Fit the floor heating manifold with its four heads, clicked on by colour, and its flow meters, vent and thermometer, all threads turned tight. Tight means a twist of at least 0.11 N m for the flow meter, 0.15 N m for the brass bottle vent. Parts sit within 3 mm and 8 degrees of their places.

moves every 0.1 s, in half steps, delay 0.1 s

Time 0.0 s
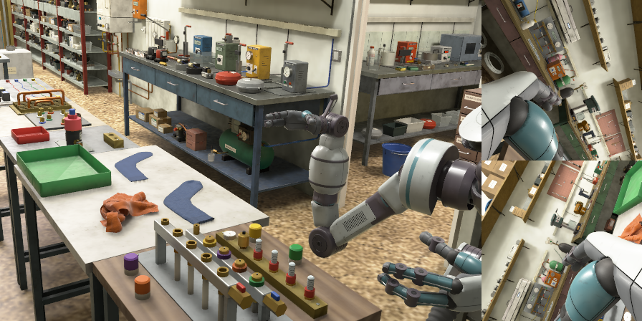C519 R545605657471483406404507528119t521486652i530630654m506630655e594727692 L580610453427485566568489573119t521513652i530370654m506370654e690711479

hold
R500498500 L500496500
R500490500e511492509 L500488500e505488496
R501480502e518482518 L501478502e509476495
R503470503e520472519 L502468501e512466497
R502462501e517464516 L502460501e510458497
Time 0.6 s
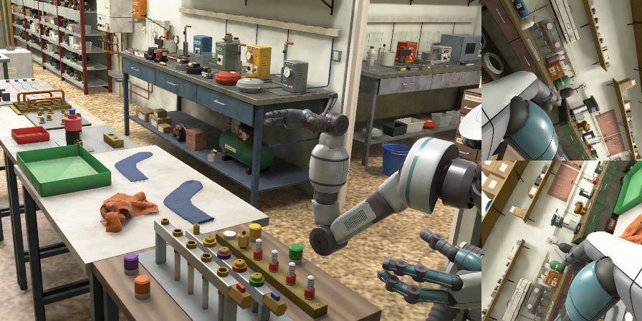C519 R545603657471483406404507528119t521486652i530630654m506630655e595725693 L580608453427485566568489573119t521513652i530370654m506370654e691709479

R500454500e513454517 L500450500e508448498
R500446500e510448520 L500444500e507444496
R501442502498500501500e504444522 L501442502498500501500e507442494
R500446500e502450516 L502446501e505446496
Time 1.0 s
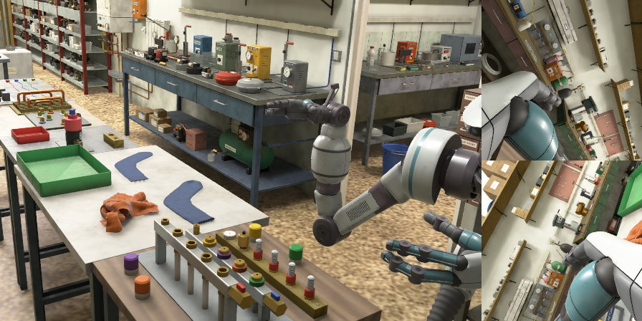C519 R546593658472483406404507528119t521486652i530630654m506630655e598716697 L580598454427485566568489573119t521513652i530370654m506370654e692699478

R500454500e505454511 L500452500e504452499
R500456500e505456509 L499456498e504452501
R500456500e504458505 L500458500e506454500
R500454500e502456506 L500456500e506452500
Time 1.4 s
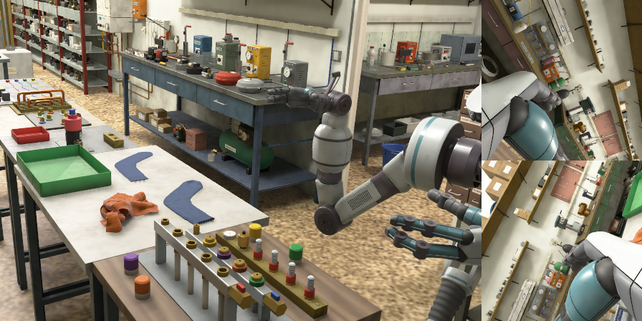C519 R546582658472482406404507527119t521486652i530630654m506630655e598704701 L581587454427485566568490573119t521513652i530370654m506370654e693686477

R500458500e503458503 L500456500e505454503
R501454502e502456506 L500452500e504450501
R501456502e503456503 L501454502e505452503
R502452499e501454504 L501450502e505448503
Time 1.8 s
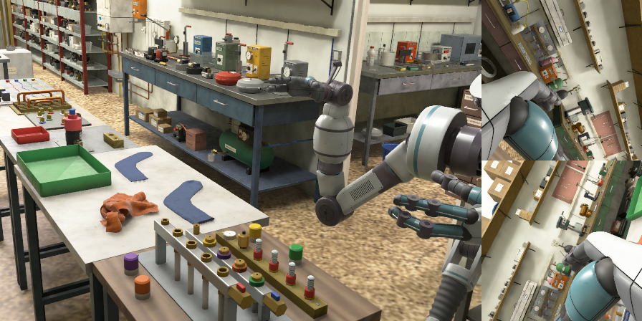C519 R546574658472482406404507528119t521486652i530630654m506630655e599698701 L581579454427485566568490573119t521513652i530370654m506370654e694679478

R502454499e502454501 L500450500e505448503
R501450502e501452502 L500448500e507446502
R501452502e502454501 L502450499e507446504
R501452502e504454501 L502450501e508446506
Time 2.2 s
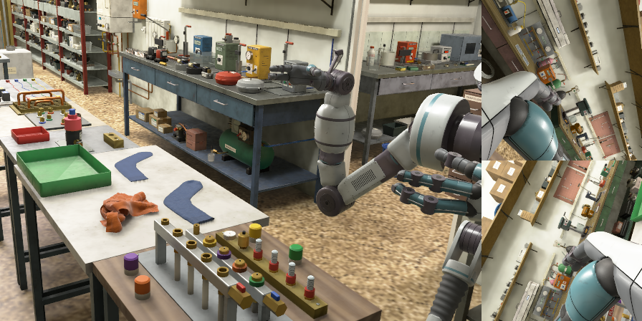C519 R546564658472482406404506527119t521486652i530630654m506630655e599688702 L581568454427485566568490573119t521513652i530370654m506370654e695668478

R500454500e506456498 L501452502e509446508
R501452502501500502500e503454497 L501450502499500502500e509442508
R502452501e503454497 L500450500e509442508
R500452500e504454499 L500452500500500500500e509442510
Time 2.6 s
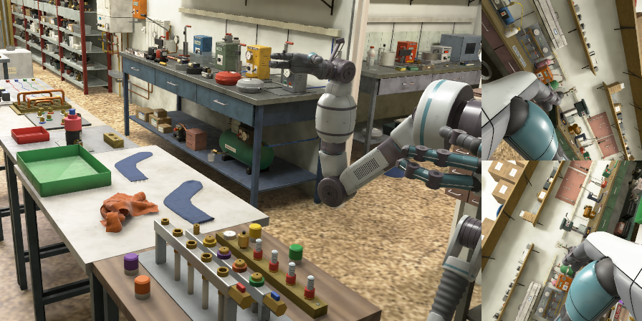C519 R546553658472482406404506527119t521486652i530630654m506630655e600676702 L581557454427485567568491573119t521513652i530370654m506370654e697654480

R500454500e506454498 L500456500e510442512
R500456500e507456496 L500458500e510442514
R500458500e507458496 L500462500e513442517
R499464498e512462492 L498468499e514446521
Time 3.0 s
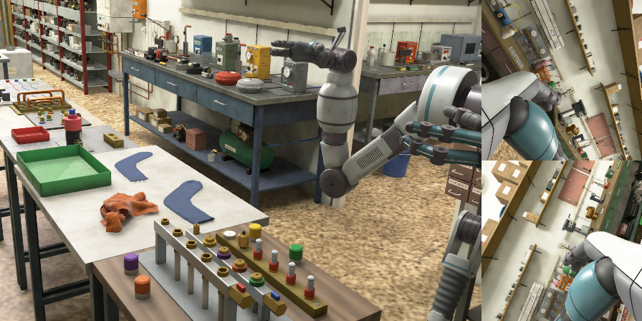C519 R546545658472482406404505527119t521486652i530630654m506630655e600669701 L581549454427485567568491573119t521513652i530370654m506370654e698645482

R497476497e516470491 L497484497501500498500e515454523
R496486495501502498500e513480496 L496496495e511470518
R495496495e507488502 L496510495e507490510
R497500497501500498500 L495510495
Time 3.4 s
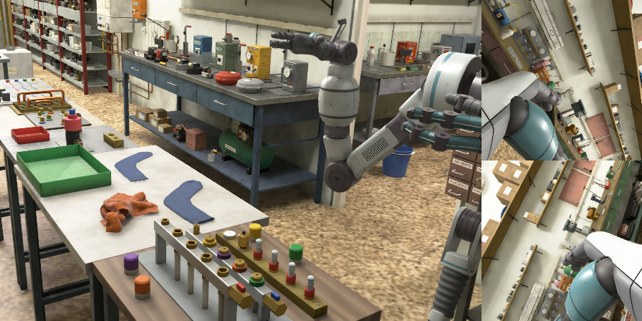C519 R546540657471483406404506528119t521486652i530630654m506630655e603662700 L581545454427485567568490573119t521513652i530370654m506370654e701636487

L498500499
L501490502500500500500
L503490503
R502498501
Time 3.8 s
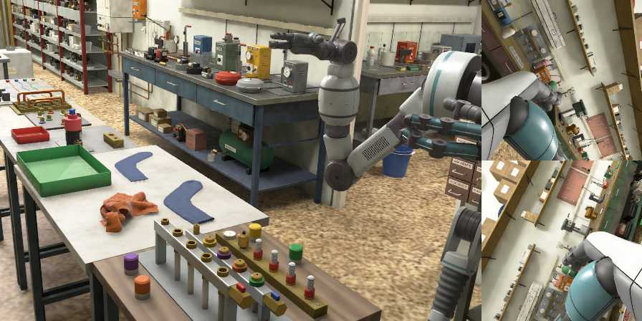C519 R545540657472483406404507528119t521486652i530630654m506630655e603662700 L580546453427485567568489572119t521513652i530370654m506370654e701636487

hold
B500498500
B501494500
B501490500
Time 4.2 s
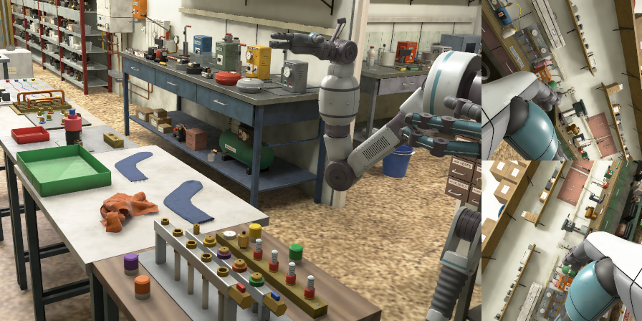C519 R545540657472483406404507528119t521486652i530630654m506630655e603662701 L580546453427485567568489572119t521513652i530370654m506370654e700636487

B501487500
B501484500
B502480500
B503477500
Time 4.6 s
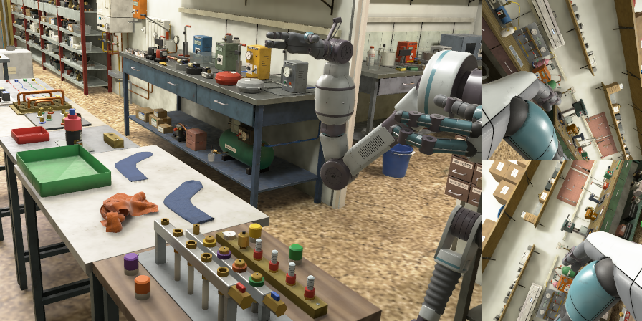C519 R541540661472483406404507528119t521486652i530630654m506630655e598662705 L575546457427485567568489572119t521513652i530370654m506370654e695636491

B503474500
B503472500
B503469500
B503466500
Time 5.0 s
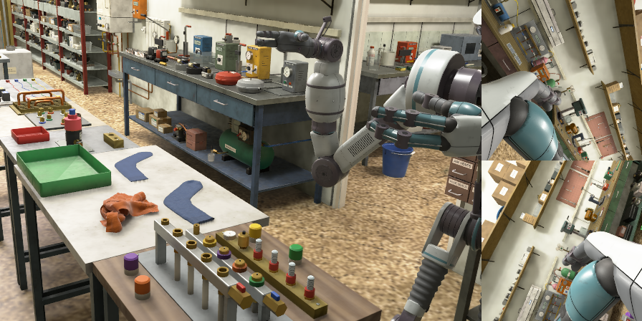C519 R532540667472483406404507528119t521486652i530630654m506630655e588662711 L567546463427485567568489572119t521513652i530370654m506370654e686636497

B503464500
B504463500
B504461500
B504460500
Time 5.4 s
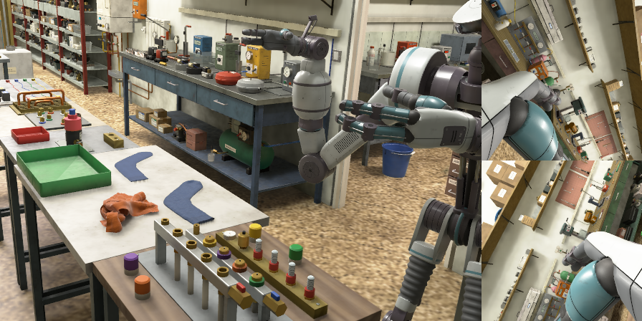C519 R520540676472483406404507528119t521486652i530630654m506630655e576662720 L555546472427485567568489572119t521513652i530370654m506370654e674636506

B504459500
B504458500
B504457500
B504457500
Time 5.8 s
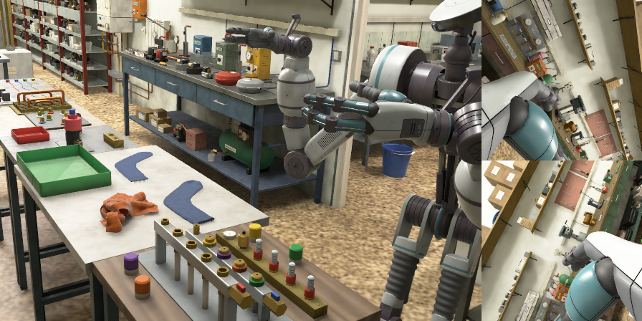C519 R508540684472483406404507528119t521486652i530630654m506630655e566662727 L543546480427485567568489572119t521513652i530370654m506370654e664636513

B505458500
B505459500
B504459500
B504460500
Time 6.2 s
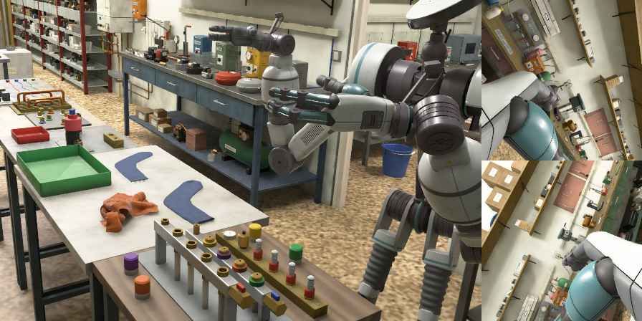C519 R494540694472483406404507528119t521486652i530630654m506630655e552662737 L529546490427485567568489573119t521513652i530370654m506370654e650636523

B504461500
B504463500
B503465500
B503468501
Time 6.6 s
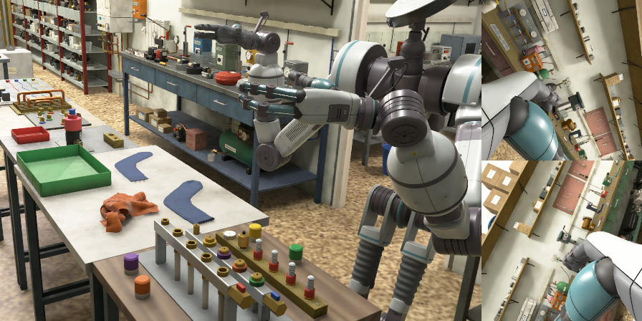C519 R481540703472483406404507528119t521486652i530630654m506630655e539662746 L516546500427485567568489572119t521513652i530370654m506370654e637636532

B503470500
B503473500
B502476500
B502479500
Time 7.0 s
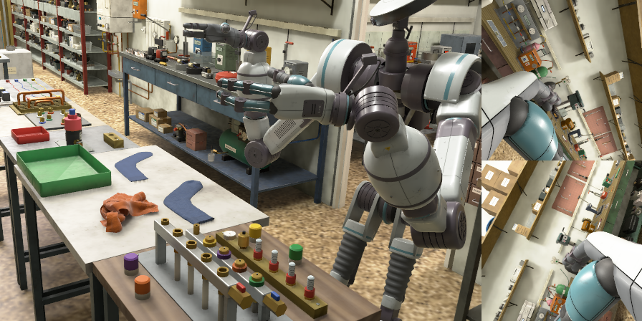C519 R471540710472483406404507528119t521486652i530630654m506630655e529662754 L506546507427485567568489573119t521513652i530370654m506370654e627636540

B502482500
B502485500
B501488500
B500492500
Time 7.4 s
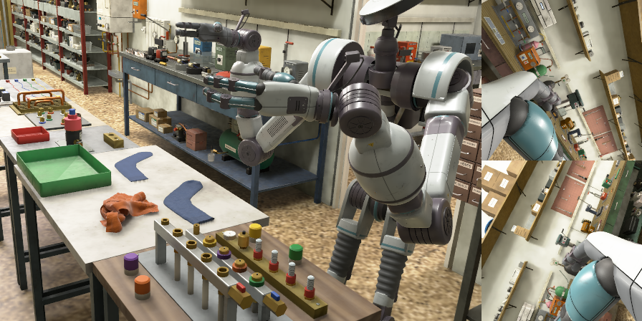C519 R465540715472483406404507527119t521486652i530630654m506630655e523662758 L500546511427485567568489573119t521513652i530370654m506370654e621636544

B500496500
hold
hold
hold
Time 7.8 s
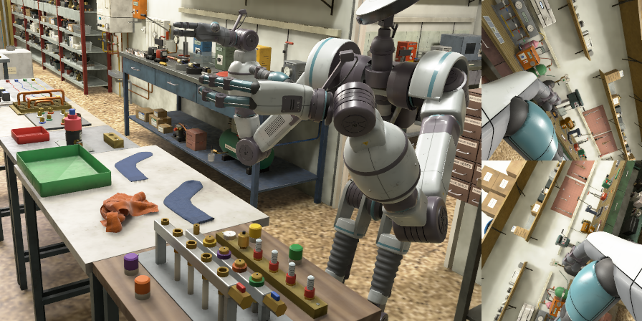C519 R463540716472483406404507527119t521486652i530630654m506630655e521662759 L498545513427485567568490573119t521513652i530370654m506370654e619636545

hold
hold
hold
hold
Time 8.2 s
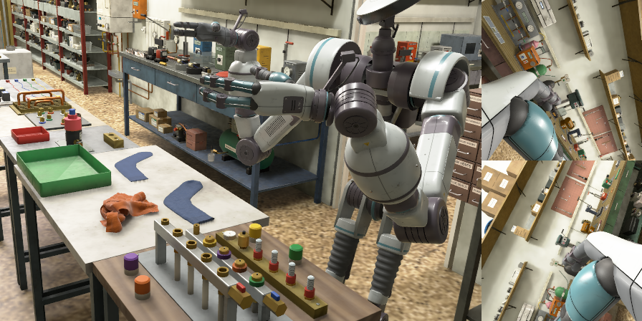C519 R464540716472483406404507528119t521486652i530630654m506630655e521662759 L498546512427485566568489573119t521513652i530370654m506370654e619636545

hold
hold
hold
Ri502500500m501500500
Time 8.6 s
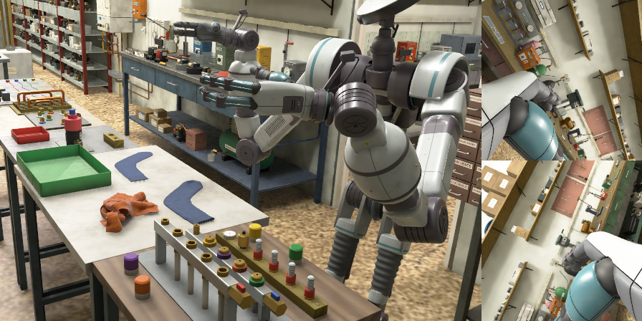C519 R464540716472483406404507528119t521486652i530630654m506630655e521662759 L498546512427485566568489573119t521513652i530370654m506370654e619636545

Ri503500500m502500500
Ri503500500m503500500
hold
hold
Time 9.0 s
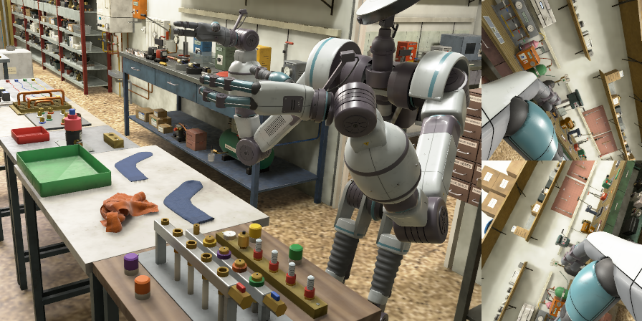C519 R464540716472483406404507528119t521486652i533629654m508630655e521662759 L498546512427485567568489573119t521513652i530370654m506370654e619636545

hold
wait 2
Re517498522
Re534494546
Re544490558
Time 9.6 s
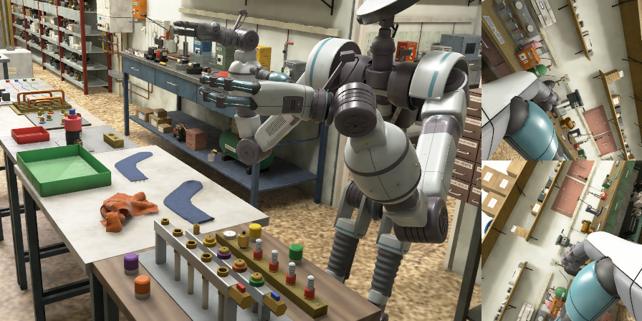C519 R463540716472483406404507527119t521486652i533629654m509630655e524662764 L498546512427485567568489573119t521513652i530370654m506370654e619636545

Re544488558
Re545486556
Re545484556
Re544482554
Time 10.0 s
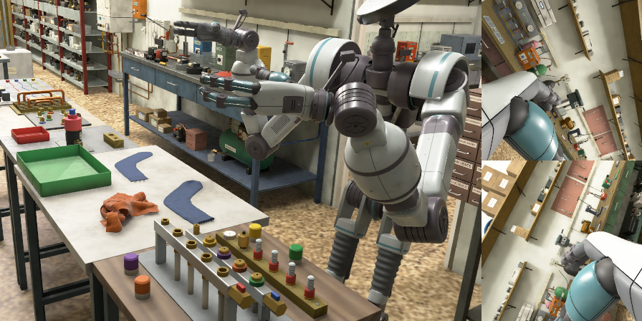C519 R464540716472483406404507528119t521486652i533629654m509630655e531660773 L498546512427485566568489573119t521513652i530370654m506370654e619636545

Re544480554
Re544478552
Re544474552
Re543472550
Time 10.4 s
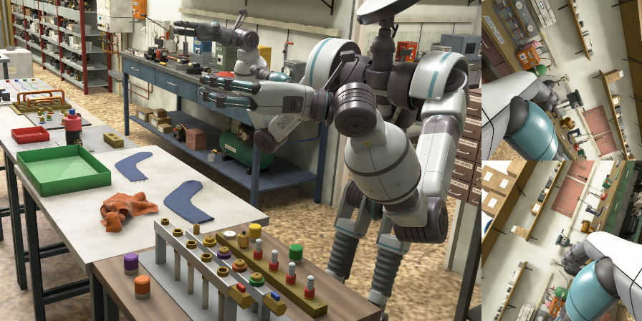C519 R464540716472483406404507527119t521486652i533629654m509630655e540655783 L498546512427485567568489573119t521513652i530370654m506370654e619636545

Re543470548
Re542468546
Re544466546
Re544464546
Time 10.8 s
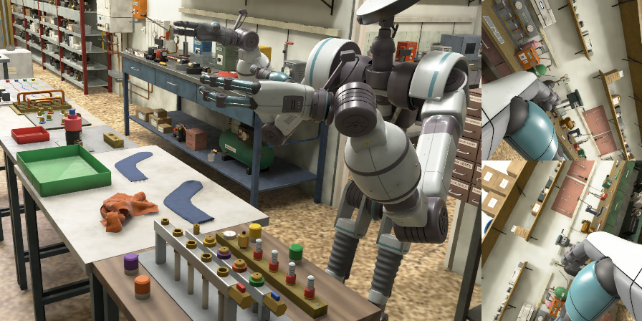C519 R464540716472483405404507527119t521486652i533629654m509630655e550648796 L498546512427485567568489573119t521513652i530370654m506370654e619636545

Re541462542
Re541460542
Re541458540
Re543454542
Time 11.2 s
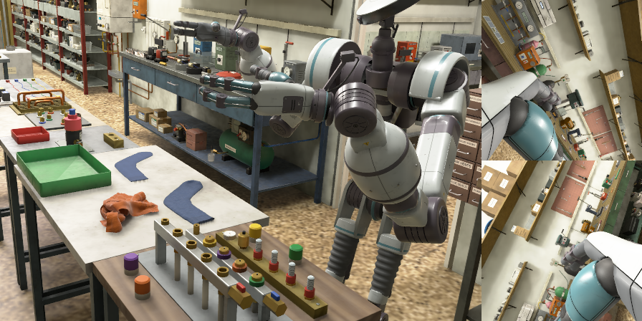C519 R464540716472483405404507527119t521486652i533629654m509630655e557642802 L498546512427485567568490573119t521513652i530370654m506370654e619636545

Re543454540
R500500500e537454535
Re534452532
Re536450531
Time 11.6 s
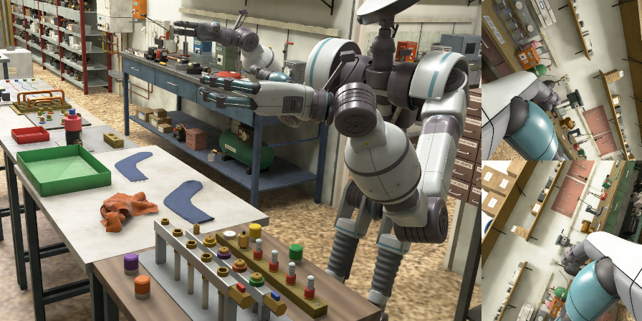C519 R464540716472483406404507527119t521486652i533629654m509630655e565632810 L499545512427485567568490573119t521513652i530370654m506370654e619636545

Re530456527
hold
hold
hold
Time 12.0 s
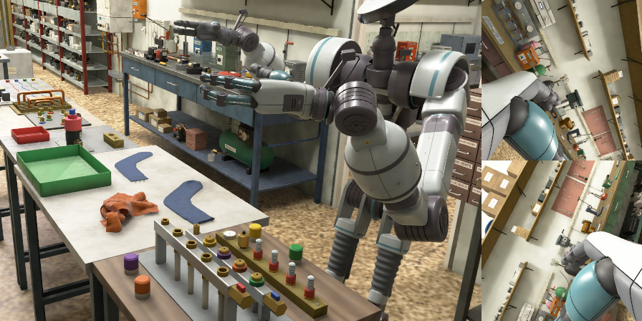C519 R464540716472483406404507527119t521486652i533629654m509630655e570624815 L499545512427485567568490573119t521514652i530370654m506370654e619635546

hold
hold
hold
R506516490503494503500t500501500i500498501 L507500494500498500500
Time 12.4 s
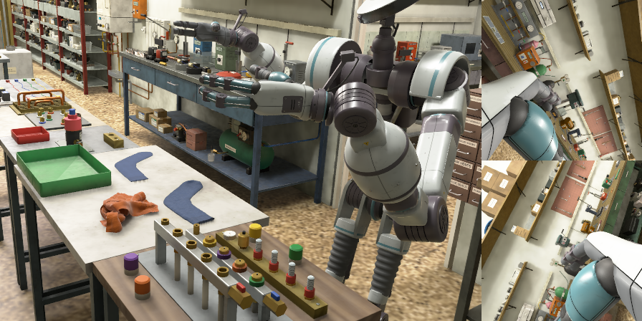C519 R464540716472483406404507527119t521486652i533629654m509630655e570624815 L498546512427485567568489573119t521514652i530370654m506370654e619635546

R510536476508488506500t500506502i500495502m500497501 L514500484
R515560458515480510500t500501500i500496501m500499500 L523500473500496500500
R520574446518474513500t500502501i500496500m500496500 L529500465500494500500
R525586441521470515500t500503500i500499499m500496499 L535500461500492500500
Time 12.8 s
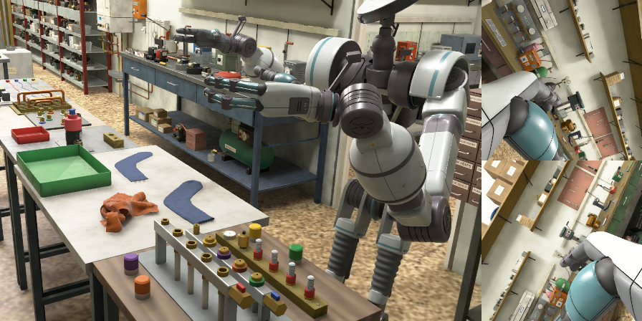C519 R466548710482489402402500518116t522489653i533623656m509628655e573625815 L502546509425485565566490574119t521514652i530370654m506370654e621635545

R524588439521468515500t500505501m500496500 L538502458500492500500
R524590439523466514500t500505500i501504498m500495500 L539500456500492500500
R524590437523466514500t500505500i501503498m500495500 L541500455500492500500
R525590435523468516500t500504500i501502498m500495500 L542500457500492500500
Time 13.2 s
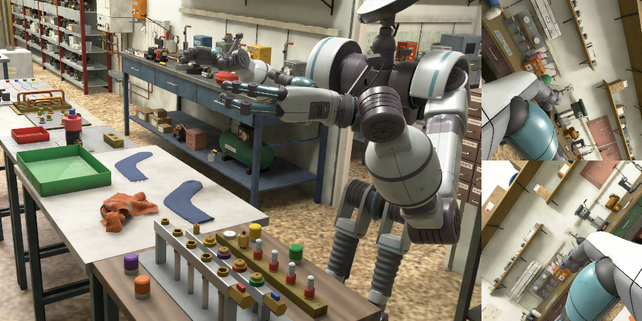C519 R473569696507504400401488493104t522496653i533618657m509622654e572634810 L510546499421485560562490578119t521514652i530370654m506370654e628635543

R525588435523468516500t500504501i500507498m500498500 L544500456500490500500
R525588435523468516500t500516501i500499499m500492500 L544498458500490500500
R526588437523466514500t500502500i500504499m500497500 L545500460500492500500
R525588435523468514500t500500499i500499499m500495500 L543502461500492500500
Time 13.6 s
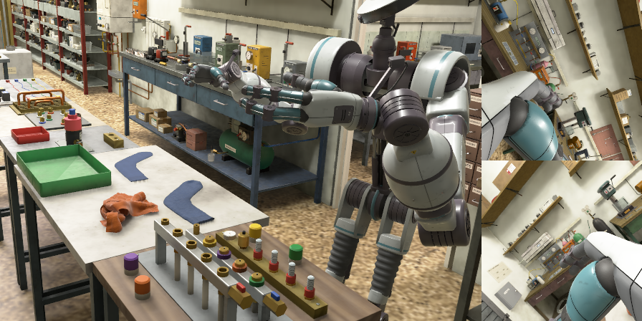C519 R479585685525518405406480472092t522506654i533620656m509616654e568641805 L518545491418485555557490581119t521514652i530370654m506370654e632635541

R525588435525468514500t500499499i500497499m500496500 L545502460500492500500
R526586432525468516500i500492499m500495500e444488499 L547500460500492500500
R527586434523468516500t500504500i500491500m500495500e437482499 L547500462500492500500
R527588434523468516500t500504500i500491500m500496500 L547500462500490500500
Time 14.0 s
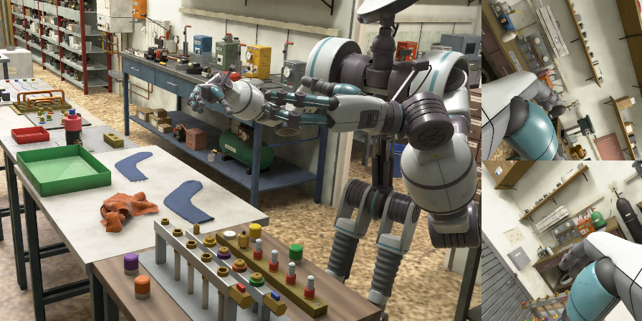C519 R485604672542536417417477448087t522505653i533615655m509611654e558642803 L527546483415485551553490584119t521514652i530370654m506370654e638635540

R526586432523468516500t500509500i500498500m500495499 L548496464500490500500
R526586432523470516500t499500500m500499500 L548496464500492500500
R526588432523470514500t500501500i500498500m500497500 L548504464500492500500
R528588432521470515500t500503500i500495500m500496501 L550502463500492500500
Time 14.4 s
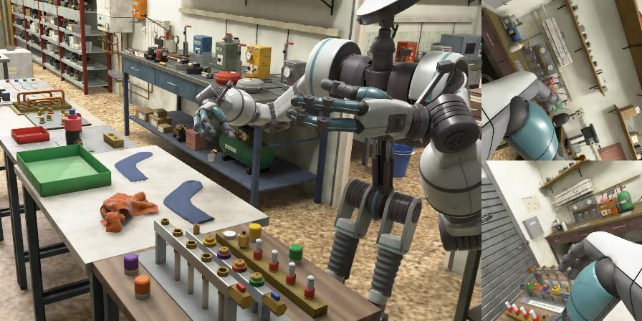C519 R492625658555554437436479426079t521509653i533610655m509607654e540637800 L537546474412485545547489588119t521514652i530370654m506370654e645636538

R526586432521468517500t500504500i500494500m500495500e396450479 L548500465500492500500
R528586432521468517500t500504500i500495500m500495500e390444473 L550500465500492500500
R528586432523470516500t500504500i500495500m500495500e383440462 L550500469500492500500
R528582436521472515500i500495500m500495500 L548504470500492500500
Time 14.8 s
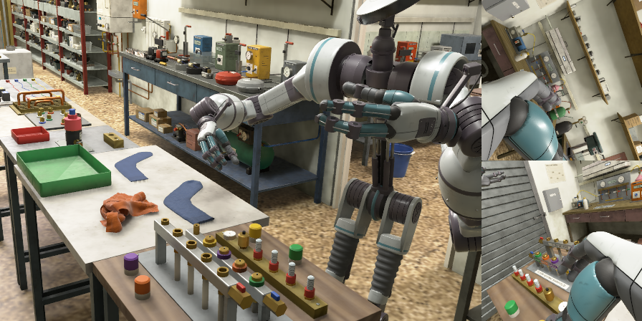C519 R498643645561568459456485411067t522514653i533603655m509600654e518627794 L547545467409486540542490590119t521514652i530370654m506370654e651635537

R524576439518474513500t500503500i500495500e393444447 L544502473500492500500
R522564446516478512500t500503500i500495500m501496500e403444444 L539496476500494500500
R518558455514482513500t500504500i500495500e436488441 L532498482500494500500
R518554460513482511500t500504500i500496500m500498500e472550437 L529504484
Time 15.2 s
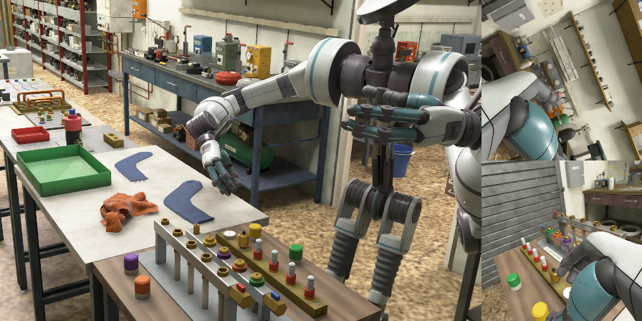C519 R503656636560576477472493404059t522517653i533598655m509596654e503619786 L555545462408486536538489592119t521514652i530370654m506370654e655635537

R518548460511484509500t500504500i500496500m500498500e493582431 L526498489501496502500
R516542462510486507500t500504500m500497500e493566438 L524498489500496500500
R513534471508488506500t500511498i500494499m500493498 L518502489500496500500
R508516483t500501500i501500500m499500500
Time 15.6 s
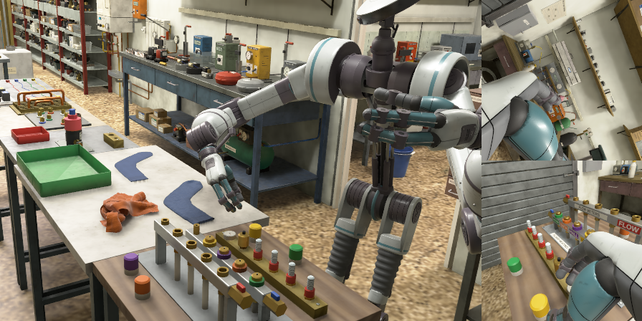C519 R506666629558581489483499402050t522522653i533593655m509592654e499630773 L559546460407486533535489593119t521514652i530370654m506370654e658636537

R503504495m500502500 L504498499
Ri500502500 L501500502
hold
hold
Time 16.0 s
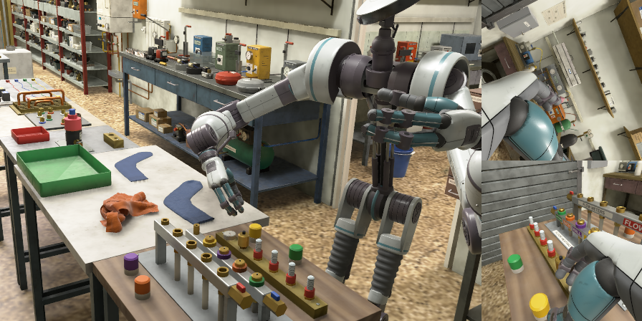C519 R506667628557582491485500401050t521523653i534593654m509593654e498632770 L560546459407485533534490593119t521514652i530370654m506370654e659636537

R508508498
R519518495
R533534491
R542546488
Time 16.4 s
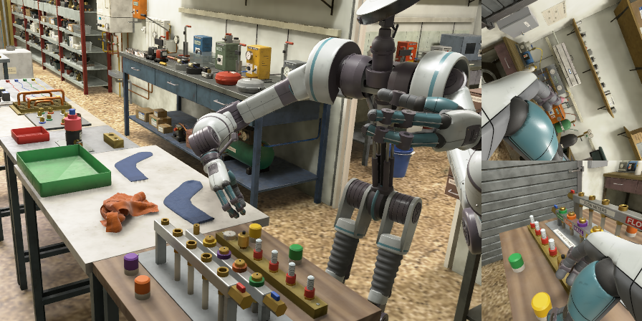C519 R509670627557582491485500401050t521523653i533593654m509593654e498633770 L560546459407485533534490593119t521514652i530370654m506370654e659636537

R547554489
R543554492
R534546496
R524534497
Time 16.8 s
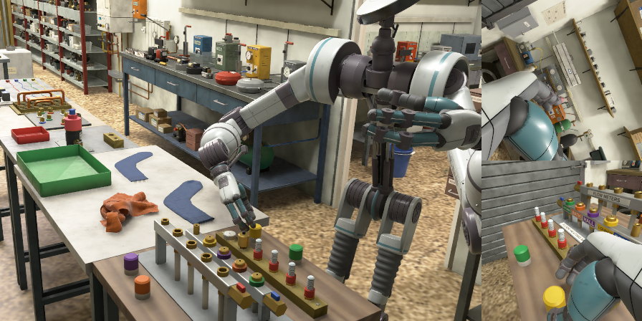C519 R517680625557582491485500401050t521523653i533593654m509593654e502639769 L560546459407485533534490593119t521514652i530370654m506370654e659636537

R512518499
hold
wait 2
R500502500t500504500i500498501m500498501
Rt500508500i500495501m500495501
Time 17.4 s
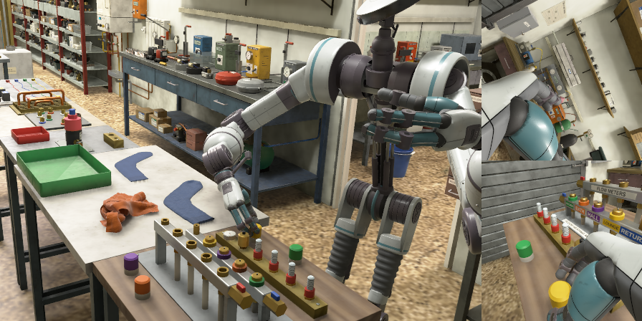C519 R520683625557582491485500401050t521523653i533593654m509593654e505642769 L560546459407485533534490593119t521514652i530370654m506370654e659636537

R500504500t500510500i500491500m500491500
Rt500506500m500489500
R500504500t500504500i500493500m500494500
Rt500503499i500498499m500500499
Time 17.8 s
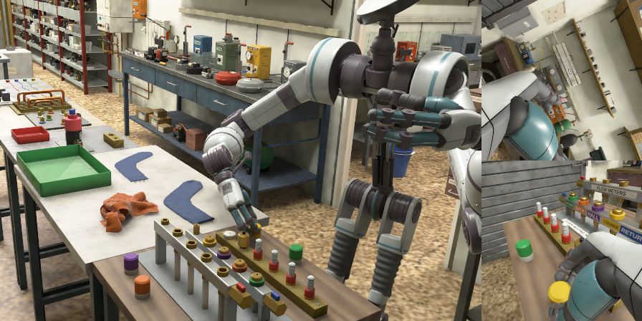C519 R520684625557582491485500401035t522531654i534586655m509585655e505642769 L560546459407485533534490593119t521514652i530370654m506370654e659636537

R500504500t500510498i499496499m500499498
Rt501515496i499494498m499495498
Rt500516496i499492498m499493498
R500498500i499491498
R500482500m500493498
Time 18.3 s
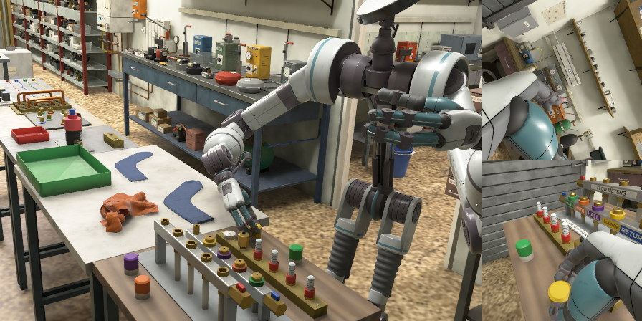C519 R520684625557582491485500401032t522532653i534585655m509584654e505642769 L560546459407485533534490593119t521514652i530370654m506370654e659636537

R500460500500504500500
R495430497500514500500
R490410493500524500500
R475404478500530500500
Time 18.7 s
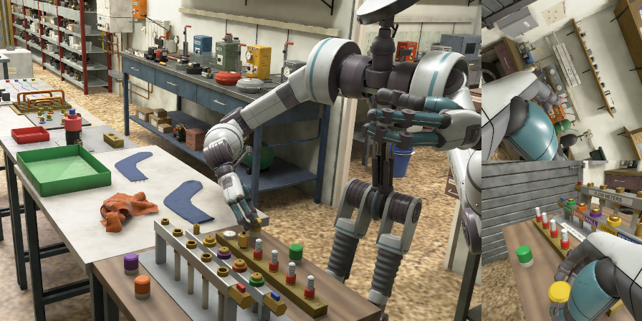C519 R519677625556582489481500402032t521532653i534585655m509585654e503639770 L560546459407485533534490593119t521514652i530370654m506370654e659636537

R460414461500532500500e483502478
R443430446500534500500e486522456
R434444436500534500500
R426456430500534500500
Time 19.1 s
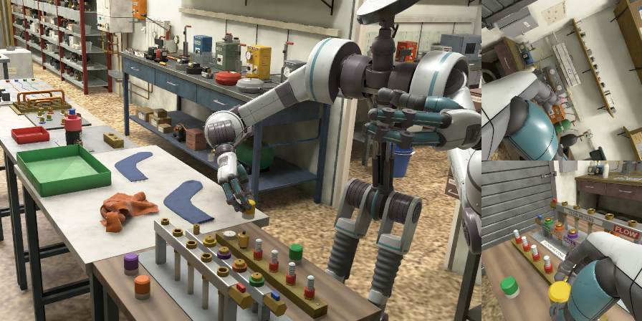C519 R512660618553582477460500408032t521532653i534585655m509584654e500638767 L560546459407485533534490593119t521514652i530370654m506370654e659636537

R426468430500534500500
R425476428500534500500
R425478426499534502500
R425482428499532502500
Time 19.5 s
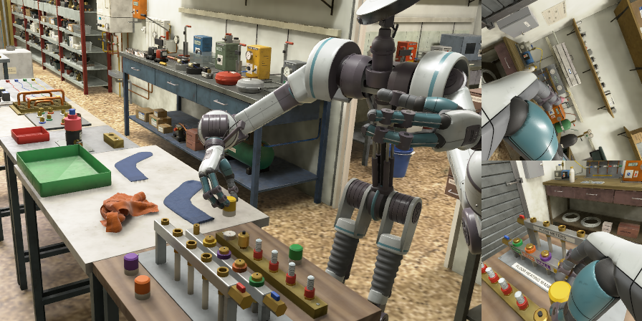C519 R495652601545582464437501422032t521532653i534585655m509585654e496646748 L560546459407485533534490593119t521514652i530370654m506370654e659636537

R431486432501530502500
R445488447500524500500
R464492462501518502500
R482498482
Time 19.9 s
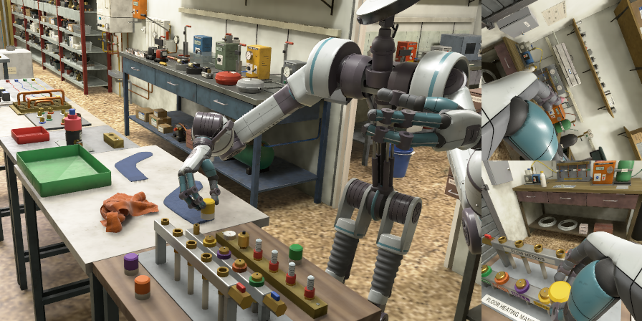C519 R483649589539582457425501434032t521532653i534585655m509585654e494650736 L560546459407485533534490593119t521514652i530370654m506370654e659636537

Rt502515497
R501502502498500501500
R501500502
hold
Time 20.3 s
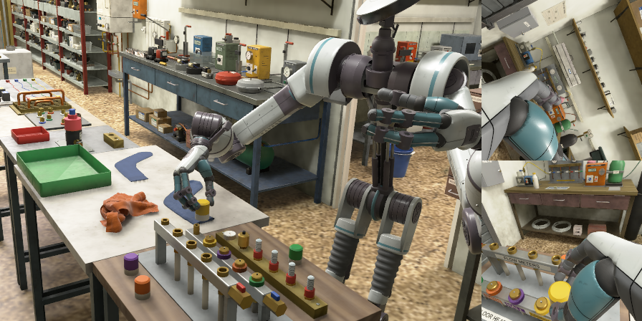C519 R480648587536582456422500437032t521532653i534585655m509584654e494651733 L560546459407485533534490593119t521514652i530370654m506370654e659636537

R504502491t503524493i498487497m500489496
R513504473t504532489i498483495m499485494
R524510454t504533488
R534518438t504533489i498482495m499484494
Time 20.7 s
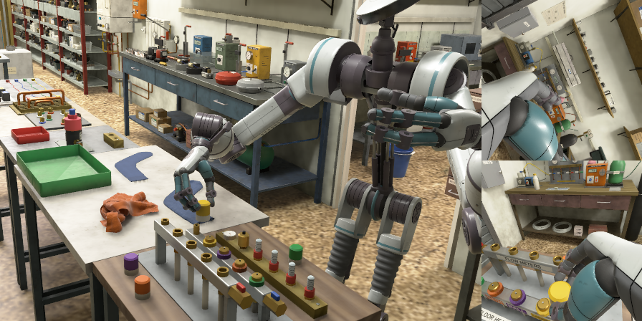C519 R482649584536582455423500437031t522533653i534585655m509584654e495653729 L560545459407485533534490593119t521514652i530370654m506370654e659636537

R532526443
R519534465
R505534488
R500532500
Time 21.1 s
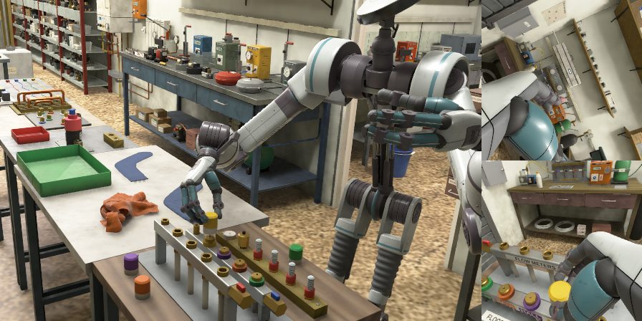C519 R487655574536582456423500437031t522533653i534585655m509584654e498657722 L560546459407485533534489593119t521514652i530370654m506370654e659636537

R499526502
R501526502
R500528500
R502532499
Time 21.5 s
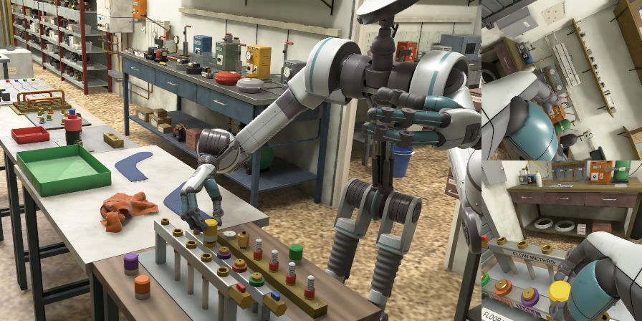C519 R487658575536582455423499437031t523533653i534585654m509584654e499658723 L560545460407485533534490593119t521514652i530370654m506370654e659635537

R502536499
R501540498
R501538498
hold
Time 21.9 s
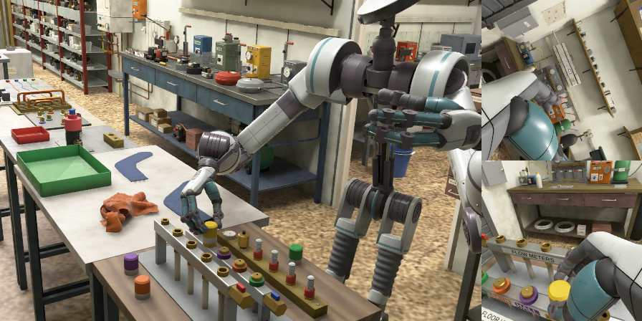C519 R486660575536581454423498437031t525533653i534585654m509583653e500659724 L561546460407485533534490593119t521514652i530370654m506370654e659636537

hold
hold
L495498497
R503530497t500530490i497483496m499486496
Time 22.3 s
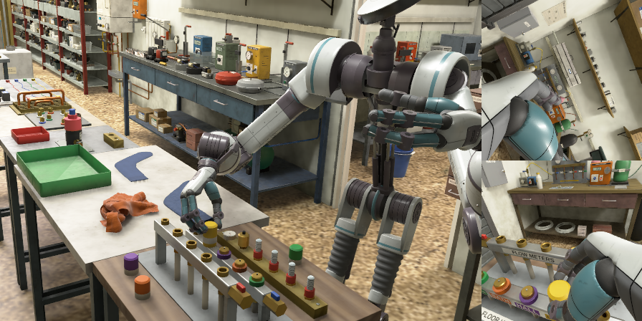C519 R486660575536581454423498437031t525533653i534585654m509583653e500659724 L561546460407485533534490593119t521514652i530370654m506370654e659636537

R501512498t499526492i498486496m499488496
R502494499t499522494i498487497m499490497
R500492500t499520494i498488497m499491497
Rt499518496i498489498m499491498
R501494502t500518496i499490498m500493498
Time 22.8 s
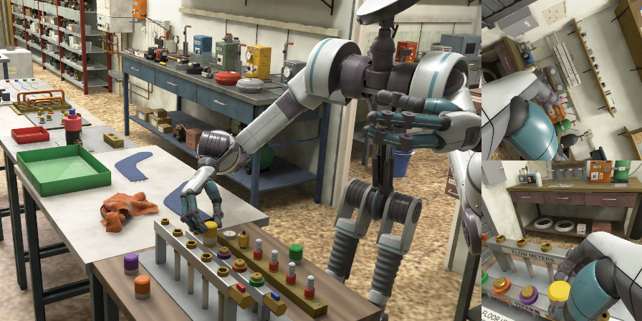C519 R486660575536582455422500437032t523532653i534585655m509583654e499659723 L560546459407485533534489593119t521514652i530370654m506370654e659636537

Rt500517496i499491498
Rt501516496
Rt500508498i499495499m500496499
R501498502t500501500i499500500m499500500
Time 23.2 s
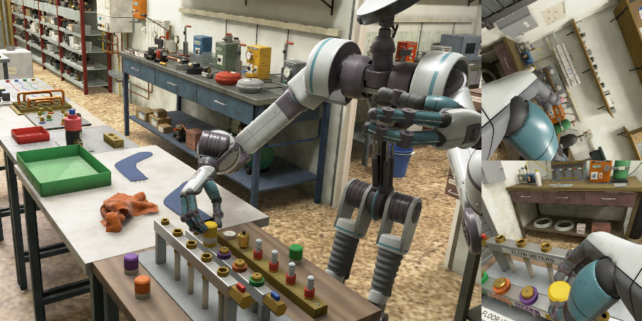C519 R486659575536582455422500437032t523532654i534585655m509584654e499658723 L560545459407485533534490593119t521514652i530370654m506370654e659635537

Rt500499500i500501500m500501500
R501502502m500501500
Ri500501500m500501500
R501502502t500499500i500501500m500501500
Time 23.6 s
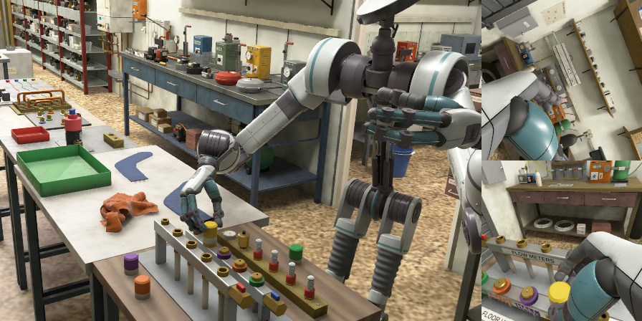C519 R486659575536582455422499437036t523530654i534587655m509585655e499658723 L560545459407485533534490593119t521514652i530370654m506370654e659635537

Rt500495500i500505500m500505500
R500500500t499492499i500508499m500509499
R499488502t499494500i500505500m500507500
R496470507t499497500i500501500m500503500
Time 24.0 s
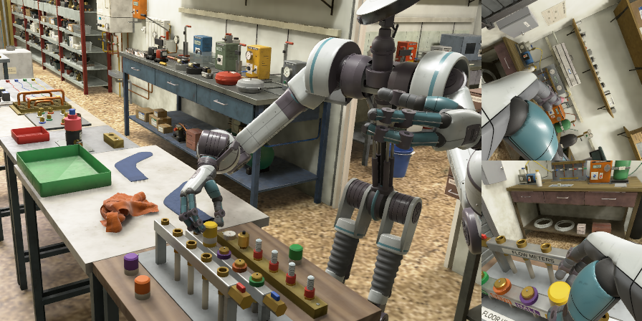C519 R486659575536582455422500437048t522524653i534593655m509592654e499658723 L560545459407485533534490593119t521514652i530370654m506370654e659636537

R487444512
R479420514
R454424513499498496500
R418452511496496495500
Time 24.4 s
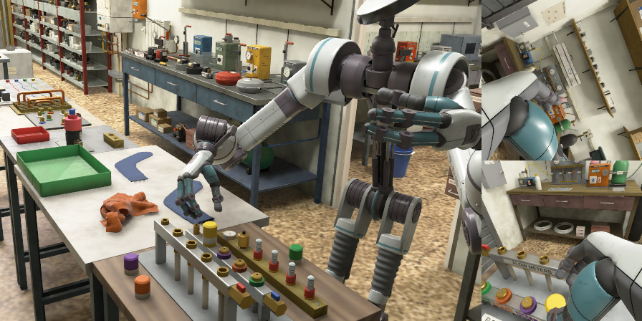C519 R483646577536582455422499437050t521523654i534593655m509593654e495654723 L560545459407485533535490593119t521514652i530370654m506370654e659636537

R390486506495496495500
R379502505495496495500
R379508505495496495500
R379512507495496495500
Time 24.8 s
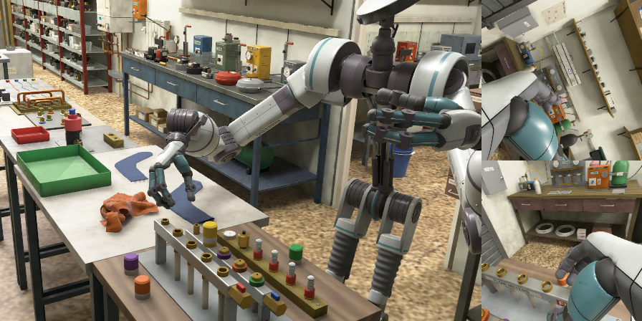C519 R462643578541579454425501434050t521523654i534593655m509593654e489648723 L560546459407485533534490593119t521514652i530370654m506370654e659636537

R381518507495498497500
R385528506495498497500
R393546505495498495500
R402564505495498495500
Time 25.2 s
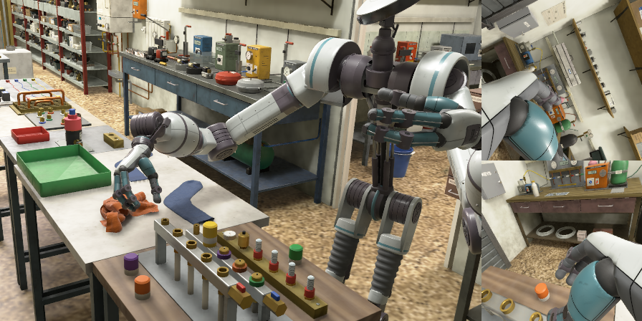C519 R436648580545575452427501432050t521523654i534593655m509593654e485644718 L560545459407485533534490593119t521514652i530370654m506370654e659636537

R420582504495498497500
R442594502495498497500
R467592501495498497500
R485572500
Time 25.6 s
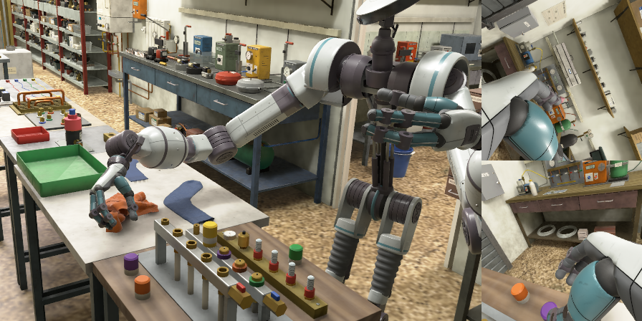C519 R423665580549572451429501430050t521523654i534593655m509593654e487646712 L560546459407485533534490593119t521514652i530370654m506370654e659636537

R496544501498500501500
R500520500
hold
hold
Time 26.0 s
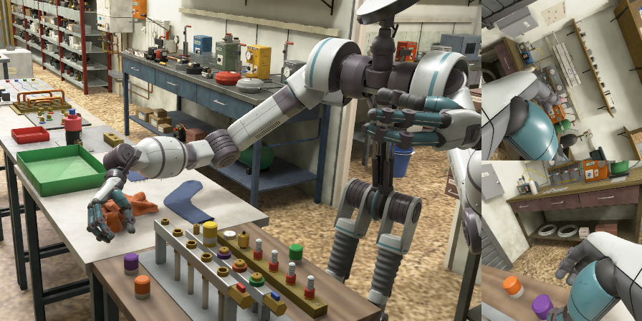C519 R423671580549571450429500430050t521523654i534593655m509593654e489648711 L560545459407485533534490593119t521514652i530370654m506370654e659636537

hold
Re495494505
Re484478517
Re471462529
Re466452535
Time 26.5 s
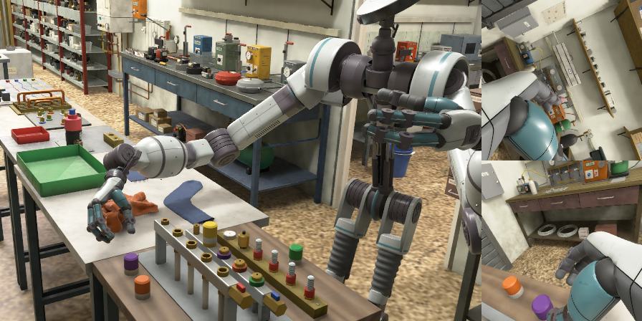C519 R423671580549572450429500430050t521523654i534593655m509593654e486644714 L560546459407485533534490593119t521514652i530370654m506370654e659635537

Re466450533
Re466448528
Re468448526
Re471450521
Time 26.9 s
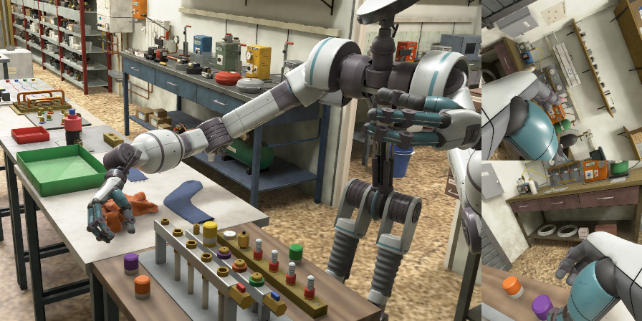C519 R423671580549572450429500430050t521523654i534593655m509593654e481637719 L560545459407485533534490593119t521514652i530370654m506370654e659636537

Re472448518
Re475448513
Re476450511
Re477452508
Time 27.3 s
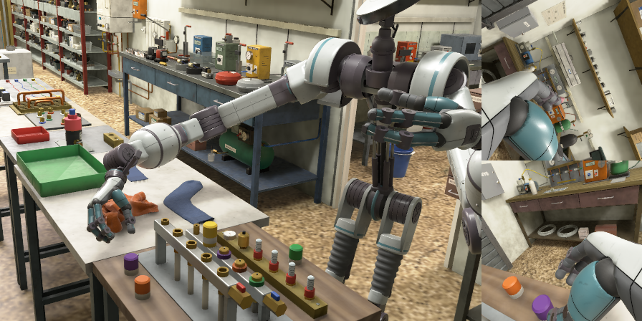C519 R423671580549572450429500430050t521523654i534593655m509593654e475626723 L560546459407485533534490593119t521514652i530370654m506370654e659636537

R498500501e477452507
Re483462505
hold
hold
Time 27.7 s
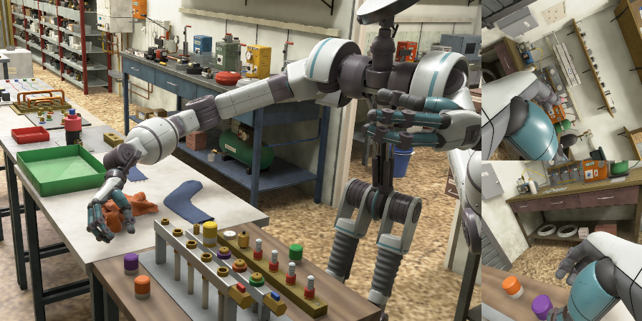C519 R423671580549572450429500430050t521523654i534593655m509593654e471617724 L560546459407485533534490593119t521514652i530370654m506370654e659636537

hold
R512512490
R524528476
R537548462
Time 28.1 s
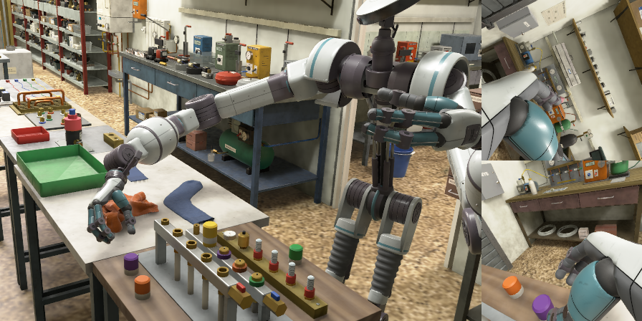C519 R424672579549572450429500430050t521523654i534593655m509593654e471617724 L560545459407485533534490593119t521514652i530370654m506370654e659636537

R542556457
R538554464
R528540473
R511518487
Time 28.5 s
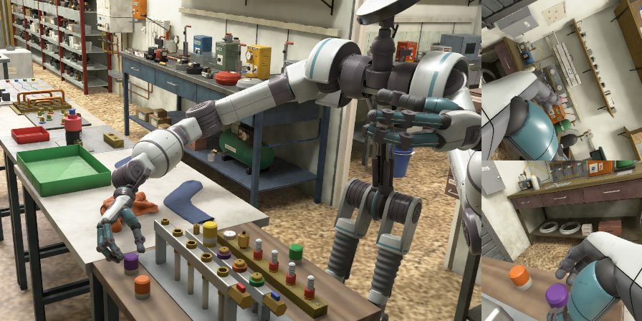C519 R432683572549572450429500430050t521523654i534593655m509593654e472623719 L560546459407485533534489593119t521514652i530370654m506370654e659636537

hold
R500500500
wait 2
Rt500505500i500495500m500497500
R500502500t500509500i500492500m500493500
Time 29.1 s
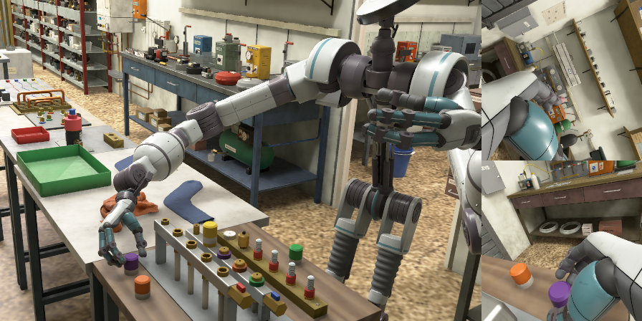C519 R433684570549572450429500430050t521523654i534593655m509593654e473624717 L560546459407485533534490593119t521514652i530370654m506370654e659636537

Rt500511500i500490500m500491500
R500504500t500505500i500494500m501489500
R500504500t500499499i500500499m501495500
R500506500t500504499i499496499m500500499
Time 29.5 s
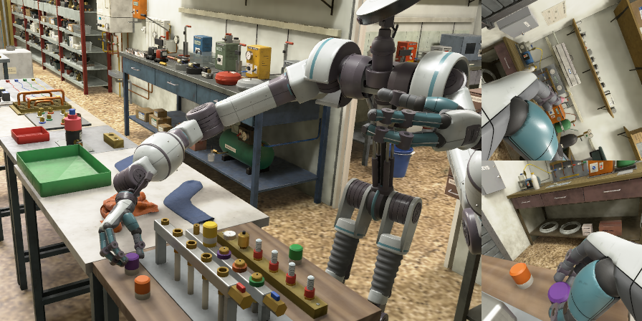C519 R433684570549572450429500430035t521530654i534585655m509585655e473624717 L560546459407485533534490593119t521514652i530370654m506370654e659636537

Rt500512498i499494499m499500499
Rt500518496i499492498m499497498
Ri499491498m500495498
R500500500t501516496i499490498m500494498
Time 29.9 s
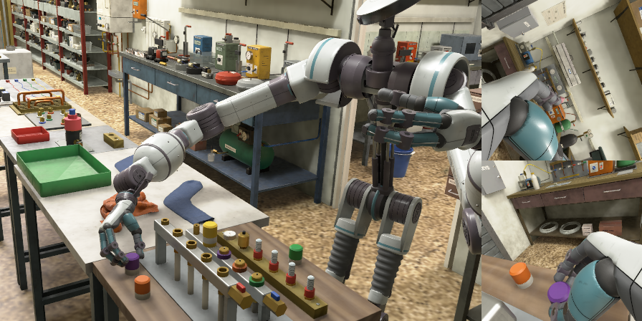C519 R433685570549571450429500430033t522531653i534585655m509585654e473624717 L561546459407485533534490593119t521514652i530370654m506370654e659636537

R500480500e493480504
R500454500
R500416500501502502500
R507398502500504500500
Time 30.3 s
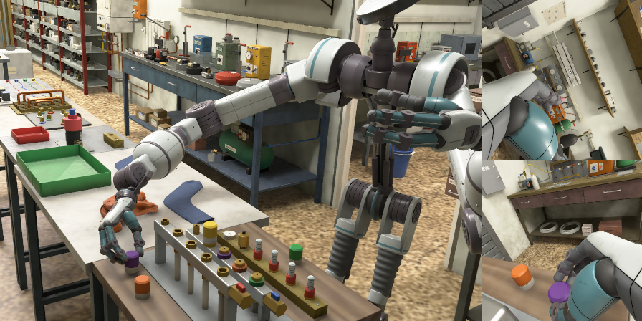C519 R433681570549571450429500430032t521533653i535584655m509585654e472621718 L560545459407485533535490593119t521514652i530370654m506370654e659636537

R511382503500506500500
R519378501e480438531
R534384501500504500500
R548392501500504500500
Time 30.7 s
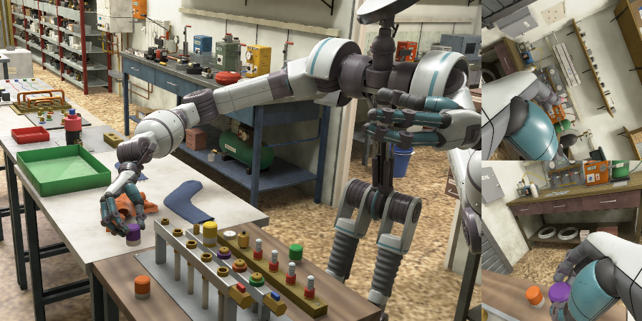C519 R435659571547572448426500432032t521533653i535584655m509585654e468610724 L560545459407485533535490593119t521514652i530370654m506370654e659636537

R571406501500506500500
R590422502
R609456502499504498500
R615482503499504498500
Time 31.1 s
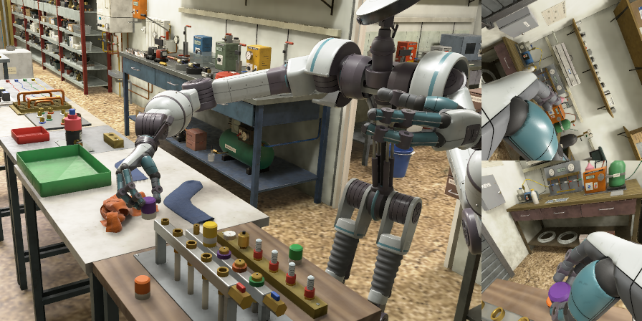C519 R450638571544572447424499436032t521533653i535584655m509585654e467601731 L560546459407485533535490593119t521514652i530370654m506370654e659636537

R621508503501506498500
R621516501
R619522502500504500500e509526502
R611522502500504500500e509528495
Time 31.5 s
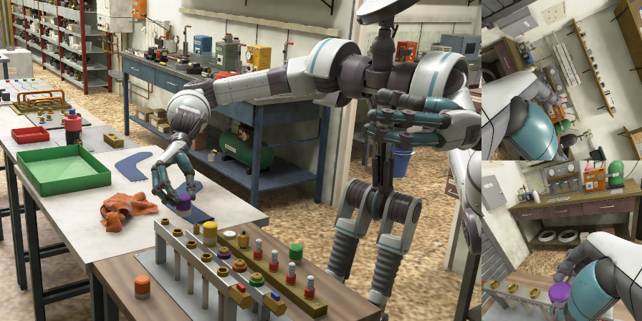C519 R471639572543572445421500438032t521533653i535584655m509585654e468604733 L560546459407485533535490593119t521514652i530370654m506370654e659636537

R588518502t503514497m500493498e509526493
R561514501499502498500e506522492
R529506500
hold
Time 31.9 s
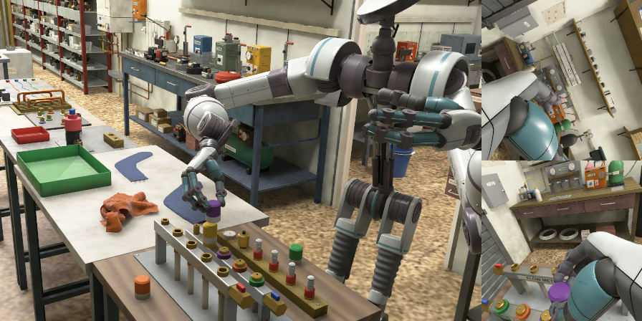C519 R489642572541572444420499441032t522532653i535584655m509584654e470609733 L561546459407485533534490593119t521514652i530370654m506370654e659636537

R500500500
hold
hold
hold
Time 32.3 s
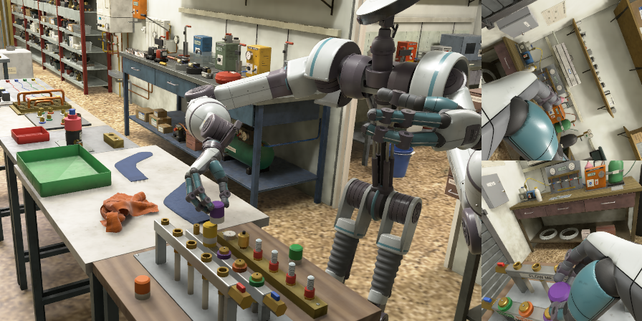C519 R491643572541572444419500441032t522532653i535584655m509584654e470610732 L560546459407485533534490593119t521514652i530370654m506370654e659636537

R506500484t502518496i498489497m500492498
R514504467t503529491i497483495m499487495
R526512447t503532489i497481494m499486494
R528524438t503533489i497480494m499485494
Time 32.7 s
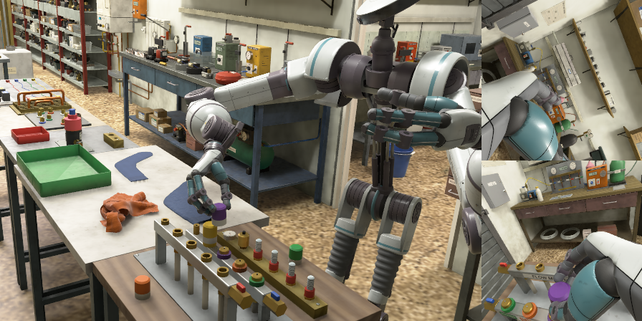C519 R493643568541571444420500441030t522533653i534584655m508584654e470612729 L560545460407485533534490593119t521514652i530370654m506370654e659636537

R526542451
R513554473e509530473
R504552493
R500540500500500500500
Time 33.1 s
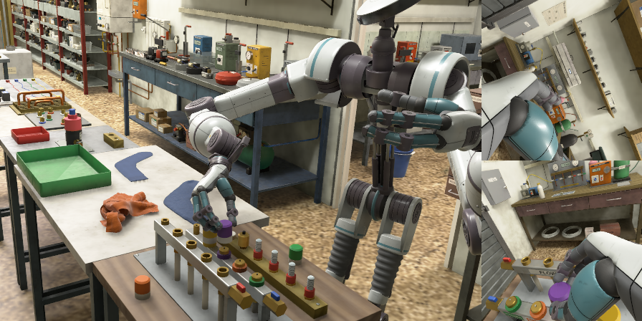C519 R497653559541572444420500440030t522533653i534583655m508584654e471620719 L560546459407485533534489593119t521514652i530370654m506370654e659636537

R499530502
R500528500
R502528499
R500526500
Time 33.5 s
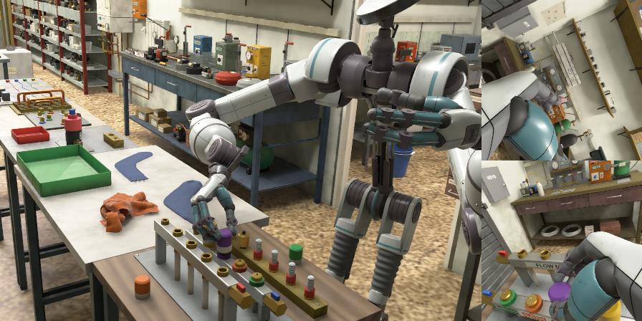C519 R497658559541571444420499440030t522533653i535583655m508584654e473622719 L560546459407485533534490593119t521514652i530370654m506370654e659636537

R499530502
R501536502
R502538501
R502540499
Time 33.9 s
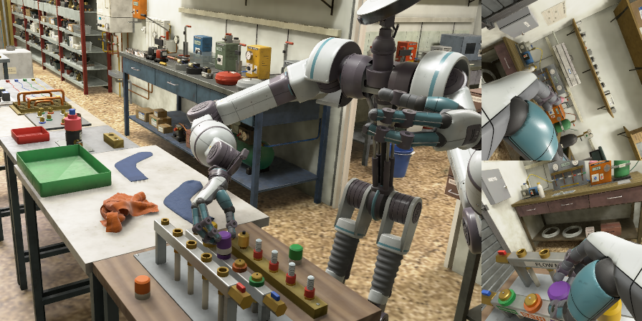C519 R497659559541571443420498440030t525534653i535584655m508584654e473623720 L561546460407485533534490593119t521514652i530370654m506370654e659636537

R500536500
hold
hold
hold
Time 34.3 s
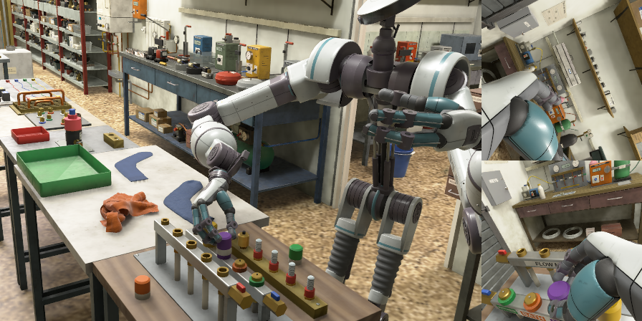C519 R497660559541570442420497440030t525534653i536584655m509583653e474624720 L561546460407485533534490593119t521514652i530370654m506370654e659636537

hold
R500512500t499528491i496483495m500488496
R500494500t499524493i496485496m500490497e492484494
R499492498t499521494i497487496m500491497
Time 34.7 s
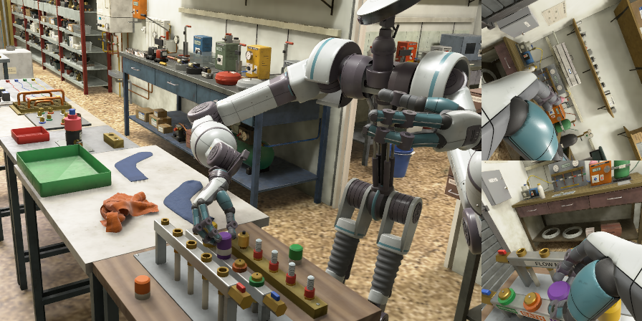C519 R497659560541571443420498440030t524534653i535584655m509584654e474624720 L561546460407485533534489593119t521514652i530370654m506370654e659636537

R500492500t500519495i497488497m499492498
Rt501518495i498490498
Rt501517496m500493498
hold
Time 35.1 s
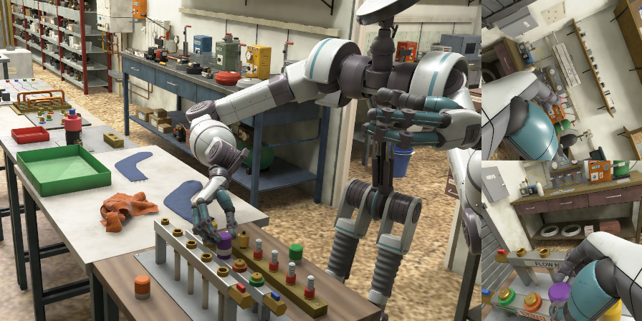C519 R497659559541572444419499441031t522533653i534584655m508584654e473623719 L560545459407485533535490593119t521514652i530370654m506370654e659636536

Rt501508498i499495499m500496499
R501498502t500501500i500501500m499500500
R501500502t500500499m500501500
R501502502t501500500i500501500
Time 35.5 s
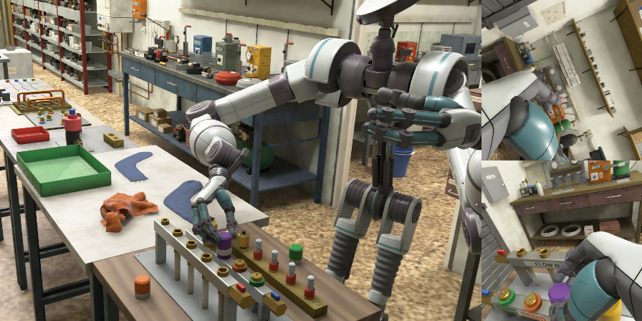C519 R497659559541572444419500441033t521531654i534585655m508585654e473623719 L560545459407485533534490593119t521514652i530370654m506370654e659636537

Rt501500500i500501500m501501500
Rt500499500i500502500m500501500
R501502502t500495500i500505500m500505500
R501500502t500492500i500507500m500510500
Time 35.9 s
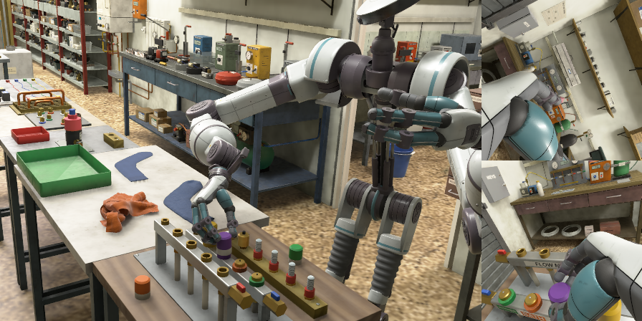C519 R497658559541572444420500440036t522530653i534586655m508587655e473622719 L560545459407485533534490593119t521514652i530370654m506370654e659636537

R497488505t500494500m501507500
R493472510m501502500
R485446513
R479422514500498500500i499500500e481450514
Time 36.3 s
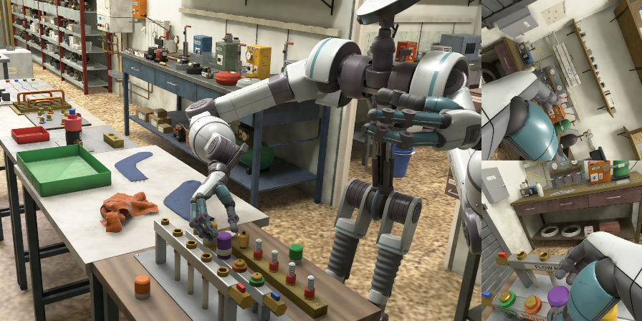C519 R495653561541572444420500441049t522523653i534593655m509594655e471619721 L560545459407485533535490593119t521514652i530370654m506370654e659636537

R454424507500494500500
R419452494500490500500
R393488481501488498500
R381502476499488498500
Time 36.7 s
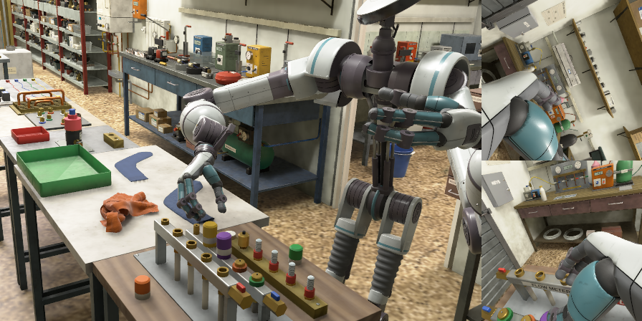C519 R482642561545572447423500436050t522523653i534593655m509593655e468609722 L561546459407485533534490593119t521514652i530370654m506370654e659636537

R380506474500488500500
R381512478498488501500e491478469
R386518478498490501500
R388530480500490500500
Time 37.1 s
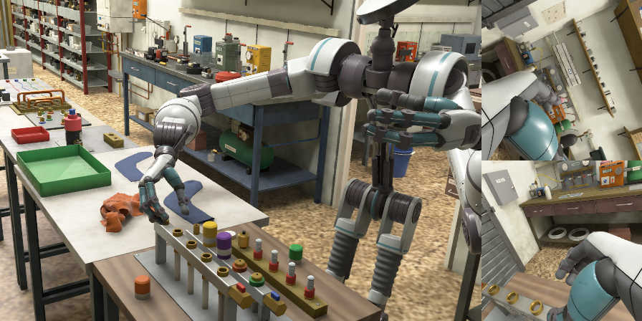C519 R458644556549571450429500430050t522523653i533593655m509593655e466605716 L560545459407485533534490593119t521514652i530370654m506370654e659635537

R396548479500490500500
R403564480500490500500
R422584483500490500500
R444596487499490502500
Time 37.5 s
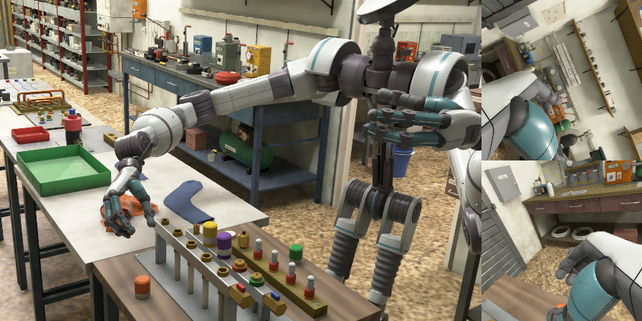C519 R440654552553571454434501425050t522523653i533593655m509593655e467609707 L560546459407485533534490593119t521514652i530370654m506370654e659636537

R469592492499490502500
R487572498e516532468
R496542499501496502500e508514483
R498518501
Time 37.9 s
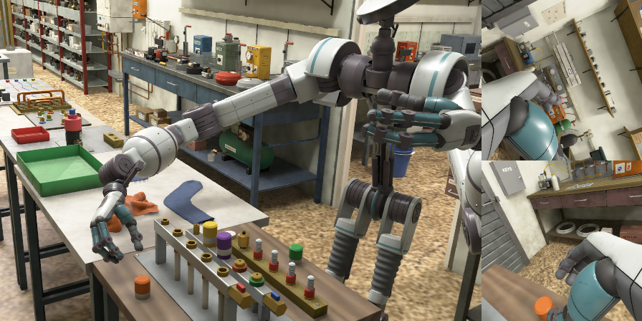C519 R434671551556571457439500421050t522523653i533593655m509593655e472619696 L560545459407485533534490593119t521514652i530370654m506370654e659635537

R502508499500500500500
hold
R500500500
R502502499
R511512488
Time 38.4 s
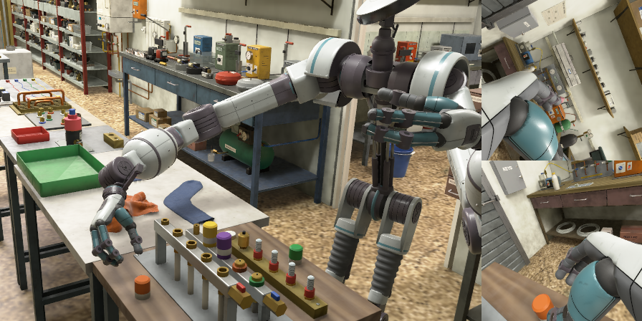C519 R434671551556571457439500421050t522523653i533593655m509593655e472620695 L560546459407485533534490593119t521514652i530370654m506370654e659636537

R524526476
R540546464
R545558462
R543554467
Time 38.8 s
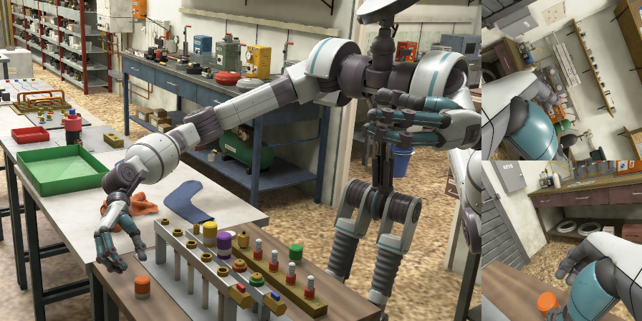C519 R439676547556571457439500421050t522523653i533593655m509593655e473623693 L560546459407485533534490593119t521514652i530370654m506370654e659636537

R531538477
R517518487
hold
hold
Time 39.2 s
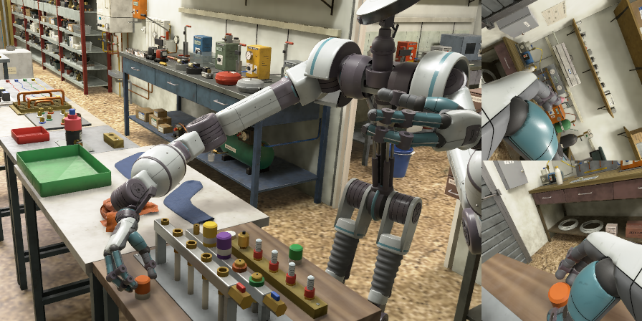C519 R445684542556571457439500421050t522523653i533593655m509593655e476627688 L560546459407485533534490593119t521514652i530370654m506370654e659636537

hold
hold
R500502500t500504500i500495500m500496500
R500502500t500507500i500491500m500493500
R500504500t499510500m500490500
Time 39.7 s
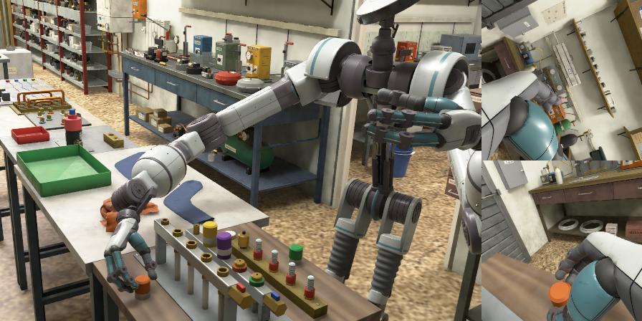C519 R445685542556571457439500421045t522525653i533590655m509591655e476627689 L560546459407485533534490593119t521514652i530370654m506370654e659636537

Rt499510500i500493499m500495500
R500504500t500499500i500498499
Rt500504499i500495499m500498499
R500506500t501510497i499493498m500495498
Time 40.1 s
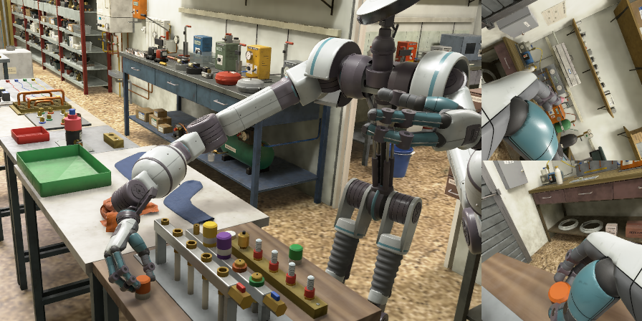C519 R445685542556571457439500421035t522529654i534584655m509585655e477627688 L560546459407485533534490593119t521514652i530370654m506370654e659636537

Rt501516496i499491498m499493497
hold
R500498500i499491498
R500480500e490482507
R500454500500502500500
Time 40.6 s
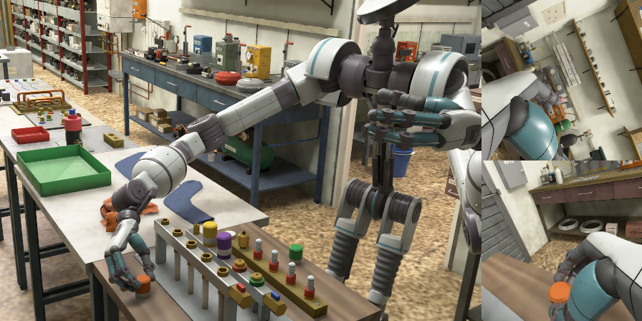C519 R445685542556571457439500421033t522531653i534583655m509584654e477628688 L560546459407485533534490593119t521514652i530370654m506370654e659636537

R500418500500506500500
R507396504500510500500
R516384506500512500500
R527382509500512500500e467428545
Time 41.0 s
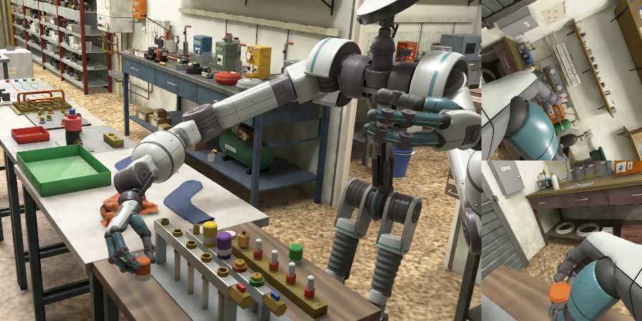C519 R446668542553571454435500424033t522531653i534583655m509584654e472620693 L560546459407485533535490593119t521514652i530370654m506370654e659636537

R543392513500512500500
R559398517500512500500
R581416521501512498500
R596432525501512498500
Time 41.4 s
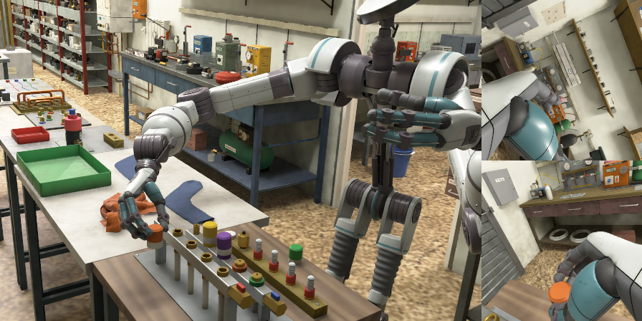C519 R455647545549571450429499430033t522531653i534583655m509584654e466606703 L560546459407485533535490593119t521514652i530370654m506370654e659636537

R608454528499512498500
R613472530500512500500
R617486531500512500500
R615492532499512498500e507524519
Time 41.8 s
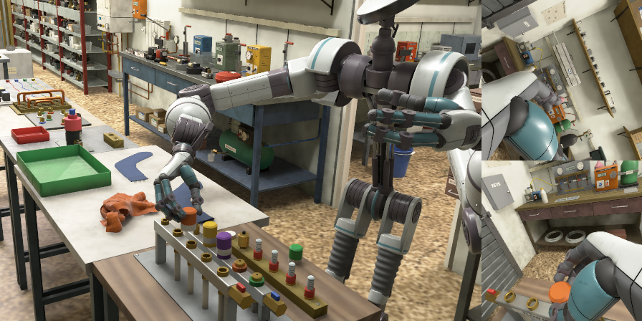C519 R480638551543571445422499438033t522531653i534583655m509584654e466606713 L560546459407485533535490593119t521514652i530370654m506370654e659636537

R615504530501512498500e509528510
R605514526501510498500e511534501
R580524517500508500500e513536496
R546534510
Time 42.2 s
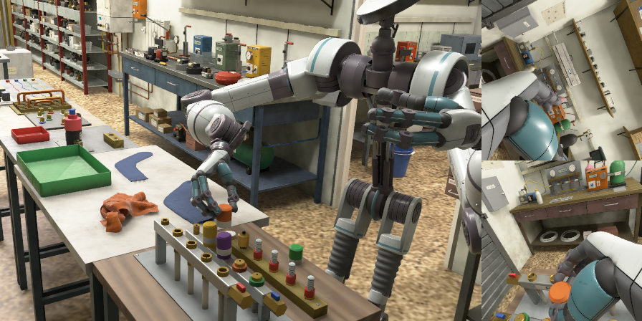C519 R500640557539571441417499444033t522531653i534583655m509584654e468613714 L561546459407485533535490593119t521514652i530370654m506370654e659636537

R518524503502502499500
hold
R500502500
hold
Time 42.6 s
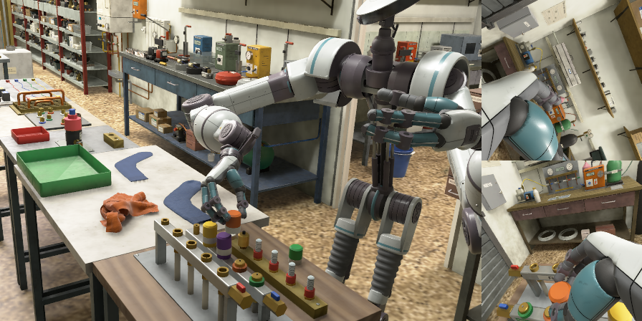C519 R502643557538571441416500445033t522531653i534583655m509584654e469615714 L560546459407485533534490593119t521514652i530370654m506370654e659636537

hold
hold
R506500484t501519495i498489497m500492498
R514504467t502529491i498484496m500487496
R523514443t503533489i498482495m500485495
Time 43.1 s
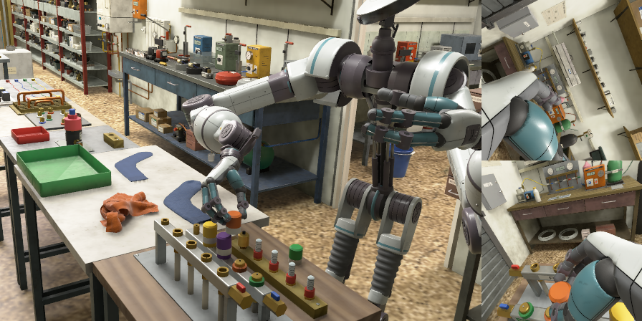C519 R504643554539571441417500445032t521531653i534583655m509584654e470616710 L560545460407485533534490593119t521514652i530370654m506370654e659636537

R525526435e512528432
R522542446i497482495e514530446
R510552470e515530473
R504552491e513528494
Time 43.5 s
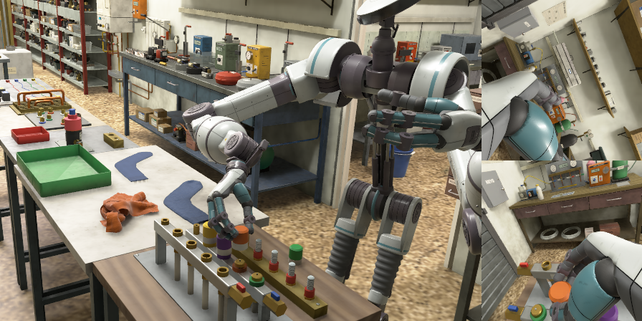C519 R508651544539572442417500445032t521532653i534583655m509584654e472622700 L560546459407485533534489593119t521514652i530370654m506370654e659636537

R500540500e511522503
R501534502e507516504
R500528500e507514504
R502528499e505514503
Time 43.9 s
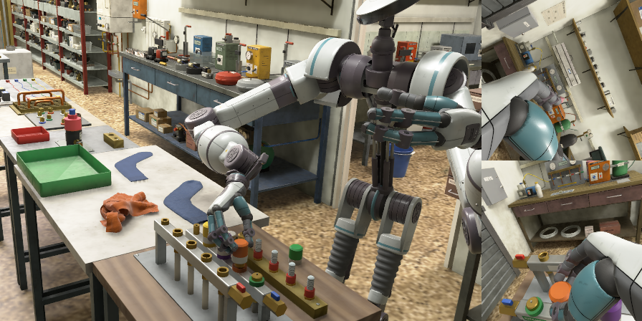C519 R508658544539571441416500445032t521532653i534583655m509584654e474626700 L560546459407485533534490593119t521514652i530370654m506370654e659636537

R500526500e505512503
R501530502e507512502
R498534501e507514502
R500538500e507516502
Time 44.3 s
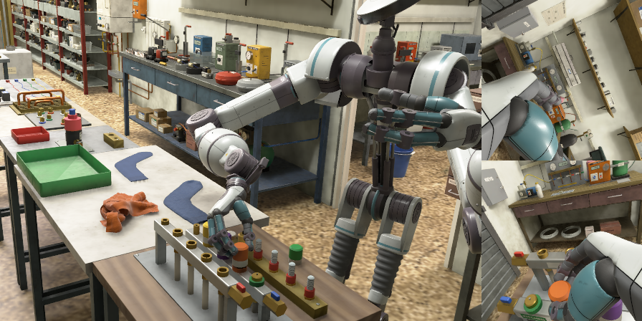C519 R508659544538571441417499445031t523532653i534584655m510584654e475627701 L561545460407485533534490593119t521514652i530370654m506370654e659636537

R500542500e506516500
R499534498e504512501
R499534498504502499500e504508499
Re503508497
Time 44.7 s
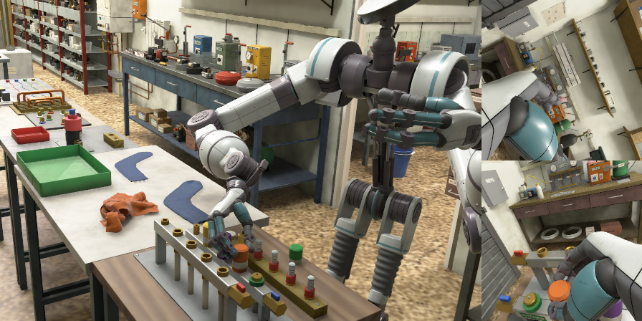C519 R508661544538570440417498445031t524532653i535584655m510584654e475628701 L561546460407485533534490593119t521514652i530370654m506370654e659636537

hold
hold
R500512500t500526492i497484495m498487496
R500494500t499522494i497485496m498489497
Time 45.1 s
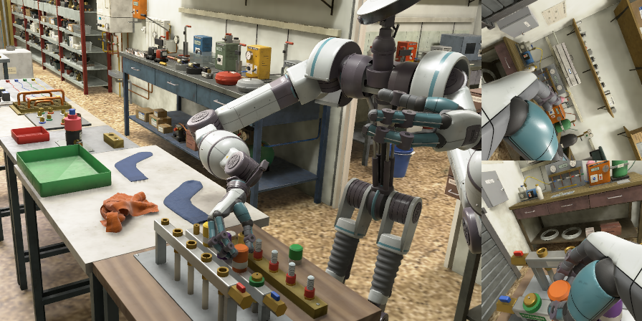C519 R508661544538570440416498445032t524533653i535584655m510584654e475628701 L561546460407485533534490593119t521514652i530370654m506370654e659636537

R500492500t499519495i498486497m499490497
Rt500518496i498488497m499491497
Rt501517496i498490498m500492498
R501496502t501517496m500493498
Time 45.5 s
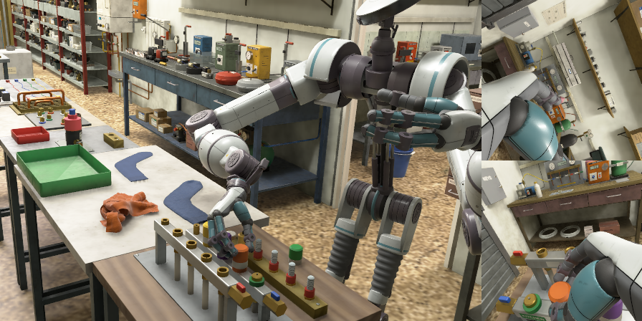C519 R508660544538571441416499446032t522531653i534583655m509584654e475627701 L560546459407485533535490593119t521514652i530370654m506370654e659636537

Rt502516497
Rt501508499i500495499m500496499
R501498502t501500500i501500500m500499500
R501500502t500500499m500501500
R501502502t500500499i500501500
Rt500500499m500501500
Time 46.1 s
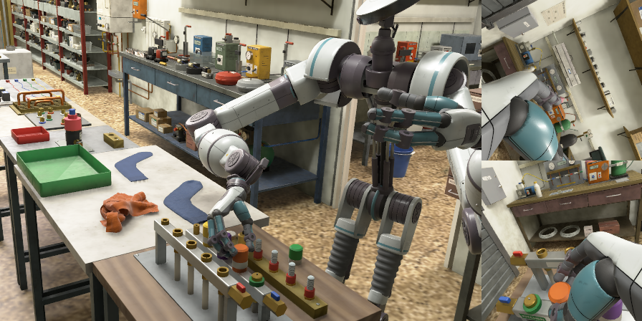C519 R508660544538571441416500446036t522529653i535585655m509585655e475627701 L560545459407485533535490593119t521514652i530370654m506370654e659635537

Rt500499500i499501500m500501500
R501500502t500495500i499505499m500505499
Rt500493500i499510499m500509499
R499490504t500495500i500507499m500507500
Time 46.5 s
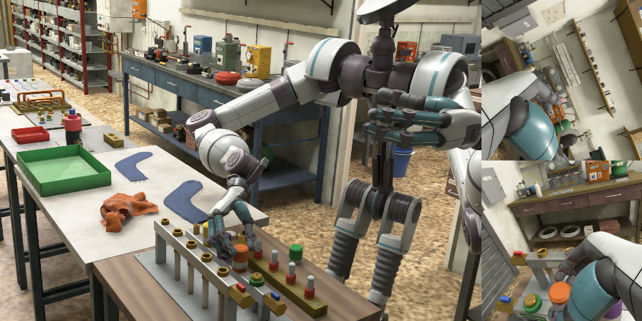C519 R508659544538571441416500446045t522525653i533590655m509591654e475627701 L560545459407485533534490593119t521514652i530370654m506370654e659636537

R494474510i500503500m500502501
R490448515500498500500i500499500e483466513
R489426520500496500500m500499500e475450515
R504432536502490499500
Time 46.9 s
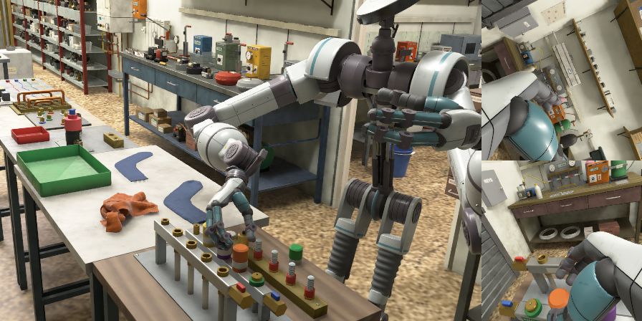C519 R506650546539571441417499445050t522523653i533593655m509593655e472621703 L560545459407485533535490593119t521514652i530370654m506370654e659636537

R528468561502484501500
R548506582502480501500
R557526590502480501500e499488577
R556530588502480501500t500501500e500484575
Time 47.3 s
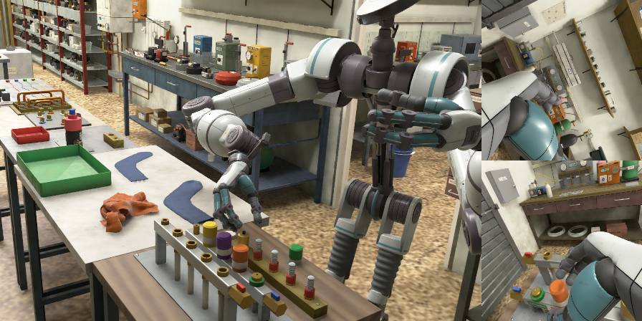C519 R513647559543572446423499437050t522523653i533593655m509593655e470617712 L560546459407485533535490593119t521514652i530370654m506370654e659636537

R556534586502480501500e502484572
R555540584502478501500e504486572
R555542584502478501500e505486569
R553540583502480501500
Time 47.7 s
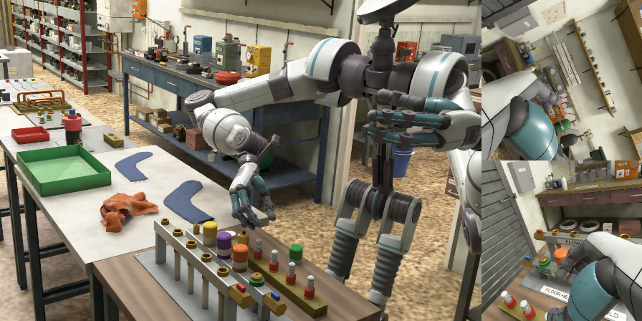C519 R524654576549574453432499427050t522523653i533593655m509593655e470614726 L560546459407485533535489593119t521514652i530370654m506370654e659636537

R553544585502480501500
R552550579502480501500
R545554572502480501500
R536554554504484499500
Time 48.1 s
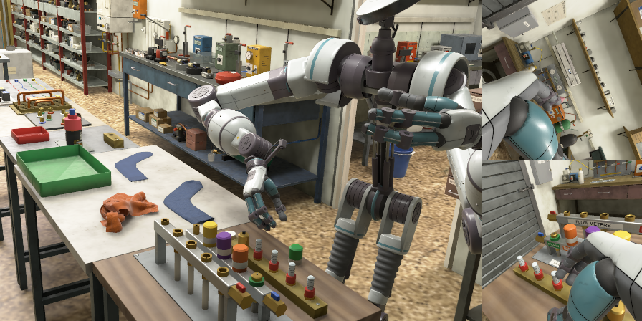C519 R535663593553575461442499418049t522523653i533593655m509593655e472613740 L560545459407485533535490593119t521514652i530370654m506370654e659636537

R522546533502488499500
R511532516502492499500e501494504
R502516506
hold
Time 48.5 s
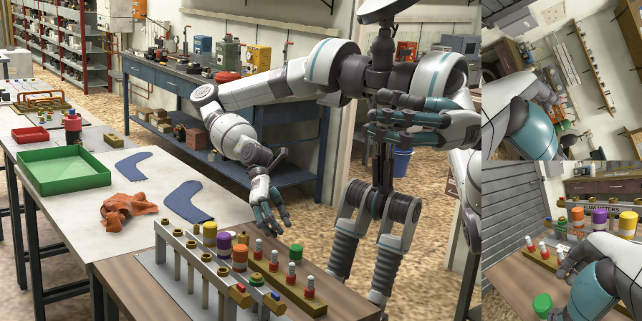C519 R539671600556575466449499414049t522523653i533593655m509593655e474613745 L560546459407485533534490593119t521514652i530370654m506370654e659636537

hold
hold
R512514490
R526532482
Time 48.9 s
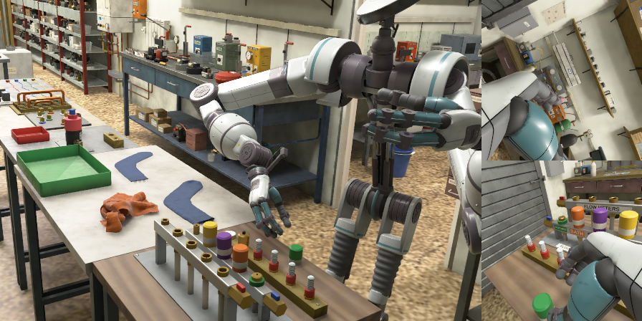C519 R539671600556576466449500414049t522523653i533593655m509593655e474612745 L560546459407485533534490593119t521514652i530370654m506370654e659636537

R540552474
R544558471
R540554474
R530542481
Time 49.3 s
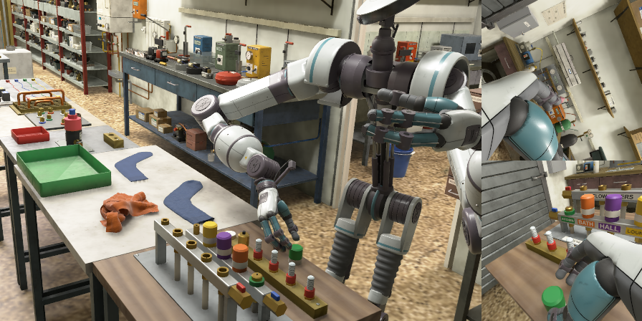C519 R548682594557575467449500414049t522523653i533593655m509593655e477625737 L560546459407485533534490593119t521514652i530370654m506370654e659636537

R516522491
hold
hold
hold
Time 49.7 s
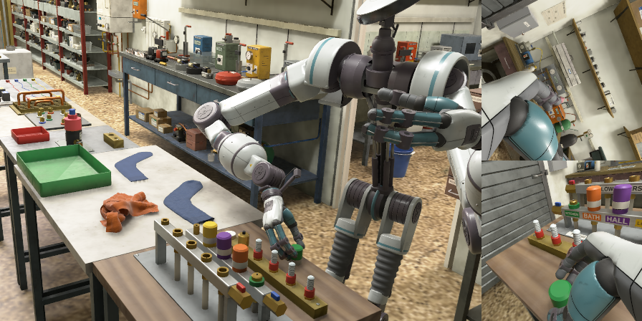C519 R550685593556575466449500414049t522523653i533593655m509593655e479628735 L560546459407485533534490593119t521514652i530370654m506370654e659635537

hold
R500502500t500503500i500497500m500496500
Rt500506500i500493500m500493500
R500504500t500509500i500490500m500490500
Rt500510500i500490500m500495500
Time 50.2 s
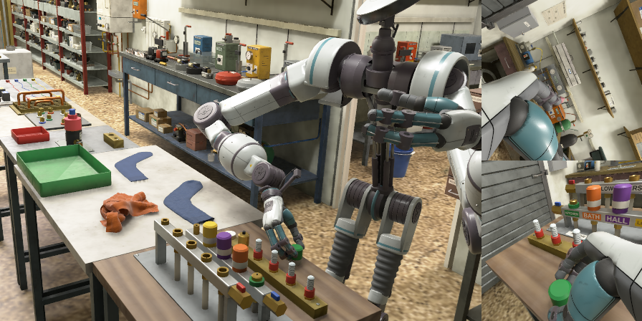C519 R550685593556576466449500414041t522527653i533588655m509588655e479629735 L560546459407485533534490593119t521514652i530370654m506370654e659636537

R500504500i500495500m500495500
R500504500t500501499i500499499m500498499
R500506500t500507498i499496498m500495498
Rt500513497i499493498m500494497
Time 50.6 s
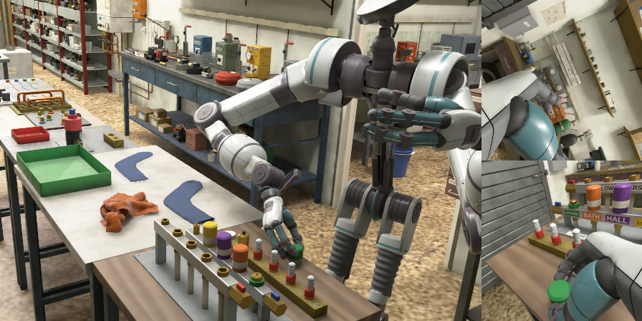C519 R550686593556575466449500414034t522530653i534584654m509584654e479629735 L560546459407485533534490593119t521514652i530370654m506370654e659636537

Rt500514497
R500498500t500515497i499493499m499493498
R500482500e491488496
R499460498e486480494
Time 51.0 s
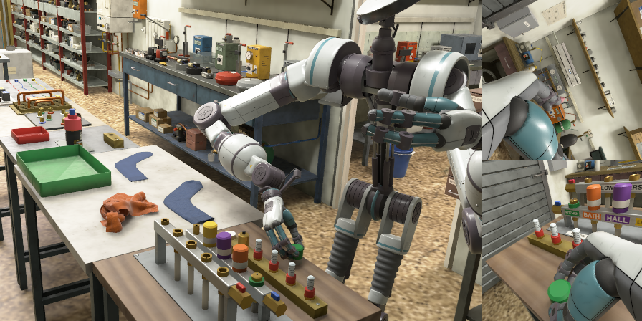C519 R550685593556575466449500414033t522531653i533584655m509584654e479628735 L560546459407485533534490593119t521514652i530370654m506370654e659636537

R493430490500506500500m500493498e483474490
R486412479500510500500
R473408462500514500500
R459420445500514500500
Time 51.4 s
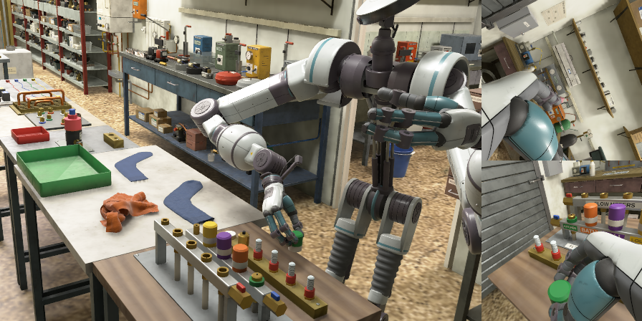C519 R548671590555575464445500417033t522531653i533584655m509584654e476625733 L560545459407485533534490593119t521514652i530370654m506370654e659636537

R449430429500514500500e482482443
R447436424500514500500e482482437
R444442420500516500500e486486435
R444446420500516500500e488490435
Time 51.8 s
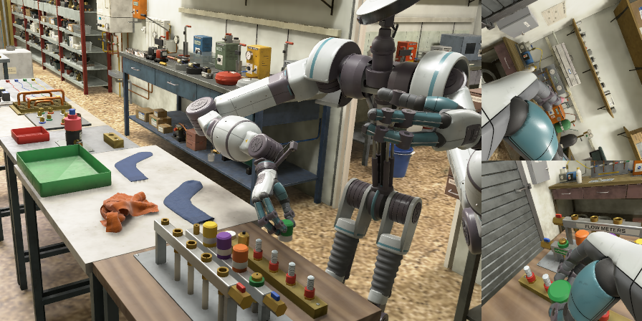C519 R538657576551575459437500423033t522531653i533584655m509584654e472621723 L560546459407485533534490593119t521514652i530370654m506370654e659636537

R440448421500516500500e490490434
R440450421498514501500e492488434
R442454419498514501500e495488433
R441456417501516502500e499488430
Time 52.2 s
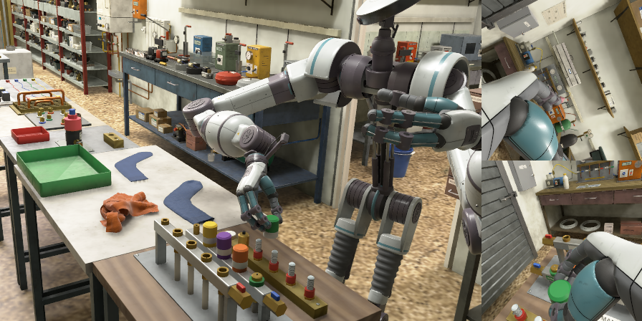C519 R524646558546575453429500430033t522531653i533584655m509584654e470618707 L560546459407485533534490593119t521514652i530370654m506370654e659636537

R442464419501516502500e501492431
R445476424498514501500e503496437
R459500443498510501500
R473512464498508501500
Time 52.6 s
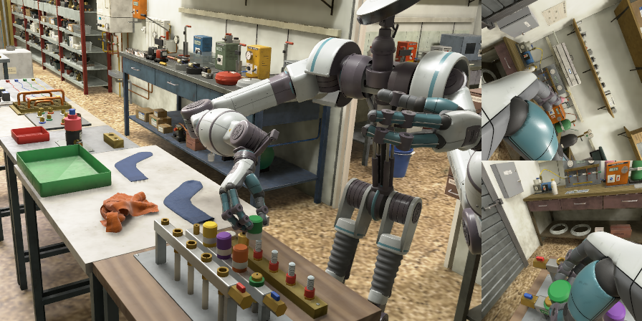C519 R514641544542575450423500436033t522531653i533584655m509584654e470616697 L560546459407485533534489593119t521514652i530370654m506370654e659636537

R488516487
hold
hold
hold
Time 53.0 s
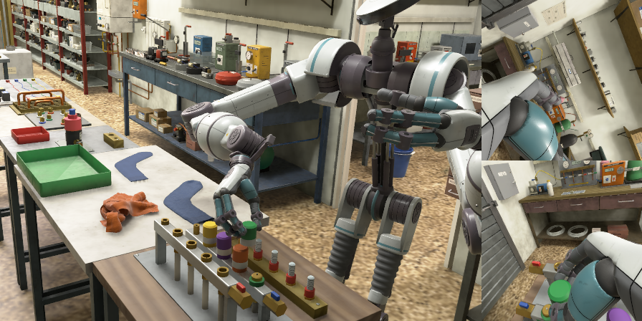C519 R512643541541575448421500438033t522531653i533584655m509584654e471618693 L560545459407485533534490593119t521514652i530370654m506370654e659636537

hold
R508502485t501523494i499488497m500489497
R516504468t502532490i498484495m499485495
R527514449
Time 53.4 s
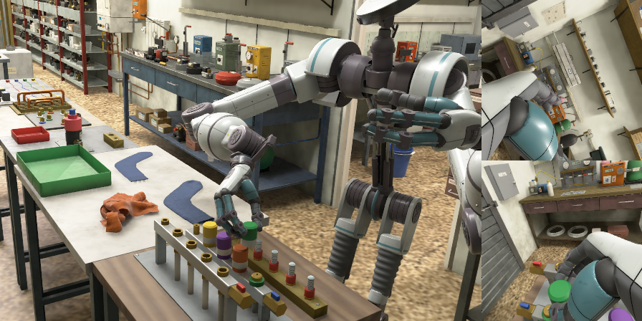C519 R513643539541575448421500438032t521531653i534583655m509584654e471618693 L560546459407485533534490593119t521514652i530370654m506370654e659636537

R529526440t503533489i498483495m499483494e521518436
R524544452e522522452
R513552471e518524476
R504550493500502500500
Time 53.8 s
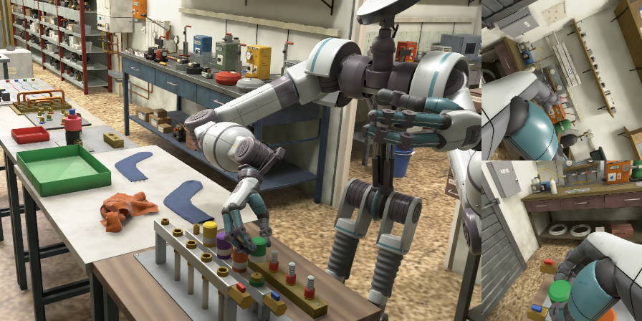C519 R518650529541576449421500438031t521531653i534583654m509583655e475622682 L561546459407485533534490593119t521514652i530370654m506370654e659636537

R500540500
R499532502
R500530500
R500528500
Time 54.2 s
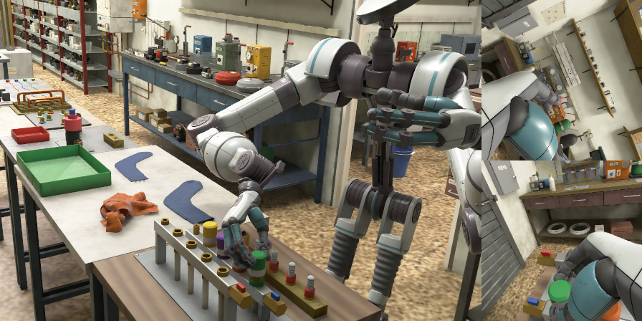C519 R518658528540575448421500439031t521532653i534583654m509583655e478627682 L560545459407485533534490593119t521514652i530370654m506370654e659636537

R502526499
R501526502
R501532502
R500536500e502508501
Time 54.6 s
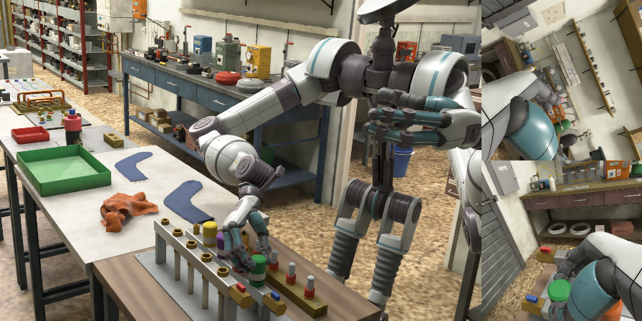C519 R518660528540575447421499439031t523532653i534583654m509583655e479628682 L561545460407485533534490593119t521514652i530370654m506370654e659636537

R502538499
R502536499
hold
hold
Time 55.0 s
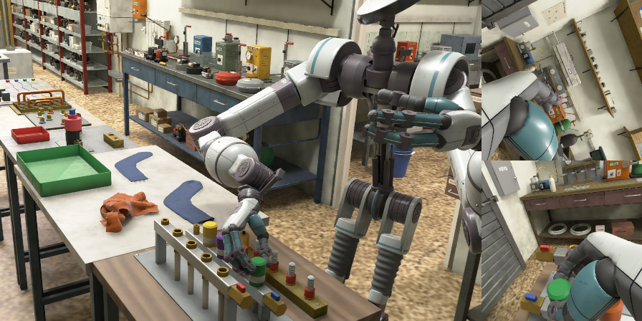C519 R518662528540575447421498439031t525532653i535584654m509583654e479629682 L561546460407485533534490593119t521514652i530370654m506370654e659636537

hold
hold
R500510500t499527492i497485496m499486495
R500494500t499523494i497487497m499488496
R500492500t499520495i498488497m499489497
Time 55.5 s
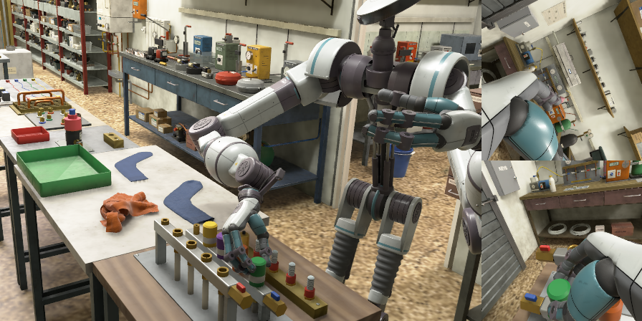C519 R518661528540575447421499439031t524532653i534584655m509583654e479629682 L561546459407485533534489593119t521514652i530370654m506370654e659636537

Rt500519495i498489497m499490497
Rt500518496i499491498
Rt500517496m500492497
Rt501516496
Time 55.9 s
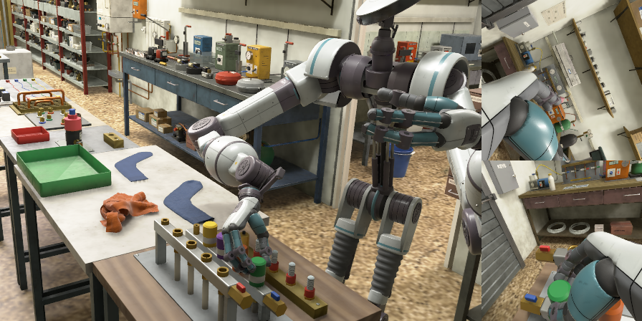C519 R518661528540576448421500439032t523531653i534583655m509583654e478629682 L560545459407485533534490593119t521514652i530370654m506370654e659636537

Rt500508498i499496499m500496499
R501498502t500500499i499500500m500499500
Rt500499500i500501500m499500500
R501500502m500501500
Rt501500500i500501500
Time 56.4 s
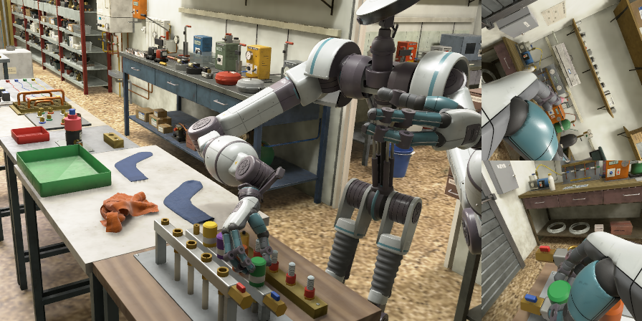C519 R518661528540576448421500439036t523528653i534585655m508584655e478628682 L560545459407485533534490593119t521514652i530370654m506370654e659636537

Rt500499500m500501500
R501500502t500496500i500505500m500505500
Rt499494500i500509499m500509499
R497488505i500507499
R494472508t499498500i500503500m501504500
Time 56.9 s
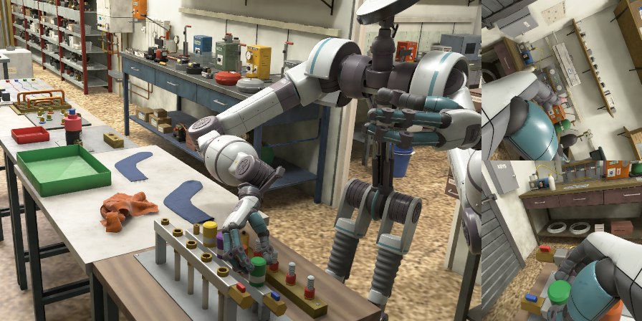C519 R518660528540575448421500439044t523525653i534590655m508590655e478628682 L560545459407485533534490593119t521514652i530370654m506370654e659636537

R489452512501498502500m501500500e481466507
R489442513501494504500
R496442514505486509500t500502500m499500500
R510458507508478514500t500505500i500498500m500499500
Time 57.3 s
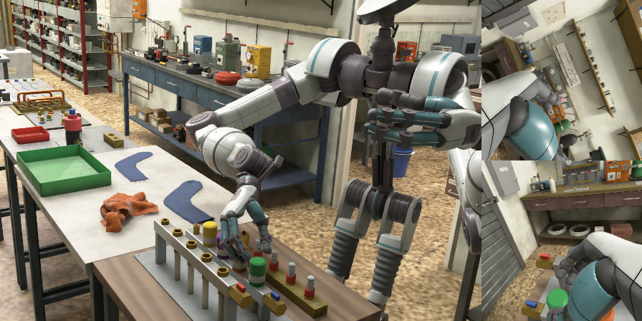C519 R516652530540576449422499438050t522523653i534593655m509593654e475623683 L560545459407485533535490593119t521514652i530370654m506370654e659636537

R528478503507470519500t500501500
R542498501508466521500t500502500m500499500
R546512501510466522500t500506499i500496499m500497499e493466475
R548514501510468522500t499500500i500498500m500498500e494466471
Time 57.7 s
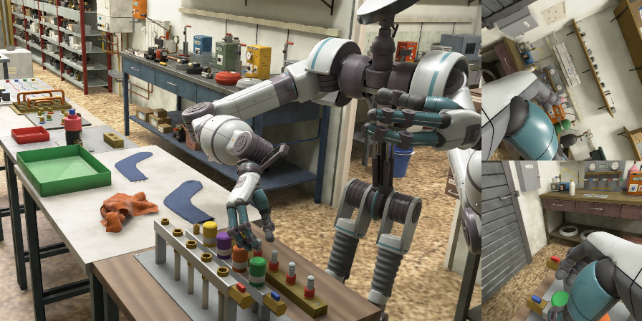C519 R521647532539583460435494424046t522526653i534592655m509592654e472615681 L560546459407485533534490593119t521514652i530370654m506370654e659636537

R547516503508468523500t500502500i500498500e496468472
R547522503508466523500t500498501m500500501
R547520503508466521500t500499500
R547522503510468520500t500504500i500498500m500498500
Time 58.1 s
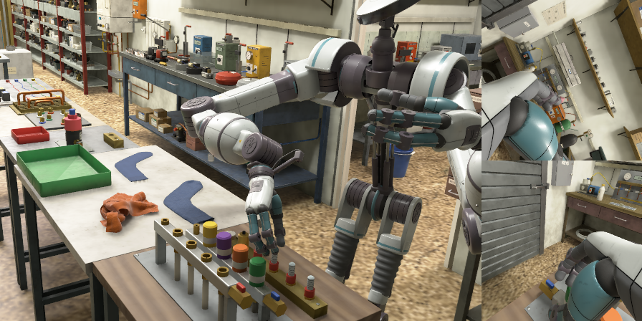C519 R530651533532591473456490411041t522528653i534589654m509590654e472609675 L560546459407485533534490593119t521514652i530370654m506370654e659636537

R547524503510468522500t500501500i500499500m500499500
R546522501510468522500t500502500m500499500
R546522501508468523500t500505499i500497500m500497499
R547522503508468521500t500499500i500501500m500499500e509472458
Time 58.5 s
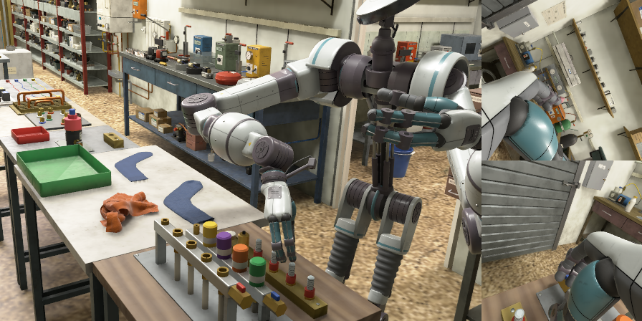C519 R540656534521597487481491402038t522530653i534588654m509589654e473603666 L560546459407485533534490593119t521514652i530370654m506370654e659636537

R549524505510466520500t500503500i500499500m500498500
R547522503510466522500t500498500
R545524504508468521500t499500500m499500500
R540520503507472519500t500504500i500498500m500498500
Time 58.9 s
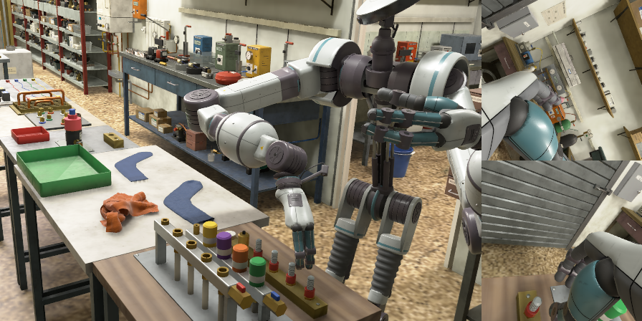C519 R549661536507600496506496400035t522531653i534586654m509587654e476598657 L560546459407485533534490593119t521514652i530370654m506370654e659636537

R530516502506480513500t500499500i500499500m500499500
R515506500t500501500i500499500
R502502501501498502500t500498500m500499500
Rt500499500
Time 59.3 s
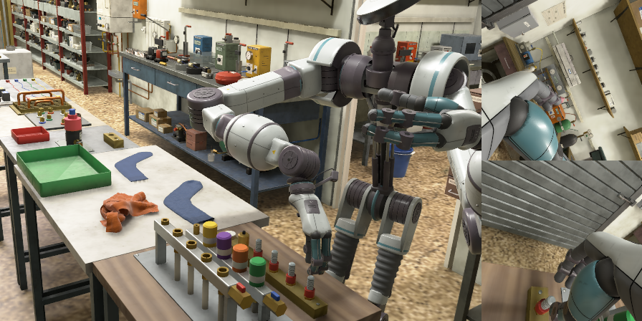C519 R553664536500600500517500402033t521532653i534585654m509586654e478597653 L561546459407485533534490593119t521514652i530370654m506370654e659636537

hold
R500504500
R500520500
R499540502e502516501
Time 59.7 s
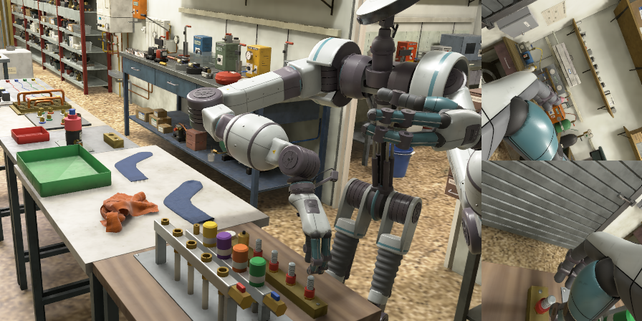C519 R553664536500600500517500402034t521531653i534585654m509585654e478598653 L560546459407485533534490593119t521514652i530370654m506370654e659636537

R499562502
R498572501
R501568502
R500548500
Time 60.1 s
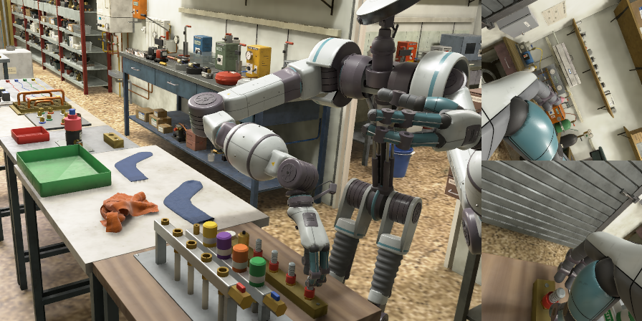C519 R553675537500600500517500402034t521531653i534585654m509585654e479603653 L560546459407485533534490593119t521514652i530370654m506370654e659636537

R500526500
hold
hold
hold
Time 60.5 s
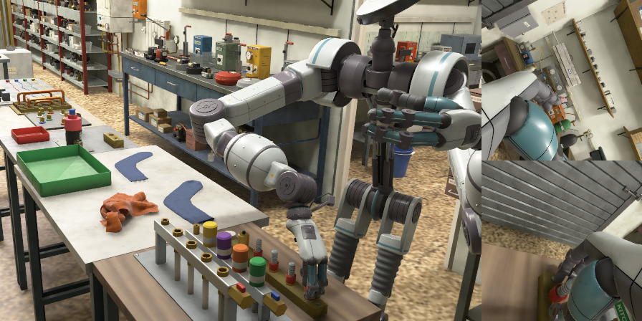C519 R553681537500600500517500402034t521531653i534585654m509585654e480607654 L560545459407485533534490593119t521514652i530370654m506370654e659636537

hold
R500502500t500503500i500497500m500497500
Rt500506500i500494500m500494500
R500502500t500509500i500491500m500491500
R500502500t500504500i500496500m500497500
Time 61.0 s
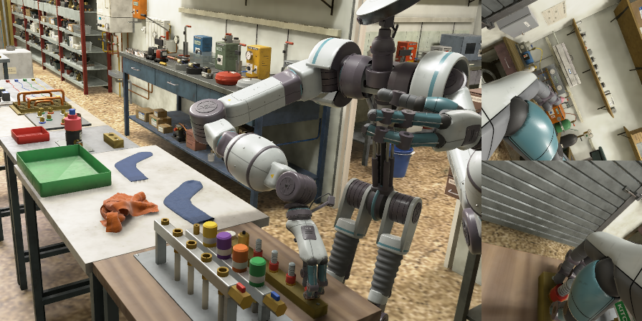C519 R553681537500600500517500401026t521535653i534581655m509581654e480607654 L560546459407485533534490593119t521514652i530370654m506370654e659636537

R500504500t500503499m500499499
Rt501508497i499497498m500498498
R500504500t501514496i499494498m500494498
R500504500
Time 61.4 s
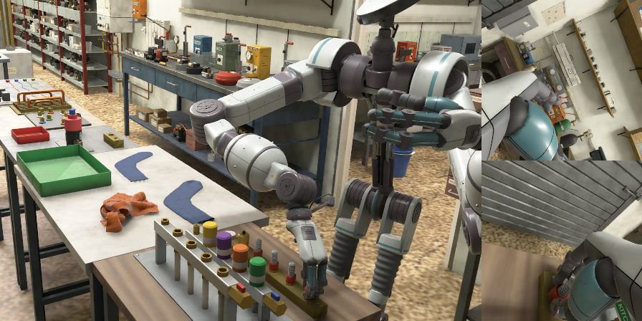C519 R553682537500600500517500401019t521539652i534578654m509578653e480607654 L560546459407485533534490593119t521514652i530370654m506370654e659636537

Rt501512497i499494498
R500498500i499493498
R500482500e497482497
R499460498500498500500
R499430498500486500500t501510497i499494498
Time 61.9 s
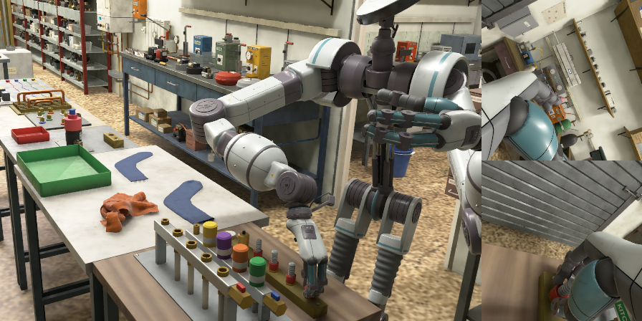C519 R553680537500600500517500401018t521539652i534578654m509578654e480607654 L560546459407485533534490593119t521514652i530370654m506370654e659636537

R498414499502472499500t501507498i499496499m500497499
R488404495500464500500t501508498
R474404489500462500500t501510498i499495499m499496499e484424501
R460414482502460499500t501511497i499494498m499495498e487434499
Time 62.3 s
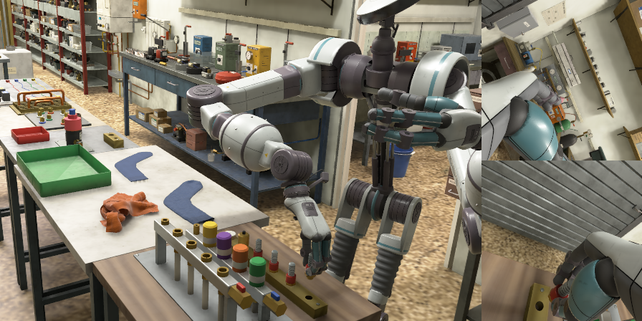C519 R552663536499600499535500406019t522539652i533578654m509578654e477595653 L561545459407485533534490593119t521514652i530370654m506370654e659636537

R445422476502460499500t501512497i499493498
R434436471501460498500t501513497i499492498m500494498
R424446467499460498500
R419460465500460500500
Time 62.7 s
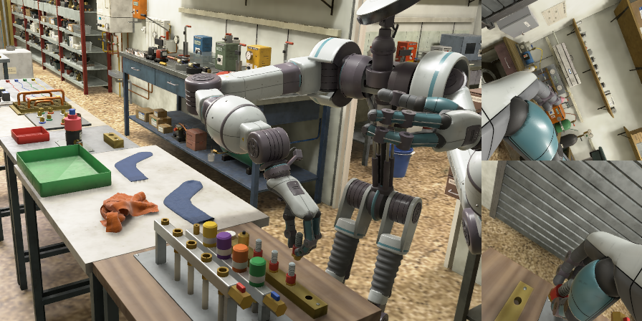C519 R540648531500600500560500420018t521539653i534578654m509577654e475585653 L560546459407485533534490593119t521514652i530370654m506370654e659636537

R417470463500462500500
R414478462502462499500e524506460
R412482461500462500500e531500450
R412486461501460502500e539496439
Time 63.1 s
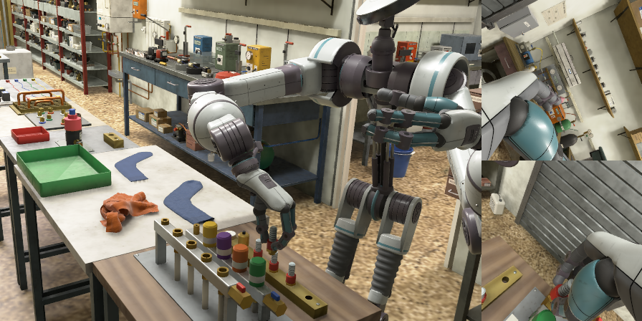C519 R524643524501600500579499439018t521539653i534578654m509577654e478587648 L560546459407485533534490593119t521514652i530370654m506370654e659636537

R412488461501460502500e548494428
R414492462501462504500e558488419
R419488463501464504500e569478412
R433488469501472504500e568472418
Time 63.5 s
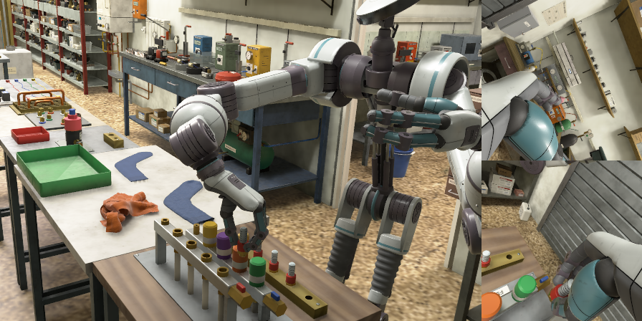C519 R504640515501600500594499465018t521539653i534578654m509577654e491585630 L560545459407485533534490593119t521514652i530370654m506370654e659636537

R452494478501478504500e563476430
R472498489501488504500e540484457
Re518490482
Rt501510497i499494498m500495498
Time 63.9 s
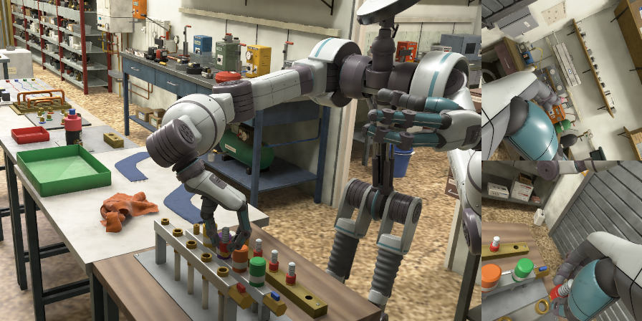C519 R498639512502600500597498475018t521539653i534578654m509577654e499583621 L561546459407485533534490593119t521514652i530370654m506370654e659636537

Rt500508498i499495499m500496499
hold
R500508500
R499522502t501509497
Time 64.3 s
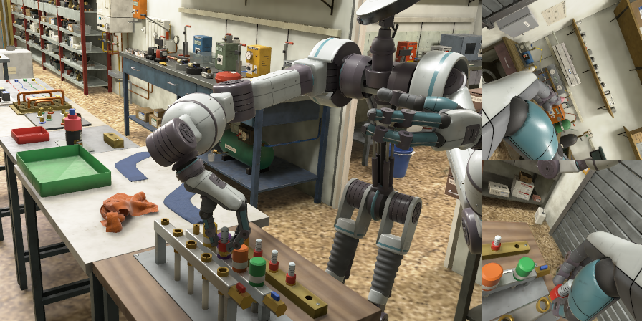C519 R497639512500600500597500475019t521539653i534578655m509578654e499582621 L560546459407485533534490593119t521514652i530370654m506370654e659636537

R497534505
R497536505
R499532502
R500526500
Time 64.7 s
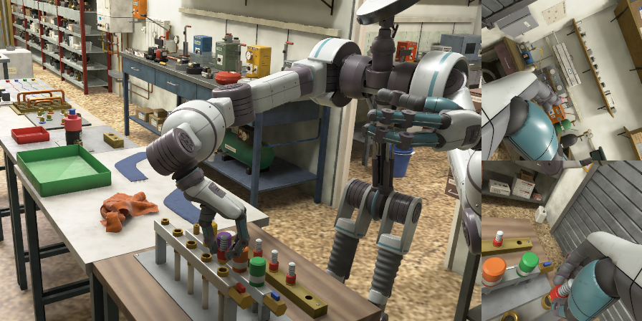C519 R497646513500600500597500475019t521539652i534578655m509577654e499586621 L560546459407485533534490593119t521514652i530370654m506370654e659636537

R500520500
R500514500
R500512500500514500500
R500506500500546500500e441512564
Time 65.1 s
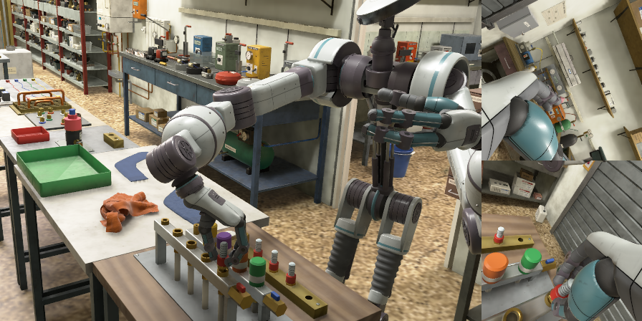C519 R497649513500600500596500472019t521539652i533578655m509577654e499588622 L561546459407485533534490593119t521514652i530370654m506370654e659636537

R498502501498572501500t501511497i499494498m500495497e411504598
R497502503498584501500t500513497i499493498m500494498
R498502501498586499500t500514496m500494497e426482592
R500502500498582499500i499492497
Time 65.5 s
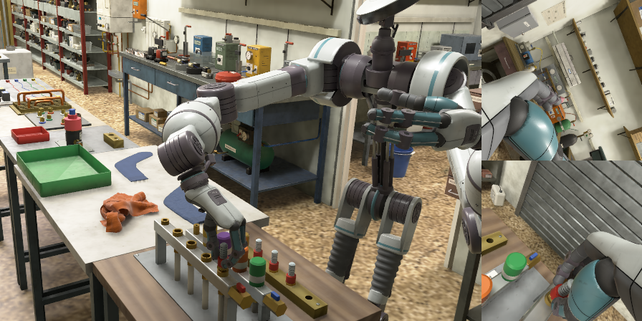C519 R497649513499600501574501432018t522540652i534578655m509578654e487588636 L560546460407485533535490593119t521514652i530370654m506370654e659636537

R499502498498576499500m499493497
R499502498498570499500
R498500499498566499500e479448527
R498500499498562501500
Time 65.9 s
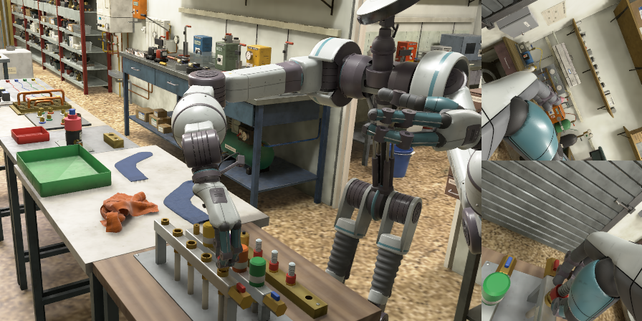C519 R498649513500600501530501405018t521539652i534577654m508577653e478581648 L561546460407485533535490593119t521514652i530370654m506370654e659636537

R499502498498564501500e493484510
R499502498498566501500e498530509
R497502497498570501500e504556501
R497502497500576500500
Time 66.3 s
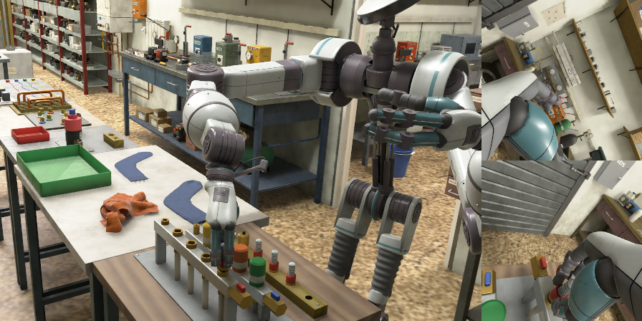C519 R498649513500600500486500401018t521539652i534577654m508577653e476578650 L561546459407485533535490593119t521514652i530370654m506370654e659636537

R497502497501582502500
R499502496501592502500
R499502496501604502500
R499502496501614502500e560504412
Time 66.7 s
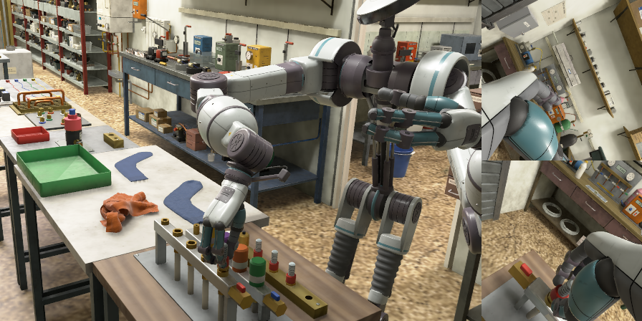C519 R498649513501600500433501426018t521539652i534577654m508576653e479583645 L561545459407485533534490593119t521514652i530370654m506370654e659636537

R499502496503616503500
R499496498503588503500
R499490498503546503500
R498486501t504515496i499494499
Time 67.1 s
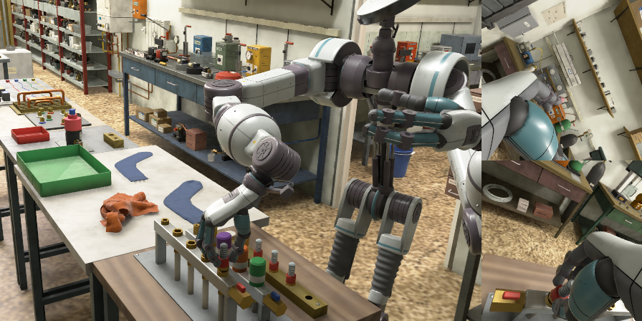C519 R498649513501600499401501484018t519538652i534576654m508577653e491585629 L561546459407485533534489593119t521514652i530370654m506370654e659636537

hold
hold
hold
hold
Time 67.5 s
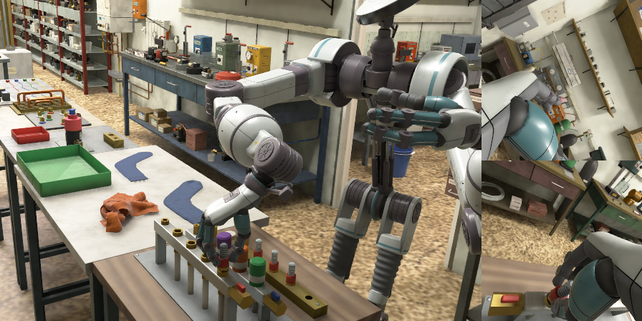C519 R498649513500600500401500486018t521538653i534576654m508576654e493585628 L560545459407485533534490593119t521514652i530370654m506370654e659636537

R500494500500502500500t502511498i499496499m500496499
R500498500t501503500i500499500m500499500
Rt500499500i500501500m500500499
R500498500502492499500m500501500e493492506
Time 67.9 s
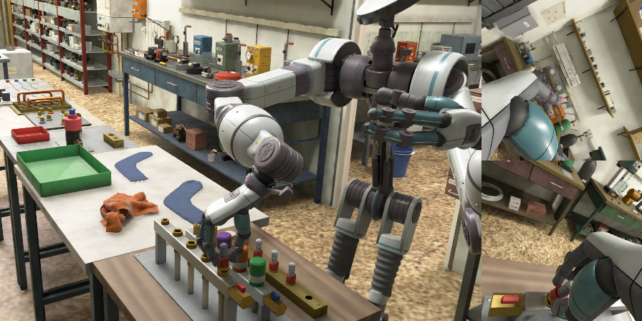C519 R498649513500600499401500487020t521537653i534577655m508577654e493585627 L560545459407485533534490593119t521514652i530370654m506370654e659636537

R500500500502454499500t500499499m500501499e467486536
R498500501500412500500i500501500m500501500
R497498503500390500500t500497500i500504500m500503500e430490591
R495500505499386498500t500496500m500504500
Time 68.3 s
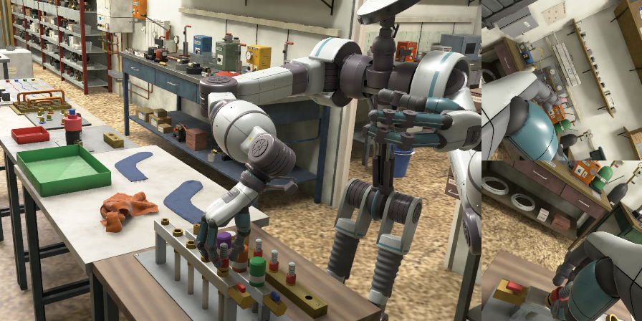C519 R498649512499600500413500450023t521535653i534578655m508578654e487583634 L561546459407485533534490593119t521514652i530370654m506370654e659636537

R497498503499394498500t500497500e450496574
R498500501498406499500i500502500m500502500e464488556
R499498498498416499500t501500500i500502500
R499498498499424496500m501501501
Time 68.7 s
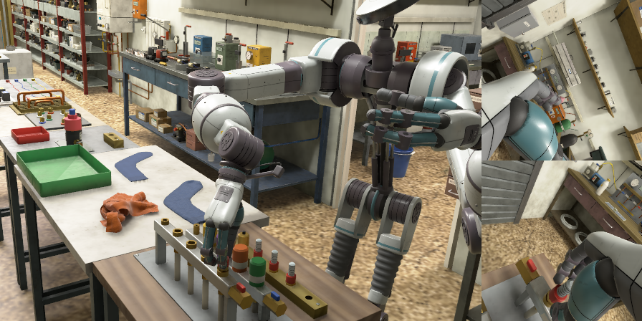C519 R498649513498600501466500406030t521532653i534582655m508582654e478581648 L560546459407485533534490593119t521514652i530370654m506370654e659636537

R498500501499428496500e494514514
R498500501499430496500
R498498501499432498500m500501500
R500502500499430498500
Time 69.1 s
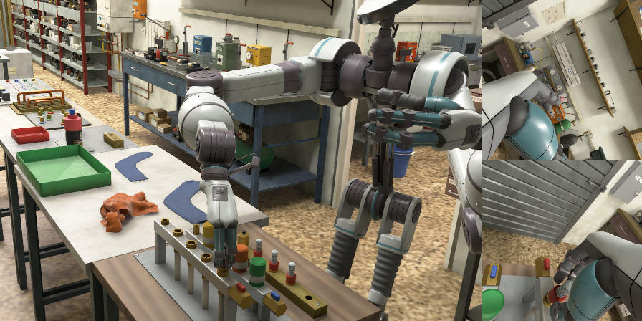C519 R497649513499600500520500402031t521532653i534583655m509583655e477584650 L560546459407485533534490593119t521514652i530370654m506370654e659636537

R499502498499430498500
R499500498500426500500
R500500500502420499500e552546433
R502500499502414499500t500501501i500498500m500497500
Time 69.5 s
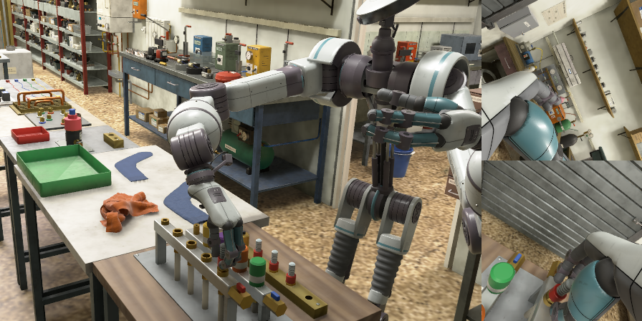C519 R497648513499600499560500420031t521532653i534583655m509584655e480590645 L560546459407485533534490593119t521514652i530370654m506370654e659636537

R502504499502412499500t500504501i500495500m500495500e584520399
R501500498502414501500t500508500m500495500
R504500501502436501500t500506500i499500500m500495500
Rt500505500m500495500
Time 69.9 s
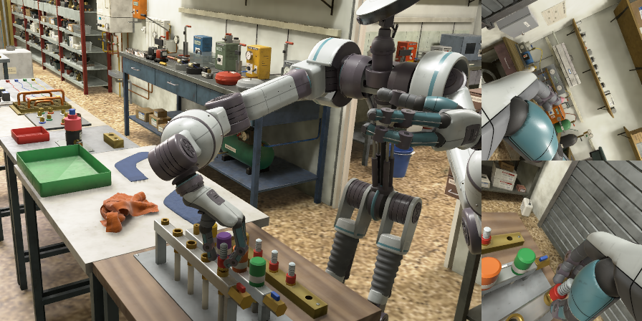C519 R497649512500600499596499471021t521538653i534580655m509579655e499593623 L560546459407485533534490593119t521514652i530370654m506370654e659636537

R499500504502514501500t500505499i499496499m500498499
R497500503502552501500t502516495i499490498m500494497
R497502503502578499500t503527490i499486496m499490495
R501500502499588498500t504527490i498486496m499488495e425528600
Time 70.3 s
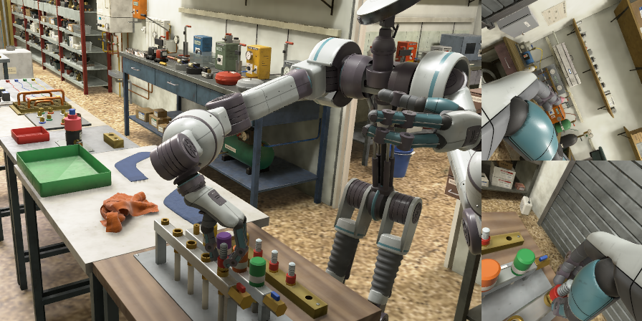C519 R497649513499600500588501453018t521540653i533579655m509577654e495595627 L560546459407485533535490593119t521514652i530370654m506370654e659636537

R501498502498588499500t503527490i498484495m499486494
R502498501498586499500
R502500499498582499500t503526490
R502500499498578499500t504525491i498486496m499488495
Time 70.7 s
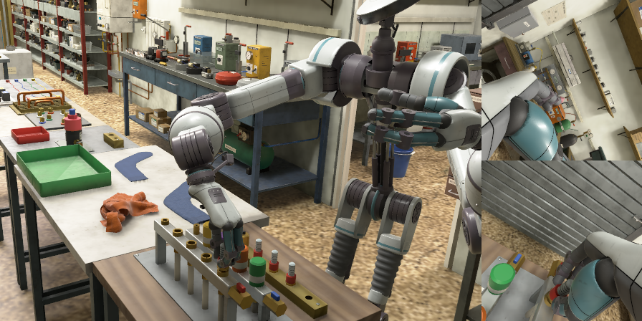C519 R497649513500600501540501408016t521540653i534578654m509576654e481598648 L560546459407485533535490593119t521514652i530370654m506370654e659636537

R502500499498576501500t504524491i498487496m499489496e483508530
R502500499500576500500t504524492m499490496e500538515
R501500498500582500500t503523492i497488496e511544501
R501500498500590500500t503522492m500491496e525552485
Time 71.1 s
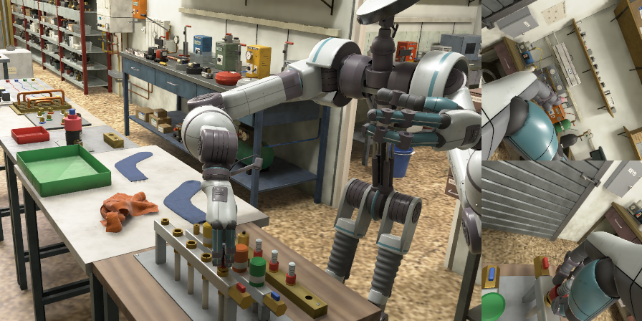C519 R498649513501600501495501400016t521540653i534578654m508576654e479600652 L560546459407485533534490593119t521514652i530370654m506370654e659636537

R501500498501596502500t503522493
R501502498501604502500t503518494i499491497m500494497
R501502498501610502500t503515496i499492498m500495498
R501502498501614502500t501507498i499496499m500498499
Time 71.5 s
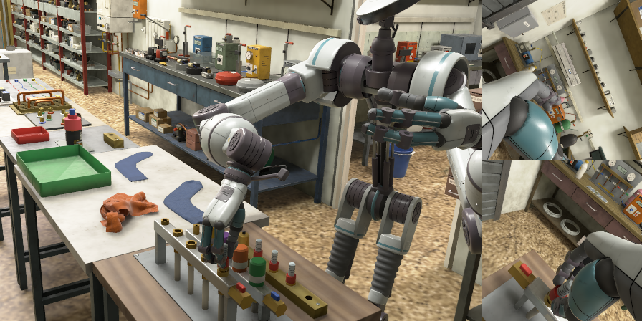C519 R498649513501600500433500426017t521539653i534577654m509575654e484608646 L560545460407485533534490593119t521514652i530370654m506370654e659636537

R501502498503616503500t500501500i499500500m500500501
R503500497505588503500t500501500i500501500m500501500
R504500499505544503500t500501500i500502500m500501500
R500502500503484503500t501500500m500501500e488490510
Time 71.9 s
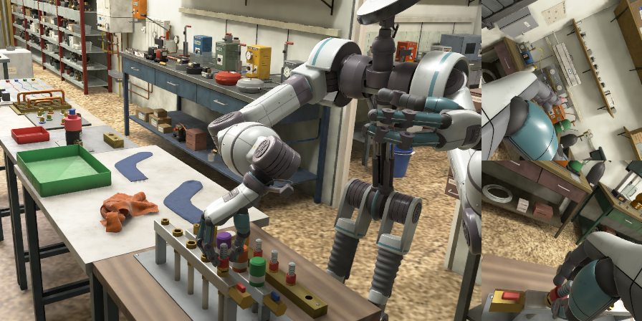C519 R498649513501600499401501484020t520537653i533579655m509577654e498610630 L561546459407485533534490593119t521514652i530370654m506370654e659636537

R498502501501432502500t501499500i500502500m500501500
R497500503500398500500t502495499i500505500m500505499
R497502503502386499500t502495499i500504500m500507499e431496588
R496500501501386498500m500506500
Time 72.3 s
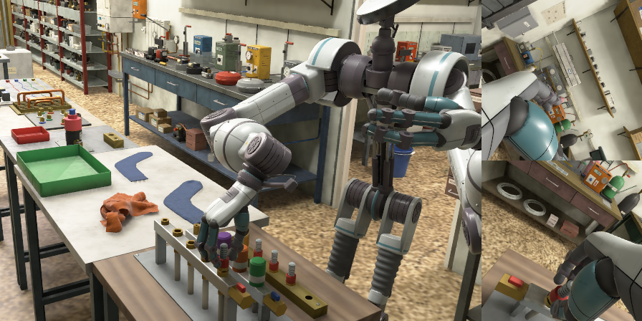C519 R498649513499600500419500441027t521534653i533582654m509580654e491609638 L560546459407485533534490593119t521514652i530370654m506370654e659636537

R498498501499390498500t500499500m500502501e452484564
R498500501499398496500e462476548
R498500501499408496500
R496498499499416496500
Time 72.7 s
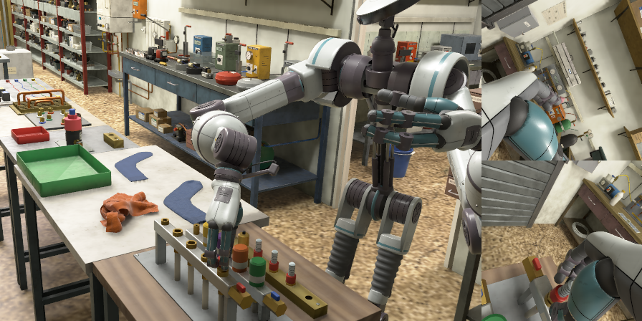C519 R498649513499600501487501401032t522532653i533584655m509584654e481605651 L560546459407485533534490593119t521514652i530370654m506370654e659636537

R498500501499420496500
R498500501499420498500
R499500498499418498500
R501500498499416498500
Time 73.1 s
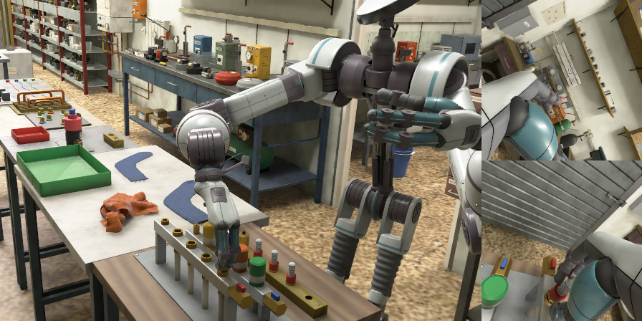C519 R497649513499600500541501409031t522532653i533584655m509584654e483605647 L560546459407485533534490593119t521514652i530370654m506370654e659636537

R499500498499414498500
R500498500501412498500t500501500i500498500m500498500e553468414
R502498499501412498500t500505500i500495500m500495500
R501500498502414499500t500508500m500495500
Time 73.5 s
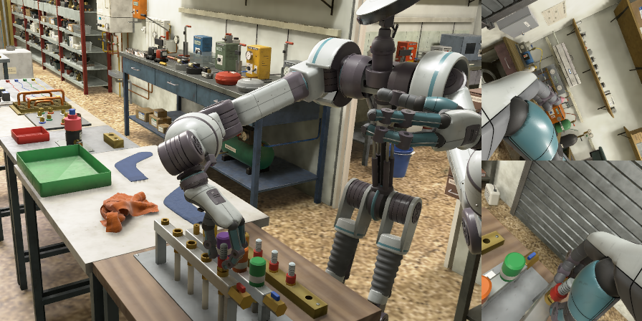C519 R497649513500600499581500441030t522533653i533583655m509583655e489603637 L560546459407485533534490593119t521514652i530370654m506370654e659636537

R504500499502434499500t500503501i501500500m500495500
Rt500503501i500501500m501500500
Rt500499500i500498500m500499500
Rt501510497i499493498m500495498
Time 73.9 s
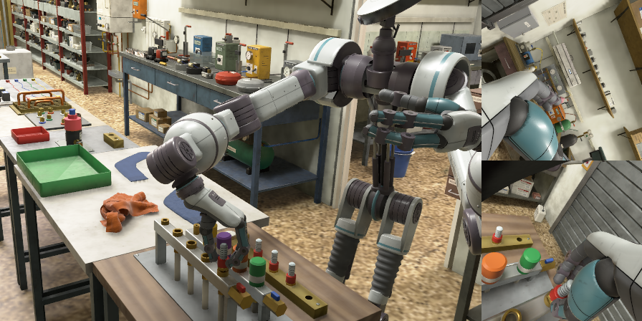C519 R497649513500600500596500474023t521537654i534582655m509579655e502594621 L561546459407485533534489593119t521514652i530370654m506370654e659636537

Rt502517494i499489497m499491496
hold
Rt502516495i499491498m499490496
R500498500500508500500
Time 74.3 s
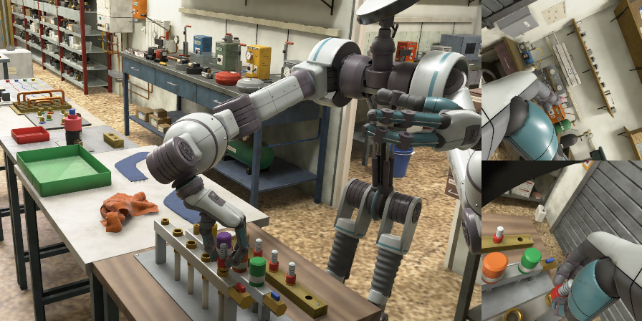C519 R497649513500600500596500474018t522540652i534578654m509578654e502594621 L560546459407485533534490593119t521514652i530370654m506370654e659636537

R500498500500536500500t501517495
R501498502500566500500e426542590
R501498502498584501500
R501498502498588499500t501520493i498490497m500490496
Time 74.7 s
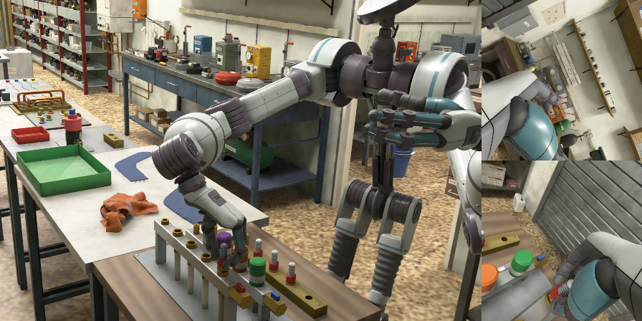C519 R497649513499600501580501440017t522540652i534578654m508578654e491601634 L560546459407485533535490593119t521514652i530370654m506370654e659636537

R500498500498586499500t502524491i498488496m500488495
R500498500498582499500t502525491i498487496m500487495
R499498498498580501500e464498556
R499498498498578501500
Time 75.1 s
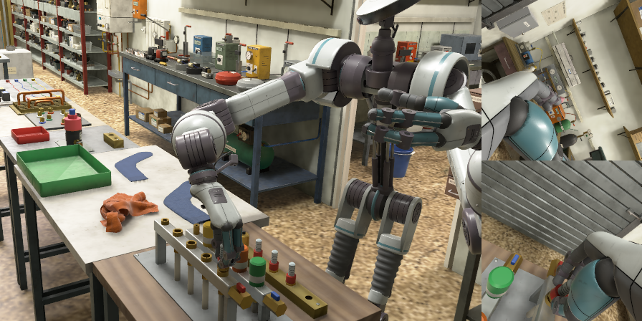C519 R498649513500600501540501409017t522540652i534577654m509578654e483604646 L561545459407485533535490593119t521514652i530370654m506370654e659636537

R501500498498578501500e489506526
R499500498498582501500e505528511
R499500498498588501500e521546494
R499502498500596500500e536550473
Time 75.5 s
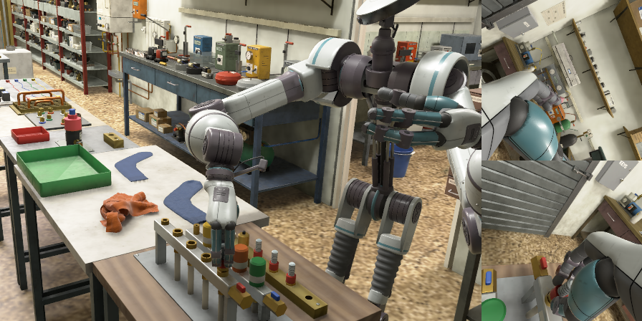C519 R498649513500600500486500401017t523540653i534577654m509577654e481605651 L560545459407485533534490593119t521514652i530370654m506370654e659636537

R499500498500606500500t500521493i498490497m499490496
R499500498501612502500t500518494i498492497m499491496
R499502498503614503500t500511497i499495499m500495498
R499502498503616503500t500502500i500499500m500499500e575498404
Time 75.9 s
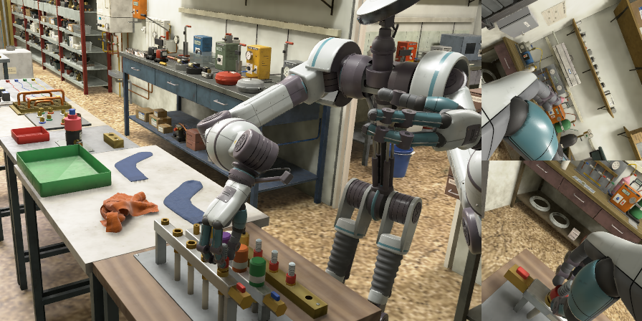C519 R498649513501600499424500436017t522539653i534577654m509577654e489613644 L561546459407485533534490593119t521514652i530370654m506370654e659636537

R500502500502600501500t500501500i500501500m500501500
R500502500503558503500t500501500m500501500
R501502502503502503500t501501500i500501500m500501500
R499502502502444501500t501500499i500502500m500501500
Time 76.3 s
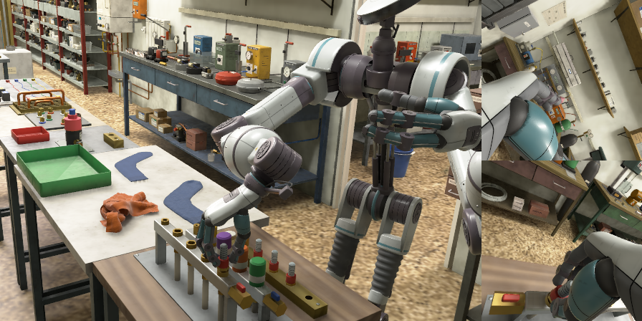C519 R498649513500600499401500485021t522537653i534578654m509578654e501614629 L561546459407485533534489593119t521514652i530370654m506370654e659636537

R497502503502406499500t501497499i500504500m500504500e434496575
R497500503502388499500t500495499i500505500m500506500
R496498501500386500500t499494500m500504500
R498502501499390498500t499497500e449494569
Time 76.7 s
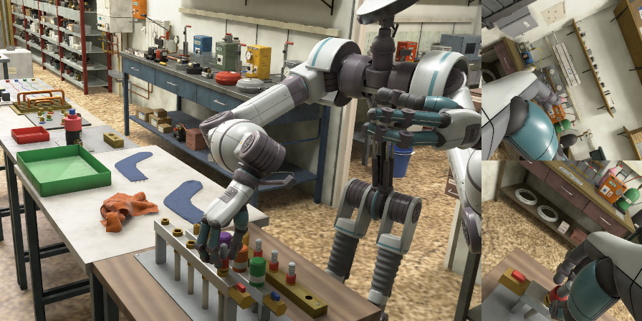C519 R498649513499600501429500430029t523534652i534582654m509583654e491613640 L560545460407485533535490593119t521514652i530370654m506370654e659636537

R500502500499396496500t499499501e455476552
R500498500499404496500
R498496501499412496500i499500500
R498500501499416496500
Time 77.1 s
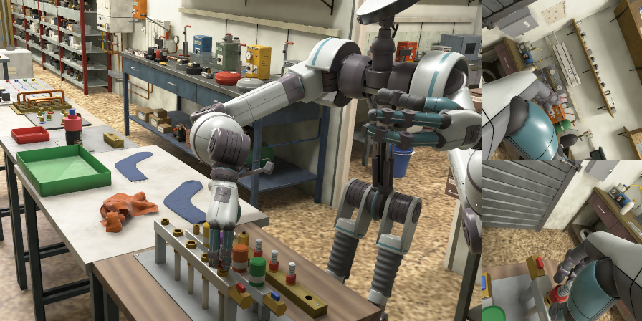C519 R498649513498600501497501400032t522532653i534583655m509584654e482608651 L560545459407485533534490593119t521514652i530370654m506370654e659636537

R499500498499418496500
R499498498499418496500
R499498498499418496500
R501500498499414498500
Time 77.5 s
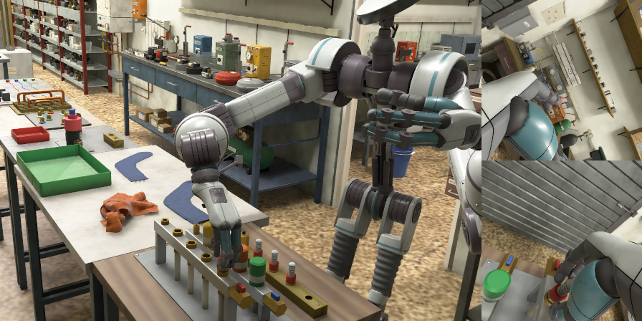C519 R497649513499600500551500414032t522532654i533583654m509584654e485608645 L560546459407485533534490593119t521514652i530370654m506370654e659636537

R501500498502412499500t500503500i500499500m500498500e547464418
R504498499502412499500t500506500i500495500m500495500
R502498499502414499500m500495500
R504498499502430499500t500505500i500501500m500495500
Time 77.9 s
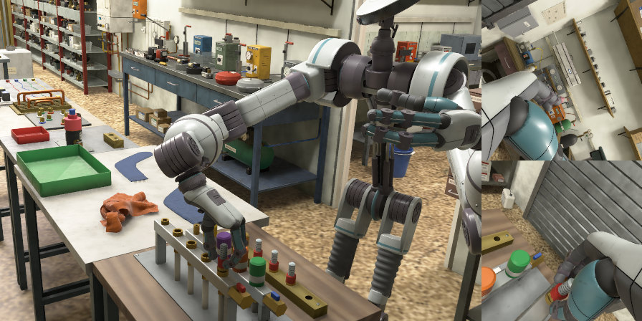C519 R497649513499600499587500451025t522535654i533581655m509581655e492602633 L560546459407485533534490593119t521514652i530370654m506370654e659636537

R502498499502462499500t500505500i500502500m500501500
R501500502502502499500t500503499i500497499m500499499
R499500502502544499500t501512496i499491498m500495497
R499500502500574500500t501519493i499488497m500490496e431546592
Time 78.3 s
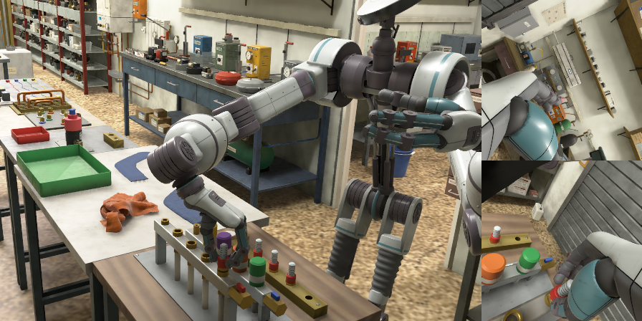C519 R497649513500600500592500462020t522539653i533579654m509579654e498599625 L561546459407485533535490593119t521514652i530370654m506370654e659636537

R501498502500588500500t502523492i499488497m499489496
R502496501498592499500t503525490i498486496m499488495
R502498501498590499500t503525491m499487495
R502498499498586499500i498486496
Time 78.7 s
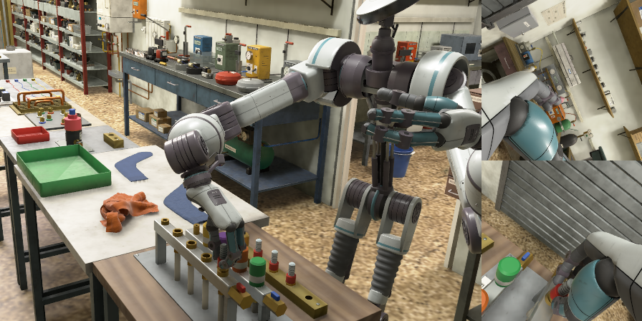C519 R497649513500600501560501420017t522541652i534578654m509577653e488605640 L560546459407485533534490593119t521514652i530370654m506370654e659635537

R502498499498582499500t503526491e469502550
R502498499498578501500
R501498498498578501500
R501498498498580501500
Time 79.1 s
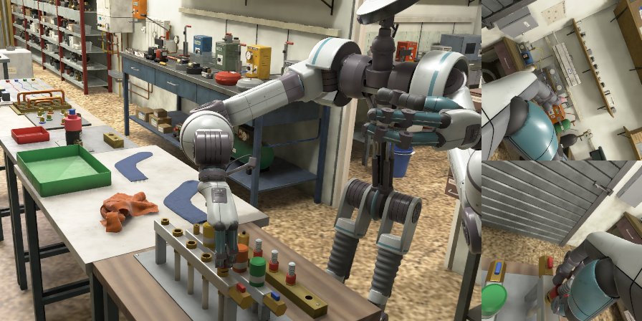C519 R498649513500600501508501400016t522540653i534578654m509577654e482606651 L560545459407485533535490593119t521514652i530370654m506370654e659636537

R501500498498588501500t503525491m500490496e519532486
R501500498500598500500i497488496
R501500498500608500500t502520493i498490497m500492497
R501500496502614501500t501516495i498492498m499494498
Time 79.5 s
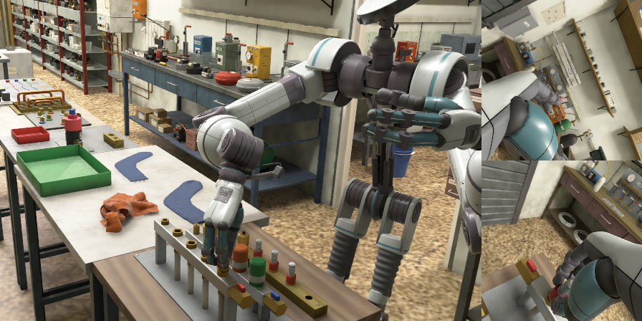C519 R498649513501600500439500421017t522540653i534578654m509576654e486612646 L560545460407485533534490593119t521514652i530370654m506370654e659636537

R501500498502616501500t500508498i500496499m500497499
R501500498503614503500t500501500i501500500m500501500
R502500499503584503500t501501500i500501500
R502500499503538503500t501501500i500502500m500501500
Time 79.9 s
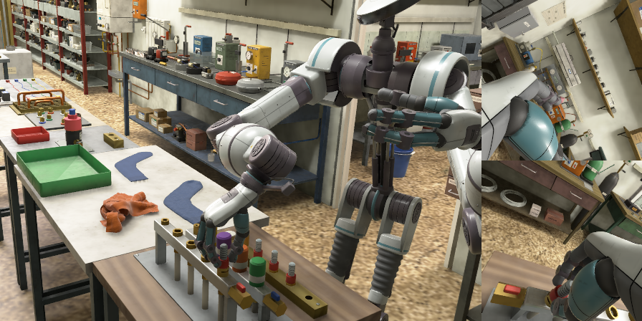C519 R498649513501600499403501477020t521537653i535578655m509577654e497614634 L560546459407485533534490593119t521514652i530370654m506370654e659636537

R498502501502478501500t501500500m500501500e481492514
R498500501502426501500t501499500i500502500m500502500
R495500504502396499500t501495499i500505500m500505500
R497502503502386499500t501495499i500504500m500506500e431496588
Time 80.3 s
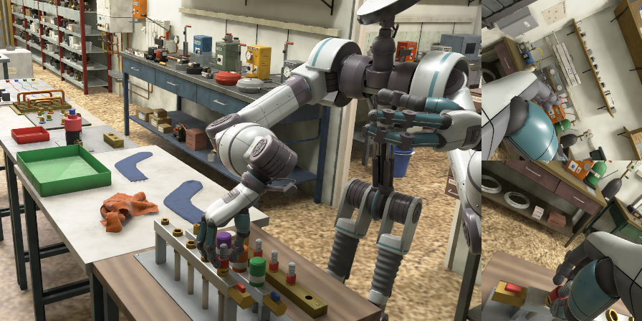C519 R498649513499600500410499456024t522536654i534580655m509579654e496613634 L561546459407485533535490593119t521514652i530370654m506370654e659636537

R499502502499386498500t500496499m500503500
R500500500499390498500t500499500m500501500e452482564
R498500501499398496500i499500500e461474544
R498498501499406496500
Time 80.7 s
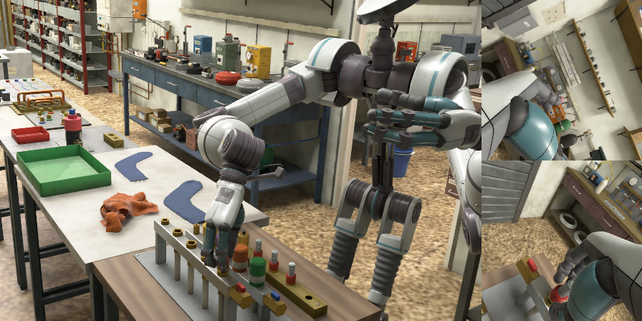C519 R498649513498600501474500404031t522532653i534583655m509584654e483609650 L560546459407485533534490593119t521514652i530370654m506370654e659636537

R498500501499414496500
R498500501499418496500
R498498499499418496500
R499498498499418498500
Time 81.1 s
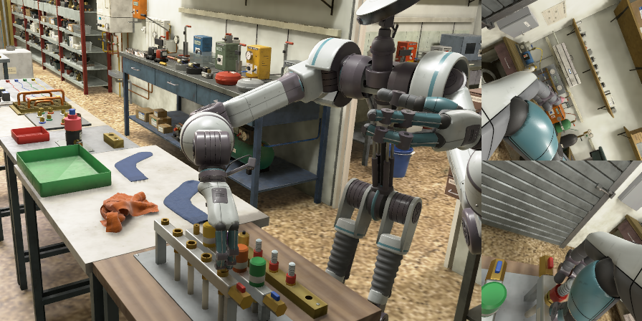C519 R497649513499600500530500405031t522532653i533583655m509584654e483608649 L560546459407485533534490593119t521514652i530370654m506370654e659636537

R501500498499416498500
R502500499501412498500
R502500499501412498500t499502500i500497500m500497500
R502498499502412499500t499505500i500495500m500494500
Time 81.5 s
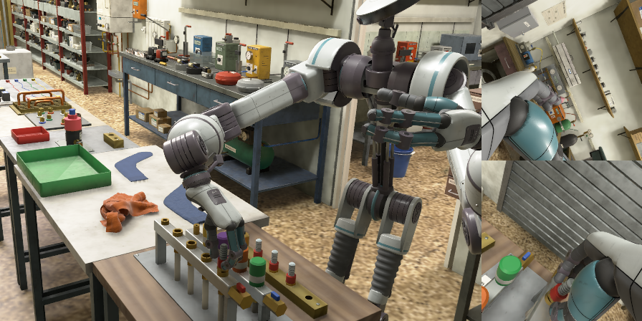C519 R497649513500600500573500432031t522532653i533583655m509584654e488606640 L560546459407485533534490593119t521514652i530370654m506370654e659636537

R501498498502416499500t500509500m500496500
R504498499502440499500t500503500i501500500m500501500
Rt500503501i500501500m500501500
Rt500502499i500498499m500498499
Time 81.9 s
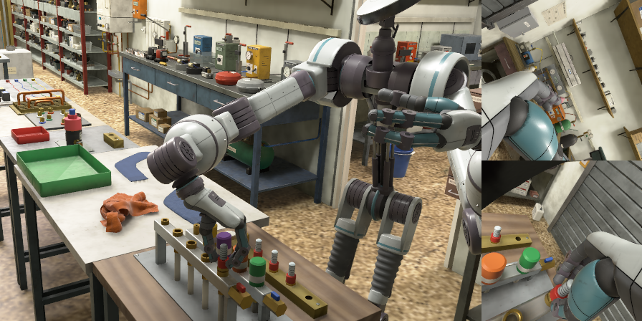C519 R497649513500600500596500473023t521538653i534581655m509581654e501597622 L561546459407485533534490593119t521514652i530370654m506370654e659636537

Rt501513496i499492498m500492498
Rt503523492i498487497m499488496
Rt503526491i498486496m499486495
Rt503524491i498488496m499487495
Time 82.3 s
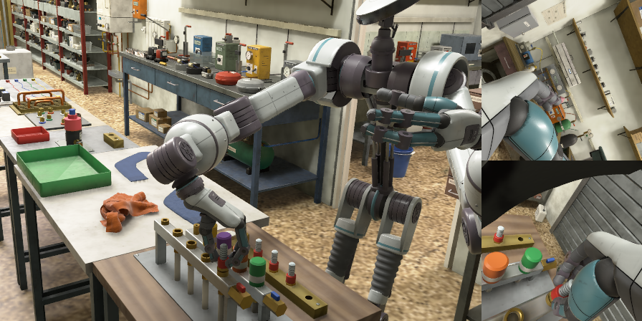C519 R497649513500600500596500474018t521540652i533578654m509579654e502596621 L560546459407485533534490593119t521514652i530370654m506370654e659636537

Rt502518495i499491498m500491497
R500500500500502500500i499492498
R500500500500528500500e465516539
R499500498500560500500t502518494
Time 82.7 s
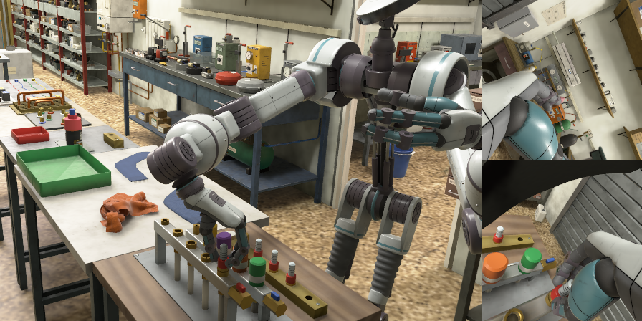C519 R497649513500600501595501468017t522540653i534577654m509578654e500597623 L560546459407485533535490593119t521514652i530370654m506370654e659636537

R500500500498580501500
R500500500498586499500t501522493i498490497m499490496
R500500500498586499500t501524491i498489496m499489495e440532590
R499500498498586499500t501525491i498488496m499488495
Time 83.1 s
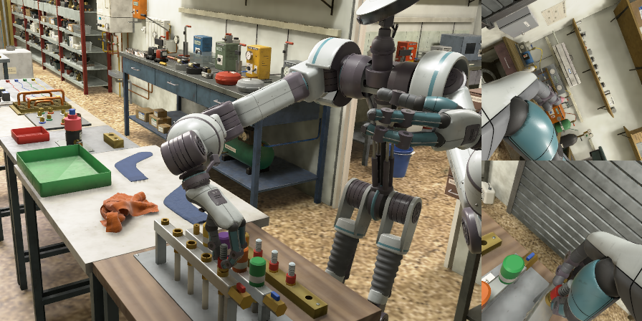C519 R498649513500600501562501422017t522540653i534577654m509578654e487605641 L560545460407485533534490593119t521514652i530370654m506370654e659636537

R499500498498584501500
R499500498498580501500t501525491
R499500498498578501500t501526490
R499500498498580501500
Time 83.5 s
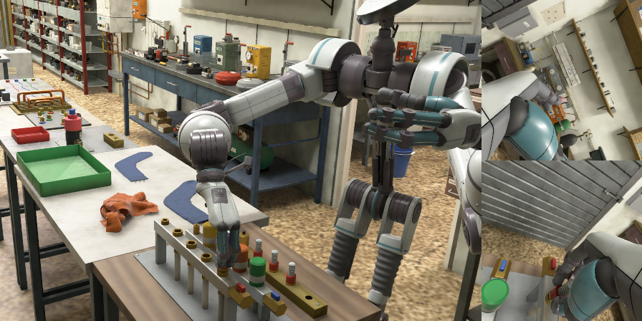C519 R498649513500600501517501401017t522540653i534577654m508577654e482606649 L561545460407485533535490593119t521514652i530370654m506370654e659636537

R499500496498582501500
R499500496500592500500e526532480
R499502496500602500500t501523491m500490495
R499502496501610502500t500520493i498490497m500491496
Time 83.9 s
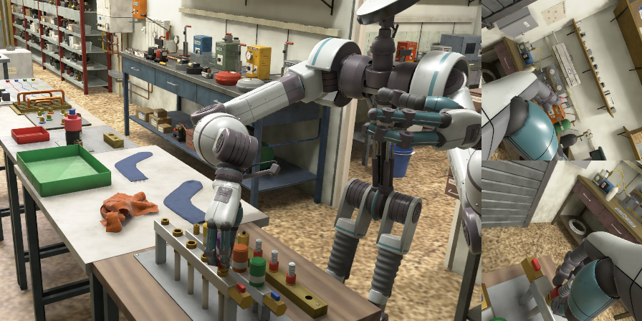C519 R498649513501600500458501409016t522540653i534577654m508577654e483609650 L561545460407485533534490593119t521514652i530370654m506370654e659636537

R499500498501614504500t500514496i498493498m500494498
R499500498502616501500t500506499i499498500m500498500
R500502500502608501500t500501500i500501500m499500500e576496408
R501502502503570503500t500501500m500501500
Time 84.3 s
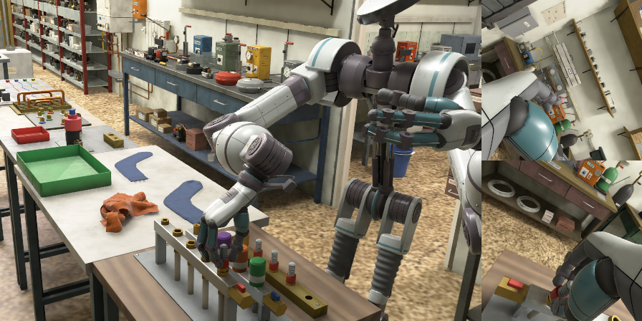C519 R498649513502600498404501473019t521538653i534577655m508578654e498613632 L560546459407485533534490593119t521514652i530370654m506370654e659636537

R499502502503522503500t501501500i500501500m500501500
R497502503504462501500t501500500i500501500m500501500
R496500501502416501500t501498500i500503500m500503500
R494500502501390502500t500495500i500506500m500506500e427496585
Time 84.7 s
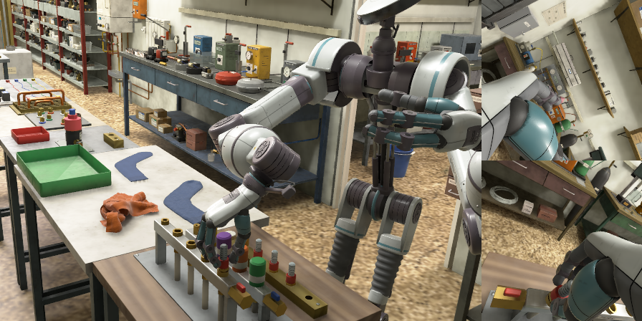C519 R498649513500600500405500468021t522537653i534579655m508579654e498613631 L561546459407485533535490593119t521514652i530370654m506370654e659636537

R497500503500386500500t499494499i500505500m501505500
R497498503499388498500m501502500
R500500500499394496500t499499500e456478556
R499498498499404496500
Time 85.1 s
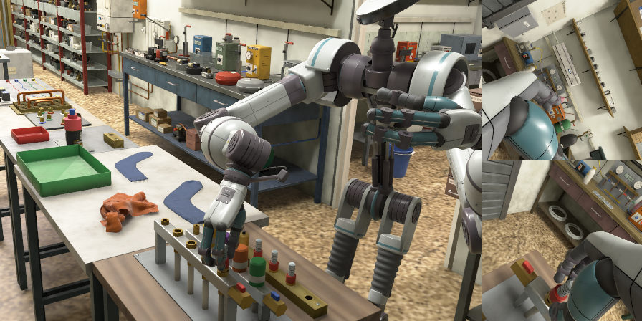C519 R498650513499600501455500411032t522531653i534584655m509584654e486612646 L560546459407485533534490593119t521514652i530370654m506370654e659636537

R498496499499412496500e481476520
R498500501499416496500
R498500499499420496500
R499498498499420496500
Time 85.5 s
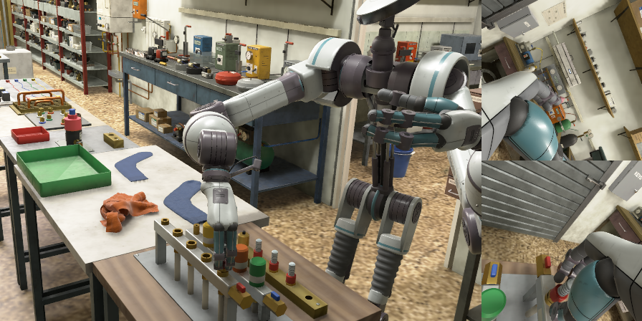C519 R497649513499600501520501402032t521532653i534584655m509584654e482607650 L560546459407485533534490593119t521514652i530370654m506370654e659636537

R499500498499418498500
R499500498499416498500
R501498498499412498500
R502498499500412500500t500503500i500496500m500497500
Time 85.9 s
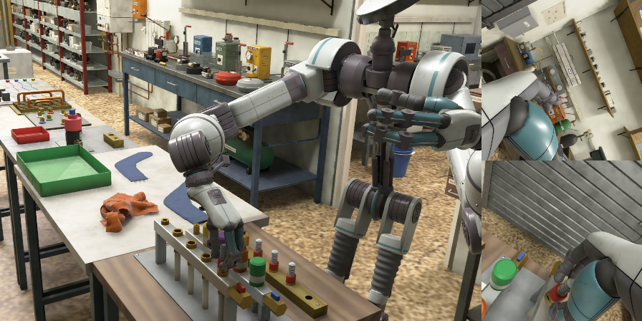C519 R497650513500600500564500423032t521532653i534584655m509584654e486606643 L560546459407485533534490593119t521514652i530370654m506370654e659636537

R502500499502412499500t500505500i500493500m500495500
R501498498502420499500i500495500
R504498499502448499500t500504500i499500500m499500500
R502498501502484501500t500504500m500501500
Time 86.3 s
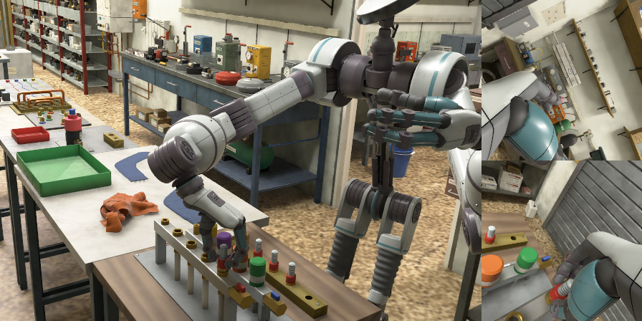C519 R497650513500600499595499470023t522537653i534580655m509580654e499598624 L560546459407485533534490593119t521514652i530370654m506370654e659636537

R499500502502530501500t500499500i500499500m500499500e463516539
R499500502500564500500t501509497i499493498m500494498
R499500504499582498500t502520493i499488496m499489496
R501498502499588498500t503527490i498485495m499487495
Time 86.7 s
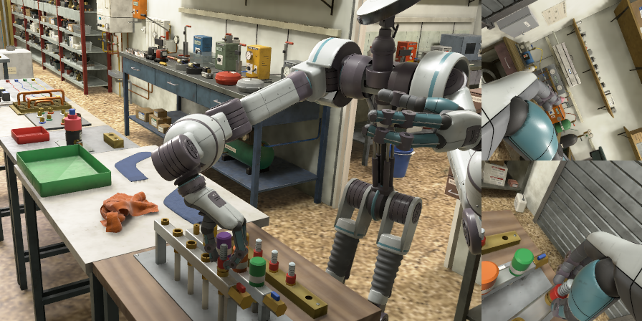C519 R497650513499600500585501448019t521539652i534579654m509578654e496600629 L560546459407485533535490593119t521514652i530370654m506370654e659636537

R502496499498588499500t503525491
R502496499498586499500i498485496e453512576
R502496499498582499500m500490496
R502498499498580501500
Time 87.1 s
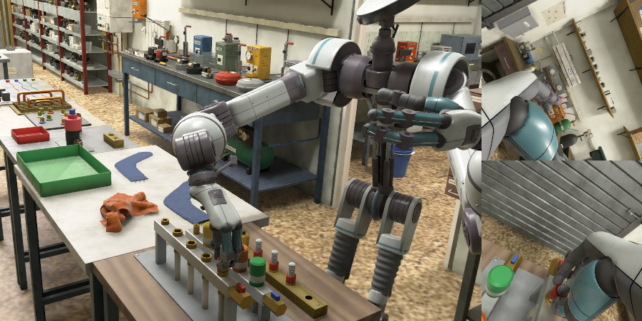C519 R497650513500600501534501406017t521540652i535578654m509576653e483606648 L560545459407485533535490593119t521514652i530370654m506370654e659636537

R504498499498580501500e489512526
R502498499498582501500
R501498498498586501500e515528494
R501498498500594500500
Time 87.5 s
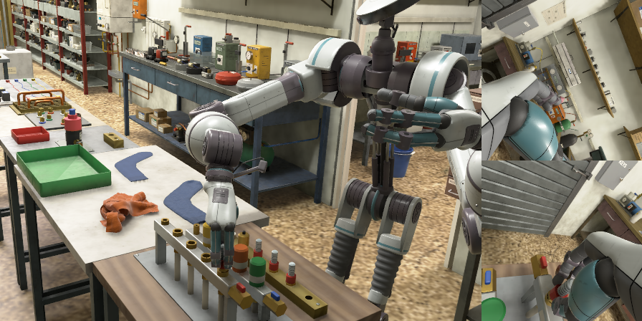C519 R498650513500600500478500402017t521540652i535577654m509576653e482609651 L560545459407485533535490593119t521514652i530370654m506370654e659636537

R501500498500602500500t503523492i497488496m499491496
R501500498501608502500t503520494i497490497m499493497
R501500498502612501500t502513496i498493498m500496498
R501500498502616501500t500503499i500498499m500499499e573500406
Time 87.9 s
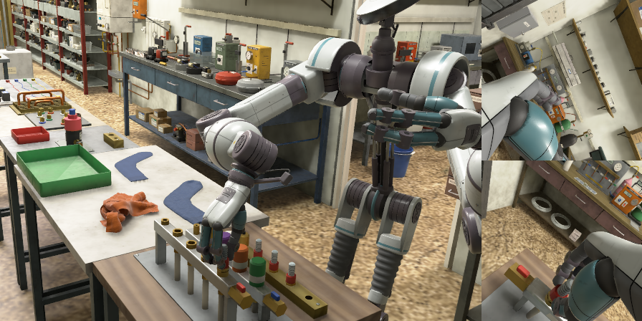C519 R498650513501600499425500434017t521539652i534578655m509576654e488612644 L560545459407485533534490593119t521514652i530370654m506370654e659636537

R501500498502604501500t500500499i501500500m501500500
R502500499503562503500t500501500i501501500m500501500
R500500500503508503500t501501500i500501500m500501500
R498500501502450501500t501500500i500502500m500501500
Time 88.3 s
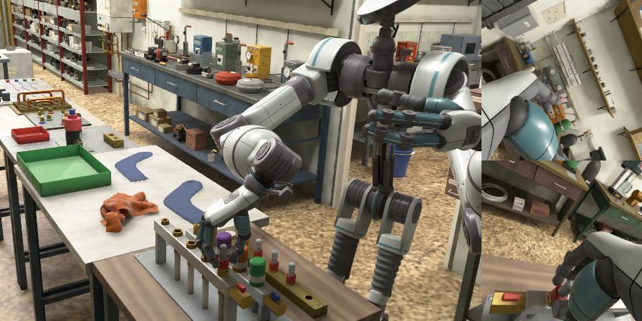C519 R498650513500600499402500483021t519537653i535578655m509578654e500613630 L561546459407485533535490593119t521514652i530370654m506370654e659636537

R496500501502410499500t502498500i500504500m500504500e437496570
R497500503502390499500t502496500i500505500m500506500
R497500503502386499500t501495500e434490581
R499502502499390498500t500497500i499502500
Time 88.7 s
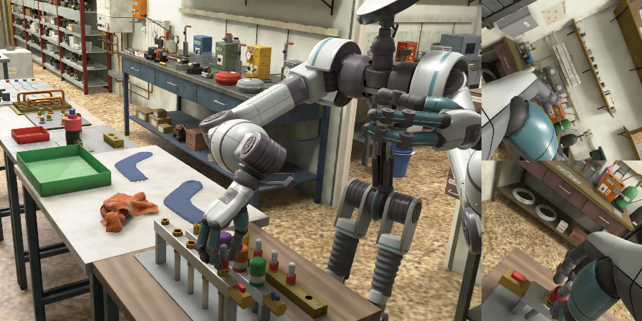C519 R498650513499600501434500425030t521533653i534583654m509583654e488611644 L560546459407485533534490593119t521514652i530370654m506370654e659636537

R498500501499396496500t500499500e457478554
R500500500499404496500
R498496499499412496500e483478515
R498502501499418496500
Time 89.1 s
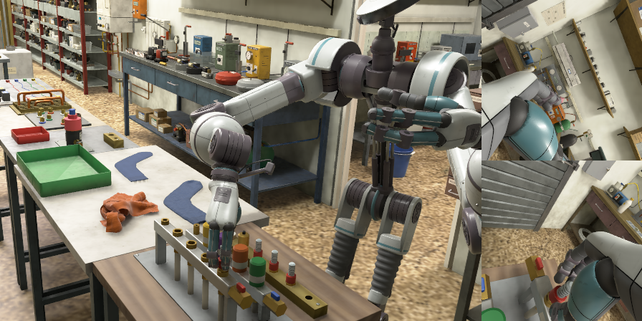C519 R498649513499600500488500401032t521532653i534584654m509584654e482608650 L560545459407485533534490593119t521514652i530370654m506370654e659635537

R498500499499420498500
R499500498499420498500
R500500500501418498500
R500502500501414498500
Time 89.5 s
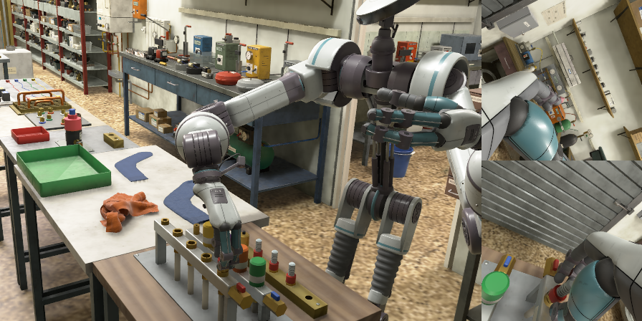C519 R497650513499600500542500409032t521532653i534584654m509584654e483607648 L560546459407485533534490593119t521514652i530370654m506370654e659636537

R502498499501412498500i500499500
R501500498501412498500t500503500i500496500m500497500
R501500498502416499500t500507500i500495500m500493500
R502500499502424499500t500509501i500495500m500491501
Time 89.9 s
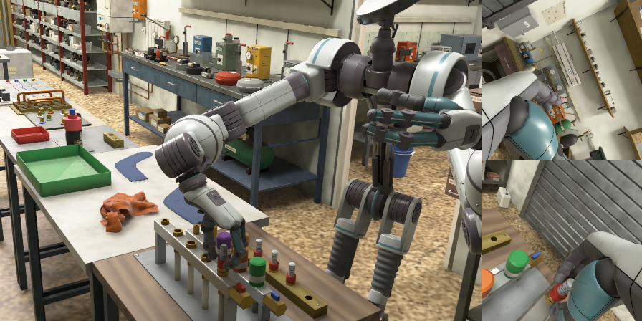C519 R497650513500600499586500449029t521533653i534582655m509582654e492603634 L560546459407485533534490593119t521514652i530370654m506370654e659636537

R502498501502452499500t500501500i500499499m500501500
R502498501502482499500t501507497i499495498m500500498
Rt502519493i498491497m500495496
R499498502t502516495i499493498m500495498
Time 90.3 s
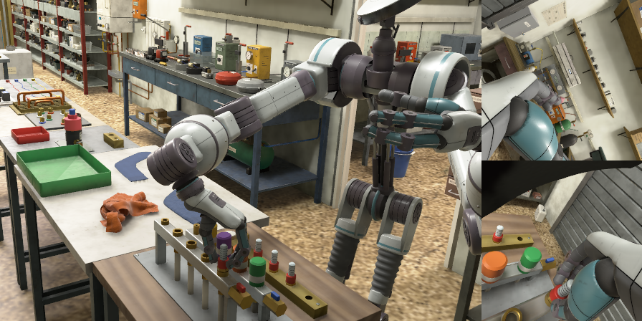C519 R497650513500600500596500474019t521539652i533579654m509578653e502596621 L560546459407485533534489593119t521514652i530370654m506370654e659636537

Rt502512497i499492498m500495499
Rt502514496i499490498m499493498
Rt503516495i499489497m499492497
R501498502500520500500t502515496i499491498m500494498e471510531
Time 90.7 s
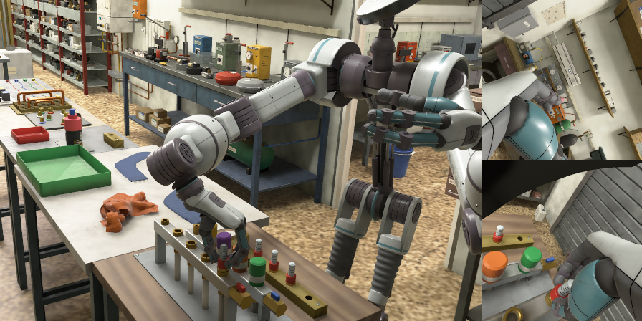C519 R497650513500600500596500474018t521539652i533578654m508577653e502596621 L561546459407485533534490593119t521514652i530370654m506370654e659636537

R501498502500552500500t503517495i499490497m500494498
R499498502500578500500
R499498502498586499500t502520494i498488497m499493498
R501498502498588499500t503524492i498486496m499490497
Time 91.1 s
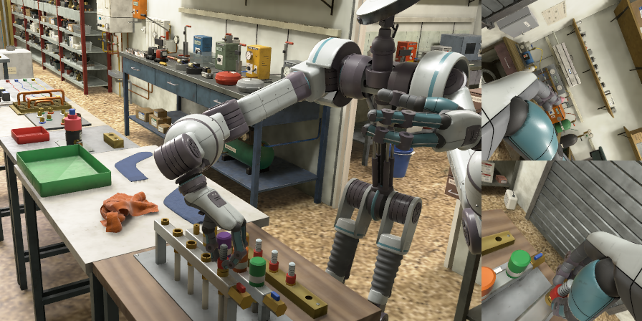C519 R497650513499600501575501434017t522540652i534578654m509577653e490603636 L560546459407485533535490593119t521514652i530370654m506370654e659636537

R502498499498586499500t503525491i497485495m499489496e448518581
R502498499498584501500t503526491i497484495m500488496
R500498500498582501500
R500500500498580501500
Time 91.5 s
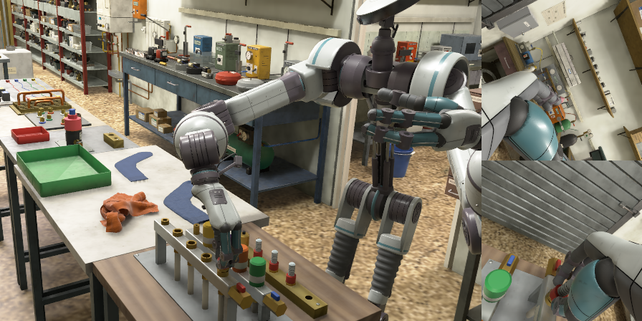C519 R498650513499600501533501406017t522540653i533577654m509576654e483605647 L560546459407485533535490593119t521514652i530370654m506370654e659636537

R500500500498580499500e497516518
R502500499500584500500
R501500498500592500500t502525491i498485495m499491495e535556478
R501502498500602500500t502522493i498487496m499492496
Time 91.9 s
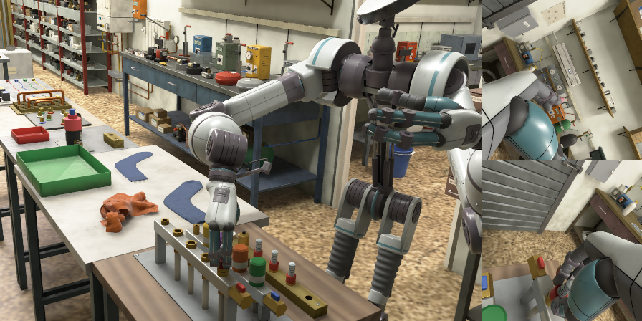C519 R498650513500600500477500403017t522539653i533577655m509575654e482608651 L560545459407485533534490593119t521514652i530370654m506370654e659636537

R502502499500610500500t501518495i499489497m500494498
R501500498502614501500t501513496i499492497m500496498
R501502498503616503500t500505499i499497499m500498499
R502502499503610503500t500501500i499500500m500500499
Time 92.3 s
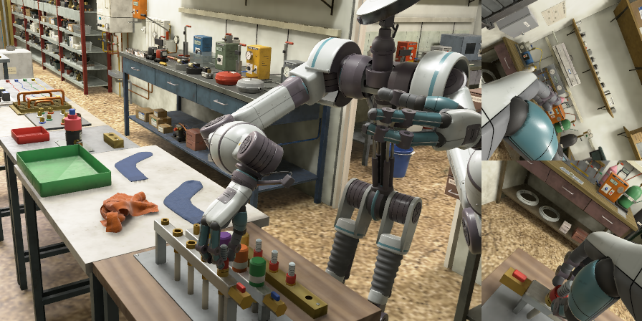C519 R498650513502600499416501445018t521538653i534576654m509576653e492616641 L560545459407485533534490593119t521514652i530370654m506370654e659636537

R502500499503574503500t500501500i500501500m500501500
R502502499502526501500t501501499i500501500m500501500
R499502502502466501500t501500500i500501500m500501500
R499502502502420501500t501498500i500503500m500502500e441496563
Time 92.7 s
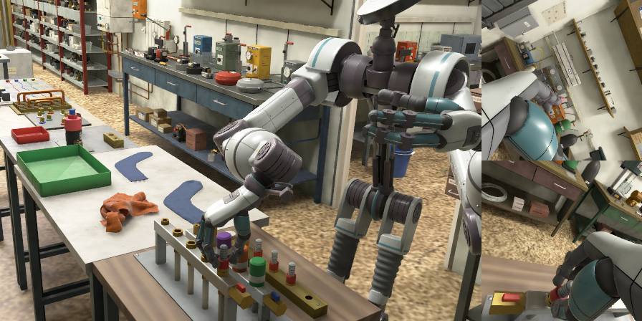C519 R498650513500600499403500476021t520536653i534578655m509577653e501617631 L561546459407485533535490593119t521514652i530370654m506370654e659636537

R497500503502392499500t501495500i500506500m500506500
R498500501502386499500t501495500i500505500m500506501
R498502501499388498500t500497500e444492572
R500502500499392498500
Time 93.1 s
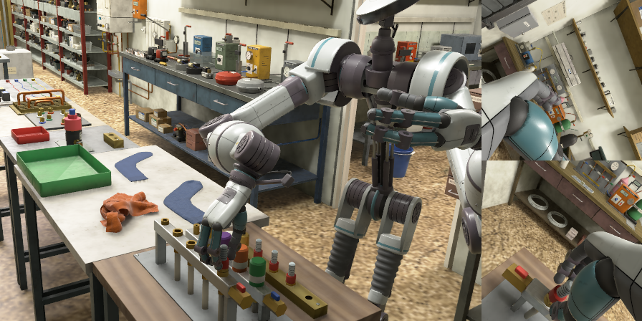C519 R498650513499600501437500422031t522532653i534583655m509583654e491616643 L560546460407485533534490593119t521514652i530370654m506370654e659636537

R498498501499400496500t500501500
R500498500499408496500
R498498501499414496500
R498500499499418496500
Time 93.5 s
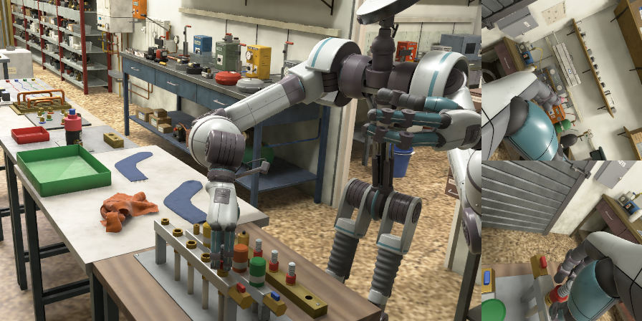C519 R498650513498600500499500400031t522532653i534584655m509584654e484613650 L560546459407485533534490593119t521514652i530370654m506370654e659636537

R498502499499420496500
R501500498499418498500
R502498499501414498500
R502498499501410498500i500499500
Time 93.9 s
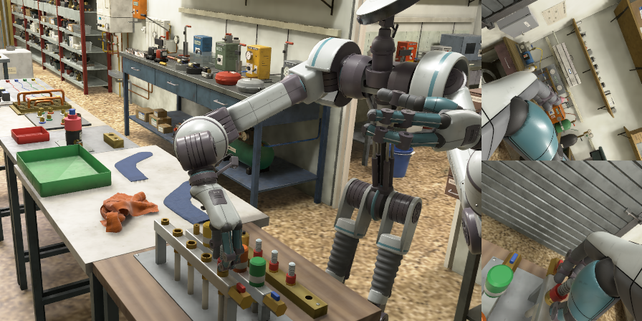C519 R497650513499600500559500419031t522532653i534584655m509584654e488610642 L560546459407485533534490593119t521514652i530370654m506370654e659636537

R501500498501410498500t500504500i500495500m500496500
R501500498502412499500t500505500
R501498498502422499500i500494500m500495500
R502498499502450499500t500504500i500499500m500495500
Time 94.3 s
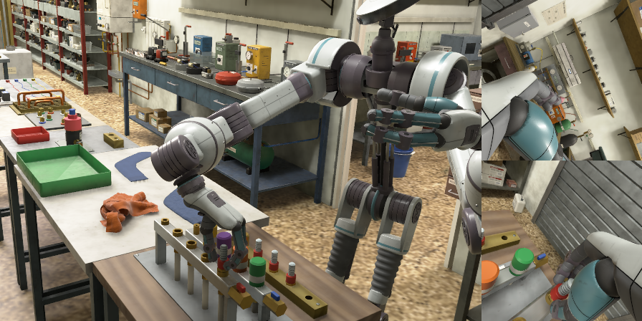C519 R497650513500600499592500460024t522536653i534581655m509580654e497603629 L560546459407485533534490593119t521514652i530370654m506370654e659636537

R502498501502486499500t500504500m500495500
R499500502501530502500t499500500i500497499m501500500e462522542
R499500502500564500500t501510497i499492498m500497498
R499500504499584498500t502521493i498488497m500492496
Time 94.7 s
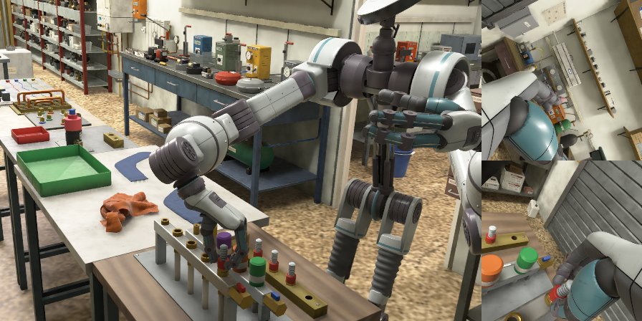C519 R497650513499600500589501454020t521538653i534578655m509578654e497602628 L561546459407485533535490593119t521514652i530370654m506370654e659636537

R501498502499590498500t503528490i497484495m499487494
R502498501498590499500t504526491
R502498501498588499500t504526491i498483495m499487495e455522577
R502498501498584499500
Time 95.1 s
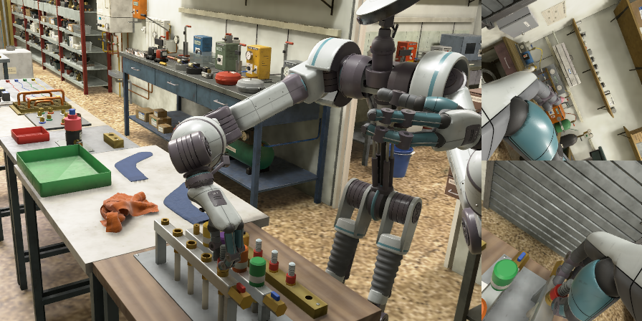C519 R497650513500600501546501411017t521540653i534577655m509576654e486610645 L560546459407485533535490593119t521514652i530370654m506370654e659636537

R502498499498580501500i498485495
R502500499498578501500t504525491i497486495m499489495
R502500499498582501500t503523492i497487496m499491496
R502500499498588501500t503522493i497488496e517530493
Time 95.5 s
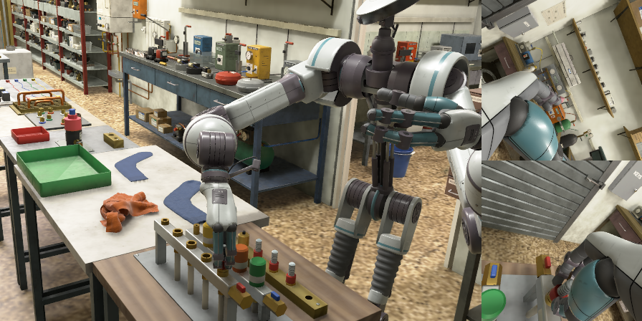C519 R498650513500600500499500400016t521539653i534577655m508575654e483611650 L560546459407485533535490593119t521514652i530370654m506370654e659636537

R501500498500596500500t503521493m500492496e535542471
R501500498500598500500t504526491i498485495m500490495
R501500498501592502500t504527490m500489495
R501500498501584504500t503522493i498487496m500492497
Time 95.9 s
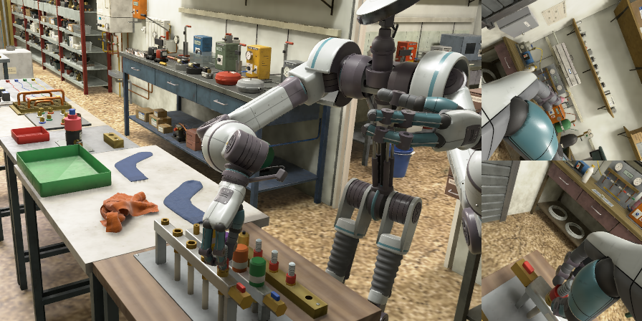C519 R498650513501600499433500426016t521539653i534577655m508575654e490618644 L560546459407485533534490593119t521514652i530370654m506370654e659636537

R501500498503580503500t503517495i498490497m500494498
R501500498502578501500t502510498i499495499m500497499e552494433
R501500498502576501500t500501500i500499500m500499500
R501500498502562501500t500500499i500501500m500500499
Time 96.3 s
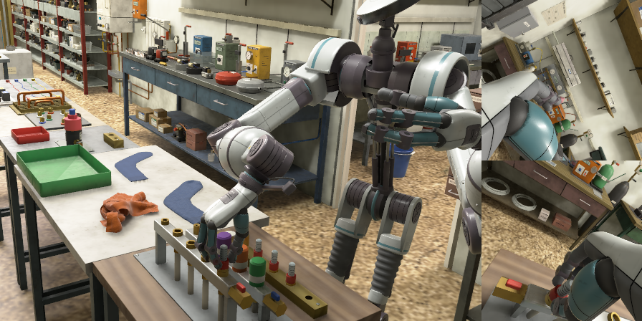C519 R498650513501600499406500465018t521538653i534577655m509576654e498619636 L560546459407485533534490593119t521514652i530370654m506370654e659636537

Rt500500499m500501499
R500500500502490501500
R498500501502440501500t501500500i500502500m500501500e453498549
R498500501502404499500t501497500i500505500m500504500
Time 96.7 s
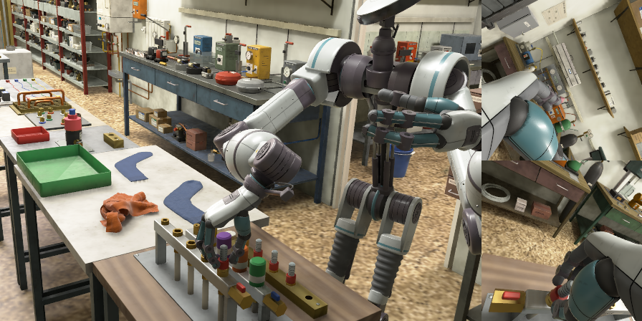C519 R498650513500600500403500477021t520536653i534578655m509577654e503618630 L561546459407485533534490593119t521514652i530370654m506370654e659636537

R497500503500386500500t501495500i500506499m500507500
R499502502499386498500t501495500e436496581
R499502502499390498500t500498500i499502500m500503501
R498498499499396496500
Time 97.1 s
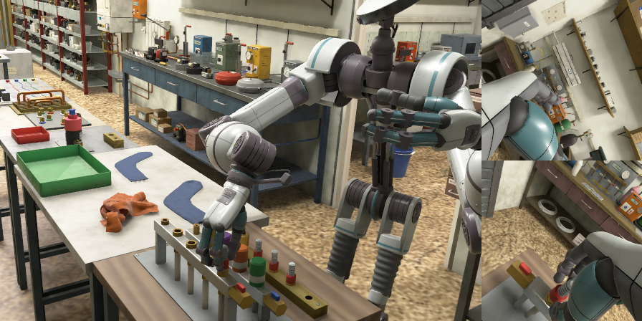C519 R498650513499600501453500412033t522531653i534584654m509584654e488617647 L560546459407485533534490593119t521514652i530370654m506370654e659636537

R498500499499404496500t500501500
R498500499499412496500
R500498500499416496500
R500498500499418496500
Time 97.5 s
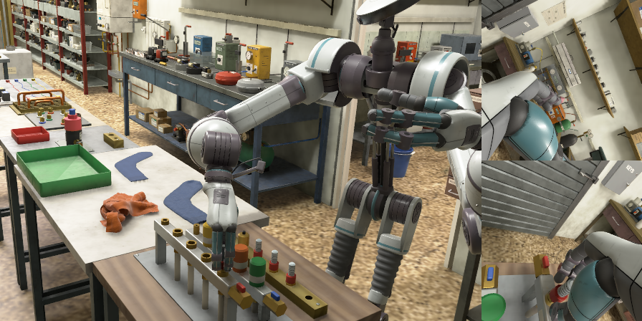C519 R498650513499600501506501400032t521532653i533584655m509584655e485615650 L560546459407485533534490593119t521514652i530370654m506370654e659636537

R499498498499420498500
R499500498499418498500
R499500498499412498500
R500500500501410498500t500501500i500497500m500497500
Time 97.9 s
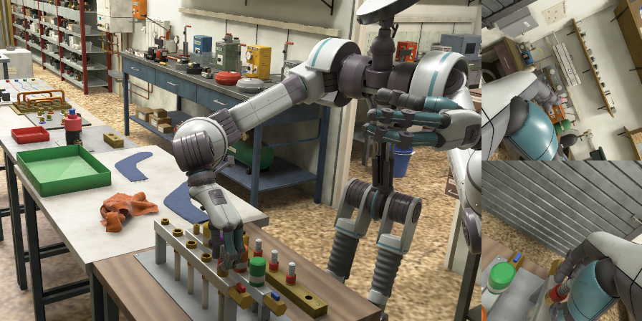C519 R497650513499600500558500419032t522532653i533584655m509584655e488612644 L560546459407485533534490593119t521514652i530370654m506370654e659636537

R501498498502412499500t500505500i500495500m500495500
R501500498502416499500t500508500i500494500m500495500
R504498499500434500500t500503501i500499500m500495500
R502498501502464499500t500503501m501500500
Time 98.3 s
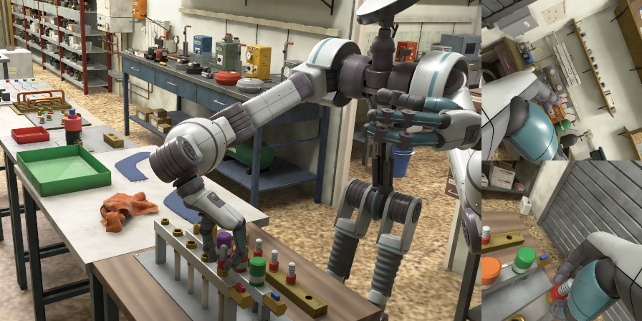C519 R497650513500600499594499465022t522538653i534580655m509579655e499602626 L560546459407485533534490593119t521514652i530370654m506370654e659636537

R501500502502502501500t500503499i500496499m500498499e496492501
R499500502502540501500t501514496i499491498m500494498
R499500502500564500500t502521493i499488497m499490496
R501498502499576498500t502523492i498488496m499489495
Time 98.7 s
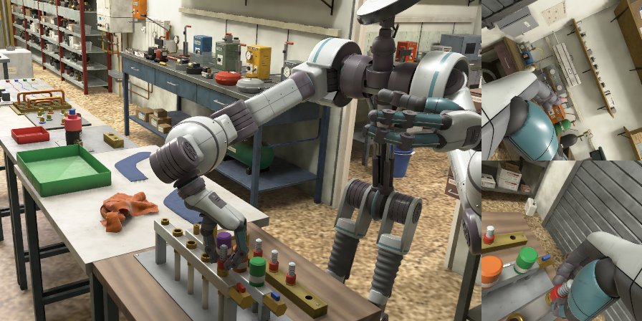C519 R497650513499600501591501458018t521539653i534578655m509577654e500600624 L560546459407485533535490593119t521514652i530370654m506370654e659636537

R501498502498578499500t503524491i498487496m499488495
R500498500498578499500t503525491i498486496
R502496499498564499500m500488495
R502496499498538499500e481508535
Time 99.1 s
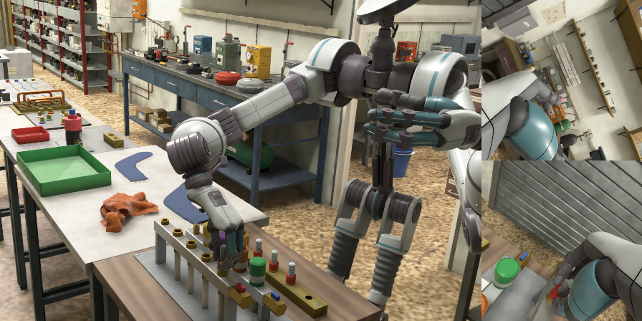C519 R497650513500600501557501418017t521540653i534577654m508577654e489610641 L560546459407485533535490593119t521514652i530370654m506370654e659636537

Rt504520493i498490496m500490496
Rt505518494i498492497m499491496
Rt506521492i497490496m499489495
Rt505519494i498491497m499491496
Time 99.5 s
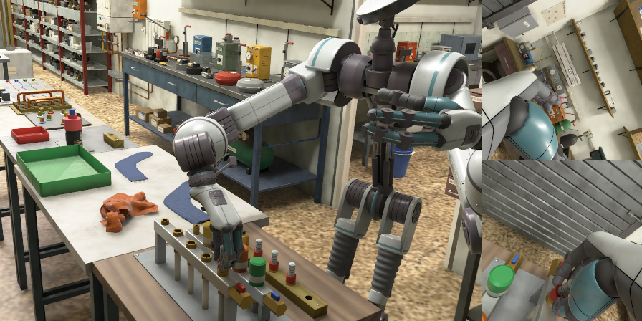C519 R498650513500600500548500412017t520539653i534576654m509577654e487611645 L560546459407485533534490593119t521514652i530370654m506370654e659636537

Rt502507498i499497499m500497499
R499496498500502500500t499500500i501500500m501500500
Rt500499500m501501500
R500498500500498500500i500501500m500501500
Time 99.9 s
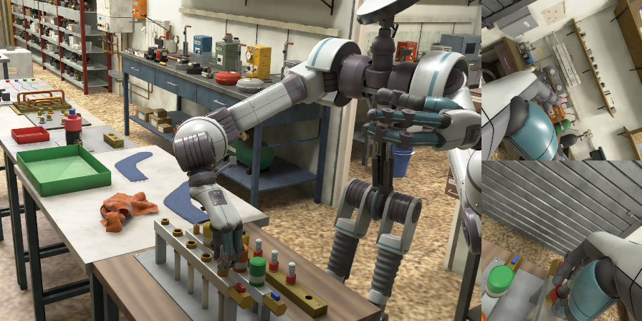C519 R498650513500600500548500412020t520537653i535577654m509578654e487611645 L560545459407485533534490593119t521514652i530370654m506370654e659636537

R498498501500490500500t500500499m500501500
R498500501500478500500t500498500i499503500m500503500
R500500500500452500500t500495500i499506500m500506500
R500502500500428500500t502499501i499501500m500499500
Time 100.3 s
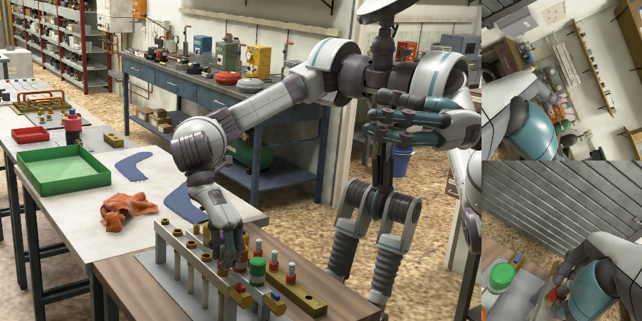C519 R497650513500600500562500421026t520535653i534581655m509582654e489610641 L560546459407485533534490593119t521514652i530370654m506370654e659636537

R501502498500414500500t502504501i499500500m500495500
R501502498502414501500i499500500m500495500
R502500499502424501500t500506500i500501500m499500500
R502500501502454501500t501506498i500497499m500498499
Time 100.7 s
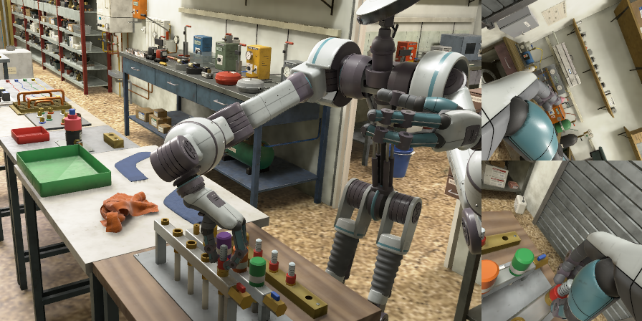C519 R497650512500600499594499467022t522538654i533582655m509578654e501600623 L560546459407485533534490593119t521514652i530370654m506370654e659636537

Rt501516495i499491498m500493497
Rt502526490i498487496m499488495
R501498502t503528490i499488497m499487495
Rm499487495
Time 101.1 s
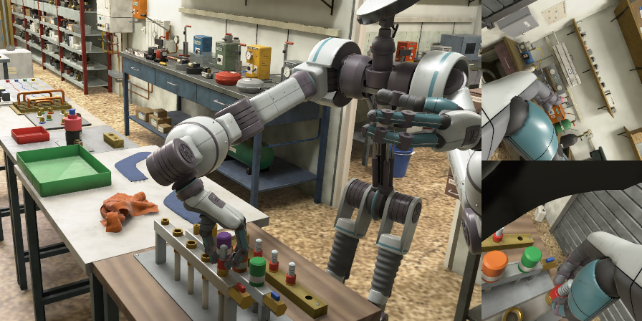C519 R497650513500600500597500474017t522541653i533579654m508577654e504597620 L560546459407485533534490593119t521514652i530370654m506370654e659636537

Ri499488497
Ri498488496
R501498502500518500500t504533486i497485495m499484493
R501498502500546500500t504535485e446540565
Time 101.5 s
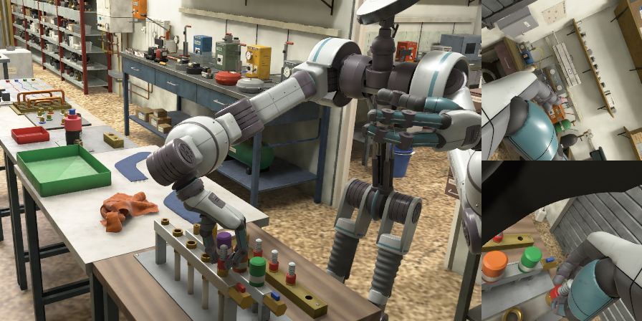C519 R497650513500600500596500470016t522540653i534578654m508576654e502598621 L560546459407485533534490593119t521514652i530370654m506370654e659636537

R501498502500568500500t504536485i497483495m499483493
R501498502500576500500
R500498500498578501500t508536485i498484494m500482492
R499498498498580501500t511535486i498487495
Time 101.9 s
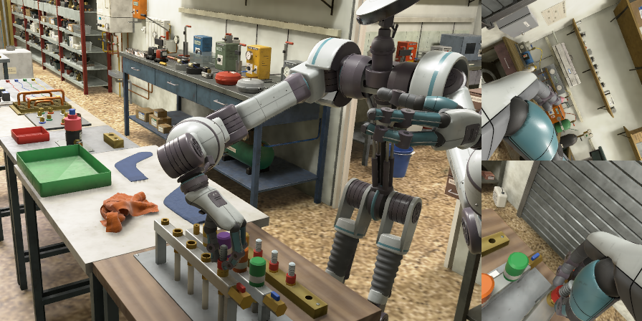C519 R498650513500600501571501429015t514541652i533574654m508578654e491608638 L560545460407485533534490593119t521514652i530370654m506370654e659636537

R499500498500490500500t514532488i498490496m499482492
Rt517532488
Rt519531488m499479491
R501500498m500482492
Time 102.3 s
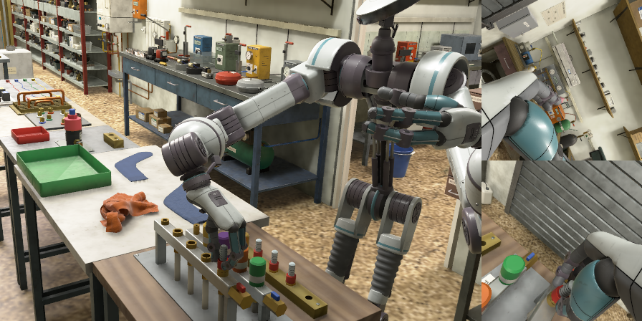C519 R498650513500600501574501432015t515541652i534575653m508577654e491608637 L560545459407485533534490593119t521514652i530370654m506370654e659636537

hold
Rt512527491i498491497m498485494
Rt505510498i499496499m499494498
R502498499t500499500i500501500m501500500
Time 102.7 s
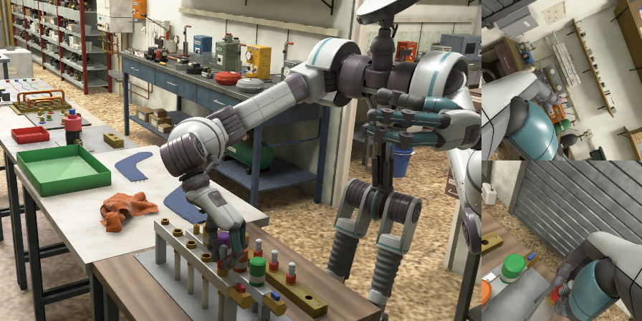C519 R498650513500600501574501433016t515540653i534575654m509578654e491607636 L560546459407485533534490593119t521514652i530370654m506370654e659636537

Rm501501500
R500498500t501500500i500501500
R500496500500502500500t501500500i500501500m500501500
R500492500t501499500i500503500m500503500
R500478500t503494499i500508500m500507499
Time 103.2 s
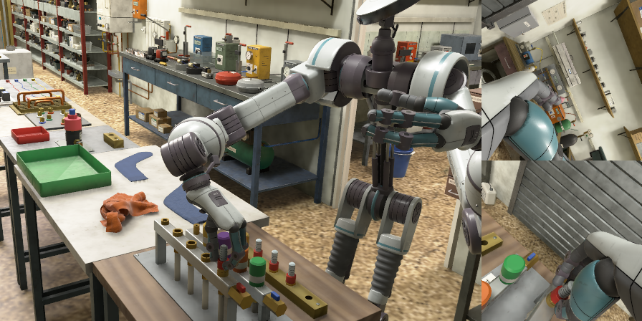C519 R498650513500600501573501432021t515537653i534577654m510580655e491607637 L560546459407485533534490593119t521514652i530370654m506370654e659636537

R501458502t506492500i500510501m499507500
R512440511t505494500i500506501m499504500
R527436523t503498500i500501500m499500500
R550466544t501501500e472508541
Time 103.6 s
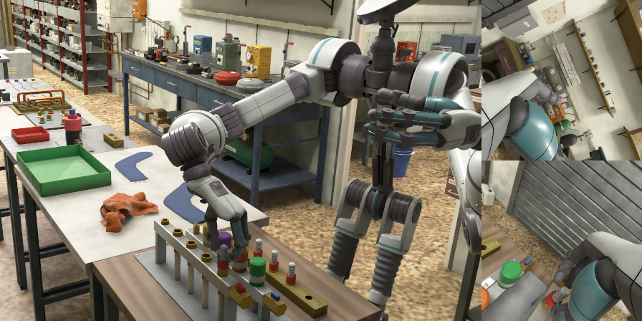C519 R499641514499600501573501432036t520530653i534586655m509586654e489604638 L560546459407485533534490593119t521514652i530370654m506370654e659636537

R571504561500498500500e471532558
R581536573501496498500e473550566
R583542572501496498500t501500500i499501500
R582544570t501503500i499499500m500499500
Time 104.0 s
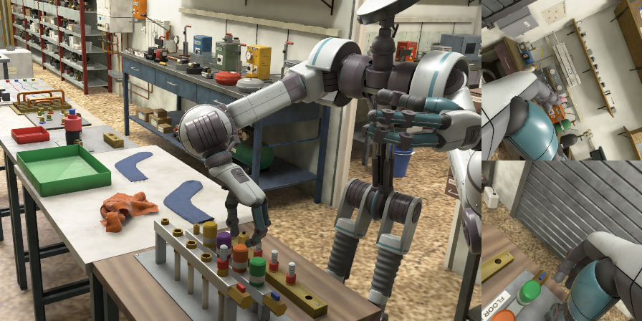C519 R513641526499600501574501433034t521531653i534585654m509585654e483612651 L560546459407485533535490593119t521514652i530370654m506370654e659636537

R584544570499496498500t501500500i500501500m501500500
R582548570t501504500i500499500m500498500
R580552569499496498500t500498500i500500501m500500501
R576556564e499538546
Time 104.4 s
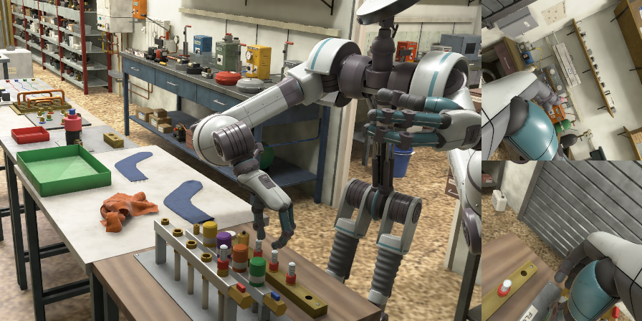C519 R528649539499600500575501434032t522533653i534585654m509585654e482620659 L560546459407485533535490593119t521514652i530370654m506370654e659636537

R568560558502496499500m500501500
R547556541
R527548523
R511528509
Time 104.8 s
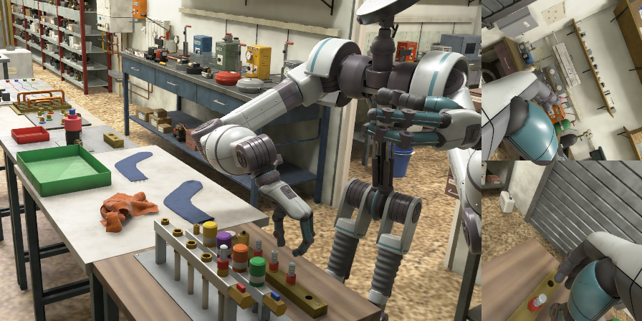C519 R541660550499600500577501436034t521531653i533585655m509585655e482627668 L560546459407485533535490593119t521514652i530370654m506370654e659636537

hold
hold
hold
L500500500
R500508500
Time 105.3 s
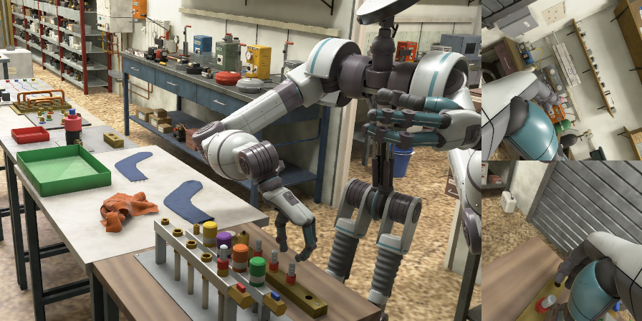C519 R543664551499600501577501436034t521531653i533585655m509585654e483629669 L560546459407485533534490593119t521514652i530370654m506370654e659636537

R500526500
R502550499
R502568499
R500572500
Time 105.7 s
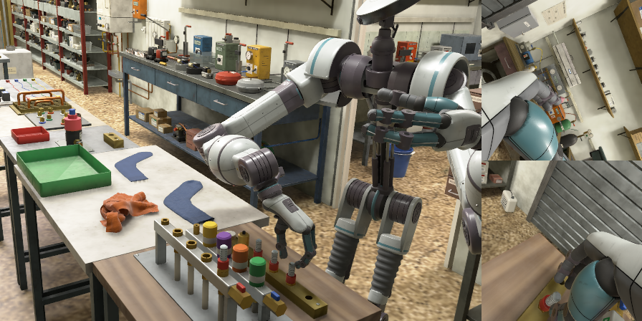C519 R543670551500600501577501436034t521531653i533585655m509585654e484631670 L560546459407485533534490593119t521514652i530370654m506370654e659636537

R500560500
R500540500
R500518500
hold
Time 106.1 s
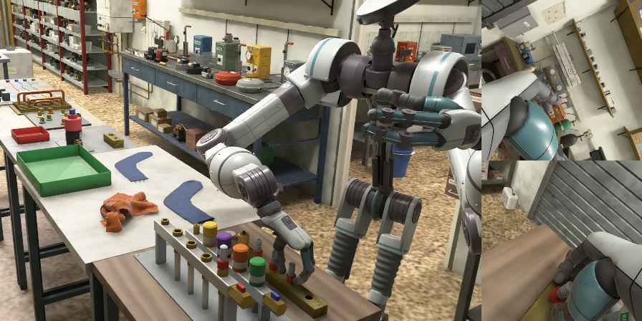C519 R543681551500600501577501436034t521531653i533585655m509585654e487636671 L560545459407485533534490593119t521514652i530370654m506370654e659636537

hold
R498500501i500497500m500499500
R498502501t500504501i500494500m500495500
R500504500t500508500i500494499m500492500
Rt500510500i500493499m500490500
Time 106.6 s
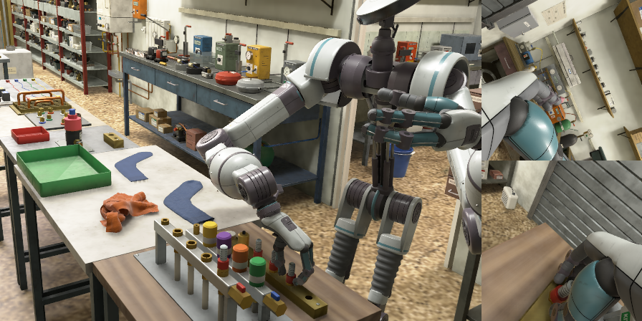C519 R543681551499600501577501436031t521531653i533582655m509584654e487637672 L560546459407485533534490593119t521514652i530370654m506370654e659636537

R500502500t500505500i500494500m500495500
R500502500t500499500i500501500m500499500
R500504500t501505498i500499499m500498498
Rt501512496i499497498m500495497
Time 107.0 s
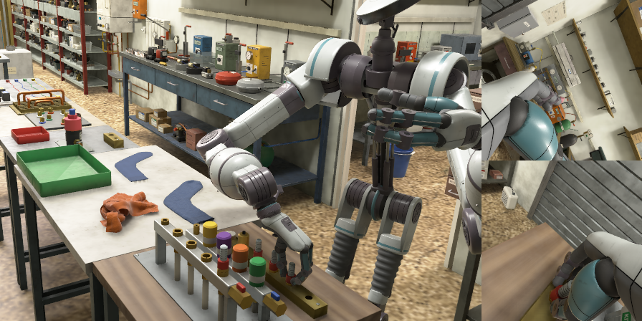C519 R543682551499600501577501436021t521536654i534577655m509577655e487637672 L560545459407485533534490593119t521514652i530370654m506370654e659636537

Rt502516496i499494498m499493497
R500496500
R500480500t501513497
R499458498
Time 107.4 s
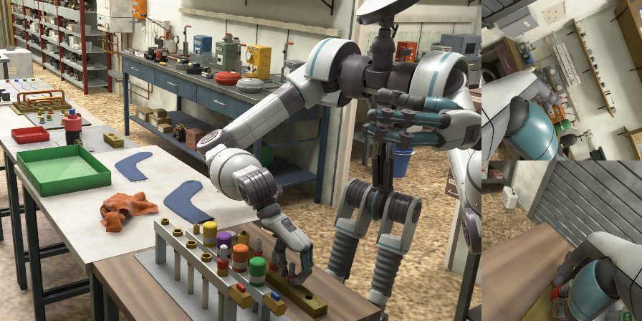C519 R543682552500600501577501436018t522539653i533577654m508577654e487637671 L560546459407485533534490593119t521514652i530370654m506370654e659636537

R495426497
R491408496500498500500e479456485
R472398489e476448480
R455402480e479446477
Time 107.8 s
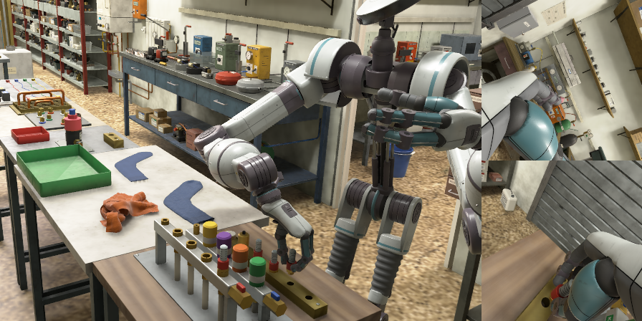C519 R542669551499600500577501436018t522539653i533577654m508577654e484632670 L560545459407485533534490593119t521514652i530370654m506370654e659636537

R436416472501498498500
R424426466
R412438462500498500500
R408446462
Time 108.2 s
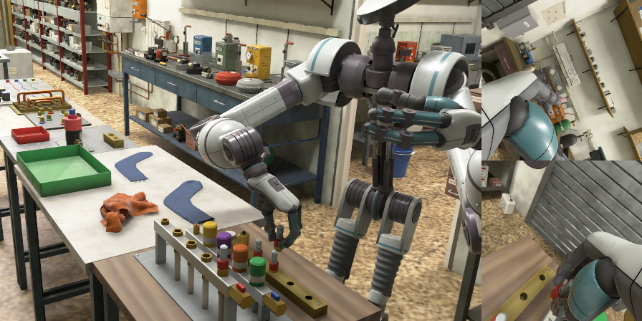C519 R530652546500600500578500437018t522539653i533577654m508577654e481622665 L560545459407485533534490593119t521514652i530370654m506370654e659636537

R406450460501498502500
R403456459
R403462457500498500500
R401468458e501454460
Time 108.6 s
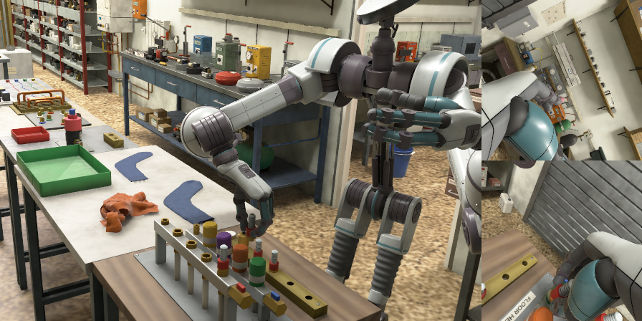C519 R509640537500600501579500438018t522539653i533577654m508577654e480611656 L560545459407485533534490593119t521514652i530370654m506370654e659636537

R403476459499498502500e505452459
R410484461e509456458
R434502471t500513496
R460518484
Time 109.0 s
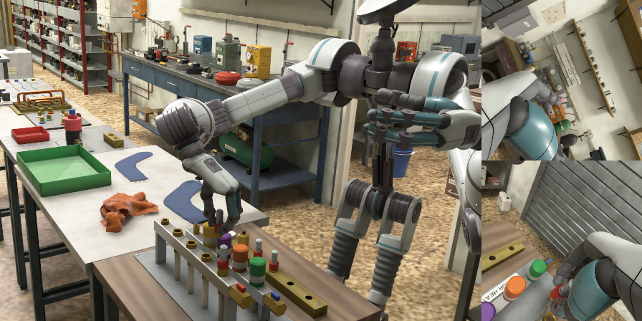C519 R492636530500600500580500439018t522539653i533577654m508577654e481604650 L560545459407485533534490593119t521514652i530370654m506370654e659636537

R484518494501500502500
R495506497
hold
hold
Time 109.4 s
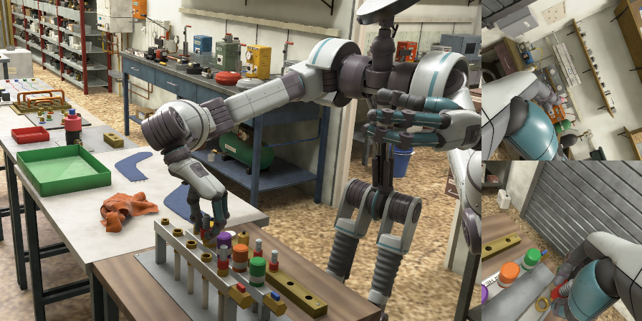C519 R486639527500600501580500440018t521539653i533577654m508577654e483603647 L560545459407485533534490593119t521514652i530370654m506370654e659636537

hold
hold
R501518504
R504534507
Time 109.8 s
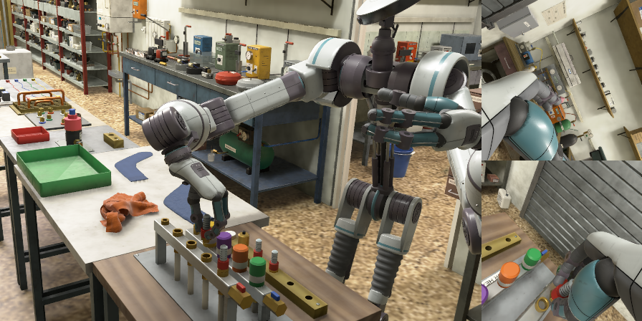C519 R487639527499600500580501440018t521539653i533577654m508577654e483604647 L560546459407485533534490593119t521514652i530370654m506370654e659636537

R504546507
R501540502
R500532500
R500522500
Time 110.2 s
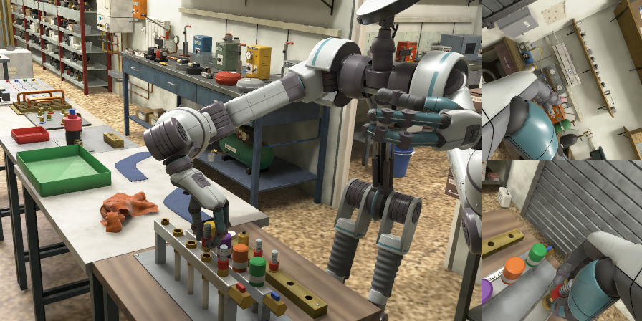C519 R487646528499600500580501439018t521539653i533577654m508577654e483608649 L560545459407485533534490593119t521514652i530370654m506370654e659636537

R502516499
R500512500500506500500
R502508499500536500500
R500508500500568500500e473522566
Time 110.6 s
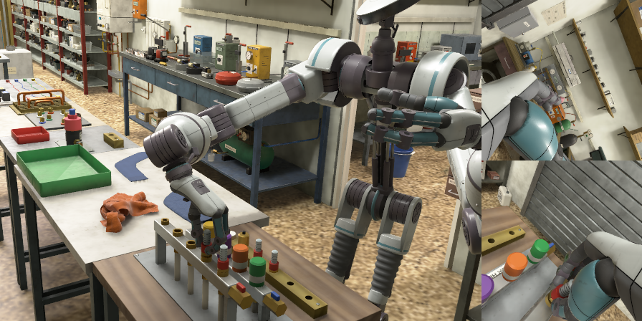C519 R487650528499600500578501437018t521538653i533577654m508577654e483610651 L560545459407485533535490593119t521514652i530370654m506370654e659636537

R500508500500586500500e471530575
R500508500498588501500e481532564
R499508498498588499500
R499506498498588501500
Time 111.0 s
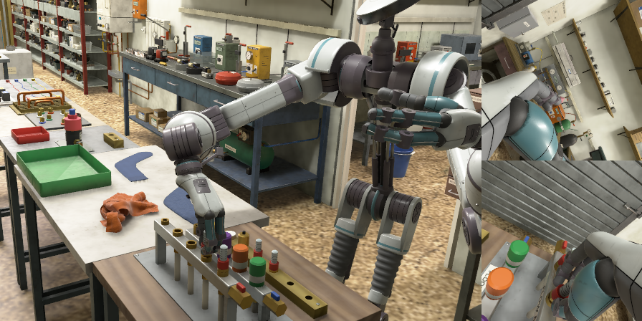C519 R488650528499600501531501405018t521538652i533576654m508576654e478615663 L560546460407485533534490593119t521514652i530370654m506370654e659636537

R499508498500590500500
R501508498500592500500
R501508498498592501500
R501508498499598502500
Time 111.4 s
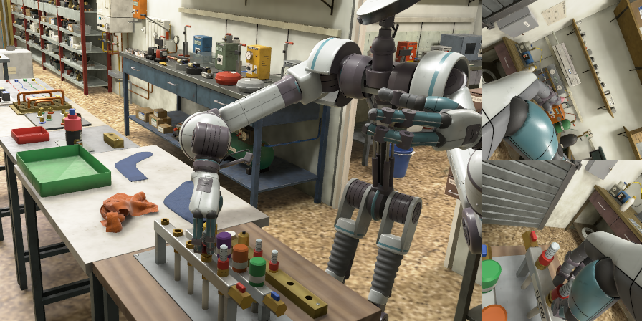C519 R488650528501600501478501403018t521538652i533576654m508576654e479617665 L561545460407485533535490593119t521514652i530370654m506370654e659636537

R501508498501606502500
R501508498502614501500e550514419
R501508498502616501500e559508406
R501504498503594503500e554502418
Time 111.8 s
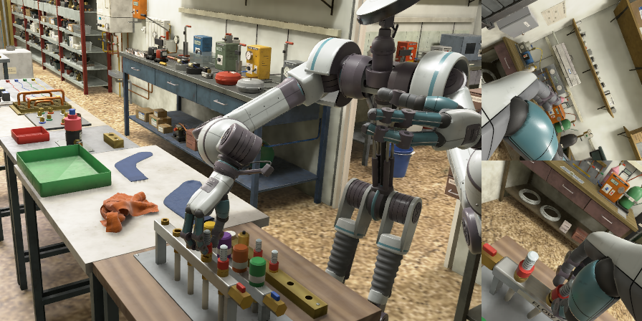C519 R488650528502600500419501441018t521539652i533576654m508576654e486622655 L560545460407485533534490593119t521514652i530370654m506370654e659636537

R502496499503550503500
R500492500501516502500
hold
hold
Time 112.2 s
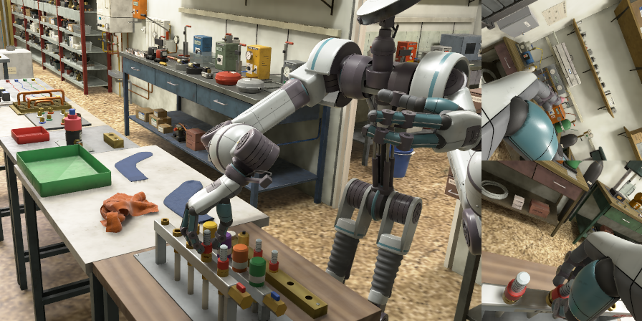C519 R488649528501600500402501479018t520539652i533577654m508577654e492622644 L560546459407485533535489593119t521514652i530370654m506370654e659636537

hold
Rt501514496i499493498m500492497
Rt501511497i499495499m500494498
R502498499500502500500t500504499i500498499m500498499
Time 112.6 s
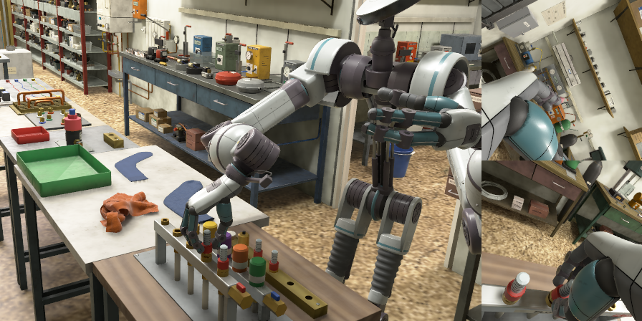C519 R488649528501600500402500479018t520538653i533576654m508577654e492622644 L560545459407485533534490593119t521514652i530370654m506370654e659636537

R502502499t500499500i500501500m500501500
R502504499i500501500
R502504499502492499500i500501500m500501500
R500504500502454499500t500499500i500501500m500501500
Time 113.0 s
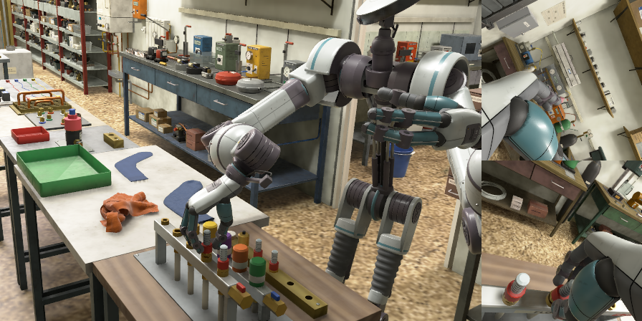C519 R488649528500600499402500480021t520537653i534578654m508579655e493622644 L560545459407485533534490593119t521514652i530370654m506370654e659636537

R498504501500414500500t500497500i500503500m500503500e447494575
R497502503500390500500i500503500m500503499
R497500505499386498500
R499498502497392497500t501498500i500502500m500502500e458482570
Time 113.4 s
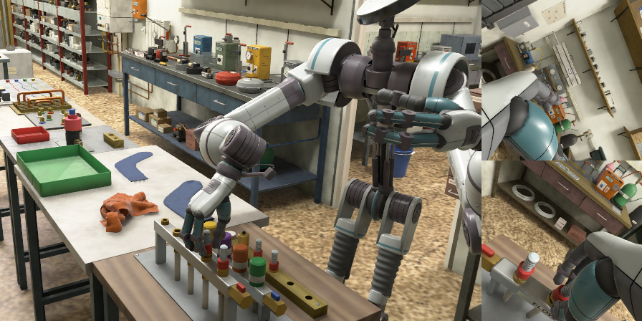C519 R488650528499600502437501423027t520534653i534581654m508582654e483620658 L560545459407485533535490593119t521514652i530370654m506370654e659636537

R498500501497400497500i500502500e461468555
R498498499497406497500m501501500
R498500501499412496500m501501500
R498502501499414496500
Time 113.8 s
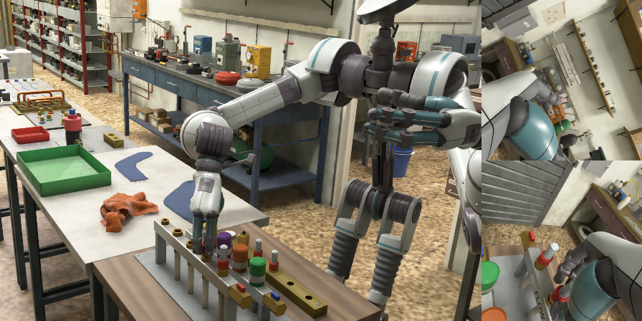C519 R488650528499600501498501400030t521533653i534583654m509584654e477614665 L560546459407485533534490593119t521514652i530370654m506370654e659636537

R496498501499414498500i500501500
R498500501499414498500
R500502500499412498500t501503500i500497500m500496500
R500502500501410498500t501507500i500493500m500492500
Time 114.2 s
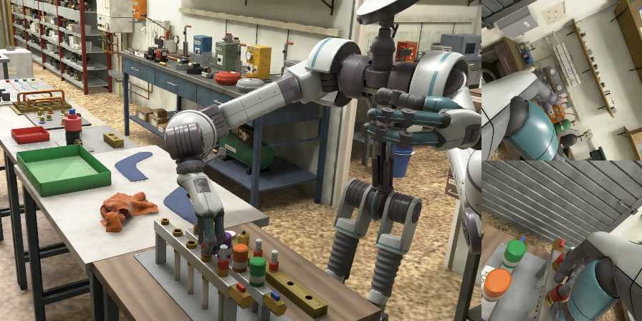C519 R487650529499600500554501416029t521533653i534583654m509583654e479612658 L560545459407485533534490593119t521514652i530370654m506370654e659636537

R500500500501424498500t500508500i500491500m500495500
R502498499501458498500t500502500i500496500m500495500
R502500499502504499500t500501499i499500499m500498499e497496503
R501500502502550499500t502513496i499496498m499494497e476510546
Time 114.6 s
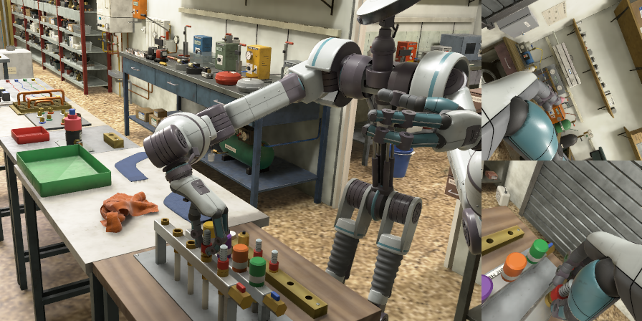C519 R487650528500600500577500436021t521536653i534577654m509577654e483609650 L560546459407485533534489593119t521514652i530370654m506370654e659636537

R499500502500580500500t503525492i498491497m499490496
R502500501500592500500t503527490i498488496m499489495e488548566
R504500499498594501500t503526491i498487496m500488495e518582543
R504500499498594501500i498486496e532590524
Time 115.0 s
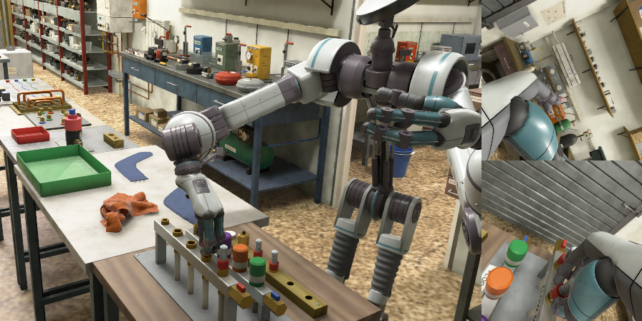C519 R487650529500600501536501407017t522540652i533578654m509576654e479613660 L560545460407485533535490593119t521514652i530370654m506370654e659636537

R503500497498594501500
R503500497500596500500i498487496m499488495
R503502497501598502500
R503502497501604502500t503523492i498489496m499490496
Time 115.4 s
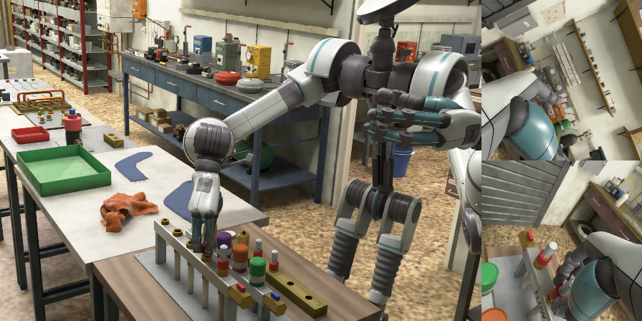C519 R487650528501600501472501404017t521539652i534577654m509576654e484626663 L560545459407485533535490593119t521514652i530370654m506370654e659636537

R503502497501610502500t502521493i499490497m499491496
R503502497501614502500t501511497i499495498m500495498
R503502497502616501500t501500500i500499500m501500500
R503502497502592501500t501500500i500501500
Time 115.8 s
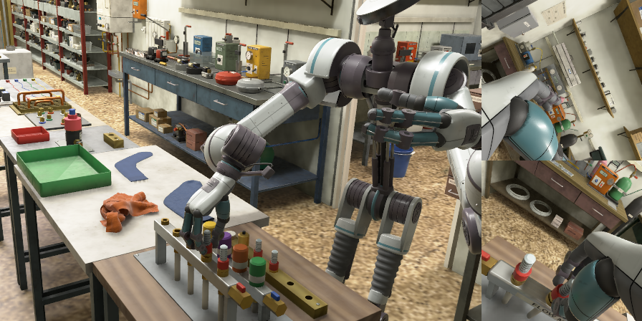C519 R488650528501600499414501450018t521539652i534577654m509576654e492631653 L560545459407485533534490593119t521514652i530370654m506370654e659636537

R503502497503548503500t501500500i500501500m500501500
R502502499503490503500t501500500i500501500
R500502500502436501500t501499500i500502500m500501500e458494551
R498502501502400499500t501496500i500505500m500503500
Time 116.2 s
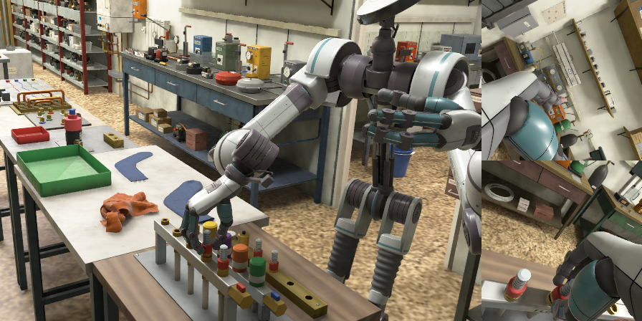C519 R488650528500600500405500469021t521537653i534578654m509578654e499631644 L561546459407485533535490593119t521514652i530370654m506370654e659636537

R498500501500386500500t501496500i500504500m500504500
R499500502499386498500i500502500e449486575
R499498502499392498500t500499500m500502500
R498498501497398497500i500501500m500501500
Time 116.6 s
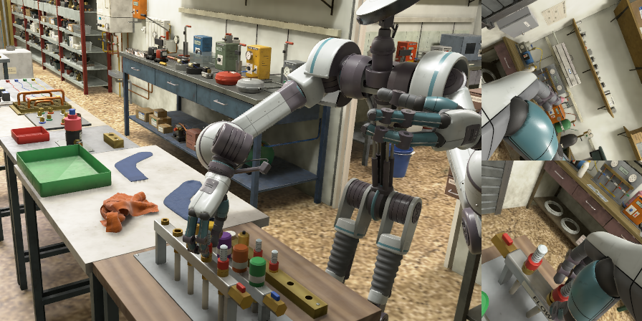C519 R488650528499600502453501412029t522533653i534582654m509582654e488629659 L560546459407485533534490593119t521514652i530370654m506370654e659636537

R498500501499402496500
R496500501499404496500m500501500
R496498499499406496500
R498500499499406496500m500499500e497460461
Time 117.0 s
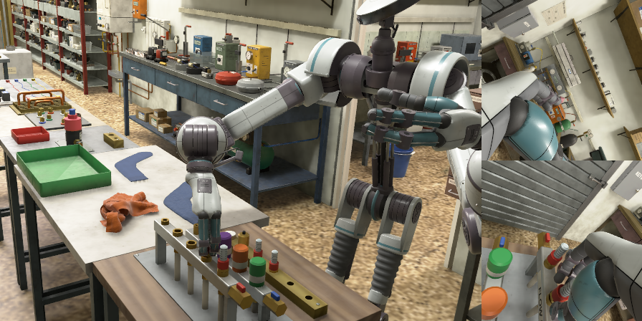C519 R488650528499600501518501402030t521533653i534583654m509583654e483624662 L560545459407485533534490593119t521514652i530370654m506370654e659636537

R500500500499406498500t500504500i500496500m500496500
R500498500501404498500t500507500i500493500
R502498499501426498500t500503500i500496500m500496500
R501498498t500503500i500496500m500495500
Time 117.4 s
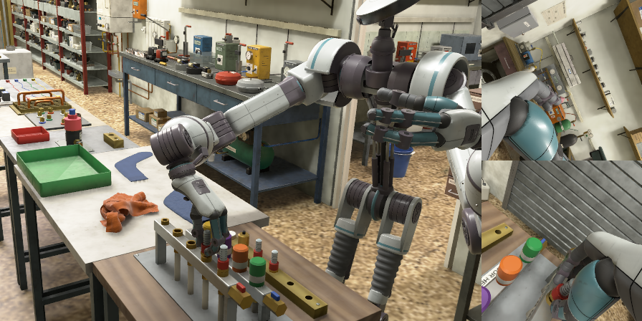C519 R487650529499600500574501432022t522537653i534579654m509580654e484616653 L560545459407485533534490593119t521514652i530370654m506370654e659636537

R500500500502516499500t500498500i500496500
R501500502502560499500t499500500i499500500m500501500
R501502502500586500500t501512497i499497499m500497498e493560564
R501502502498596501500t502523494i498491497m499491496e513580554
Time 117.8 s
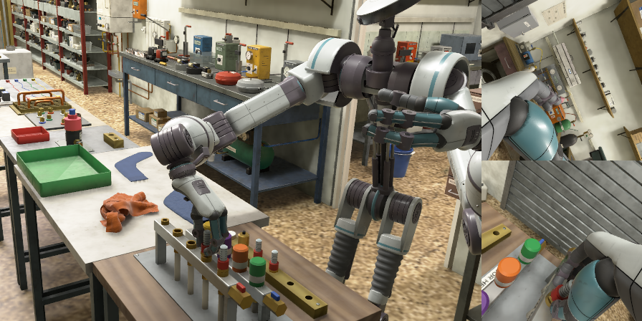C519 R487650528499600501554501416020t521537653i534577655m509578654e484619656 L560545459407485533535490593119t521514652i530370654m506370654e659636537

R502502499498598501500t503527491i498486495m499487494
R501500498498598501500e515550529
R501500498500600500500t503526491i498485495m499486495
R501500498500602500500
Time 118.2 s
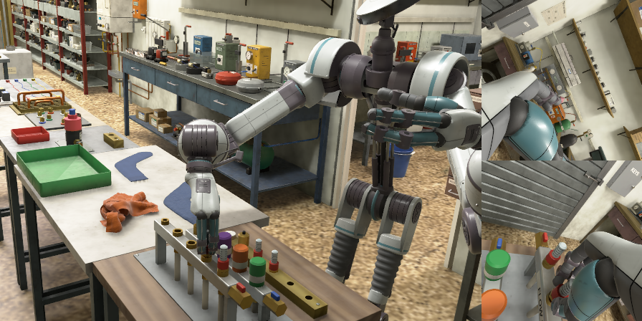C519 R487650528500600501498501400017t522539653i534576654m509576653e486629661 L560545459407485533535490593119t521514652i530370654m506370654e659636537

R503502497501606502500t502525491i498486495m500487495
R503502497501610502500t502522492i498488496m500489495
R503502497501614502500t501515496i498493498m500493497
R503502497501616502500t501504499i499498499m499498499
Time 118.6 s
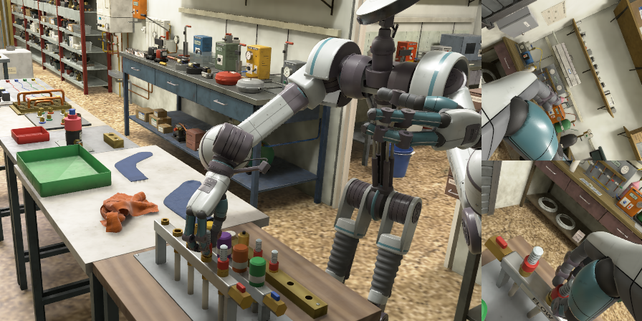C519 R488650528502600500424501435017t521539653i534576654m509576654e495635653 L560545459407485533534490593119t521514652i530370654m506370654e659636537

R503502497503606503500t501500500i500501500m499500500
R504502499503568503500e539492441
R504502499503516503500t501500500i500501500m500501500
R500502500502456501500t500499500
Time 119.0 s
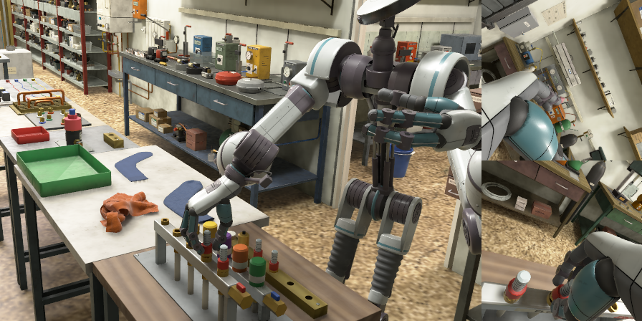C519 R488650528501600499403500477020t521537653i534578654m508578654e503635643 L561546459407485533534489593119t521514652i530370654m506370654e659636537

R499502502502412501500t500497500i500503500m500503500
R499502502500390500500t500494500i500505500m501505500e439496584
R499500502499386498500m501507500
R498498501499388498500t500498500i500503500m501503500
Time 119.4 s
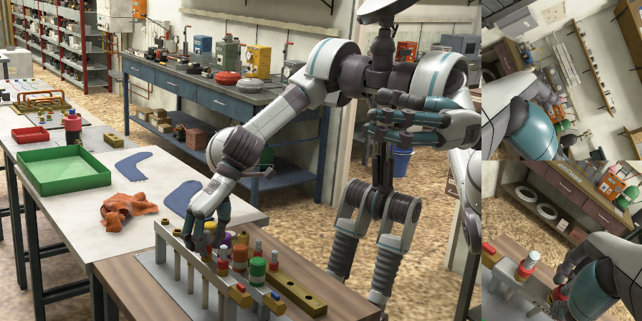C519 R488650528499600501431500428028t521533653i534581654m508582654e496635652 L560545459407485533534490593119t521514652i530370654m506370654e659636537

R498500501499390496500
R498502501499396496500
R496498501499400496500
R498498501499402496500
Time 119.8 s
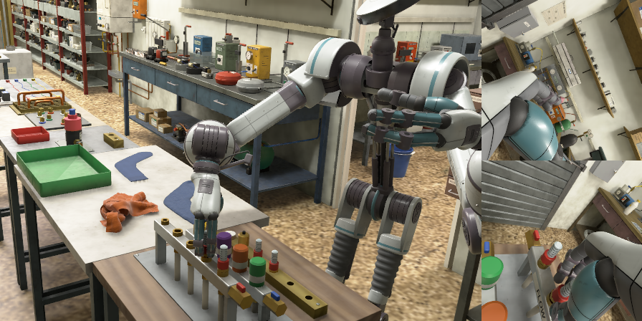C519 R488650528499600501506502400031t521532653i534583654m509584654e487629661 L560546459407485533534490593119t521514652i530370654m506370654e659636537

R498500501499402496500t500501500m500499500
R498500501499400496500t500505500i500496500m500496500e499448446
R499498498499400498500m500495500
R498496499499424498500t500504500i500496500m500495500
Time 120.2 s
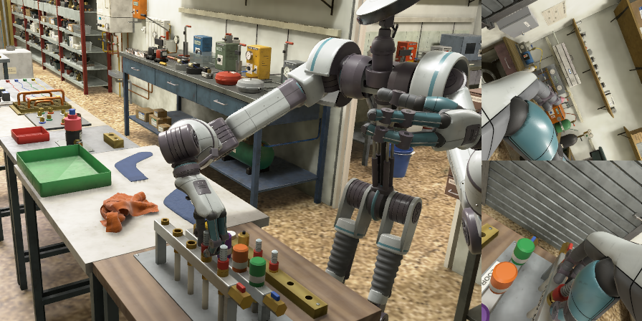C519 R487650529499600500561501421026t521535653i534581654m509581654e486623655 L560546459407485533534490593119t521514652i530370654m506370654e659636537

R502500499501462498500t500503500i500496500m500495500
Rt500499500i500496500m500495500
Ri500496500m500501500
Rt501511497i499497499m500496498
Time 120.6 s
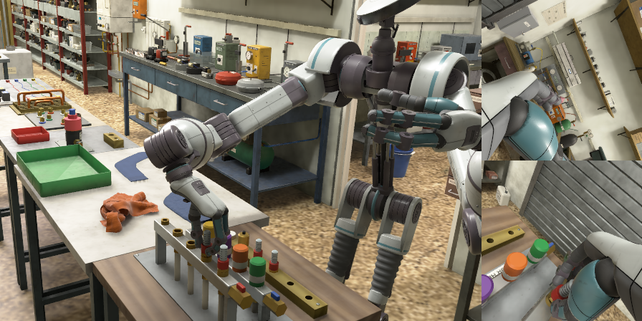C519 R487650528500600500579500439021t521536653i534577655m509577655e488617647 L560546459407485533534490593119t521514652i530370654m506370654e659636537

Rt502522494i498492497m499491496
R500500500t503529490i497488495m499486494
R500498500500508500500t502520494i498491497m499490496
R502500499500544500500t502517495i499492497m500491496
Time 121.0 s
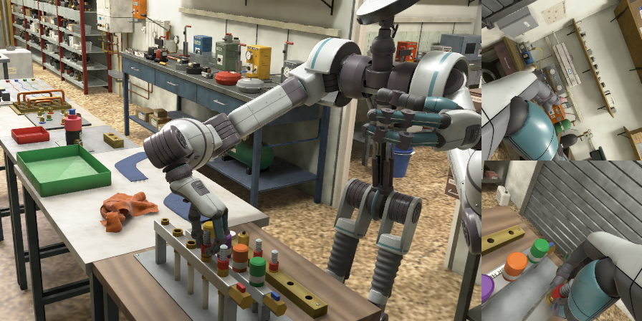C519 R487650528500600500579500438017t521539652i533576654m509576654e488617647 L560546459407485533534490593119t521514652i530370654m506370654e659636537

R502500499500578500500e492556560
R502500499500596500500t501519494i499491497e500566565
R502500499498598501500t502523492i498489496m499489495
R502500499498598501500t502526491i498488496m499487495
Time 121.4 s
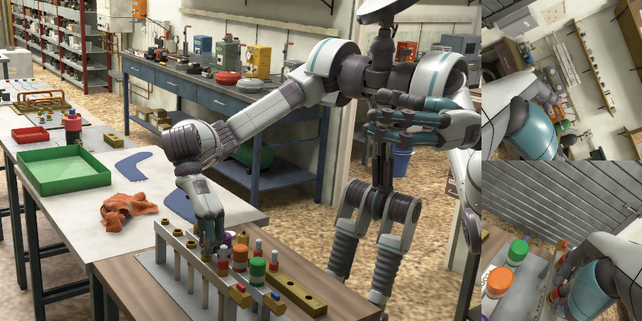C519 R487650528500600501537501407017t522539653i534576654m509576654e487625656 L560546459407485533535490593119t521514652i530370654m506370654e659636537

R502500499498598501500
R501500498500600500500
R501500498500604500500t502525491
R501500498501608502500t501522493i498490497m500489496
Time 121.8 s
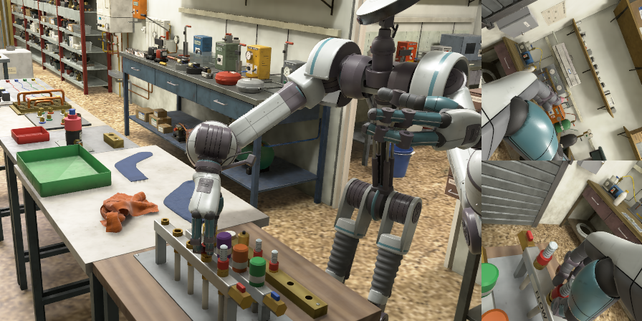C519 R488650528501600501470501405017t522539653i534576654m509576654e488632661 L560545459407485533534490593119t521514652i530370654m506370654e659636537

R503502497501612502500t501518494i498492497m500491496
R503502497502614501500t500508498i499496499m500496498
R503502497502614501500t501500500i501500500m499500500
R503500497503584503500t500499500i500501500
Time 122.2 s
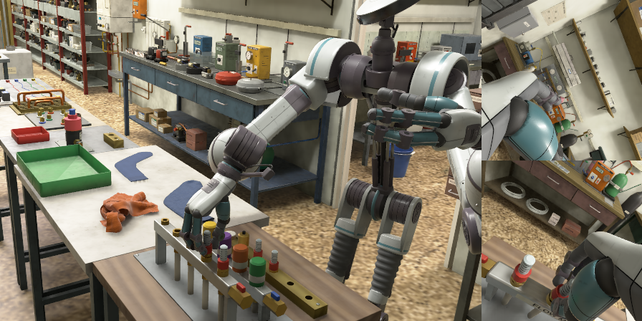C519 R488650528502600499412501453018t521538653i534576654m509577654e498637651 L560545459407485533534490593119t521514652i530370654m506370654e659636537

R504500499503538503500m500501500
R500502500502478501500t501500500i500501500
R499502502502426499500t501499500i500502500m500501500e452498557
R497502503502396499500t501496500i500504500m500503500
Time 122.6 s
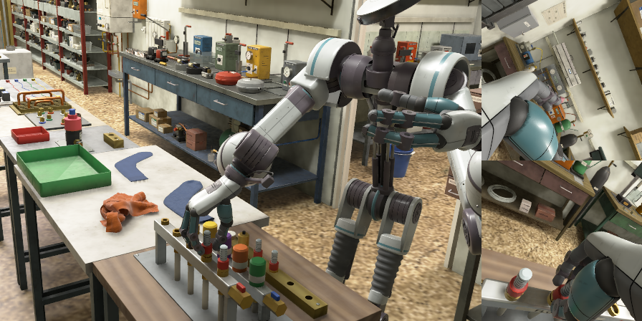C519 R488650528500600500406500466022t522537653i534578654m509579654e504637643 L561546459407485533535490593119t521514652i530370654m506370654e659636537

R499500502500386500500t500496500m500504500
R501500502499386498500i500502500
R500500500499388498500i500502500m500502500e453474553
R498498501499392498500
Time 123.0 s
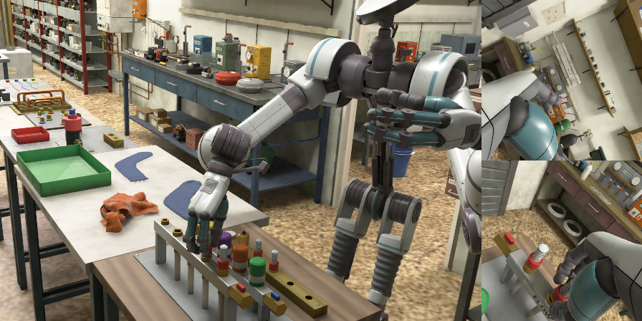C519 R488650528499600501456501410029t522533653i534581654m508583654e492635658 L560546459407485533534490593119t521514652i530370654m506370654e659636537

R496498501499398496500
R498500501499400496500i499501500
R498500499499402496500
R498500501499400496500t500503501i500498501m501497500e498452451
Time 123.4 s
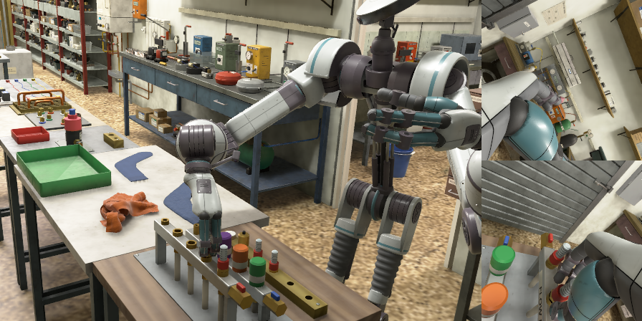C519 R487650529498600501532501405030t522533653i533583654m508583655e486627659 L560545459407485533534490593119t521514652i530370654m506370654e659636537

R500498500501398496500t500504500i500494500m501495500
R500496500499410498500t500505500i500496500m500495500
R501498498499446498500t499505500i500495500m500495500
R500500500502492499500i500496500m500501500
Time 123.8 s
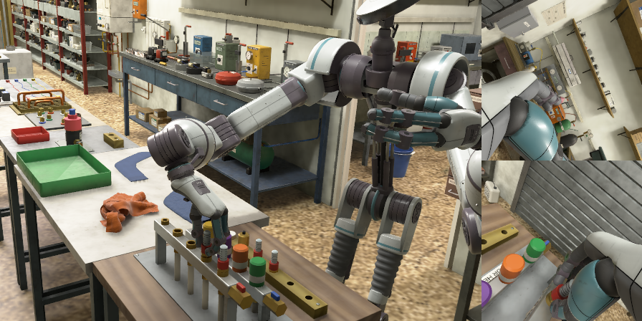C519 R487650528499600499577500436022t522537653i534579654m509579655e488619649 L560546459407485533534490593119t521514652i530370654m506370654e659636537

R500500500502546499500t500501500i500499500m500499500
R502502501502582499500t501513496i499496498m499494497e499564556
R502502501499598498500t502523492i498491496m499488495e510580557
R502502499498598501500t503526491i498488496m499487495
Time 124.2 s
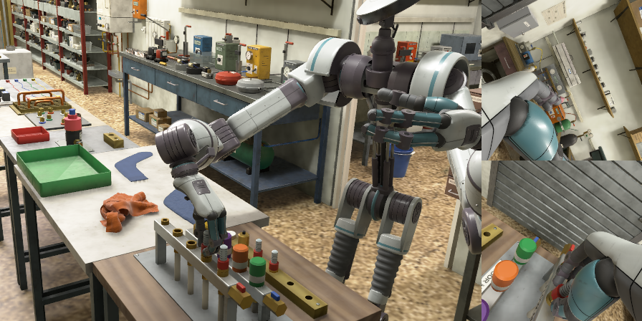C519 R487650529500600501551501414018t521539653i534577654m509577654e487623653 L560546459407485533535490593119t521514652i530370654m506370654e659636537

R501500498498598501500t504526490i498488496m500487494
R501500498498598501500t503527490i498487496m500486494
R501500498500600500500
R503500497501604502500t502525491i498488496m499487495
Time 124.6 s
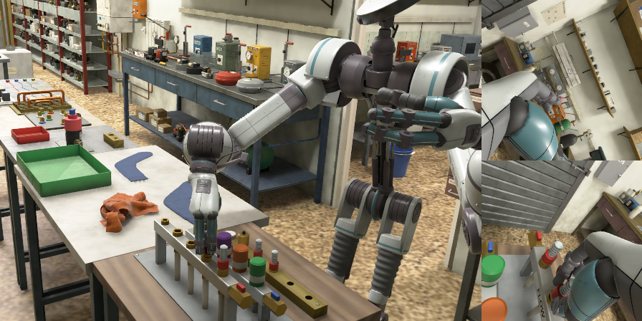C519 R488650529501600501485501401017t522540653i534576654m509577654e489633661 L560545459407485533535490593119t521514652i530370654m506370654e659636537

R503500497501610502500t502522493i498490497m499489496
R503500497501614502500t502518495i499492498m499491497
R501502498501614502500t501508498i500497499m500496499
R503502497503612503500t501500500i500500499m501500500
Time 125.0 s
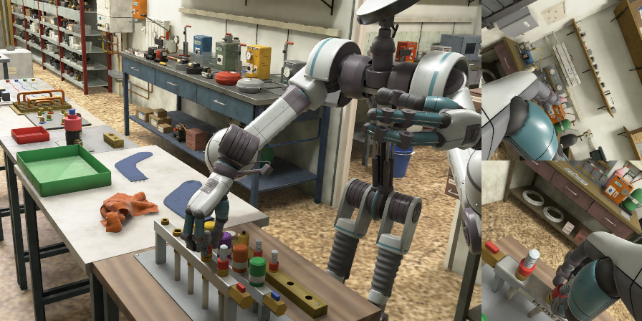C519 R488650528502600499421501438017t522539653i534576654m509577654e497639654 L560545459407485533534490593119t521514652i530370654m506370654e659636537

R503502497503580503500t500500499i500501500
R503500497503532503500t500500499m500501500
R500502500502472501500t500499500i500501500m500500499
R498500501502422501500t501498500i500502500m500502499
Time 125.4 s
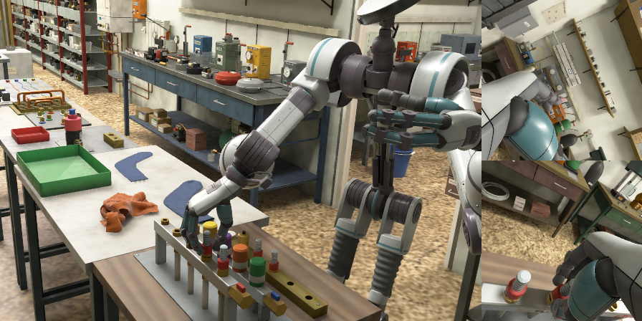C519 R488650528500600500404500471021t521537653i534578654m509579655e506639643 L560546459407485533535490593119t521514652i530370654m506370654e659636537

R499500502502394499500t501495500i500505500m500504499e438498580
R499500502500386500500t500495500m500505500
R498500501499386498500
R498500501499388496500t499499501m500501501
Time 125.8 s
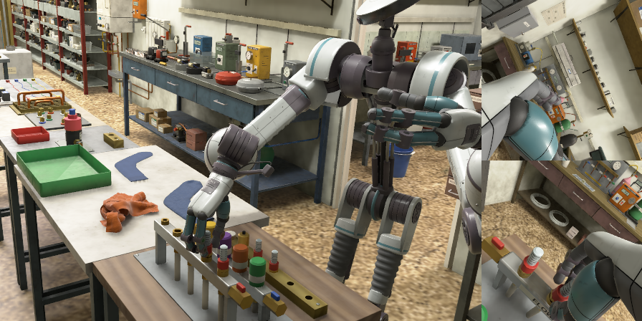C519 R488650528499600501441500419030t522532653i534582654m510584654e497638654 L560545459407485533534490593119t521514652i530370654m506370654e659636537

R498498501499392496500i500501500
R496498501499396496500
R498498501499398496500
R496498499499400496500t500502500m499499500
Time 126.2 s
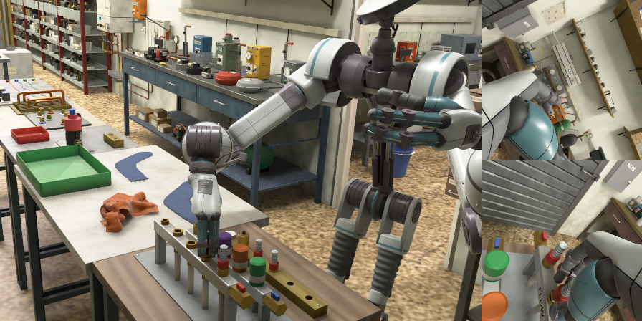C519 R488651528499600501511502401032t521532654i534583654m510584655e490633660 L560546459407485533534490593119t521514652i530370654m506370654e659636537

R498500499499398496500t500505500i500497501m499496500e493442452
R499498498499396498500t500506500i500494501m500494500
R500496500499416498500t500506500i500495500
Rt500506500i499494500m500494500
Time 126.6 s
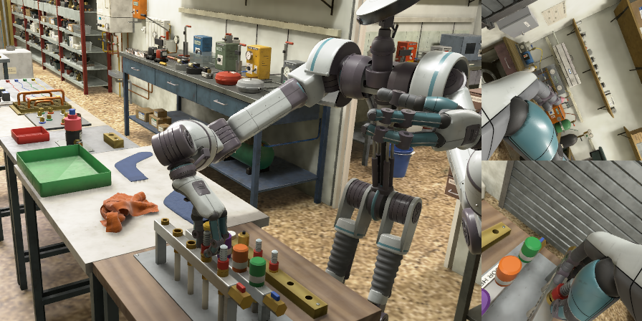C519 R487650528499600500576501435022t521537654i534579655m509579655e489620648 L560545459407485533534490593119t521514652i530370654m506370654e659636537

Rt500506498i499496499m500498499
Rt501516495i499492498m499493497
Rt502525491i498488496m499490495
Rt503522492i498490496
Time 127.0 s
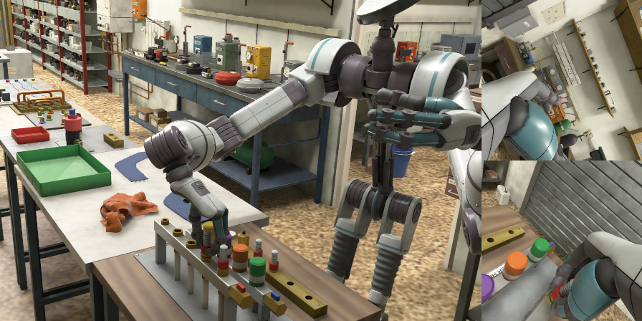C519 R487651529499600500579501438018t521539653i534577655m509578655e489619646 L560546459407485533534490593119t521514652i530370654m506370654e659636537

Rt502519494i498490497m500490496
Rt502515495i499492497m500492497
Rt502518495i499491497m500491497
R502498499500520500500
R502498499500558500500
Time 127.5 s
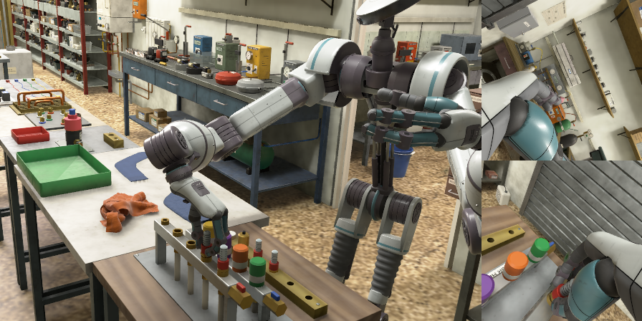C519 R487651528500600500578501438017t521539653i534576654m509577654e489620647 L560546459407485533534490593119t521514652i530370654m506370654e659636537

R502498499500588500500i498492498m500492497e499564561
R502498499498598501500t502520494i498491498
R502500499498600501500t502522493i498489497m499490496e511558547
R501500498498600501500
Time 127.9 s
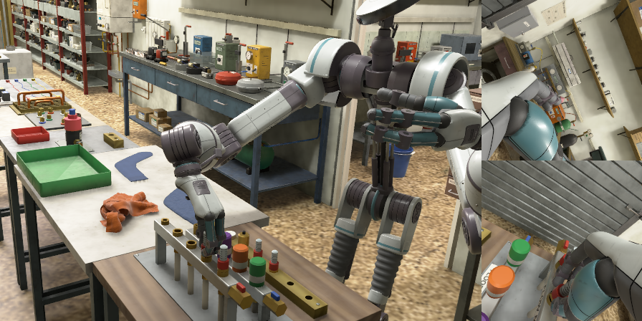C519 R487651528500600501539501408017t521539653i534576655m509577654e489629656 L560545459407485533535490593119t521514652i530370654m506370654e659636537

R501500498498602501500t502521494i498490497m499491496
R501500498501604502500t502520494i498491497
R501500498501608502500t501513497i499494498m500495498
R501500498501612502500t500503499i500498499m500499499
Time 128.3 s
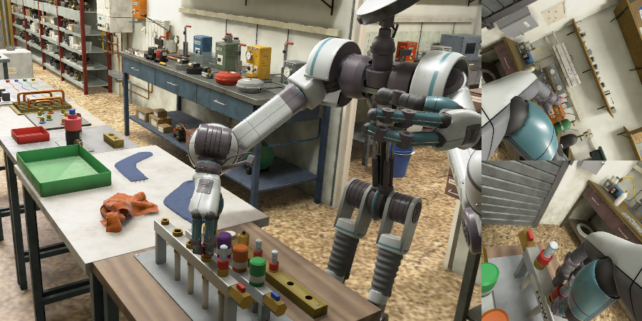C519 R488651528501600501470501405017t521539653i534576655m508577654e492636660 L560545459407485533534490593119t521514652i530370654m506370654e659636537

R501500498501614502500t500499500i501500500m501500500
R501500498502614501500i500501500m500501500
R504500499503602503500t501500500
R504500499503562503500t501500500i499501500m500501500
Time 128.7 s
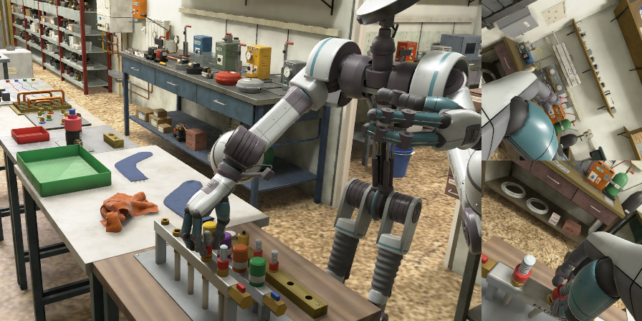C519 R488650528502600499412502453020t521537654i535577655m509578655e503640648 L560545459407485533534490593119t521514652i530370654m506370654e659636537

R502500499503510503500t501497500i499504500m500503500
R499500502503450503500t500495499i499508499m500505499e465500539
R497500503502408501500m500506499
R495500505500390500500t500498500i500503500
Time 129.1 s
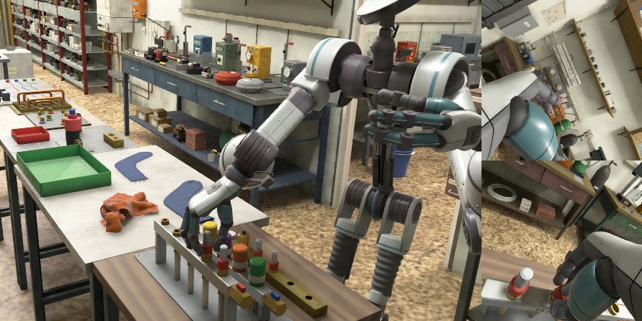C519 R488650528500600500409500458029t522534653i533583654m508583654e503640648 L561546459407485533534490593119t521514652i530370654m506370654e659636537

R497500503499386498500m501500500e438488576
R498500501499388498500
R496498499499390498500
R498498501499394496500
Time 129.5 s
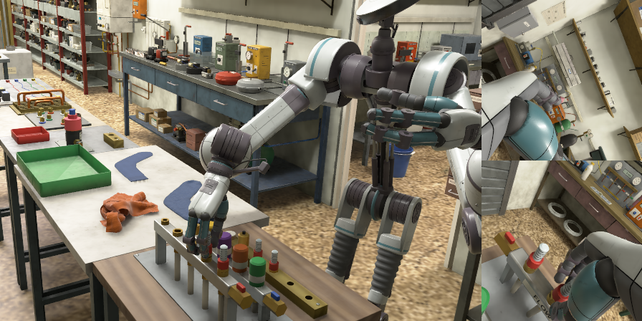C519 R488650528499600502465501407032t521532653i533584655m509585654e492636659 L560545459407485533534490593119t521514652i530370654m506370654e659636537

R496500501499396496500
R498498501499398496500
R496500501499400496500t500502500i500498500m500499500
R498498499499398496500t500505500i500495500m500496500e498440442
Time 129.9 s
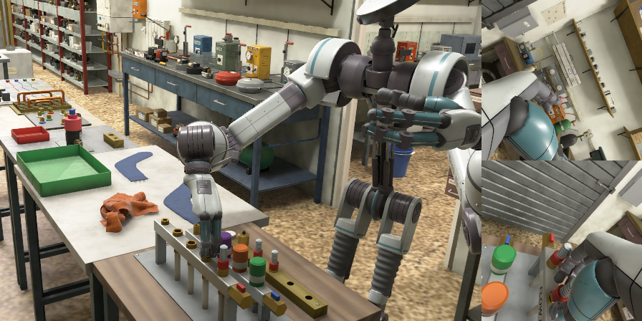C519 R488651528498600501526502404032t521532653i533584655m509584654e489630658 L560545459407485533534490593119t521514652i530370654m506370654e659636537

R499500498499400496500t500505500i500495500m500492500
R499496498499432498500t500505500i500495500m500496500
R502500499501474498500t500504500i500495500m500496500
R500500500502530499500t500504499i500498500m500499500
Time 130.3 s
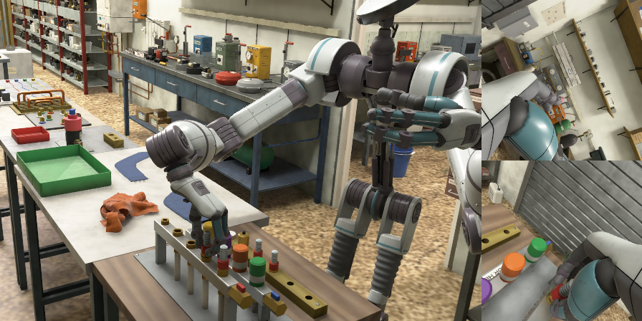C519 R487651528499600500578500437022t522536654i533579655m509578654e490620647 L560546459407485533534490593119t521514652i530370654m506370654e659636537

R500500500502574499500t501515496i499494498m499494498
R501500502500596500500t502526491i498490496m499490495
R502500501498598501500t503528490i498488496m499488495
R502500499498598501500t503528490i498486495m499487495
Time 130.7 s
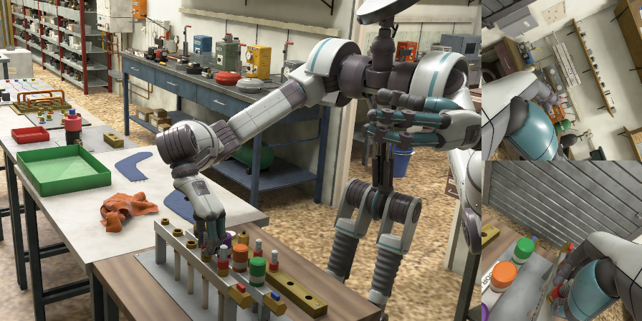C519 R487651529500600502548502412018t521539653i533577654m509577654e488625655 L560546459407485533535490593119t521514652i530370654m506370654e659636537

R501498498498598501500
R503500497498600501500
R503500497499602502500
R503500497501608502500t503523492i499489496m500490496
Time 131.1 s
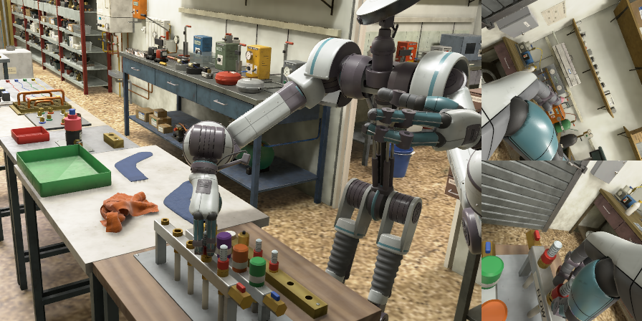C519 R488651529501600501473501404017t521539653i533577654m508576654e490634661 L560545459407485533535490593119t521514652i530370654m506370654e659636537

R501500498501612502500t502520494i499490497m500492497
R503500495501614502500t501510498i499495499m500496499
R503500497502616501500t500501500i499500500m499500500e564498409
R503500497502592501500t500500499i499501500
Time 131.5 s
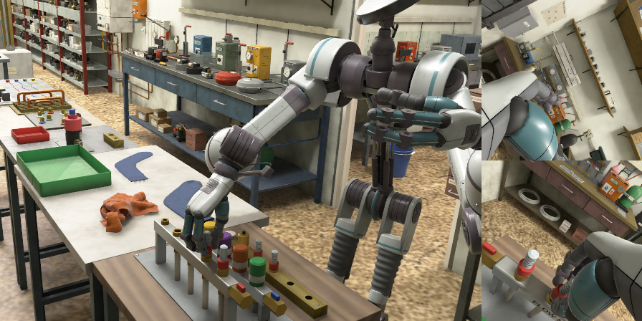C519 R488651528502600499414501450018t521538653i534577654m509577654e501637647 L560545459407485533534490593119t521514652i530370654m506370654e659636537

R501500498503548503500m500500499
R500502500503490503500t501500500i500501500m500500499
R499500502502436501500t501499500m500501500
R499500502502400501500t501495500i500505500m500504500e439498578
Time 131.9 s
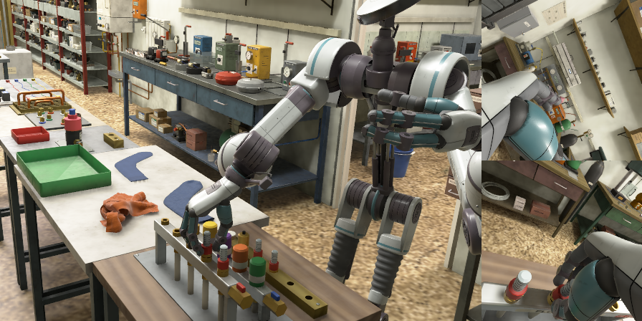C519 R488651528501600499403501474021t521537653i533578655m508579654e504636643 L560546459407485533535489593119t521514652i530370654m506370654e659636537

R499500502500386500500t501494500m501506500
R496500501499386498500t500496500
R496498501499388496500m501502500
R498498501499392496500
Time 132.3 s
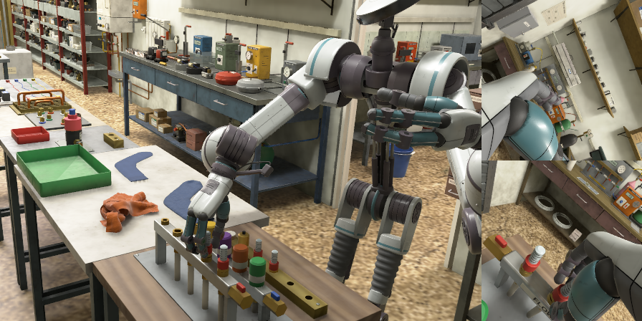C519 R488651528499600501453501412032t522532653i533583655m509584654e490634659 L560545459407485533534490593119t521514652i530370654m506370654e659636537

R498498501497398497500
R498500501497400497500
R496498499499402498500
R498498499499402498500t500502500i501498500m500499500e495448454
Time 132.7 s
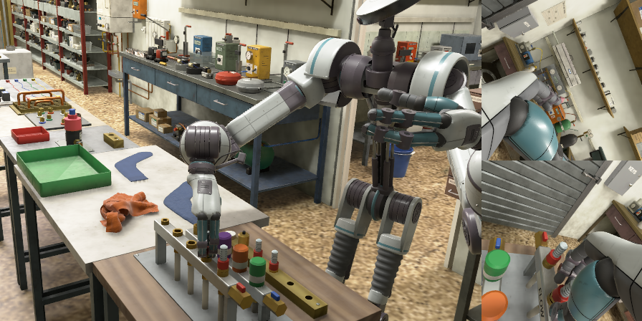C519 R488651528499600501513501401032t522532653i533583655m509584654e487630661 L560546459407485533534490593119t521514652i530370654m506370654e659636537

R499498498501400498500t500506500i501495500m500495500
R500498500501404498500t500509500i500495500m500492500
R500500500499436498500t500504500i500495500m500496500
Rt500499500i500495500m500496500
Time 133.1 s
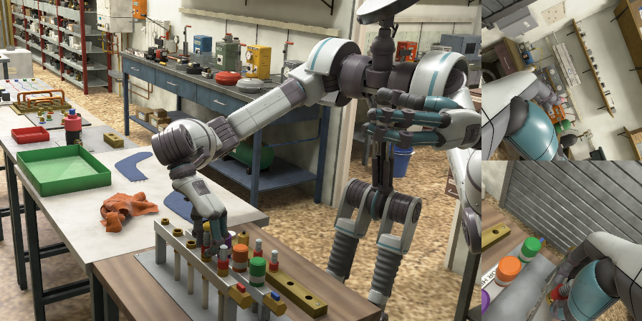C519 R487651528499600500576501435021t522537653i534579655m509579654e488618647 L560546459407485533534490593119t521514652i530370654m506370654e659636537

R500500500502496499500t500505498i500498499m500499499
Rt501517495i499494497m500494497
Rt502521494i498492497m499493497
hold
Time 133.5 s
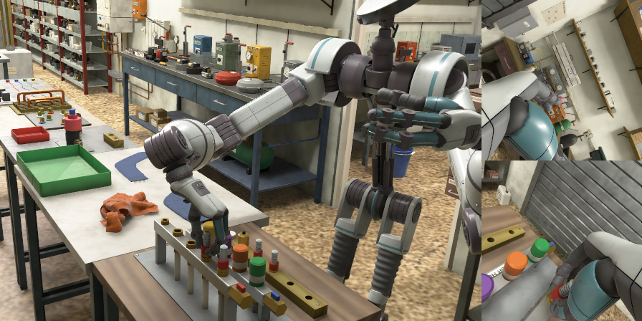C519 R487651528499600500579501439018t522539652i534577654m509577653e489617646 L560545459407485533534490593119t521514652i530370654m506370654e659636537

Rt501518495
R502500499500522500500t502522493i498489497m500490496e488508524
R502500499500560500500t502525491i498488496m500489495e486536552
R502500499500588500500t502527491i498488496e496566566
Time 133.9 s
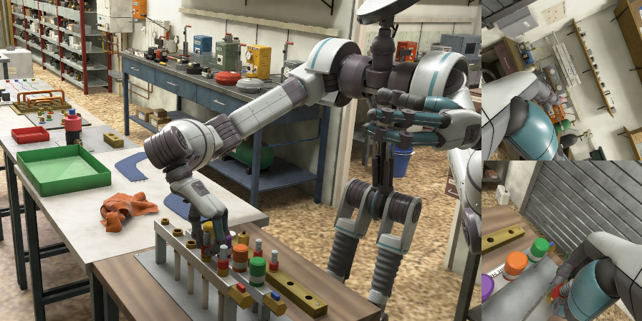C519 R487651528499600501573501431017t522539653i533576654m509577653e487620651 L560546459407485533534490593119t521514652i530370654m506370654e659636537

R500500500498598499500
R502500499498598501500
R501500498498598501500
R501502498498598501500e518536513
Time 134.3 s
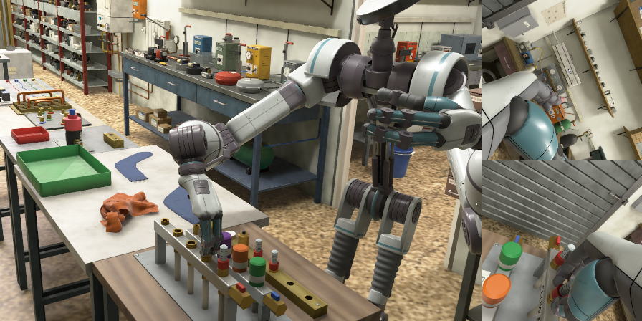C519 R487651529500600501523501403017t522540653i533576654m509577653e487629659 L560545460407485533535490593119t521514652i530370654m506370654e659636537

R501502498498602501500
R501502498501606502500t502524491m499489496
R501502496501610502500t502521493i499490497m499491497
R501502496502614501500t501514496i499493498m500494498
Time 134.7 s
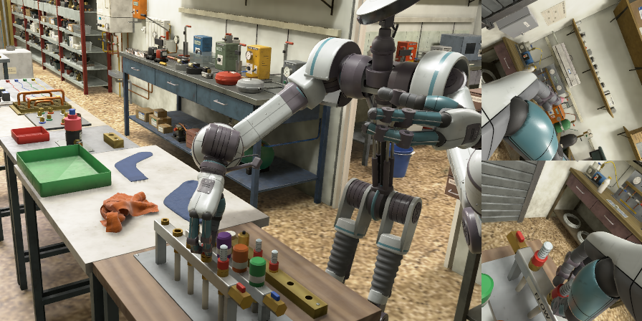C519 R488651529501600500454501411017t522540653i533576654m509577653e492635659 L560545460407485533534490593119t521514652i530370654m506370654e659636537

R501502498502616501500t500504499i500498499m500498499
R503502497503606503500t500501500i500501500m501501500e560494412
R504502499503566503500t500500499m500501500
R502502499503514503500t501500500i499501500m500501500
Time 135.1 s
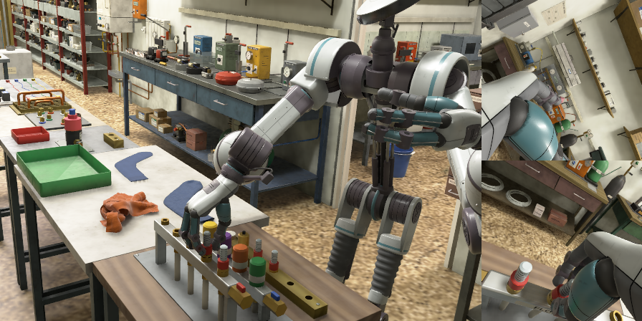C519 R488651528502600499405501468019t521538653i534577654m509578654e503638645 L560546459407485533534490593119t521514652i530370654m506370654e659636537

R498502501502454501500t501499500i499501500
R498500501502412501500t501497500i500504500m500503500
R497500503500390500500t501496500i500505500m500504500e436496583
R497500503500386500500i500503500
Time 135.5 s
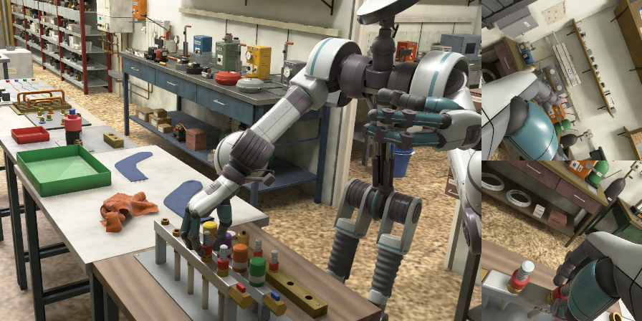C519 R488651528500600501413500451023t522537653i533579654m509580654e500637648 L560546459407485533535490593119t521514652i530370654m506370654e659636537

R497500503499388498500i500502500m500501500
R498498501499390496500t500499500
R496498501499396496500t499499500
R496498501497400497500m500500501
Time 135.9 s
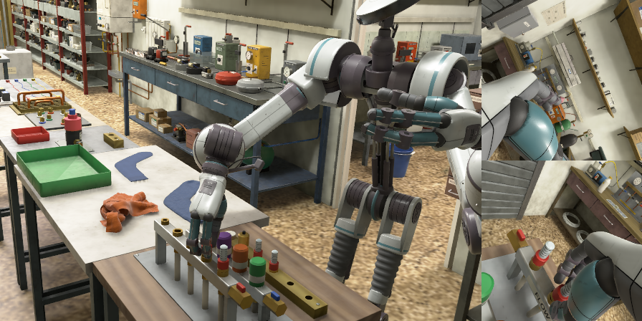C519 R488651528499600502472501404029t522534653i533583654m509583654e490634660 L560545459407485533534490593119t521514652i530370654m506370654e659636537

R498500501499402496500
R498498499499400496500
R499498498499400498500t500504500i500496500m500496500e499442444
R500500500499400498500m500494499
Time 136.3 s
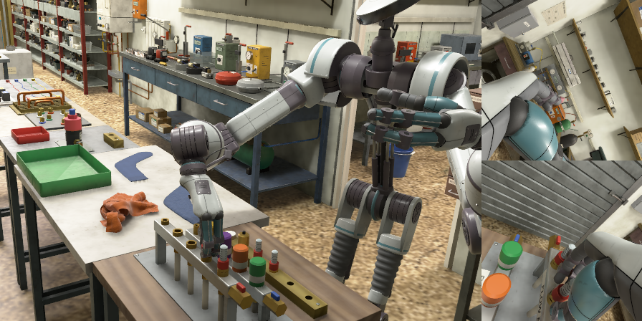C519 R487651529499600501539501408030t521533653i534583654m509583655e487627657 L560545459407485533534490593119t521514652i530370654m506370654e659636537

R498498501499424498500i500496500
R502500499501462498500t500503500i500496500m500495500
R500500500502514499500t500498500i500496500m500501500
R500500500502562499500t500499500i500498500m500501500
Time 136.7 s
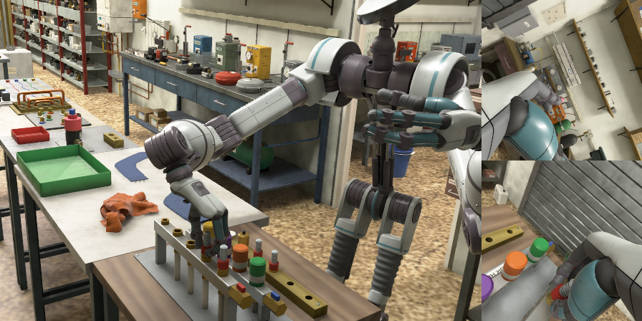C519 R487651528499600500579500438021t521536653i534578654m509577654e489618647 L560546459407485533534489593119t521514652i530370654m506370654e659636537

R499502502500592500500t501511497i499497499m500496498e487554570
R501500502500600500500t502522494i498491497m500490496
R502500499498598501500t503528491i498487496m499487495
R502498499498596501500t503525491i498487495
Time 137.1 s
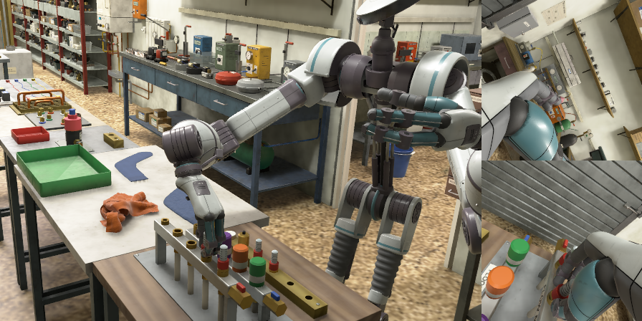C519 R487651529500600502529502404018t521539652i533577654m509577654e486628660 L560545460407485533535490593119t521514652i530370654m506370654e659636537

R502500499498598501500t503526491i498486495m499487495
R501500498498602501500
R501500498501606502500t503524492i498487496
R501500498501612502500t502522493i498488496m500489496
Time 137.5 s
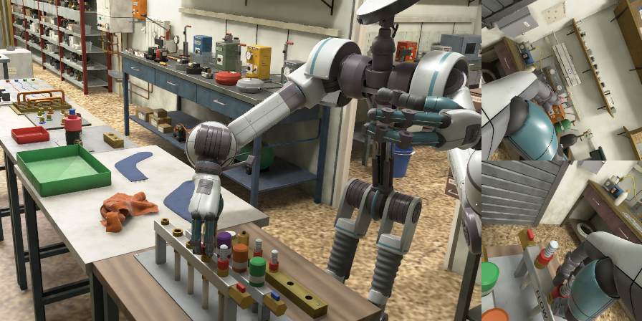C519 R488651528501600500461501408017t521539652i534576654m508576654e490634660 L560545459407485533535490593119t521514652i530370654m506370654e659636537

R503500497501614502500t501514496i499492498m500493497
R503500497501616502500t500503499i500498499m500498499
R503500497503602503500t500499500i500501500m499500500
R504500499503562503500m500501500
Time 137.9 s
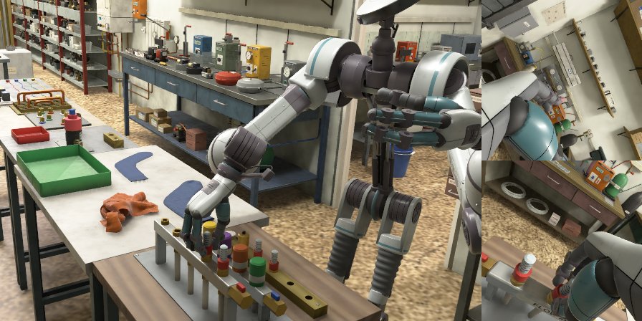C519 R488651528502600499412501453018t521538653i534576654m508576654e499636649 L560545459407485533534490593119t521514652i530370654m506370654e659636537

R502500499503510503500i500501500
R500500500502450501500t501499500i500501500m500500499
R499500502502408499500t501496500i500504500m500503500e443496570
R497500503500388500500t501495500m500504500
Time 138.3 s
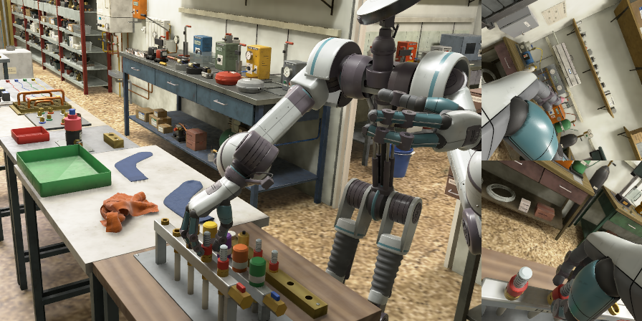C519 R488651528500600500409500458022t521536653i534579654m508579654e499636649 L561546459407485533535490593119t521514652i530370654m506370654e659636537

R497500503499386498500t500497500m500504500
R498500501499388498500
R498498501499392498500i500501500m501501500
R498498499497396497500i500501500
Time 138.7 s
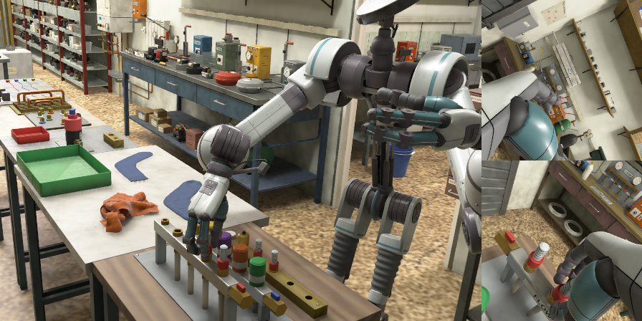C519 R488651528499600502465501406030t522533653i534582654m508583654e489632661 L560546459407485533534490593119t521514652i530370654m506370654e659636537

R498498501499400496500i500501500m501501500
R498498501499402496500i500501500
R498496501499402496500i500499500m500499500e493454460
R498500499499400496500t500504500i500495500m500496500e499444444
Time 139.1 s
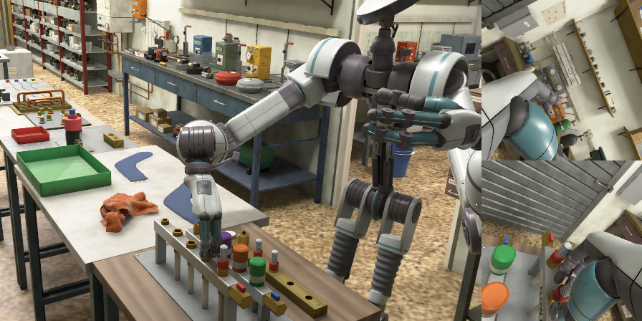C519 R488651529498600501524501403031t522533653i534583654m509584654e486628660 L560545459407485533534490593119t521514652i530370654m506370654e659636537

R498498499499400498500t500507500
R499498498499426498500t500505500i500495500m500496500
Ri500495500m500496500
Rt499498500m500496500
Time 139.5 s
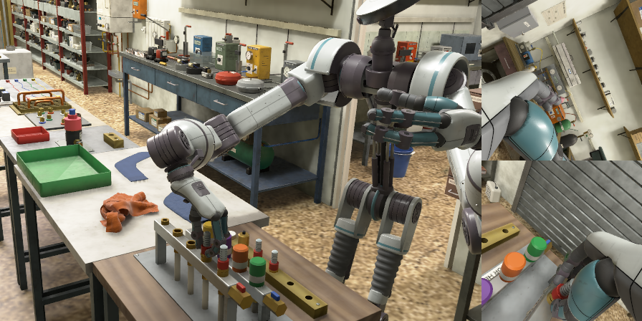C519 R487651528499600499577500436022t522537653i534578655m509580654e487618649 L560546459407485533534490593119t521514652i530370654m506370654e659636537

Rt500501500i499499500m501500500
Rt501513497i499495498m500496498
Rt502522494i498491497m499492497 L500500500
Rt502520494m499492496
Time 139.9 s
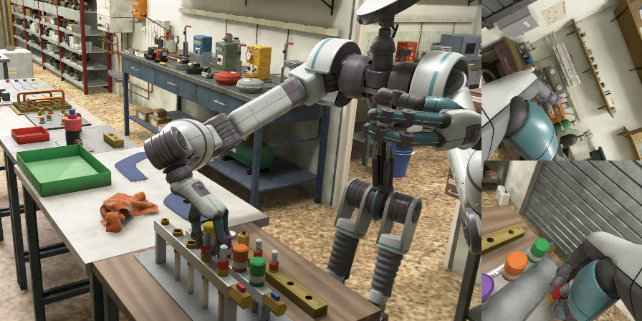C519 R487651528500600500579500439019t522538653i534576655m509578654e488617647 L560546459407485533534490593119t521514652i530370654m506370654e659636537

R500498500500512500500t502519494i498490497m499491496
R502498499500548500500
R502500499500580500500e494558560
R502500499500596500500t501521494i499489497m500491497
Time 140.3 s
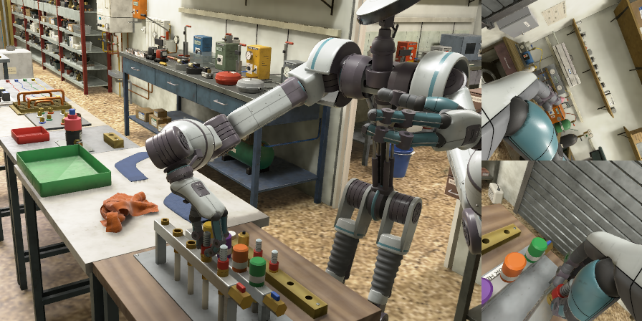C519 R487651528500600501565501424017t522539653i533576655m509577654e486622654 L560546459407485533535490593119t521514652i530370654m506370654e659636537

R502500499500598500500t502525492i498487496m500489496e504554551
R501500498498598501500t503527490i498486495m499487495
R501500498498598501500t503525491i498487495m499488495
R501500498501600502500t502524492i498488496m499489496
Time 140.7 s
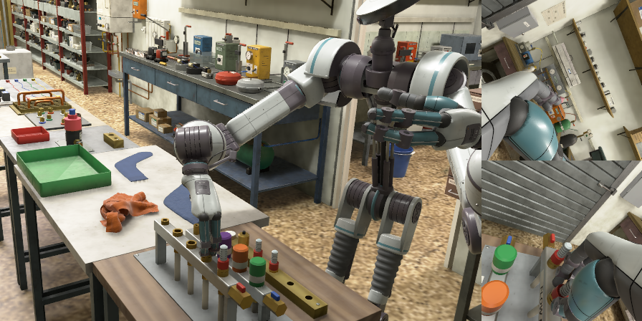C519 R488651528501600501502501400016t522539653i534575655m509576654e488631662 L560545459407485533535490593119t521514652i530370654m506370654e659636537

R501500498501604502500t502521493i498489496m500491496
R501500498501610502500t501517495i498492497m500493497
R501502498501612502500t501513496i499494498m500495498
R503502497502614501500t500505499i499497499m500497499
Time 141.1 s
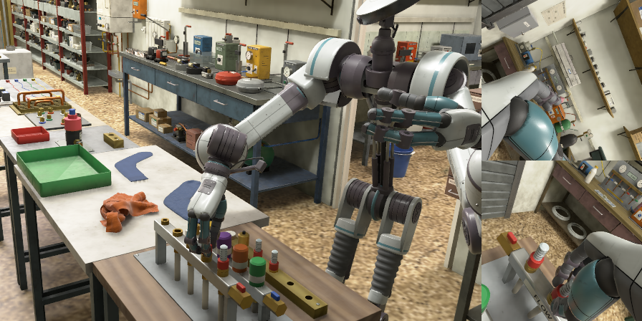C519 R488651528502600500435501424017t522539653i534575654m509577654e495636655 L560545459407485533534490593119t521514652i530370654m506370654e659636537

R503500497502612501500t500501500i500499500m499500500
R504500499503580503500t501500500i500501500
R504502499503532503500t501500500m500501500
R501502502503472503500t501499500i500501500e477494521
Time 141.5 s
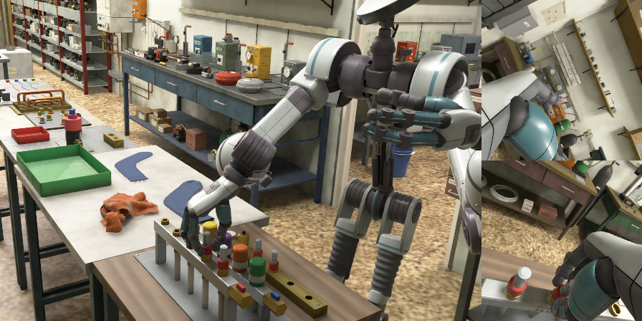C519 R488651528502600499403501476020t521537653i534576655m508578655e504637643 L560546459407485533534490593119t521514652i530370654m506370654e659636537

R499500502502422501500t500498500i500502500m500502500
R497500503502394499500t500495500i500506500m500505500
R499502502501386498500i500506500m501506500
R498500501499386498500m501503500e445482570
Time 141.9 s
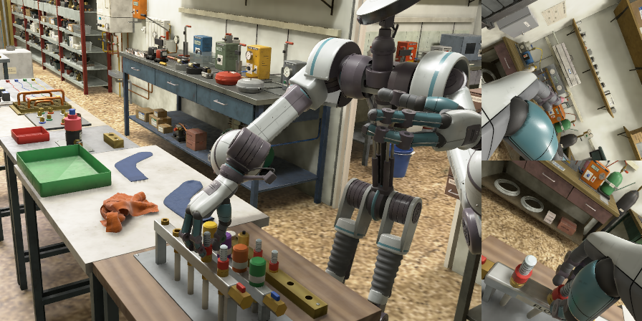C519 R488651528500600501420500440025t522535653i534579655m508581655e497636651 L560546459407485533535490593119t521514652i530370654m506370654e659636537

R498500501498388499500
R496498501497394497500
R499500502499398496500
R498500501499402496500
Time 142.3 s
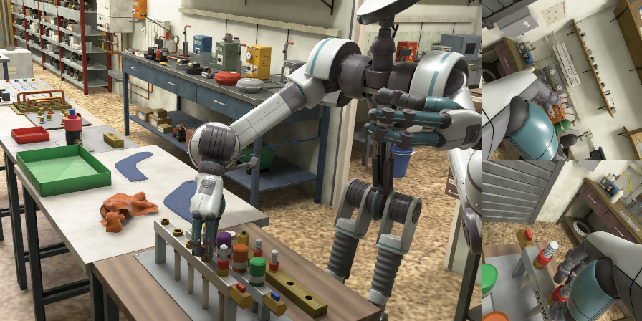C519 R488651528499600501484501401031t522532653i534583655m509584654e488632661 L560545459407485533534490593119t521514652i530370654m506370654e659636537

R498498499499402498500
R498500499499400498500t500505500i499496500m500496500e498450449
R500498500501398498500t500506500i499494500m500495500
R500498500501414498500i500494500m500495500
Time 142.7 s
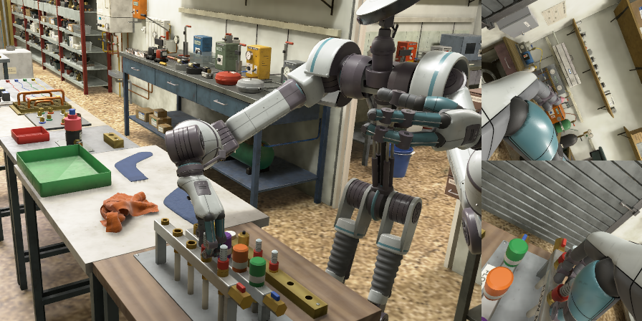C519 R487651528498600500550501413030t522533653i534583655m509583655e486624656 L560546459407485533534490593119t521514652i530370654m506370654e659636537

R502498499501450498500t500505500i500494500m500495500
R500500500501498498500t500502499i500498499m500499499
R500500500502548499500t501513496i499494498m499495498
R501502502500584500500t502524492i498490496m499491496e502566558
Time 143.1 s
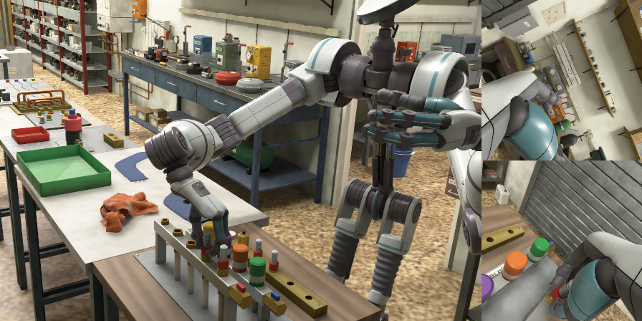C519 R487651528499600500577501436021t522536654i534577655m509578655e488618648 L560546459407485533534490593119t521514652i530370654m506370654e659636537

R502500501498598501500t503528490i498487496m499488495e512578557
R502500499498598499500
R501498498498590501500t503527491i498486496m500488495
R501498498500582500500
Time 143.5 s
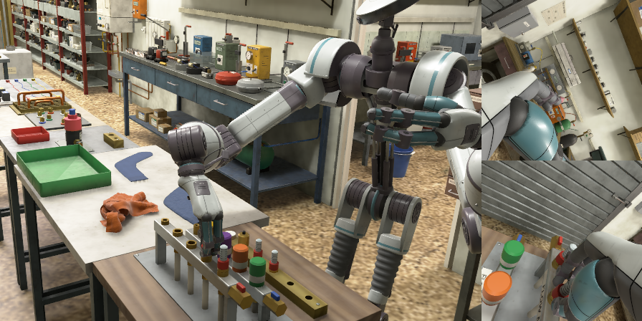C519 R487651529500600501526501403017t521540652i534576654m509577654e489630658 L560545460407485533534490593119t521514652i530370654m506370654e659636537

R501500498500578500500t504527490
R501500498501578502500
R499500498501578502500
R499500498501574502500t511528490i497489496m498486494
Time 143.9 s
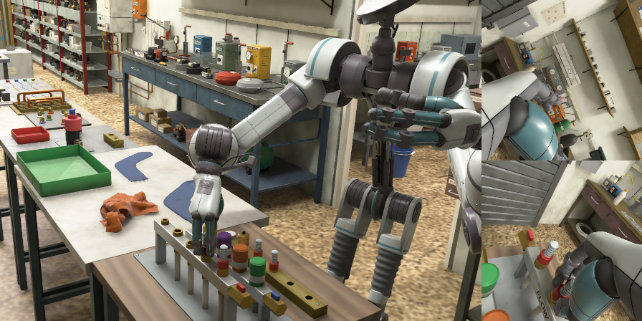C519 R488651528501600500471501404016t516540652i534574654m510578654e492636660 L560545459407485533535490593119t521514652i530370654m506370654e659636537

R500500500500488500500
R498500501t517527491i498493497m498484494
Rt519528491
Ri498490496
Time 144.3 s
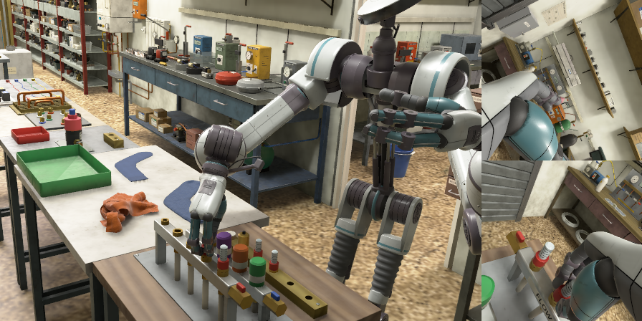C519 R488651528501600500463500407016t514540652i534573654m509578654e493637660 L561546459407485533535490593119t521514652i530370654m506370654e659636537

hold
Rt511521493i498492497m499488495
Rt504507498i499497499m500496498
R498498501t501500500i500501500m500501500
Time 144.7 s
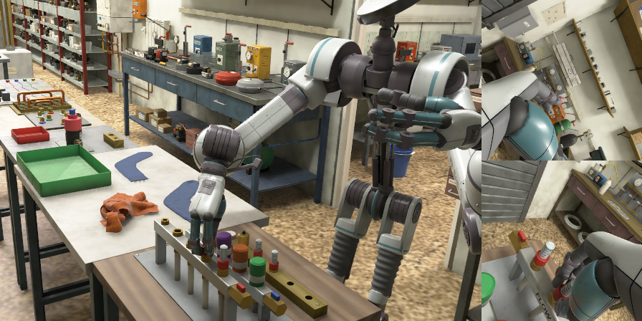C519 R488651528501600500464500407016t515540652i534574654m509579654e493637660 L561546459407485533534490593119t521514652i530370654m506370654e659636537

Rt501500500
R500496500t501500500i500501500m500501500
Rt501500500i500501500
R500492500t501498500i500504500m500503500
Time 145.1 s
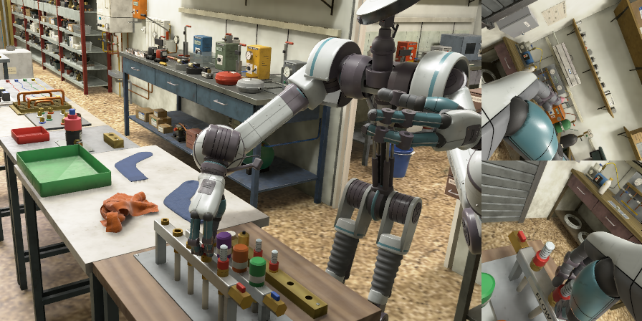C519 R488651528501600500464500407020t515538652i534575654m509581655e492637660 L560546459407485533534490593119t521514652i530370654m506370654e659636537

R500476500t503493500i500509500m500506500
R500456500t505493500i499510500
R500430500t504496501i499506501m500502500
R505414503500496500500t503499501m500499500
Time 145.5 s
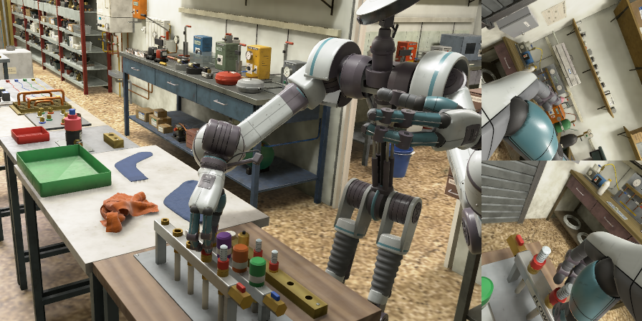C519 R488646528501600500464500407032t518532653i534583654m509586655e492635659 L560545459407485533534490593119t521514652i530370654m506370654e659636537

R524424520500486500500i500499500
R547462541500476500500
R564506559502470499500
R575530566502468499500t501500500e493532556
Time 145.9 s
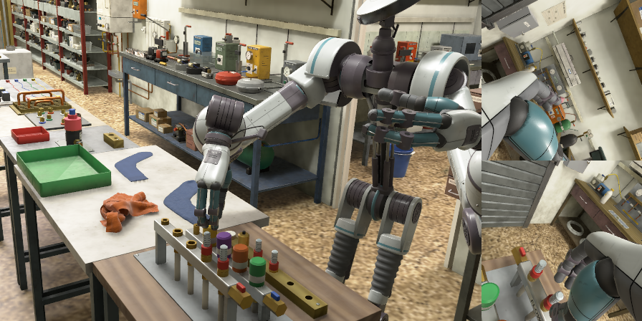C519 R494633533501600500474500403034t520531653i534584655m509585655e489632661 L560546459407485533535489593119t521514652i530370654m506370654e659636537

R578544569502468499500
R580550569500468500500
R579554567502468499500
R577558567502470499500
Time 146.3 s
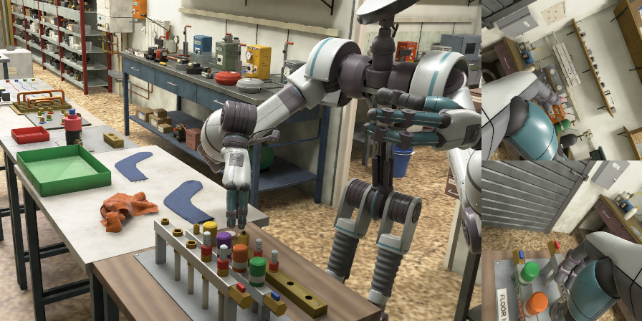C519 R510641547499600499496499400034t521531653i534584654m509585655e489640673 L560546459407485533535490593119t521514652i530370654m506370654e659636537

R575558566501470498500
R572562565501468498500
R569566559502468499500
R561568553502472499500
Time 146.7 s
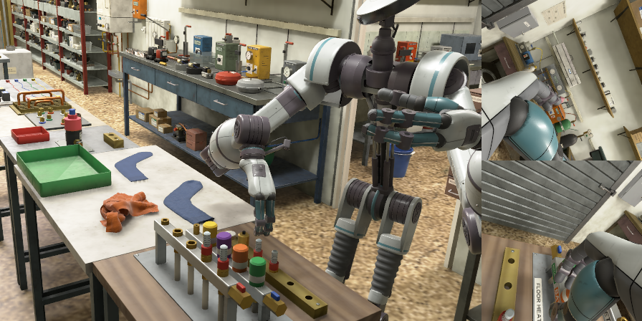C519 R523651558499600500514500401034t521531653i534584654m509585655e490645682 L560546459407485533535490593119t521514652i530370654m506370654e659636537

R544560537501478498500
R524546520501484498500
R509528508
hold
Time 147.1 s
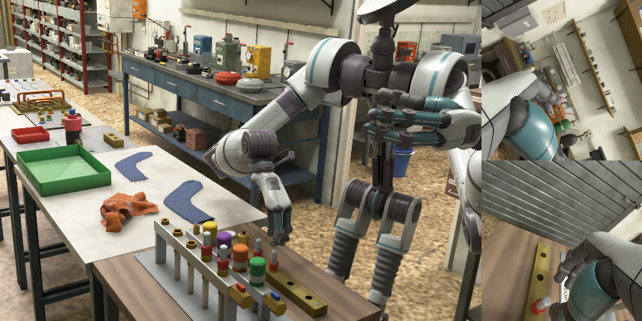C519 R532662566499600500530500405034t521531653i534584654m509585655e492650691 L560545459407485533535490593119t521514652i530370654m506370654e659636537

R500502500500500500500
hold
R500500500
R500510500
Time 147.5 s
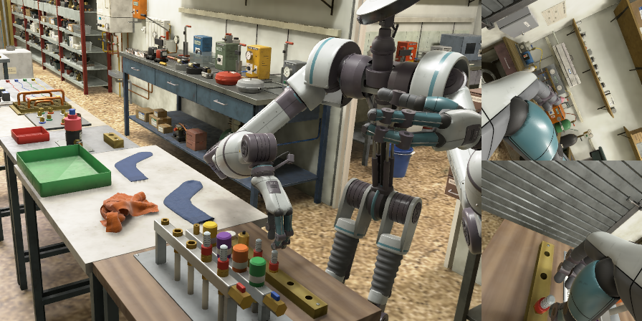C519 R532664567499600500531500405034t521531653i534584654m509585655e492651691 L560546459407485533534490593119t521514652i530370654m506370654e659636537

R501526502
R501550504
R501568504
R501570502499498498500
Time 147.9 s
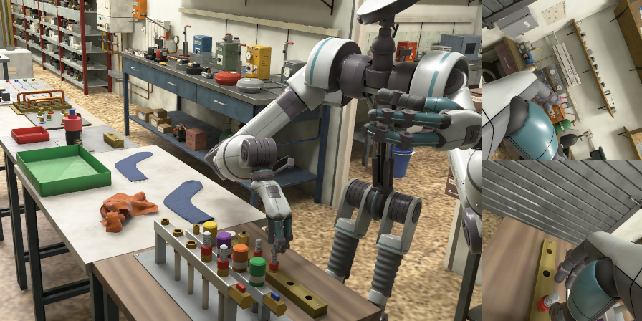C519 R532669567499600500531501405034t521531653i534584654m509585655e493652693 L560546459407485533534490593119t521514652i530370654m506370654e659636537

R501558502
R500536500
hold
hold
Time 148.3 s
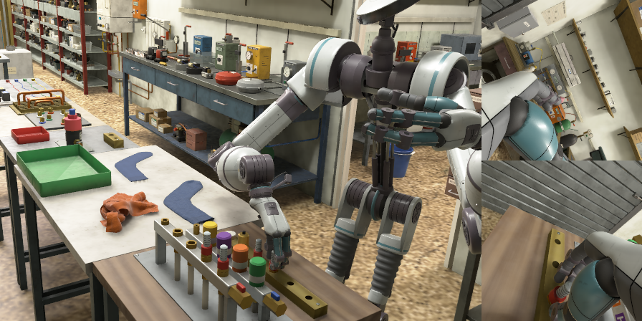C519 R532681567500600500532500405034t521531653i534584654m509585655e496656697 L560545459407485533534490593119t521514652i530370654m506370654e659636537

hold
hold
hold
Re476476503
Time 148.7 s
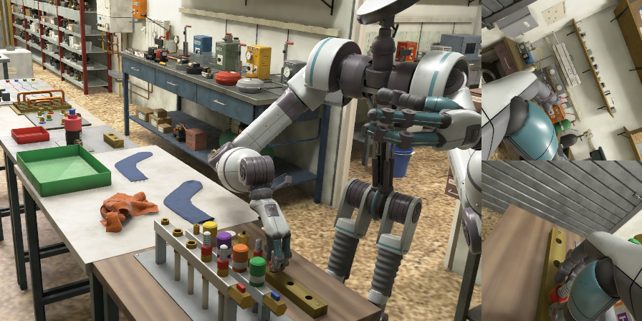C519 R532681567500600500532500405034t521531653i534584654m509585655e496656697 L560546459407485533534490593119t521514652i530370654m506370654e659636537

Re455454502
Re445440503
Re451440502
Re452440499
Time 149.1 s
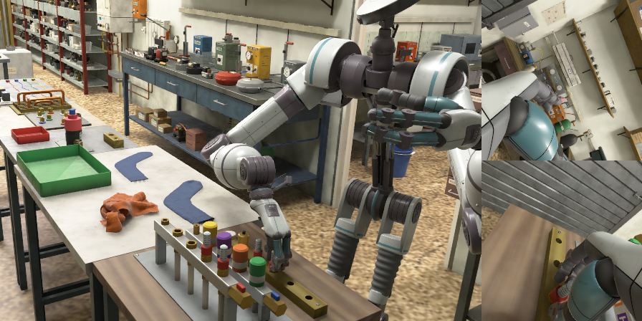C519 R532681567500600500532500405034t521531653i534584654m509585655e490649697 L560546459407485533534490593119t521514652i530370654m506370654e659636537

Re456438498
R500500500e459440495
R498498499498500501500e461438494
Re464440491
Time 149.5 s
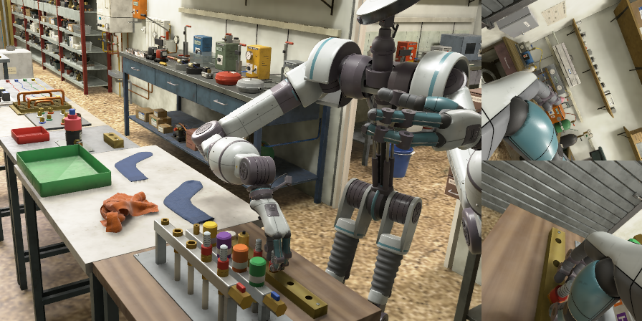C519 R532680567500600500532500405034t521531653i534584654m509585655e481636696 L560545459407485533534490593119t521514652i530370654m506370654e659636537

Re466440491
Re470438488
R500498500e473438487
Re475438486
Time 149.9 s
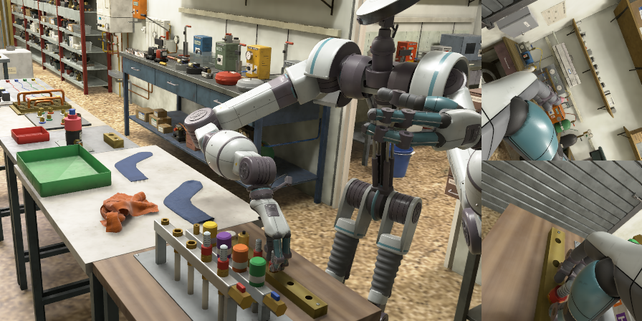C519 R532681567499600500532500405034t521531653i534584654m509585655e474624695 L560545459407485533534490593119t521514652i530370654m506370654e659636537

Re480446487
hold
hold
hold
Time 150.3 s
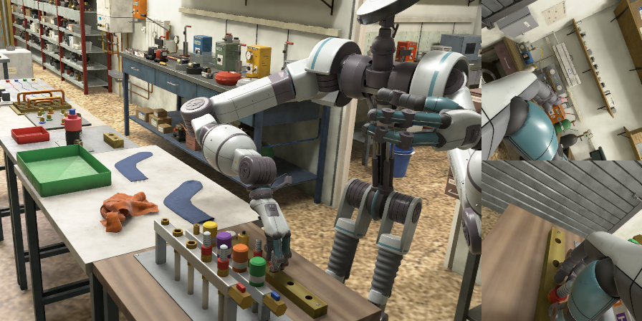C519 R532681567500600500532500405034t521531653i534584654m509585655e470614692 L560546459407485533534490593119t521514652i530370654m506370654e659636537

hold
Rt500503500i500499500m500498500
R500502500t500506500i500495500m500494500
Rt500509500i500492500m500491500
R500504500t500505500i500490500m500495500
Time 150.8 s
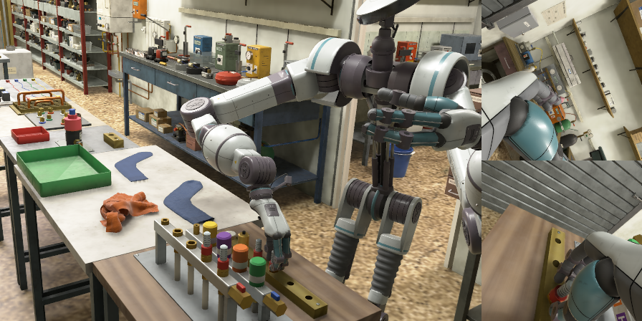C519 R532681567500600500532500405029t521534653i534583655m509583655e470614692 L560545459407485533534490593119t521514652i530370654m506370654e659636537

Rt500505500i500495500m500494500
R500504500t500504499i500500499m500498499
R500506500t501510497i499498498m499496498
Rt502516495i499495498m499494497
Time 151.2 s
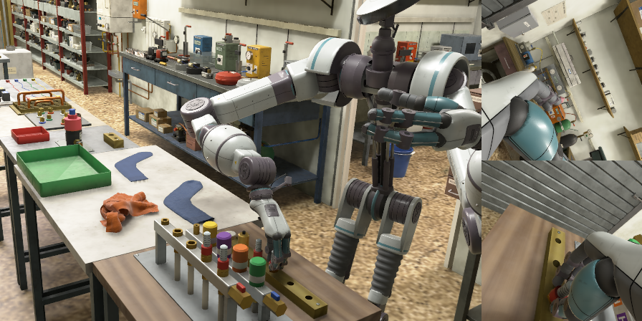C519 R532681567500600500532500405020t521537654i534578655m509577655e470615692 L560546459407485533534490593119t521514652i530370654m506370654e659636537

Ri499494498
R500498500i499493498m500493497
R500482500
R499458498
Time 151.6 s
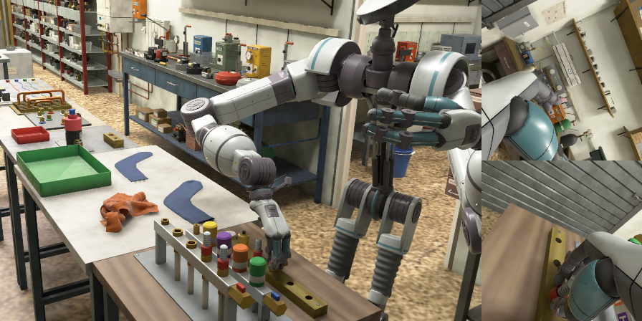C519 R532681567500600500532500405018t522539653i534578654m509577654e470615692 L560546459407485533534490593119t521514652i530370654m506370654e659636537

R497426497500490500500e486454494
R495406497502480499500e481438491
R481394493502474499500e480432489
R467398486502472499500e484438488
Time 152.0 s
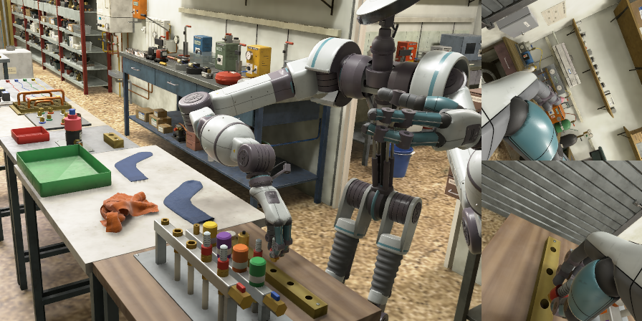C519 R532669567499600499538500407018t522539653i534578654m509577654e468607691 L560545459407485533534490593119t521514652i530370654m506370654e659635537

R443408477500470500500
R427418469499470498500
R415436464501470498500
R407452460502470499500
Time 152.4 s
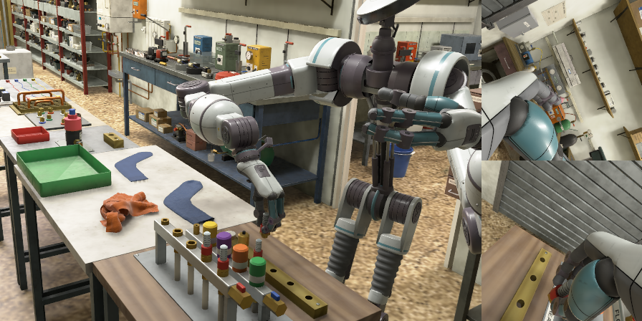C519 R522650563500600499556500417018t522539653i534578654m509577654e465597689 L561545459407485533534490593119t521514652i530370654m506370654e659635537

R401466458502470499500
R398476456500470500500e508488448
R398482454500472500500
R398482454501472502500
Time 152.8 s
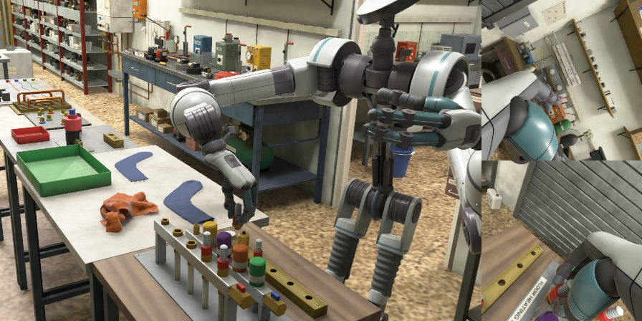C519 R503642555501600500572499430018t522539653i534578654m509577654e466594681 L560546459407485533534490593119t521514652i530370654m506370654e659636537

R403484457501472502500
R407486460501474502500
R429492468501480502500e521480436
R450494479501486504500
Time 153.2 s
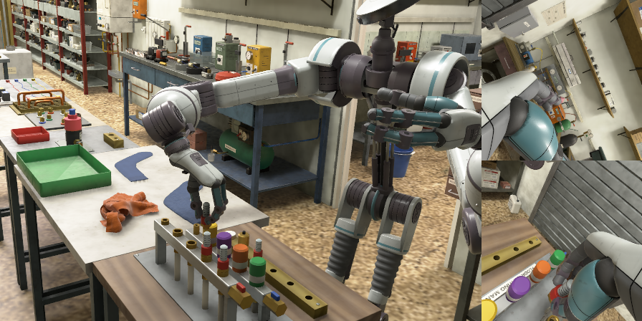C519 R483639546502600500584499446018t522539653i534578654m509577654e470593667 L560545459407485533534490593119t521514652i530370654m506370654e659636537

R474496489
hold
hold
Rt500514496
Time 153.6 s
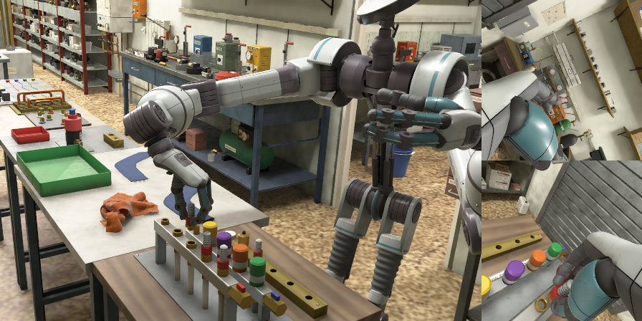C519 R476638543500600500587500451018t522539653i534578654m509577654e472590660 L560546459407485533534490593119t521514652i530370654m506370654e659636537

hold
R501510502t500515495
R503528503
R503542503t501513497m499494498
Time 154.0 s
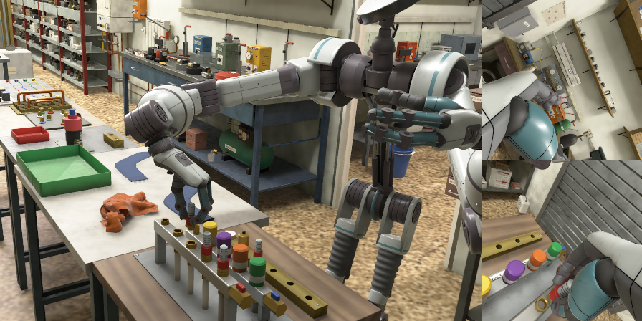C519 R476639543500600500587500451018t521539653i534577654m509577654e472590660 L560545459407485533534490593119t521514652i530370654m506370654e659636537

R502544501t501510497i499495499m500495498
R500536500
R500526500
R500520500
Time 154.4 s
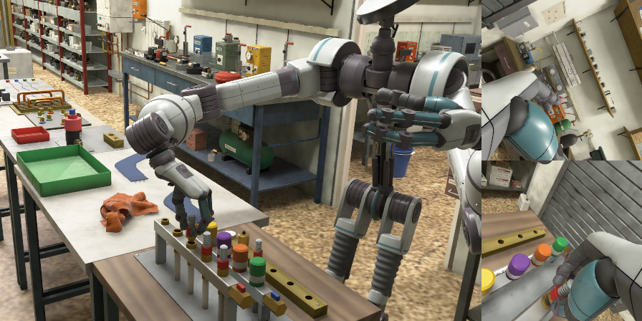C519 R476647543500600500587500451018t521539653i534578654m509577654e473595661 L560546459407485533534490593119t521514652i530370654m506370654e659636537

R500516500
R500510500500520500500e490502524
R499510498500556500500t500513497i499494499e474496561
R500508500500582500500t501516496i499494498m499495499e462484588
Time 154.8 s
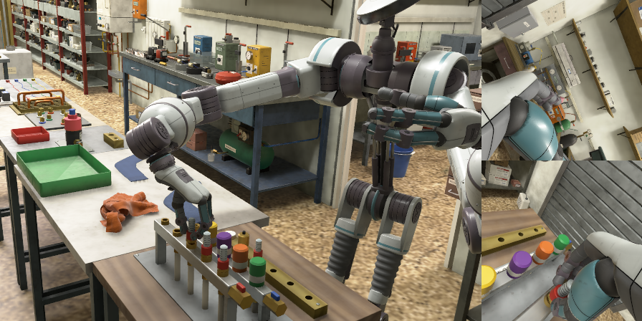C519 R477649544500600500585500447018t522538653i534577654m509576653e473596662 L561545460407485533534490593119t521514652i530370654m506370654e659635537

R498508501498588501500t501517495i499494498e466480586
R500508500498584499500e475478572
R499508498498578499500i499493498e482476555
R499508498498574499500t501516496e486466539
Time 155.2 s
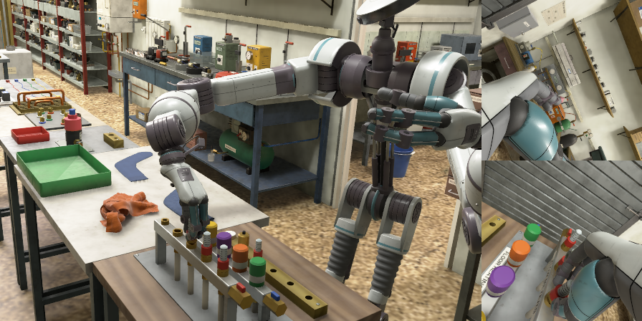C519 R477649544500600501543501410017t521539653i534577654m509576654e467592677 L561545460407485533535490593119t521514652i530370654m506370654e659636537

R499508498498570501500e488464524
R499508498500570500500e493474512
R499508498500570500500e498488501
R499508498500574500500e502498491
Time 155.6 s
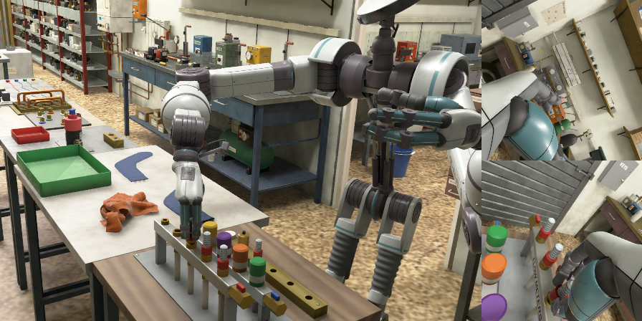C519 R477649544501600500495500400017t521538653i534576654m509575654e464585683 L561546460407485533535490593119t521514652i530370654m506370654e659636537

R499510498500580500500e506504477
R499510498501588502500e509510460
R499510498501598502500e518512439
R499510498501606502500e525514420
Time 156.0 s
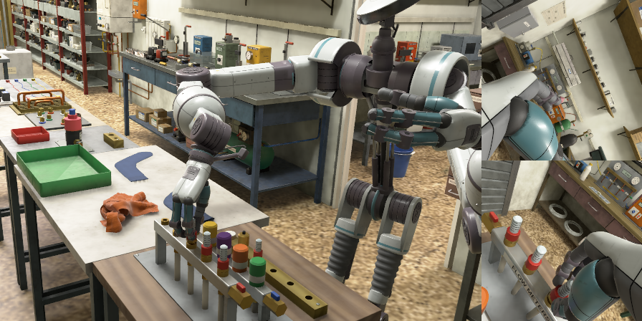C519 R477649544501600500444501417017t520538653i534576654m509575654e465585679 L561545460407485533534490593119t521514652i530370654m506370654e659636537

R499510498501612502500e535514403
R499508498502604501500e539516402
R499500498502568501500
R499494498
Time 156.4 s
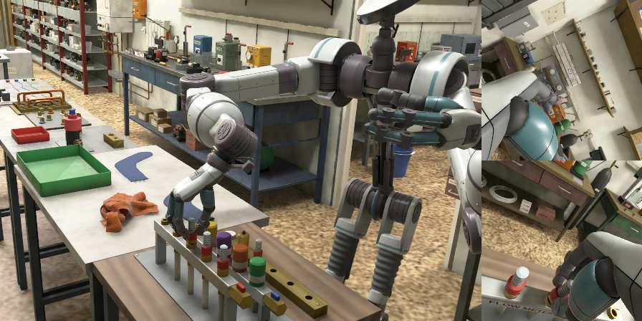C519 R477649544501600499403501475017t520539653i534576654m509576654e471588663 L561546460407485533534490593119t521514652i530370654m506370654e659636537

R498494501t504516495
R498494501
hold
hold
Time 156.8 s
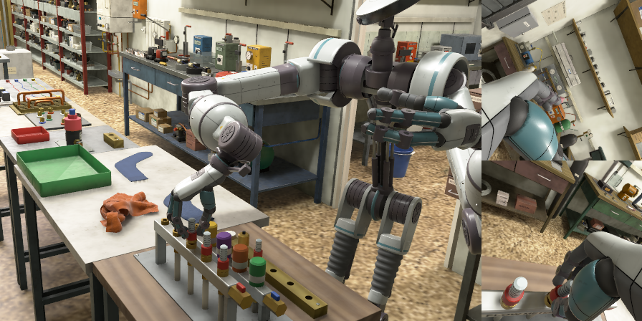C519 R477649544501600499401501487017t521539653i534577654m509576654e472588659 L560545459407485533535490593119t521514652i530370654m506370654e659636537

Rt503516496i498493498
R499500498500502500500t501508498i499497499m500497499
R501504498500504500500t501500500i501500500m500499500
R501504498500502500500t500499500i501501500m500501500
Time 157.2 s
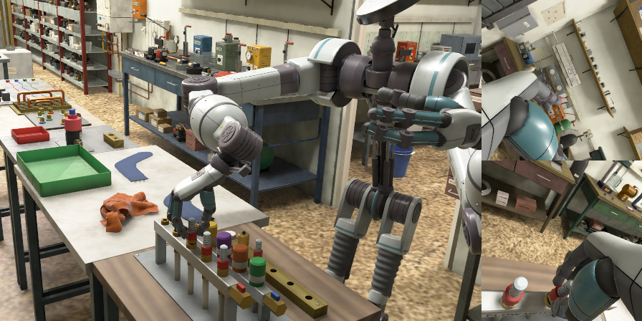C519 R477649544500600500401500487018t521538653i534577654m509576654e472588659 L560545459407485533534490593119t521514652i530370654m506370654e659636537

R501504498500492500500i500501500m500501500
R499504498500454500500t500499500m500501500
R498504499500414500500t501499500i500502500m500502500e466486578
R498502501500392500500t501495500i500505500m500506500
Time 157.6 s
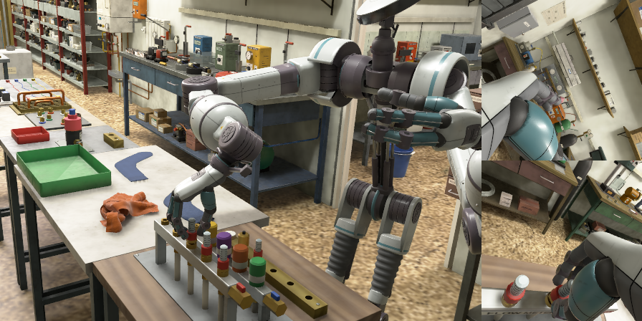C519 R477649543500600500403500477021t520537653i534578654m508578655e472588661 L561546459407485533534490593119t521514652i530370654m506370654e659636537

R499500502499388498500t501495500m500508500e468486592
R499500502498398499500m501505500e476484577
R496498501497410497500t500499500m501501500e483474559
R498498499497418497500
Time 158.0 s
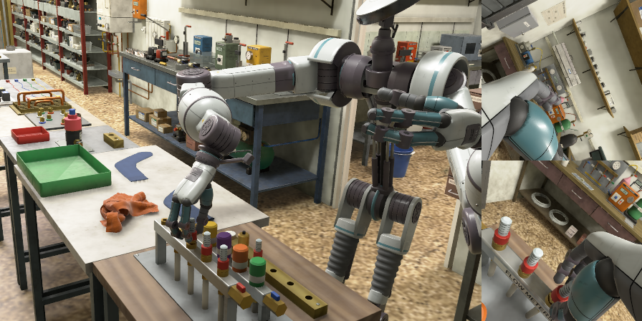C519 R477650544499600501443501418032t521531653i534583654m509585654e465585677 L560545460407485533534490593119t521514652i530370654m506370654e659636537

R498500501497424497500m500499500
R498502501498428499500
R496500501498430499500e500506500
R498500501499430498500
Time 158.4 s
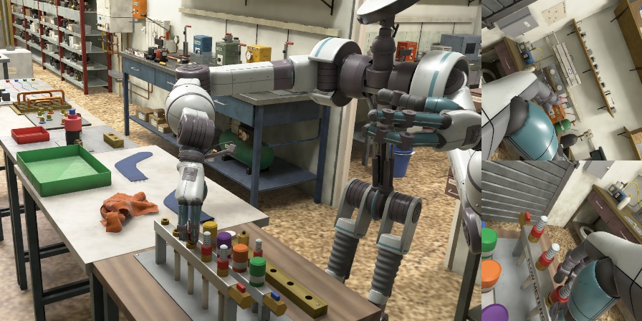C519 R477649544499600500499500400032t521532653i534583654m509584654e464583683 L560546459407485533534490593119t521514652i530370654m506370654e659635537

R500502500499430498500
R499502498501428498500e514552463
R499500498501424498500t500501500m500499500e523566448
R500502500502416499500t500505500i499496500m500496500e536576428
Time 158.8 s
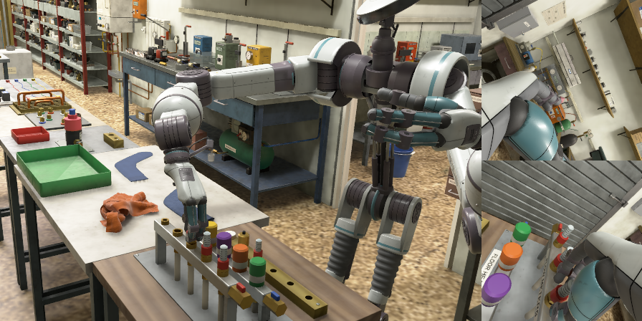C519 R477649544499600500541500409032t521532653i534583654m509584654e466588679 L560545459407485533534490593119t521514652i530370654m506370654e659636537

R500500500500406500500t500505500m500495500e548564405
R500500500502422499500t500505500i500496500m500495500
R502504501502458499500t500505500i500496500m500495500
R500500500502510501500t501500500i500501500m500499500
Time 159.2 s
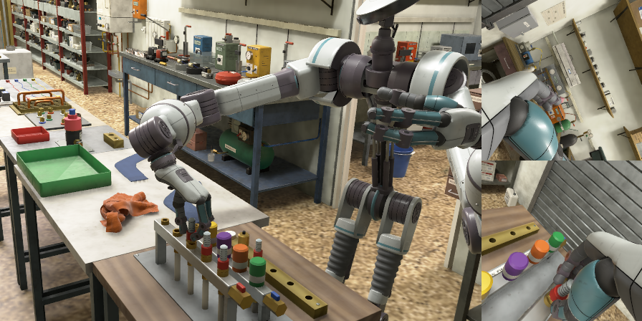C519 R476650544500600499586499449022t521537653i534579654m509578655e474600662 L560546459407485533534490593119t521514652i530370654m506370654e659636537

R501500502502558499500t501510497i499496499m500496498
R499500502502584499500t502521493i499492497m499492496
R501500504500590500500t503529490i498487496m499488495
R502498501498586501500t503526491
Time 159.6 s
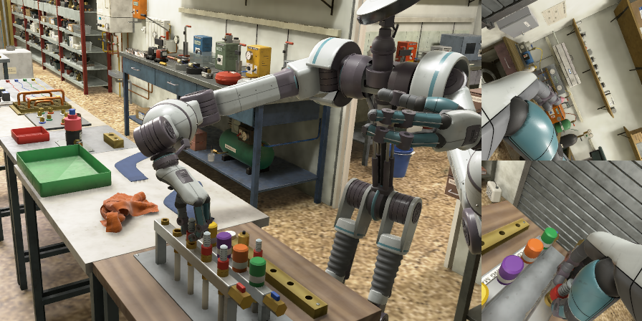C519 R476650544500600501566501425018t521539653i533578654m509576654e471601671 L560546459407485533535490593119t521514652i530370654m506370654e659636537

R504498499498582499500t504526491i498486496m499488495
R504498499498580499500e496524538
R503500497498582501500e514566519
R503500497498588501500e523580502
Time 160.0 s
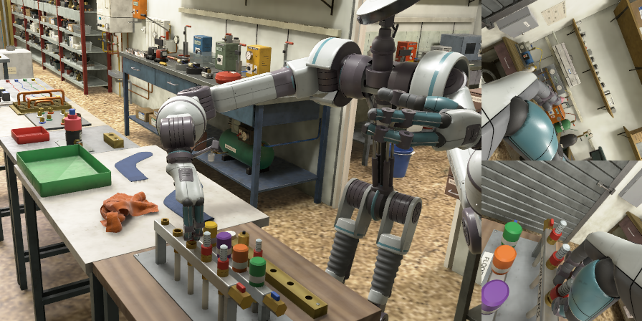C519 R477650544501600501515501401016t521540653i533577654m508575653e468602682 L560545459407485533535490593119t521514652i530370654m506370654e659636537

R503500497501596502500e534580482
R503500497501602502500t504525491i498488496m500490496
R503500497501608502500t504521493i498490497m500492497
R503500495501614502500t503517495i499492497m500494497
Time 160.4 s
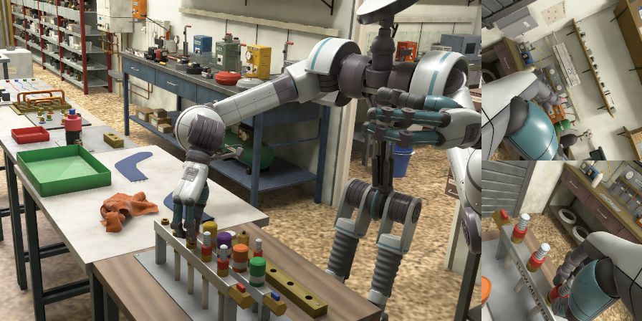C519 R477650544501600500445501417016t520539653i533577654m509575653e475618677 L560545460407485533534490593119t521514652i530370654m506370654e659635537

R503500495501616502500t501507498i500497499m500497499
R505500495503614503500t499500500i501500500m499500500
R505500495503580503500t501500500i500501500
R503500497503532503500t501500500m500501500
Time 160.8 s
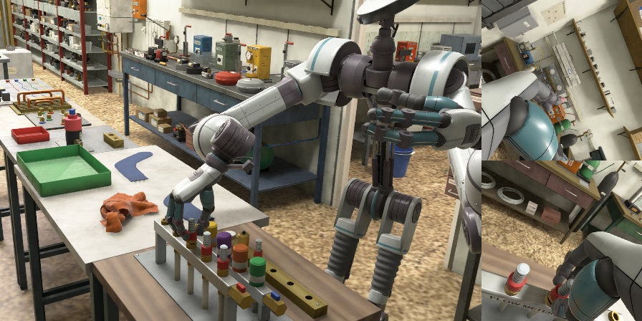C519 R477650544502600499404501471019t520538653i534578654m509575654e482622663 L560545460407485533534490593119t521514652i530370654m506370654e659635537

R500500500501472502500t501500500i499501500e482490524
R498500501501424502500t501498499i500503500m501502499
R498500501500394500500t501495499i500505500m500505499
R498500501500386500500t502495500m501507500e456478594
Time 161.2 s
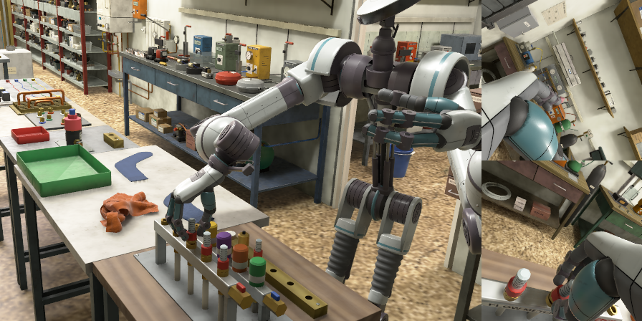C519 R477650544500600500407500464022t519536653i533579654m508578654e481621665 L560546459407485533535490593119t521514652i530370654m506370654e659636537

R498498501499388498500m501506501
R498498501498394499500t501499501m500502501e468468563
R498500501497402497500m500500501e475466543
R496498501497408497500
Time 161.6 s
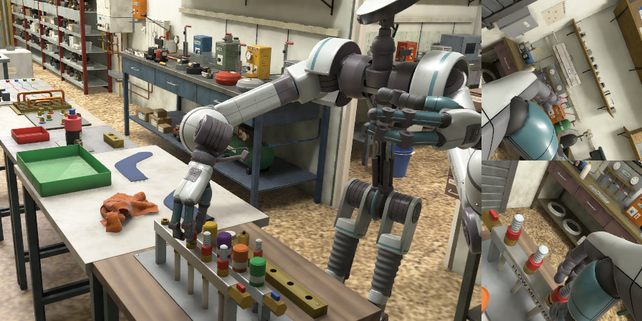C519 R477650544499600501458501409032t521531653i534583654m509585654e473616679 L560545459407485533534490593119t521514652i530370654m506370654e659636537

R496498501499412496500
R498500501499414498500
R498500499499414498500
R499498498499412498500
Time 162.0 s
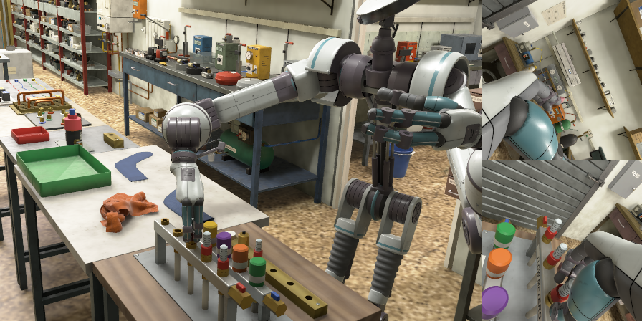C519 R477650544499600501518501402032t521532653i534584654m509584655e471611680 L560546459407485533534490593119t521514652i530370654m506370654e659636537

R499500498501408498500t500504500i500498500m500497500
R502502499501404498500t500505500i500495500m500495500
R500500500501412498500t500505500i500492500m500495500
R501498498502446499500t500505500i500496500m500495500
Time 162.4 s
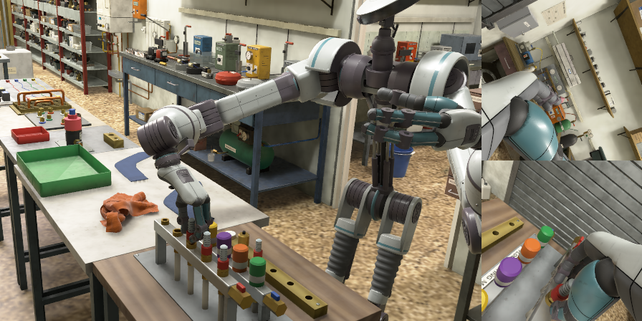C519 R477650544500600500573500431026t521535653i534581654m509581655e475610667 L560545459407485533534490593119t521514652i530370654m506370654e659636537

Rt500504500i500501500m500495500
R501498502t500502499i500499500m500499499
R499498502500500500500t501513496i499494498m500495497
Rt502521493i498489497m499491495
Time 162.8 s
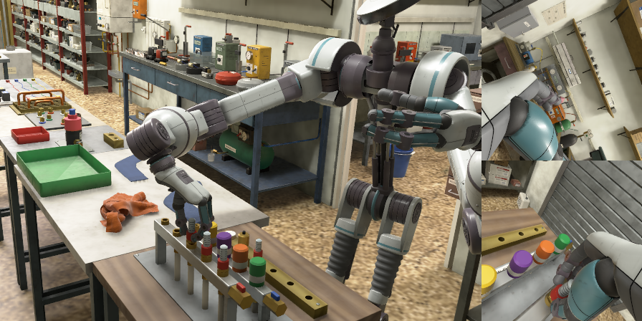C519 R477650544500600500587500450021t521537654i534579655m509577655e477608660 L560546459407485533534490593119t521514652i530370654m506370654e659636537

Rt502521493i498489497m499490496
Rt502518494i499491497
Ri499490497
hold
R502496499
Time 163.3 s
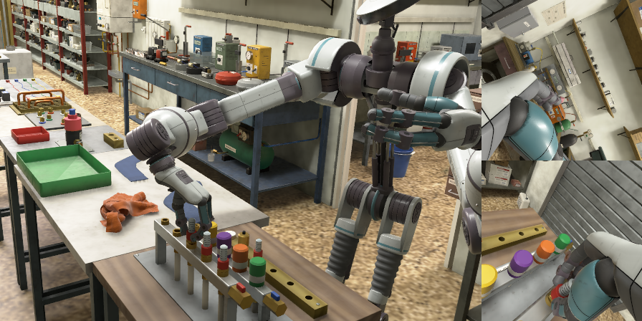C519 R477650544500600500587500450017t521539653i534577654m508576654e477608660 L560545459407485533534490593119t521514652i530370654m506370654e659636537

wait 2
R502496499500540500500e482506545
R502496499500580500500
R501496502500596500500t501522493i498490497
R501496502498592499500t502526491i498488496m500490496
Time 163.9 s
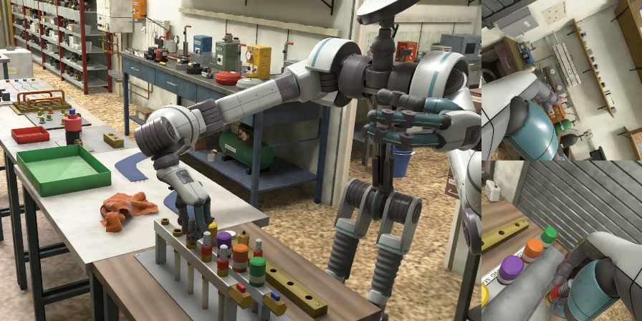C519 R477650544500600501565501424017t522539653i534577654m508575654e474609667 L560546459407485533535490593119t521514652i530370654m506370654e659636537

R502496499498588499500t502527490i497487495m500489495
R503496497498584501500
R503498497498584501500e502520529
R503498497498586501500i498487496e512534511
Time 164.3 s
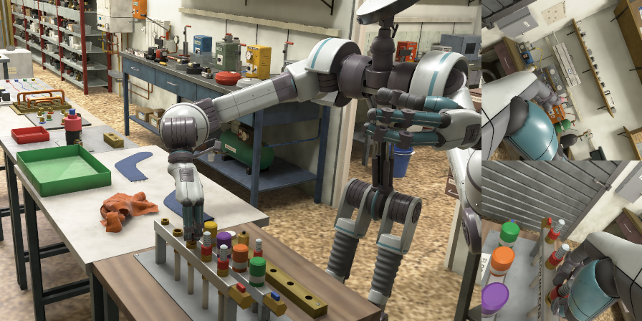C519 R477650544500600501503501400017t521539653i533576654m509575654e471612681 L560545459407485533535490593119t521514652i530370654m506370654e659636537

R503498497498592501500e528558488
R503498497501600502500e533558464
R503498497501608502500t502523492i498489496m499491496
R503498495501612502500t502519494i498491497m500493497
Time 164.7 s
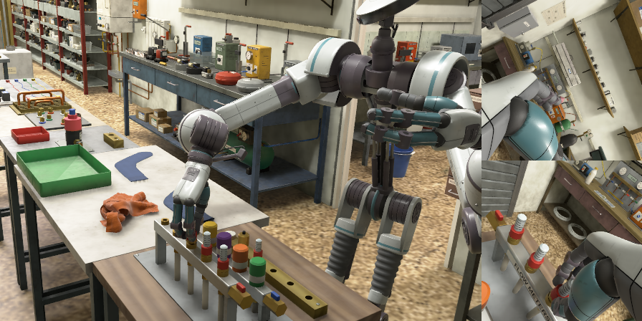C519 R477650544501600500447500415017t521539653i534576654m509576654e475621679 L560545460407485533534490593119t521514652i530370654m506370654e659636537

R503498495502614501500t501509498i499496499m500497499
R503498497502614501500t501500500i500501500m501500500e553512393
R503498497502588501500t501500500
Ri500501500m500501500
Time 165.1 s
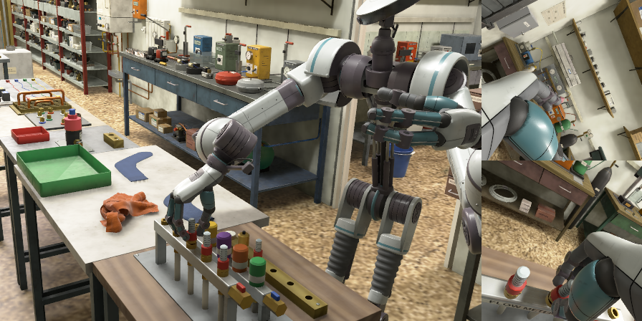C519 R477649544501600498403501476020t520537653i534577654m509577654e484626663 L560545459407485533534490593119t521514652i530370654m506370654e659636537

R502500499504484501500t501500499i500501500
R500500500502432501500t501499499i500502500m500501499e464488558
R499502502502398501500t501495500i500505500m500504499
R499500502500386500500t501495500m500505499
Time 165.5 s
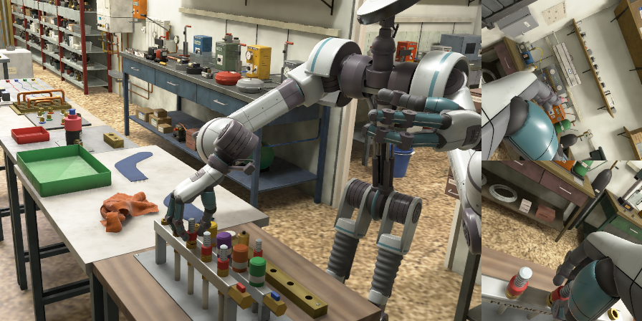C519 R477649543500600500409500459023t520536652i534579654m509579654e484625663 L561546459407485533534490593119t521514652i530370654m506370654e659636537

R499500502499386498500e459478584
R499500502499392498500t501499500i500502500
R499500502499400498500t500500501m500500501
R498500501499404496500
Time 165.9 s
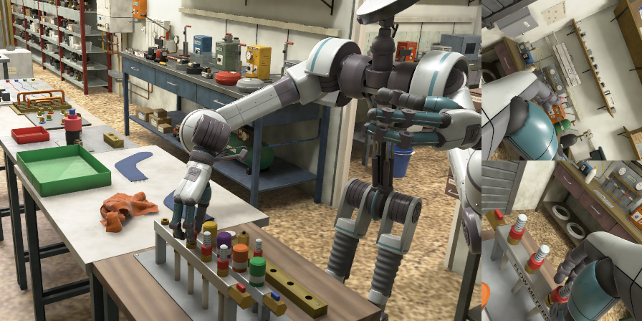C519 R477649544499600501463500407032t521532653i534583654m509584654e476621678 L560545459407485533534490593119t521514652i530370654m506370654e659636537

R496500501499408496500
R496502501499412496500
R498502501499412496500
R499500498499410498500
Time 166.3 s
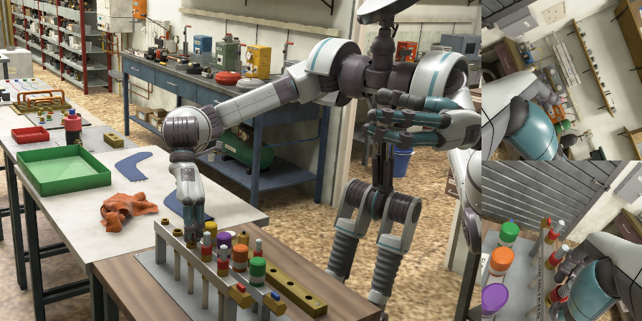C519 R477649544499600500531500405032t521532653i534584654m509584655e474616677 L560546459407485533534490593119t521514652i530370654m506370654e659636537

R499500498501406498500t500504500i500498500m500497500
R500502500502402499500t500506500i500494500m500495500
R500500500501410498500t500506500i500491501m500495500
R502500499501444498500t500505500i500496500m500495500
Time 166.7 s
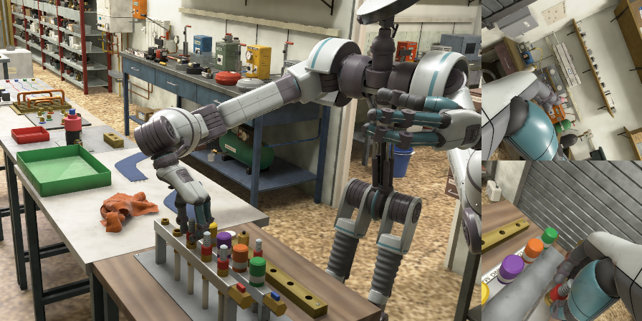C519 R476649544499600499578500437024t521536654i534580654m509580655e476613666 L560546459407485533534490593119t521514652i530370654m506370654e659636537

R502500499502492499500m500498500
R501502502502546501500t501513496i499495498m500495498e484510546
R501502504502582499500t502522493i498490497m499492496
R501500504499594498500t502520493i498491497
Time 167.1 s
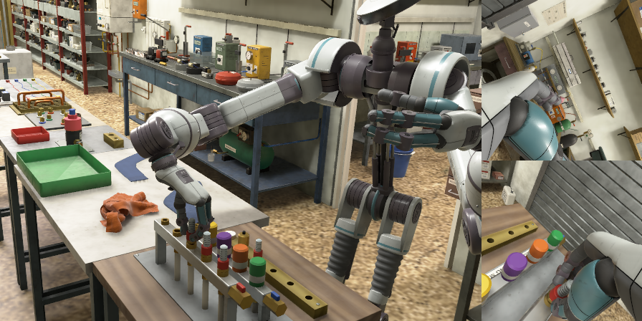C519 R476650544499600501568501427018t521539653i534578655m509576654e476613667 L560546459407485533535490593119t521514652i530370654m506370654e659636537

R504500501498592499500t503522492i498488496m499491496
R504500499498590501500t503524491i498486495m500490495
R504498499498588501500t504526491m500490496
R504498499498588501500m500490496
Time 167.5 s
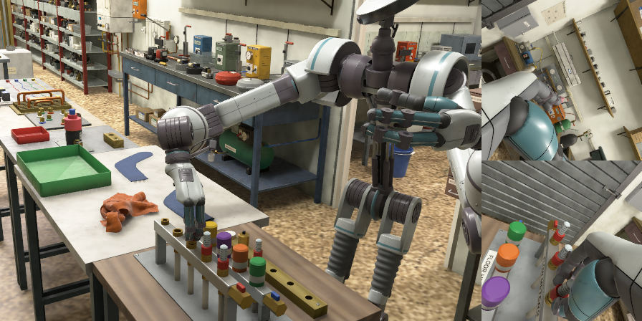C519 R477650544500600501520501402017t521539653i534577654m509575653e474616678 L560546459407485533535490593119t521514652i530370654m506370654e659636537

R503500497498590501500
R505500496500596500500e526544480
R505500496500602500500t504525491i498488496m499491496
R505500495501610502500t503522493i498490497m499493497
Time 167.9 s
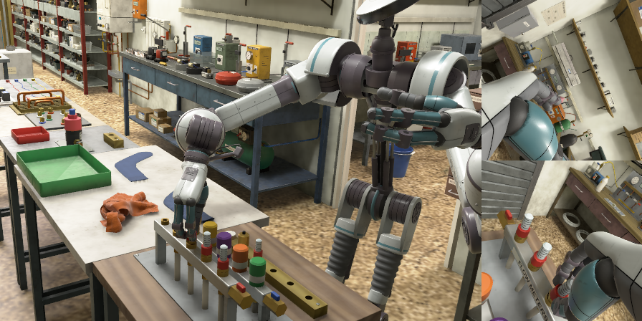C519 R477650544502600500449501414017t521539653i534577654m509575653e477623678 L560545460407485533534490593119t521514652i530370654m506370654e659636537

R505500495501614502500t502515496i499493498m500495498
R505500495502616501500t501505499i500498500m501498500
R505500495502608501500t501500500i501500500m501500500
R505500495503570503500t501500500i500501500m500501500
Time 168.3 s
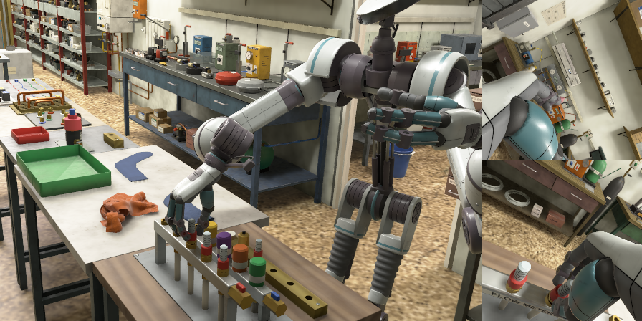C519 R477649544502600498406501466019t520538653i534578655m509576654e483627666 L560545460407485533534490593119t521514652i530370654m506370654e659636537

R503502497503520503500t501500500
R501500498502460501500t501500500i499501500m500500499e475488530
R498502501502416501500t501498499i500503499m500501499
R499500502502392499500t501495500i500505500m500504500
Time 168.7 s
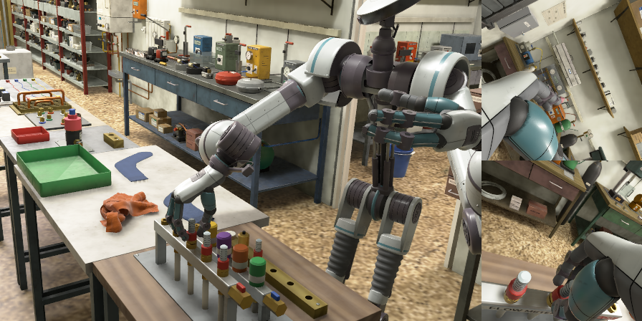C519 R477649543500600499405500468022t520536653i534579654m509579654e487628660 L561546459407485533534490593119t521514652i530370654m506370654e659636537

R499500502500386500500t502495499m500506500e455480590
R498498501499390498500t501497501
R498500501499396498500m500502500
R498500501499402496500
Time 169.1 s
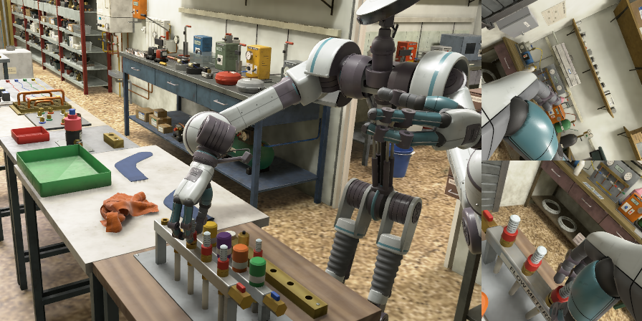C519 R477650543499600501461501408032t521532653i534583654m509584654e476622678 L560545459407485533534490593119t521514652i530370654m506370654e659636537

R496500501499406496500t500501500
R496500501499410496500
R496500501499412496500
R498500501499410496500
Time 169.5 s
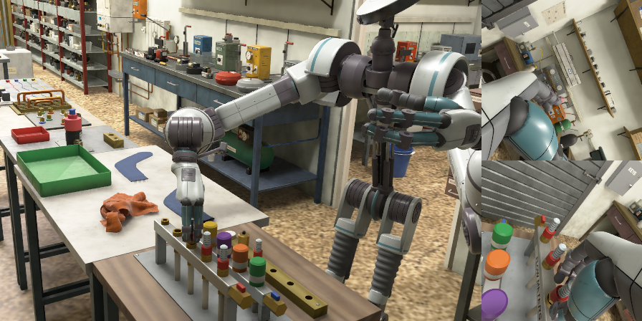C519 R477650544499600500523501403031t521532653i534583654m509584654e475619678 L560545459407485533534490593119t521514652i530370654m506370654e659636537

R498500501499408498500t500502500
R499500498499402498500t500505500i500496501m500497501
R499500498502398499500t500506500m500493501
R501500498502424499500t500505500i500495500m500491500
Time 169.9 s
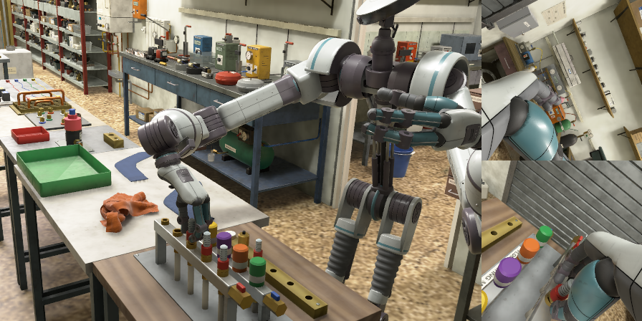C519 R476650544500600499572500430027t521535653i534581655m509583655e476616669 L560545459407485533534490593119t521514652i530370654m506370654e659636537

R504498499502464499500t500505500i500494500m500495500
Rt500503499i500496499m500499499
Rt501514496i499493498m500496498
Rt503524492i498489496m500491496
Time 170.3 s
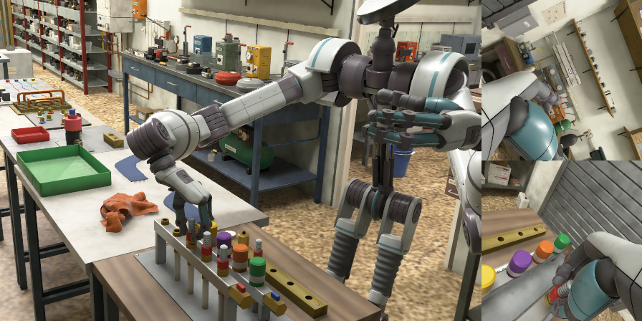C519 R477650544500600500587500450020t521537654i534577655m509577654e479612659 L560546459407485533534490593119t521514652i530370654m506370654e659636537

R500500500t504524492i498489496m500490496
Rt504524492i498487496m499489496
R502498501500512500500m499490496
R502500501500548500500i498488496e483514551
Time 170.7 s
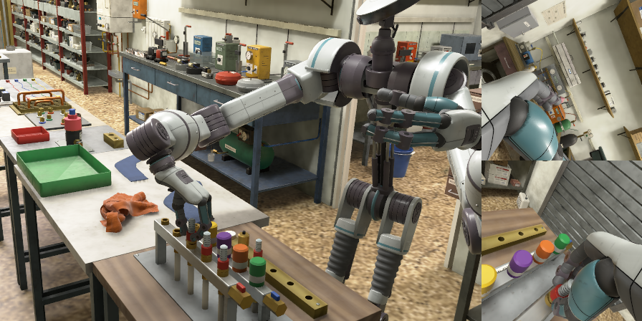C519 R477650544500600500585500448017t520539653i534576655m508575654e479612659 L560546459407485533534490593119t521514652i530370654m506370654e659636537

R500500500500582500500t504523493
R501500502500594500500t504522493m500492496
R502500501498594499500t503521494i498489497m500493497
R502500499498590499500t504520494i498490497
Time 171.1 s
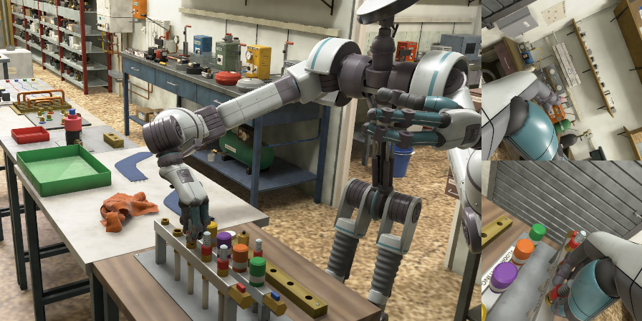C519 R477650544500600501549501413017t521539653i534577655m508575654e476616671 L560545460407485533535490593119t521514652i530370654m506370654e659635537

R502500499498588501500
R504500499498588501500t504519494
R503500497498590501500
R503500497500596500500t503518495m500493498e528546480
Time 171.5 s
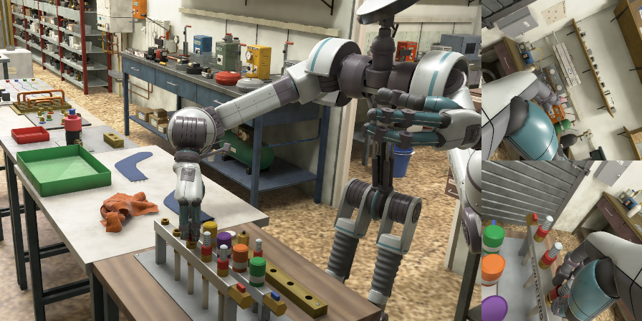C519 R477650544501600500489500401017t521539653i534577655m509575654e474619681 L560545459407485533535490593119t521514652i530370654m506370654e659636537

R503500497501602502500t503514496i498493498m500495498
R505502496501608502500t501505499i499498499m500498499
R505502496501612502500t501500500i501500500m500500499
R505502496502616501500t501500500i500501500m500501500
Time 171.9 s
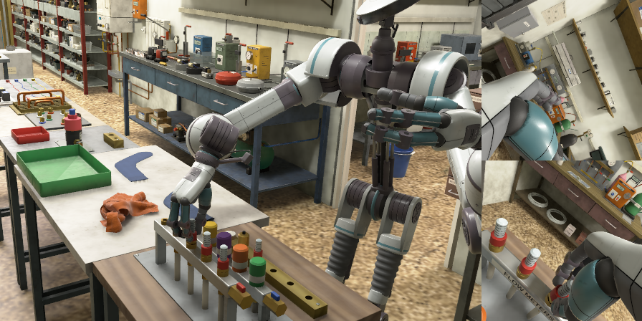C519 R477650544501600499427500432019t520538653i534577655m509576654e480627675 L560545459407485533534490593119t521514652i530370654m506370654e659636537

R505502496503610503500t501500500i500501500m500501500
R505500496503570503500t501500500i500501500m500501500
R503502497503520503500t501497500i500503500m500503500
R498502501502462501500t500494500i500506500m500505500e476488532
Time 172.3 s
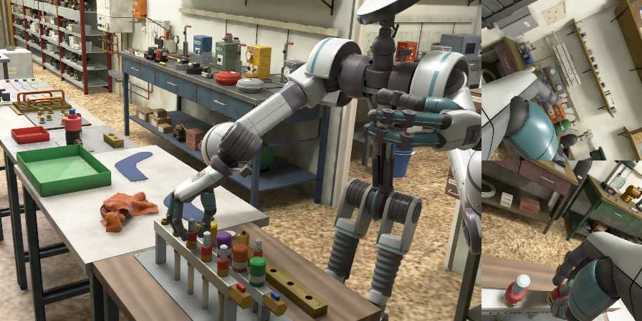C519 R478650543500600498401500485023t521536654i534579655m509580654e490631657 L561546459407485533534489593119t521514652i530370654m506370654e659636537

R497502503502416501500t500495500m500506500
R495500505502392499500t500498500i499503500m500505500
R499500504500386500500m500501500e453482590
R498498501499390498500m500499500
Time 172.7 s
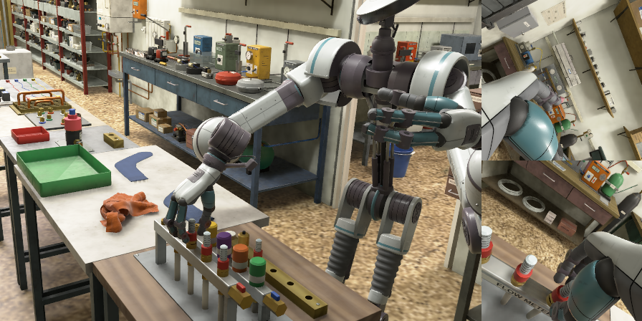C519 R477650544500600501431500428033t521532654i534584655m509586654e481627672 L560545460407485533534490593119t521514652i530370654m506370654e659636537

R498500501499394498500
R496500501499400496500
R496500501497406497500
R496498501497410497500
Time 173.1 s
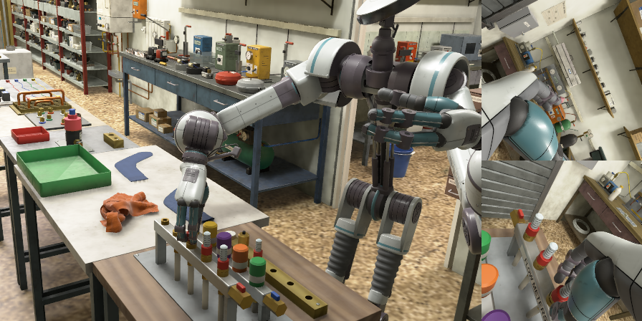C519 R477650544499600501485501401032t521532654i533584655m509584654e477623679 L560546459407485533534490593119t521514652i530370654m506370654e659636537

R496498501499412498500
R498498499499410498500
R499498498499406498500t500502500i500497500m500499501
R499500498501400498500t500506500i500494500m500496501
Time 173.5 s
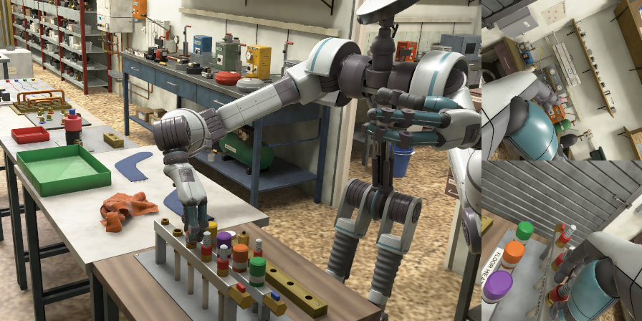C519 R477650544499600500545500411032t521532654i533584655m509584654e476619675 L560545459407485533534490593119t521514652i530370654m506370654e659636537

R498500499501398498500i500494500m500495500
R499498498501426498500t500506500i500493500m500494500
R502500499502468499500t500505500i500498500m500494500
R501500502502524499500t500504499i500497499m500498499
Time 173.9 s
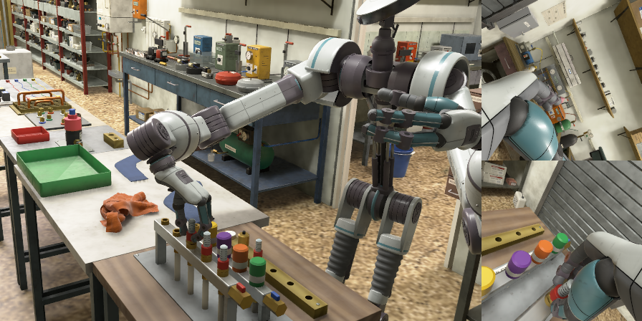C519 R477650544500600500586500449021t521537654i534578656m509578655e480614659 L560546459407485533534489593119t521514652i530370654m506370654e659636537

R501500502500570500500t502515495i499493497m500495497e479524572
R501500502500594500500t503522492i498489496m500493495
R502498501498598501500m500493497
R504498499498596499500t503523492i498487496m499491496
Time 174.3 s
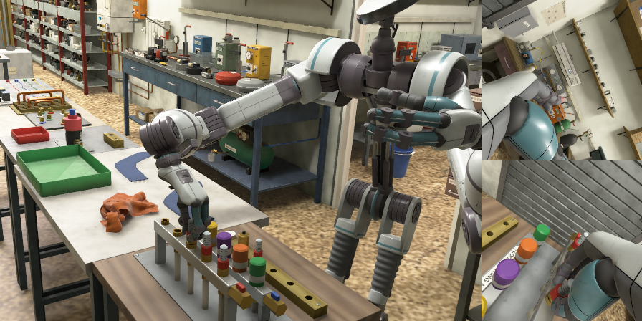C519 R476650544500600501554501416017t521539653i534577655m509576653e477616669 L560545460407485533535490593119t521514652i530370654m506370654e659636537

R504498499498590501500t504527491i498485495m499490496
R504498499498588501500t504527490
R503498497498588501500
R503498497498592501500t504526491i498487496
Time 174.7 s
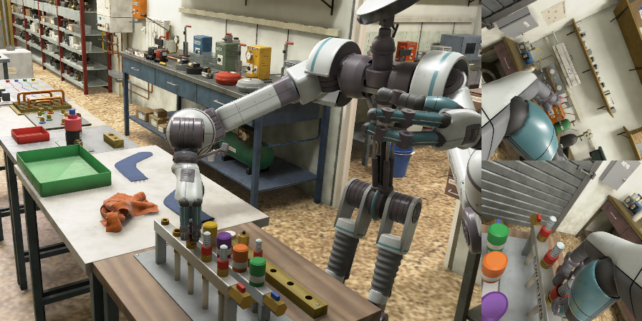C519 R477650544501600501494501400016t520539653i534577655m508575653e475620680 L560545459407485533535490593119t521514652i530370654m506370654e659635537

R503498497501598502500m500491496
R503500495501604502500t504521493i498489496m500493497
R505500495501610502500t503517495i498491497m500496498
R505500495501614502500t502508498i499496499m500498499e544518406
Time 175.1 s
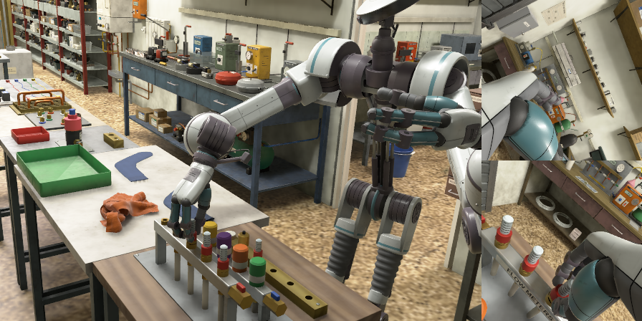C519 R477650544501600500432501426017t520539653i534576654m509575653e478625676 L560545460407485533534490593119t521514652i530370654m506370654e659635537

R503500495502616501500t500501500i500500501m500499500
R503498495503588503500t501500500i500501500m499500500
R503500497503544503500t501500500m500501500
R501500498502484501500i500501500
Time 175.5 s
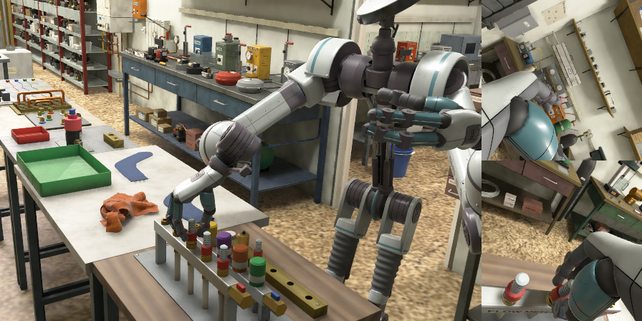C519 R477650544501600499401500485020t519537653i534578655m508577654e487629659 L560546459407485533534490593119t521514652i530370654m506370654e659636537

R500500500502432501500t501499500i500502500m500501500e463486558
R499500502502398501500t501495500i500506500m500504500
R497498503500386500500t501494500m501506500
R496500501499388498500t501496500m501506500e459478584
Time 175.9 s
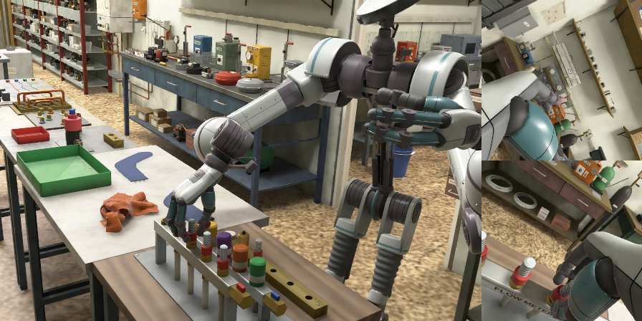C519 R478650544499600501419500441027t520534653i534582655m508581654e482626667 L560545460407485533535490593119t521514652i530370654m506370654e659636537

R498498501497392497500m501502501
R498498501497400497500
R496500501497404497500m500499500
R496500501499410498500
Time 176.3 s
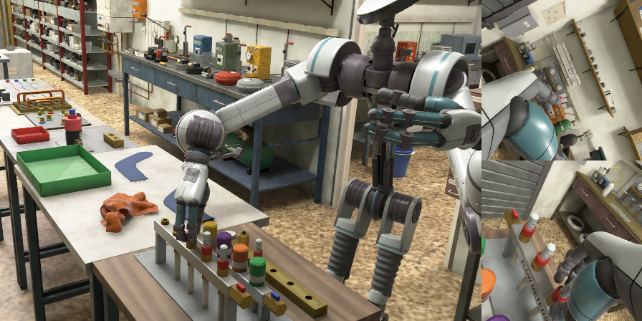C519 R477650544499600501487500401032t521532653i534584655m509584655e475621680 L560546459407485533534490593119t521514652i530370654m506370654e659636537

R496498499499412498500
R499498498499412498500t500501500
R499500498499410498500
R500500500501406498500t500503500i499496500m500497500
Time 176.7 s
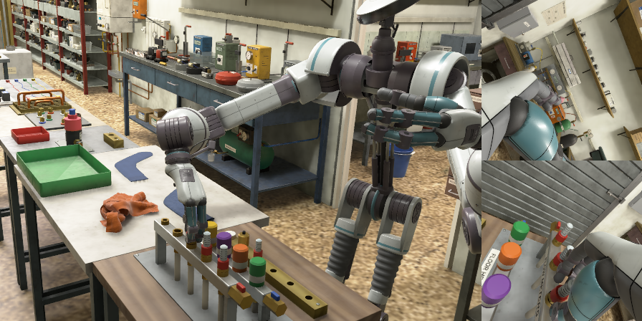C519 R477650544499600500539500408032t521532653i534584655m509584654e475618677 L560545459407485533534490593119t521514652i530370654m506370654e659635537

R499498498501398498500t500505500i499494500m500494500
R499498498501410498500i500494500m500496500
R501498498502446499500t500504500i500494500m500495500
R501500502502482499500t500501500m500495500
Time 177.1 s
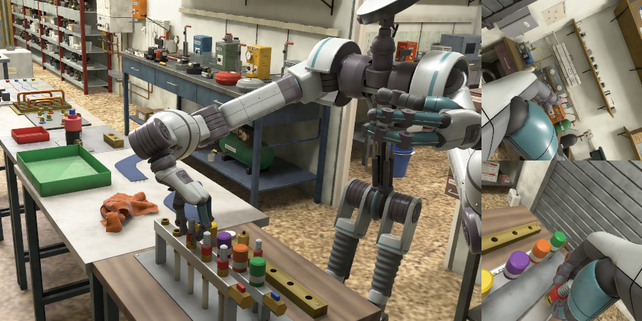C519 R477650543500600499586500449022t521536653i534578655m509579654e479612659 L560546459407485533534489593119t521514652i530370654m506370654e659635537

Rt500502499i500497499m500499500
R499500502t501514496i499493497m500497498
Rt503524493i498488496m499492496
Rt504528490i498486495m499488494
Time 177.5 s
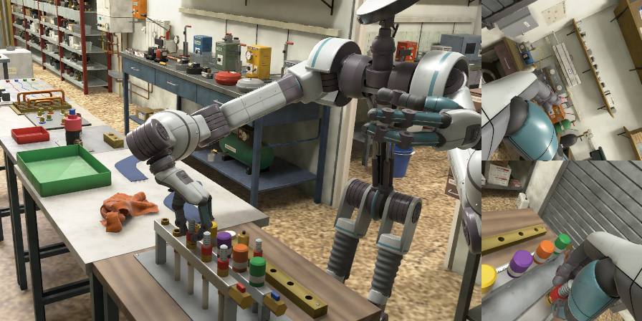C519 R477650544500600500587500450018t521538653i534577655m509577654e479612659 L560545459407485533534490593119t521514652i530370654m506370654e659636537

R500498500500502500500t503522493i498488496m499491496
R502498499500532500500t503518495i498489497m500492497
R502498499500570500500e477522573
R502500501500594500500t503521493i498488496m500492497
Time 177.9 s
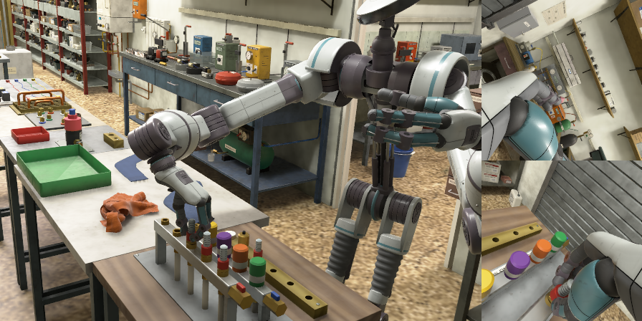C519 R476650544500600501579500438017t521539653i534576655m509576653e479613661 L560546459407485533535490593119t521514652i530370654m506370654e659635537

R502500501500596500500t503524492i498487496m499491496
R502500499498592501500t503525491i498486495m499490495
R502500499498588501500m499490496
R504500499498586501500t503524492
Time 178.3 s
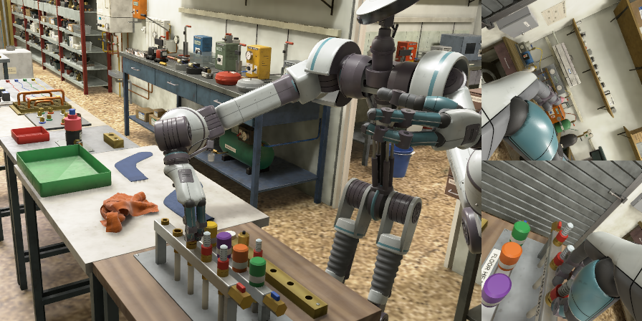C519 R477650544500600501525501403017t521539653i535576655m509575653e475617676 L560545459407485533535490593119t521514652i530370654m506370654e659635537

R503500497498588501500i497487496
R503500497498592501500e522542490
R503500497500600500500e534554465
R503502497500606500500t503519494i498489496m500493497
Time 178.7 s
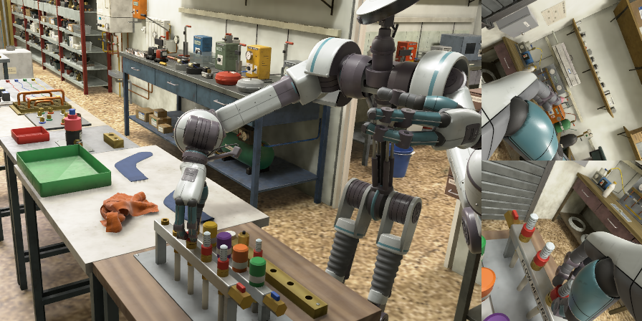C519 R477650544501600500456500410017t521539653i534576655m508576654e477625679 L560545460407485533535490593119t521514652i530370654m506370654e659636537

R503502495502612501500t503515496i498491497m500495498
R503502497503614503500t502507498i499496499m500498499
R503502497503616503500t500501500i500501500m499500500
R505500496503588503500t500501500m500501500e546504414
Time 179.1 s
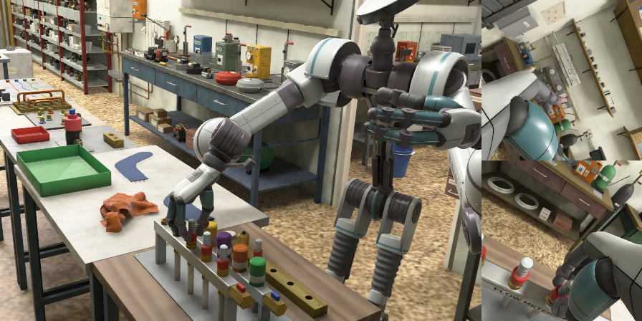C519 R477650544501600498405500467019t520537653i534577655m508576654e487630663 L560545460407485533534490593119t521514652i530370654m506370654e659636537

Rt500500499i500501500
R502502499504484501500t501500500m501500500
R499504502504432501500t501499500i500502500m500500499
R499502502502398499500t501495500i500506500m500504499e450486589
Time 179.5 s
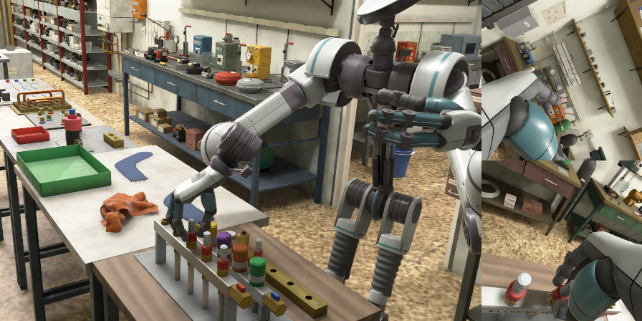C519 R477650543500600499403500475021t520537653i534578655m509579654e489630658 L560546459407485533535490593119t521514652i530370654m506370654e659636537

R499502502500386500500t501494500i500506500m500506500
R496500501499388498500m501506500
R498500501499392498500t501499501m501502501
R496498501499398496500
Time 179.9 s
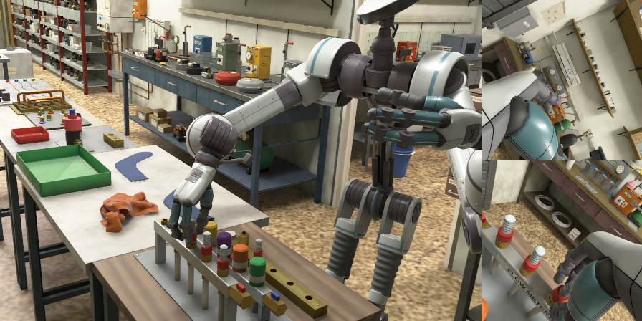C519 R477650544499600501447501415033t521531653i534584655m509585654e480627674 L560545460407485533534490593119t521514652i530370654m506370654e659636537

R498500501497404497500t500501500
R496500501497410497500
R498500501499412496500
R496498499499410498500
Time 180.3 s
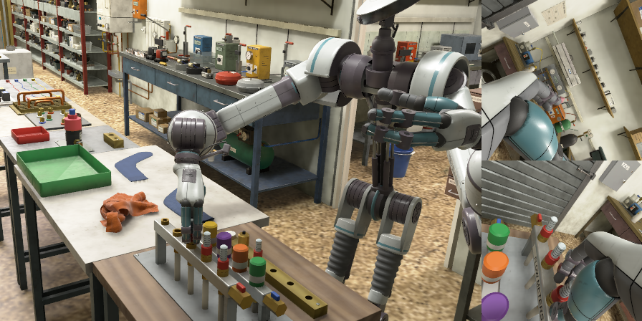C519 R477650544499600500509500400032t521532653i534584655m509584655e476622679 L560546459407485533534490593119t521514652i530370654m506370654e659636537

R498500499499406498500
R499500498501402498500t500503500i500495500m500496500
R499500498501398498500t500505500i500494500m500495500
R499498498502412499500i500494500m500494500
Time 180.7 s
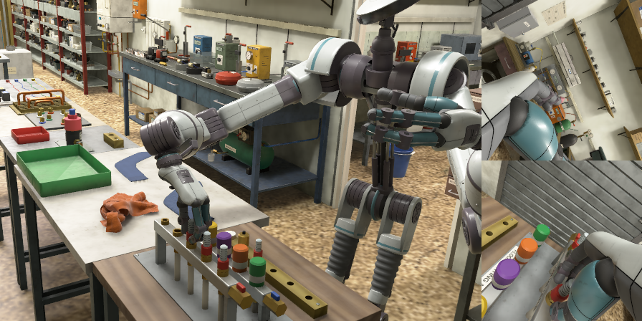C519 R477650544500600500574500433026t521534653i534580655m509581655e478616665 L560545459407485533534490593119t521514652i530370654m506370654e659636537

R502498499502450499500t500504500i500494500m500494500
R502498501502502499500t500504500i500498500m500495500e496494501
R501500502502554499500t500504499i499497499m499498499e480518555
R499500502500586500500t502516495i499493497m499495497
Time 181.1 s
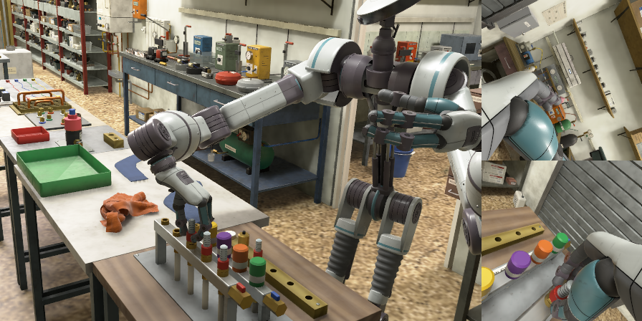C519 R477650543500600500582500443020t521536654i534577655m509576655e480613659 L561546459407485533534489593119t521514652i530370654m506370654e659636537

R501500502500596500500t503524492i498488496m499490495
R502498501498594499500t503525491i498486495m499489495
R502498499498590499500t503526491i497485495m499488495
R504498499498588501500t503527491i497484495m499488495
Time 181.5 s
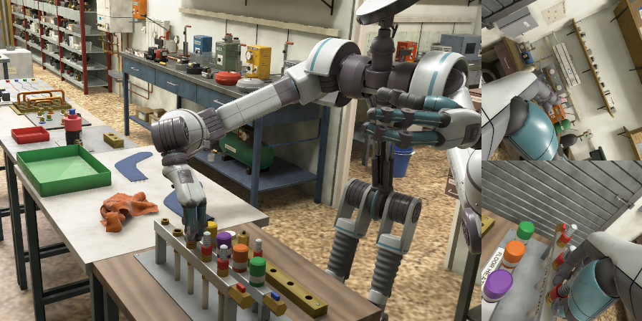C519 R477650544501600501524501403017t521539653i534577655m508575654e475620678 L560545459407485533535490593119t521514652i530370654m506370654e659636537

R504498499498588501500m500488495
R504498499498590501500t504526491i498485495m500489495
R503500497500596500500t504525492i498486496m500490496
R503500497501600502500t503521493i498488496m500492496
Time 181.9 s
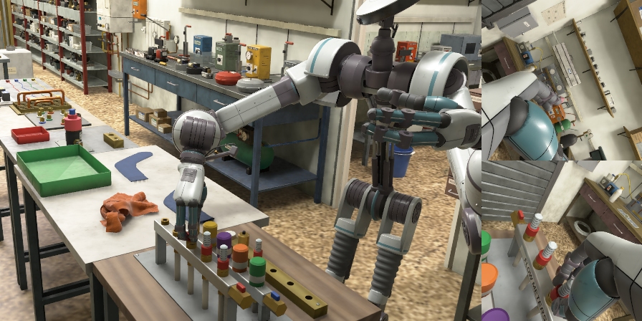C519 R477650544501600500471500404016t521539653i534576655m509575654e475622680 L560545459407485533535490593119t521514652i530370654m506370654e659636537

R505500496501606502500t503516495i498490497m500494498
R505500496501612502500t502510497i499494498m500496498e541518418
R505500495502616501500t500503499i500498499m500499499
R505500496502606501500t501500500i500501500m499500500
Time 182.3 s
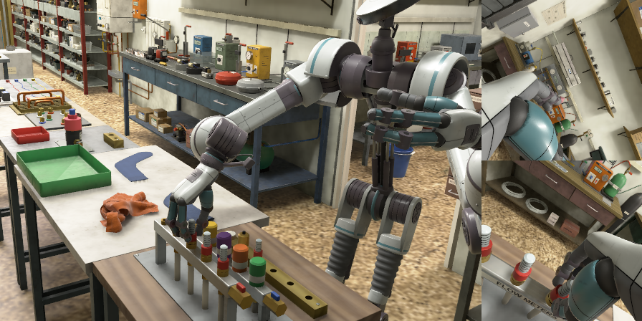C519 R477650544501600499414501450018t520538653i534576655m509575654e481627671 L560545460407485533534490593119t521514652i530370654m506370654e659636537

R505500496503566503500t501500500
R503500497503516503500t501500500i500501500m500501500
R502500499502456501500t501499500i500501500e474488534
R498500501502412499500t500497500i500503500m501502499
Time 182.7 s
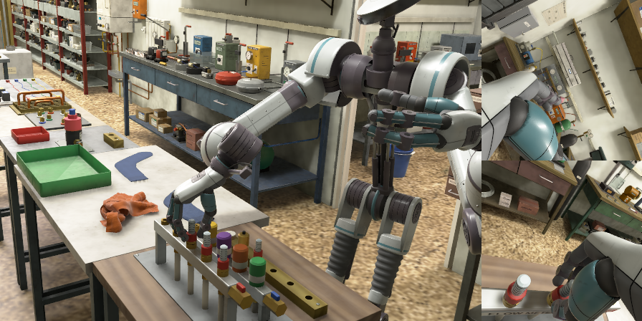C519 R477650543500600499402500482021t520537653i534578655m508578654e488629658 L561546459407485533534490593119t521514652i530370654m506370654e659636537

R499500502502390499500t501494500i500507500m501505499
R499500502500386500500t501496500m501506500e455478590
R498498501498390499500i500503500m500504501
R498498501498394499500
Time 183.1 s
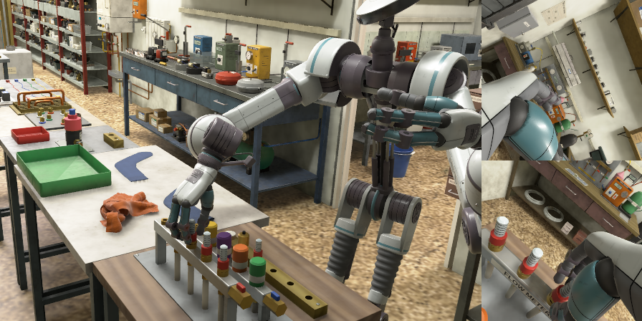C519 R477650544499600501447500415032t521532653i534584655m509584654e478624677 L560545459407485533534490593119t521514652i530370654m506370654e659635537

R498500501499402496500t500501500
R496500501499406496500
R496498499499410496500
R498498499499412498500
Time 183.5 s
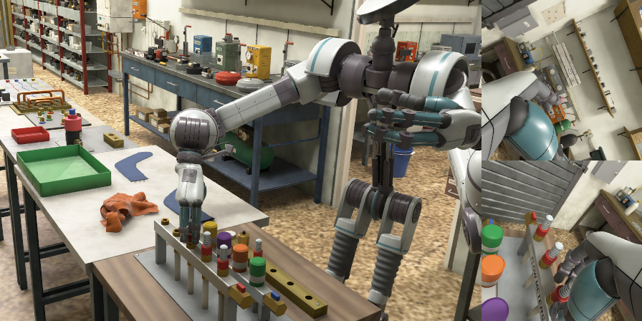C519 R477650544499600501510501400032t521532653i534584655m509584655e475619679 L560545459407485533534490593119t521514652i530370654m506370654e659636537

R499498498499410498500
R498500501499408498500i500497500m500498500
R500500500499402498500t500504501i500494500m500495500
R499500498501400498500t500507501i500493500m500495500
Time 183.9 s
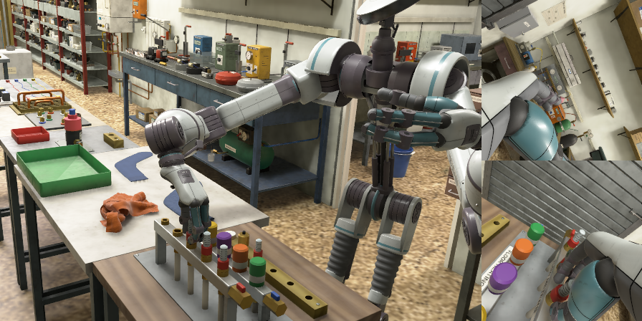C519 R477650544499600500560500420030t521533653i534582655m509583655e476617672 L560546459407485533534490593119t521514652i530370654m506370654e659636537

R501498498501426498500t500504500i500493500m500495500
R501498498502466499500t500505500i500498500m500495500
Rt500506498i499497499m500499499
Rt501516495i498492497m500495497
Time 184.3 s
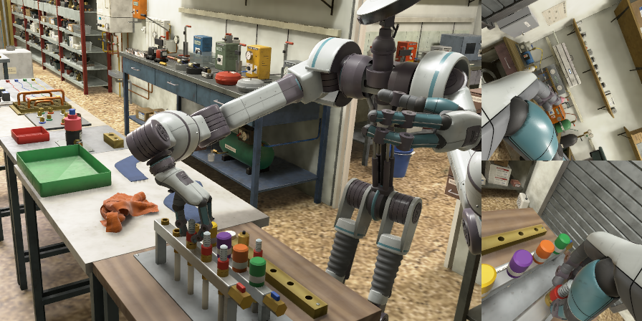C519 R477650544500600500587500450020t522537654i534577655m509577655e479612659 L560546459407485533535490593119t521514652i530370654m506370654e659636537

Rt502525492i498488496m499491496
Rt503525492i498487496m499490496
Rt502520494i498489497m500492497
R502498499500516500500t502518494m500493497
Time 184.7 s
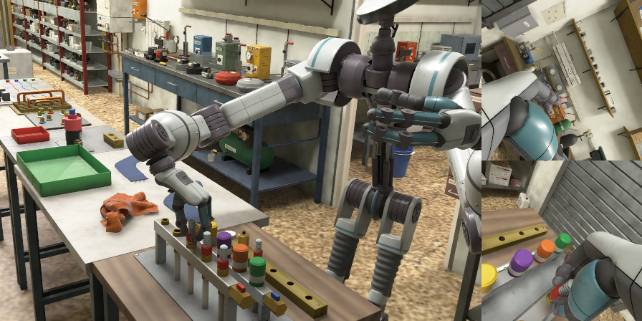C519 R476650544500600500587500450017t521539653i534576655m508576654e480612658 L560546459407485533534490593119t521514652i530370654m506370654e659636537

R500498500500552500500t502520494i498489496e480516555
R500498500500584500500m500492497
R501498502498596501500t502519494m500493497
R502498499498594501500t502521493
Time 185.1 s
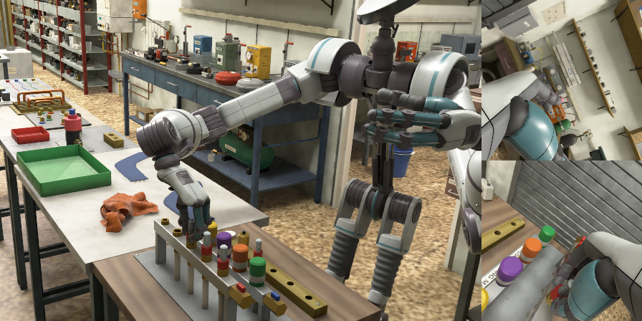C519 R477650544500600501554501416017t521539653i534576655m509577654e476616671 L560545459407485533535490593119t521514652i530370654m506370654e659636537

R502498499498590501500m499492497
R501498498498588501500
R501498498498588501500t503521493
R503498497498590501500e512526505
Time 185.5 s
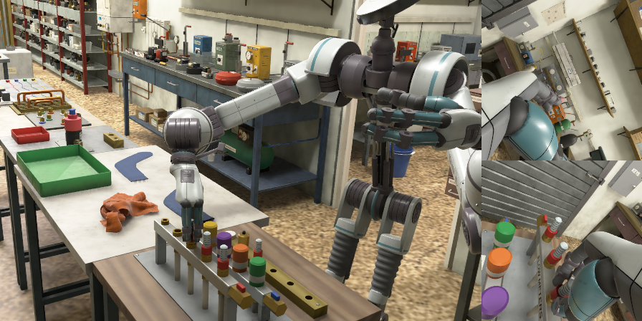C519 R477650544500600501503501400017t521539653i534576655m508576654e474618680 L560545459407485533535490593119t521514652i530370654m506370654e659636537

R503500497498596501500e529548479
R503500497500602500500t503520494m500494497
R503500497501608502500t502517495i499491497m500495498
R503500497501614502500t502511497i499494498m500497499
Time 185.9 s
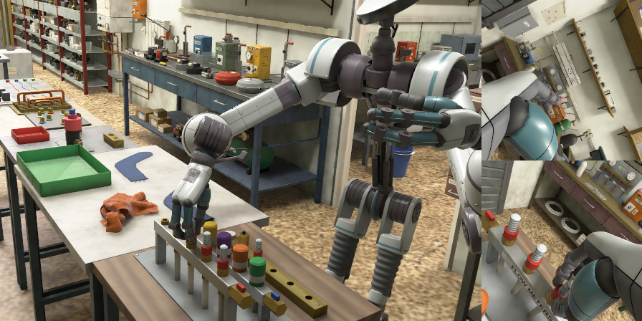C519 R477650544501600499432501426017t521539653i534576655m508576654e480627674 L560545459407485533534490593119t521514652i530370654m506370654e659636537

R503500497502616501500t501503500i500498500m500499500
R503500497502606501500t501500500i500501500m500499500
R503500497505566503500t501500500m500501500
R503500497505514503500t501500500i499501500
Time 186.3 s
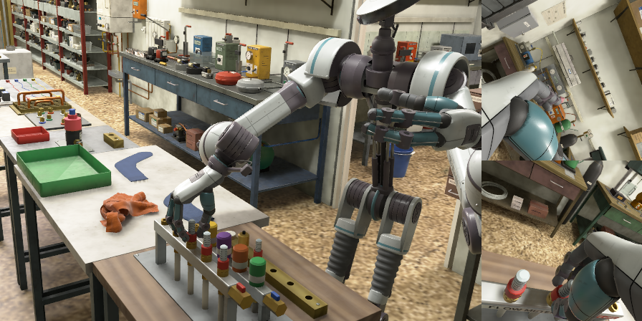C519 R477650543501600498401501485020t520537653i534577655m508578654e490631658 L560546459407485533534490593119t521514652i530370654m506370654e659636537

R500500500502454501500t501499500i499501500e473488537
R499502502502412501500t501497500i500504500m500502500
R497502505500390500500t500495499i500506499m500505499
R499502504499386498500t500495500i500505500e453480590
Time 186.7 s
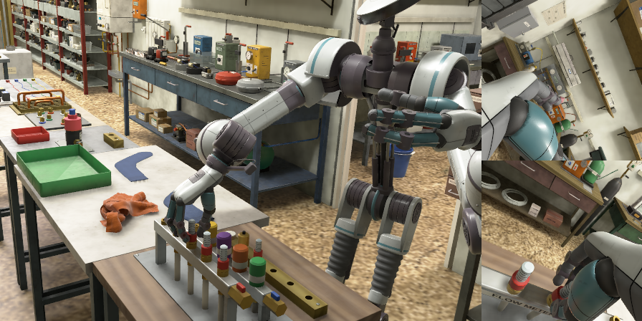C519 R477650543499600500419500441026t521534653i534581655m508581654e483629669 L560545459407485533534490593119t521514652i530370654m506370654e659636537

R497500503499390498500t500498500m500503500
R498498501499396498500
R498500501499402496500
R498500501499406496500
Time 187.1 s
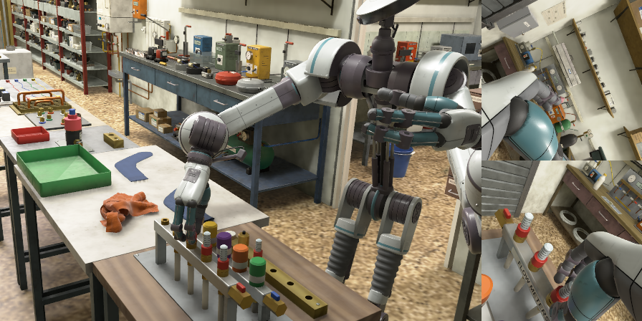C519 R477650544499600501471501404032t521532653i534584655m508584654e477625678 L560546459407485533534490593119t521514652i530370654m506370654e659636537

R496500501499410496500m501500500
R496500501499412498500
R498502501499410498500
R499500498499404498500t500502500i500498500m500499501
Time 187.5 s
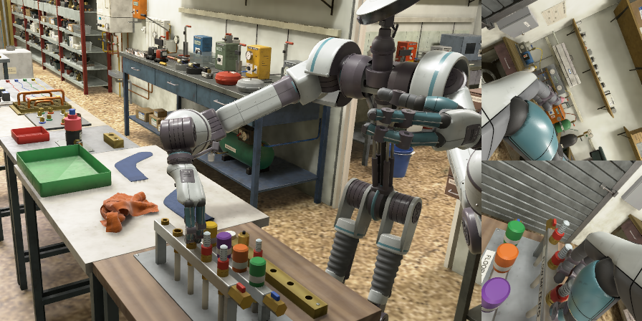C519 R477650544499600500539501408032t521532653i534584655m509584654e476620675 L560546459407485533534490593119t521514652i530370654m506370654e659636537

R499500498501398498500t500505500i500494500m500496501
R499498498501398498500t500505500m500495500
R502498499501430498500t500505500i500494500m500494500
R502498499501474498500t500504500i500499500m500494500
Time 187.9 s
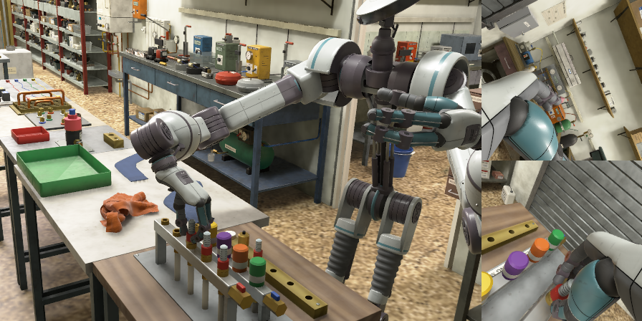C519 R477650544500600499586500448022t521536653i534578655m509579655e480614659 L560546459407485533534490593119t521514652i530370654m506370654e659636537

R501500502502532499500t500504499i500497499m500498499
R501500502502574499500t502515495i499493497m499495497e479524572
R501500504500594500500t503524492i498488496m499492495
R502498501498594501500t504526491i498487496m499489495
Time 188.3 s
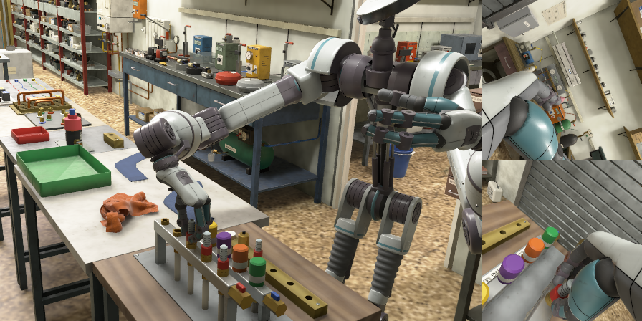C519 R476651544500600501566501425018t521539653i534577654m509576654e478616665 L560546459407485533535490593119t521514652i530370654m506370654e659636537

R504498499498588501500t504526490i498486495
R504498499498584499500t504526490i497485495m499488495
R504498499498580499500t504527490
R503498497498578501500m500490496
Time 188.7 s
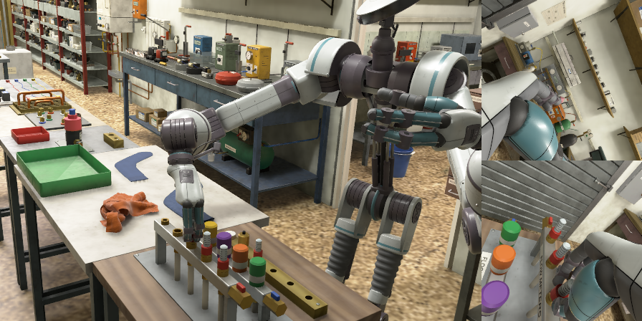C519 R477651544501600501512501401016t520539652i534577654m508575653e475620678 L560545459407485533535490593119t521514652i530370654m506370654e659636537

R503498497498578501500
R503498497500578500500
R503498497500578500500
R503498497501578502500
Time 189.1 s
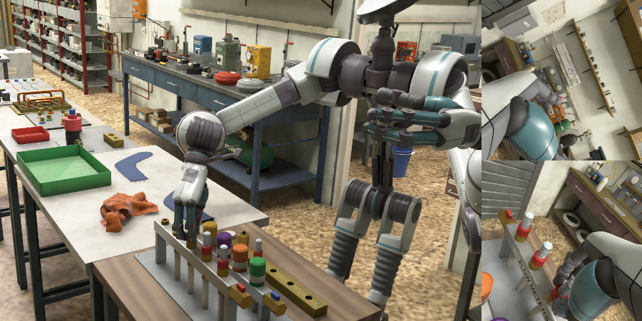C519 R477651544501600500459500409017t520539652i533577654m509575653e476623680 L560545460407485533535490593119t521514652i530370654m506370654e659635537

R503498497501578502500
R503498495501578502500e525510441
R503498495502578501500t505522493i498488497m499492497
R503498495502578501500t506518495i499491498m499494498
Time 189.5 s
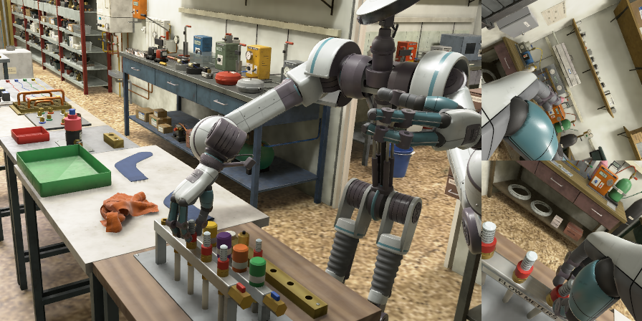C519 R477651544501600499418500442016t518539652i533576654m509576654e481627672 L560545459407485533534490593119t521514652i530370654m506370654e659636537

R503498497502570501500t503508498i499496499m500497499
R501500498502558501500t503500500i500501500m500499500
R502500499502538501500t504499500i500502500m500499499
R499500502500482500500i500503500
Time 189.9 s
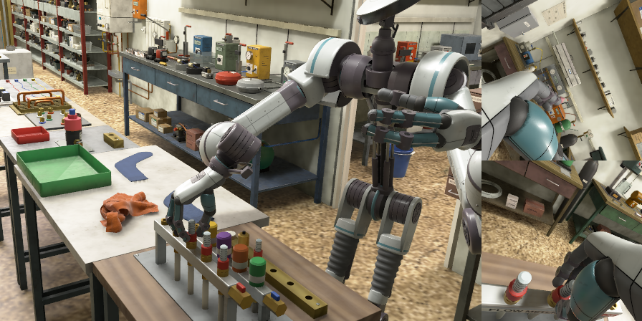C519 R477650543500600499401500485020t516537652i534576655m509579655e488629657 L560546459407485533534490593119t521514652i530370654m506370654e659636537

Rt503500500i500502500m500499499
Rt502499500i500503500m500499499
Rt500496500i500505500m500504500
Rt501495500i500505500m500505500
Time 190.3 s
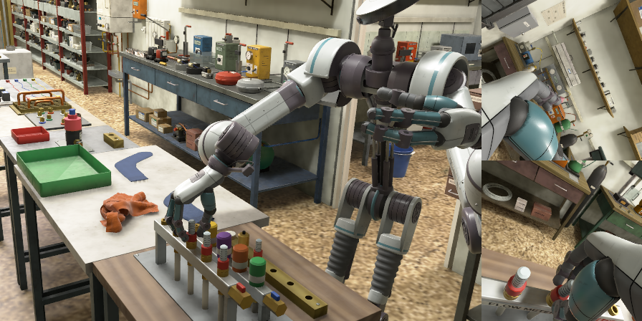C519 R477650544500600499404500471023t519536653i534579654m509579654e486629661 L560545460407485533534490593119t521514652i530370654m506370654e659636537

R502500499500504500500t502499501i500497500m500499501
R502500499502516499500t502500501m500495501
R500498500502528499500e514494469
R500500500502536499500i500495500m500495500
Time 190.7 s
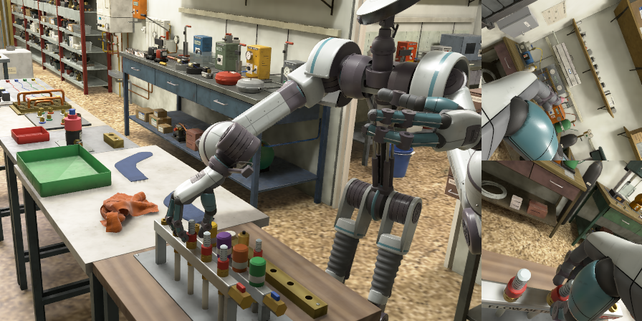C519 R477650544501600499402501481025t521533654i534578655m509578655e488629658 L560545459407485533534490593119t521514652i530370654m506370654e659636537

R502500499502532501500t501508498i499497499m500496498
R502502499502520501500t502519495i498493497m499492496
Rt503528491i498489496m499488494
Rt503526491i498488496m499486494
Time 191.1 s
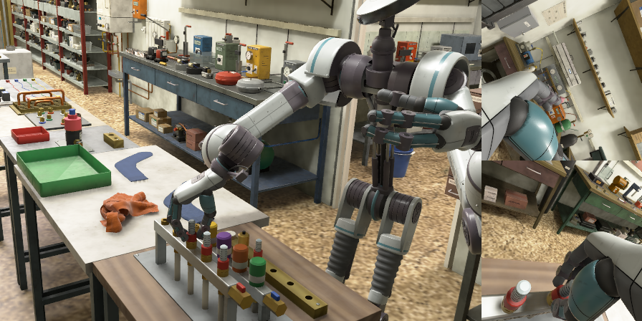C519 R477651543500600500400500496018t521538652i533575654m509577654e490629654 L560546459407485533534489593119t521514652i530370654m506370654e659636537

Ri498487496
R501498502t503523492i498488496
R502500501t501510498i499495499m500494498
R502502499500502500500t500499500i500501500m500501500
hold
R502502499499500498500t500499500i500501500
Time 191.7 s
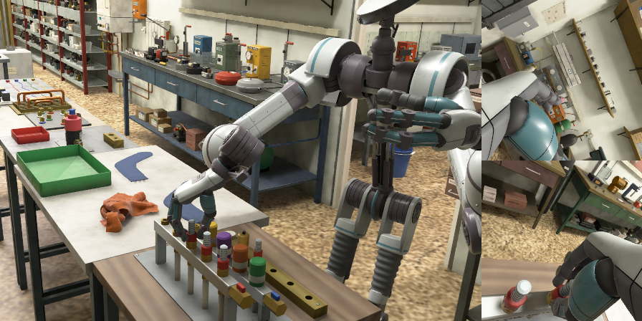C519 R477651543500600500400500497018t521538653i534576654m509578655e491629654 L560546459407485533534490593119t521514652i530370654m506370654e659635537

R502502499500492500500i500501500m500500499
R500502500500480500500t500498500i500502500m500501500
R500502500500450500500t500497500i500503500m500503500
R498500501499416498500i500503499m500504500e452490580
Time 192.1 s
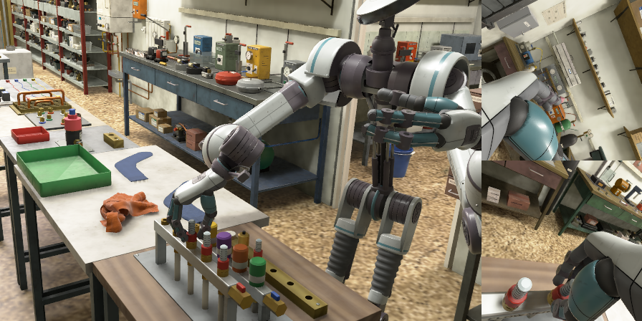C519 R478651543500600500400500491022t521537653i534578654m509579654e490629655 L560546459407485533534490593119t521514652i530370654m506370654e659636537

R499498502499394498500t500499500
R497498503498386499500i500501500m500502500
R497498503498388499500t501499500i500502501e457478583
R496498501498394499500
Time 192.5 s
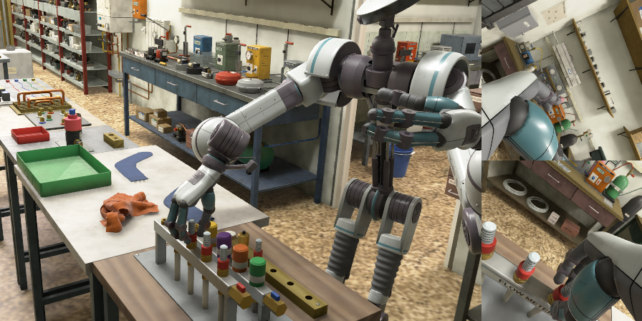C519 R478651544499600502434501425028t521535653i534581654m509583654e479625675 L560545460407485533535490593119t521514652i530370654m506370654e659636537

R498498499497400497500t500498500
R498498499497404497500i500501500
R498498501499410496500t500499501
R496498501499412496500 L500500500
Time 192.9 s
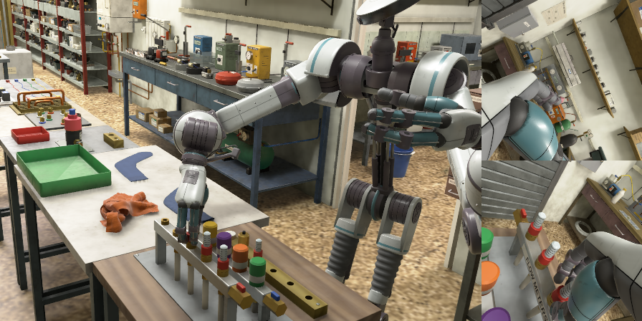C519 R477651544499600501488501401030t521533653i534583654m509584654e475622680 L560545459407485533534490593119t521514652i530370654m506370654e659636537

R498498499499412496500
R498500499499410498500
R499500498499406498500t500504500i500497500m500497500
R499498498499400498500t500506500i500496500m500496500
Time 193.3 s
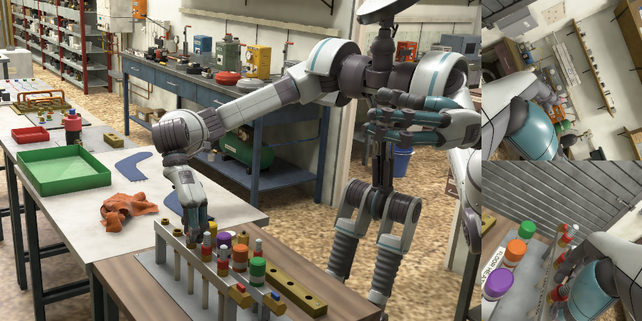C519 R477651544499600500548501412031t521533653i534583654m509584654e476618674 L560545460407485533534490593119t521514652i530370654m506370654e659636537

R501498498501414498500t500506500i500496500m500496500
R503500497502450499500t500505500i500496500m501496500
R502500499t500500499i500496500m500496500
Rt499500499i500496500m500495500
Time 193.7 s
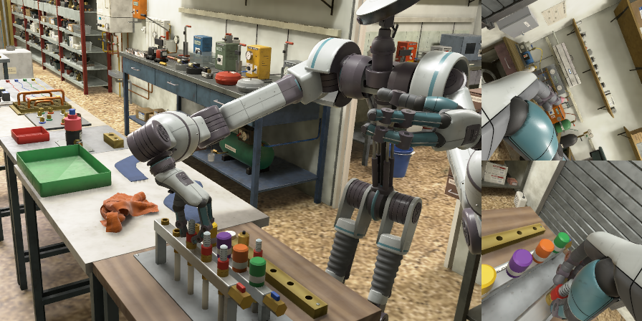C519 R477651544500600499586500450022t522537654i534579654m509579654e479613659 L560546459407485533534490593119t521514652i530370654m506370654e659636537

Rt500512497i499497499m500497499
Rt502523494i498493498m500494497
Rt502524493i498493497m500493496
R500500500500504500500t502525492i499490497m499491496
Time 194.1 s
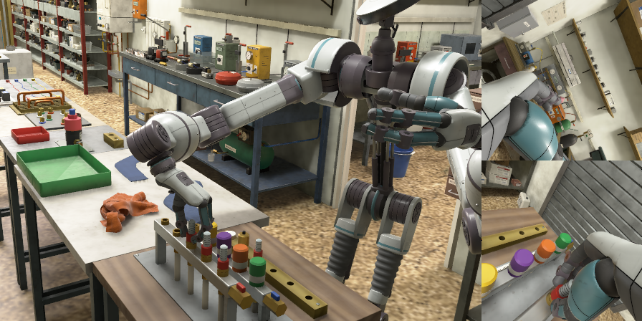C519 R477651544500600500587500450018t522538653i533577654m509577654e479613659 L560545459407485533534490593119t521514652i530370654m506370654e659636537

R502500499500528500500t503533487i498485494m499486493e490506530
R501498498500554500500t504537485i498483494m499484493
R501498498500572500500i497484494
R501498498498574501500t508537485
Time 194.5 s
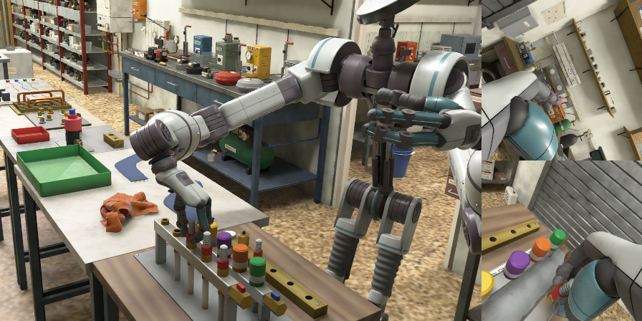C519 R477651544499600501577501436016t519540653i534575654m509577654e478614664 L560545459407485533535490593119t521514652i530370654m506370654e659635537

R499498496498560501500t511536485i497488495m498483492
R496498495498542499500t514534487i497490496m498483492
R499502496500496500500t516532488
Rt518533488i498492497
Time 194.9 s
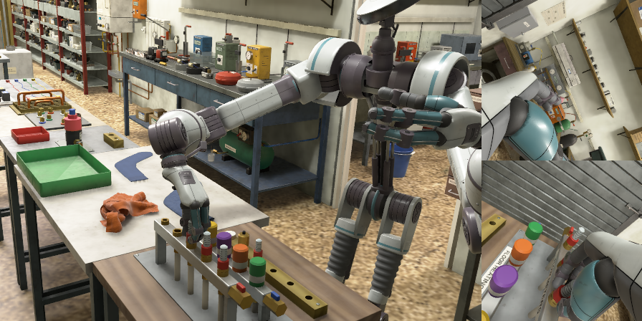C519 R478651544500600501546501411014t512541652i534572653m509578654e476618674 L561545460407485533534490593119t521514652i530370654m506370654e659635537

hold
Rt518533487i498491496
hold
Rt515527491i498492497m499486494
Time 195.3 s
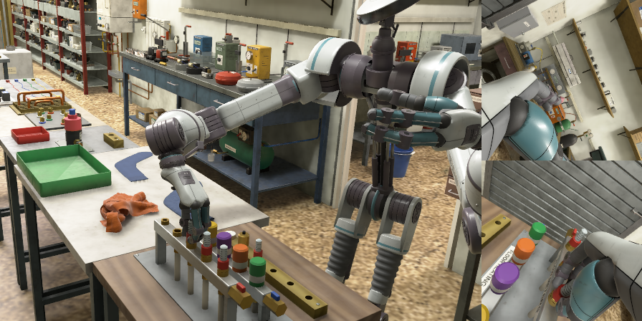C519 R477651544499600501553501415015t514541652i534573653m509578654e476617672 L560545459407485533535490593119t521514652i530370654m506370654e659636537

R501500496t506510498i499497499m500494498
Rt500499500i500500501m500499500
R499498498i500501500m500501500
R499498498t501500500
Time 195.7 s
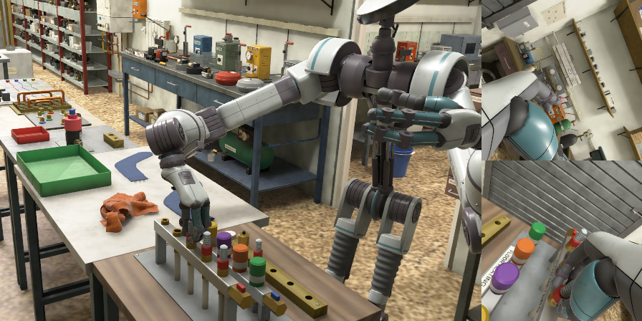C519 R477651544499600501553501415018t512538652i535573653m509579654e476617672 L561545459407485533534490593119t521514652i530370654m506370654e659636537

R499496498t501500500i500502500m500501500
R499494498500500500500t501498500i500504500m500502500
R499478498t503493500i500509501m500506500
R502460499t507492500i500511501m500506500
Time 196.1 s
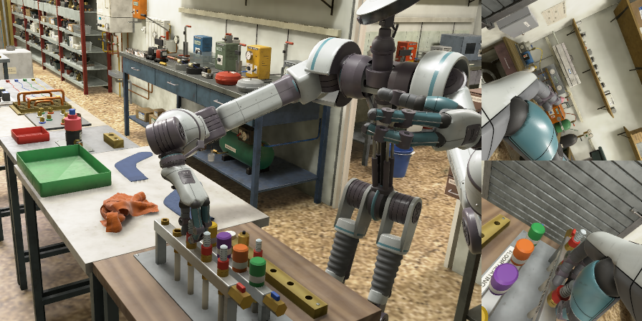C519 R477650544499600501553501415025t514535653i535578653m509582654e476617672 L560545459407485533534490593119t521514652i530370654m506370654e659636537

R513440509t506495500i499507501
R525436522t504499500i499502500m500501500
R548462545500494500500t502501500i499499500m500499500
R569500561500488500500e489516555
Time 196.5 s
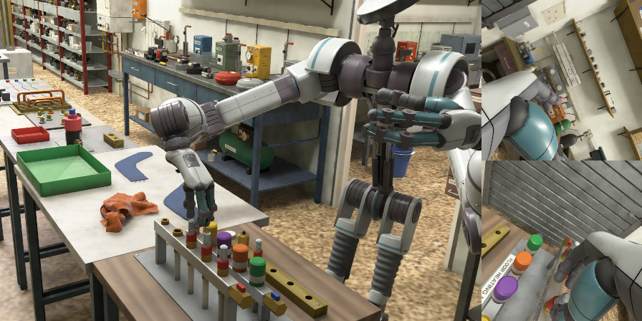C519 R482638548499600501554501416035t520531653i534585654m509586654e474614675 L561545459407485533535490593119t521514652i530370654m506370654e659635537

R583532572499484498500e493530564
R581538573499484498500t501500500i500501500e498530565
R582542570501484498500t501503500i500499500m500499500
R582544570501484498500t501500500i500501500m500501500
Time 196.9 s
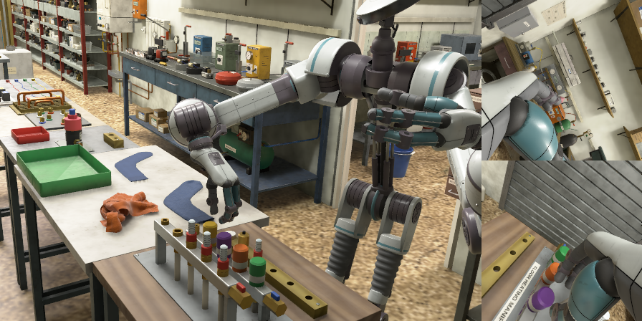C519 R496644561499600500561501421034t521531653i534585654m509585654e473618685 L560545459407485533535490593119t521514652i530370654m506370654e659636537

R584548570501484498500t501503500i500499500m500499500
R580548569499484498500t500498500i500501500m500500501
R574554564499484498500
R566560558501486498500
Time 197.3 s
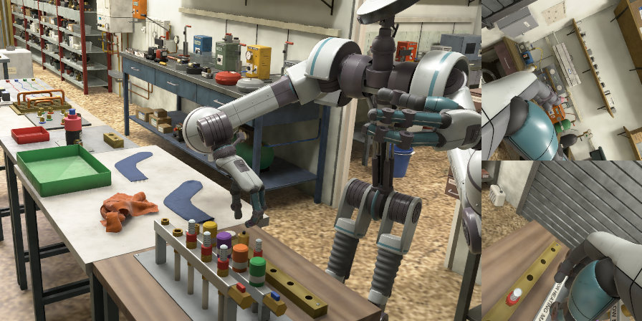C519 R513653574499600499569500428032t521532653i534585654m509585655e474624697 L560545459407485533535490593119t521514652i530370654m506370654e659635537

R549556542501488498500
R527544523502492499500m500500499
R509526510
Rt500500501
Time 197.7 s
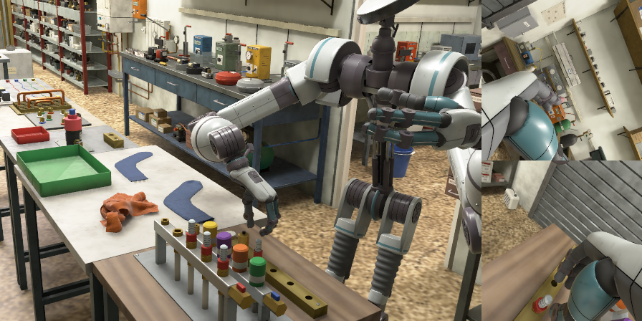C519 R521663582499600500574500433034t521531653i534585654m509585654e476630704 L560545459407485533534490593119t521514652i530370654m506370654e659635537

R500502500
hold
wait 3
R500502500
hold
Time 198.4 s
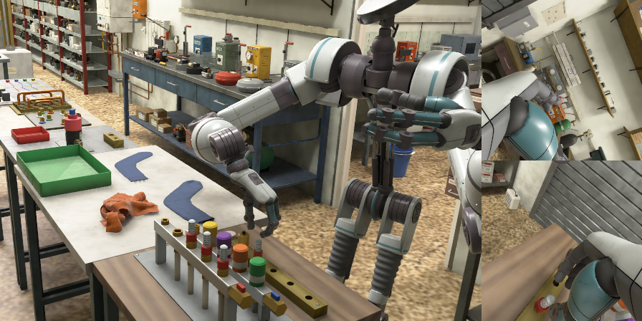C519 R521664582500600500574500433034t521531654i534585654m509585654e476630704 L560545459407485533534490593119t521514652i530370654m506370654e659635537

R500502500
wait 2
R501518502
R501538504499498498500e503508512
R501564504
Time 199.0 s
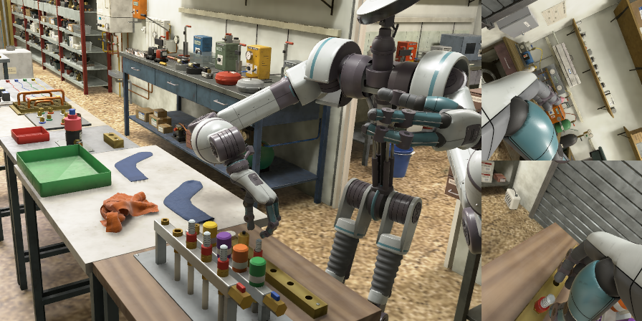C519 R521666582500600500574500433034t521531654i534585654m509585654e477631705 L560545459407485533534490593119t521514652i530370654m506370654e659635537

R499570502
R500564500
R500548500498498501500
R500526500
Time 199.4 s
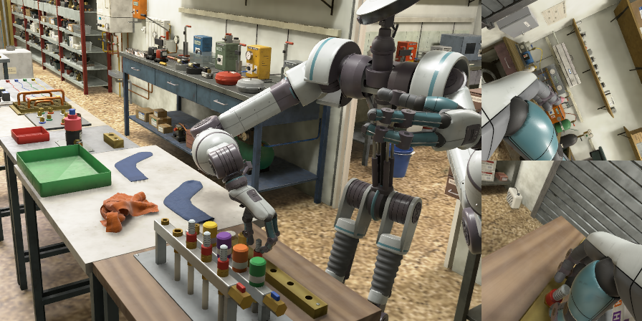C519 R522679583501600500575500434034t521531654i534585654m509585654e479635707 L560545459407485533534490593119t521514652i530370654m506370654e659635537

hold
R500500500
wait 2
Rt500505499i500498500m500497500
R500502500t500508499i500494500m500494500
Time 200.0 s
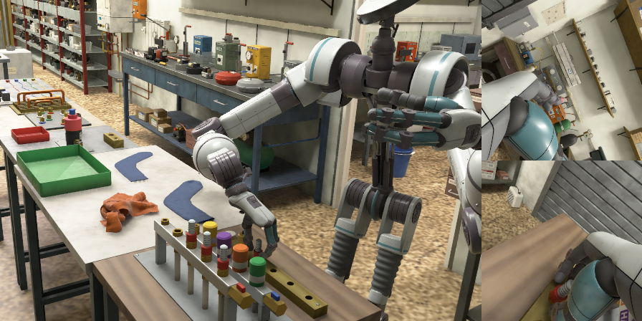C519 R522681583500600499576499434034t521531654i534585654m509585654e480636707 L560545459407485533534490593119t521514652i530370654m506370654e659635537

Rt500511499i500491500m500491500
R500504500t500509500i500490500m500491500
Rt501501500i499500500m500500499
R500504500t501506498i499500499m500499498
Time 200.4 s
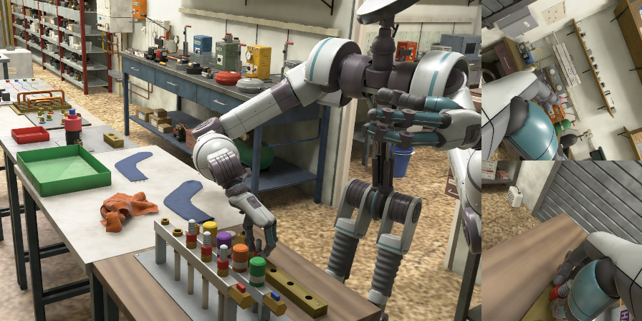C519 R522681583500600499576499434020t521538653i534578655m509578655e480636707 L560545459407485533534490593119t521514652i530370654m506370654e659635537

R500506500t502513496i499497498m499496498
R500504500m499495498
Rt501512496i499493498m500493498
R500498500
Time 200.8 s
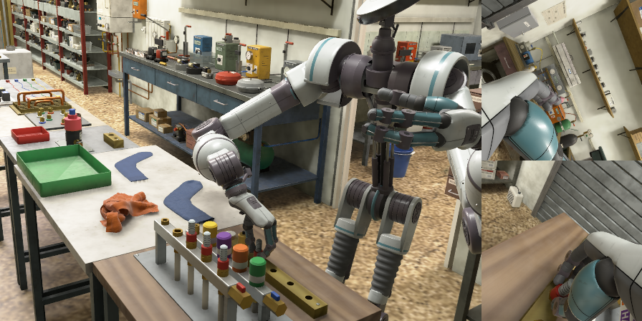C519 R522682583500600499576499434018t522540652i533579654m508578654e480636707 L560545459407485533534490593119t521514652i530370654m506370654e659636537

R500482500
R500458500
R496426499
R491406496
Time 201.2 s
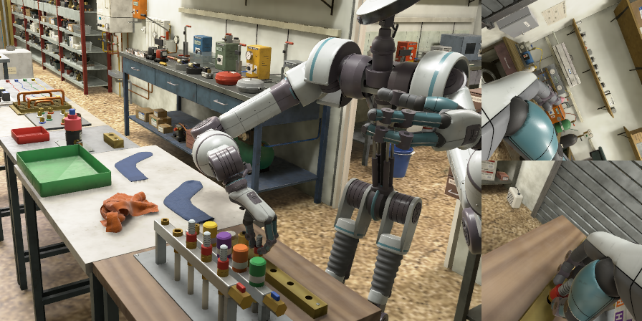C519 R522676583500600499576499435018t522540652i533579654m509578654e479635707 L560545459407485533534490593119t521514652i530370654m506370654e659636537

R471398487
R455404480
R435416470
R424426466502498499500
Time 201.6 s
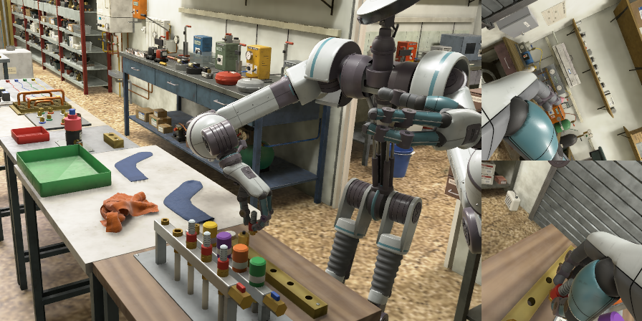C519 R515657580500600499576499435018t522540652i533579654m509578654e475628703 L561545459407485533534490593119t521514652i530370654m506370654e659635537

R412436462e482458459
R408444462e485458461
R406452460
R405458458
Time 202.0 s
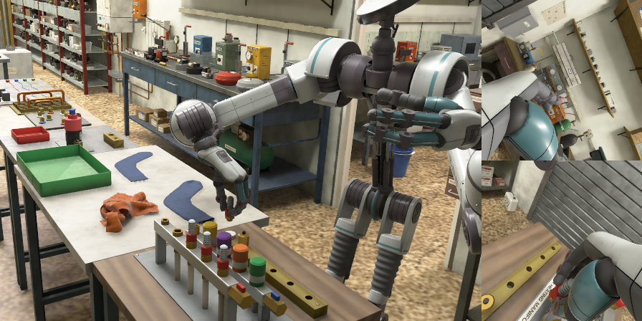C519 R498644572501600500576499435018t522540652i533579654m509578654e472620695 L560546459407485533534490593119t521514652i530370654m506370654e659636537

R401462459498498501500
R401468458
R403476459
R412486461501500502500t500512497
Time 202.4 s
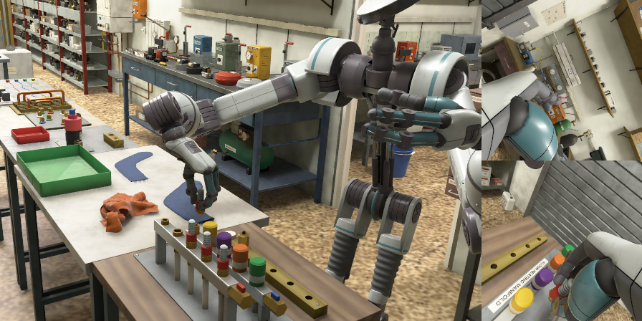C519 R475637563502600499577498436018t522540652i533579654m509578654e471612682 L560545459407485533534490593119t521514652i530370654m506370654e659635537

R434502471
R460516482
R481518493
hold
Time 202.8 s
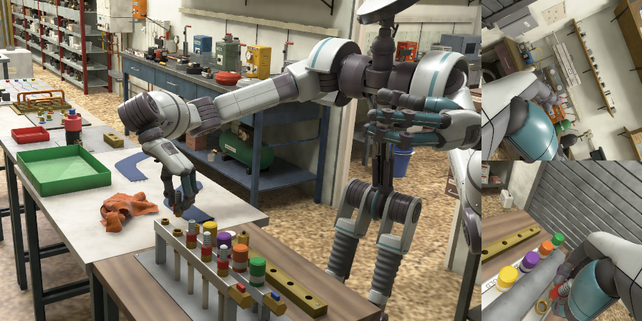C519 R465638559501600500577499436018t521540652i533579654m509578654e472610676 L560546459407485533534489593119t521514652i530370654m506370654e659636537

hold
hold
hold
hold
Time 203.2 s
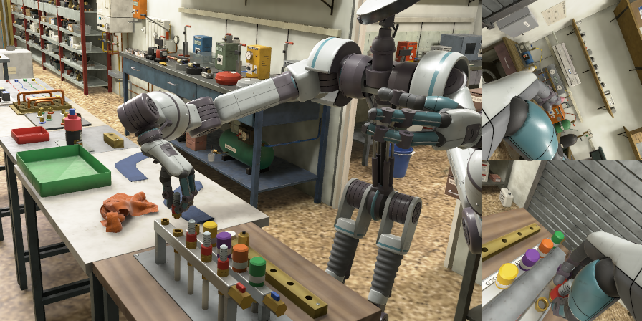C519 R465638559501600499577499436018t521540652i533579654m509578654e472610676 L560545459407485533534490593119t521514652i530370654m506370654e659636537

R502518501e498502507
R503536503
R504548505
R501542502
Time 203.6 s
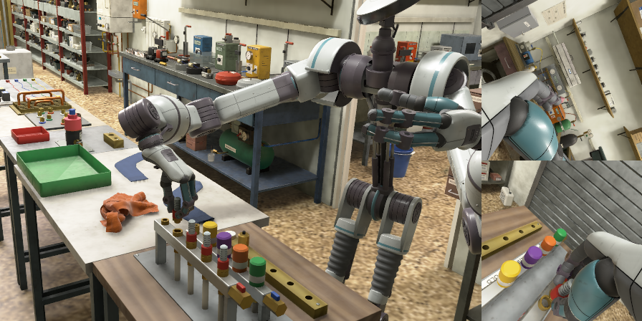C519 R466643559501600500577499436018t521540652i533579654m509578654e472610677 L560546459407485533534490593119t521514652i530370654m506370654e659636537

R500530500
R500524500
R502516499
R500512500500506500500
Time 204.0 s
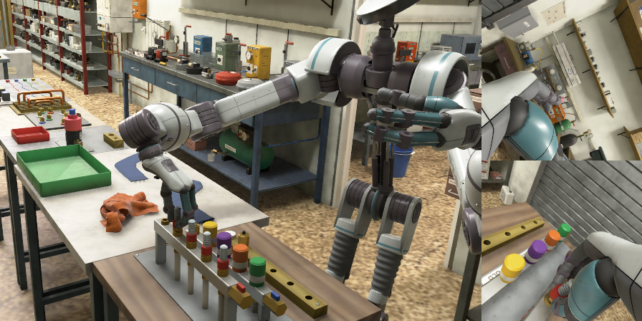C519 R466649560501600500577499436018t521540652i533579654m509578654e473614678 L560545459407485533534490593119t521514652i530370654m506370654e659636537

R499512498500538500500t500513496
R499510498500574500500
R500510500500594500500
R500510500500594500500e497526571
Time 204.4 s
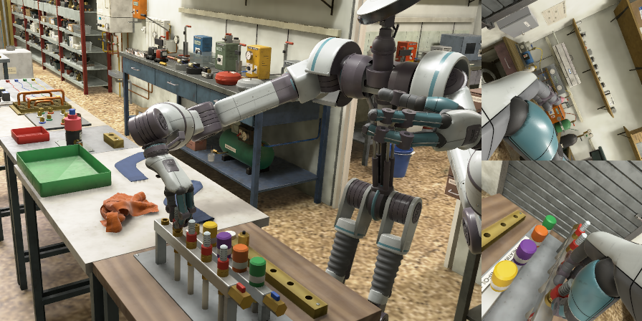C519 R466649560500600500552500415018t521539652i533578654m509577653e472616685 L561546460407485533535490593119t521514652i530370654m506370654e659636537

R499510498498592501500
R499510498498590501500
R499510498498588501500
R499510498500590500500
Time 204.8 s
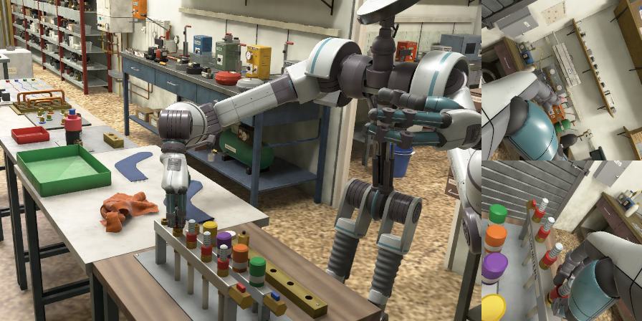C519 R467649560500600500485500401018t521539652i533578654m509577653e472620697 L561545460407485533535490593119t521514652i530370654m506370654e659636537

R499510498500594500500
R499512498501602502500
R499512498501608502500
R499512498502612501500
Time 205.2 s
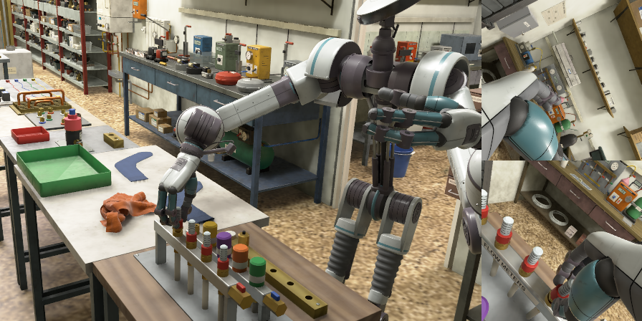C519 R467649560500600499432499426018t521539652i533578654m509577653e474624693 L561545460407485533534490593119t521514652i530370654m506370654e659636537

R499510498502608501500e537524402
R499504498502574501500e527508426
R499496498502534501500
R498494501
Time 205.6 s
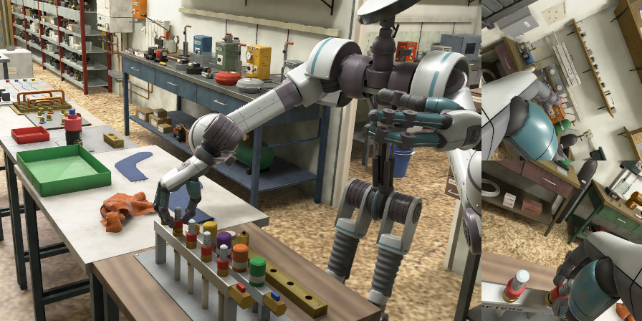C519 R467649559500600499402500479018t520539652i533578654m509578654e481629675 L561546459407485533535490593119t521514652i530370654m506370654e659636537

hold
R498496501501500502500
R498496501
hold
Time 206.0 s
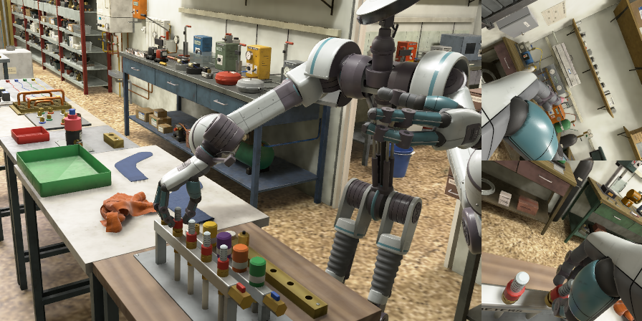C519 R467649559499600500402499479018t520539652i533578654m509578654e481628675 L560545459407485533534490593119t521514652i530370654m506370654e659635537

R498498501t501508498i500497499m500496499
R499504498500502500500t500501500i500499500m500499500
R499506498t500499500i500501500m500501500
hold
R499506498500478500500i500502500m500502500
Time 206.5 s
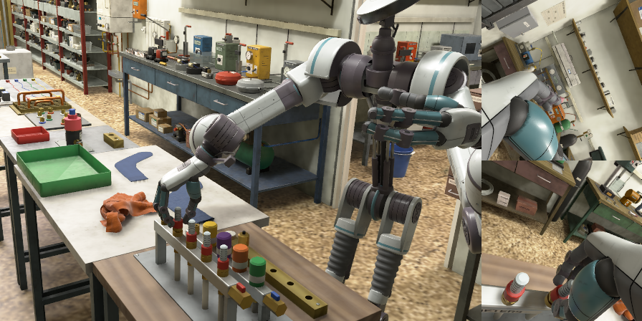C519 R467649559499600500402499480021t520537653i534579654m509578654e481628675 L561545460407485533534490593119t521514652i530370654m506370654e659635537

R499506498500438500500t500499500i500502500m500502500
R499504502500404500500t500497500i500503500m500504500e465480589
R497500505499390498500i500501500
R495498505498392499500m500502500
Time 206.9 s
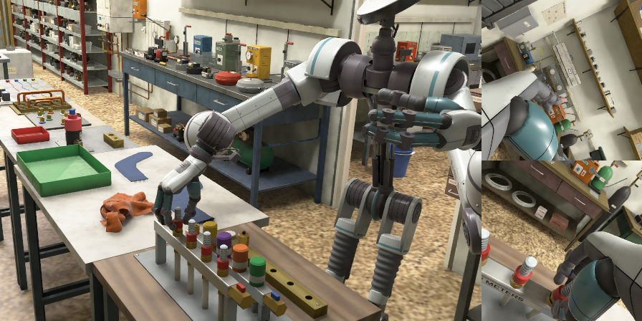C519 R467650559499600501421500439026t520535653i534581654m509582654e477627684 L561546459407485533535490593119t521514652i530370654m506370654e659636537

R498498501497398497500t501499500i500501500m500501500e472462564
R499500498497404497500t501499500
R498498499497408497500t501498501i500502501
R498500501498410499500
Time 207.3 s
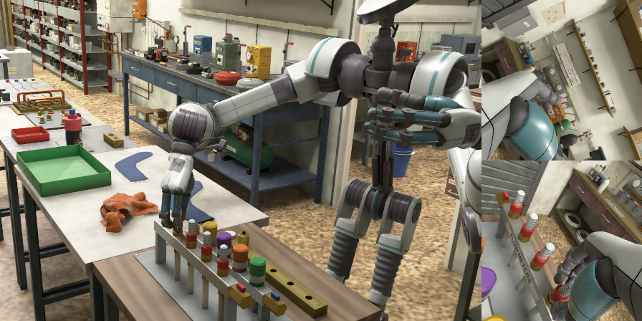C519 R467650559499600500479500402028t520534653i534582654m509583654e472620696 L560545459407485533534490593119t521514652i530370654m506370654e659635537

R496500501499412498500
R498498501499410498500t501500500m500501501
R499500498499408498500t501505500i500496500m500498501
R499502498501404498500t501506500i500494500m500496501
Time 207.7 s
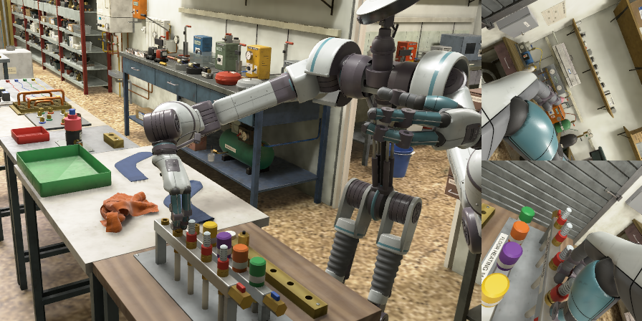C519 R466650560499600499539500408031t521532653i534583655m509584655e471617692 L560545460407485533534490593119t521514652i530370654m506370654e659635537

R501498498501414498500i500494500m500494500
R501498498501450498500t500505500i500499500m500494500e504480449
R502498499502498499500t500503499i500497499m500498499
R501498502502550499500t501514496i499492497m499495497
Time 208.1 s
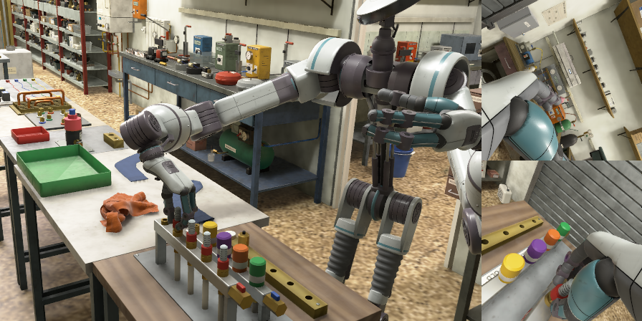C519 R466650559500600500574500433020t522537654i534579655m509577655e472613680 L560546459407485533534489593119t521514652i530370654m506370654e659636537

R501500502500584500500t502523492i498487496m499490495
R502500501498596501500t503527490i498486495m499488495
R504498499498596501500t503527490i497485495e514552556
R504498499498594501500i497484495e538590525
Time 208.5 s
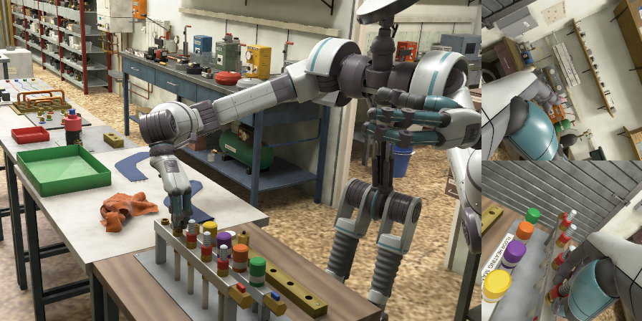C519 R466650560500600500523500403016t521540653i534577654m508576654e471618693 L560545460407485533535490593119t521514652i530370654m506370654e659635537

R503500497498596501500e543588504
R503500497498600501500i498485495
R503500497501602502500t504525492i498487496m500491496
R503500497501606502500t503520494i498489497m500493497
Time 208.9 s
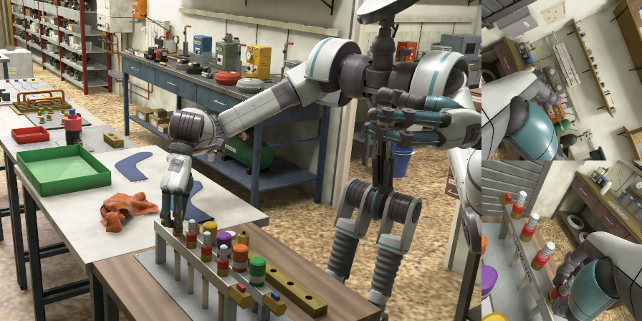C519 R467650560500600500457500410016t521540653i534577655m508575654e478631692 L560545460407485533535490593119t521514652i530370654m506370654e659635537

R503500495501608502500t503515496i499492498m500495498
R503500495501612502500t501507498i500496499m500498499
R503500495501610502500t500501500i500500499m499500500
R503500497503578503500t500500499i500501500m500501500
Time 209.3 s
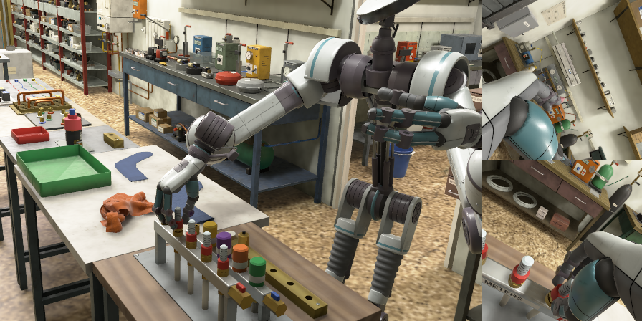C519 R467650559501600499407500464019t520538653i534577655m508576654e485637677 L560545460407485533534490593119t521514652i530370654m506370654e659635537

R503500497503532503500t501500500i500501500
R501500498502472501500i500501500m500501500
R498500501502426501500t501499500i500502500m500502500e467484568
R497500503500398500500t501495500i500505500m500505500
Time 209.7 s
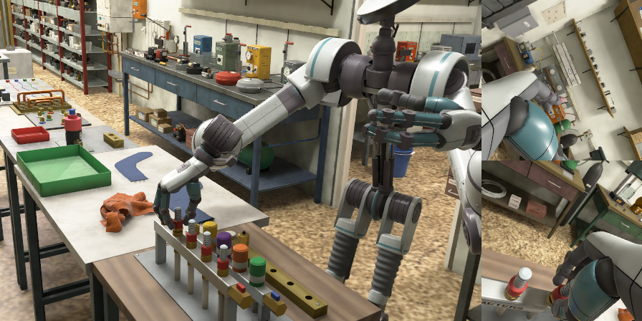C519 R467650559499600500410500457022t520536653i534579655m508578654e485636678 L560546459407485533535490593119t521514652i530370654m506370654e659635537

R499500502500390500500t501495500m501507500
R499500502499390498500t501496500m501504500
R498500501497394497500t501499500
R496498501497398497500
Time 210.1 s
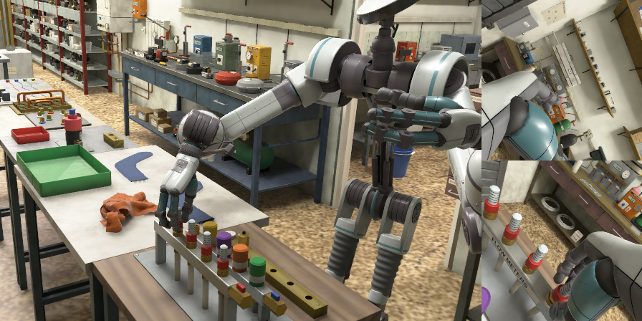C519 R467650559498600501455500410032t521531653i534583655m509584654e479632690 L560545459407485533534490593119t521514652i530370654m506370654e659636537

R498498501497402497500
R498498501499404496500e480458487
R498500499499404496500
R496498499499402498500t500503500i499497500m500498500
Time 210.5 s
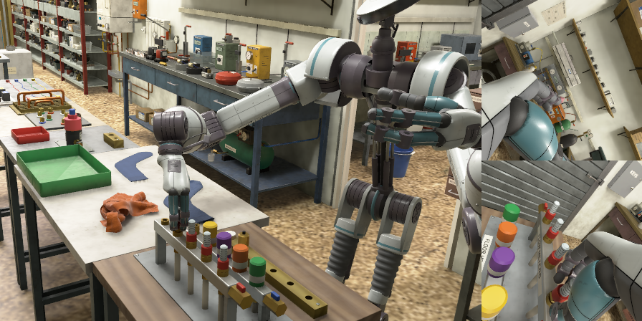C519 R466650560499600500521500402031t522532653i534583655m509584654e475626692 L560545459407485533534490593119t521514652i530370654m506370654e659635537

R499500498499398498500t500505500i500495500m500494500
R499498498499410498500t500505500i500495500m500496500
R501498498501448498500t500504500i500498500m500496500
R502500501502498499500t500504500i499500500m500496500
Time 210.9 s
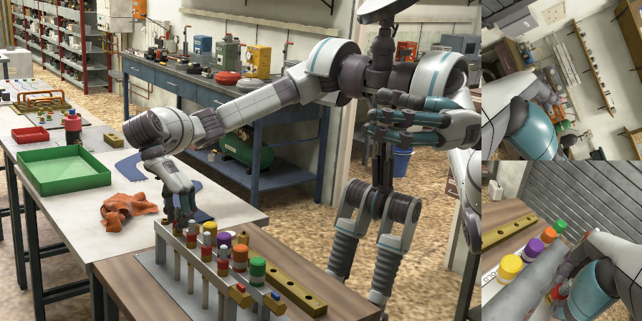C519 R466650559500600498575499434023t522536653i534579655m509579654e475620679 L560546459407485533534490593119t521514652i530370654m506370654e659635537

R501500502502550499500t500499500m500496500
R501500504500584500500t500506498i499495499m500498499
R502500501500598500500t502516495i499490497m499495497e504544574
R504500501498600501500t503526491i499486495m499489495e528572546
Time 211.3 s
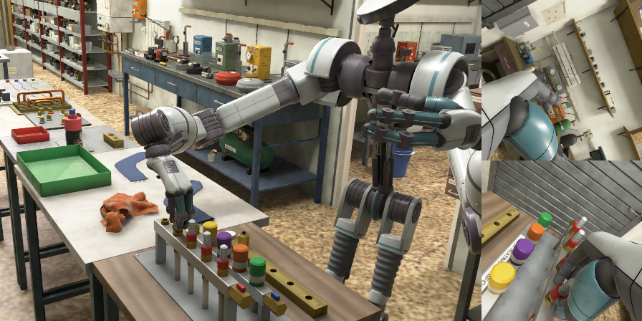C519 R466650560500600500538500408019t521539652i533578655m509577654e475624688 L560545460407485533535490593119t521514652i530370654m506370654e659636537

R504500499498600501500t504526491i498485495m499488495e535572528
R501500498498602501500t504526491
R503500497498602501500
R503500497499602502500i498487496
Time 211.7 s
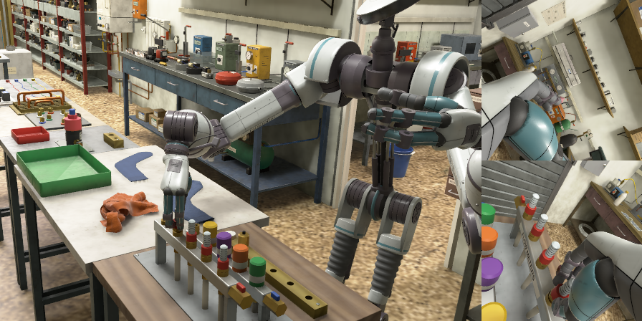C519 R466650560500600500478500402017t520539652i534577654m509575653e480633691 L560545459407485533535490593119t521514652i530370654m506370654e659635537

R503500497501606502500t504524492i498488496m500491496
R503500495501610502500t503517495i499491497m500493497
R503500495501612502500t501506499i499497499m500498499
R503500495501606502500t500500499i500501500m499500500
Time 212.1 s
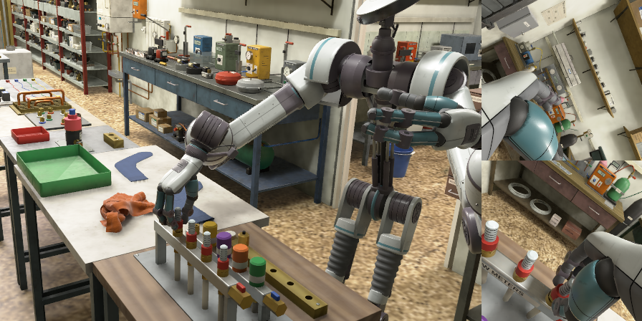C519 R467650560500600499419500442017t520539652i534577654m509576653e485640684 L560545460407485533534490593119t521514652i530370654m506370654e659635537

R503500497502570501500t501500500m500501500
R501500498503522503500t501500500i500501500
R500500500502462501500t501500500i500501500m500501500
R498500501501418502500t501498500i500503500m500502500e463486573
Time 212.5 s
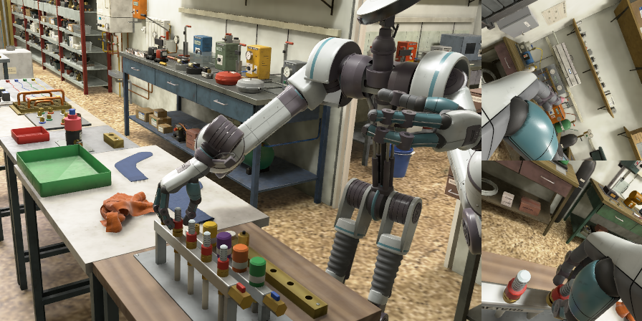C519 R467650559500600500403499475021t519537653i534579654m509578654e491642671 L560546459407485533535490593119t521514652i530370654m506370654e659635537

R497500503500394500500t501496500i500504500m500504500
R497500503500390500500
R498498501498392499500
R498498499497394497500t501499500i500501500m500501500
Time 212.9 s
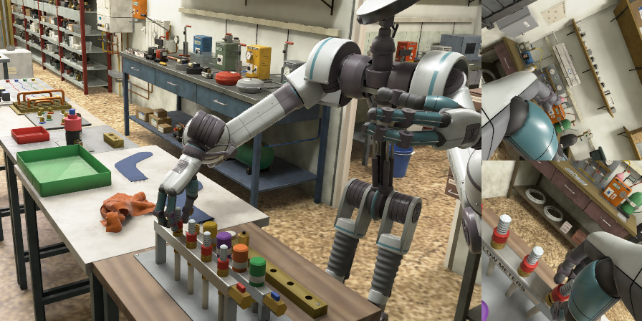C519 R467650559498600501443500418029t520533653i534583654m508582654e484638686 L560545460407485533534490593119t521514652i530370654m506370654e659636537

R498498501497396497500m500501500
R498498501499398496500
R496498501499400496500
R498498499499400496500
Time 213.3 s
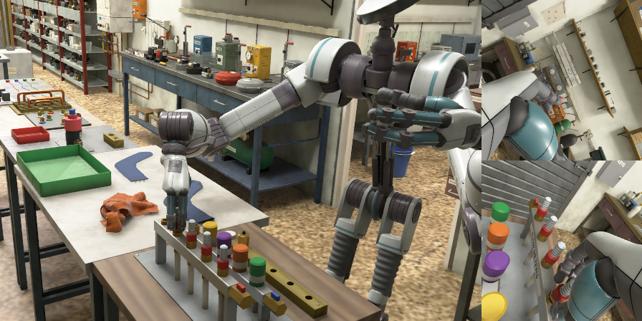C519 R466650560499600500518500402030t521533653i534583654m508583654e478630689 L560545460407485533534490593119t521514652i530370654m506370654e659636537

R498500499499398498500t500503500i500496500m501497500
R499500498499398498500t500507500m501496500
R499496498499424498500t500505500i500496500
Ri500495500m500496500
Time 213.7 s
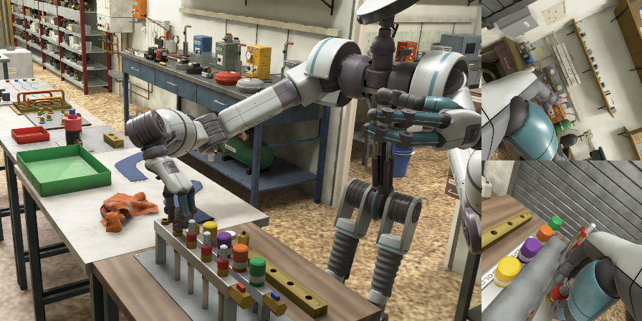C519 R466650560500600499571499429023t521537653i534580654m509580654e477625679 L560545459407485533534490593119t521514652i530370654m506370654e659636537

Rt500497500m500496500
Ri500501500m500496500
Rt501507499i499497499m499498499
Rt502519495i498491497m499493496
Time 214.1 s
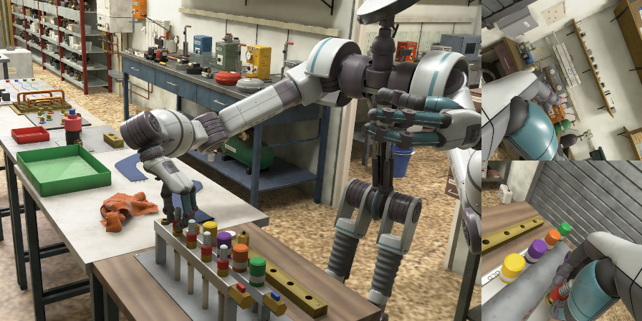C519 R466650559500600499576499435022t521536653i534578655m509577655e478623675 L561545459407485533534490593119t521514652i530370654m506370654e659636537

Rt503526492i498487496m499489495
R500500500500512500500t502518495i499490497m500492497
R500500500500550500500t502518495i499489497m500491497
R502500499500584500500
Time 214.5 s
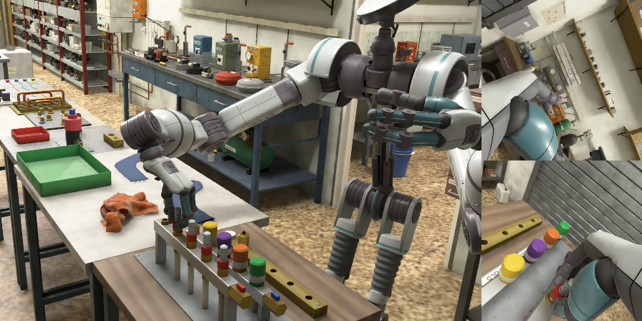C519 R466650559500600500572499431018t522539653i534577654m509577654e478623675 L560546459407485533535490593119t521514652i530370654m506370654e659636537

R502502501500600500500t501520493m499491496
R502502499498600501500t502524492i498488496m499489495
R502502499498598501500t502526491i497487496m499488495
R502502499498596501500i497487495
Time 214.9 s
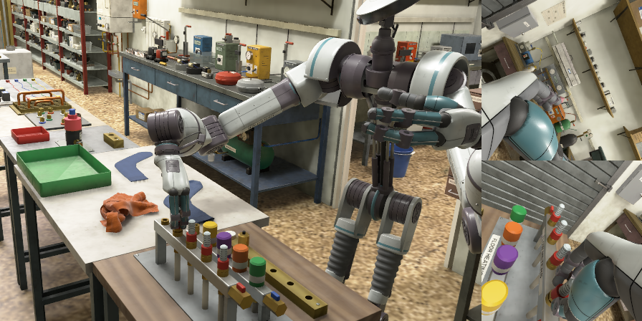C519 R466650560500600500504500400017t521539653i534576654m509576654e478631691 L560545460407485533535490593119t521514652i530370654m506370654e659636537

R501502498500598500500
R501502498501600502500t502524492i498487496m499490496
R501502498501604502500t502521493i499489496m500491496
R501502498501608502500t502516495i499492497m500493497
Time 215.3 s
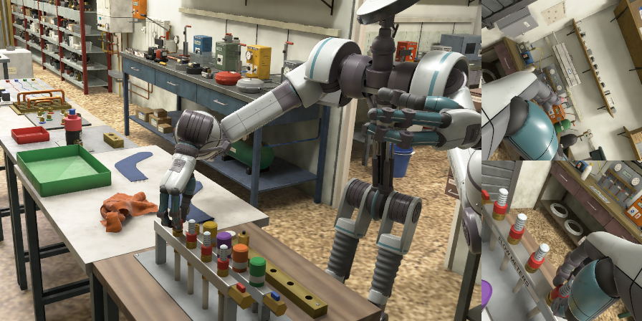C519 R467650560500600500447500415017t521539653i533576654m508576654e480635691 L561545460407485533534490593119t521514652i530370654m506370654e659636537

R501502496501612502500t501506498i499497499m500497499
R503502495502608501500t499500500i499500500m499500500
R503502497502572501500t500501500i500501500m500501500
R502502499505526503500t501500500i500501500m500501500
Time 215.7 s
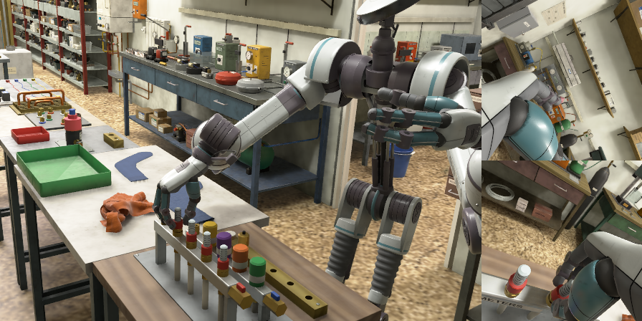C519 R467650559501600498404500473020t520537653i533577654m508577654e488640676 L560545459407485533534490593119t521514652i530370654m506370654e659636537

R500502500503466503500t501500500i500501500m500501500
R498502501502422501500t501498500i500503500m500502500e464484571
R499502502502396499500t501495500i500505500m500505500
R497500503499388498500t501495500i500505500m501506500
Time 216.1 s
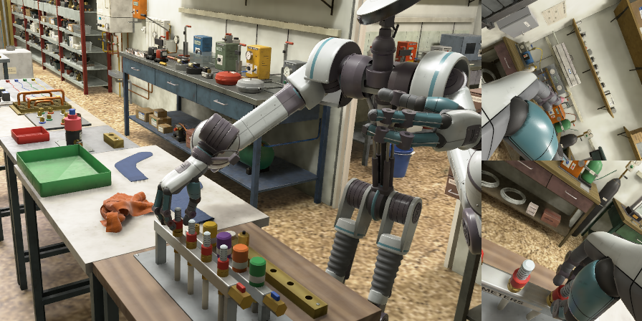C519 R467650559499600500415499447024t521535653i534579654m508579654e487640678 L561546459407485533535490593119t521514652i530370654m506370654e659636537

R499500502499390498500m501504500
R497500503498394499500t500499500m500501500
R498500501499398496500t500501500
R496498501499402496500
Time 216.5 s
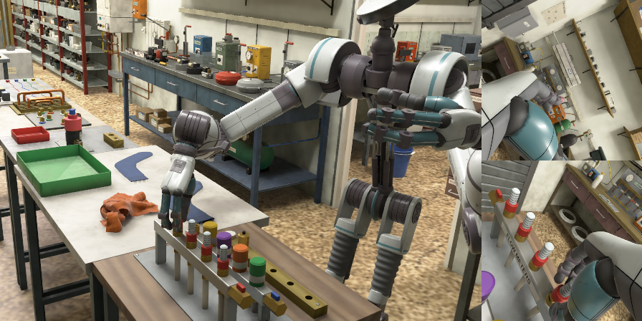C519 R467650559498600500473500404032t522531653i534583654m509584654e480634691 L560545459407485533534490593119t521514652i530370654m506370654e659636537

R498498499499402496500
R498500501499400498500t500499500
R500500500499398498500t500503500i500497500m500497500
R499498498499396498500t500507500i500494500m500493500
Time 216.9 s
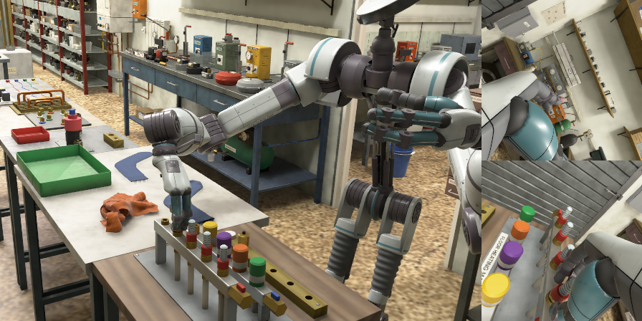C519 R466650560499600500540500408031t522532653i534583654m509584654e477628688 L560545459407485533534490593119t521514652i530370654m506370654e659636537

R499500498499416498500t500509500i500496500m500496500
R499498498501454498500t500503500i500496500m500496500
R500500500501510498500t500499500i500499500m500499500
R502500501502562499500t500509497i499495498m500496498
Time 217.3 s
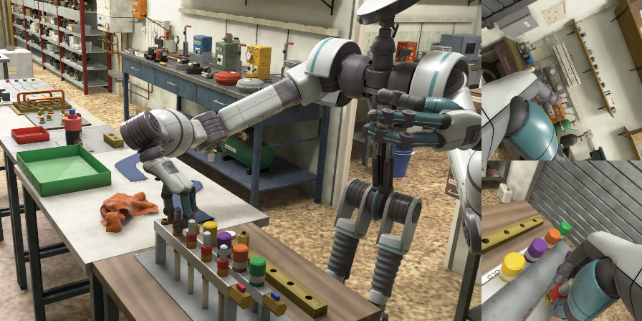C519 R466650559500600499573499432022t522537653i534579655m509578654e477622676 L560546459407485533534489593119t521514652i530370654m506370654e659636537

R501500504500592500500t502521493i499491497m500492496
R502498501498600501500t503528490i498487496m499488495e504538574
R504498499498600501500e521552550
R503498497498600501500i498487496
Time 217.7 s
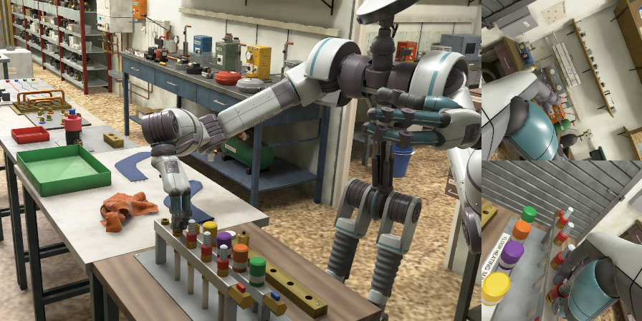C519 R466650560500600500516500401017t521540652i534578654m508576653e478630690 L560545460407485533535490593119t521514652i530370654m506370654e659635537

R503500497498600501500i498487496
R503500497498602501500
R503500497501604502500t504524492i498488496m500491496
R503500495501606502500t504522493i498489497
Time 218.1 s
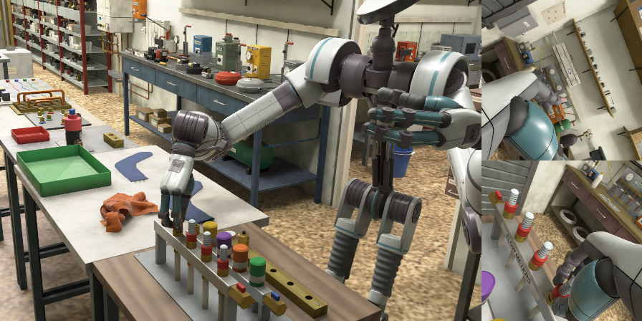C519 R467650560501600500448500414016t521540652i534577654m508576653e483637689 L560545460407485533535490593119t521514652i530370654m506370654e659635537

R503500495501610502500t502514496i499493498m500495498
R503500495501612502500t500503500i500499500m500499500
R503500495502596501500t500500499i500501500m500501500
R503500495503554503500t500500499
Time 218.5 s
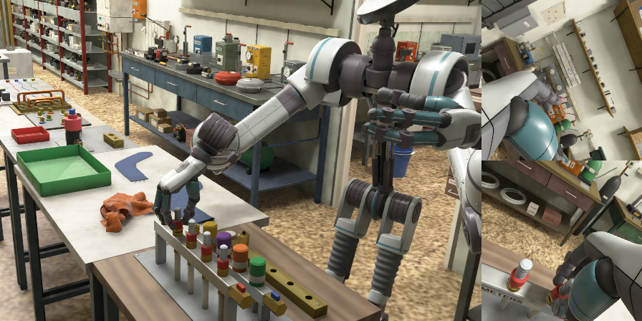C519 R467650559500600498404500471019t519538653i534578654m508577654e491643674 L561545459407485533534490593119t521514652i530370654m506370654e659635537

R501500498503502503500t501500500i500501500m500501500
R500500500502448501500t501500500i500502500
R498500501502410499500t502497500i500504500m500504500
R497500503500392500500
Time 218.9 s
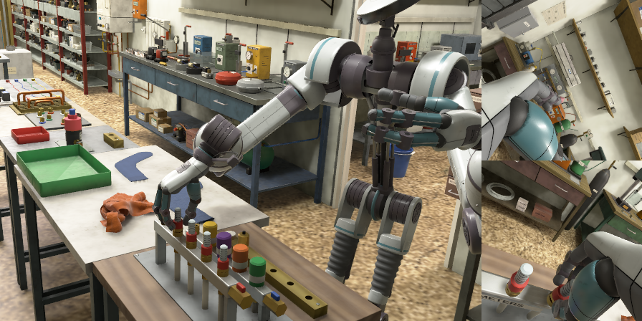C519 R467650559499600500410499457022t519537653i534580654m508578654e490642675 L560545459407485533535490593119t521514652i530370654m506370654e659635537

R496500501500388500500t502497500m500504500
R498500501499392498500t500498500
R498498501499394496500i500501500
R498498501497398497500t500499501m501501501
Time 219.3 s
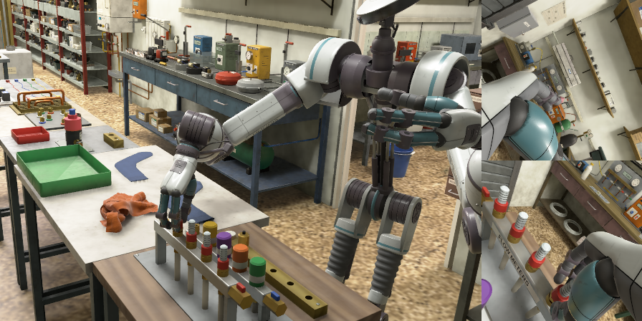C519 R467651559499600501472501404029t521533652i534582654m508582654e481636690 L560545459407485533534490593119t521514652i530370654m506370654e659635537

R496498501497398497500i500501500
R498500501499400498500
R496498501499400498500t501502500i500498500m500498500
R498498499499398498500t501505500i500496500m500495500
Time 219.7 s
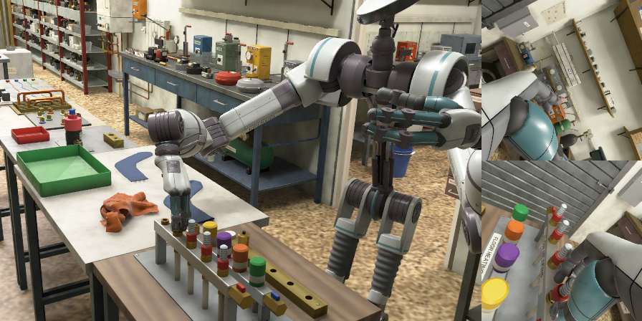C519 R466650560499600500531500405030t521533653i534583654m509583655e479631688 L560545460407485533534490593119t521514652i530370654m506370654e659635537

R499500498501400498500t500505500i500496500m500495500
R501498498501434498500t500505500i500496500m500495500
Rt500504500i499500500m500499500
Rt500504499i500498500m500498499
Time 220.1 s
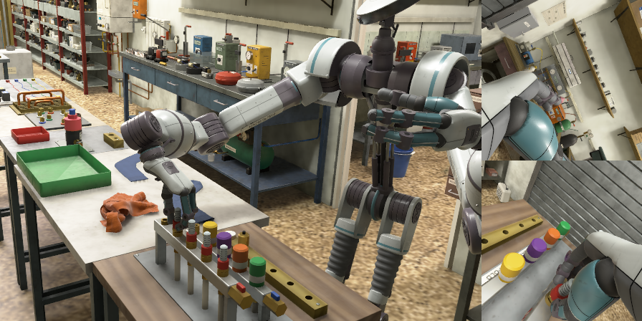C519 R466650559500600499576499435021t521537654i534579655m509578655e478624675 L560546459407485533534489593119t521514652i530370654m506370654e659635537

Rt501515495i499493498m500493497
Rt503525491i499488496m499488495
Rt503527490i498487496m499486494
Rt503527490i498487496m499486494
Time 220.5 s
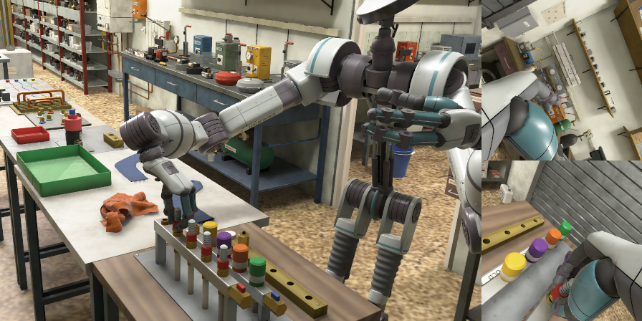C519 R466650560500600500576499435017t521540653i534577654m509577654e478623674 L560545459407485533534490593119t521514652i530370654m506370654e659635537

R500498500500522500500
R500498500500562500500
R502498499500592500500
R502498499498602501500
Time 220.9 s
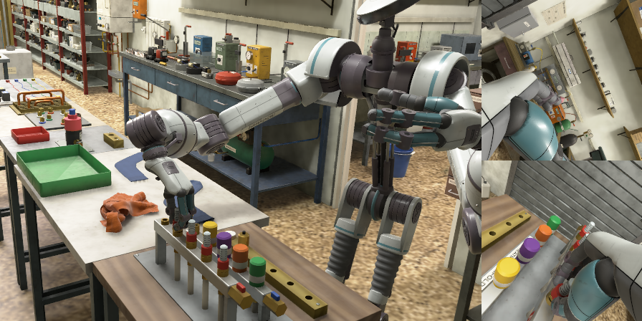C519 R466650560500600501549500413017t522540653i534577654m509576654e478628683 L560545459407485533535490593119t521514652i530370654m506370654e659635537

R501498498498600501500
R501500498498596501500t502526491i498488496
R501500498498596501500
R503500497498598501500
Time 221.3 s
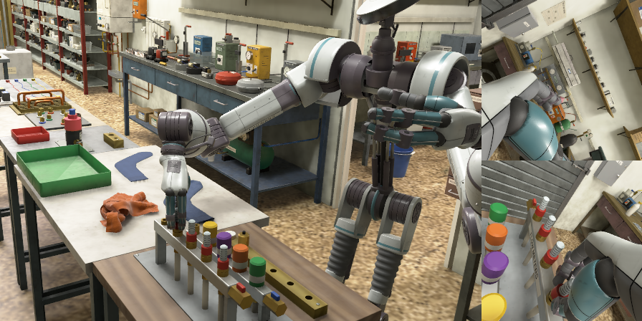C519 R466650560500600500492500400017t522539653i534577654m509576654e479632691 L560545460407485533535490593119t521514652i530370654m506370654e659635537

R503500495501602502500t502522493i498491497m499490496
R501500496501606502500t502518495i499493498m500492497
R501500496502610501500t501512497i499495499m500495498
R501500498502612501500t500503499i500499499m500499499
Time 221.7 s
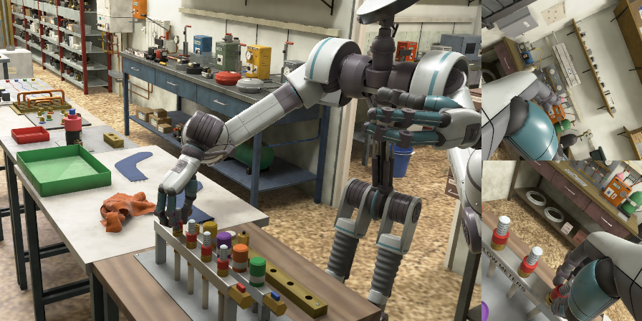C519 R467650559500600499422500438018t521539653i534577654m509576654e485639683 L560545460407485533534490593119t521514652i530370654m506370654e659635537

R503500497502600501500t500500499i500501500m500501500
R503500497503560503500
R501500498503508503500t501500500i500501500
R500502500502450501500t501500500i500501500m500500499e473488543
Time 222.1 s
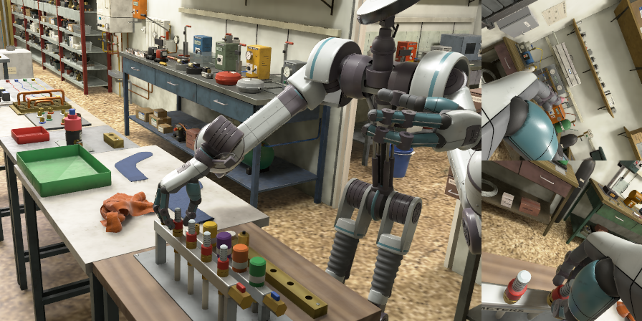C519 R467650559499600499403499476021t520537653i534578654m509578655e491642672 L560546459407485533535490593119t521514652i530370654m506370654e659635537

R499502502502412499500t501497500i500504500m500503499
R497500505502392499500t501495500i500505500m500506500
R497500503499390498500m500506500
R498500501499392498500t500498500m500503500
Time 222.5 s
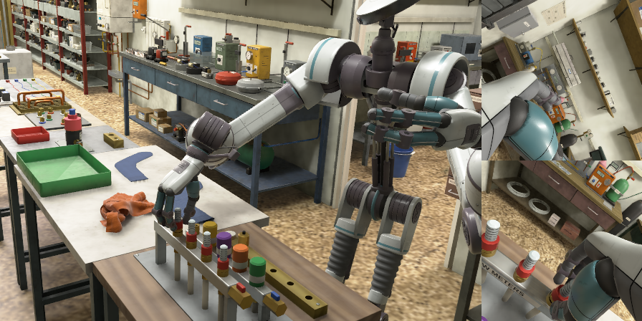C519 R467650559499600501438500421031t521532653i534582654m509584654e483637687 L560545460407485533534490593119t521514652i530370654m506370654e659636537

R498502501499394498500
R496500501499396496500
R496498501499398496500
R496498501499400496500
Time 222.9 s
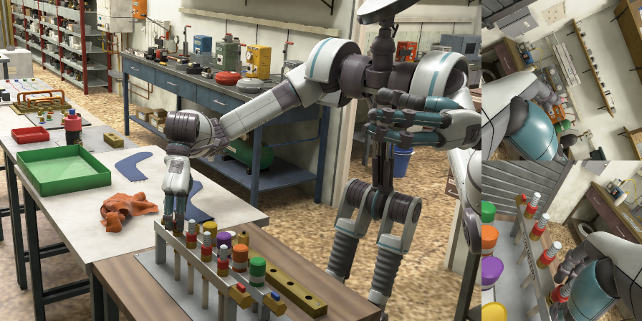C519 R467651559499600501496501400032t521532653i534583654m509584654e479633691 L561545459407485533534490593119t521514652i530370654m506370654e659636537

R498500501499400496500t500501500
R499500498499398496500t500505500i500496500m500496500
R499500498499400498500t500508500i500493500m500492500
R501498498499430498500t500499500i500501500m500497500
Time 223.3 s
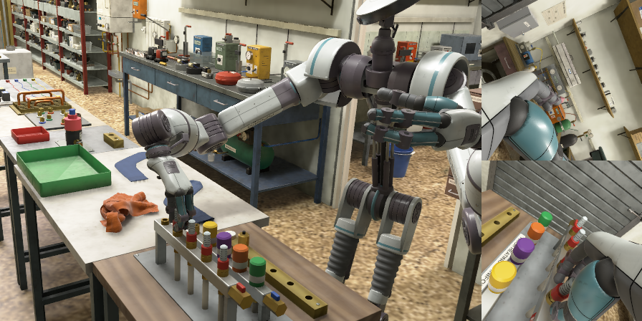C519 R466651560500600499567499426024t521536653i534580654m509581654e477624679 L560545459407485533534490593119t521514652i530370654m506370654e659636537

R501498498501474498500t500505499i499498500m500499500
R501500502502532499500t501515496i499494498m500496498
R501498502502576499500t503527491i498487496m499489495
R503498503500598500500t503527491i498488496m499489496
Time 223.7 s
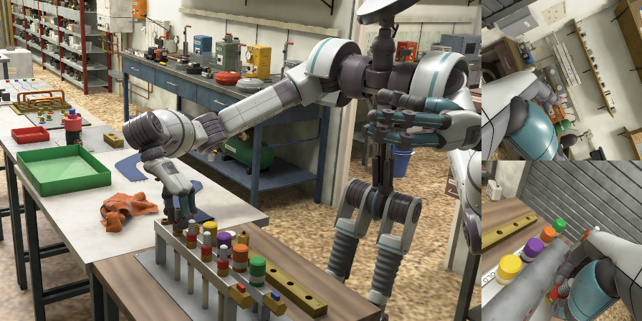C519 R466651559500600500558500419017t521540652i534578654m509577653e477626681 L560546459407485533535490593119t521514652i530370654m506370654e659636537

R504498499498602501500i498486496e506538567
R506498498498600501500e523552543
R503498497498600501500t504525491
R503500497498602501500
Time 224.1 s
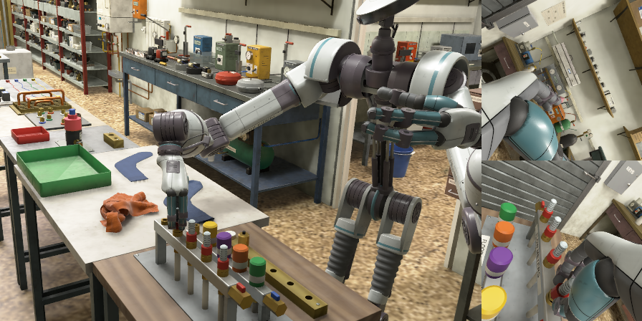C519 R466651560500600500501500400016t520540652i534578654m508575653e479632690 L560545460407485533535490593119t521514652i530370654m506370654e659635537

R503500497501602502500
R505500495501604502500t505524492i498488496m500493497
R505500495501608502500t504520494i498489497m500494498
R503500495501612502500t502509498i499495499m500497499
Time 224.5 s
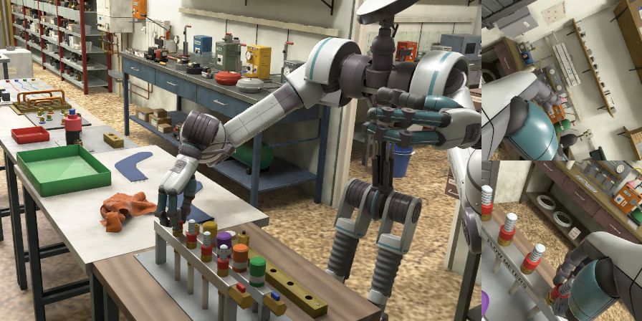C519 R466651560500600500436500424016t520540652i534577654m508575653e484639688 L560545460407485533534490593119t521514652i530370654m506370654e659635537

R503500495501612502500t500501500i500501500m499500500
R503500495502582501500t500500499m500501500
Ri500501500
R501500498503478503500t502500500i500501500m500501500
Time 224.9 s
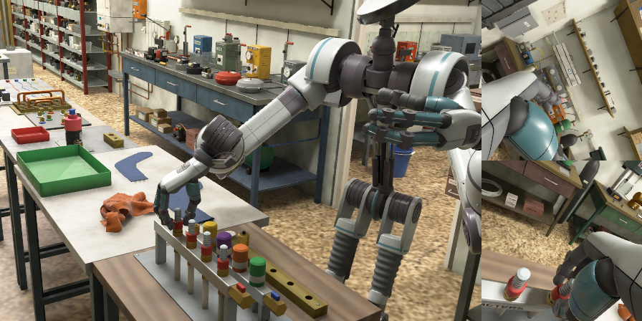C519 R467650559500600499402500478020t518537652i534579654m508577653e492643671 L561546459407485533534490593119t521514652i530370654m506370654e659636537

R499500498501430502500t502499500i500502500m500502500
R498500501500400500500t502497500i500504500m500504500
R498500501499390498500i500503500
R498500501499388498500e459468576
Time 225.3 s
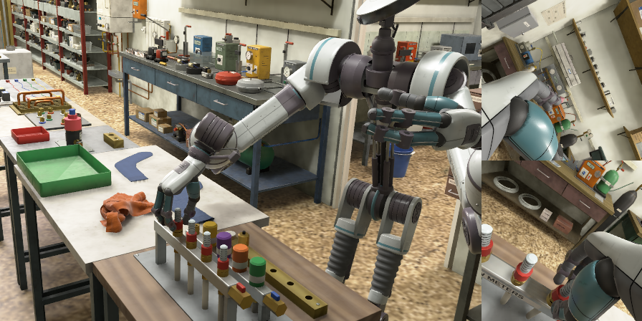C519 R467650559499600501424500435025t520535652i534582654m508580653e488642680 L560545460407485533534490593119t521514652i530370654m506370654e659636537

R498500501498390499500t500499500
R495498504497394497500t501499501i500501500m501501501
R497500503497396497500t501498501m501502501
R496498501499400496500
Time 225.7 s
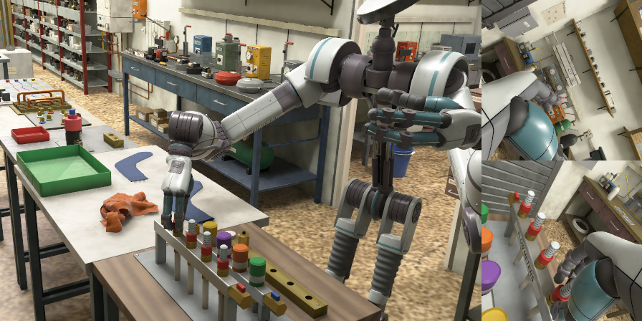C519 R467651559499600500489500401029t521533653i534583654m508582654e481635691 L560546459407485533534490593119t521514652i530370654m506370654e659635537

R498500499499400498500t501500500
R498500499499398498500t500504500i500497500m500496500
R499500498499396498500t500505500i500493500
R499498498501416498500i500496500m500495500
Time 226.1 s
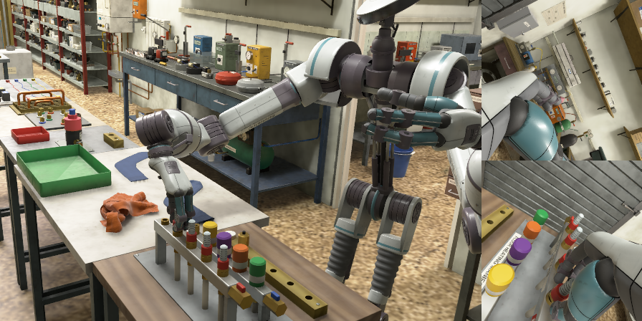C519 R466651560499600499555500417027t521535653i534582654m509581654e478628684 L560546459407485533534490593119t521514652i530370654m506370654e659635537

R501496498501456498500t500504500i500496500m500495500
Rt500499500i500499500m500499500
Rt501510497i499495498m500497498
Rt502521493i498490497m500493496
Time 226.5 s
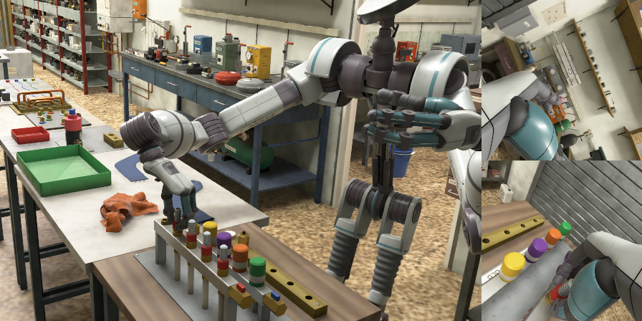C519 R466650559500600499576499436021t521536653i534578655m509577654e478623675 L560546459407485533534490593119t521514652i530370654m506370654e659635537

Rt503529490i498487496m499488495
Rt503526491i498487496
Rt503526491i498486496
hold
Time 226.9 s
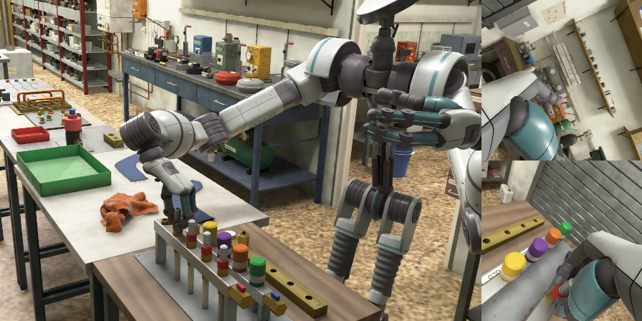C519 R466651559500600499576499435017t521539653i534577654m508575653e478623674 L560545459407485533534490593119t521514652i530370654m506370654e659635537

R500500500500522500500t503527491
R500500500500562500500
R500500500500592500500
R502500499498602501500
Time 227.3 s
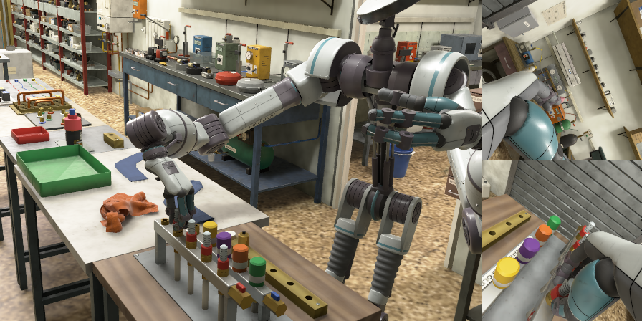C519 R466651559500600500557500418017t522539653i534577655m508575653e478626679 L560546459407485533535490593119t521514652i530370654m506370654e659635537

R502500499498600501500t502524492i498488496m500491496
R502500499498600501500
R501500498500600500500t502523492
R503500497500600500500e523536492
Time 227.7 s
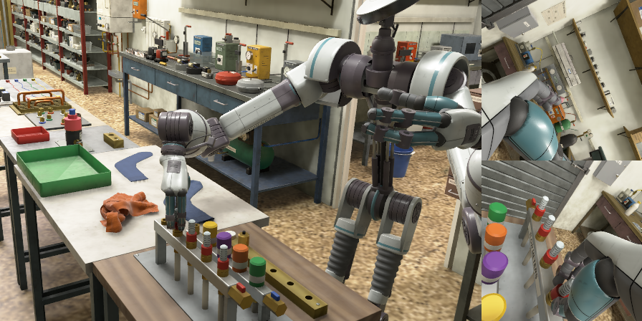C519 R466651560500600500490500400017t521539653i534577654m509575654e479632691 L560545459407485533535490593119t521514652i530370654m506370654e659635537

R503502497501602502500t502519494i498490497m500493497
R503502497501608502500t502517495i499492497m500495498
R503502495501610502500t501510498i499495499m500497499
R503502495501612502500t500502500i500499500m500499500
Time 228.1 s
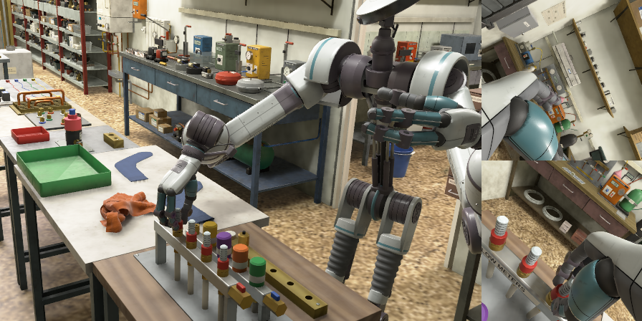C519 R467651560500600499427500432017t521538653i534577654m509576654e484639686 L560545460407485533534490593119t521514652i530370654m506370654e659636537

R503502497502596501500t500500499i500501500m499500500
R503502497504554501500t501500500m500501500
R501502498504502501500i500501500e498492492
R500502500502448501500t501500500i500501500m500501500e472486547
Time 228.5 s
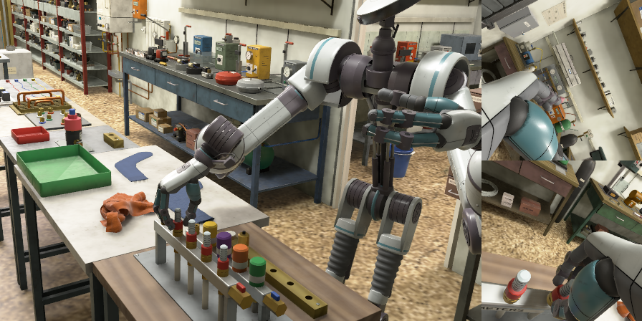C519 R467650559500600499403500475021t520536653i534578654m509578654e491642672 L560546459407485533534489593119t521514652i530370654m506370654e659636537

R499502502502410501500t501497499i500504500m500503499
R499502502500392500500t501495500i500505500m500506500
R499500502499388498500m501507500
R498500501499390498500t500498500m501503500
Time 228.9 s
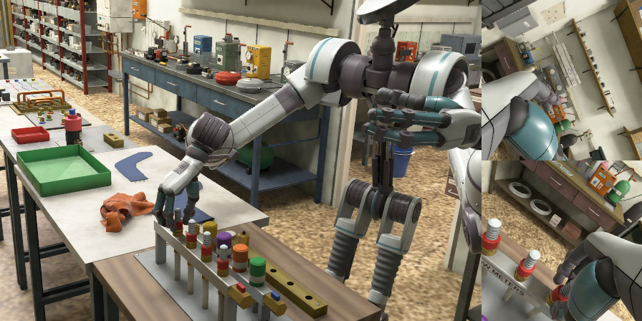C519 R467651559499600500432499427029t521533653i534582655m509582654e485639683 L560545460407485533534490593119t521514652i530370654m506370654e659636537

R496498501499394498500i500501500m500501500
R496498501499398496500
R496498501499400496500
R496500501499400496500
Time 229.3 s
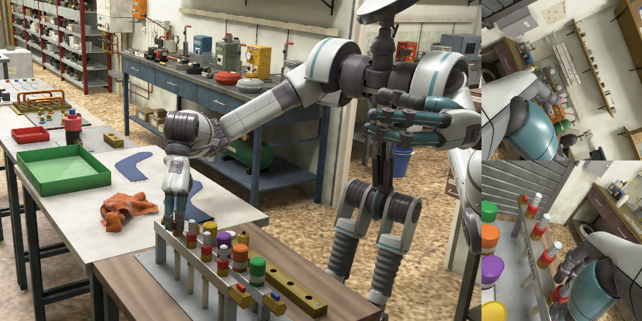C519 R467651559499600501498501400032t521532653i534583655m509584654e479633691 L560545459407485533534490593119t521514652i530370654m506370654e659636537

R498500499499400496500t500501500i500498500m500499500
R498500499499396496500t500505500i500495500m500496500
R499498498499400498500t500508500i500495500m500492500
R499498498499434498500t500505501i500495500m500495501
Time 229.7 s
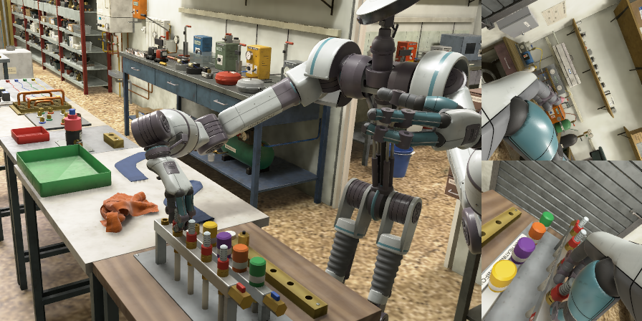C519 R466651559499600499568499427024t522536653i534580655m509580654e477625678 L560545459407485533534490593119t521514652i530370654m506370654e659636537

R502498499501480498500i500499500m500496501
R501500502502538499500t500500499i500499500m500501500
R501500502502580499500t501510497i499494498m500496498
R503500503500600500500t502520494i498489497m500492496
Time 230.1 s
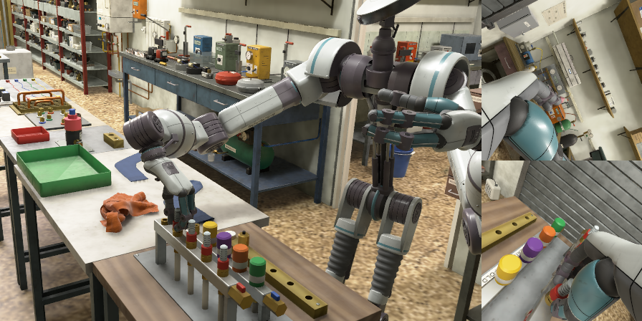C519 R466651559500600500557500418020t521538653i534578655m509577654e477626681 L560546459407485533535490593119t521514652i530370654m506370654e659636537

R504500501498600499500t503527491i497485495m499488495e510544566
R504500499498600501500e526556540
R504500499498600501500t504527491i498484495m499488495
R503500497500604500500
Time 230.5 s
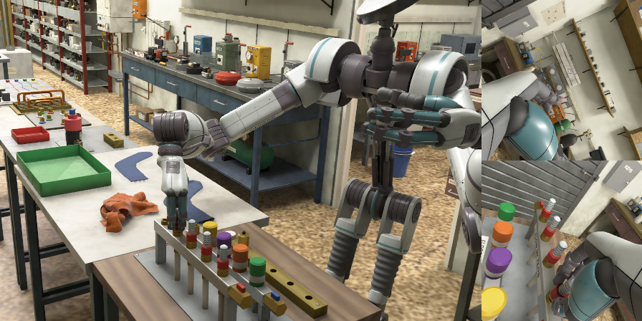C519 R466651560500600500499500400016t520540653i533577655m508575653e479633690 L560545460407485533535490593119t521514652i530370654m506370654e659635537

R503500497501606502500t504525491i498485495m500490496
R505500496501608502500t504520493i498489496m500492497
R505500495499610502500t503515496i498492498m500495498
R505500495501612502500t501506499i499497499m500498499
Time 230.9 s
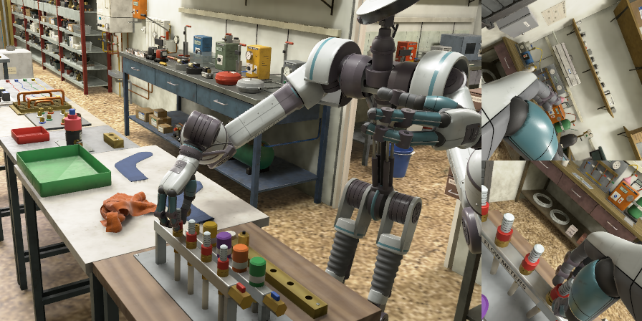C519 R466651560501600499426500433017t520539653i534577655m508575654e487641684 L560545460407485533534490593119t521514652i530370654m506370654e659635537

R505500495501608502500t500501500i501500500m499500500
R503500495503574503500t501500500i500501500
R503500497503526503500t501500500i500501500m500500499
R501502498502468501500t502500500i500501500m501501500
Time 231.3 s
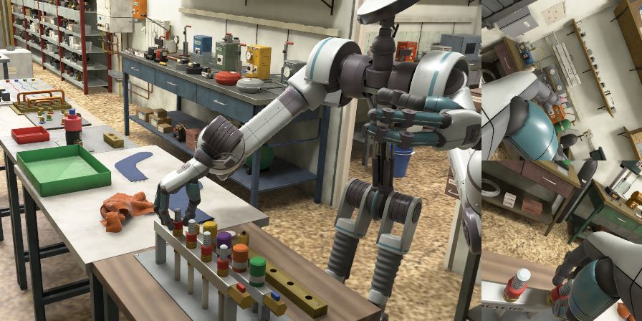C519 R467651559500600499402500478020t518537653i534578655m507576654e493644671 L560546459407485533534490593119t521514652i530370654m506370654e659635537

R498502501502422501500t502498500i500503500m501502500
R498500501500396500500t502495500i500505500m501506500
R498500501499388498500t502495500m501507500e456474585
R498500501499388498500
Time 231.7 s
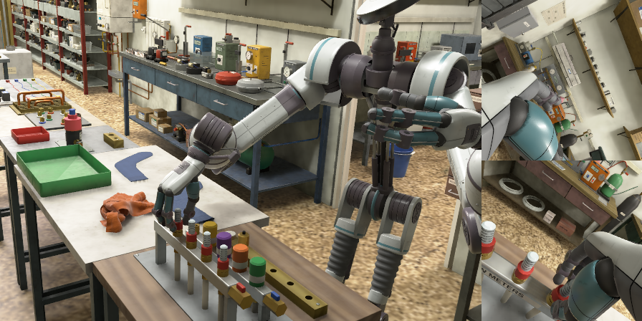C519 R467651559499600501427500432027t520534653i534582655m509581654e488642680 L560545460407485533534490593119t521514652i530370654m506370654e659635537

R496498501498392499500t501499500m500502501
R496500501497394497500
R496498501497398497500
R496498501499400496500
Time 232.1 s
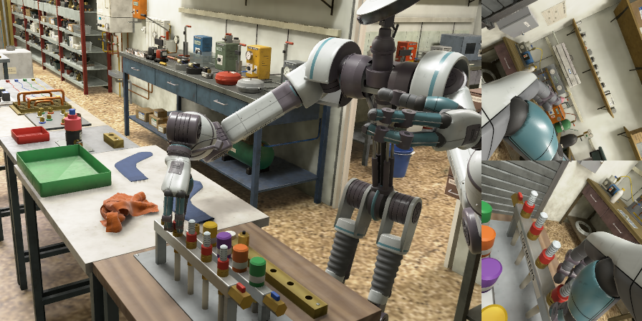C519 R466651559498600500493500400032t521532653i534583655m509584655e481636690 L560545459407485533534490593119t521514652i530370654m506370654e659636537

R498500501499400496500t500502500i499498500m500498500
R498500499499398498500t500505500i499495500m500495500
R499498498499396498500t500505500i500494500m500494500
R499498498501424498500t500505500i500494500m500494500
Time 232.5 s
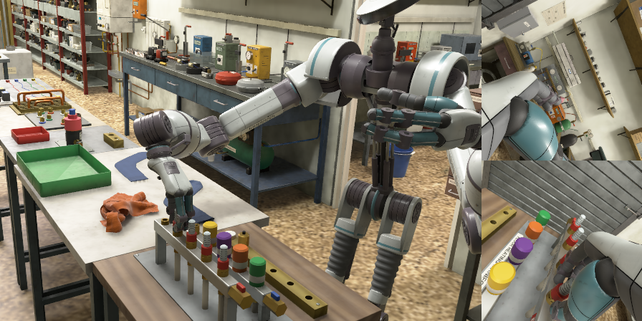C519 R466651560499600499558500419026t521535653i533580655m509581655e478629683 L560545459407485533534490593119t521514652i530370654m506370654e659636537

R502498499501464498500t500504500i500499500m500494500
Rt500501499i500497499m500499499
Rt501512497i499493498m500495498
Rt502519494i498488497m500492496
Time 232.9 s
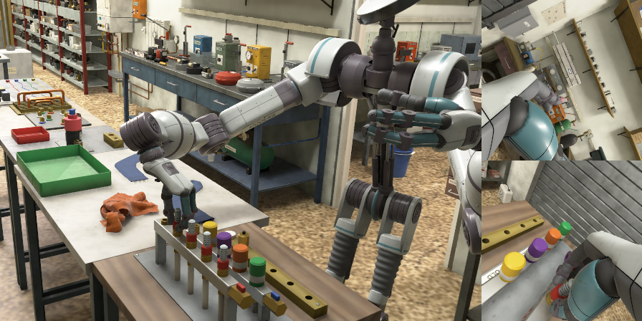C519 R466651559500600499576499435020t521537653i534578655m509577655e478624675 L560546459407485533534490593119t521514652i530370654m506370654e659636537

Rt503522493i498487496m499489495
R500498500t503524491i498486495m499488494
R500498500500512500500t503520494i498489496m499491496
R500498500500550500500t502516495i498490497m500493497
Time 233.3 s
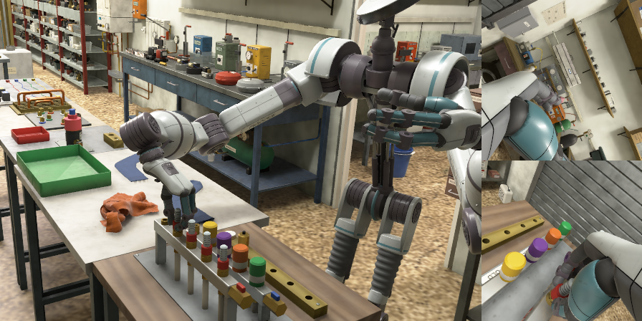C519 R466651559500600499575499433017t521539653i534577655m508575654e478624675 L560546459407485533534490593119t521514652i530370654m506370654e659635537

R501498502500584500500
R501498502500600500500t502519494m500492497
R500500500498600501500t503522493i498488496m500491496
R502500499498600501500t503524492i498486495m499489495
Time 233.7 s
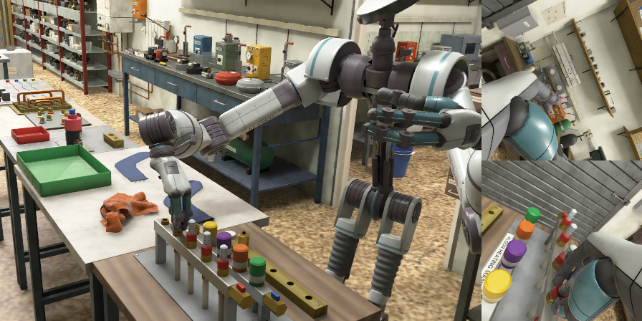C519 R466651560500600500530500405017t521539653i534577655m509576654e478629685 L560545460407485533535490593119t521514652i530370654m506370654e659636537

R504500499498600501500t503523492m499490495
R503500497500600500500e522534498
R503500497501602502500t503521493i498488496m500491496
R503500497501606502500t503518495i498490497m500493498
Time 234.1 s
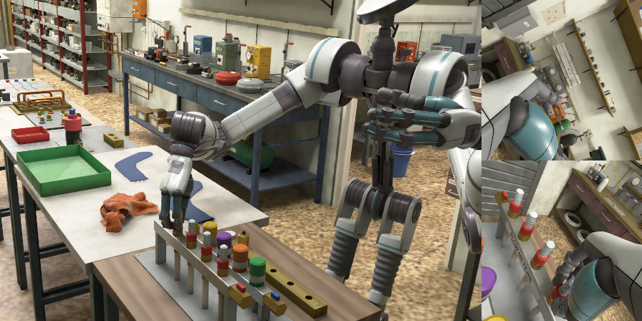C519 R466651560501600500462500408016t521539653i534576654m508575653e481636691 L560545460407485533535490593119t521514652i530370654m506370654e659635537

R503500497501610502500t502513496i498493498m500495498
R503500495502610501500t501505499i499498499m500498499
R503500495502604501500t500500499i501500500m500500499
R503500497503568503500t500500499i500501500m500501500
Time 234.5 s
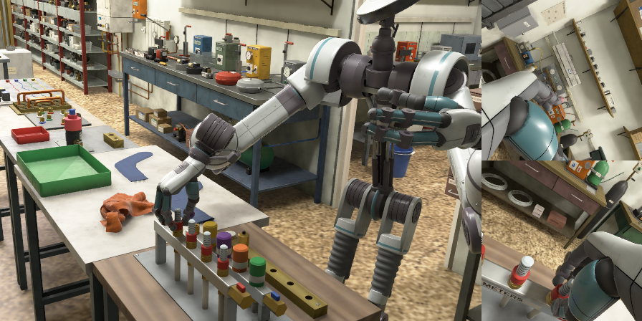C519 R467651559501600499409500459018t520537653i534577655m509576654e488642679 L560545460407485533534490593119t521514652i530370654m506370654e659635537

R503500497503520503500t501500500i500501500
R502500499502462501500t501500500i500501500m500501500e478490531
R500500500502418499500t501498501i500503500m500503500
R499500502502394499500t501496500i500506500m500506499
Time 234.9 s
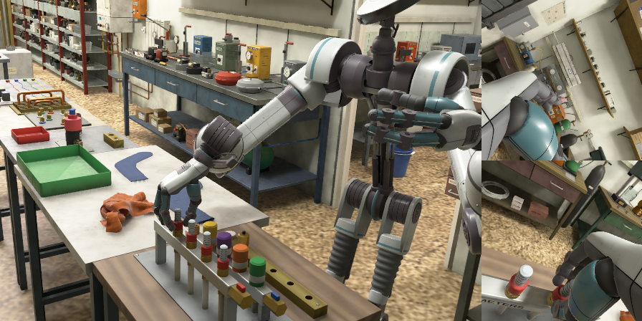C519 R467651559499600500411499454023t520536653i534578655m509578654e488642678 L560546459407485533535490593119t521514652i530370654m506370654e659636537

R496500501500388500500t501495500m500507500
R496500501499390498500t501497500m500504500
R498500501499394498500t501500500i499501500m500501501
R498498501499396496500
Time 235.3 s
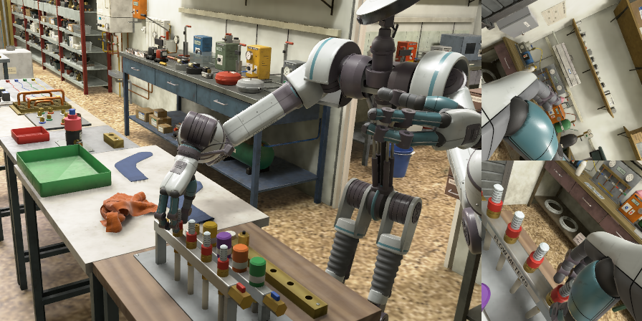C519 R467651559499600501458500409032t521531653i534584655m509584654e483638689 L560545459407485533534490593119t521514652i530370654m506370654e659636537

R498498501499398496500t500501500
R496500501499400496500
R498500501499400496500i500499500m500499500
R498500499499398498500t500503500i500495500m500495500
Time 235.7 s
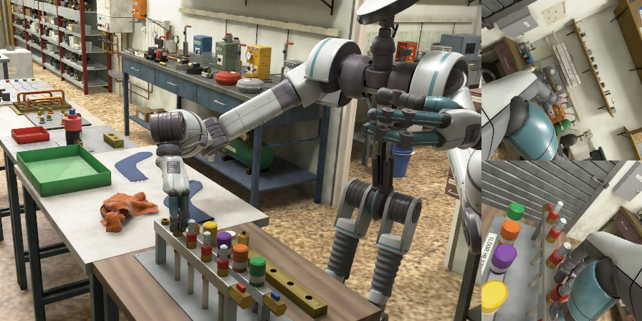C519 R466651560499600500526500403031t522532653i533584655m509584655e478631689 L560545459407485533534490593119t521514652i530370654m506370654e659636537

R499500498499396498500t500507500
R499498498499422498500t500506500i500495500m500495500
Ri500499500m500495500
R500500500501520498500t500499500i500498500m500499500
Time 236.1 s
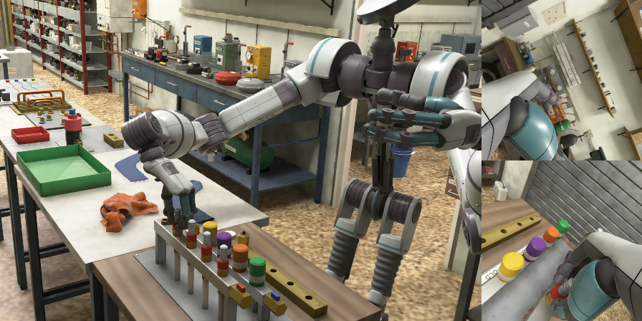C519 R466651559500600499576499435021t522538653i534580655m509578655e478624676 L560546459407485533534489593119t521514652i530370654m506370654e659636537

R502500501502570499500t501510497i499493498m500496498
R503500503500596500500t502519494i499489497m500493496
R502500501498602501500t502522493i498488496m500491496
R502498499498600501500t503524492i498487496m499490496
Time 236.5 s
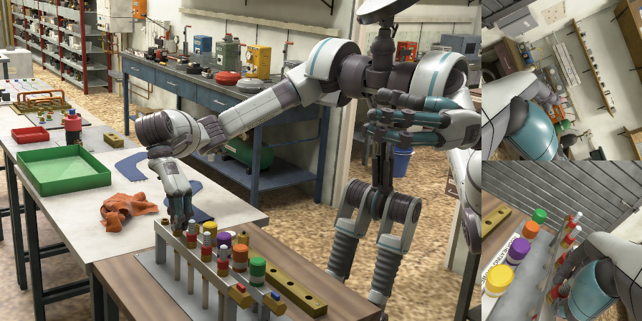C519 R466651560500600500538500408017t521540652i534578655m509576654e478628684 L560545460407485533535490593119t521514652i530370654m506370654e659636537

R504498499498596501500t504525491i498486495m499490495
R503500497498596501500t504526491i498485495m499489495
R503500497498600501500
R503498497500598500500
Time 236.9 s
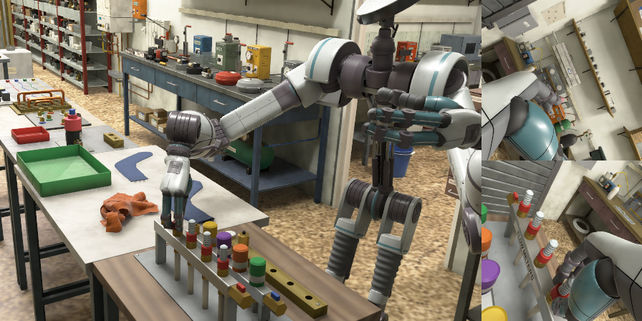C519 R466651560500600500472500404016t521540652i534577654m508575653e479633692 L560545460407485533535490593119t521514652i530370654m506370654e659636537

R503500495501590502500
R503500495501582502500t504524492i498487496m500491497
R503498495501578502500t505521493i498489496m500493497
R503500495501576502500t503512497i499494498m500496498
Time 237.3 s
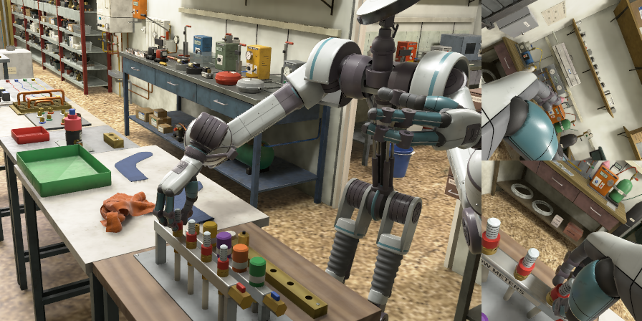C519 R467651560501600499422500438016t519540652i534577654m508575654e484639685 L561545460407485533534490593119t521514652i530370654m506370654e659636537

R503500495502572501500t501501500i500499500m500499499
R503500495502558501500t502500500i500501500m500500499
Rt504499500
R502500499502502501500i499502500m500499499
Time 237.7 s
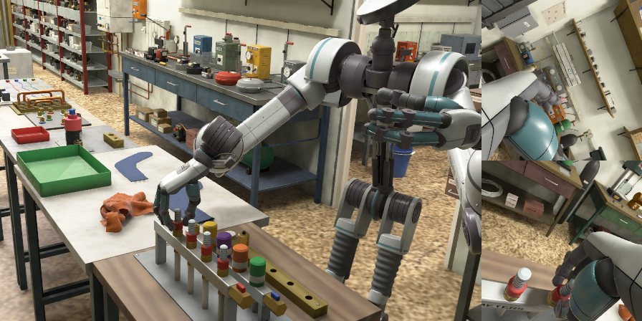C519 R467651559500600499403500477020t516537653i535577654m508578654e490642673 L560545459407485533534490593119t521514652i530370654m506370654e659636537

R501500502502480501500t503500500i500502500m500499500e487490518
R501500502502470501500t503496500i500505500m499503500
R500500500500464500500t503495500i500505500m500505500
R500502500500464500500
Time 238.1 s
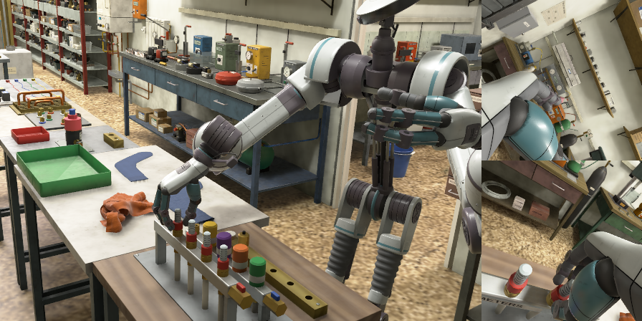C519 R467651559499600500407499464025t520535653i534581654m508579654e489641675 L560545460407485533534490593119t521514652i530370654m506370654e659635537

R498500501500464500500t501498501m501503501
R498498501499452498500
R496500501499424498500
R497500503499402498500e463472569
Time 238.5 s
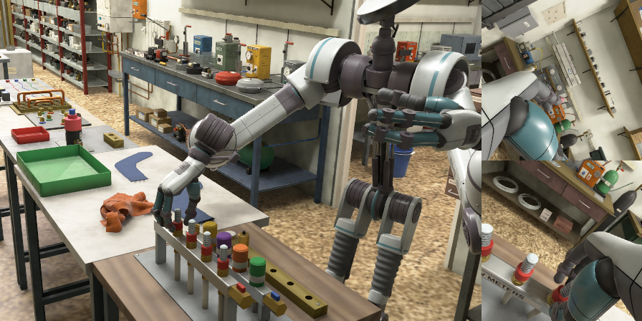C519 R467651559499600501428500431032t521532653i534583654m509583654e484639684 L561546459407485533534490593119t521514652i530370654m506370654e659636537

R497498503498394499500
R497498503498396499500
R498500501497400497500
R496498499499404496500
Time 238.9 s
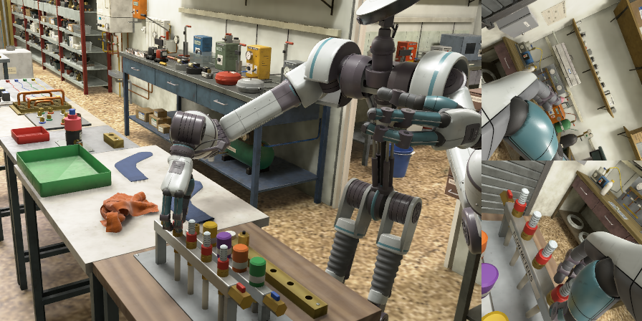C519 R466651560498600500482500402031t521532654i534583654m509583654e479633692 L560545460407485533534490593119t521514652i530370654m506370654e659636537

R498498499499404496500
R498500499499402498500t500504500i500499500m500498500
R498500501499398498500t500507500i500496500m500495500
R498498499501402498500m500495500
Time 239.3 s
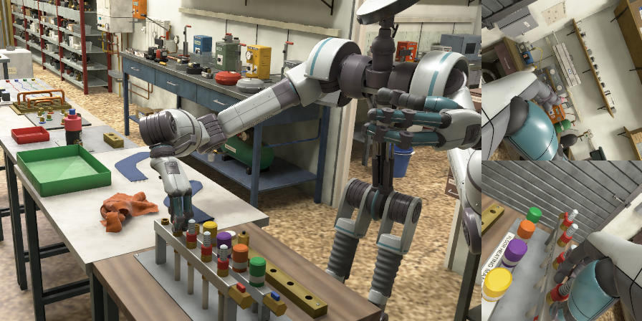C519 R466651560499600499547500412029t522534654i534583654m509582655e477627687 L560545459407485533534490593119t521514652i530370654m506370654e659636537

R499496498501434498500t500506500i500496500m500495500
R501500498502478499500t500505500i499500500m500499500
R501500502502526499500t500505498i499498499m500498499
R501500502500556500500t501516495i499493498m500494497
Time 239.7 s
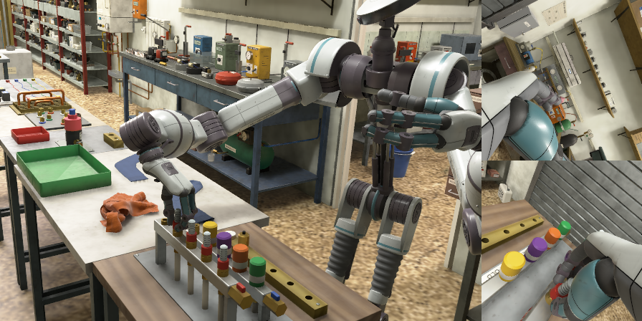C519 R466651559500600500572500430020t521539654i533580654m509578654e477623677 L560546459407485533535490593119t521514652i530370654m506370654e659636537

R502500501500572500500t503526490i499488496m499489495
R502500499500576500500t505527490i498486496m499487495
R501498498498578501500t507527490m499486494
R501498498498576501500t510526491
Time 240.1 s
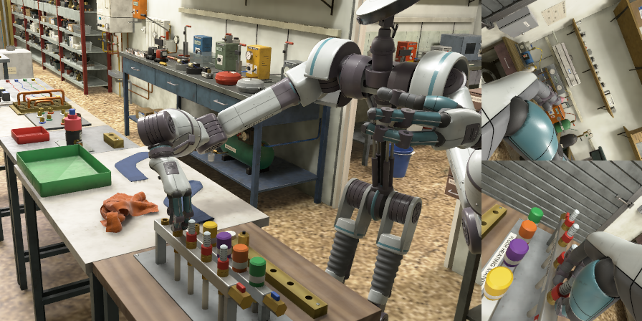C519 R466651560500600500535500406015t515542652i534577654m509577654e477627686 L560545460407485533535490593119t521514652i530370654m506370654e659636537

R499500498500494500500t514527491i497490497
Rt517527491
hold
Rt516528490
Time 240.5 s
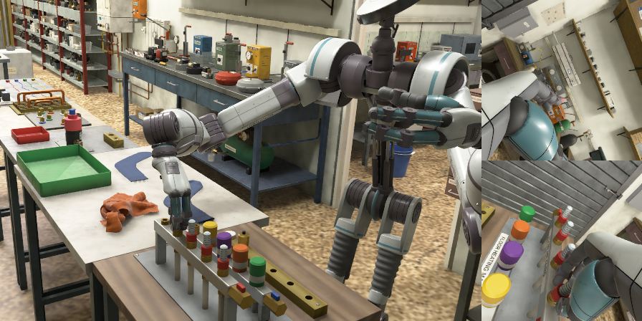C519 R466651560500600500532500405015t514541652i534576654m509576654e476627689 L560545459407485533534490593119t521514652i530370654m506370654e659635537

hold
Rt514524492i498491497m499489496
Rt506510498i499496499m500495498
Rt500499500i500501500m501500500
R499498498m500501500
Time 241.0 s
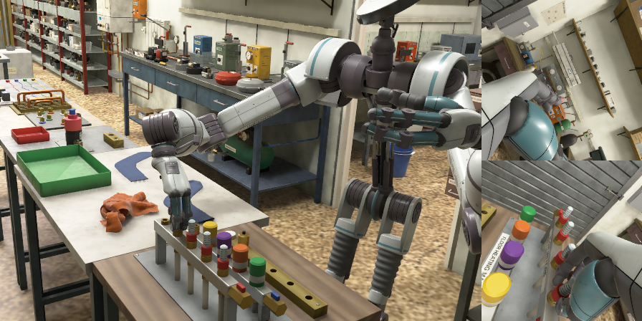C519 R466651560500600500532500405016t514541652i535577654m508577654e476627688 L560545459407485533534490593119t521514652i530370654m506370654e659636537

R500498500i500501500
R500496500t501500500i500501500m500501500
R500494500t501499500i500502500m500502500
R500480500t502493500i499507500m500506500
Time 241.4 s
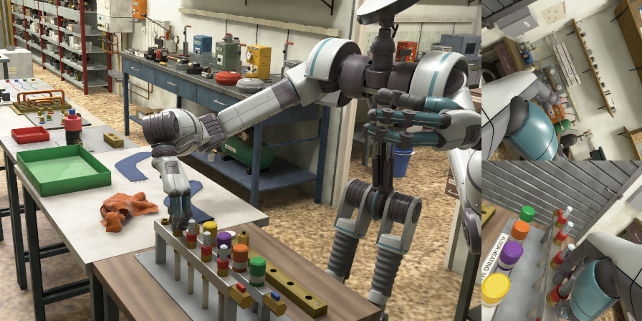C519 R466651560500600500531500405020t514538653i535579654m509578654e476627688 L560546459407485533534490593119t521514652i530370654m506370654e659636537

R502462501t505491500i499508500m500507500
R511442509t506494500i499505500m500504500
R524434520t504499500i500500501
R547460541500496500500t502499500i500500501m500501500
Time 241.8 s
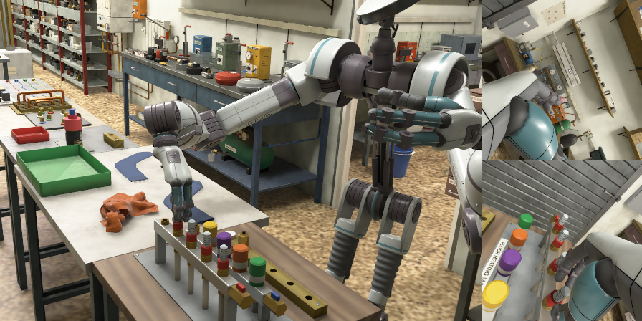C519 R467642561500600500531500405034t519531653i534586654m509584654e475625688 L560546459407485533534490593119t521514652i530370654m506370654e659636537

R569500561500490500500m500502500
R583532572502488499500t501498501i500501500
R585538573502486499500
R585540572501486498500i500501499m500501500
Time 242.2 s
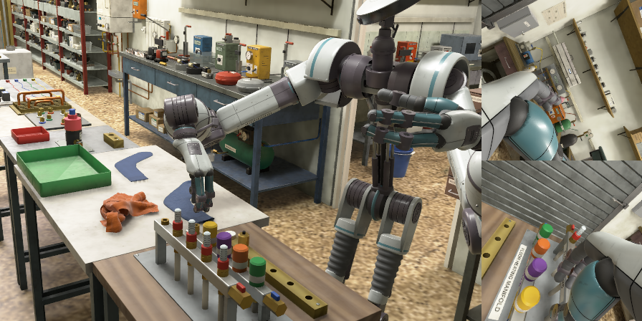C519 R481642572499600500537500407036t520529653i534586655m509586654e475627698 L560546459407485533535490593119t521514652i530370654m506370654e659636537

R582544570501486498500i500501500
R582546570501488498500t501499500i500502500m500502500
R582550568499488498500i500501500m500501500
R577554566499488498500t500498500i500502500m500502500
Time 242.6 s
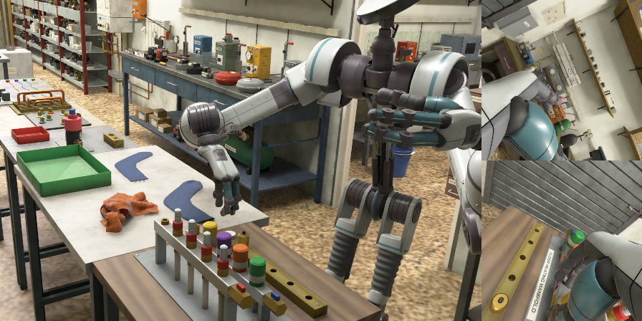C519 R498650586499600500545500411039t521529654i534587655m509588654e477632712 L560546459407485533535490593119t521514652i530370654m506370654e659636537

R569560561502486499500t500499500i500501500m501500500
R550556544502488499500t500499500i500501500m500501500
R530548525t500499500m500501500
R513528509499496498500
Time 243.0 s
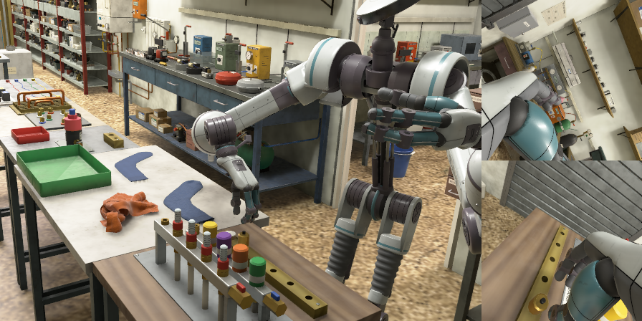C519 R510661597499600500552500415041t521528653i534589655m509589654e481636724 L561545460407485533535490593119t521514652i530370654m506370654e659636537

R503514503
hold
hold
hold
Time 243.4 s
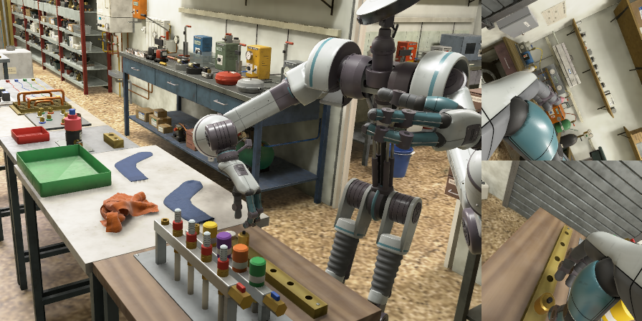C519 R511664598500600500553500415042t521527653i534589655m509589654e482637726 L560545459407485533534490593119t521514652i530370654m506370654e659636537

R502514499
R502532499502500499500
R502554501
R500564500
R500558500
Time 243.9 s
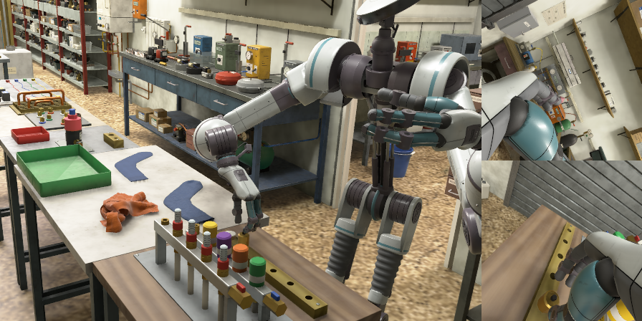C519 R511671598500600501553501415042t521527653i534589655m509589654e484640728 L560546459407485533534490593119t521514652i530370654m506370654e659636537

R500540500
R500520500
hold
hold
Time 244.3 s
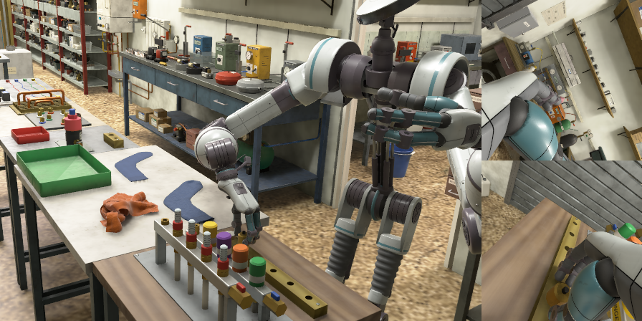C519 R511679598500600501553500415042t521527653i534589655m509589654e485641728 L560545459407485533534490593119t521514652i530370654m506370654e659636537

R500500500
hold
Re492488500
Re478466502
Re468450503
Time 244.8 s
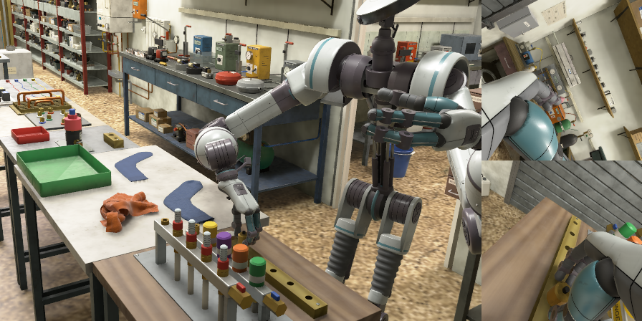C519 R511679598500600501553501415042t521527653i534589655m509589654e485641728 L560546459407485533534490593119t521514652i530370654m506370654e659636537

Re466446504
Re468446503
Re469446500
Re473446499
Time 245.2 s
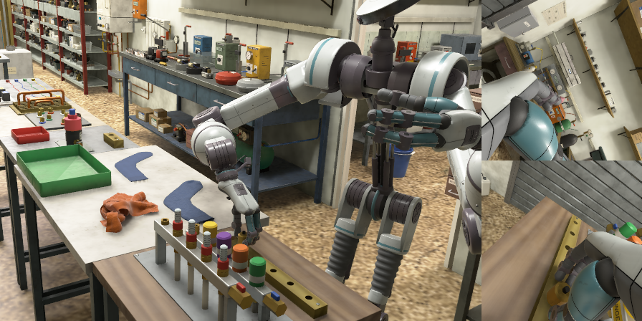C519 R511679598500600501553501415042t521527653i534589655m509589654e477628729 L560545459407485533534490593119t521514652i530370654m506370654e659636537

Re474450497
Re476450496
R500500500e478452496
Re479452493
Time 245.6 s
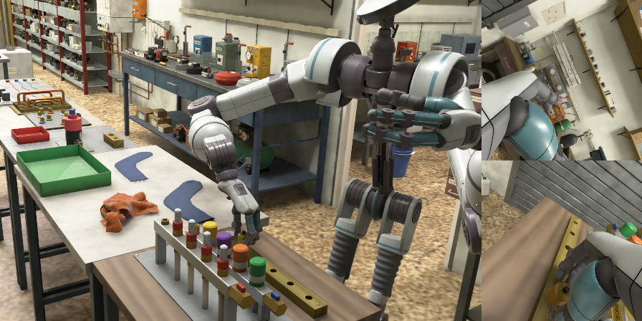C519 R511679598500600501553501415042t521527653i534589655m509589654e472618728 L560546459407485533534490593119t521514652i530370654m506370654e659636537

Re479452493
hold
hold
hold
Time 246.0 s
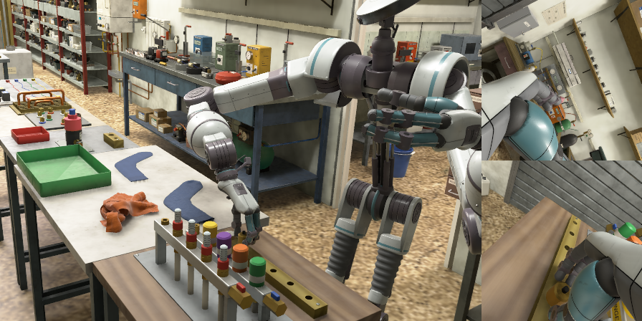C519 R511679598500600501553501415042t521527653i534589655m509589654e469612727 L560546459407485533534490593119t521514652i530370654m506370654e659636537

hold
Rt500504500i500497500m500497500
R500502500t500508500i500493500m500494500
R500504500t500511500i500490500m500491500
R500504500t500505500m500490500
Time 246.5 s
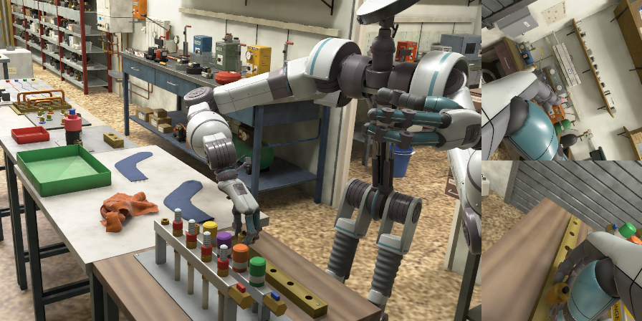C519 R511679598500600501553500415032t521532654i534584655m509585654e469612727 L560545459407485533534490593119t521514652i530370654m506370654e659636537

Rt500499500i500499500m500495500
R500504500t501504498i499497499m500500499
R500506500t501512497i499496498m500499498
Rt501517496i499493498m500496498
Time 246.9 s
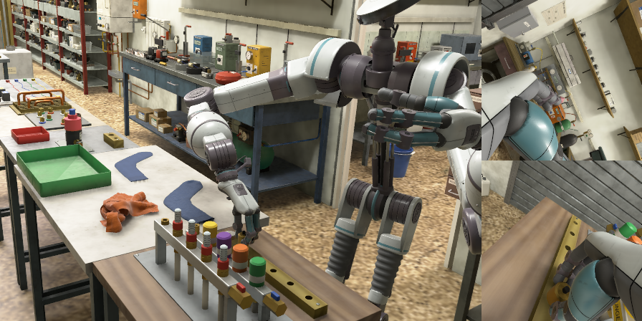C519 R512679598500600501553500415027t521533653i534581655m509581654e469612727 L560545459407485533534490593119t521514652i530370654m506370654e659636537

Rt501517496i499492498m500494498
R500498500
R500482500t502515496
R499460498e492478500
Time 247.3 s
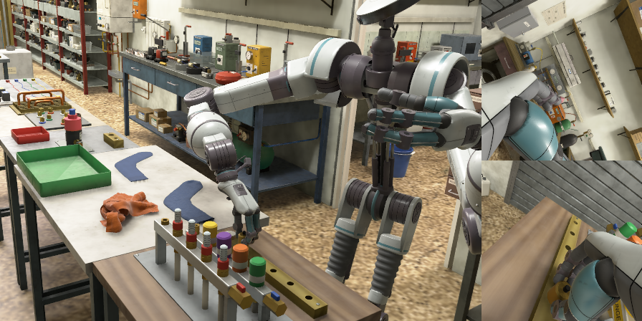C519 R512679598500600501553501415025t521535653i534581655m509581654e469612727 L560546459407485533534490593119t521514652i530370654m506370654e659636537

R495430497500494500500
R491410496500488500500
R474402491500484500500
R455408482500484500500
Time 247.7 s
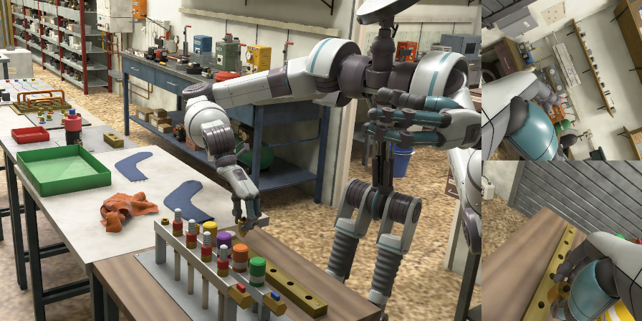C519 R509662597500600500559500419025t521536653i534581655m509581654e467605726 L561545459407485533534490593119t521514652i530370654m506370654e659636537

R435420470500484500500
R421432464500484500500
R412446462502484499500e491480453
R408456462502484499500e492482448
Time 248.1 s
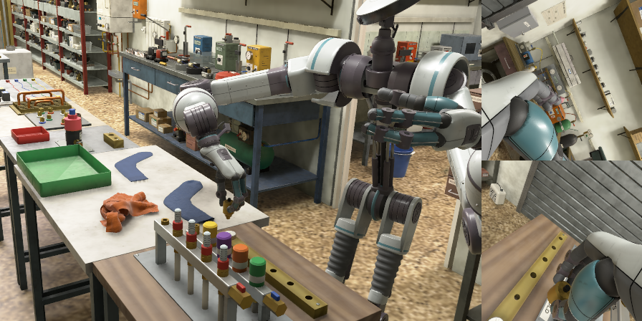C519 R497650592500600500566500425025t521536653i534581655m509581654e465602721 L560546459407485533534490593119t521514652i530370654m506370654e659636537

R406464460500482500500e492486442
R403470459500484500500e495490437
R403470457501484502500e497488432
R403468457501484502500e500484427
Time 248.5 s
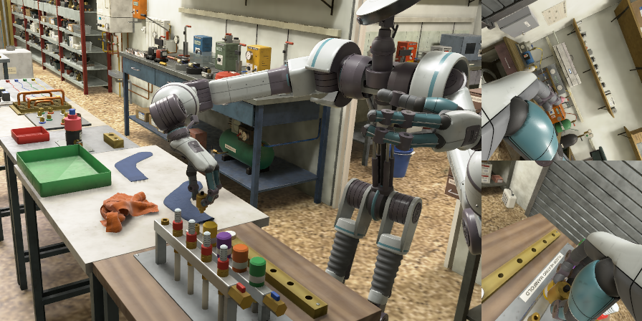C519 R478643584501600500575500434025t521536653i534581655m509581654e464599710 L560546459407485533534489593119t521514652i530370654m506370654e659636537

R407474460501484502500e500484425
R415480464501486502500e502484427
R434482471499488502500
R453482480499492502500
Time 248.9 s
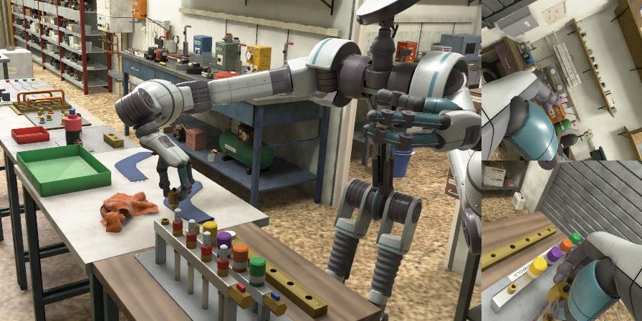C519 R460638576501600500582499442025t521536653i534581655m509581654e464597695 L560546459407485533534489593119t521514652i530370654m506370654e659636537

R477494492
hold
hold
R500498500501500502500
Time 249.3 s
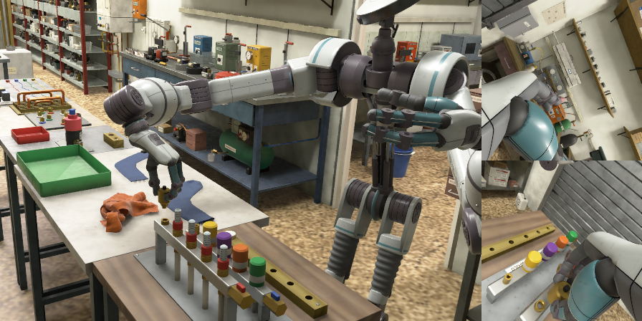C519 R455636574500600500583499444025t521536653i534581655m509581654e465595690 L560545459407485533534490593119t521514652i530370654m506370654e659636537

R500500500
R501508502
R500524508
R501538512
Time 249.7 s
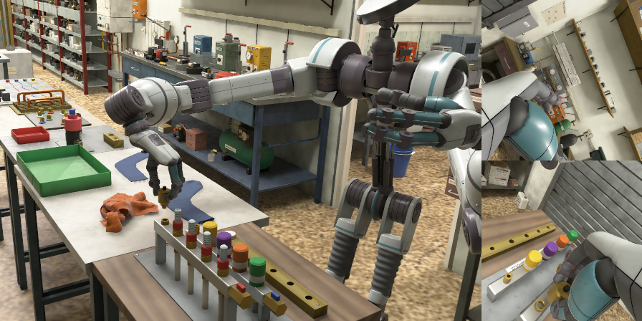C519 R455638574500600500583500444025t521536653i534581655m509581654e465596690 L560546459407485533534490593119t521514652i530370654m506370654e659636537

R500540508
R501534504
R500524500t503516496i498490497m499493497
R502518499
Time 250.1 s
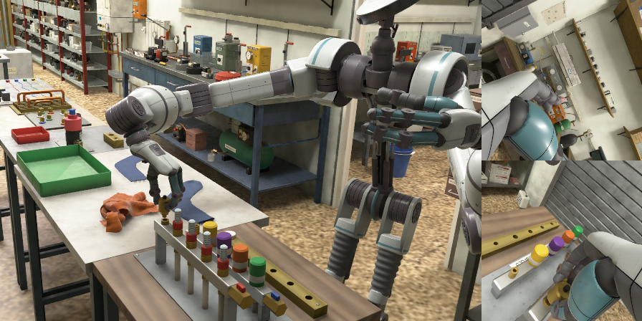C519 R455645576500600500583500444025t521536653i534581655m509581654e465599692 L560545459407485533534490593119t521514652i530370654m506370654e659636537

R502514499
R500510500500522500500e497500526
R499506502500560500500e492496567
R499506504500588500500
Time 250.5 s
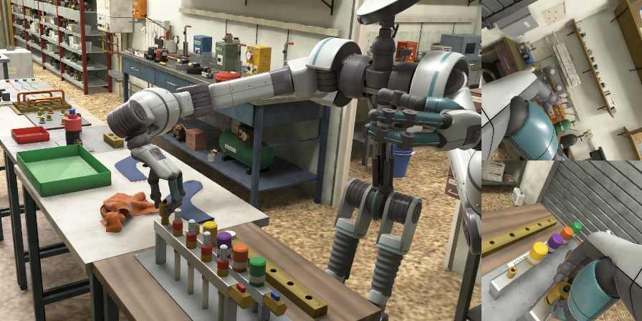C519 R456647575500600500577500437025t522536653i534581654m508581654e465600693 L561546459407485533534490593119t521514652i530370654m506370654e659636537

R499506504500594500500
R499506502498590501500
R498506501498584501500
R499506502498580501500
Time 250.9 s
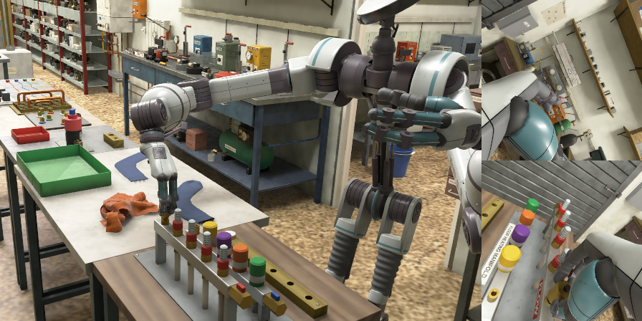C519 R456647575500600501519501402025t522536653i534582654m508581653e464598711 L561546459407485533535490593119t521514652i530370654m506370654e659636537

R498506501498578501500
R498506501498578501500t501515496m500493498
R498506501498580501500
R498506501498584501500
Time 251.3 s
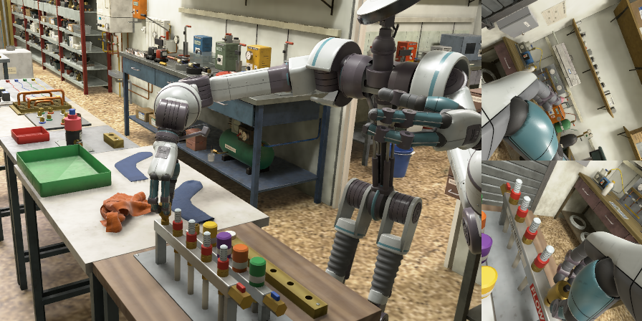C519 R456647575501600500466501406025t522536653i534581654m508581654e464597715 L561545459407485533535490593119t521514652i530370654m506370654e659636537

R498506501501588502500
R498506501501596502500
R498506501501608502500
R498506501501616502500e511526401
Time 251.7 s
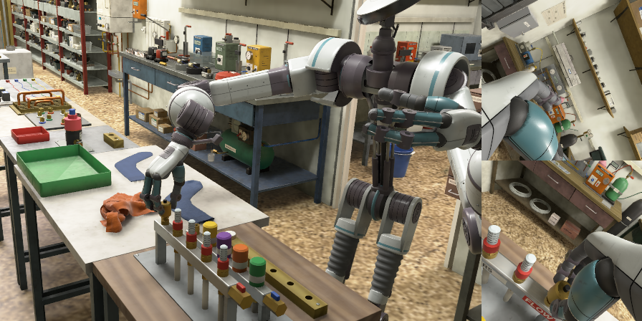C519 R456647575501600500421500438025t522536653i534581654m508581654e464600709 L561545459407485533534490593119t521514652i530370654m506370654e659636537

R498506501502616501500
R499500502502584501500
R499494502504542501500
R497490505
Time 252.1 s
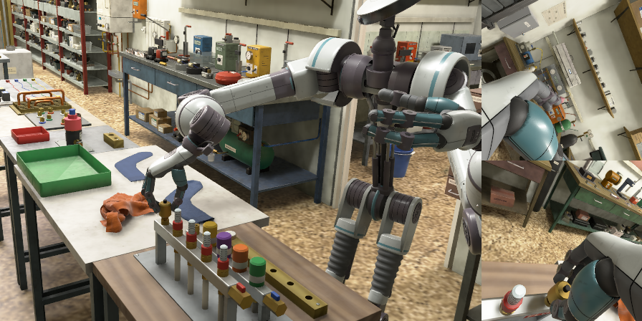C519 R456647575501600499400501500025t522536653i534581654m508581654e467606691 L561546459407485533534489593119t521514652i530370654m506370654e659636537

Rt500516496i499491498
hold
hold
hold
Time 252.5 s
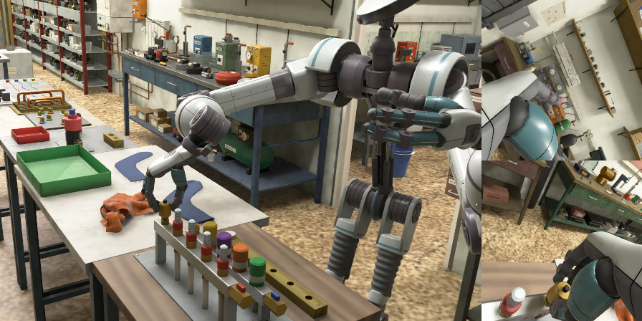C519 R456647575501600500400501502025t522535653i535581655m508580654e467606688 L560545459407485533534490593119t521514652i530370654m506370654e659635537

R499498502501502502500t499510498i499494499m500496499
R500502500t500502500i500499500m500499500
Rt500499500i500501500m500501500
R498502501500492500500
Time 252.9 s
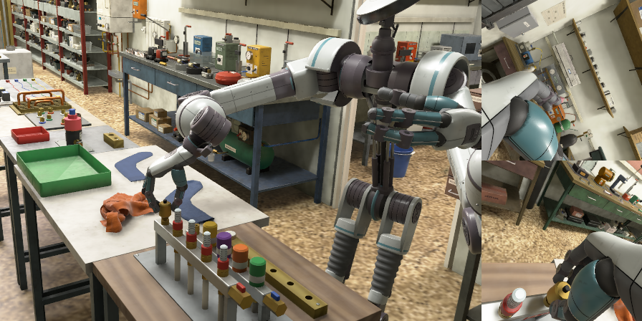C519 R456647575500600500400500503027t522534654i535582655m509581654e468606688 L560545459407485533535490593119t521514652i530370654m506370654e659635537

R498502501500454500500t500499500i500501500m500501500e487484549
R497502503500414500500i500501500m500501500
R497500505498390501500t500497500i500504500m500504500
R497500505498386499500t500496500i500504500m500505500e486474606
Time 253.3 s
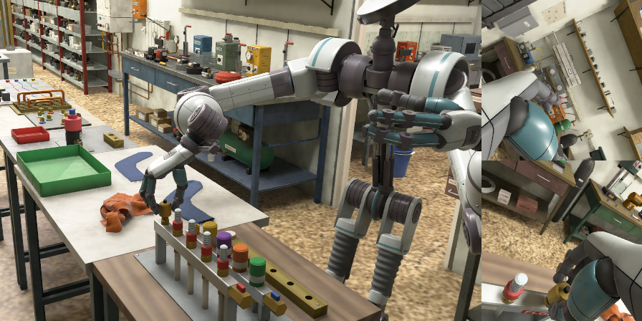C519 R456647575500600502406500465030t523532654i535583655m508583654e466603696 L560546459407485533535490593119t521514652i530370654m506370654e659636537

R499498502498394499500m500503500
R500498500498402499500t499498500e491464565
R499498498497410497500i499500500
R498496499497418497500
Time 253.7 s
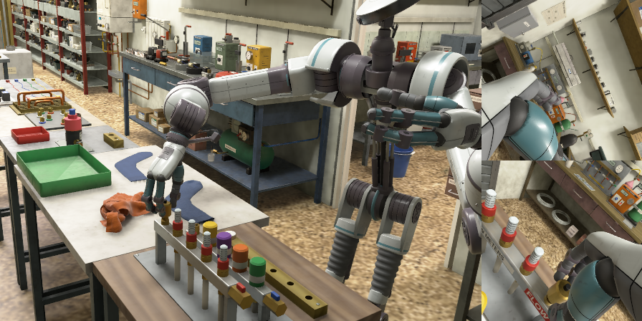C519 R456647576499600502453501412037t522529654i535587655m508586654e464598712 L560545460407485533534490593119t521514652i530370654m506370654e659636537

R498498501497422497500
R498498501498422499500
R498498501498422499500
R500500500499420498500e501506460
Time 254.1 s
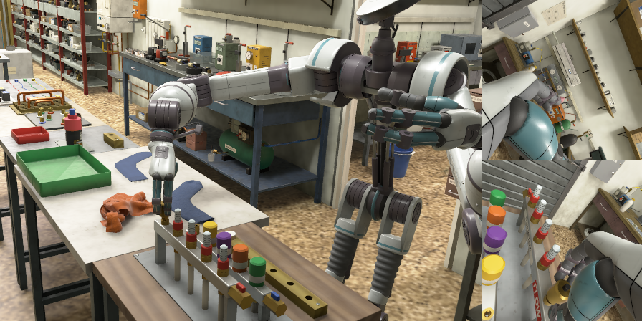C519 R456647576499600500512500401038t522529654i534587655m508586654e463596713 L560545460407485533534490593119t521514652i530370654m506370654e659636537

R499500498501418498500m501500500
R499498498501410498500t500505499i500495499m501497500e507522423
R502502499501400498500t500507499i500498499m500496500
R502502499501410498500t500506500i500499500m500501500
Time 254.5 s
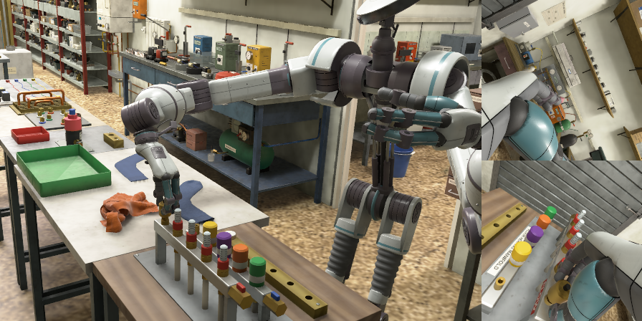C519 R455647576499600500560500420034t522531653i534585655m509585654e464598705 L560546459407485533534490593119t521514652i530370654m506370654e659635537

R499498498502446499500m500501500
R500500500502498499500t500503500
R501498502502552499500t500502499i500498499m500498499
R501498504500586500500t501513496i499492498m500492498
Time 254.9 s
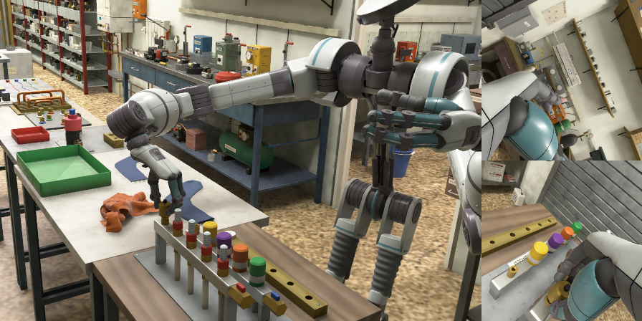C519 R455647575500600500578500438030t522535653i534585655m509586654e465600693 L560546459407485533535489593119t521514652i530370654m506370654e659636537

R503498503500594500500t502523493i498487497m499488497
R502498499498590501500t503526491i498485496m499487496
R501498498498586501500m499487495
R501498498498582501500t503526491i498485496m500487495e501500548
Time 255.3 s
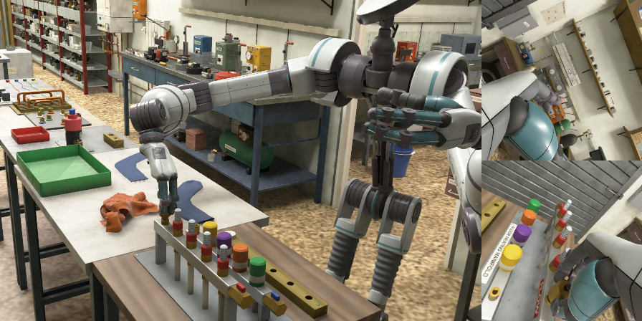C519 R456647576500600501527501404024t522538652i534583654m509583654e464600708 L560545460407485533534490593119t521514652i530370654m506370654e659636537

R501498498498582501500t502526491i498486496e510534526
R499498498498584501500e520570505
R499500498498590501500e527586484
R499500498501596502500e525576464
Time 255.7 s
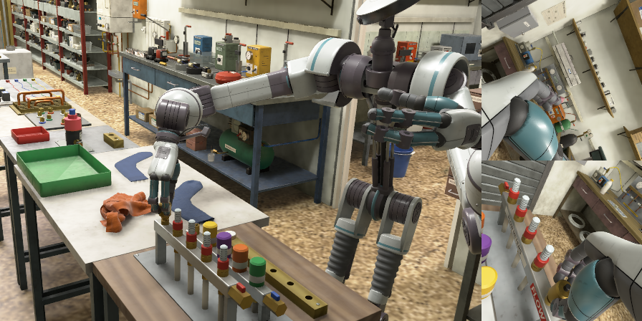C519 R456647576501600501470501405024t522538653i534582654m509582654e466606714 L560545460407485533535490593119t521514652i530370654m506370654e659636537

R499500498501604502500
R499500496501610502500t502525492i498487497m499489496
R499500496501614502500t501515496i498492498m499493498
R497500497502616501500t500503500i500499500m500499500
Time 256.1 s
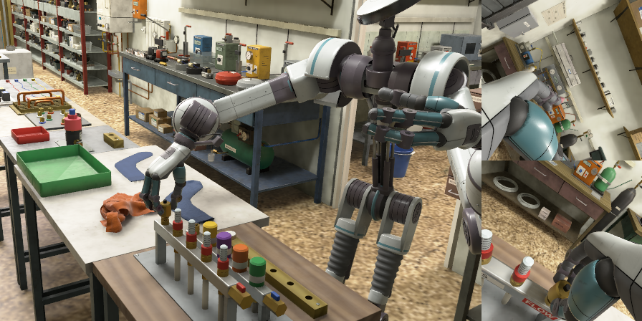C519 R457647575501600499414501449024t522537653i534582654m509582654e470618704 L561545459407485533534490593119t521514652i530370654m506370654e659636537

R498500499504598501500t500500499i500501500m501501500e524518393
R500500500505556503500t500501500
R498500501503502503500t501501500i500502500m500501500
R499502502502446501500t501501500i500502500m500502500
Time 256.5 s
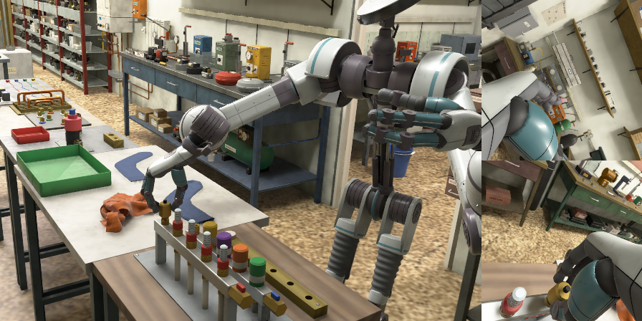C519 R456647575500600499400500498029t521534653i534583655m509583654e474623687 L560546459407485533535489593119t521514652i530370654m506370654e659636537

R497502505502406499500t501499499i500504500m500504500e474474593
R497502505502388499500t501499499i500502500m500503500
R497502505500386500500m500501500
R499500502498390499500m500499500
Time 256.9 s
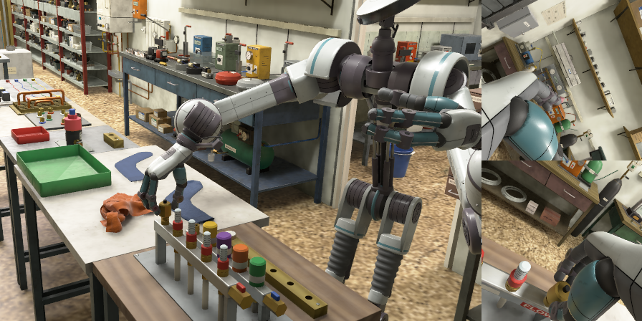C519 R456647575499600501418500442034t523532653i534586655m509587654e471619700 L560545460407485533535490593119t521514652i530370654m506370654e659636537

R501500502498394499500e485456563
R500498500497402497500t499498500
R498496501499410496500
R498502501499412496500t499498500i499500500m500501500
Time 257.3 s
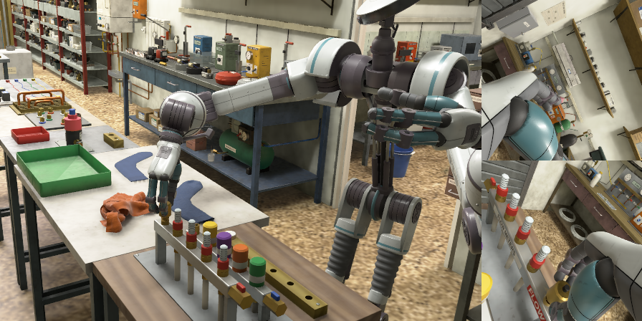C519 R456647575499600501475500403034t522532653i534586655m509586654e468612713 L561545459407485533534490593119t521514652i530370654m506370654e659635537

R498500501499412498500t499498500
R498500499499410498500
R500500500499406498500
R500500500499400498500t500503501m500496501
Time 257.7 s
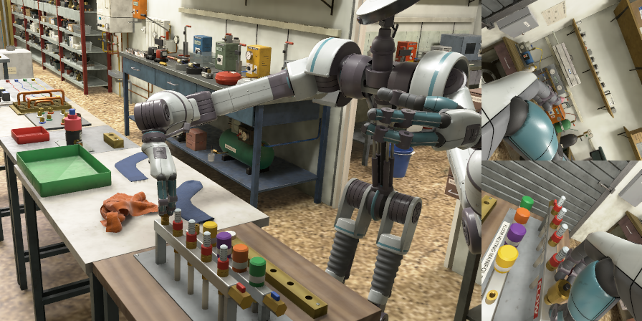C519 R455647576499600500542501409037t521529653i534587655m509586654e467611705 L560545459407485533534490593119t521514652i530370654m506370654e659636537

R500498500499394498500t500507501m500493501e503484399
R502498499501418498500t500499500m499500500
Rt500505498i500496499m500498498
R501500502502490499500t501514495i499491498m500494496
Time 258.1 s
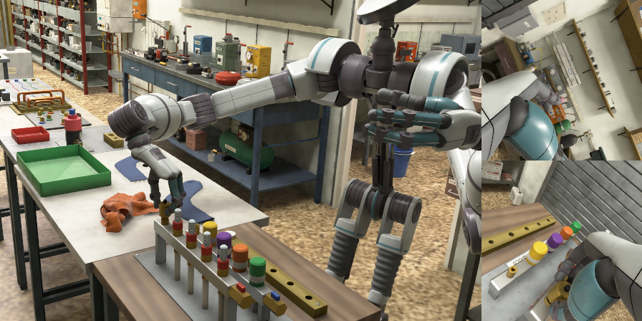C519 R455647575500600499582500443032t521533653i534586654m509585654e468609690 L560546459407485533534489593119t521514652i530370654m506370654e659636537

Rt502525493i499487497m500489496
Rt502522493m499489496
Rt503523493i499487497m499486496
Rm499485495
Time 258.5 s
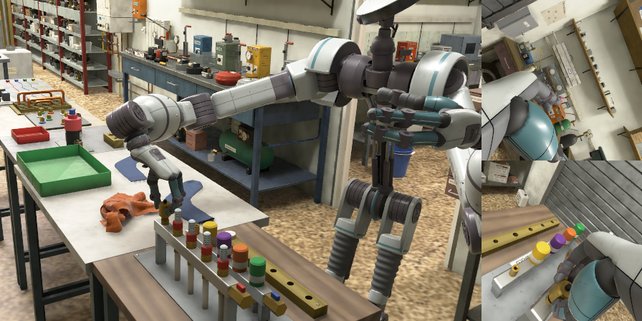C519 R455647576500600500583500444025t521538652i534582654m509584654e468609690 L560545459407485533534490593119t521514652i530370654m506370654e659636537

R502498501500510500500i498486496
R500498500500546500500t503524492
R500498500500582500500t503521494i498489497m500488496
R500498500500596500500t502516496i498492498m500491497
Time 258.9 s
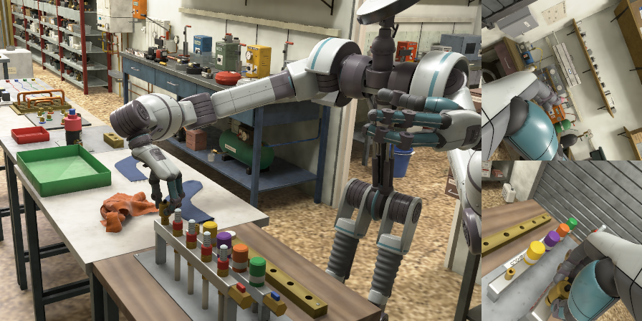C519 R456647576500600501570501429024t522537652i534581654m508582654e468609693 L560546459407485533535490593119t521514652i530370654m506370654e659636537

R500498500498594501500t502520494i498490497m500489496e494498583
R500500500498590501500t502522493i498488497m500487496e500504566
R502500499498588501500t502525492i498487496m500487495e514538544
R499500498498588501500e521556521
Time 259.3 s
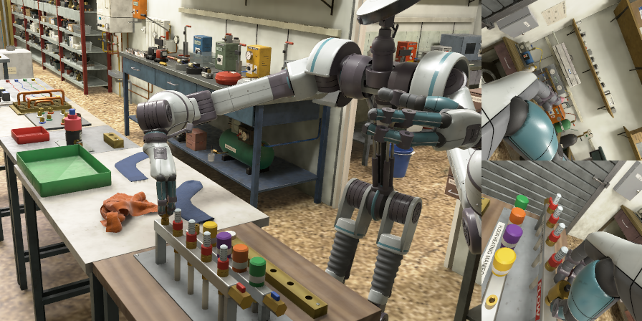C519 R456647576500600501513501401025t522537652i534582654m509582654e467610709 L561545459407485533534490593119t521514652i530370654m506370654e659636537

R499500498498588501500
R499500498498592501500e521548486
R499500498501600502500e526556461
R499500498501606502500
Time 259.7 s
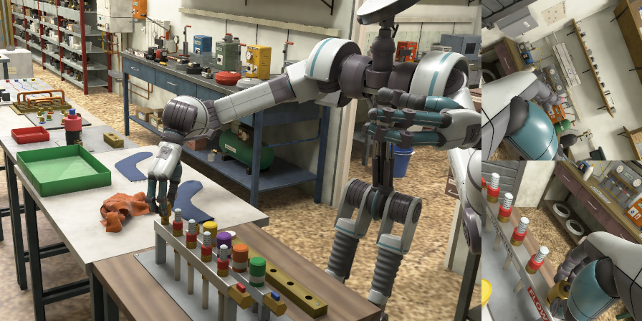C519 R456647575501600500452501412025t523537652i534581654m509582654e471620710 L561545459407485533534490593119t521514652i530370654m506370654e659636537

R499500498501612502500
R498500499501614502500t500513497i499494499m500494498
R498502499502616501500t500501500i500501500m500500501
R500500500502592501500t500500499m500501500
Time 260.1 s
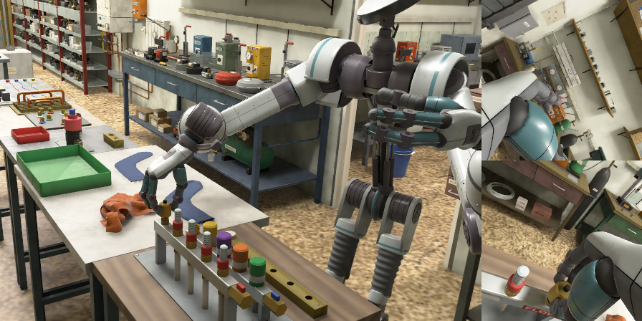C519 R457647575501600499404501470026t523536653i534582654m509582654e476629696 L561545459407485533534490593119t521514652i530370654m506370654e659636537

R500502500505548503500t500500499i500501500m500501500
R498502501505490503500i500501500m500501500e492488509
R499500502502434501500t501500500m500502500
R497500505500400500500t500499500i500503500m500504500
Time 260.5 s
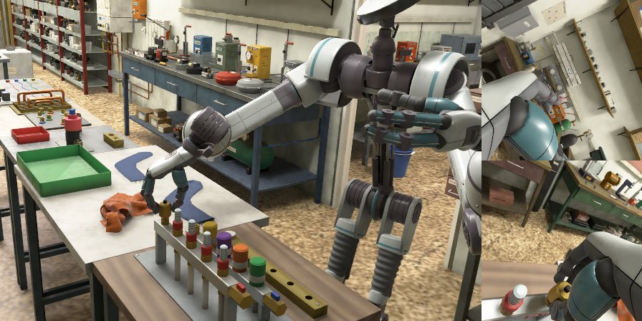C519 R456647575500600500400500492030t523533652i534583654m509584655e480632684 L560546459407485533535490593119t521514652i530370654m506370654e659636537

R497502505500386500500t499499500i500502500m500502500e469472611
R499500502499386498500i500501500
R498498501499390498500
R500498500497396497500t500499500
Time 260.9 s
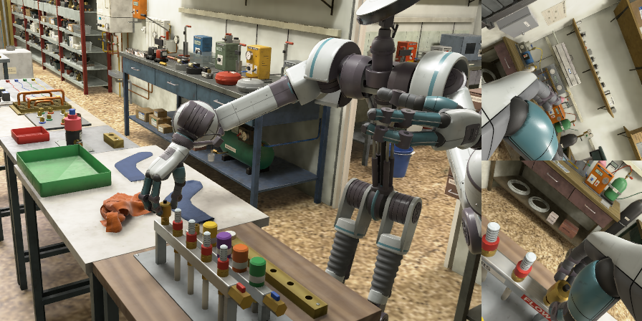C519 R456647575499600502433501425033t523532653i534585654m509586655e474626703 L560545460407485533534490593119t521514652i530370654m506370654e659636537

R498498501497400497500t499498500i500501500
R498498501497404497500
R498498501497406497500t499498501m500501500
R500500500499406496500
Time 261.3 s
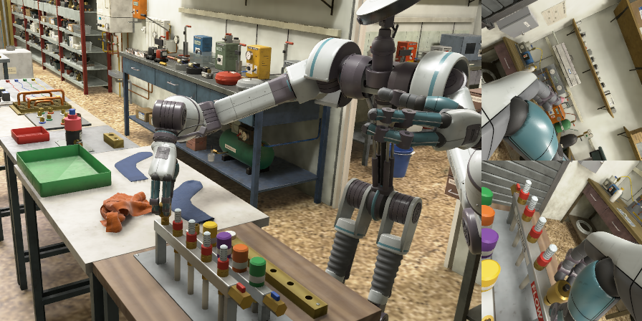C519 R456647576499600501495501400035t522531653i534586654m509586655e471621710 L561545459407485533534490593119t521514652i530370654m506370654e659636537

R499500498499404498500
R499500498499400498500t500502500m500497500
R501500498499394498500t500506500m500495500
R501498498499404498500m500498500
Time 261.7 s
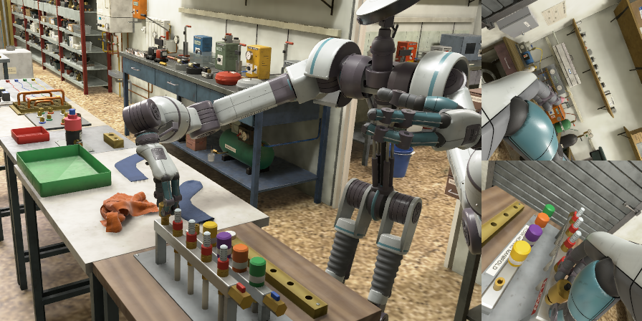C519 R455647576499600500565501424034t522532653i534587654m509585655e471617695 L560545459407485533534490593119t521514652i530370654m506370654e659636537

R501498498501442498500t500505500m500501500
R500498500501492498500t500504500
R501498502502548499500t500506499i499497500m500496499
R503500503500588500500t501514496i499493499m500491497e496514588
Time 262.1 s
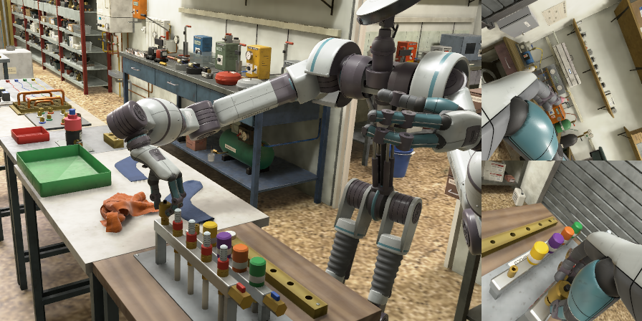C519 R455647575500600500579500438030t522536654i534586654m509586655e471616688 L560546459407485533534489593119t521514652i530370654m506370654e659636537

R503498503500602500500t502522493i499490498m499488496
R504498501498600501500t503525491i499489497m499487495e506528579
R504498499498596501500t503525491i499488497m499486495e514540556
R503498497498594501500t503526491i498487497m499485495
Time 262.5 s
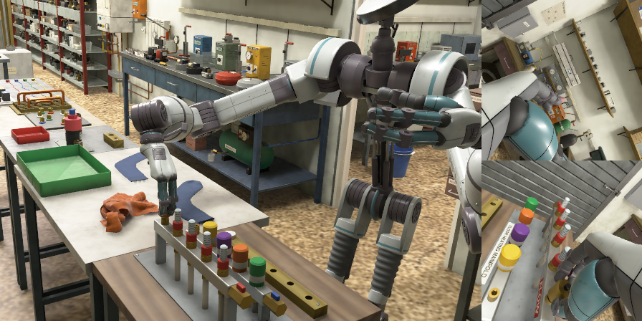C519 R456648576500600501523501403025t521539653i534584654m509583654e471619704 L560546460407485533534490593119t521514652i530370654m506370654e659635537

R501498498498594501500
R501498498498594501500
R501498498499598502500
R501500496499602502500
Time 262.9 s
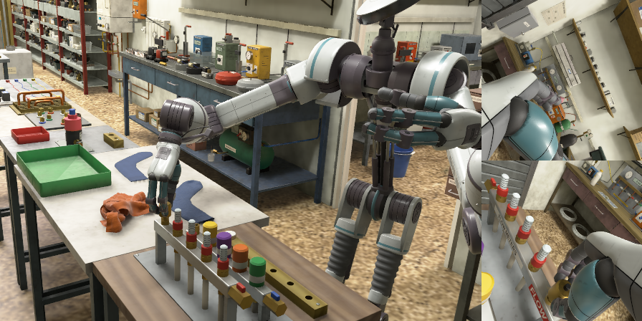C519 R456648576501600501459501409024t521538653i533583654m508582654e473624709 L561545460407485533534490593119t521514652i530370654m506370654e659636537

R499500496501608502500t502523492i499489497m500488496
R499500496501612502500t501517495i499492498m500491497
R499500496501616502500t500506498i500498499m500497499
R499500498502610501500t500501500i500501500m500501500
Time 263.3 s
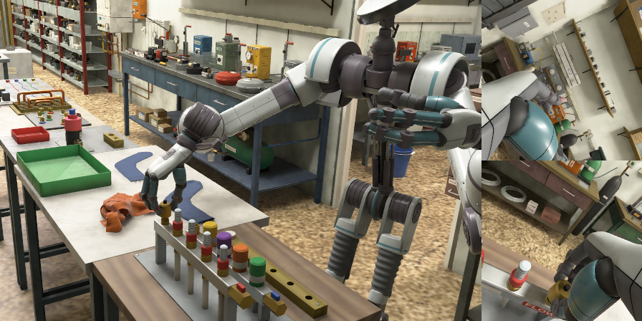C519 R457647575501600499408501461025t521537653i533583654m508582654e477631698 L561545459407485533534490593119t521514652i530370654m506370654e659636537

R499500498502570501500t500501500
R500498500503520503500t500501500i500502500m500501500
R499500502503460503500t501500500m500501500
R497500503502416501500t501499499i500504500m500503499e470476585
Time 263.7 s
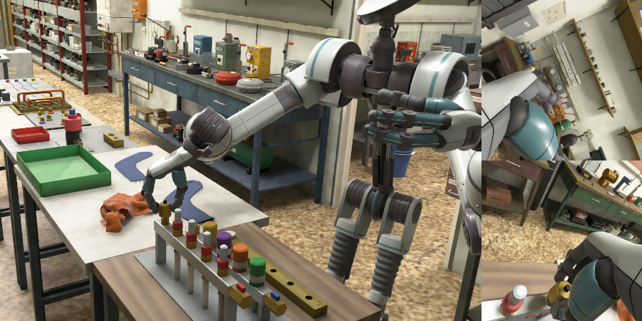C519 R457647575500600500400500497029t521535653i533585654m508583655e482634683 L560546459407485533535489593119t521514652i530370654m506370654e659636537

R495500504500392500500t501497499m500505499
R497498503499386498500i500502500m500503500
R499502502498388499500i500499500m500500501
R498498501498392499500t500498500
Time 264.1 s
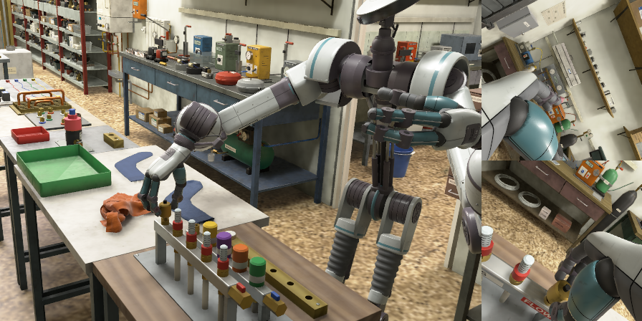C519 R456648575499600502427501432035t522532653i533588654m508588654e476629700 L560545460407485533534490593119t521514652i530370654m506370654e659635537

R498498501497398497500m500499500
R498496501497404497500t499498501
R498498501497406497500
R498500501497406497500
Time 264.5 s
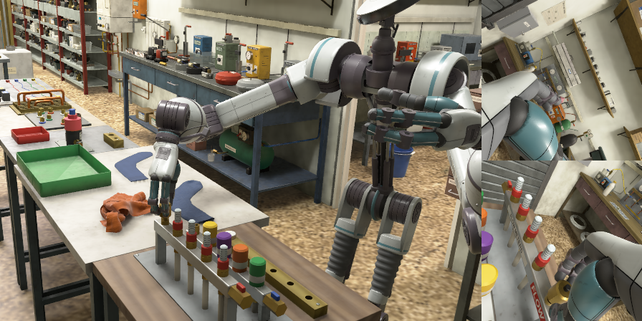C519 R456647576499600501487501401036t522530653i533587654m508586654e473624709 L560545459407485533534490593119t521514652i530370654m506370654e659635537

R498500499499406496500
R498498499499404498500t500502500
R499498498499398498500t500505500i500497500m501496500
R499498498499394498500t500506500i500493500
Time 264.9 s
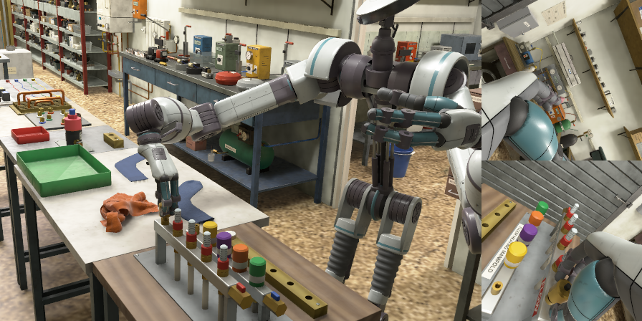C519 R455647576499600500550501414036t521531653i533587654m508586654e472621701 L560545459407485533534490593119t521514652i530370654m506370654e659636537

R501498498499420498500t500505500i500501500m500501500
Rt500504500
Rt500506498i500497499m500496499
Rt501517495i499489498m500490497
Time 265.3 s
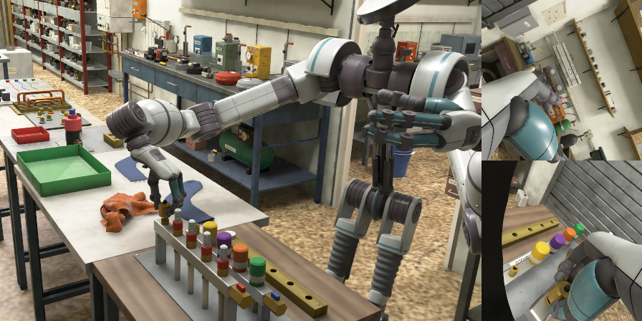C519 R455647575500600499583500444031t522535654i534586654m509586654e472617687 L560546459407485533534489593119t521514652i530370654m506370654e659636537

Rt503526491i498484497m499485496
Rt503527491m499486495
Ri498487497m499486495
Rt503527490
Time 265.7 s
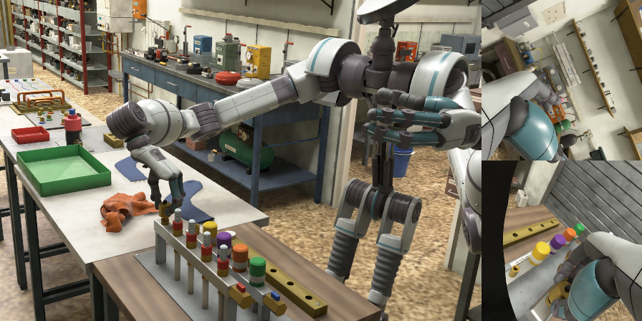C519 R456647576500600500582500443024t521538653i533581654m508583654e472617687 L560545459407485533534490593119t521514652i530370654m506370654e659636537

R500500500500502500500
R500500500501532502500
R501500498502572501500e494516573
R502500499500598500500
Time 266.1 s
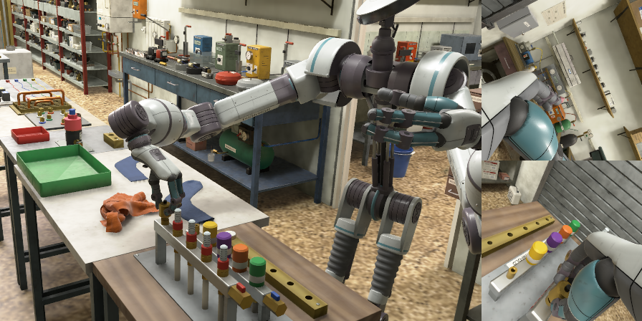C519 R456647576500600500574500433024t522538653i533581655m508582654e472617689 L560546459407485533534490593119t521514652i530370654m506370654e659635537

R500500500498602501500
R500500500498598501500
R499500498498594501500
R499500498498592501500
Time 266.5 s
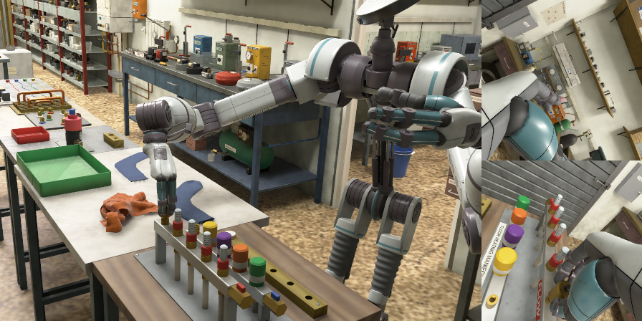C519 R456647576500600501514501401024t523538653i533581655m508582654e471621705 L561545460407485533534490593119t521514652i530370654m506370654e659636537

R499500498498592501500
R498500499500594500500t500527491i499487496
R498500499501598502500
R498502499502604501500t499524492i499489496m500489496
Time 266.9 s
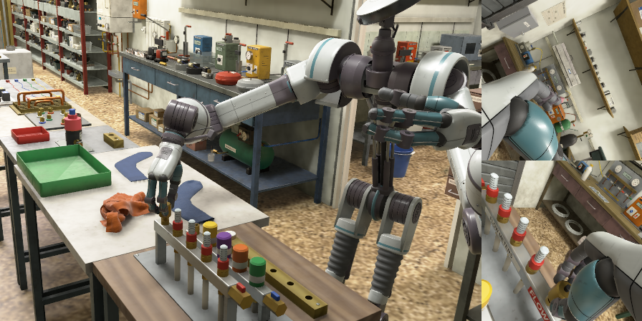C519 R457647575501600500444500417024t523537653i534581654m508582654e473625708 L561545459407485533534490593119t521514652i530370654m506370654e659636537

R498502499502612501500t499521493i498491497m500491497
R498502499502616501500t499511497i499495499m500495498
R498502501502616501500t501500500i500500501m499500500
R498500501502590501500t501500500i500501500m500501500e527514405
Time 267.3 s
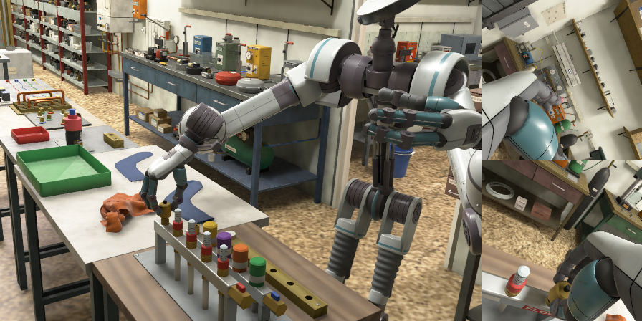C519 R456647575501600499402501481026t523536653i534581655m508582654e479632690 L561545459407485533534490593119t521514652i530370654m506370654e659636537

R501502502504546501500m500501500
R499502502504490501500t499500500i500501500m500501500
R499502504502436501500i500502500m500502500
R497500505500400500500t499496499i500505500m500505500e468476600
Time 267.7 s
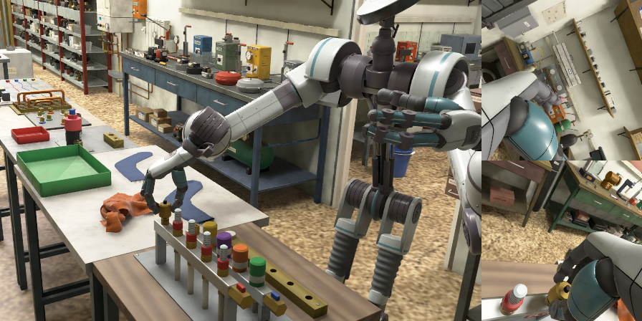C519 R456647575500600500401500483029t523534653i534583655m508584654e479631688 L560546459407485533535489593119t521514652i530370654m506370654e659636537

R497500505500386500500t498495499i500504500m500504500
R497500503499386498500t498494499m501502500
R500500500498390499500t499498500
R499498498497396497500i499500500
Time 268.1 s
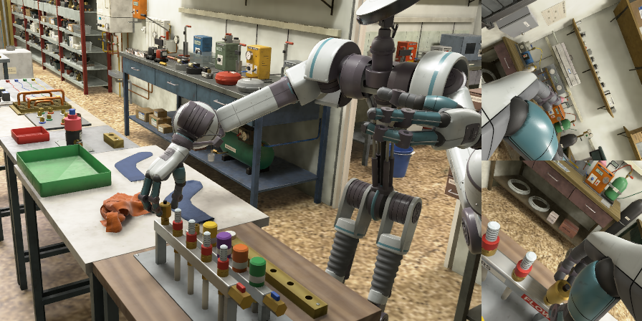C519 R456648576499600502433501425038t522528652i534587654m509587654e474627703 L560545460407485533535490593119t521514652i530370654m506370654e659636537

R500498500497400497500t500501501
R500498500497404497500
R498498501497406497500
R498498499497406497500
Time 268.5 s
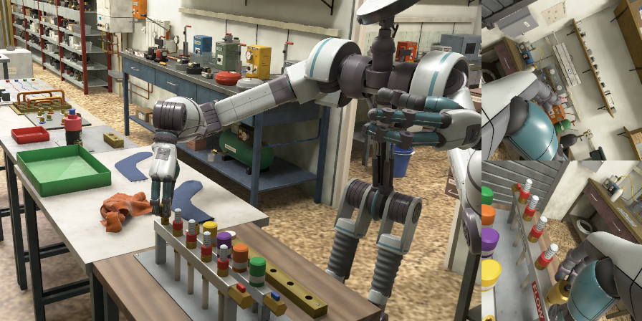C519 R456648576499600501495501400038t522529653i533587654m509587654e472622709 L560545459407485533534490593119t521514652i530370654m506370654e659636537

R499498498499404498500
R499498498499400498500t500503500i500498500m500498500
R501498498499394498500t500505500i500494500m500494500
R501498498499404498500t500505500i500496500m500491500
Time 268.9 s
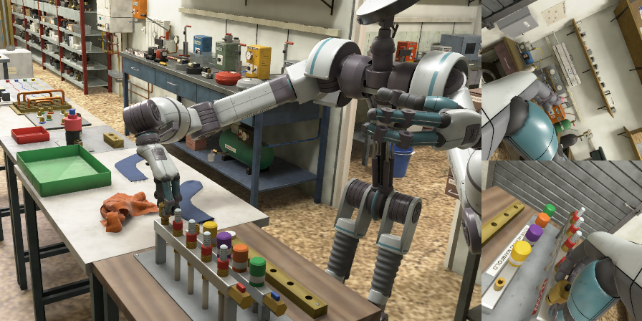C519 R455648576499600500565501424033t522532653i533585655m509585654e471618695 L560545459407485533534490593119t521514652i530370654m506370654e659636537

R501498498501442498500t500505500i500501500m500501500
R500498500501492498500t500504500i500502500e499490488
R501498502502548499500t500507498i500496499m500496499
R501500502500588500500t501516495i499490498m499489497
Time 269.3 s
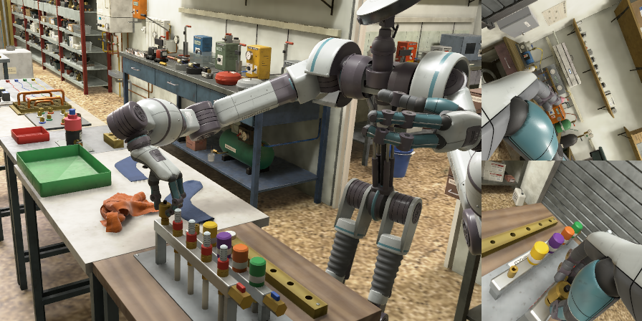C519 R455648575500600500579500438030t522535654i533585655m509585654e471616688 L560546459407485533535489593119t521514652i530370654m506370654e659636537

R502500501498602501500t503525491i499486496m499485495
R502498501498600501500t503527491i498486496m499486495e506530581
R502498499498596501500i498485496e514536558
R502498499498594501500
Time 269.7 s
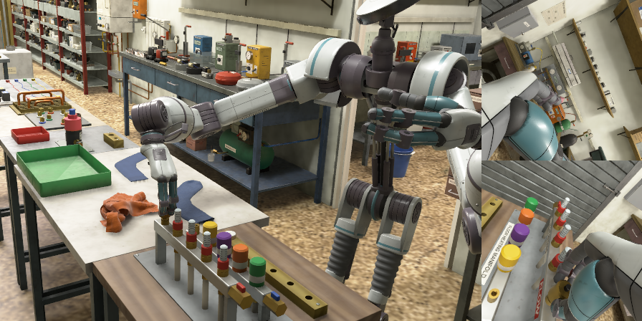C519 R456648575500600501515501401024t521537653i534582654m508581654e472622706 L560546459407485533534490593119t521514652i530370654m506370654e659636537

R502498499498594501500
R500500500498594501500
R499500498498596501500
R499500498501600502500
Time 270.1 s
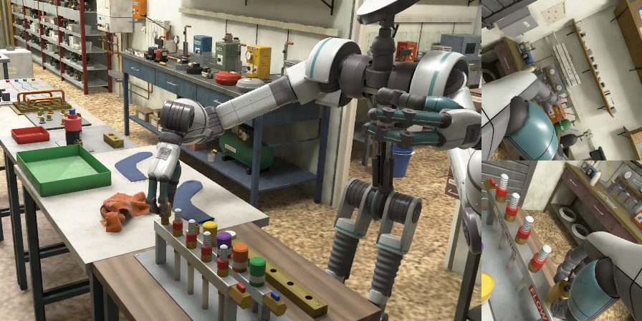C519 R456648575501600500459501409024t522537653i534581654m508581654e474625709 L561545459407485533534490593119t521514652i530370654m506370654e659636537

R499500498501608502500t502523492i498488497m500489496
R499500498501614502500t502517495i499491498m500492497
R499500498502616501500t500506498i500497499m500497499
R500500500502608501500t500501500i500501500m499500500
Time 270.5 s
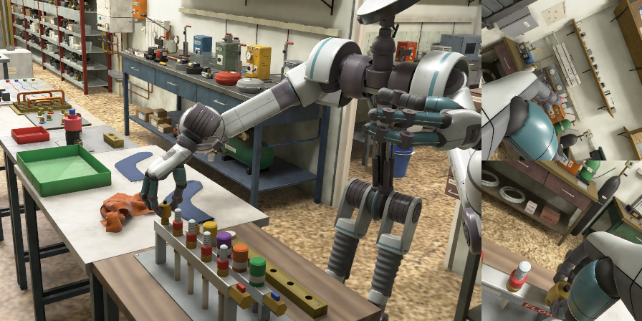C519 R456648575501600499404501471025t522535653i534581654m509581654e479633692 L561545459407485533534490593119t521514652i530370654m506370654e659636537

R500500500502570501500t499500500m500501500
R500500500504520501500t500501500i499501500m500501500
R499500502504460501500t500500499i500501500m500501500e480484539
R499502502502414501500t501498500i500504500m500503500
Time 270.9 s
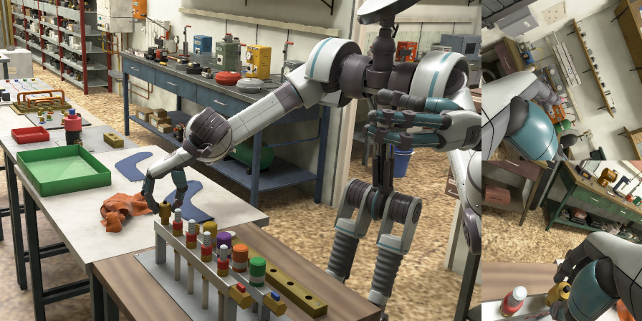C519 R456648575500600500400500498029t521534653i534583654m509582654e482635683 L560546459407485533535490593119t521514652i530370654m506370654e659636537

R497500505500390500500t500497500i500504500m500505500
R499500502499384498500i500502500m500503500
R499498502498388499500t500498500e476466590
R500498500497394497500
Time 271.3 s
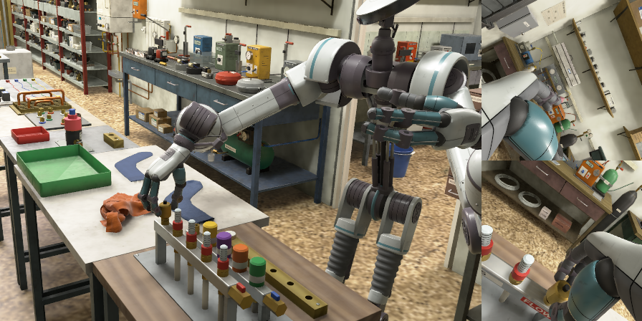C519 R456648575499600502434501425035t522531653i534586654m508586654e475629704 L560545460407485533535490593119t521514652i530370654m506370654e659636537

R500498500497400497500
R499500498497402497500t500499500i500501500
R498500499497404497500
R498498501497406497500m501500500
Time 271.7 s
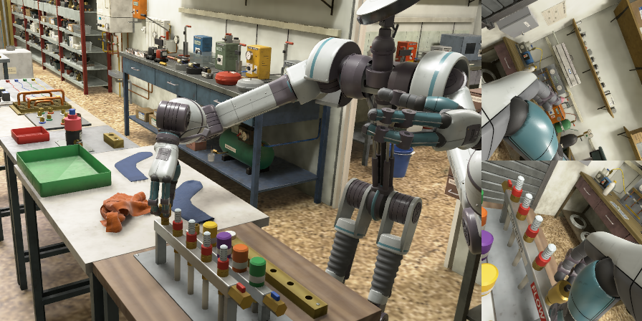C519 R456648575499600501488501401036t522530653i534586654m508586654e473624709 L560546459407485533534490593119t521514652i530370654m506370654e659636537

R498498501499406496500
R499498498499404498500t500501500i500499500
R501498496499396498500t500504500i500496500
R501498498499392498500t500505500i500495500
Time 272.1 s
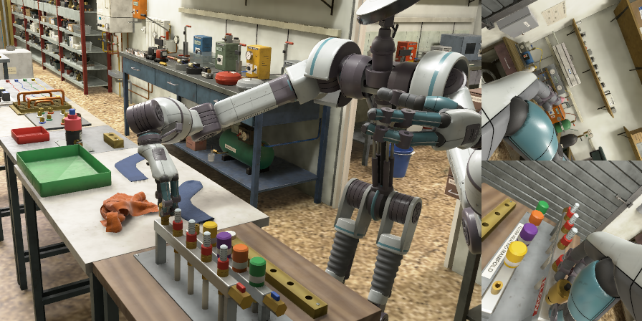C519 R455648576499600500558501419035t522531653i534586655m509586654e472620697 L560545459407485533534490593119t521514652i530370654m506370654e659636537

R501498498499422498500i500495500
R501498498501464498500t500504500i499500500
hold
Rt500501500i499497500m500499500
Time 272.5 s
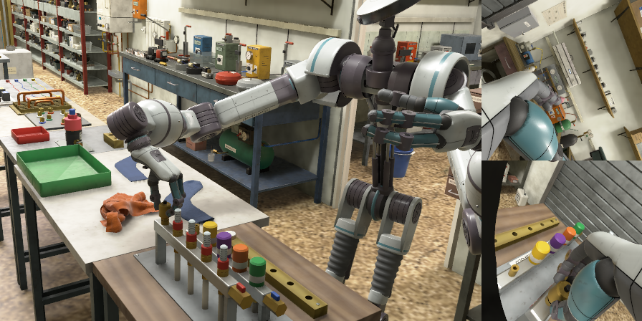C519 R456648575500600500582500443030t522534653i534583655m509586654e472617687 L560546459407485533534489593119t521514652i530370654m506370654e659636537

Rt501509498i500493499m499495499
Rt501512497i500492498m499494498
Rt501514496i499492498m499494498
R500498500500516500500t501518494i499491497m500493497
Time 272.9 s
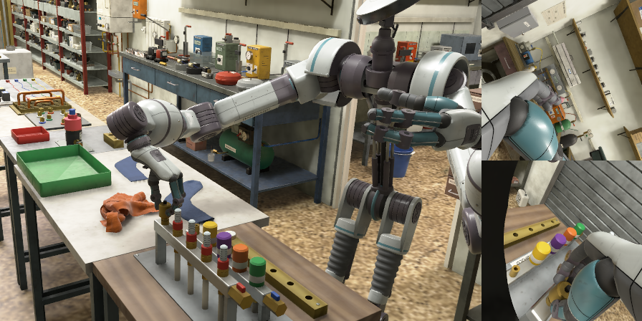C519 R456648576500600500582500443026t522536653i534581654m509584654e472617686 L560546459407485533534490593119t521514652i530370654m506370654e659636537

R499498498500556500500t501519494i498490497m500493498
R499498498500590500500t502522493i498489497m500492497
R500498500498602501500t502523492i498488496m500491497
R499498498498600501500t502525491i498487496m499490497
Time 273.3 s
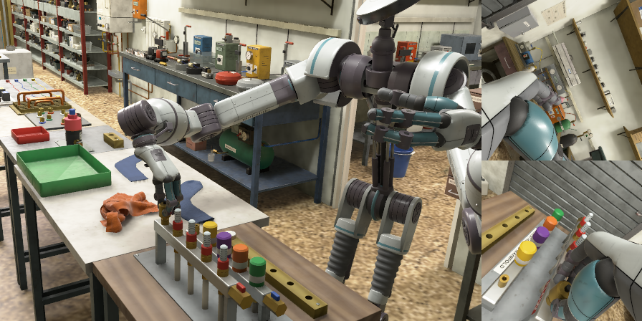C519 R456648576500600502552501415025t522537653i534581654m509583653e472620695 L560545460407485533535490593119t521514652i530370654m506370654e659636537

R499498498498596501500
R499498496498594501500
R498498499499592502500
R498500499499594502500
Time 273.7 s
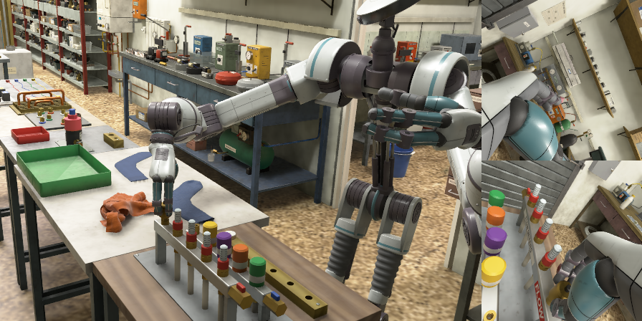C519 R457648575501600501481501402024t523537652i534580654m508582653e473624709 L561545459407485533535490593119t521514652i530370654m506370654e659636537

R498500499499598502500
R498500499501602502500
R498500499501608502500t500524492m500492497
R496500499502612501500t500517495i499491498m500494498e520524409
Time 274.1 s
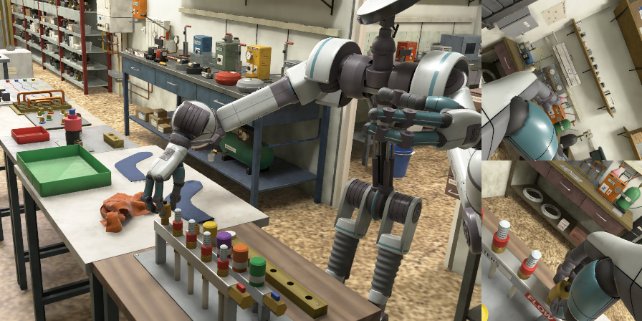C519 R457648575501600500428500430024t523537652i534580654m508582653e475627706 L561545459407485533534490593119t521514652i530370654m506370654e659636537

R496500501502616501500t500505499i500497500m500498500
R498500501502606501500t501500500i500501500m499500500
R499500502502566501500t500500499m500501500
R499500502504514501500i499501500m500501500
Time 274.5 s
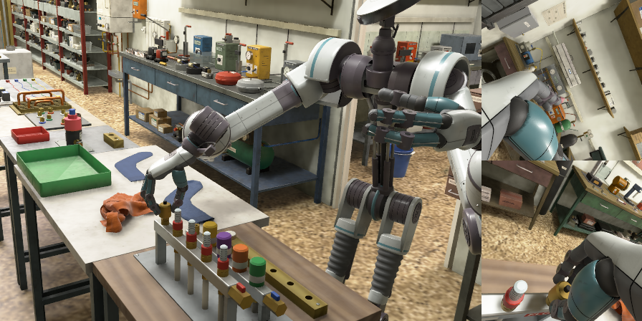C519 R457648575501600498400501497027t523535653i534581655m508583654e480633687 L561546459407485533534490593119t521514652i530370654m506370654e659636537

R497500505504456501500t499500500i500501500m500502500e479484543
R499500504502412501500t499499500i500504500m500504500
R497500505500390500500m500502500
R499500502499384498500t499499500i500502500e474468605
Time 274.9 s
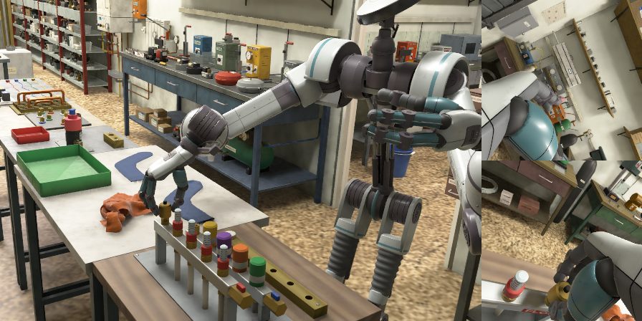C519 R456648575500600501407500463032t523533653i534584654m508586654e478631691 L560546459407485533535490593119t521514652i530370654m506370654e659636537

R498498501498388499500m500498500
R500500500498392499500
R500502500497398497500t500499500m500499500
R498500501497402497500t500498500i500501500m500501500
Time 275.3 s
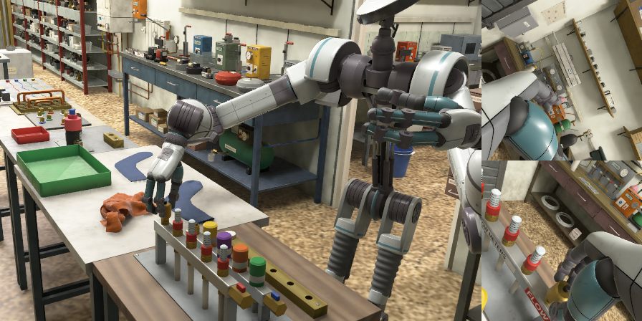C519 R456648575499600502465501406033t522532653i534585654m508585654e473624709 L560546459407485533534489593119t521514652i530370654m506370654e659636537

R498498501497406497500t499498500m501502500
R498498501497406497500
R499498498499404498500t499499500m501501501
R499498498499402498500t499500500i500499500
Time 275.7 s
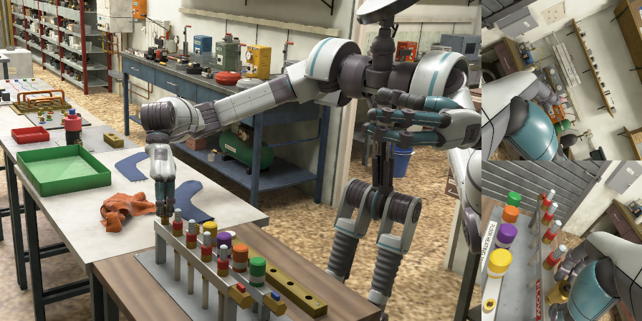C519 R456648576499600501529501404036t522530653i534586655m509586654e471620705 L560545460407485533534490593119t521514652i530370654m506370654e659636537

R501498498499398498500t500504500i500495500m500496500
R499500498499396498500m500495500
R501498498499424498500i499500500m500495500
R501498498501468498500t500503501m500501500
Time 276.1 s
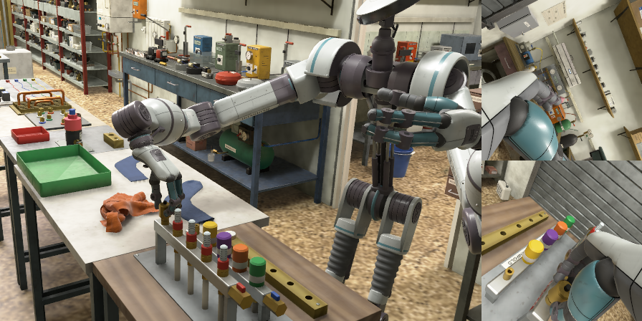C519 R455648575499600499578500438030t522533653i534583655m509584655e471618692 L560546459407485533534490593119t521514652i530370654m506370654e659636537

R501500502502528499500t500501500i500498500m500499500
R501500502502576499500t501511497i499492498m500494498
R501500504500600500500t502521493i499487497m499488496e495520599
R502500501498602501500t503526491i498485496m499486495e501520591
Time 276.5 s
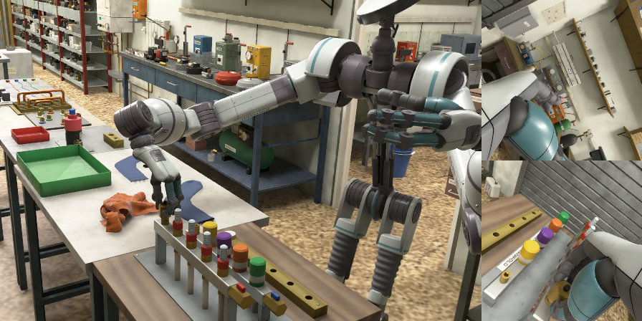C519 R456648575500600501560501420026t521536653i534582654m509582654e471618693 L560546459407485533535490593119t521514652i530370654m506370654e659636537

R502498501498596501500m499487495e513536567
R502498499498594501500t503525492i498484496m499486495
R502500499498594501500
R502498499499594502500
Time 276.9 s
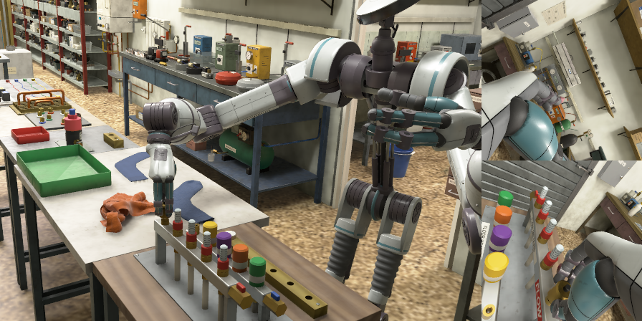C519 R456648575500600501497501400024t522536653i534581655m508580654e473624707 L560546459407485533534490593119t521514652i530370654m506370654e659636537

R502500499499594502500
R502500499498598501500
R502500499500604500500t502523493i498487496m500489496
R499500498501610502500t502519495i498489497m500491497
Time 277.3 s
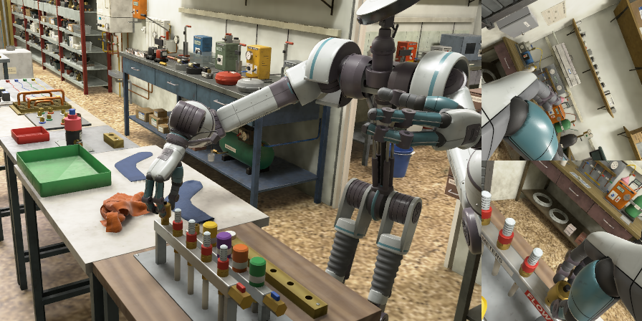C519 R456648575501600499428500430024t522536653i534581655m508580654e476630704 L560545459407485533534490593119t521514652i530370654m506370654e659636537

R501500498502614501500t501509498i499495499m500496499
R502500499502616501500t500501500i500501500m499500500
R502500499504588501500t500500499m500501500
Ri500501500
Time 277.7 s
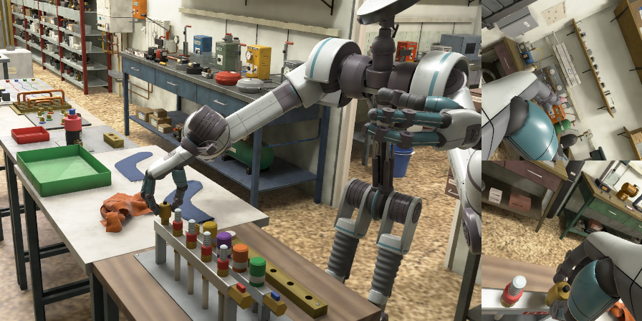C519 R456648575501600498400501491027t522534653i534582655m508581655e481635689 L560545459407485533534490593119t521514652i530370654m506370654e659636537

R500502500502482501500t500500499m500501500
R499502502502432501500t501500500i500502500m500501500
R499500504501398502500t501496500i500504500m500505499e466476601
R499500504500386500500t500496500i500504500
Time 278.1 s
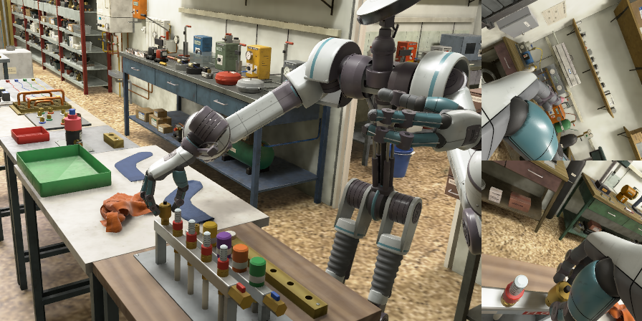C519 R456648575500600501404500473030t522533653i534584655m508583655e481635688 L560545459407485533535490593119t521514652i530370654m506370654e659636537

R499500502499386498500m500503500
R498500501499390496500t500499501
R498498499497396497500
R498498499497402497500
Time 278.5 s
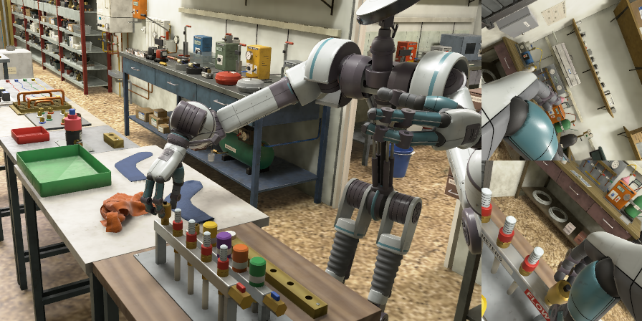C519 R456648575499600502450501413037t522529653i534587655m508587654e475629705 L560545459407485533534490593119t521514652i530370654m506370654e659636537

R498498501497404497500i499500500
R498498501497406497500
R498500501497406497500m501500500
R499500498499404498500
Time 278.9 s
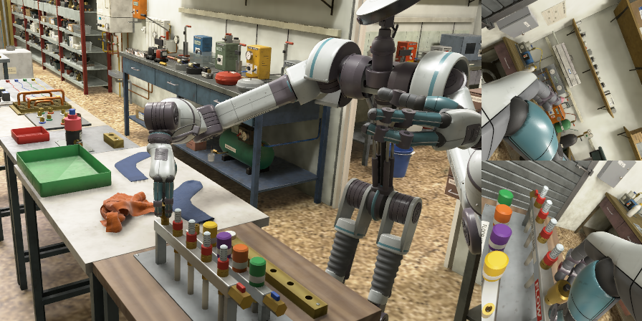C519 R456648576499600500521501402037t522529653i533587655m509586654e472623705 L560545460407485533534490593119t521514652i530370654m506370654e659636537

R501500498499398498500t500504500i500496500m500497500
R501498496499392498500t500506500i500494500m500495500
R501498498499408498500i500494500m500495500
R501496498501448498500t499505500i500499500m500501500
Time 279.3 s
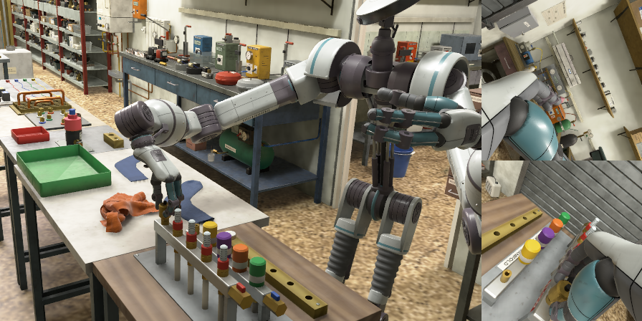C519 R455648575499600499574500432030t522533653i533583655m509584655e472620693 L560545459407485533534490593119t521514652i530370654m506370654e659636537

Rt500503499i500496499m500498499
Rt501514496i499492498m500493498
Rt502524492i499486496m499487496
Rt503528490i498485495m499486494
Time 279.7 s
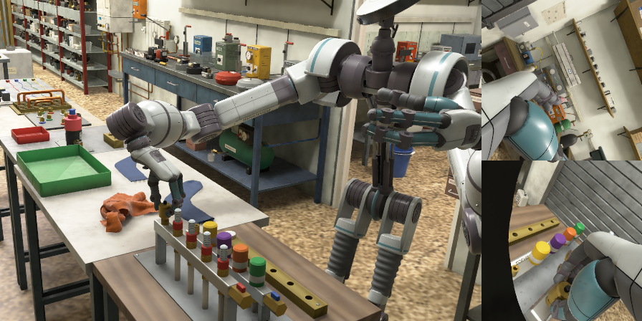C519 R456648575500600500582500443026t521536653i534581655m509582654e472618686 L560545459407485533534490593119t521514652i530370654m506370654e659636537

R500498500
Rt503528491i498485496m500486495
hold
R501496502
R501496502
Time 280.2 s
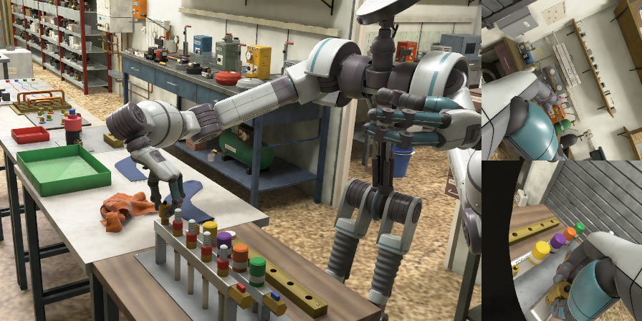C519 R456648575500600500582500443024t522536653i534580655m509581654e472618686 L560545459407485533534490593119t521514652i530370654m506370654e659636537

Rt503526491i498486495m499487495
Rt503525492i498487496
Rt503524492m499488495
hold
R501496502501504502500
R501496502501538502500
R501496502500578500500e496518580
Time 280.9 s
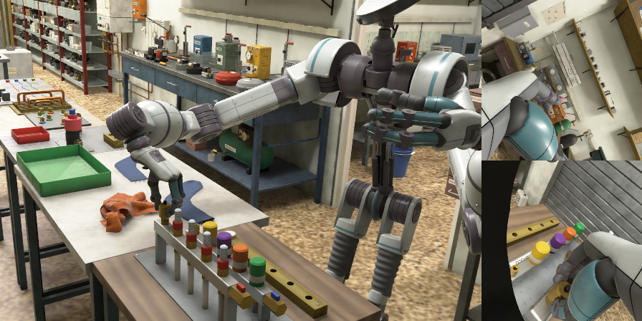C519 R456648575500600500582500442024t521536653i534580655m509581654e472618686 L560546459407485533534490593119t521514652i530370654m506370654e659636537

R501496502498600501500
R501496502498602501500
R501496502498598501500
R500496500498594501500
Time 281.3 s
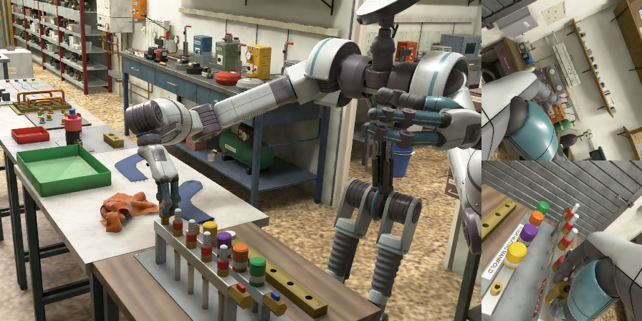C519 R456648575500600501535501406024t522536653i535580655m509581654e472622702 L560545460407485533535490593119t521514652i530370654m506370654e659636537

R500496500498592501500
R500496500498594501500
R500496500499596502500
R500498500501600502500
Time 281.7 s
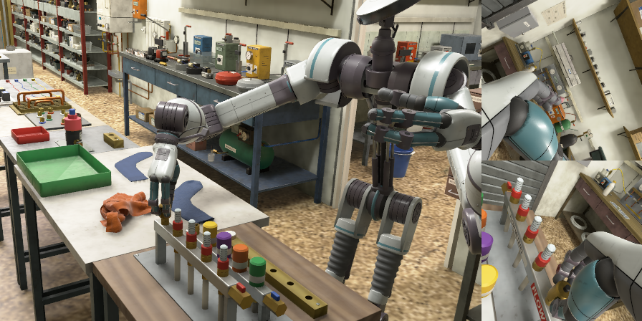C519 R456648575501600500463501407024t523536653i535580655m509581654e473625709 L560545459407485533535490593119t521514652i530370654m506370654e659636537

R500498500500606500500
R500498500500610500500
R500498500502604501500t501521494i497488497m500491497
R500496500502590501500t501517495i498490497m500492497
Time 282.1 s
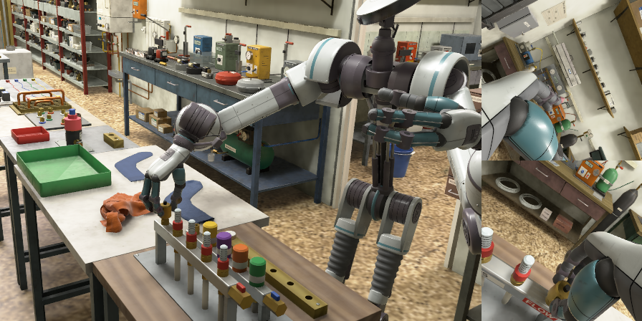C519 R456648575501600499410501455024t523536653i535580655m509581654e478632695 L560546459407485533534490593119t521514652i530370654m506370654e659636537

R500496500502570501500t500508498i499496499m500497499
R501498502502552501500t501500500i501500500m499500500e513502444
R501498502502530501500i500501500
R501498504502510501500t502500500i500502500m500500499
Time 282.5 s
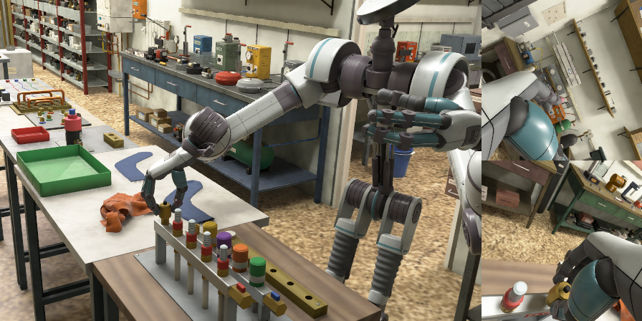C519 R456648575501600499400501496027t521534653i535580655m509582654e481634685 L560546459407485533534489593119t521514652i530370654m506370654e659636537

R501500502502468501500m500501500
R498500501502426499500t501499500i500502500m500503500
R498500501500396500500t501495499i499506499m500506500
R499498502499386498500t500495499i499505499e470468608
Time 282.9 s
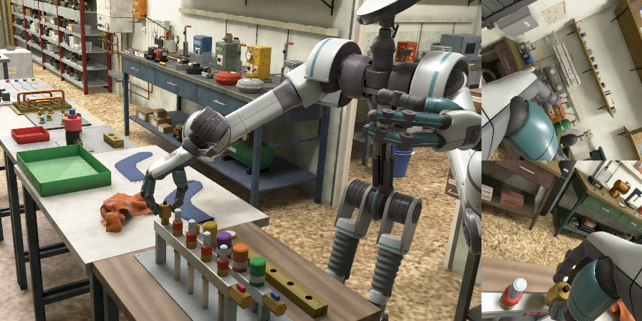C519 R456648575500600501402500480030t523533653i535583655m509583654e479632689 L560546459407485533535489593119t521514652i530370654m506370654e659636537

R499498504498386499500t499496500i499503500m500502501
R499498502498390499500t499499500
R500502500497396497500i500499500
R499500498497402497500t499501500i500499500
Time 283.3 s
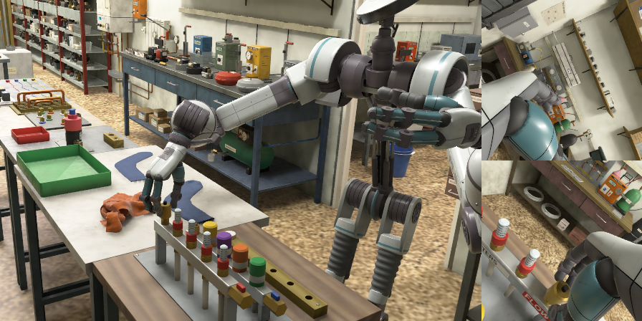C519 R456648576499600502444501417039t522528653i534588655m509587655e474626706 L560545460407485533534490593119t521514652i530370654m506370654e659635537

R499496498497406497500
R498498499497406497500
R498498499497406497500
R499498498497404497500
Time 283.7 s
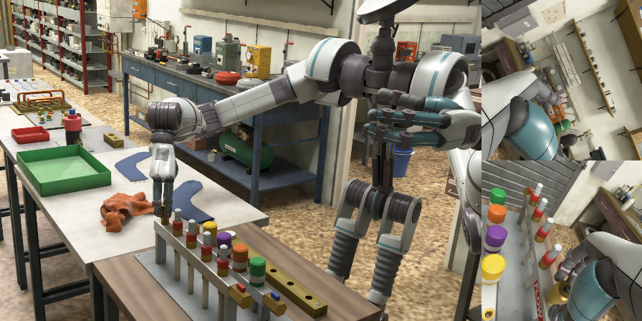C519 R456648575499600501514501401038t521529653i534587655m509587655e472621705 L560546459407485533534490593119t521514652i530370654m506370654e659636537

R501500498499400498500t500503500i500496500m501496499
R499500498499394498500t500506500i500495500m501494499
R501498498499410498500t500509500i500495500
R501498498499450498500t500504500i499500500m500501500
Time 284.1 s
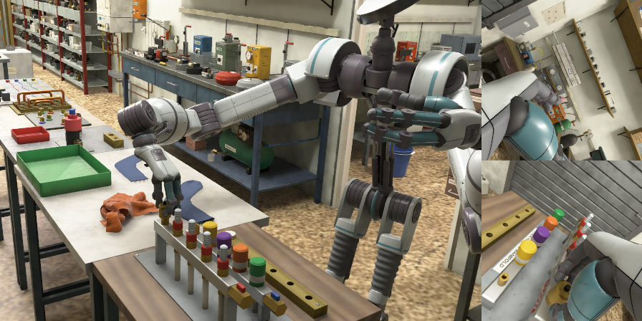C519 R455648576499600500568500427033t521531653i534584655m509584654e471618693 L560545459407485533534490593119t521514652i530370654m506370654e659636537

R502498501502498499500t500498500i500499500m499500500
R501498504502538499500t500508498i499494499m500496499
R501498502500564500500t501518495i499489497m500490497
R500500500500576500500t502522494i499488497m500488496e495514576
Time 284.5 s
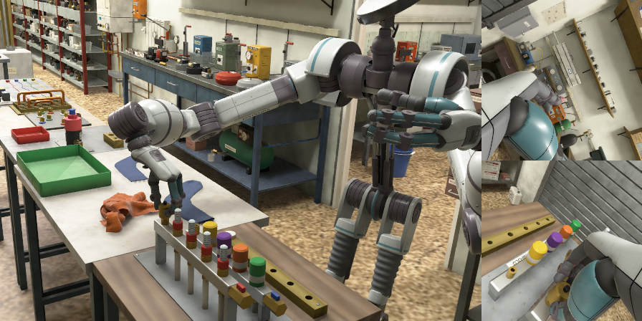C519 R456648575500600500576500435028t521534653i534582655m509583654e472617690 L560546459407485533535490593119t521514652i530370654m506370654e659636537

R500498500498578501500t505524492i498488496m499487495
R498498501498578501500t506526491i498488496m499486494
R498498501498580501500t507526491
R496498499498582501500t511525492m498485494
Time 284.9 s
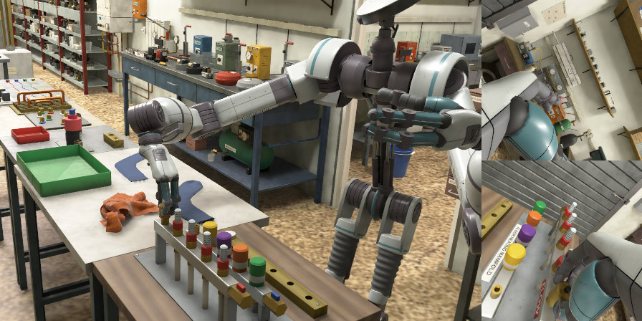C519 R457648576500600501527501404024t514537652i534578654m510583654e471620706 L561545459407485533535490593119t521514652i530370654m506370654e659636537

R498500499500472500500t515525492m498483494
Rt519525493i497492498m498483494
Rt520524493
hold
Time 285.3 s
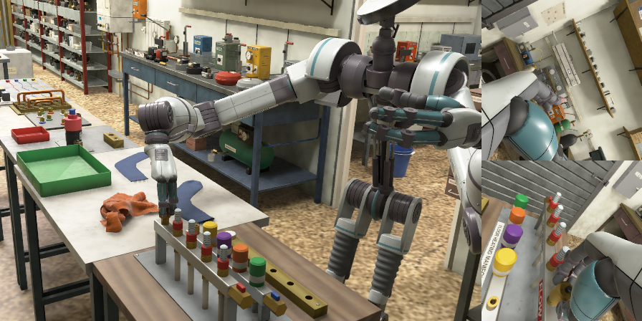C519 R456648575500600501532501405023t516537652i535579654m509582654e471619704 L560545459407485533534490593119t521514652i530370654m506370654e659636537

Ri497488496m499486494
Rt507513497i498494498m500493497
Rt500499500i500499500m500499500
R502498499i500501500m501500500
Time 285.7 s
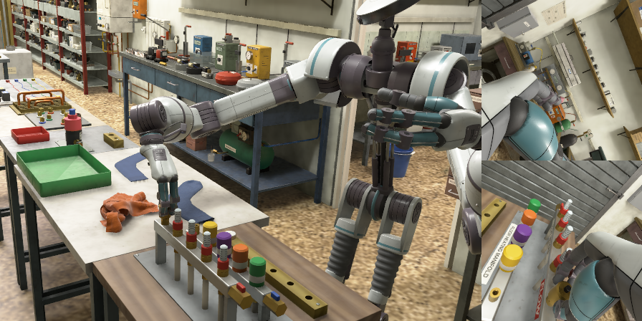C519 R456648575500600501534501406024t517536652i535580654m508582654e471619703 L560545459407485533534490593119t521514652i530370654m506370654e659636537

Rm500501500
R501496502t501500500i500501500
Rt501500500i500502500m500501500
R500484500t502495500i500506500m500504499
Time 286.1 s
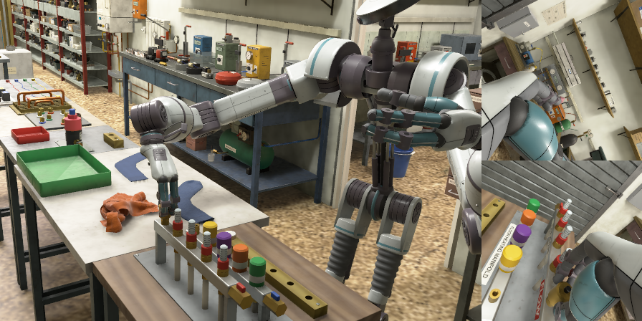C519 R456648575500600501533501406028t516534652i535581654m508584655e471619704 L560546459407485533534490593119t521514652i530370654m506370654e659636537

R500466500t503492500i499509500m501507499
R500442500500504500500t503493500i499506500
R502428501500512500500i499502500m500502500
R513436511500522500500t502499501i499500500
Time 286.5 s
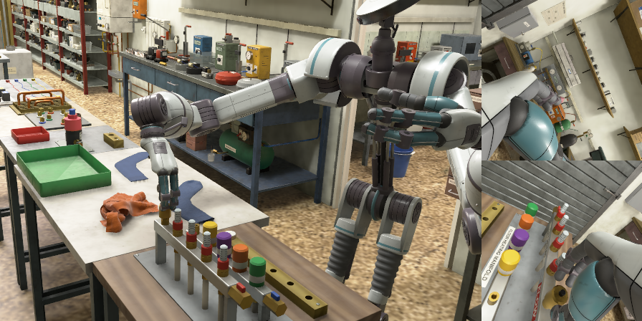C519 R456640576500600501531501405043t520527652i534589654m509591654e469616703 L560545459407485533534490593119t521514652i530370654m506370654e659636537

R535470529500530500500m500499501
R552508545500536500500i500501500
R558526552500540500500
R556528551498540501500t500499500
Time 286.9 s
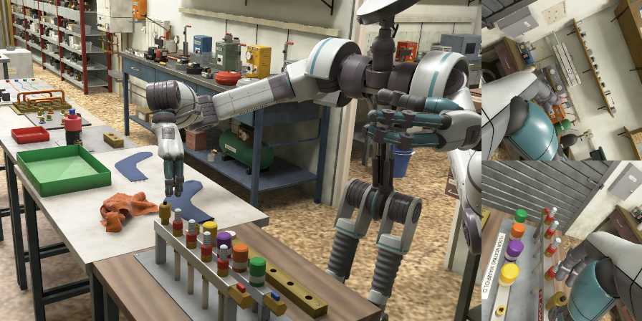C519 R462635580500600502513502401043t521527653i534589654m509590655e469615711 L560546459407485533535489593119t521514652i530370654m506370654e659636537

R555534549498540501500
R555536547500540500500i500501500m500501500
R556538544499540498500
R554538545499540498500t500499500
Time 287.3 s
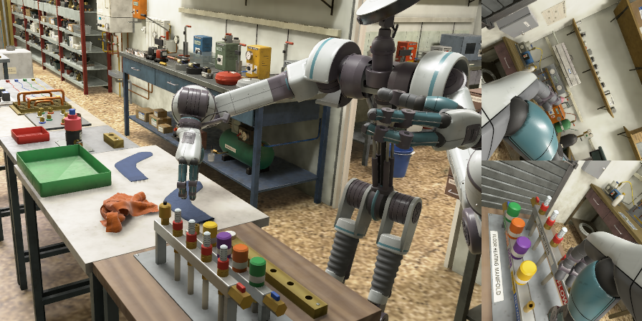C519 R473641590500600500485500401044t521526653i534590654m509590655e471618725 L560546459407485533535490593119t521514652i530370654m506370654e659636537

R555540547502540499500
R555538547502540499500i500501500m500501500
R554540545500540500500
R552542543500540500500t501499500
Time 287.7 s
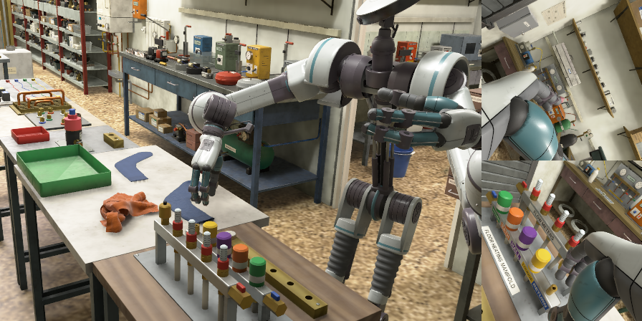C519 R485649600500600500458500409046t521525653i534591654m509591655e475622734 L560545459407485533535490593119t521514652i530370654m506370654e659636537

R552544543502540501500
R549548542502540501500t500499500i500501500m500501500
R546552539502540499500t500499500
R540554532502536499500
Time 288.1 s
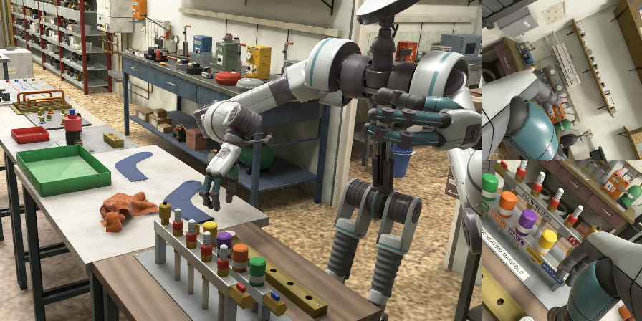C519 R496658610500600500431500427048t521524653i534592654m509592655e480630737 L560545459407485533535490593119t521514652i530370654m506370654e659636537

R527550521502530501500
R513536511502520501500
R505518503
hold
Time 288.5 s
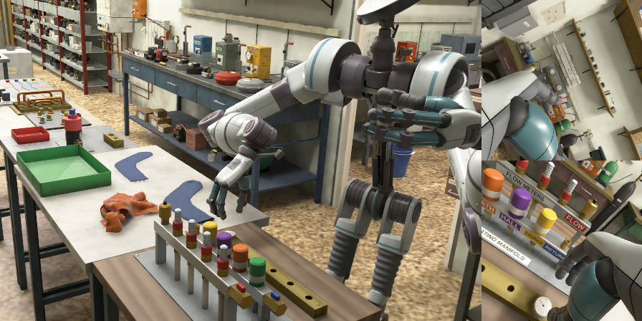C519 R501666614500600500420500441048t521524653i534592654m509592655e484636736 L560545459407485533534490593119t521514652i530370654m506370654e659636537

hold
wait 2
R500502500
R500504500
hold
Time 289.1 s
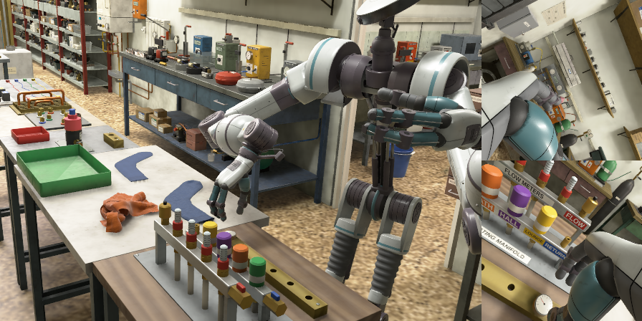C519 R501667614500600501419500441048t521524653i534592654m509592655e484637736 L560545459407485533534490593119t521514652i530370654m506370654e659636537

hold
hold
R502516499
R504536499
R504560499498498501500e511510518
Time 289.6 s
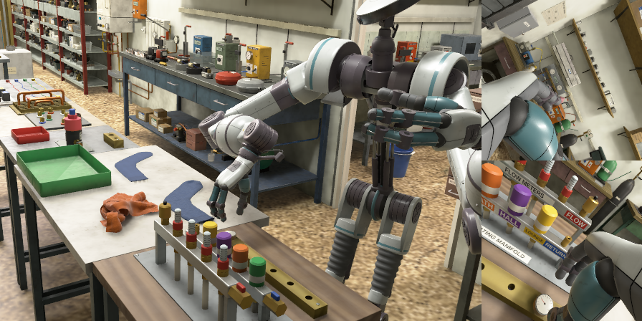C519 R501668614500600501419500441048t521524653i534592654m509592655e484637736 L560545459407485533534490593119t521514652i530370654m506370654e659636537

R500568500
R499562502
R501544502
R502524499
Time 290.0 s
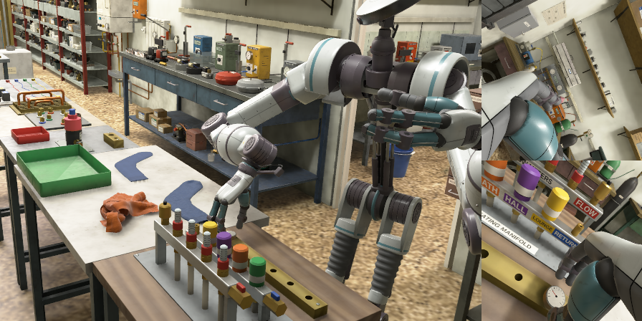C519 R501681614500600500420500440048t521524653i534592654m509592655e487640740 L560545459407485533534490593119t521514652i530370654m506370654e659636537

hold
hold
hold
hold
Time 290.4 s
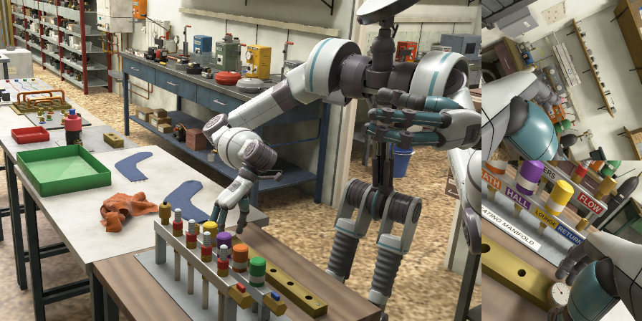C519 R501684614500600500420500440048t521524653i534592654m509592655e488641740 L560545459407485533534490593119t521514652i530370654m506370654e659636537

R500502500t500504500i500497500m500496500
R500504500t500508500i500493500m500492500
R500506500t500510500i500490500m500489500
R500506500t500504500i500493500m500494500
Rt500499500i500495500m500499499
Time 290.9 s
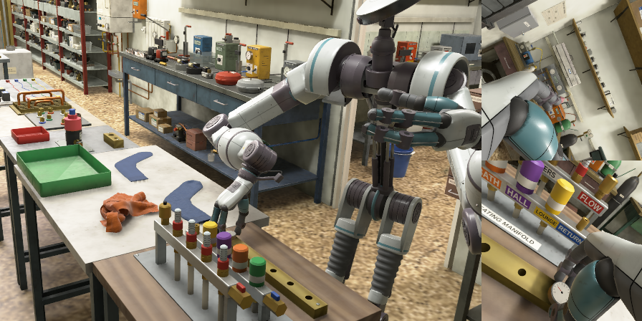C519 R501684614499600500420499440034t522530654i534584655m509584655e488641740 L560545459407485533534490593119t521514652i530370654m506370654e659636537

R500506500t500504499i499499500m500497499
Rt501511498i499497499m500494498
R501506502t501517496i499495498m500492497
R501506502499500498500
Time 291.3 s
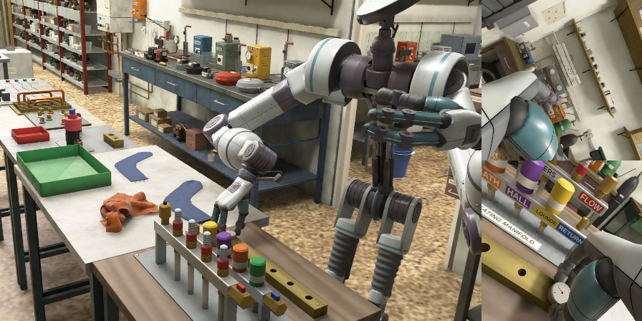C519 R501685613499600500420499440033t521531653i534584655m509584655e488641740 L560546459407485533534490593119t521514652i530370654m506370654e659636537

R501502502t501516496i499493498m499491497
R501500502t501515497
R502494501
R502484501
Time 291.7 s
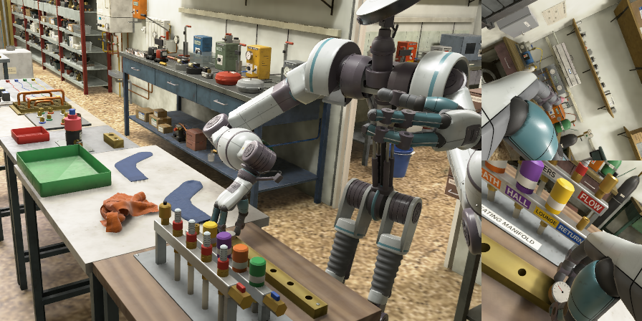C519 R501685614500600499420500440032t522532653i534584654m509584654e488641741 L560546459407485533534490593119t521514652i530370654m506370654e659636537

R500474500
R500464500
R498454499
R489436491e478478479
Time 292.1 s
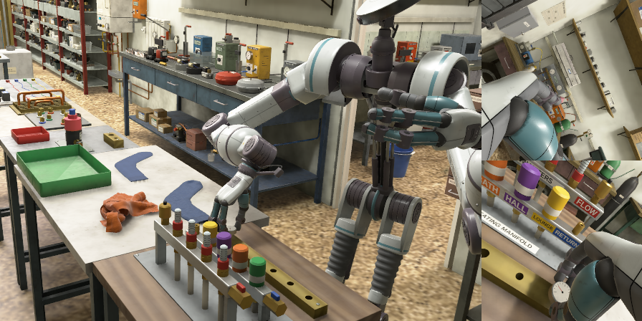C519 R502679614500600499420500440032t522532653i534584654m508584655e487640740 L560545459407485533534490593119t521514652i530370654m506370654e659636537

R476422480
R456420463
R442430450
R433436440
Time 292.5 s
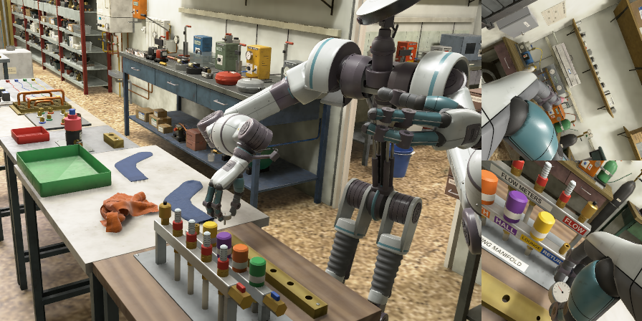C519 R495664609500600499420500440032t522532653i534584654m508584655e483636734 L560545459407485533534490593119t521514652i530370654m506370654e659636537

R431442441
R432446442e478478444
R437450447
R451460458
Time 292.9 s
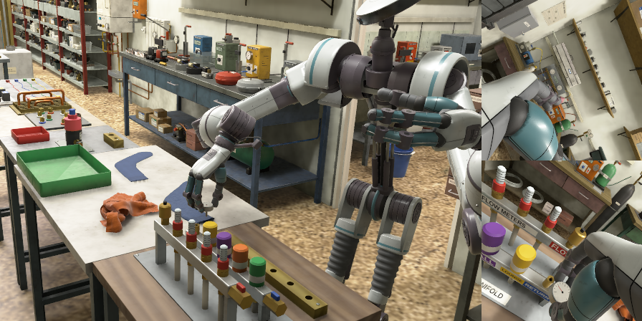C519 R482653597501600500420500440032t522532653i534584654m508584655e478633722 L560546459407485533534490593119t521514652i530370654m506370654e659636537

R467474470
R484488486
R493494496
hold
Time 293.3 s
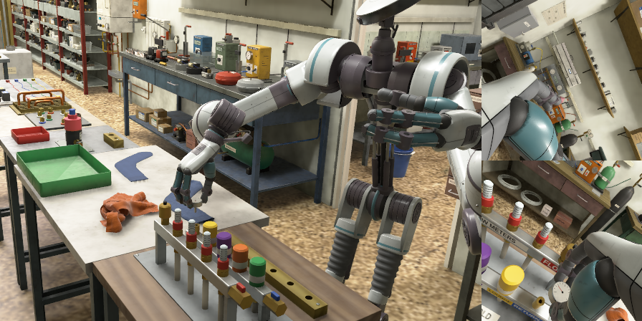C519 R476648591501600500420500440032t522532653i534584654m508584655e476630716 L560546459407485533534490593119t521514652i530370654m506370654e659636537

hold
hold
R506514490t501523493i499489497m500488496
R511528480t502529491i498486497m500485495
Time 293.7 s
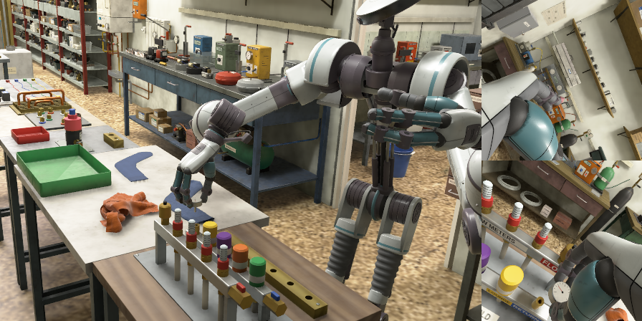C519 R475648592500600499420500440032t522532653i534584654m508584655e476630716 L560545459407485533534490593119t521514652i530370654m506370654e659636537

R512538482t502529491
R506536490i498485496m499484494
R499530498t502529491
R500522500
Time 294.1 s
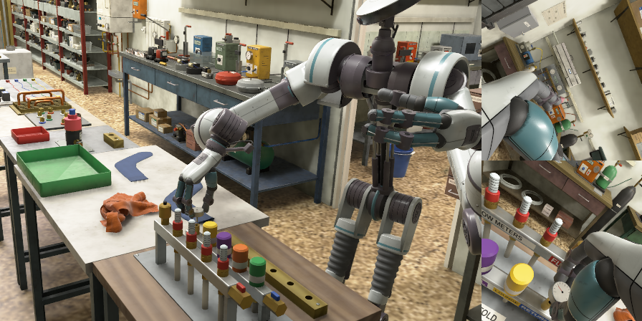C519 R477656588500600500420500440030t521533653i534583654m508583655e478634714 L560546459407485533534490593119t521514652i530370654m506370654e659636537

R501518502
R500516500
hold
hold
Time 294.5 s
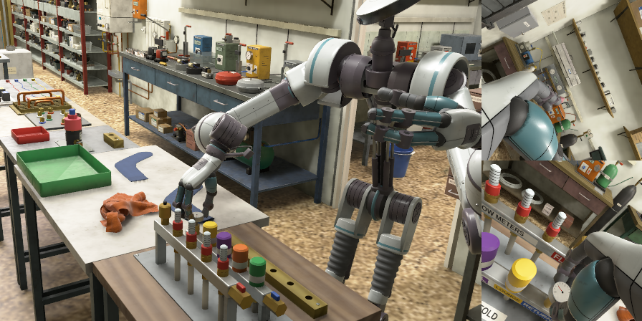C519 R477659589500600499420500440030t521532653i534583654m508583654e479635715 L560545459407485533534490593119t521514652i530370654m506370654e659636537

hold
R500512500
R500522500
R500528500
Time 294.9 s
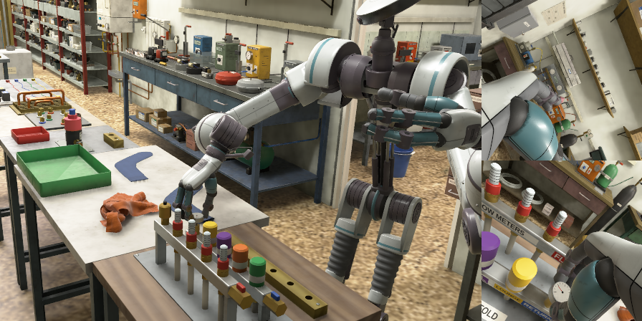C519 R477660589500600499420500440030t521532653i534583654m508583654e479635715 L560545459407485533534490593119t521514652i530370654m506370654e659636537

R500526500
R499522498
R499516498e499498504
hold
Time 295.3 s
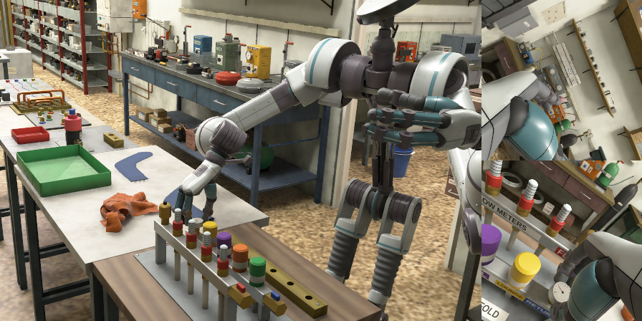C519 R477663589500600499420500440030t521532653i534583654m508583654e480636716 L561545460407485533535490593119t521514652i530370654m506370654e659636537

R500512500
hold
hold
hold
R499510498t501515496i499493498m500492498
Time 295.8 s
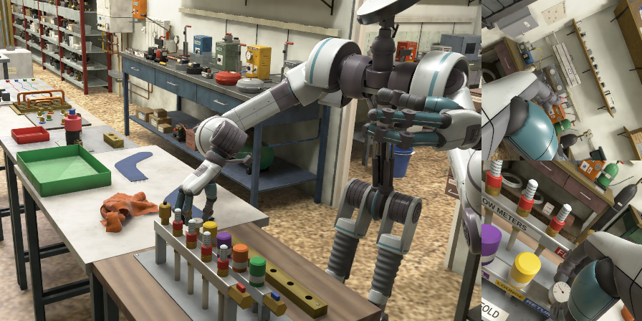C519 R477663589500600499420499440030t521532653i534583654m508583654e480636716 L561546460407485533534490593119t521514652i530370654m506370654e659636537

Rt500499500i500499500m500499500
R499508498i500501500m500501500
hold
R502504499t500501500i500501500m500501500
R500500500t501500500i500501500m500501500
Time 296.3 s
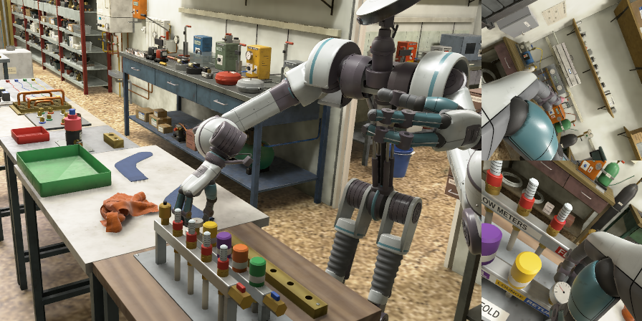C519 R477664589500600499420500440034t520530653i534584654m508585654e480636716 L560546459407485533534490593119t521514652i530370654m506370654e659636537

R500498500t501496500i500505500m500505500
R500498500t501492500i500508500m501508500
R500496500t501493500
R500494500t500497500i500503500m501503500
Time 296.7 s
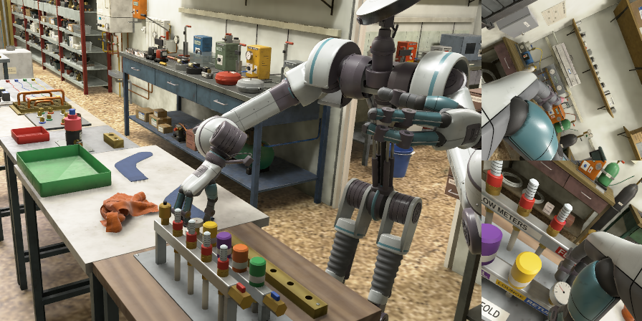C519 R477663589500600499420500440048t521523653i534591654m509592654e480636716 L560545459407485533534490593119t521514652i530370654m506370654e659636537

R499476502
R497458505500498500500i500501500
R494444514497494505500
R491444526496488509500t500499500i500502500m500501500
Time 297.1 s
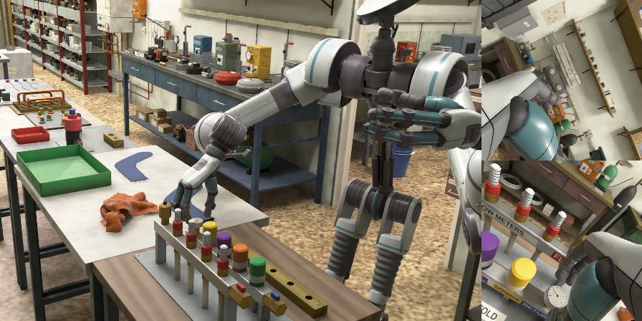C519 R477658589500600499420499440050t521523653i534592654m509593654e479634716 L560545459407485533534490593119t521514652i530370654m506370654e659636537

R486444533492480517500m500502500
R487448535490472522500
R489454534488468524500t500498500i500502500m500502500
R489454534488468524500
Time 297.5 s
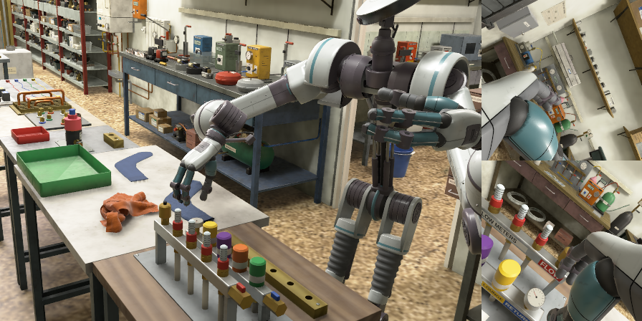C519 R474647595488599492431486429052t521522653i534594654m509595654e476628726 L560545459407485533535490593119t521514652i530370654m506370654e659636537

R488452532488468524500t500497500i500502500m500502500e495442587
R488454532488468524500t500498500e498436590
R486456533488468524500t500497500i500503500m500503500
R487456535488470524500t500499500i500501500m500501500
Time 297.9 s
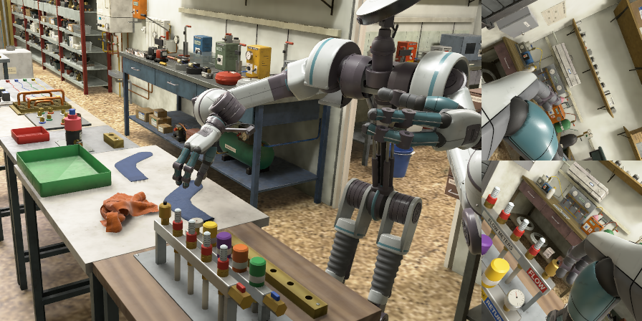C519 R471637601474594480453470417057t521519653i534596654m509597655e475617743 L560545459407485533535490593119t521514652i530370654m506370654e659636537

R486458533490472522500t500498500i500503500m500502500
R491466527490476517500
R492480515494484510500
hold
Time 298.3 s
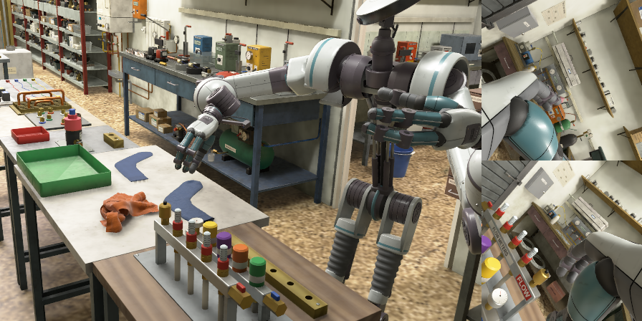C519 R468628607465588468475458413061t521518653i534599654m509599655e477602761 L560545460407485533535490593119t521514652i530370654m506370654e659636537

hold
hold
R500500500
hold
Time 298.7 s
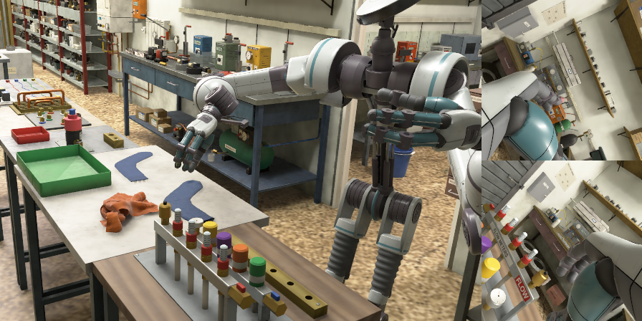C519 R468628606465588468475458413062t521517653i534599654m509599655e477602761 L560546459407485533534490593119t521514652i530370654m506370654e659636537

hold
hold
hold
hold
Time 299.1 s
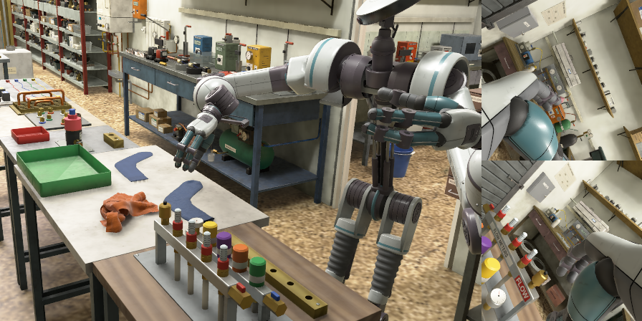C519 R468628607465588468475458413062t521517653i534599654m509599655e477602761 L560545459407485533534490593119t521514652i530370654m506370654e659636537

hold
hold
hold
hold
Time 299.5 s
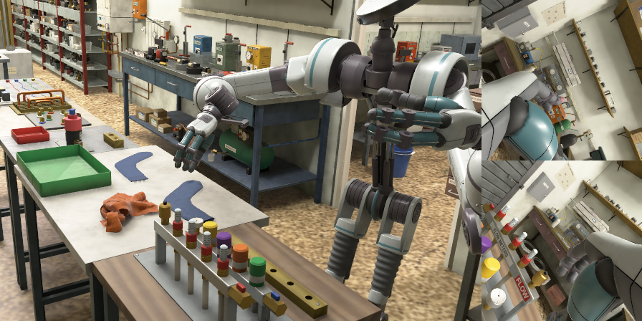C519 R468628607465588468475458413062t521517653i534599654m509599655e477602761 L560545459407485533534490593119t521514652i530370654m506370654e659636537

hold
hold
hold
hold
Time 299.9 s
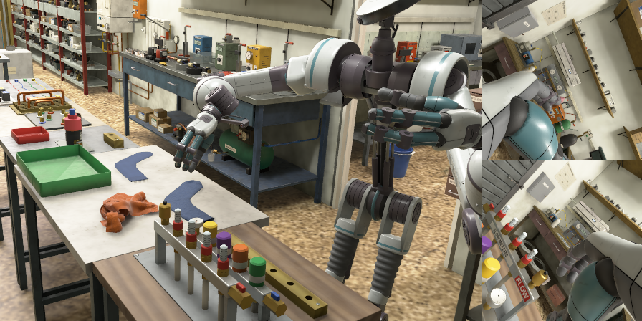C519 R468628607465588468475458413062t521517653i534599654m509599655e477602761 L560545459407485533534490593119t521514652i530370654m506370654e659636537

done
